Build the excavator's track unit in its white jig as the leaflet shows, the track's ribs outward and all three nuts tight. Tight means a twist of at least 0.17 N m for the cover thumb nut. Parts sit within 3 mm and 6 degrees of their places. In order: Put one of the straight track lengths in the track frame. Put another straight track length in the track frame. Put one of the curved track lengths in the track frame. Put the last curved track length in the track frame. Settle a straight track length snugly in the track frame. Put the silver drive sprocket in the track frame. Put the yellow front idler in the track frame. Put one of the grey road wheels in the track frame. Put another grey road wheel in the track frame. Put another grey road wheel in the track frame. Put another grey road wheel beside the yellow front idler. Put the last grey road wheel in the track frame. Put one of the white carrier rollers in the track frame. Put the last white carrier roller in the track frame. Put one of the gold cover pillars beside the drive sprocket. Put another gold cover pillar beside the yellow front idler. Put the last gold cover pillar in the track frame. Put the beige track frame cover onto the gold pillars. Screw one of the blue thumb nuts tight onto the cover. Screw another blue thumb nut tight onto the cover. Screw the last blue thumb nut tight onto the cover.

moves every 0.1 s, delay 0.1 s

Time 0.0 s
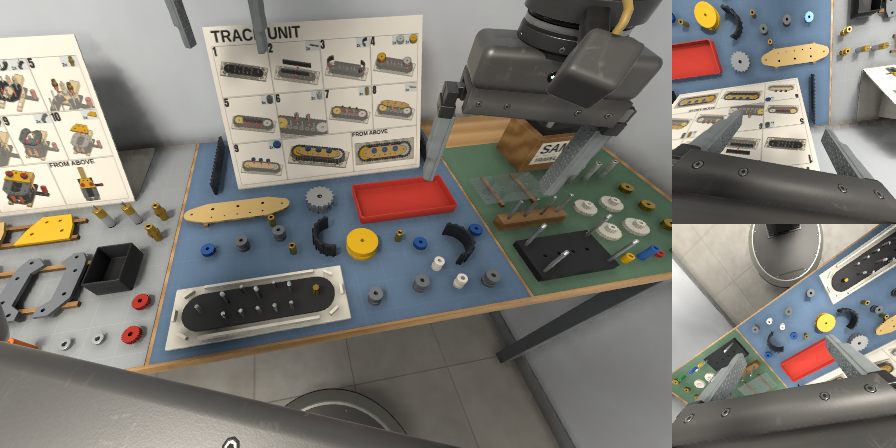C550 R540552307500600500402500518110e598485284 L457543373500600500402500518110e436482313 E511551

hold
R500499500 L500499500
R500495500e500495500 L500495500e500495500
R500490500e500490500 L500490500e499490500
R500485499e500484500 L500484499e499484500
R500481499e500481500 L500480499e500481500
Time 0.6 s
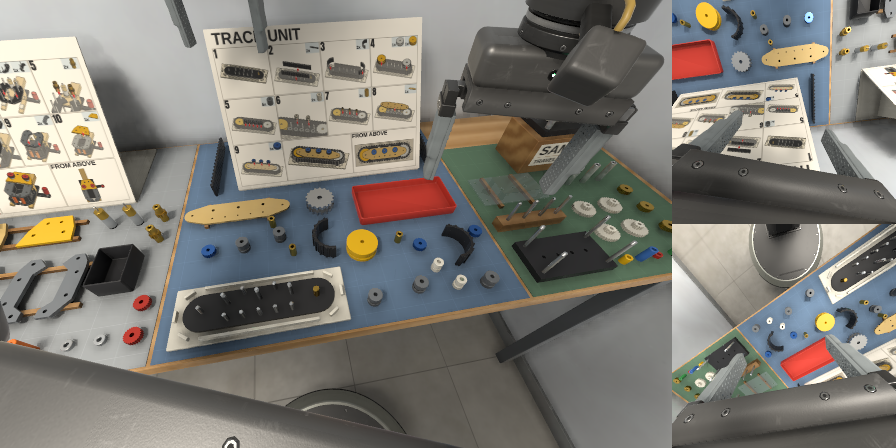C550 R540552307500600500402500518110e598485283 L457542373500600500402500518110e437482313 E511551

R500476500e500477499 L500476500e502478499
R500471500e499474498 L500472500e506475499
R500472500e499474498 L500472500e505475499
R500473500e499475499 L500473500e504476499
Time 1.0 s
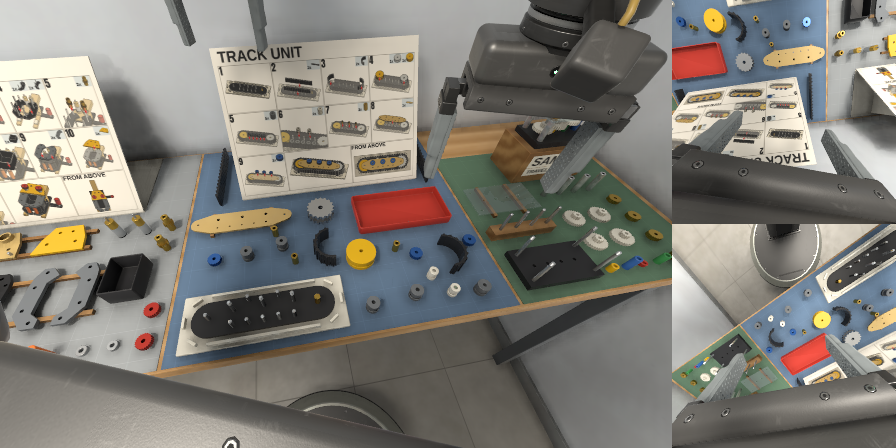C550 R540551307500600500402500518110e598483283 L457541373500600500402500518110e438480312 E511551

R500477500e500477500 L500477500e500477500
R500478500e500478501 L500478500e499477500
R500478500e500477500 L500478500e499477500
R500478500e500477500 L500478500e499478500
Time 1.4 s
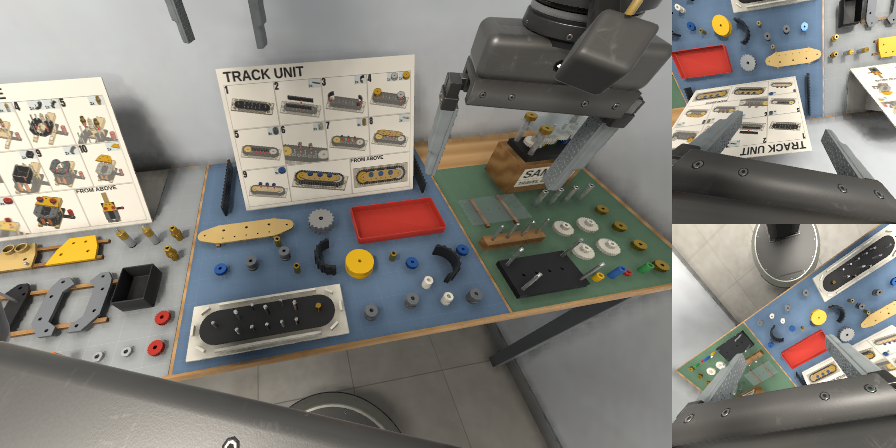C550 R540550307500600500402500518110e598483283 L457541373500600500402500518110e438480312 E511551

R500477499e500477500 L500477500e501478500
R500477499e500478500 L500477500e500478500
R500478500e500478501 L500478500e499478500
R500477500e500477500 L500477500e500477500
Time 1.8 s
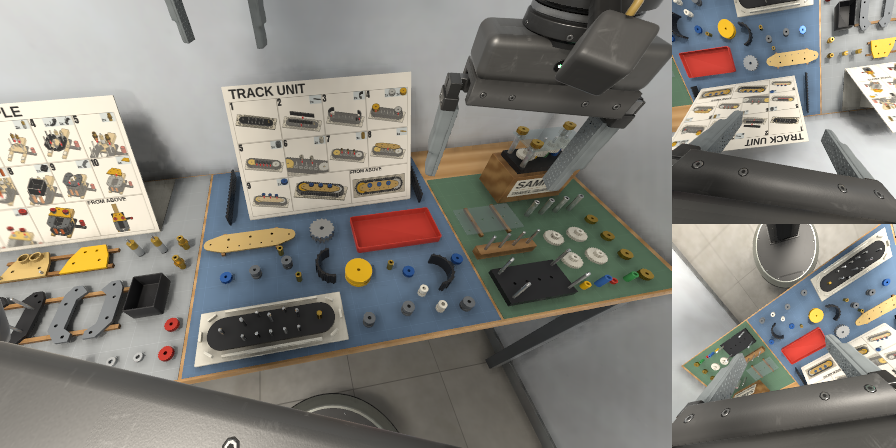C550 R540550307500600500402500518110e598483283 L457541373500600500402500518110e438481312 E511551

R500476500e500476500 L500476500e501476500
R500476500e500476500 L500472501e500475499
R500477500e500476501 L500463502e505472496
R502503499e500501499 L502499499500500500500
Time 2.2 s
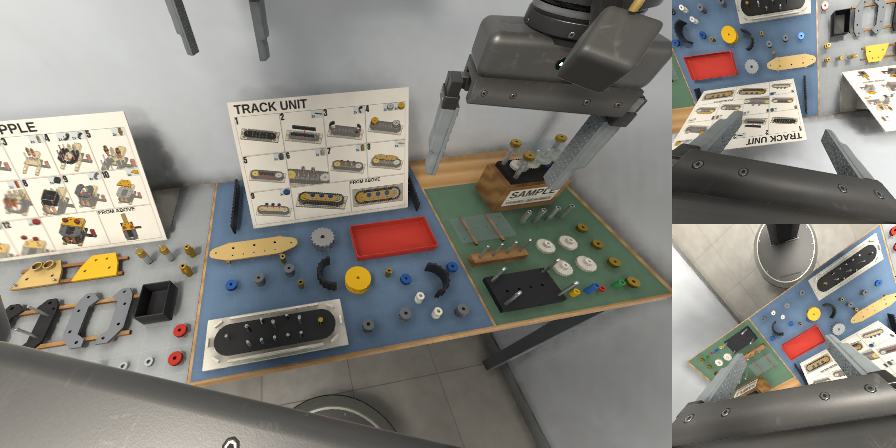C550 R540550307500600500402500518110e598484283 L457546372500600497402501518110e437483314 E511551

R502500499
hold
hold
hold
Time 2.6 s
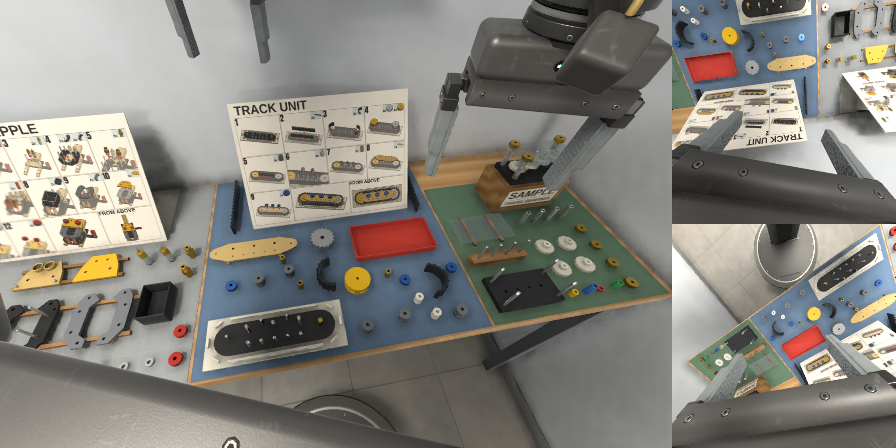C550 R540550307500600500402500518110e598484282 L457546372500600496402500518110e437483314 E511551

B498500500
B490500494
B475500484
B462501474
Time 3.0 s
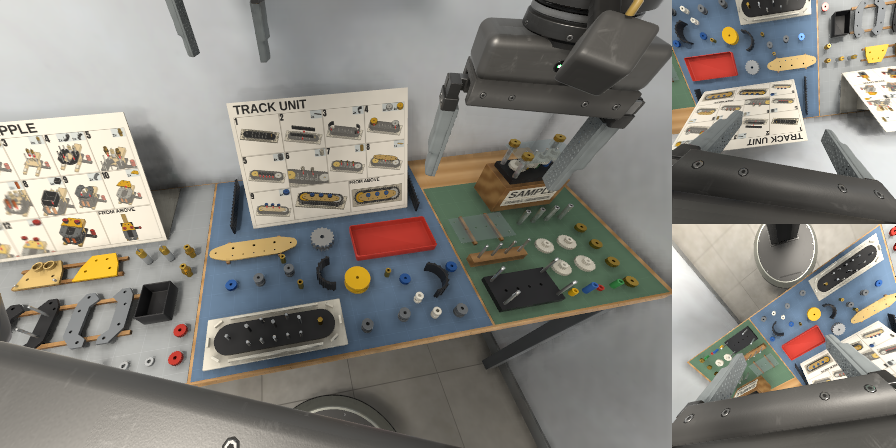C550 R540551307500600499402500518110e598484278 L457546372500600496402500518110e437483311 E511551

B457501470
R501497491 B463501475
B475500484
B491500497
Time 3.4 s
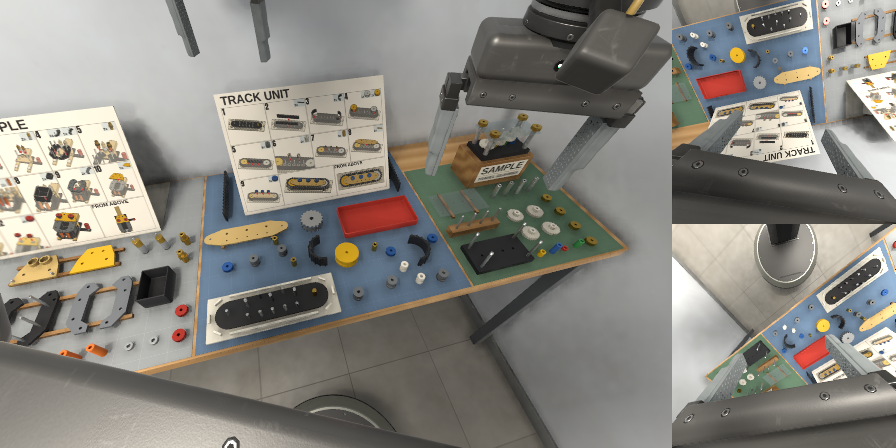C550 R540550307500600501402500518110e597484285 L457544372499600498402500518110e436483316 E511551

B500500513
B502500530
R498500501 L498500500 B501500545
L496496493 B500500557
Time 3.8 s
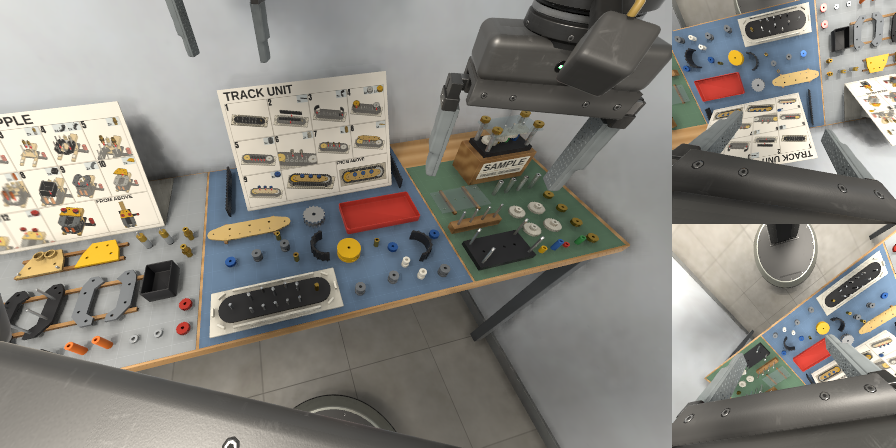C551 R540551307500600499402500518110e597484280 L457546372499600496402500518110e436483312 E511551

R496497494 B499500565
L497500499 B499500570
B500500571
R501501503 B501500569
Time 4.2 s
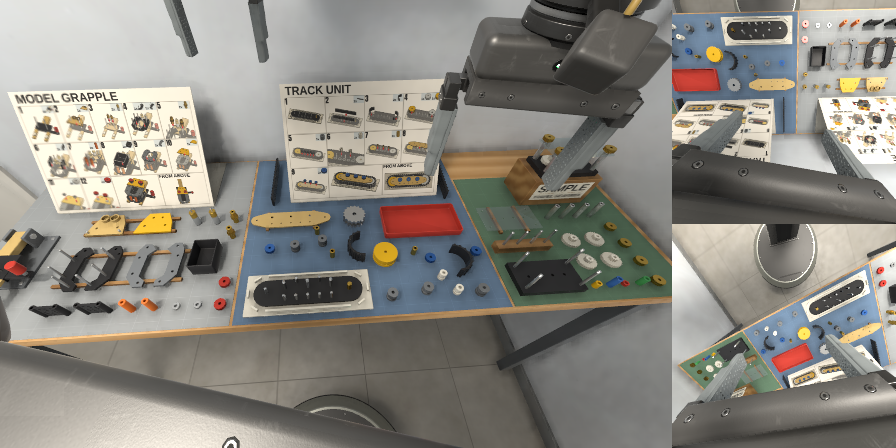C550 R540550307500600500402500518110e598484283 L457545372500600497402500518110e436483315 E511551

L501499499 B501500562
R500499498 B500500552
B500500537
L502499499 B500500522
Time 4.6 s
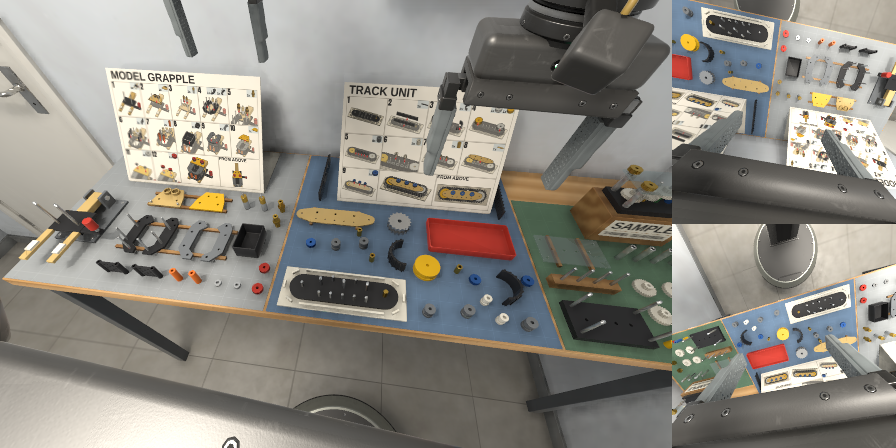C550 R540550307500600500402500518110e597484282 L457546372500600497402500518110e436483314 E511551

R504500500
L505500501
hold
hold
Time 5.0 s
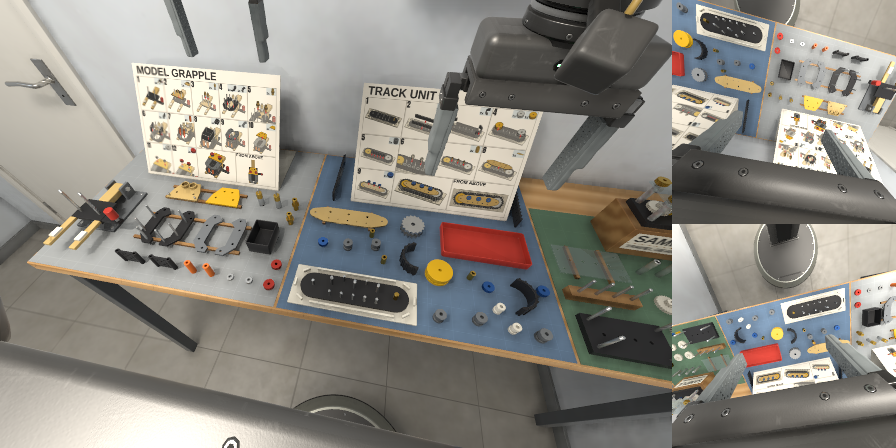C550 R540550307500600500402500518110e597484282 L457545372500600497402500518110e436483314 E511551

hold
hold
hold
hold
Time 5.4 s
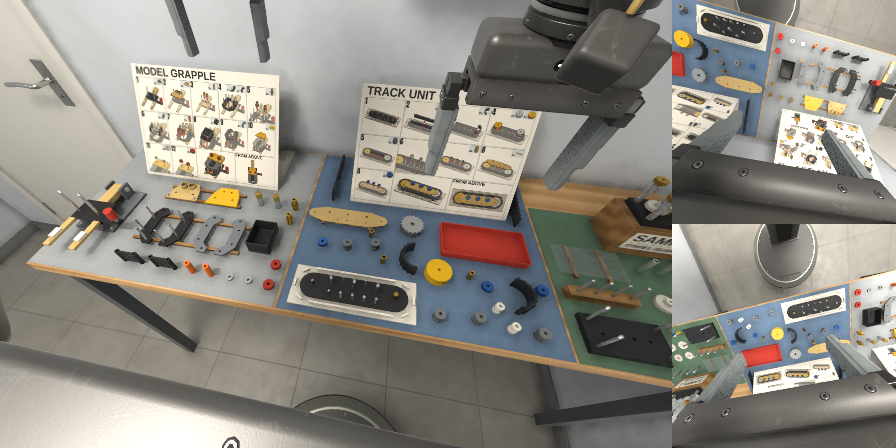C550 R540550307500600500402500518110e598484282 L457545372500600497402500518110e437483314 E511551

hold
hold
hold
E495501
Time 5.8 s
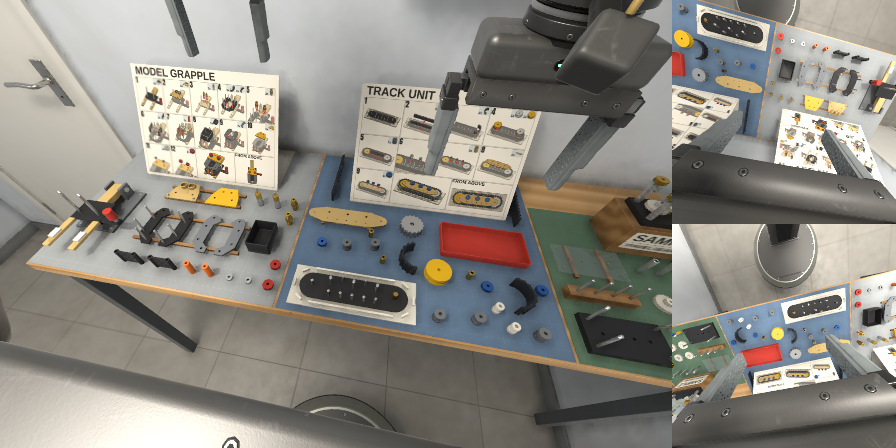C550 R540550307500600500402500518110e597484282 L457545372499600497402500518110e436483314 E511551

E475505
E449509
E431513
E435512
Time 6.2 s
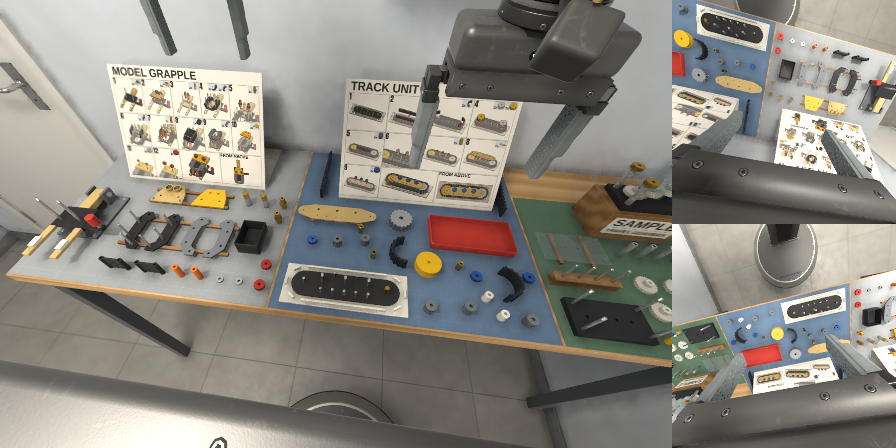C552 R530550312500600500400500506110e591483294 L440545366500600497400500506110e427483306 E504552

hold
hold
hold
hold
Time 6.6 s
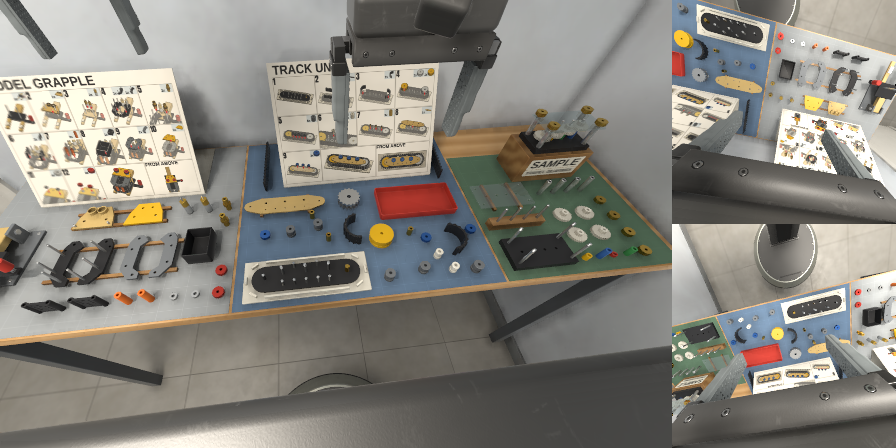C553 R515549317500600500401500488110e578483310 L417544353501600497401500487110e415482292 E493554

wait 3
E499496
E499478
E500447
E500413
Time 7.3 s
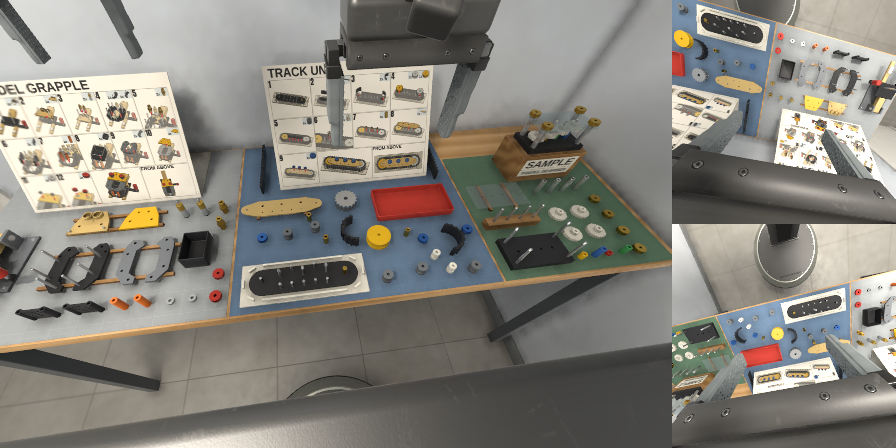C552 R515550316500600500401500487110e577483310 L416545352501600497401500487110e414483291 E493553

E500386
E500372
E500374
E500392
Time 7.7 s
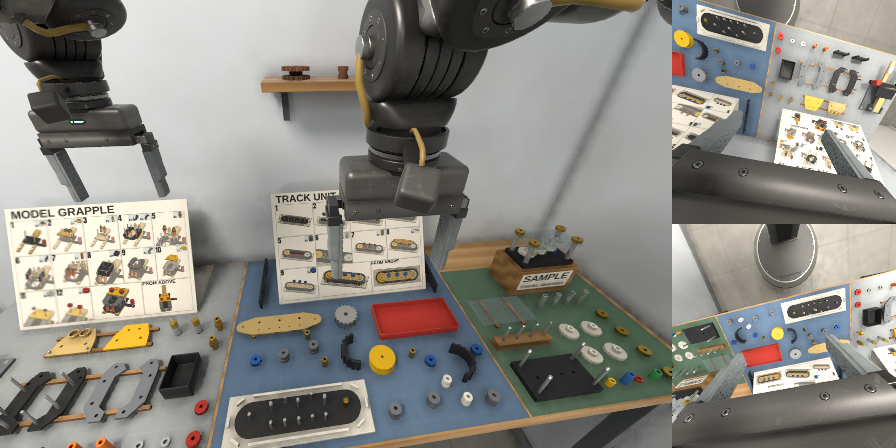C524 R515559312500600500401500487110e578493306 L416554349501600497401500487110e414492287 E493525

E500424
hold
hold
hold
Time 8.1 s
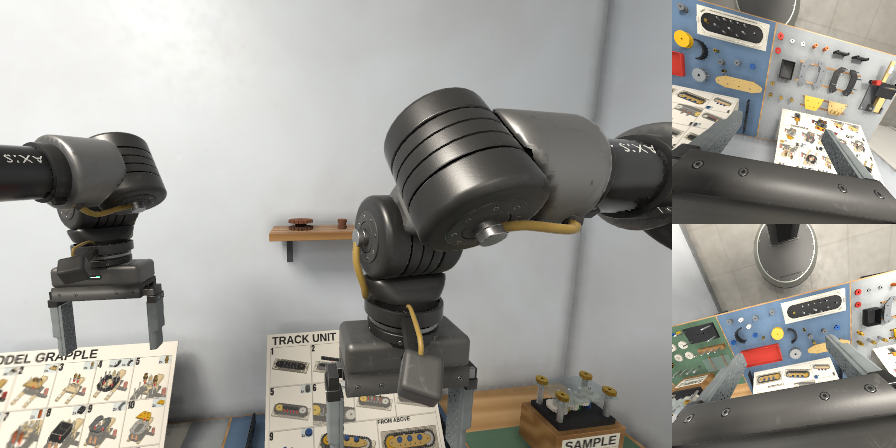C505 R515566312500600500401500487110e578500306 L417561349500600497401500487110e415499287 E493506

hold
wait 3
E500508
E500531
E500564
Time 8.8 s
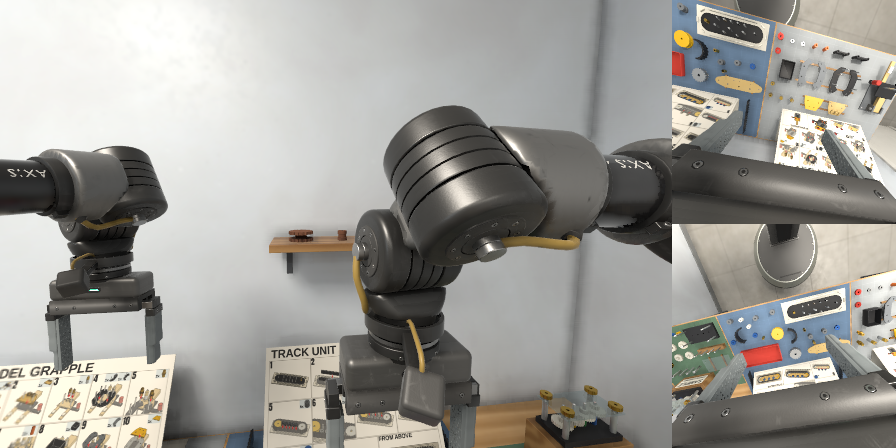C506 R515566312500600500401500487110e578500306 L417561349500600497401500487110e415499287 E493507

E500597
E500620
E500629
E500622
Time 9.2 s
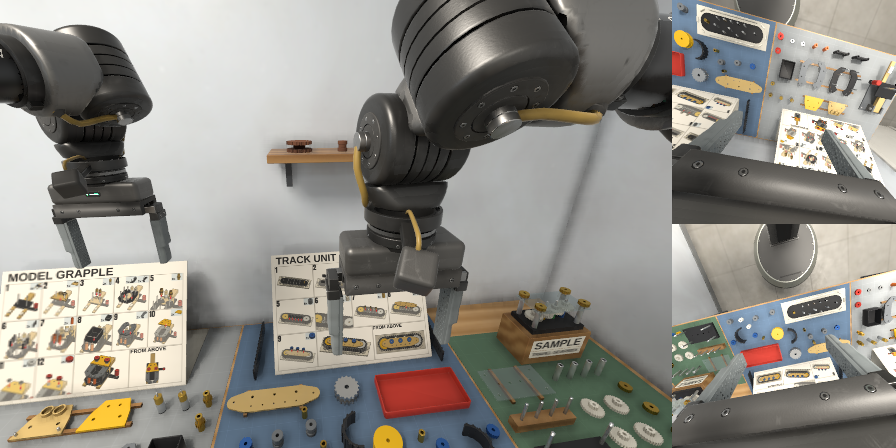C529 R515557313500600500401500487110e577491307 L416553349501600497401500487110e414490287 E493530

E500599
E500564
hold
hold
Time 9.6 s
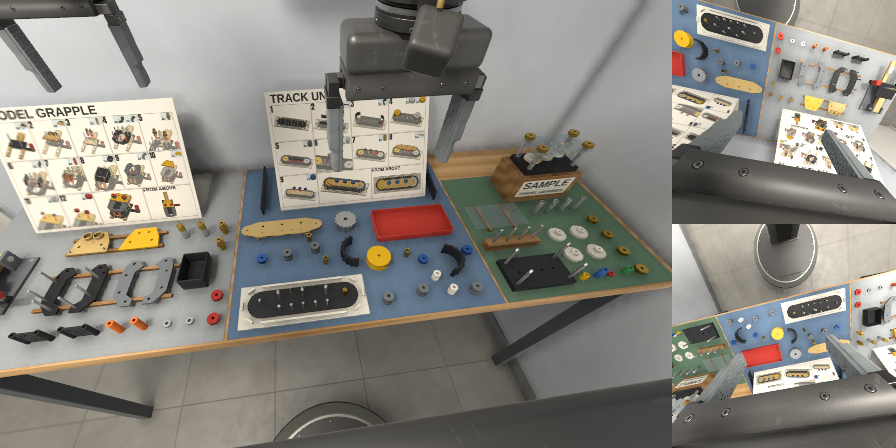C552 R515550316500600500401500487110e577483310 L416545352501600497401500487110e414483291 E493553

hold
hold
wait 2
R507504501500506500500e507499497 L503507503500500500460
R514508503500514500500e515497493 L506516506500500500460e495504502
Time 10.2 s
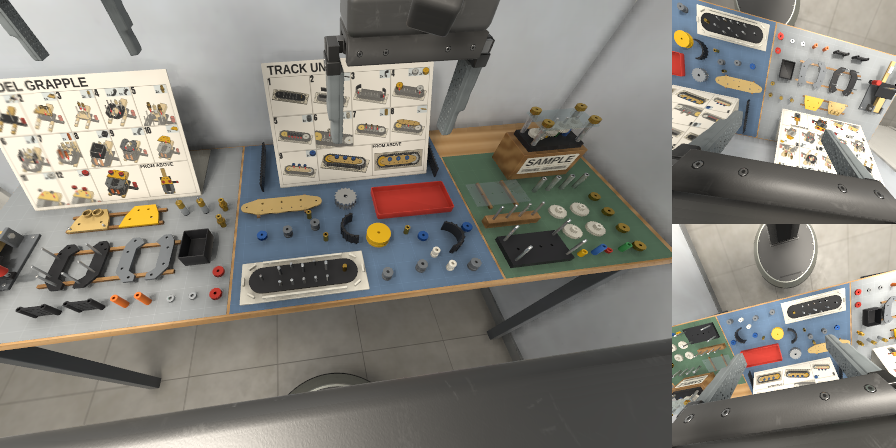C553 R515549317500600500401500487110e578483311 L416544353500600497401500487110e414482292 E493554

R526515506500526500500e526495487 L513533513500500500460e492510508
R534519508500538500500e533493481 L519546518500500500460e491519516
R538521508500546500500e535498484 L524556523501500500460
R537520508500550500500e533506492 L525560525501501500460
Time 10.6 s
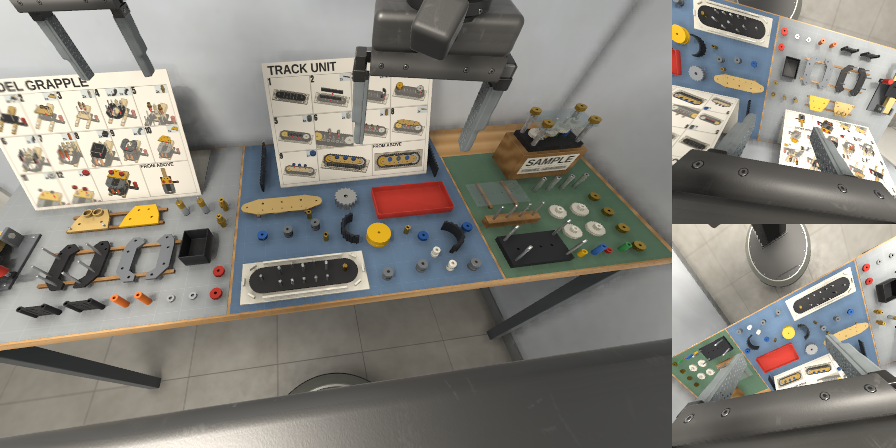C553 R525555319500600500403500526110e589481305 L421558358500600497401500487061e412489298 E493554

R534519508500551500500e530507494 L525561526501501500464
R531518507500552500500e527507493 L525563525
R529517506500552500500e525509495 L525562525502500500500e508545531
R529516505501552500500e525513499 L525562524
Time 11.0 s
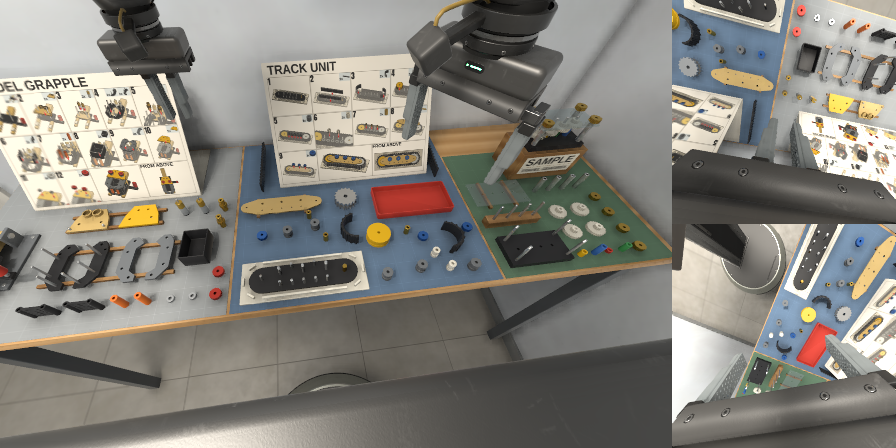C553 R538563322500600499442500581110e600484303 L431582368500600497401500488018e415504309 E493554

R528515506501552500500e524514500 L525561525
R528516506500551500500e523514500 L525561526501501500500e524551526
R528516506500552500500e522515499 L525562526502501500500e528558525
R528516506500552500500e522515499 L524561524
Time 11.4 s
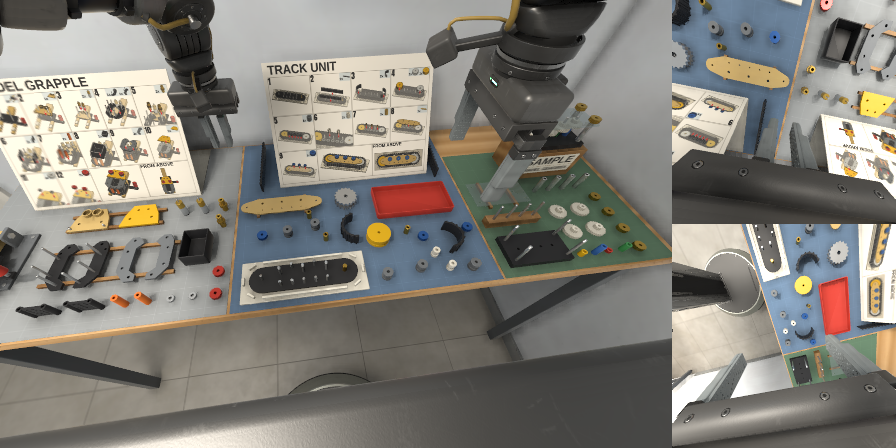C553 R549569324500600500508500600110e609490303 L440605377500600498401500488018e424524320 E493554

R527515506500552500500e519509493 L520555520e535555515
R527515505500551500500e517506490 L516545516e533548509
R528515505500551499500e518509492 L510533510
R529516505500552499500e520514495 L505522505
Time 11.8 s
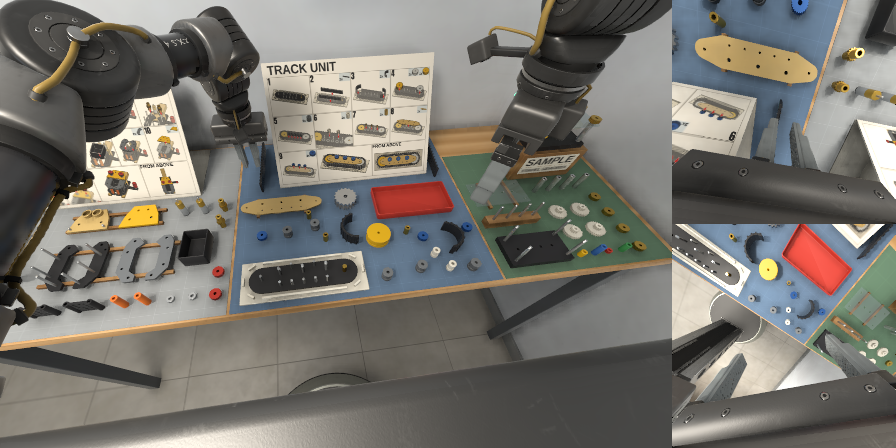C553 R560575327500600500570500571110e617494300 L448625384500600499401500488018e436543324 E493554

R530517506500552500500e522517496 L502511502
R531518507501552500500e523519495 L501504501
R533519507500551500500e523521494
R535521507500550499500e522522494
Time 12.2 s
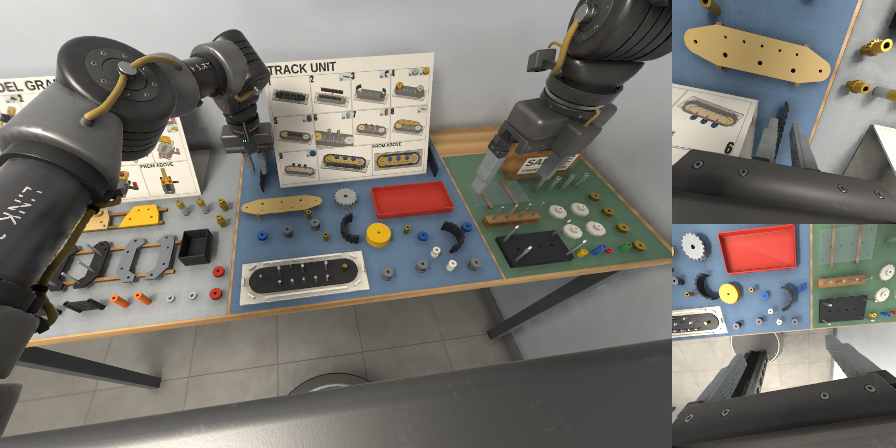C553 R572582329500600500600500510110e626501298 L449630385500600500401500488018e438545324 E493554

R533522507500545499500e521522494
R529522506501537499500e518521495
R520519504500526500500e513516497
R511515502500516500500
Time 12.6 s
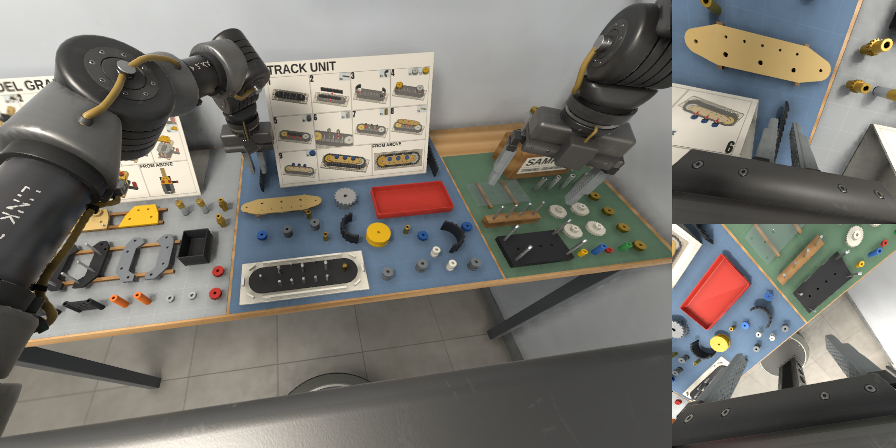C553 R584591332500600500589500454110e633509296 L449629386500600500401500488018e437545324 E493554

R504508501500508500500
hold
hold
hold
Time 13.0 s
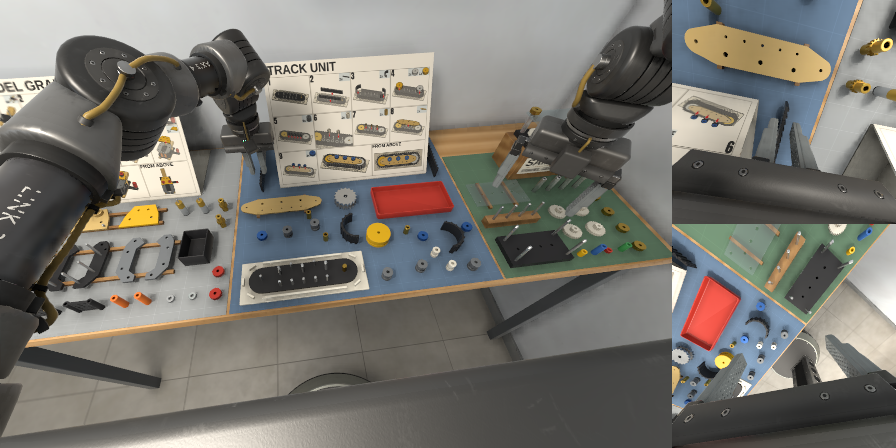C553 R586594332500600500584500445110e634511297 L449630386500600500401500488018e438545324 E493554

hold
L500504500
L499509501
L498516501
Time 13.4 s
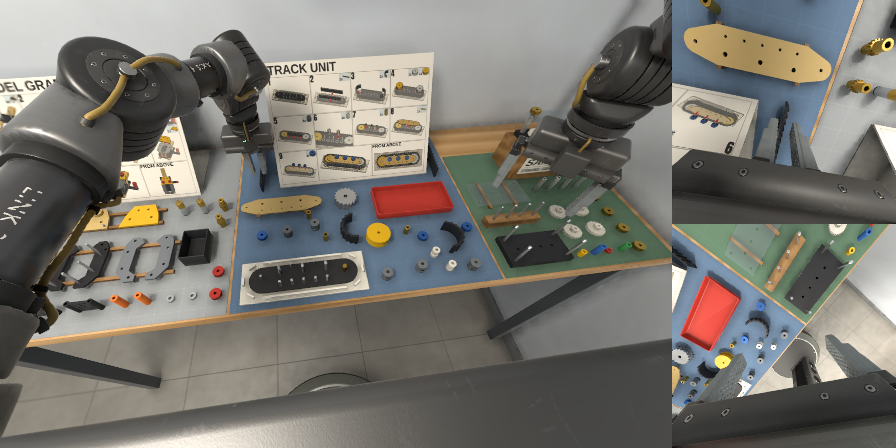C553 R586594332500600500584500445110e633511297 L449631386500600500401500489018e438546325 E493554

L498518501
R500500500 L499517500
L500511501
hold
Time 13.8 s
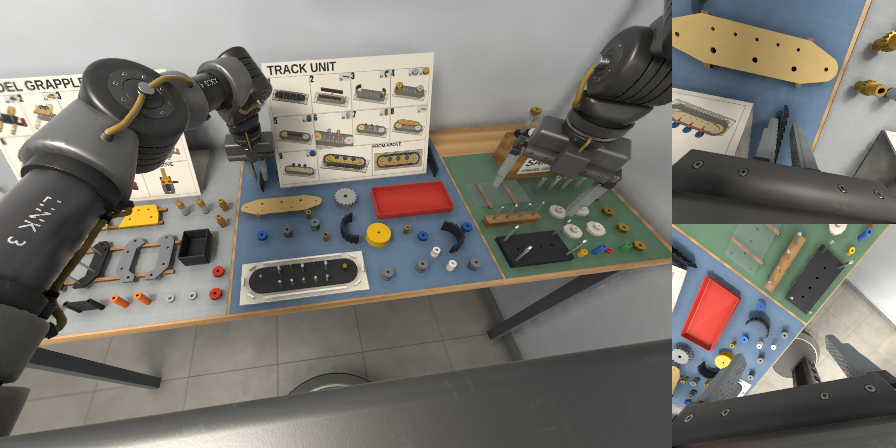C553 R586594332500600500584500445110e634511296 L448637386500600500401500488018e439551325 E493554

L500502500
hold
hold
L500499500500500500482
hold
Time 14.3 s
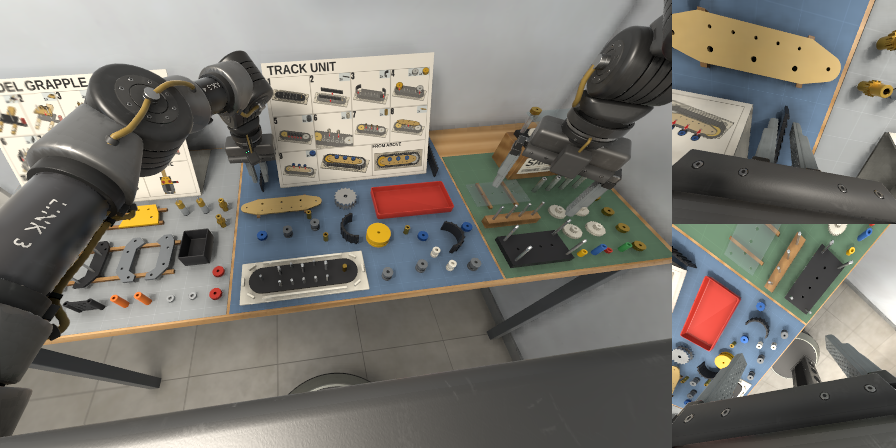C553 R586594332500600500584500445110e633511297 L448638386500600500401500488016e439552325 E493554

hold
hold
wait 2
L500492500
L500482499
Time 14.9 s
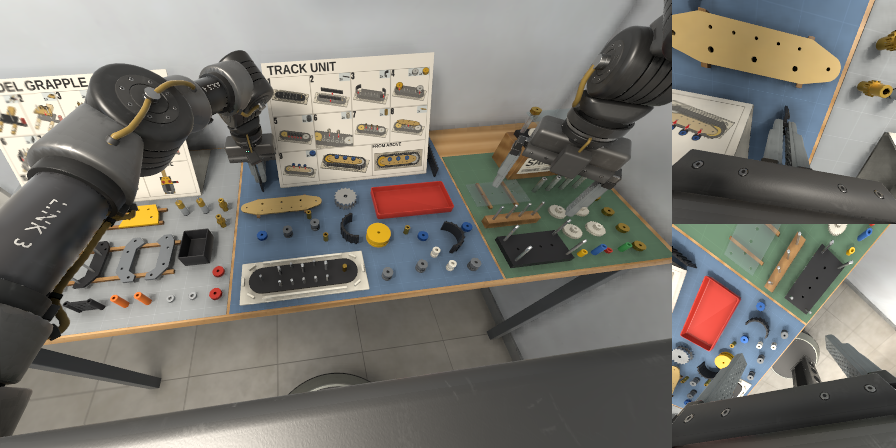C553 R586594332500600500584500445110e633511297 L448638386500600500401500488006e440552325 E493554

L500471497
L500468492
L498471482
L498478469
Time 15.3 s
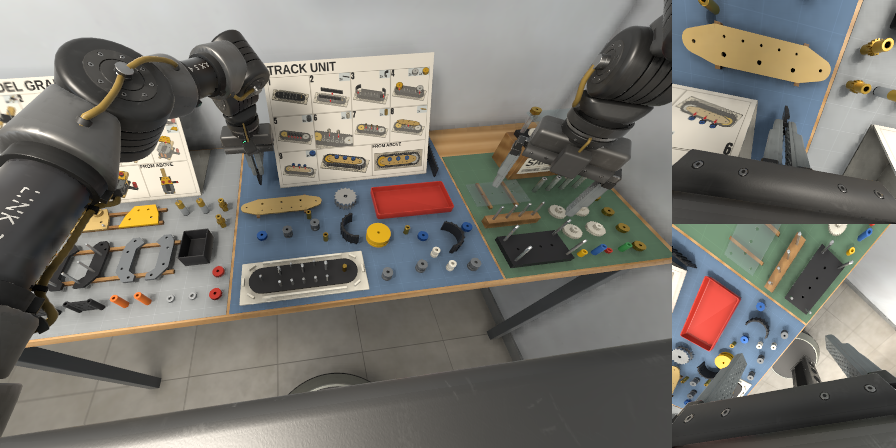C553 R586594332500600500584500445110e633511297 L448627384500600500401500488006e432541324 E493554

L497486455e441473490
L497492444e441480487
L498497438e445488485
L499499440e454495486
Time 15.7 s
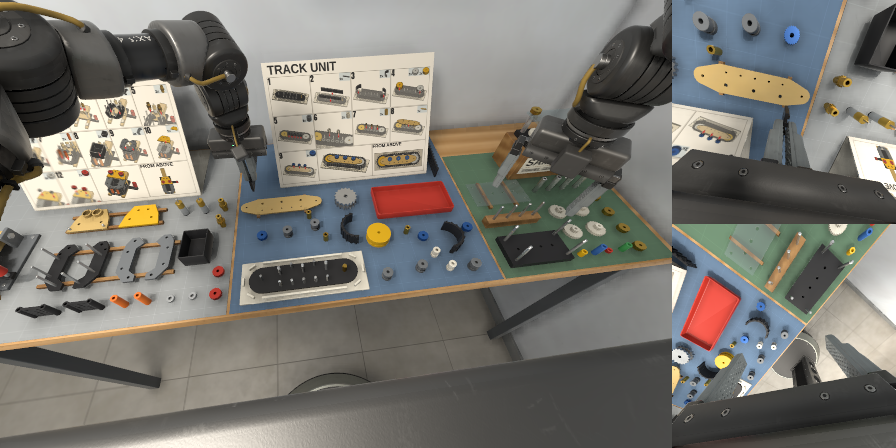C553 R586594332500600500584500445110e634511296 L448622367500600501401500489006e410533319 E493554

L499500450499504500500e468496489
L500501461499510500500e480496492
L503501467499523500500e488495494
L505501468499536500500e492494495
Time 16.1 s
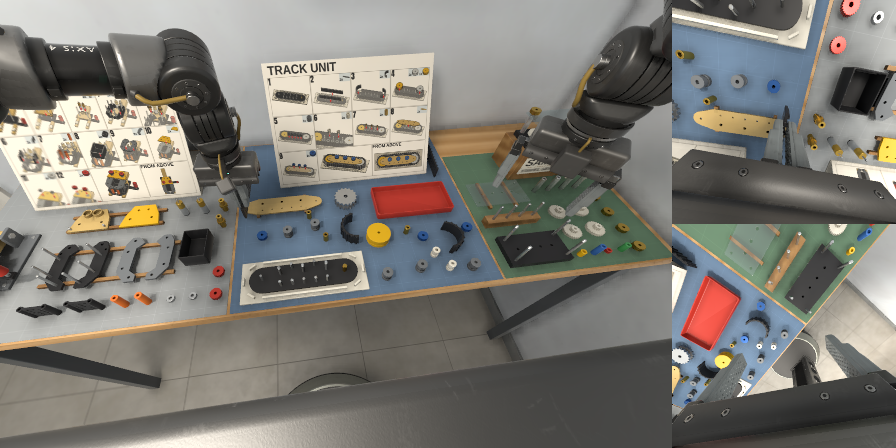C553 R586594332500600500584500445110e634511297 L447622350500600501400500494006e401532316 E493554

L508500469499546500500e498492497
L510501471499550500500e500491498
L512500476500551500500
L514500479500552500500
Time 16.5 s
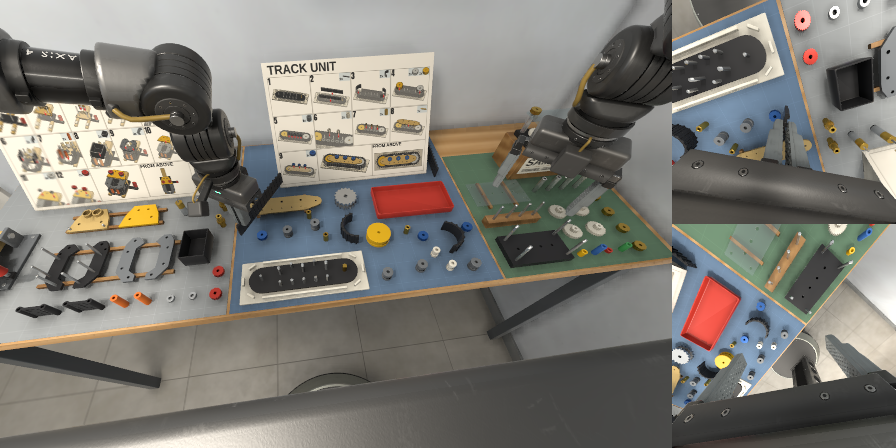C553 R586594332500600500584500445110e634511297 L451622337500600500417500555006e400528315 E493554

L516500482500552500500
L517500483500552500500e515492503
L517500485500552500500
L517499487500552500500
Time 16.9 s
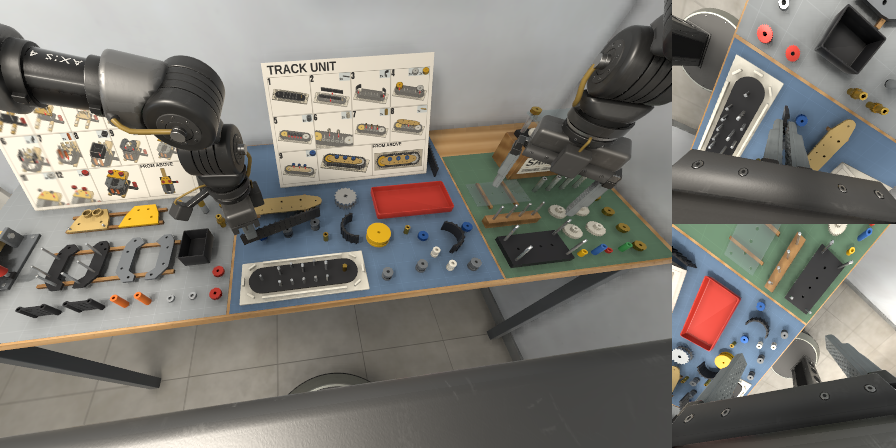C553 R586594332500600500584500445110e634511296 L457622330500600500472500596006e405525316 E493554

L518500488500551500500
L519500490500551500500e520494504
L519500491500552500500e521492503
L519500492500552500500
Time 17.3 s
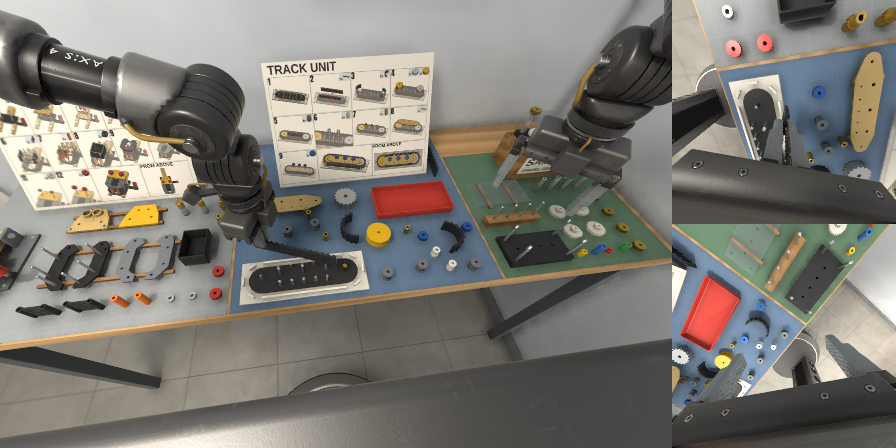C553 R586594332500600500584500445110e634511297 L464622326500600500540500591006e412523317 E493554

L519499492500552500500
L520499491500552500500
L520500491500552500500
L520500492500552500500e522493501
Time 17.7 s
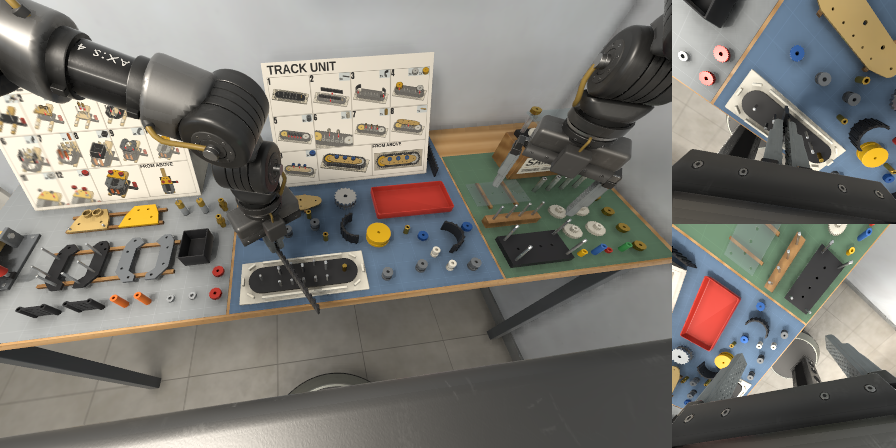C553 R586594332500600500584500445110e633511297 L472622322500600500590500544006e420521319 E493554

L520500492500552500500e524491500
L521499491500552499500
L521500490500552499500
L522500491500551500500
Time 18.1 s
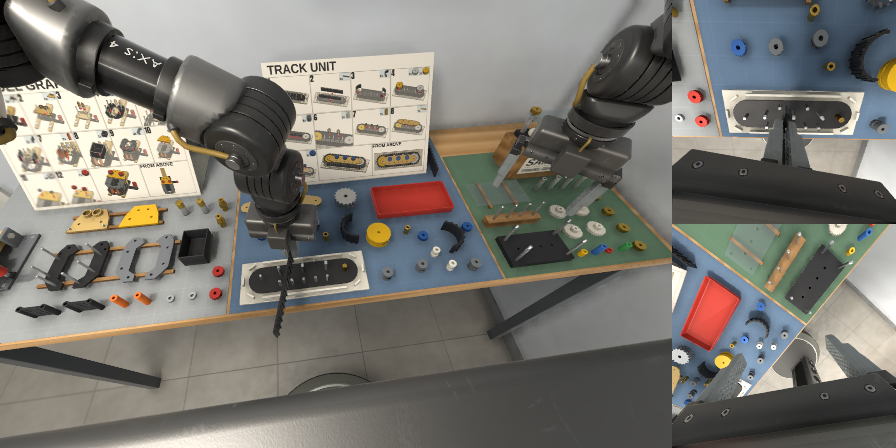C553 R586594332500600500584500445110e633511297 L478622320500600500599500483006e427519319 E493554

L523500490500552500500
L525500489500552500500e530493497
L527500488500550500500
L526501489500546500500
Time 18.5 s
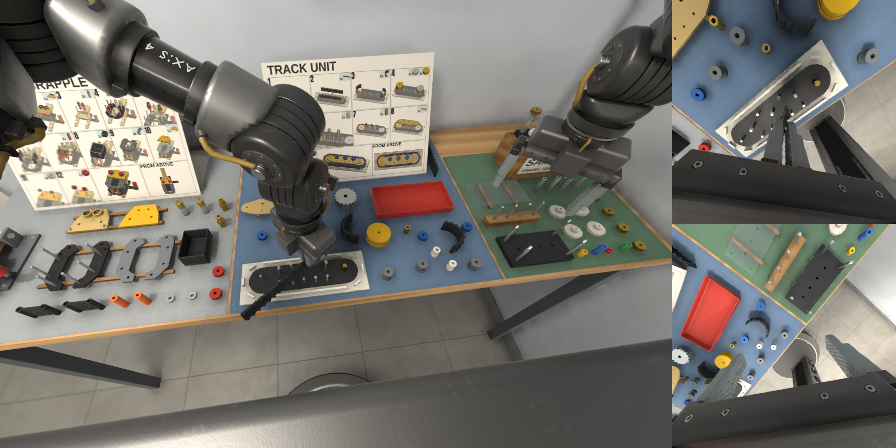C553 R586594332500600500584500445110e634511296 L488622316500600500565500424006e437518318 E493554

L524504490500537500500
L520506492500527500500
L515509493500515500500
L510510495
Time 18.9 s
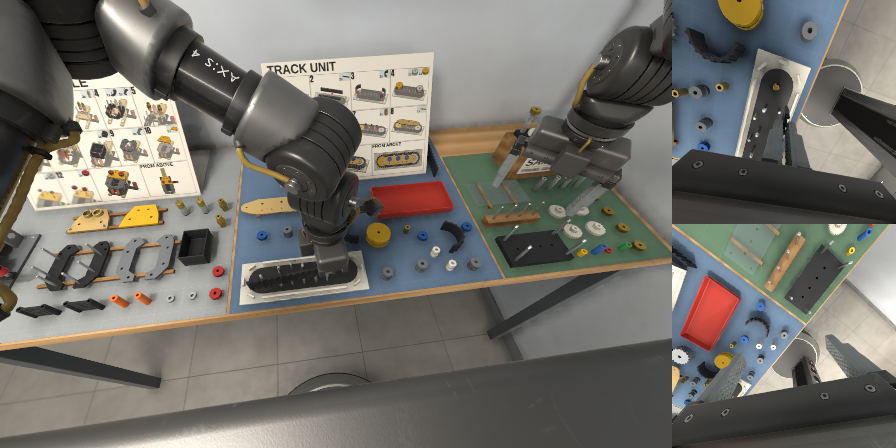C553 R586594332500600500584500445110e633511297 L498624312500600500516500401006e449518317 E493554

L505508497500501500500
hold
L499500500
hold
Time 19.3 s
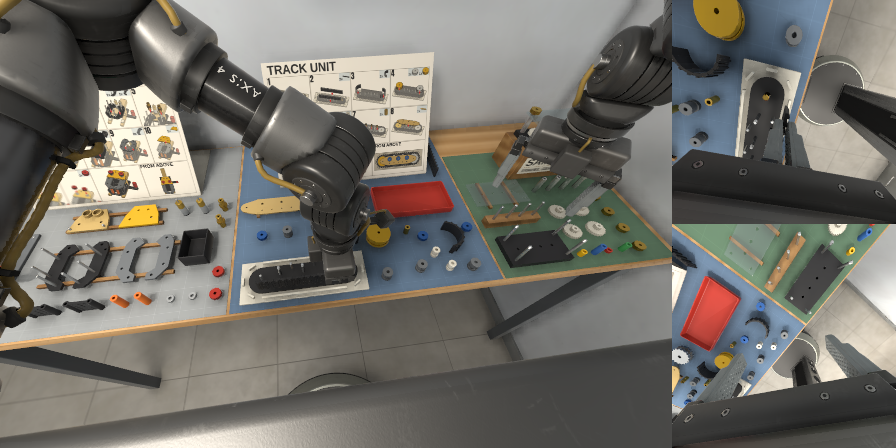C553 R586594332500600500584500445110e633511297 L500627311500600500513500401006e450520318 E493554

hold
hold
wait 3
L500501500
L500503500
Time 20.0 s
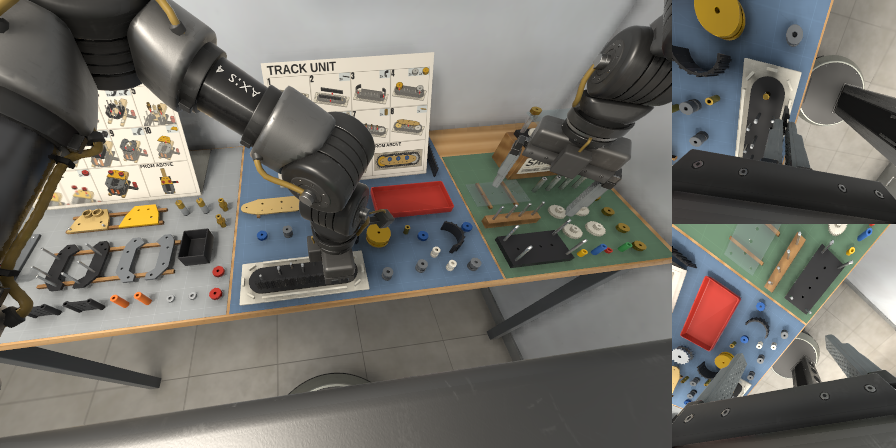C553 R586594332500600500584500445110e633511297 L500626311500600500513500401006e450520318 E493554

L500505500
L500505501
L500505501
L500505500
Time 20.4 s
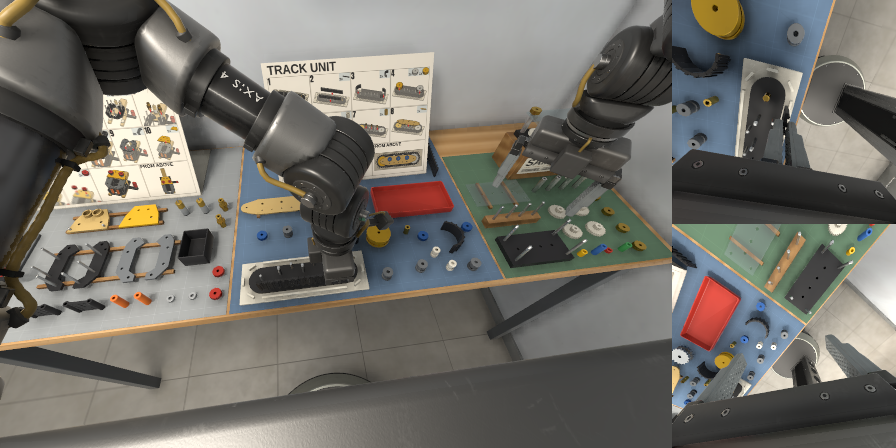C553 R586594332500600500584500445110e633511297 L500628311500600500513500401006e451521318 E493554

L500505500
L500505500
L500505501
L500506501
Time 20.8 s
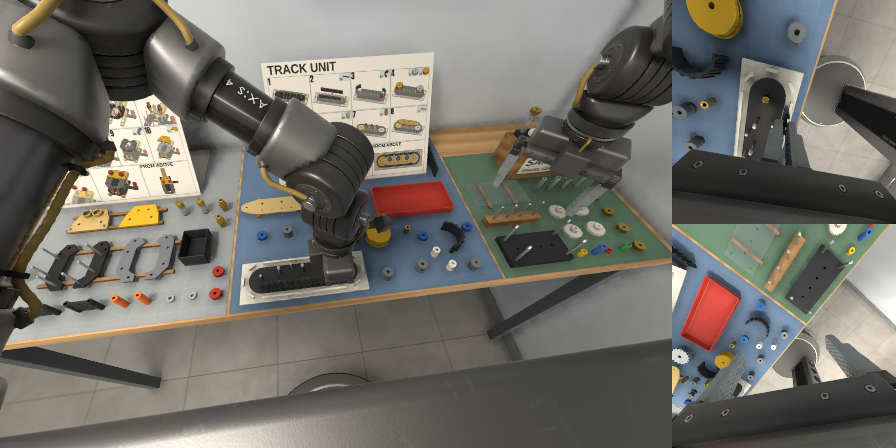C553 R586594332500600500584500445110e633511297 L500631311500600500513500401006e451523319 E493554

L500506501
L500505500
L500505500
L500505500
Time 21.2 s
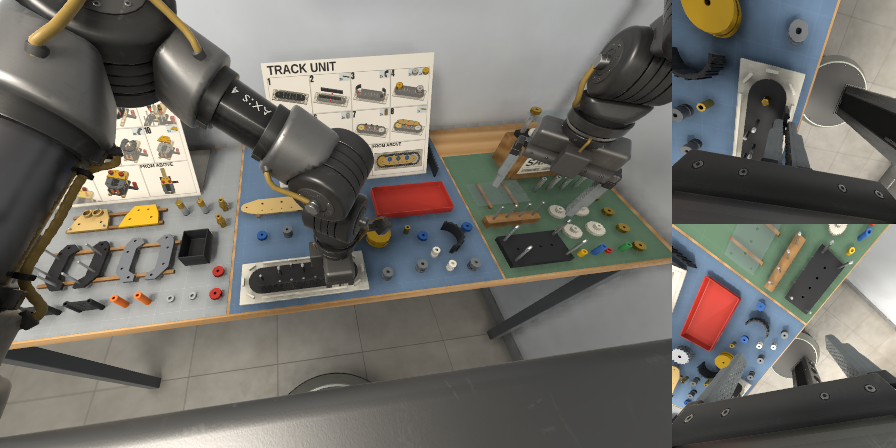C553 R586594332500600500584500445110e633511297 L500633312500600500513500401006e452525319 E493554

L500504500
L500502500
L500501499
L500500496
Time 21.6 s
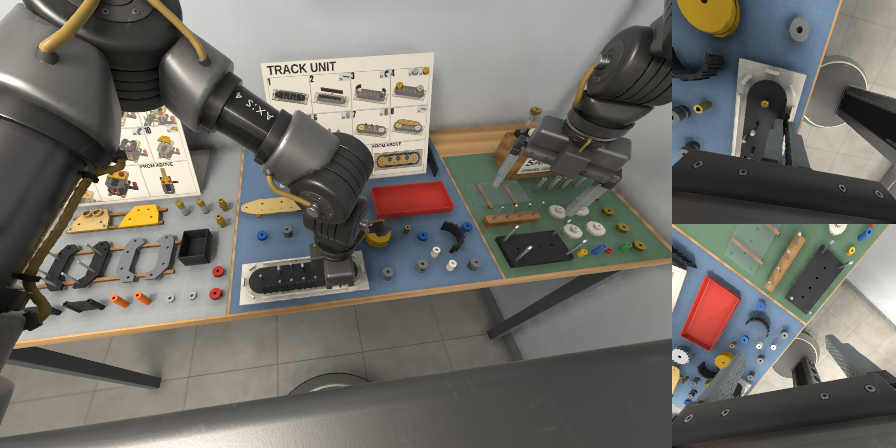C553 R586594332500600500584500445110e633511297 L500634312500600500513500401006e452526320 E493554

hold
L500499497
L500501499
L500503499
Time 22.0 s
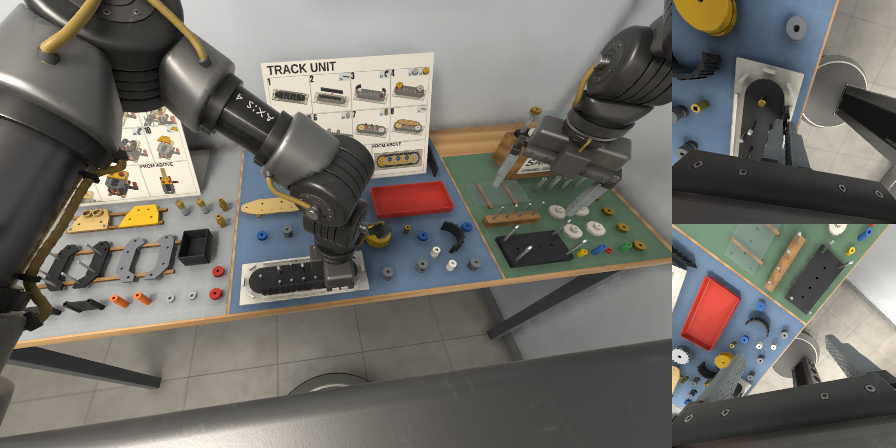C553 R586594332500600500584500445110e633511297 L500634311500600501513501401006e452526319 E493554

L500505500
L500505501
L500504501
hold
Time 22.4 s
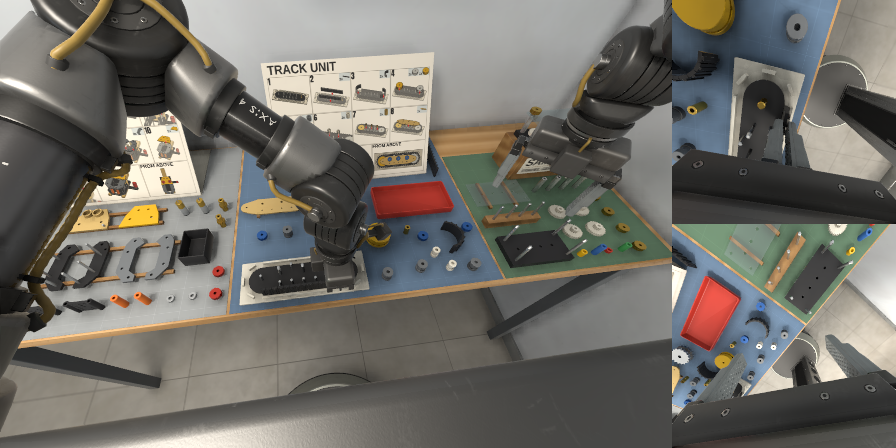C553 R586594332500600500584500445110e633511297 L500636311500600500513500401006e453527320 E493554

hold
hold
L500501500500500500514
L500501500500500500506
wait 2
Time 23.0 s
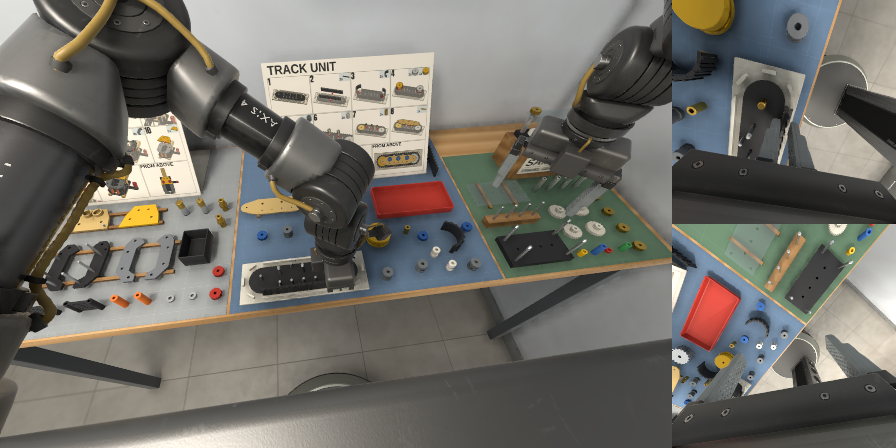C553 R586594332500600500584500445110e633511297 L500636311500600500513500401020e453528320 E493554

hold
hold
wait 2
R498504508500504500460 L499492500
R496508517500511500460 L497484500
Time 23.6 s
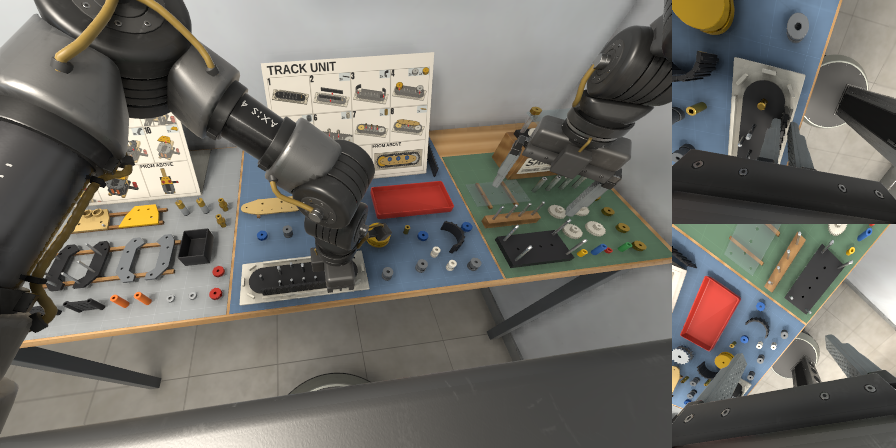C553 R586594332500600500584500445110e633511297 L500636311500600500513500401012e453528320 E493554

R493515532500525500460 L487477500500495500500e485478496
R490521544500538500460 L474474499499489500500
R488524549500547499460 L456472500500480500500
R488523549501552499460e472511534 L442473500500472500500
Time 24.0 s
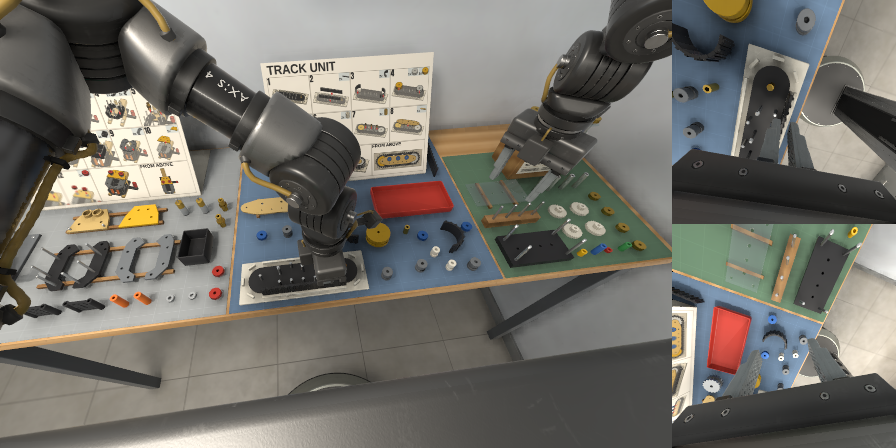C553 R583600346500600499558500419057e627512305 L493627311500600500523500403012e447521319 E493554

R488521546501553500466e474512530 L435475499500466500500
R490520544501554500500e475515528 L432476497499461500500
R491520542501554500500e474518528 L432476497499456500500
R491520541501554500500e474521527 L433477498500453500500
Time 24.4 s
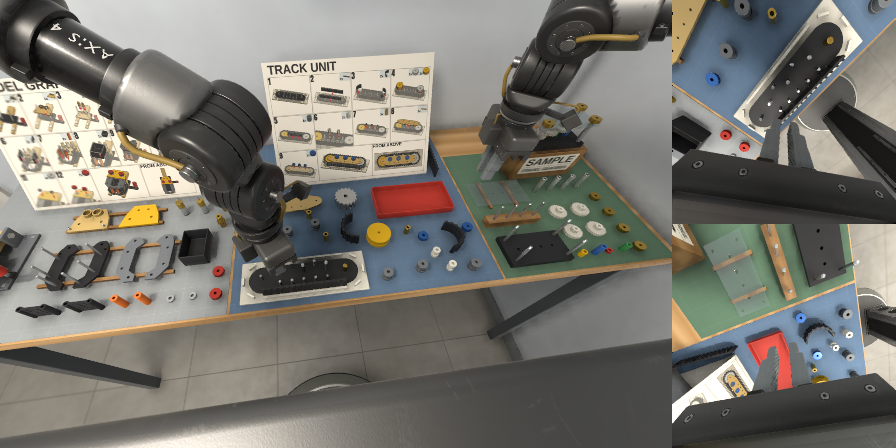C553 R579608363500600499491499400016e617517317 L469617310500600500564500423012e423512315 E493554

R490520542501555500500e472522526 L433477498500451501500
R490521543501555500500e469524526 L432476498499451501500e433482459
R490522545501554500500e463527527 L432476498499450500500e435485453
R489523547501552499500e458530526 L433476498500451500500
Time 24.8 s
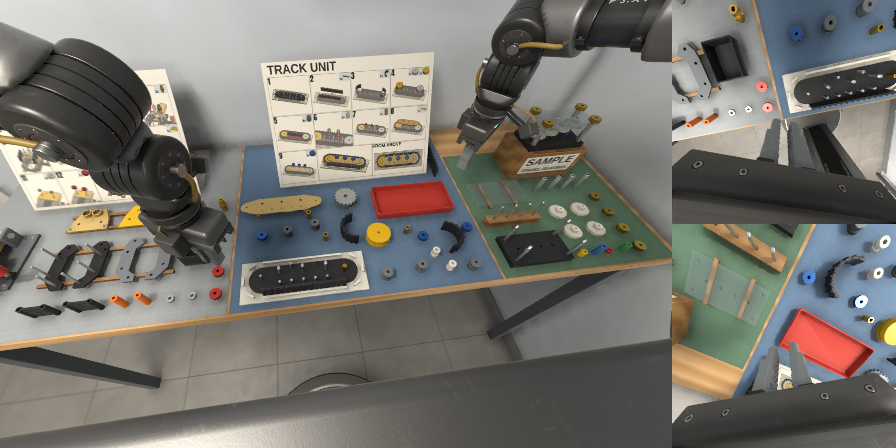C553 R575618381500600499422499438016e602528330 L440607310500600500599500486012e389504298 E493554

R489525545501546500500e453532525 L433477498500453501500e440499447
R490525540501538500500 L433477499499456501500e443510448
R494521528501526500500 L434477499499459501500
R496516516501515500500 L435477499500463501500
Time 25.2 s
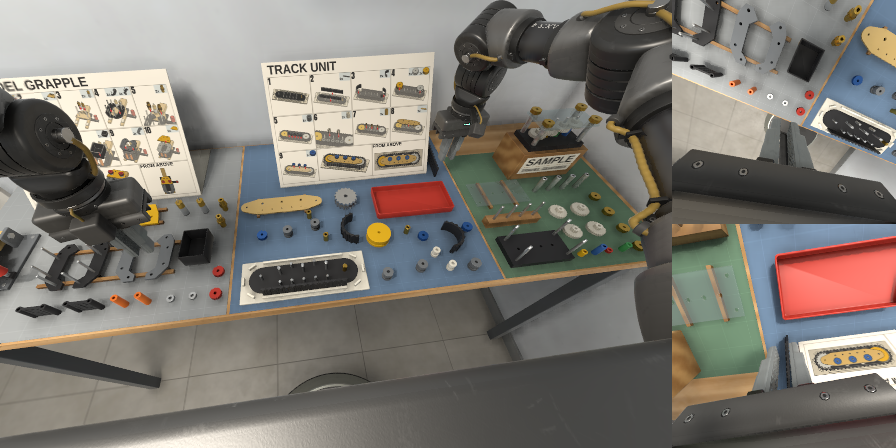C553 R572626395500600499402500482016e589538337 L417599309501600500592500539012e371505282 E493554

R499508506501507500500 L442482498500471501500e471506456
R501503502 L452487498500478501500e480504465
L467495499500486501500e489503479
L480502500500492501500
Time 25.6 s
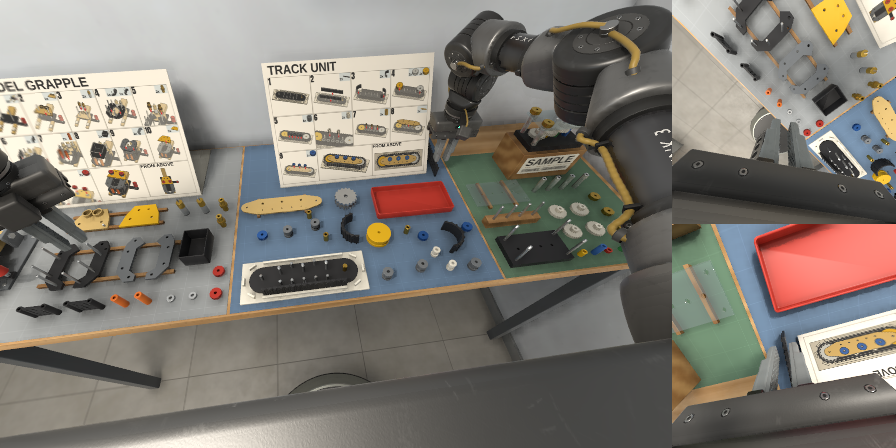C553 R571629398500600500400500492016e582543340 L395593308501600500570499571012e357509262 E493554

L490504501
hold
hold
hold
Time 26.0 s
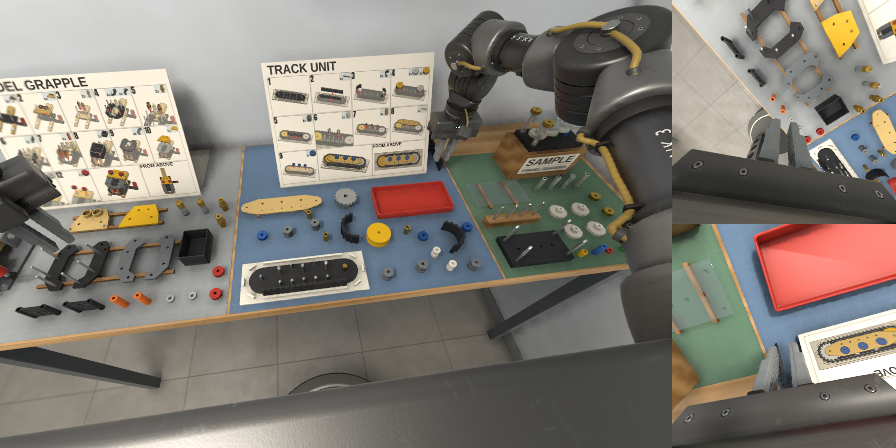C553 R571629398500600500400500491016e582543339 L392594308500600500568500573012e356510261 E493554

hold
hold
R502500503500500500503
R505500506
R508501511500501500500
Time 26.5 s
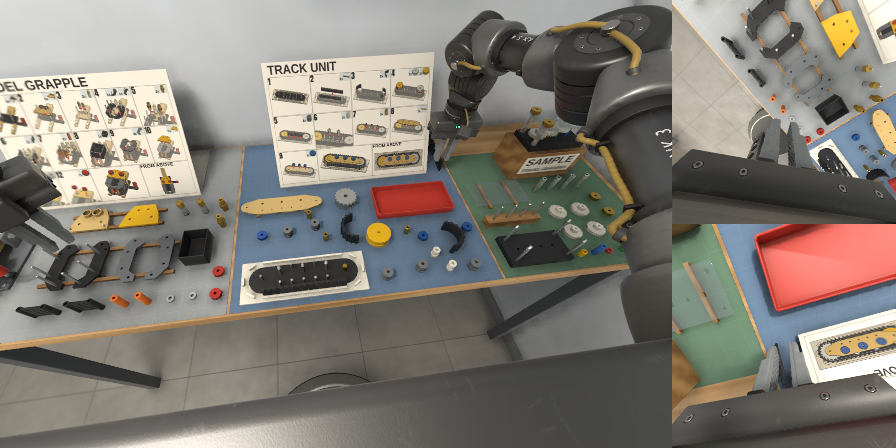C553 R572629399500600500400500491019e581543340 L392594308500600500568500573012e356509261 E493554

R510501514500502500500
R508500512
R505500509
R503499504
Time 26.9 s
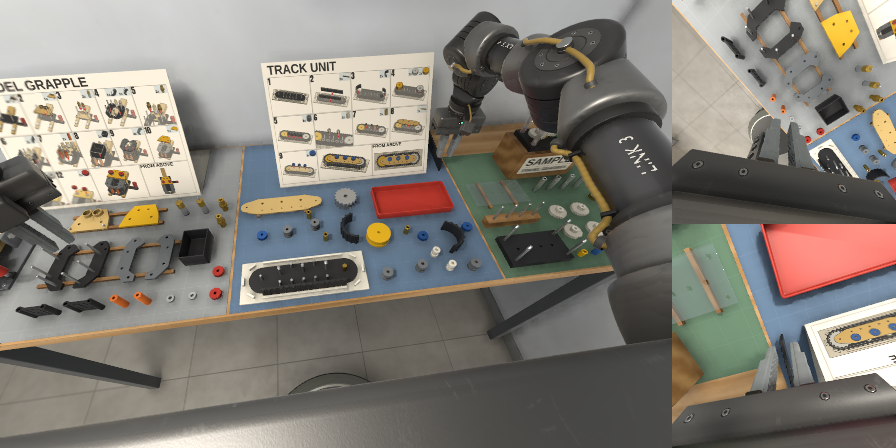C553 R575629403500600500400500493019e573548341 L393594308500600500568500573012e356509261 E493554

hold
hold
hold
hold
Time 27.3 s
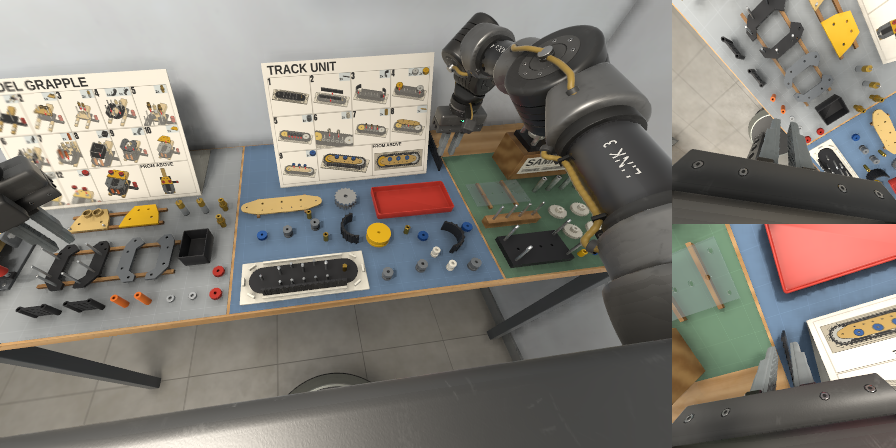C553 R575629404500600500400500493019e572548341 L392594308500600500568500573012e356509261 E493554

hold
hold
R500504500
R500509500
R500516500
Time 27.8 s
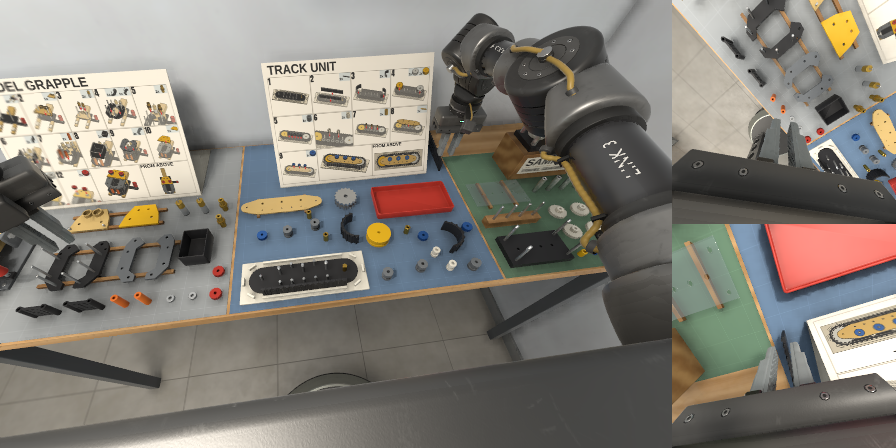C553 R575631404500600500400500493019e572550341 L392594308500600500568500573012e356509261 E493554

R500519501
R500517501
R500511500
R500505500
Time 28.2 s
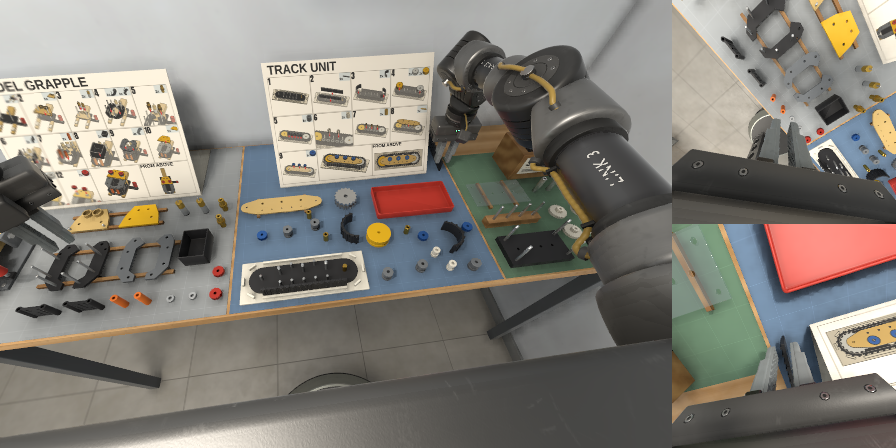C553 R575637404500600500400500493019e571554341 L392594308500600500568500573012e356509261 E493554

hold
R500500500
hold
hold
R500500500500500500481
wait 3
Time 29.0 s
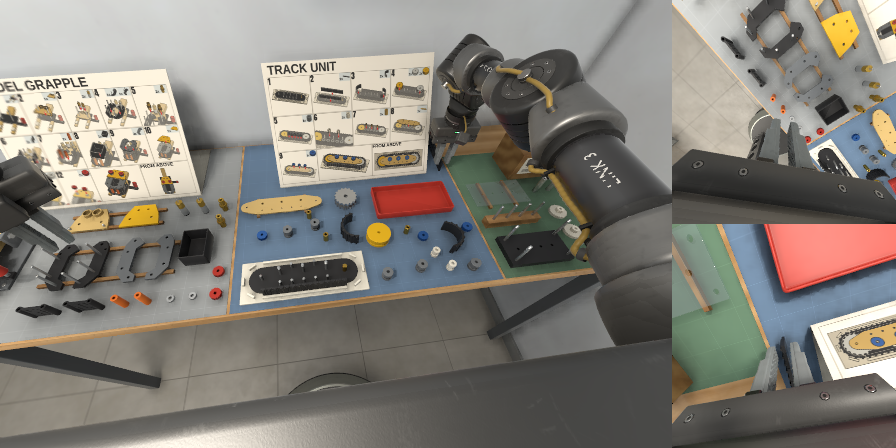C553 R575638404500600500400500493019e570555341 L392594308500600500568500573012e356509261 E493554

hold
hold
hold
hold
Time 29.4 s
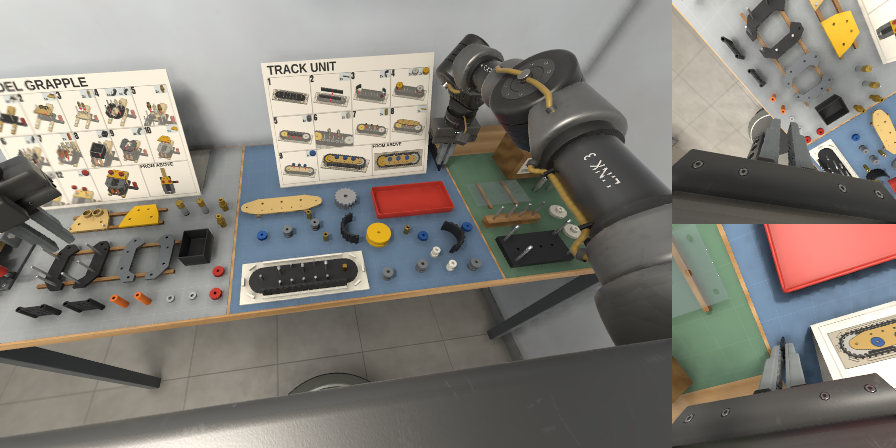C553 R575638404500600500400500493006e570555341 L392594308500600500568500573012e356509261 E493554

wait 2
R500491500
R500481499
R500470497
R502467491
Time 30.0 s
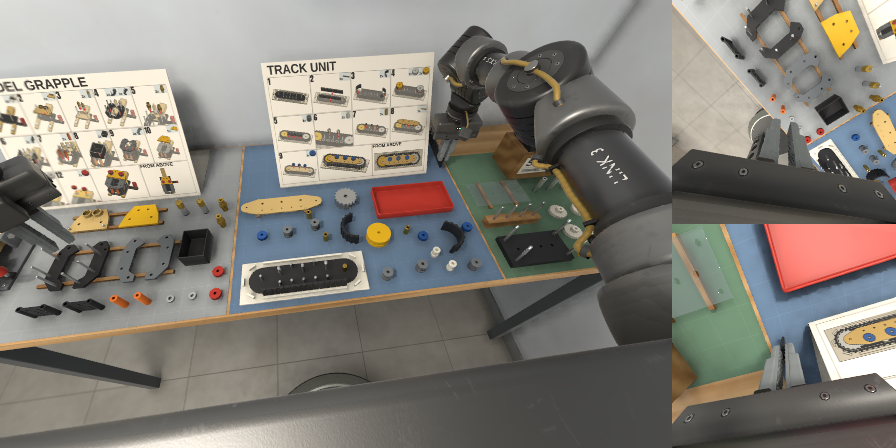C553 R575633404500600500400500493006e571552341 L392594308500600500568500573012e356509261 E493554

R504471479499500500500
R505479466
R506487453
R508492444e574484471
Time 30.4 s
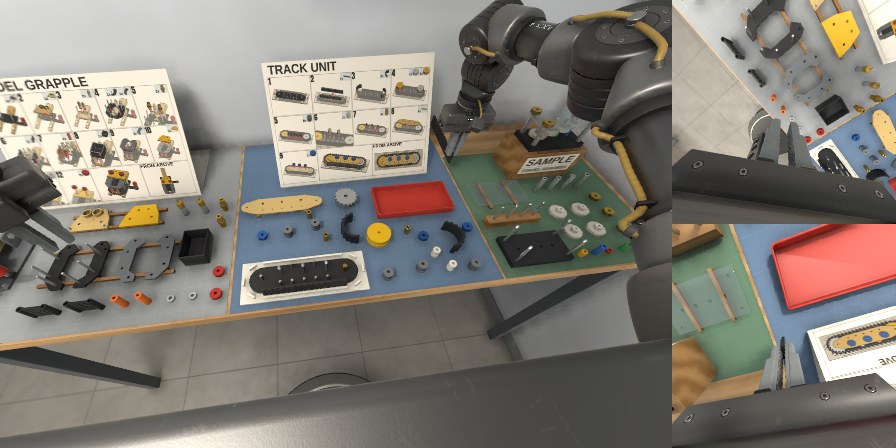C553 R577623393501600500400501493006e593539336 L393594308500600500568500573012e356509261 E493554

R509496439500500500500e564483469
R507499438e553485469
R503501440e540485473
R499502445e531489477
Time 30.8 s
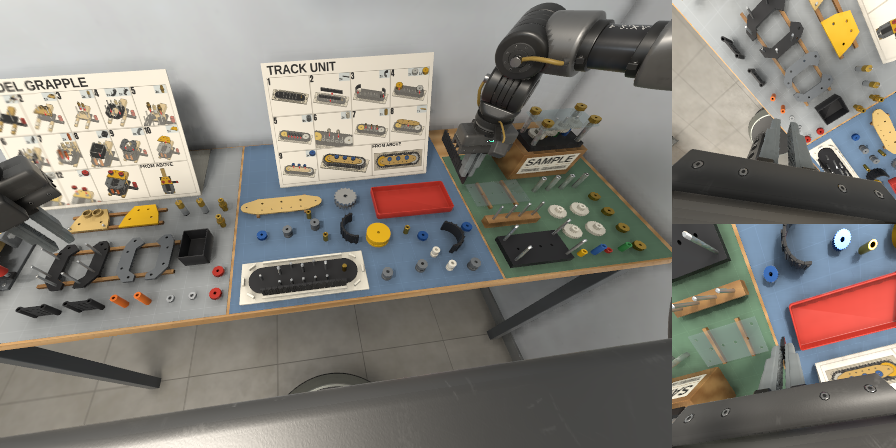C553 R580622370501600501400501493006e615533325 L392594308500600500568500573012e356509261 E493554

R491501452499500501500e520493484
R484501458e511498491
R475501465499496501500e500498499
R468501470499492500500
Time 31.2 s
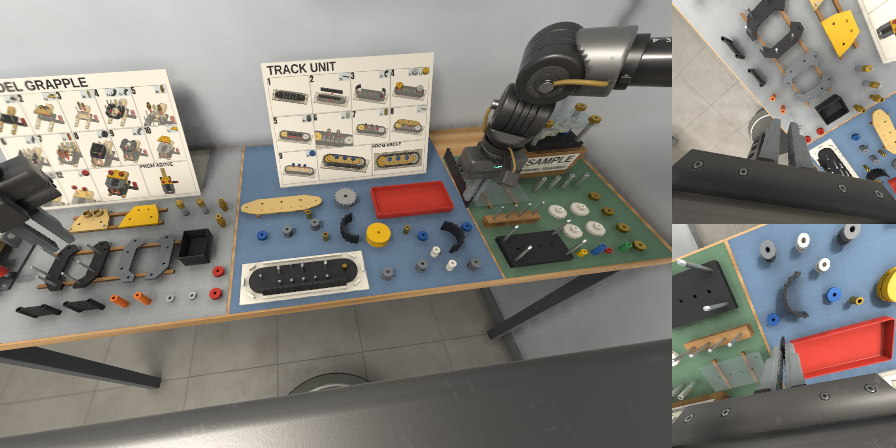C553 R575622355500600501400500493006e620531320 L392594308500600500568500573012e356509261 E493554

R458501475499483500500
R449501478499474500500
R441500480499464500500
R435500480499456500500e447491526
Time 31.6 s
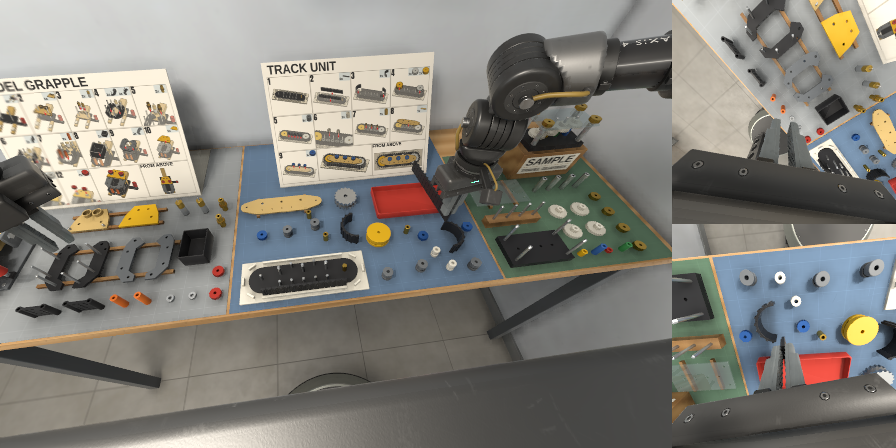C553 R556622344501600500408501460006e609530327 L392594308500600500568500573012e356509261 E493554

R432500480500450500500e439491525
R431500479500447500500e435493522
R431500479500448500500e434495518
R431500479499449501500e431496513
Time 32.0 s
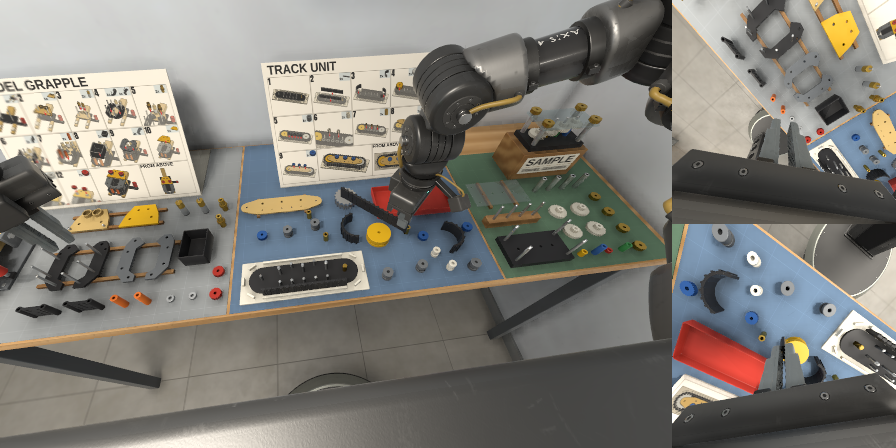C553 R529622337501600500455501411006e584527336 L393594308500600500568500573012e356509261 E493554

R436501481499456501500e435498508
R442503483500463501500e439500503
R453510486500473501500
R465517489500482501500
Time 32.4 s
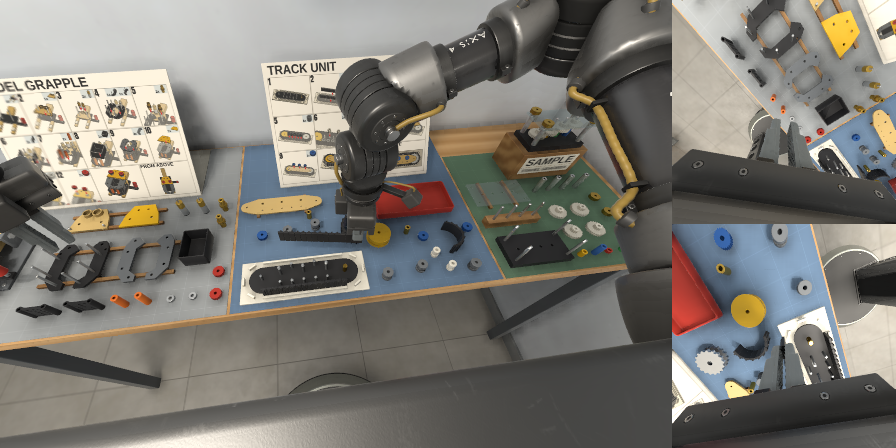C553 R506624330501600500505500400006e560527338 L393594308500600500568500573012e356509261 E493554

R479520494500491500500
R491519497
R498512499
R500505500500500501500
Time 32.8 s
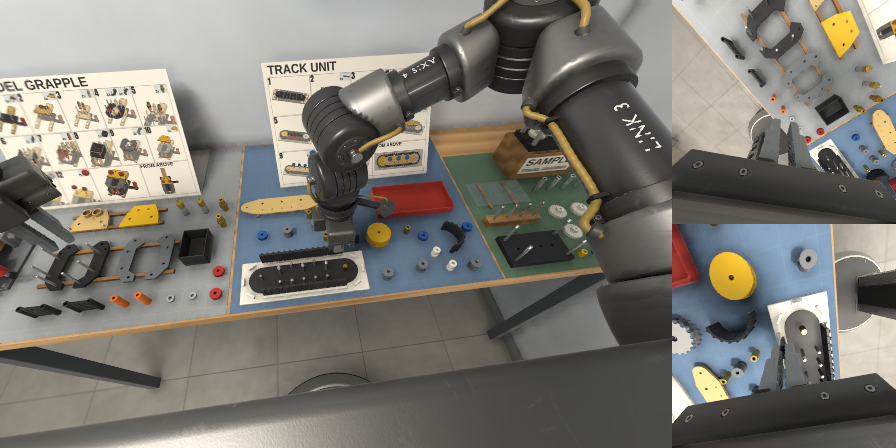C553 R501630328501600500513499401006e553532339 L393594308500600500568500573012e356509261 E493554

hold
hold
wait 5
R500500499
R500502499
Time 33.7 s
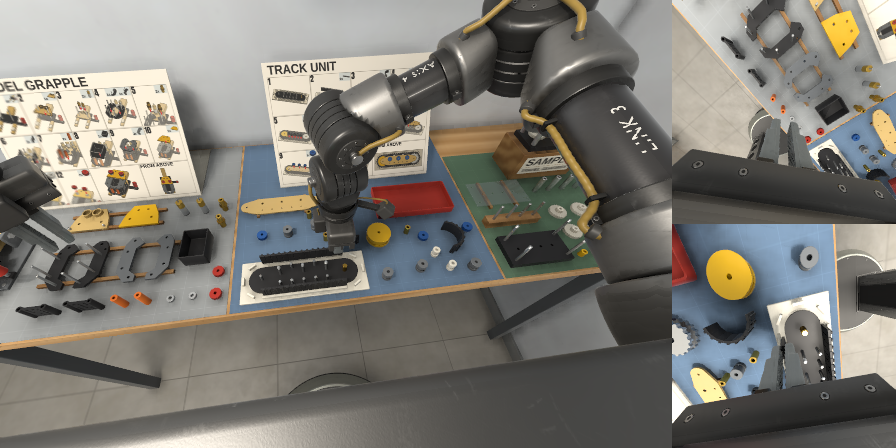C553 R501631328500600500513500401006e553533339 L393594308500600500568500573012e356509261 E493554

R500504499
R500505499
R500505498
R500505499
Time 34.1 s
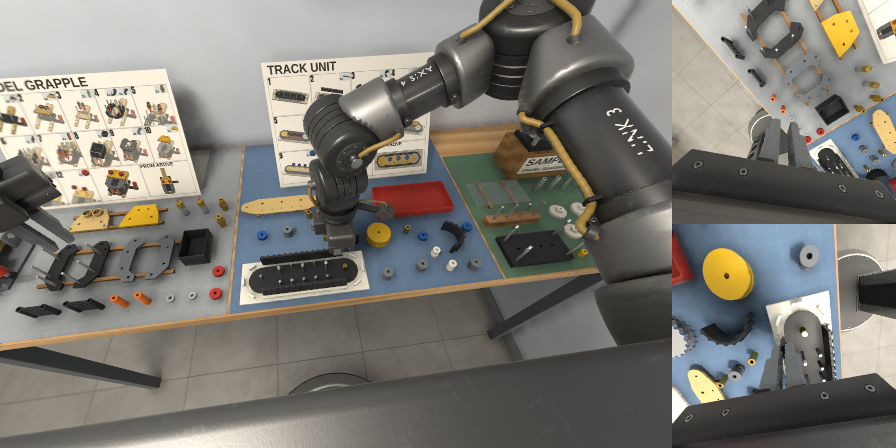C553 R501633328500600500513500401006e553534339 L393594308500600500568500573012e356509261 E493554

R501504499
R501503500
R500501501
R500500503
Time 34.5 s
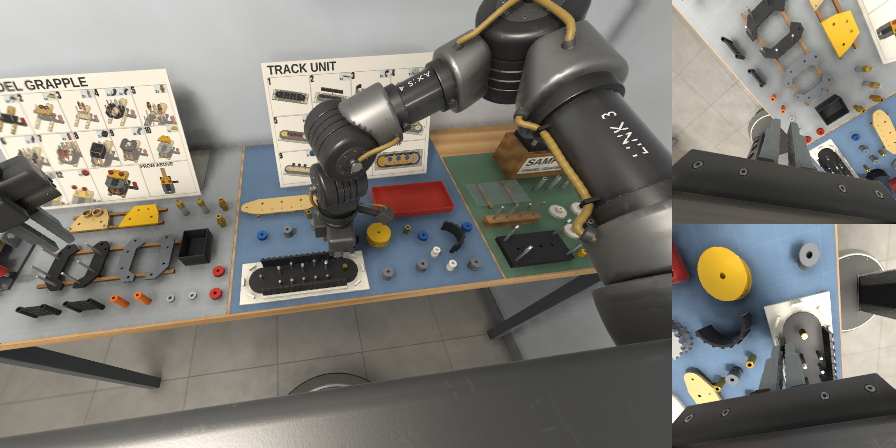C553 R501634328500600500513500401006e553535340 L393594308500600500568500573012e356509261 E493554

R500499504
hold
R500500501
R500502501
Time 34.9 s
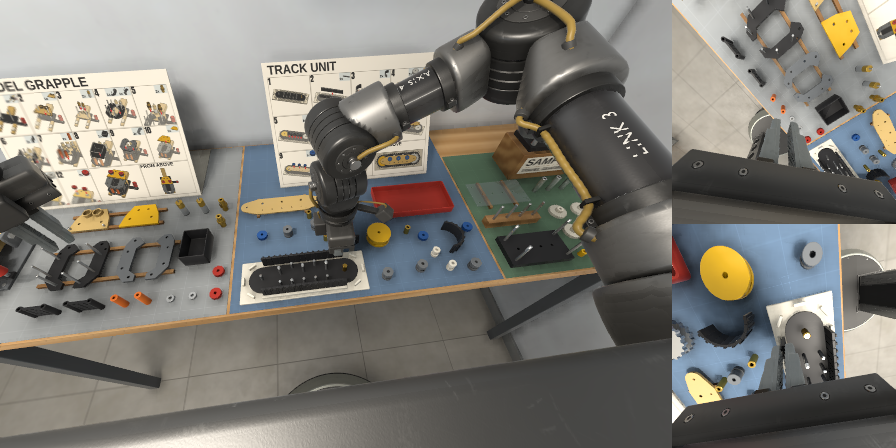C553 R501634329500600499513499401006e553535340 L393594308500600500568500573012e356509261 E493554

R500504500
R500506500
R500506499
hold
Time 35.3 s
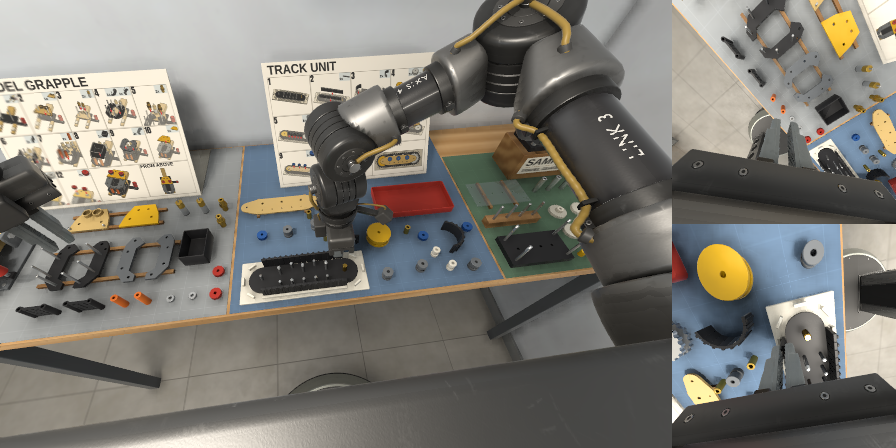C553 R501636328500600500513500401006e553537340 L393594308500600500568500573012e356509261 E493554

hold
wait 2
R500500499500500500514
R500500499500500500506
hold
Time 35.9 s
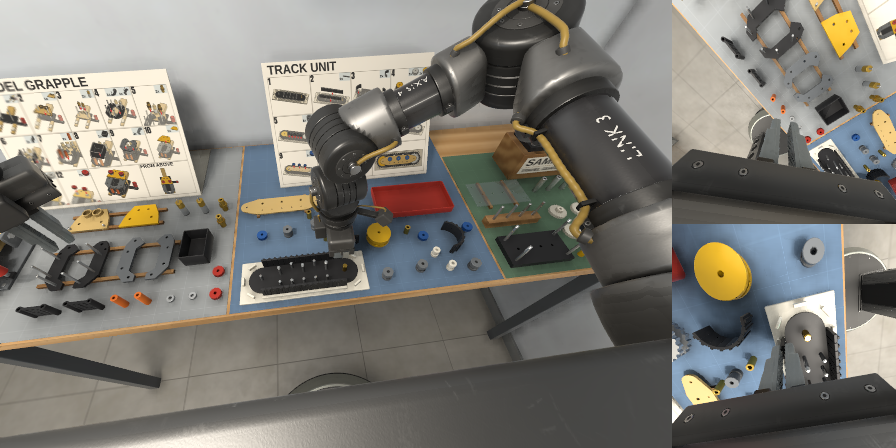C553 R501636328500600500513500401006e553537340 L393594308500600500568500573012e356509261 E493554

hold
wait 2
R501492500
R503485500500499500508
R515480502501495500500
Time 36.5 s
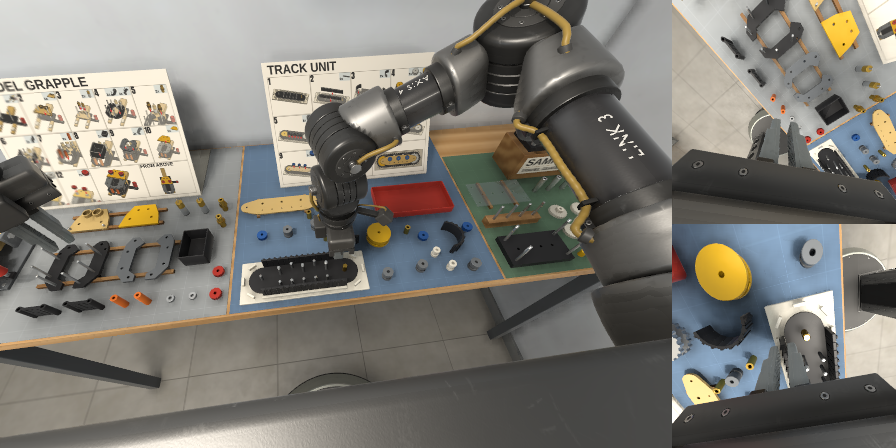C553 R501633328500600500514500401012e554535339 L393594308500600500568500573012e356509261 E493554

R529482505500489500500e529480498
R549486509500478500500
R562492511500468500500
R571496512500458500500
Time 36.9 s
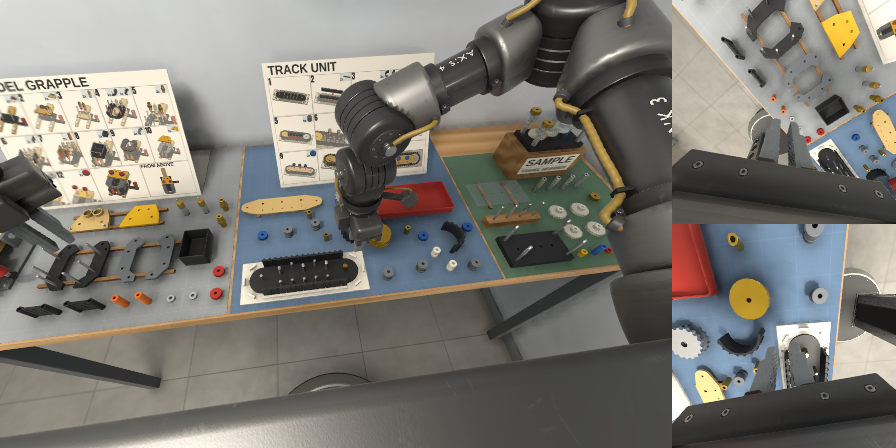C553 R517628331500600500539500408020e570529339 L393594308500600500568500573012e356510261 E493554

R572497513500453499500
R571497513500450499500e569493481
R571497513500450499500e567494476
R571498512500451499500e565497472
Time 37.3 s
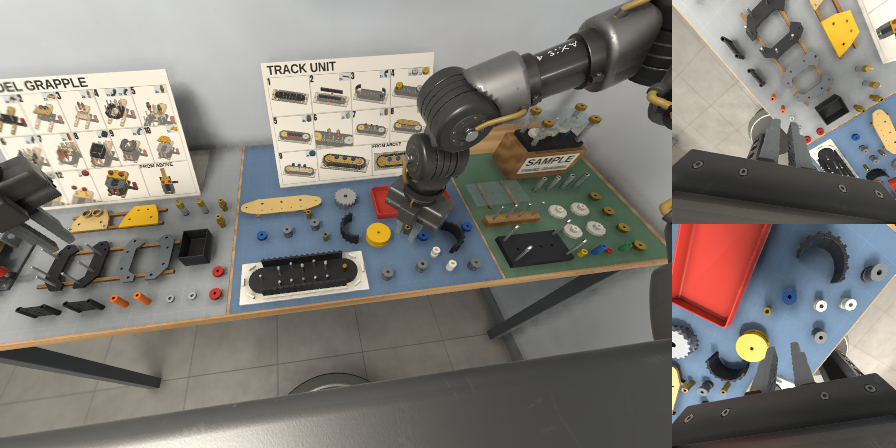C553 R541627335500600500582500443020e591527334 L392594308500600500568500573012e356509261 E493554

R569499512500455500500e564506469
R562501511500463500500e556514470
R553504509500472499500
R535507506500482499500
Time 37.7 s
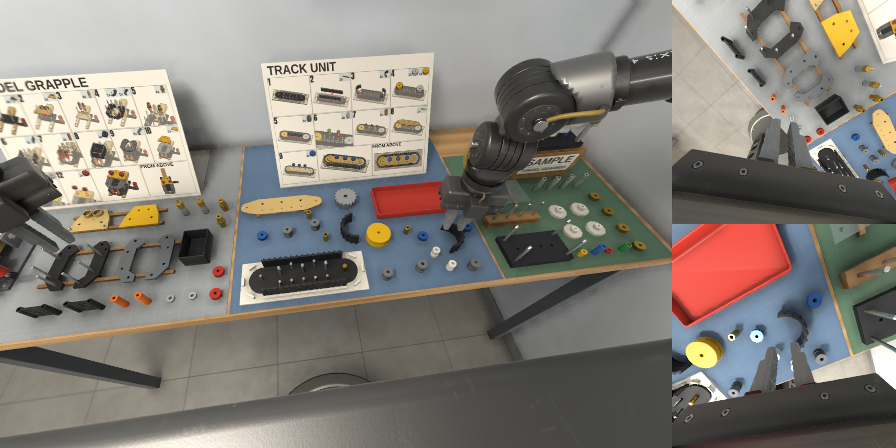C553 R569627340500600500600500499020e619530321 L392594308500600500568500573012e355510261 E493554

R520508504500490499500
R508506502
hold
hold
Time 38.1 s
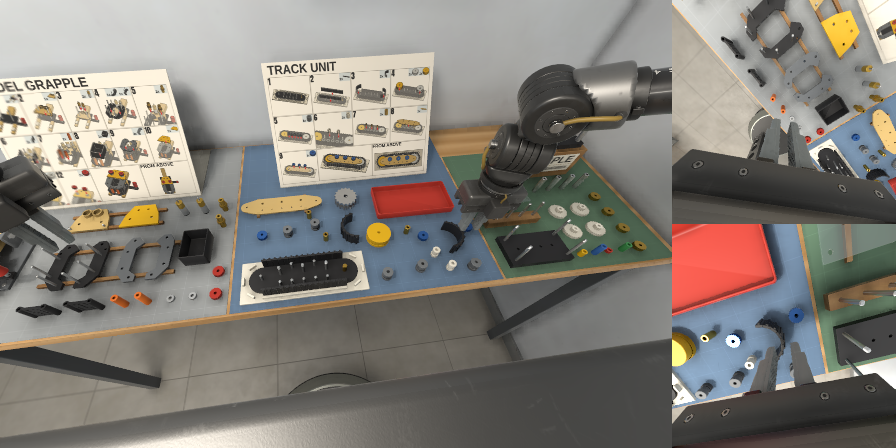C553 R575629341500600500600500508020e623532318 L393594308500600500568500573012e356509261 E493554

hold
hold
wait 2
R499504501500499500500
R499510502
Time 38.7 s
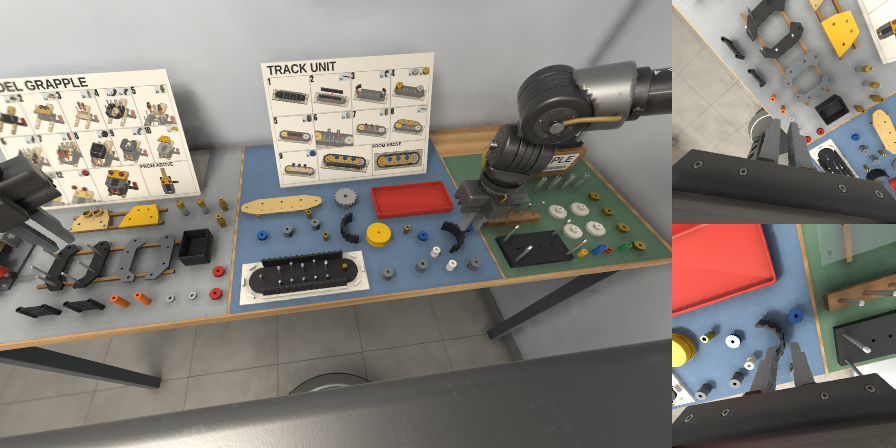C553 R574630341500600500600500507020e623533319 L393594308500600500568500573012e356509261 E493554

R499517502500498500500
R499521501
R499519501e502518503
R499513500e504517501
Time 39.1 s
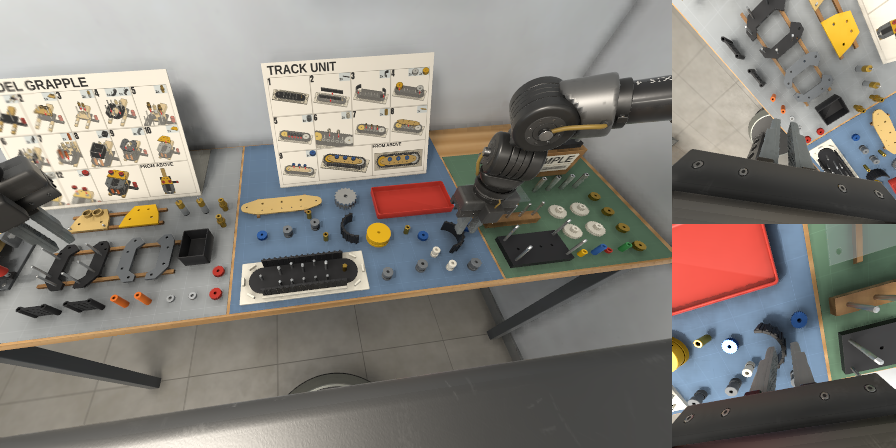C553 R574636342501600500600499510020e622538320 L392594308500600500568500573012e356509261 E493554

R500506500
hold
hold
hold
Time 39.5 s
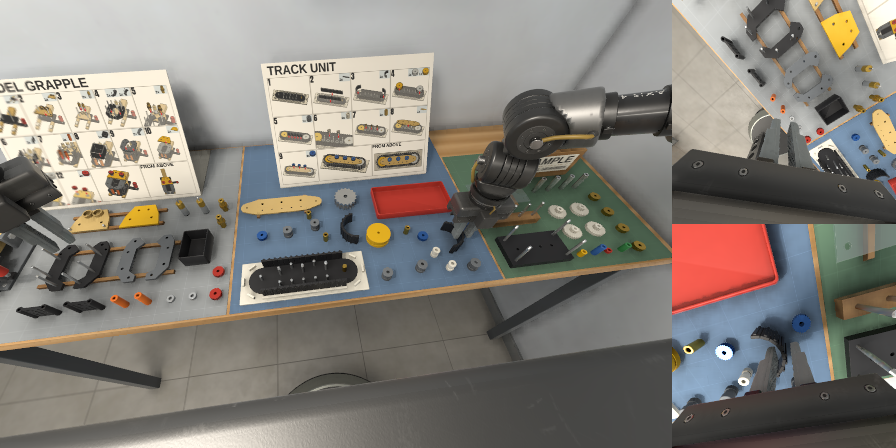C553 R574639342500600500600500509020e622541321 L392594308500600500568500573012e356510261 E493554

R500500500500500500480
hold
hold
hold
hold
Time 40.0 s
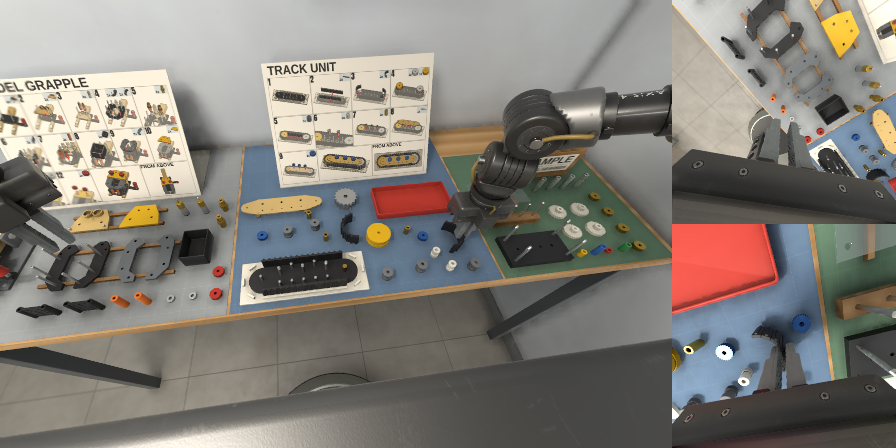C553 R574639342500600500600500509007e622541321 L392594308500600500568500573012e356510261 E493554

hold
R500491500
R499481500
R497471499
R492467497
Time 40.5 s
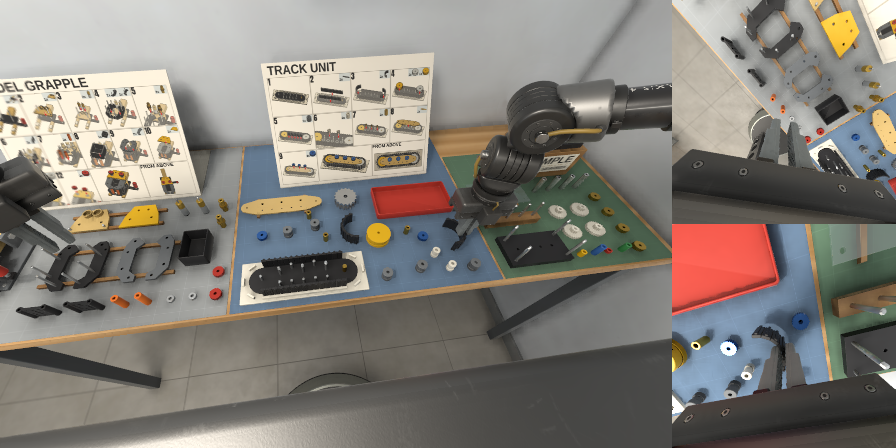C553 R573633342500600500600500509007e623537319 L392594308500600500568500573012e356510261 E493554

R481470493
R468478489500499500500
R454488484500498500500e467485520
R443495481e453488527
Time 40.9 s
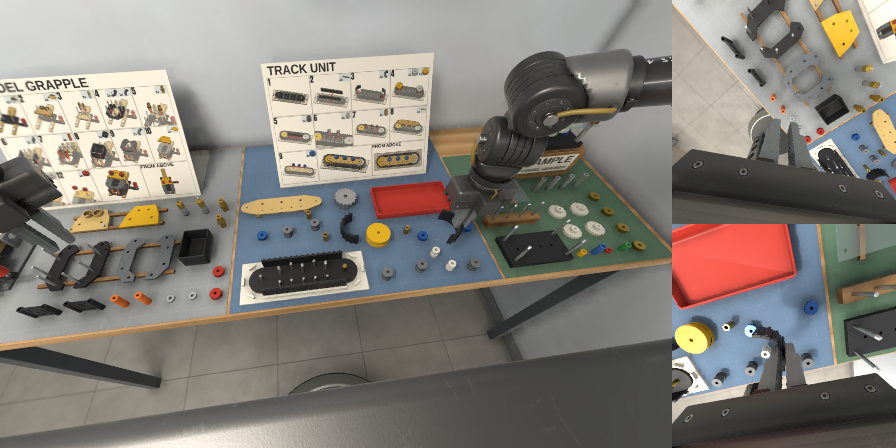C553 R562623338500600501599500511007e616531323 L392594308500600500568500573012e356509261 E493554

R435498478499497500500e442492531
R432500476499497500500e436496530
R431500476500497501500e431496525
R433501476500497501500e429497520
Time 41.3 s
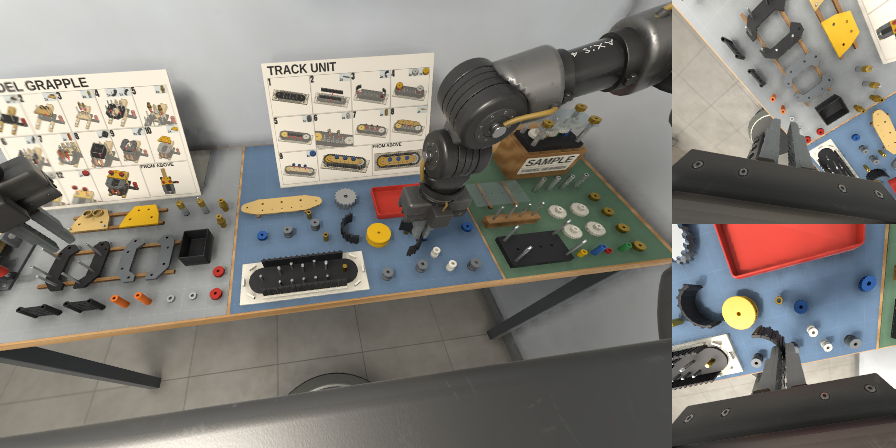C553 R537623329501600500599499514007e591528334 L393594308500600500568500573012e356509261 E493554

R439503478e434501515
R449507481500498500500e441505510
R464515487
R478521492
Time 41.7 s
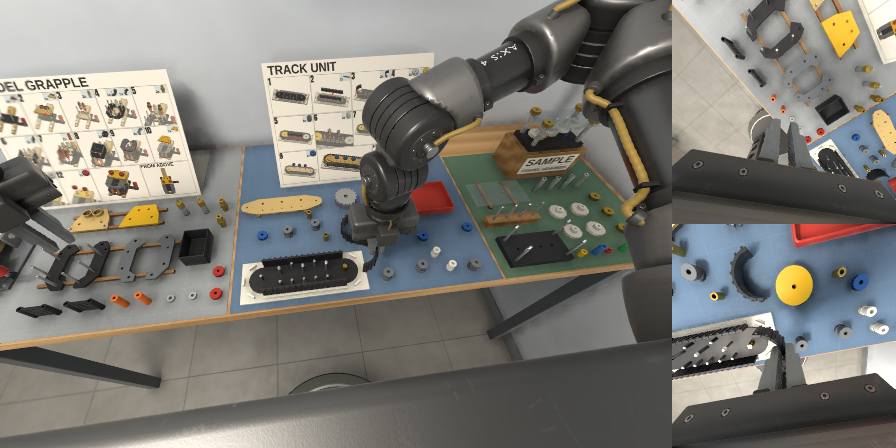C553 R517626322501600500599499517007e568529339 L393594308500600500568500573012e356509261 E493554

R490522497
R498518499500500501500
R501510500
hold
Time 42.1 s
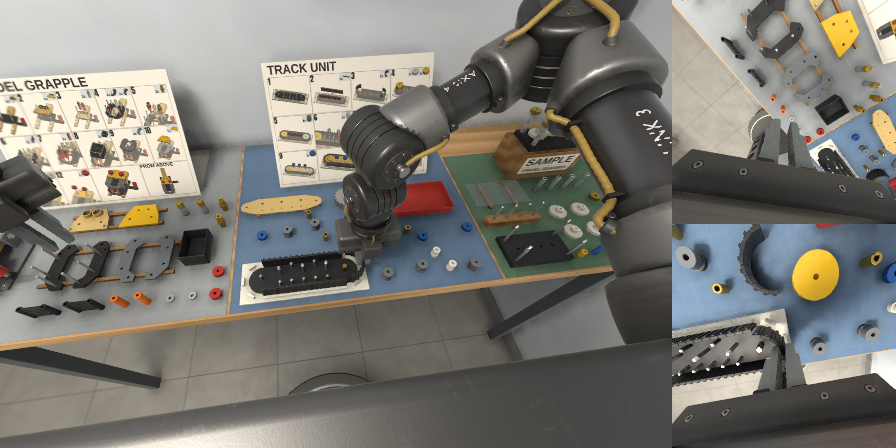C553 R514633321500600500599500517007e564536340 L392594308500600500568500573012e356509261 E493554

hold
hold
hold
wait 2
R500500500
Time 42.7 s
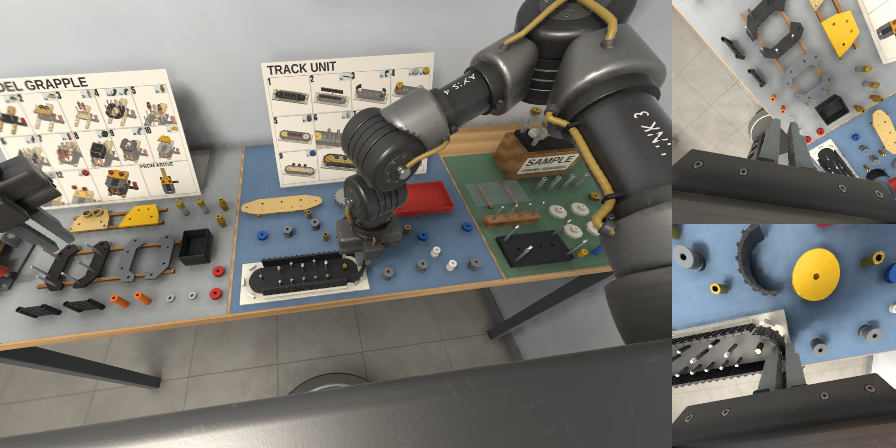C553 R514633321500600500599500517007e564536340 L392594308500600500568500573012e356509261 E493554

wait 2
R499500500
R498501500
R497502500
R496502500
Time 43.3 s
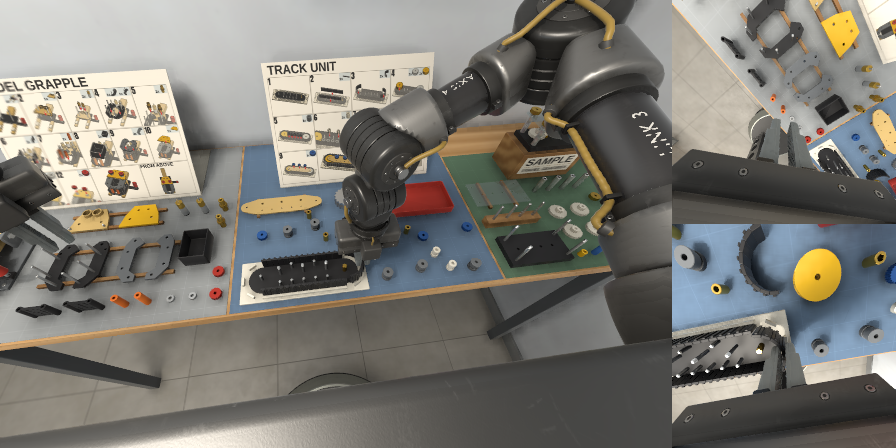C553 R513633321500600500599500517007e564536340 L392594308500600500568500573012e356509261 E493554

R497503500500501500500
R498504500
R500504500
R500502500
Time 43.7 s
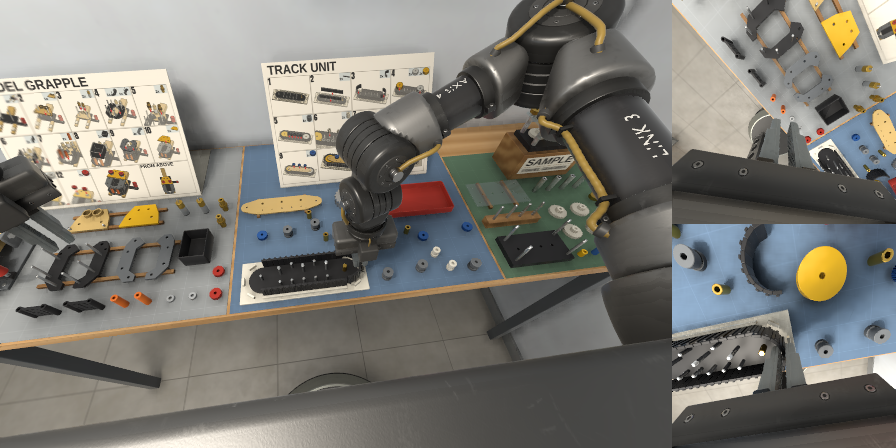C553 R513635321500600500599500516007e563538341 L393594308500600500568500573012e356509261 E493554

R501501500
R502500500
R503500500
hold
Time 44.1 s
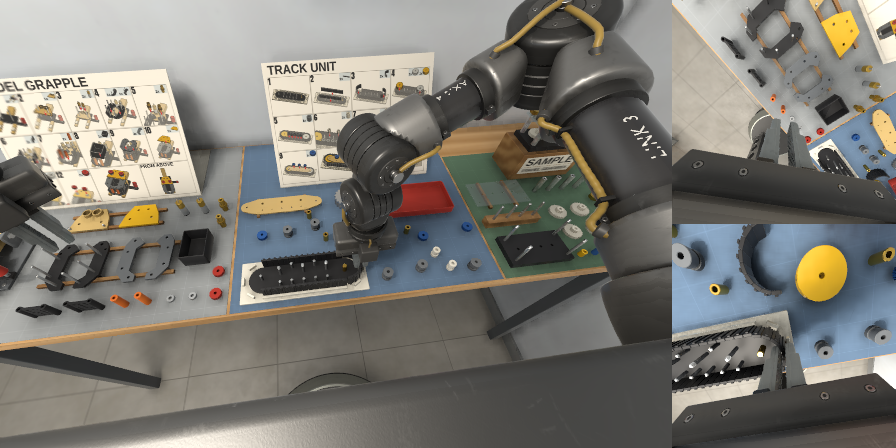C553 R513635321500600500599500516007e563538341 L393594308500600500568500573012e356509261 E493554

hold
R501503500
R501505500
R500506499
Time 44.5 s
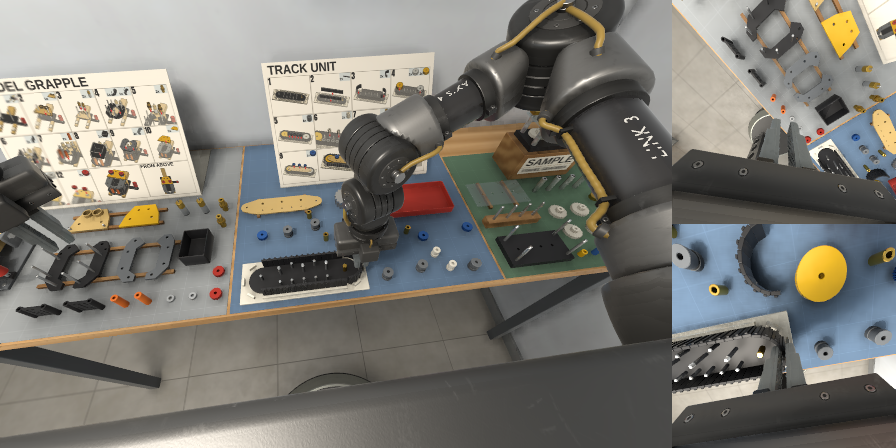C553 R513636322500600500599500516007e564538341 L393594308500600500568500573012e356509261 E493554

R500504499
hold
R500501500499500500515
R500500500500500500508
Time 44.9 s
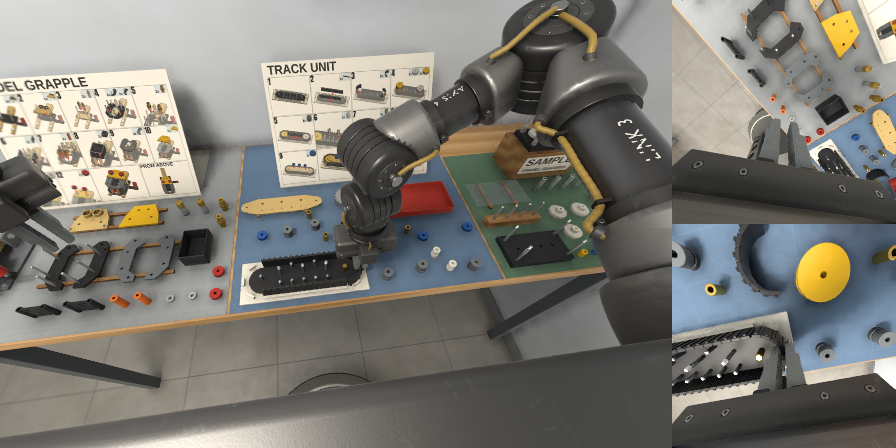C553 R513637321500600500599500516007e563540341 L393594308500600500568500573012e356509261 E493554

hold
hold
hold
hold
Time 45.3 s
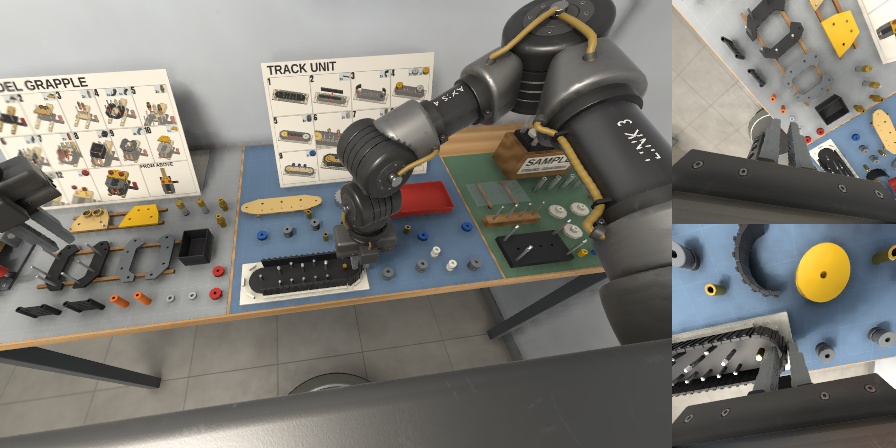C553 R513637321500600500599500516015e563540341 L393594308500600500568500573012e356509261 E493554

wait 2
R500493500 L508502503500501500508
R502484500 L517505507500502500500
R510475501500502500500 L534510512500503500500
R521469503500504500500e525471494 L549513516500505500500
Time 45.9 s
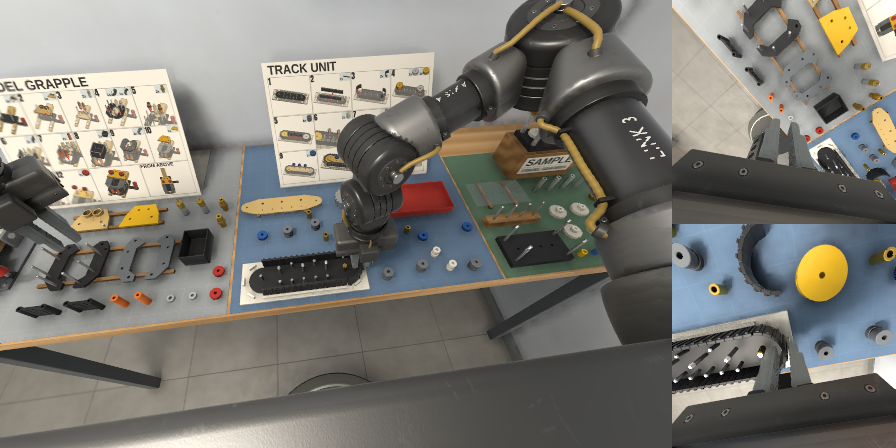C553 R514633321500600501599500516015e565535340 L397595310500600500569500572020e359508267 E493554

R537467506500508500500e542469490 L560516520500507500500
R549466508500512500500e557470486 L564517521500509500500e546494556
R558468508499516500500e567475480 L566518522500510500500e550498555
R560468508499518500500 L566518522500511499500e553501552
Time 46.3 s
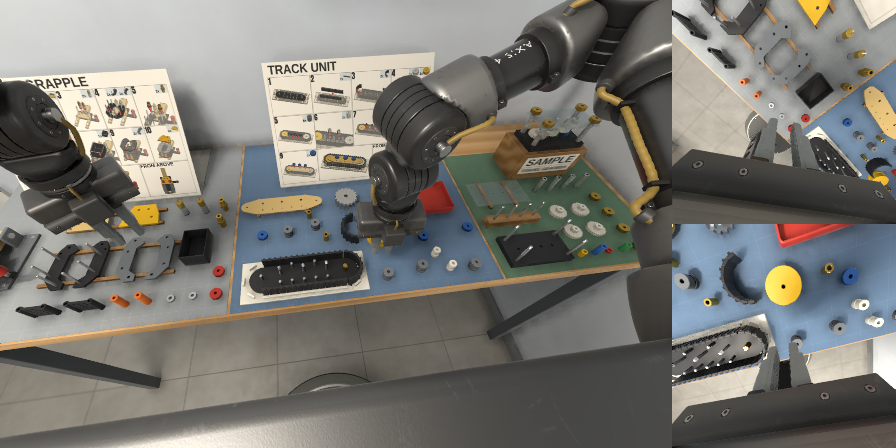C553 R528620324500600501600500503015e585524335 L419602317499600500576501565020e376506288 E493554

R560469508499520500500 L565518521500511499500
R560468509500521499500e565478462 L564518521501512499500
R561469509500521499500e560477456 L565518522501512499500
R561468509500521499500e557481453 L564518522501512500500
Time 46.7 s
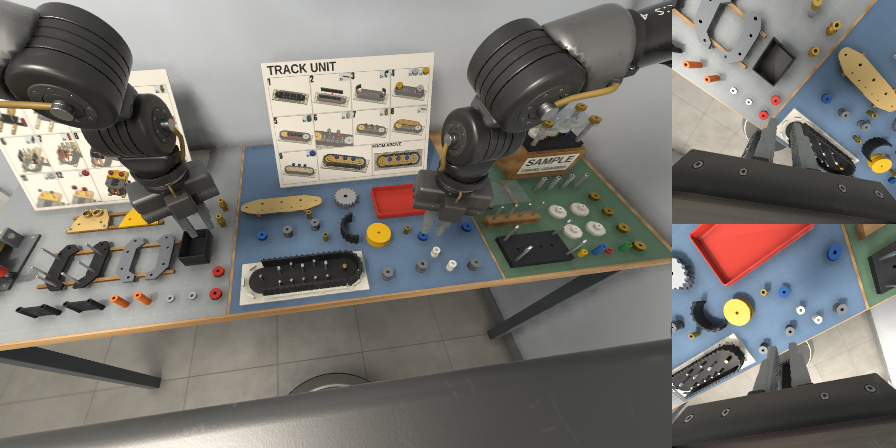C553 R551608327500600500597500477015e611516321 L444609326500600500585501552020e398509306 E493554

R560468509500520500500e551484451 L565518522500512500500
R559470509499518500500e543488453 L565519522500512500500
R553475508499514499500 L565519522501511499500
R544482506500510499500e525499469 L564518522501511499500
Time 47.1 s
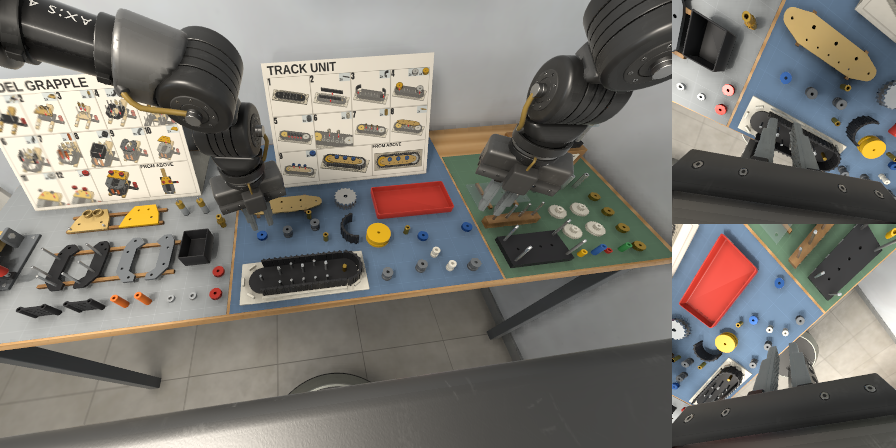C553 R572598330499600500589501455015e626512306 L466615333499600499592501540020e417514315 E493554

R531492505500506499500e515499480 L563518522501510499500
R519499503500503499500e507498489 L561518521501509500500
R508502502e501498497 L554519519501507500500
L544519516501505500500
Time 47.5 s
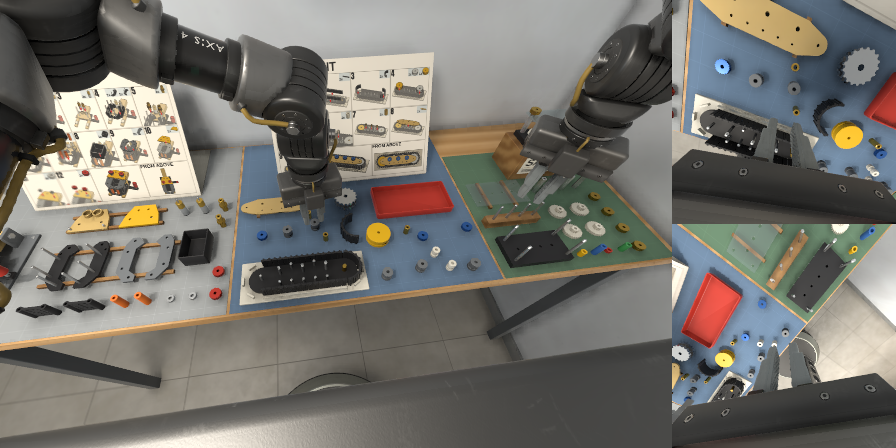C553 R585594332500600500584500446015e634512297 L493624342499600499597501526020e447524320 E493554

R500500500 L529516511501503499500
L515512507501502500500
L504507503
hold
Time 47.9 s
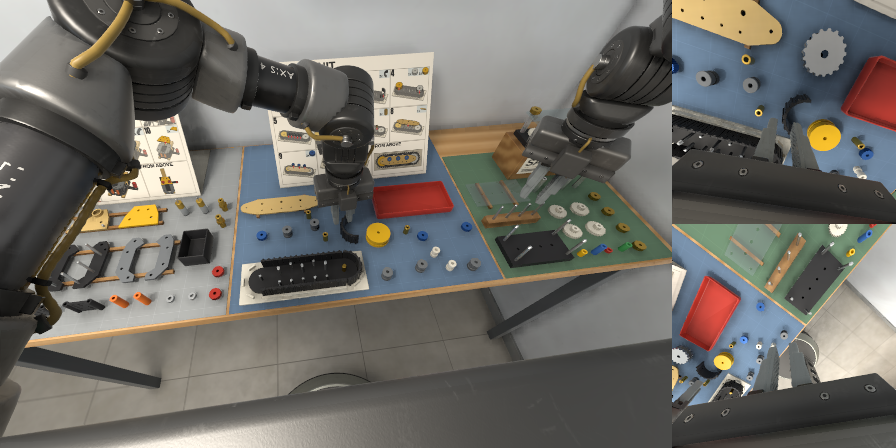C553 R586594332500600500584500446015e633511297 L504629346500600500598500522020e455529320 E493554

hold
hold
L500500500
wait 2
L499504501
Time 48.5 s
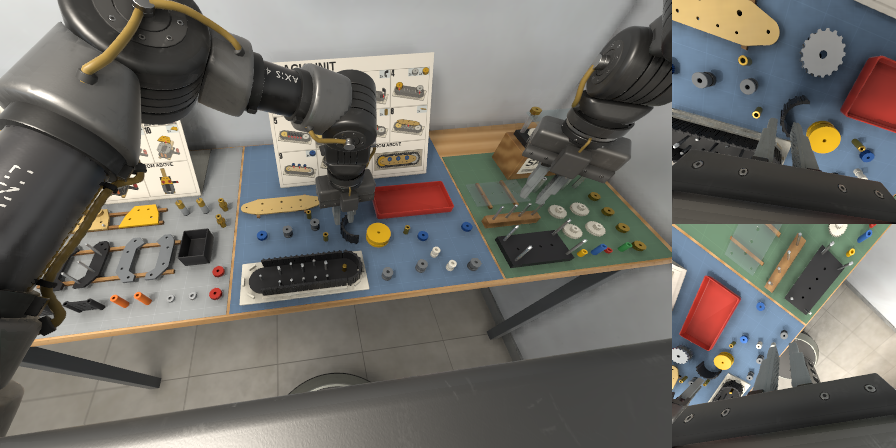C553 R586594332500600500584500446015e634511297 L504630346499600500598501522020e456530320 E493554

L499510501500500499500
L499517501e496519505
L498520501e496525506
L499518501e499521504
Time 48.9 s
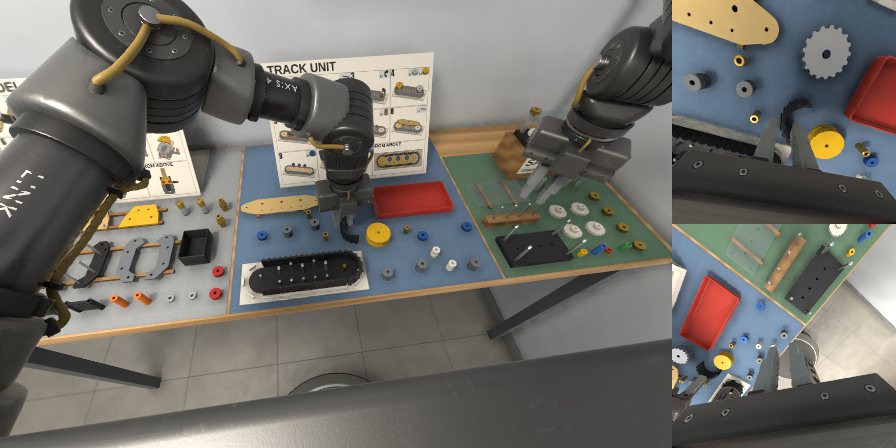C553 R586594332500600500584500446015e634511297 L504635346500600500598500522020e455536321 E493554

L499512501500501500500e500512502
L500506500
hold
hold
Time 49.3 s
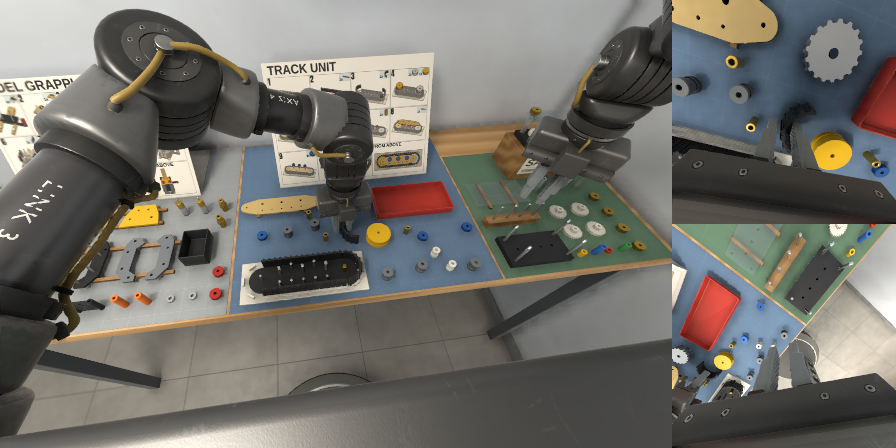C553 R586594332500600500584500446015e633511297 L503639347500600500598500521020e455539322 E493554

hold
L500500500500500500480
hold
hold
hold
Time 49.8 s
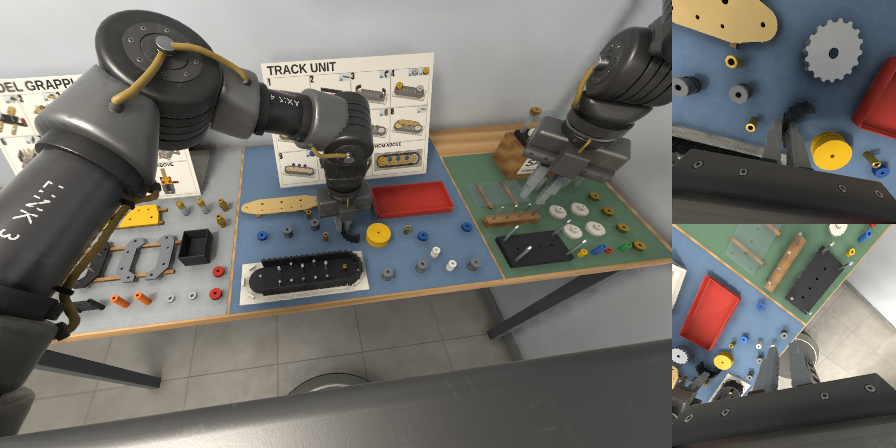C553 R586594332500600500584500446015e634511297 L504639347500600500598500521007e455539322 E493554

hold
hold
L500491500
L499482500
L497471499
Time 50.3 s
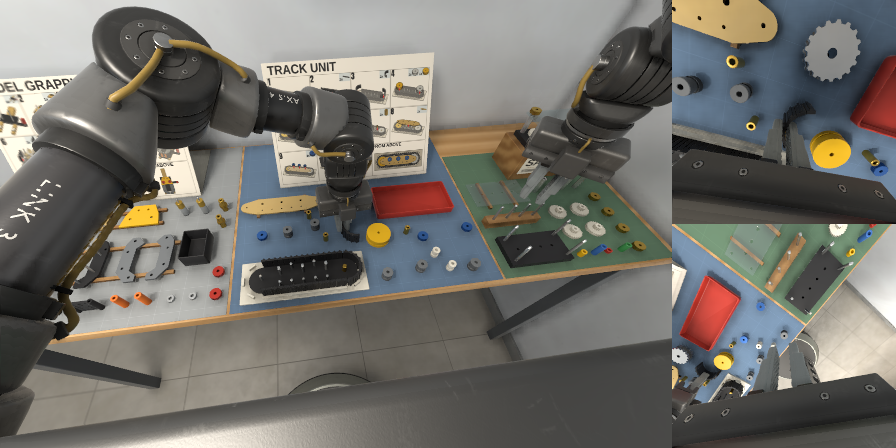C553 R586594332500600500584500446015e634511297 L504636347500600500598500521007e454537321 E493554

L493467495
L483470489
L472478482499501500500
L458488475499503500500
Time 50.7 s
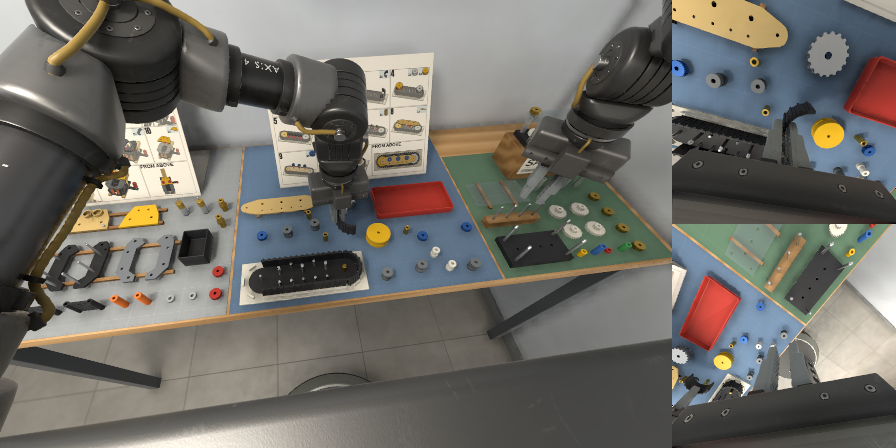C553 R586594332500600500584500446015e633511297 L499626344500600500598500521007e450530321 E493554

L448494468499504500500
L442498463500505500500e442488496
L440499461500506500500e442488492
L439500461499506500500e443491489
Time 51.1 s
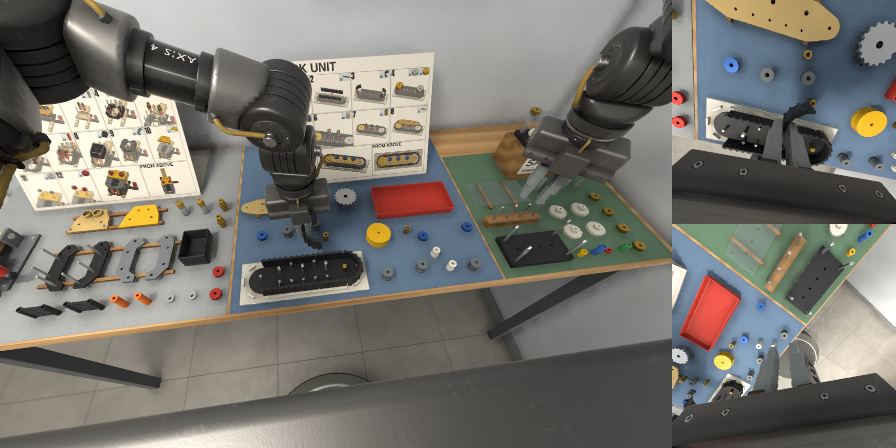C553 R586594332500600500584500446015e634511297 L477623330500600501599499514007e424523320 E493554

L440501462499506500500e443493486
L445505465499505501500e450499487
L453509470499504501500e458504488
L467515479
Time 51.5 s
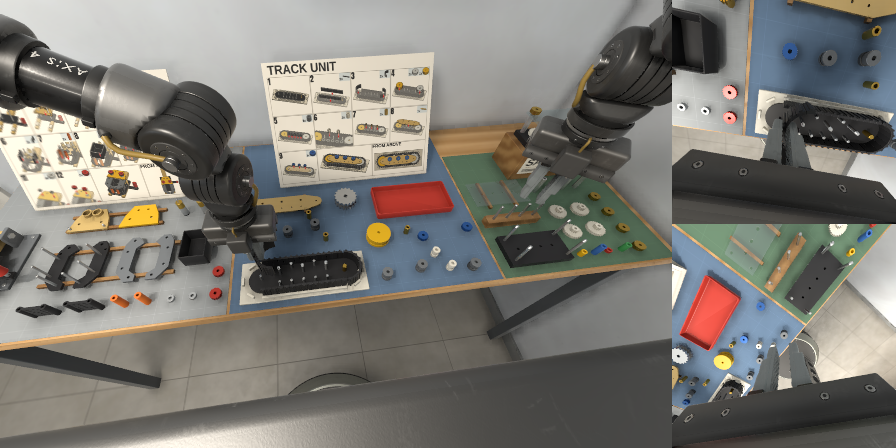C553 R586594332500600500584500446015e634511297 L456624316500600500600500507007e404522315 E493554

L481521487
L491521494
L497518498
L500510500
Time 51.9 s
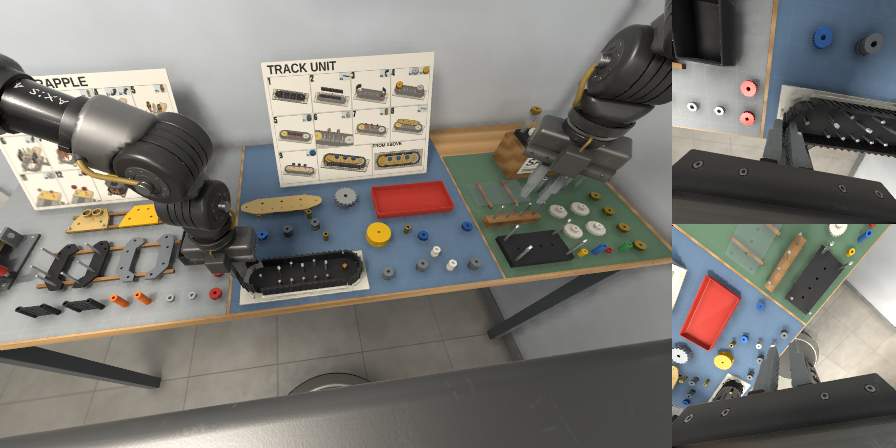C553 R586593332500600500584500446015e634511297 L451631313500600499600500507007e400527315 E493554

hold
L500500500
hold
hold
hold
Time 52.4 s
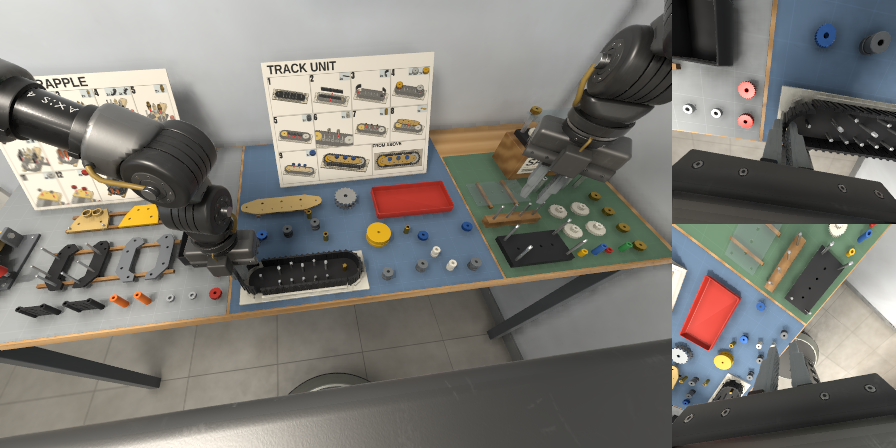C553 R586593332500600500584500446015e634511297 L451633313500600500600500507007e400529315 E493554

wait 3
R500500500 L501501500
L502501500
L503502501500501500500
L504502501
L503503500
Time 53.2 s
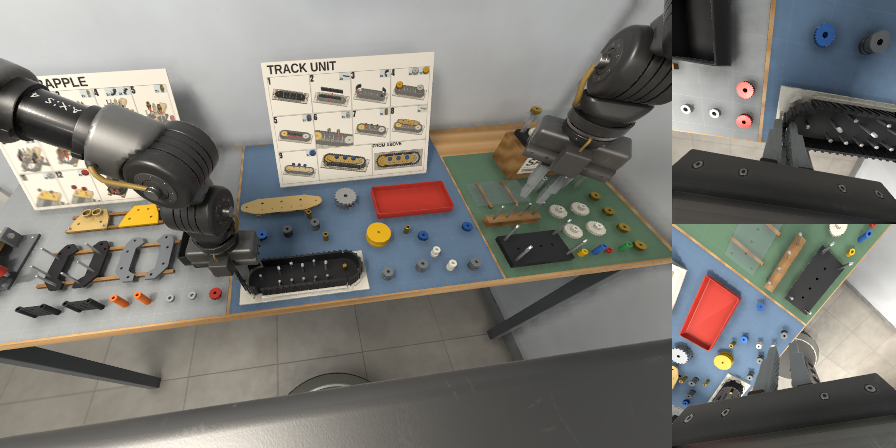C553 R586593332500600500584500446015e634511297 L451633313500600499600500506007e401530316 E493554

L502504500
L500504500
hold
L499501499
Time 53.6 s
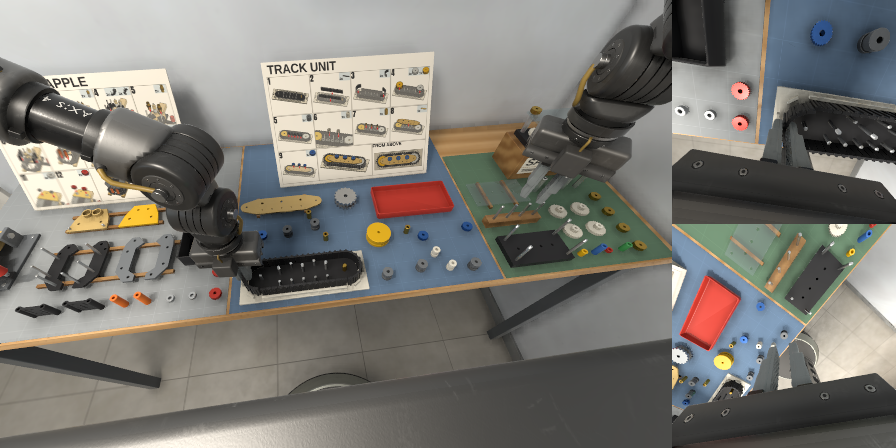C553 R586593332500600500584500446015e634511297 L452635313500600500600500506007e402531316 E493554

L497500499
hold
hold
L498501499500501500500
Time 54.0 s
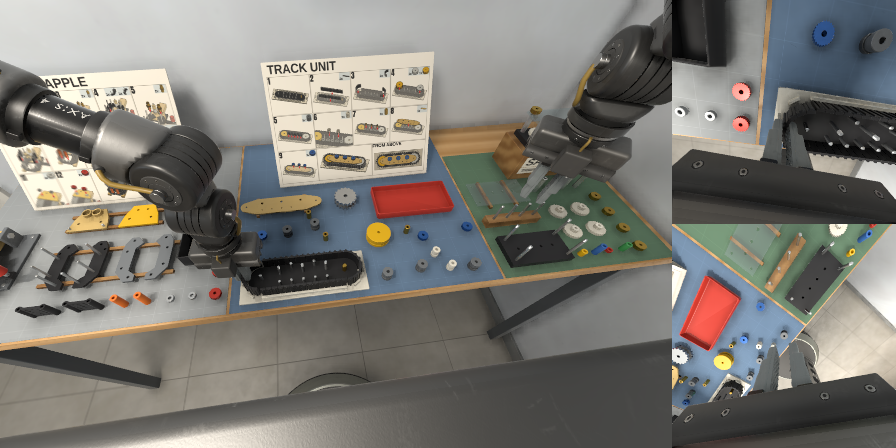C553 R586594332500600500584500446015e633511297 L451635313500600500600500506007e401531316 E493554

L499503499
L499505499
L500506499
hold
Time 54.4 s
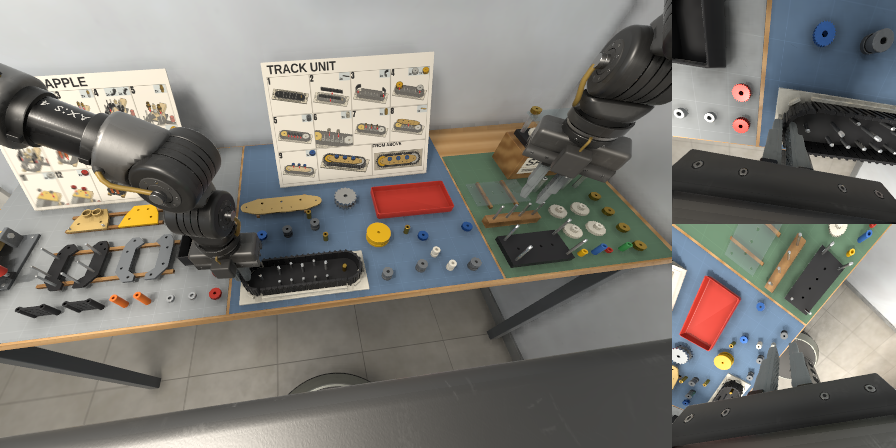C553 R586593332500600500584500446015e634511297 L451636313500600500600500506007e401532316 E493554

L500502499
L500501499500500500514
L500501499500500500508
hold
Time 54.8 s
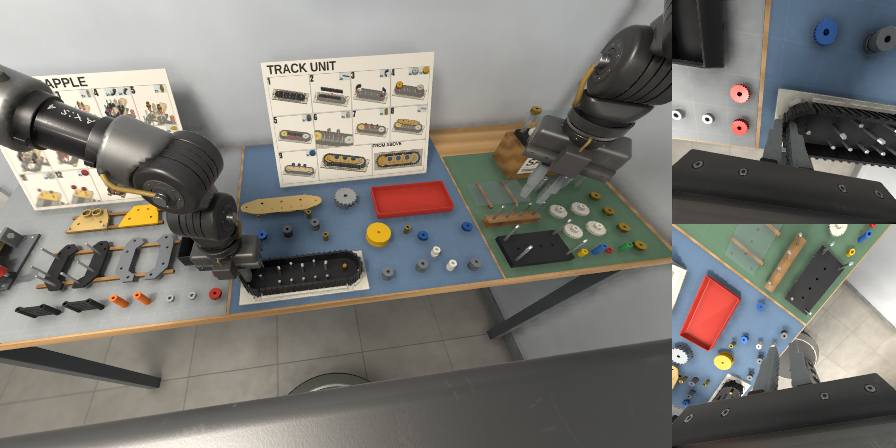C553 R586593332500600500584500446015e634511297 L451637313500600500600500506013e401533317 E493554

hold
hold
hold
hold
hold
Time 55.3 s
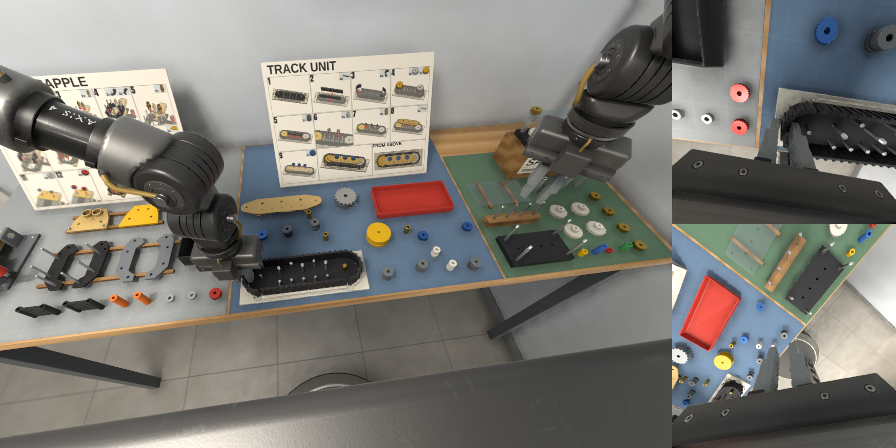C553 R586593332500600500584500446015e634511297 L451637313500600500600500506015e401533317 E493554

L500491500
L502483500500501500513
L512477503500507500500
L525478507500515500500
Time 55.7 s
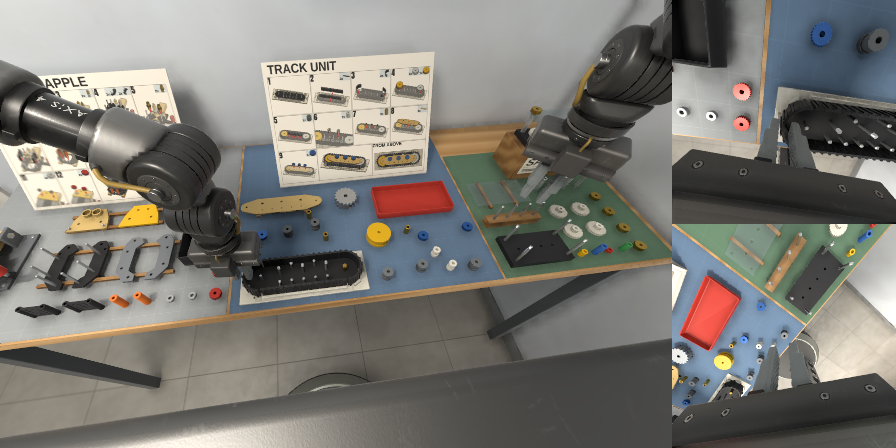C553 R586593332500600500584500446015e634511297 L452633313500600500600500505016e401531316 E493554

L539482513500529500500e539482507
L549488516500542501500
L552493516500550500500
L551495515500553500500
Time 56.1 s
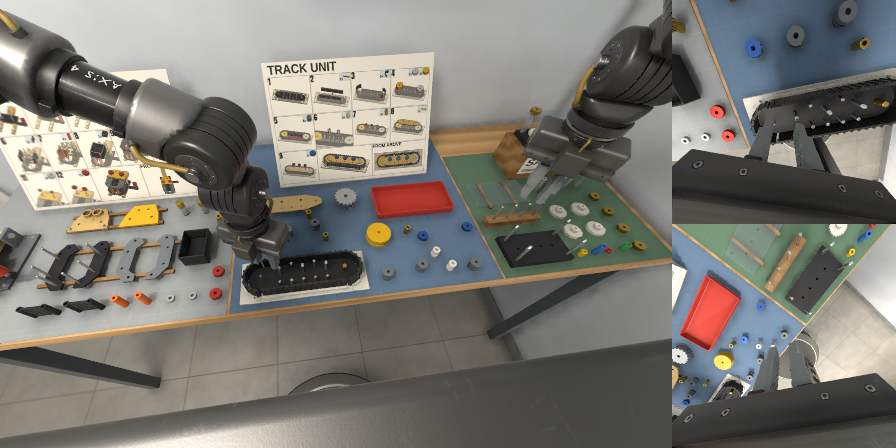C553 R586594332500600500584500446015e634511297 L467627318500600500593500463028e414524318 E493554

L549496515500554500500e549495504
L549496515500553500500e550493501
L548499515500548499500e547496499
L544502513500540499500e542500498
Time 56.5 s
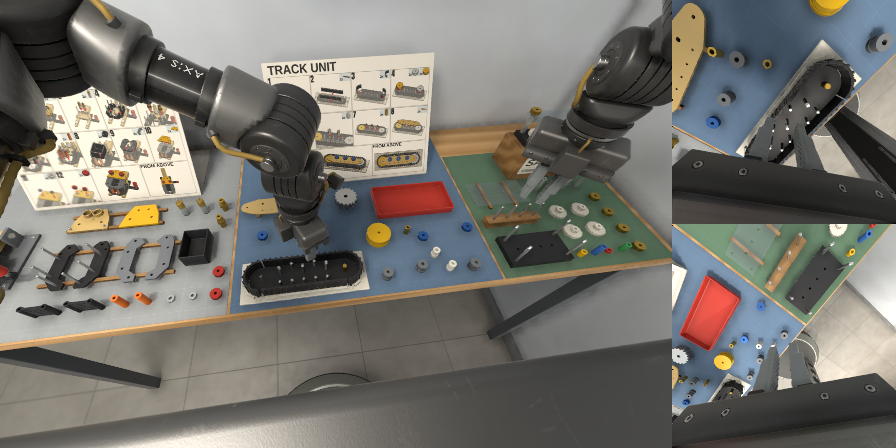C553 R586594332500600500584500446015e634511297 L489626325500600500539500408028e438522320 E493554

L532506510500527499500
L519507506501516500500
L507506503
hold
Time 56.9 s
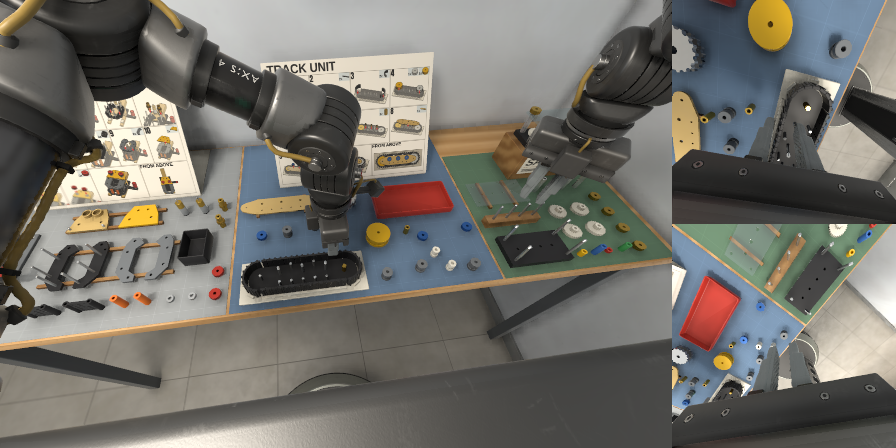C553 R586594332500600500584500446015e633511297 L498628328500600500514500401028e446523320 E493554

L500500500500500499500
hold
hold
hold
hold
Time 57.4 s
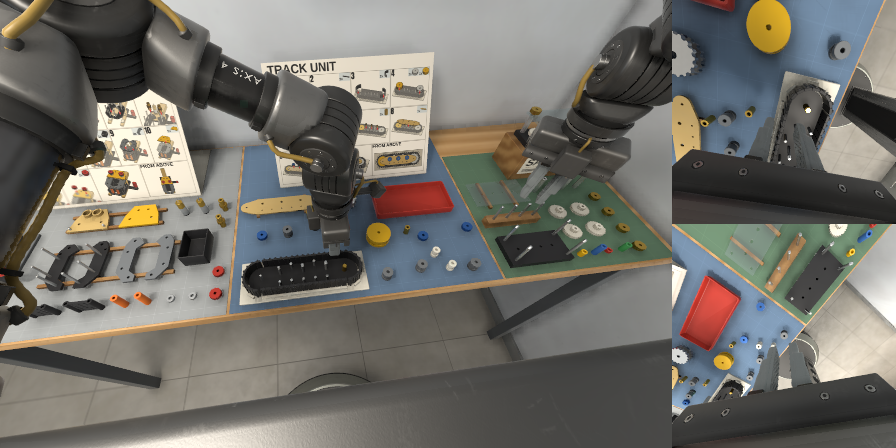C553 R586594332500600500584500446015e633511297 L498628328500600500513500401028e447524320 E493554

L500506500
L500512499
L500515499
L499512500
L499507500
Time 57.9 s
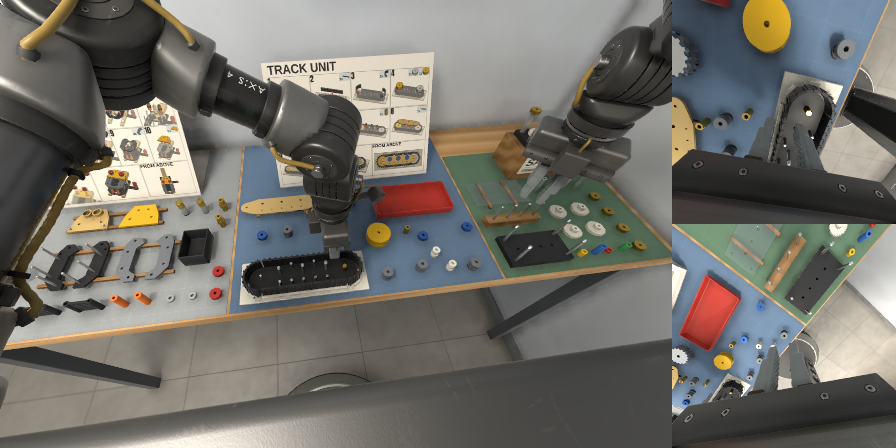C553 R586594332500600500584500446015e634511297 L498632328500600500513500401028e448527321 E493554

hold
L500500500
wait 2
L500501500
L500502500
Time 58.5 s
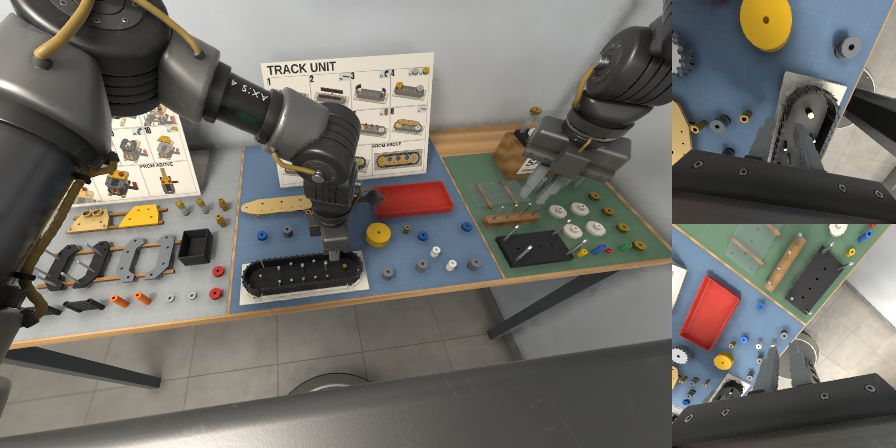C553 R586594332500600500584500446015e634511297 L498633328500600500514500401028e448528321 E493554

L500504500
L500504500
L500505500
L500505500
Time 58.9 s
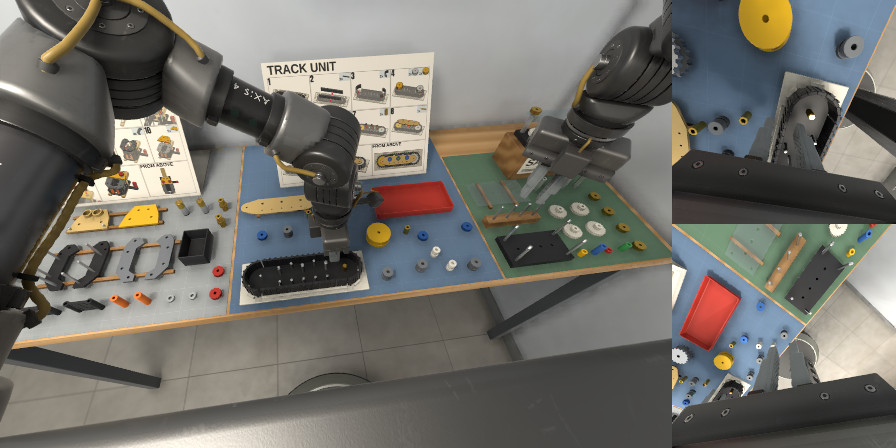C553 R586594332500600500584500446015e634511297 L498635328500600500514500401028e448529321 E493554

L500504499
hold
hold
hold
L500500500500500501472
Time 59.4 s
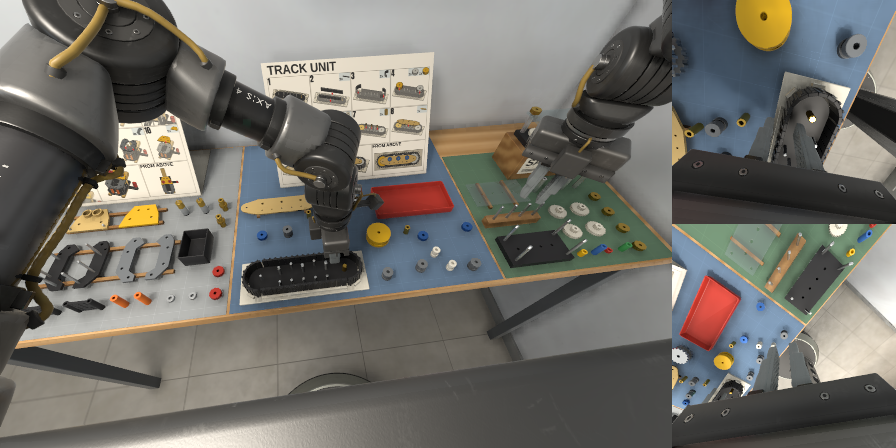C553 R586594332500600500584500446015e634511297 L498636328500600500514500401028e448530321 E493554

hold
hold
hold
hold
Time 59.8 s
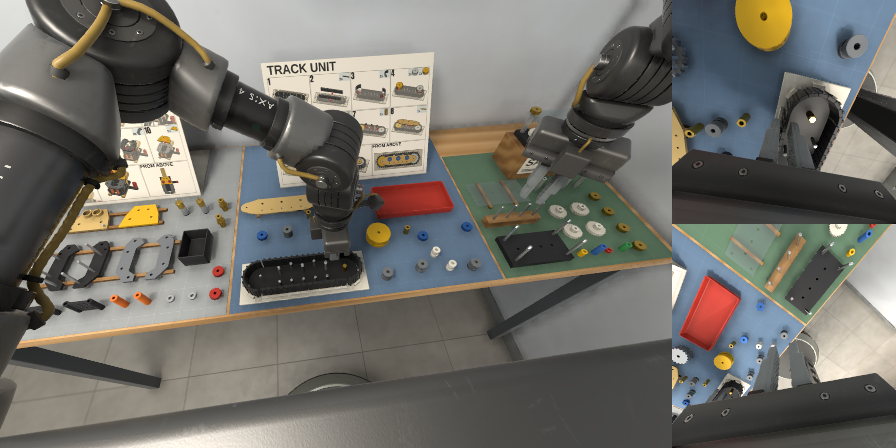C553 R586594332500600500584500446015e633511297 L498636328499600500514500401007e449530321 E493554

hold
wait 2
L499499500
L497499500
hold
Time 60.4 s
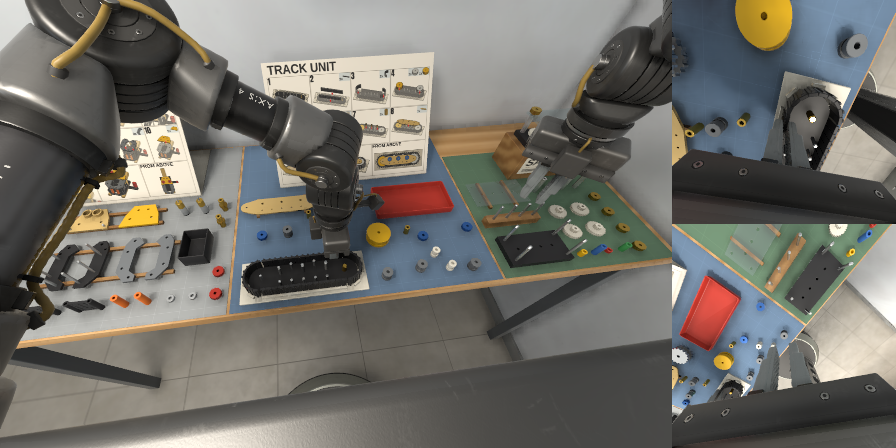C553 R586594332500600500584500446015e633511297 L498636328500600500514500401006e449530321 E493554

L498500500
hold
hold
hold
hold
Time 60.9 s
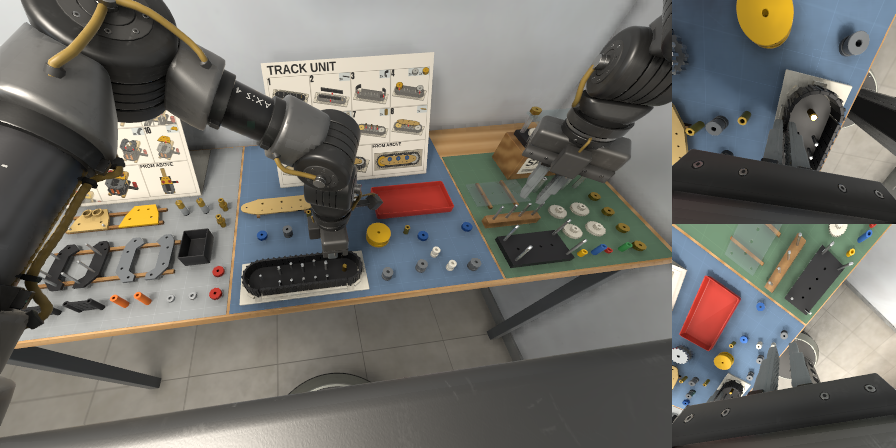C553 R586594332500600500584500446015e634511297 L498636328500600500514500401006e448530321 E493554

L500500499500501500514
L500500499500501500506
L500500500
hold
hold
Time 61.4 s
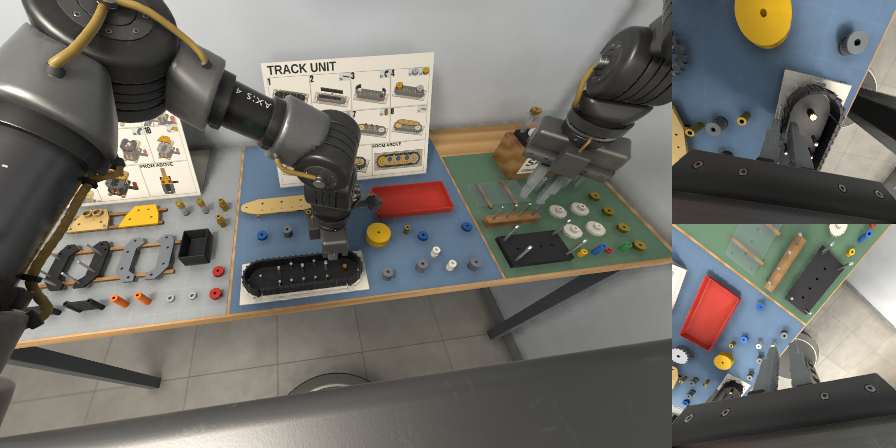C553 R586594332500600500584500446015e634511297 L498636328500600500513500401012e448530321 E493554

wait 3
R493503504500500500540 L499492500
R484507508500499500540 L497484499500499500500
R468513516500499500540 L486476498500495500500
R454519522500498500540 L473473495500489500500
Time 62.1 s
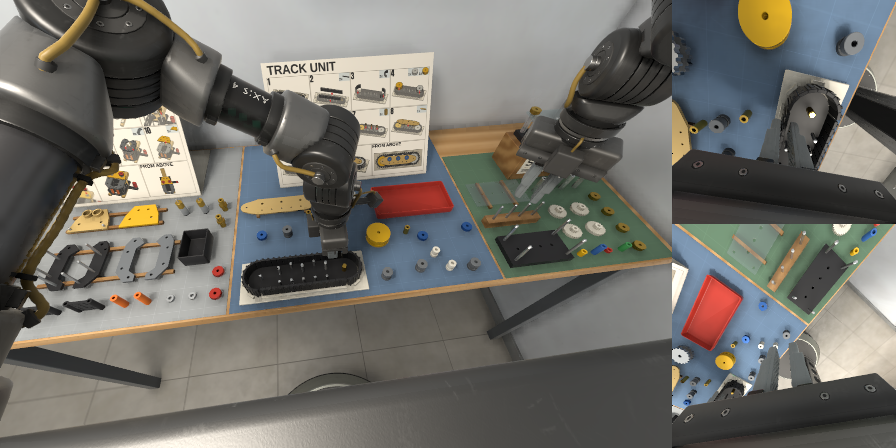C553 R583595334500600500585500447016e631511300 L497633328499600500513500401012e447528321 E493554

R444523527500497500536e451498546 L455472492500480500500
R440525529500496500500e445502546 L443473490500472500500e443476492
R439525530501496500500e442506544 L436475489500465500500e436478488
R439525530501496501500e442512540 L435476488500460500500e434481484
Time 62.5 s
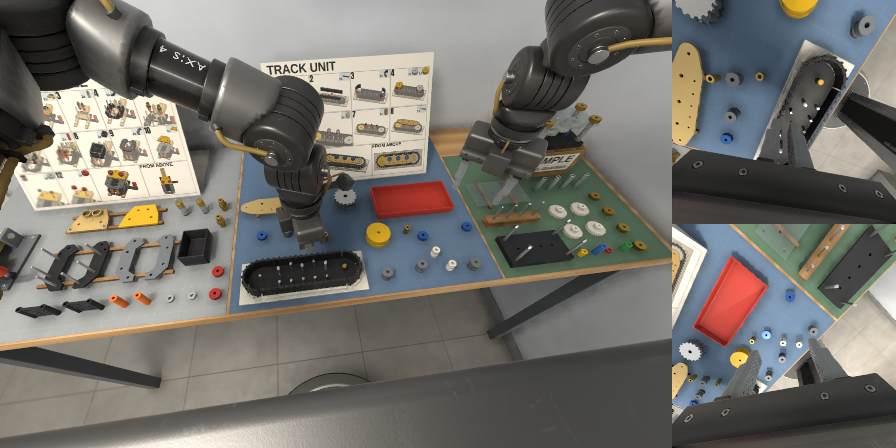C553 R564603343501600499586499450067e614510316 L483623325499600500536501407012e431519319 E493554

R440525529501496501500e441515536 L435477487499456500500e433483479
R441525530501496501500e440518531 L435477487499453500500
R440525530501495500500e438520527 L434477487499452500500
R440525530501496500500e436521522 L434476487500451500500
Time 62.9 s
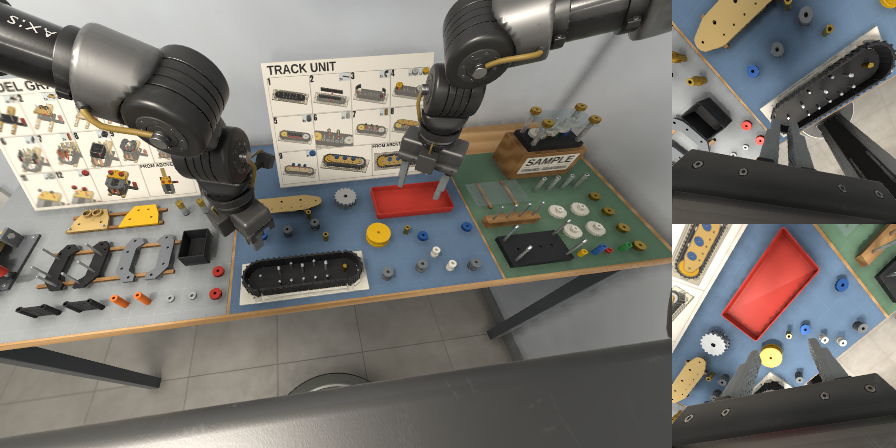C553 R538614356500600500589500455067e584518333 L455612320500600500585500447012e399511308 E493554

R440525530501496500500 L434476488500451500500
R443525529501497501500 L435477488500451500500
R450524525501497501500 L435477488499452501500
R459523521 L435476487499454501500e450495445
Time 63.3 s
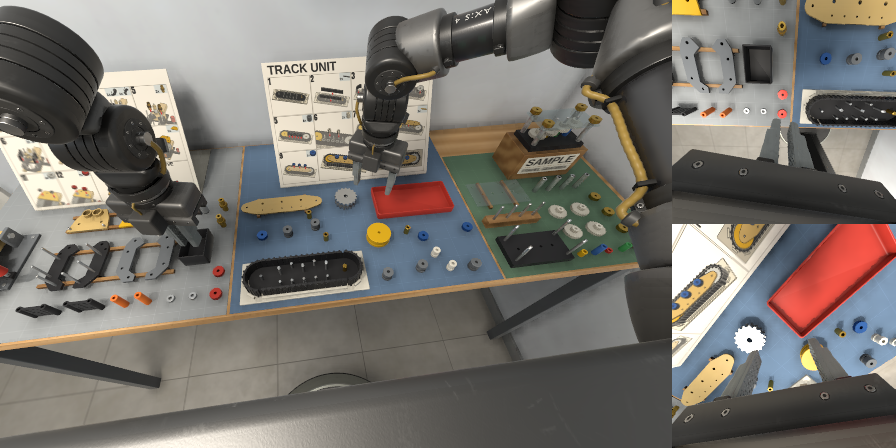C553 R518623366500600500591499459067e566525338 L433604316501600501600499502012e381508294 E493554

R474519514501498500500 L435476488499458501500e455498444
R486515508 L436477488500463500500e461502444
R495508504 L443482489500470501500
L453487490500478501500
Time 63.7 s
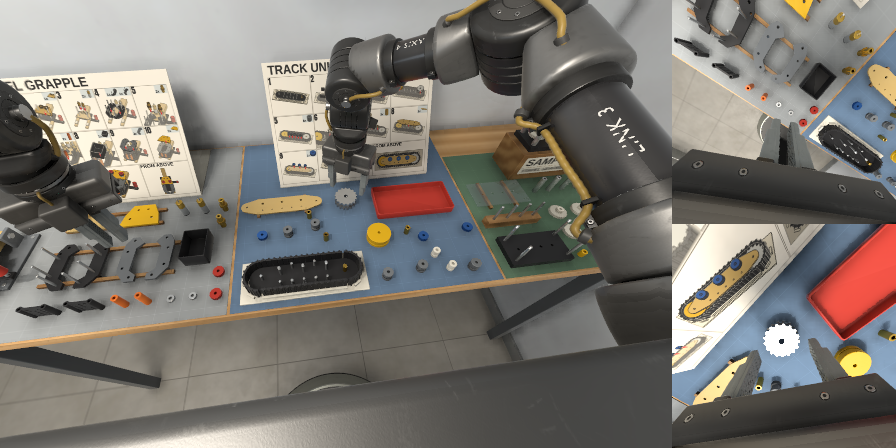C553 R506631372500600500592500462067e551534339 L405595310501600501580499560012e360508268 E493554

R501500501 L467496494499486501500
L480502497499492501500
L491504499
L497502500
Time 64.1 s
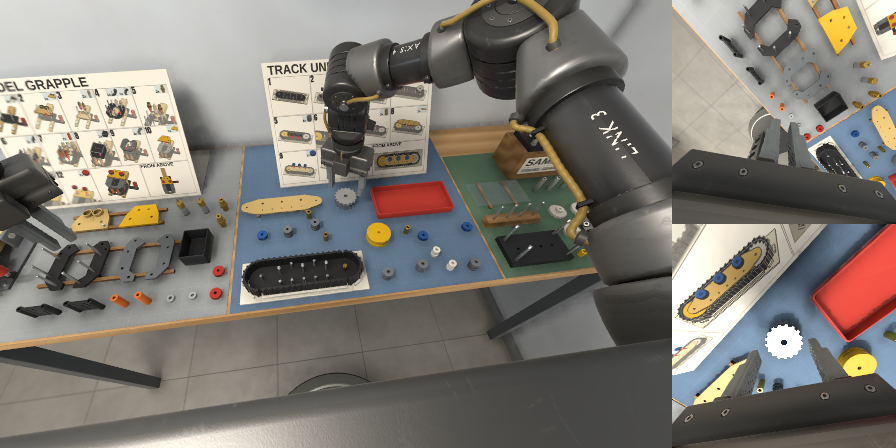C553 R506632372500600500592500462067e551533339 L393593308500600500568500573012e355512262 E493554

hold
hold
hold
R500504500
R500509500
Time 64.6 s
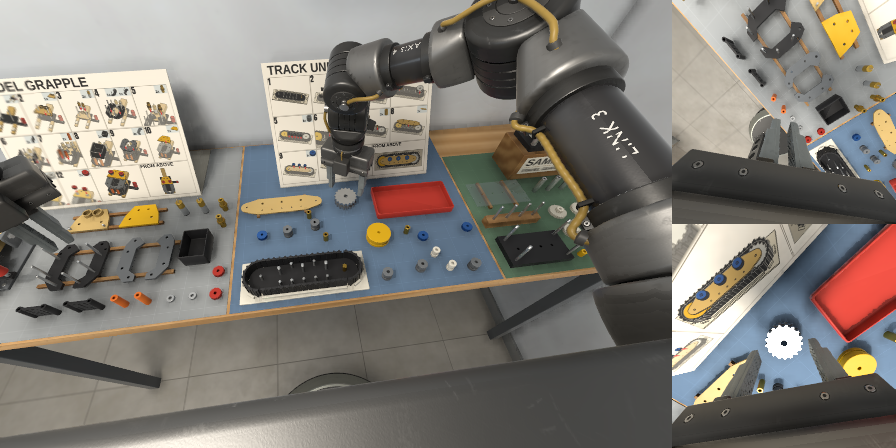C553 R506632372500600500592500462067e551534339 L392594308500600500568500573012e355512262 E493554

R501515500
R501517500
R501515500
R500510500
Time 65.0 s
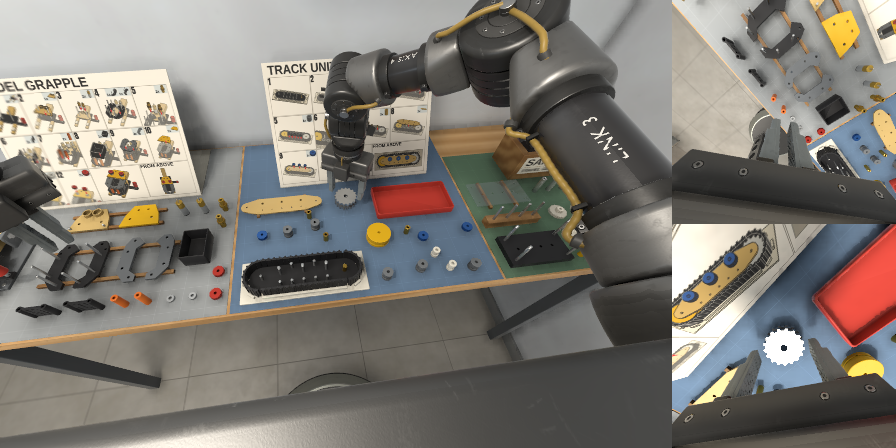C553 R506636372500600500592500462067e550537340 L392594308500600500568500573012e355512262 E493554

R500505500
hold
R500500500
hold
hold
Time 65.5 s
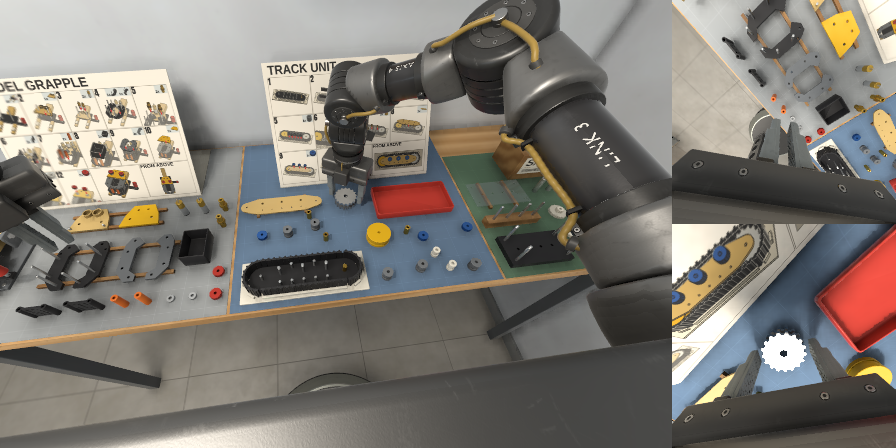C553 R506639372500600500592500462067e550539340 L392594308500600500568500573012e355512262 E493554

R500500500500500500460
R500500500500500500460
R500500500500500500460
R500500499500500500490
R500500499500500500490
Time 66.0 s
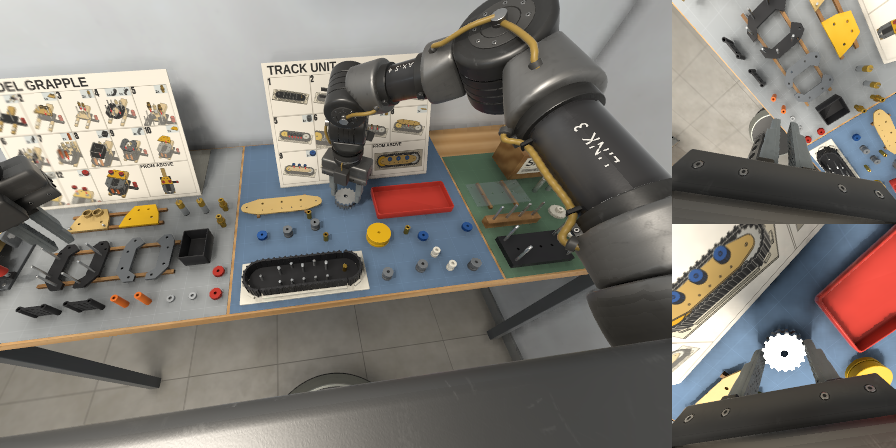C553 R506639372500600500592500462054e550539340 L392594308500600500568500573012e355512262 E493554

R500500500499500500490
hold
hold
hold
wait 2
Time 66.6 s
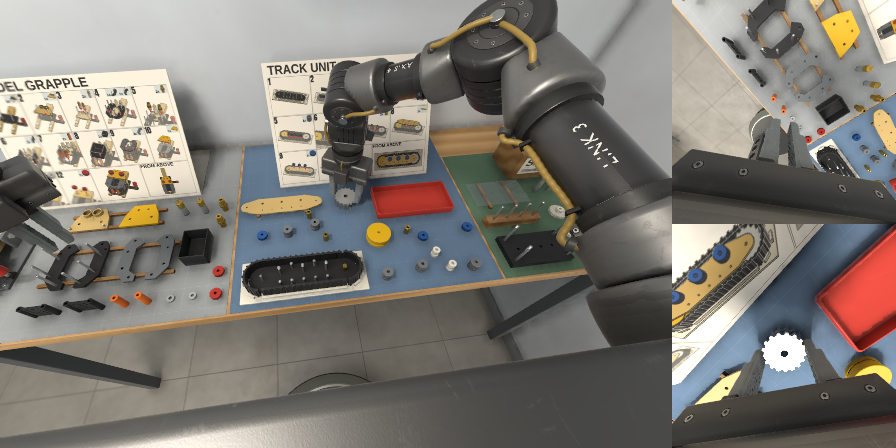C553 R506639372500600499592499462054e550539340 L392594308500600500568500573012e355512262 E493554

R500492500
R500484500
R500473498
R500468494
R500469485500497500500e509472495
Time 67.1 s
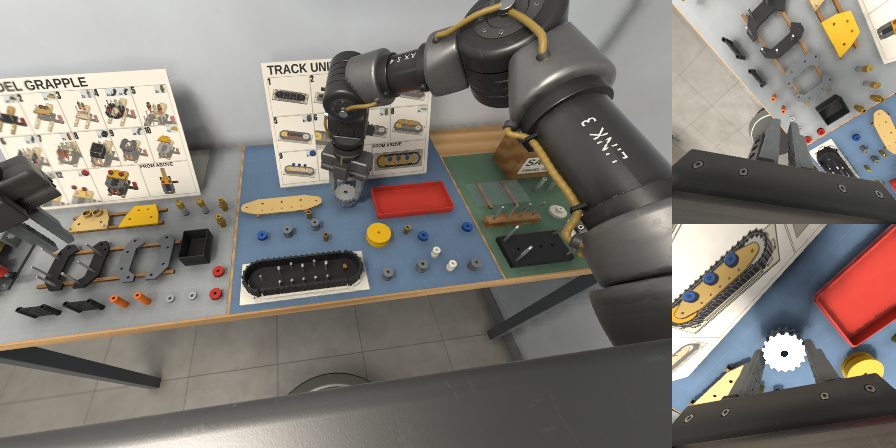C553 R506632372500600500592500462054e551533339 L392594308500600500568500573012e355512262 E493554

R499476474500494500500
R499486460500486500500
R499492448499479500500
R498496439499471500500
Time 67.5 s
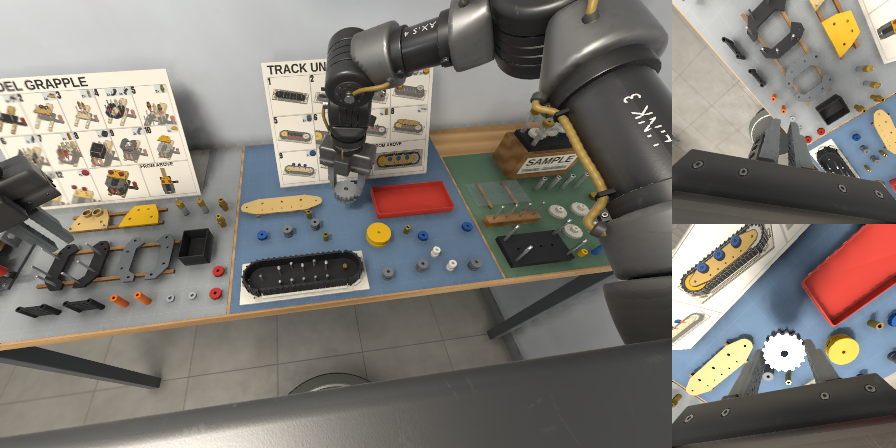C553 R506624363500600500595500470054e555526338 L392594308500600500568500573012e355512262 E493554

R498498435499466500500e502484495
R498500434499465500500
R498502436499467500500
R498505444499474500500
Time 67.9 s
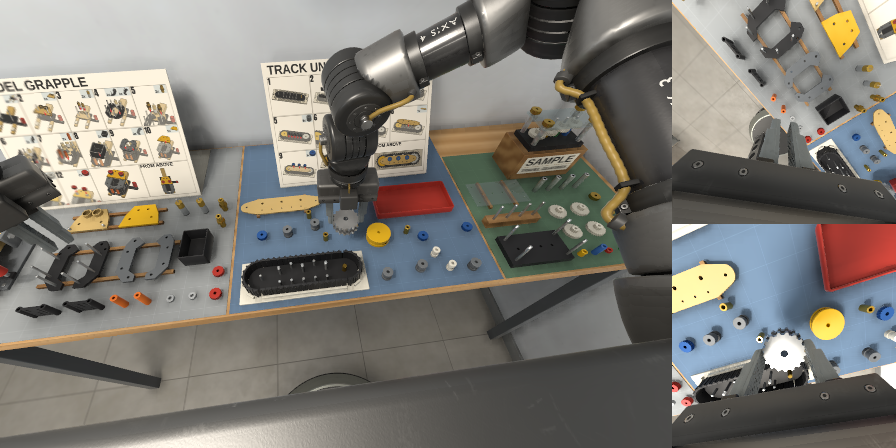C553 R505624336500600500599500517054e556519336 L392594308500600500568500573012e355512262 E493554

R499508456500482500500
R500511473500490500500
R500512488
R500509497
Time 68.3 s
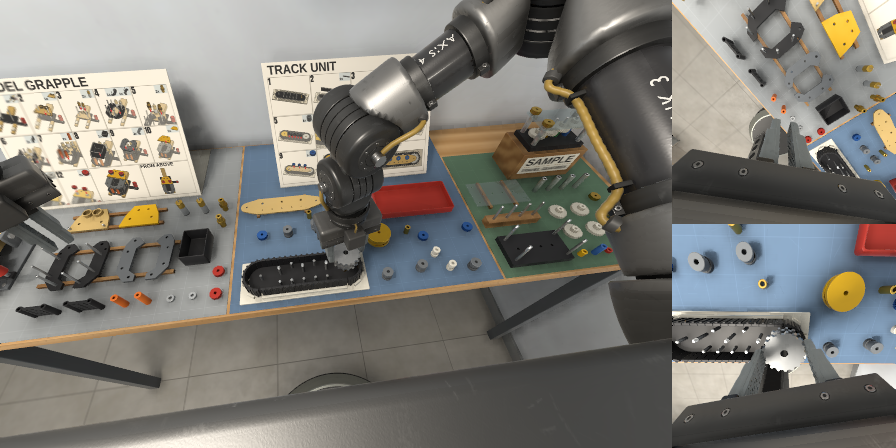C553 R505627321500600500592500538054e552522336 L392594308500600500568500573012e355512262 E493554

hold
hold
hold
hold
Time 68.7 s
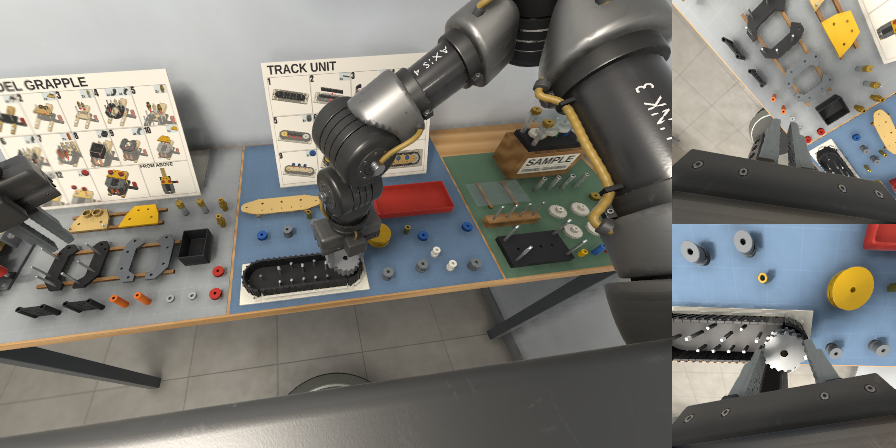C553 R504629320500600500592500538054e551523336 L392594308500600500568500573012e355512262 E493554

hold
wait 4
R499501500
R499502500
R499504500
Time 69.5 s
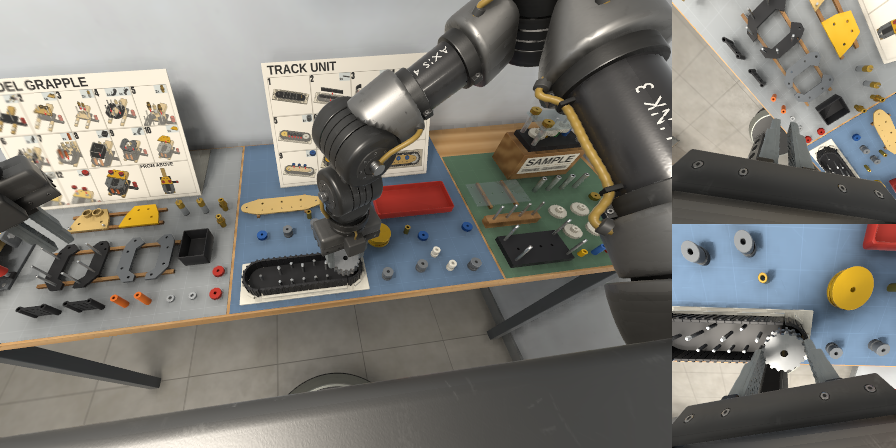C553 R504629321500600500592500538054e551523336 L392594308500600500568500573012e355512262 E493554

R500504500
R501504499
R502504500
R501505500e498501500
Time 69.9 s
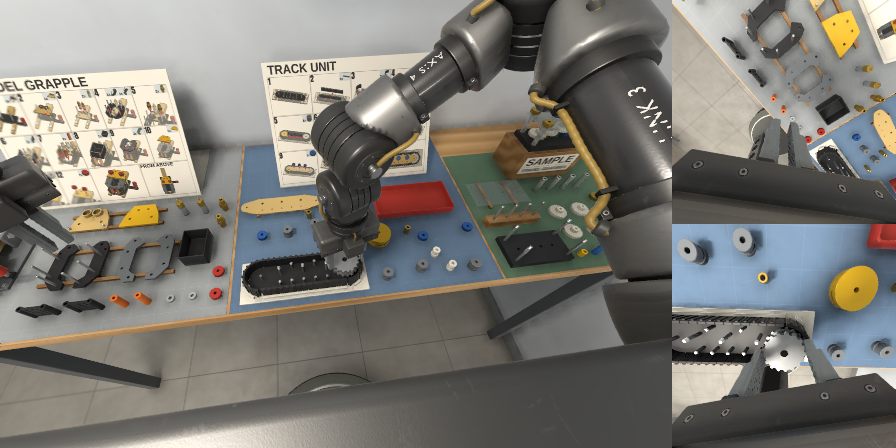C553 R504631320500600500592500538054e551524337 L392594308500600500568500573012e355512262 E493554

R500505500
R500505500
R500504500
R501504500
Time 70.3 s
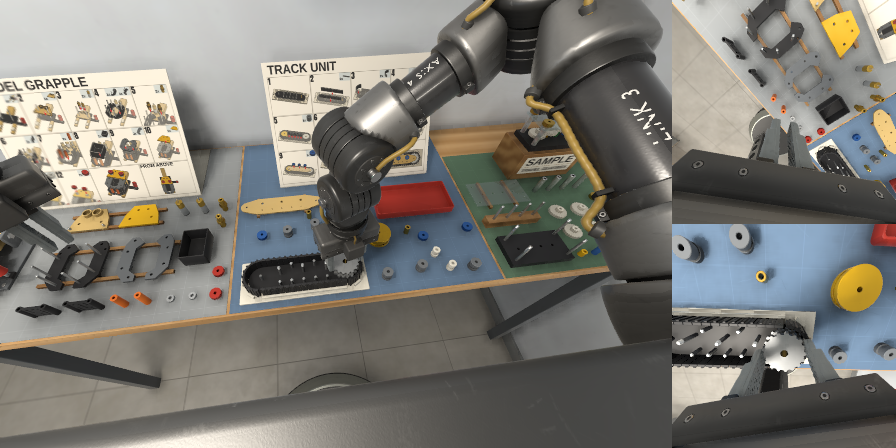C553 R504633321500600500592500538054e550525337 L392594308500600500568500573012e355512262 E493554

R501504500
hold
R500501500500500500514
R500500500500500500508
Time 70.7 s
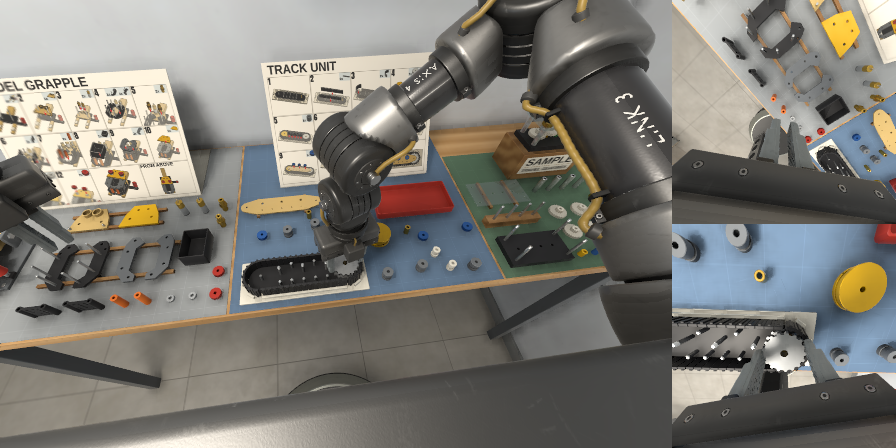C553 R505634321500600500592500538054e550526337 L392594308500600500568500573012e355512262 E493554

hold
hold
hold
hold
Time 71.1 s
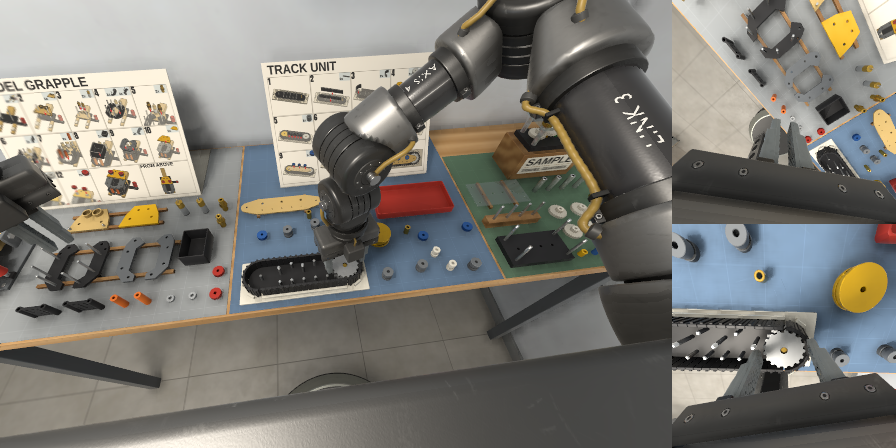C553 R504634321500600500592500538062e550526337 L392594308500600500568500573012e355512262 E493554

R501493501500500500507
R504487504500503500500
R514484514500512500500
R525487526500524500500
R533492536500536500500
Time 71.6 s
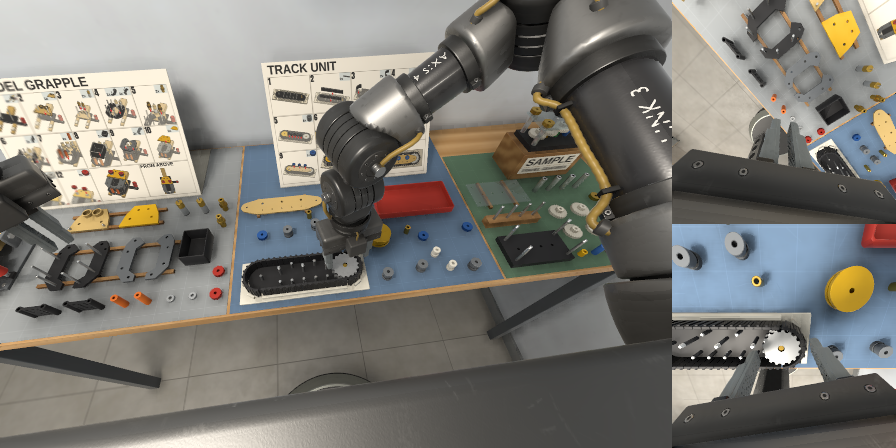C553 R508629324500600500596500529069e558523337 L393594308500600500568500573012e355512262 E493554

R537498540500543500500e543501501
R535503539500541500500e538504500
R530505533500534500500
R521508522500522499500
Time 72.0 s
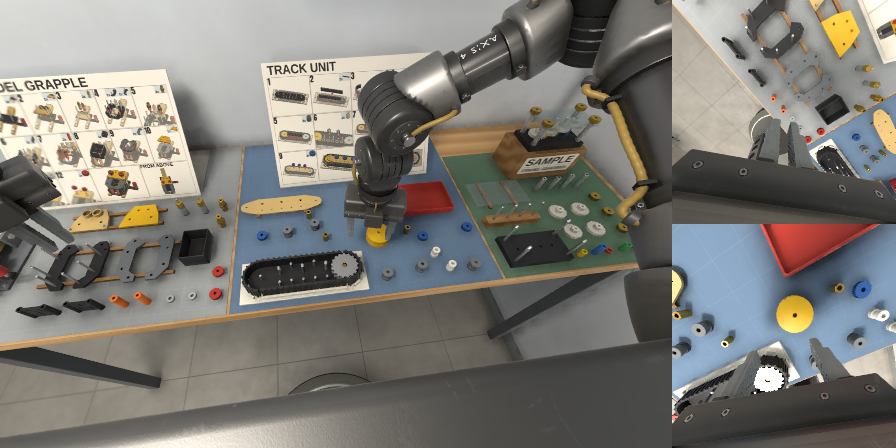C553 R521629339500600500597500476069e573524337 L392594308500600500568500573012e355512262 E493554

R512508513500512499500
R504506505
R501503502
hold
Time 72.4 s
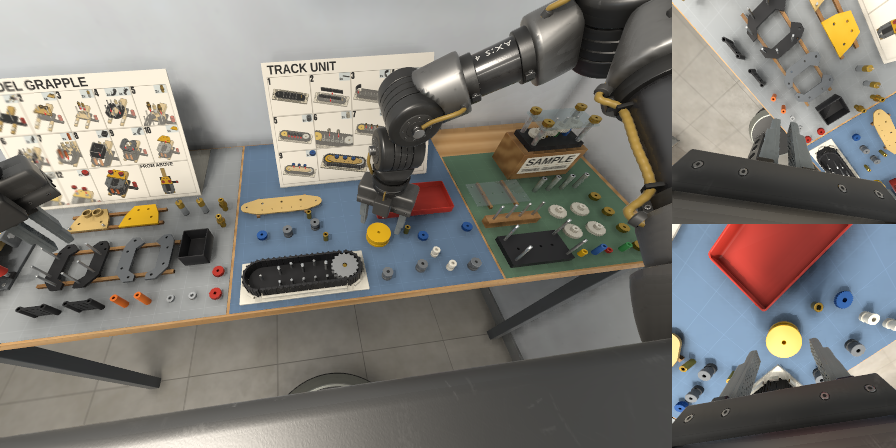C553 R525631344500600499592499461069e575527338 L392593308500600500568500573012e355511262 E493554

hold
hold
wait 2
R500503500
R500508499
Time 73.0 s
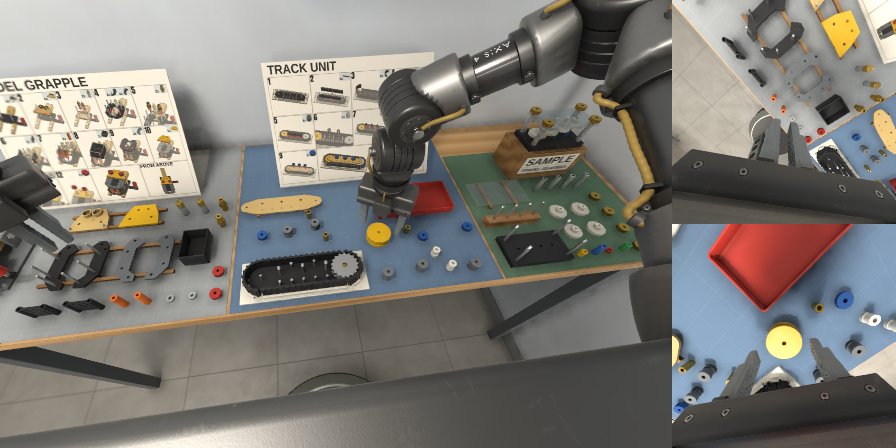C553 R525632344500600500592499462069e575527338 L392594308500600500568500573012e355512262 E493554

R500514499
R500518500
R500515500
R501511500
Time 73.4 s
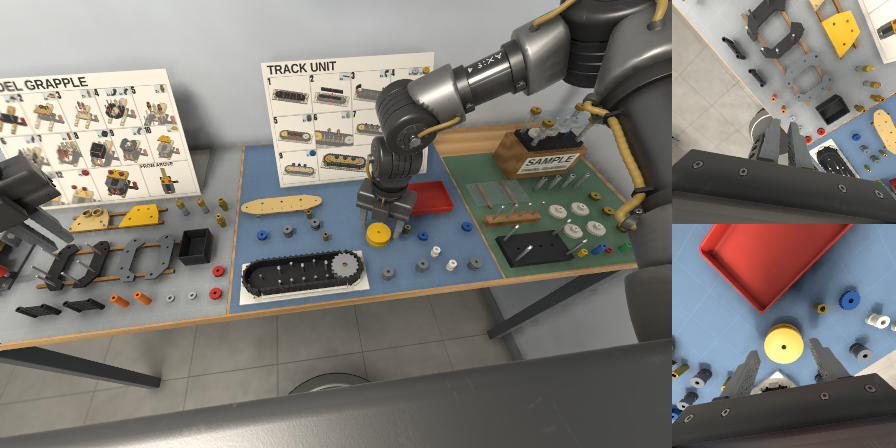C553 R525636343500600500592499462069e574530339 L392593308500600500568500573012e355512262 E493554

hold
hold
R500500500
hold
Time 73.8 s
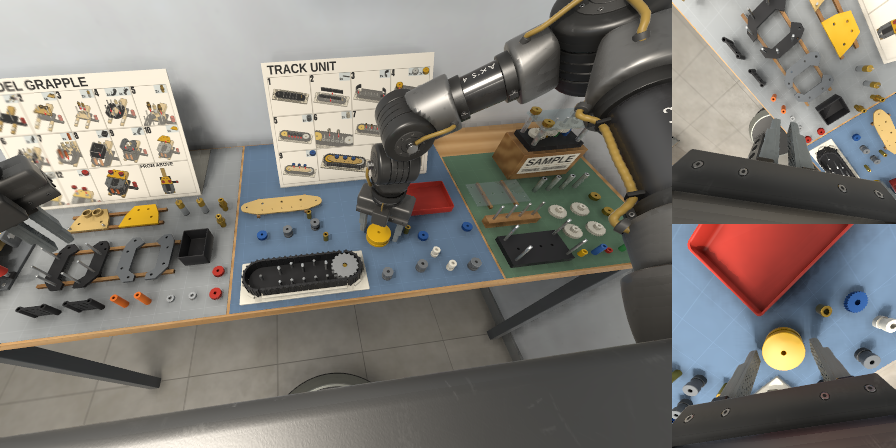C553 R525639344500600500592500462069e574533339 L392594308500600500568500573012e355512262 E493554

hold
R500500499500500501460
R500500499500500501460
R500500500500500500460
hold
R500500500500500500460
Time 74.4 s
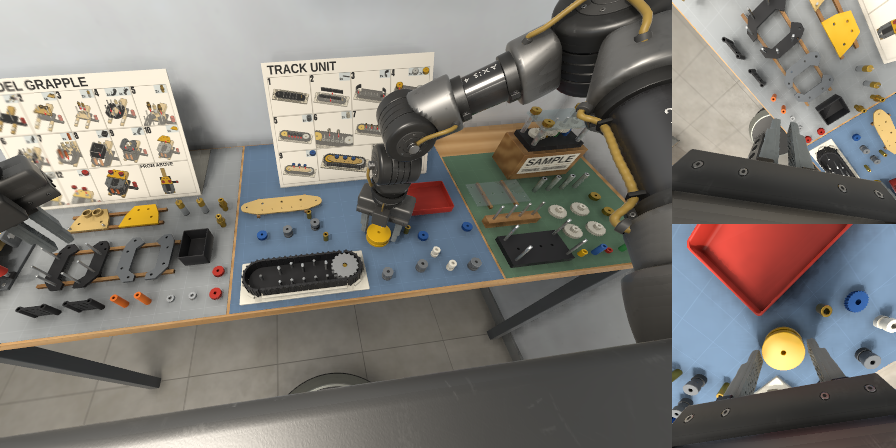C553 R525639343500600500592500462056e574533339 L392593308500600500568500573012e355512262 E493554

R500500500500500500490
R500500500500500500490
R500500500500500500490
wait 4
R500491500
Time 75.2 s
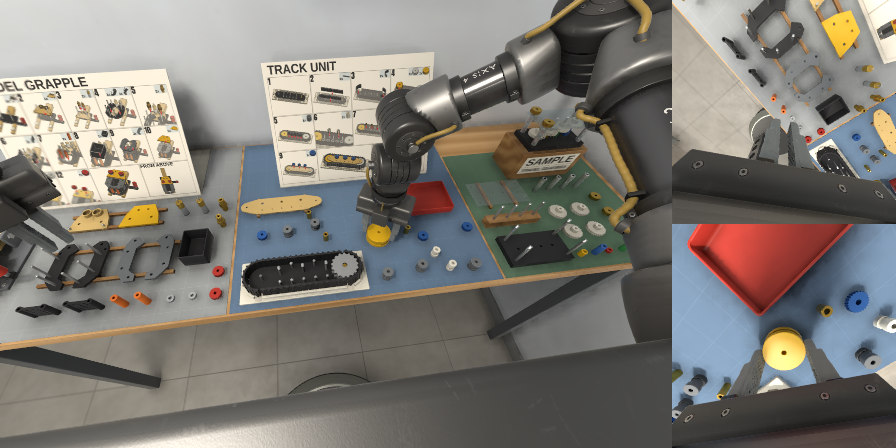C553 R525639344500600500592500462055e574533339 L392594308500600500568500573012e355512262 E493554

R500482499
R497471499
R493466497e497472493
R483470492500499500500
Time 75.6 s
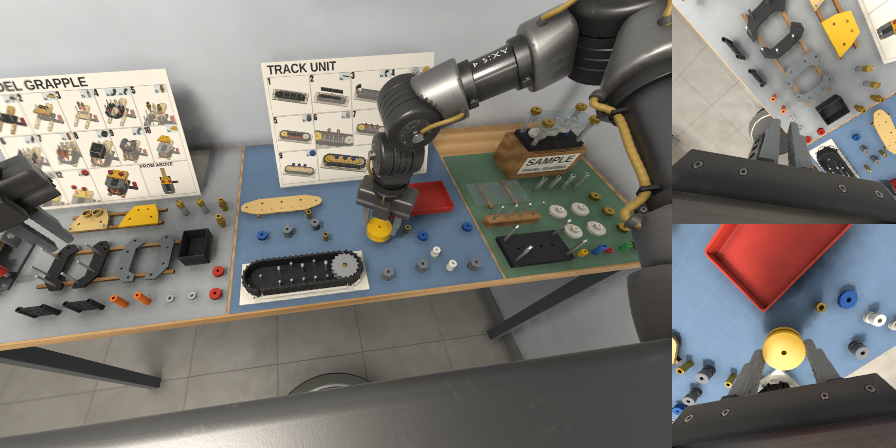C553 R524630343500600500592500462055e575526337 L392593308500600500568500573012e355512262 E493554

R471478487500498500500
R457488481500496500500
R447494476500494500500
R439498473500492500500e440499497
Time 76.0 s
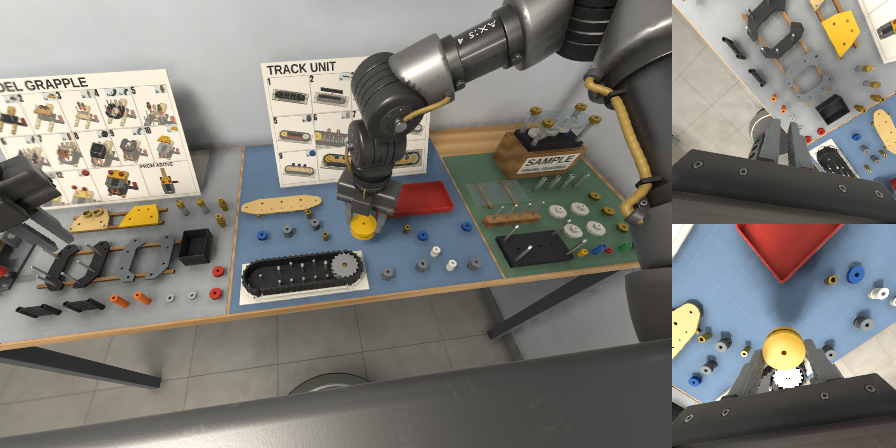C553 R509624336500600500594500466055e562521337 L392594308499600500568501573012e355512262 E493554

R436499472500492500500e436500493
R435499471500491500500e436501489
R435499470500491500500e437504485
R435500471500491501500e439505481
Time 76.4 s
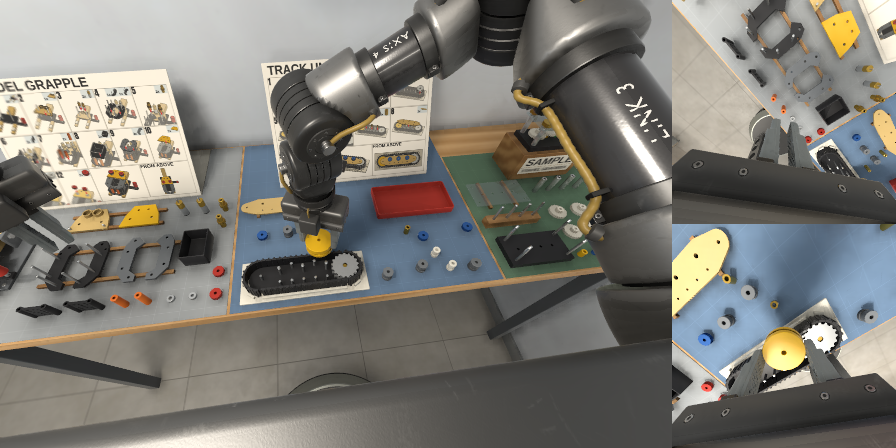C553 R488624327500600500597500476055e543522334 L392594308500600500568500573012e355512262 E493554

R438501472500492501500
R446504475500494501500
R457508480500496501500
R474511488
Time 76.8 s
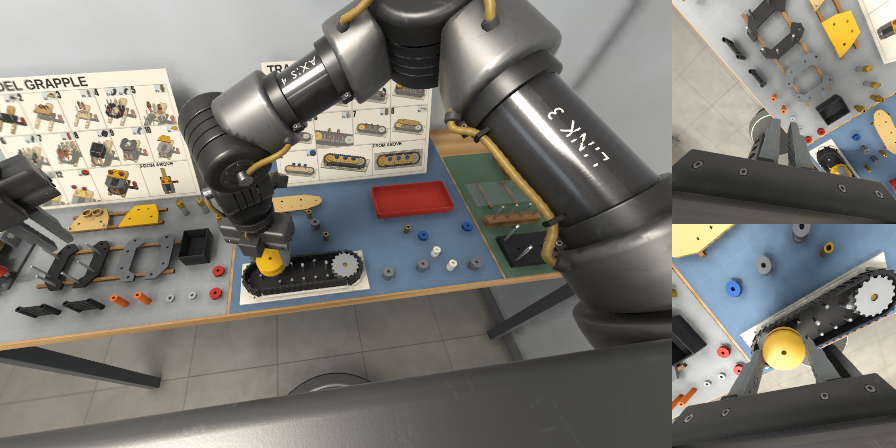C553 R463625316500600500599500486055e517525325 L393593308500600500568500573012e355511262 E493554

R488512495500499500500
R497508499
hold
hold
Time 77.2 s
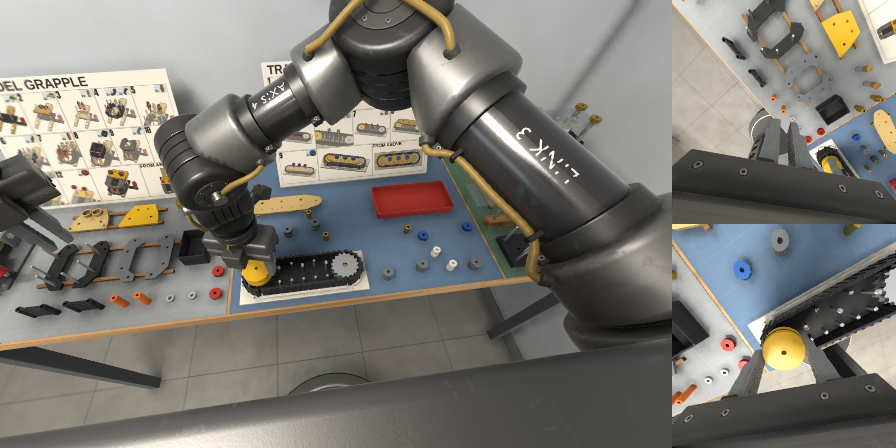C553 R460628314500600500599500487055e513528323 L392593308500600500568500573012e355511262 E493554

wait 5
R500500500
hold
hold
hold
R501500500
R501502500
R501503500
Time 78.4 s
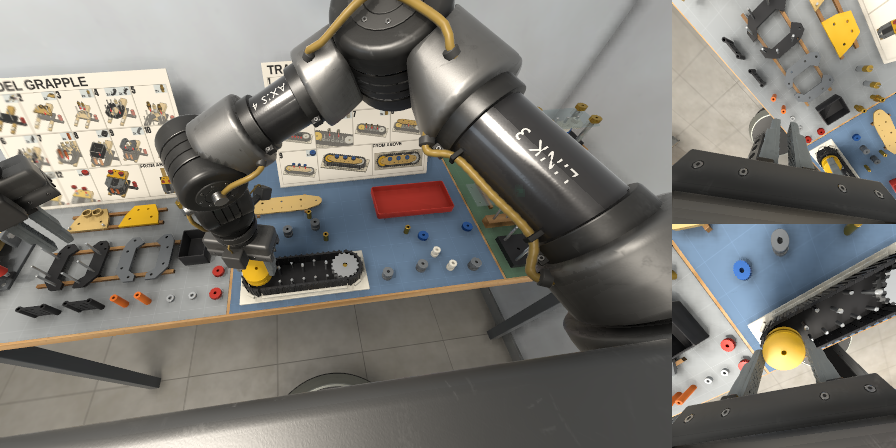C553 R460629314500600500599500487055e513528324 L392593308500600500568500573012e355511262 E493554

R501504500
R500504500501500500500
R500504500
R499504500
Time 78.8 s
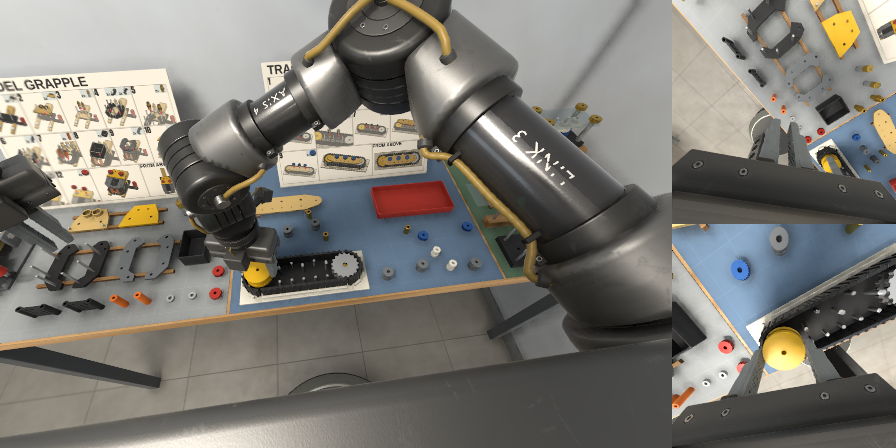C553 R460630314500600500599500487055e513529323 L392593308500600500568500573012e355511262 E493554

R500504500
R500505499
R500506500
R500506500
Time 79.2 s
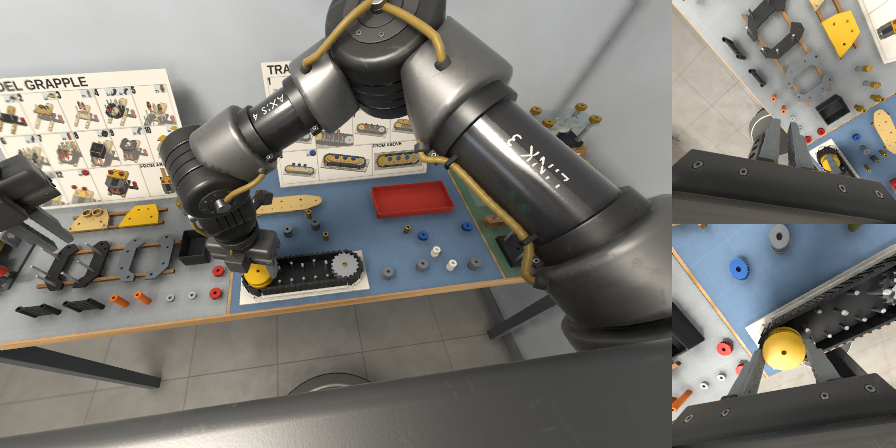C553 R460632314500600500599500487055e512531324 L392593308500600500568500573012e355511262 E493554

R500505500
hold
R500501500
R500500500500500500514
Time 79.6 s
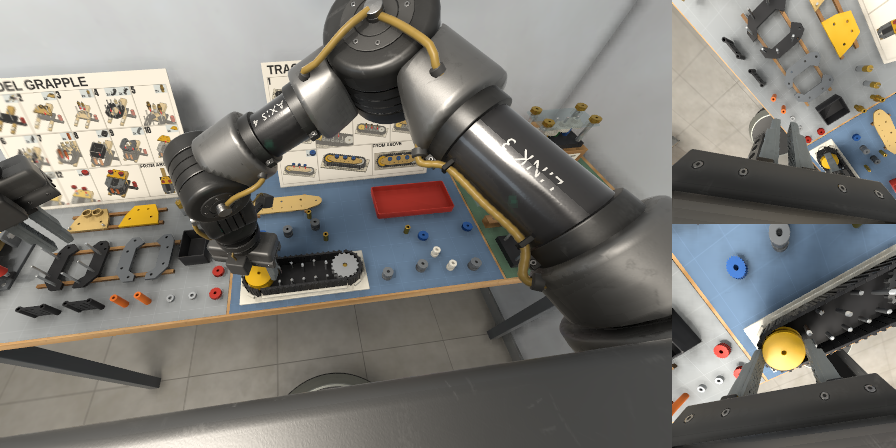C553 R460634314500600500599500487055e512532324 L392593308500600500568500573012e355511262 E493554

R500500500500500500508
hold
hold
hold
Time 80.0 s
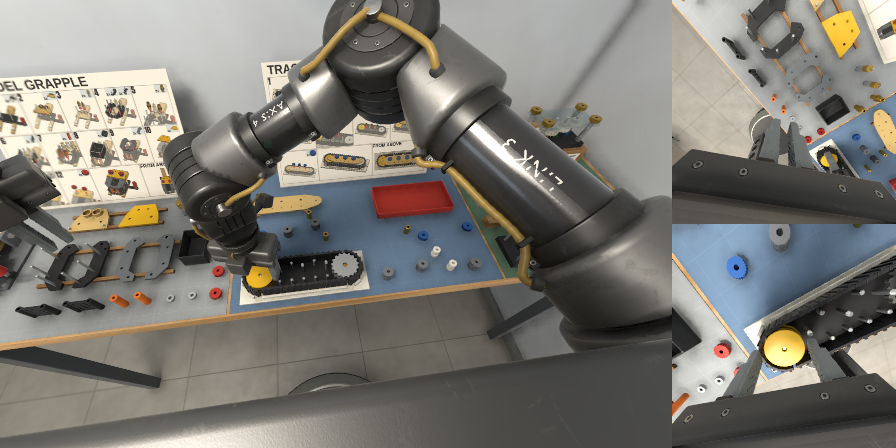C553 R460634314500600500599500487063e512532324 L392593308500600500568500573012e355511262 E493554

R501500500
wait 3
R501494500
R505488500500500500471
R517485501
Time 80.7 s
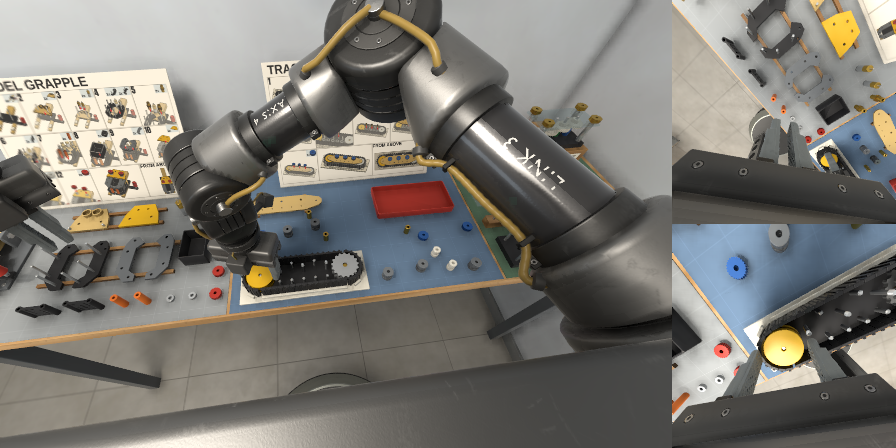C553 R460632314500600500599500487063e512532324 L392593308500600500568500573012e355511262 E493554

R532487501
R549492503
R560496503
R565499503
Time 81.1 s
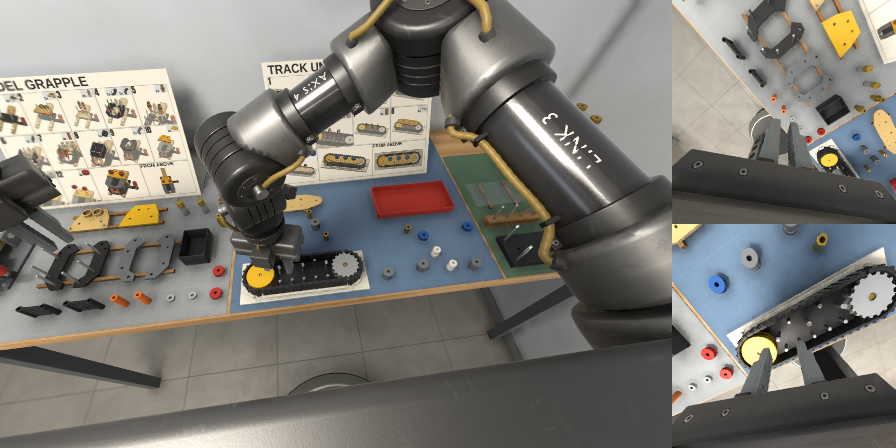C553 R477628315500600501599500487034e527526331 L392593308500600500568500573012e355511262 E493554

R566499503
R566500503
R566500503
R566500503e561496508
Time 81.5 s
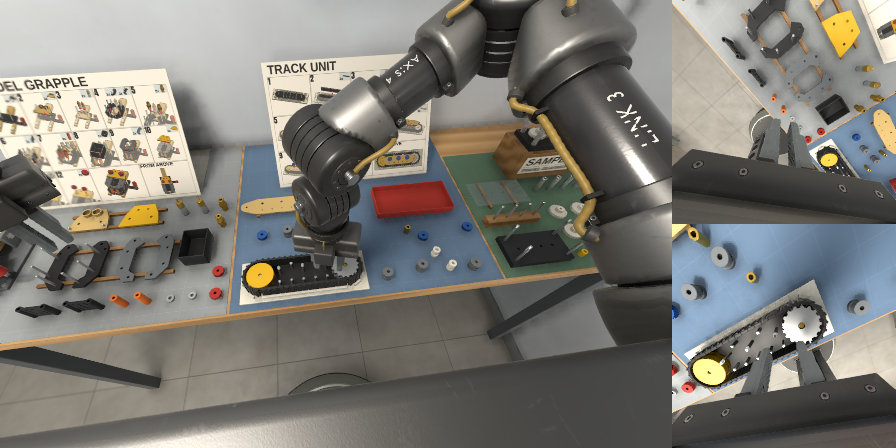C553 R499628316500600501599500487034e544525336 L392593308500600500568500573012e355512262 E493554

R563501503e559496504
R555503502e551499501
R544506502e543503500
R528508501e529506501
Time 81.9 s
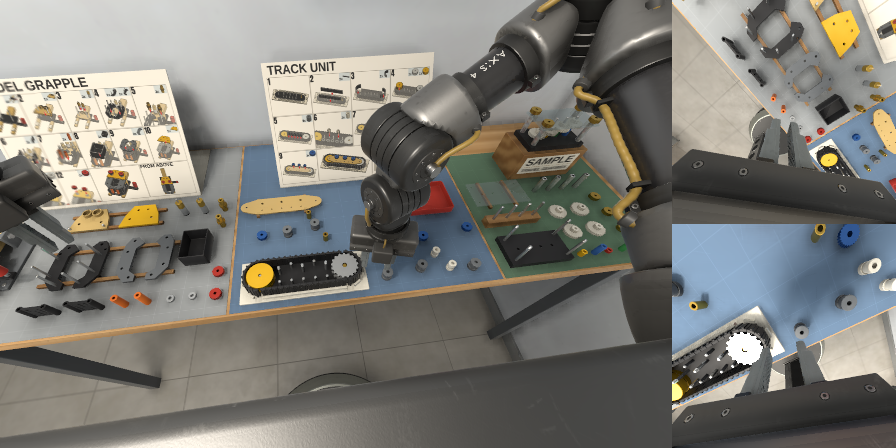C553 R522629317500600500599500487034e566525338 L392594308500600500568500573012e355512262 E493554

R515509501e516508502
R506506500e503505501
hold
R500500500500500500500
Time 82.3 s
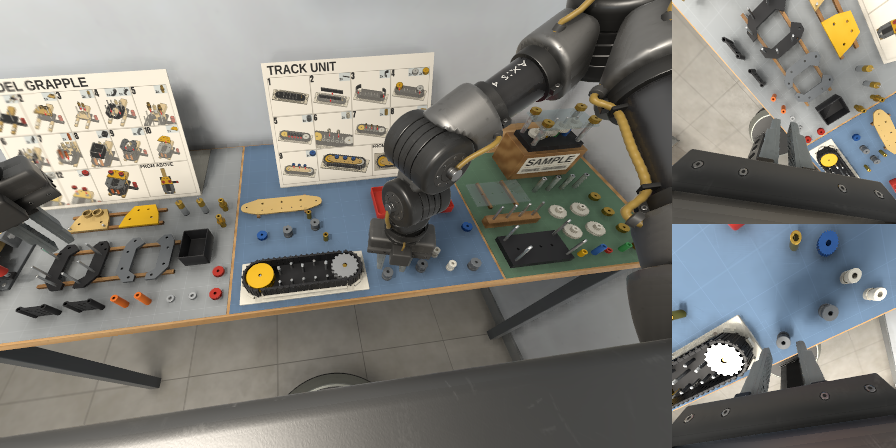C553 R528632318500600500599500487034e574527338 L392594308500600500568500573012e355512262 E493554

hold
hold
hold
hold
R500504500
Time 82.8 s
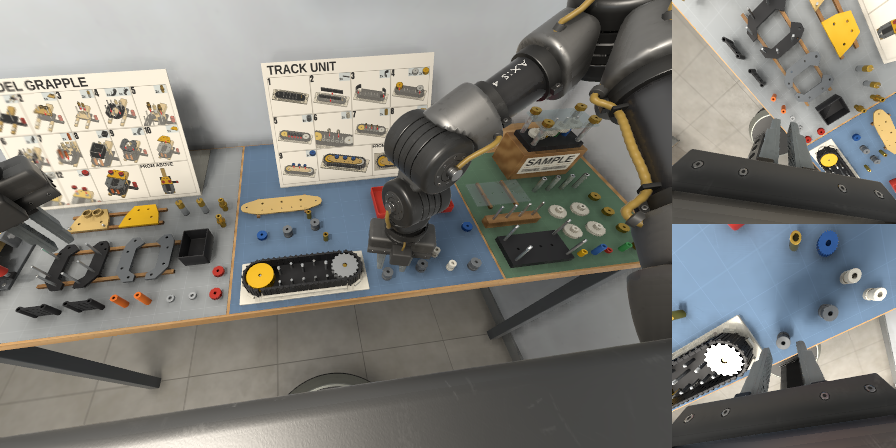C553 R528632318500600500599500487034e574527338 L392594308500600500568500573012e355512262 E493554

R500508500
R500514500
R499517500
R499516500
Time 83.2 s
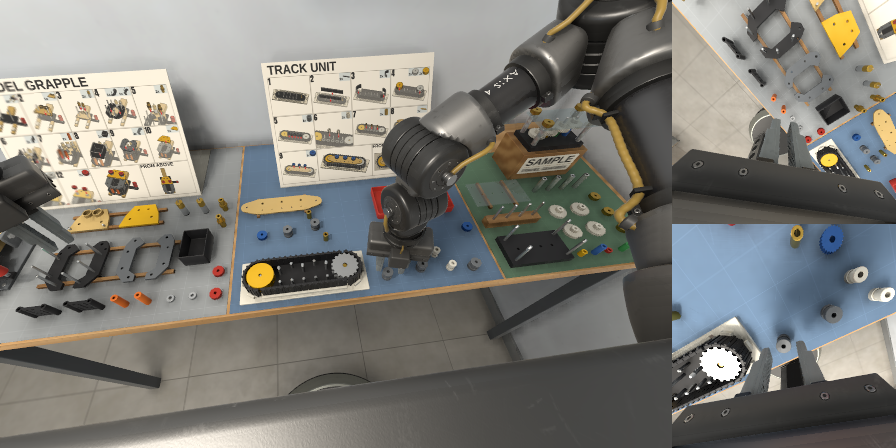C553 R528636318500600500599500487034e573532339 L392594308500600500568500573012e355512262 E493554

R500511500
hold
hold
R500500500
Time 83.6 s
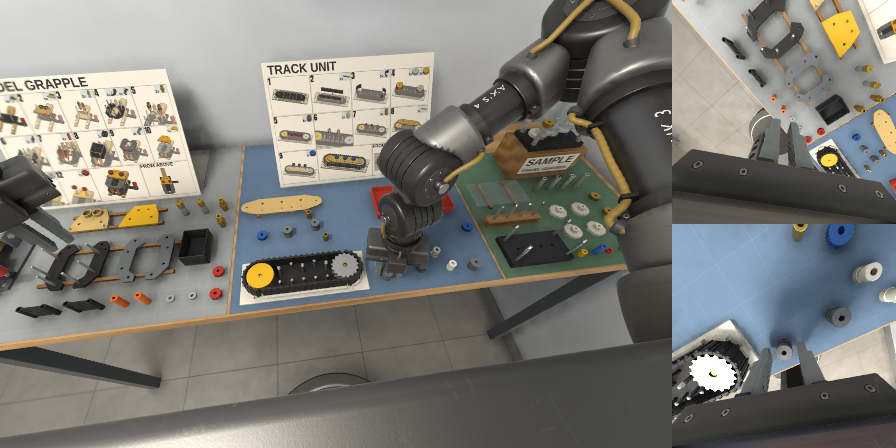C553 R528639318500600500599500487034e573535340 L392594308500600500568500573012e355512262 E493554

hold
hold
R500500500500500500465
hold
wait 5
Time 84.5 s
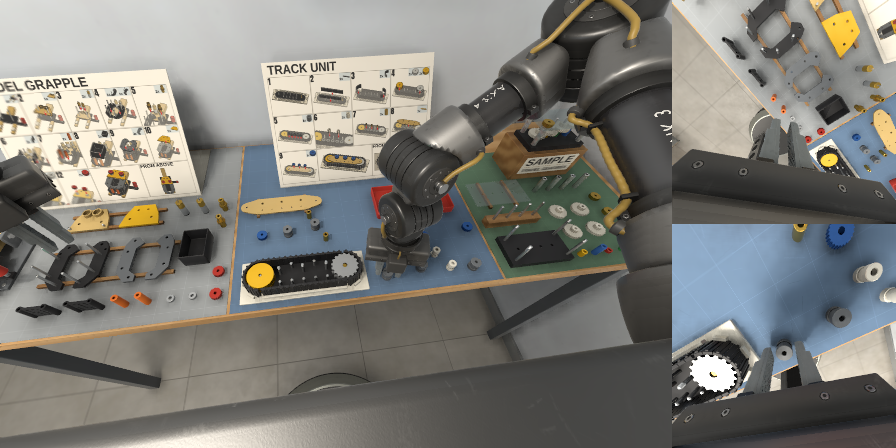C553 R528639318500600500599500487022e573535340 L392594308500600500568500573012e355512262 E493554

hold
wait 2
R500491500
R500482500
R497472500
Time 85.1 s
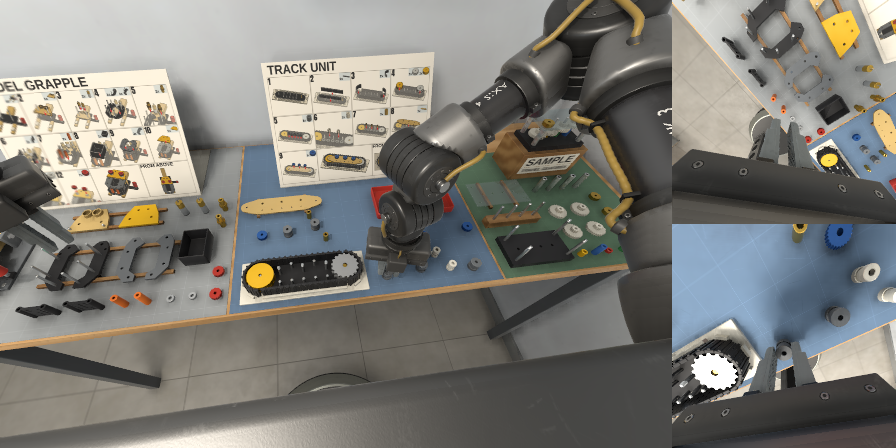C553 R528636318500600500599500487021e573532339 L392594308500600500568500573012e355512262 E493554

R493468499e496468492
R481470498500498500500
R468478496500496500500
R452487495500493500500
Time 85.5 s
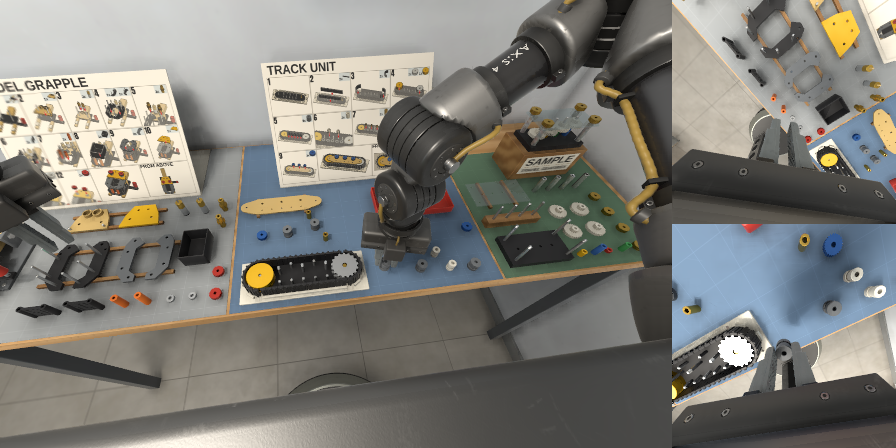C553 R521625317500600500599500489021e568522337 L392593308499600500568500573012e355512262 E493554

R441494494500489500500
R433498493500487500500e435500494
R431501492500486500500e434502490
R439504493500488501500e444506489
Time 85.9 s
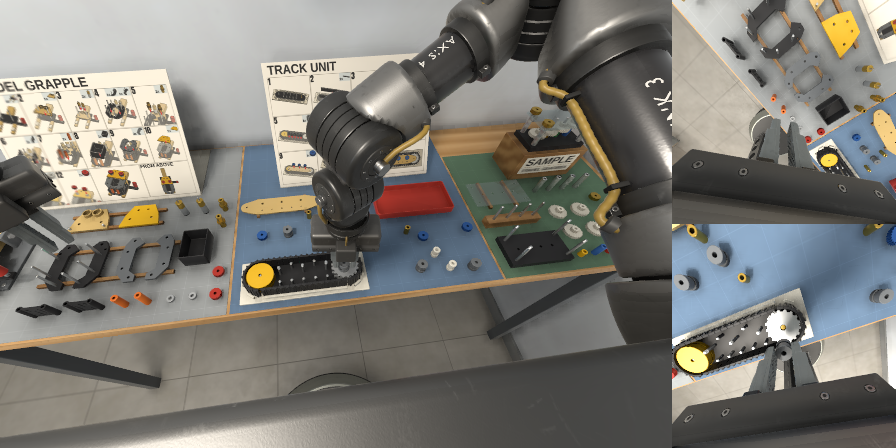C553 R500624315500600500600500503021e551521335 L392594308499600500568500573012e355512262 E493554

R450508494500491501500e455510490
R469511496
R485513498500498501500
R497509500
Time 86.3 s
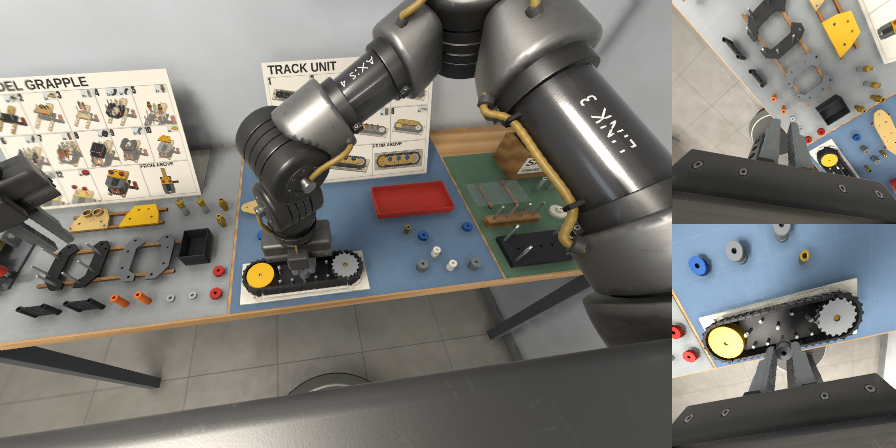C553 R483628313500600500599500513021e531525332 L393594308500600500568500573012e355511262 E493554

hold
hold
hold
hold
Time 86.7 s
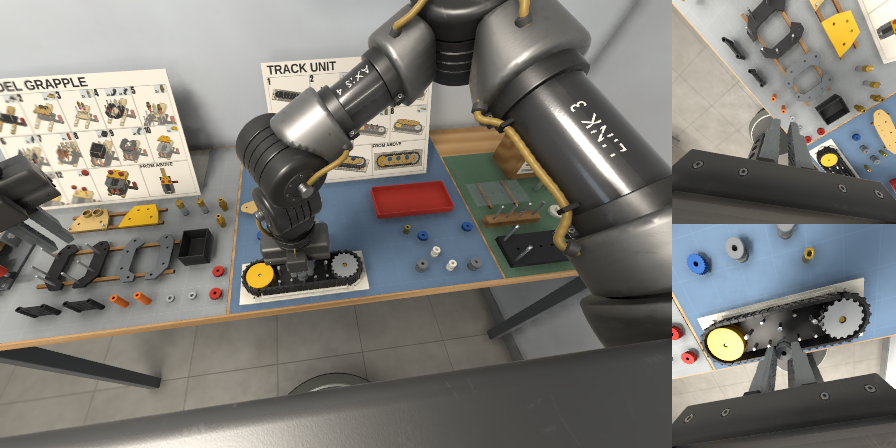C553 R483629313499600500599501513021e531526332 L392593308500600500568500573012e355511262 E493554

R500500500
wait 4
R500502501
R500503501
R500504501
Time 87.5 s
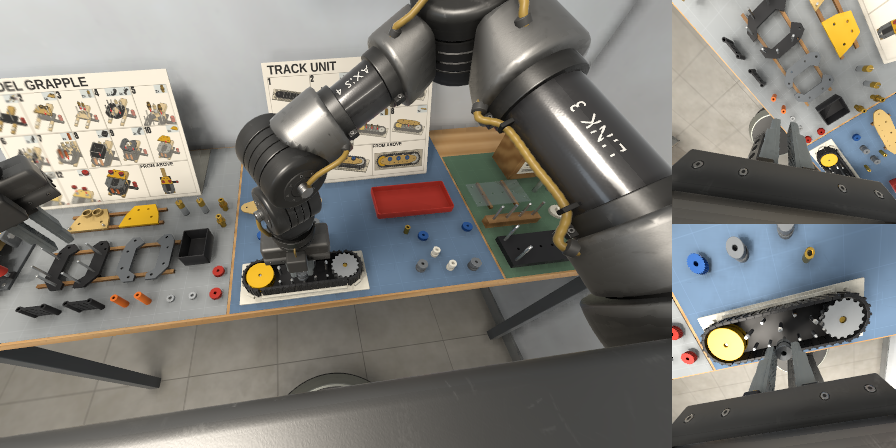C553 R483629313500600500599500513021e531526332 L392594308500600500568500573012e355512262 E493554

R501504500
R501504499
R500504499
R500505499
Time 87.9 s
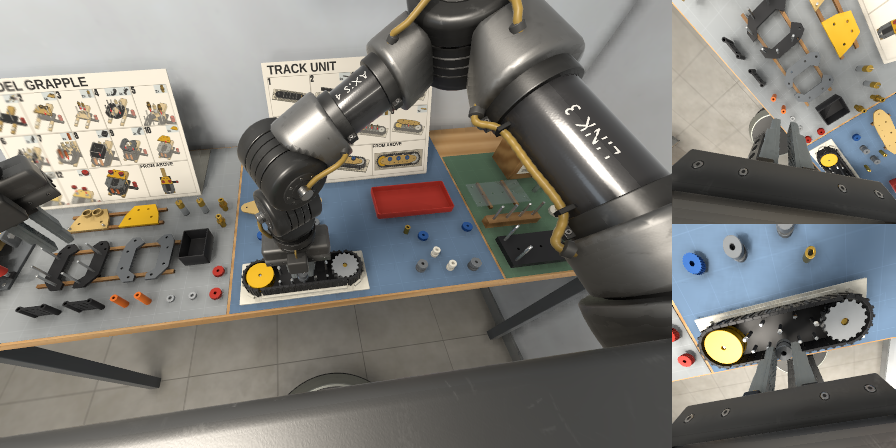C553 R483631313500600500599500513021e531528332 L392594308500600500568500573012e355512262 E493554

R500505500
R500506500
R500506500
R500505500
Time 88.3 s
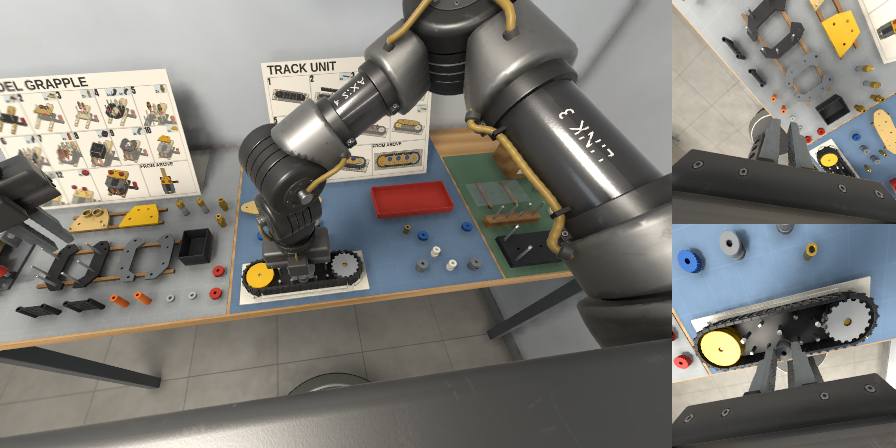C553 R483632313500600500599500513021e530529333 L392593308500600500568500573012e355512262 E493554

R500505500
R500505500
R500504500
hold
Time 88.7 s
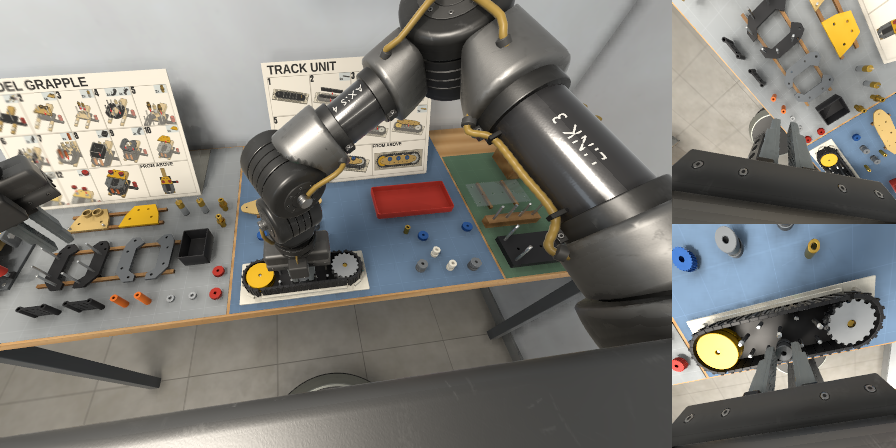C553 R483635313500600500599500513021e530531333 L392593308500600500568500573012e355512262 E493554

R500501500500500500515
R500500500500500500508
hold
hold
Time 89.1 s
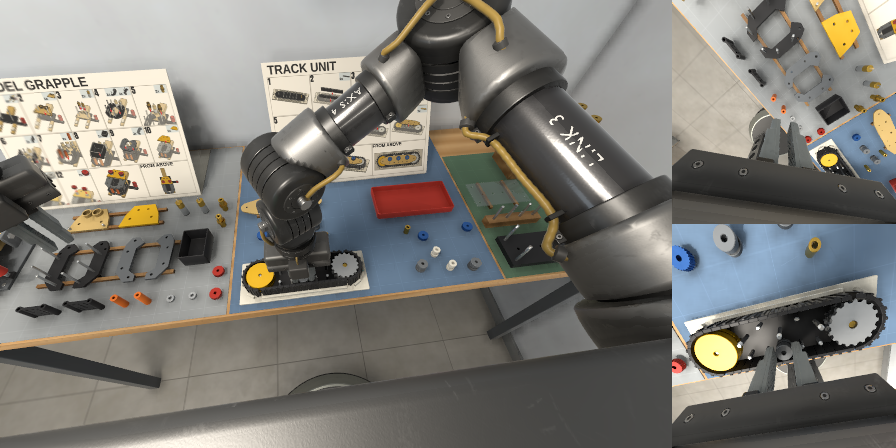C553 R483635313500600500599500513036e530531333 L392594308500600500568500573012e355512262 E493554

hold
hold
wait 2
R501494500
R503487500500500500505
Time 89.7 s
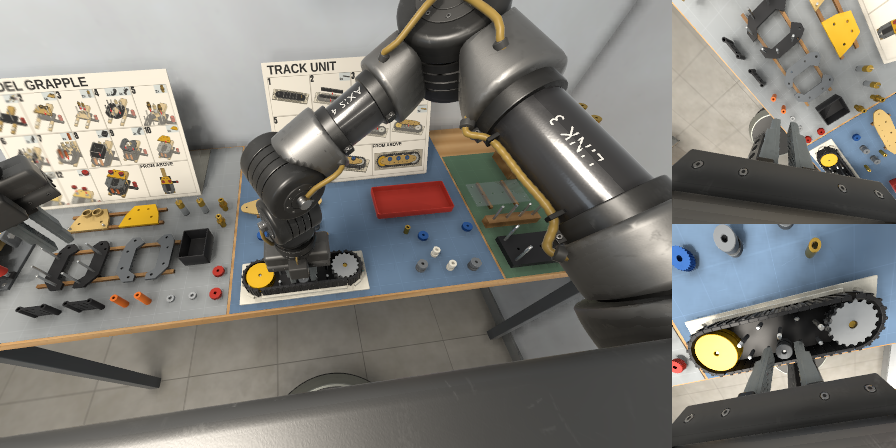C553 R483635313500600500599500513029e530531333 L392594308500600500568500573012e355512262 E493554

R512483502500502500500
R524484503500504500500
R542489506500508500500e538487508
R555494508500511500500e550489510
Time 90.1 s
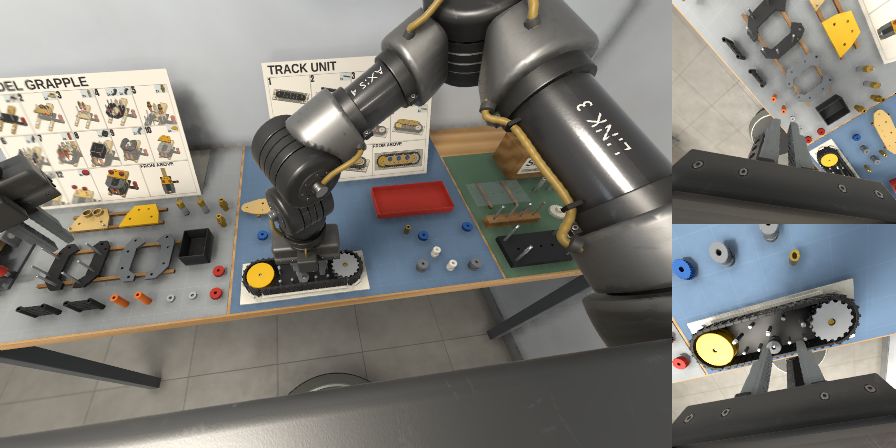C553 R491629314500600500600500508034e539525335 L393594308500600500568500573012e355512262 E493554

R564498510500515500500
R565499510499517499500
R566499510500518499500
R565500509500518500500e565498498
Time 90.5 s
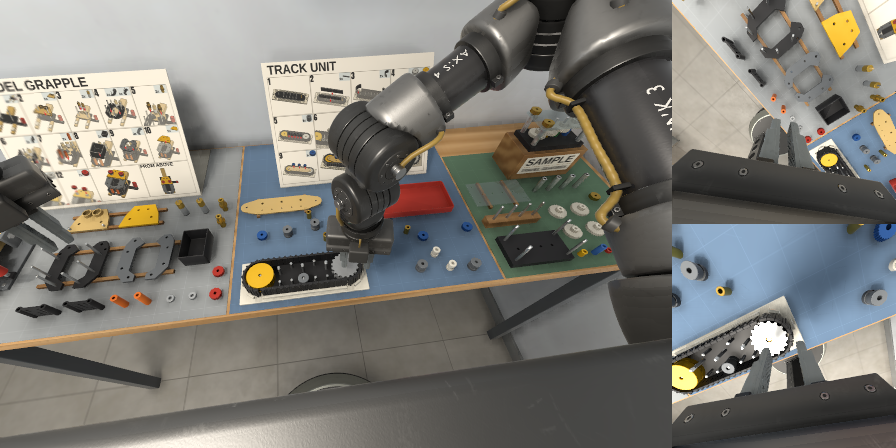C553 R513628318500600500599500490034e556524337 L392594308500600500568500573012e355512262 E493554

R564500509500517500500
R562501509500515500500
R555503507500512499500
R544505506500509499500
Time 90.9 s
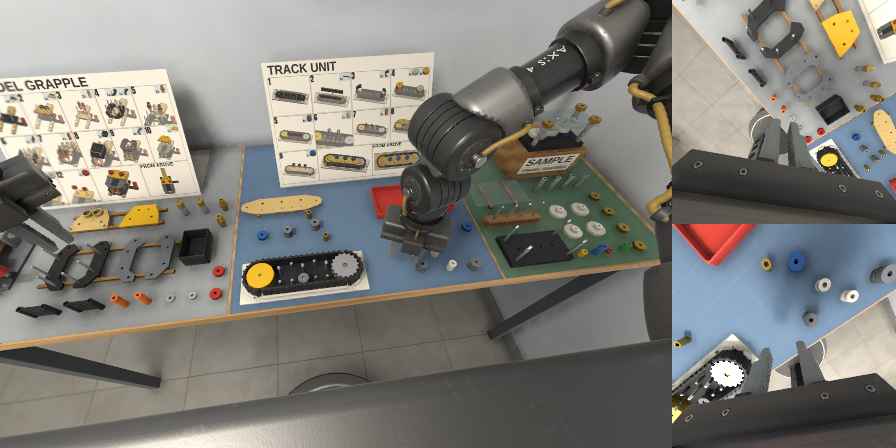C553 R540629322499600500594501466034e589525334 L392594308500600500568500573012e355512262 E493554

R528507504499505499500
R515509503500503499500
R506506501
R502503500
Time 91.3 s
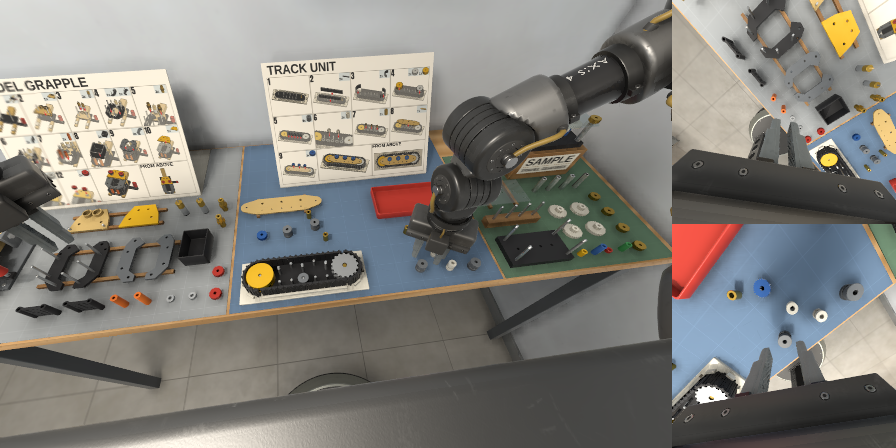C553 R548631323500600500592500462034e597528332 L392594308500600500568500573012e355512262 E493554

R501500500500500500500
R500500500
hold
hold
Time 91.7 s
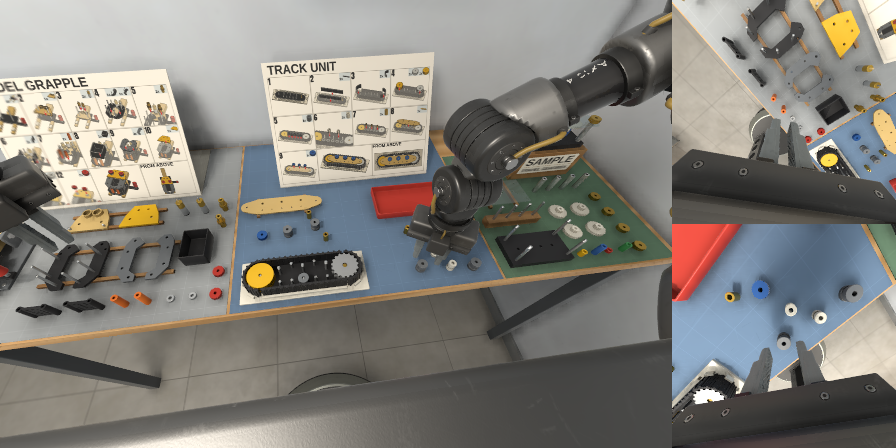C553 R548632323500600500592500462034e597528332 L392594308500600500568500573012e355512262 E493554

hold
R500504500
R500509499
R500515499
R500517500e503523504
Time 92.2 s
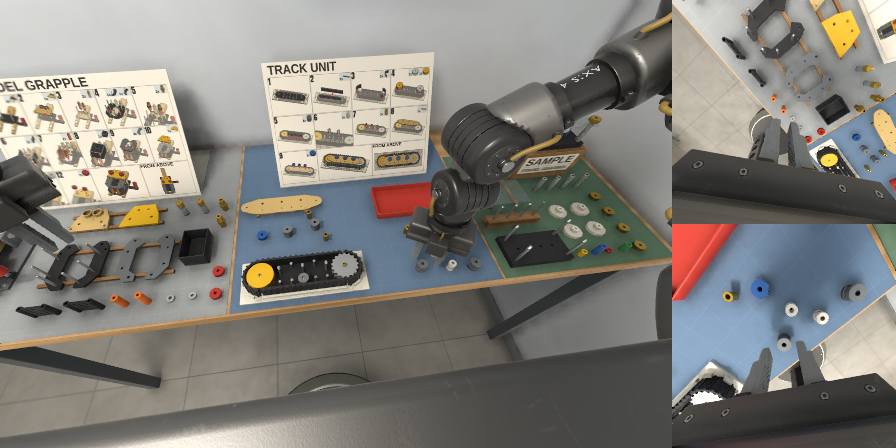C553 R548635323500600500592500462034e597531333 L392594308500600500568500573012e355512262 E493554

R500515500
R500511500
hold
hold
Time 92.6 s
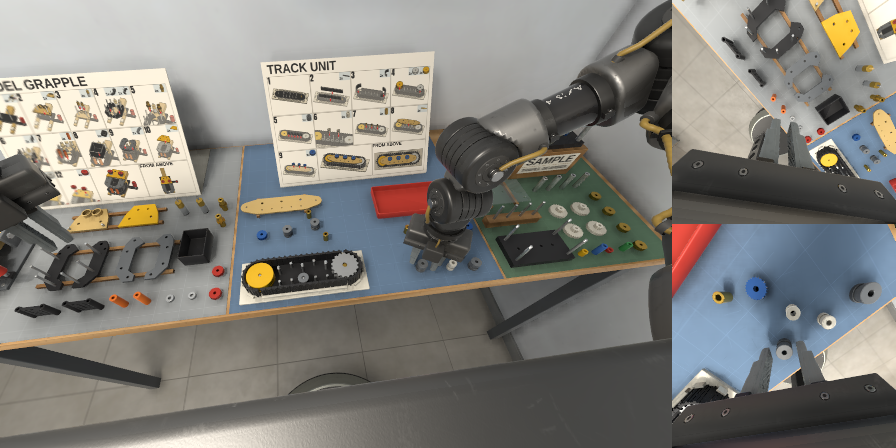C553 R548639323500600500592500462034e597536334 L392593308500600500568500573012e355511262 E493554

hold
R500500500500500500466
hold
hold
hold
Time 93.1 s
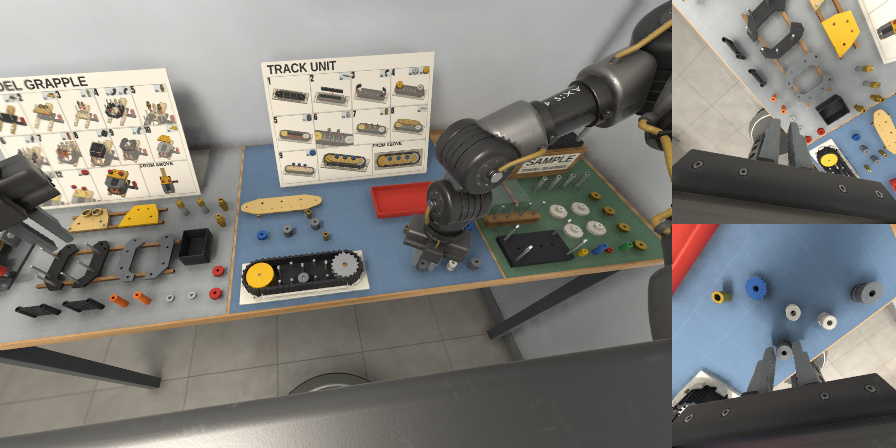C553 R548639323500600500592500462022e597536334 L392593308500600500568500573012e355511262 E493554

hold
hold
R500491500
R500481500
R497471500
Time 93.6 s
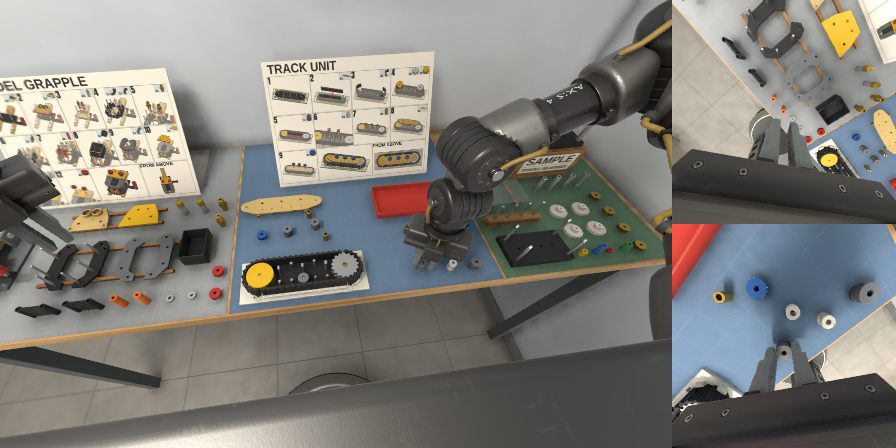C553 R548636323500600500592500462021e598534333 L392593308500600500568500573012e355511262 E493554

R492468498
R480471497500498500500
R468479495500495500500
R453488493500489500500e448486511
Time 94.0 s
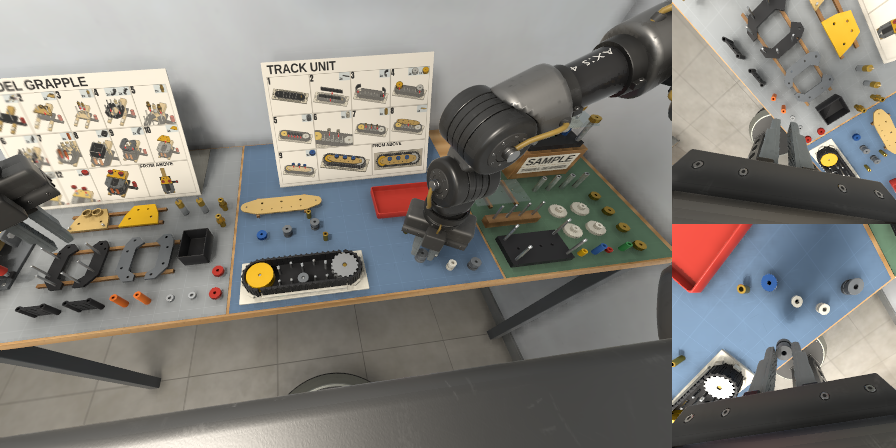C553 R541625322500600501593500464021e592525334 L392593308499600500568500573012e355511262 E493554

R441494492500485500500e434490512
R432498490499481500500e428495511
R429499489499478500500e427500506
R429500488500477501500e428502500
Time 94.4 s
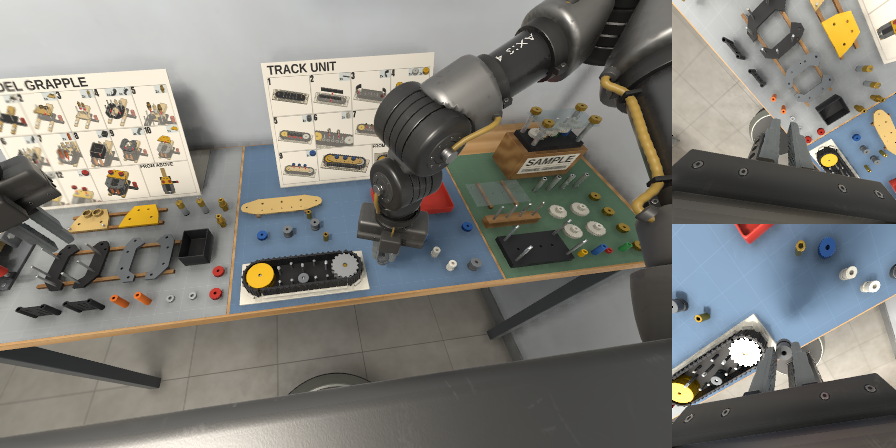C553 R517624318501600500599499487021e565523337 L392594308500600500568500573012e355512262 E493554

R431501489500479501500e431503495
R440505490500484501500e441506493
R451508492500488501500
R470512496
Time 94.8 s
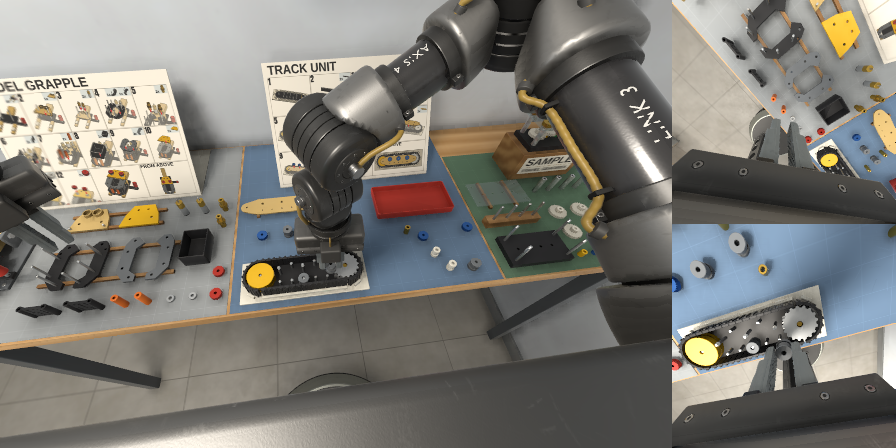C553 R495625315501600500600500509021e546524336 L393594308500600500568500573012e355512262 E493554

R486512498500497501500
R497509500
hold
hold
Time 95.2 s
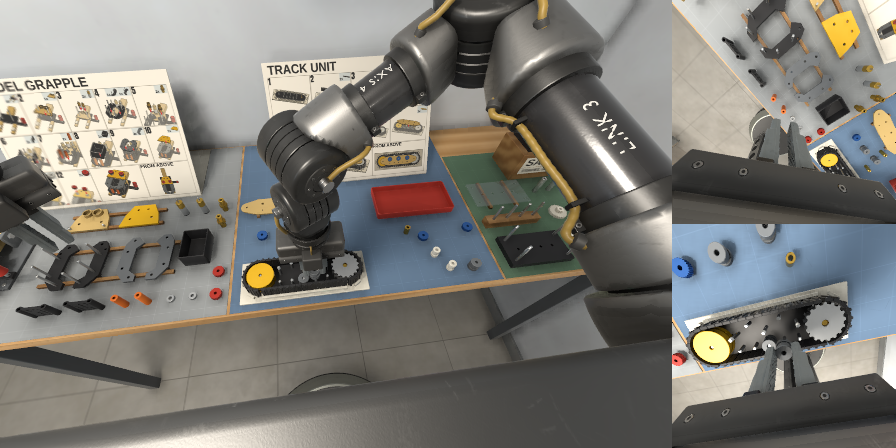C553 R489629314500600500599500514021e537528335 L392594308500600500568500573012e355512262 E493554

hold
hold
hold
hold
hold
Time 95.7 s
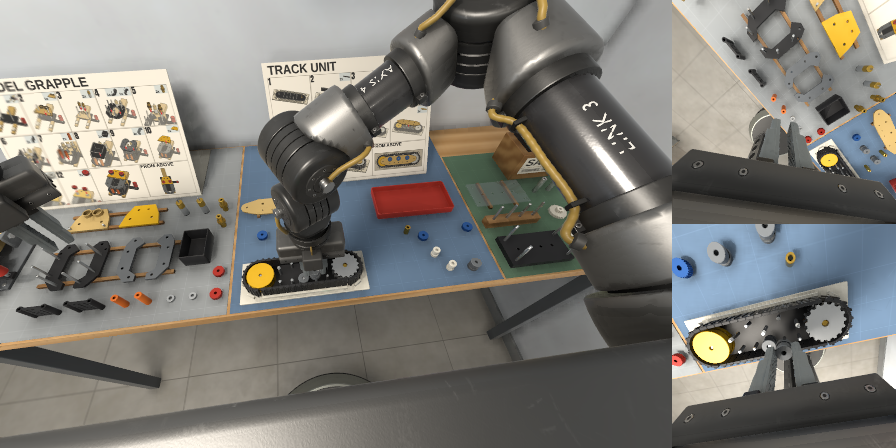C553 R489629314500600500599500513021e538528335 L392594308500600500568500573012e355512262 E493554

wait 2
R500501500
R500502501
R501503501
R501503500
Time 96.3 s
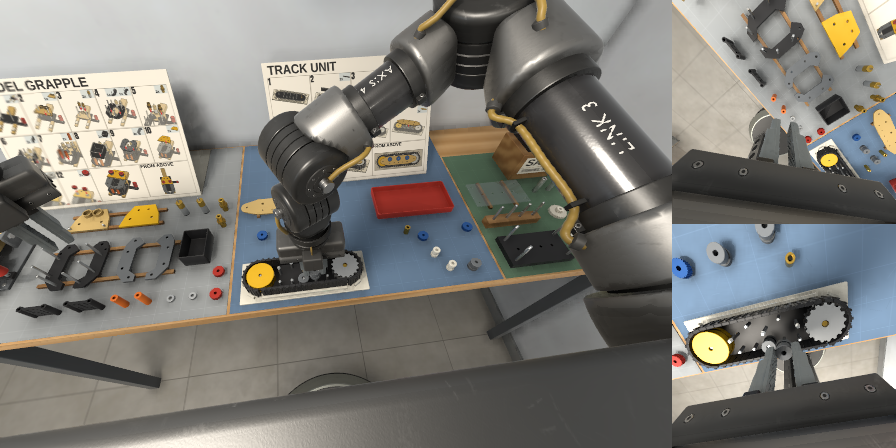C553 R489629314500600500599500513021e538528335 L392594308500600500568500573012e355512262 E493554

R500504499
R500504499
R500505499
R500505500
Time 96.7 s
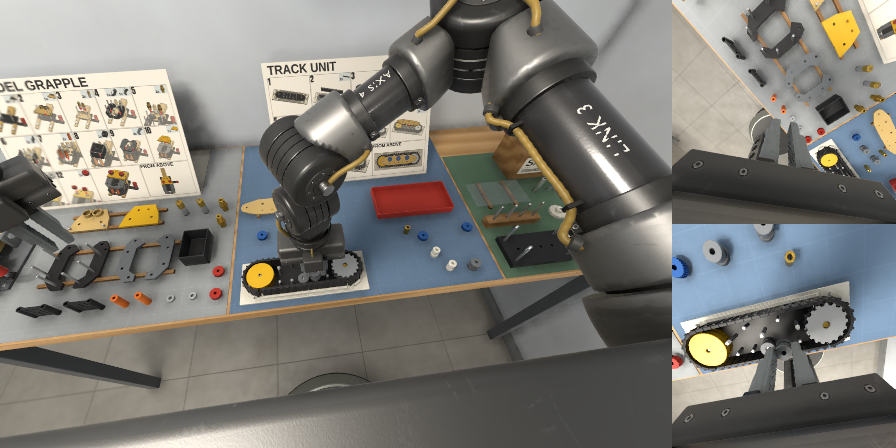C553 R489631314500600500599500513021e537530335 L392594308500600500568500573012e355512262 E493554

R500505500
R500505500
R500505500501500500500
R500505500
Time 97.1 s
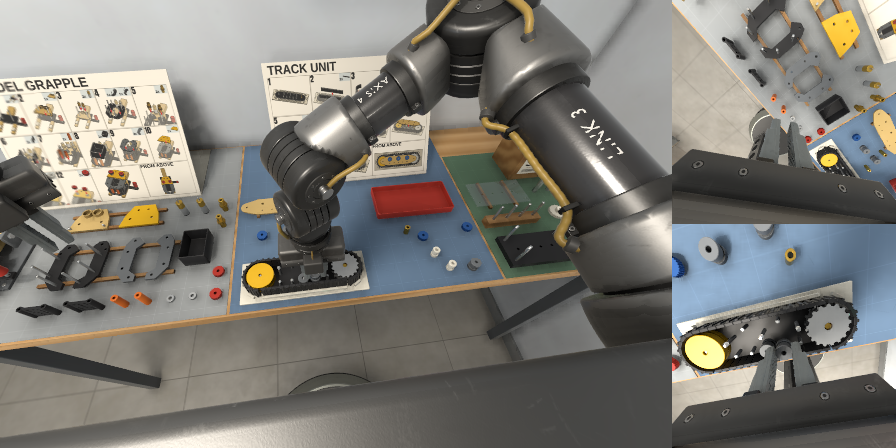C553 R489633314500600500599500513021e537532335 L392594308500600500568500573012e355512262 E493554

R500504500
R500504500
hold
R501501500500500500515
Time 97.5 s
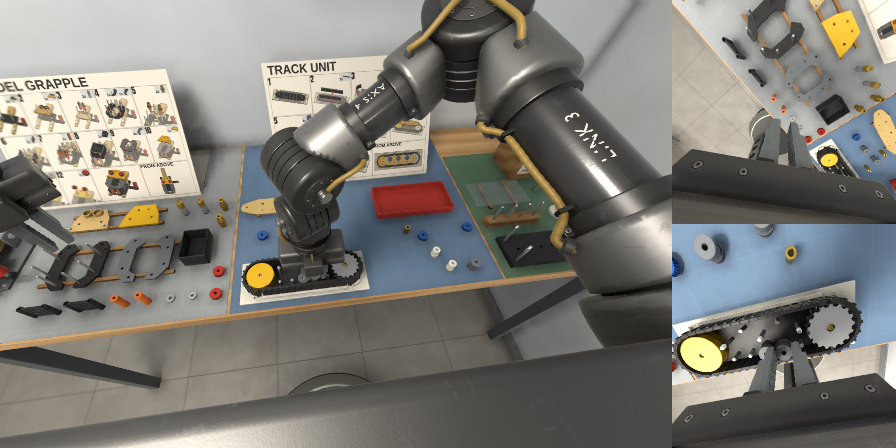C553 R489634314500600500599500513021e536532336 L392594308500600500568500573012e355512262 E493554

R500500500500500500508
hold
hold
hold
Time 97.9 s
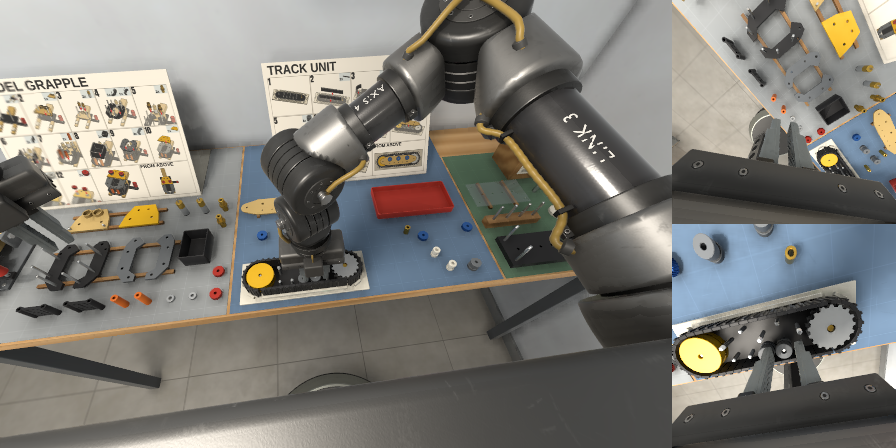C553 R489635314500600500599500513029e536533336 L392594308500600500568500573012e355512262 E493554

hold
R502493500
R505486500500500500505
R517483502500503500500
R533486504500506500500
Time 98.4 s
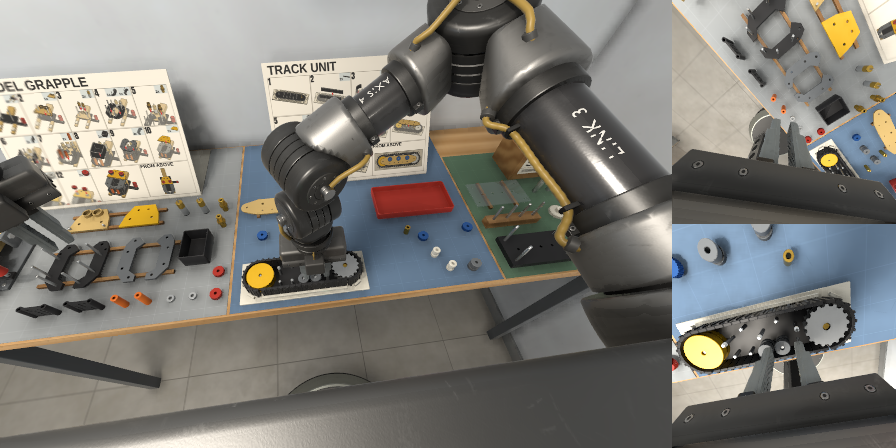C553 R490631314500600500599500513029e537531335 L392594308500600500568500573012e355512262 E493554

R552491506500510500500e549488507
R565495507500514500500e560491506
R570499508499518500500e568497504
R571499508499520499500e571499500
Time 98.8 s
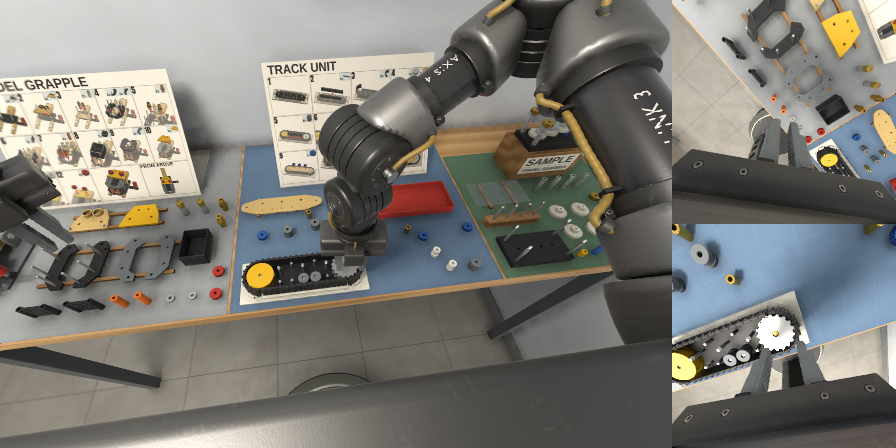C553 R514628317499600500600501495034e561526338 L392594308500600500568500573012e355512262 E493554

R572500507500521499500e575500495
R572500507500522499500e578500488
R572500507500522500500e579502480
R571500508500522500500e580503473
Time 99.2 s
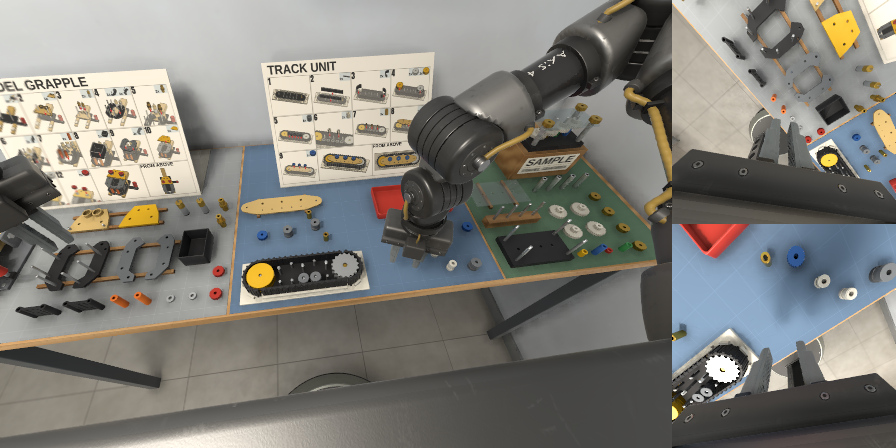C553 R541628320500600500594500466034e591526334 L392594308500600500568500573012e355512262 E493554

R572500508500520500500e579505465
R570500507500518499500
R562502506500514499500
R551505505500511499500e552520464
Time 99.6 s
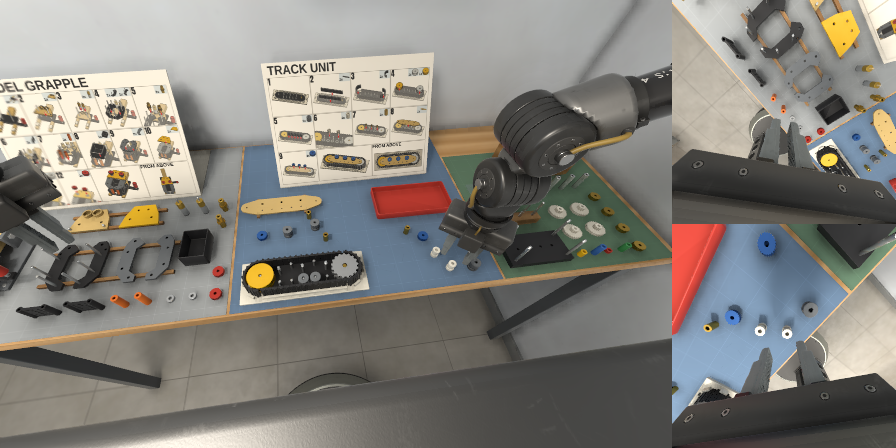C553 R565628322500600500584500446034e614528323 L392594308500600500568500573012e355512262 E493554

R534508504500507500500e535521474
R520509502500504499500
R508507501
hold
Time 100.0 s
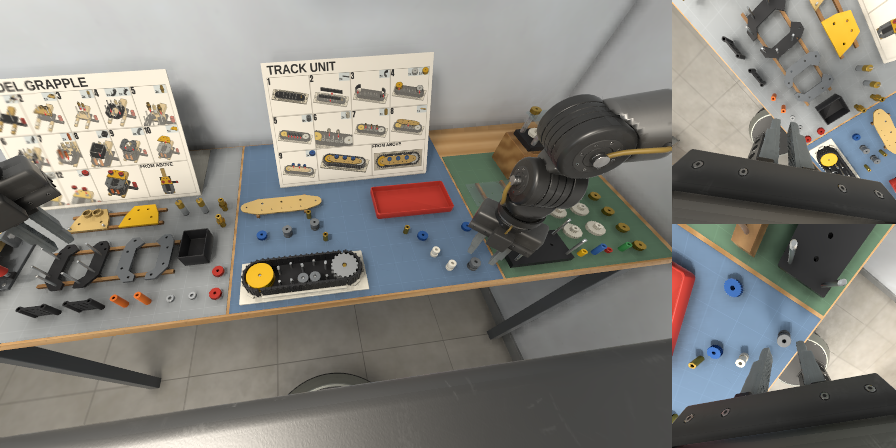C553 R577631324500600500579500439034e630535312 L392593308500600500568500573012e355512262 E493554

R499500501500500500500
hold
hold
hold
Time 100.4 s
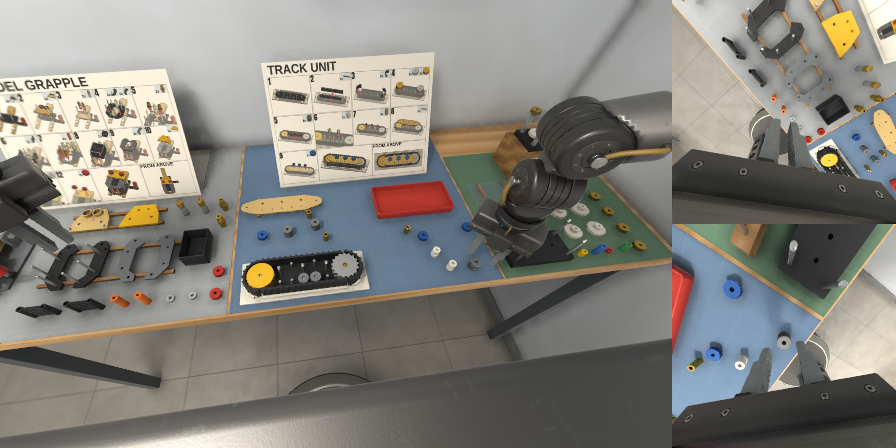C553 R578631324500600500579500439034e630535312 L392594308500600500568500573012e355512262 E493554

R500500500
L500500500
hold
hold
R500504500
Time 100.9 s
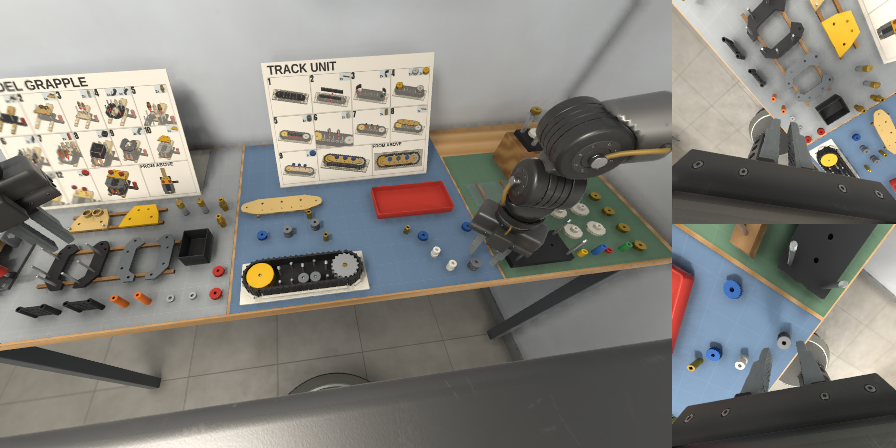C553 R578631324500600500579500439034e630535312 L393594308500600500568500573012e355512262 E493554

R500508500
R500514500
R500518500
R500516500
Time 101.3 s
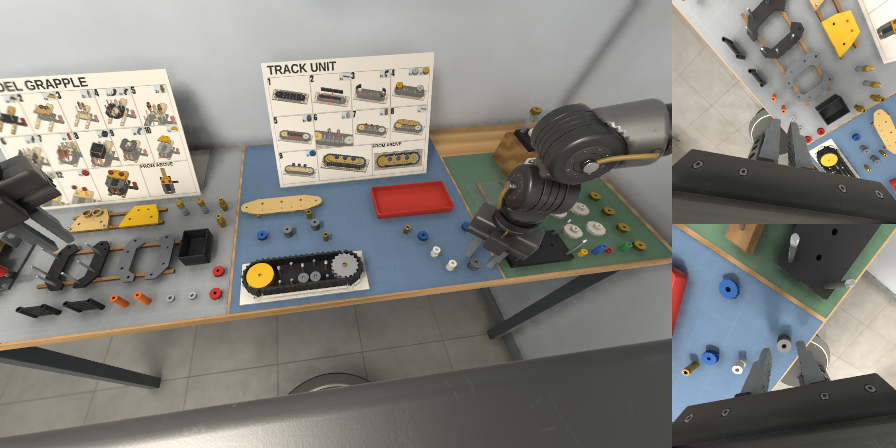C553 R577635324500600500579500439034e630537313 L393594308500600500568500573012e355512262 E493554

R500511499
hold
hold
hold
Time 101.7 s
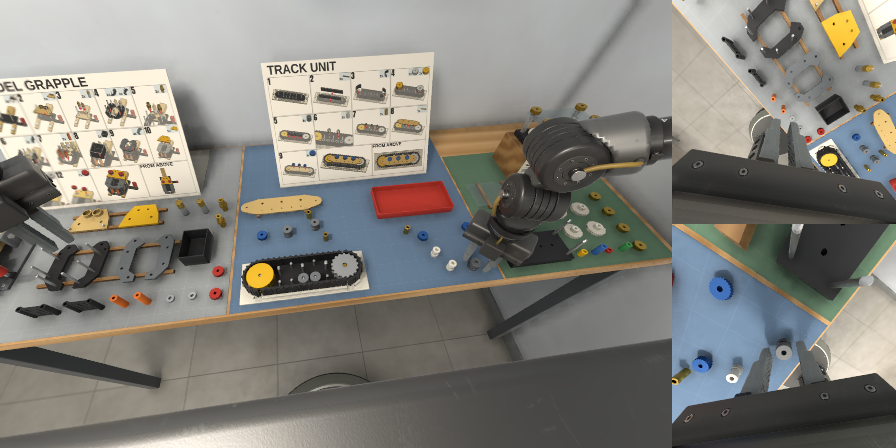C553 R577639324500600500579500439034e629540314 L393594308500600500568500573012e355512262 E493554

R500500500500500500465
hold
hold
hold
hold
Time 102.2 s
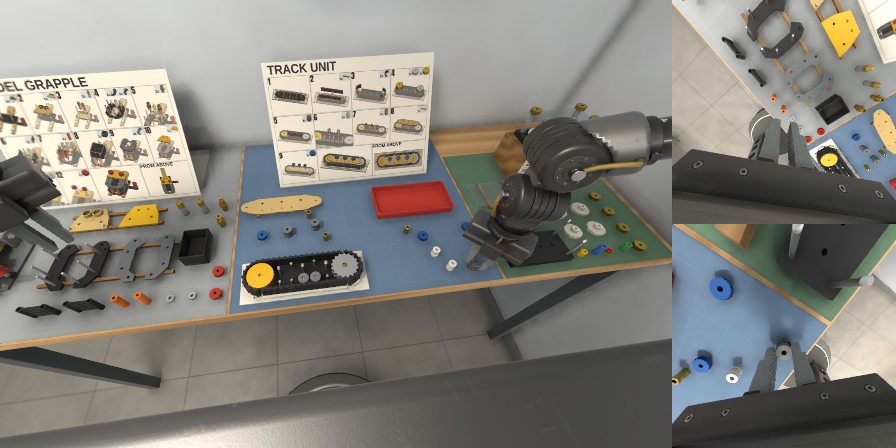C553 R577639324500600500579500439021e629540314 L393594308500600500568500573012e355512262 E493554

hold
R500492500
R500482500
R497472500
R493467498
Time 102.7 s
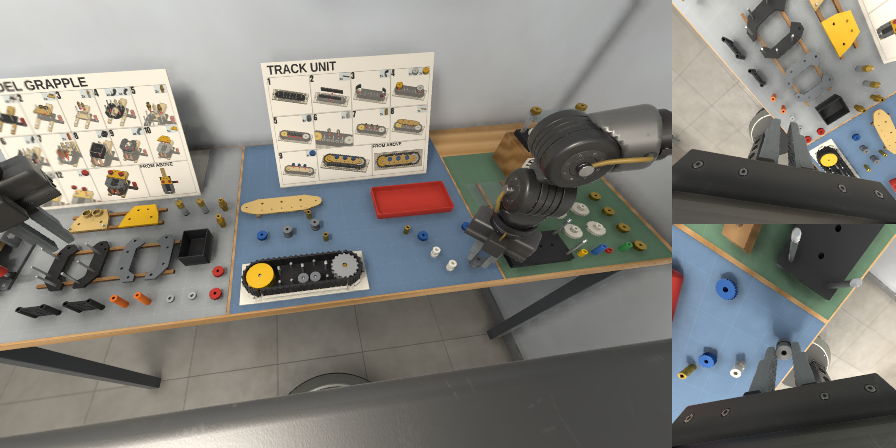C553 R577633324500600500579500439021e630537313 L393594308500600500568500573012e355511262 E493554

R482471498500498500500
R470478497500495500500e474477518
R456487496500491500500e457480530
R444493494500487500500e443484538
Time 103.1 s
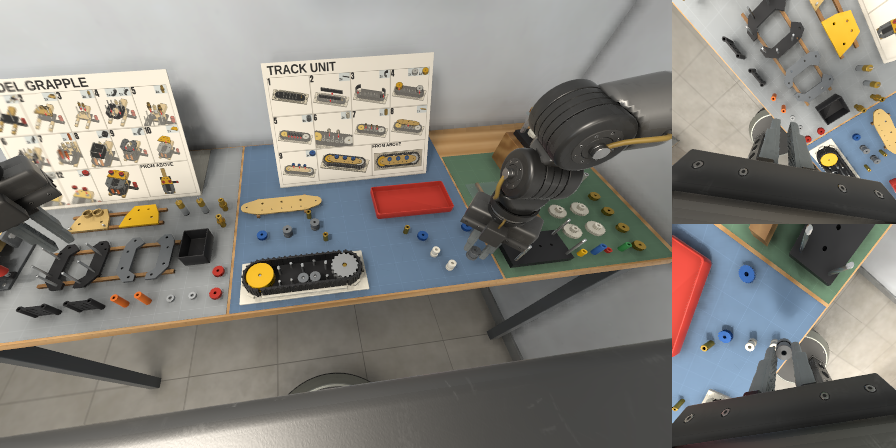C553 R569625323500600501582500442021e625531316 L392594308499600500568500573012e355512262 E493554

R436498492499483500500e433491540
R432499493500480500500e426493537
R431500492500477500500e422495531
R431500492500476501500e422496522
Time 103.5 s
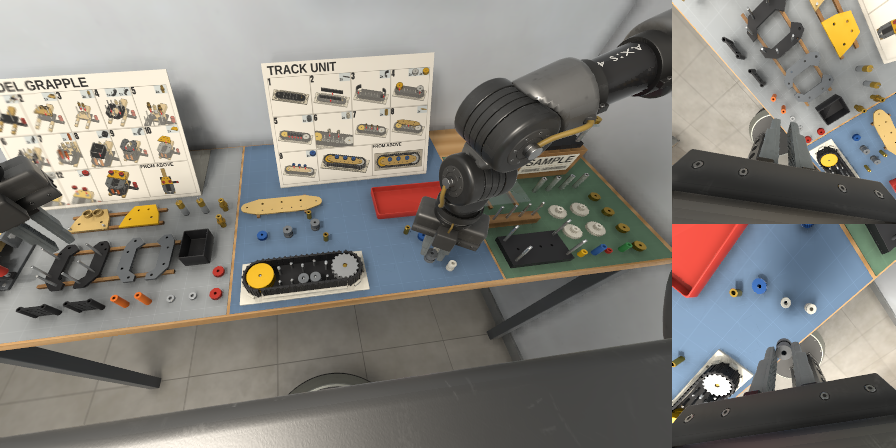C553 R545624320501600500593499463021e600526330 L393594308499600500568501573012e355512262 E493554

R431500491499476501500
R431500492500477501500
R431500492500479501500
R434501492500481500500
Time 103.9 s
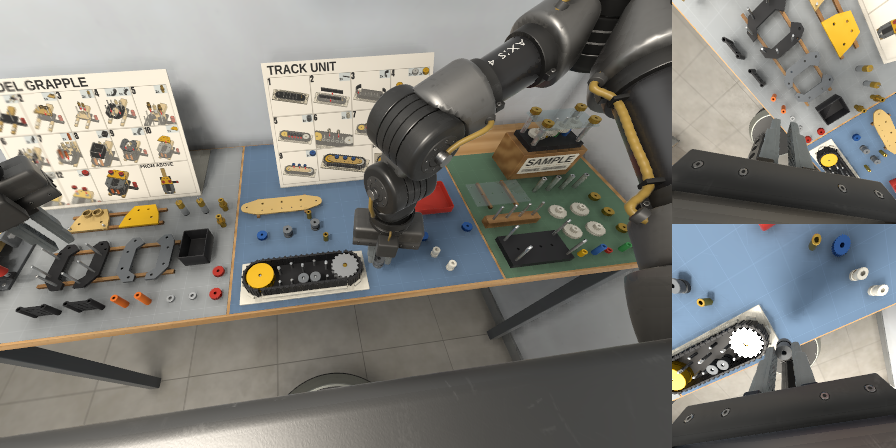C553 R514624317500600500600500498021e563525338 L393594308499600500568500573012e355511262 E493554

R443505494500486500500e443505497
R455508495500490501500e455506495
R474511497500495501500
R488512499
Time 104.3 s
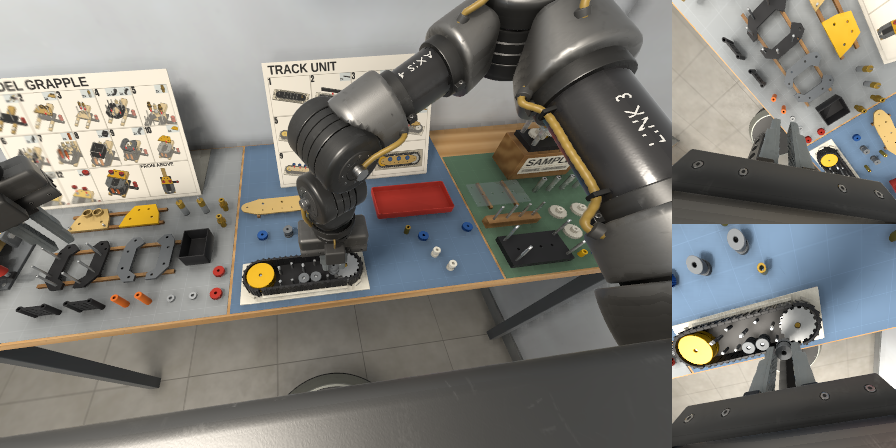C553 R496626315500600500599500513021e545527337 L393594308500600500568500573012e356511262 E493554

R498509500
hold
R500500500501500500500
hold
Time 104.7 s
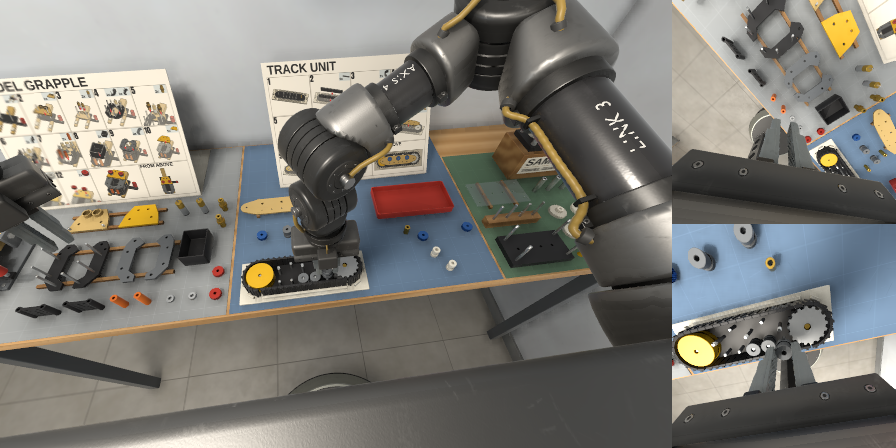C553 R495629314500600500599500513021e543529337 L393594308500600500568500573012e355511262 E493554

hold
hold
hold
R501500500
hold
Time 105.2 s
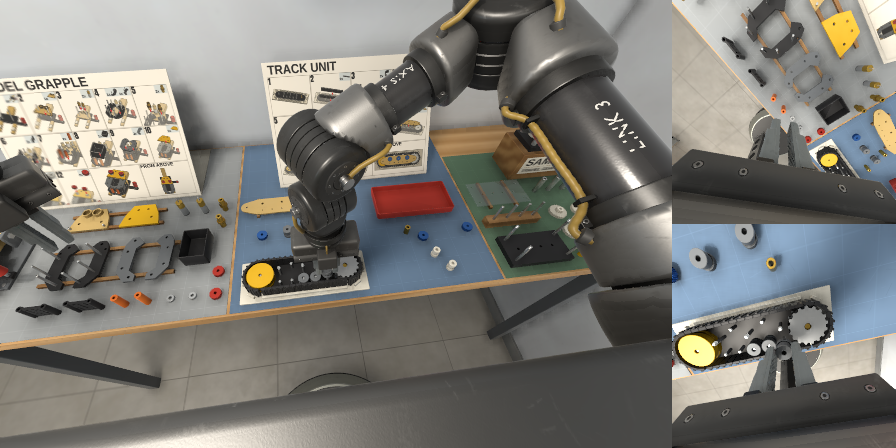C553 R495629314500600500599500513021e543529337 L393594308500600500568500573012e355511262 E493554

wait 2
R500501501
R500502501
R500503501
R500504500
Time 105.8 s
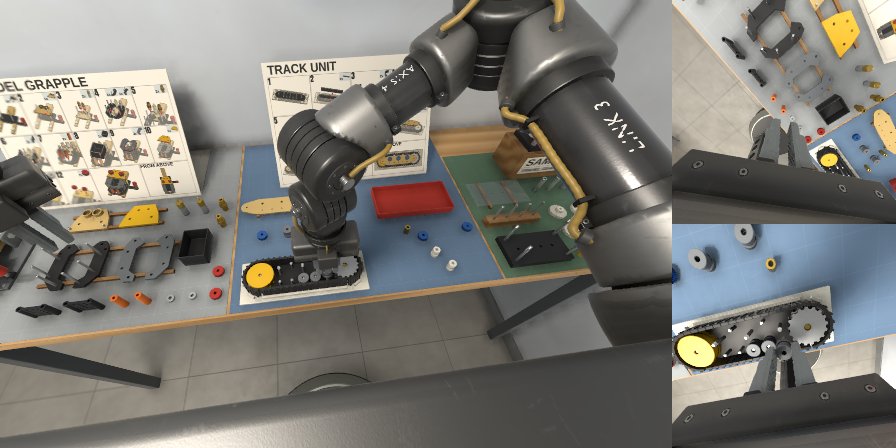C553 R495629315500600500599500513021e543530337 L393594308500600500568500573012e355511262 E493554

R500504499
R500504499
R501505499
R501506499
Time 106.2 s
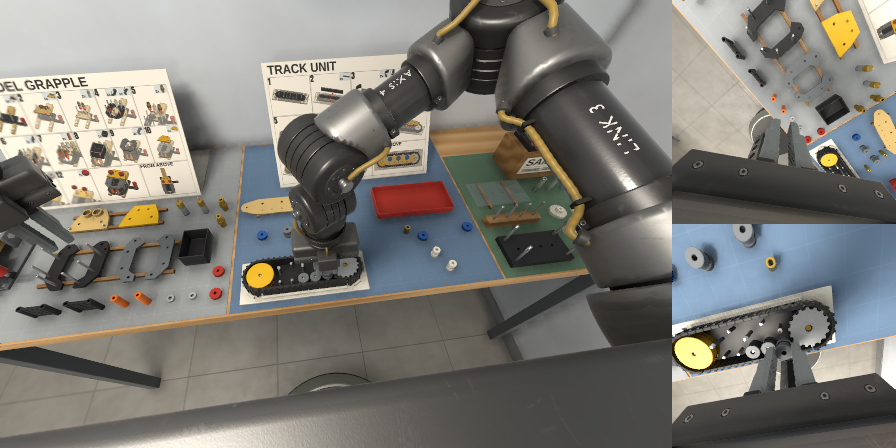C553 R495631315500600500599500513021e543531337 L393594308500600500568500573012e355511262 E493554

R501505500
R500504500
R500504500
R500505500
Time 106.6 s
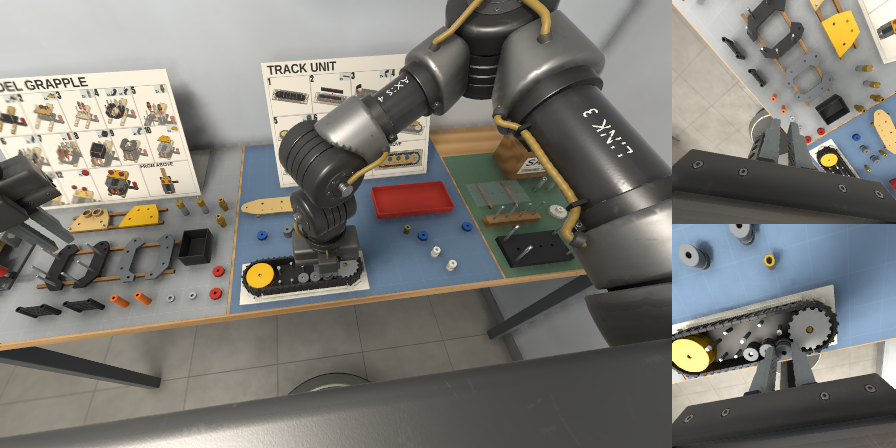C553 R495632314500600500599500513021e543533337 L393594308500600500568500573012e355511262 E493554

R500505500
R500504500
hold
R500501500500500500515
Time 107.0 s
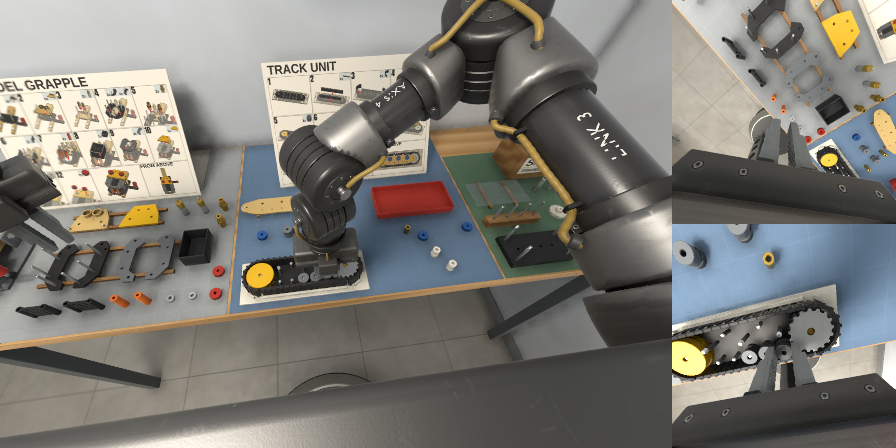C553 R495634314500600500599500513021e542534337 L393594308500600500568500573012e355511262 E493554

R500500500500500500509
hold
hold
hold
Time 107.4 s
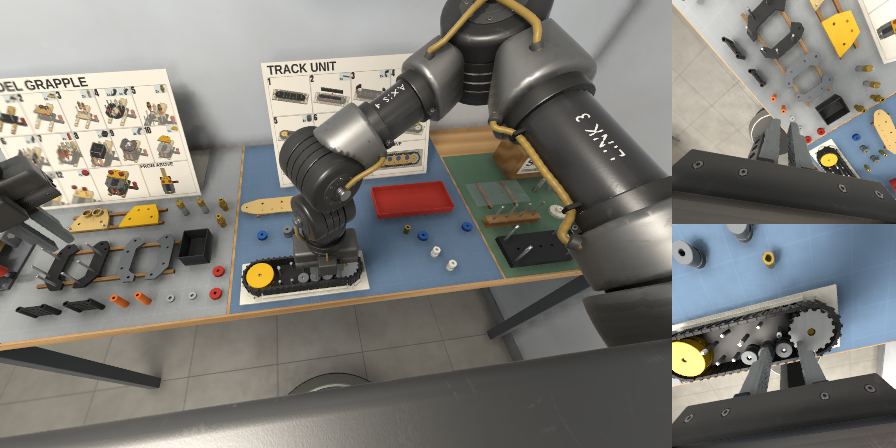C553 R495634315500600500599500513030e542534338 L393594308500600500568500573012e355511262 E493554

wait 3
R501493500 L507503503500500500523
R504485500 L516506508500501500500
R516477503500502500500 L531513515500504500500
R532473506500505500500 L544519521500506500500e526495544
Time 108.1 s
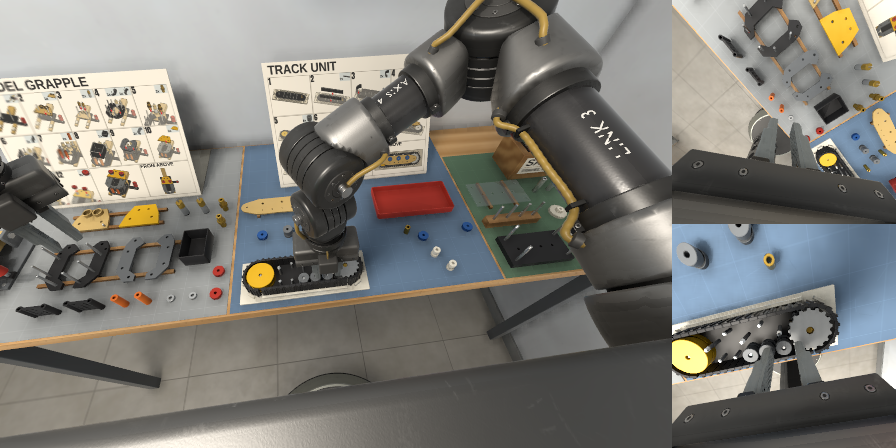C553 R496632315500600500599500513030e543532337 L395595309500600500569500573026e357511265 E493554

R548472510500509501500 L554523526500507500500e535496553
R558472512500511501500 L559524528500508500500e541500557
R562473512499513500500 L560525528501510499500e545505555
R562474511499515499500 L560525528501511499500
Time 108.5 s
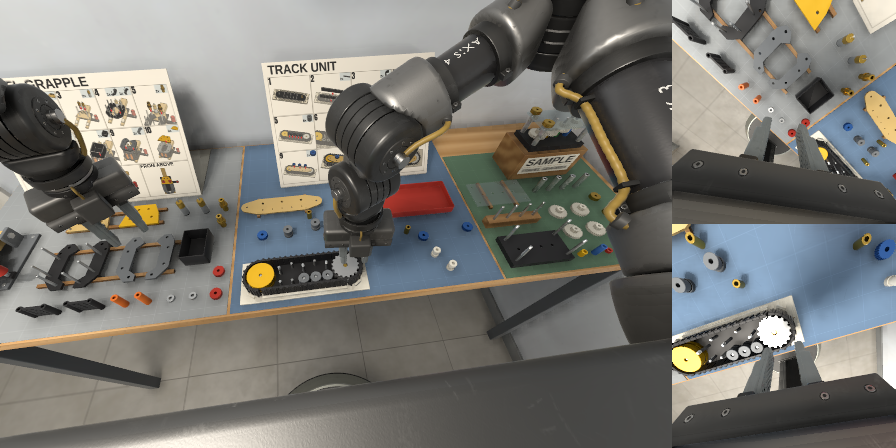C553 R514620318499600501600501501030e569521336 L416604320499600499576501565035e373510289 E493554

R562474512499516499500e573479480 L559526528501511499500
R563474512500517499500 L559526528500511499500
R564474512500517500500 L559525528500511500500
R564474512500517500500 L560525528501511500500
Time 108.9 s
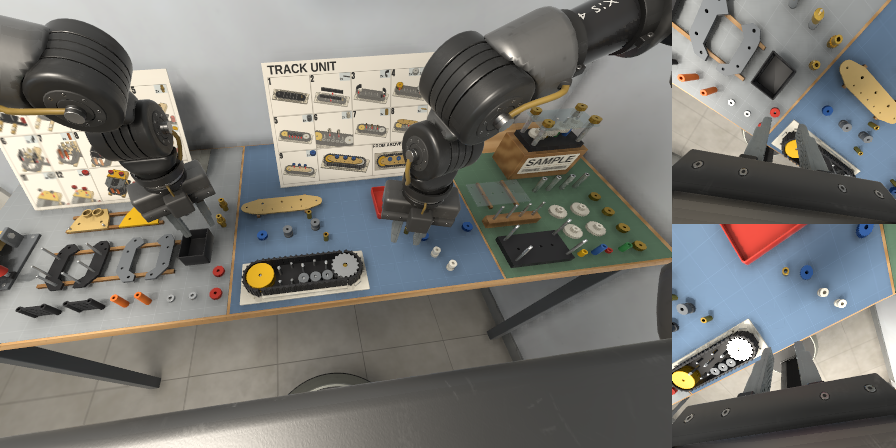C553 R539610323500600500598500479030e598514327 L439614331500600499585501553035e394516308 E493554

R563474512499517499500 L559525529501510500500e559519532
R563474512499516499500e557489455 L557526528501509499500e558520527
R562474512500514499500e550488452 L549525524501507499500
R560474512500513499500e545494454 L539523519501505500500
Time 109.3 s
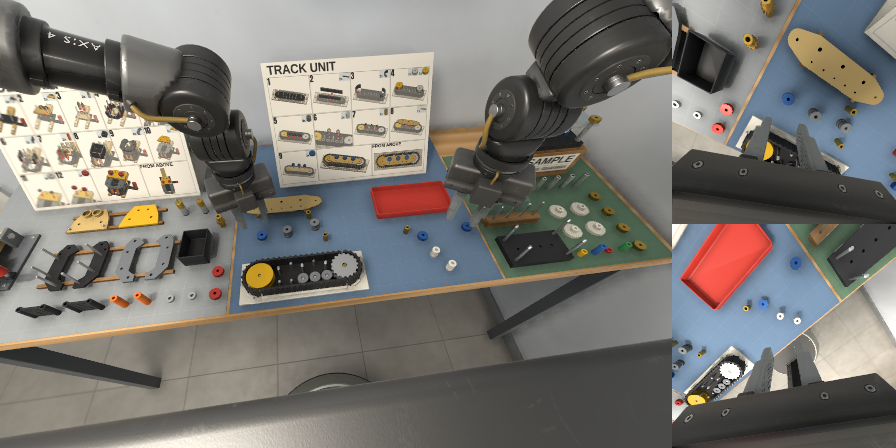C553 R563600328500600500591500459030e621511310 L461624341500600499591500542035e416524319 E493554

R553479510500510499500e535500463 L525518513501503500500
R545486509500508499500e525498470 L513514508
R531495506500505499500e515499481 L504509504
R518501504500503499500e507501491
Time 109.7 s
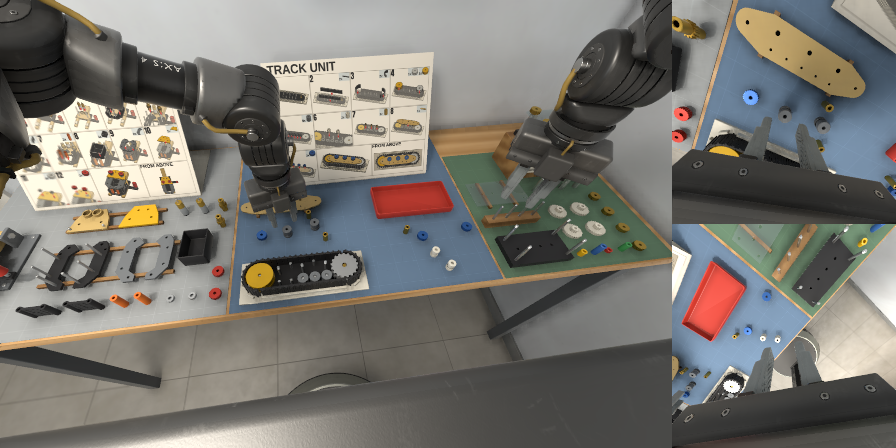C553 R581593331499600500585501448030e631511299 L470630346500600500592500538035e423529321 E493554

R507503502
hold
hold
hold
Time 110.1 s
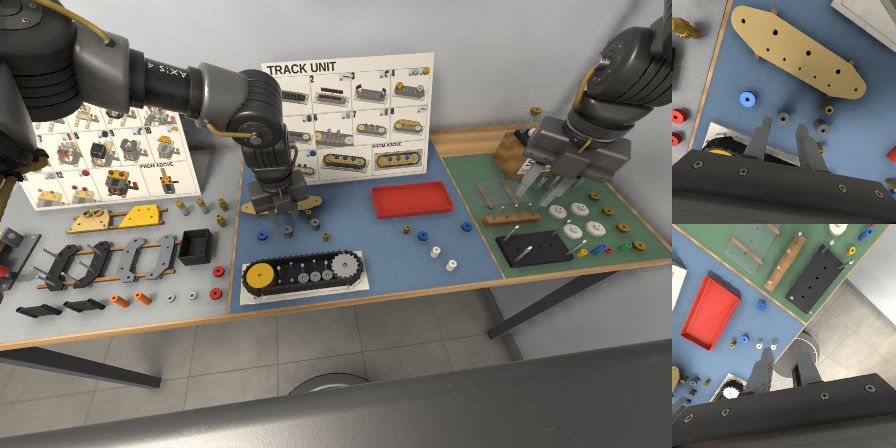C553 R586594332500600500584500446030e634512297 L471632346500600500592500538035e424530321 E493554

hold
L499503500
L499508500
L499515500
L500518500
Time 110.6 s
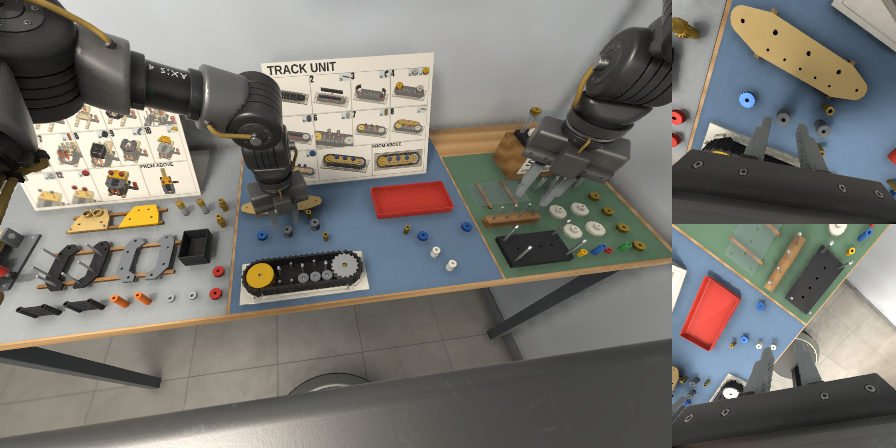C553 R586594332500600500584500446030e634512297 L470634346500600500592500538035e424532322 E493554

L500516499
L500510500
L500505499
hold
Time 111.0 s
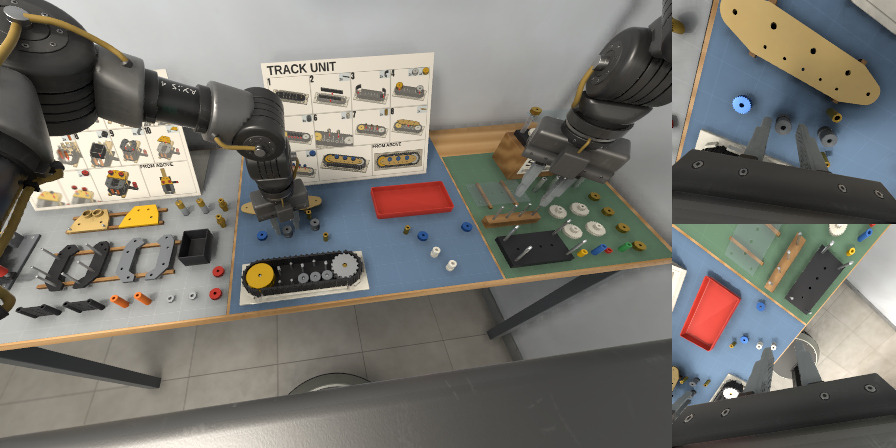C553 R586594332500600500584500446030e634512297 L470639346500600500592500538035e424535323 E493554

hold
hold
L499500500500500500465
hold
hold
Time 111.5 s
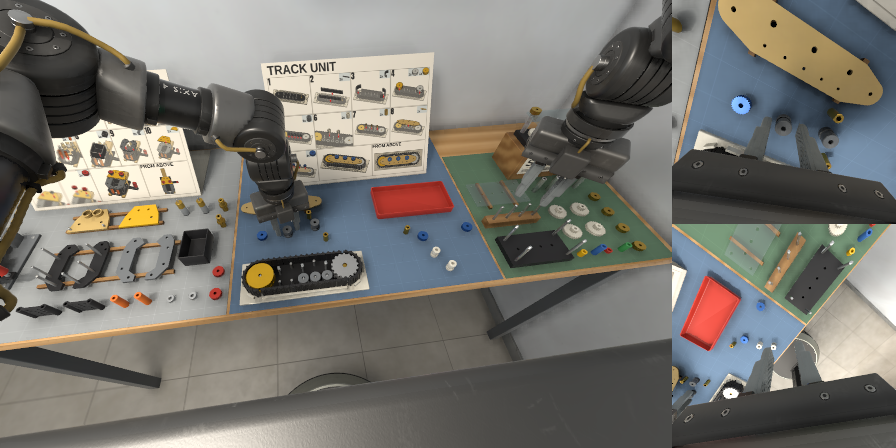C553 R586594332500600500584500446030e634512297 L470639346500600500592500538029e424535323 E493554

L500500500
hold
hold
L500493500
L500485500
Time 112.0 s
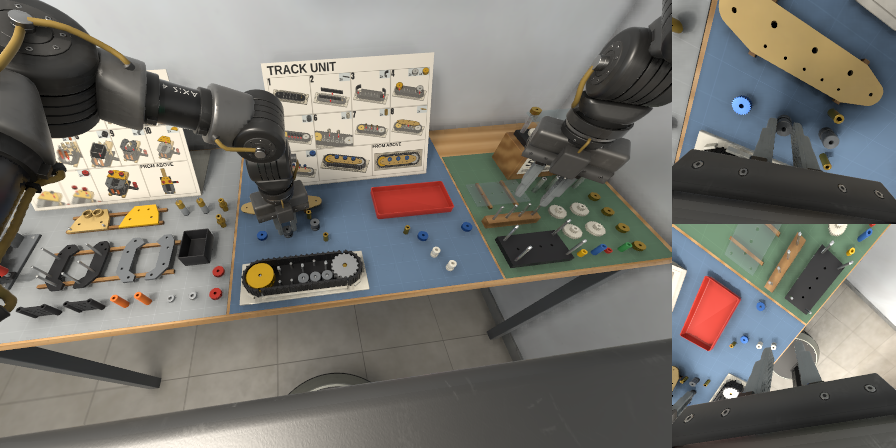C553 R586594332500600500584500446030e634512297 L470639346500600500592500538021e424535323 E493554

L500474499
L499470495
L499471489500501500500
L500478479500503500500
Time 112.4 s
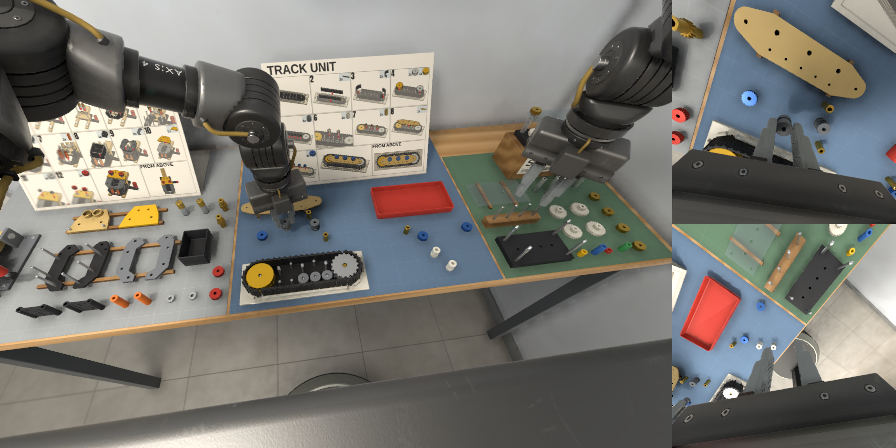C553 R586594332500600500584500446030e634512297 L470628344500600500592500538021e422527321 E493554

L500485466500506500500
L500490455499510500500e493485494
L500496445499513500500e495488495
L500500442499515500500e499492497
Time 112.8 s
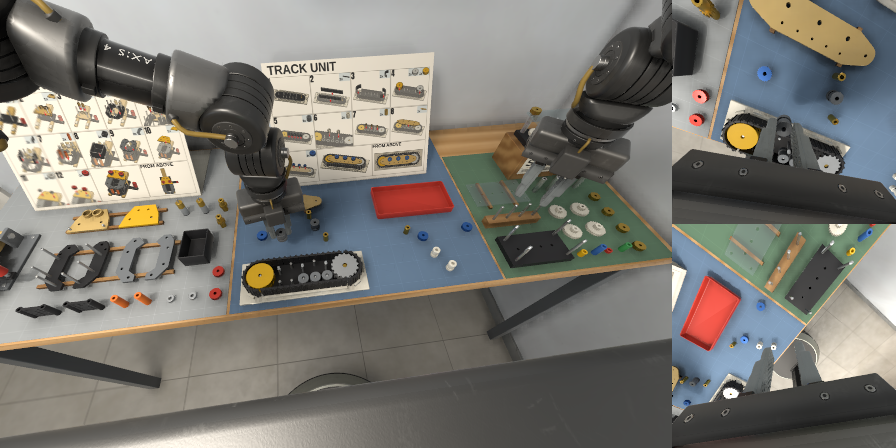C553 R586594332500600500584500446030e634512297 L470624328500600501596500527021e419521318 E493554

L500505448499513500500
L500509460499509500500
R500500501 L500512476499505500500
L500512489
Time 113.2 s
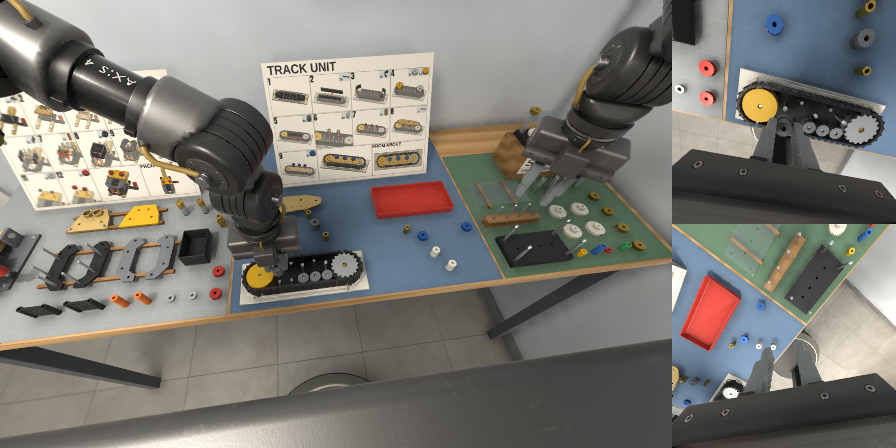C553 R586594332500600500584500446030e634512297 L470627312500600500599500514021e420523319 E493554

L500508497
hold
hold
hold
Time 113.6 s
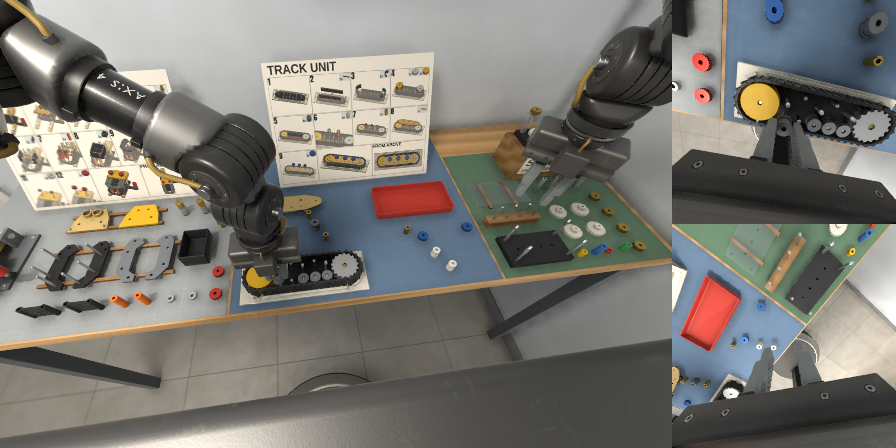C553 R586594333500600500584500446030e634512297 L470629311500600500599500513021e421524320 E493554

hold
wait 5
L499501501
L499503501
L500504501
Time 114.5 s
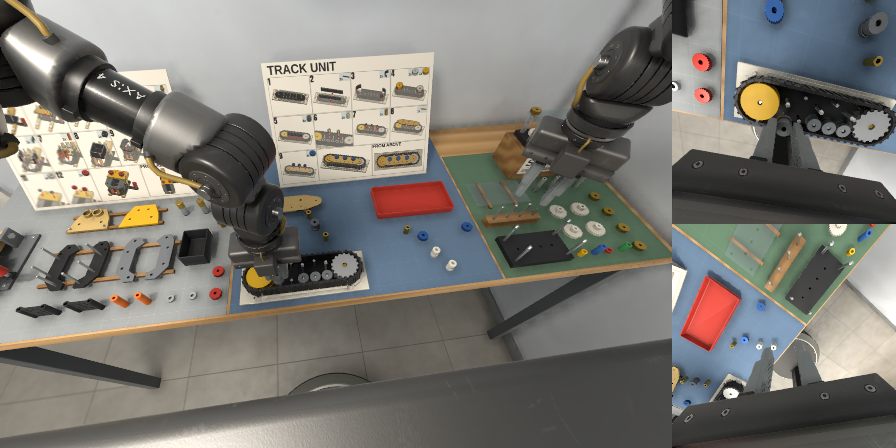C553 R586594333500600500584500446030e634512297 L470629311500600500599500513021e420525320 E493554

L500504500
L500504499
L500505499
L500505499
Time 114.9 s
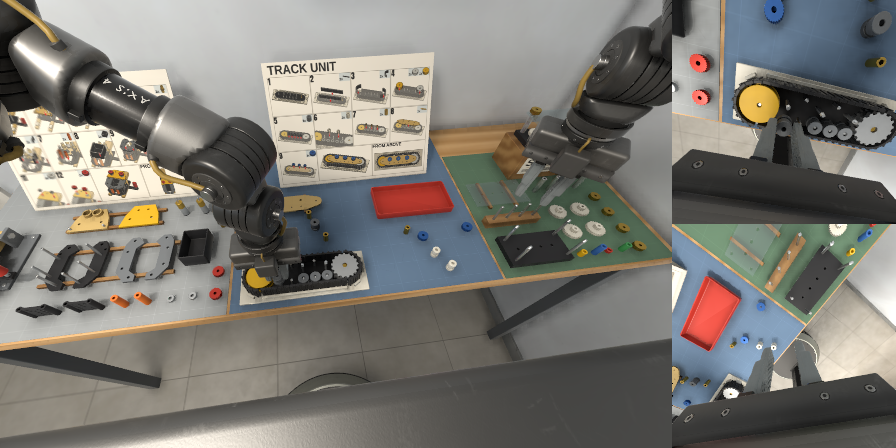C553 R586594333500600500584500446030e634512297 L470631311500600500599500513021e421526320 E493554

L500505500
L500505500
L500505500501500500500
L500504500
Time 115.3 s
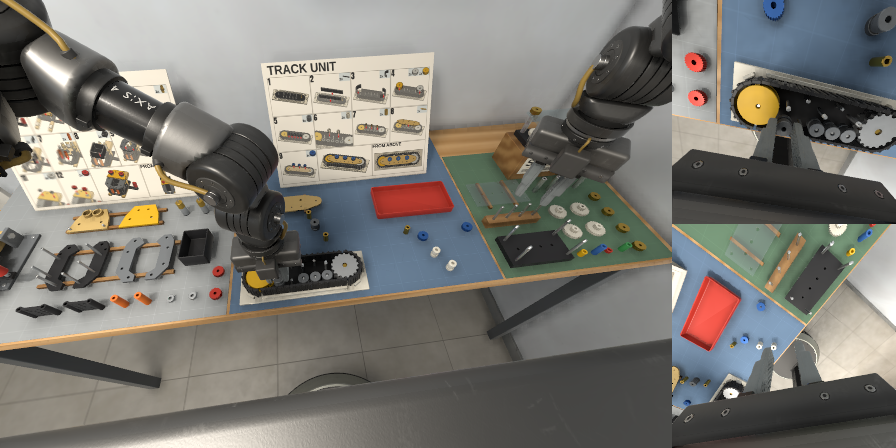C553 R586594333500600500584500446030e634512297 L470633311500600500599500513021e421528321 E493554

L500504500
L500504500
L500503500
hold
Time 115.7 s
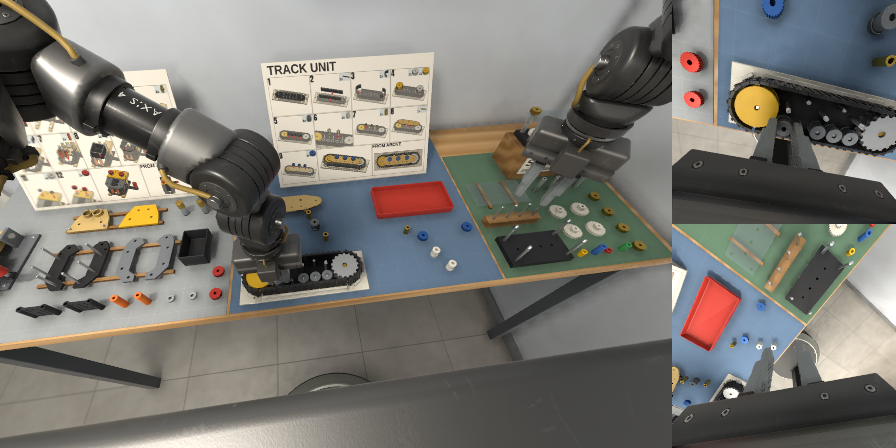C553 R586594333500600500584500446030e634512297 L470634311500600500599500513021e421529321 E493554

L499500500500500500515
L500500500500500500508
hold
hold
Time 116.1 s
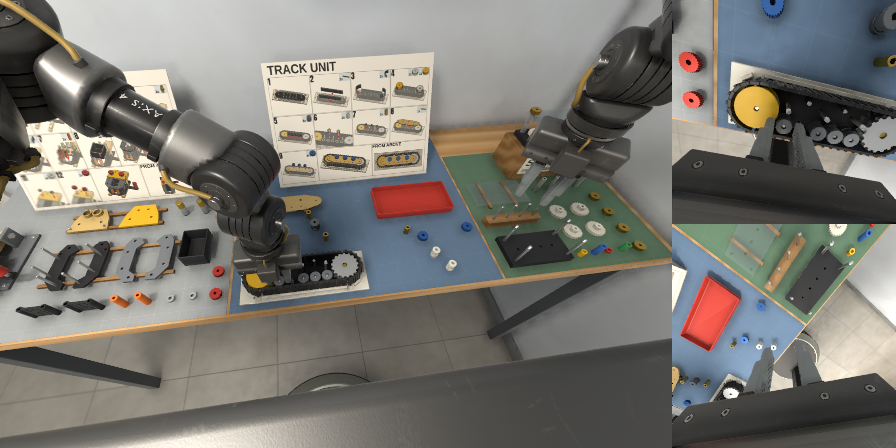C553 R586594333500600500584500446030e634512297 L470635311500600500599500513030e422530321 E493554

hold
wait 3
L500493501
L501487504500499500505
L506484515500496500500
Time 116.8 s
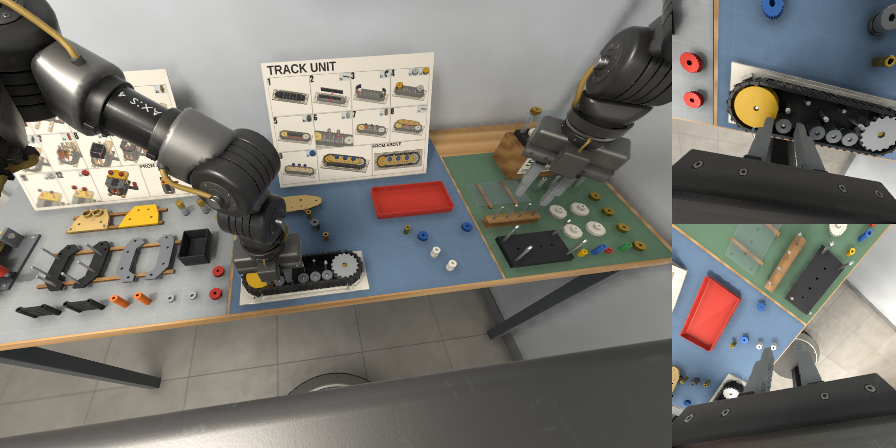C553 R586594332500600500584500446030e634512297 L470632312500600500599500513033e421528321 E493554

L512486527500492500500
L518490543500485500500e513494500
L523495555500478500500e520500502
L525499560500475500500e526507504
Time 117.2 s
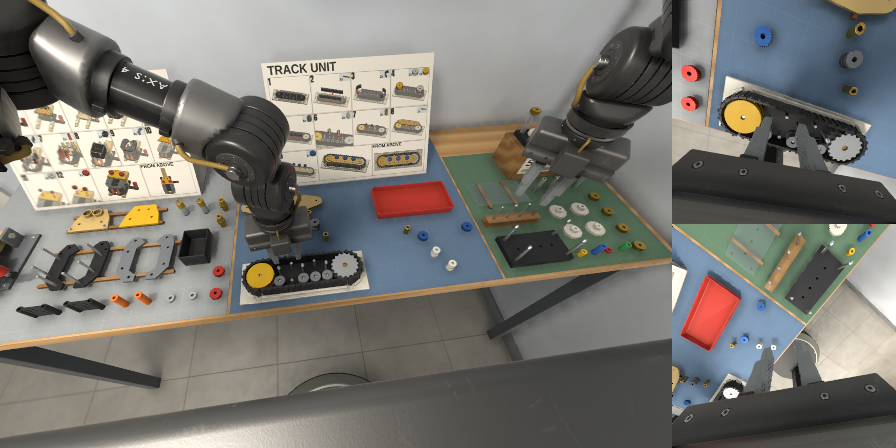C553 R586594333500600500584500446030e634512297 L477628327500600500595500531034e425525321 E493554

L525501559500475500500e529512505
L521502552500479500500
L517505542501484500500
R500500499 L511508527501490500500
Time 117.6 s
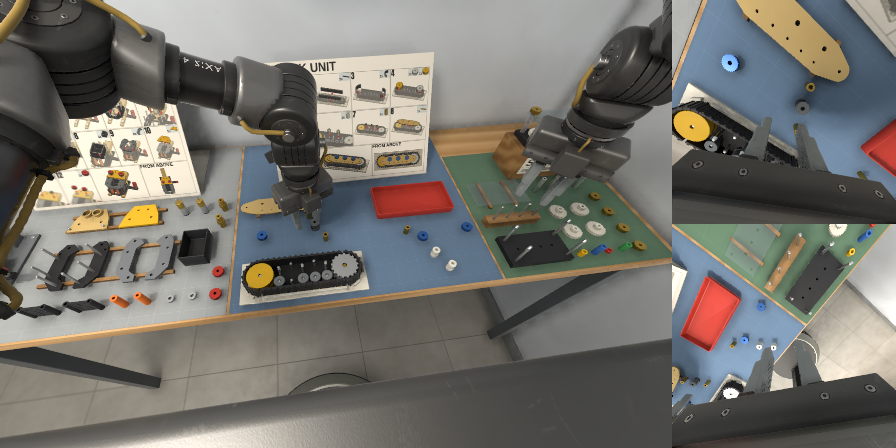C553 R586594332500600500584500446030e634512297 L485629347500600499582501557034e436530322 E493554

L506509515501495500500
L502507506
hold
hold
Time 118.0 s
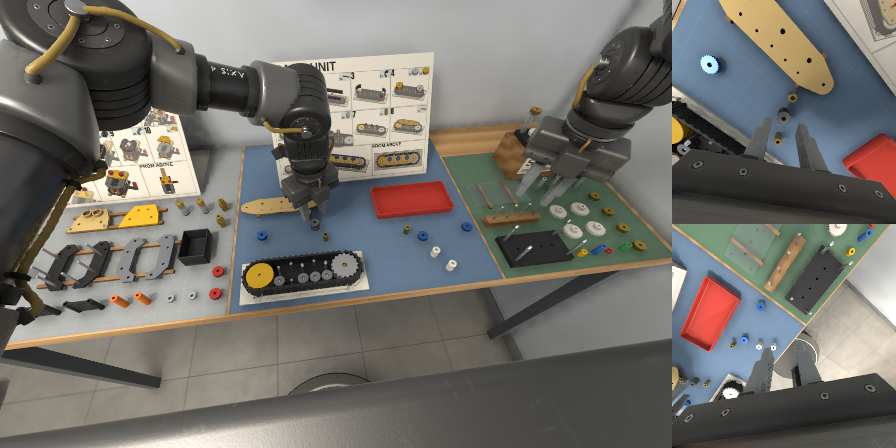C553 R586594332500600500584500446030e634512297 L487631351500600500580500561034e439533323 E493554

hold
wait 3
L500504500
L500509500
L500515500
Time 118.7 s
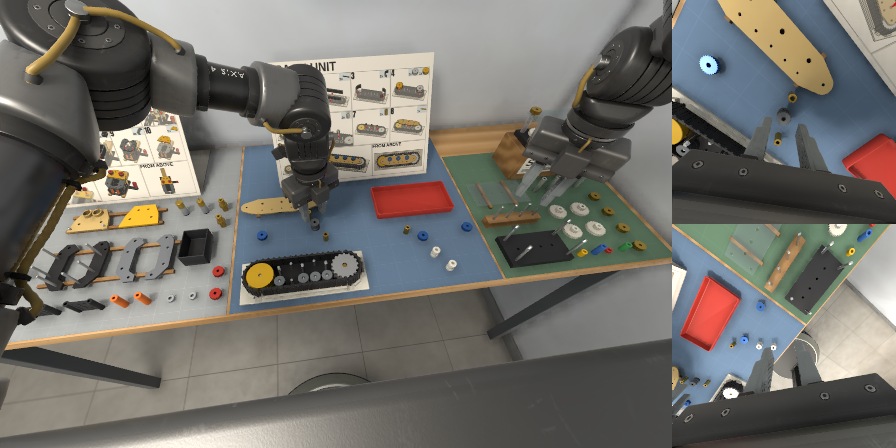C553 R586594332500600500584500446030e634512297 L487632351500600500580500560034e440534323 E493554

L500518500
L500515499
L499511499
hold
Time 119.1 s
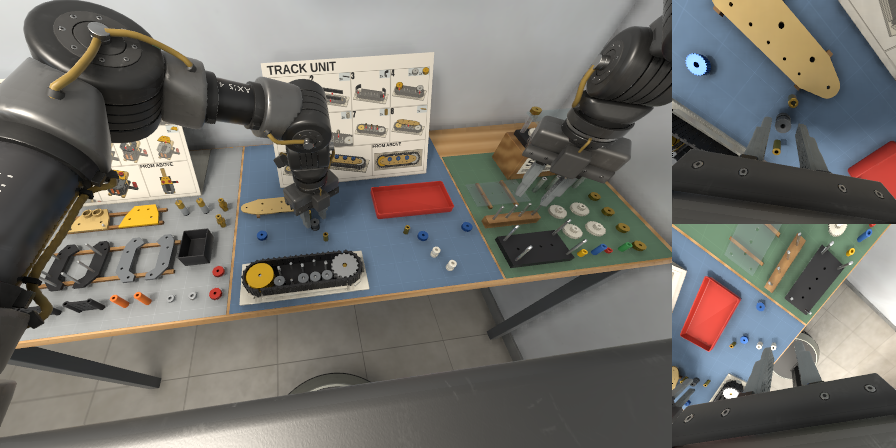C553 R586594332500600500584500446030e634512297 L487638351500600500580500560034e440539324 E493554

hold
hold
L500500500500499500466
hold
hold
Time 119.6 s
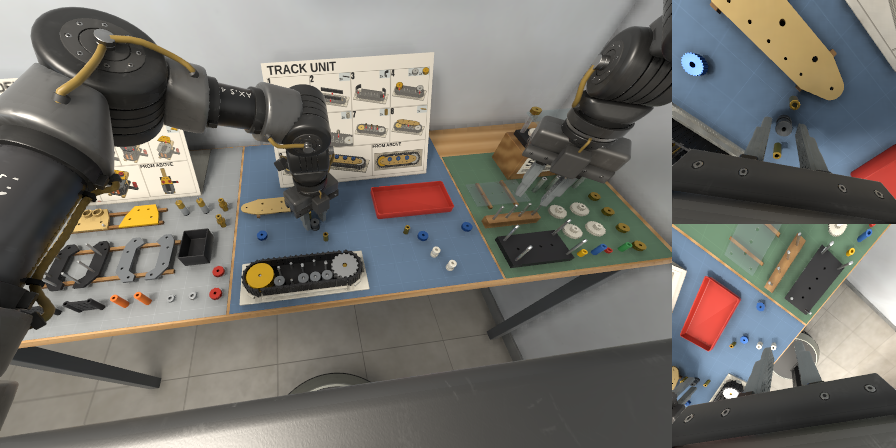C553 R586594332500600500584500446030e634512297 L486639351500600500579500561026e440539324 E493554

hold
hold
hold
L500492500
L500483500
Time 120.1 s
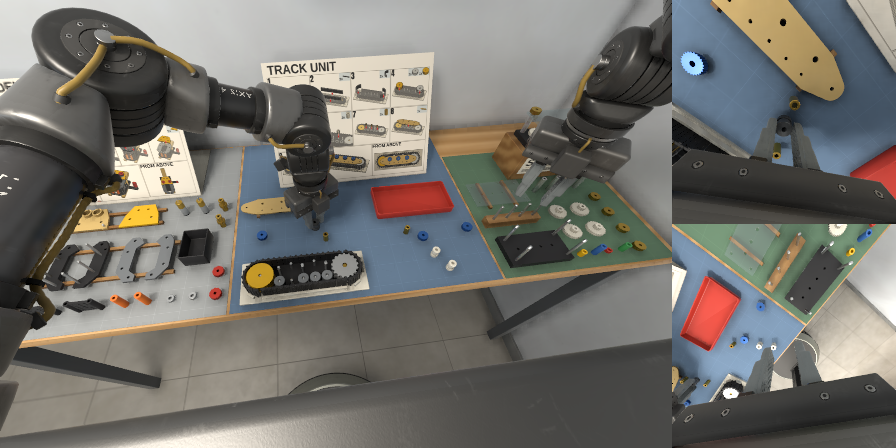C553 R586594332500600500584500446030e634512297 L487639351500600500579500561021e440539324 E493554

L499472498
L498469494
L496470486500502500500e489474495
L493478474500506500500e485477495
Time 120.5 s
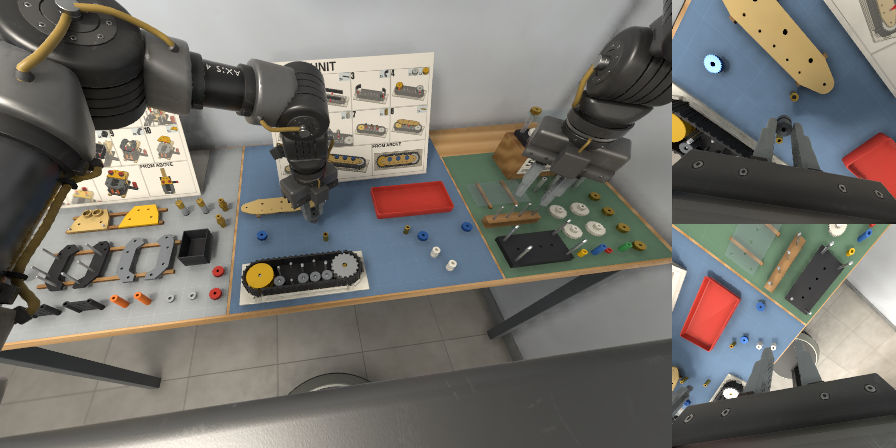C553 R586594332500600500584500446030e634512297 L486628349500600501580500561021e437530322 E493554

L490486460500514500500e479480495
L486493448499521500500e476484495
L484497441499526500500e478487495
L484500438499528500500e482490496
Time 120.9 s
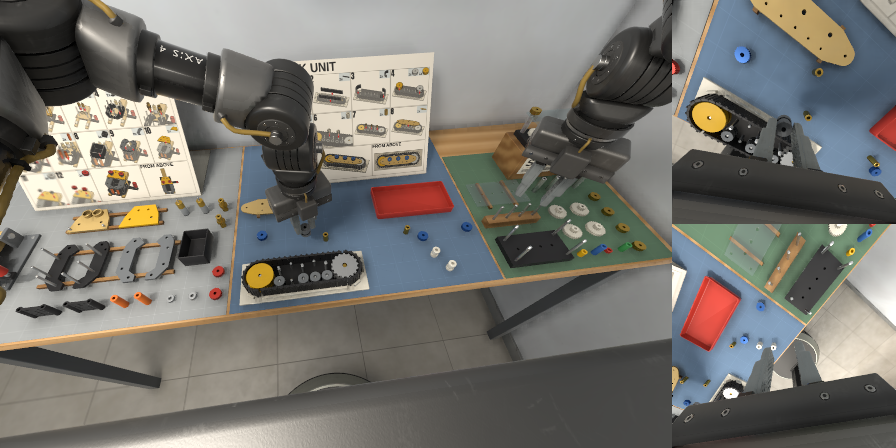C553 R586594332500600500584500446030e634512297 L482624334500600501590500544021e431525321 E493554

L486504444499525500500e489496498
L489509455499518500500e495501500
L493513472499510500500
L497513487499504500500
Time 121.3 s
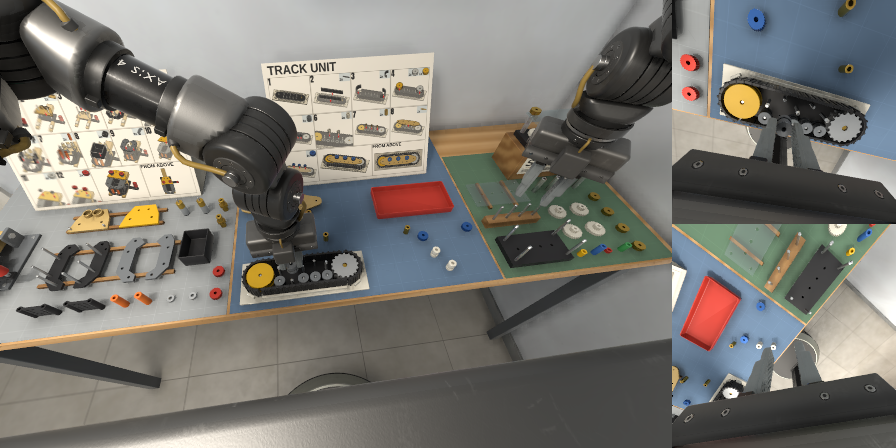C553 R586594332500600500584500446030e634512297 L477627313500600501599500515021e426523320 E493554

L499508496
hold
hold
hold
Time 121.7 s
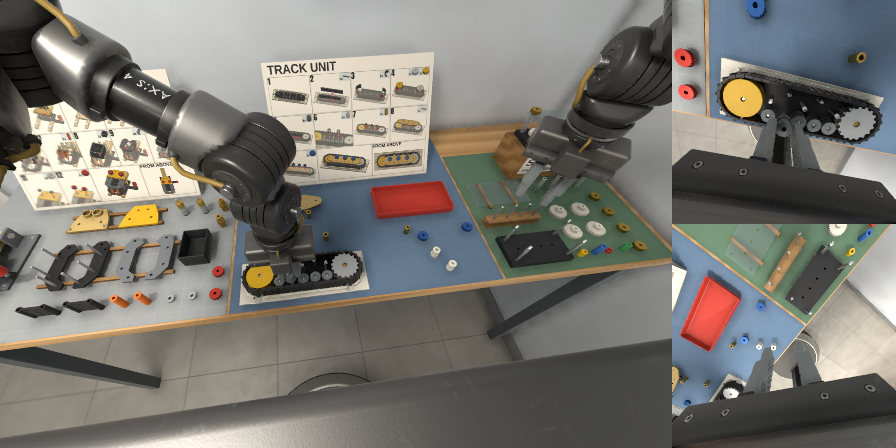C553 R586594332500600500584500446030e634512297 L477629312500600500599500514021e426525320 E493554

hold
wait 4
L500501500
L500502501
L500503501
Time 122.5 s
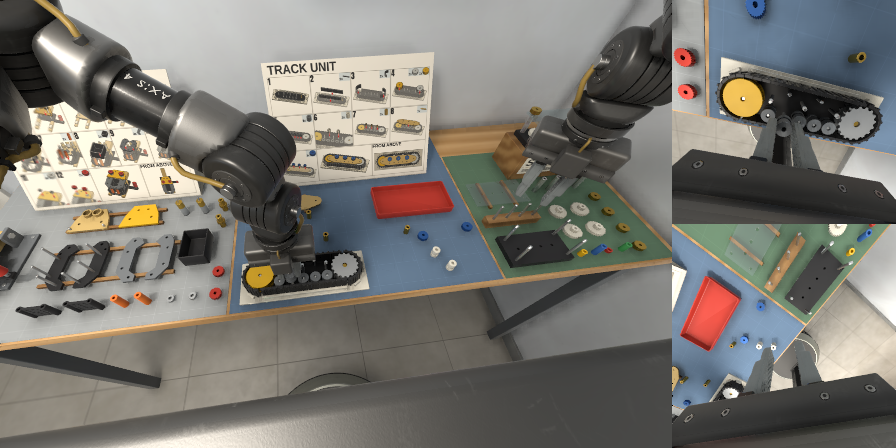C553 R586594332500600500584500446030e634512297 L477629312500600500599500514021e426525321 E493554

L500503501
L500504500
L500504499
L500505499
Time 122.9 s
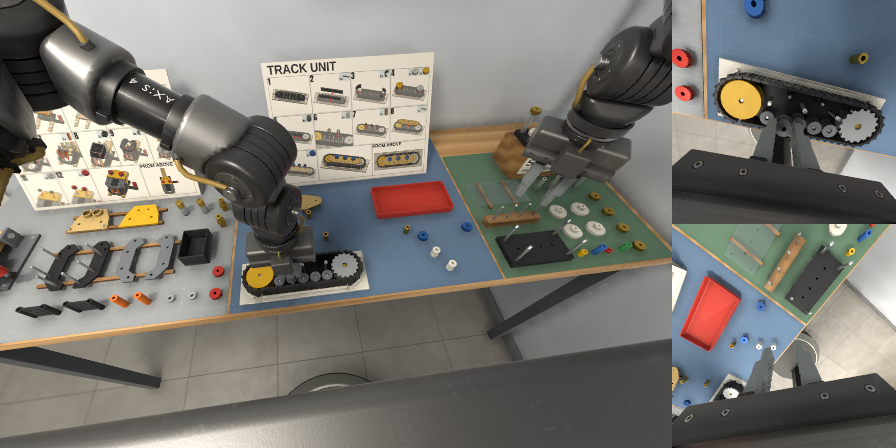C553 R586594332500600500584500446030e634512297 L477630312500600500599500514021e427527321 E493554

L500505499
L500505500
L500505500
L500505500
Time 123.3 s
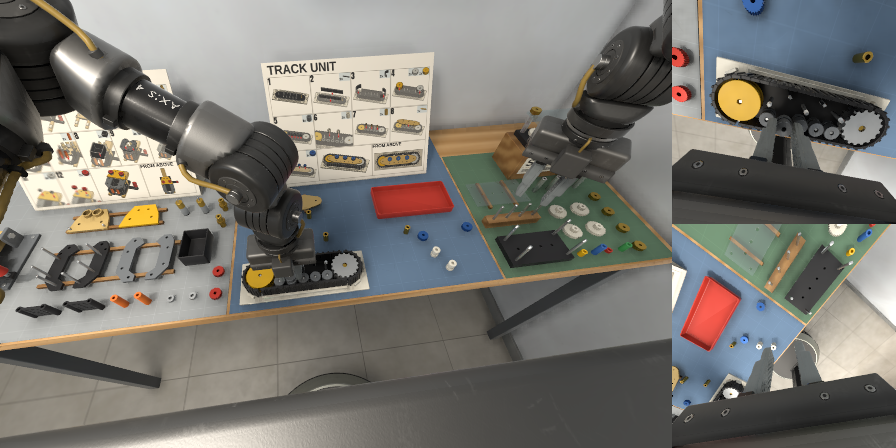C553 R586594332500600500584500446030e634512297 L477632312500600500599500514021e427528322 E493554

L500504500
L500504500
L500504500
L500504500
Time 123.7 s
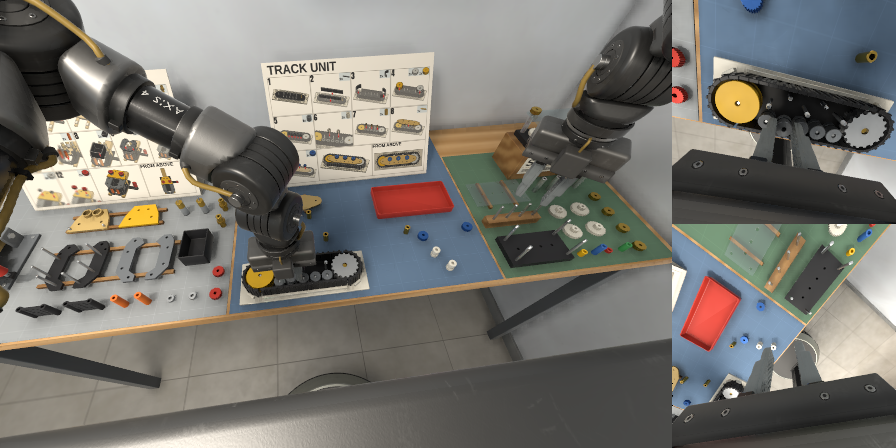C553 R586594332500600500584500446030e634512297 L477634312500600500599500514021e427530322 E493554

hold
L500500500500500500514
L500499500500500500508
hold
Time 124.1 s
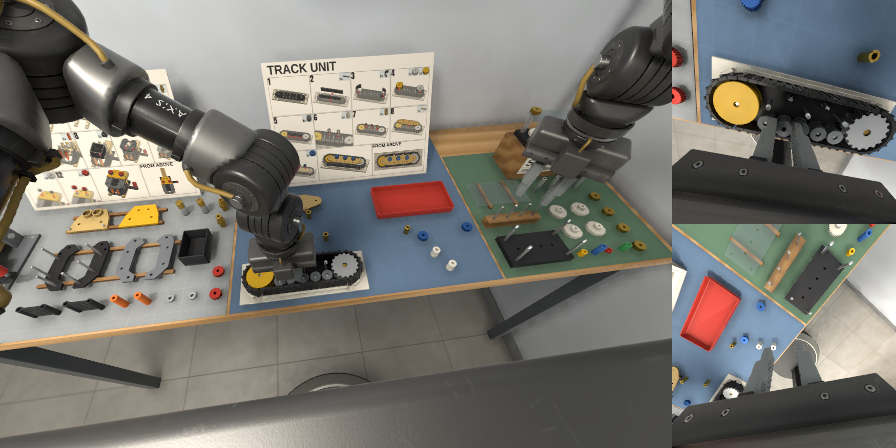C553 R586594332500600500584500446030e634512297 L477635312500600500599500514024e427530322 E493554

L500500500
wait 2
R495505500500499500503 L498492499
R490512500500497500500 L495483499
R480523500500493500500 L481474499500497500500
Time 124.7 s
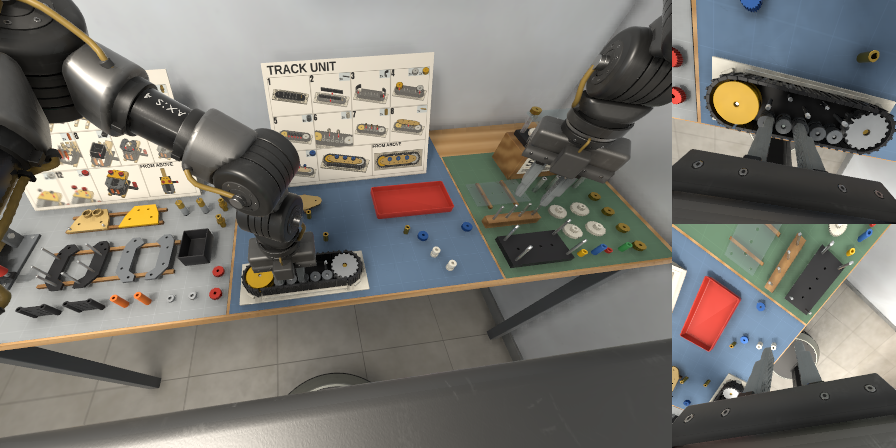C553 R585595332500600500584500446032e633512299 L476633312500600500599500514029e426528321 E493554

R472533500500489500496 L465471499500494500500
R463542499500484500500 L448469498500489500500e446471479
R459546499500481500500 L438470497500487500500e437472472
R459548499500480500500e467527543 L434470497500484500500e431474465
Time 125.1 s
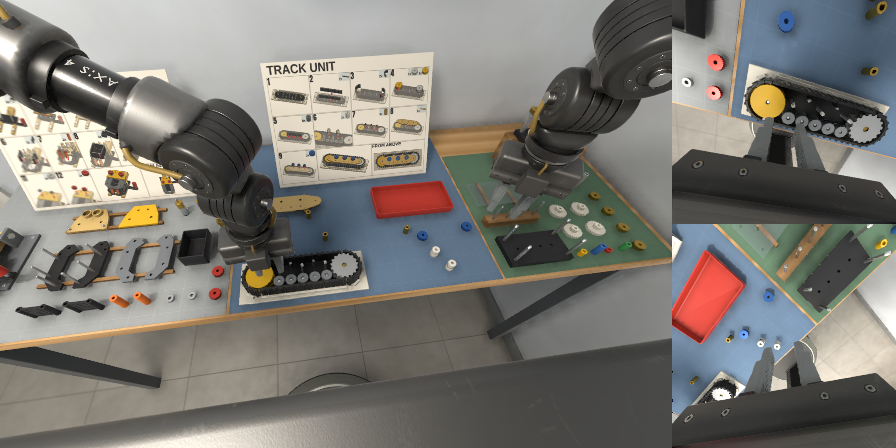C553 R574608332500600500592499461029e623517312 L462621312500600500597500523029e407517314 E493554

R462546498500482501500e468532540 L434471497499483500500e431479458
R469541499501486501500 L435471496499482501500
R476535499501489501500 L435470496500481501500
R485524500501493500500 L435470496500482501500
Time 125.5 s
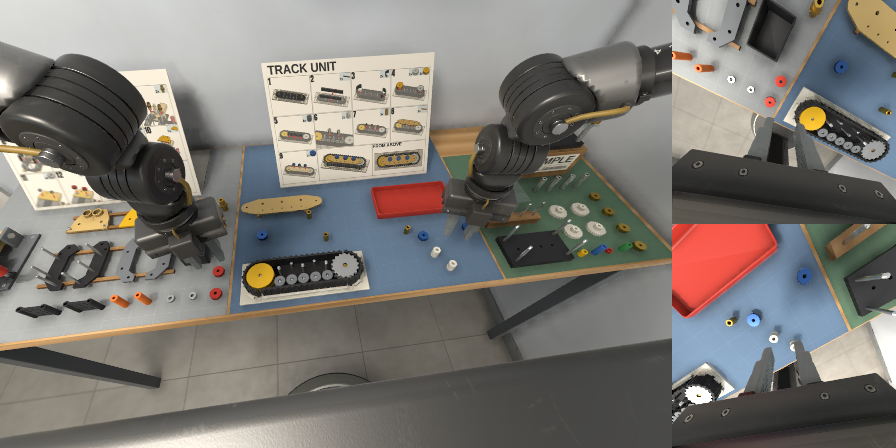C553 R560626332500600500598500482029e611528325 L437610310500600500589500545029e381510296 E493554

R492516499 L434470496500482500500
R498508500 L433471497500483500500e453497439
R500503500 L436472497499485500500
L442476497499488501500
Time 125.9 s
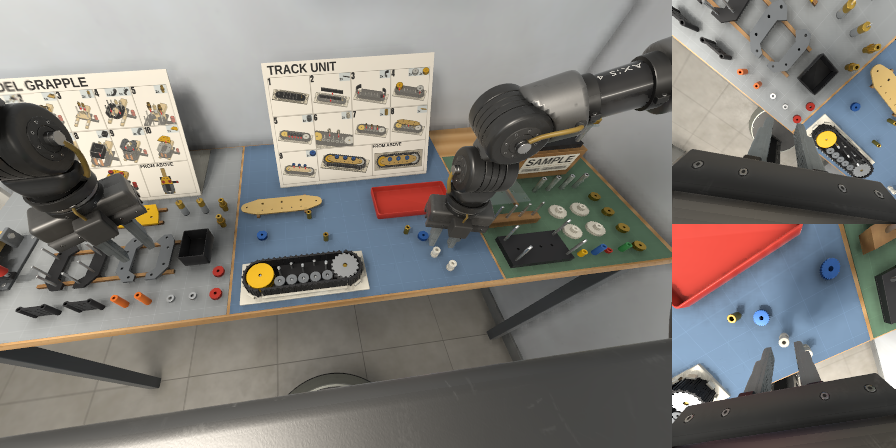C553 R557632332501600500599499487029e609531328 L411599309501600501576499565029e362509272 E493554

L451482498499491501500
L465493499500494501500
L478500500500496501500
L490503500
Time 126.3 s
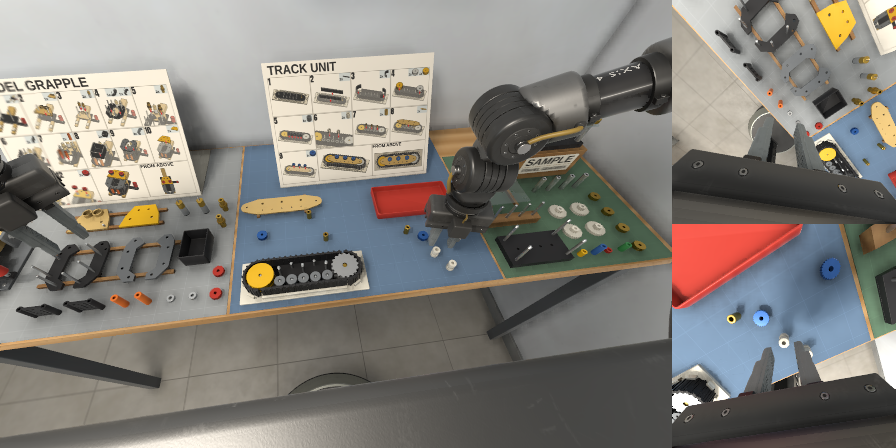C553 R557632332500600500599500487029e609531328 L394593308501600500569499573029e354513262 E493554

hold
hold
L500500500
hold
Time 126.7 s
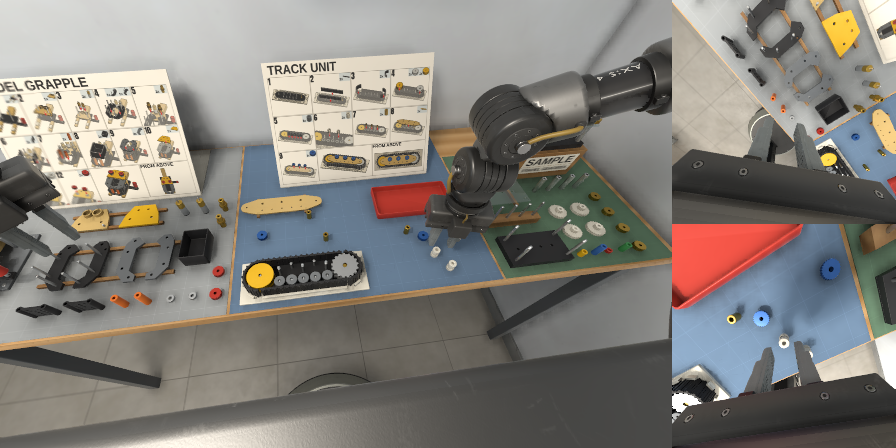C553 R557632332500600500599500487029e609531328 L392594308500600500568500573029e354513262 E493554

R500502500
R500506500
R501511500
R501516500
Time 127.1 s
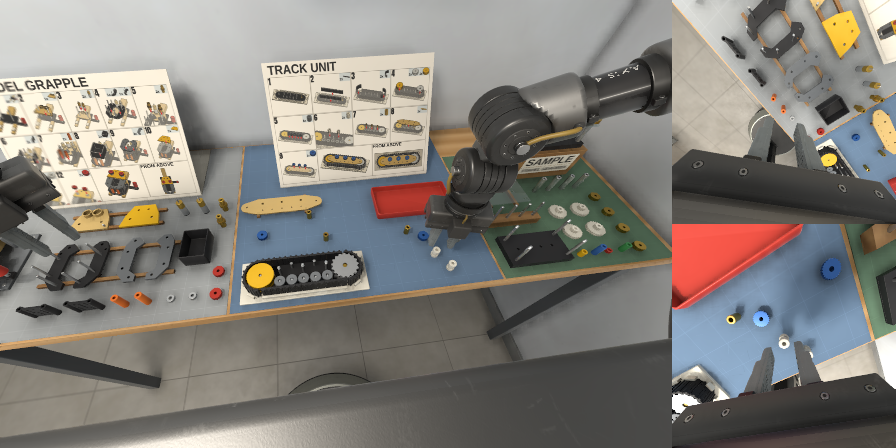C553 R557633332500600500599500487029e609533328 L392594308500600500568500573029e354513262 E493554

R500517499
R500514499
R500508500
hold
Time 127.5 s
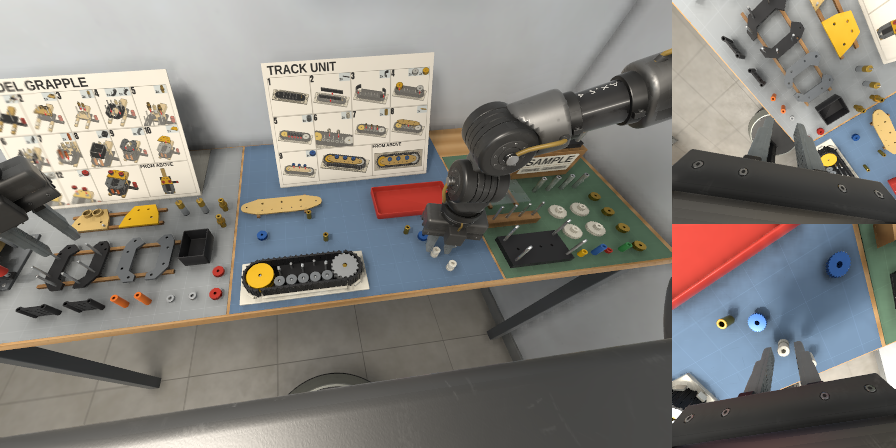C553 R557639332500600500599500487029e608537329 L392594308500600500568500573029e354513262 E493554

Re504505499
hold
hold
hold
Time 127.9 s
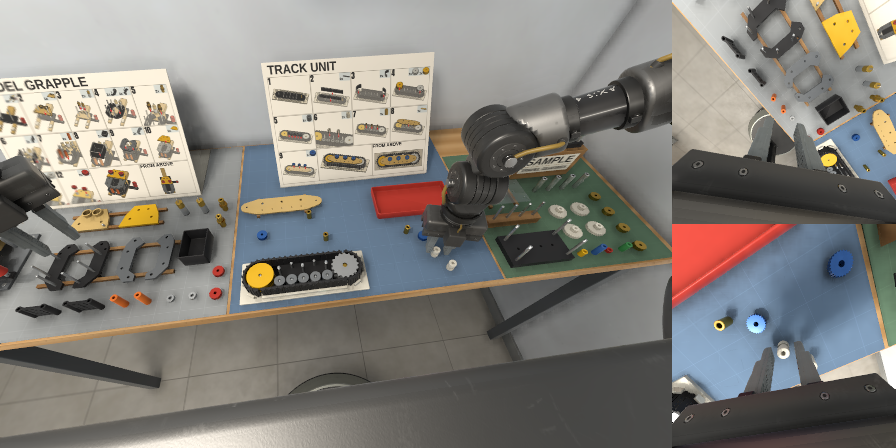C553 R557639332500600500599500487029e609538329 L392594308500600500568500573029e354513262 E493554

R500500500500499500471
hold
hold
hold
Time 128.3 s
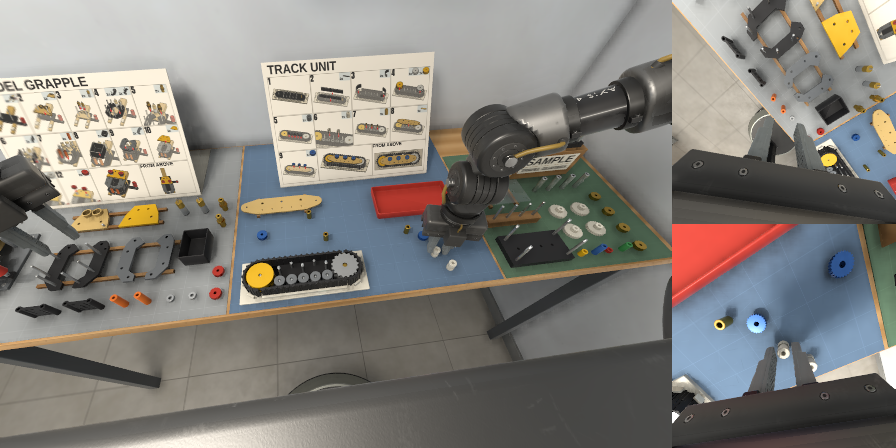C553 R558639332500600500599500487016e609538329 L392594308500600500568500573029e354513262 E493554

hold
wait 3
R500492500
R499482500
R497472500
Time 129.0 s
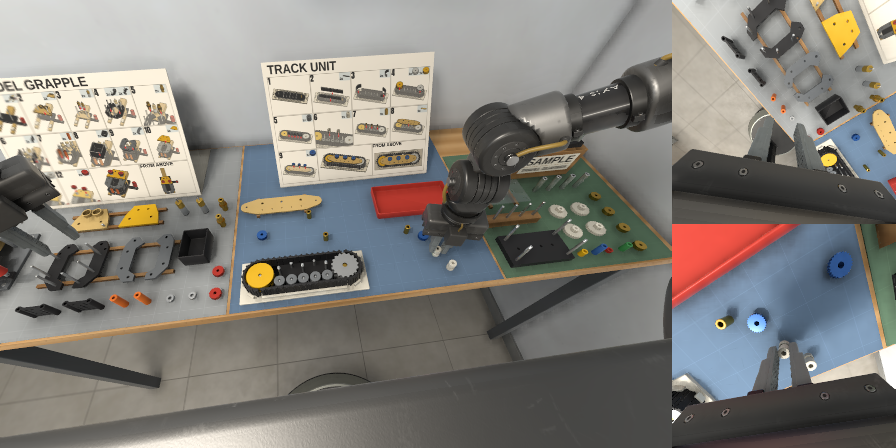C553 R557636332500600500599500487015e609536328 L392594308500600500568500573029e354513261 E493554

R493467498
R483470497499498500500e487474501
R470478496499497500500
R455487495500494500500
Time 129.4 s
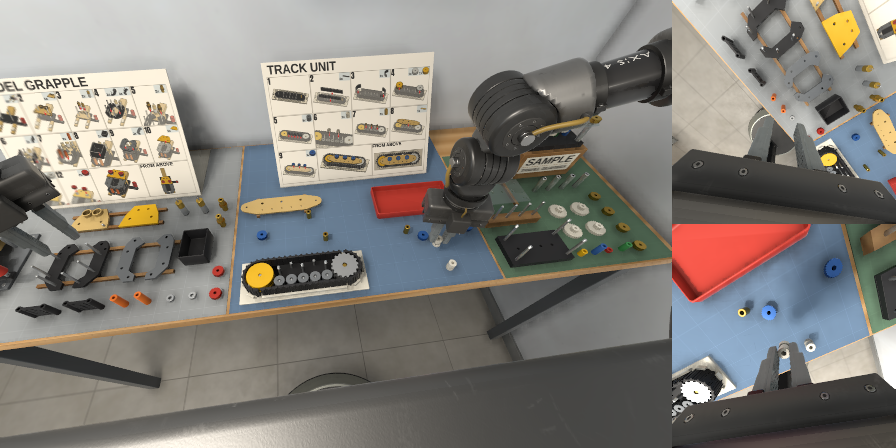C553 R551625331500600500599500489015e604527329 L392593308500600500568500573029e354513262 E493554

R444494494500491500500
R437498493500488500500
R432499492500487500500e430496517
R431500491500486501500e429496511
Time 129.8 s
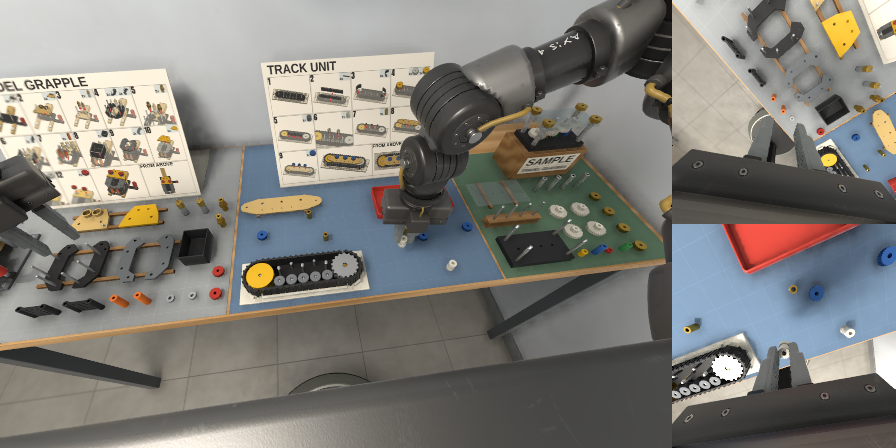C553 R528623328501600500600499503015e581525336 L392594308500600500568500573029e354513262 E493554

R430500491500484501500
R431500491500484501500
R431499491500485500500
R432500491500486501500
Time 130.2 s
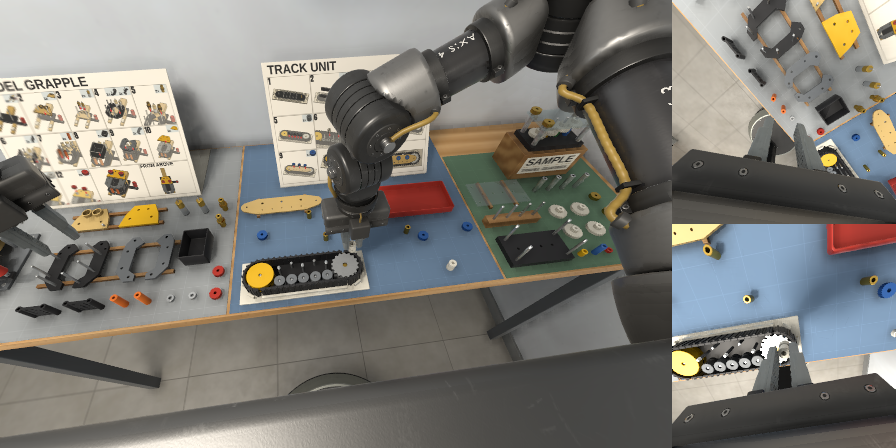C553 R501623325500600500597500524015e554525337 L392594308500600500568500573029e354513262 E493554

R434501491500487501500e438504489
R443505493500490501500e446504487
R454508495501493500500e455507488
R473512497e473510493
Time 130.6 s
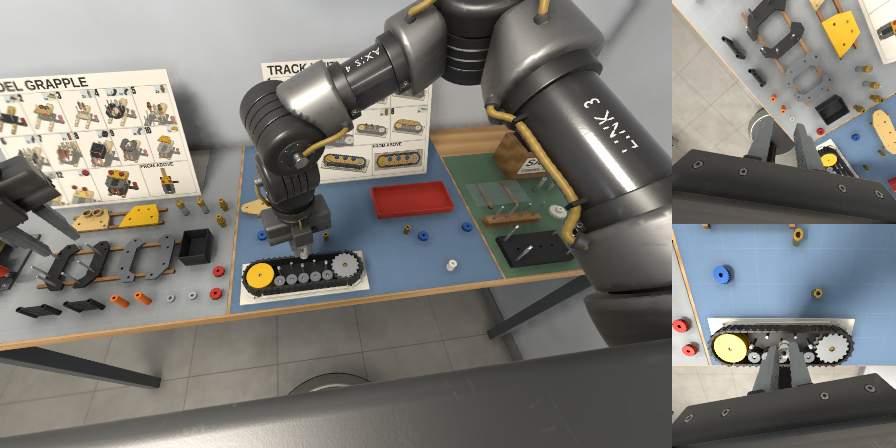C553 R481625322500600499593500537015e536526334 L392594308500600500568500573029e355513262 E493554

R488512499500499501500
R498509500500500501500
hold
hold
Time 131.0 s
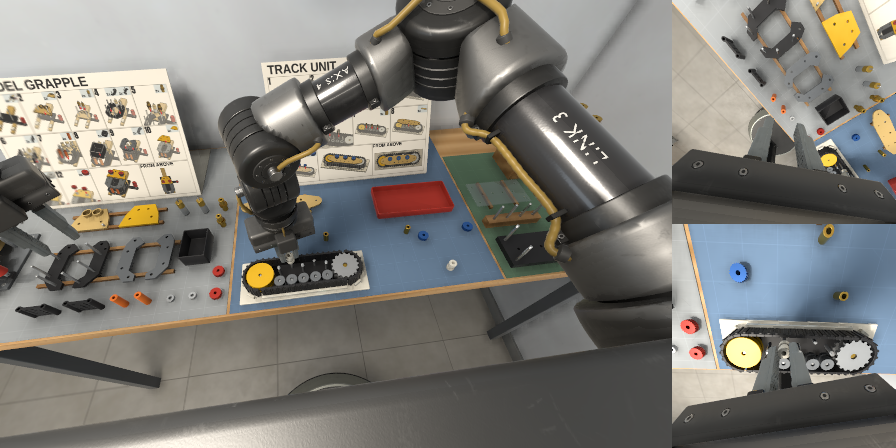C553 R475628322500600500592500539015e528530332 L392594308500600500568500573029e354513261 E493554

hold
hold
hold
hold
hold
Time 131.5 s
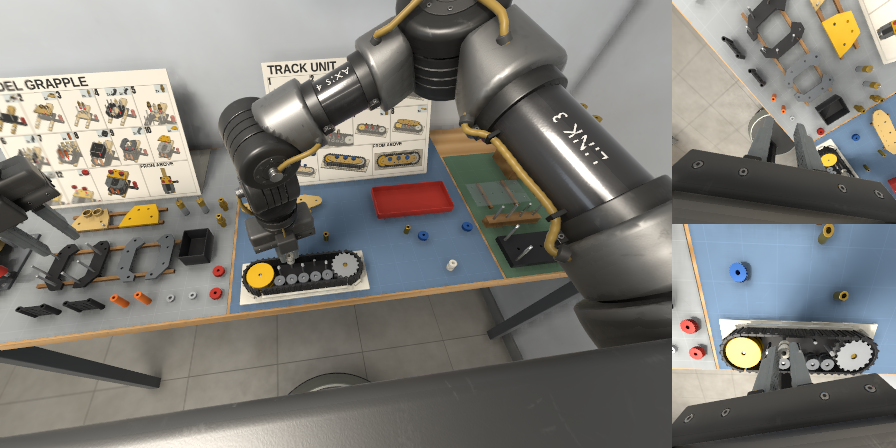C553 R475628322500600500592500539015e529530332 L392594308500600500568500573029e354513262 E493554

hold
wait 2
R500501500
R500503500
R499504499
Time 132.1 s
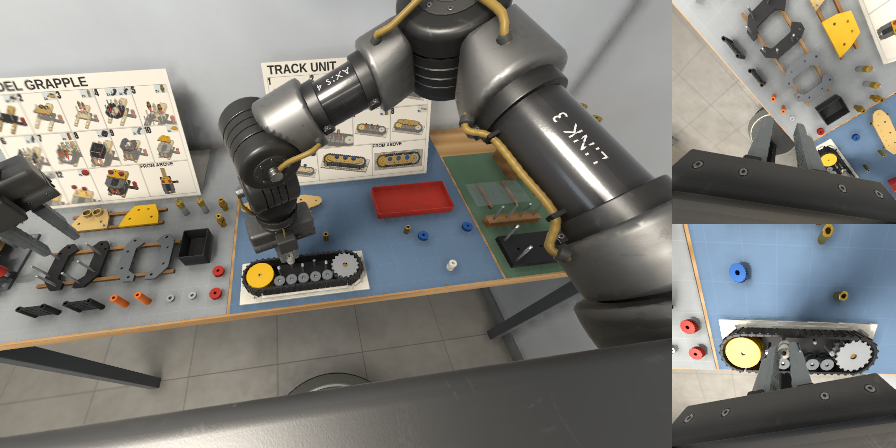C553 R475629322500600500592500539015e529530332 L392594308500600500568500573029e354513262 E493554

R500504500
R500504500
R500505501
R500505500
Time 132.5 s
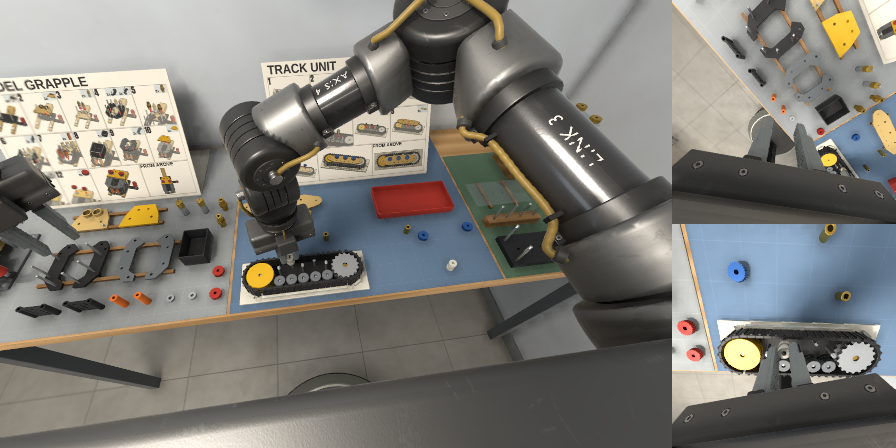C553 R475630322500600500592500539015e528532332 L392594308500600500568500573029e354513262 E493554

R500505500
R500505500
R500505500
R501505500
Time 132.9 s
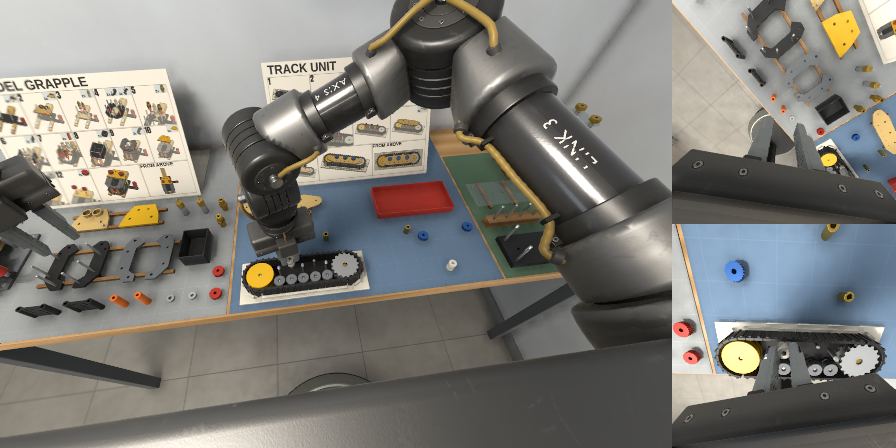C553 R475632322500600500592500539015e528533333 L392594308500600500568500573029e354513262 E493554

R501504500
hold
R500501500500500500515
R500500500500500500508
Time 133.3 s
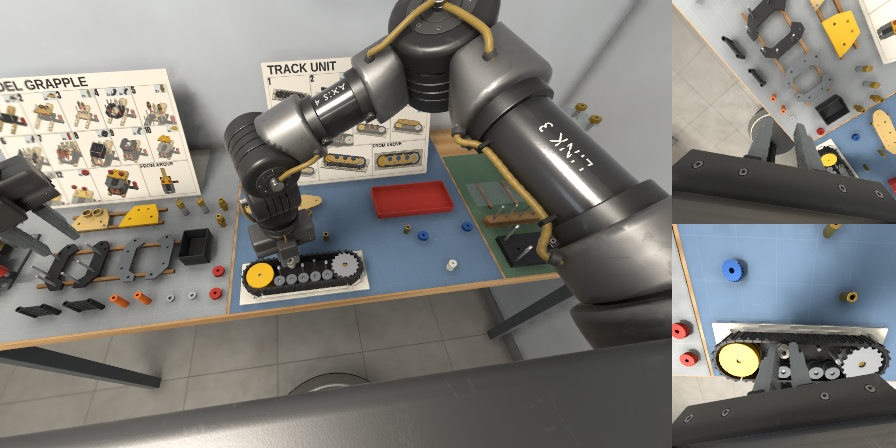C553 R475634322500600500592500539015e528534333 L392594308500600500568500573029e354513262 E493554

hold
hold
hold
hold
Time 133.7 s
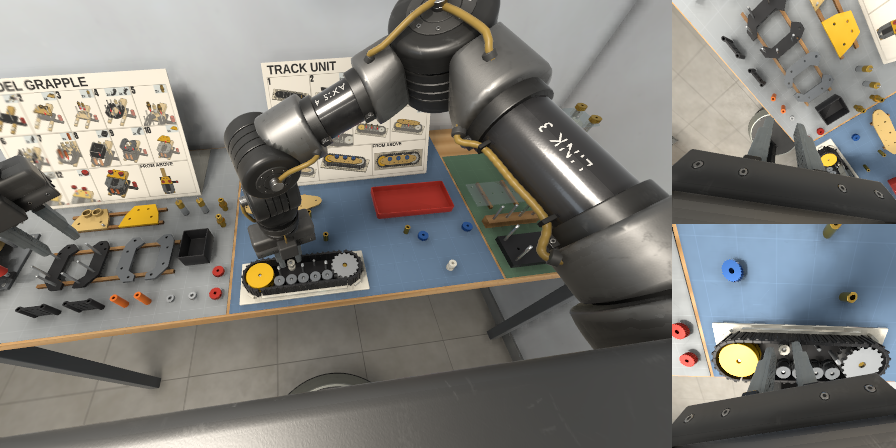C553 R475634322500600500592500539023e528534333 L392594308500600500568500573029e354513262 E493554

R501500500
hold
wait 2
R502493500500500500505
R506487500
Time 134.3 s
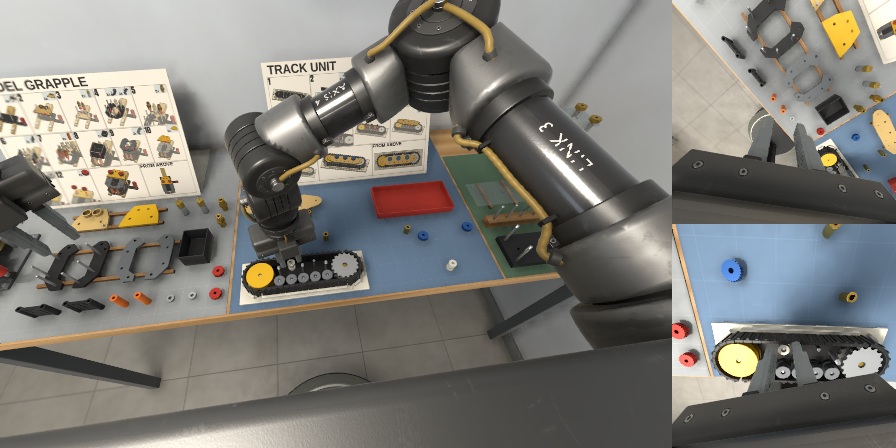C553 R475634322500600500592500539023e528534333 L392594308500600500568500573029e354513262 E493554

R521484500500502500500
R538487500500505500500
R556492501500508500500
R565497502500510500500e557492512
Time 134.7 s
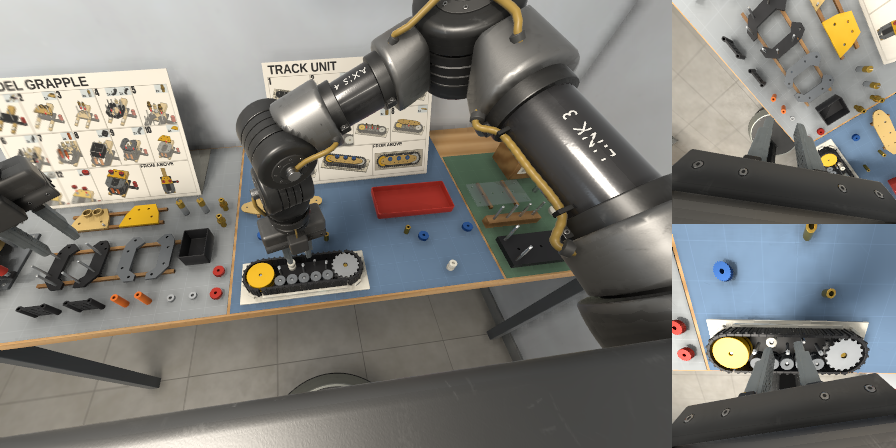C553 R483629322500600500593500536028e536530335 L393594308500600500568500573029e355513262 E493554

R571499502500512499500e561493509
R571500501500513499500e565495506
R571500500499514500500e569497501
R571500500499514500500e570499496
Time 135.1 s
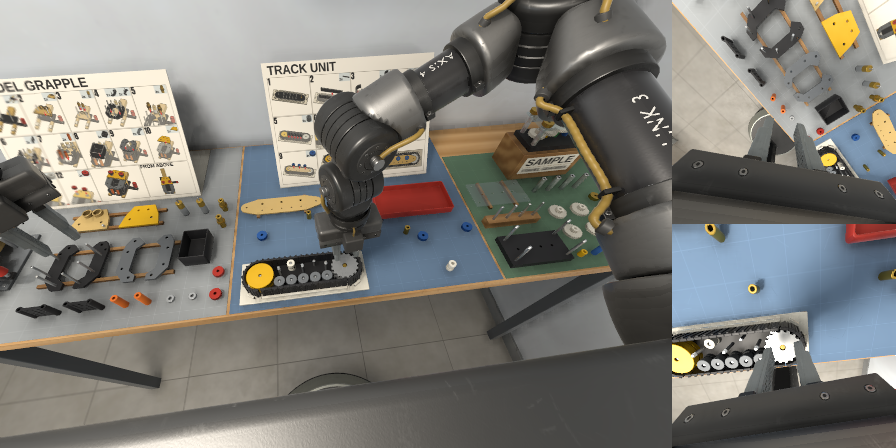C553 R512628323500600500598500519028e566528339 L392594308500600500568500573029e354513262 E493554

R571500501500515500500
R571500501500514499500
R570500501500513499500
R568500500500512499500
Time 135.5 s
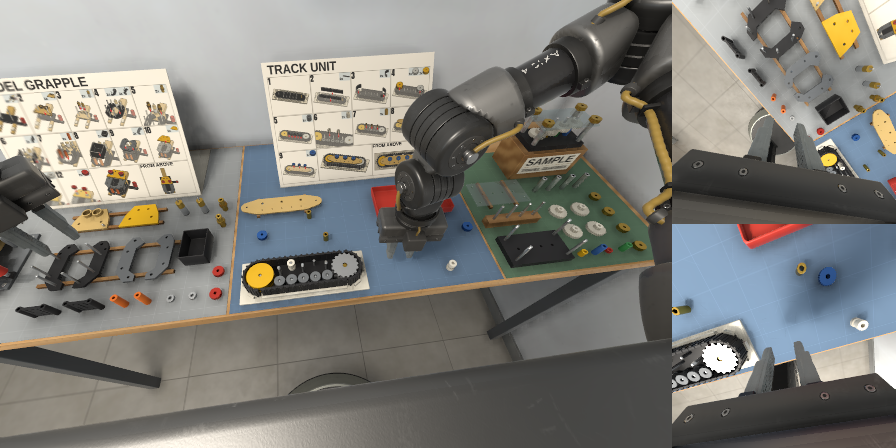C553 R539628323500600500600500500028e594528333 L392594308500600500568500573029e354513262 E493554

R560502500500509500500e564504471
R550505501500507500500
R533508500
R518509500500502499500
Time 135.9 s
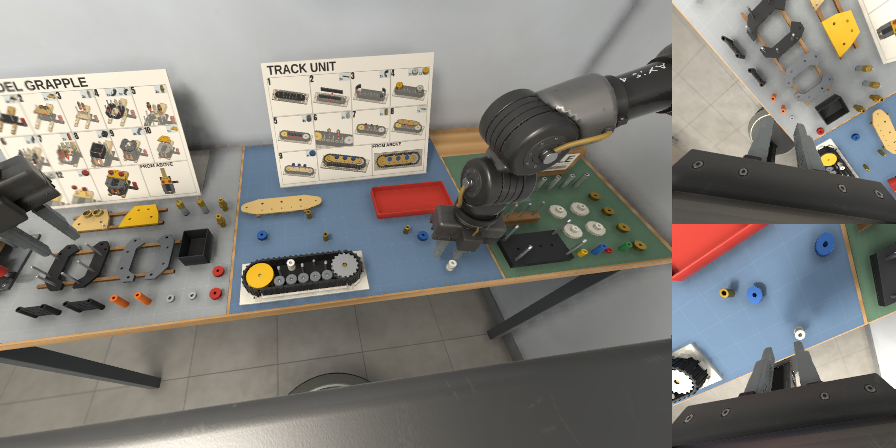C553 R561629323499600500599501488028e616531323 L392594308500600500568500573029e354513262 E493554

R507506500500501499500
hold
R500500500
hold
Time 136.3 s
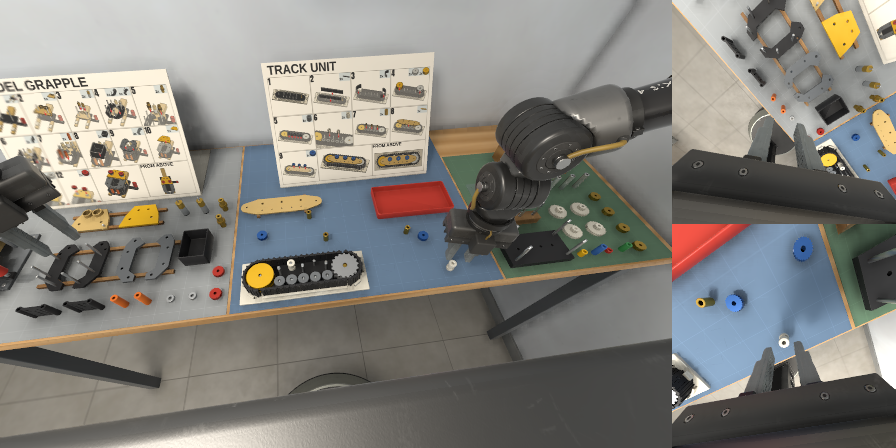C553 R564631323500600500599500487028e618533323 L392594308500600500568500573029e354513262 E493554

hold
hold
hold
R500504500
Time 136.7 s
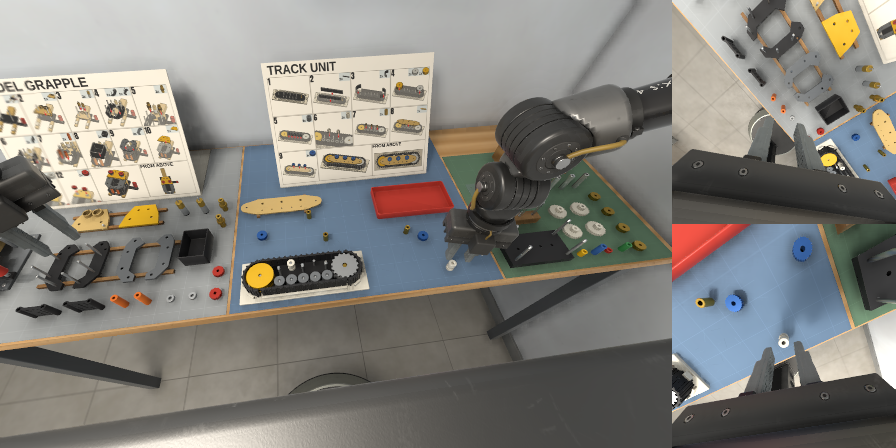C553 R564631323500600500599500487028e617533323 L392594308500600500568500573029e354513262 E493554

R500509500
R500515500
R500518501
R500516501
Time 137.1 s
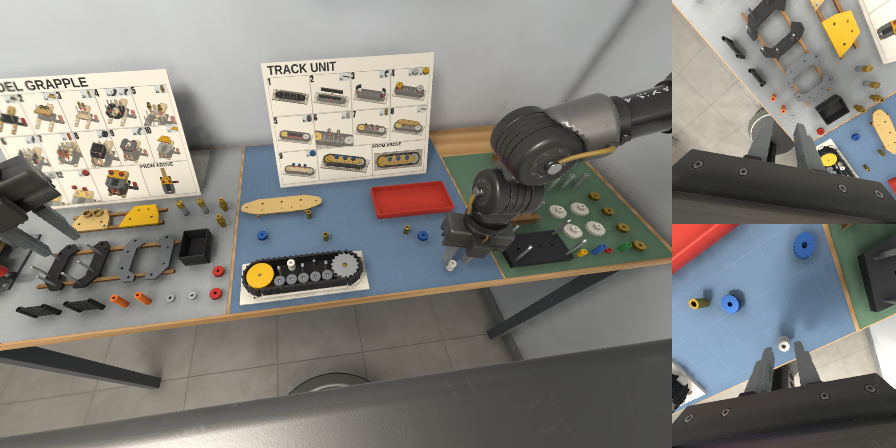C553 R564635323500600500599500487028e617535324 L392594308500600500568500573029e354513262 E493554

R500511500
hold
hold
R500500500
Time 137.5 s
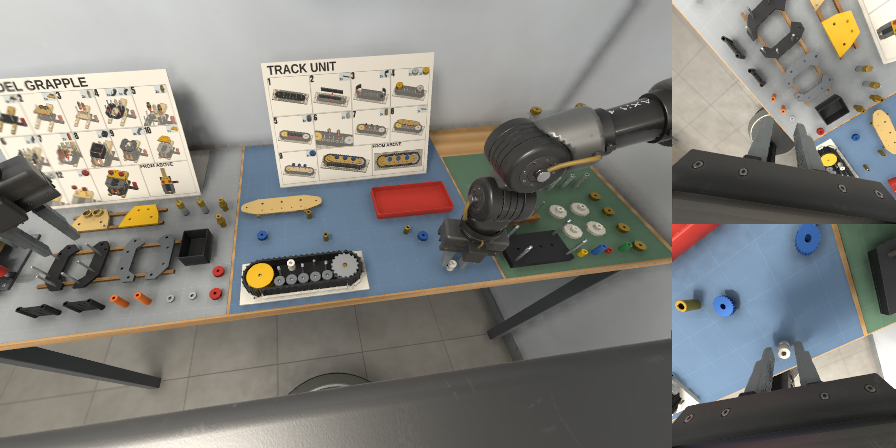C553 R564639323500600500599500487028e617539325 L392594308500600500568500573029e354513262 E493554

hold
hold
R500500500500500500472
hold
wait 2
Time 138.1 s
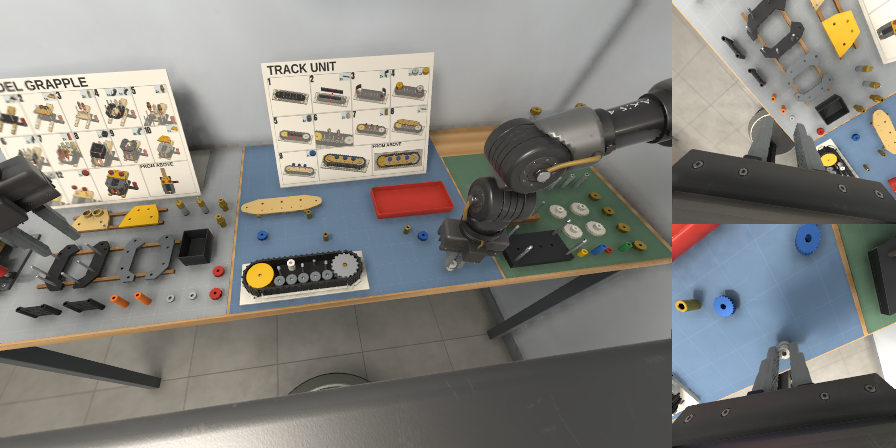C553 R564639323500600500599500487015e617539325 L392594308500600500568500573029e354513262 E493554

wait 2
R500492500
R500484500
R498474500
R494469500e497473496
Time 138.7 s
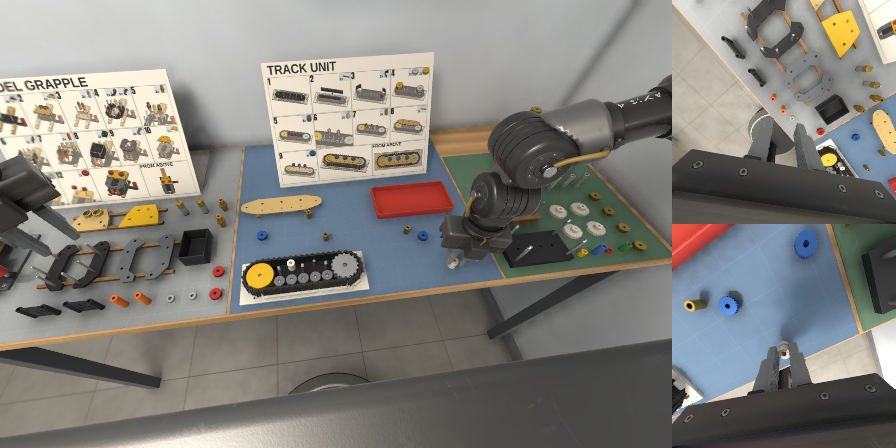C553 R564634323500600500599500487015e617535323 L392594308500600500568500573029e354513262 E493554

R485470500500499500500e486473502
R474477500500497500500e474477510
R460486500499494500500
R449493501499492500500
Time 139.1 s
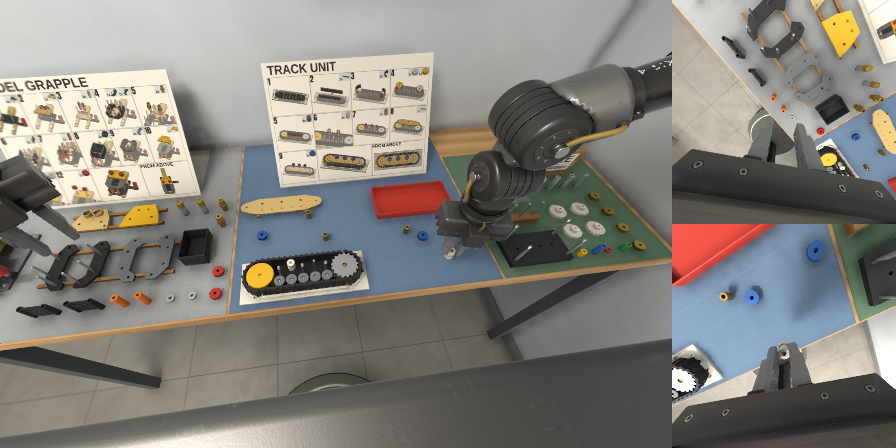C553 R555625324500600500600500491015e608526327 L392594308500600500568500573029e354513262 E493554

R441497501500489500500
R437499500500486500500e433496523
R434500500500484500500e429496518
R433500499500484501500e431496512
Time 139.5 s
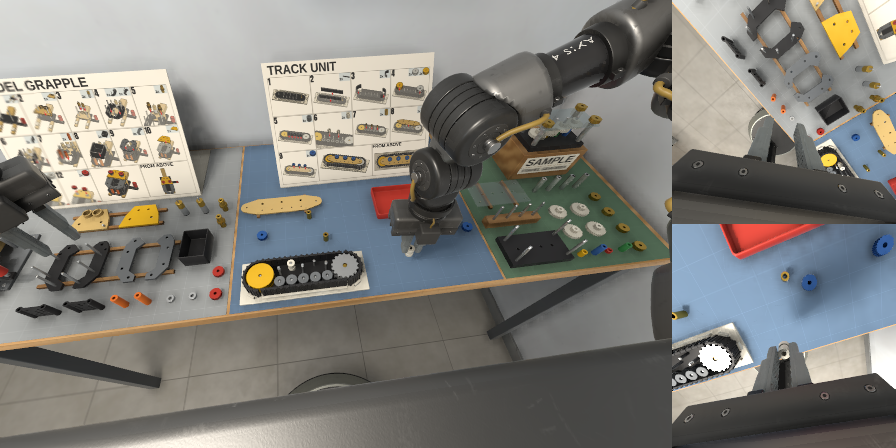C553 R531624324501600500600499508015e582524336 L392594308500600500568500573029e354513262 E493554

R433500499500484501500e432500507
R434499500500485501500
R435500500500486500500
R437501501500487500500
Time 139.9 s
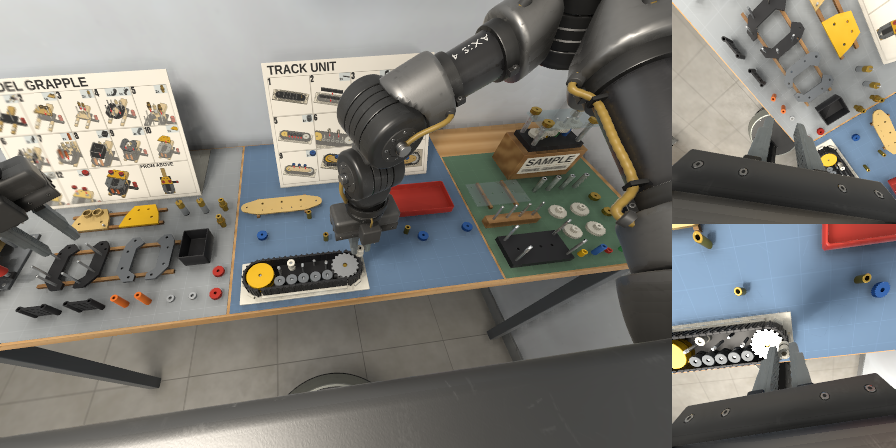C553 R505624324500600500596500528015e557524337 L392594308500600500568500573029e354513262 E493554

R446505500500490501500
R459509500500493501500
R476512500
R490512501
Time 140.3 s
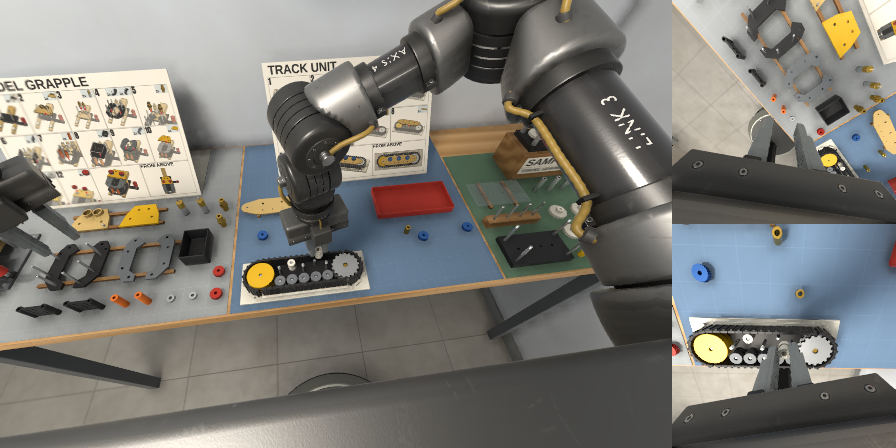C553 R488627324500600499592500538015e541528336 L393594308500600500568500573029e355513262 E493554

hold
R501503500
hold
hold
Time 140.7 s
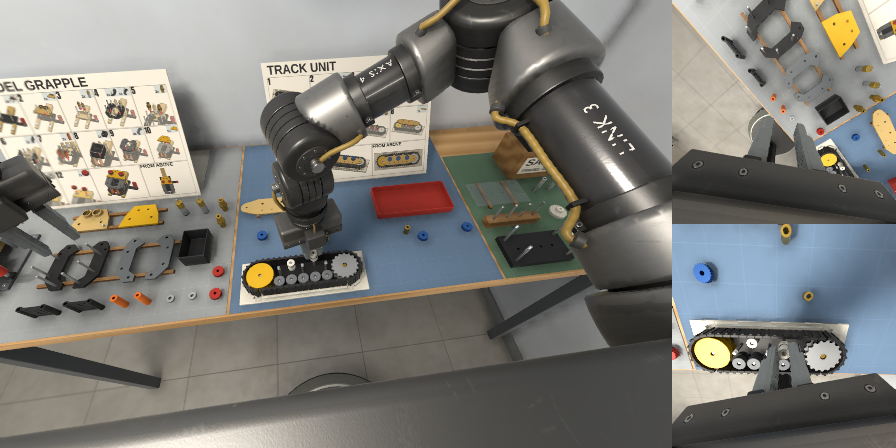C553 R488629324500600500592500538015e540530336 L392594308500600500568500573029e354513262 E493554

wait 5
R500500500
R500501499
R500503499501500500500
R500504499
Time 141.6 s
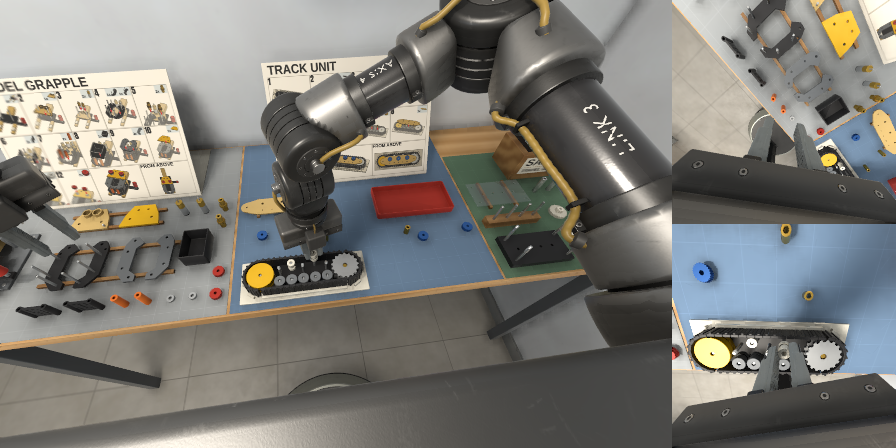C553 R488629323500600500592500538015e540530336 L392594308500600500568500573029e354513262 E493554

R500504500
R500504500
R500504501
R500505500
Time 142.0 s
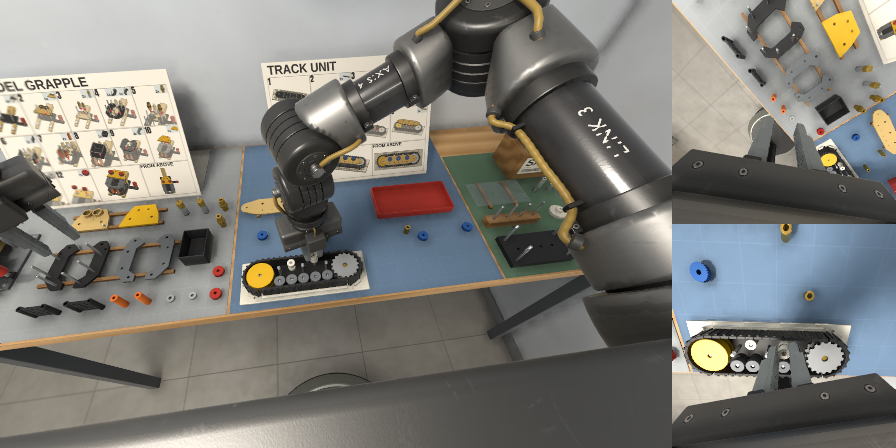C553 R488631324500600500592500538015e539531336 L392594308500600500568500573029e354513262 E493554

R500504500
hold
hold
R500500500
R500500500500500500514
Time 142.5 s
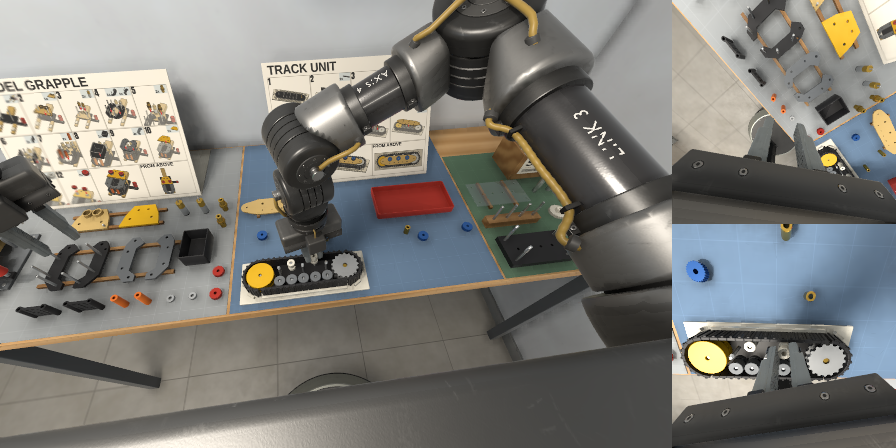C553 R488632324500600500592500538015e539532336 L392594308500600500568500573029e354513262 E493554

R500500500500500500508
hold
hold
hold
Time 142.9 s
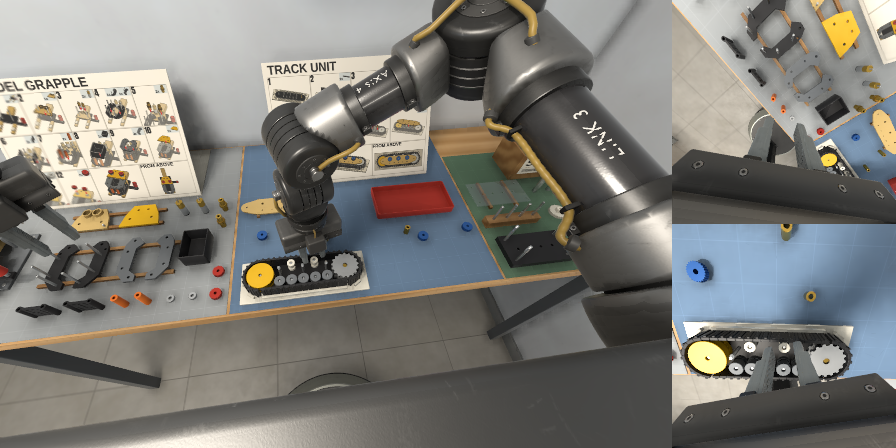C553 R488632324500600500592500538023e539532336 L392594308500600500568500573029e354513262 E493554

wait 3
R504495502500499500500e503492499
R510490505500497500504
R526489511500492500500
R541492517500486500500
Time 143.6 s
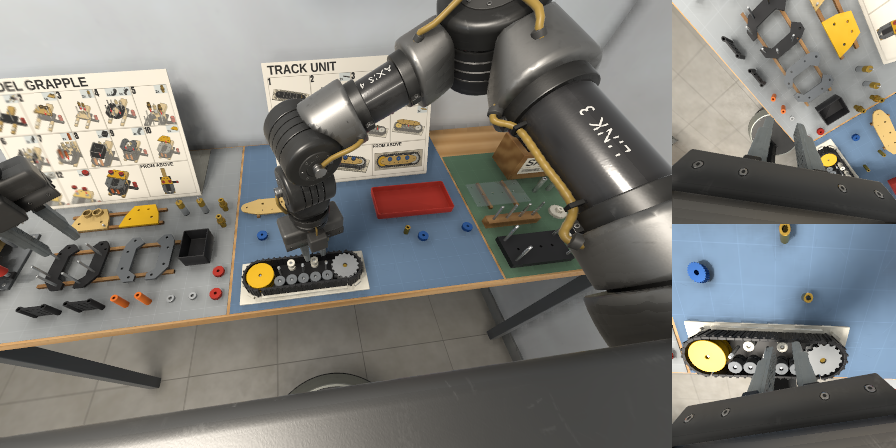C553 R490630325500600500591500541023e544529337 L392594308500600500568500573029e355513262 E493554

R554496523500480500500
R559498525500475500497
R562500526500472500500e561493500
R561499525500471500500e558493496
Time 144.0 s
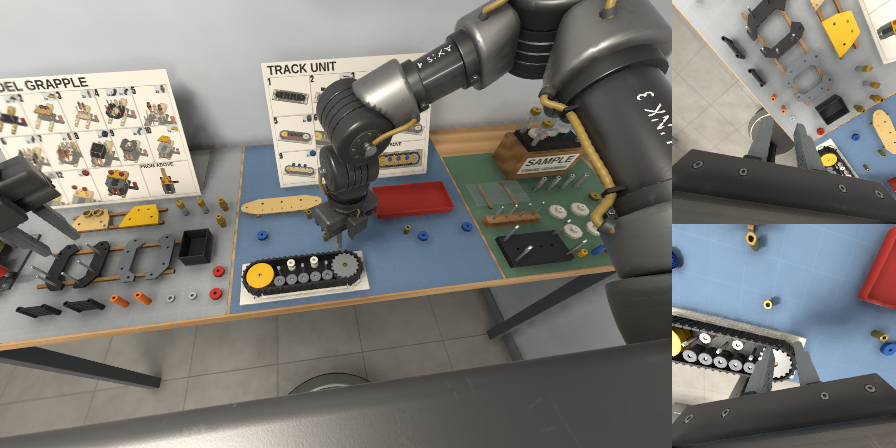C553 R510628333500600501576500565027e565526338 L392594308500600500568500573029e354513262 E493554

R561500525499472499500e556493493
R558500524500474499500e551496491
R551503522500480500500e543500491
R540505518500485500500e536507493
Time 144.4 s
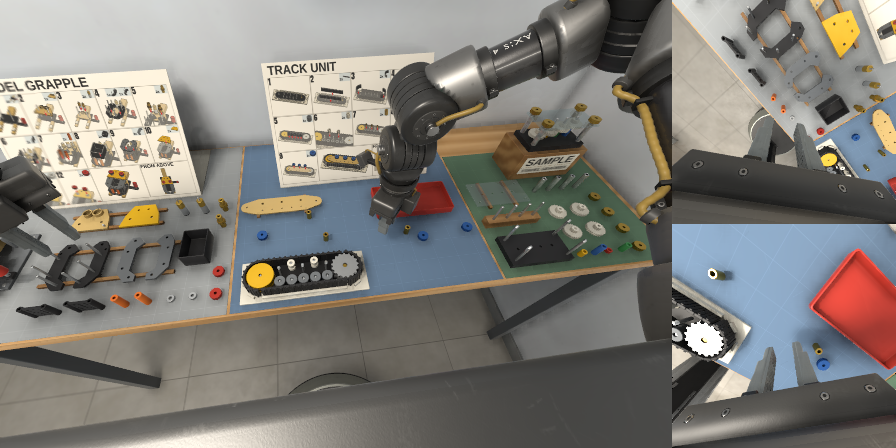C553 R531628342500600500552500586024e581524336 L392594308500600500568500573029e354513262 E493554

R526508512500491500500e526512496
R514509506500495499500e515515500
R506506502e506509501
hold
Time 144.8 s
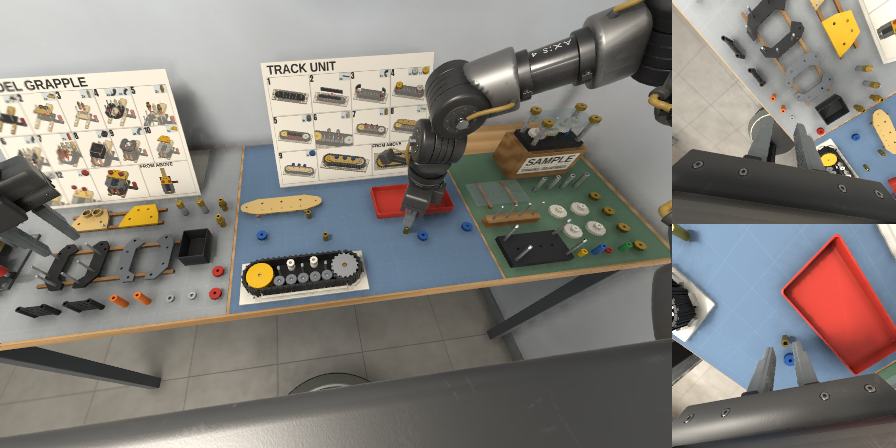C553 R543631347500600500538500592024e593529334 L392594308500600500568500573029e354513262 E493554

hold
hold
hold
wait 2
R500504500
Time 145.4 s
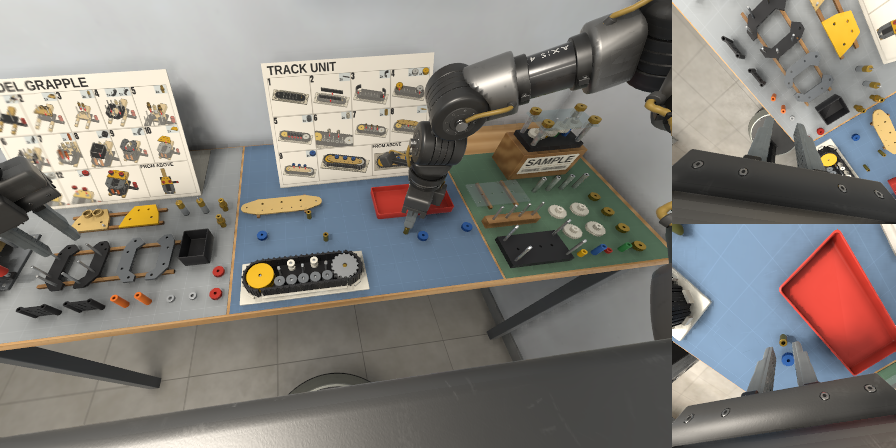C553 R543632347500600500538500592024e593529334 L392594308500600500568500573029e354513262 E493554

R499509500
R499515499
R499518500
R500515500
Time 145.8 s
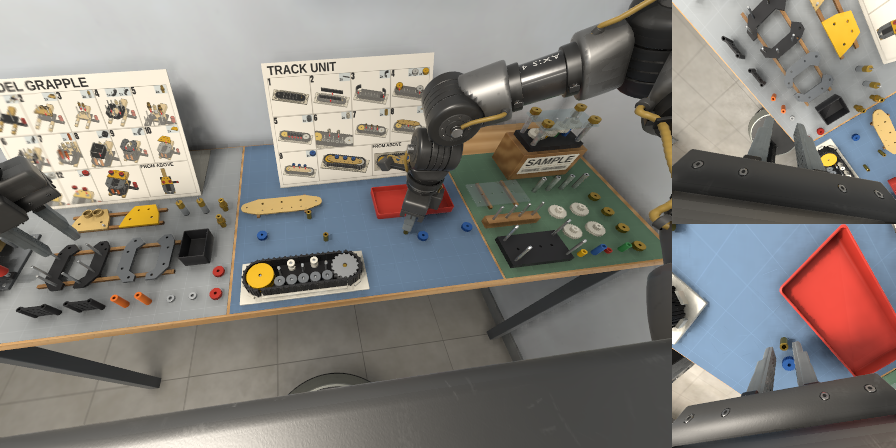C553 R543637347501600500538500592024e592533336 L392594308500600500568500573029e354513262 E493554

R500510500
R500505500
hold
hold
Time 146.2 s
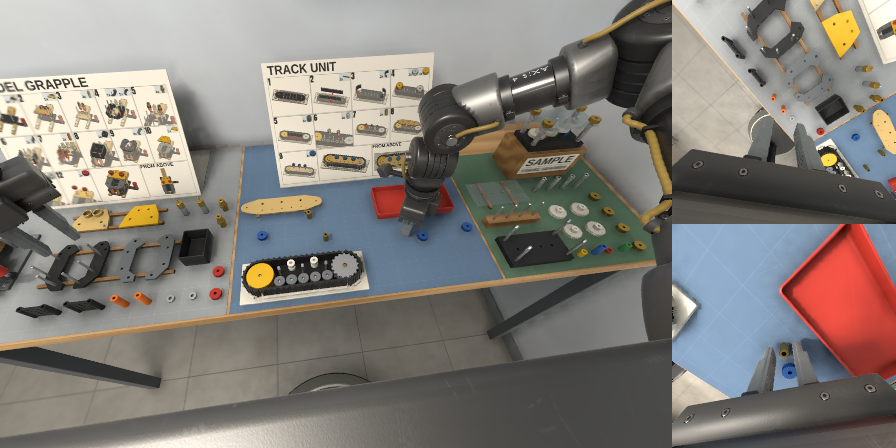C553 R543639347500600500538500592024e591535336 L392594308500600500568500573029e354513262 E493554

hold
R501500500500500501476
hold
hold
hold
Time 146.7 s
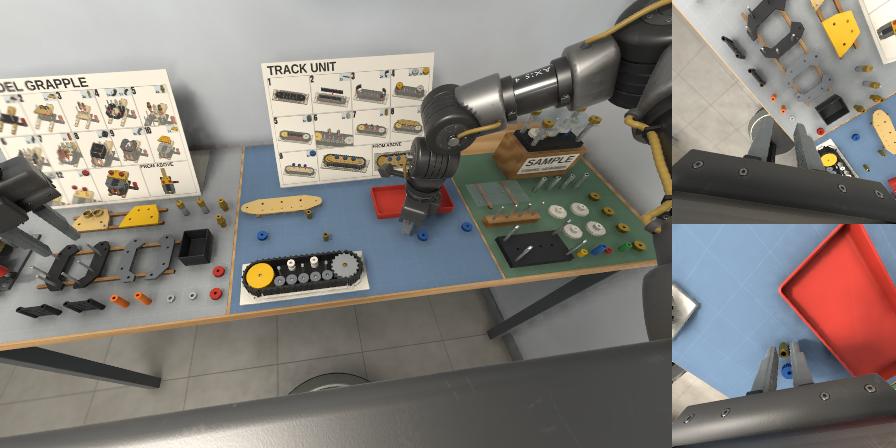C553 R543639347499600500538500592012e592535336 L392594308500600500568500573029e354513262 E493554

hold
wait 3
R500492500
R500483500
R498473499
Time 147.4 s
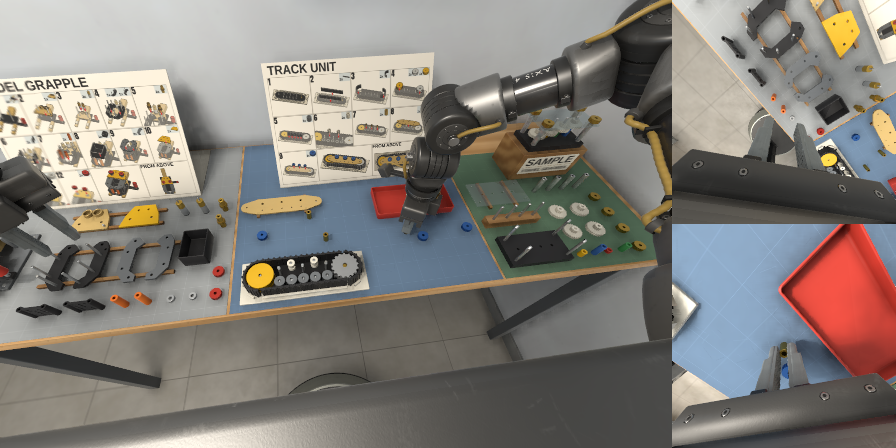C553 R543638348499600500538500592011e593533335 L392594308500600500568500573029e354513262 E493554

R495468497
R486470492500498500500
R476477487500496500500e480480500
R463486480500491500500
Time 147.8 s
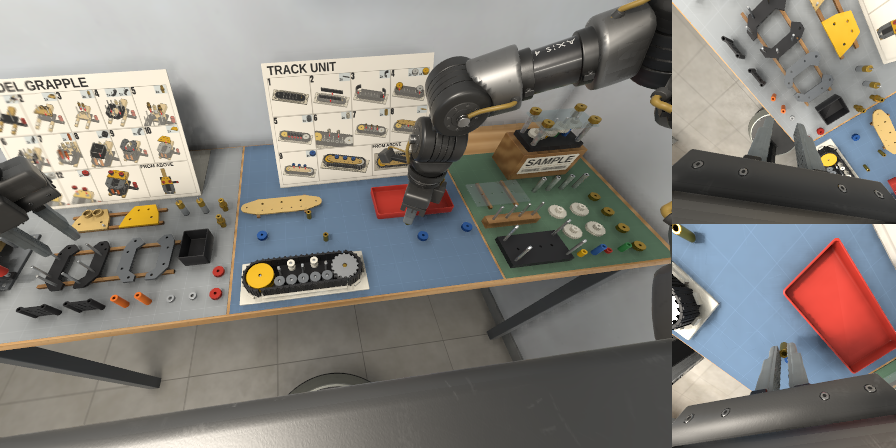C553 R539627346499600500537500593011e590525334 L392594308500600500568500573029e354513262 E493554

R453492475500486500500
R445496470500482500500
R442499468500479500500
R441500467500478500500e437497503
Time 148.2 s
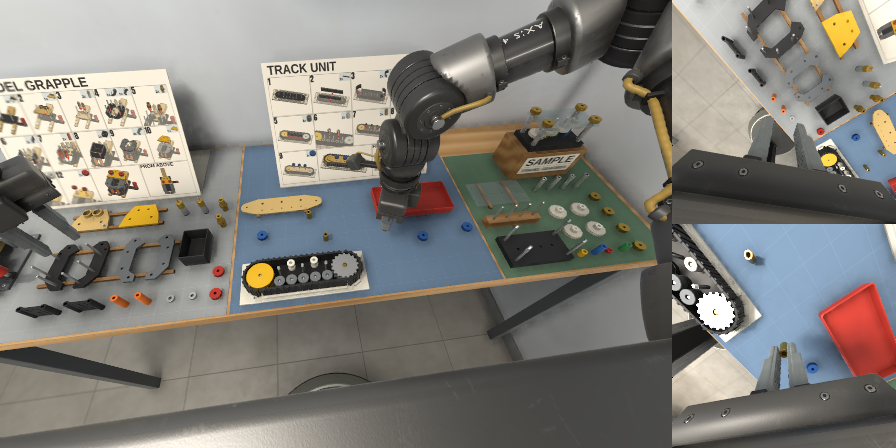C553 R521623336500600500518500598011e571523337 L392594308500600500568500573029e354513262 E493554

R442500468500479500500e437497499
R450502473499483500500e445500496
R459505477499487500500
R473508485500492500500
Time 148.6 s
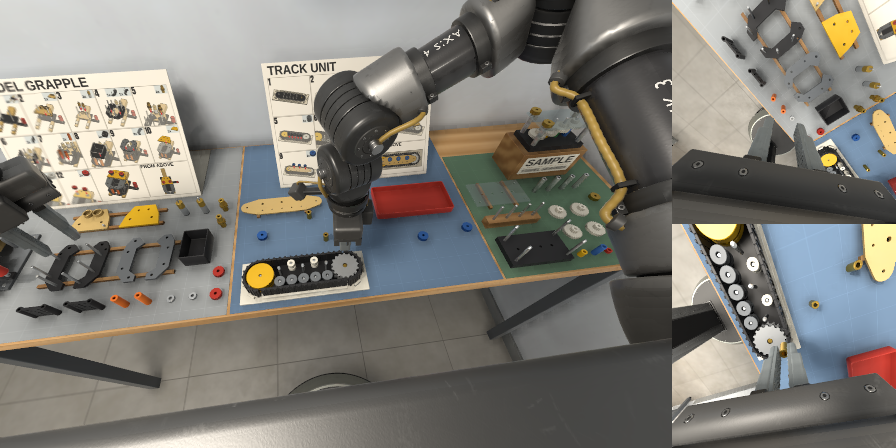C553 R500624324500600500492500600011e549522336 L392594308500600500568500573029e355513262 E493554

R485508492
R495506497500498501500
R499503499
hold
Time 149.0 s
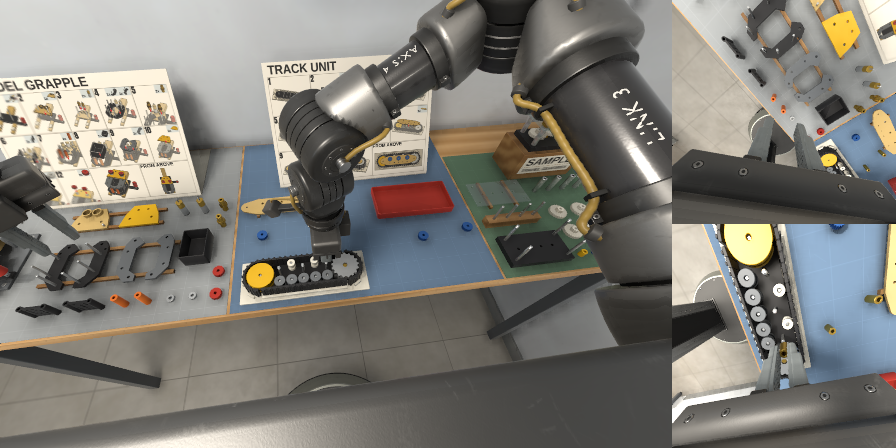C553 R494626321500600500487500599011e544524335 L392594308500600500568500573029e354513262 E493554

hold
hold
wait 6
R499502500
R500504499
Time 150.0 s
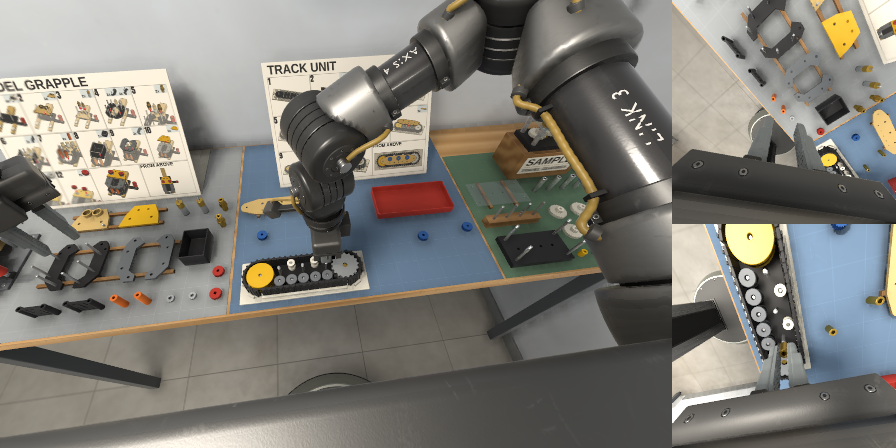C553 R494627321500600500486500599011e545525336 L392594308500600500568500573029e354513262 E493554

R500505499
R500505500
R500505500
R500505500
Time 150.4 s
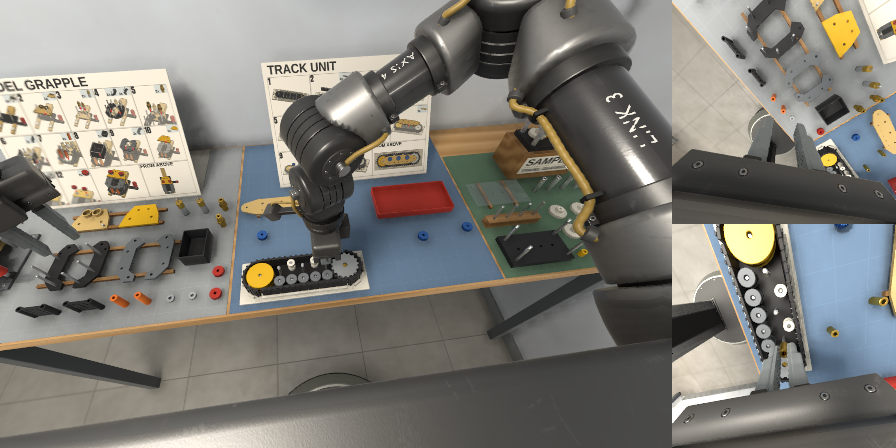C553 R494629321500600500486500599011e544526336 L392594308500600500568500573029e354513262 E493554

R500505500
R500505500
R501506500
R501506500
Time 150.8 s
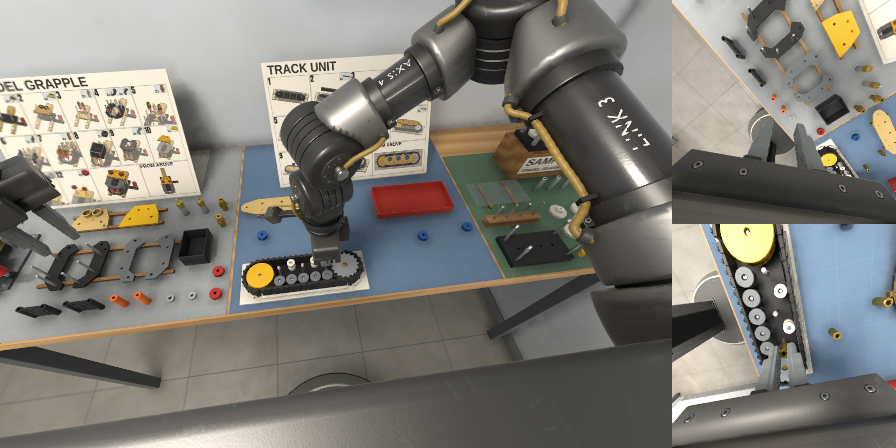C553 R494631321500600500486500599011e544528336 L392594308500600500568500573029e354513262 E493554

R500506500
R500505500
R500505500
R500505500
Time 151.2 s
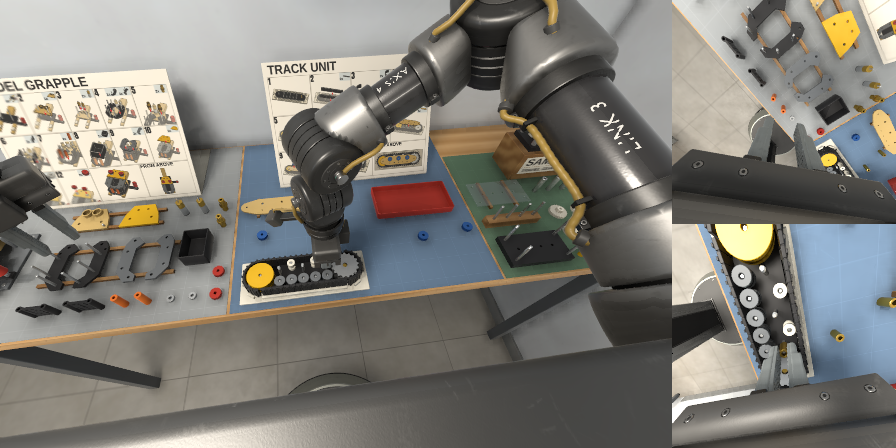C553 R494633321500600500486500599011e543530337 L392594308500600500568500573029e354513262 E493554

R500504500
hold
R501501500500500500514
R501500500500500500507
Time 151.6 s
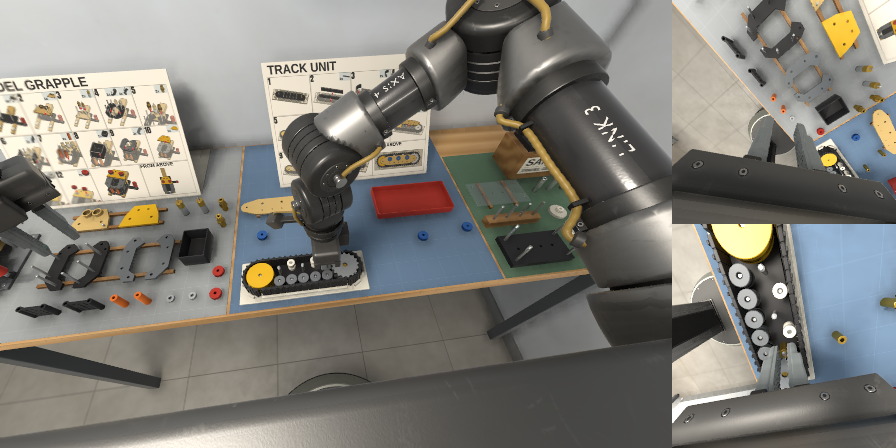C553 R494634321500600500486500599011e543531337 L392594308500600500568500573029e354513262 E493554

hold
R500500500
hold
hold
hold
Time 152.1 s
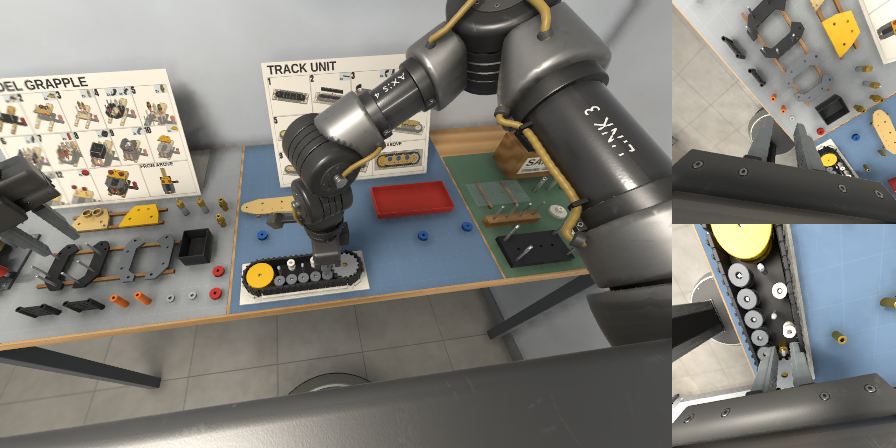C553 R494634321500600500486500599018e543531337 L392594308500600500568500573029e354513262 E493554

hold
R501492500 L507503504500501500495
R505484501500502500500 L516506509500502500500e511493517
R518476503500509500500 L531512517500505500500
R533473505500517500500 L545516525500507500500
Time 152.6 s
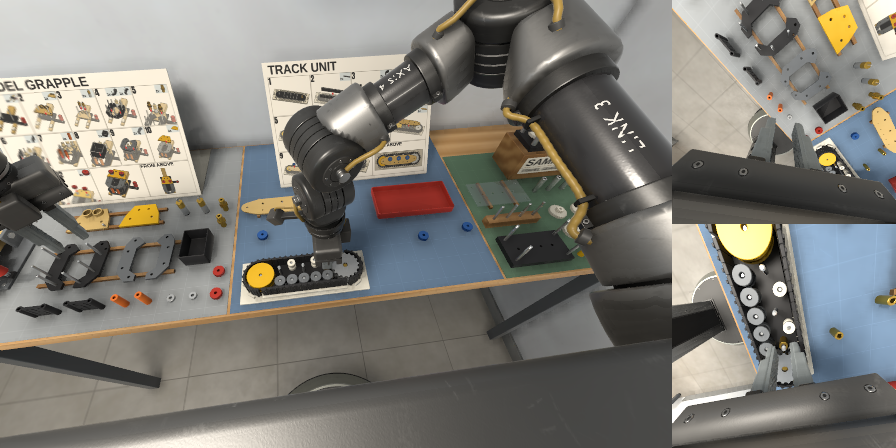C553 R497629321500600500491500600018e547527337 L398596311500600500570500571024e359511268 E493554

R550472506500528500500 L555519530500510500500
R560472508500537500500e563476496 L559520533500512500500
R563473508500544500500e568477491 L560521533500513500500
R563473507500548500500e570479486 L559522533501514500500
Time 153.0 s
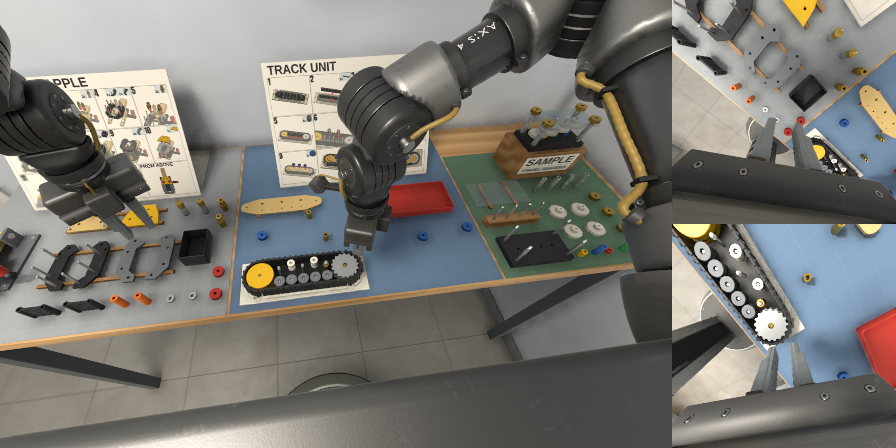C553 R517619324499600500535500594018e569518335 L419604323500600499580501560024e374511290 E493554

R562474506500551500500e570482481 L559522532501515499500
R561475507499552499500e568484476 L559522533501516499500
R561476507499552499500e566487471 L560522533501516500500
R561476507499552499500e564489466 L560522534501516500500
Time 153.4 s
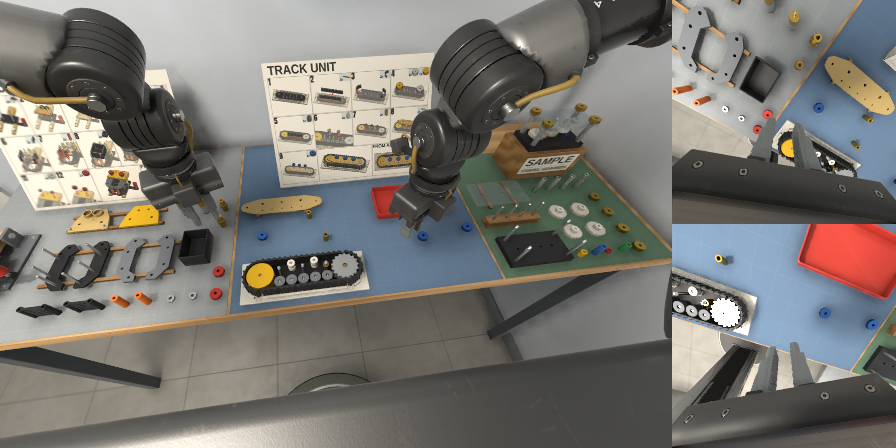C553 R541609327500600500587500550018e596512327 L442613336500600499590501543024e395515308 E493554

R562475507500552500500e563491461 L560521534501515500500
R562474507500551500500 L559521533501515499500
R563473507500548499500 L558521533501514500500e564519521
R562475507499543499500 L556522532501512500500e564520516
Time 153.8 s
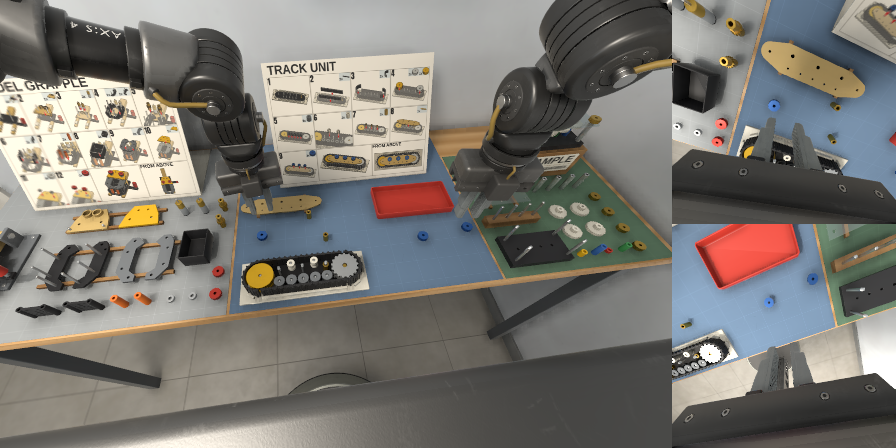C553 R565599330499600501599501484018e620510310 L465621349500600499597500524024e419523319 E493554

R556479507499535499500 L549522529501509500500e558520511
R548485506500526499500e528499467 L540520524501507500500
R532494504500516499500e515498479 L525517516501505500500
R518501503500509499500 L513513509
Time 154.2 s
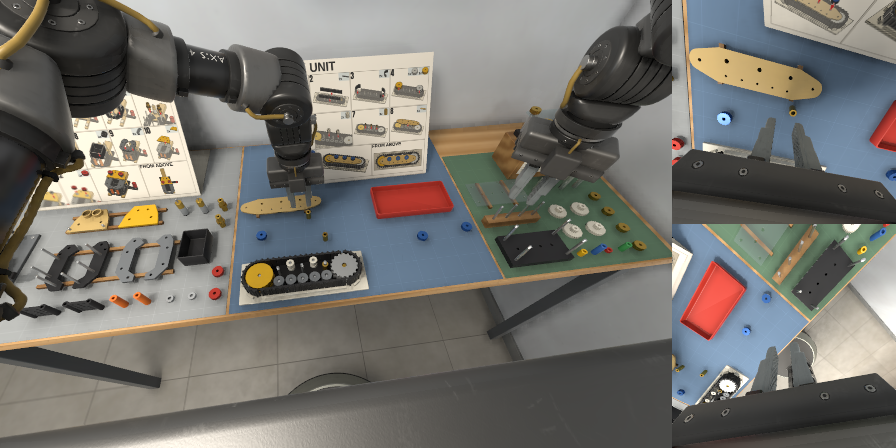C553 R582593332499600500587501450018e631511299 L480629357499600500599501514024e435529322 E493554

R507503501 L503508504
hold
hold
hold
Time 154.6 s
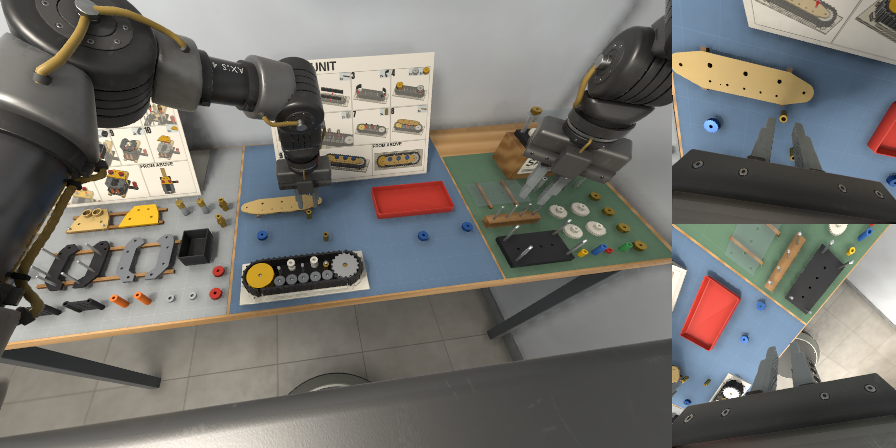C553 R586594332500600500584500446018e634512296 L483632359500600500599500513024e441532322 E493554

hold
hold
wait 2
L500504500
L499508500
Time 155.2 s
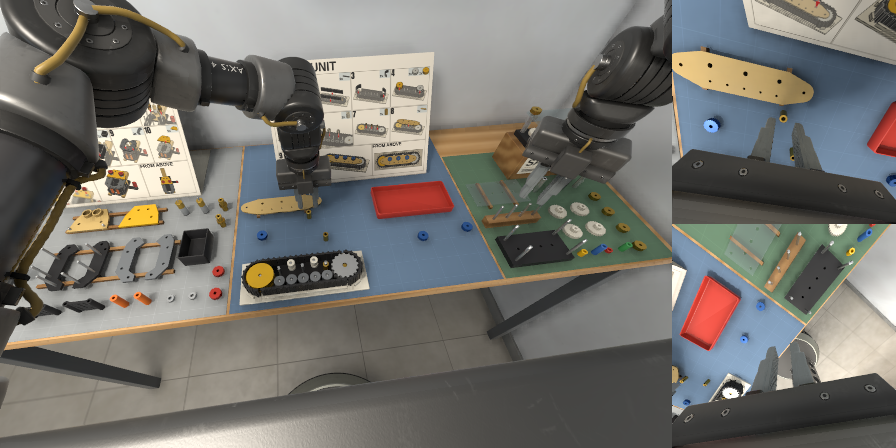C553 R586594332500600500584500446018e634512297 L483631359500600500599500513024e441532323 E493554

L499514500
L499517500
L500516500
L500511500
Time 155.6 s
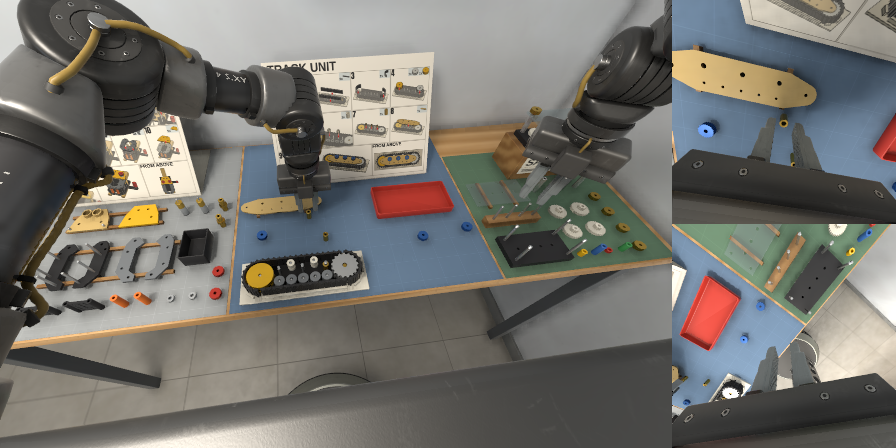C553 R586594332500600500584500446018e634512297 L482637359500600500599500513024e441537323 E493554

L500505500
hold
R500500500
L499500500
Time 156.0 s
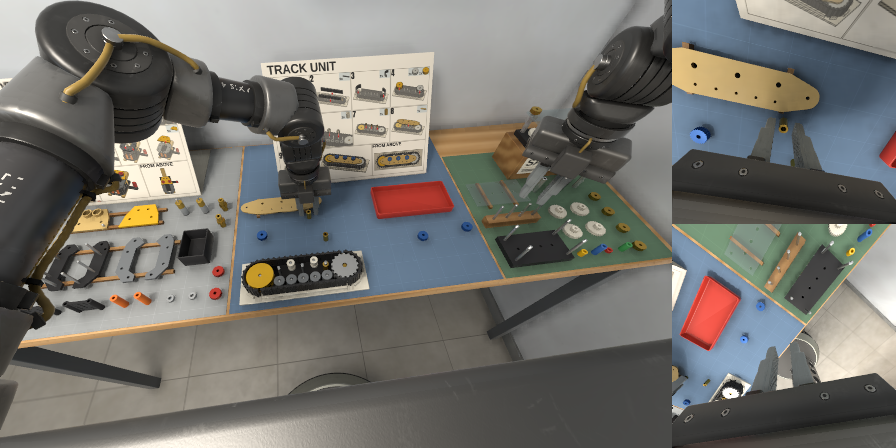C553 R586594332500600500584500446018e634512297 L482639359500600500599500513024e441538324 E493554

hold
hold
L500500500499500499476
hold
L500500500500500500500
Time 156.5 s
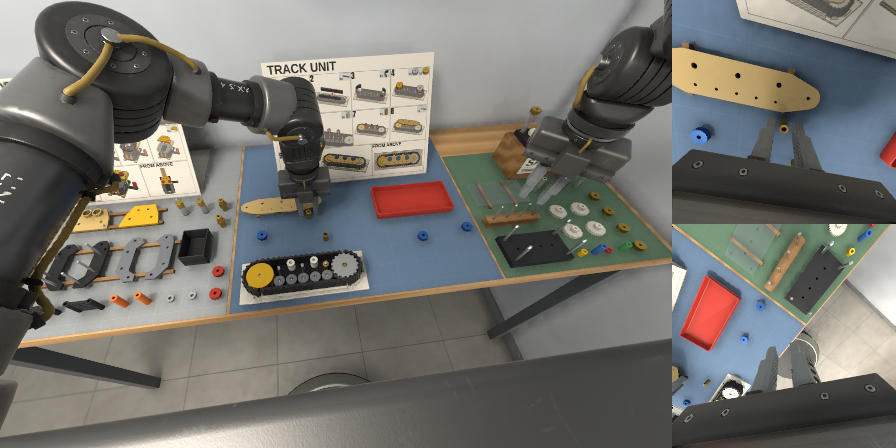C553 R586594332500600500584500446018e634512297 L482639359500600500599500513024e441538324 E493554

hold
hold
hold
hold
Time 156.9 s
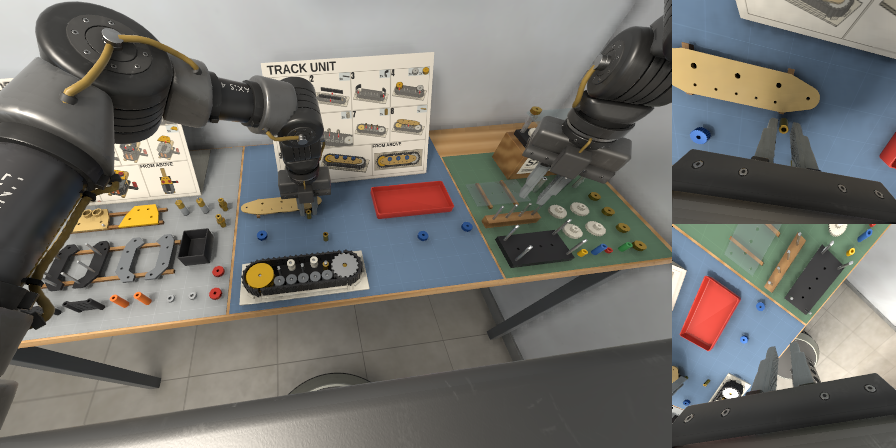C553 R586594332500600500584500446018e634512297 L482639359500600500599500513013e441538324 E493554

hold
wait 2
L500492500
L500483500
L499472498
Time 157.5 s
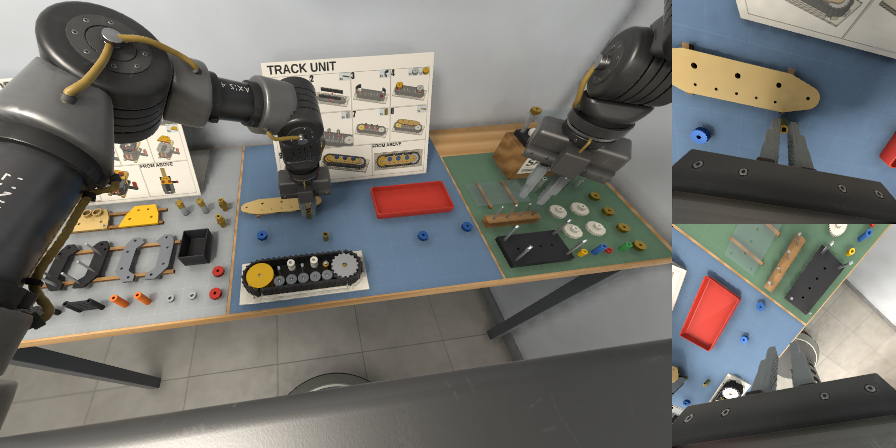C553 R586594332500600500584500446018e634512297 L482637359500600500599500513012e441536323 E493554

L498467494
L495470484500503500500
L491477472499506500500
L486486458499513500500
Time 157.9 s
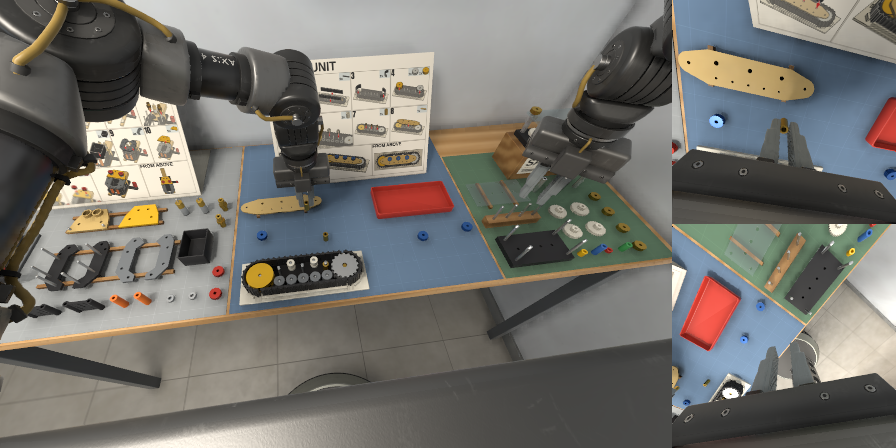C553 R586594332500600500584500446018e634512297 L482627357500600500599500512012e438529322 E493554

L483492448499519500500e469479493
L481497440500524500500e470481492
L481499438499526500500e474484492
L483502443499524500500e479491494
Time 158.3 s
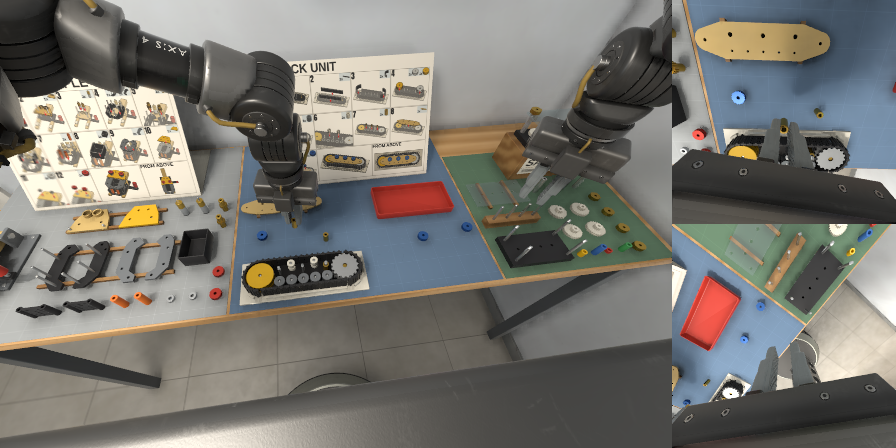C553 R586594332500600500584500446018e634512297 L475623335500600501599500485012e424520319 E493554

L485505453499519500500e486496497
L490508469499512500500
L494509482499506500500
L498506493
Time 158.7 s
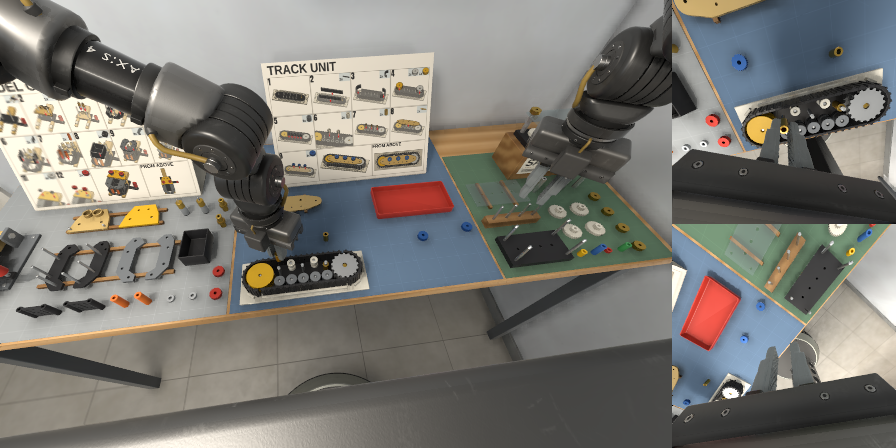C553 R586594332500600500584500446018e634512297 L470626319500600500593500463012e420520318 E493554

L500503497
hold
hold
hold
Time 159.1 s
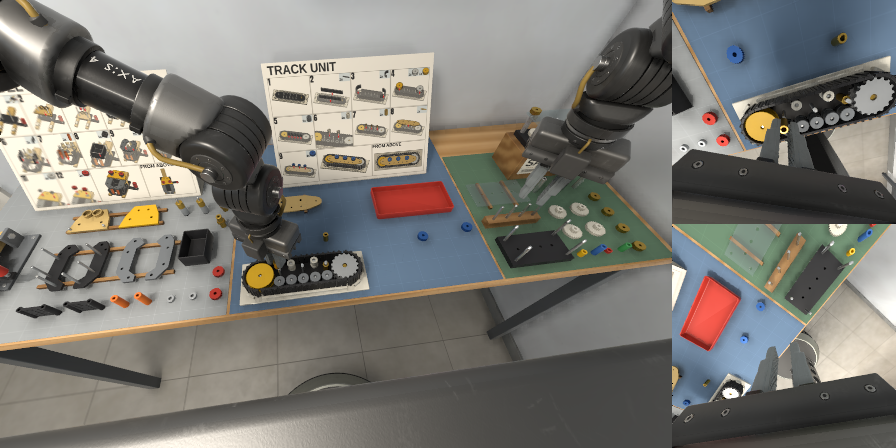C553 R586594332500600500584500446018e634512297 L470627318500600500593500462012e420520318 E493554

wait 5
L500501501
L500502501
L499504500
L499504500
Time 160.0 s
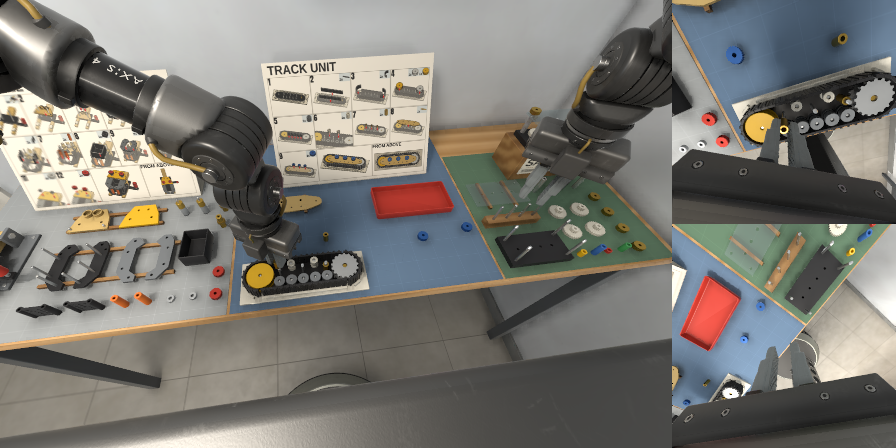C553 R586594332500600500584500446018e634512297 L470628318500600500593500462012e420521319 E493554

L500505500
L500505500
L500506500
L500506500
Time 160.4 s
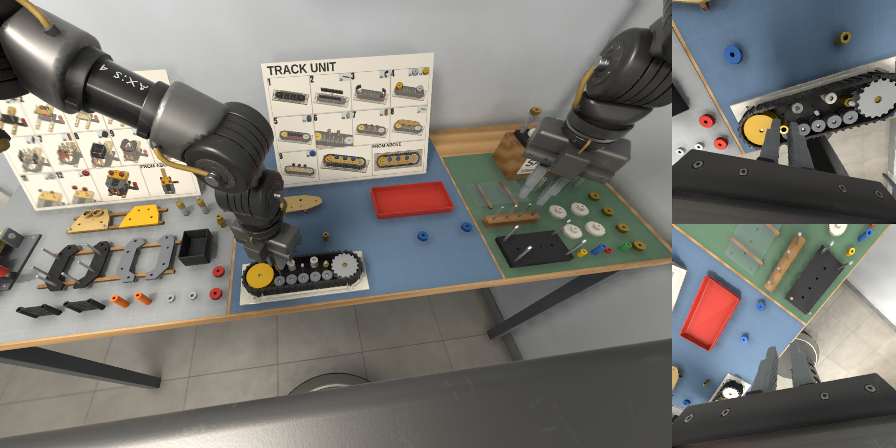C553 R586594332500600500584500446018e634512297 L470629318500600500593500462012e421522319 E493554

L500506500
L500505500
L500505500
L500505500
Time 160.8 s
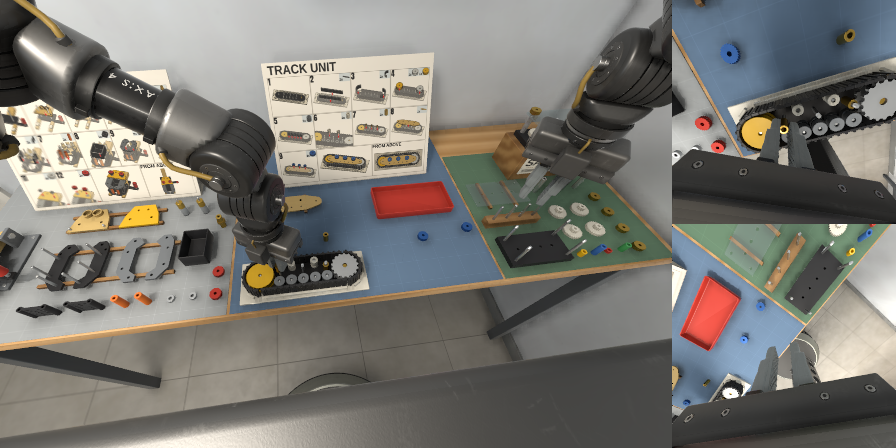C553 R586594332500600500584500446018e634512297 L470632318500600499593500462012e421525320 E493554

L500506500
L500506500
L499506500
L499504500
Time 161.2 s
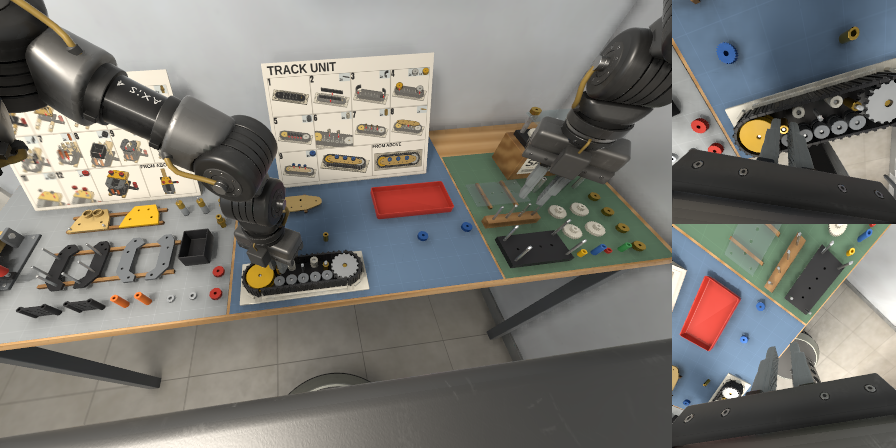C553 R586594332500600500584500446018e634512297 L470634318500600499593500462012e421527320 E493554

L500502500
L500501500501500500515
L500500500501500500507
hold
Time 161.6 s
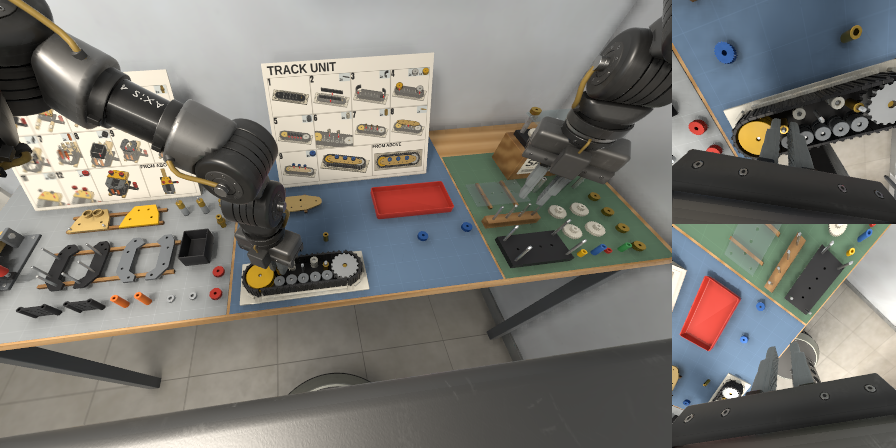C553 R586594332500600500584500446018e634512297 L470635318500600500593500462019e421527321 E493554

hold
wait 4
L501493501
L503486504500499500506
L513483513500497500500
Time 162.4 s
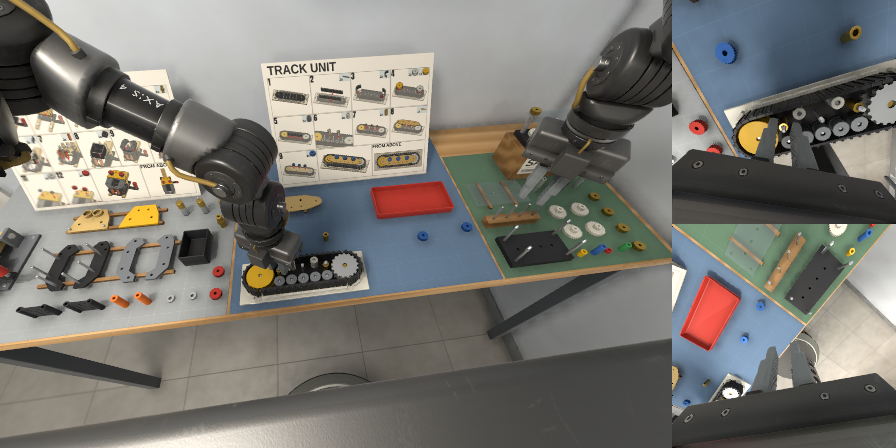C553 R586594332500600500584500446018e634512297 L470633318500600500593500462019e421525320 E493554

L525486524500494500500
L537491537500489500500e533498502
L544496544500485500500e542504503
L543501543500486500500
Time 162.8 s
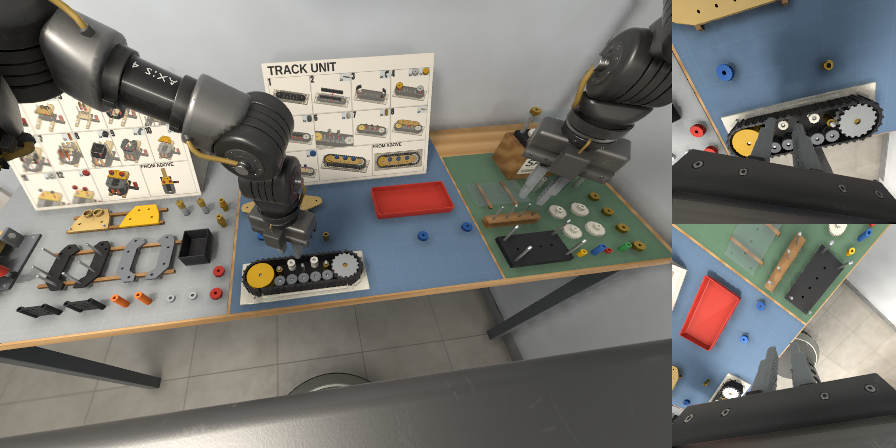C553 R586594332500600500584500446018e634512297 L478628327500600500595500470025e428523320 E493554

L536504536500489500500
L524508524500492500500
L513510513
L505507505
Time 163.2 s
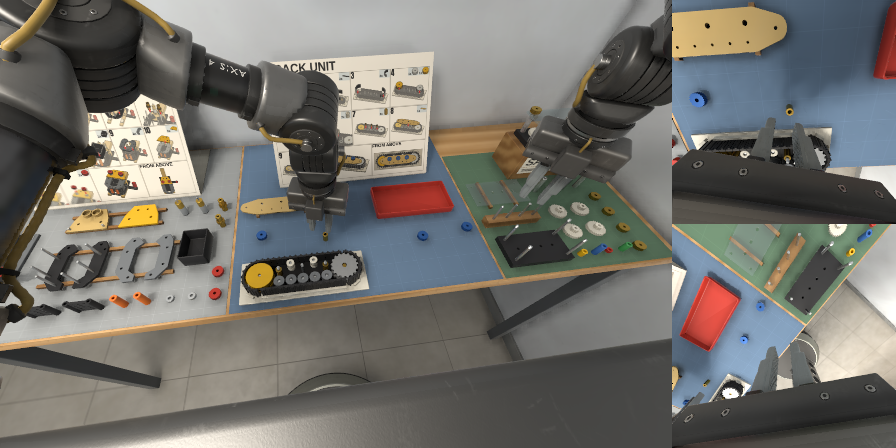C553 R586594332500600500584500446018e634512297 L492629341500600499599500485025e442528321 E493554

hold
hold
hold
hold
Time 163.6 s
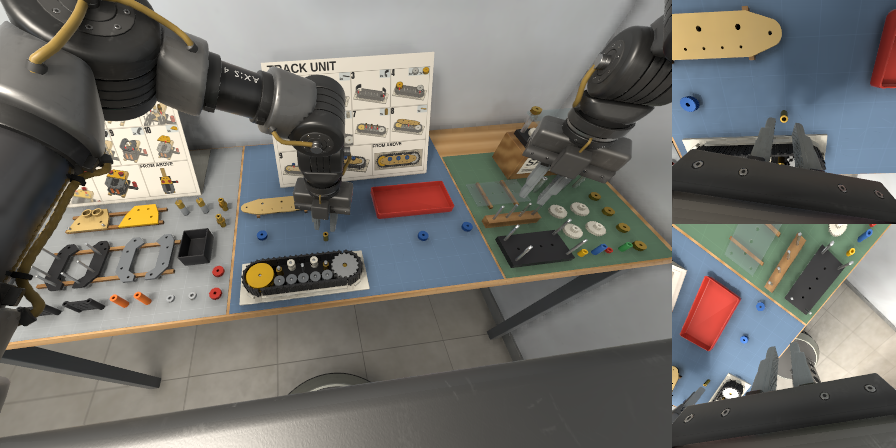C553 R586594332500600500584500446018e634512297 L493631342500600500599500487025e444530322 E493554

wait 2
L500504500
L500509500
L500515500
L500517500
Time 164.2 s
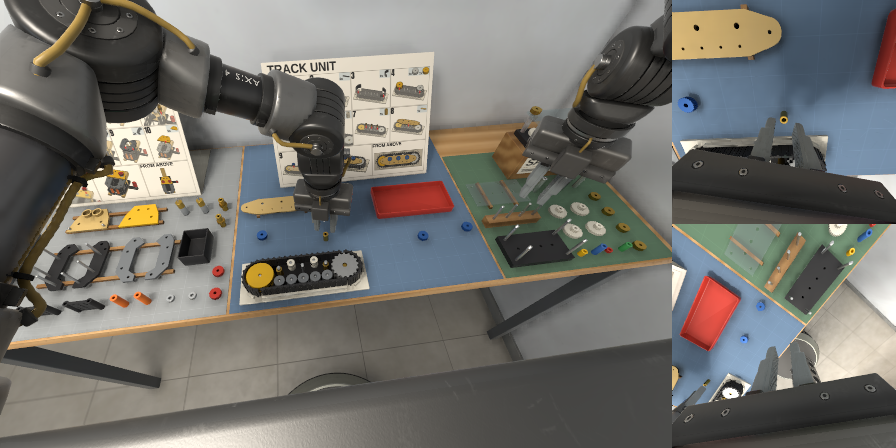C553 R586594332500600500584500446018e634512297 L494633342500600500599500487025e445532322 E493554

L500516499
L500511499
hold
hold
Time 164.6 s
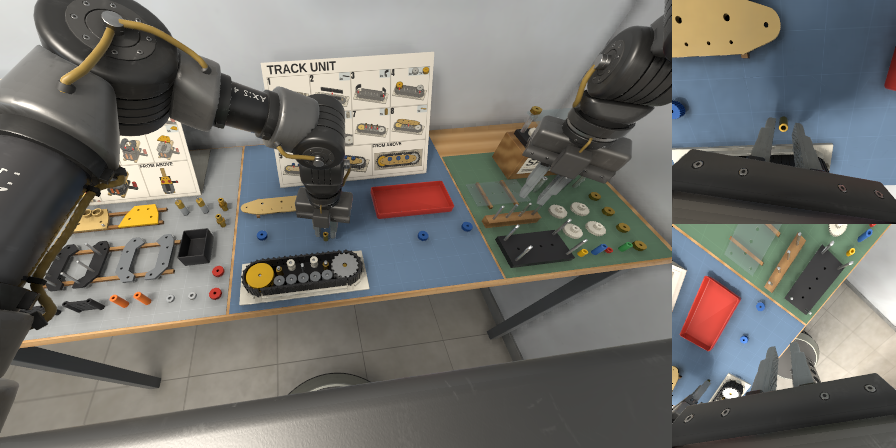C553 R586594332500600500584500446018e634512297 L494638342500600500599500486025e445535323 E493554

hold
L499500500500499500475
hold
hold
hold
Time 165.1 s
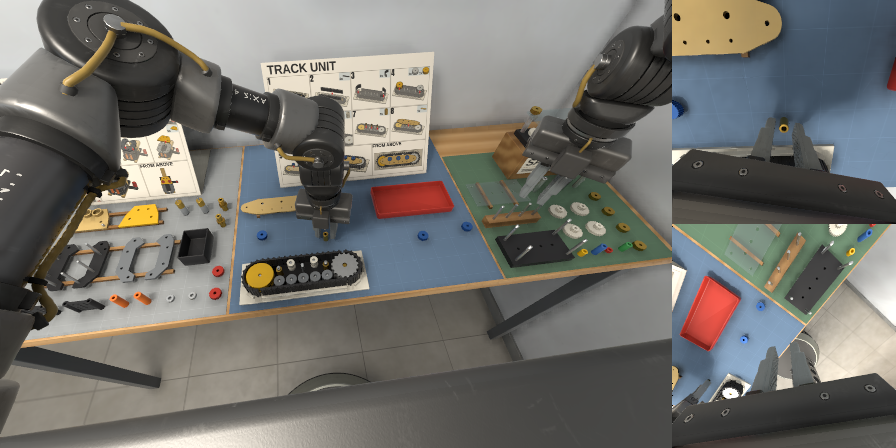C553 R586594332500600500584500446018e634512297 L493639342500600500599500487016e445535323 E493554

hold
hold
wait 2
L500492500
L499484500
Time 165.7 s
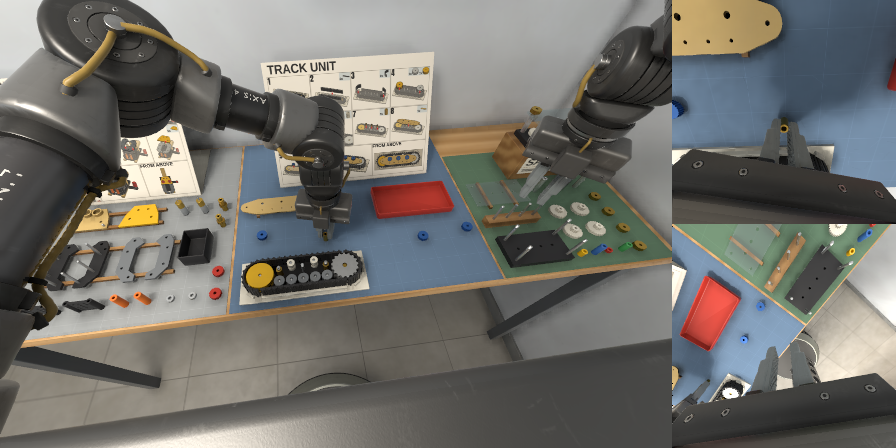C553 R586594332500600500584500446018e634512297 L493639342500600500599500487011e445535323 E493554

L499474499
L498469495
L494470489500501500500
L489476480500504500500e485477495
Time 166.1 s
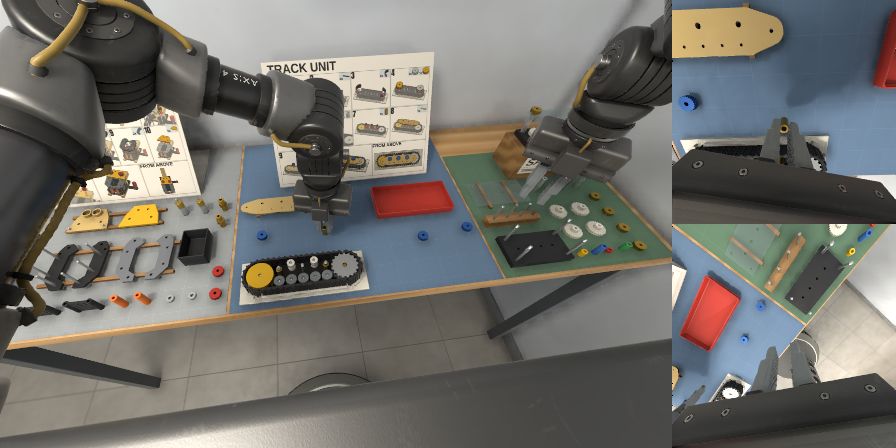C553 R586594332500600500584500446018e634512297 L493629341500600500599500487011e442527321 E493554

L483485468500510500500e480479495
L479492459499515500500e479482495
L478499458499516500500
L481503463500514500500
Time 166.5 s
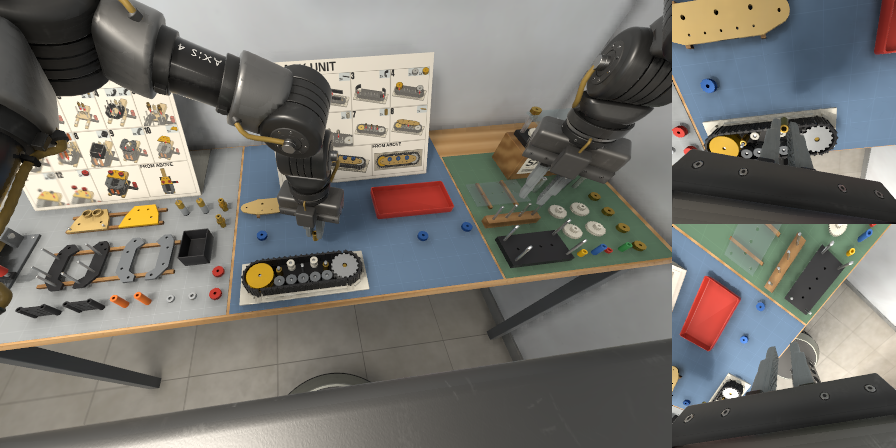C553 R586594332500600500584500446018e634512297 L486624328500600500596500473011e434520319 E493554

L487507474500509500500
L493509485499505500500
L497507494499502500500
hold
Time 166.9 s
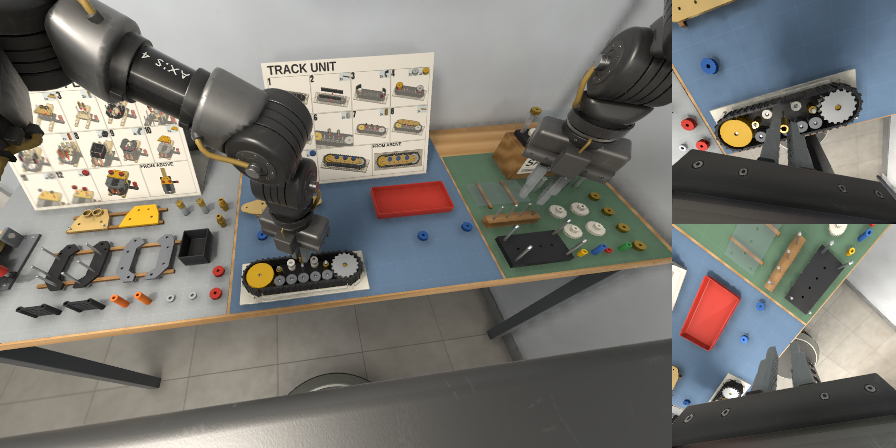C553 R586594332500600500584500446018e634512297 L482626319500600500593500462011e431521320 E493554

hold
hold
hold
hold
hold
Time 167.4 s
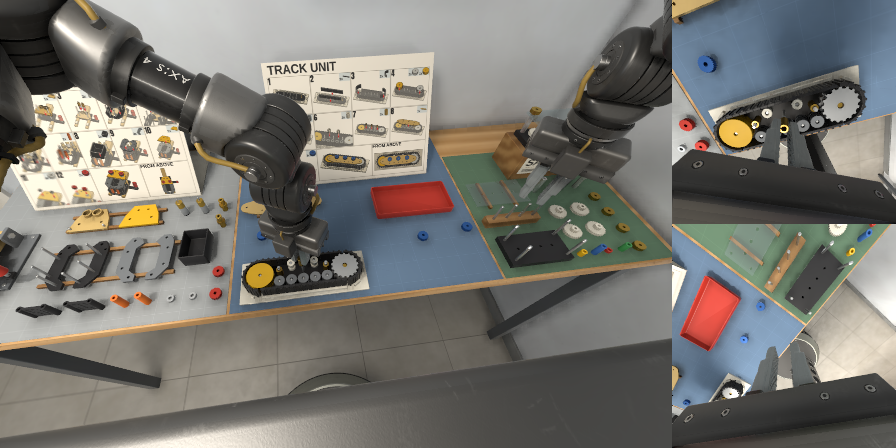C553 R586594332500600500584500446018e634512297 L482627319500600500593500462011e431521320 E493554

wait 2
L500500500
L500501501
L500502501
L500504500
L500505500
L500505500
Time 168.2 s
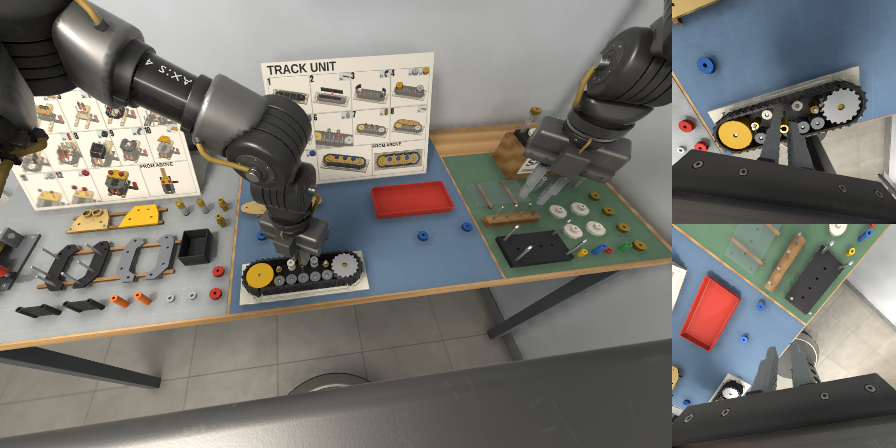C553 R586594332500600500584500446018e634512297 L482628319500600500593500462011e431522320 E493554

L500505500
L500505500
L500506500
L500506500
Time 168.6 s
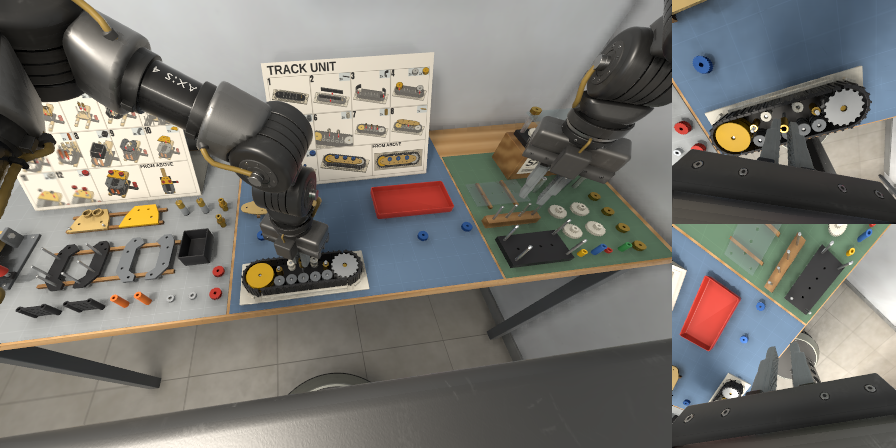C553 R586594332500600500584500446018e634512297 L482630319500600500593500462011e432524321 E493554

L500506500
L500506500
L500506500
L500506500
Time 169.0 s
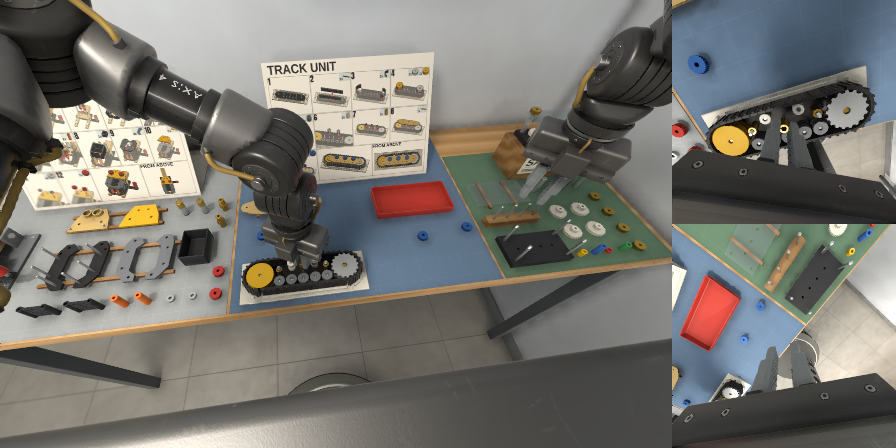C553 R586594332500600500584500446018e634512297 L482632319500600500593500462011e432526321 E493554

L500505500
L500505500
L500504500
hold
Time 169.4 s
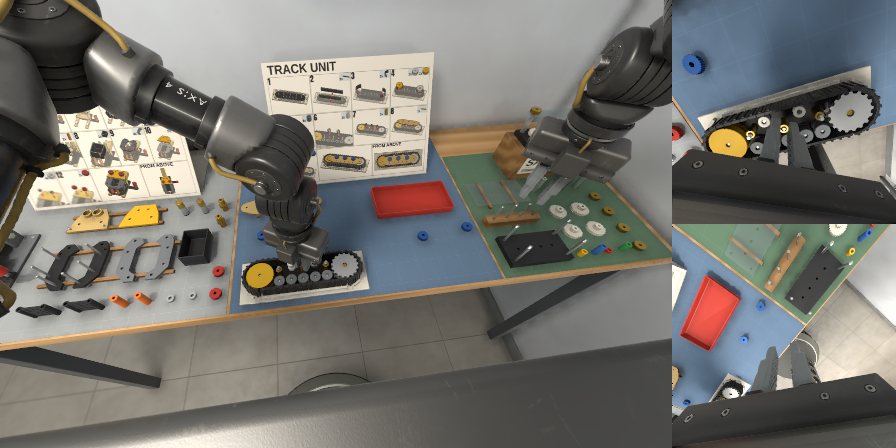C553 R586594332500600500584500446018e634512297 L482634319500600500593500462011e432528322 E493554

L500501500500500500514
L500500500500500500507
hold
hold
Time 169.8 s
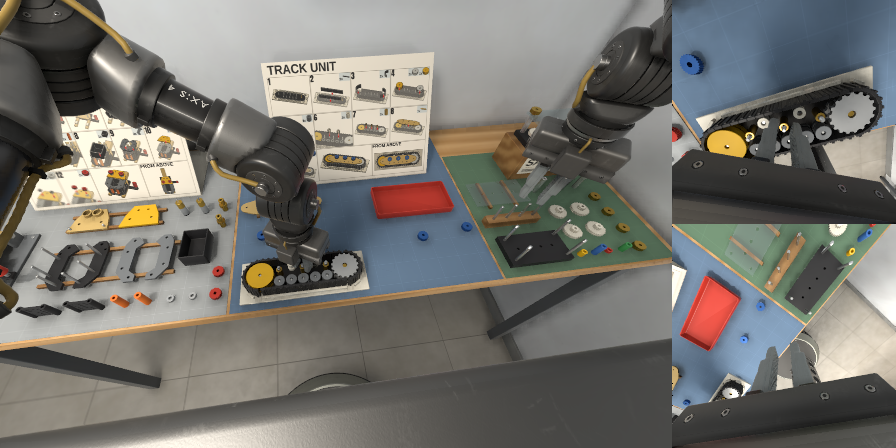C553 R586594332500600500584500446018e634512297 L482635319500600500593500462023e433528322 E493554

hold
hold
L499494501
L498488503500498500540
L495484513500490500540
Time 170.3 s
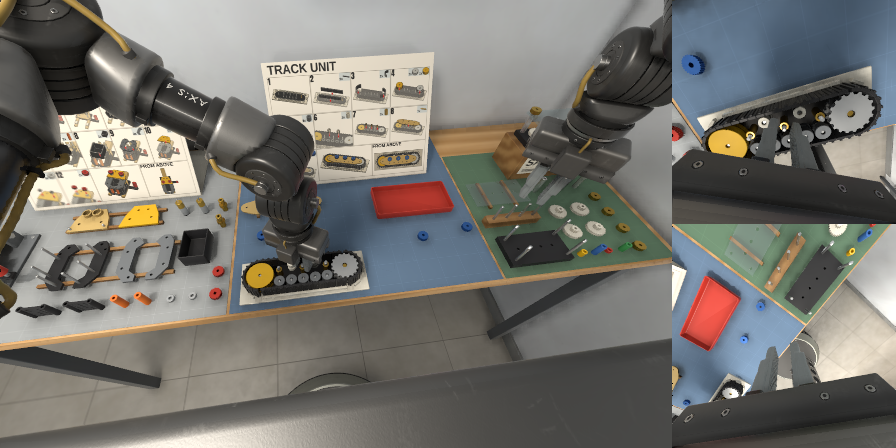C553 R586594332500600500584500446018e634512297 L482633320500600500593500463018e432527321 E493554

L491485523500479500540
L488490533500467500530
L486494538500457500500e487503500
L486498538500453500500e489507501
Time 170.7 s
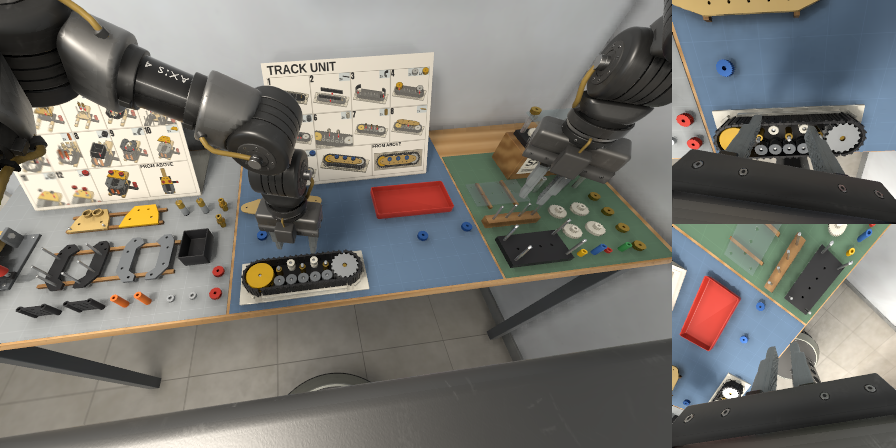C553 R586594332500600500584500446018e634512297 L478628331500600500600500502062e426526321 E493554

L487498535500451500500e491508501
L488499533500451500500e493511502
L488499533501451500500e494511502
L488500533501451500500e498513503
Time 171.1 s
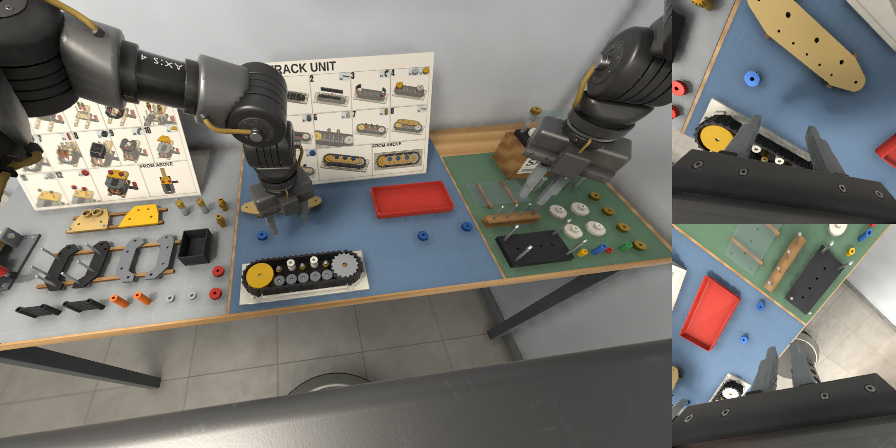C553 R586594332500600500584500446018e634512297 L473628344500600500578500562062e423529321 E493554

L487499534500451500500e500513503
L487499535500451500500e501513503
L487500535500453500500e504513503
L488503534501459500500
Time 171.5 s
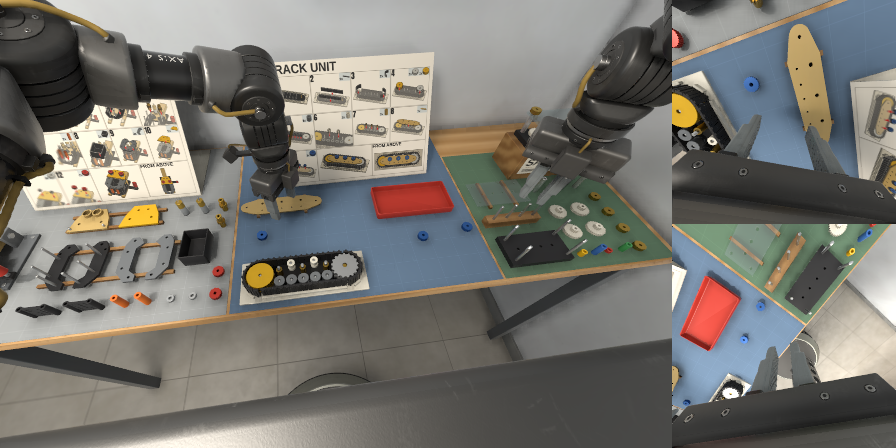C553 R586594332500600500584500446018e634512297 L468627356500600500531500595062e423533322 E493554

L489505530501467500500
L492507522501477501500
L495508513500486501500
L498506506500494500500
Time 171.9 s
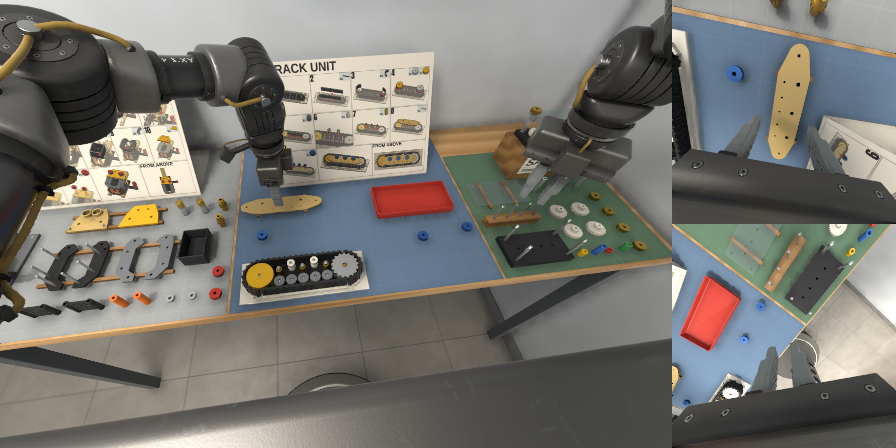C553 R586594332500600500584500446018e634512297 L464630367500600500488500599062e427539323 E493554

hold
hold
hold
hold
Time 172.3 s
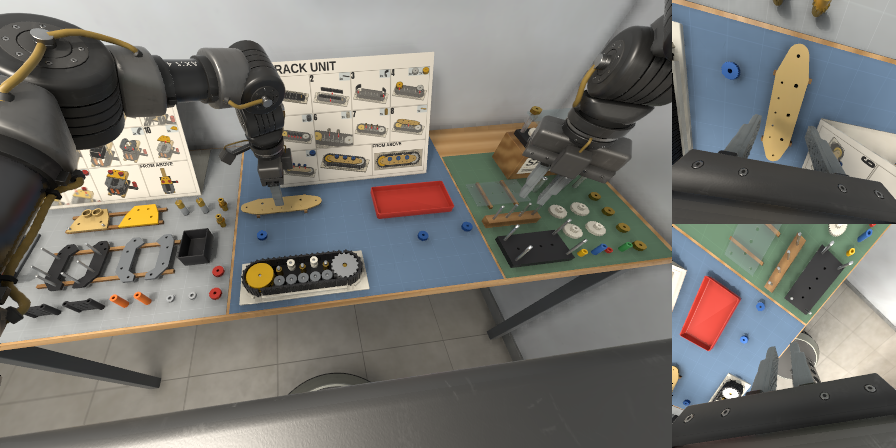C553 R586594332500600500584500446018e634512297 L464631368500600500487500599062e427540324 E493554

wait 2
L499505500
L499512499
L499521499
L499525499
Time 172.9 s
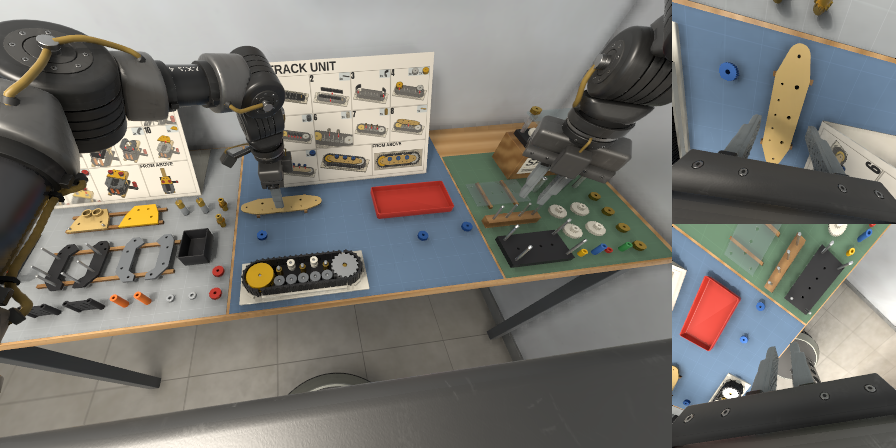C553 R586594332500600500584500446018e634512297 L464635368500600500487500599062e427543324 E493554

L499523499
L499515499
L500507500
L500502500
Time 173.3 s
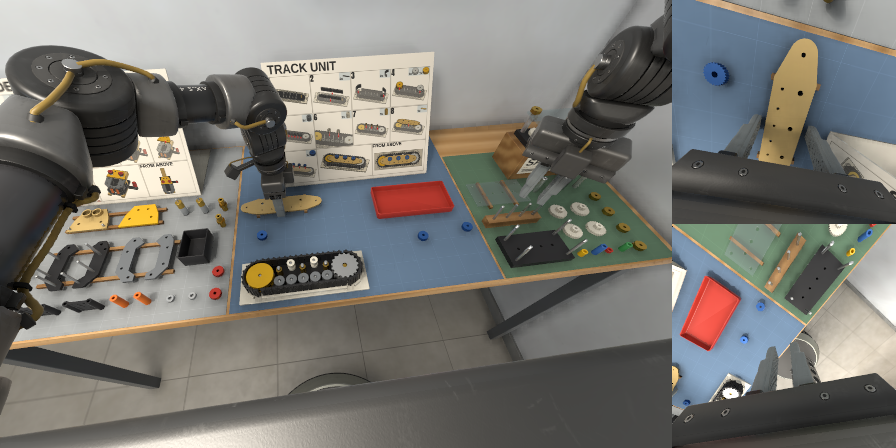C553 R586594332500600500584500446018e634512297 L464641367500600500487500599062e427547324 E493554

hold
hold
L500500500500500500460
L500500500500500500460
L500500500500500500460
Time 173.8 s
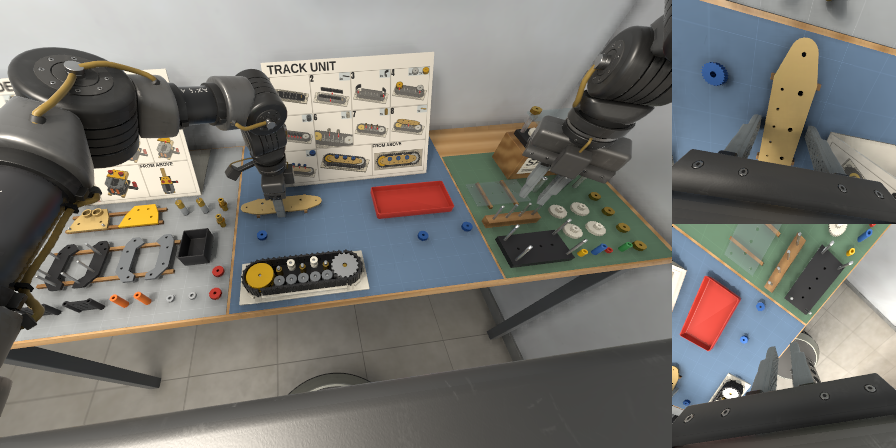C553 R586594332500600500584500446018e634512297 L464641367500600500487500599052e427547324 E493554

L500500500500500500490
L500500500500500500490
L500500500500500500490
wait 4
L499493500
L500485499
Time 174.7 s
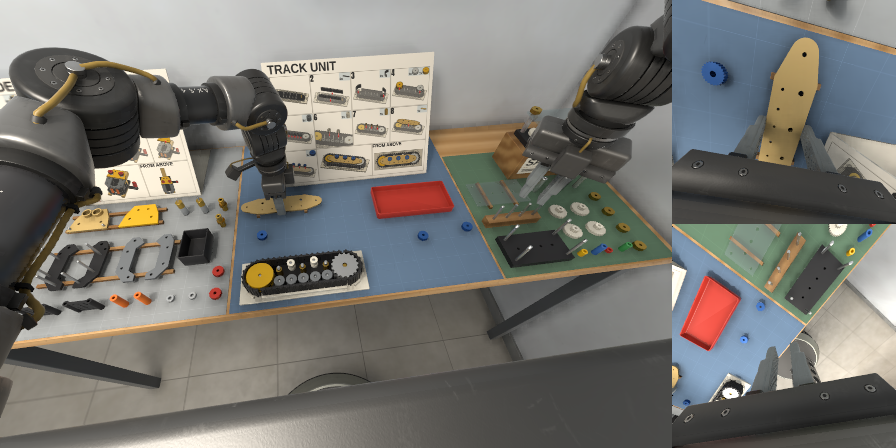C553 R586594332500600500584500446018e634512297 L464641367500600500487500599049e427547324 E493554

L501475498
L503471493
L506474484e491479497
L509480473e487480496
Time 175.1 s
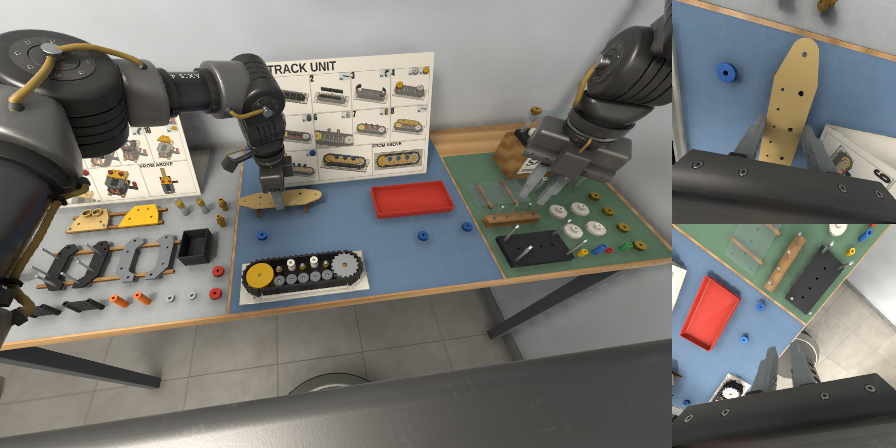C553 R586594332500600500584500446018e634512297 L465632366500600500487500599049e425540323 E493554

L514487460
L518493450e491489497
L521496443e496487497
L521498440e500489498
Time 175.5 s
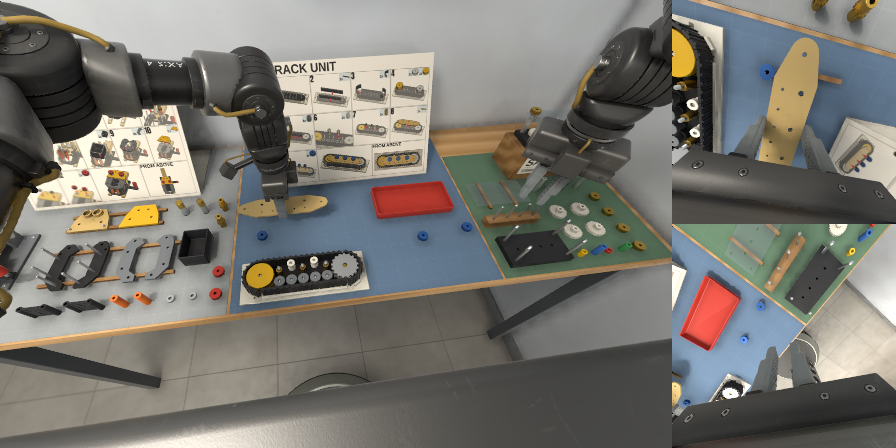C553 R586594332500600500584500446018e634512297 L469628353500600501487499599049e421536322 E493554

L522499438
L521500441
L518503449
L515506459
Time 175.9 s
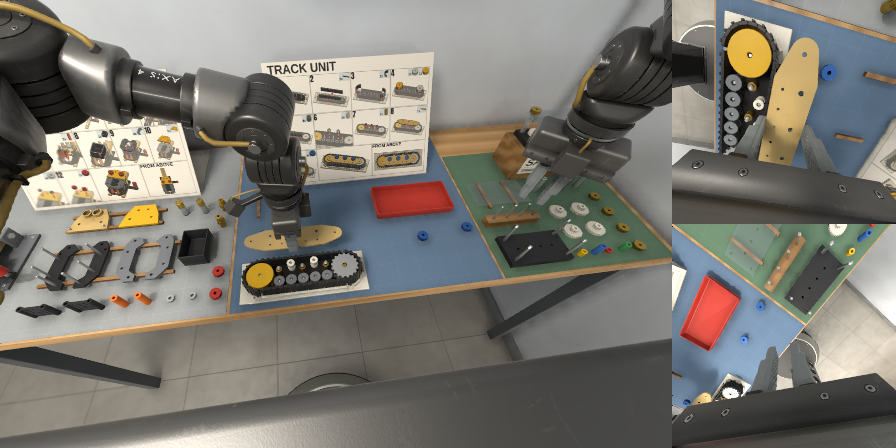C553 R586594332500600500584500446018e634512297 L479627327500600501487499599049e424534323 E493554

L510508473
L506508483
L502506493
hold
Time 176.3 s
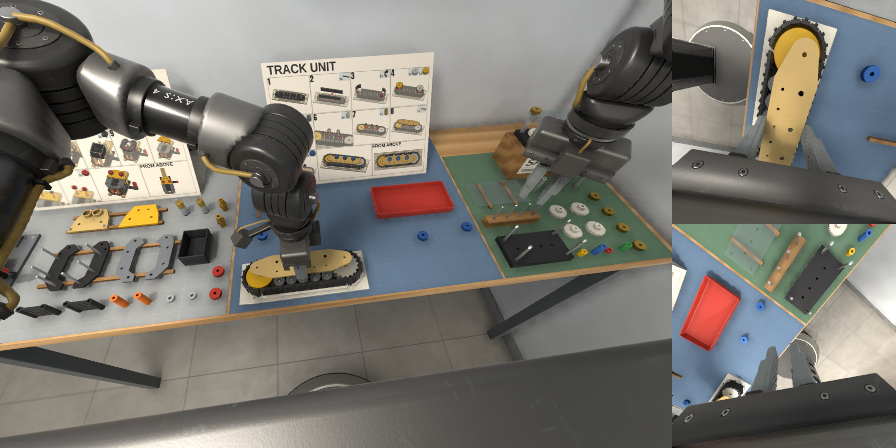C553 R586594332500600500584500446018e634512297 L482630317500600500487500599049e427537323 E493554

hold
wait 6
L500500500
L501502500
L500504500
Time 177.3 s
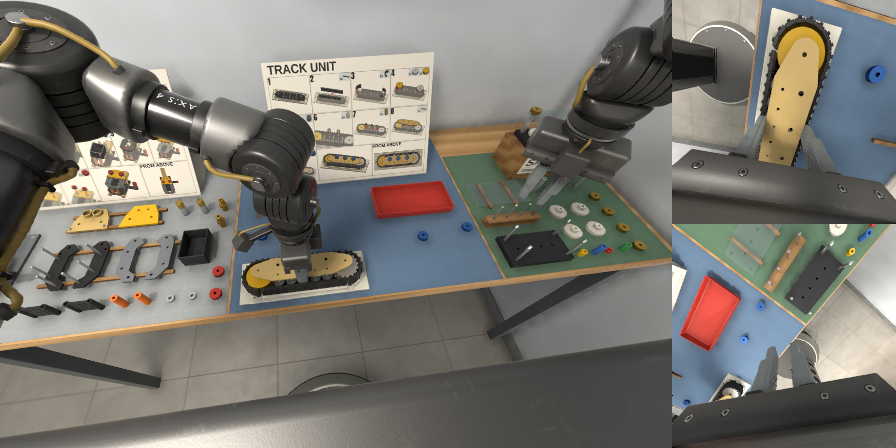C553 R586594332500600500584500446018e634512297 L482631317500600500487500599049e427537323 E493554

L500505499
L500505499
L500505500
L500505500
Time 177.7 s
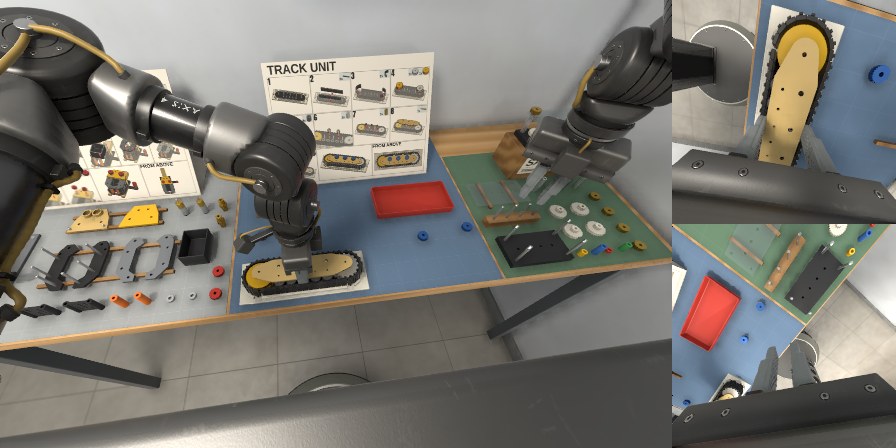C553 R586594332500600500584500446018e634512297 L482632317500600500487500599049e427538324 E493554

hold
L501502500
hold
L501500500500500500514
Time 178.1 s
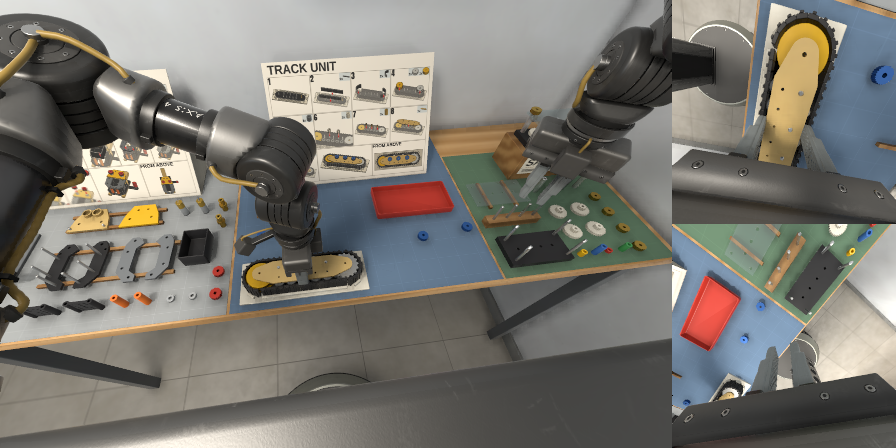C553 R586594332500600500584500446018e634512297 L482634317500600500487500599049e428540324 E493554

L501500500500500500508
hold
hold
hold
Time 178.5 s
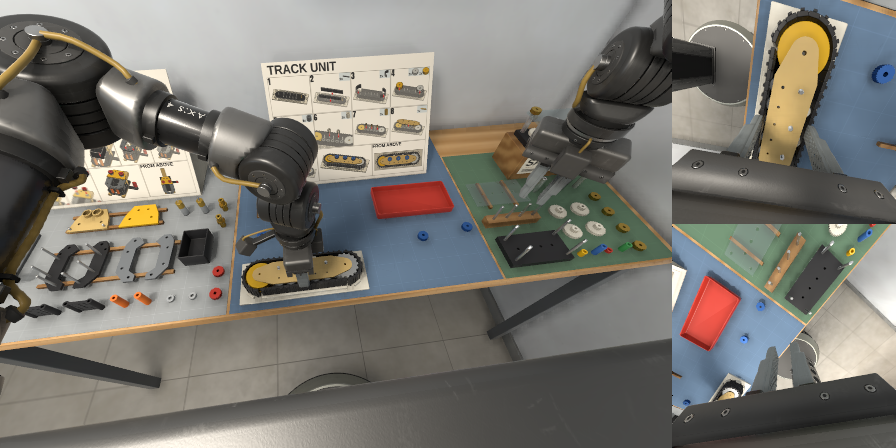C553 R586594332500600500584500446018e634512297 L482634317500600500487500599057e428540324 E493554

hold
hold
hold
L499494501e499492499
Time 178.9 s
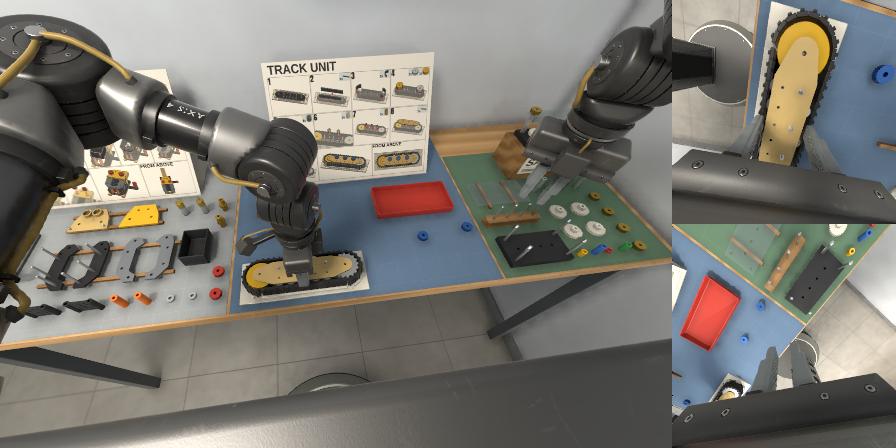C553 R586594332500600500584500446018e634512297 L482634317500600500487500599057e428540324 E493554

L497488503500499500478
L488485511500495500500
L478487520500490500500
L466491532500482500500
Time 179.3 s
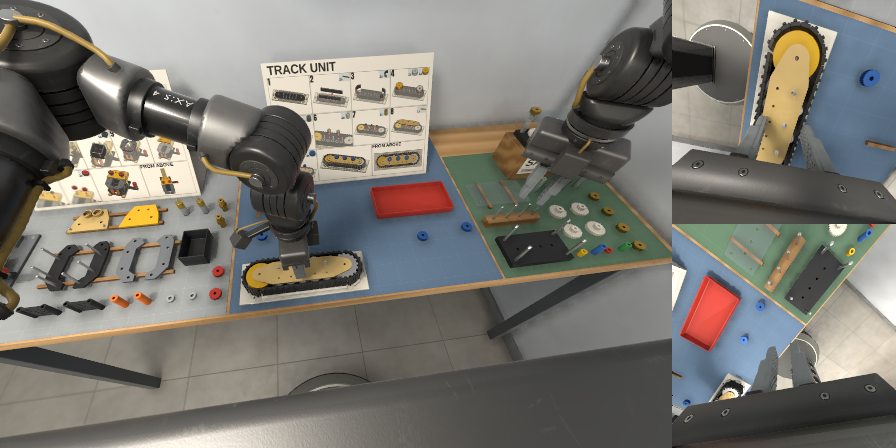C553 R586594332500600500584500446018e634512297 L478629321500600500481500598035e423536323 E493554

L458496540500475500500
L454500543500472500500
L456503542500474500500e467502492
L464507534500480500500
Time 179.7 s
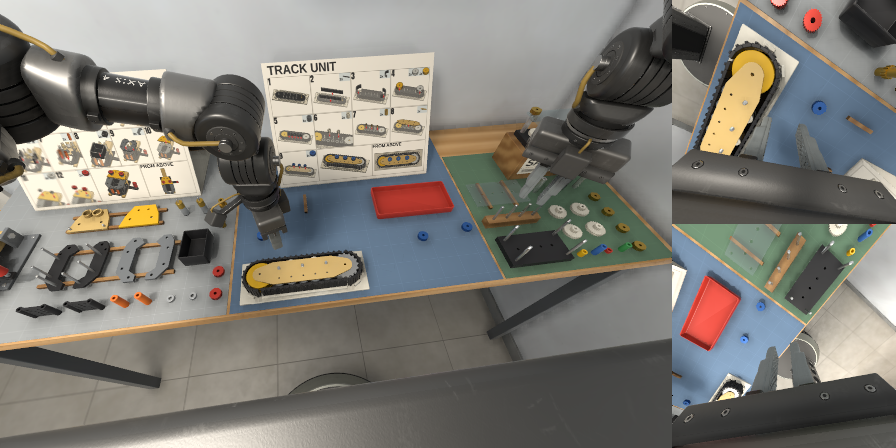C553 R586594332500600500584500446018e634512297 L462629336500600499449501586035e409536320 E493554

L474511525501487500500
L486513514501494500500
L495512506
L499508501
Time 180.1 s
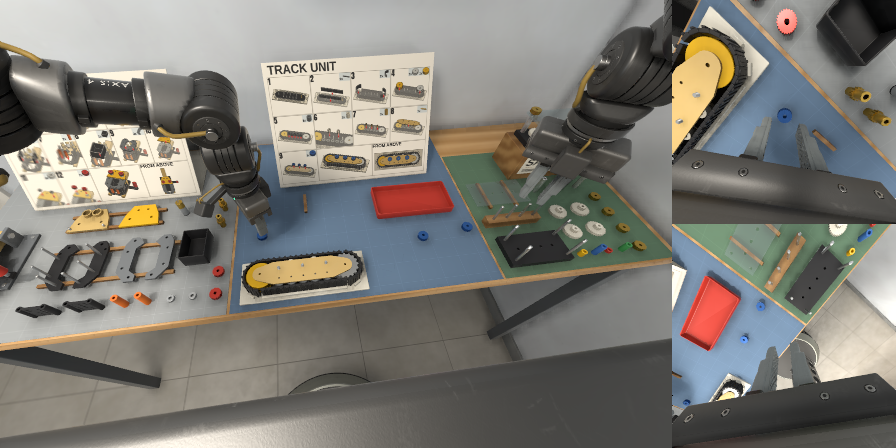C553 R586594332500600500584500446018e634512297 L455633344500600500439500579035e405539319 E493554

hold
hold
hold
hold
hold
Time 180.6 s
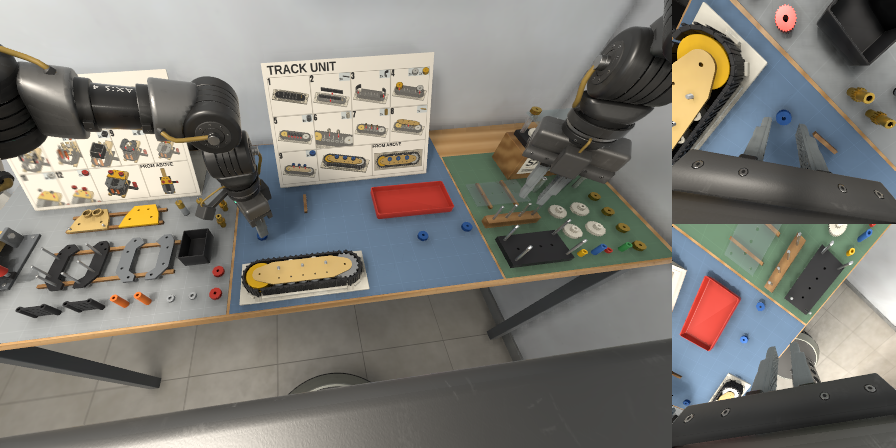C553 R586594332500600500584500446018e634512297 L455634343500600500439500580035e405540319 E493554

hold
L500504500
L500510499
L499517499
L499520500
L500517500
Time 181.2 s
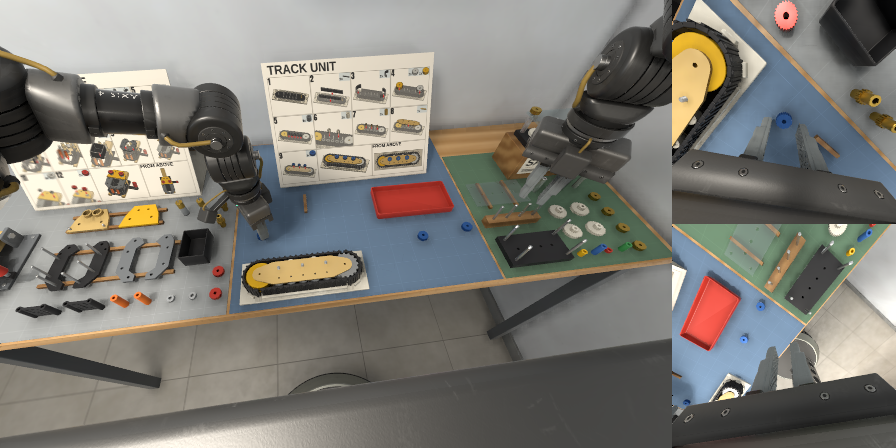C553 R586594332500600500584500446018e634512297 L455637343500600500439500580035e405542320 E493554

L501512500
hold
hold
hold
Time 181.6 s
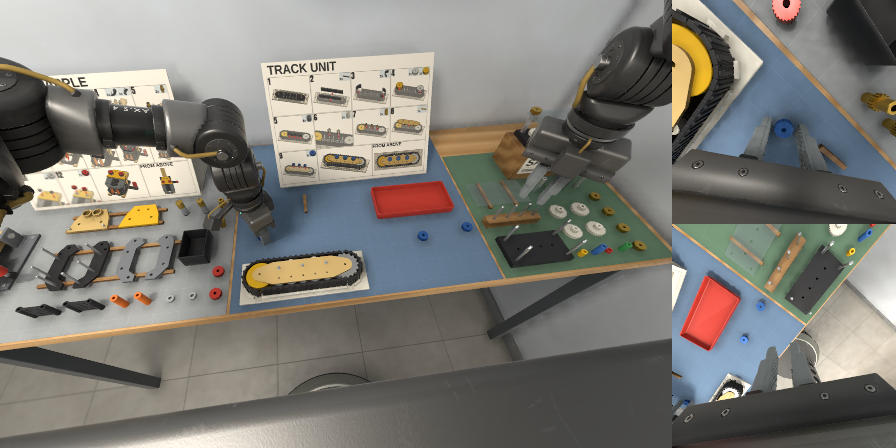C553 R586594332500600500584500446018e634512297 L455643343500600500439500580035e406546320 E493554

L499500500500500500465
hold
hold
hold
hold
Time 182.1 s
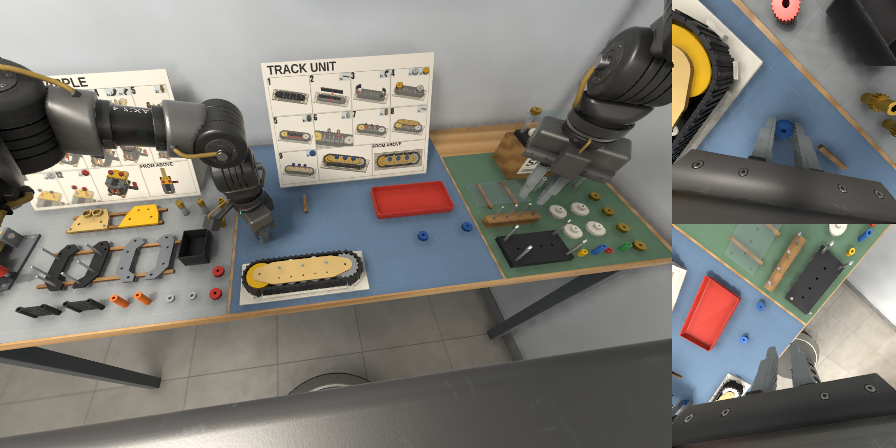C553 R586594332500600500584500446018e634512297 L455643343500600500439500580022e405546320 E493554

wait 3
L500492500
L500483499
L501472498
L503468495e500475497
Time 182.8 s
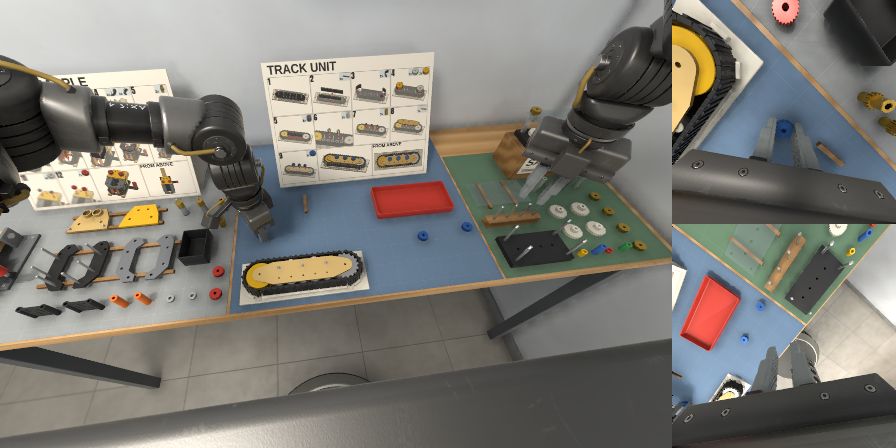C553 R586594332500600500584500446018e634512297 L455639343500600500439500580022e405543319 E493554

L508470486
L514477476e506476498
L521486463e513479500
L526493455e518484502
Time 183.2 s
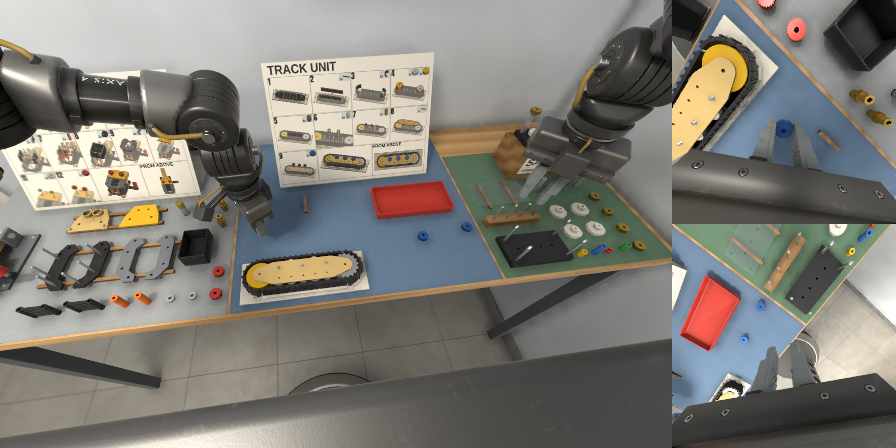C553 R586594332500600500584500446018e634512297 L459628337500600501439500579022e407533319 E493554

L526500453499499500500
L523504459
L516507472
L509508484
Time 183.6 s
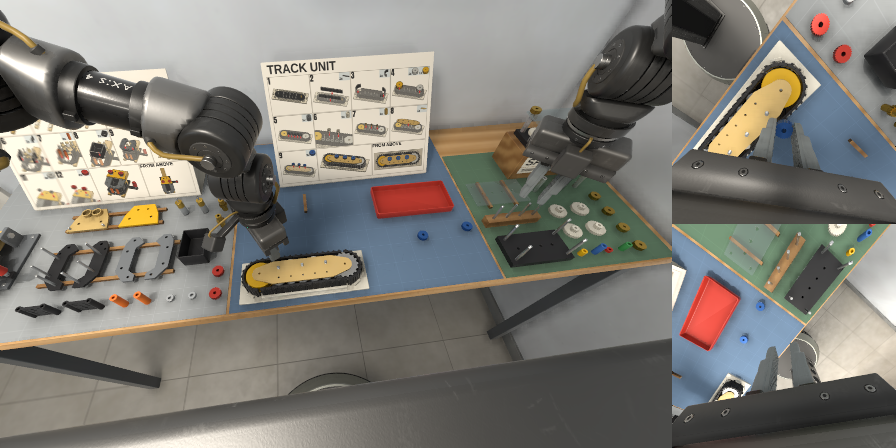C553 R586593332500600500584500446018e634511297 L468628320500600500439500579022e414533321 E493554

L504506494
L501503497
hold
hold
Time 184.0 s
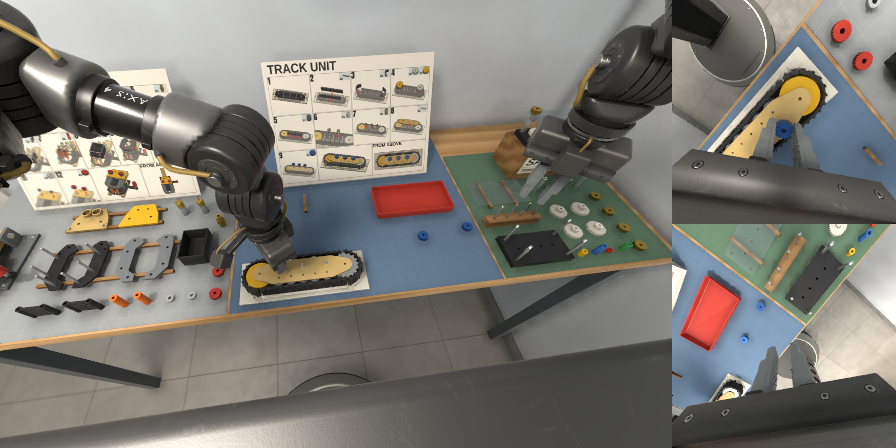C553 R586594332500600500584500446018e634512297 L470630317500600500438500579022e415534321 E493554

L500500500
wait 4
L500501500
L500502500
L500503500
L500503500
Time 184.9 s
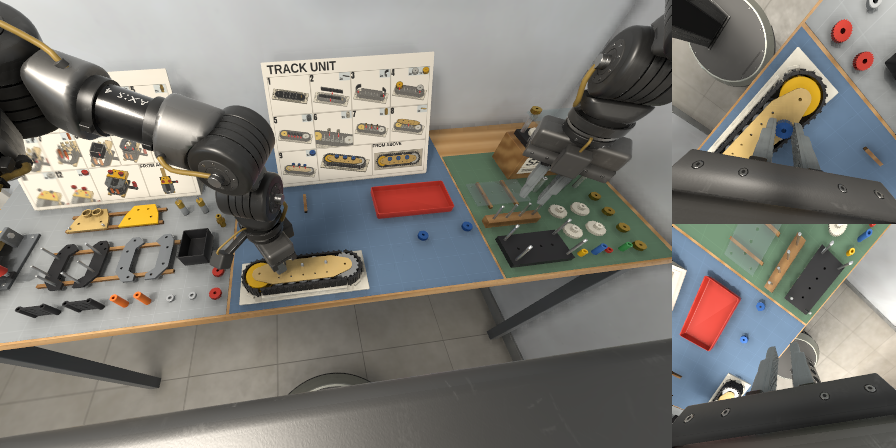C553 R586594332500600500584500446018e634512297 L470631317500600500439500579022e415535321 E493554

L500503500
L500503500
L500502500
L500500500
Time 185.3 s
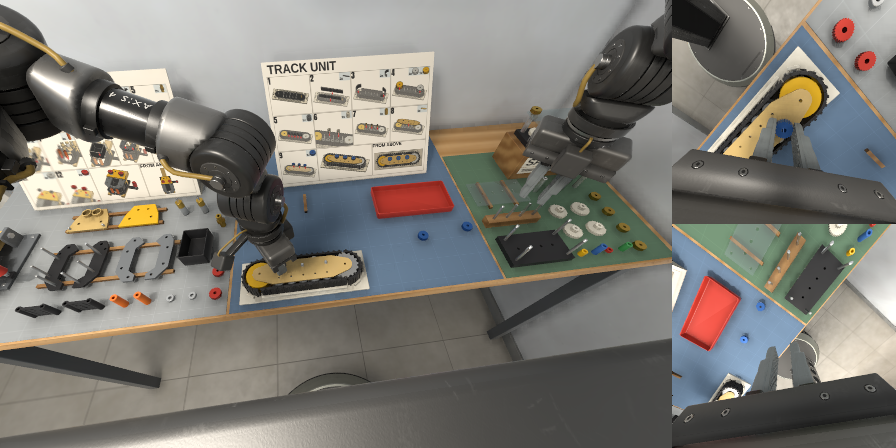C553 R586593332500600500584500446018e634512297 L470632318500600500439500579022e415535321 E493554

hold
hold
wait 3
L500500500500513500500
L500500500500528500500
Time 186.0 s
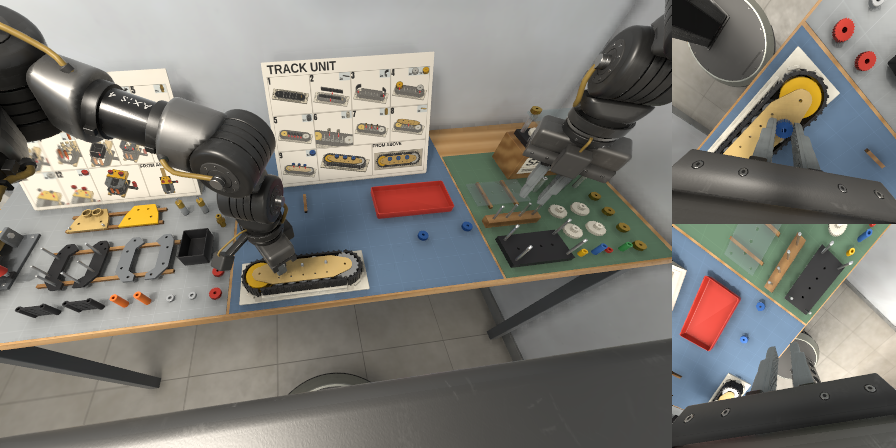C553 R586594332500600500584500446018e634512297 L469632317500600500442500582022e415535321 E493554

L500500500500545500500
L500500500500555500500e505494499
L500500500500561500500
L500500500500563500500
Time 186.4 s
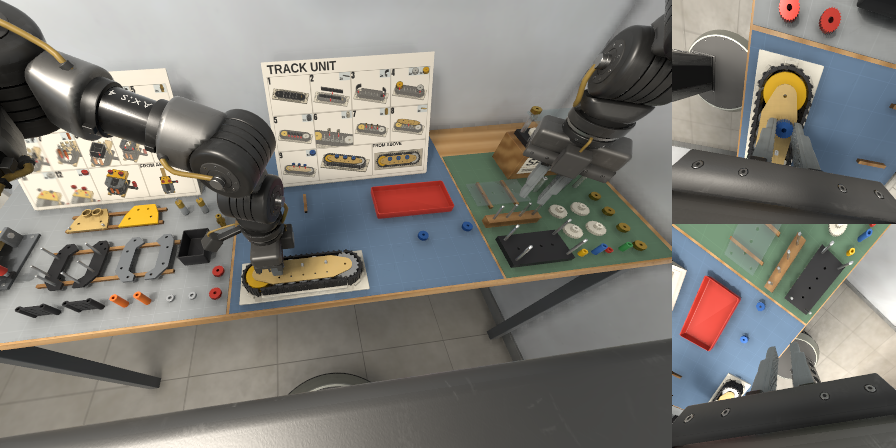C553 R586593332500600500584500446018e634511297 L470631318500600500507500600022e416533321 E493554

L500500500500564500500
L500500500500564500500e505493499
L500501500500564500500
L500501500500564500500
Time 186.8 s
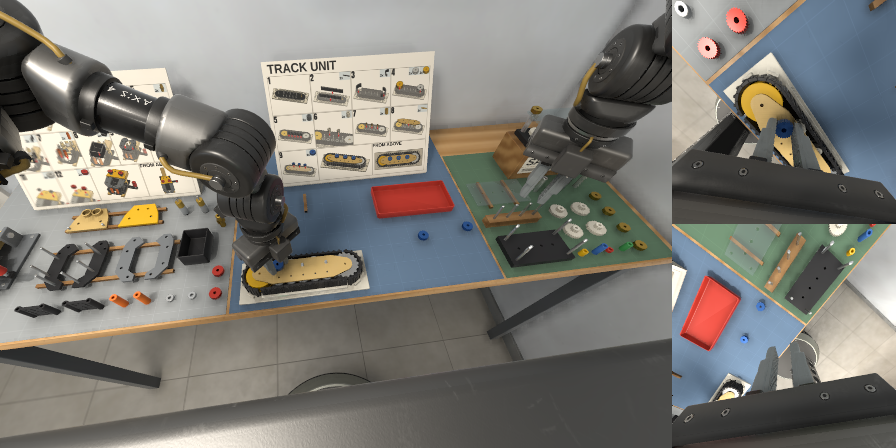C553 R586593332500600500584500446018e634511297 L470631318500600500573500569022e417532321 E493554

L500501500500564500500
L500501500500564500500e506492499
L500501500500564500500
L500501500500564500500
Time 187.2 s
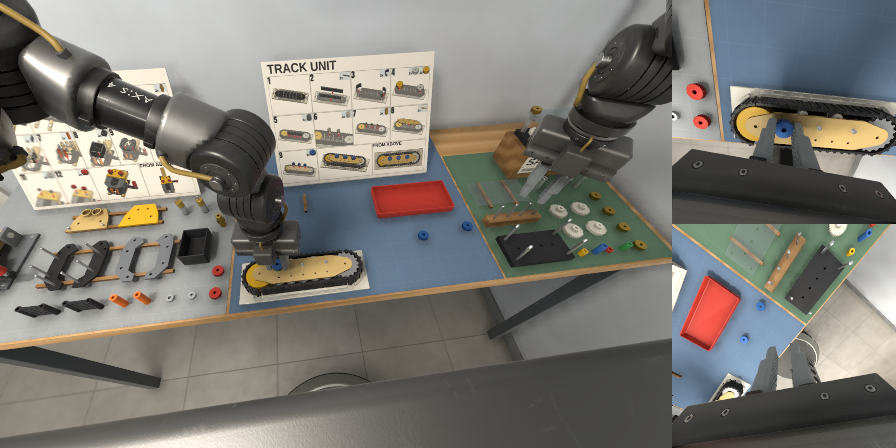C553 R586593332500600500584500446018e634511297 L470631318500600500598500479022e419529321 E493554

L500501500500564500500
L500501500500564500500
L500501500500563500500e505494499
L500501500500564500500
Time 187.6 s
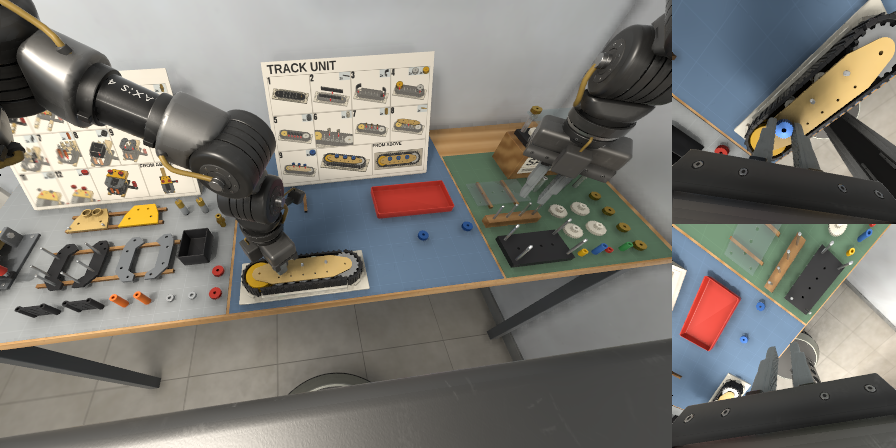C553 R586593332500600500584500446018e634511297 L470631318500600500549500413022e419527320 E493554

L500501500500564500500
L500501500500564500500
L500500500500563500500e506493499
L500500500500564500500
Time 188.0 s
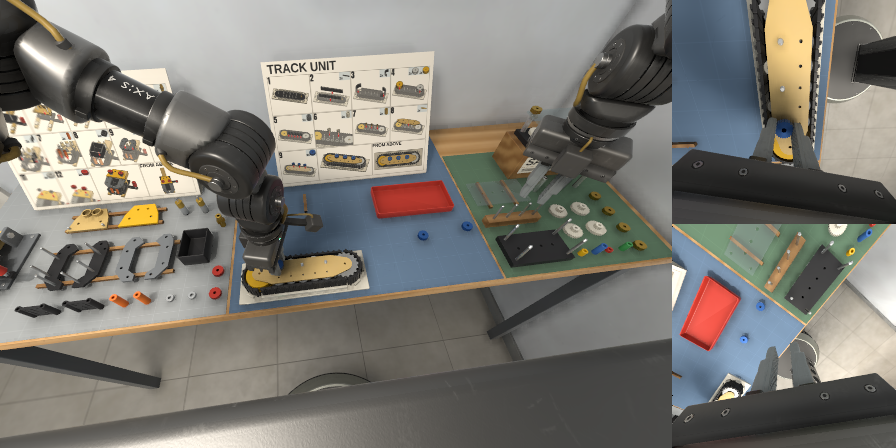C553 R586593332500600500584500446018e634511297 L470632318500600500466500406022e421525320 E493554

L500500500500564500500
L500499500500562500500
L500499500500553500500e505493498
L500498500500541500500
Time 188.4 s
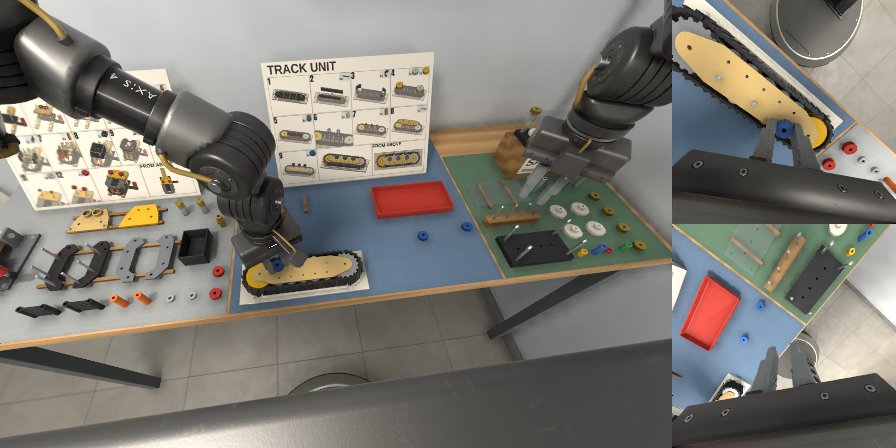C553 R586594332500600500584500446018e634512297 L470632317500600500409500459022e422523319 E493554

L500498500500524500500
hold
hold
hold
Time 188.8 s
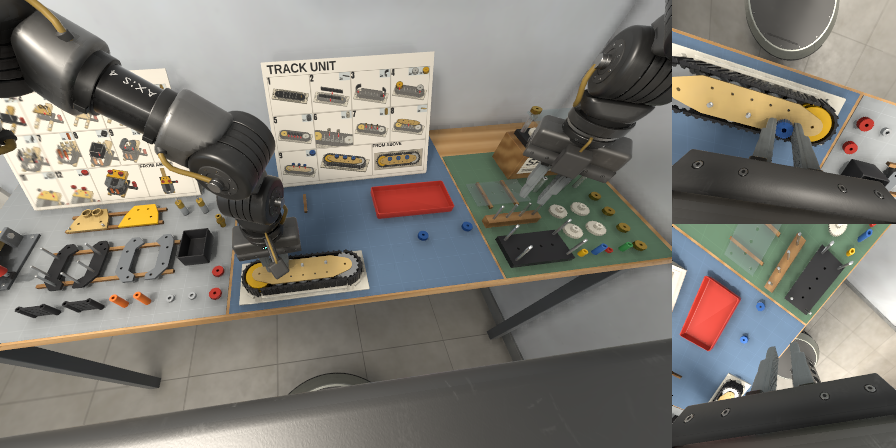C553 R586593332500600500584500446018e634512297 L470632317500600500402500480022e423522319 E493554

L500500500
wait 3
L500500500500500500514
L500500500500500500509
hold
hold
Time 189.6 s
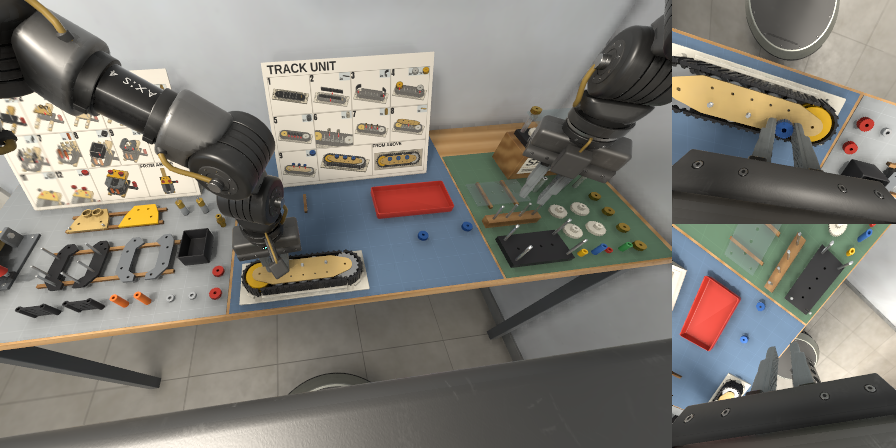C553 R586594332500600500584500446018e634512297 L470632318500600500402500479031e423522319 E493554

L500500499500495500500
L500500499500483500500
L500500500500467500500
L500501500500452500500
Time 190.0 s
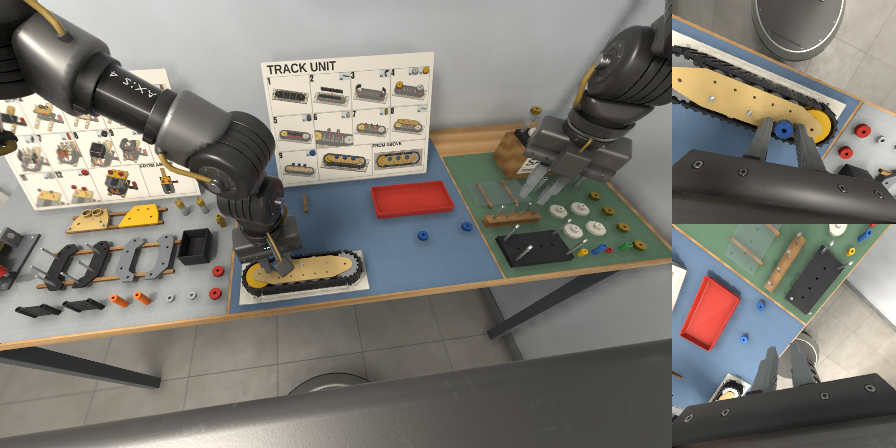C553 R586594332500600500584500446018e634512297 L470632317500600500409500459031e422523319 E493554

L499501500500441500500e498505501
L500501500500436500500
L500500500500435500500
L500500500500435500500
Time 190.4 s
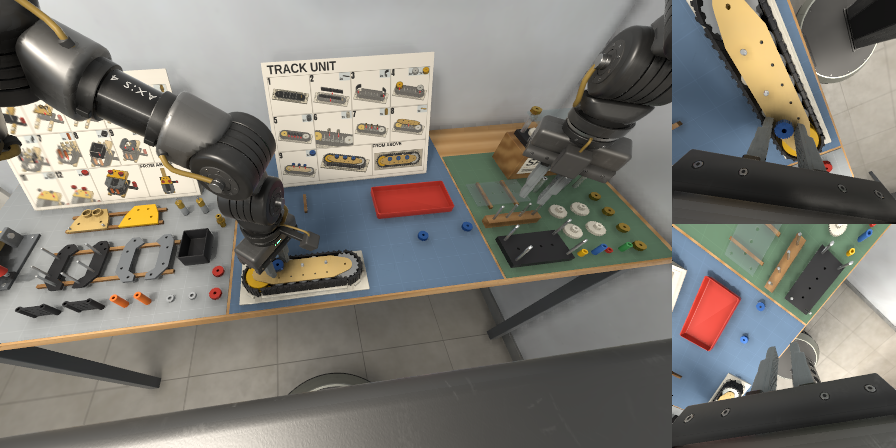C553 R586594332500600500584500446018e634512297 L470632318500600500457500410031e421524320 E493554

L500500500500435500500e497506501
L499501500500435500500
L500500500500435500500
L500500499500435500500e498505501
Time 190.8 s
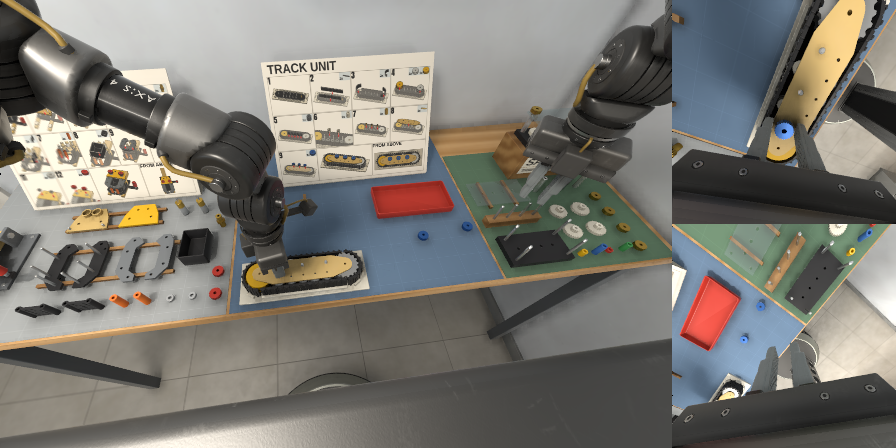C553 R586593332500600500584500446018e634512297 L470632318500600500551500414031e419528320 E493554

L500501500500434500500
L500501500500435500500
L500501500500435500500
L500500500500435500500e500505500
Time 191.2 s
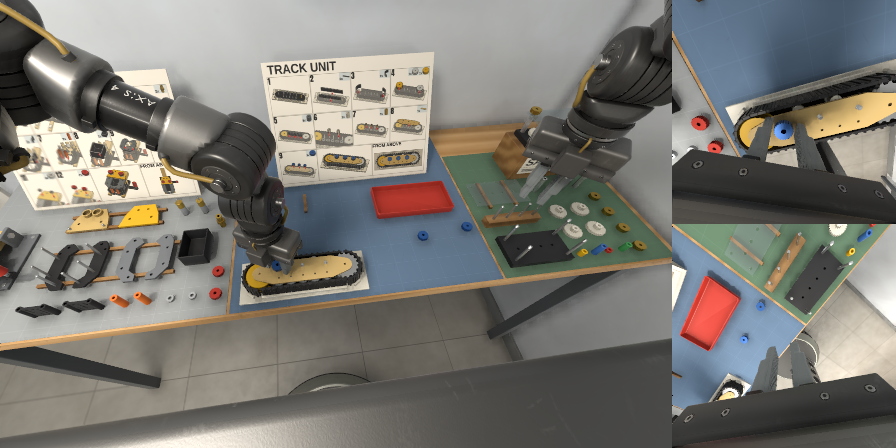C553 R586594332500600500584500446018e634512297 L470633318500600500599500485031e418531321 E493554

L500500500500435500500
L500500500500435500500
L500500499500435500500
L500500500500435500500e500505501
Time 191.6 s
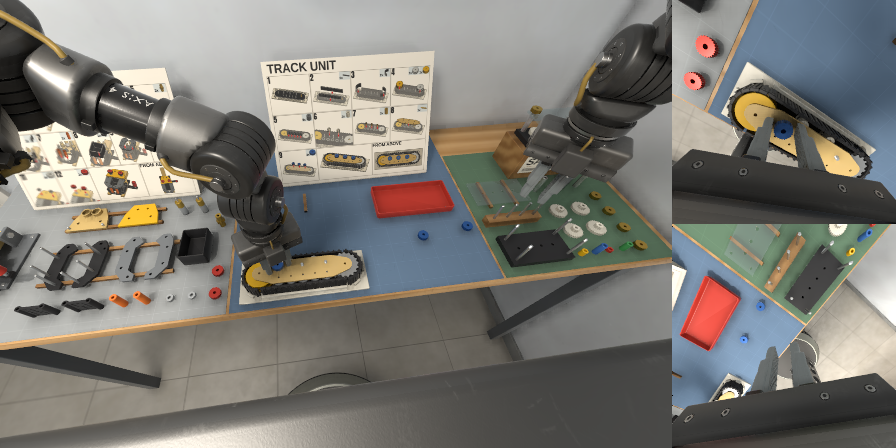C553 R586593332500600500584500446018e634511297 L470632318500600500575500566031e416533321 E493554

L500500500500435500500
L500500500500435500500
L500500499500435500500
L500500500500435500500e500503500
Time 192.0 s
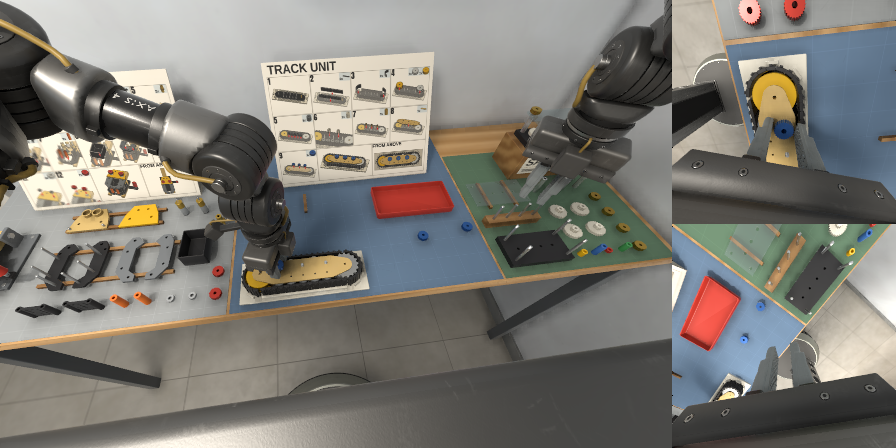C553 R586594332500600500584500446018e634512297 L470633318500600500498500600031e416536321 E493554

L499500500500439500500
L499500500500449500500
L500499500499464500484
L500500500499480500500
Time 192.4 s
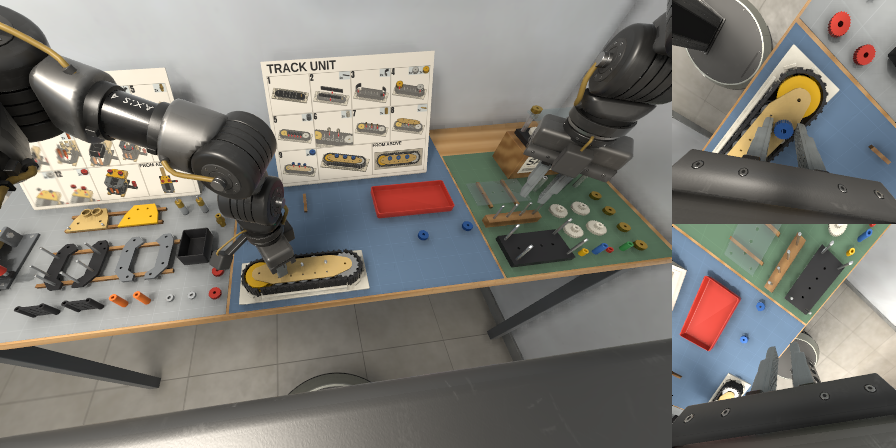C553 R586593332500600500584500446018e634511297 L469632318500600500438500579031e415536321 E493554

L500500500
hold
hold
hold
L500500500501505500500
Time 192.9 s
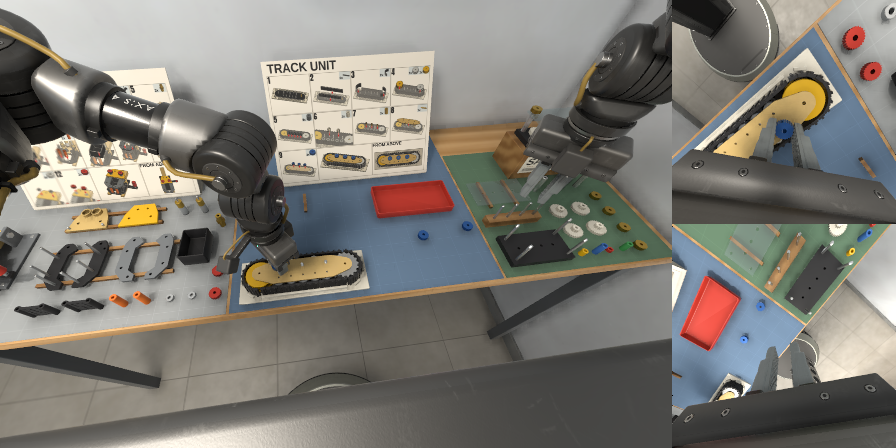C553 R586593332500600500584500446018e634511297 L470632318500600499430500571022e415537322 E493554

L500500500501517500504
L500500500500533500500
L500500500500549500500e502495500
L500500500500560500500
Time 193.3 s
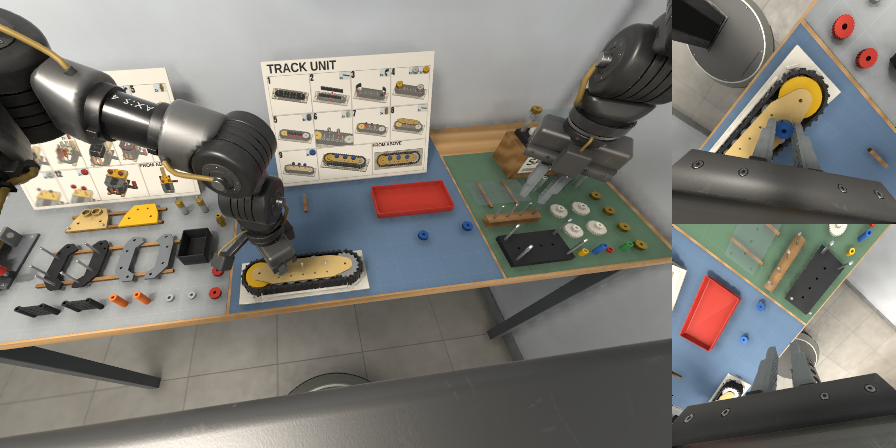C553 R586593332500600500584500446018e634511297 L470632318500600500453500588022e415536321 E493554

L500500500500564500500
L500500500500566500500e504492499
L500500500500566500500
L500500500500566500500
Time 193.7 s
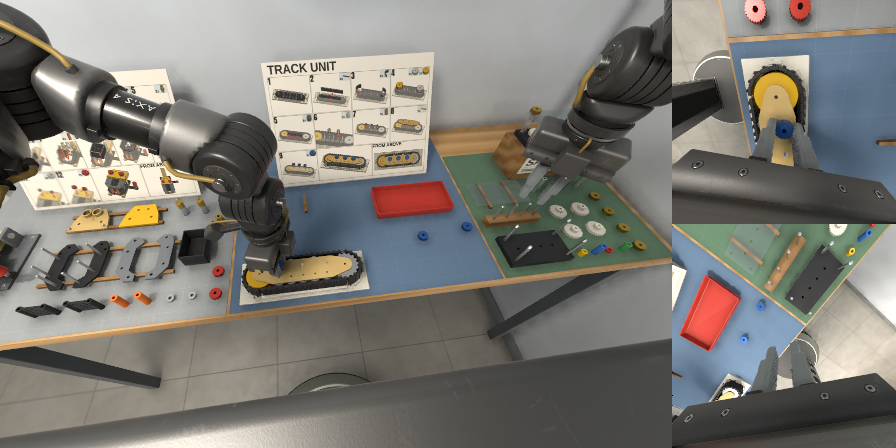C553 R586594332500600500584500446018e634512297 L470633318500600500526500597022e416535321 E493554

L500500500500565500500
L500500501500566500500e504493499
L500500501500566500500
L500500501500566500500
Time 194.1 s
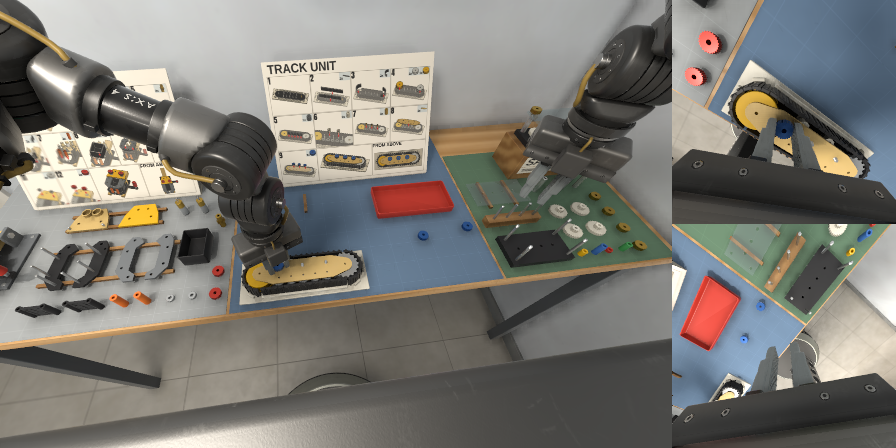C553 R586593332500600500584500446018e634511297 L470632317500600500595500531022e418531321 E493554

L500500501500566500500e504493499
L500500501500566500500
L500500501500566500500
L501500501500566500500e505492499
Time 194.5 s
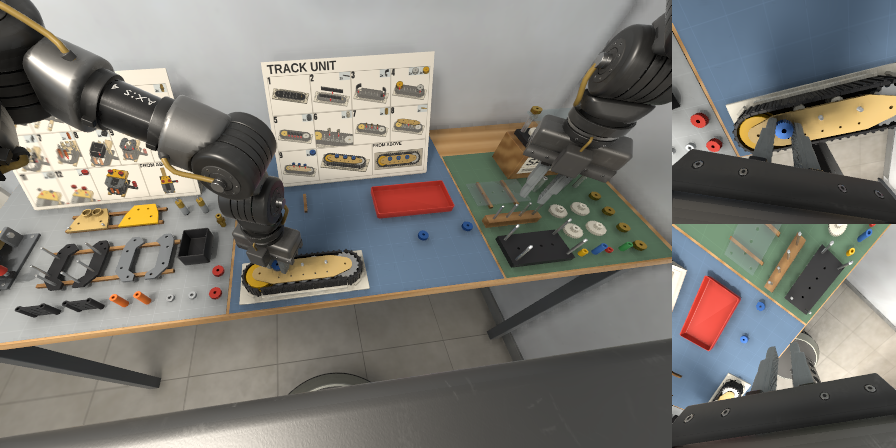C553 R586593332500600500584500446018e634511297 L470632317500600500590500456022e419529321 E493554

L501500501500566500500
L501500501500565500500
L501501500500565500500
L501501500500565499500e504493499
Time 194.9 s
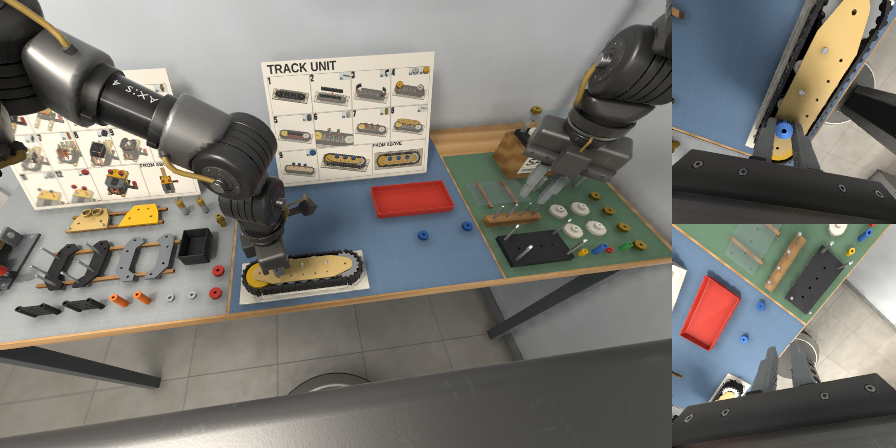C553 R586593332500600500584500446018e634511297 L469632318499600500513500401022e421527320 E493554

L501501500500566499500
L501501500500566500500
L501501500500566500500
L501501500500561500500
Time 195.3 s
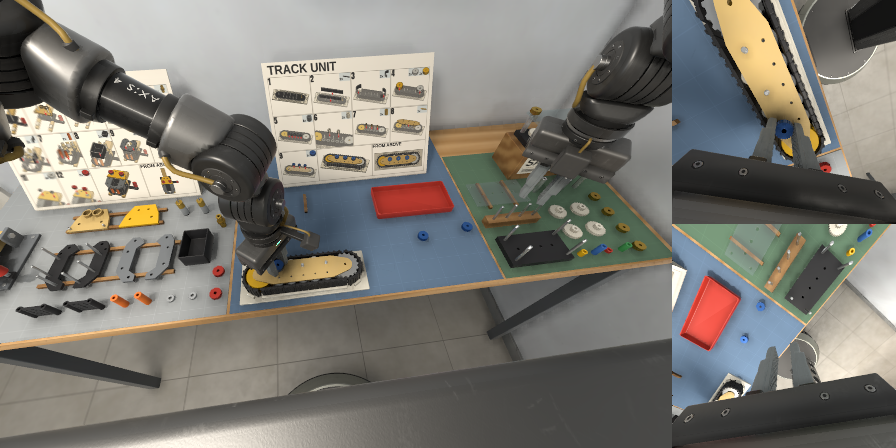C553 R586594332500600500584500446018e634512297 L470633318500600500432500427022e422524320 E493554

L501501500500551500500e504495499
L501500500500537500500
L500500500500520500500
hold
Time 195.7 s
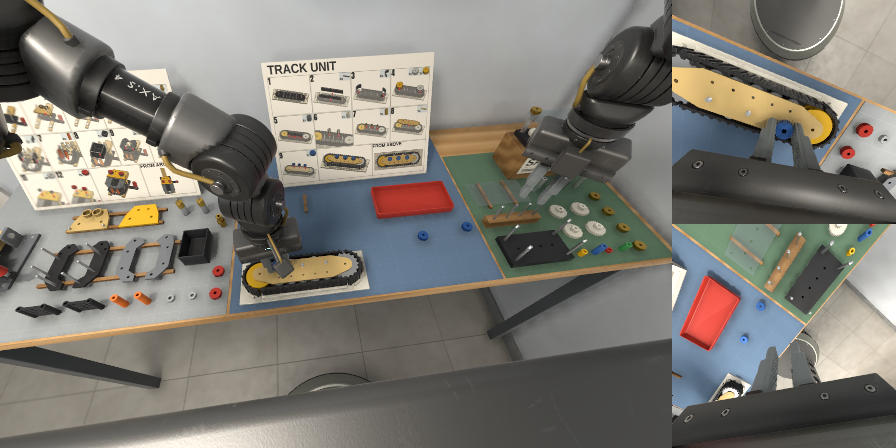C553 R586594332500600500584500446018e634512297 L470633318500600500402500480022e423523320 E493554

hold
hold
L500500500500500500515
L500500500500500500509
hold
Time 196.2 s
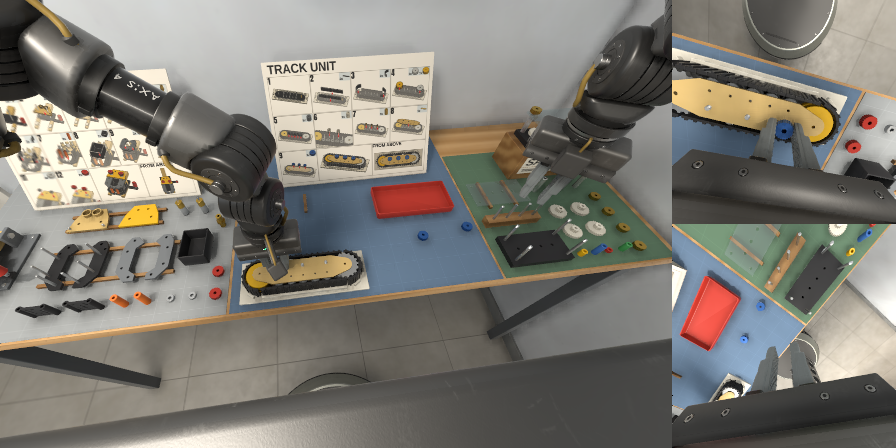C553 R586594332500600500584500446018e634512297 L469633318500600500401500483028e423523320 E493554

hold
L500500499500495500500
L500500499500484500500
L500500500500469500500
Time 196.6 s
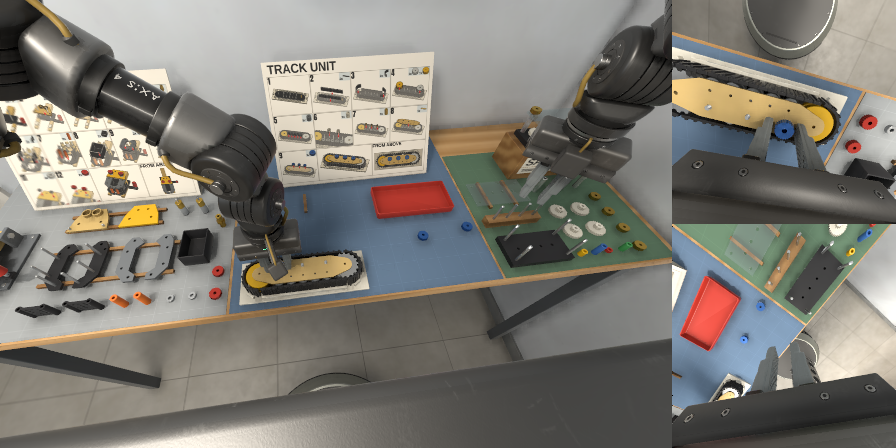C553 R586594332500600500584500446018e634512297 L470633318500600500402500479031e423523320 E493554

L500500500500455500500
L500500500500445500500e498504501
L500500500500441500500
L499500500500439500500
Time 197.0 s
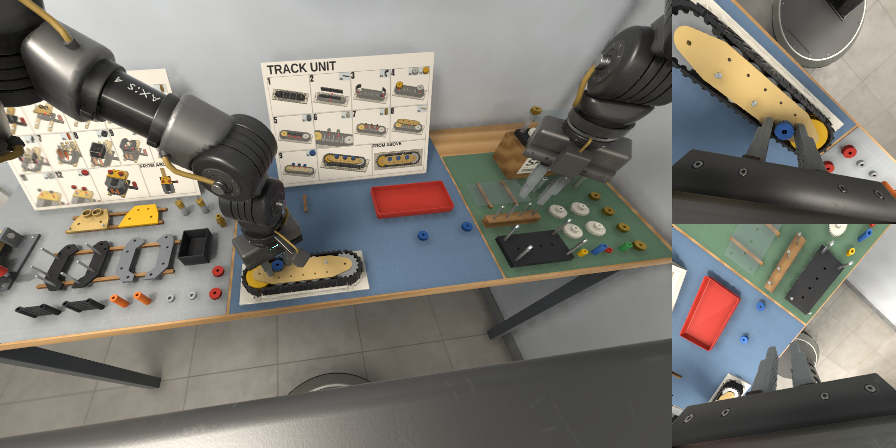C553 R586594332500600500584500446018e634512297 L470633318500600500425500434031e422525320 E493554

L499500500500440500500e495506501
L500500500500440500500
L500500500500439500500
L500500500500439500500e496505501
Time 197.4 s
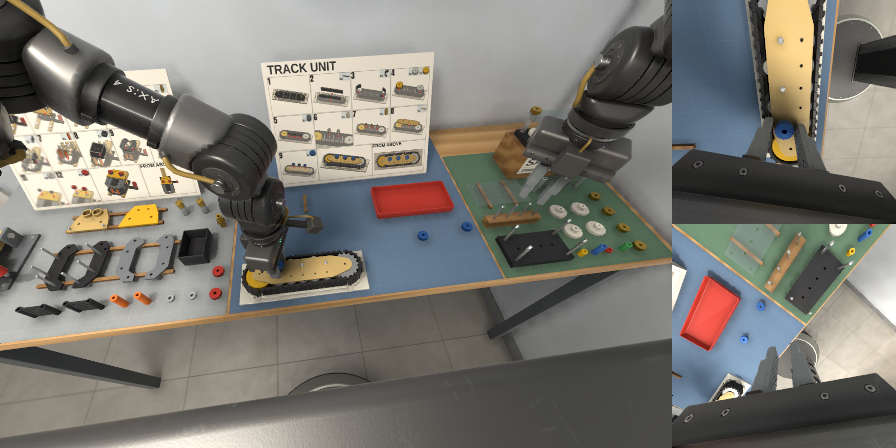C553 R586594332500600500584500446018e634512297 L469633318500600500507500400031e420528320 E493554

L500499500500439500500
L500500500500440500500
L500500499501440500500e499504500
L500500500501439500500
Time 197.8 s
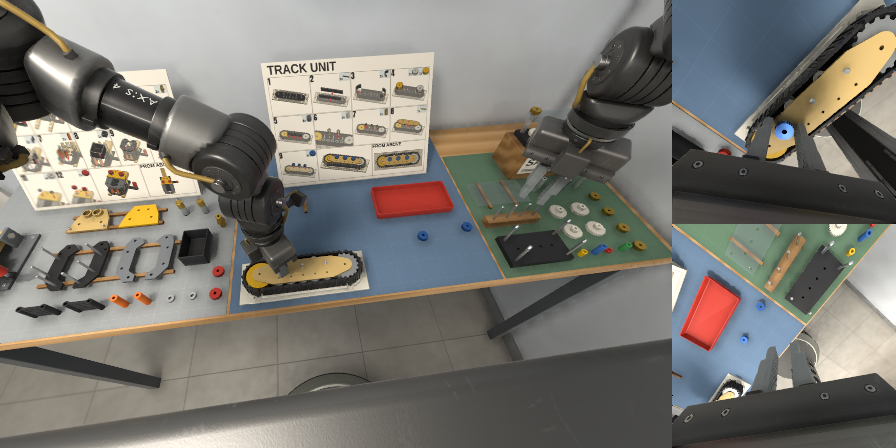C553 R586594332500600500584500446018e634512297 L469633318500600499570499429031e419529321 E493554

L500499500500439500500
L500499500500440500500
L500500500500440500500e499505501
L500500500500440500500
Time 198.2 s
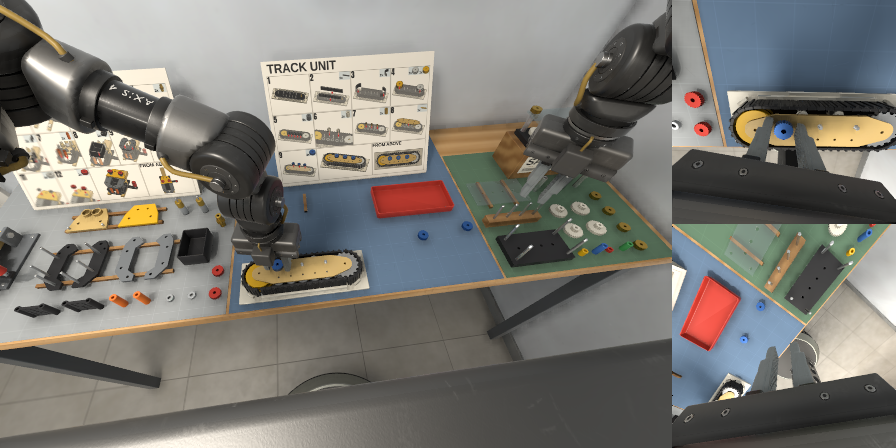C553 R586593332500600500584500446018e634511297 L470632318500600500599500512031e417531321 E493554

L500500500500439500500
L500500499500440500500
L500500500500439500500e498505501
L500500499500439500500
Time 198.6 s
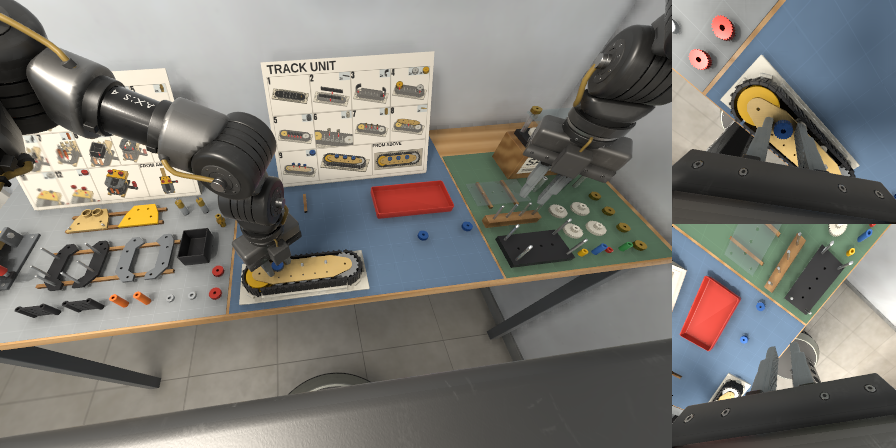C553 R586593332500600500584500446018e634511297 L470632318500600500559500580031e416534321 E493554

L499500500500439500500
L500500500500440500500e499504500
L500500500500439500500
L500500500500443500500
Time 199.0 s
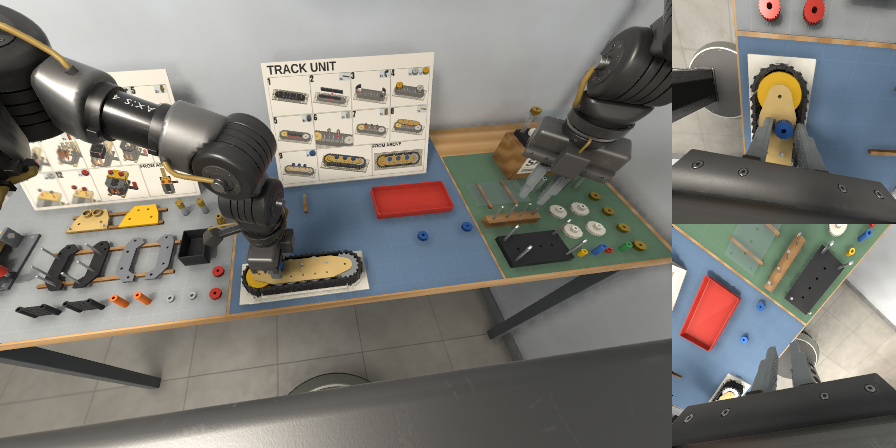C553 R586593332500600500584500446018e634512297 L470632318500600500482500598031e416536321 E493554

L500500499500452500500
L500500500500466500484
L500500500500482500500
hold
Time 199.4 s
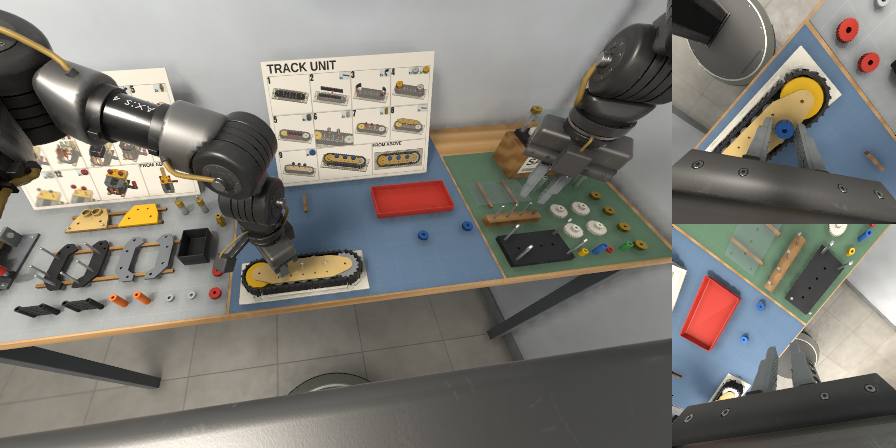C553 R586593332500600500584500446018e634511297 L470632318500600500431500572026e415537322 E493554

hold
L500500500500505500500e500496500
L500500500500518500500e501495500
L500500500500533500504
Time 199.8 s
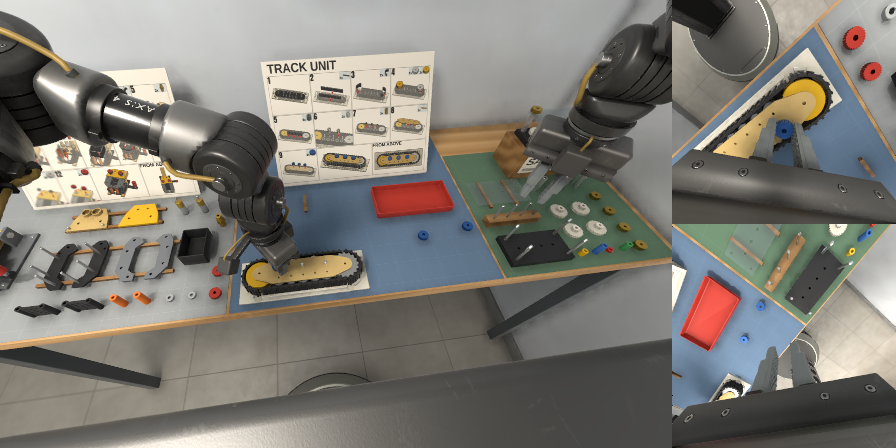C553 R586593332500600500584500446018e634511297 L470632318500600500432500574022e416536322 E493554

L500500500499549500500
L500500500499560500500e503493499
L500500500500564500500
L500500500500565500500
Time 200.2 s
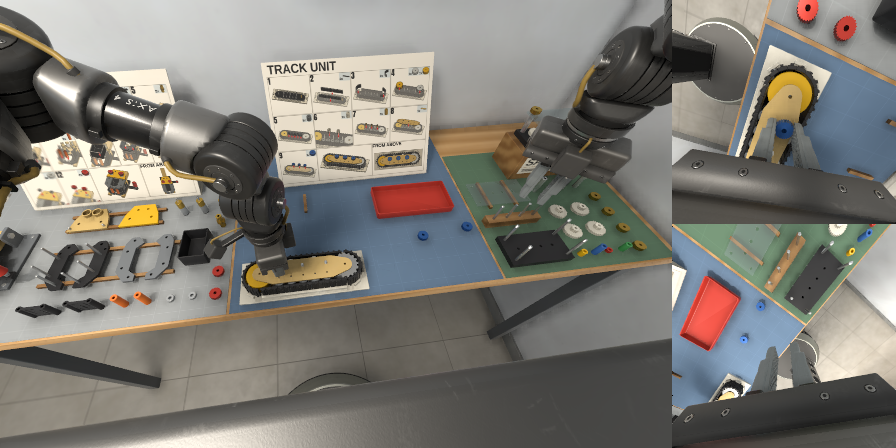C553 R586593332500600500584500446018e634512297 L470632318500600500493500600022e416534321 E493554

L500500500500566500500
L500500500500566500500e501493500
L500500500500565500500
L500500501500565500500
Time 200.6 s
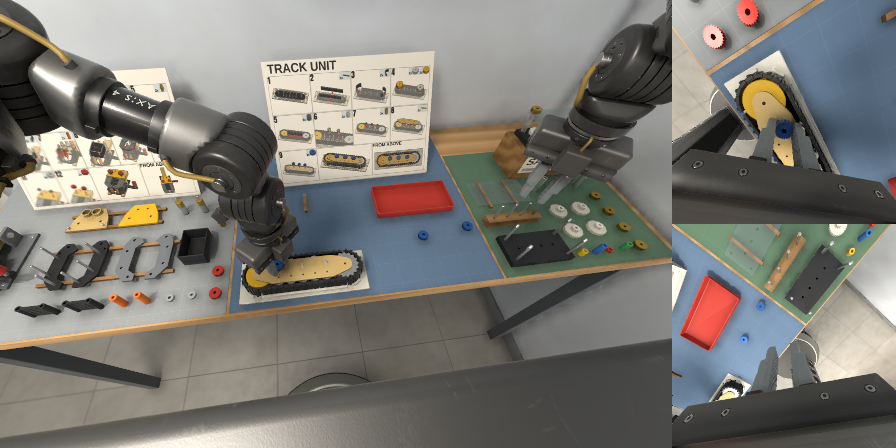C553 R586593332500600500584500446018e634511297 L470632317500600500564500577022e417533321 E493554

L500500501500566500500e503493499
L500500501500566500500
L500500501500565500500
L500500501500566500500e504493499
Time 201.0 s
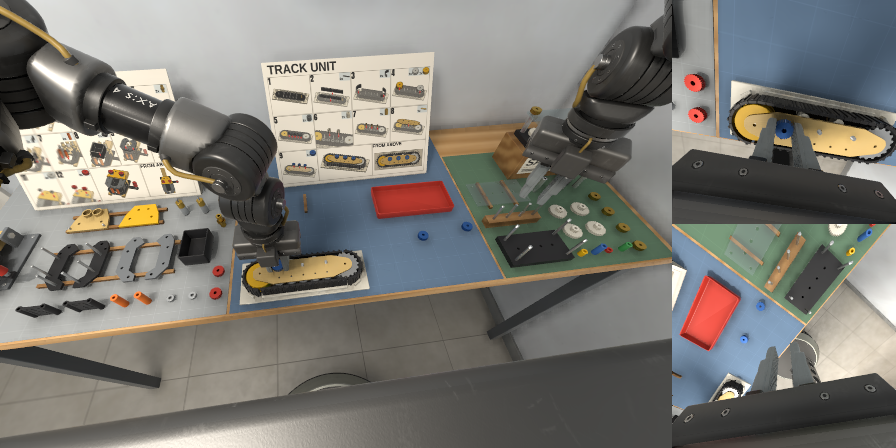C553 R586594332500600500584500446018e634512297 L470633318500600500600500500022e418531321 E493554

L500500501500566500500
L500500501500566500500
L501500501500566500500e504493499
L501500501500565500500
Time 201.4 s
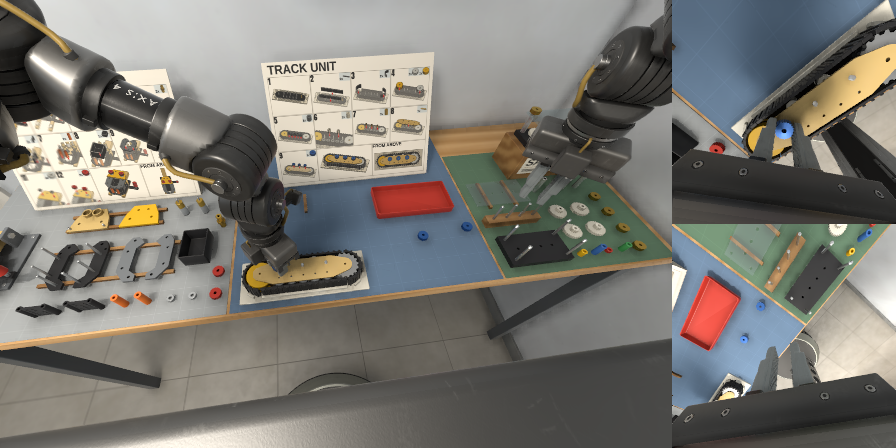C553 R586594332500600500584500446018e634512297 L469633318500600500554500416022e420528321 E493554

L501500500500565500500
L501500500500565500500e504493499
L501500500500566500500
L501500500500566500500
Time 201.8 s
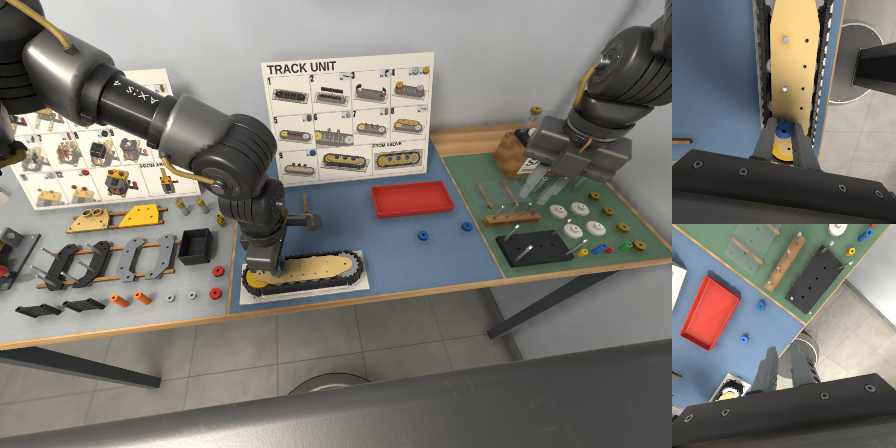C553 R586594332500600500584500446018e634512297 L470633318500600500471500404022e421526320 E493554

L501500500500566500500e506492498
L501500500499562500500
L501500500499552500500
L500500500500537500500
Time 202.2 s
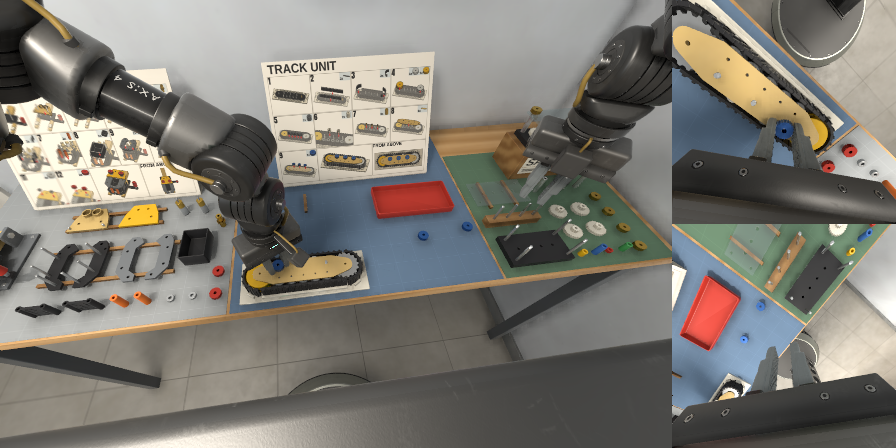C553 R586593332500600500584500446018e634512297 L470633318500600500413500451022e423523320 E493554

L500500500500520500500
hold
hold
hold
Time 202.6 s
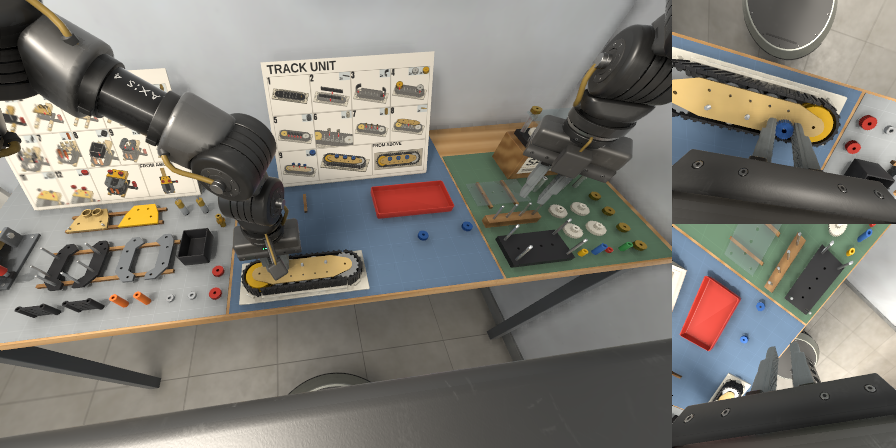C553 R586593332500600500584500446018e634511297 L469633318500600500402500483022e423523319 E493554

L500500500500500500514
L500500500500500500509
hold
hold
L500500499500495500500
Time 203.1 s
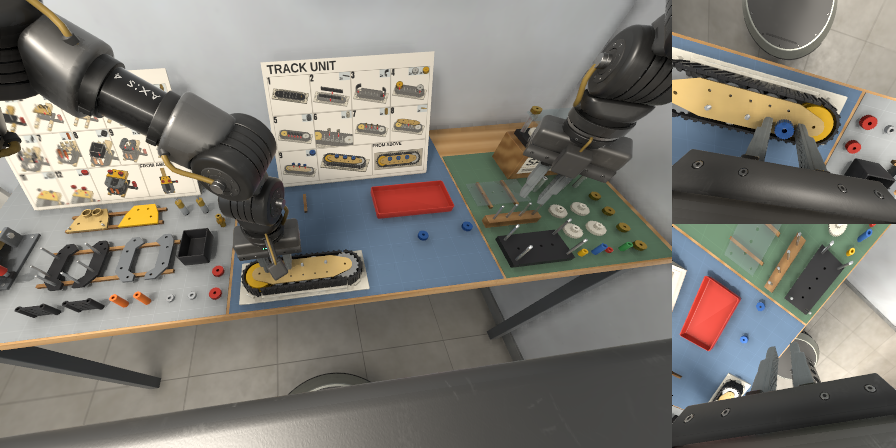C553 R586593332500600500584500446018e634511297 L470633318500600500401500483031e423523319 E493554

L500500499500482500500
L500500500500467500500
L500500500500451500500e497504501
L500500500500441500500
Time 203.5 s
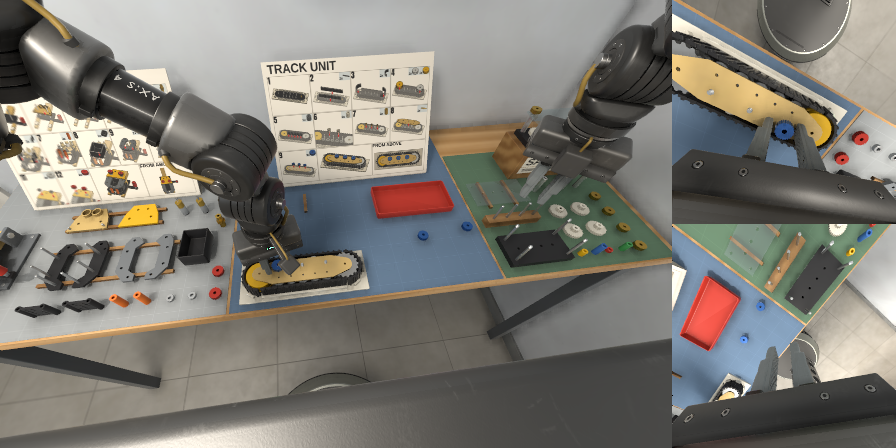C553 R586593332500600500584500446018e634511297 L470633318500600500415500447031e422524320 E493554

L500499500500435500500
L500499500500434500500e496505501
L499500500500434500500
L500500500500434500500
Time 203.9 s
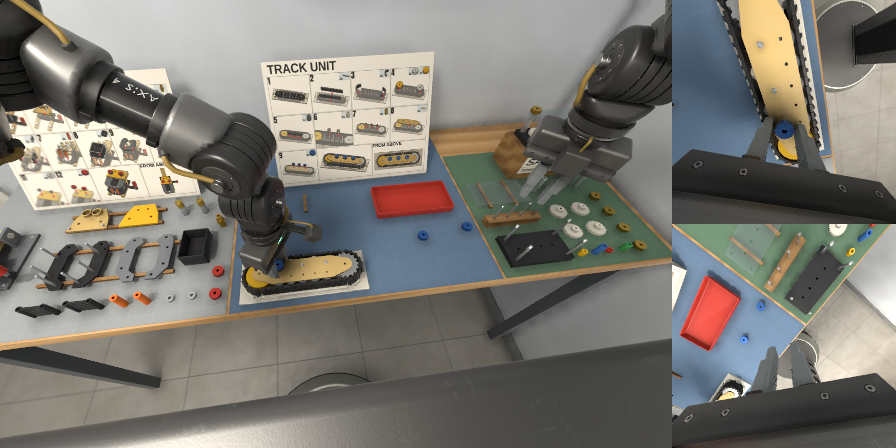C553 R586594332500600500584500446018e634512297 L470633318500600500487500401031e420526320 E493554

L500500500500435500500e497506501
L500500500500435500500
L500500500500434500500
L500500499500434500500e499505500
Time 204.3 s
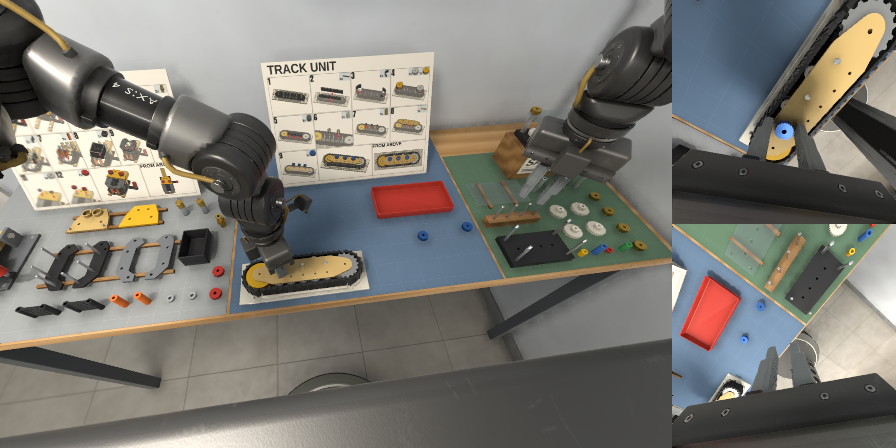C553 R586594332500600500584500446018e634512297 L470633318500600499568499426031e419529321 E493554

L500499500500434501500
L500499500500434501500
L500499500500435500500
L500500500501435500500
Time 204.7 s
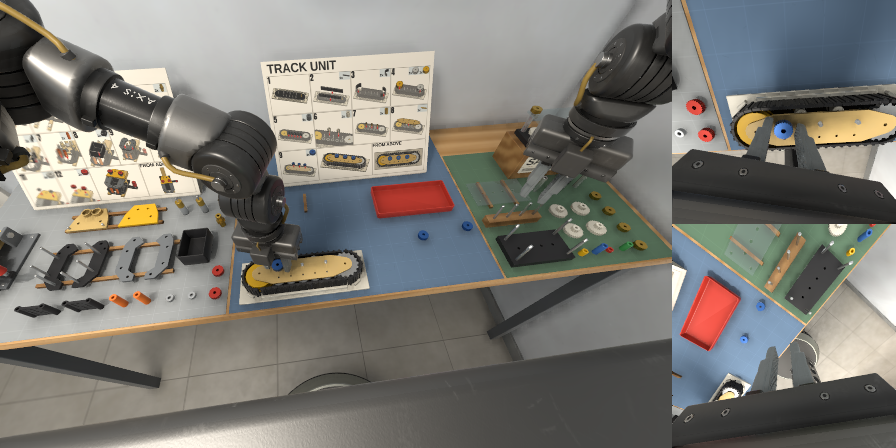C553 R586593332500600500584500446018e634511297 L470632318500600500600500506031e417531321 E493554

L499500500500435500500e498506501
L500500500500434500500
L500500500500434500500
L500501499500434500500e500505500
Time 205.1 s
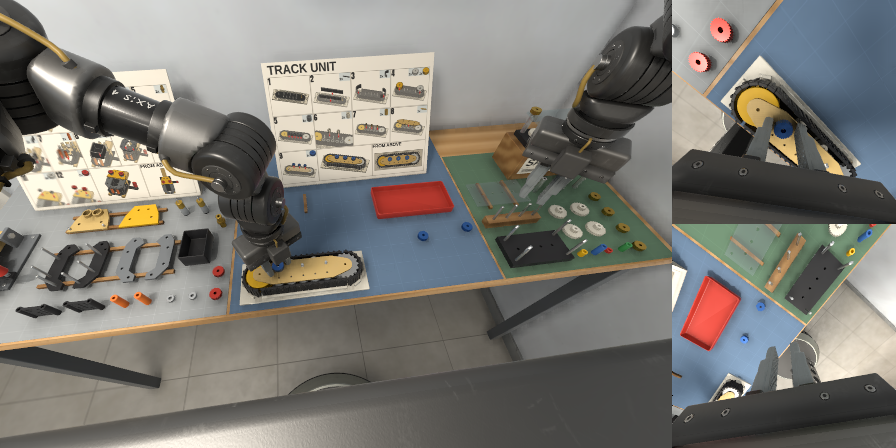C553 R586594332500600500584500446018e634512297 L470633318500600500559500580031e416534321 E493554

L499500500500435500500
L500499500500434500500
L500499500500434500500
L500500499500439500500e499505501
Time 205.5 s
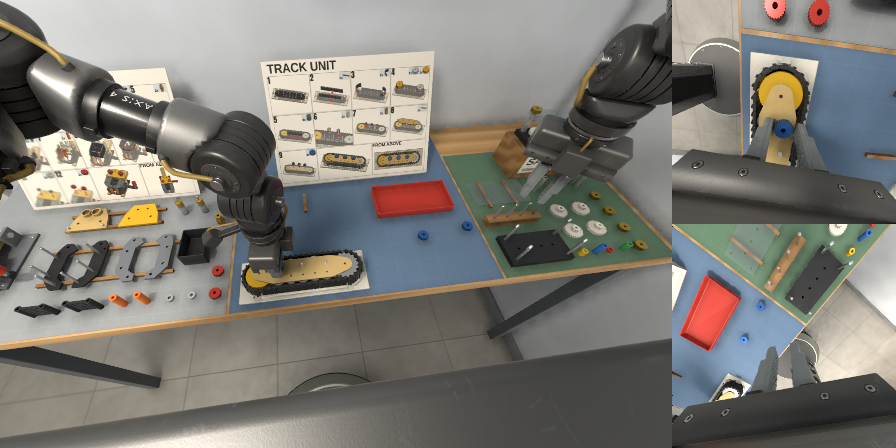C553 R586593332500600500584500446018e634511297 L470632318500600500476500597031e415535321 E493554

L500501500500449500500
L500500500500463500484
L500500500500480500500
hold
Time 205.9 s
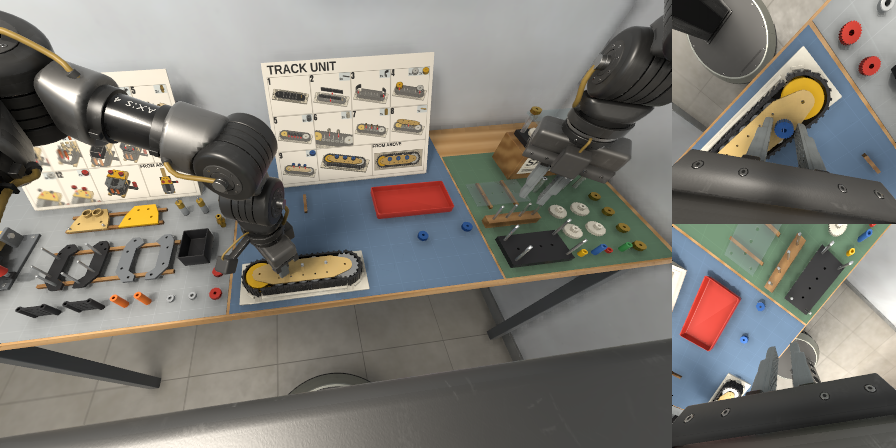C553 R586594332500600500584500446018e634512297 L470633318500600500430500571026e415537322 E493554

hold
hold
hold
L500500500500505500500
L500500500500517500504
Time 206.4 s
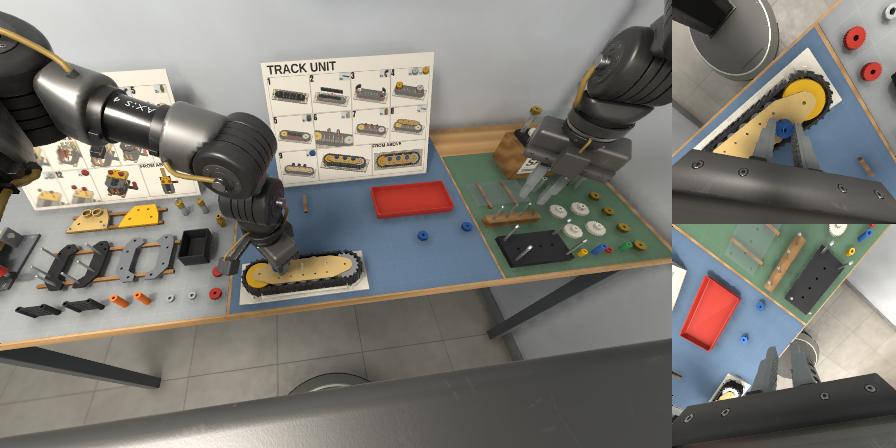C553 R586594332500600500584500446018e634512297 L470633318500600500429500571022e415537322 E493554

L500500500500533500500
L500500500500549500500e503493499
L500500500500560500500
L499500500500564500500
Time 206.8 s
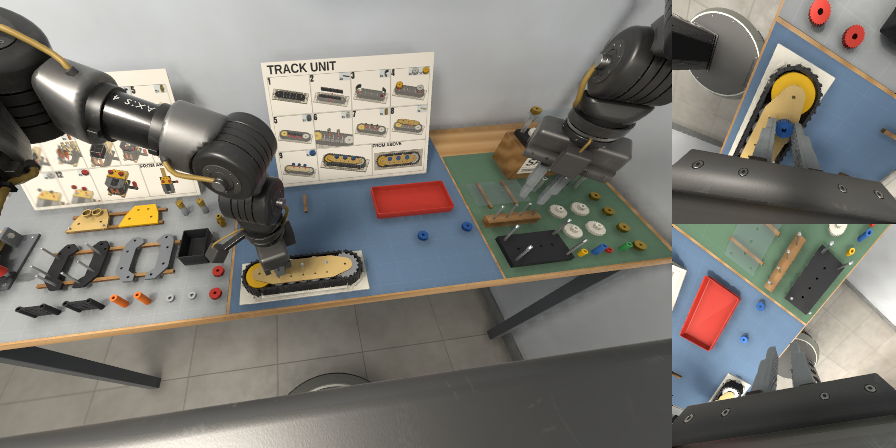C553 R586593332500600500584500446018e634511297 L470632318500600500481500598022e416535322 E493554

L499500500500566500500
L499500500500566500500e505493499
L499500500500566500500
L499500501500566500500
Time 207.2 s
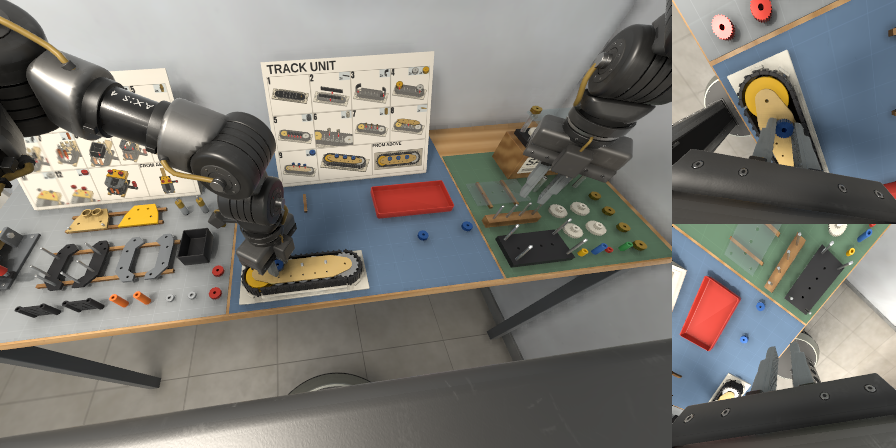C553 R586593332500600500584500446018e634511297 L470632318500600500564500577022e416533321 E493554

L500500501500565501500e503493500
L500500501500566500500
L500500501500566500500
L500500501500566500500e505492499
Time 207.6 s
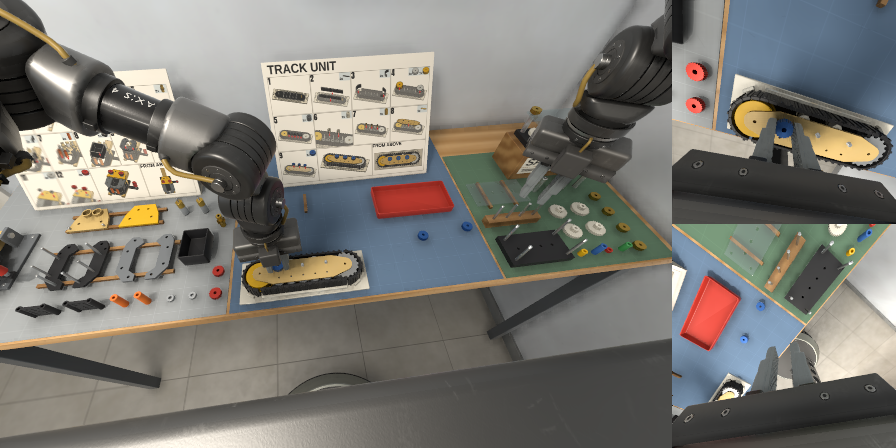C553 R586594332500600500584500446018e634512297 L470633317500600499600500500022e418531321 E493554

L500500501501566500500
L500500501501565500500
L501500501500565500500e504493499
L501500501500566500500
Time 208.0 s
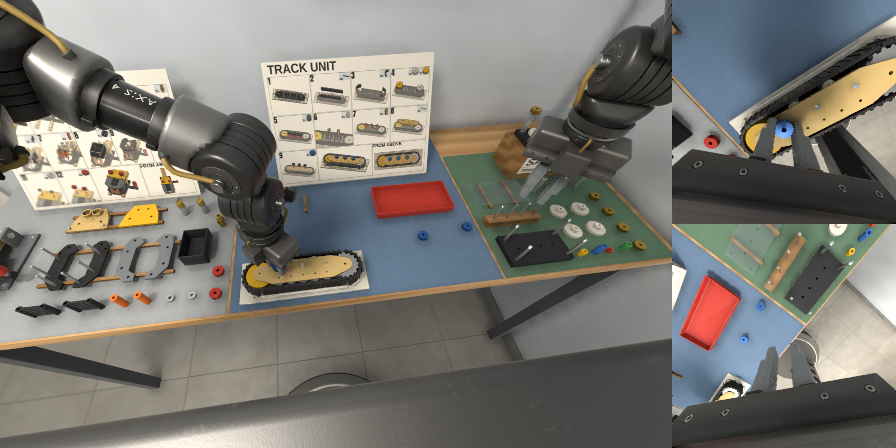C553 R586593332500600500584500446018e634512297 L469632317500600500564500423022e419528321 E493554

L501500501500566500500
L501500501500566499500e503494499
L501500500500565499500
L501501500500565500500
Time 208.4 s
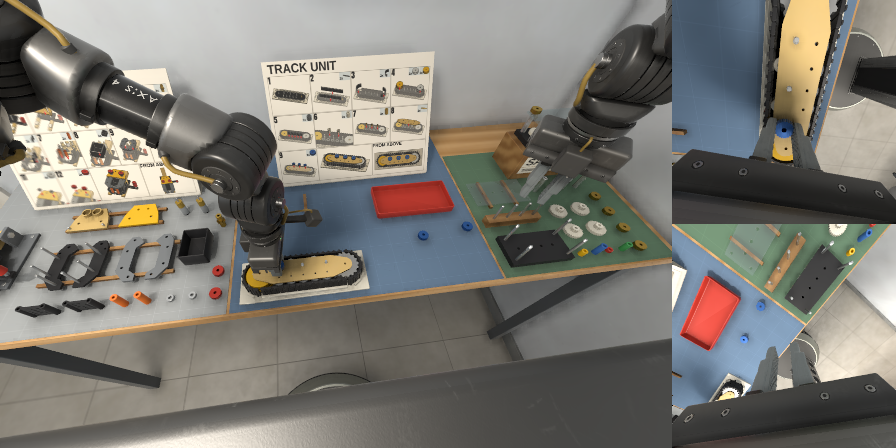C553 R586594332500600500584500446018e634512297 L469633318500600500481500402022e421526320 E493554

L501501500500566500500e506493499
L501501500500567500500
L501501500500562500500
L501500500500551500500
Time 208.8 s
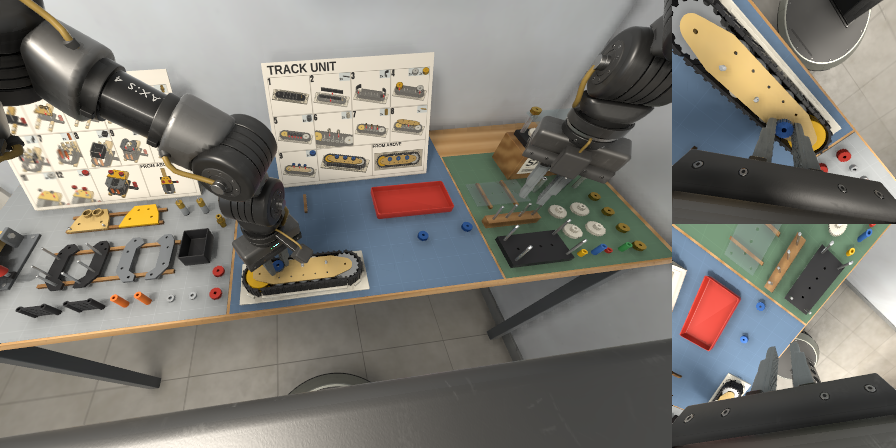C553 R586594332500600500584500446018e634512297 L469633318500600500418500442022e422524320 E493554

L501500500499537500500
L500500499499520500500
hold
hold
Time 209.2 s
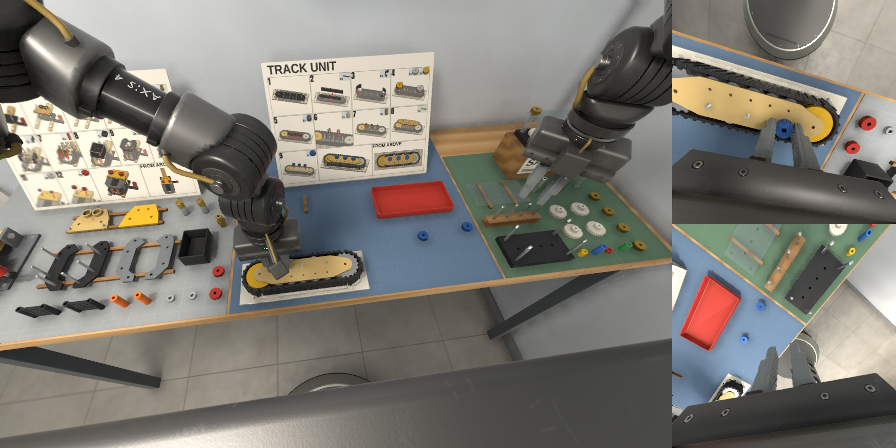C553 R586594332500600500584500446018e634512297 L469633318500600500402500482022e423523320 E493554

hold
L500500499500500500514
L500500499500500500509
hold
L500500500
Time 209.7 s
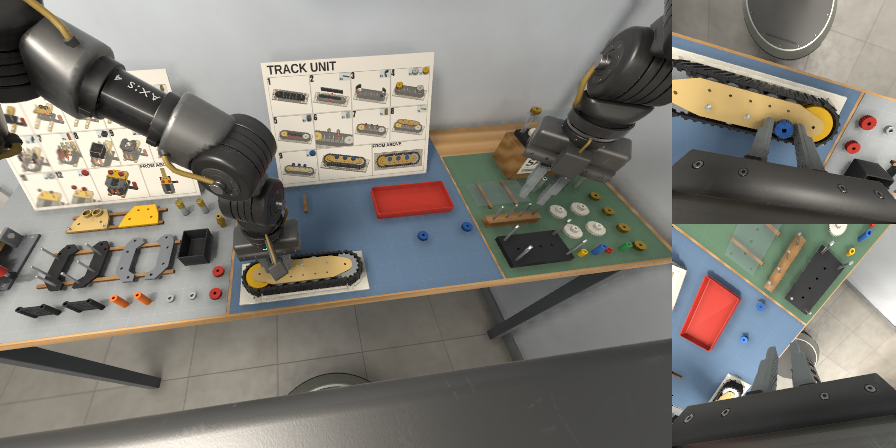C553 R586594332500600500584500446018e634512297 L469633317500600500402500482031e423523320 E493554

L500500500500499500500
L500500500500489500500
L500500500500475500500e499501500
L500500501500458500500
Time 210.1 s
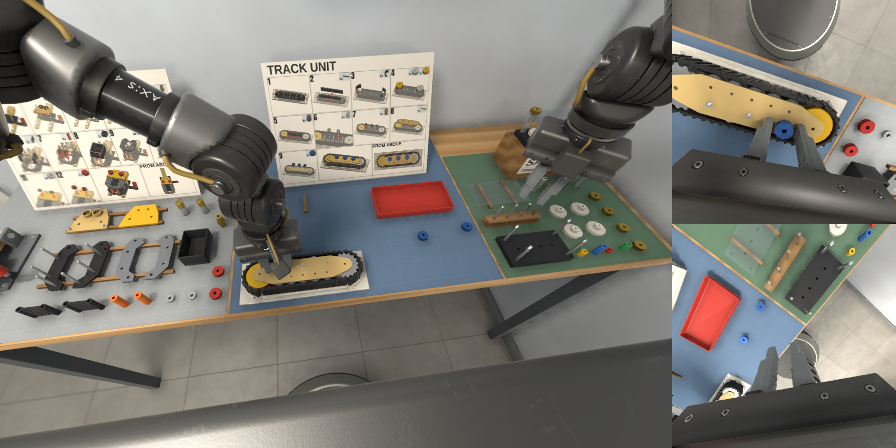C553 R586594332500600500584500446018e634512297 L470633317500600500404500474031e423524320 E493554

L500500501500445500500
L500500500500437500500e496505501
L499500500500434500500
L500500500500434500500
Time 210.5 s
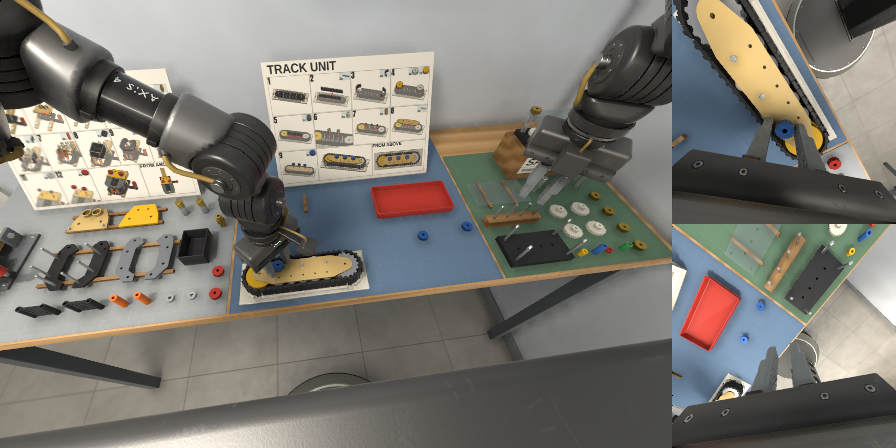C553 R586593332500600500584500446018e634512297 L470633318500600499456499410031e421525320 E493554

L500500499500435500500e497505501
L500500499501435500500
L500499500501435500500
L500500500500435500500
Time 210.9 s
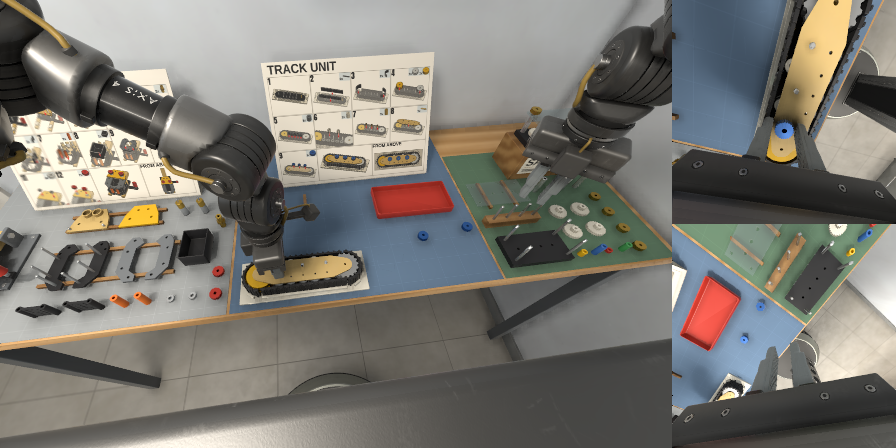C553 R586594332500600500584500446018e634512297 L470633318500600500541500409031e419528320 E493554

L500500500500435500500e497506501
L500500500500435500500
L500499500500434500500
L500500500500434500500e497506501
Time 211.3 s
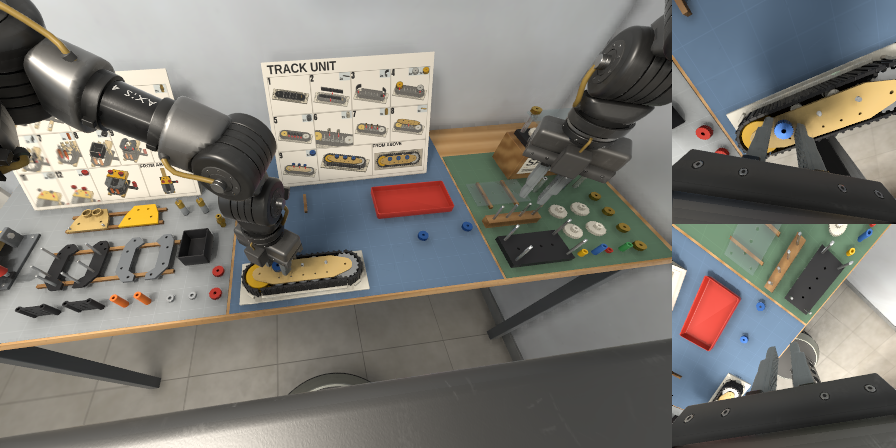C553 R586594332500600500584500446018e634512297 L470633318500600500596500473031e418531321 E493554

L500500499500434500500
L500500500500434500500e498505501
L500500500500435500500
L500500500500434500500e500503500
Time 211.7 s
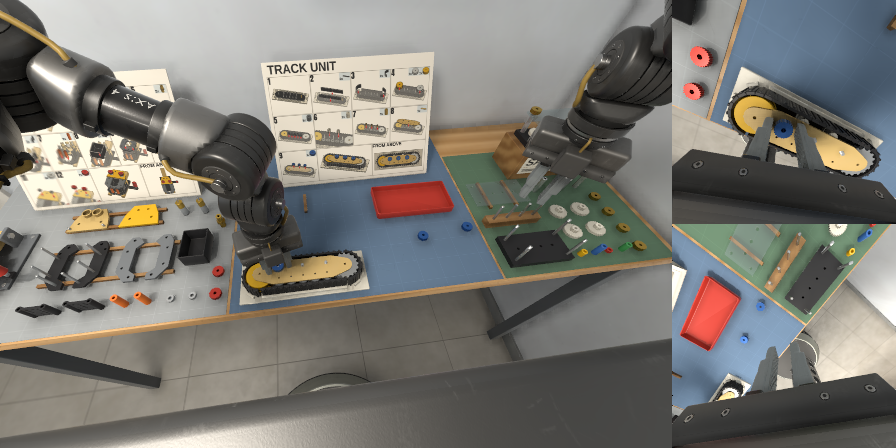C553 R586594332500600500584500446018e634512297 L470633318500600500582500557031e417533321 E493554

L500500499500434500500
L500500499500434500500
L500500500499434500500
L499500500500435500500e497506501
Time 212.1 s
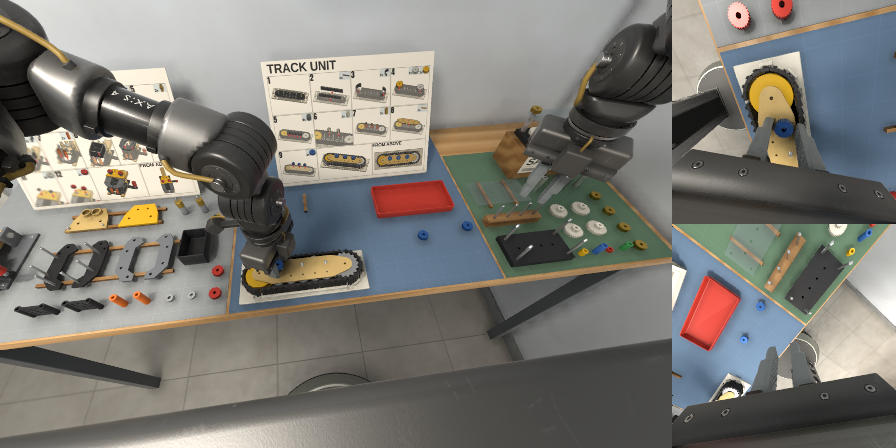C553 R586593332500600500584500446018e634511297 L470632318500600500508500600031e416535321 E493554

L500500500500435500500
L500500500500443500500
L500500500500454500484
L500500500500472500500e499500500
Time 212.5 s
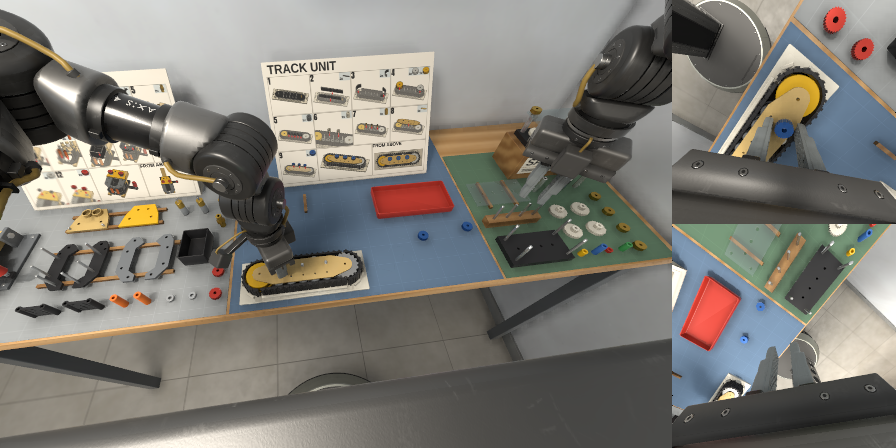C553 R586594332500600500584500446018e634512297 L470633318500600500437500577031e415537322 E493554

L499500500500488500500
hold
L500500500500501500500
L500500500500511500500
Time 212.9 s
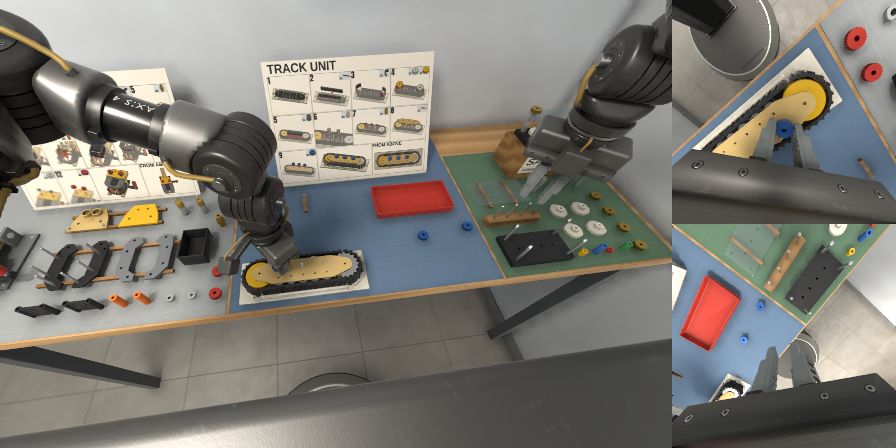C553 R586593332500600500584500446018e634511297 L469632318500600500429500570022e415537322 E493554

L500500500500524500500
L500500500500542500500
L500500500500555500500e502495500
L500500500500563500500
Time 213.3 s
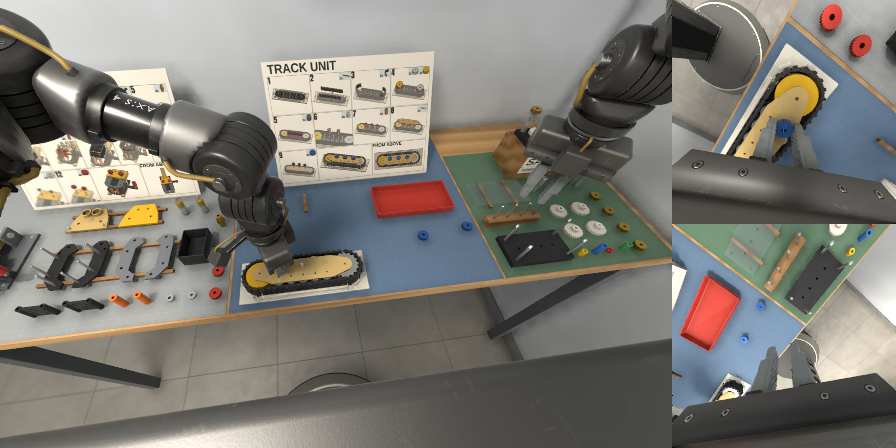C553 R586593332500600500584500446018e634512297 L470633318500600500470500595022e416536322 E493554

L500500500500564500500
L499500500500565500500e502493499
L499500500500565500500
L500500500500565500500
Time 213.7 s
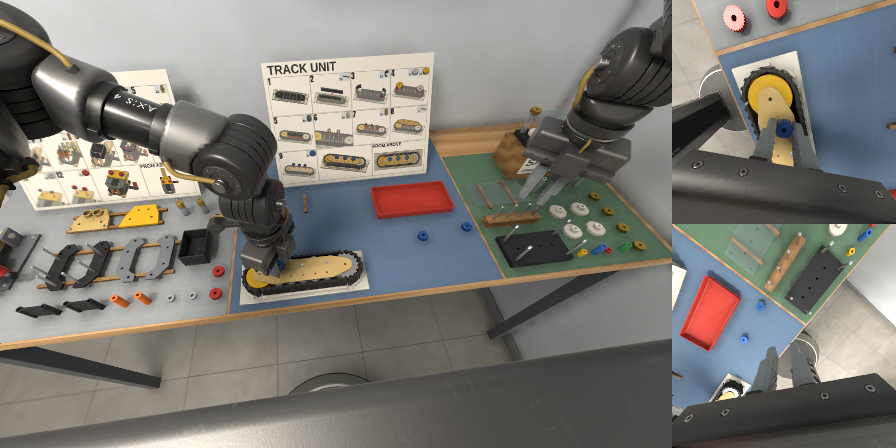C553 R586594332500600500584500446018e634512297 L470633318500600500544500590022e416535322 E493554

L500500501500565500500e504493499
L500500501500565500500
L500500501500565500500
L500500501500565500500
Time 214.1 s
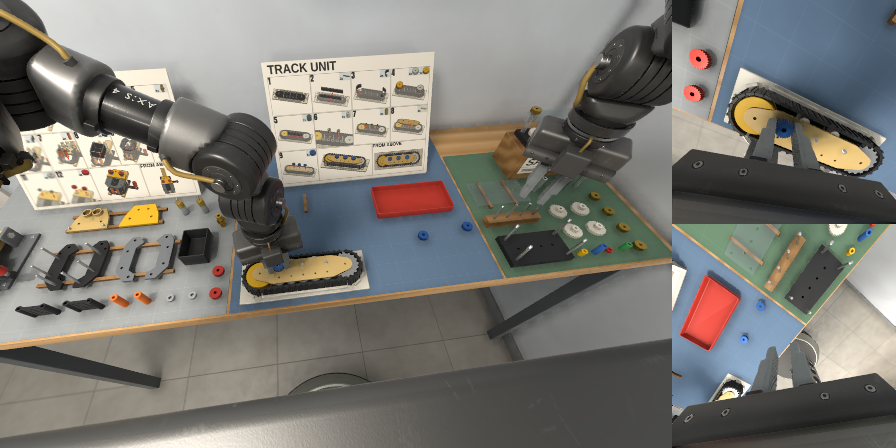C553 R586593332500600500584500446018e634512297 L470633318500600499599500514022e417532321 E493554

L500500501500565500500e505492499
L500500501501565500500
L500500501501565500500
L501500501500565500500e505492499
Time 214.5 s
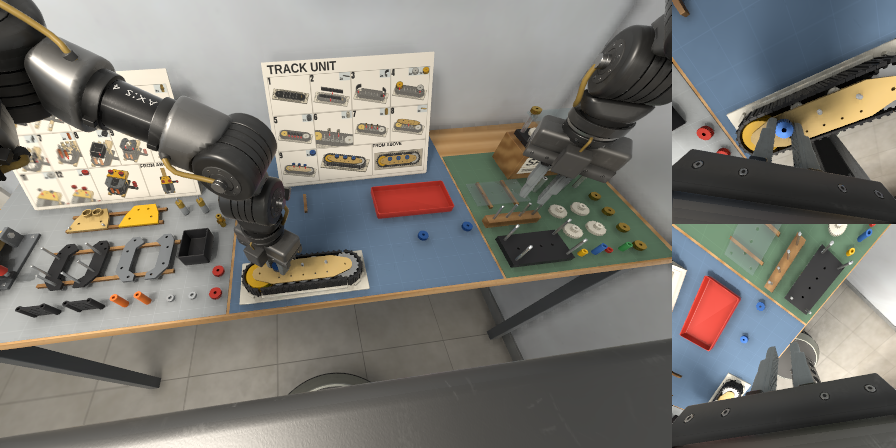C553 R586593332500600500584500446018e634511297 L469633318500600500574500433022e419529321 E493554

L501500501500564500500
L501500501500555500500
L501500500500545499500
L501500500500537499500
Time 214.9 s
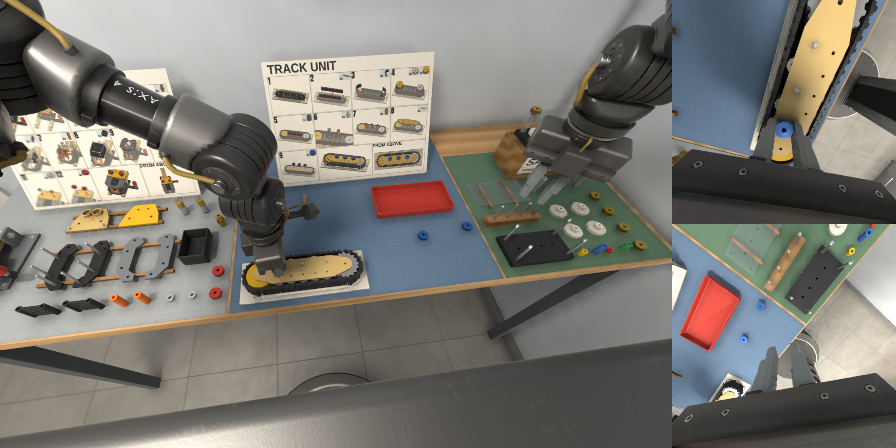C553 R586593332500600500584500446018e634511297 L469633318500600500509500400022e420527320 E493554

L501500500500535500500
L501500500500534500500e505494499
L501500500500533500500
L501500500500527500500
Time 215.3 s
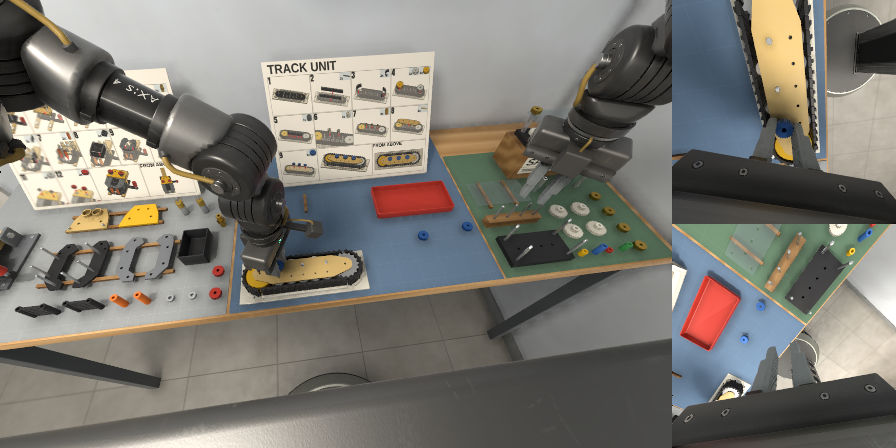C553 R586593332500600500584500446018e634511297 L470633318500600500470500405022e421526320 E493554

L501500500500520500500
L500500500500500500500
L499500500500494500504
hold
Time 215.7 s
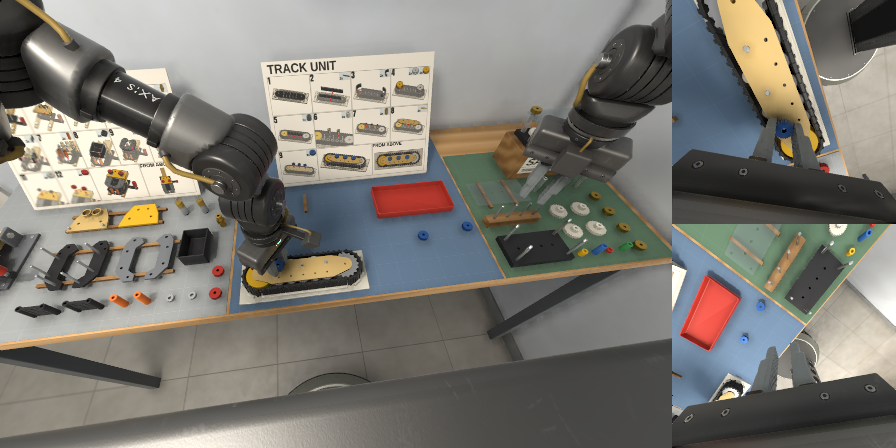C553 R586593332500600500584500446018e634511297 L469633318500600500456500410022e421525320 E493554

L500500500
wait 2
L500500500500506500500
L500500500500516500500
L500500500500524500500
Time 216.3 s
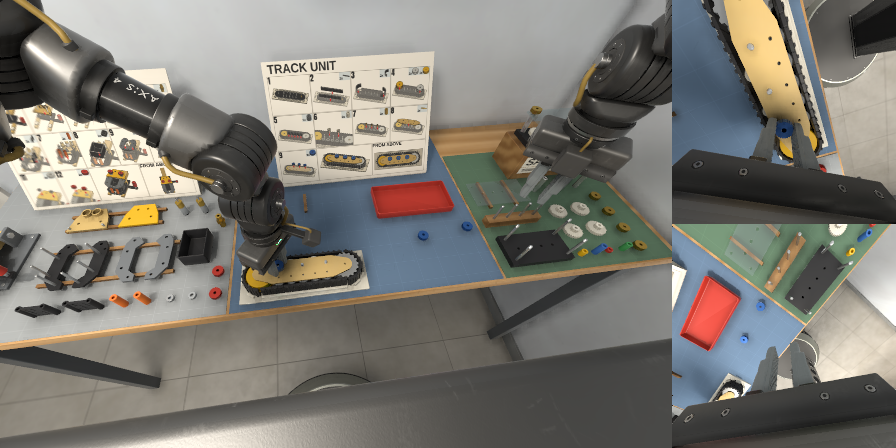C553 R586593332500600500584500446018e634511297 L469633318500600500453500412022e421525320 E493554

L500500500500527500500
L500500500500527500500
L500500500500527500500e503495499
L499500500500521500500
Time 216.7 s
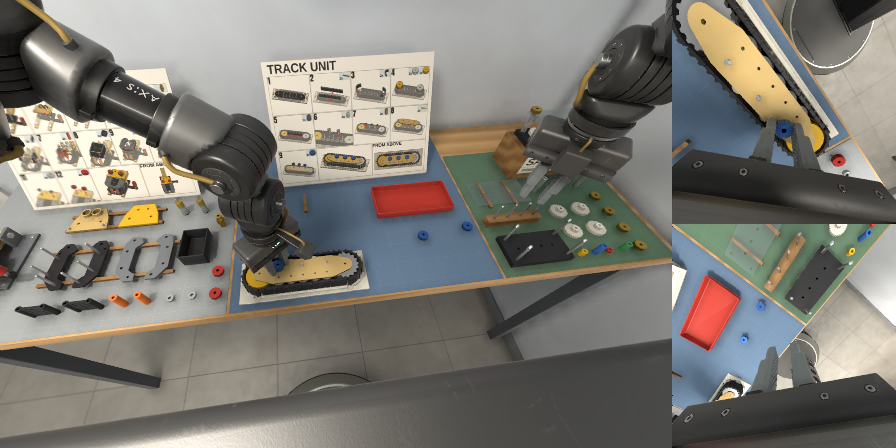C553 R586593332500600500584500446018e634511297 L469633318500600500425500434022e422524320 E493554

L500500500500511500514
L500500500500504500509
hold
hold
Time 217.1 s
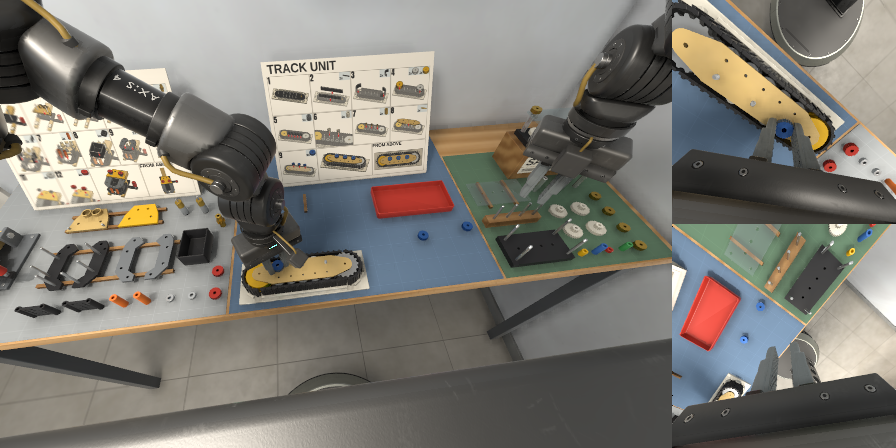C553 R586593332500600500584500446018e634511297 L469633318500600500417500445031e422524320 E493554

hold
hold
R496505501500494500517 L497493499500498500500
R490510503500487500500 L493485499500493500500
R483516505500475500500 L480476498500480500500
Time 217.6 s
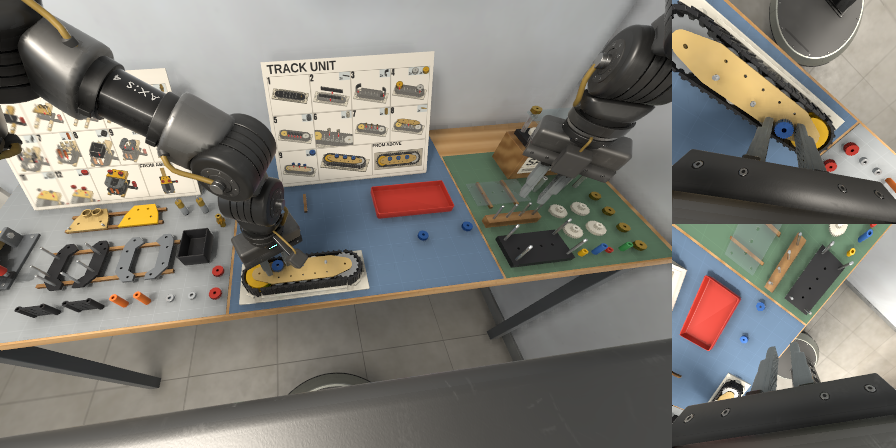C553 R585594332500600500585500448022e633512297 L469632318500600500417500444031e422523319 E493554

R479520507500465500500 L466473496500467500500
R477523508500457500500e481503524 L457473495500457500500e456478480
R477522507500454500500e480503523 L456476494500452500500e456480478
R478521506500452500500e481504522 L459479495500449500500e458483477
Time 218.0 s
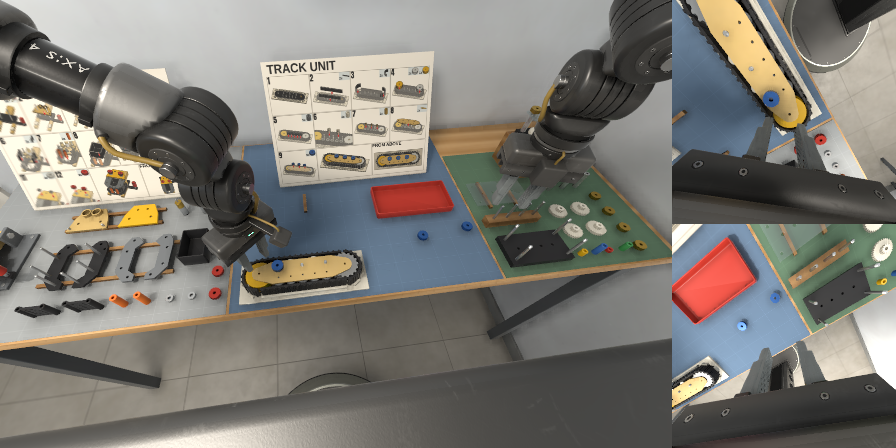C553 R577603335500600500600500495035e626513307 L456621316500600500450500413031e405513312 E493554

R480521506500451500500e482506520 L462481495499448500500e460487476
R481520507500451501500e486514520 L464482495500448500500e464488475
R481519506500451501500e487517520 L465483496500448500500e466489474
R481519506500451501500 L465483496500448500500e469489473
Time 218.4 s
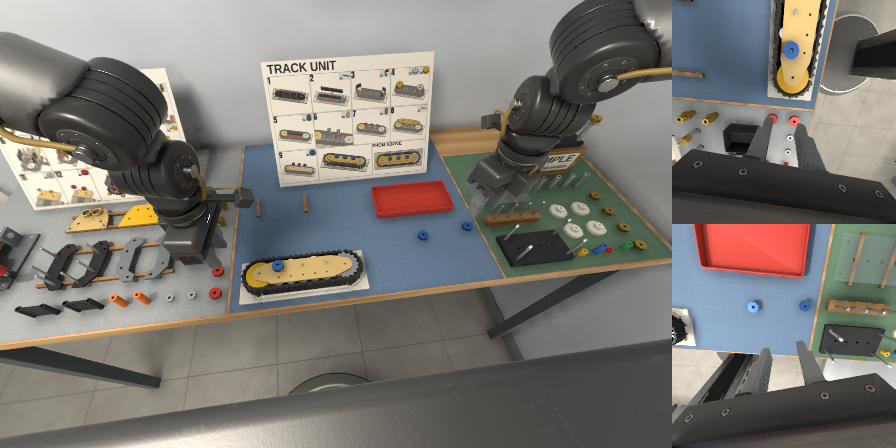C553 R569610338500600499582500557035e619517316 L442614314500600500517500402031e390508302 E493554

R481519506501450500500 L466483496500448500500
R481520506501451500500 L467484495500449500500
R480521507500451500500 L467484495500449500500e466504473
R479523507500452500500 L466483496499449501500e467505472
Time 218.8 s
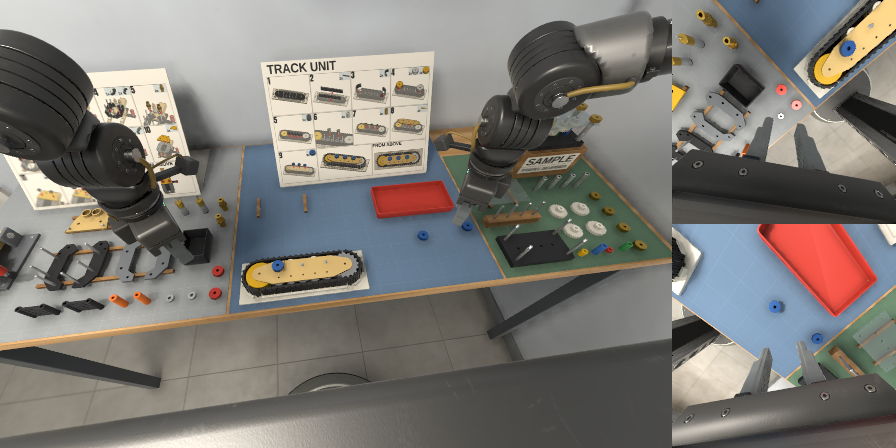C553 R562618340500600500529500596035e612522323 L428607312500600500577500436031e377507291 E493554

R479525507500454500500 L465483496499448501500e471502470
R481526506500461501500 L465483496500448501500e474498468
R485526505500469501500e487524514 L464482495500449500500e475498466
R491522502500481500500e493524510 L461480495500449500500e476499464
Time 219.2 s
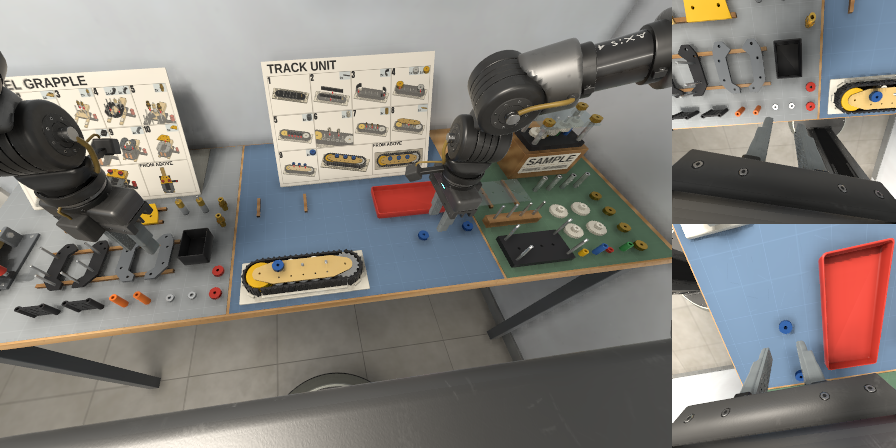C553 R554628343500600500472500596035e604528329 L415601311500600500600500500031e366507278 E493554

R496517501e497518506 L459480495500451501500e477500463
R499509500e499508502 L459482495500456501500e480503466
Re501502500 L462486494500464501500e484501469
L471493496500475500500e490501479
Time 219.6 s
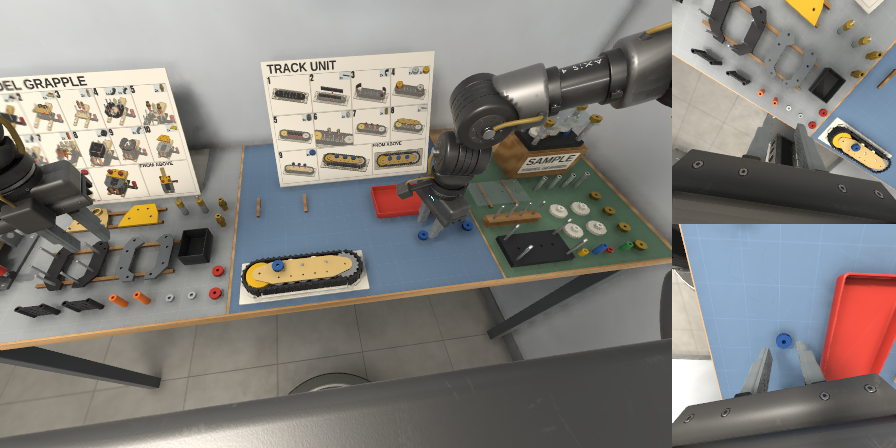C553 R552634343501600500461501592035e603533331 L401594309500600500584500554031e359507267 E493554

R500500500 L482500497500485501500
L492503499500493501500
L497502500
hold
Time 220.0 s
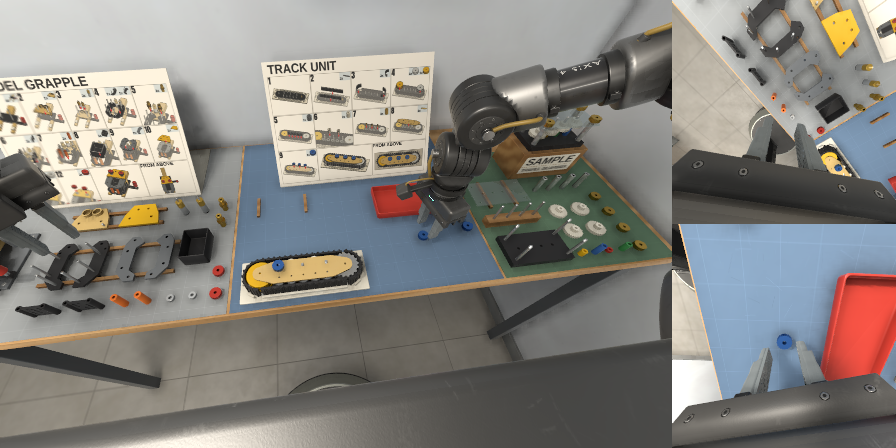C553 R552634343501600500462500592035e603533331 L393593308500600500568500574031e356508261 E493554

hold
R500504500
R499509500
R499516501500500501500
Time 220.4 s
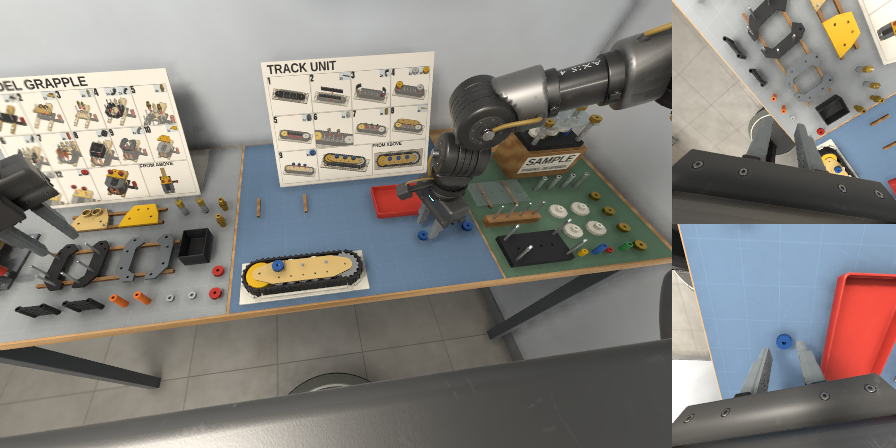C553 R552635343500600500462500592035e603534332 L392593308500600500568500574031e356509261 E493554

R499519501
R500518500
R500512500
hold
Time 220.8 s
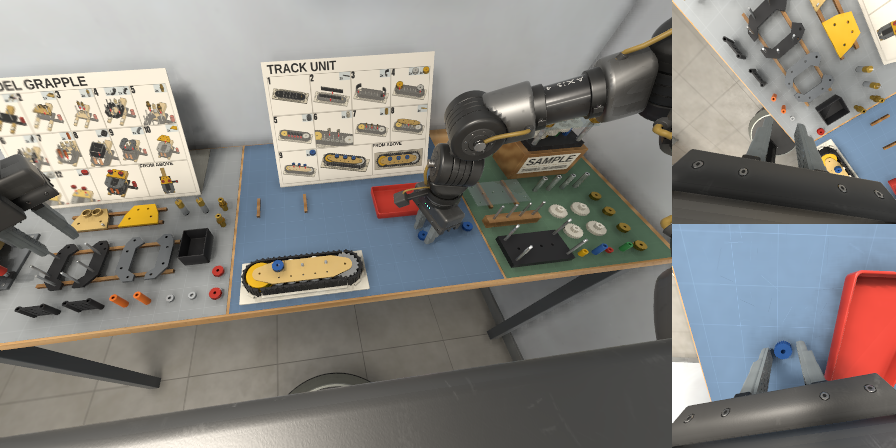C553 R552641343500600500462500592035e602539333 L392593308500600500568500574031e356509261 E493554

hold
R500500500 L500500500
hold
hold
R500500500500500500465
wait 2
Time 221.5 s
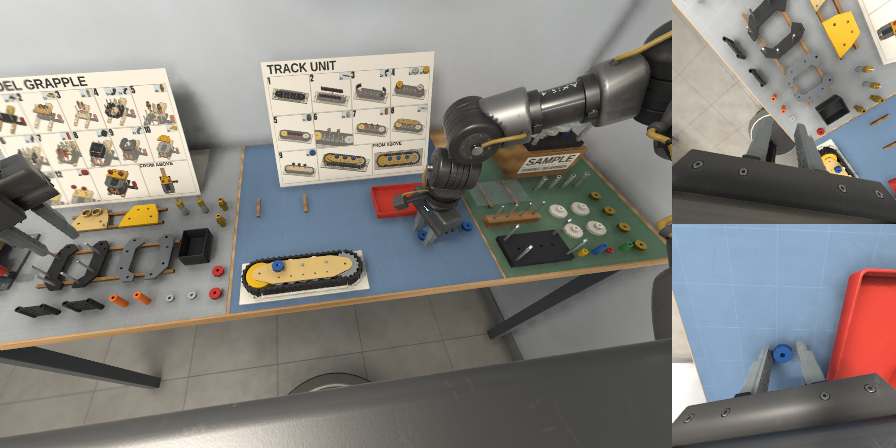C553 R552642344500600500462500592035e602539333 L392593308500600500568500574031e356509261 E493554

hold
hold
hold
hold
hold
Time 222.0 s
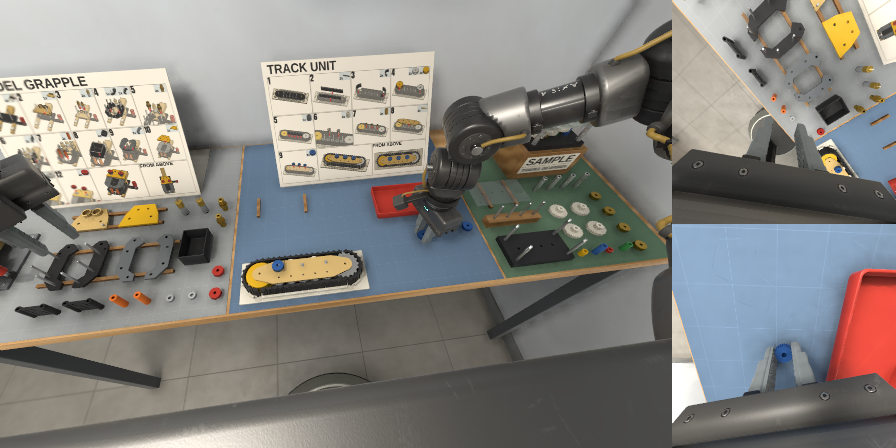C553 R552642344500600500462500592021e602539333 L392593308500600500568500574031e356509261 E493554

R500491500
R500482500
R497471499
R493468497
R482470493500497500500e487476500
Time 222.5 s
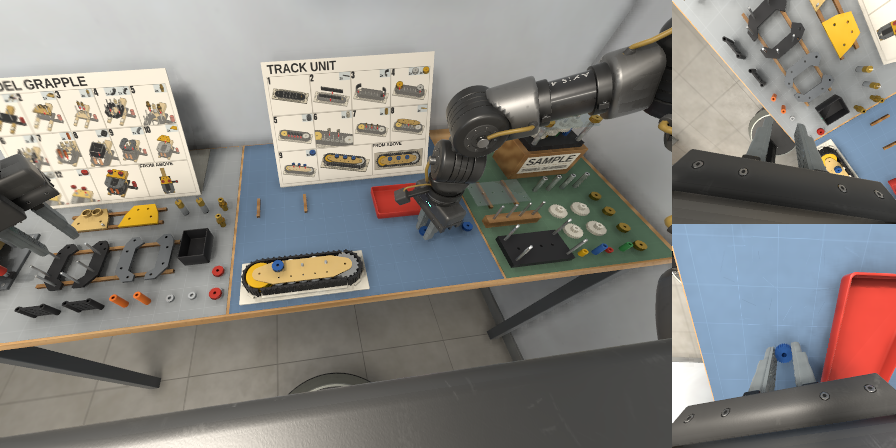C553 R551635343499600500462500592021e603533331 L392593308500600500568500574031e356509261 E493554

R470478489500492500500
R455487485500485500500
R444493481500479500500
R438498478500472499500
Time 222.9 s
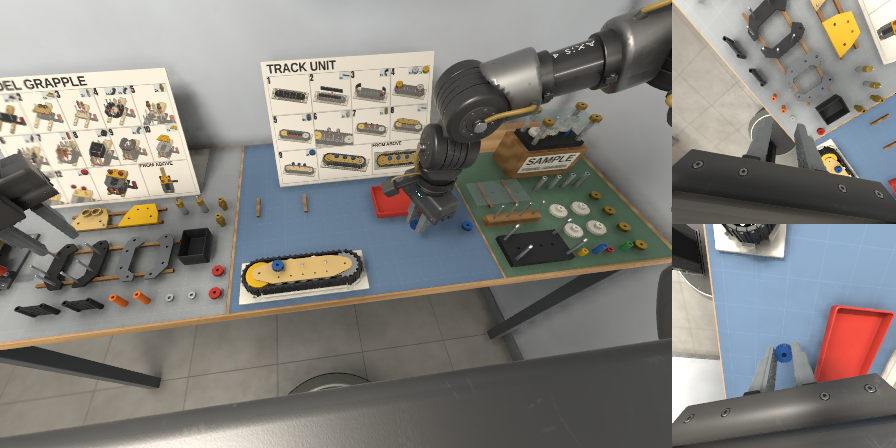C553 R538627339499600500450499586021e589527335 L392593308499600500568500574031e356508261 E493554

R434499477500468500500e432496512
R432500476500465500500e428496507
R432499476500464500500e429496502
R433500477500466500500e430499497
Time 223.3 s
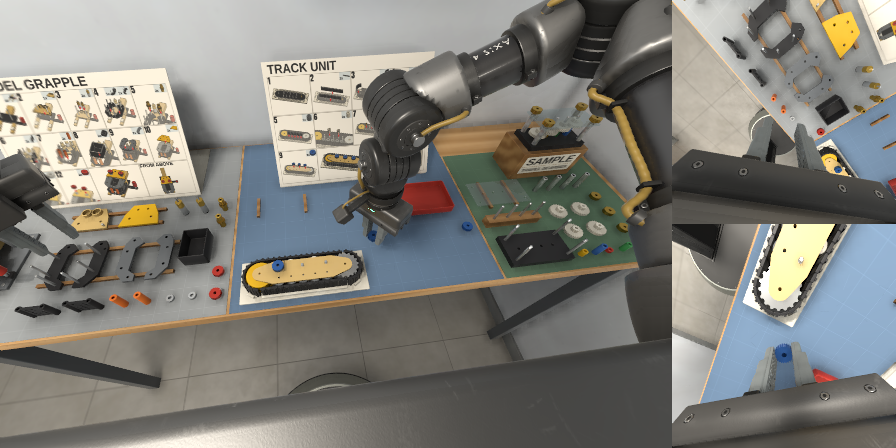C553 R513627330500600500418500557021e561526338 L392593308499600500568500574031e356509261 E493554

R434500477500468500500e432499492
R441502479500475501500
R452504483500481501500
R469507489500488501500
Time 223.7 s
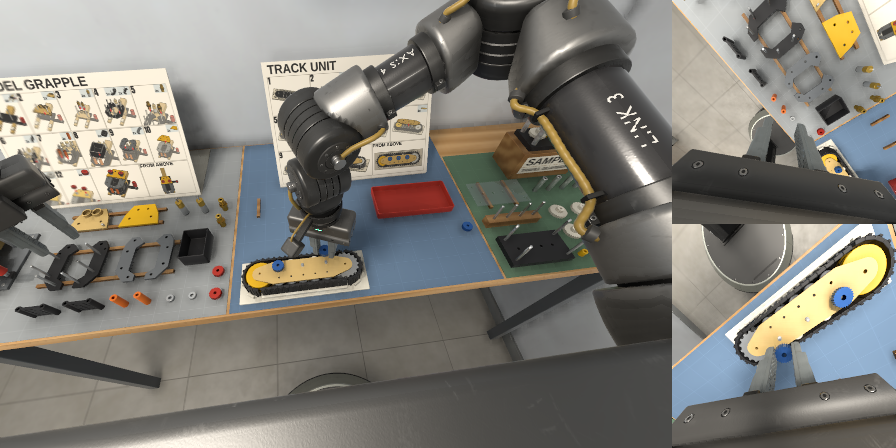C553 R491627322500600500403500524021e542526335 L392593308500600500568500574031e356509261 E493554

R482509494500493500500
R493507498
R498503499
hold
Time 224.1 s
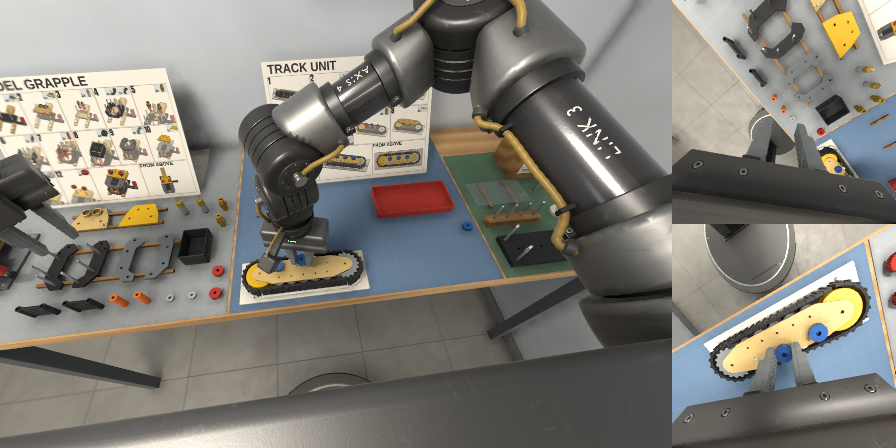C553 R482630319500600500401500512021e532529333 L392593308500600500568500574031e356509261 E493554

hold
hold
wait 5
R500502500
R500503500
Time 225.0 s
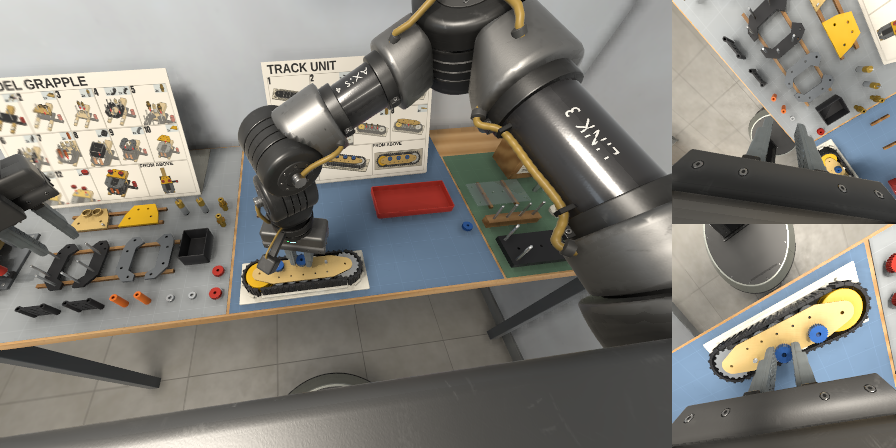C553 R482630319500600500401500513021e533529333 L392593308500600500568500574031e356509261 E493554

R500504500
R500503500
R501503500
R501502500
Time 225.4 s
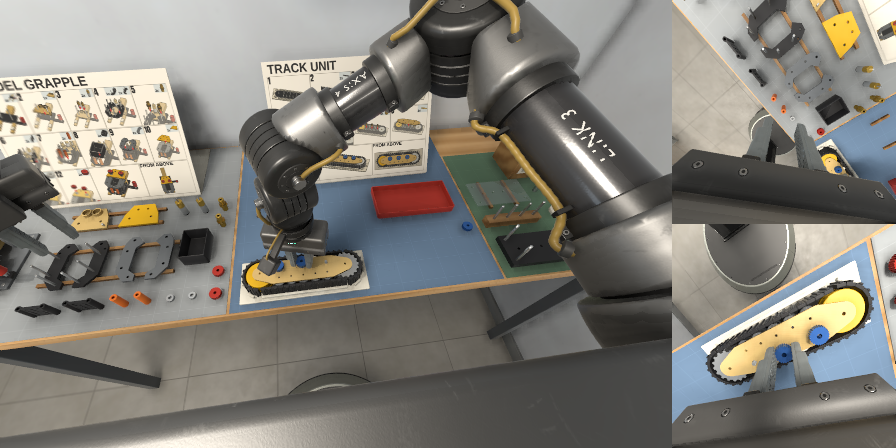C553 R482631319500600500401500513022e532530334 L392593308500600500568500574031e356509261 E493554

hold
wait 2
R501501501500513500500
R501500501500528500500
R500500501500545500500
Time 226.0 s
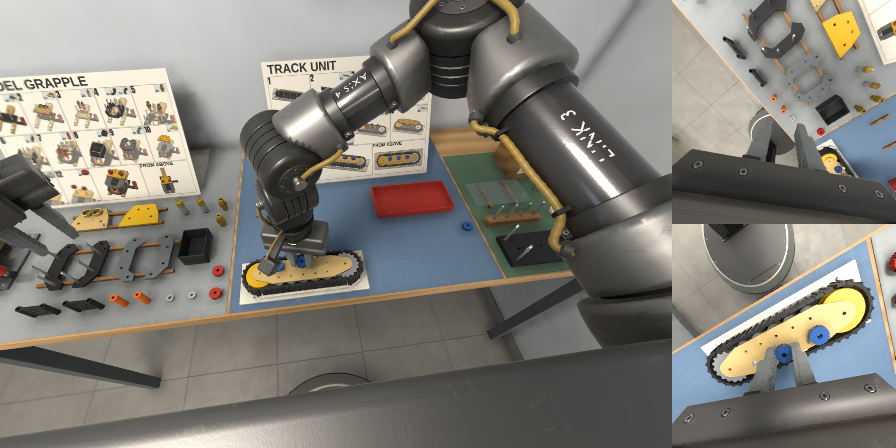C553 R482631319500600500403500522021e533531334 L392593308500600500568500574031e356509261 E493554

R500500501500556500500
R500500501500563500500
R501500501500564500500
R501500501501565500500e503510503
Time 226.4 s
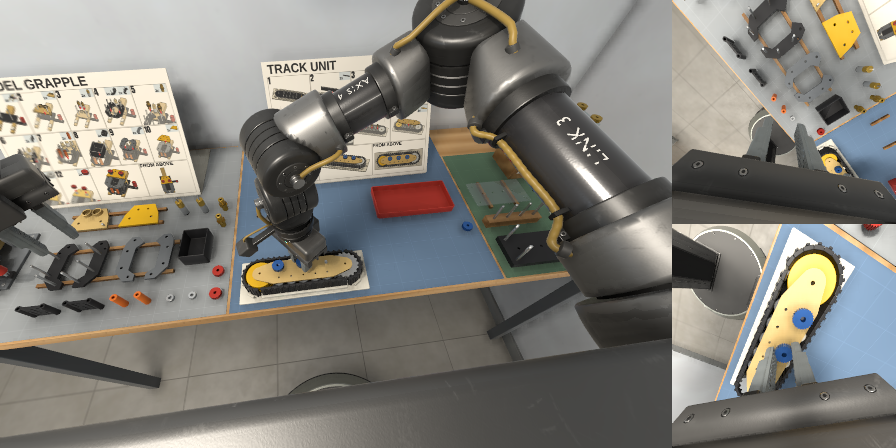C553 R482631319500600500443500582021e534536336 L392593308500600500568500574031e356509261 E493554

R501500501500564500500e503505502
R501500501500564500500e499498499
R501500501500564500500
R501500501500564500500e500501500
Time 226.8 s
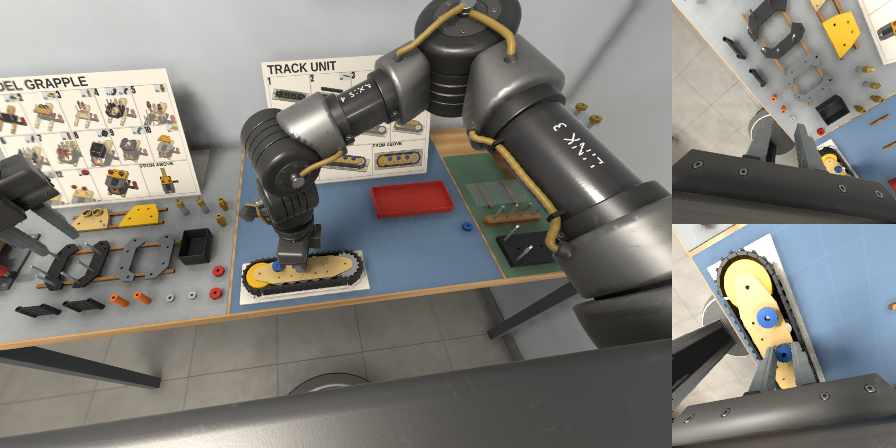C553 R482631319500600500515500599021e535537336 L392593308500600500568500574031e356509261 E493554

R501500501500564500500e499497499
R501500500500564500500
R501500500500564500500e499497499
R501500500500564500500e499496499
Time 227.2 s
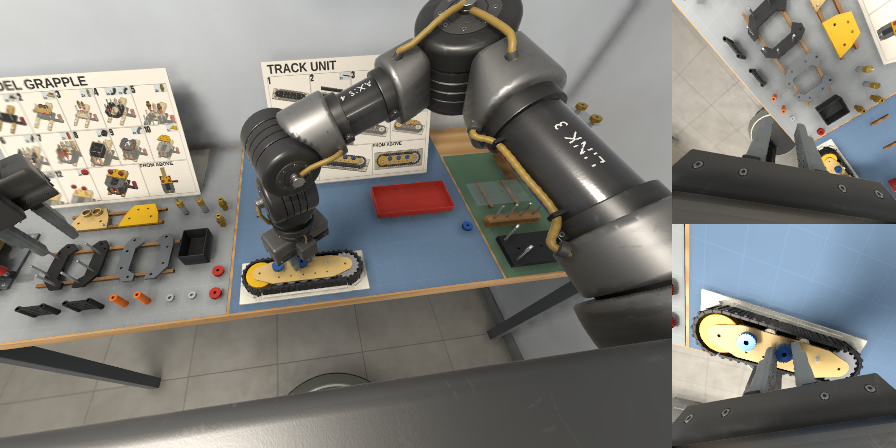C553 R482631319500600500585500553021e535537336 L392593308500600500568500574031e356508261 E493554

R501500500500564500500
R501500500500564500500e501504501
R501500500500564500500e500499500
R501501500500564500500
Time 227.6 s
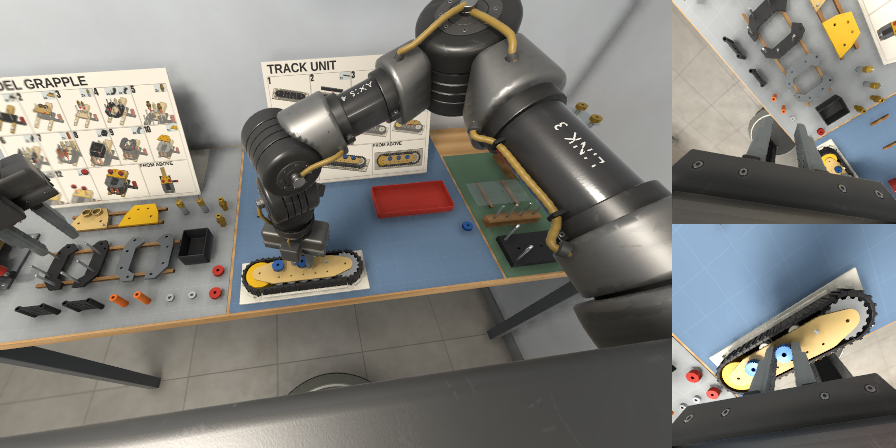C553 R482631319500600500592500461021e535537336 L392593308500600500568500574031e356508261 E493554

R500500500500564500500e498499499
R500500500500564500500e498498499
R500500500500564500500
R500499500500564500500e500499500
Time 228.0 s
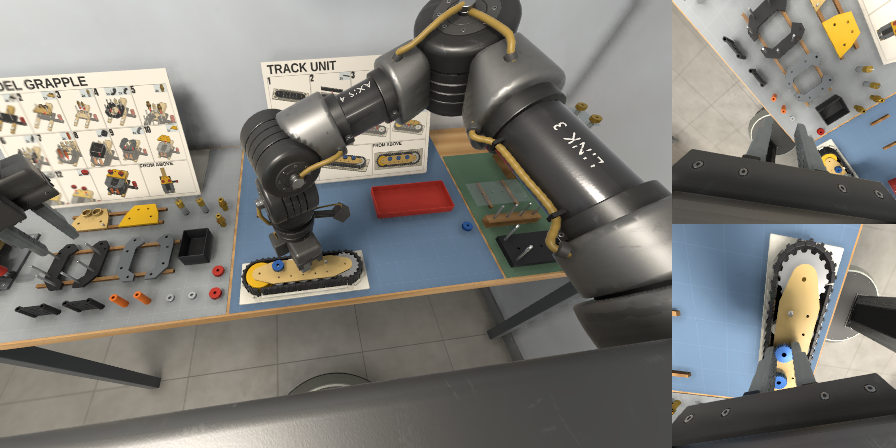C553 R482632319500600500540500409021e535537336 L392593308500600500568500574031e356509261 E493554

R500499500500562501500e500496499
R500499500500553500500
R500498501500541500500
R500498501500524500500
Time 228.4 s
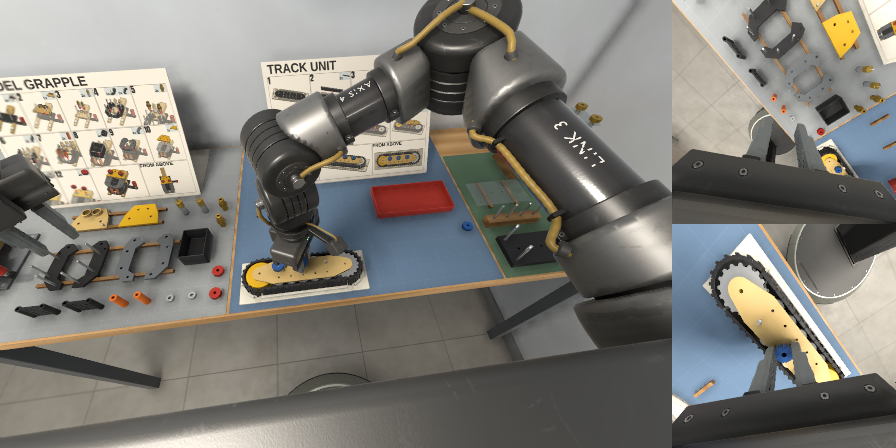C553 R482631319500600500456500410021e535537336 L392593308500600500568500574031e356508261 E493554

R500498501500510501500
hold
hold
R500500500500500500500
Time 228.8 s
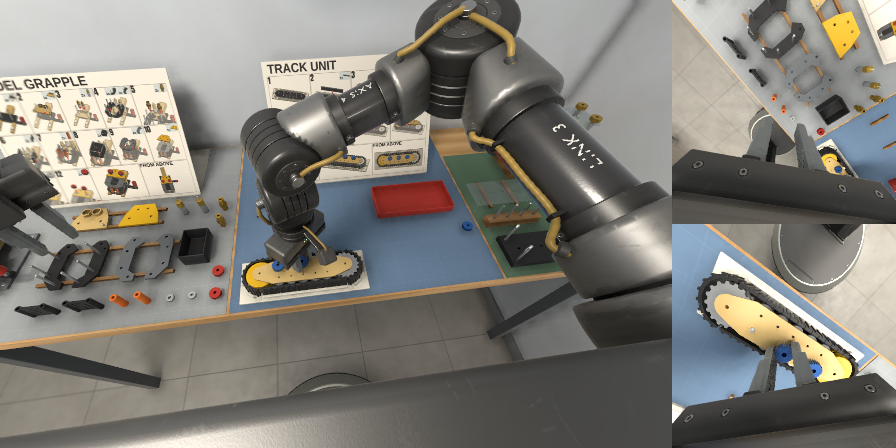C553 R482631319500600500443500418021e535538336 L392593308500600500568500574031e356508261 E493554

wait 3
R500500500500500500515
R500500500500500500510
hold
hold
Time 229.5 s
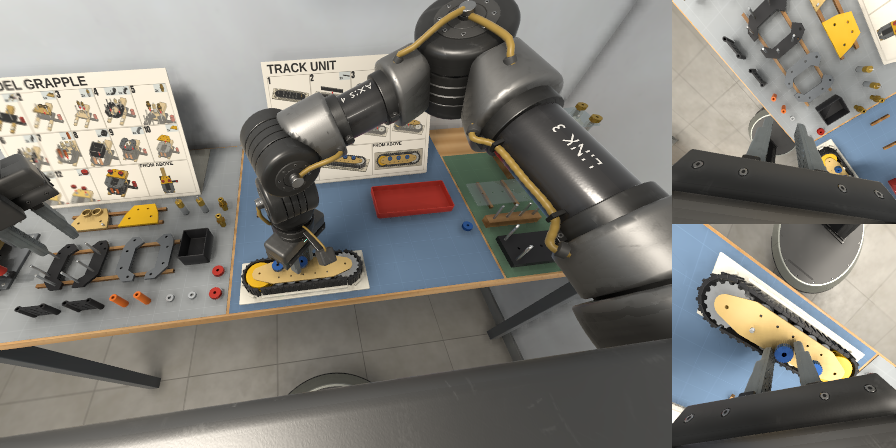C553 R482631319500600500442500418031e535538336 L392593308500600500568500574031e356508261 E493554

R501500500500499500500
R501500500500489500500
R500500500500475500500
R500500500500459500500
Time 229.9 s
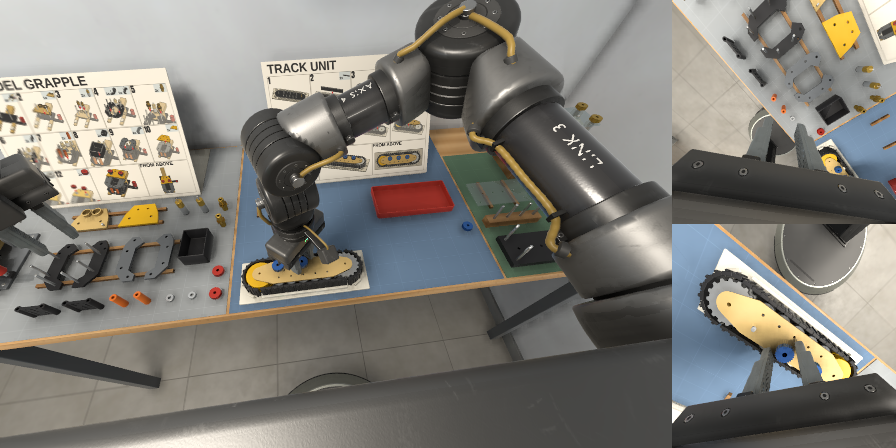C553 R482631319500600500450500413031e535538336 L392593308500600500568500574031e356508261 E493554

R500500500500445500500e497488497
R500500500500438500500
R500500499500435500500
R500500500500435500500
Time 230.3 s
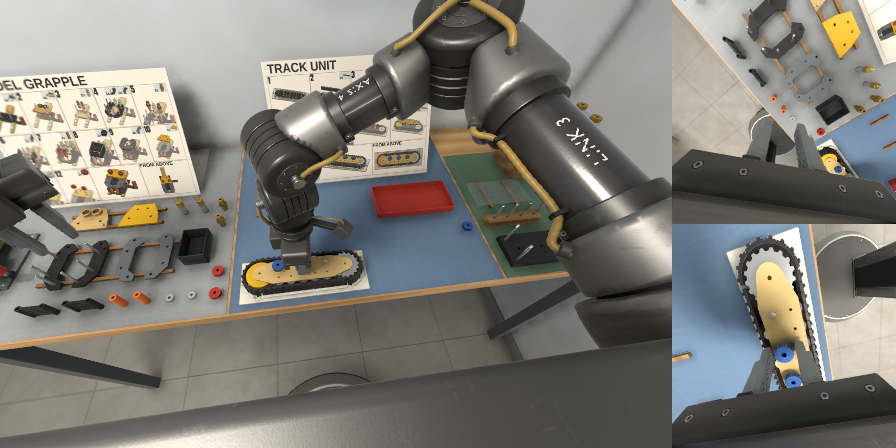C553 R482631319500600500531500405031e534533335 L392593308500600500568500574031e356508261 E493554

R500501500500435500500e494487495
R500501501500435500500
R500500500500434500500
R501500500500435500500
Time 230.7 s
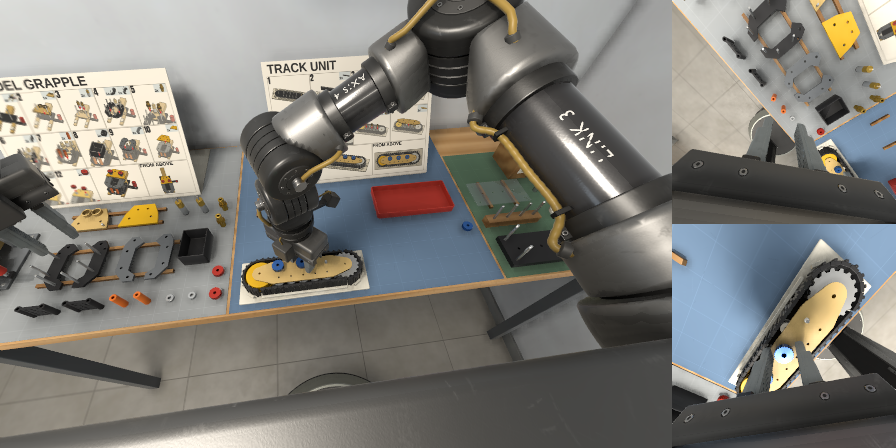C553 R482632319500600500593500463031e532529333 L392593308500600500568500574031e356508261 E493554

R501500500500435500500e495486494
R500500500500435500500
R500500500500435500500
R500500500500435500500e493487493
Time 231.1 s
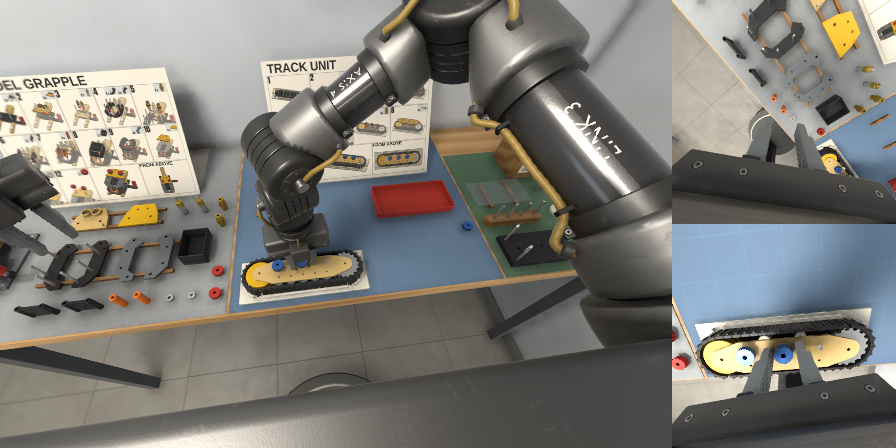C553 R482632319500600500593500537031e530525331 L392593308500600500568500574031e356508261 E493554

R500500500500435500500e497494497
R500500500500435500500
R500500500500435500500
R501500500500435500500e501501501
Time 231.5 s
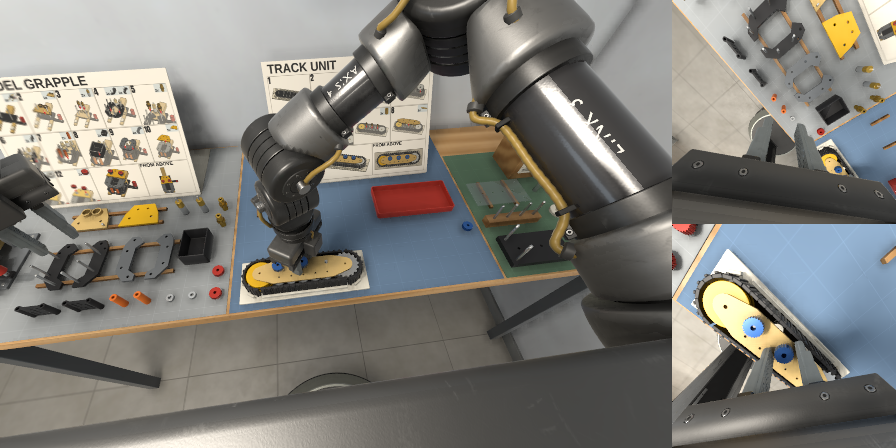C553 R482632319500600500521500598031e528521329 L392593308500600500568500574031e356508261 E493554

R501500500500435500500
R500500500499435500500e505505504
R500500500500435500500
R500500500500435500500e499499499
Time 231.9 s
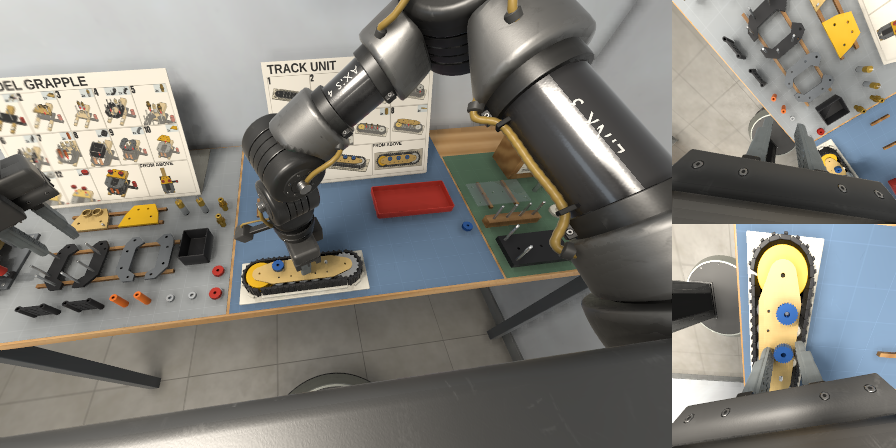C553 R482632319500600500439500579031e529522330 L392593308500600500568500574031e356509261 E493554

R500499500500436500500e500500500
R500500500500444500500
R501500500500456500484
R501500500500472500500
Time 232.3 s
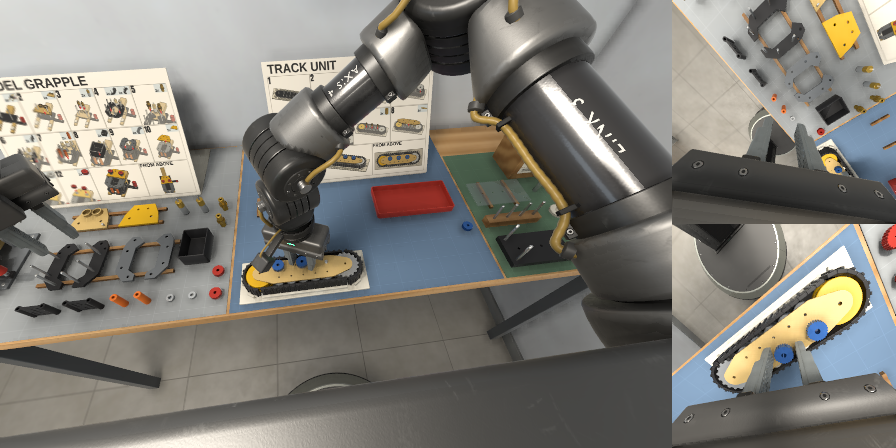C553 R482632319500600500401500515031e528522329 L392593308500600500568500574031e356508261 E493554

hold
hold
hold
hold
hold
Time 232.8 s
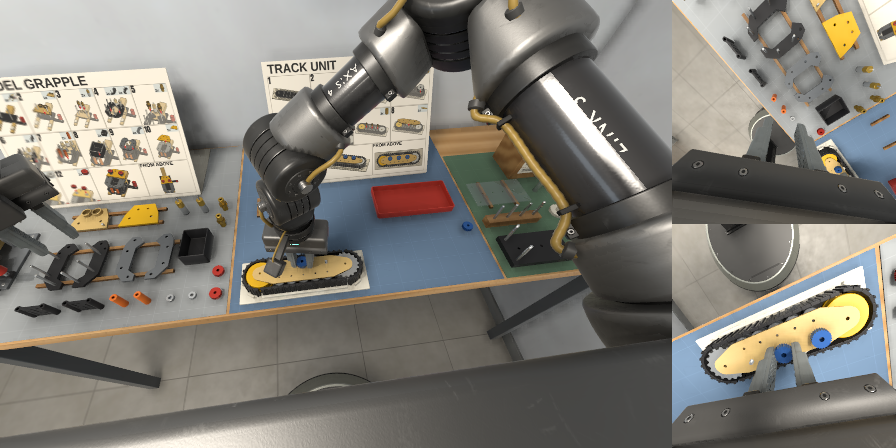C553 R482632319500600500400500504022e528521329 L392593308500600500568500574031e356508261 E493554

R501500500500511500500
R501500500500525500500
R501500500500542500500
R500500500500555500500
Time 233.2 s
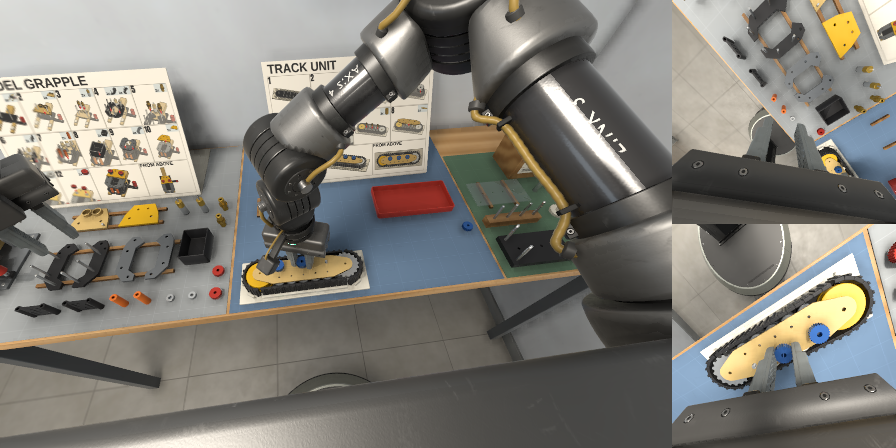C553 R482632319500600500406500534022e529523330 L392593308500600500568500574031e356508261 E493554

R500500500500562500500
R500500500500565500500
R500500500500566500500e505511505
R500500500500566500500
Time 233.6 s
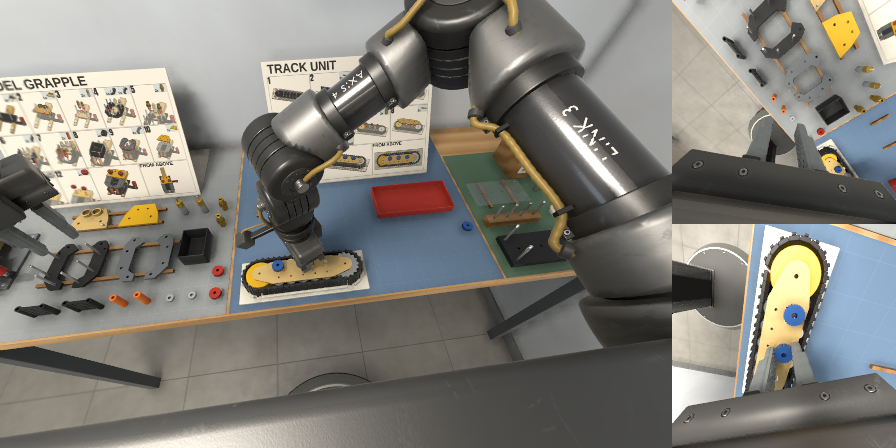C553 R482632319500600500463500593022e531528333 L392593308500600500568500574031e356508261 E493554

R500500500500565500500
R500500500500566500500
R500500500500566500500
R500500501500566500500e504511504
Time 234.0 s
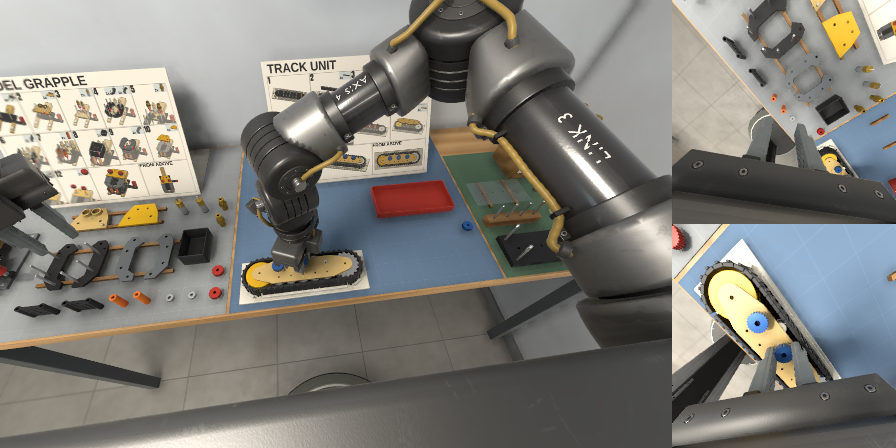C553 R482632319500600500548500588022e533533335 L392593308500600500568500574031e356508261 E493554

R500500501500566500500
R500500501500565500500
R500500501500565500500
R500500501501566500500e501503501
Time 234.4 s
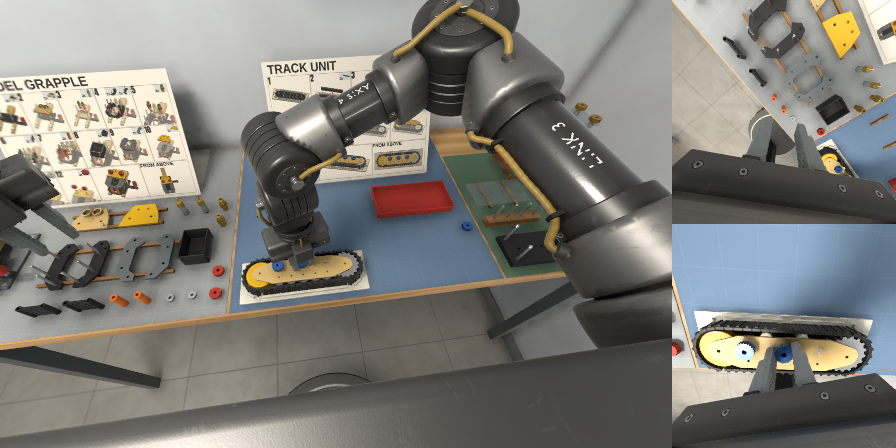C553 R482632319500600500598500519022e535538336 L392593308500600500568500574031e356509261 E493554

R500500501501566500500e499496499
R501500501501566500500
R501500501500566500500e501498500
R501500501500566500500e500499500
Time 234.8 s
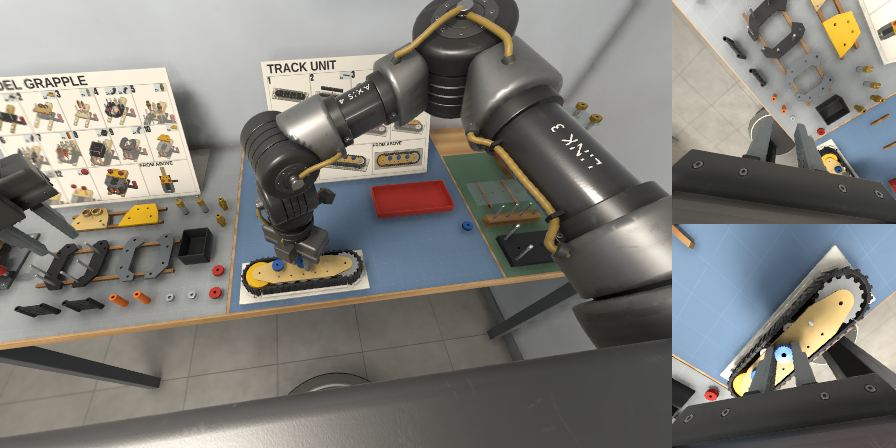C553 R482632319500600500577500436022e535538336 L392593308500600500568500574031e356508261 E493554

R501500501500565500500
R501500501500565500500e499498499
R501500501500566500500
R501500501501564500500e500500500
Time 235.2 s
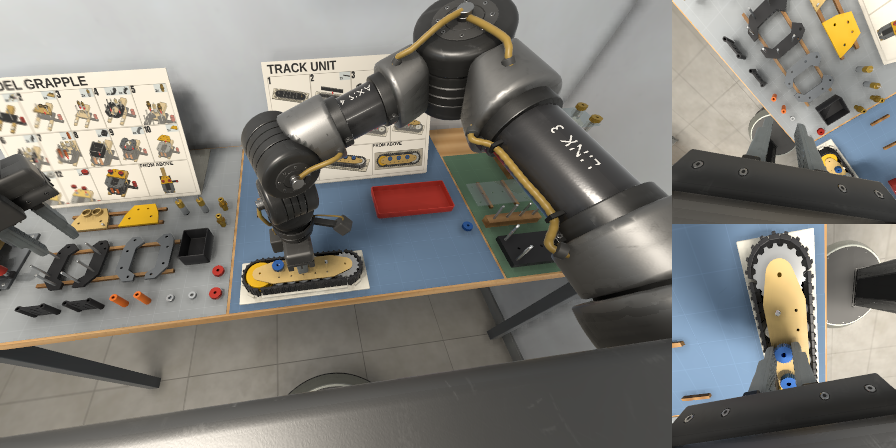C553 R482632319500600500500500400022e535538336 L392593308500600500568500574031e356508261 E493554

R501500500500556500500
R501500500500546500500e500501500
R501500500500528500500
hold
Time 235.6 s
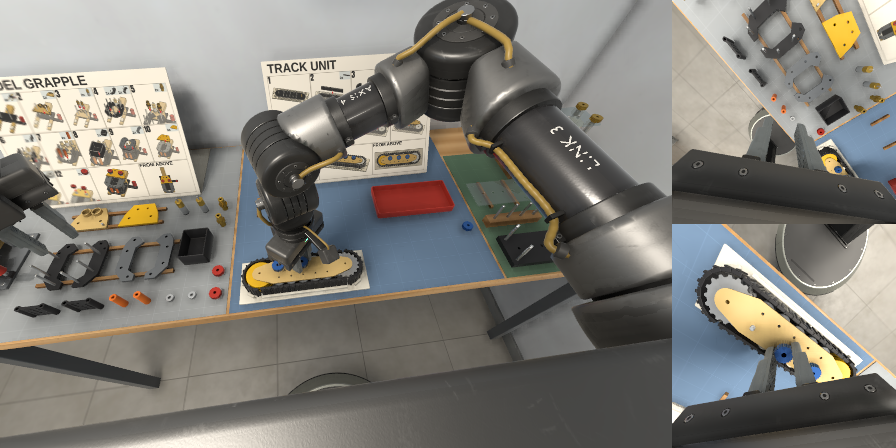C553 R482632319500600500442500419022e535539336 L392593308500600500568500574031e356508261 E493554

R501500500500503500500
hold
hold
R501500500500500500514
R501500500500500500509
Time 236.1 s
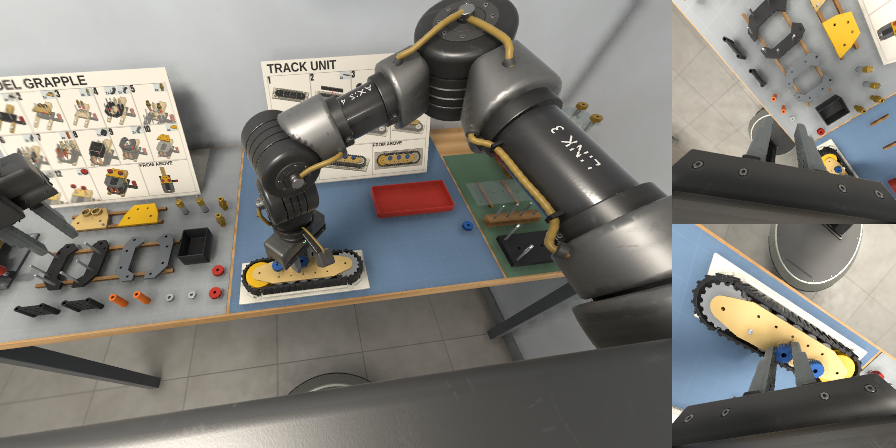C553 R482632319500600500439500421022e535539336 L392593308500600500568500574031e356508261 E493554

hold
hold
R500500500500499500500
hold
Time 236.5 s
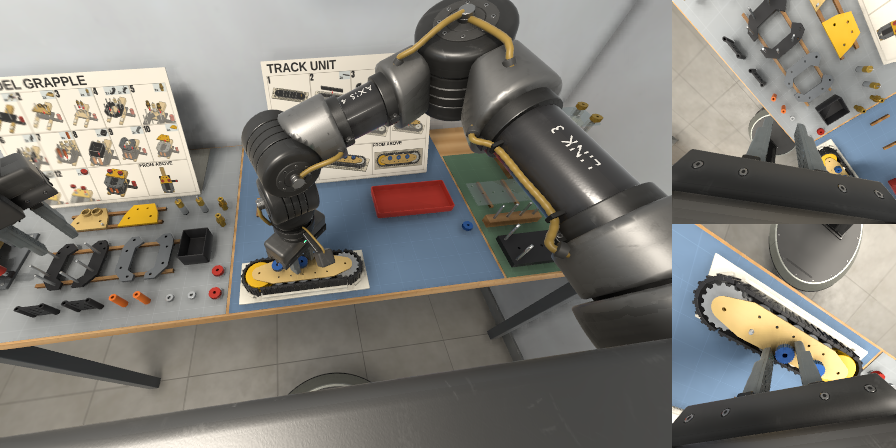C553 R482632319500600500439500420031e535539336 L392593308500600500568500574031e356508261 E493554

R500500499500495500500
R500500499500483500500
R500500500500467500500e497492498
R500500500500451500500
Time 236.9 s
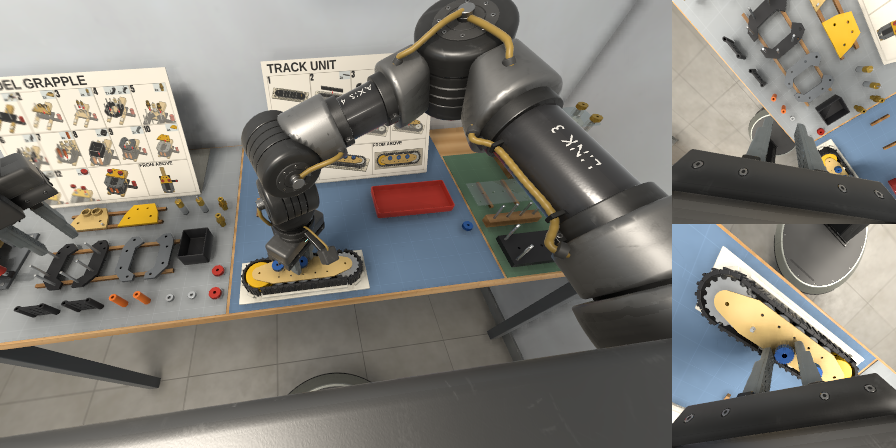C553 R482632319500600500451500413031e535539336 L392593308500600500568500574031e356508261 E493554

R500499500500441500500
R500500499500436500500e496486496
R500500500500435500500
R501499500500435500500
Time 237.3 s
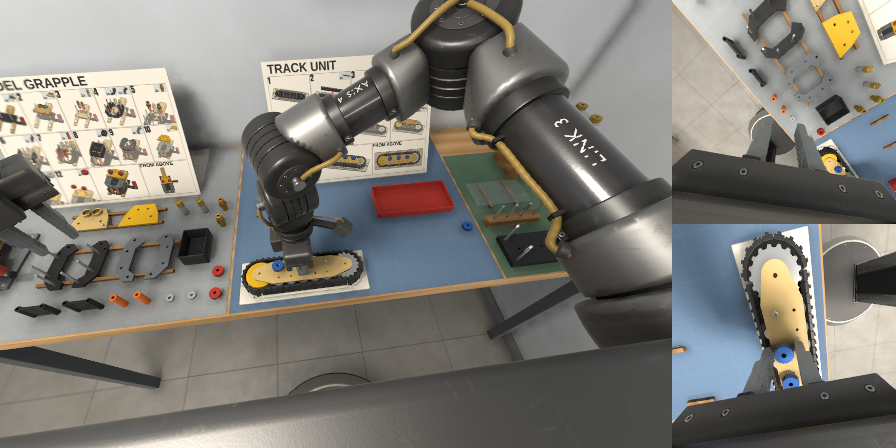C553 R482632319500600500538500408031e533533335 L392593308500600500568500574031e356508261 E493554

R500499500500435500500
R500499500500435500500e495486495
R500500500500434500500
R501500500500434500500
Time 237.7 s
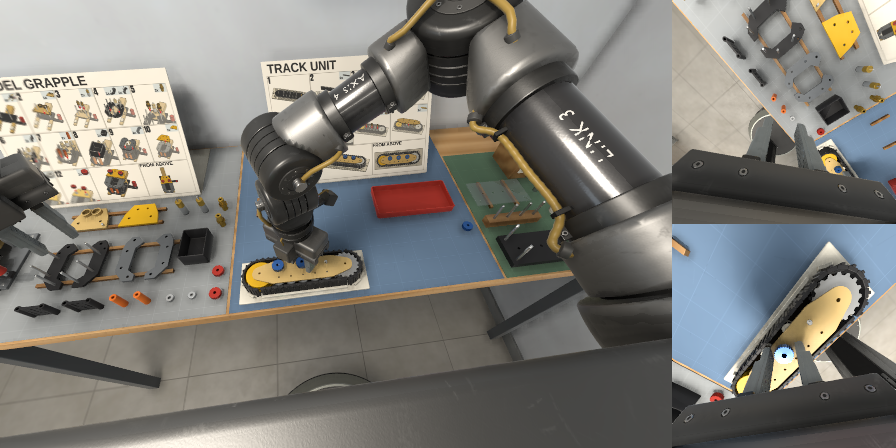C553 R482632319500600500595500469031e531528333 L392593308500600500568500574031e356508261 E493554

R500500500500434500500e494486494
R501499500500435500500
R500499500500435500500
R500500500500434500500
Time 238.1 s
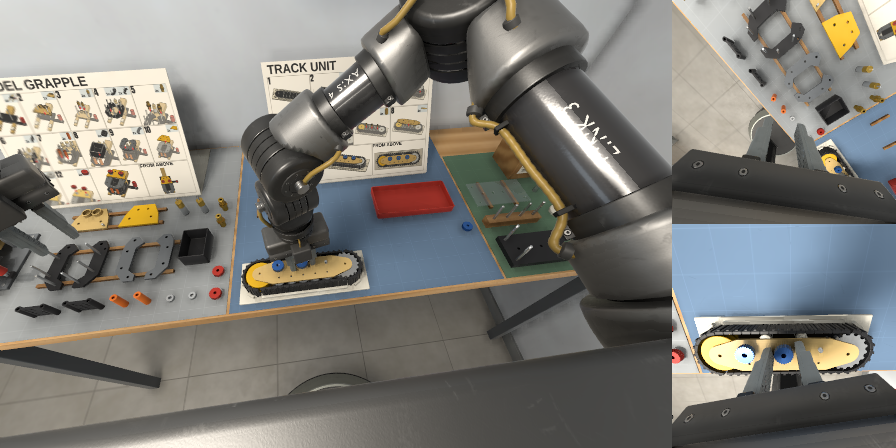C553 R482632319500600500584500554031e529524330 L392593308500600500568500574031e356509261 E493554

R500500500500434500500e500497499
R500500500500435501500
R501500500500435500500e503502502
R501499500500435500500
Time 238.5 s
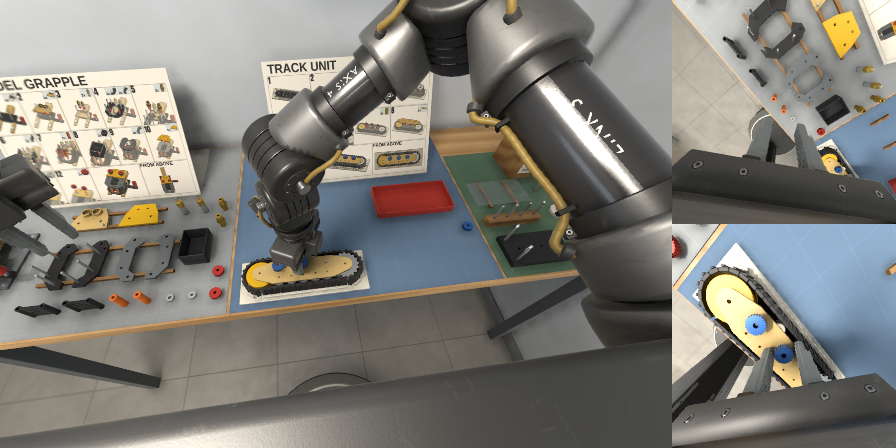C553 R482632319500600500523500597031e528522330 L392593308500600500568500574031e356508261 E493554

R500500500500435500500e501502501
R500500500500435500500
R500500500500435500500e500500500
R500499500500434500500e501501501
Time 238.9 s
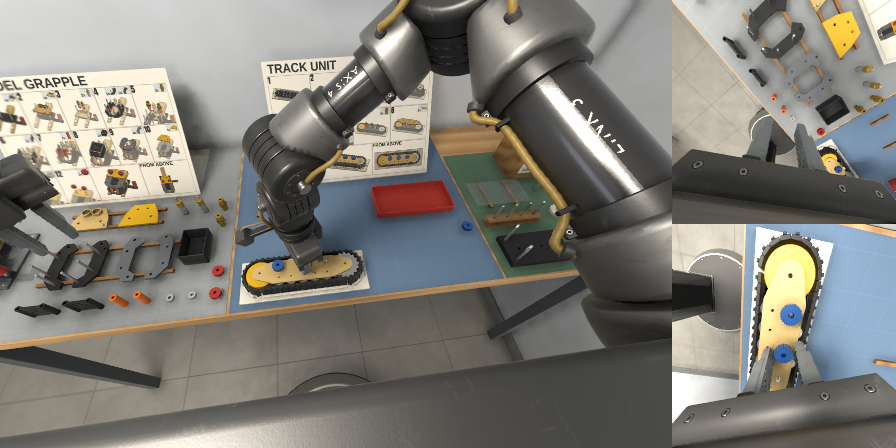C553 R482632319500600500431500573031e528522329 L392593308500600500568500574031e356508261 E493554

R500500500500438500500
R501500500500449500500
R501500500500463500484
R500500499500481500500
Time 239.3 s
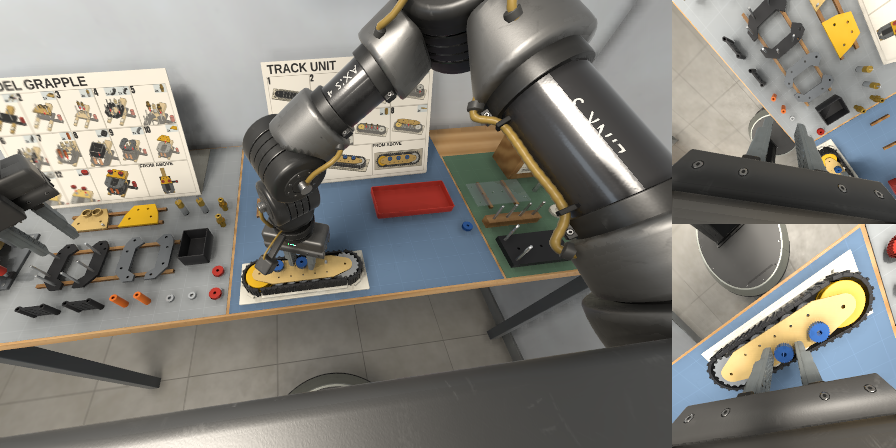C553 R482632319500600500401500511031e528521329 L392593308500600500568500574031e356509261 E493554

R500500500500493500500
hold
hold
hold
R501500500500505500500
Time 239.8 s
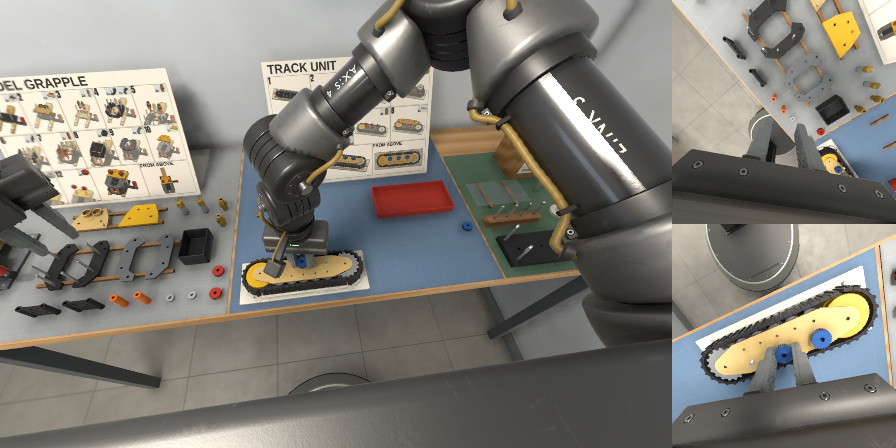C553 R482632319499600500400499505022e528521329 L392593308500600500568500574031e356509261 E493554

R501500500500518500504
R501500500500533500500
R501500500500549500500
R501500500500560500500
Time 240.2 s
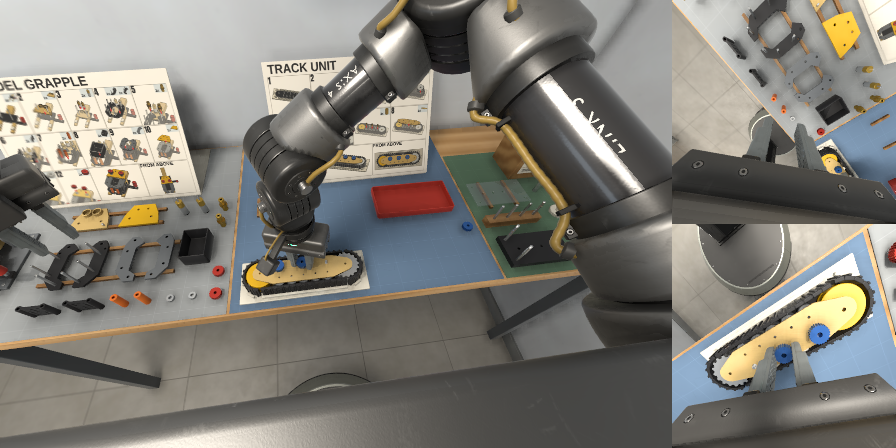C553 R482632319500600500406500534022e529523330 L392593308500600500568500574031e356509261 E493554

R501500500500564500500
R501500500500566500500e505511505
R500500500500565500500
R500500500500565500500
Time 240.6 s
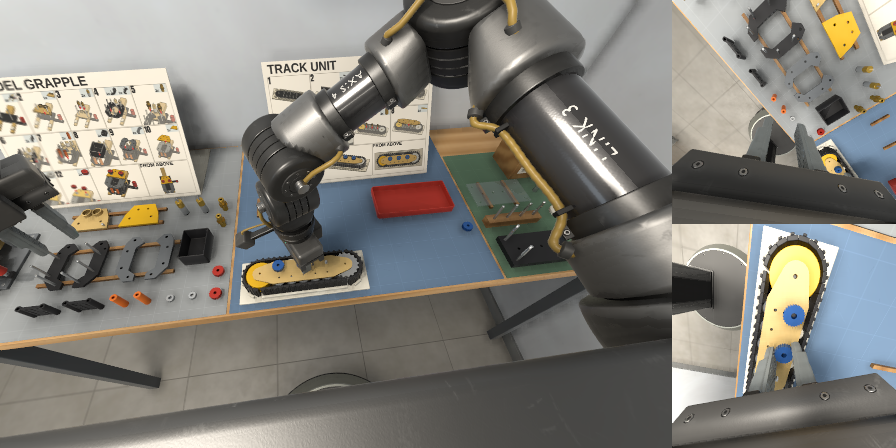C553 R482632319500600500464500593022e531528332 L392593308500600500568500574031e356509261 E493554

R500500500500566500500
R500500500500566501500
R500500501500565501500e505511504
R500500501500566500500
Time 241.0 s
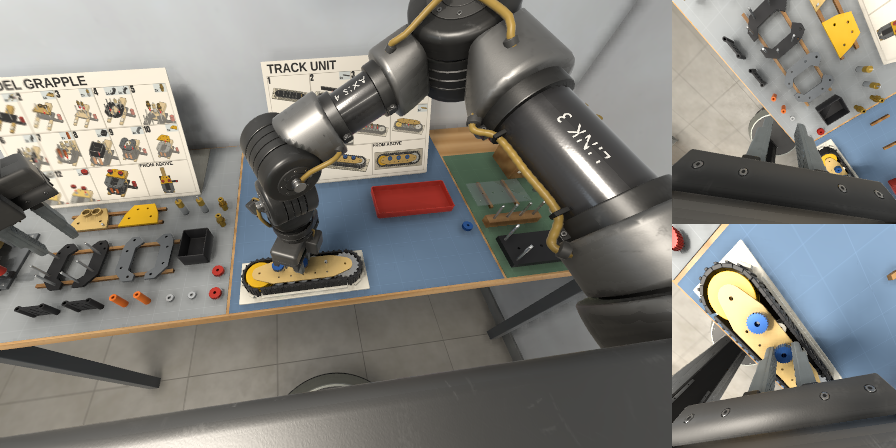C553 R482632319500600500549500587022e533533335 L392593308500600500568500574031e356508261 E493554

R501500501500566500500
R501500501500566500500
R501500501500566500500
R501500501500565500500e501503501
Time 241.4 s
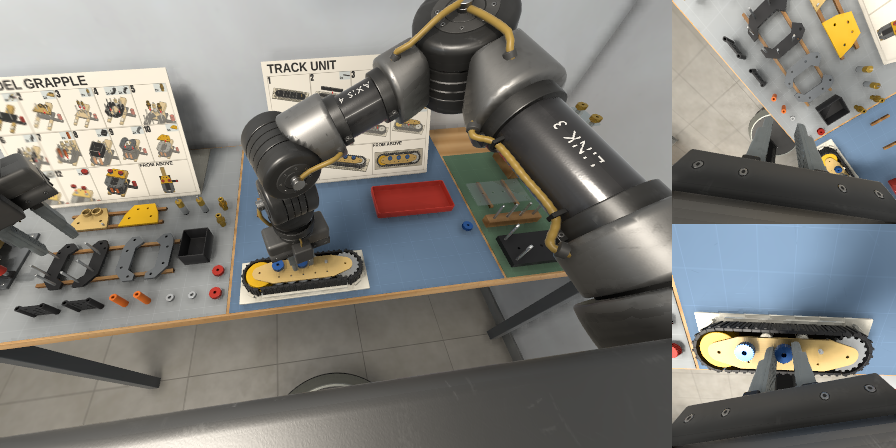C553 R482632319500600500598500518022e535538336 L392593308500600500568500574031e356508261 E493554

R501500501500565500500e499496499
R501500501500565500500
R501500501500566500500e499498499
R501500501500566500500e499497499
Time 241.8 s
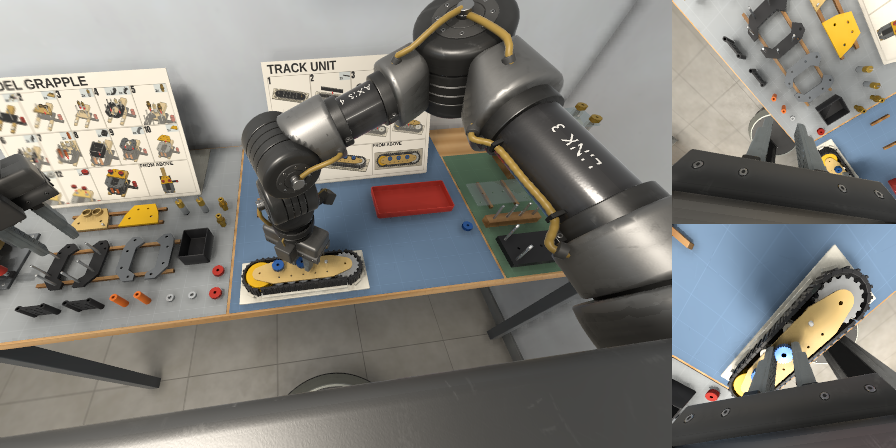C553 R482632319500600500577500436022e535538336 L392593308500600500568500574031e356508261 E493554

R501500501500565500500
R501500501500565500500e499498499
R501500501500566500500
R501500501500562500500e500501500
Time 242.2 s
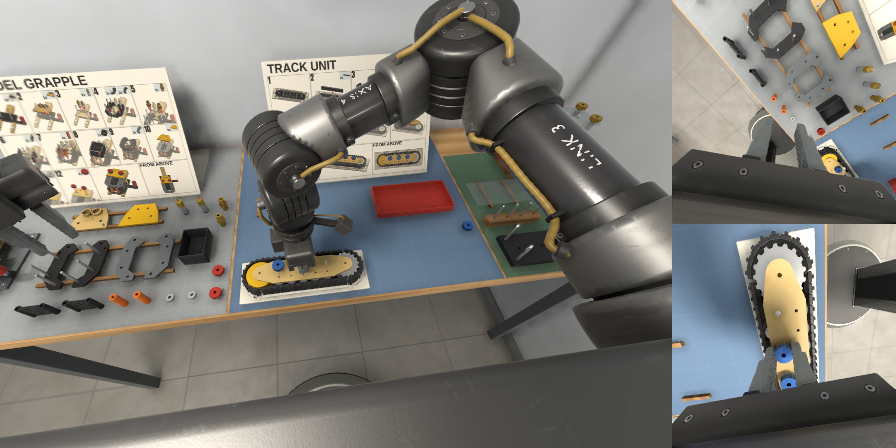C553 R482632319500600500511500401022e535538336 L392593308500600500568500574031e356508261 E493554

R501500500500551500500
R501500500500537500500
R501500500500520500500
hold
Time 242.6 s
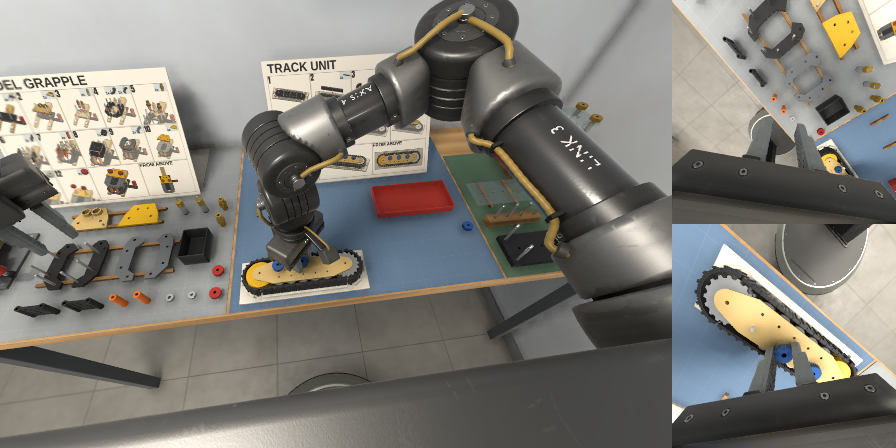C553 R482632319500600500441500419022e536540337 L392593308500600500568500574031e356508261 E493554

hold
hold
R501500500500499500515
R501500500500500500509
hold
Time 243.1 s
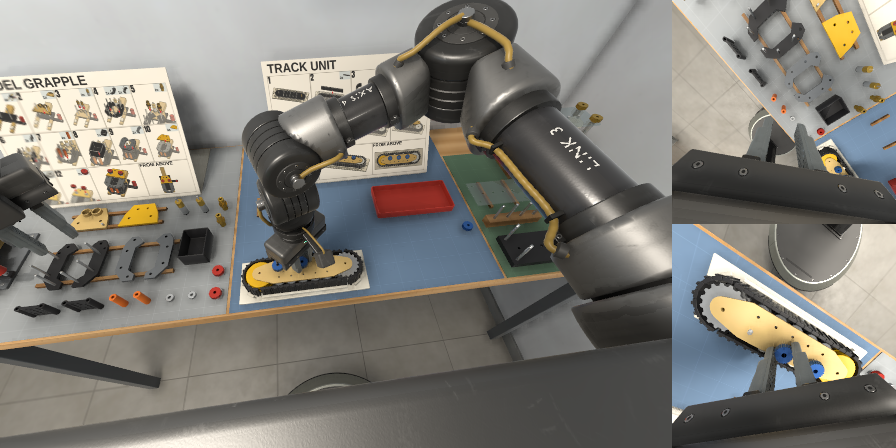C553 R482632319499600500439500421022e536540337 L392593308500600500568500574031e356508261 E493554

hold
R500500500500494500500
R499500500500482500500
R499500500500467500500
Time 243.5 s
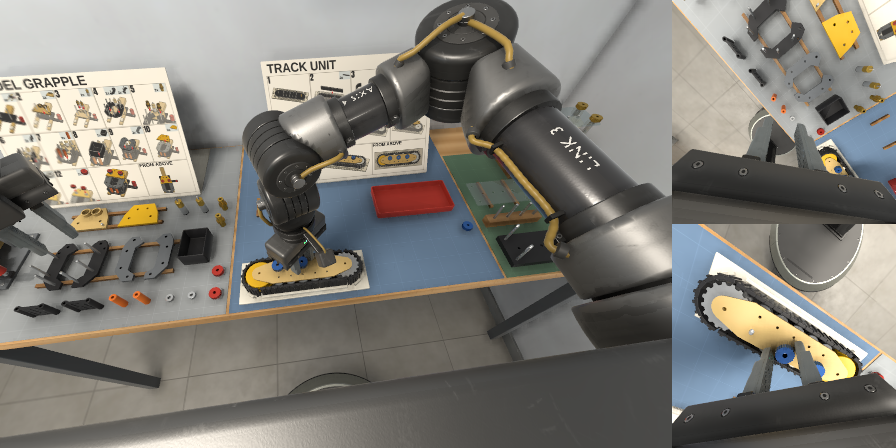C553 R482632319500600500446500416031e536539336 L392593308500600500568500574031e356508261 E493554

R500500499500452500500
R500499499500441500500e496487497
R500499500500436500500
R500499500500434500500
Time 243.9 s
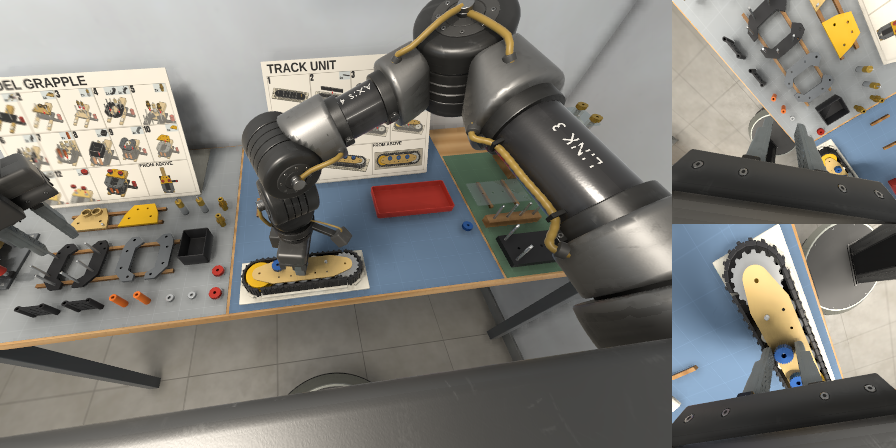C553 R482633319500600500516500401031e534536335 L392593308500600500568500574031e356509261 E493554

R500500500500435500500e496487496
R501499500500434500500
R501499500501434500500
R500499500500434500500e493487494
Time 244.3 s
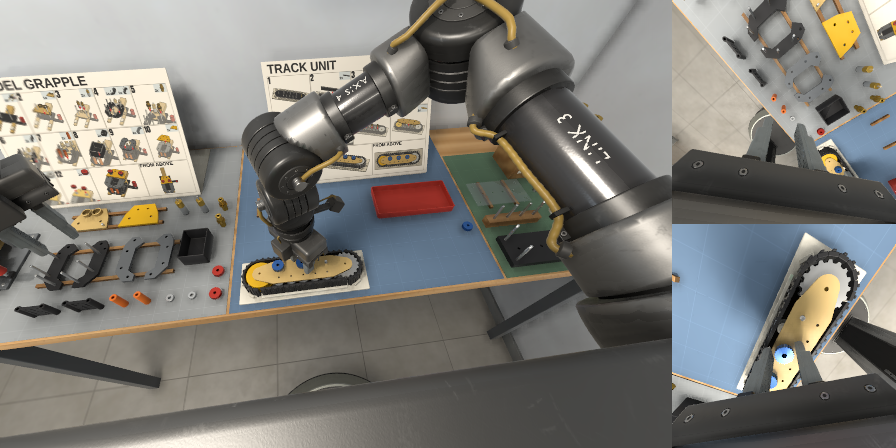C553 R482632319500600500586500449031e533531334 L392593308500600500568500574031e356508261 E493554

R500500500500435500500
R500500501500435500500e495484494
R500500500500435500500
R500499500500435500500
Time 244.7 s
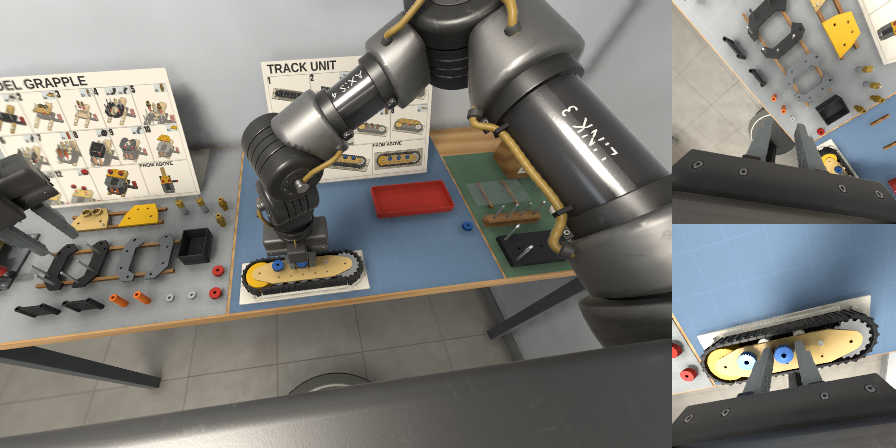C553 R482632319500600500594500535031e530525331 L392593308500600500568500574031e356508261 E493554

R500499499500435500500
R501499500500434500500
R501500500500434500500e499496498
R500500500500434500500
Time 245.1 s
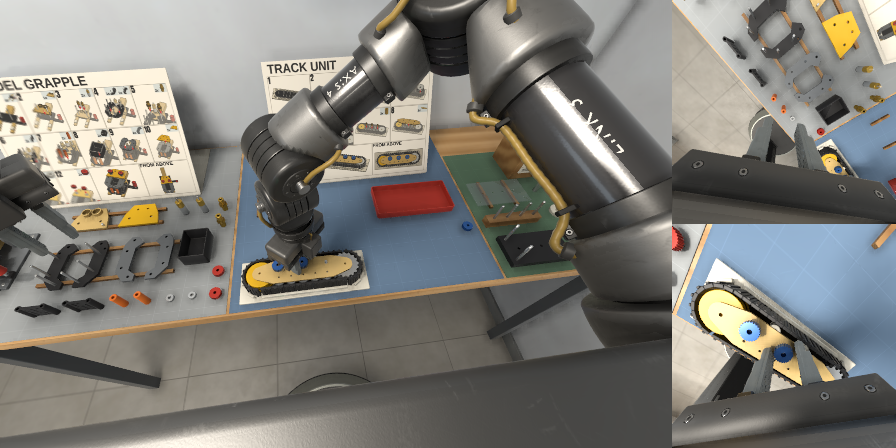C553 R482632319500600500534500594031e528522329 L392593308500600500568500574031e356508261 E493554

R500500500500434500500e502503502
R500500500500434500500
R500500500499435500500e502503502
R500500500500434500500
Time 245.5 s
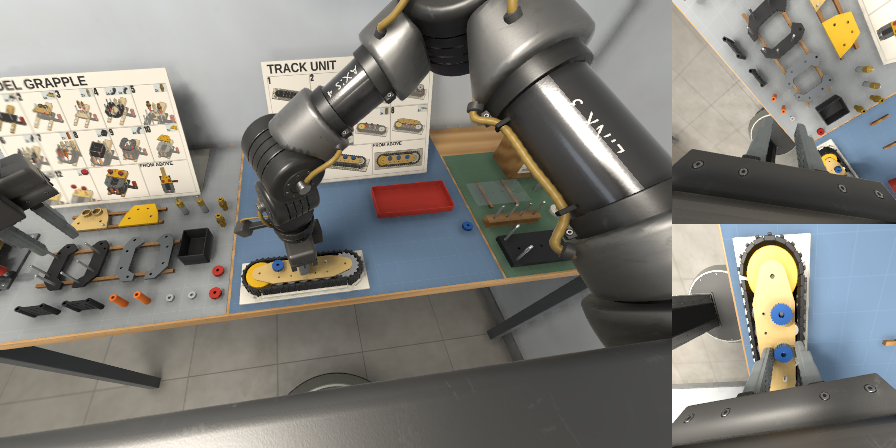C553 R482632319500600500448500586031e528522330 L392593308500600500568500574031e356508261 E493554

R500500500500435500500e501501501
R501500500500439500500e501502501
R501500500500449500500
R500500500500463500484
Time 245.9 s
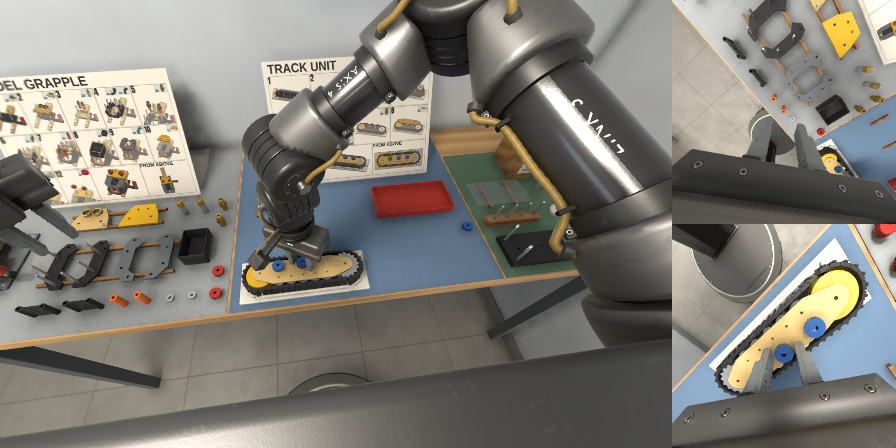C553 R482632319500600500403500522031e529522330 L392593308500600500568500574031e356508261 E493554

R500499500500480500500
hold
hold
hold
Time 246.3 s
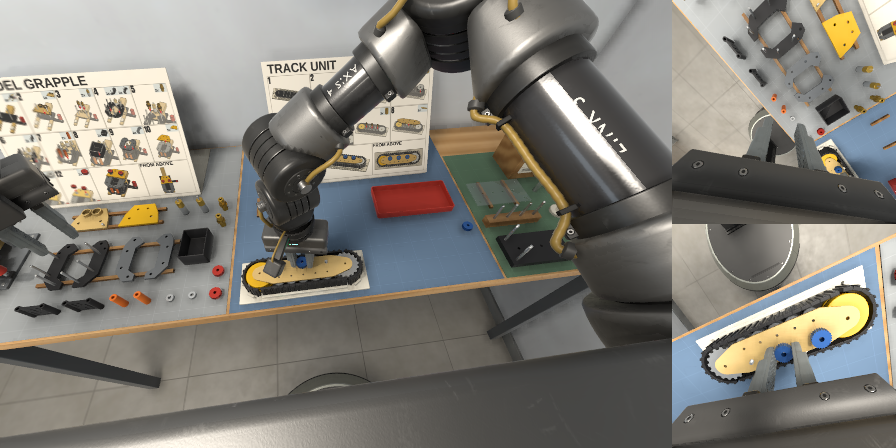C553 R482632319500600500400500505022e528521329 L392593308500600500568500574031e356508261 E493554

hold
R501500500500505500500
R501500500500517500504
R501500500500533500500
R500500500500549500500
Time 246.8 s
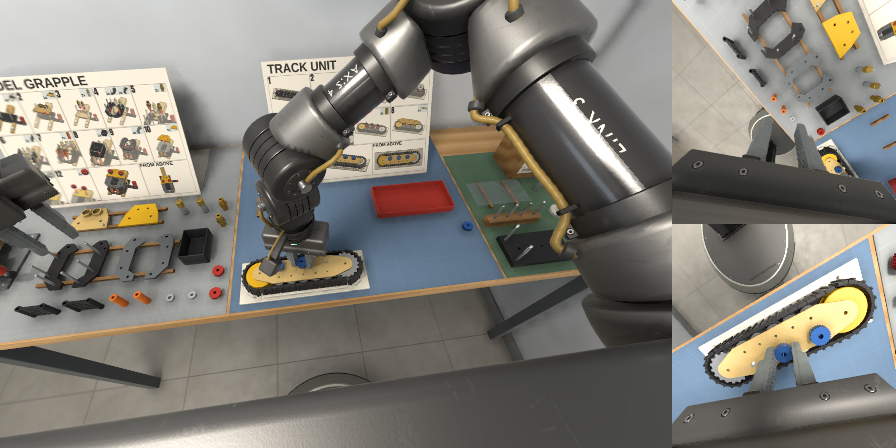C553 R482632319500600500403500526022e529523330 L392593308500600500568500574031e356508261 E493554

R500500500500560500500
R500500500500565500500
R500500500500565500500
R500500500500566500500
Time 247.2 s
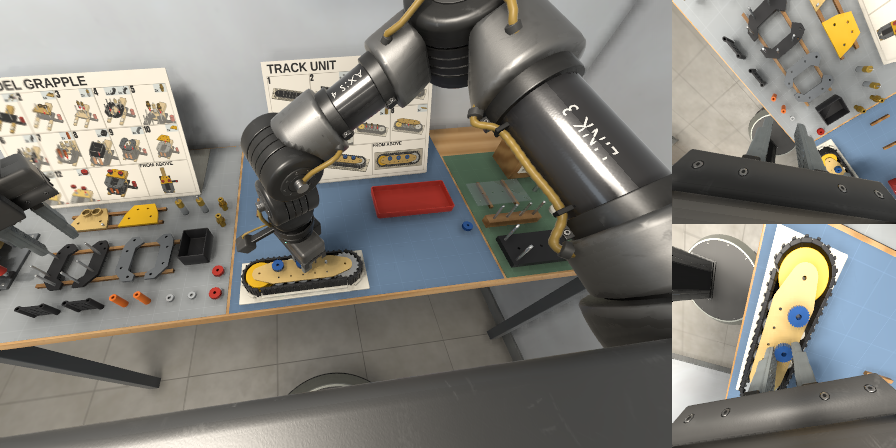C553 R482632319500600500454500589022e531528333 L392593308500600500568500574031e356508261 E493554

R500500500500566500500e505511505
R500500500500566501500
R500500500500565501500
R500500501500566500500
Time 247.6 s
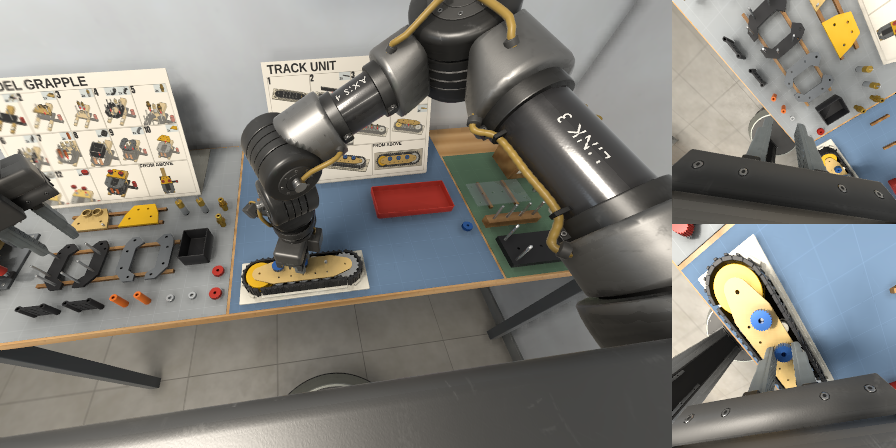C553 R482632319500600500539500592022e533533335 L392593308500600500568500574031e356509261 E493554

R500500501500565500500
R500500501500566500500e503512503
R500500501500566500500
R500500501500565500500e500501500
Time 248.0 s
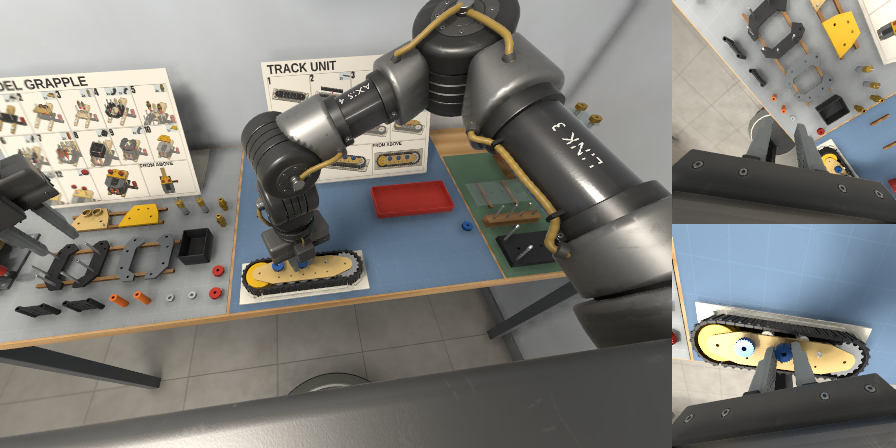C553 R482632319500600500596500529022e535538336 L392593308500600500568500574031e356509261 E493554

R500500501500565500500e499497499
R501500501501565500500
R501500501501566500500e499497499
R501500501500565500500
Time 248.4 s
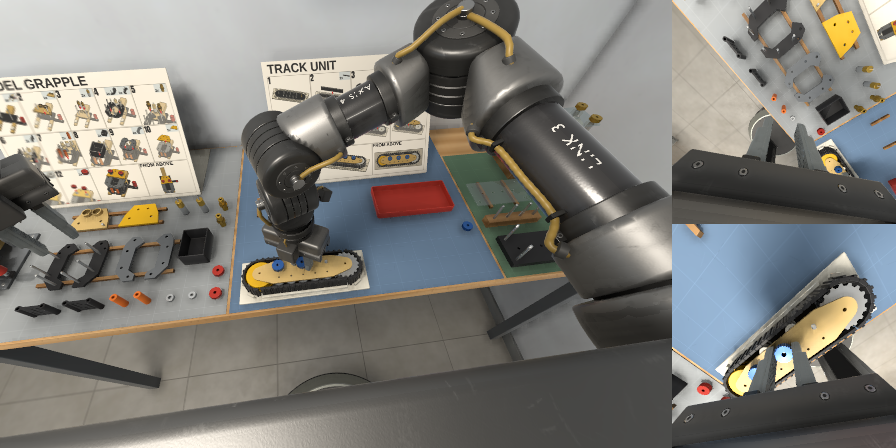C553 R482632319500600500583500445022e535538336 L392593308500600500568500574031e356508261 E493554

R501500501500565500500e500501500
R501500501500565500500e498499499
R501500501500566500500e498498499
R501500500500566500500
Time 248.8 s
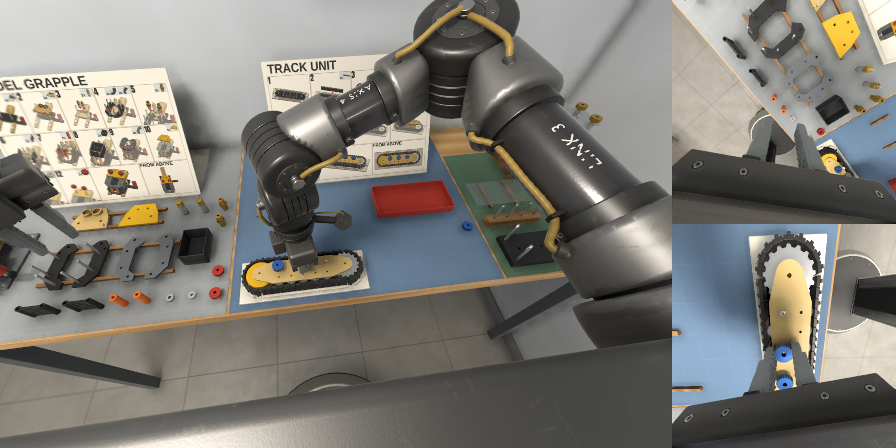C553 R482632319500600500511500401022e535538336 L392593308500600500568500574031e356509261 E493554

R501500500500562500500e501505501
R501500500500551500500e499496499
R501500500500537500500
R501500500500520500500
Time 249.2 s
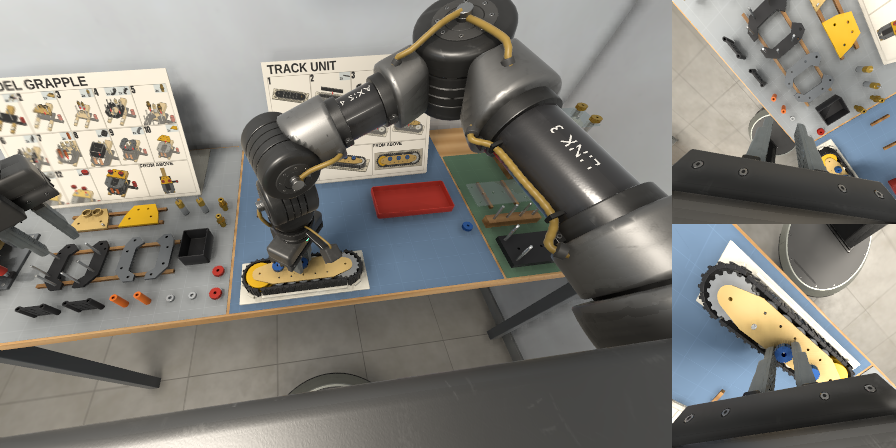C553 R482632319500600500445500417022e535538336 L392593308500600500568500574031e356509261 E493554

hold
hold
hold
R501500500500499500515
R501500500500499500509
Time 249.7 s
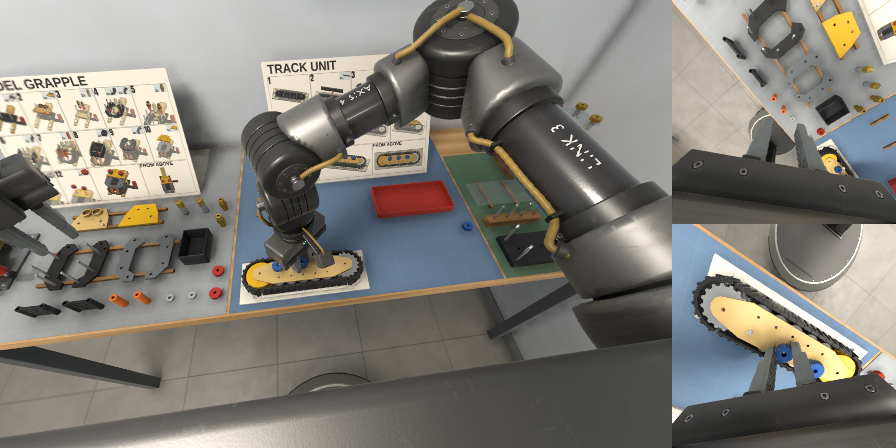C553 R482632319500600500439500421022e535538336 L392593308500600500568500574031e356508261 E493554

R500500500
hold
hold
R500500500
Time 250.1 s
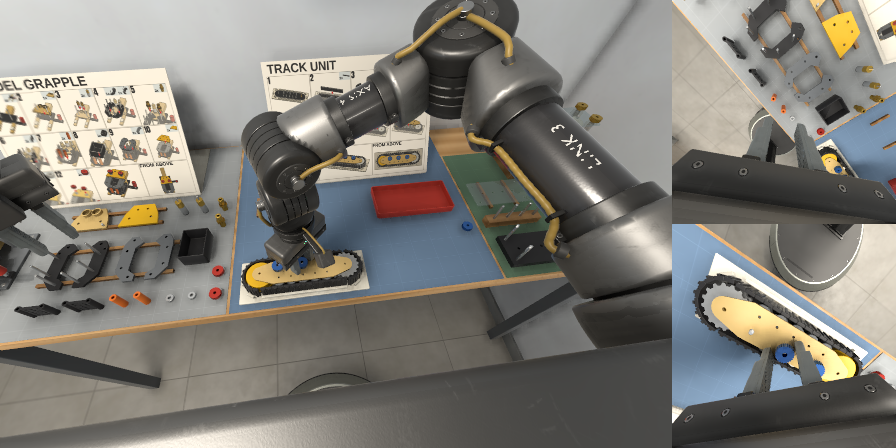C553 R482632319500600500439500420031e535538336 L392593308500600500568500574031e356508261 E493554

R500500500500496500500
R500500500500485500500
R500500499500470500500e498492498
R500500499500455500500
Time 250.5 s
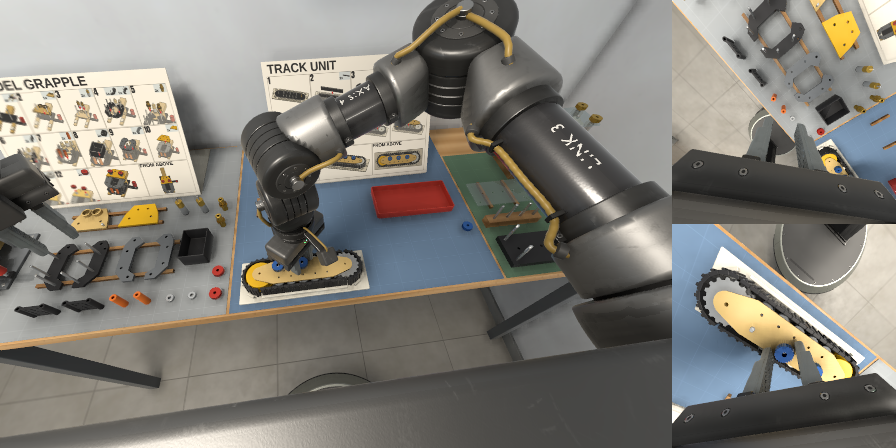C553 R482632319500600500456500410031e534537336 L392593308500600500568500574031e356508261 E493554

R500500500500445500500
R500499500500441500500e496487496
R501499500500440500500
R500499500500439500500
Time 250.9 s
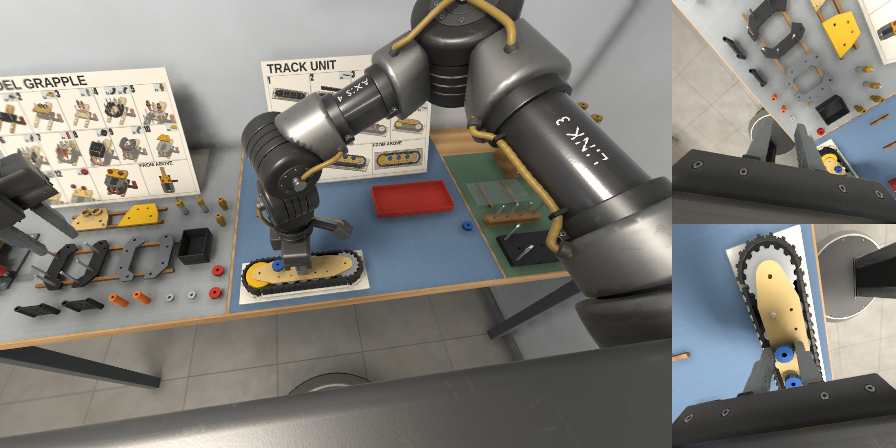C553 R482632319500600500530500405031e533532334 L392593308500600500568500574031e356508261 E493554

R500500500500439500500e496488496
R500500500500440500500
R501500500500440500500
R501500500500440500500e494487494
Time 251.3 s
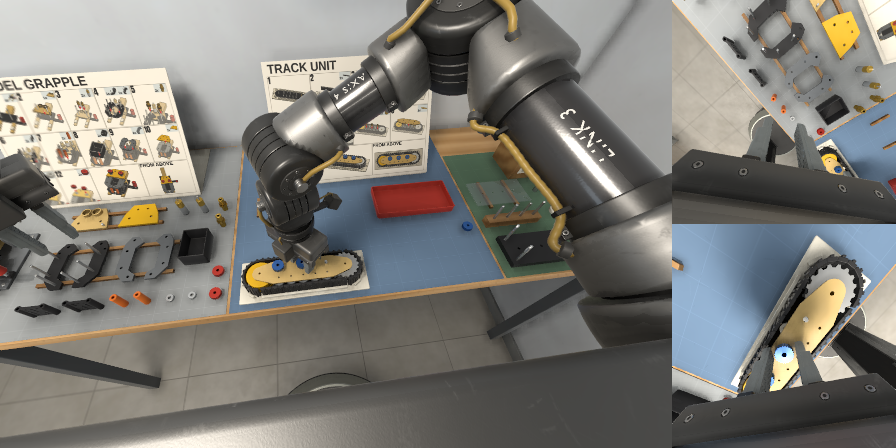C553 R482632319500600500590500456031e531528333 L392593308500600500568500574031e356508261 E493554

R500500500500439500500
R500499500500440500500
R500499500500439500500
R500499500500439500500
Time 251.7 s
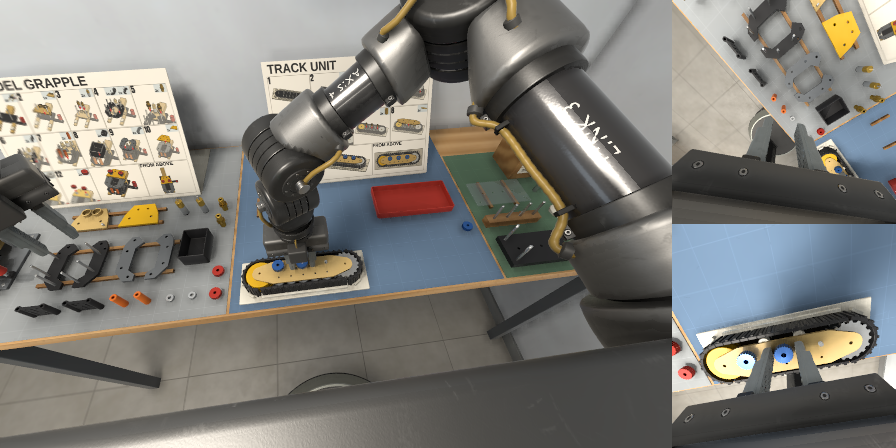C553 R482632319500600500597500525031e529525331 L392593308500600500568500574031e356508261 E493554

R501500500500439500500e498497498
R500500500500440500500
R500500500500440500500e502502502
R500500500500439500500
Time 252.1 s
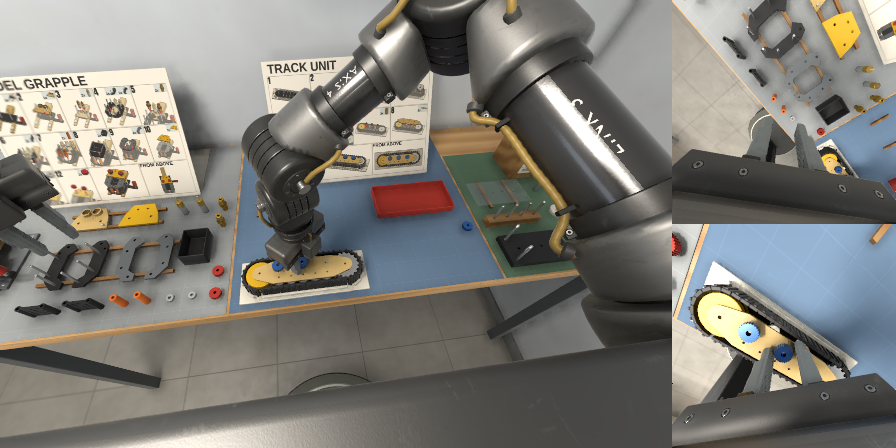C553 R482632319500600500538500592031e528522330 L392593308500600500568500574031e356508261 E493554

R500500500500440500500e501499500
R500499500500440500500e502501501
R501499500500439500500
R501500500500439500500e500500500
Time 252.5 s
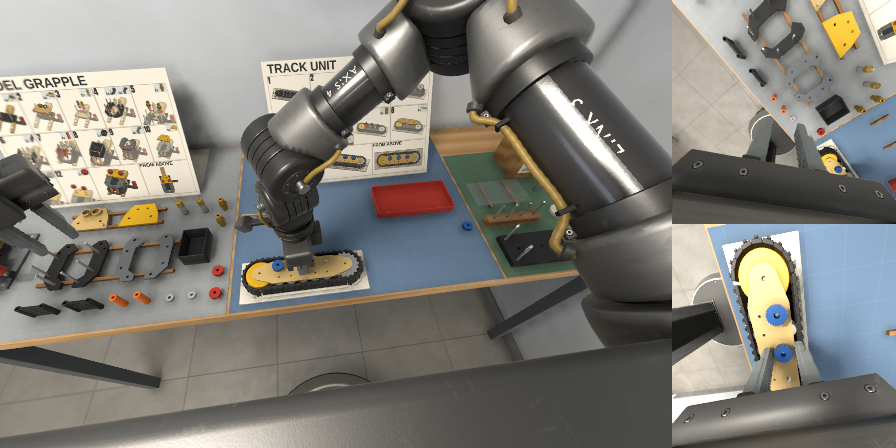C553 R482632319500600500460500592031e528522330 L392593308500600500568500574031e356508261 E493554

R500500500500439500500e500500500
R500500500500439500500
R500500500500443500500e502503502
R500500500500453500500
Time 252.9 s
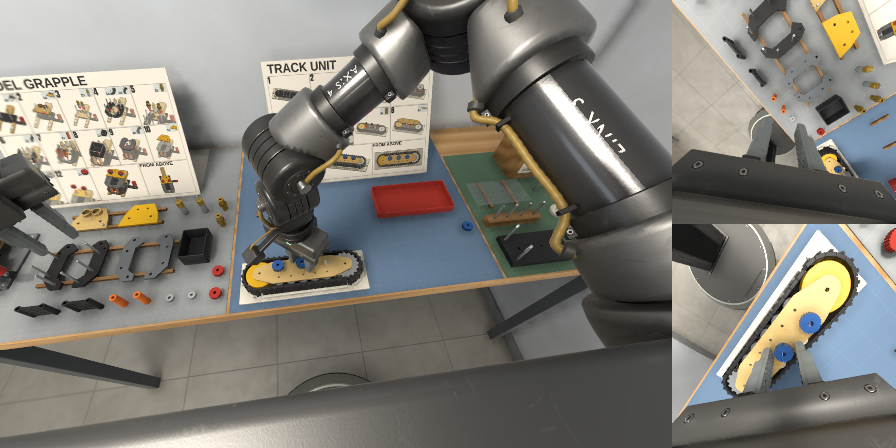C553 R482632319500600500410500543031e528522330 L392593308500600500568500574031e356508261 E493554

R500500500499466500484
R500500500500482500500
hold
hold
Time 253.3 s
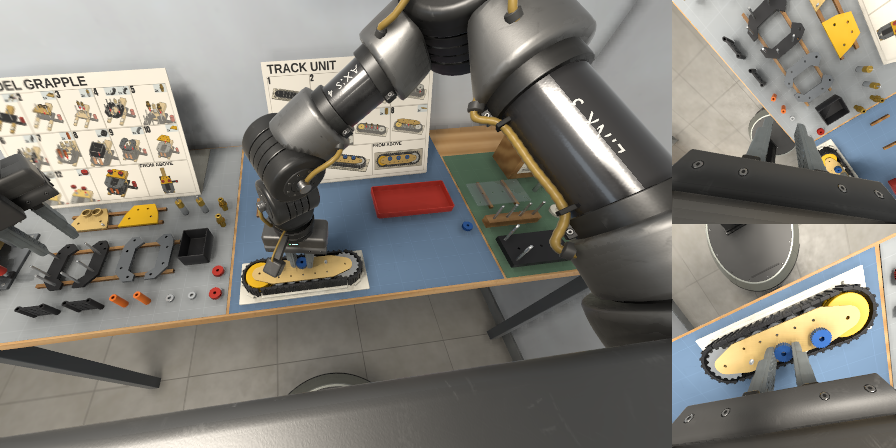C553 R482632319500600500400500504022e528522330 L392593308500600500568500574031e356508261 E493554

R501500499500505500500
R501500499500517500500
R501500499500533500504
R500500499499549500500
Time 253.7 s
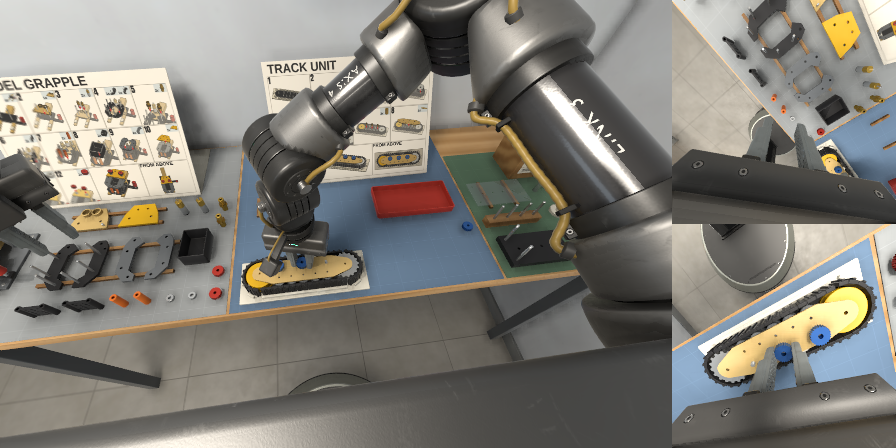C553 R482632319500600501403500525022e529523330 L392593308500600500568500574031e356508261 E493554

R500500499499559500500
R500500499500563500500
R500500500500565500500
R500500500500564500500e505512505
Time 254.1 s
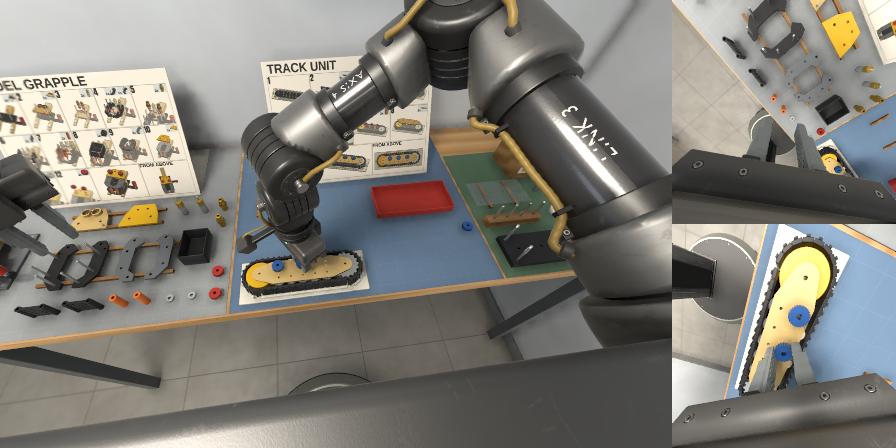C553 R482632319500600500451500587022e531528333 L392593308500600500568500574031e356508261 E493554

R500500500500565501500
R499500500500565501500
R499500500500566500500
R499500501500565500500e503510503
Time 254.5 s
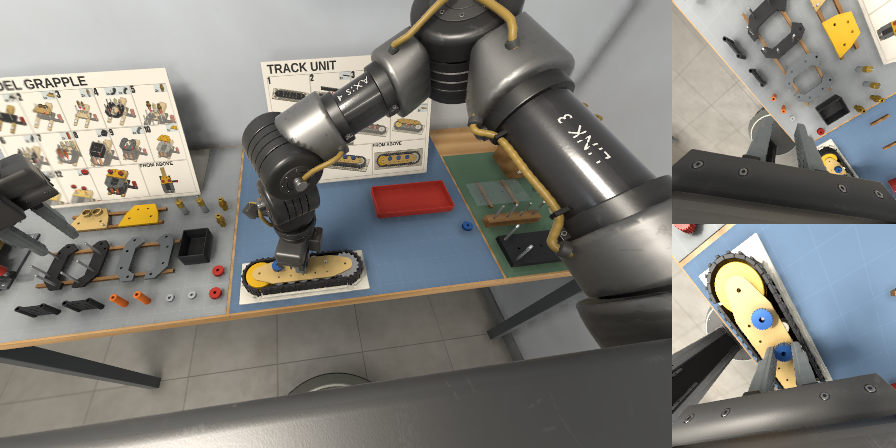C553 R482632319500600500536500593022e533534335 L392593308500600500568500574031e356508261 E493554

R500500501500565500500
R500500501501564500500
R500500501501565500500
R500500501500565500500e501503501
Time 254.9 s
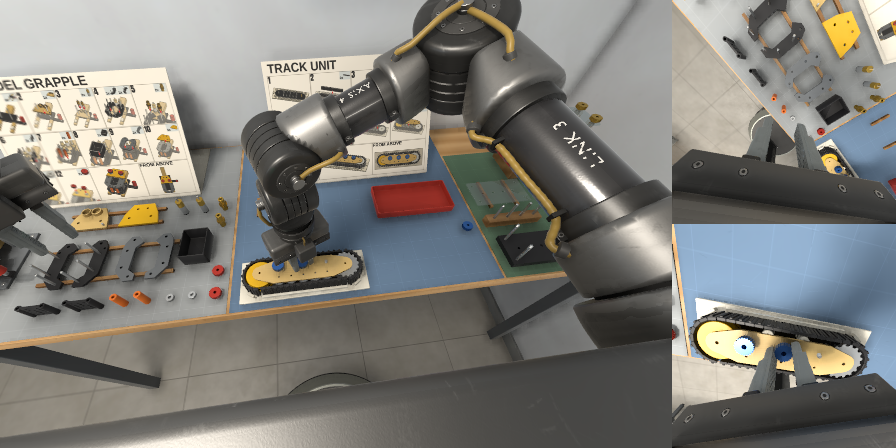C553 R482632319500600500595500533022e535538336 L392593308500600500568500574031e356508261 E493554

R500500502500565500500e500498500
R500500502501565500500
R501500501501560500500e499498499
R501500501500550500500e500494499
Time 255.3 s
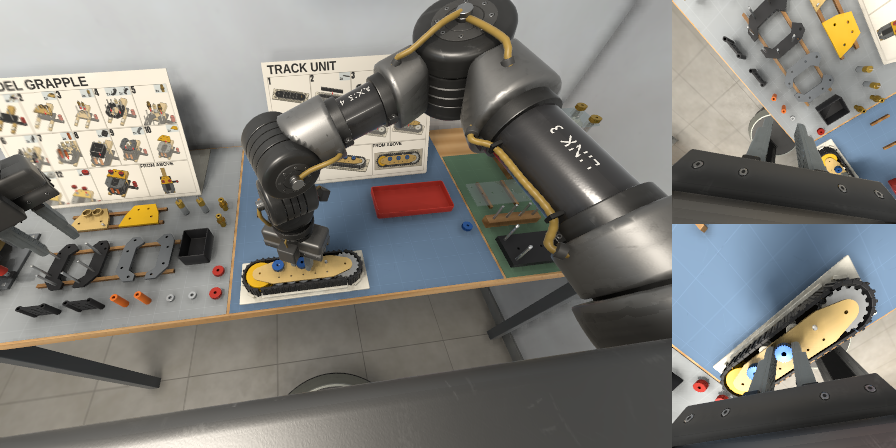C553 R482632319500600500587500450022e535538336 L392593308500600500568500574031e356509261 E493554

R501500501500540500500
R501500501500535500500
R501500501500533500500
R501500501500533500500e500500500
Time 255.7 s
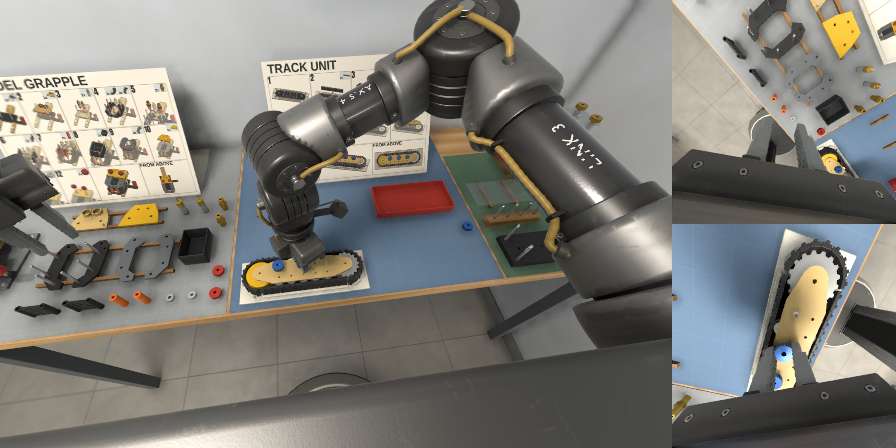C553 R482632319500600500556500417022e535538336 L392593308500600500568500574031e356508261 E493554

R501500501500534500500e498492498
R501500501500534499500
R501500501500531499500
R501500500500523500500
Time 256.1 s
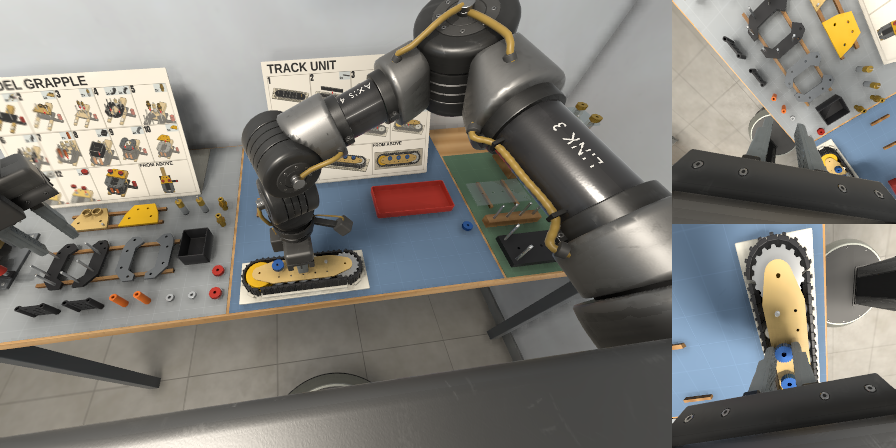C553 R482632319500600500510500401022e535538336 L392593308500600500568500574031e356508261 E493554

R500500500500516500500
R500500500500495500500
hold
hold
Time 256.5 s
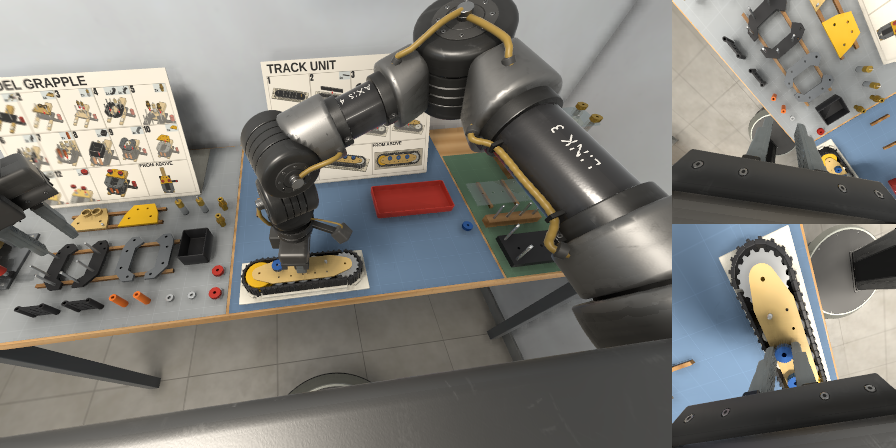C553 R482632319500600500507500400022e535538336 L392593308500600500568500574031e356508261 E493554

hold
hold
R501500500500509500500
R501500500500519500500
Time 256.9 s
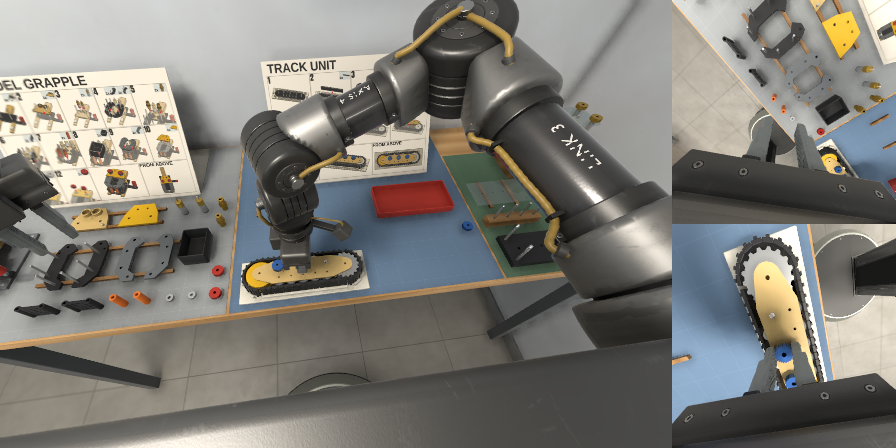C553 R482632319500600500504500400022e535538336 L392593308500600500568500574031e356508261 E493554

R500500500500526500500e500500500
R500500500500528500500e498491498
R500500500500528500500
R500500500500526500500
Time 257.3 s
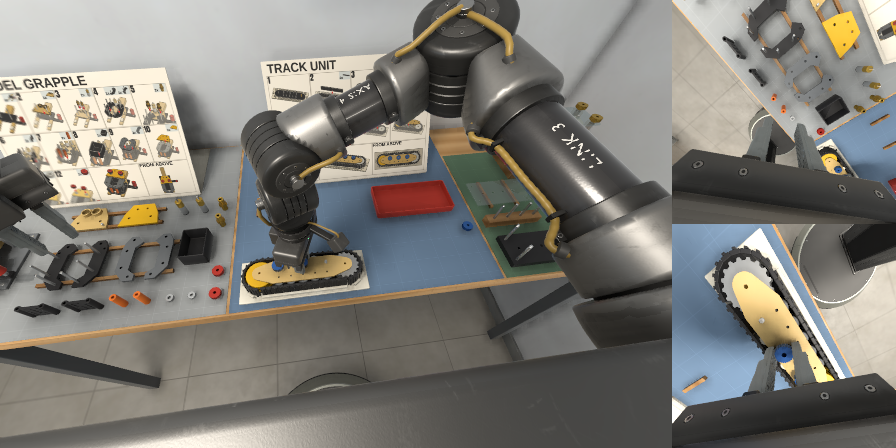C553 R482632319500600500470500405022e534537336 L392593308500600500568500574031e356508261 E493554

R500500501500517500500
hold
hold
hold
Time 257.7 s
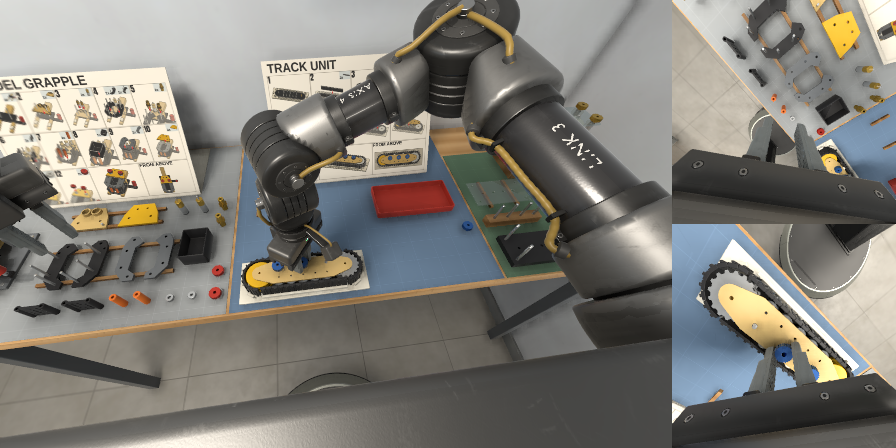C553 R482632319500600499456500410022e535538336 L392593308500600500568500574031e356508261 E493554

R501500500500500500514
R501500500500500500509
hold
hold
hold
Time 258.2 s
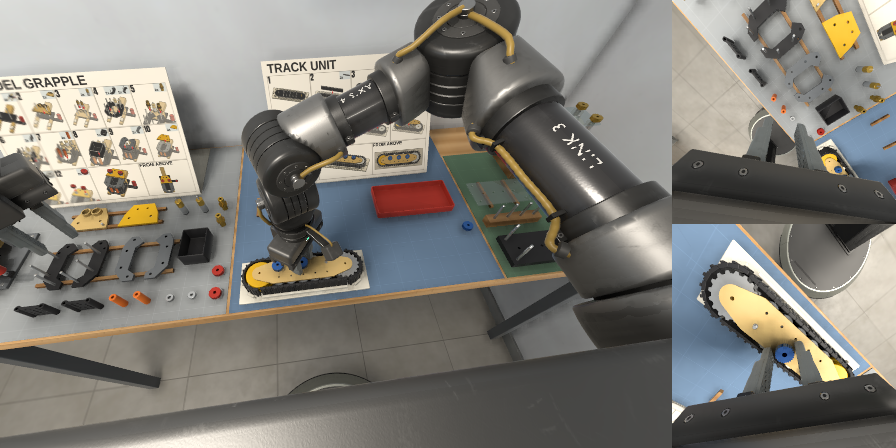C553 R482632319500600499456500410031e535538336 L392593308500600500568500574031e356508261 E493554

hold
R502494501500499500504
R508488503501495500500
R522487507501485500500
R538489511500474500500e536484506
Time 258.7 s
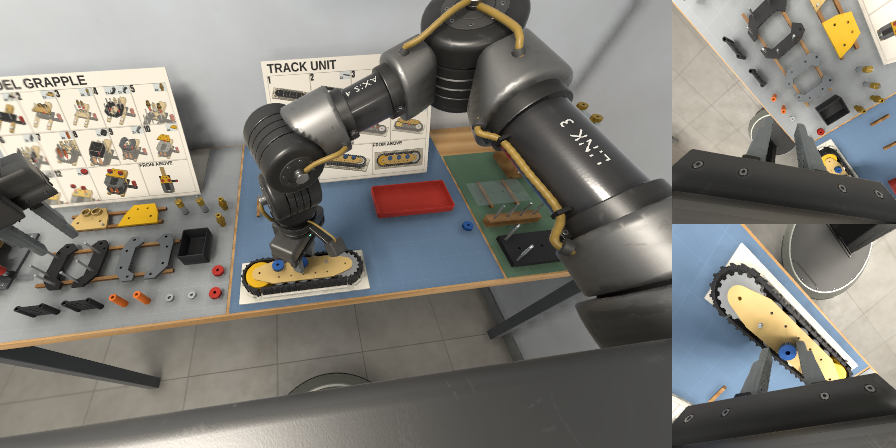C553 R484629320500600500460500408035e536536336 L392593308500600500568500574031e356508261 E493554

R550494515500462499500e546484507
R555497517500454499500e550485505
R553500516499449500500e551490503
R549499515499449500500
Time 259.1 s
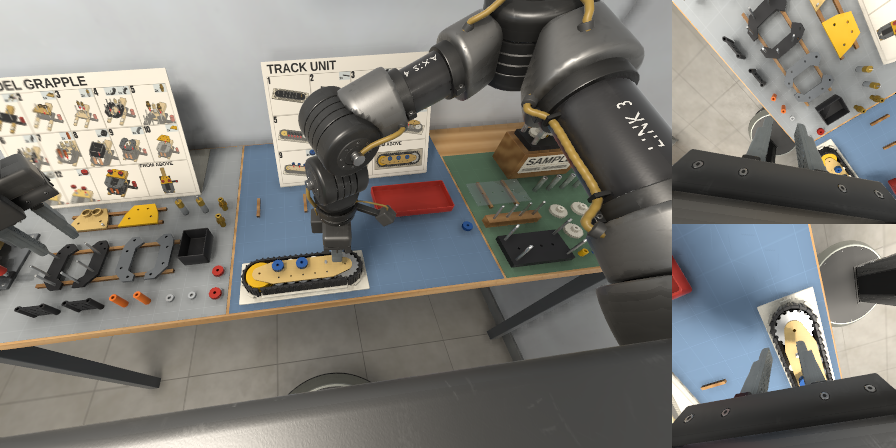C553 R505627326500600500519500402035e557529339 L392593308500600500568500574031e356508261 E493554

R546499514500448499500
R544500513500448499500
R543500513500448500500
R543500513500448500500e543495493
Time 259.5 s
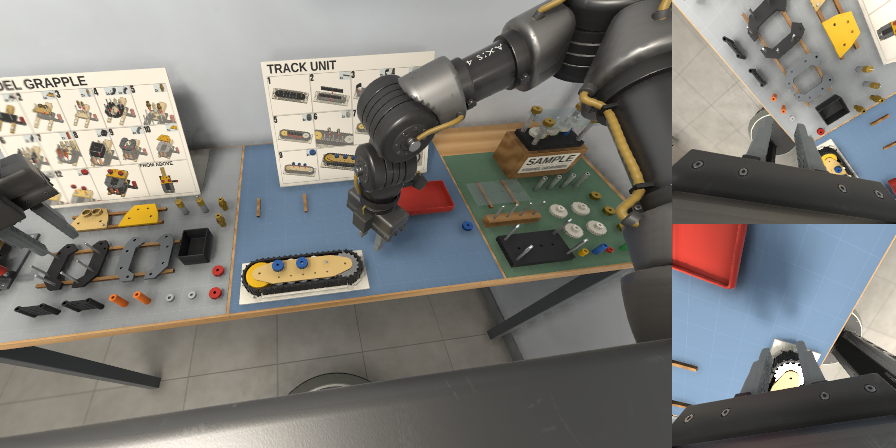C553 R523627332500600500578500437035e575528338 L392593308500600500568500574031e356508261 E493554

R541499513500449500500e539493491
R541500512500449499500e537494490
R541500512500449499500e537497489
R542500513500448500500e538496486
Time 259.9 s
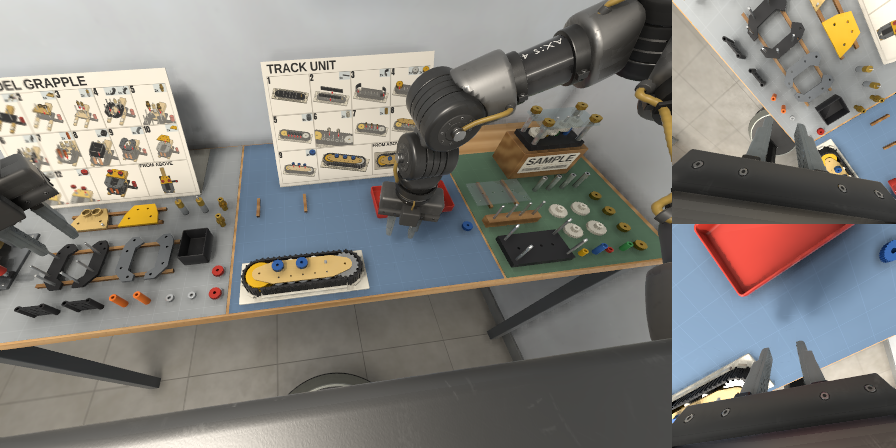C553 R539627337500600500600500500035e590526334 L392593308500600500568500574031e356508261 E493554

R542500513500448500500e538498485
R544500513500448500500e541505484
R546499514500448500500e544510482
R549500515500449500500e543511480
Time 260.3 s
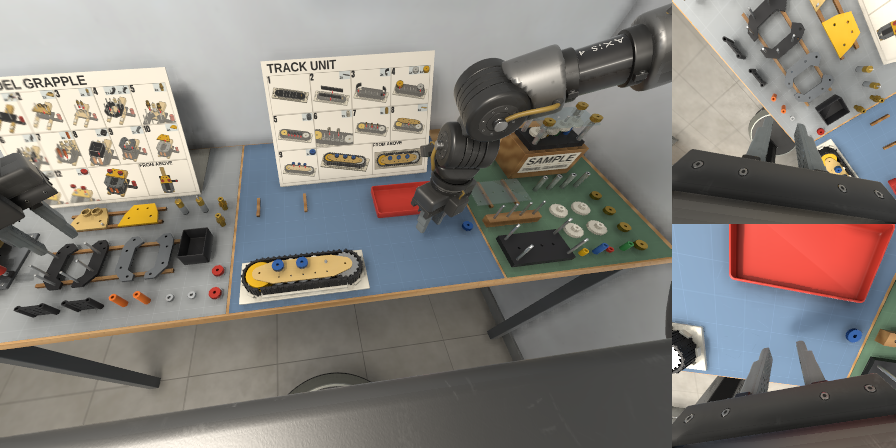C553 R555627342500600500577500564035e606527328 L392593308500600500568500574031e356508261 E493554

R552501516500450499500e543514478
R554502517500453499500
R547507514500462499500
R538510512500473500500
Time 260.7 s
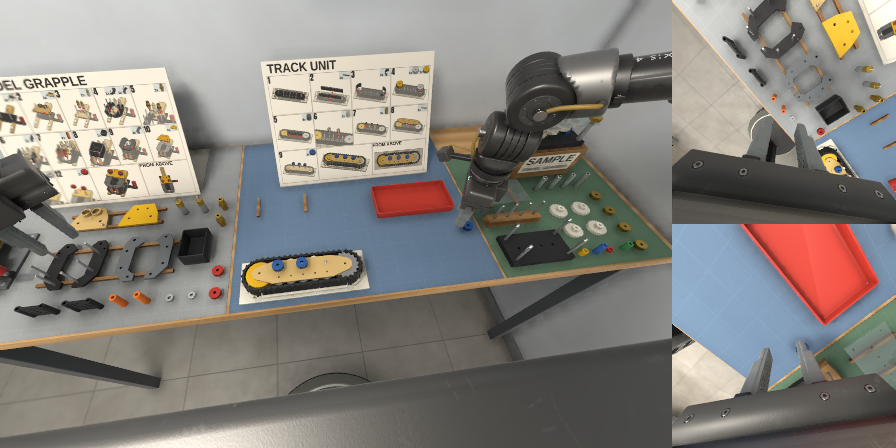C553 R575628348500600500526500597035e621531320 L392593308500600500568500574031e356508261 E493554

R522513507500485500500
R510513503
R501509500e502510501
Re500505501
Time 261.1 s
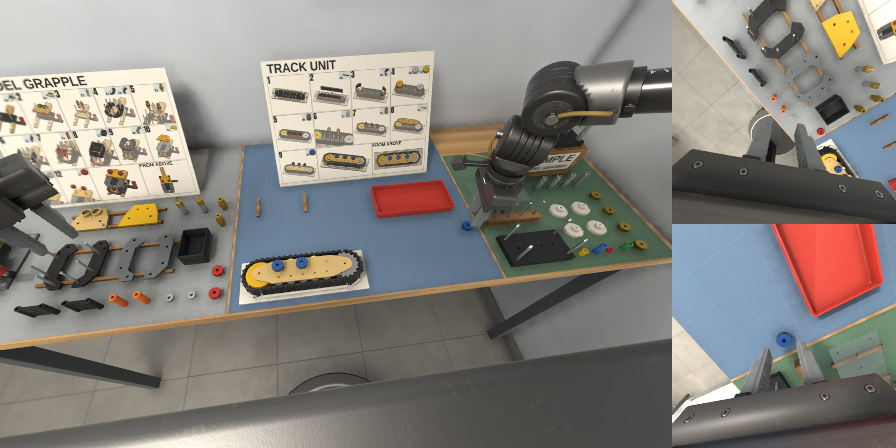C553 R581633350500600500513500599035e624535318 L392593308500600500568500574031e356508261 E493554

hold
R500500500
hold
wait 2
R500504500
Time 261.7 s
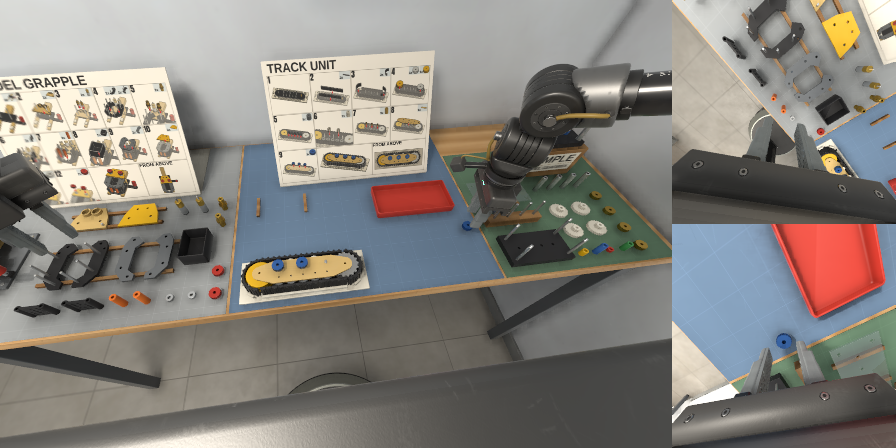C553 R581633350500600500513500599035e624535318 L392593308500600500568500574031e356508261 E493554

R499510500
R499517500
R499521500e501518503
R500518500e503518501
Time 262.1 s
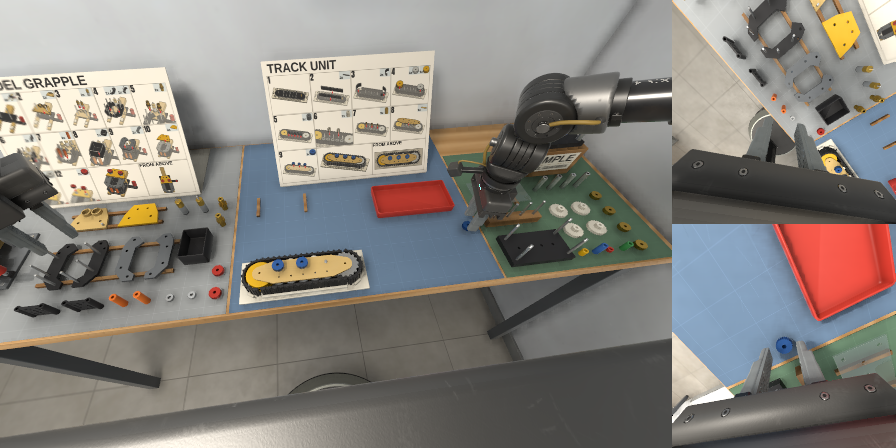C553 R581639350500600500513500599035e624539320 L392593308500600500568500574031e356508261 E493554

R500512500e503514500
R500506500
hold
R500500500
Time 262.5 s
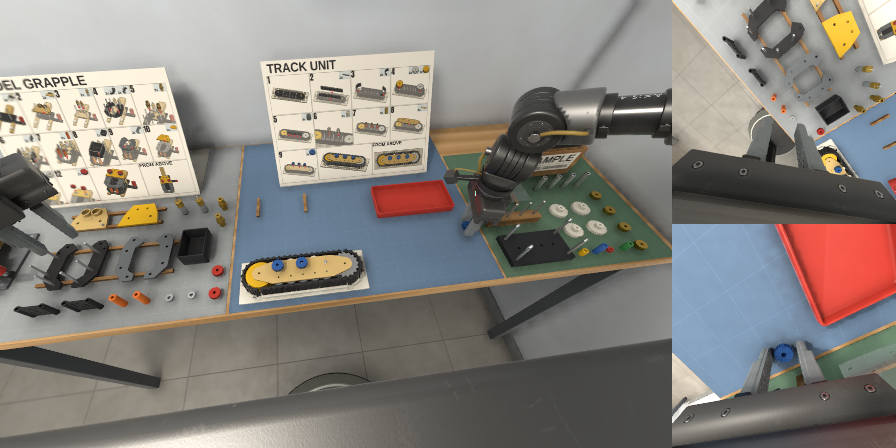C553 R581642350500600500513500599035e624543320 L392593308500600500568500574031e356508261 E493554

hold
hold
R500500500500500500465
hold
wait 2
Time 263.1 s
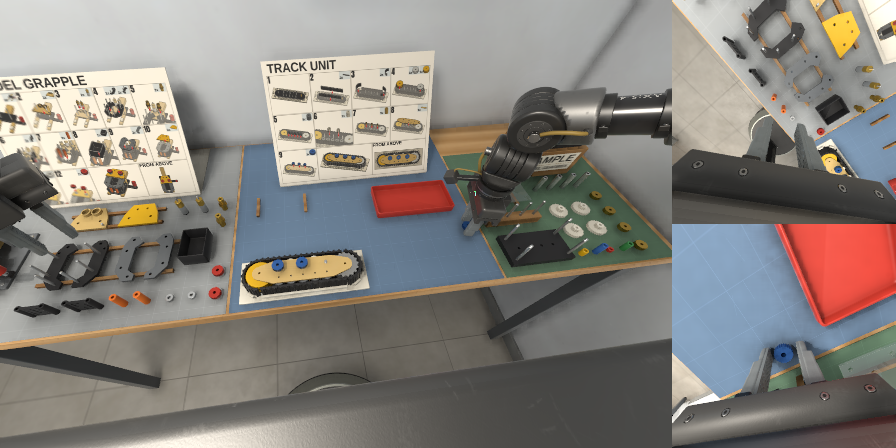C553 R581642350500600500513500599022e624543320 L392593308500600500568500574031e356508261 E493554

hold
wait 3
R500491500
R499481500
R497470499
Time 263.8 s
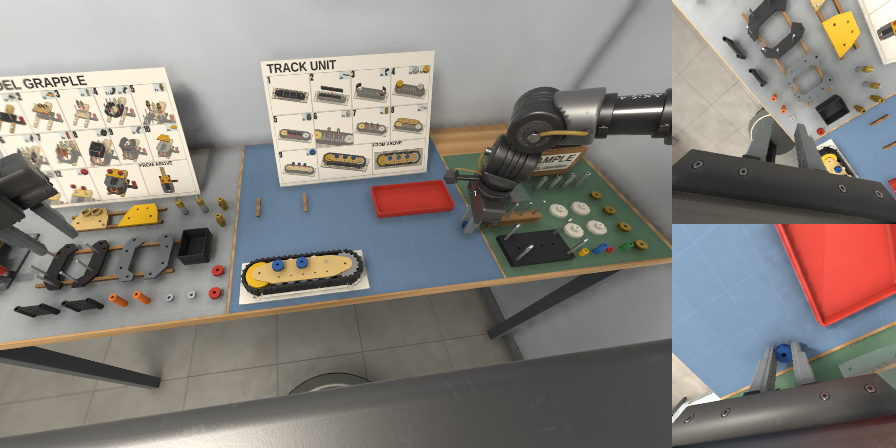C553 R581640350500600500513500599022e624541319 L392593308500600500568500574031e356508261 E493554

R492467497
R481470493500496500500
R468478489500490500500
R453488485500482500500
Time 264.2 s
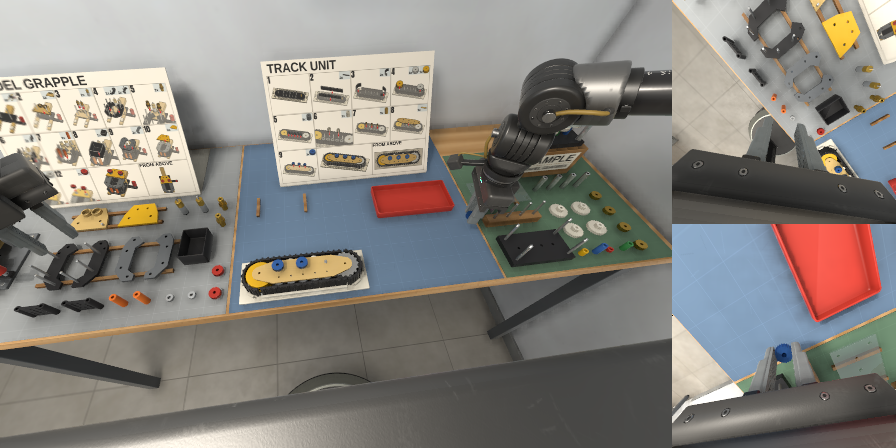C553 R576629349500600500510500599022e622535320 L392592308499600500568500574031e356508261 E493554

R442494481500474500500e461489525
R434498478500466500500e450490529
R431499477500461500500e441493530
R430500476499458500500e437495528
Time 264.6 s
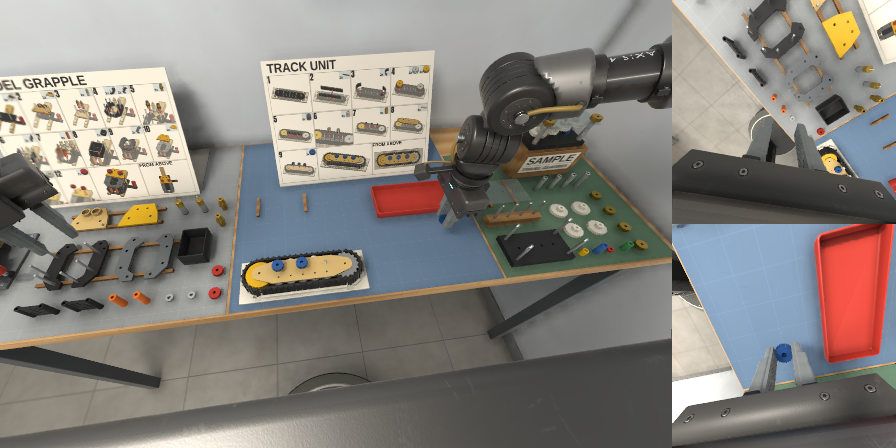C553 R553626341500600501473499596022e604531330 L392592308499600500568500574031e356508261 E493554

R431500476499456500500e433495524
R432500476500455500500
R431499477500456501500
R430499476500459501500
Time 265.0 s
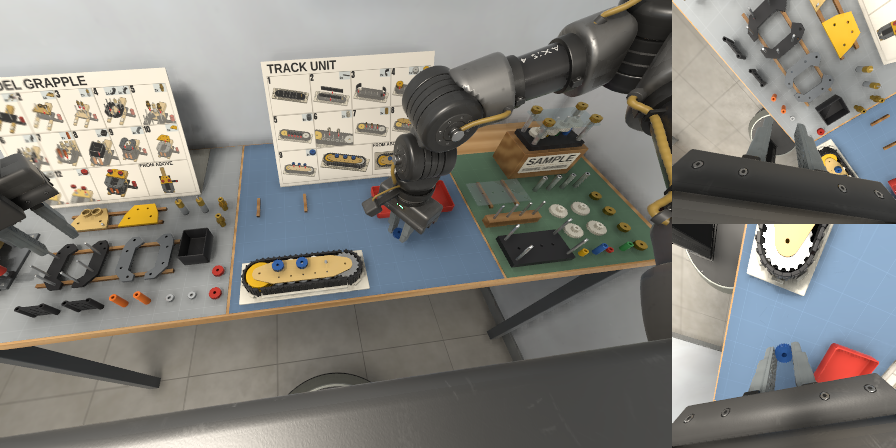C553 R530626333501600500429500570022e584530337 L392593308499600500568500574031e356508261 E493554

R432500477500463500500
R440502479500469500500e434499498
R450505482500477500500
R467508488500486500500
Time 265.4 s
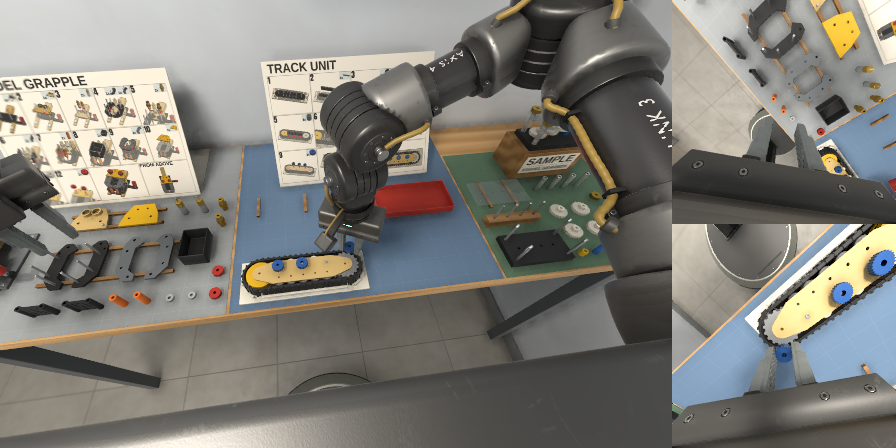C553 R502627323500600501403500523022e551530338 L392593308500600500568500574031e357508261 E493554

R481509493500492501500
R493506498
R498503500
hold
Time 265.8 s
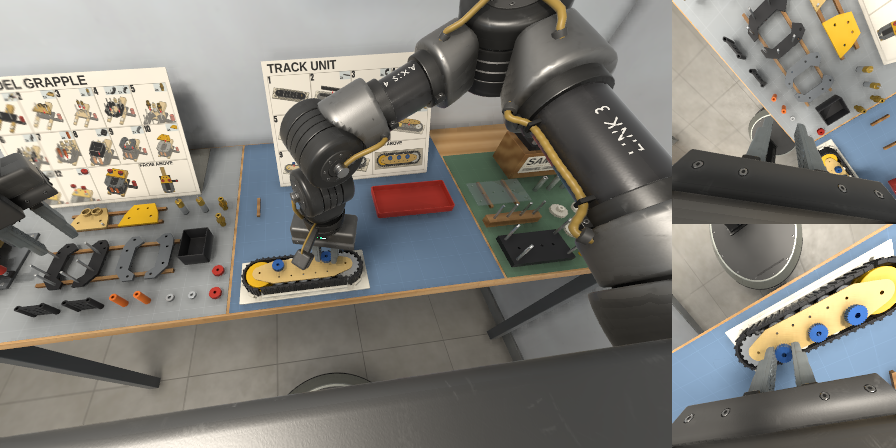C553 R494629321500600501401500513022e546532338 L392593308500600500568500574031e356508261 E493554

hold
hold
hold
hold
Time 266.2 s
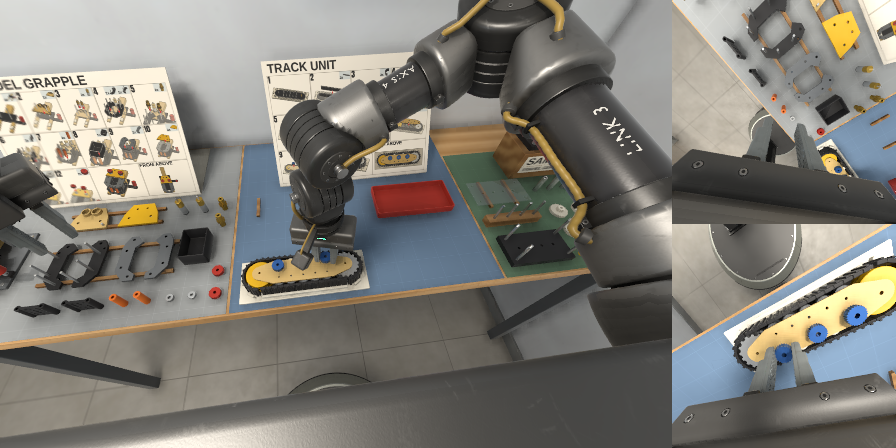C553 R494630321500600501401500513022e546532338 L392593308500600500568500574031e356508261 E493554

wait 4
R501501500
R501503500
R500504499
R500503499
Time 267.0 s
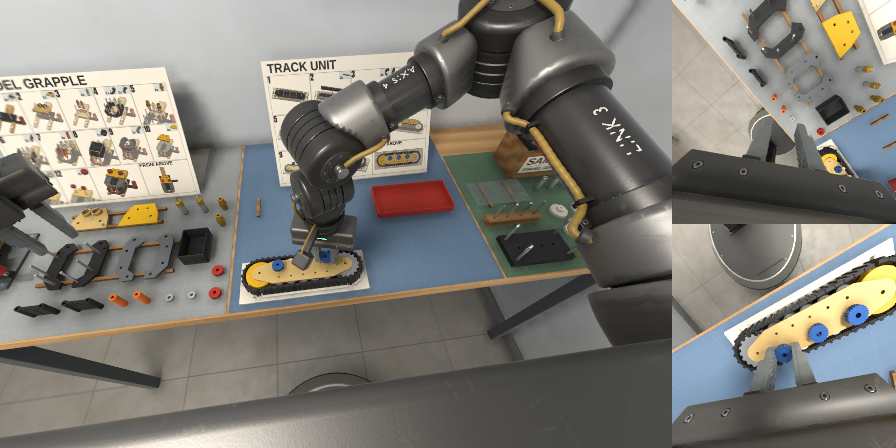C553 R495630321500600501401500513022e546533338 L392593308500600500568500574031e356508261 E493554

R500503500
R500499500
hold
hold
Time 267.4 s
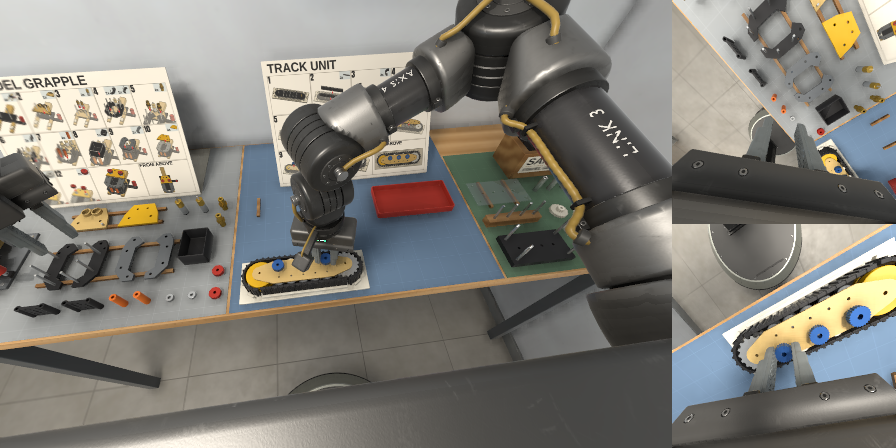C553 R494631321500600501401499513022e546533338 L392593308500600500568500574031e356508261 E493554

hold
hold
hold
R500500500499513500500
R500500500499528500500
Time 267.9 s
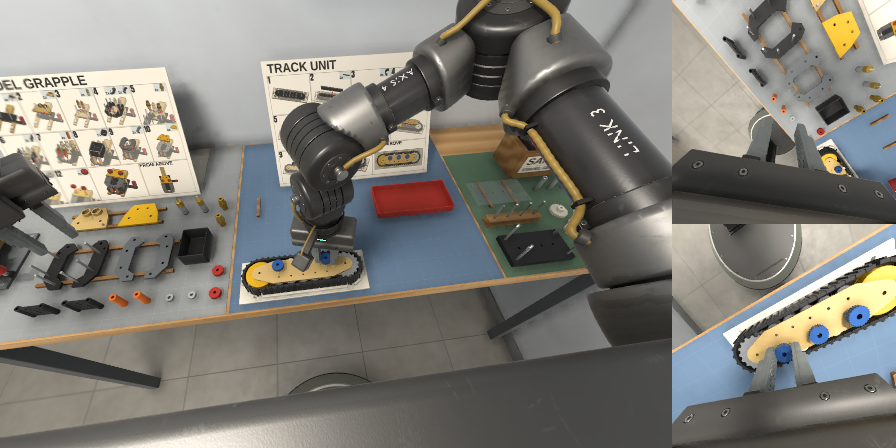C553 R494630321500600500402500518022e546533338 L392593308500600500568500574031e356508261 E493554

R500501500499545500500
R500501500500556500500
R500500500500562500500
R500499500500563500500e499496499
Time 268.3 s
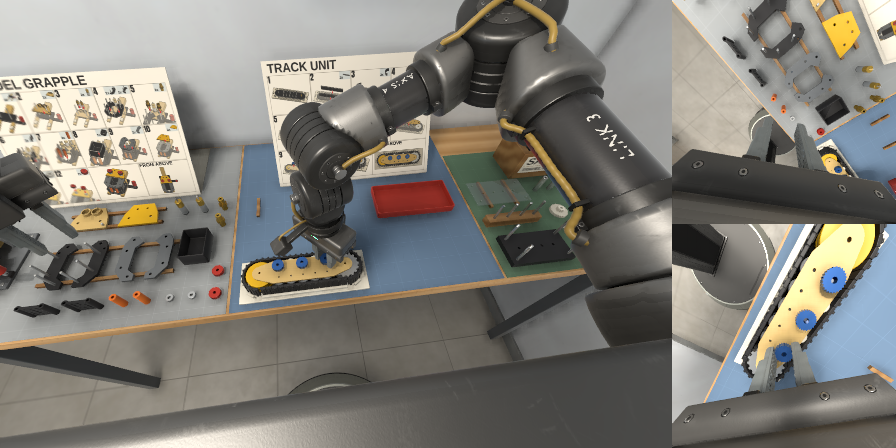C553 R494631321500600500436500577022e547537339 L392593308500600500568500574031e356508261 E493554

R500499500500563500500e497493498
R500499500500563500500
R500499500500565500500
R500499500500565500500e500500500
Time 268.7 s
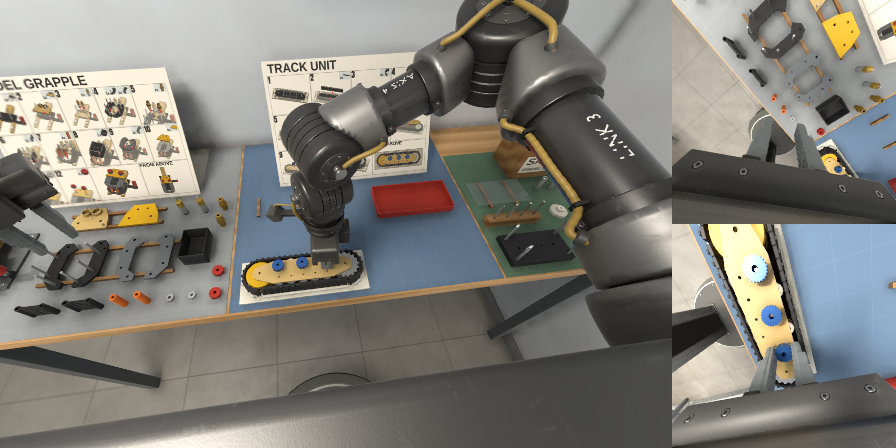C553 R494631321500600500515500599022e547537339 L392593308500600500568500574031e356508261 E493554

R500499500500564500500e497493498
R500499500500564500500
R500499500500565500500
R500499500500564500500e500502500
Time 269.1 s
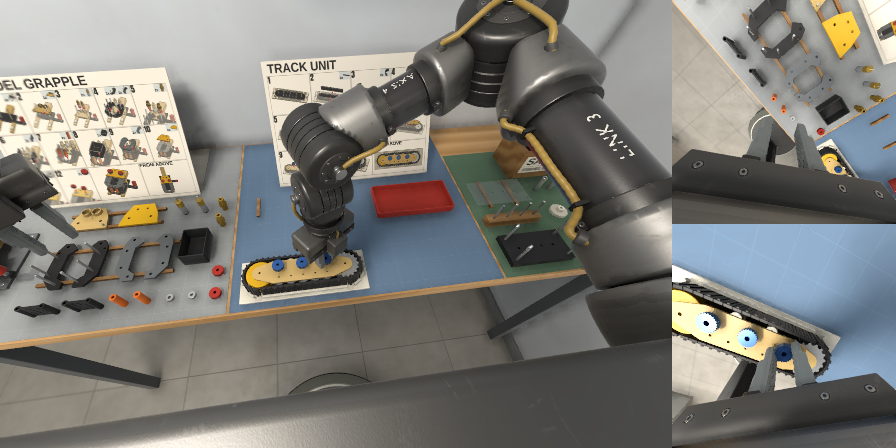C553 R494631321500600500585500553022e547537339 L392593308500600500568500574031e356508261 E493554

R500499500500565500500e497494498
R500499500500564500500
R500499500500565500500e502501501
R500499500500564500500e501502501
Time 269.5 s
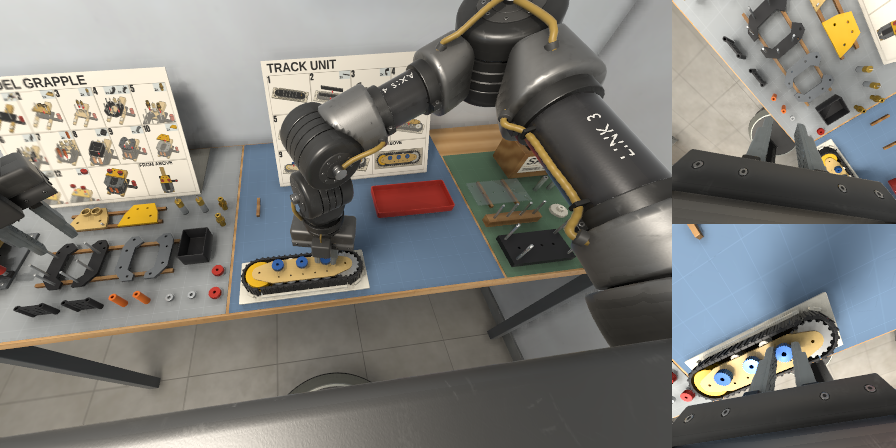C553 R495631321500600500595500469022e547536339 L392592308500600500568500574031e356508261 E493554

R500499500500563500500e499493499
R500499500500564500500
R500499500500565500500
R500499500500565500500e503506502
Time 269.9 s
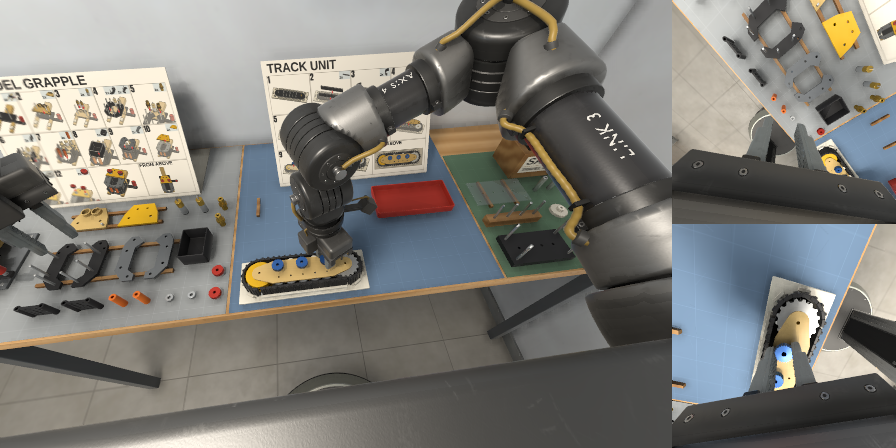C553 R495631321500600500539500408022e547536339 L392592308500600500568500574031e356508261 E493554

R500498500500564500500e499493499
R500498500500563500500e499492499
R500497500500553500500
R500497500500541500500
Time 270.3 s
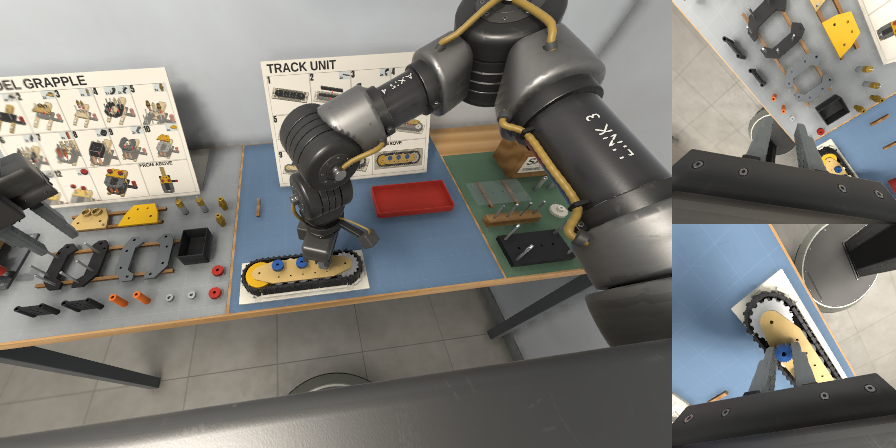C553 R494631321500600500467500405022e546536339 L392593308500600500568500574031e356508261 E493554

R500497500500524500500
hold
hold
R500497500500500500500
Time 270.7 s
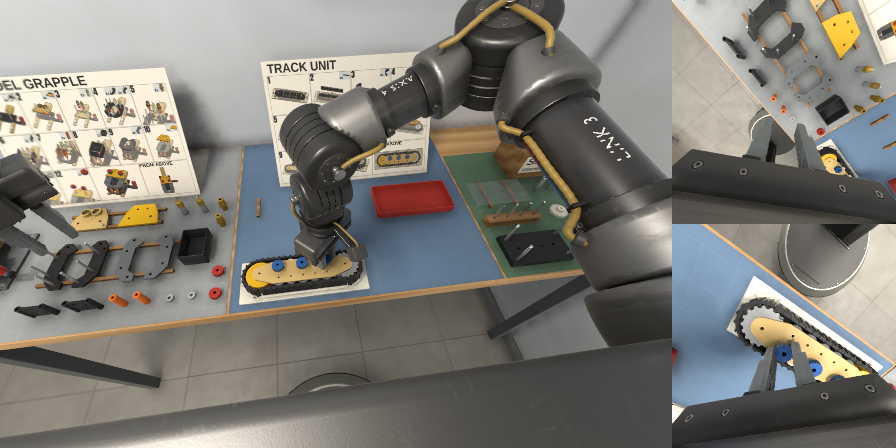C553 R494631321500600500442500419022e547537339 L392593308500600500568500574031e356508261 E493554

hold
hold
R500500500
hold
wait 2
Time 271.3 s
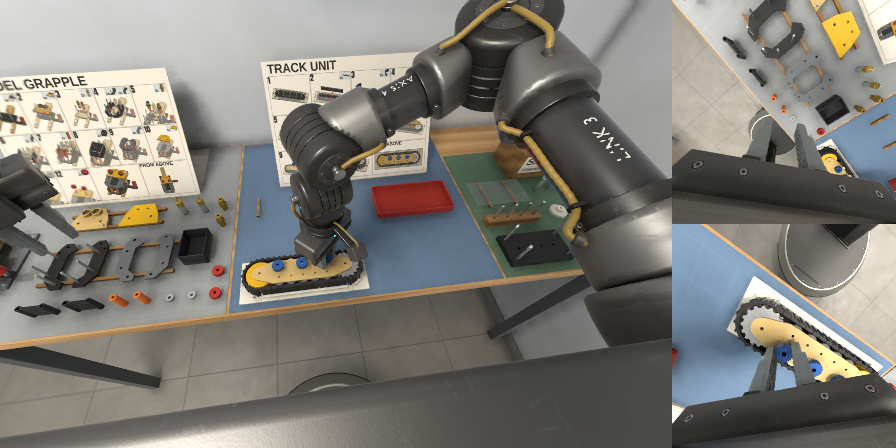C553 R494631321500600500442500419022e547537339 L392593308500600500568500574031e356508261 E493554

R500500500500500500515
R500500500500500500510
hold
hold
hold
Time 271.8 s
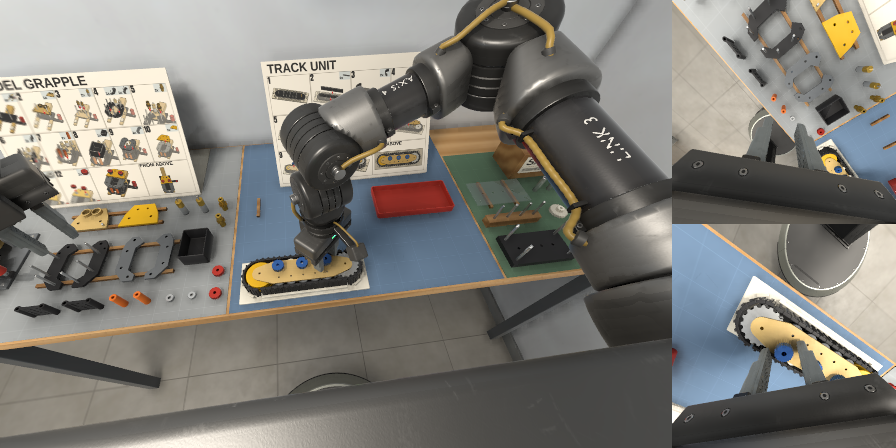C553 R494631321500600500442500419031e547537339 L392593308500600500568500574031e356508261 E493554

hold
R500500499500495500500
R500499499500483500500
R500499499500467500500
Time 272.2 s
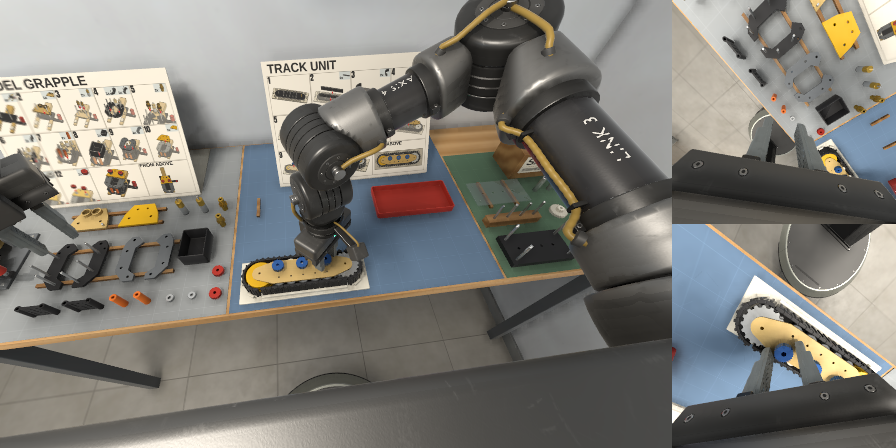C553 R494631321500600500449500414032e546537339 L392593308500600500568500574031e356508261 E493554

R500500500500451500500
R501501500500441500500e497491498
R501501500500436500500
R500500500500435500500
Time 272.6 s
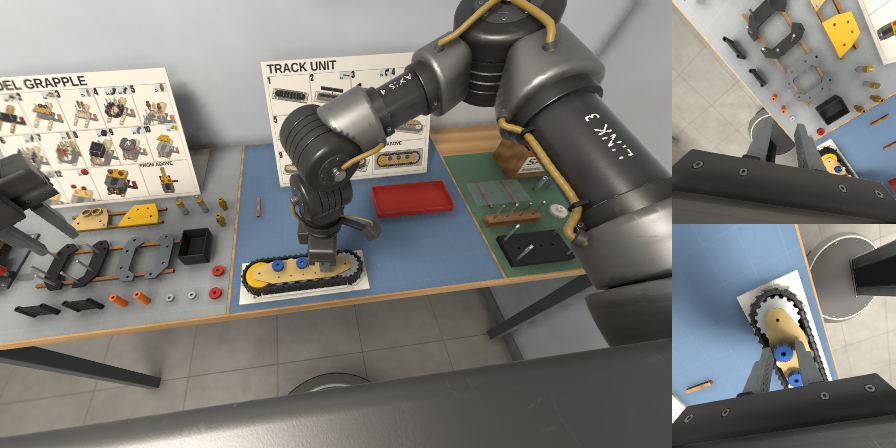C553 R494632321500600500520500402032e545534338 L392593308500600500568500574031e356508261 E493554

R500500500500435500500
R500500500500436500500e496490497
R500501500500435500500
R500500500500435500500
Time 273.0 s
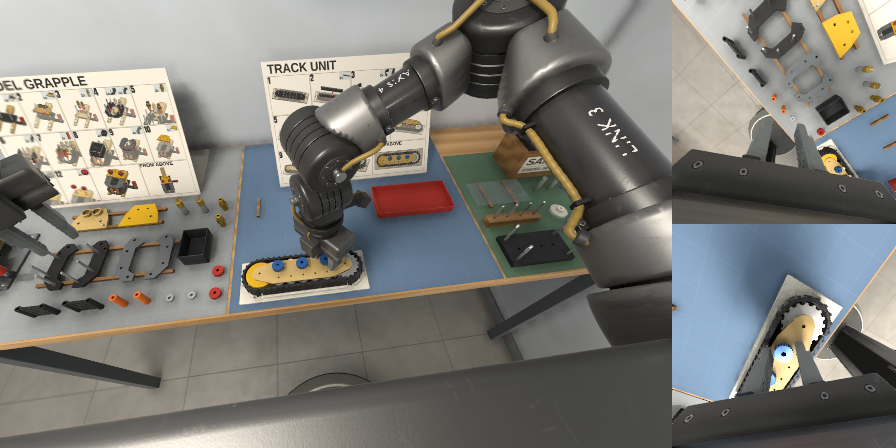C553 R494632321500600500582500442032e545532338 L392593308500600500568500574031e356508261 E493554

R500500500500435501500e498490497
R501500500500435501500
R500500500500435500500
R500501500500434500500e494491496
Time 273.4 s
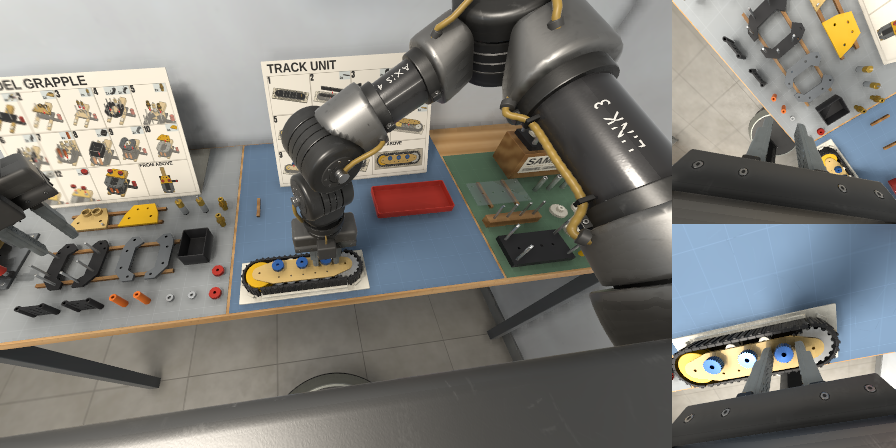C553 R494632321500600500593500536032e543528336 L392593308500600500568500574031e356508261 E493554

R500501500500435500500
R500500500500435500500
R500500500500435500500
R501500500500435500500e494489495
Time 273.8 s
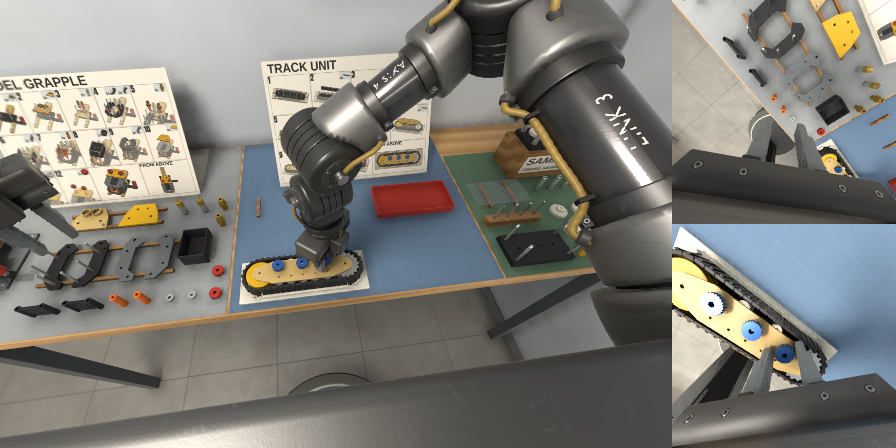C553 R494632321500600500532500595032e541524335 L392593308500600500568500574031e356508261 E493554

R500500500500435500500
R500500500500435500500
R500500500500434500500
R500499500500434500500e495490495
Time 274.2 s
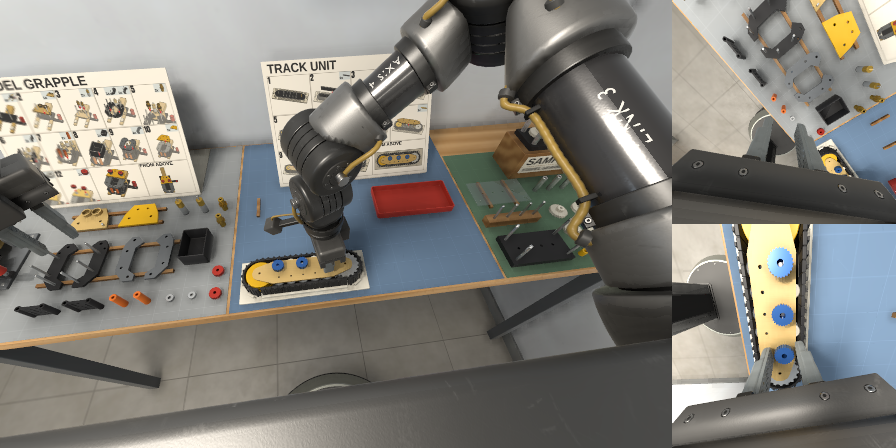C553 R494632321500600500458500591032e539521333 L392593308500600500568500574031e356508261 E493554

R501499500500435500500
R501500500500439500500
R500500500499449500500e495492495
R500500500500464500484
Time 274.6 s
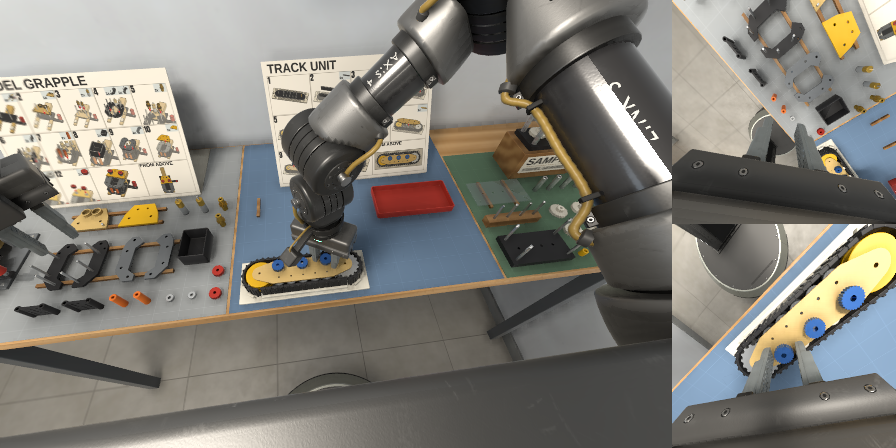C553 R494632321500600500402500522032e536517331 L392593308500600500568500574031e356508261 E493554

R500499500500481500500
hold
hold
R500500500500505500500
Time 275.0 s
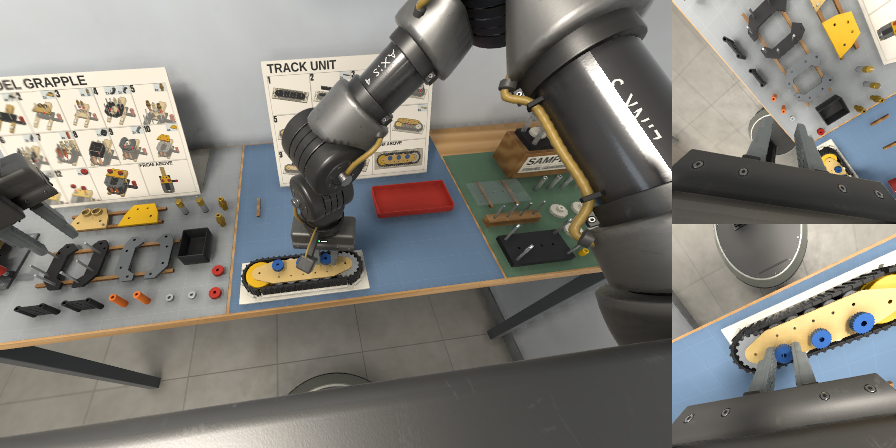C553 R494632321500600500400500505022e536516330 L392593308500600500568500574031e356508261 E493554

R500500500500517500500
R500500500500533500500
R500500500500549500500
R500500500500560500500e506508505
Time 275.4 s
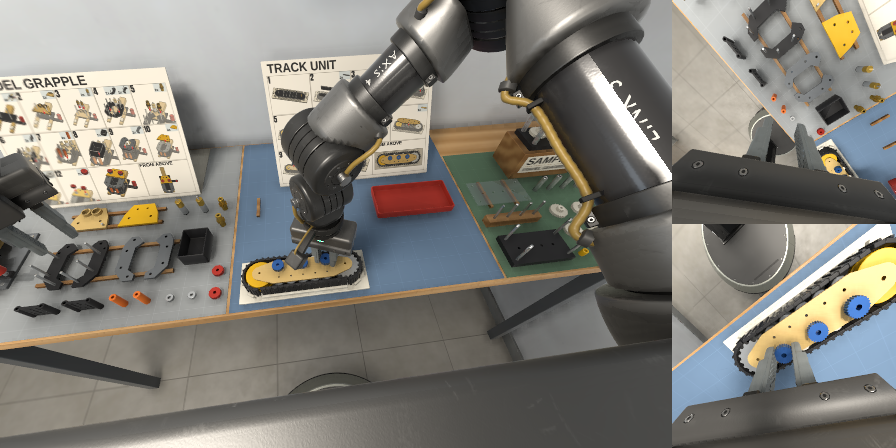C553 R494632321500600500409500542022e537518331 L392593308500600500568500574031e356508261 E493554

R500500500500565500500
R500500500500565501500
R500500500500565501500e506509505
R500500500500565500500
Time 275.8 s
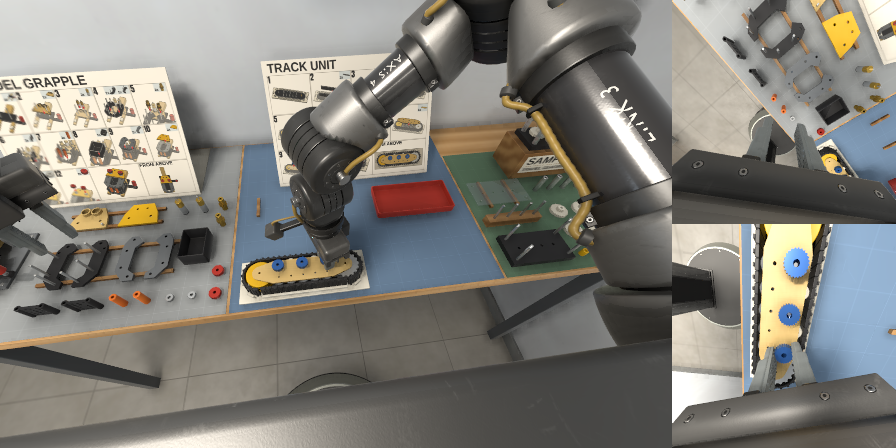C553 R494632321500600500474500597022e540522333 L392593308500600500568500574031e356508261 E493554

R500500500500565500500
R500500500500566500500
R500500500500566500500e505509504
R500500500500566500500
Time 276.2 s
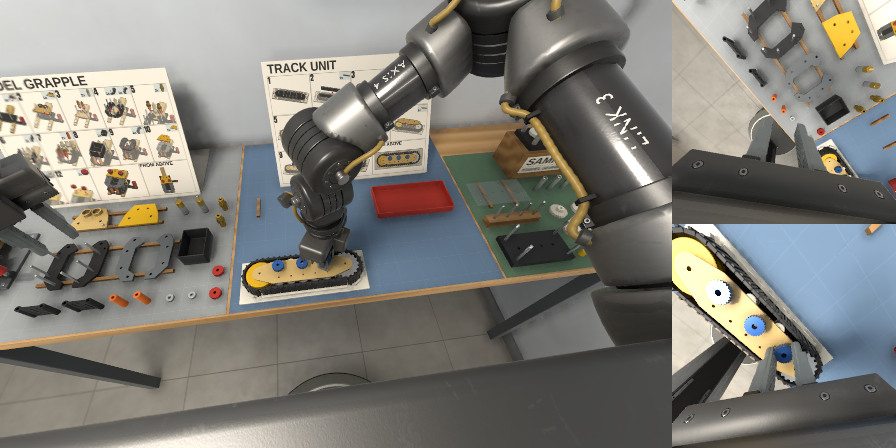C553 R494632321500600500558500582022e542526335 L392593308500600500568500574031e356508261 E493554

R500500500500565500500
R500500500500566500500e504509503
R500500500500566500500
R500500500500566500500
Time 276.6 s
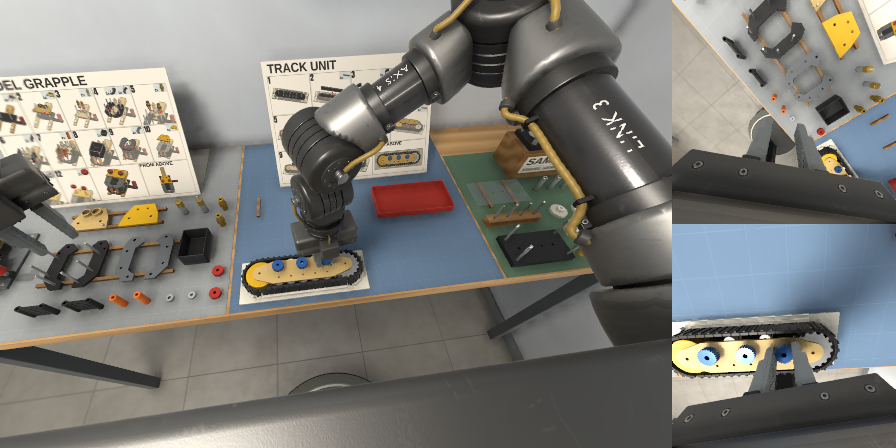C553 R494632321500600500598500519022e543528336 L392593308500600500568500574031e356508261 E493554

R500500500500566500500e503509503
R500500500500565500500
R500500500500565500500
R500500500500565500500e503509502
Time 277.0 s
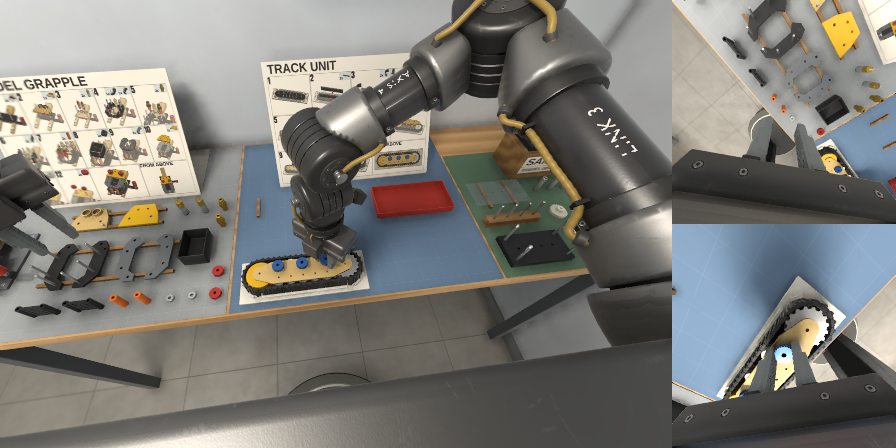C553 R494632321500600500570500429022e545533338 L392593308500600500568500574031e356509261 E493554

R500500500500566500500
R500500500500566500500
R500500500500565500500e502509502
R500500500500561500500
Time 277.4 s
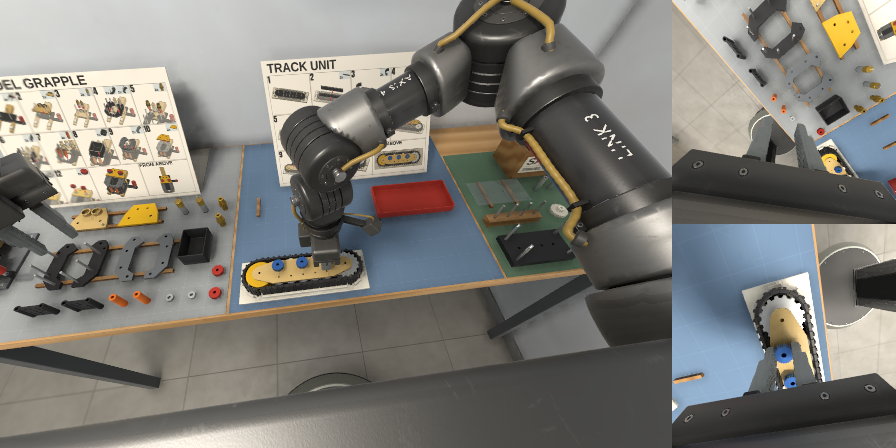C553 R494632321500600500490500401022e546536339 L392592308500600500568500574031e356508261 E493554

R500500500500551500500
R500500500500537500500
R500500500500520500500
hold
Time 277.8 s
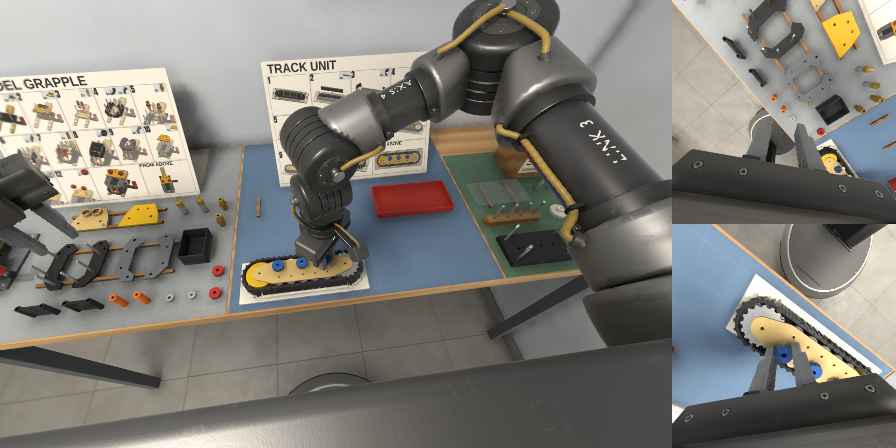C553 R494632321500600500442500418022e547539339 L392593308500600500568500574031e356508261 E493554

hold
hold
R500500500500500500514
R500500500500500500509
hold
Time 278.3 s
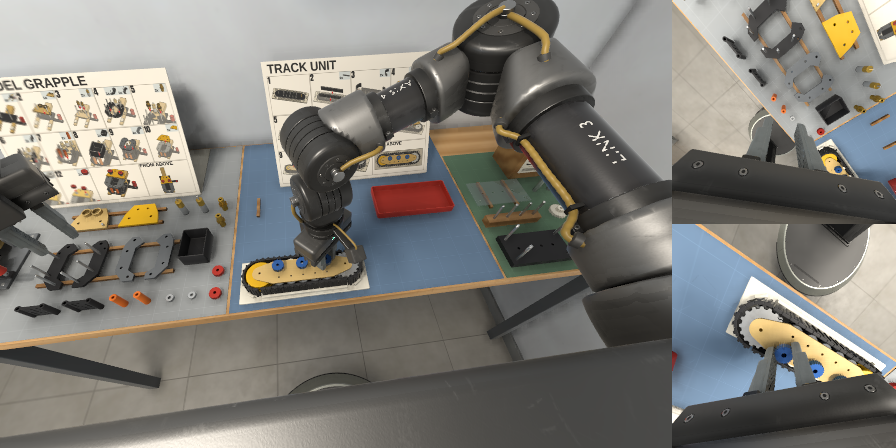C553 R494632321500600500440500420034e547539339 L392593308500600500568500574031e356508261 E493554

hold
R500500499500495500500
R500500499500483500500e498496499
R500500500500467500500
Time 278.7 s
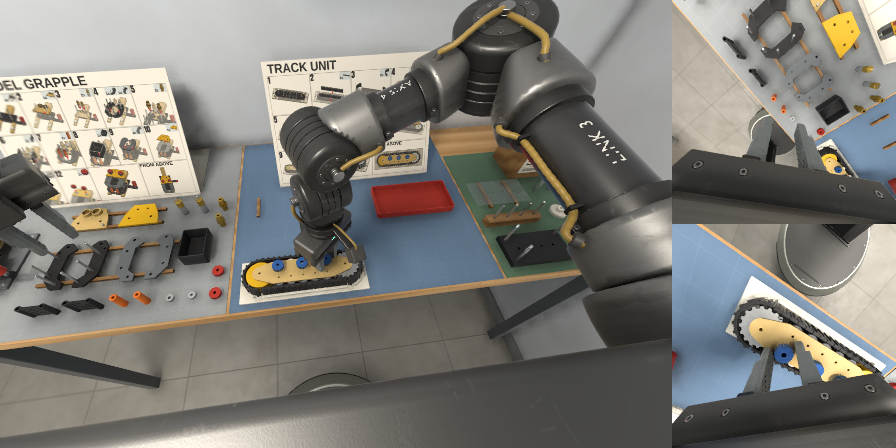C553 R494632321500600500443500418031e546539339 L392593308500600500568500574031e356508261 E493554

R500500500500451500500
R500500500500440500500e497491498
R501500500500436500500
R500499500500435500500e498489498
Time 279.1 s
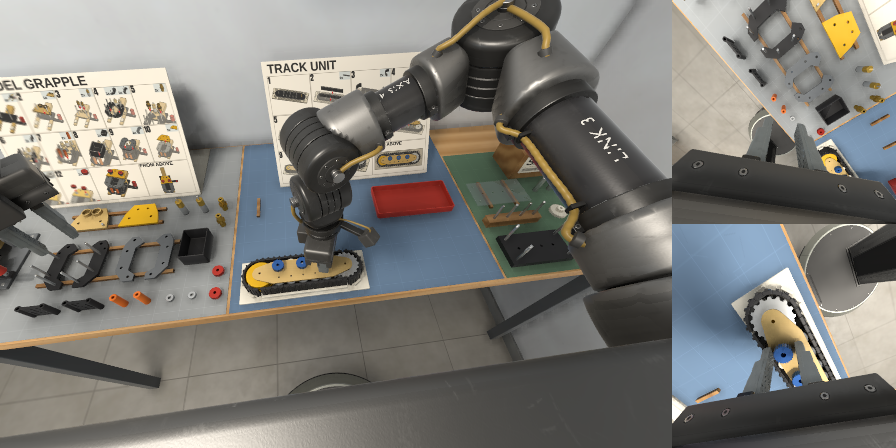C553 R494632321500600500506500400031e545536338 L392593308500600500568500574031e356508261 E493554

R501500500500435500500
R500499500500434500500e497488497
R500500500500434500500
R500499500500434500500
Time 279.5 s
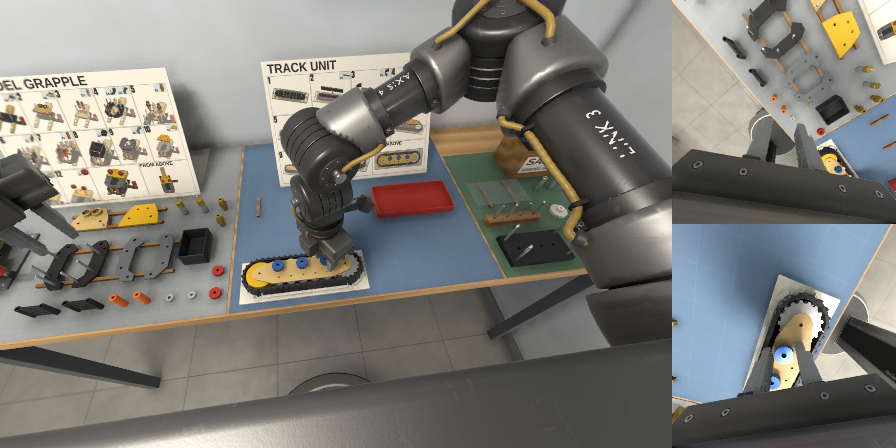C553 R494632321500600500574500432031e545533338 L392593308500600500568500574031e356508261 E493554

R500499500500435500500e497489497
R501500500500435500500
R500500500500434500500
R500500500500434500500e496491497
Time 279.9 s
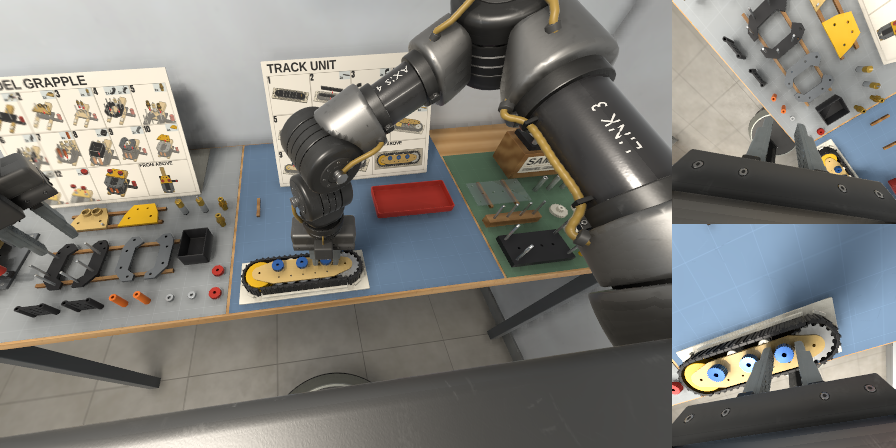C553 R495632321500600500597500524031e543528336 L392593308500600500568500574031e356508261 E493554

R500499500500435500500
R500500500500435500500e495488496
R500500500500434500500
R500500500500435500500
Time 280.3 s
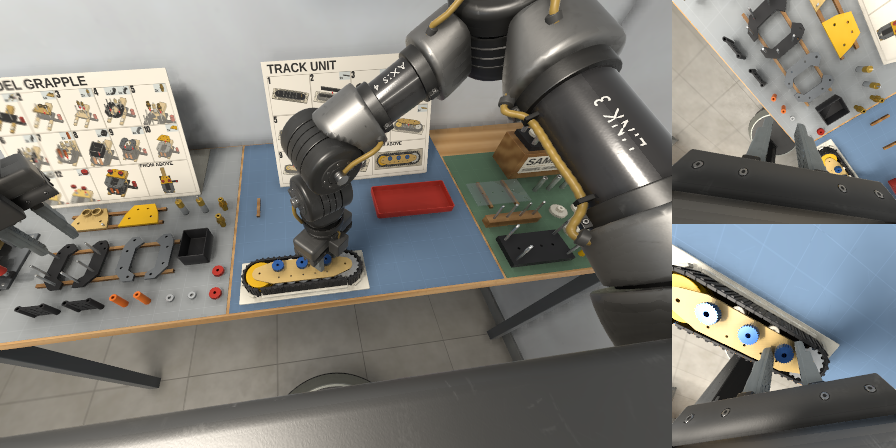C553 R494632321500600500543500590031e541524335 L392593308500600500568500574031e356508261 E493554

R501499500500435500500e496490495
R501500500500434500500
R500500500500434500500
R500499500500435500500e494490495
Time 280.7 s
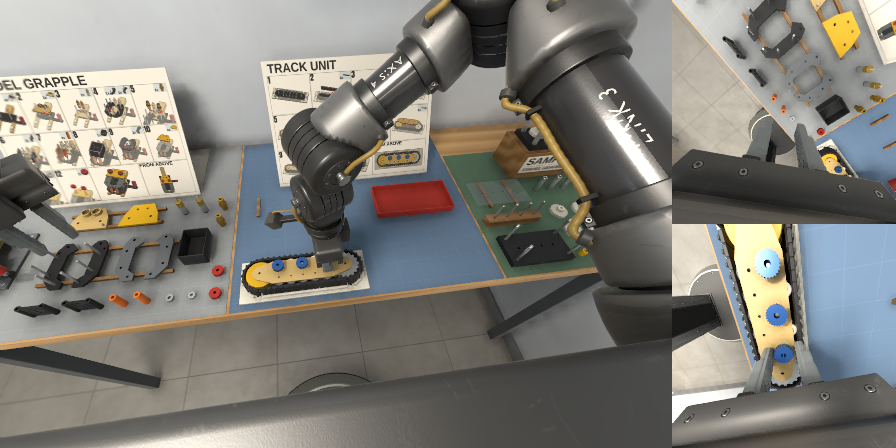C553 R494632321500600500458500591031e539521333 L392593308500600500568500574031e356508261 E493554

R500499500500435500500
R500500500500439500500
R500500499499448500500e495493495
R501500500500463500484
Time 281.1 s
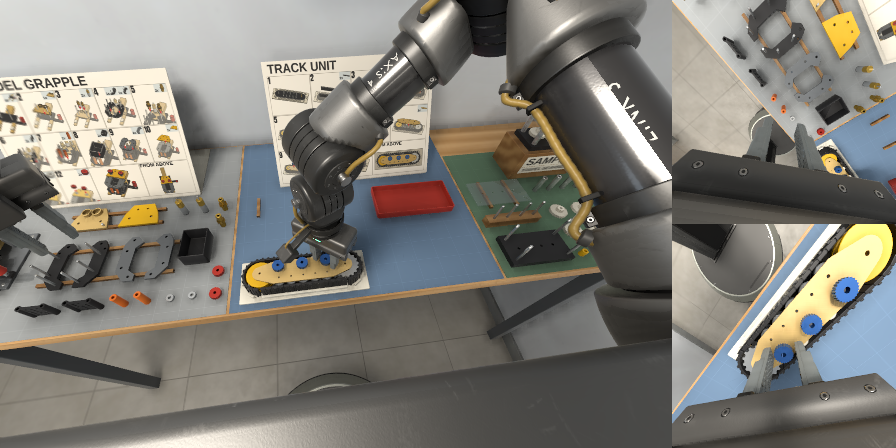C553 R494632321500600500405500530031e537518331 L392593308500600500568500574031e356509261 E493554

R500500500500481500500
R500500500500493500500
hold
hold
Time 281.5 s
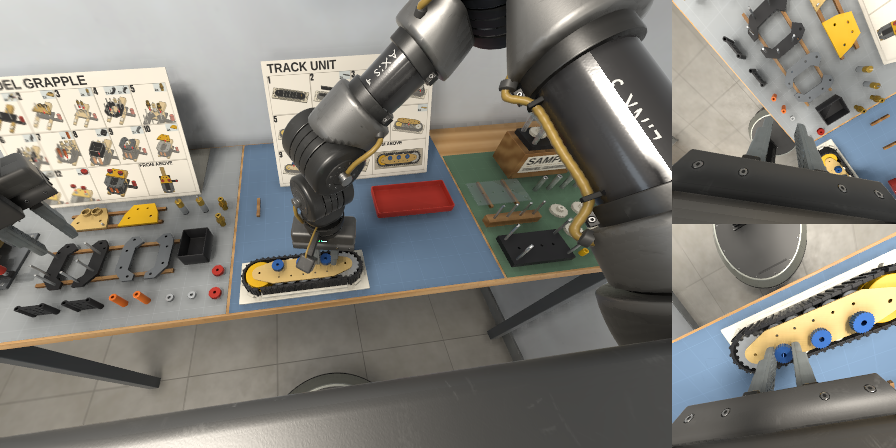C553 R494632321500600500400500505022e536516330 L392592308500600500568500574031e356508261 E493554

hold
R500500500500506500504
R500500500500518500500
R500500500500533500500
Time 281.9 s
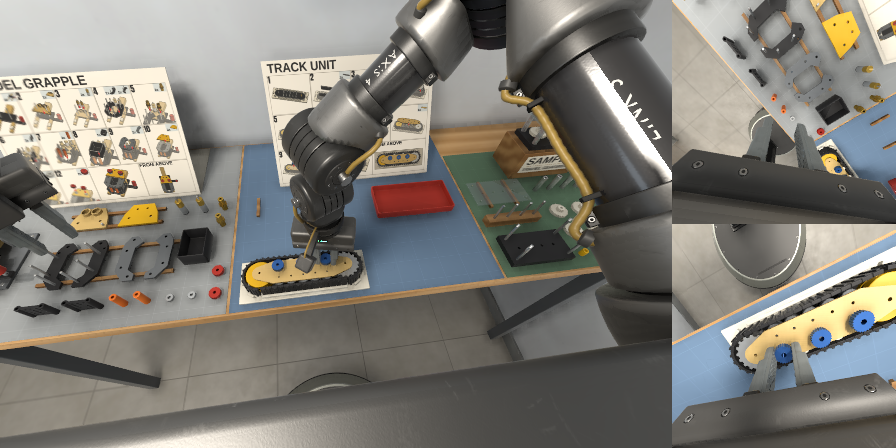C553 R494632321500600500401500514022e536517331 L392592308500600500568500574031e356508261 E493554

R500500500500549500500
R500500500500559500500e506507505
R500500500500565500500
R500500500500566500500
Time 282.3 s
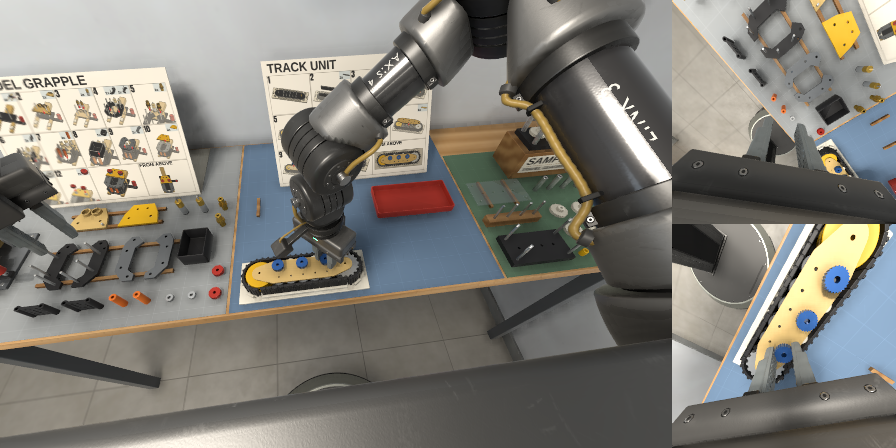C553 R494632321500600500435500576022e538520332 L392593308500600500568500574031e356508261 E493554

R500500500500566501500e506509505
R500500500500566501500
R500500500500566500500
R500500500500565500500
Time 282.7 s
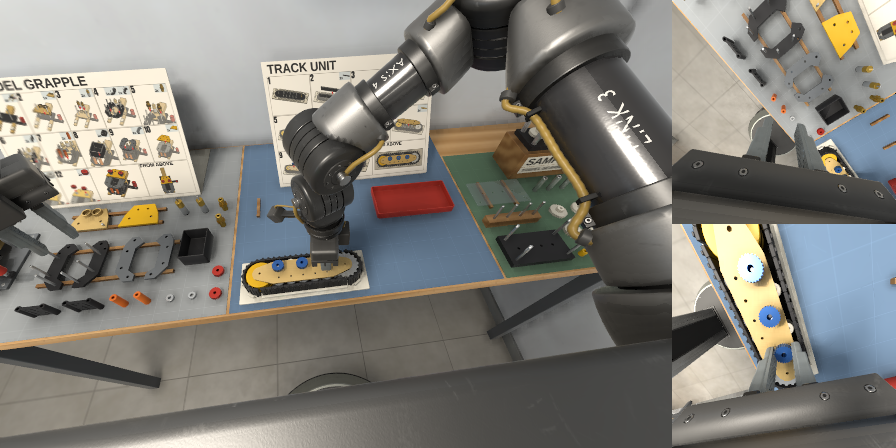C553 R494632321500600500518500598022e541524335 L392593308500600500568500574031e356508261 E493554

R500500500500565500500e504508503
R500500500500565500500
R500500500500565500500
R500500500500565500500
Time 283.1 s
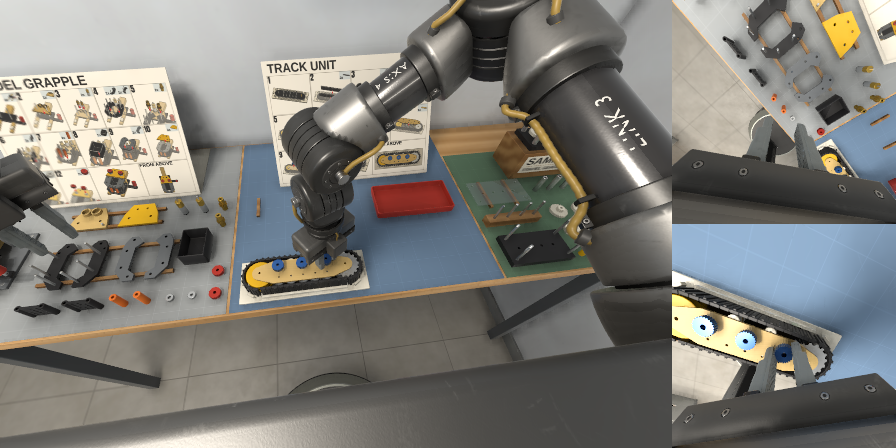C553 R494632321500600500581500558022e542526336 L392593308500600500568500574031e356508261 E493554

R500500500500565500500e503508503
R500500500500565500500
R500500500500565500500
R500500500500566500500e504510503
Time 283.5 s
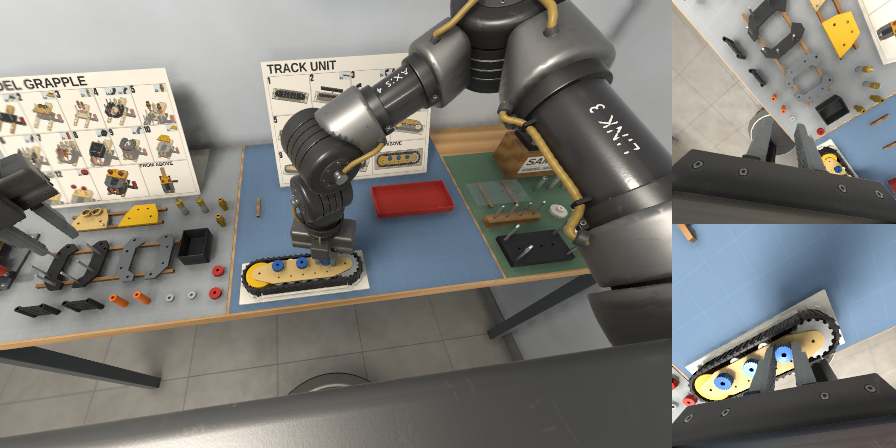C553 R494632321500600500593500464022e544531337 L392593308500600500568500574031e356508261 E493554

R500500500500565500500
R500500500500565500500e503507502
R500500500500566500500
R500500500500566500500
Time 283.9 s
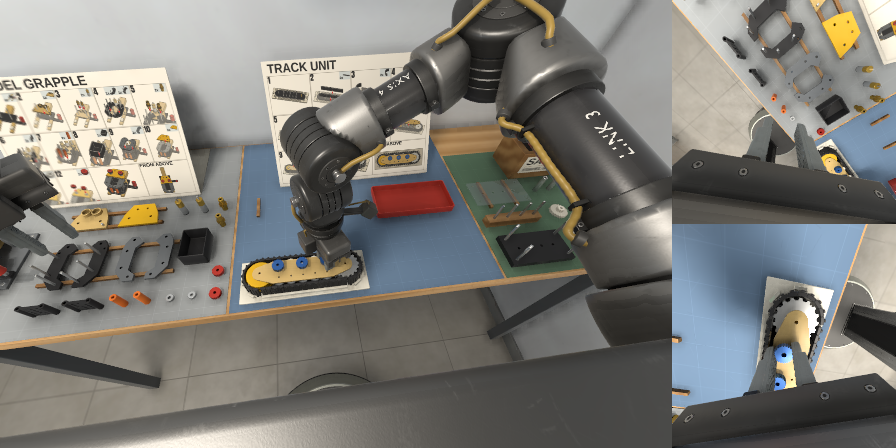C553 R494632321500600500533500405022e545534338 L392593308500600500568500574031e356508261 E493554

R500500500500566500500e504510503
R500500500500561501500
R500500500500552501500
R500500500500537500500
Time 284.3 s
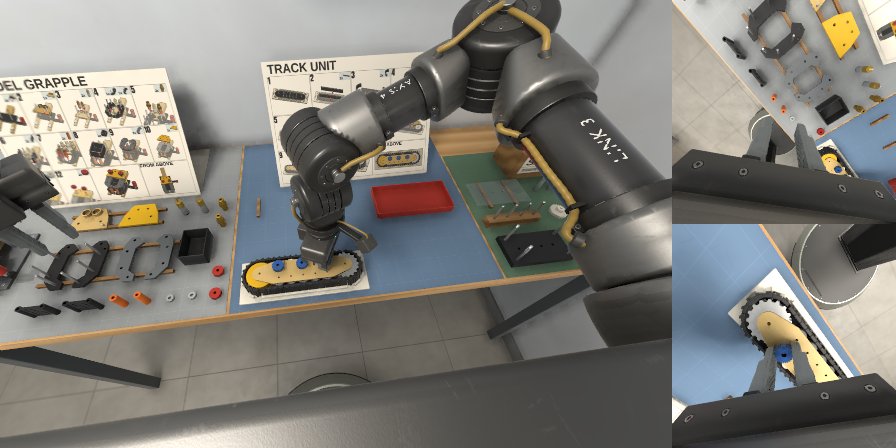C553 R494632321500600500454500411022e547539339 L392593308500600500568500574031e356509261 E493554

R501500500500520500500
hold
hold
hold
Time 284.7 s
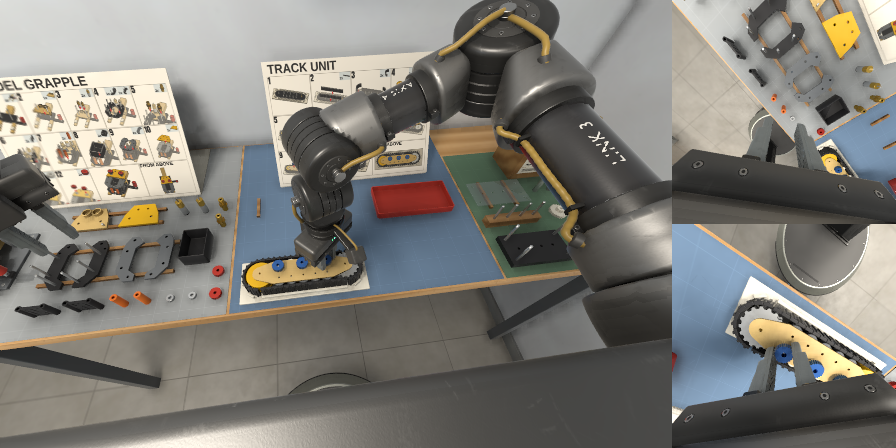C553 R494632321500600500439500421022e547540339 L392593308500600500568500574031e356509261 E493554

hold
R500500500500500500514
R500500500500500500509
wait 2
R500500500500499500500
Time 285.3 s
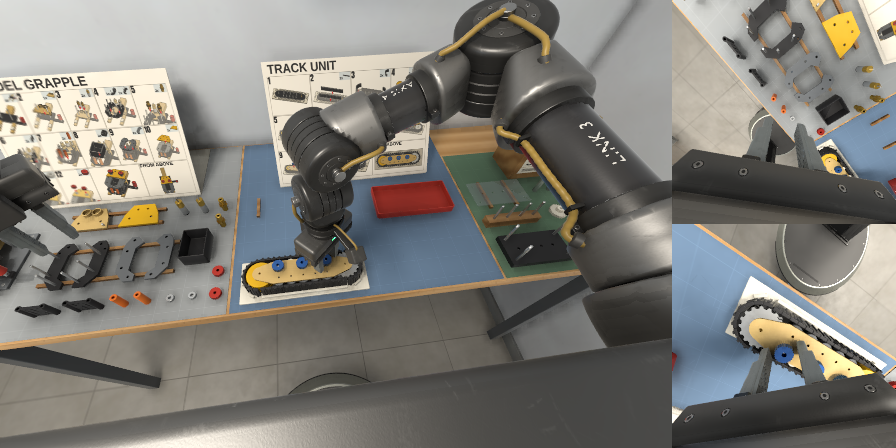C553 R494632321499600500439500421031e547540339 L392593308500600500568500574031e356509261 E493554

R500500500500489500500e499494499
R500500499500475500500
R500500499500458500500
R500500499500445500500
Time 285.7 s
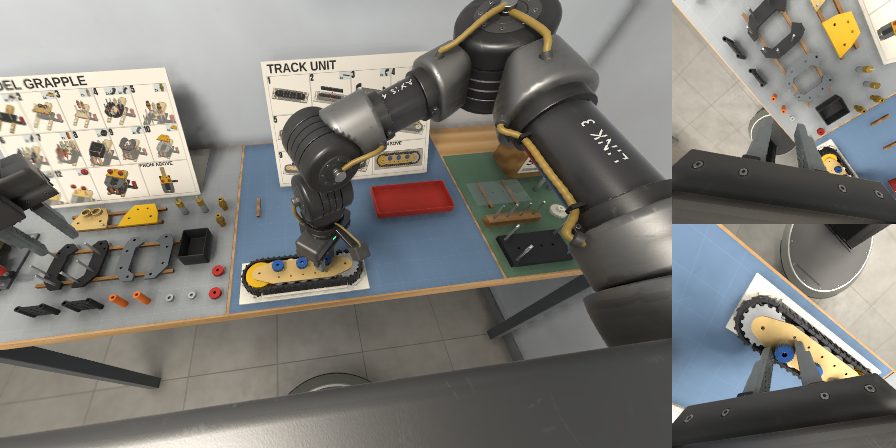C553 R494632321499600500457500410031e547538339 L392593308500600500568500574031e356508261 E493554

R501499500500437500500e498489498
R500499500500436500500
R500499501500435500500
R500500500500435500500
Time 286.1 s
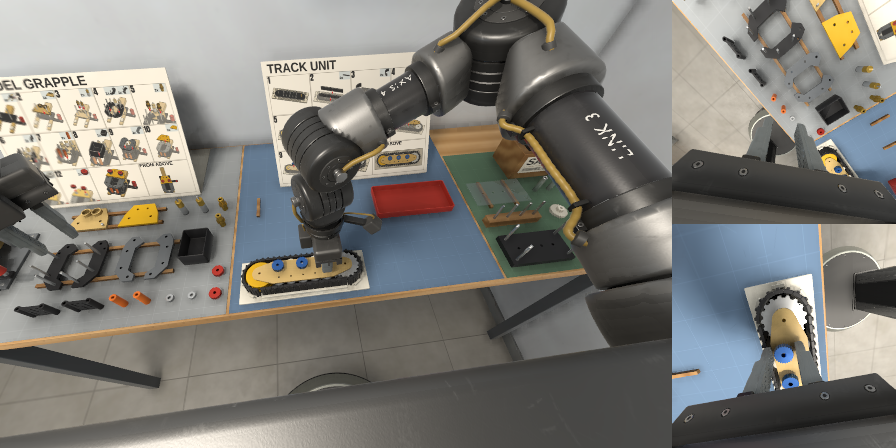C553 R494632321500600499538500407031e545534338 L392593308500600500568500574031e356508261 E493554

R501500500500435500500e496490497
R501500500500435500500
R500499500501434501500
R500499500500434501500e497490497
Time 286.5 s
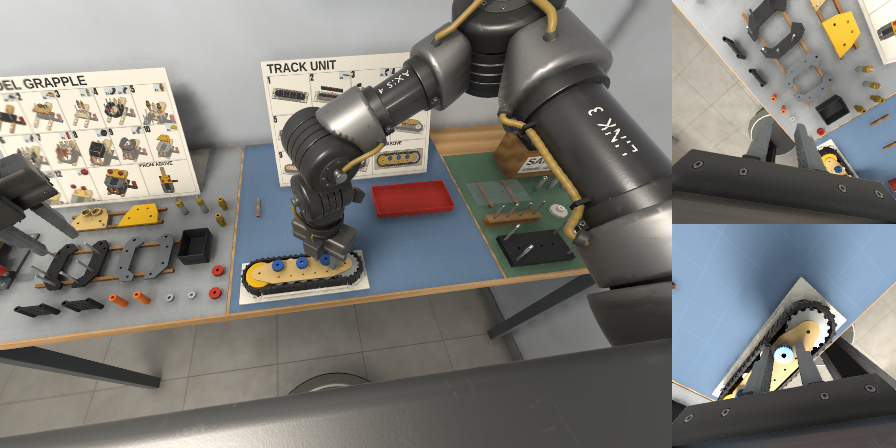C553 R494632321500600499595500469031e544531337 L392593308500600500568500574031e356508261 E493554

R500500500500434500500
R500500501500435500500
R500500500500434500500e495490496
R500500500500435500500
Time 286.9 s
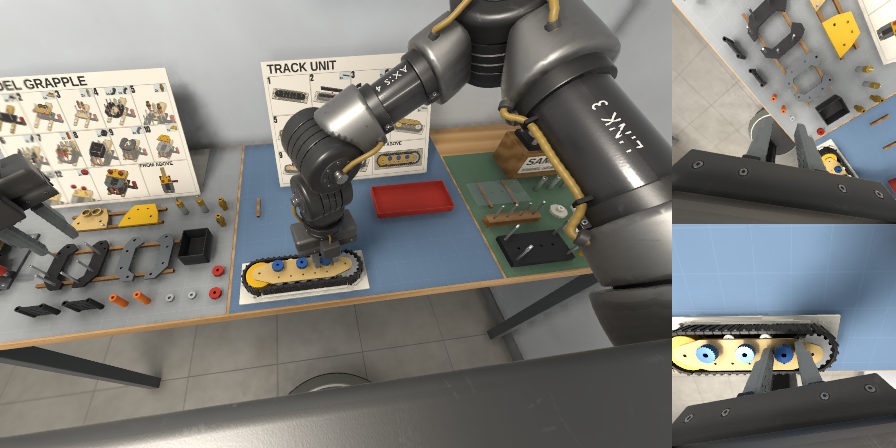C553 R494632321500600499584500554031e542527336 L392593308500600500568500574031e356508261 E493554

R500499499500435501500
R500499500500435501500e495488495
R501500500500435500500
R501500500501435500500
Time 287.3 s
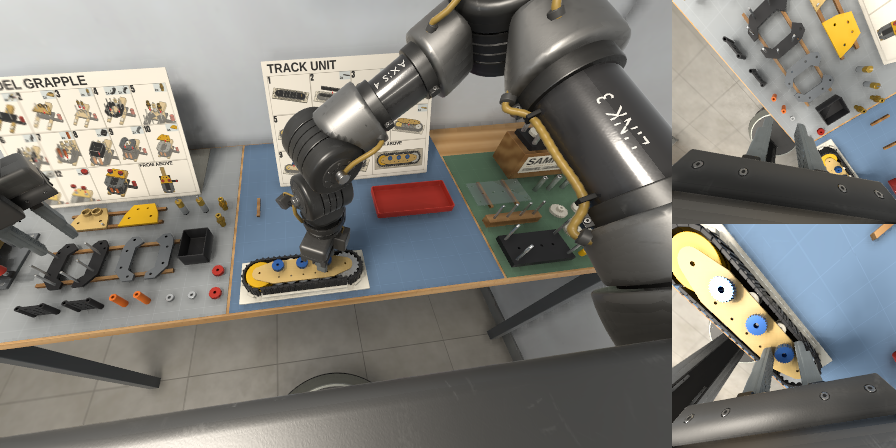C553 R494632321500600500512500599031e540523334 L392593308500600500568500574031e356508261 E493554

R500500499500434500500
R500499500500434500500
R500500500500435500500e494490495
R500500500500436500500
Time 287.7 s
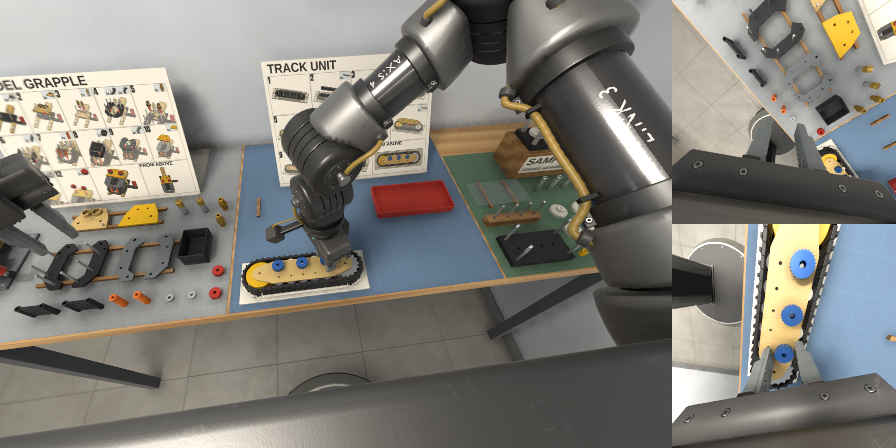C553 R494632321500600500431500572031e538520332 L392593308500600500568500574031e356508261 E493554

R500500500500444500500
R500500500500455500484
R500500500500473500500
R501500500500488500500
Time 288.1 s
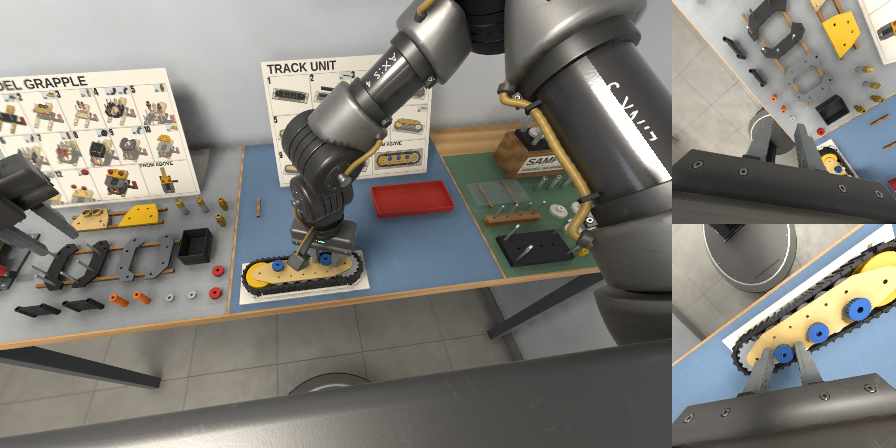C553 R494632321500600500401500511031e536517331 L392593308500600500568500574031e356508261 E493554

hold
hold
hold
hold
R500500500500511500504
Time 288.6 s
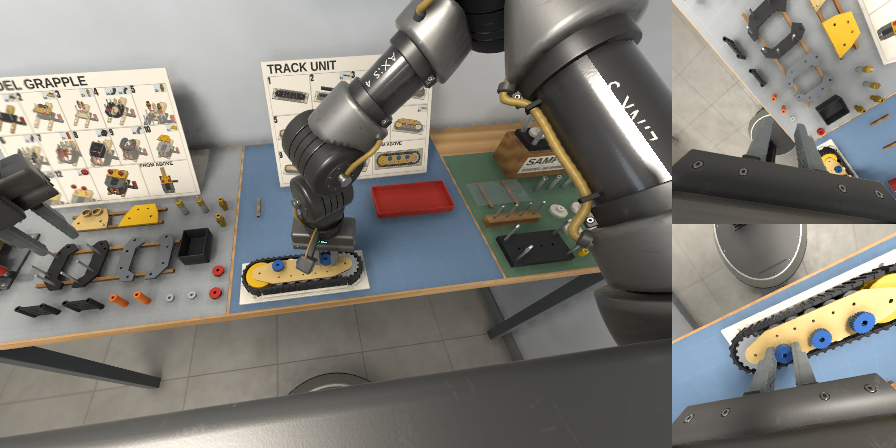C553 R494632321500600500400500506022e536517331 L392593308500600500568500574031e356508261 E493554

R500500500500525500500e502501501
R500500500500542500500
R500500500500555500500
R500500500500562500500e507509506
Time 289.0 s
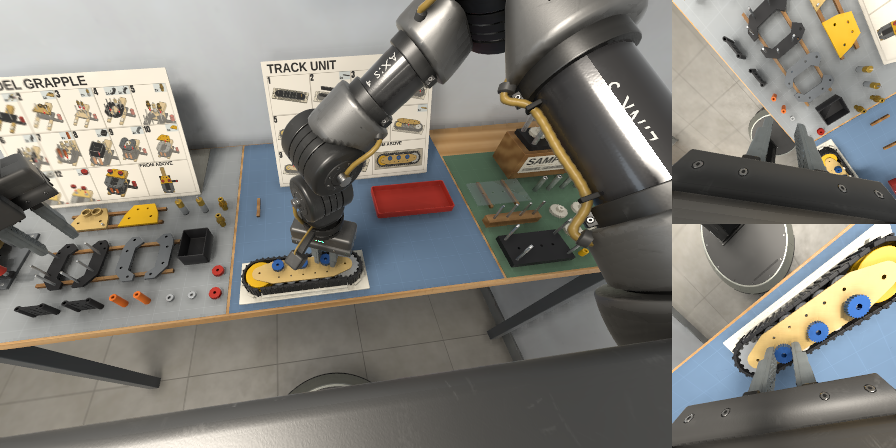C553 R494632321500600500410500543022e537519332 L392593308500600500568500574031e356508261 E493554

R500500500500565501500
R500500500500565500500e505506504
R500500500500566500500
R500500500500565500500
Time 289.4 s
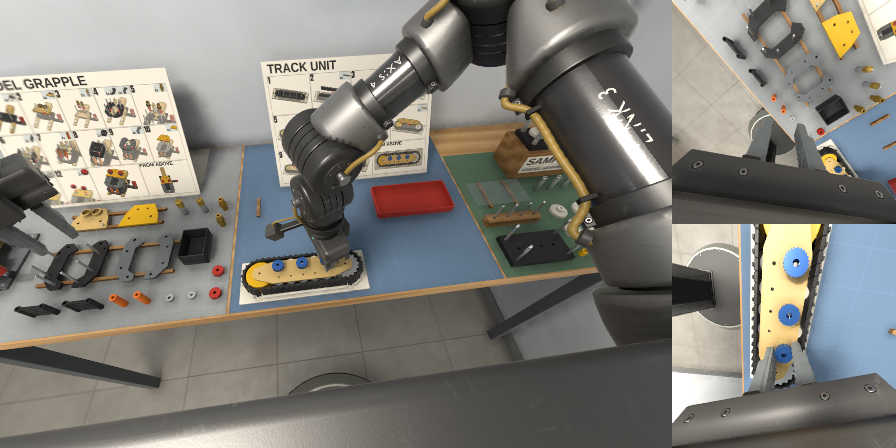C553 R494632321500600500475500597022e539522334 L392593308500600500568500574031e356508261 E493554

R500500500500565500500
R500500500500566500500e505508504
R500500500500566500500
R500500500500566500500
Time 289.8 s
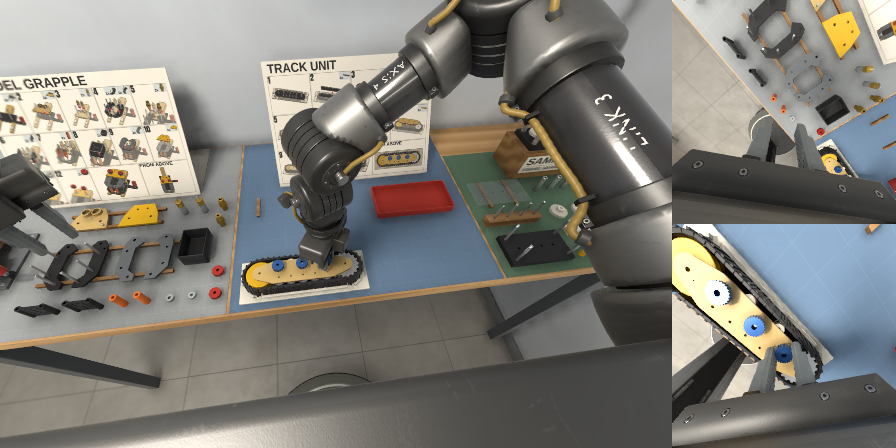C553 R494632321500600500558500582022e541526335 L392593308500600500568500574031e356508261 E493554

R500500500500566500500
R500500500500566500500e504508503
R500500500500565500500
R500500500500566500500
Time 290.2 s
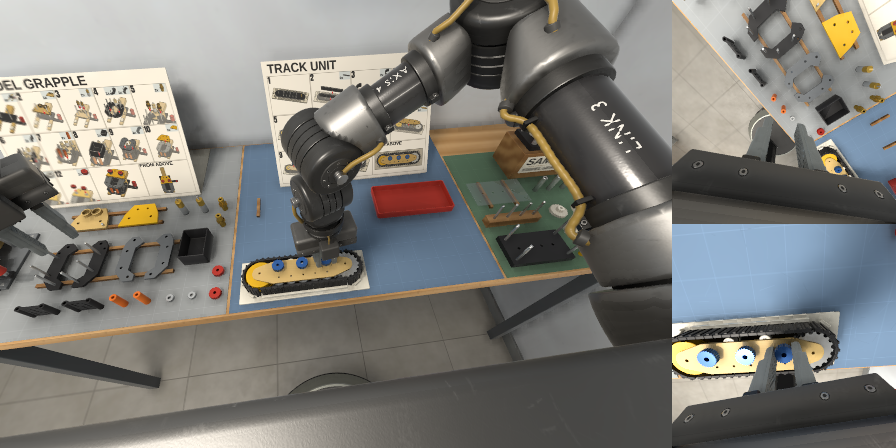C553 R494632321500600500598500518022e543529336 L392593308500600500568500574031e356508261 E493554

R500500500500565500500
R500500500500565500500e504509503
R500500500500565500500
R500500500500566500500
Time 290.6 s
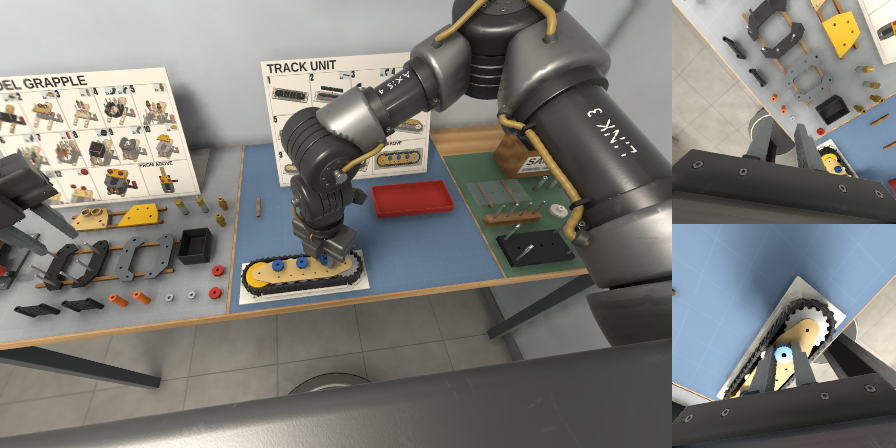C553 R494632321500600500569500428022e545534338 L392593308500600500568500574031e356508261 E493554

R500500500500566500500e503508502
R500500500500566500500
R500500500500565500500
R500500500500557500500
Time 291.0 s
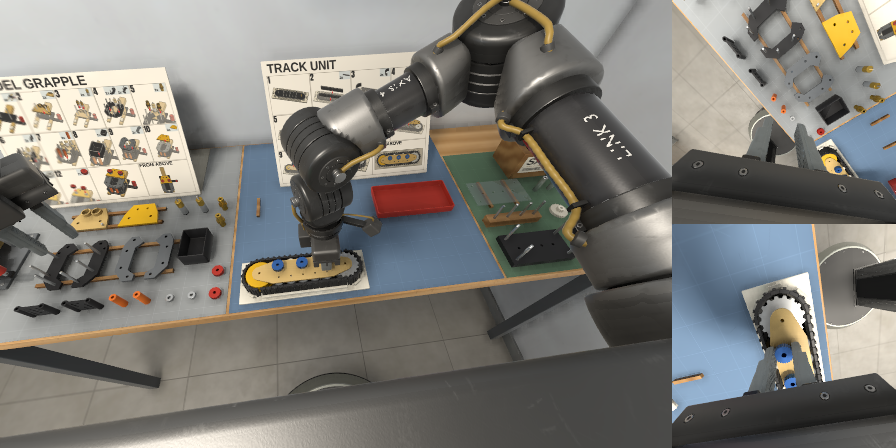C553 R494632321500600500489500401022e546537339 L392593308500600500568500574031e356508261 E493554

R500500500500546500500e501505501
R500500500500528500500
R500500500500513500500
hold
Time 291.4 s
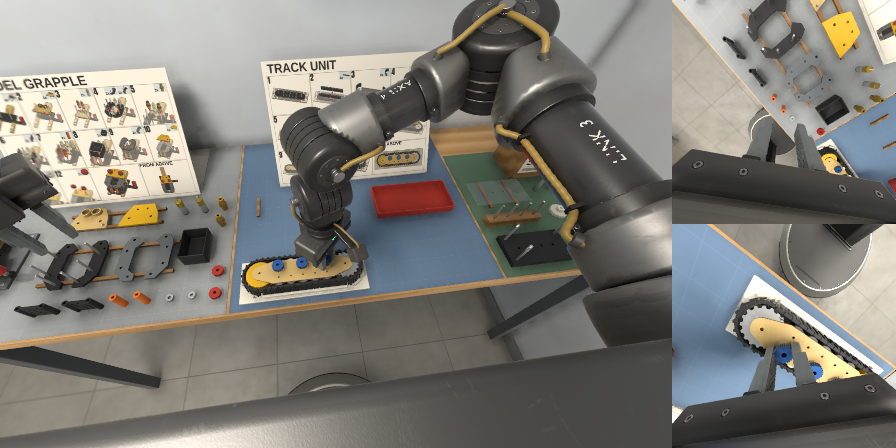C553 R494632321500600500440500420022e547539339 L392593308500600500568500574031e356508261 E493554

hold
R500500500500500501515
R500500500500500501509
hold
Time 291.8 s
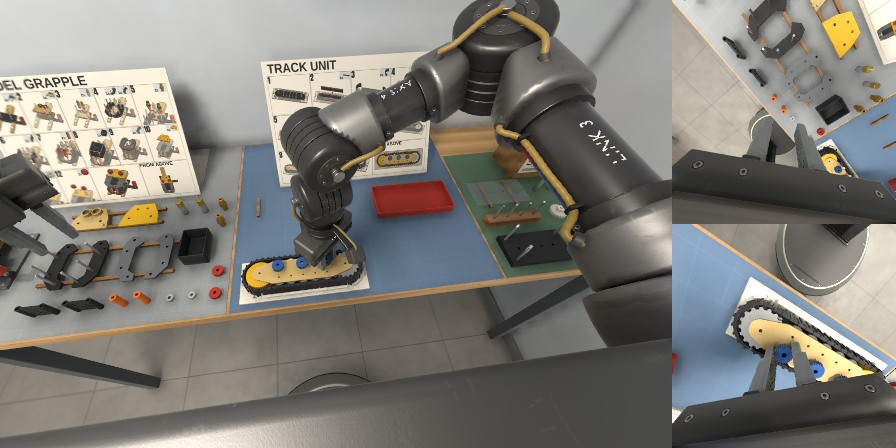C553 R494632321500600500439500421022e547539339 L392593308500600500568500574031e356508261 E493554

hold
R500500500500499500500
R500500500500489500500
R500500499500475499500
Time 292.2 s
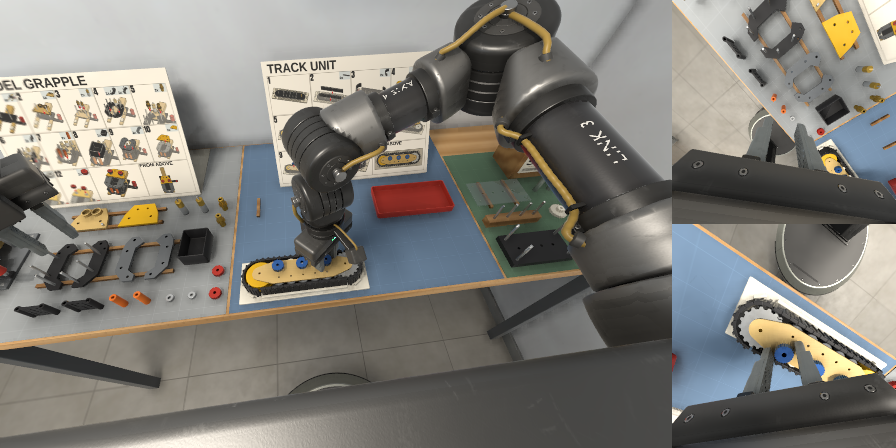C553 R494632321499600500439500421031e547539339 L392593308500600500568500574031e356508261 E493554

R500499499500458499500
R500499500500445500500e497490498
R500499500500438500500
R501500500500436500500
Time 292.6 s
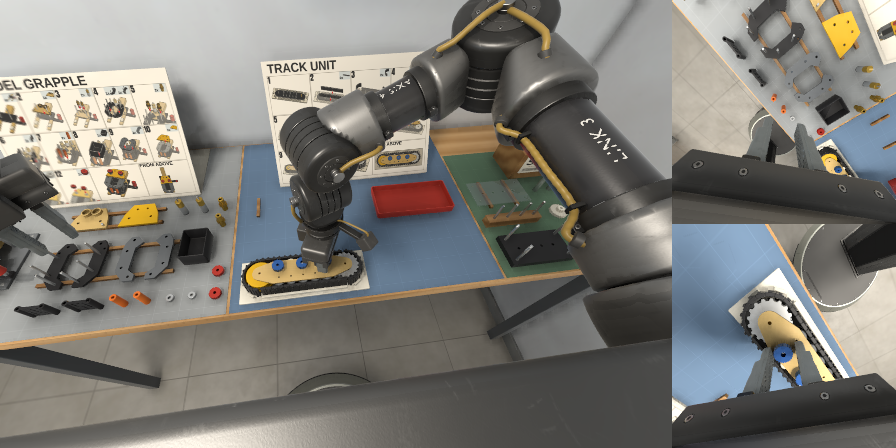C553 R494632321500600500495500400031e546536339 L392593308500600500568500574031e356508261 E493554

R501500500500435500500e498490498
R501500500500434500500
R500499500500434500500
R500499500500435500500e496490497
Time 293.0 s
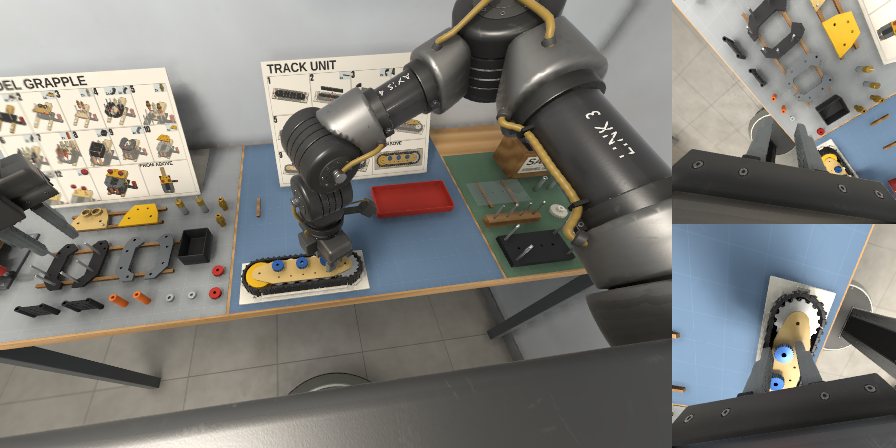C553 R494632321500600500573500432031e544533338 L392593308500600500568500574031e356508261 E493554

R500499500500435501500
R500500500500435501500
R500500500500435500500e496491497
R500499501500435500500
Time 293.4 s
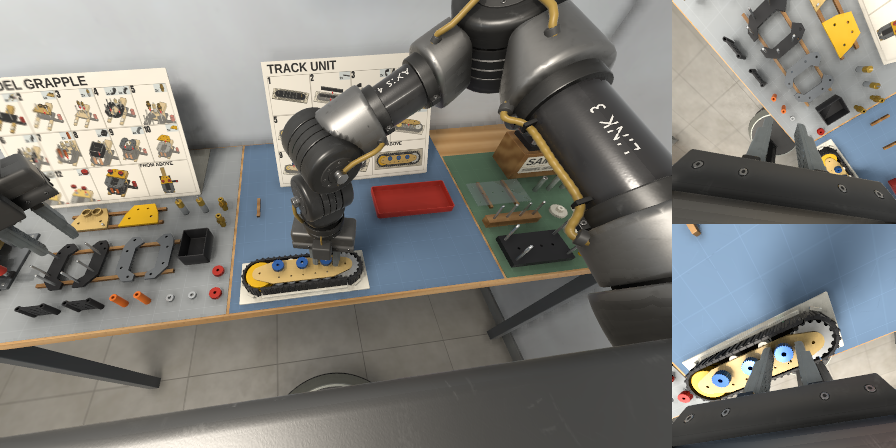C553 R494632321500600500599500513031e543529337 L392593308500600500568500574031e356508261 E493554

R500499501500434500500e494487495
R500500500500434500500
R500500499500434500500
R501500499500435500500
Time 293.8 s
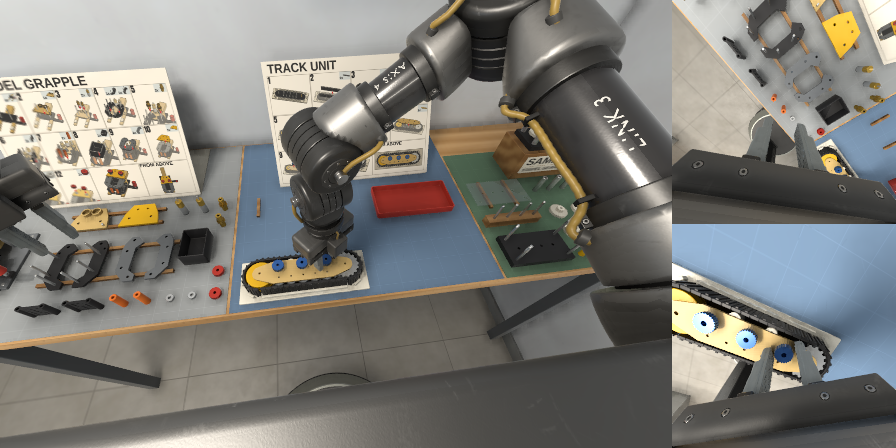C553 R494632321500600500562500578031e542526335 L392593308500600500568500574031e356508261 E493554

R501499500500434501500e496489495
R500499500500435501500
R500500500500435500500
R500500500500434500500
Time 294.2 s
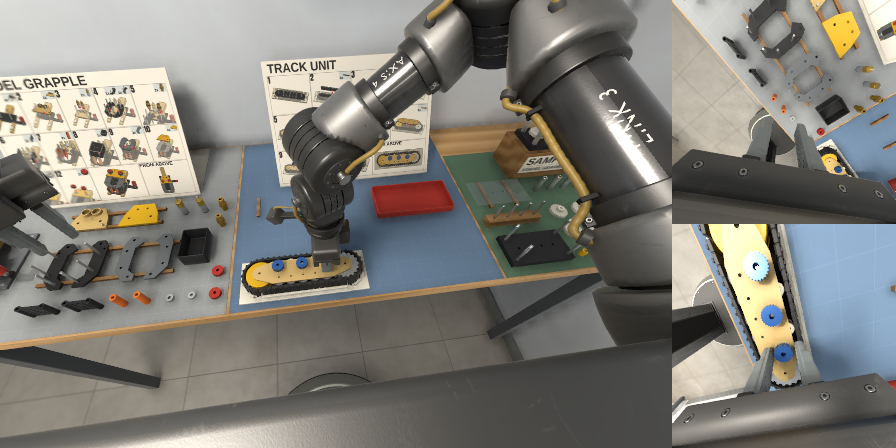C553 R494632321500600500469500595031e539521333 L392593308500600500568500574031e356508261 E493554

R500500500500435500500e494490495
R500500500500436500500
R501500500500443500500
R501500500500454500484
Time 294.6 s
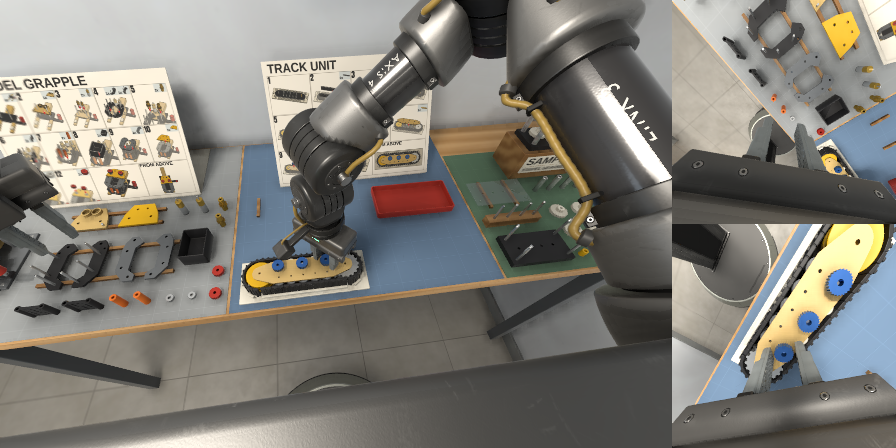C553 R494632321500600500408500538031e537518331 L392593308500600500568500574031e356508261 E493554

R500500500500472500500
R500499500500488500500
hold
R500499500500501500500
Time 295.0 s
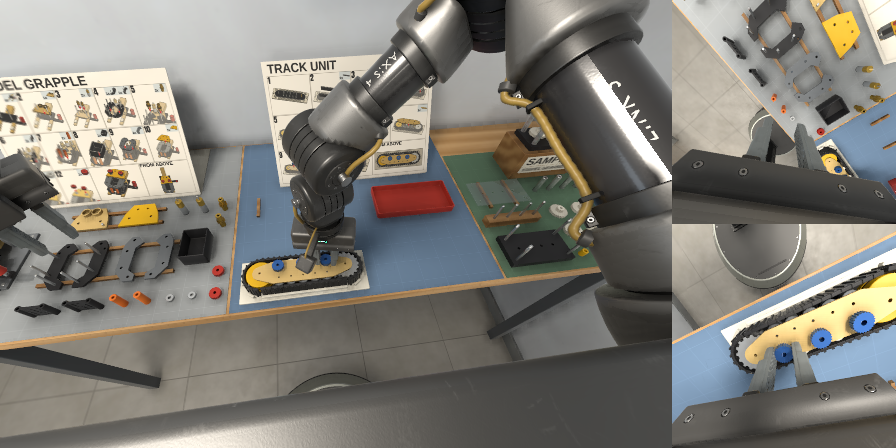C553 R494632321500600500400500506022e536517331 L392593308500600500568500574031e356508261 E493554

R500499500500511500500
R500499500500524500500e501501501
R500499500500541500504
R500499500500555500500
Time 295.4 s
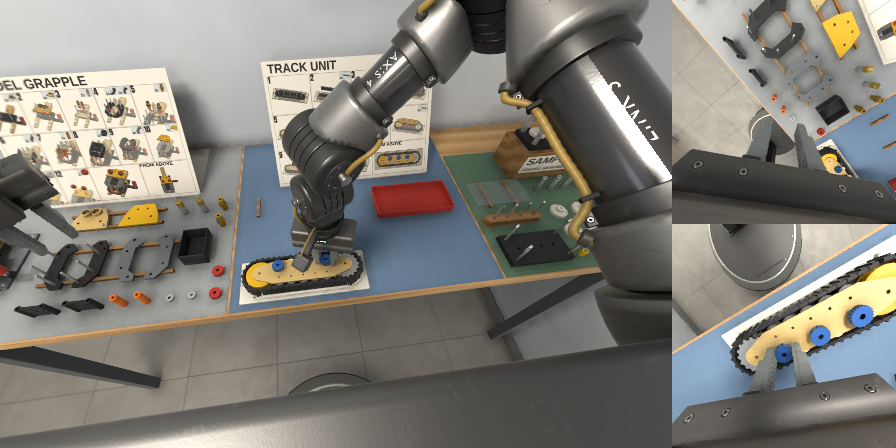C553 R494632321500600500403500526022e537518331 L392593308500600500568500574031e356508261 E493554

R500499500500562500500e505508504
R500500500500564500500
R500500500500564500500
R500500500500565500500e506509505
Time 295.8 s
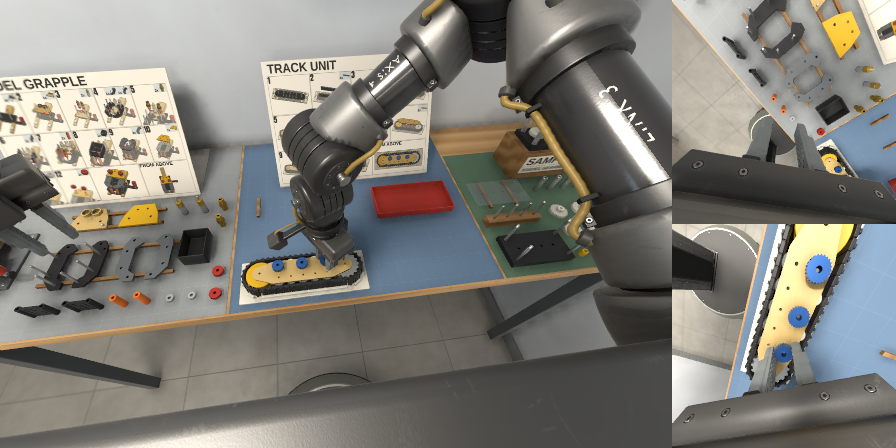C553 R494632321500600500444500583022e539521333 L392593308500600500568500574031e356508261 E493554

R500500500500565500500
R500500500500565500500
R500500500500565500500e506508504
R500500500500565500500
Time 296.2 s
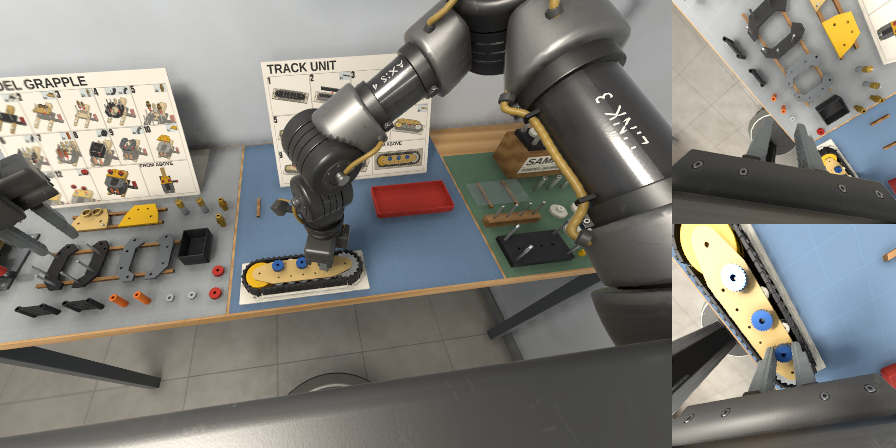C553 R494632321500600500537500593022e541526335 L392593308500600500568500574031e356509261 E493554

R500500500500565500500
R500500500500565500500
R500500500500565500500e503509503
R500500500500564500500
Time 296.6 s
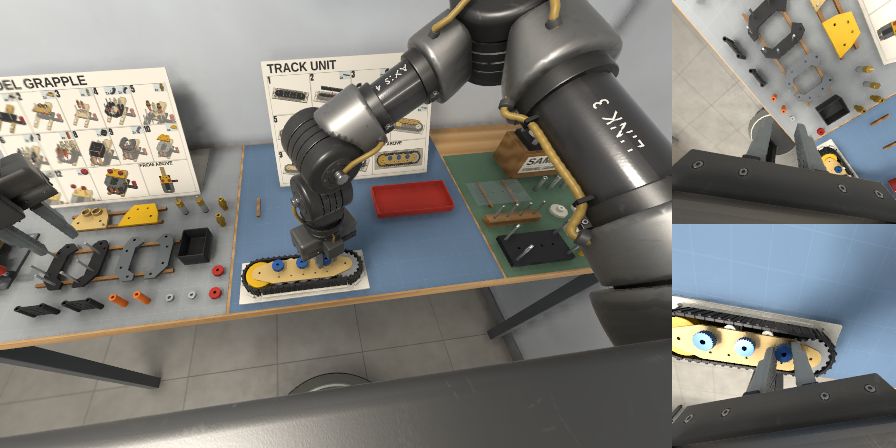C553 R494632321500600500595500531022e543529337 L392593308500600500568500574031e356508261 E493554

R500500500500564500500
R500500500500564500500e504508503
R500500500500555500500
R500500500500545500500
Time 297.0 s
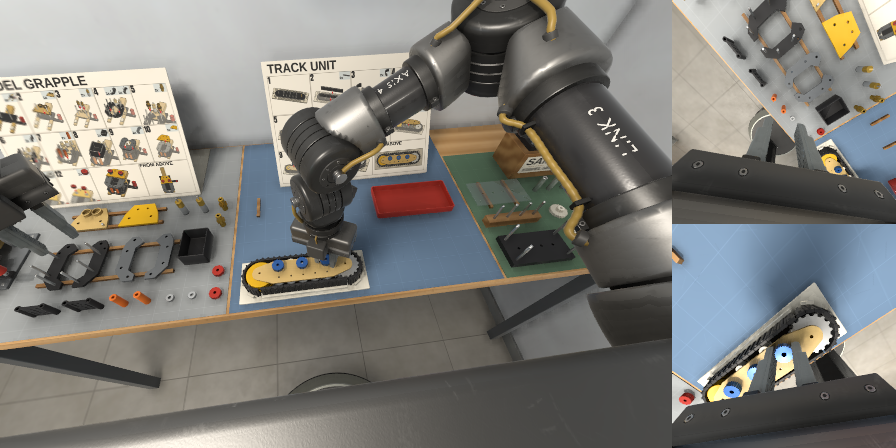C553 R494632321500600500586500449022e544533338 L392593308500600500568500574031e356508261 E493554

R500500500500537500500
R500500500500534500500
R500500500500533500500
R500500500500533500500e502502501
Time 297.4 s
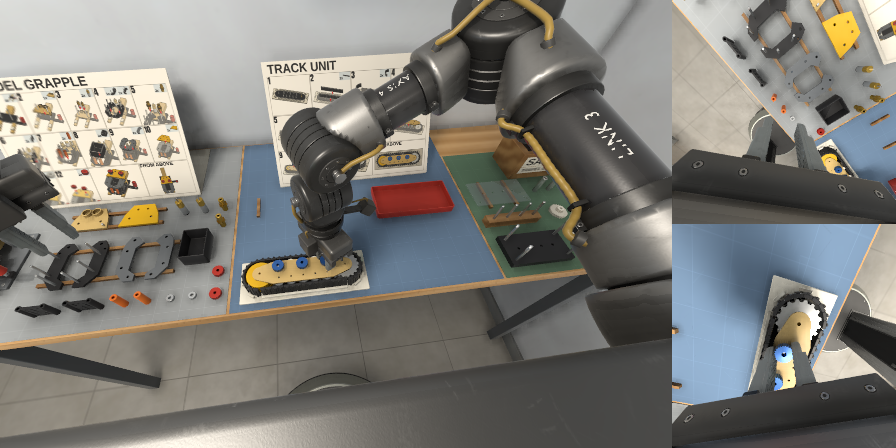C553 R494632321500600500551500414022e545535338 L392593308500600500568500574031e356509261 E493554

R500500500500534500500
R500500500500534500500
R500500500500534500500
R501500500500534500500
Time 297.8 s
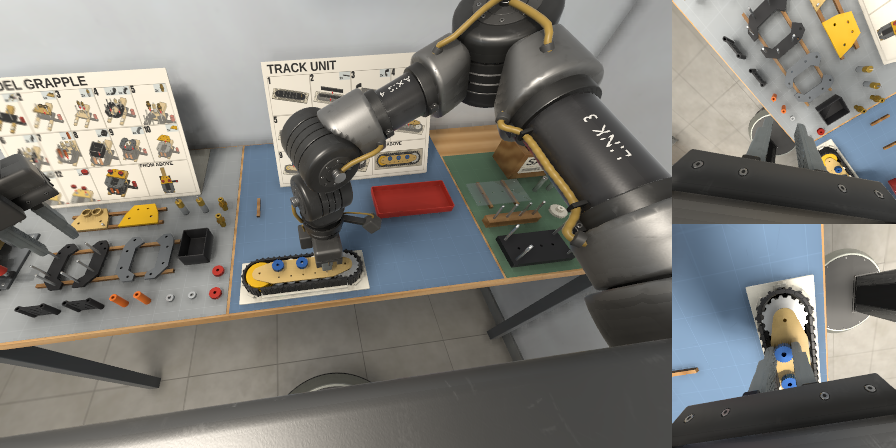C553 R494632321500600500508500400022e546537339 L392593308500600500568500574031e356508261 E493554

R501500500500534500500
R500500500500533500500e502502501
R500500500500528500500
R500500500500520500500
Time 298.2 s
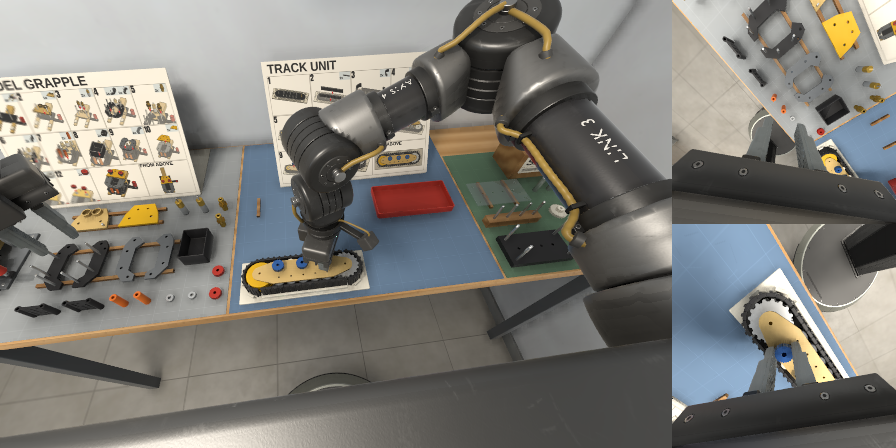C553 R494632321500600500469500405022e547538339 L392593308500600500568500574031e356508261 E493554

R500500500500514500500
R500500500500497500500
hold
hold
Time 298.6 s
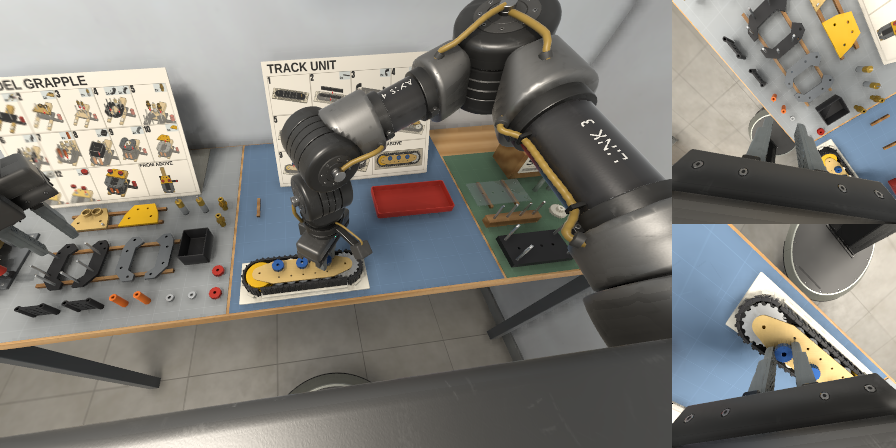C553 R494632321500600500456500410022e547538339 L392593308500600500568500574031e356508261 E493554

hold
hold
R500500500500500500514
R500500500500500500509
hold
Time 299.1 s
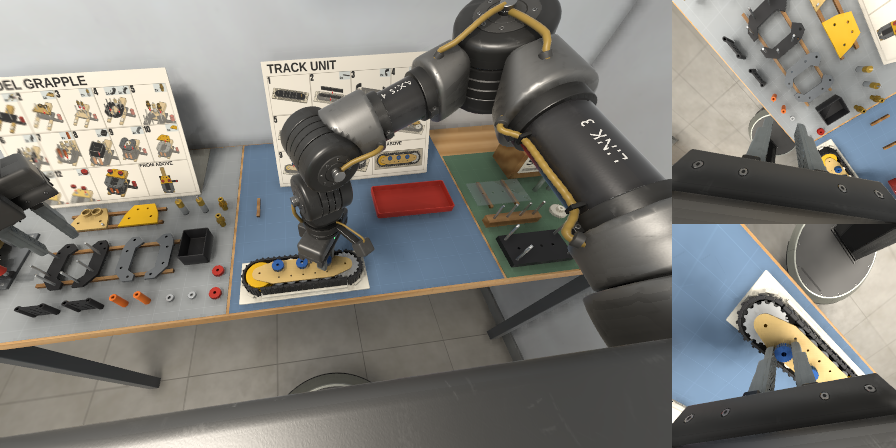C553 R494632321500600500458500409031e547538339 L392593308500600500568500574031e356508261 E493554

hold
R501500500500497500500
R501500500500485500500
R500500500500472500500
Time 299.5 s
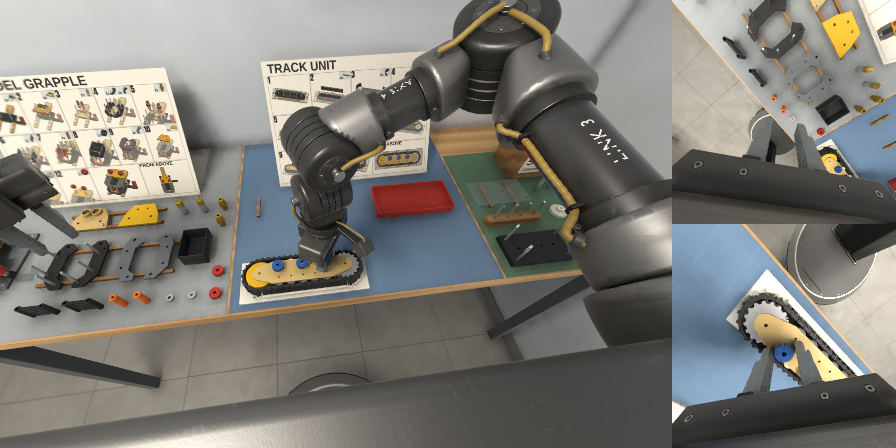C553 R494632321500600500464500407031e547538339 L392593308500600500568500574031e356508261 E493554

R500500499500464500500
R500500500500466500500e499493499
R500499500500478500500
R500499500
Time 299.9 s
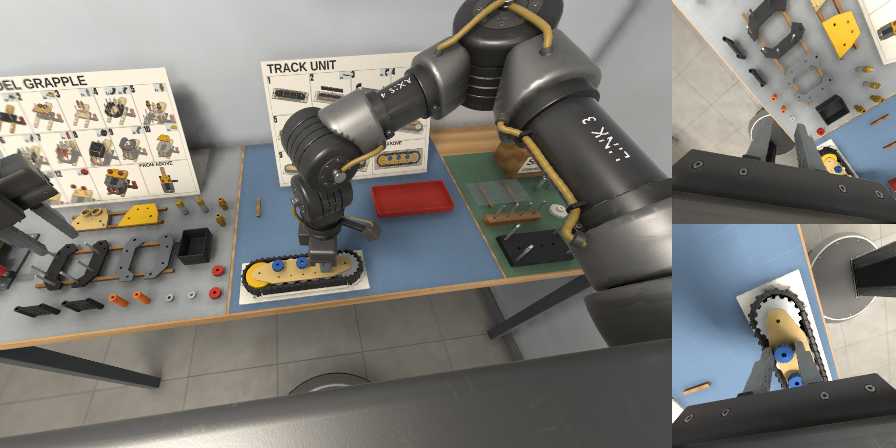C553 R494632321500600500503500400031e546537339 L392593308500600500568500574031e356508261 E493554

R501500500500498500500
R501500500
hold
R500500500500501500484
hold
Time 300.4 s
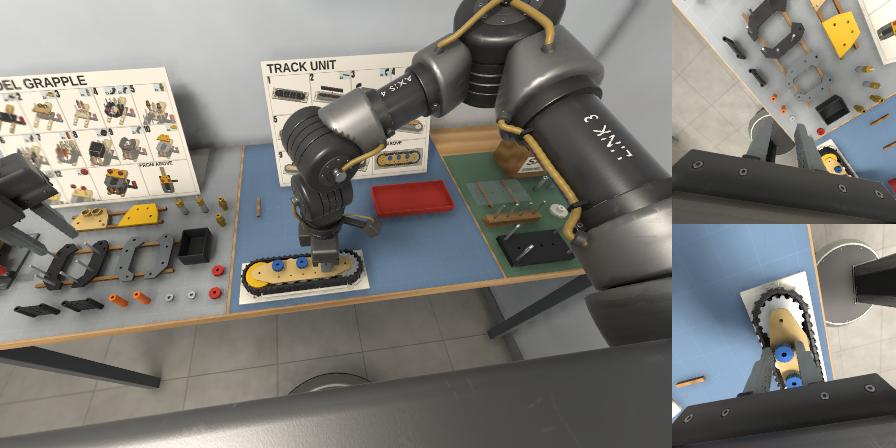C553 R494632321500600500507500400031e546536339 L392593308500600500568500574031e356508261 E493554

R500500500500500500500
hold
hold
hold
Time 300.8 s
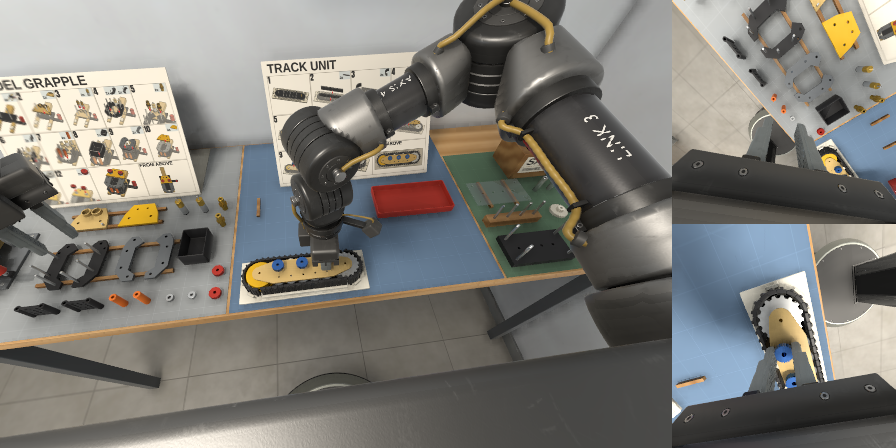C553 R494632321500600500507500400022e546536339 L392593308500600500568500574031e356508261 E493554

R500500500500502500500
R500500500500511500504
R500500500500521500500
R500500500500527500500
R500500500500528500500
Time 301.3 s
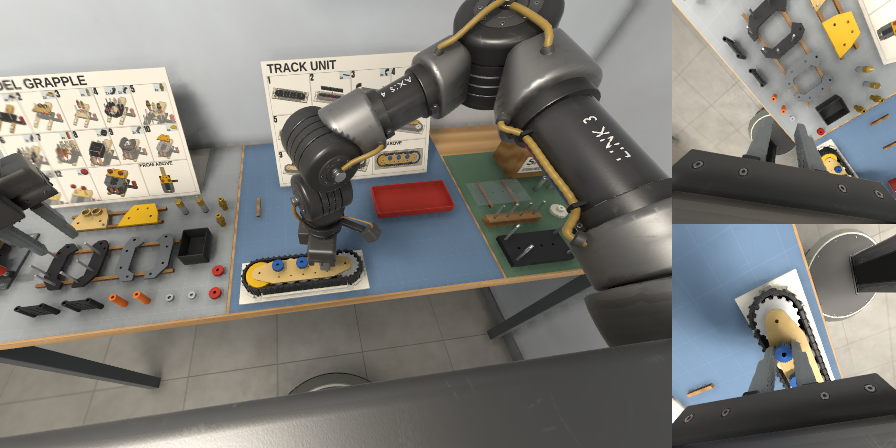C553 R494632321500600500490500400022e546537339 L392593308500600500568500574031e356508261 E493554

R500500500500527500500
R500500500500525500500
R500500500500516500500
hold
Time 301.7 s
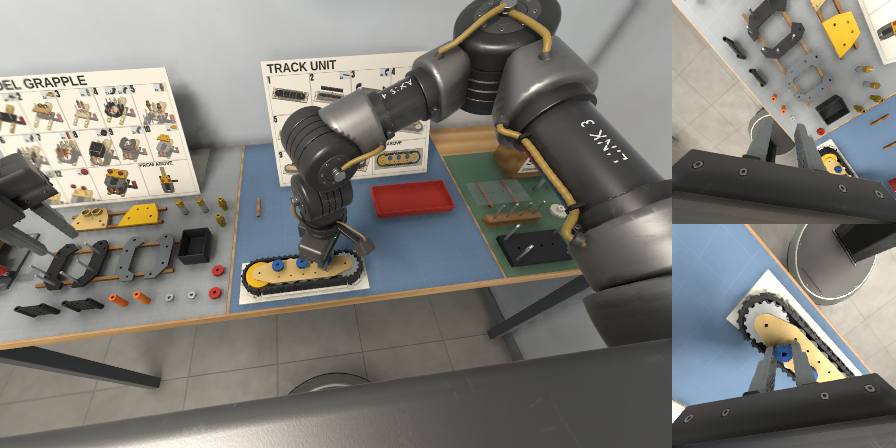C553 R494632321500600500456500410022e547539339 L392593308500600500568500574031e356508261 E493554

hold
R500500500500501500514
R500500500500501500509
hold
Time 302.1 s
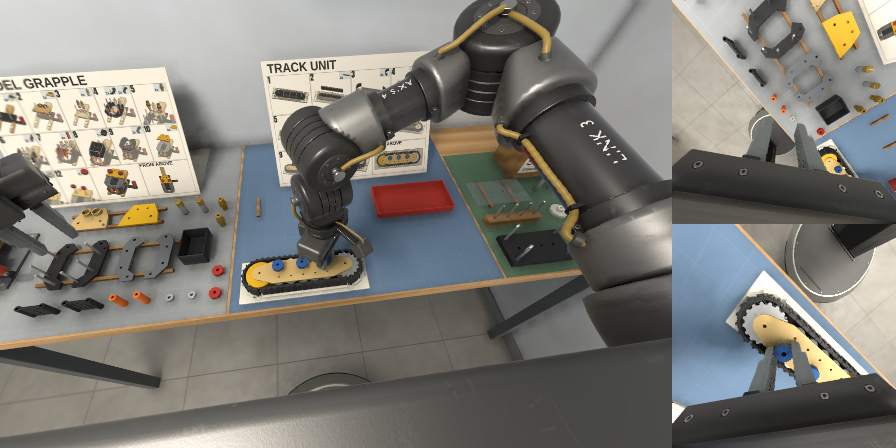C553 R494632321500600500455500411022e547539339 L392593308500600500568500574031e356508261 E493554

hold
hold
hold
R503493500500499500529e502491499
R508486500500497500500
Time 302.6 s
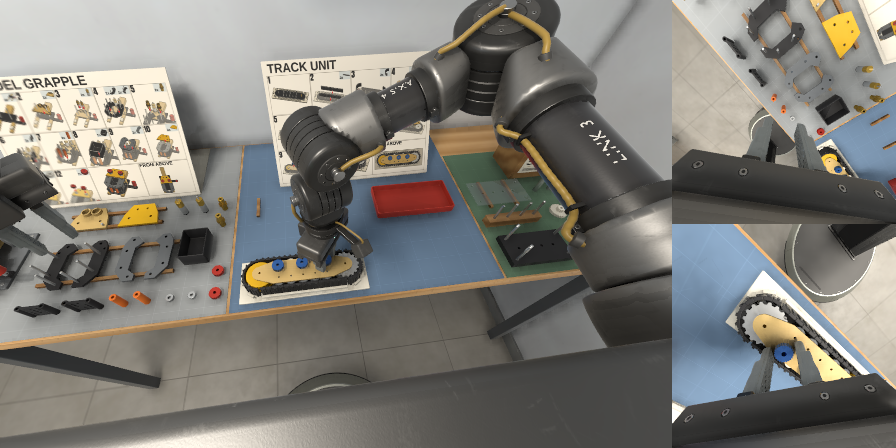C553 R494632321500600500454500411031e547538339 L392593308500600500568500574031e356508261 E493554

R522478503500493500500
R537474505500487500500
R552472507500481500500
R559473507500476500500e560467492
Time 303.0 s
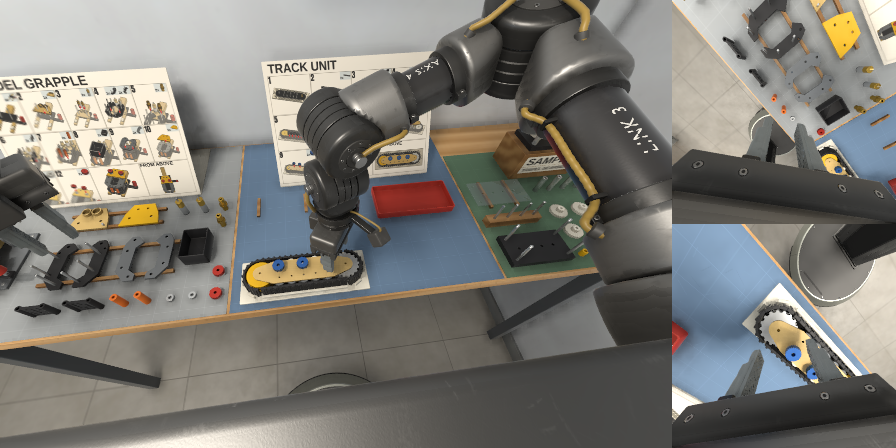C553 R502625322500600500463500407060e556532339 L393593308500600500568500574031e357508261 E493554

R562474507500472500500e561463485
R561475507500469499500e564468482
R561474507500467499500e567478478
R563474508500466499500e570484474
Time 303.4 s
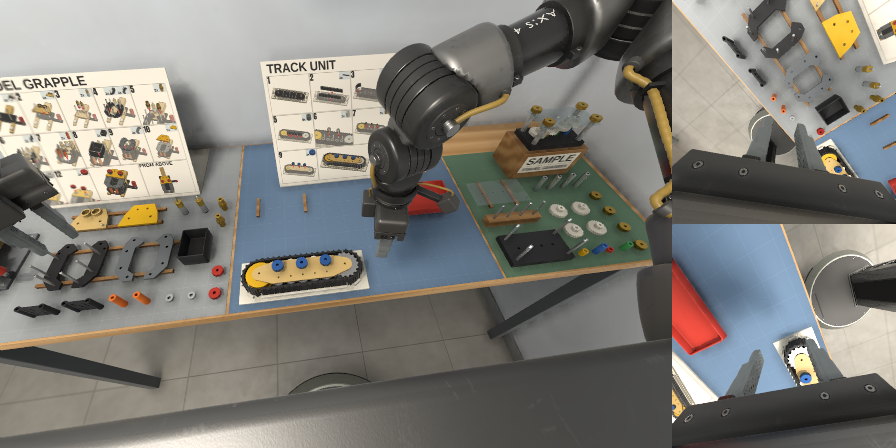C553 R528613325500600500503500400060e586518333 L392593308500600500568500574031e356508261 E493554

R562475507499466500500e568488469
R562475507499466499500e565489465
R562475507500467499500e558484458
R561474508500468499500e554487455
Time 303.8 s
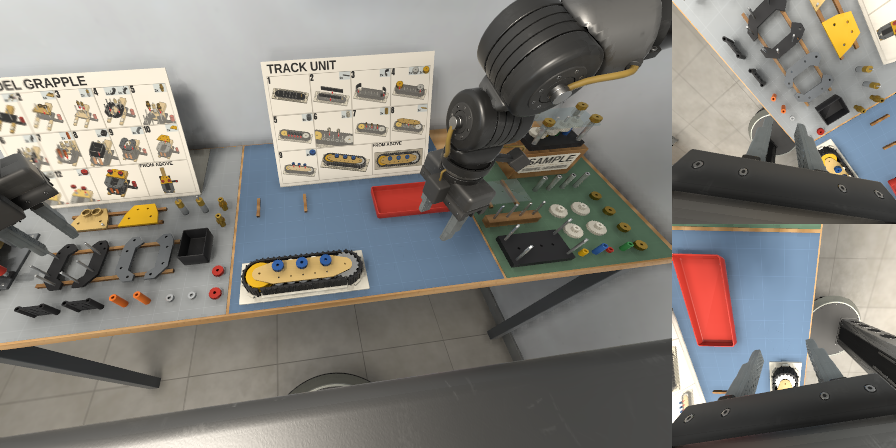C553 R552604328500600500547500412060e612513319 L392593308500600500568500574031e356508261 E493554

R561474508500471499500e549491454
R560476508500474499500e543493455
R553481507500479499500e535497462
R544487506500485499500e526503472
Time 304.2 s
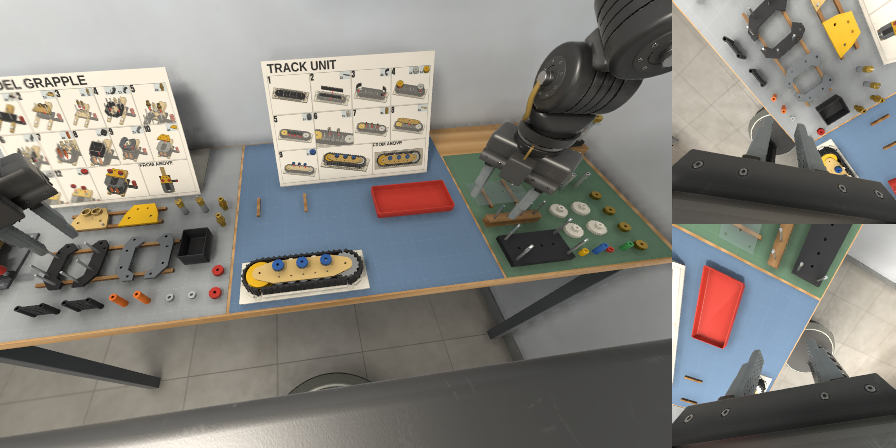C553 R572595331499600500574500433060e626511305 L392593308500600500568500574031e356508261 E493554

R530496504500491499500e517506483
R518502503500495499500
R508503502
hold
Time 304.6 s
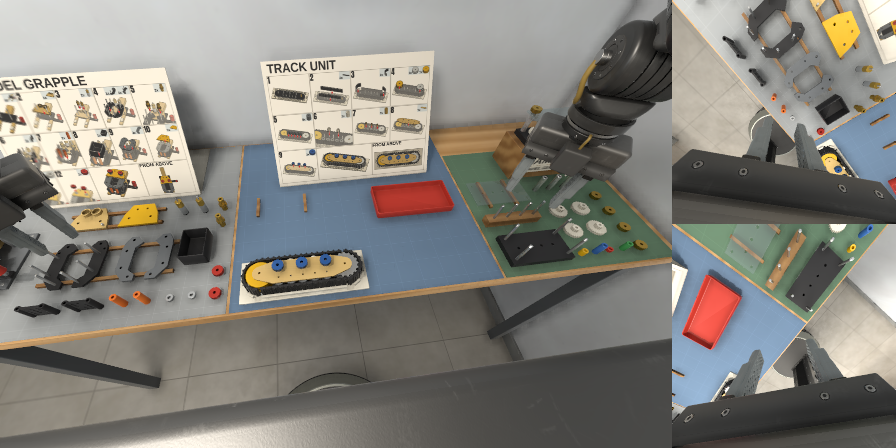C553 R585593332499600500584500445060e634513297 L392593308500600500568500574031e356508261 E493554

hold
R500500500
hold
hold
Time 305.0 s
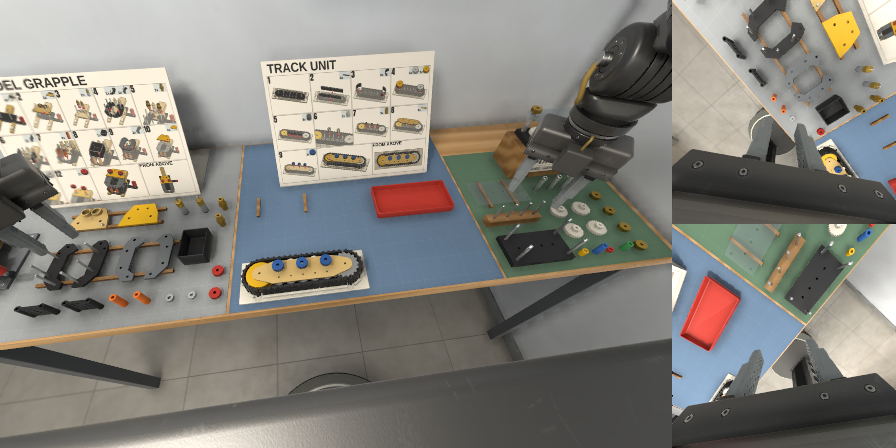C553 R586593332500600500584500446060e634513297 L392593308500600500568500574031e356508261 E493554

hold
hold
hold
hold
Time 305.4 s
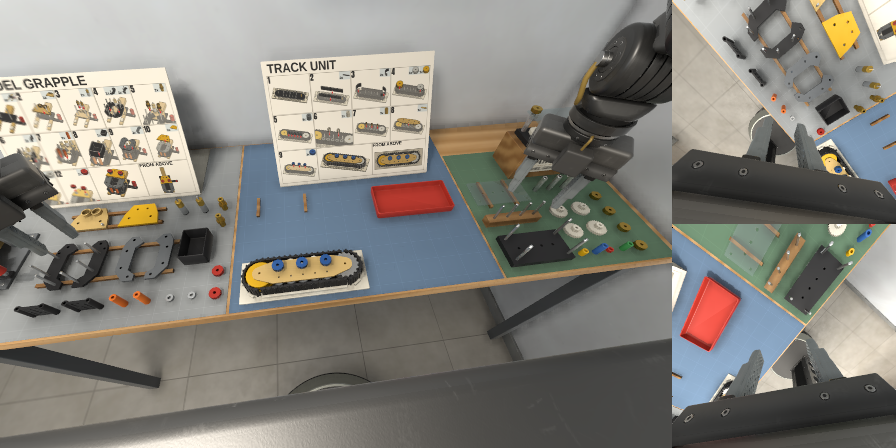C553 R586593332500600500584500446060e634513297 L392593308500600500568500574031e356508261 E493554

hold
hold
hold
hold
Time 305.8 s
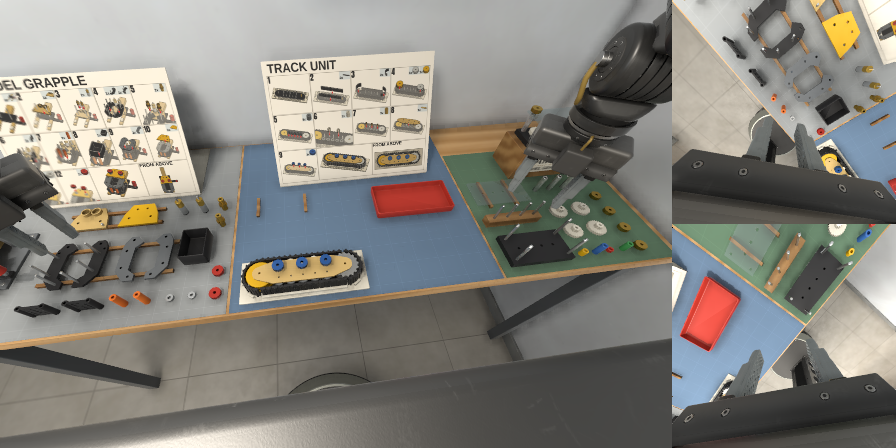C553 R586593332500600500584500446060e634513297 L392593308500600500568500574031e356508261 E493554

done
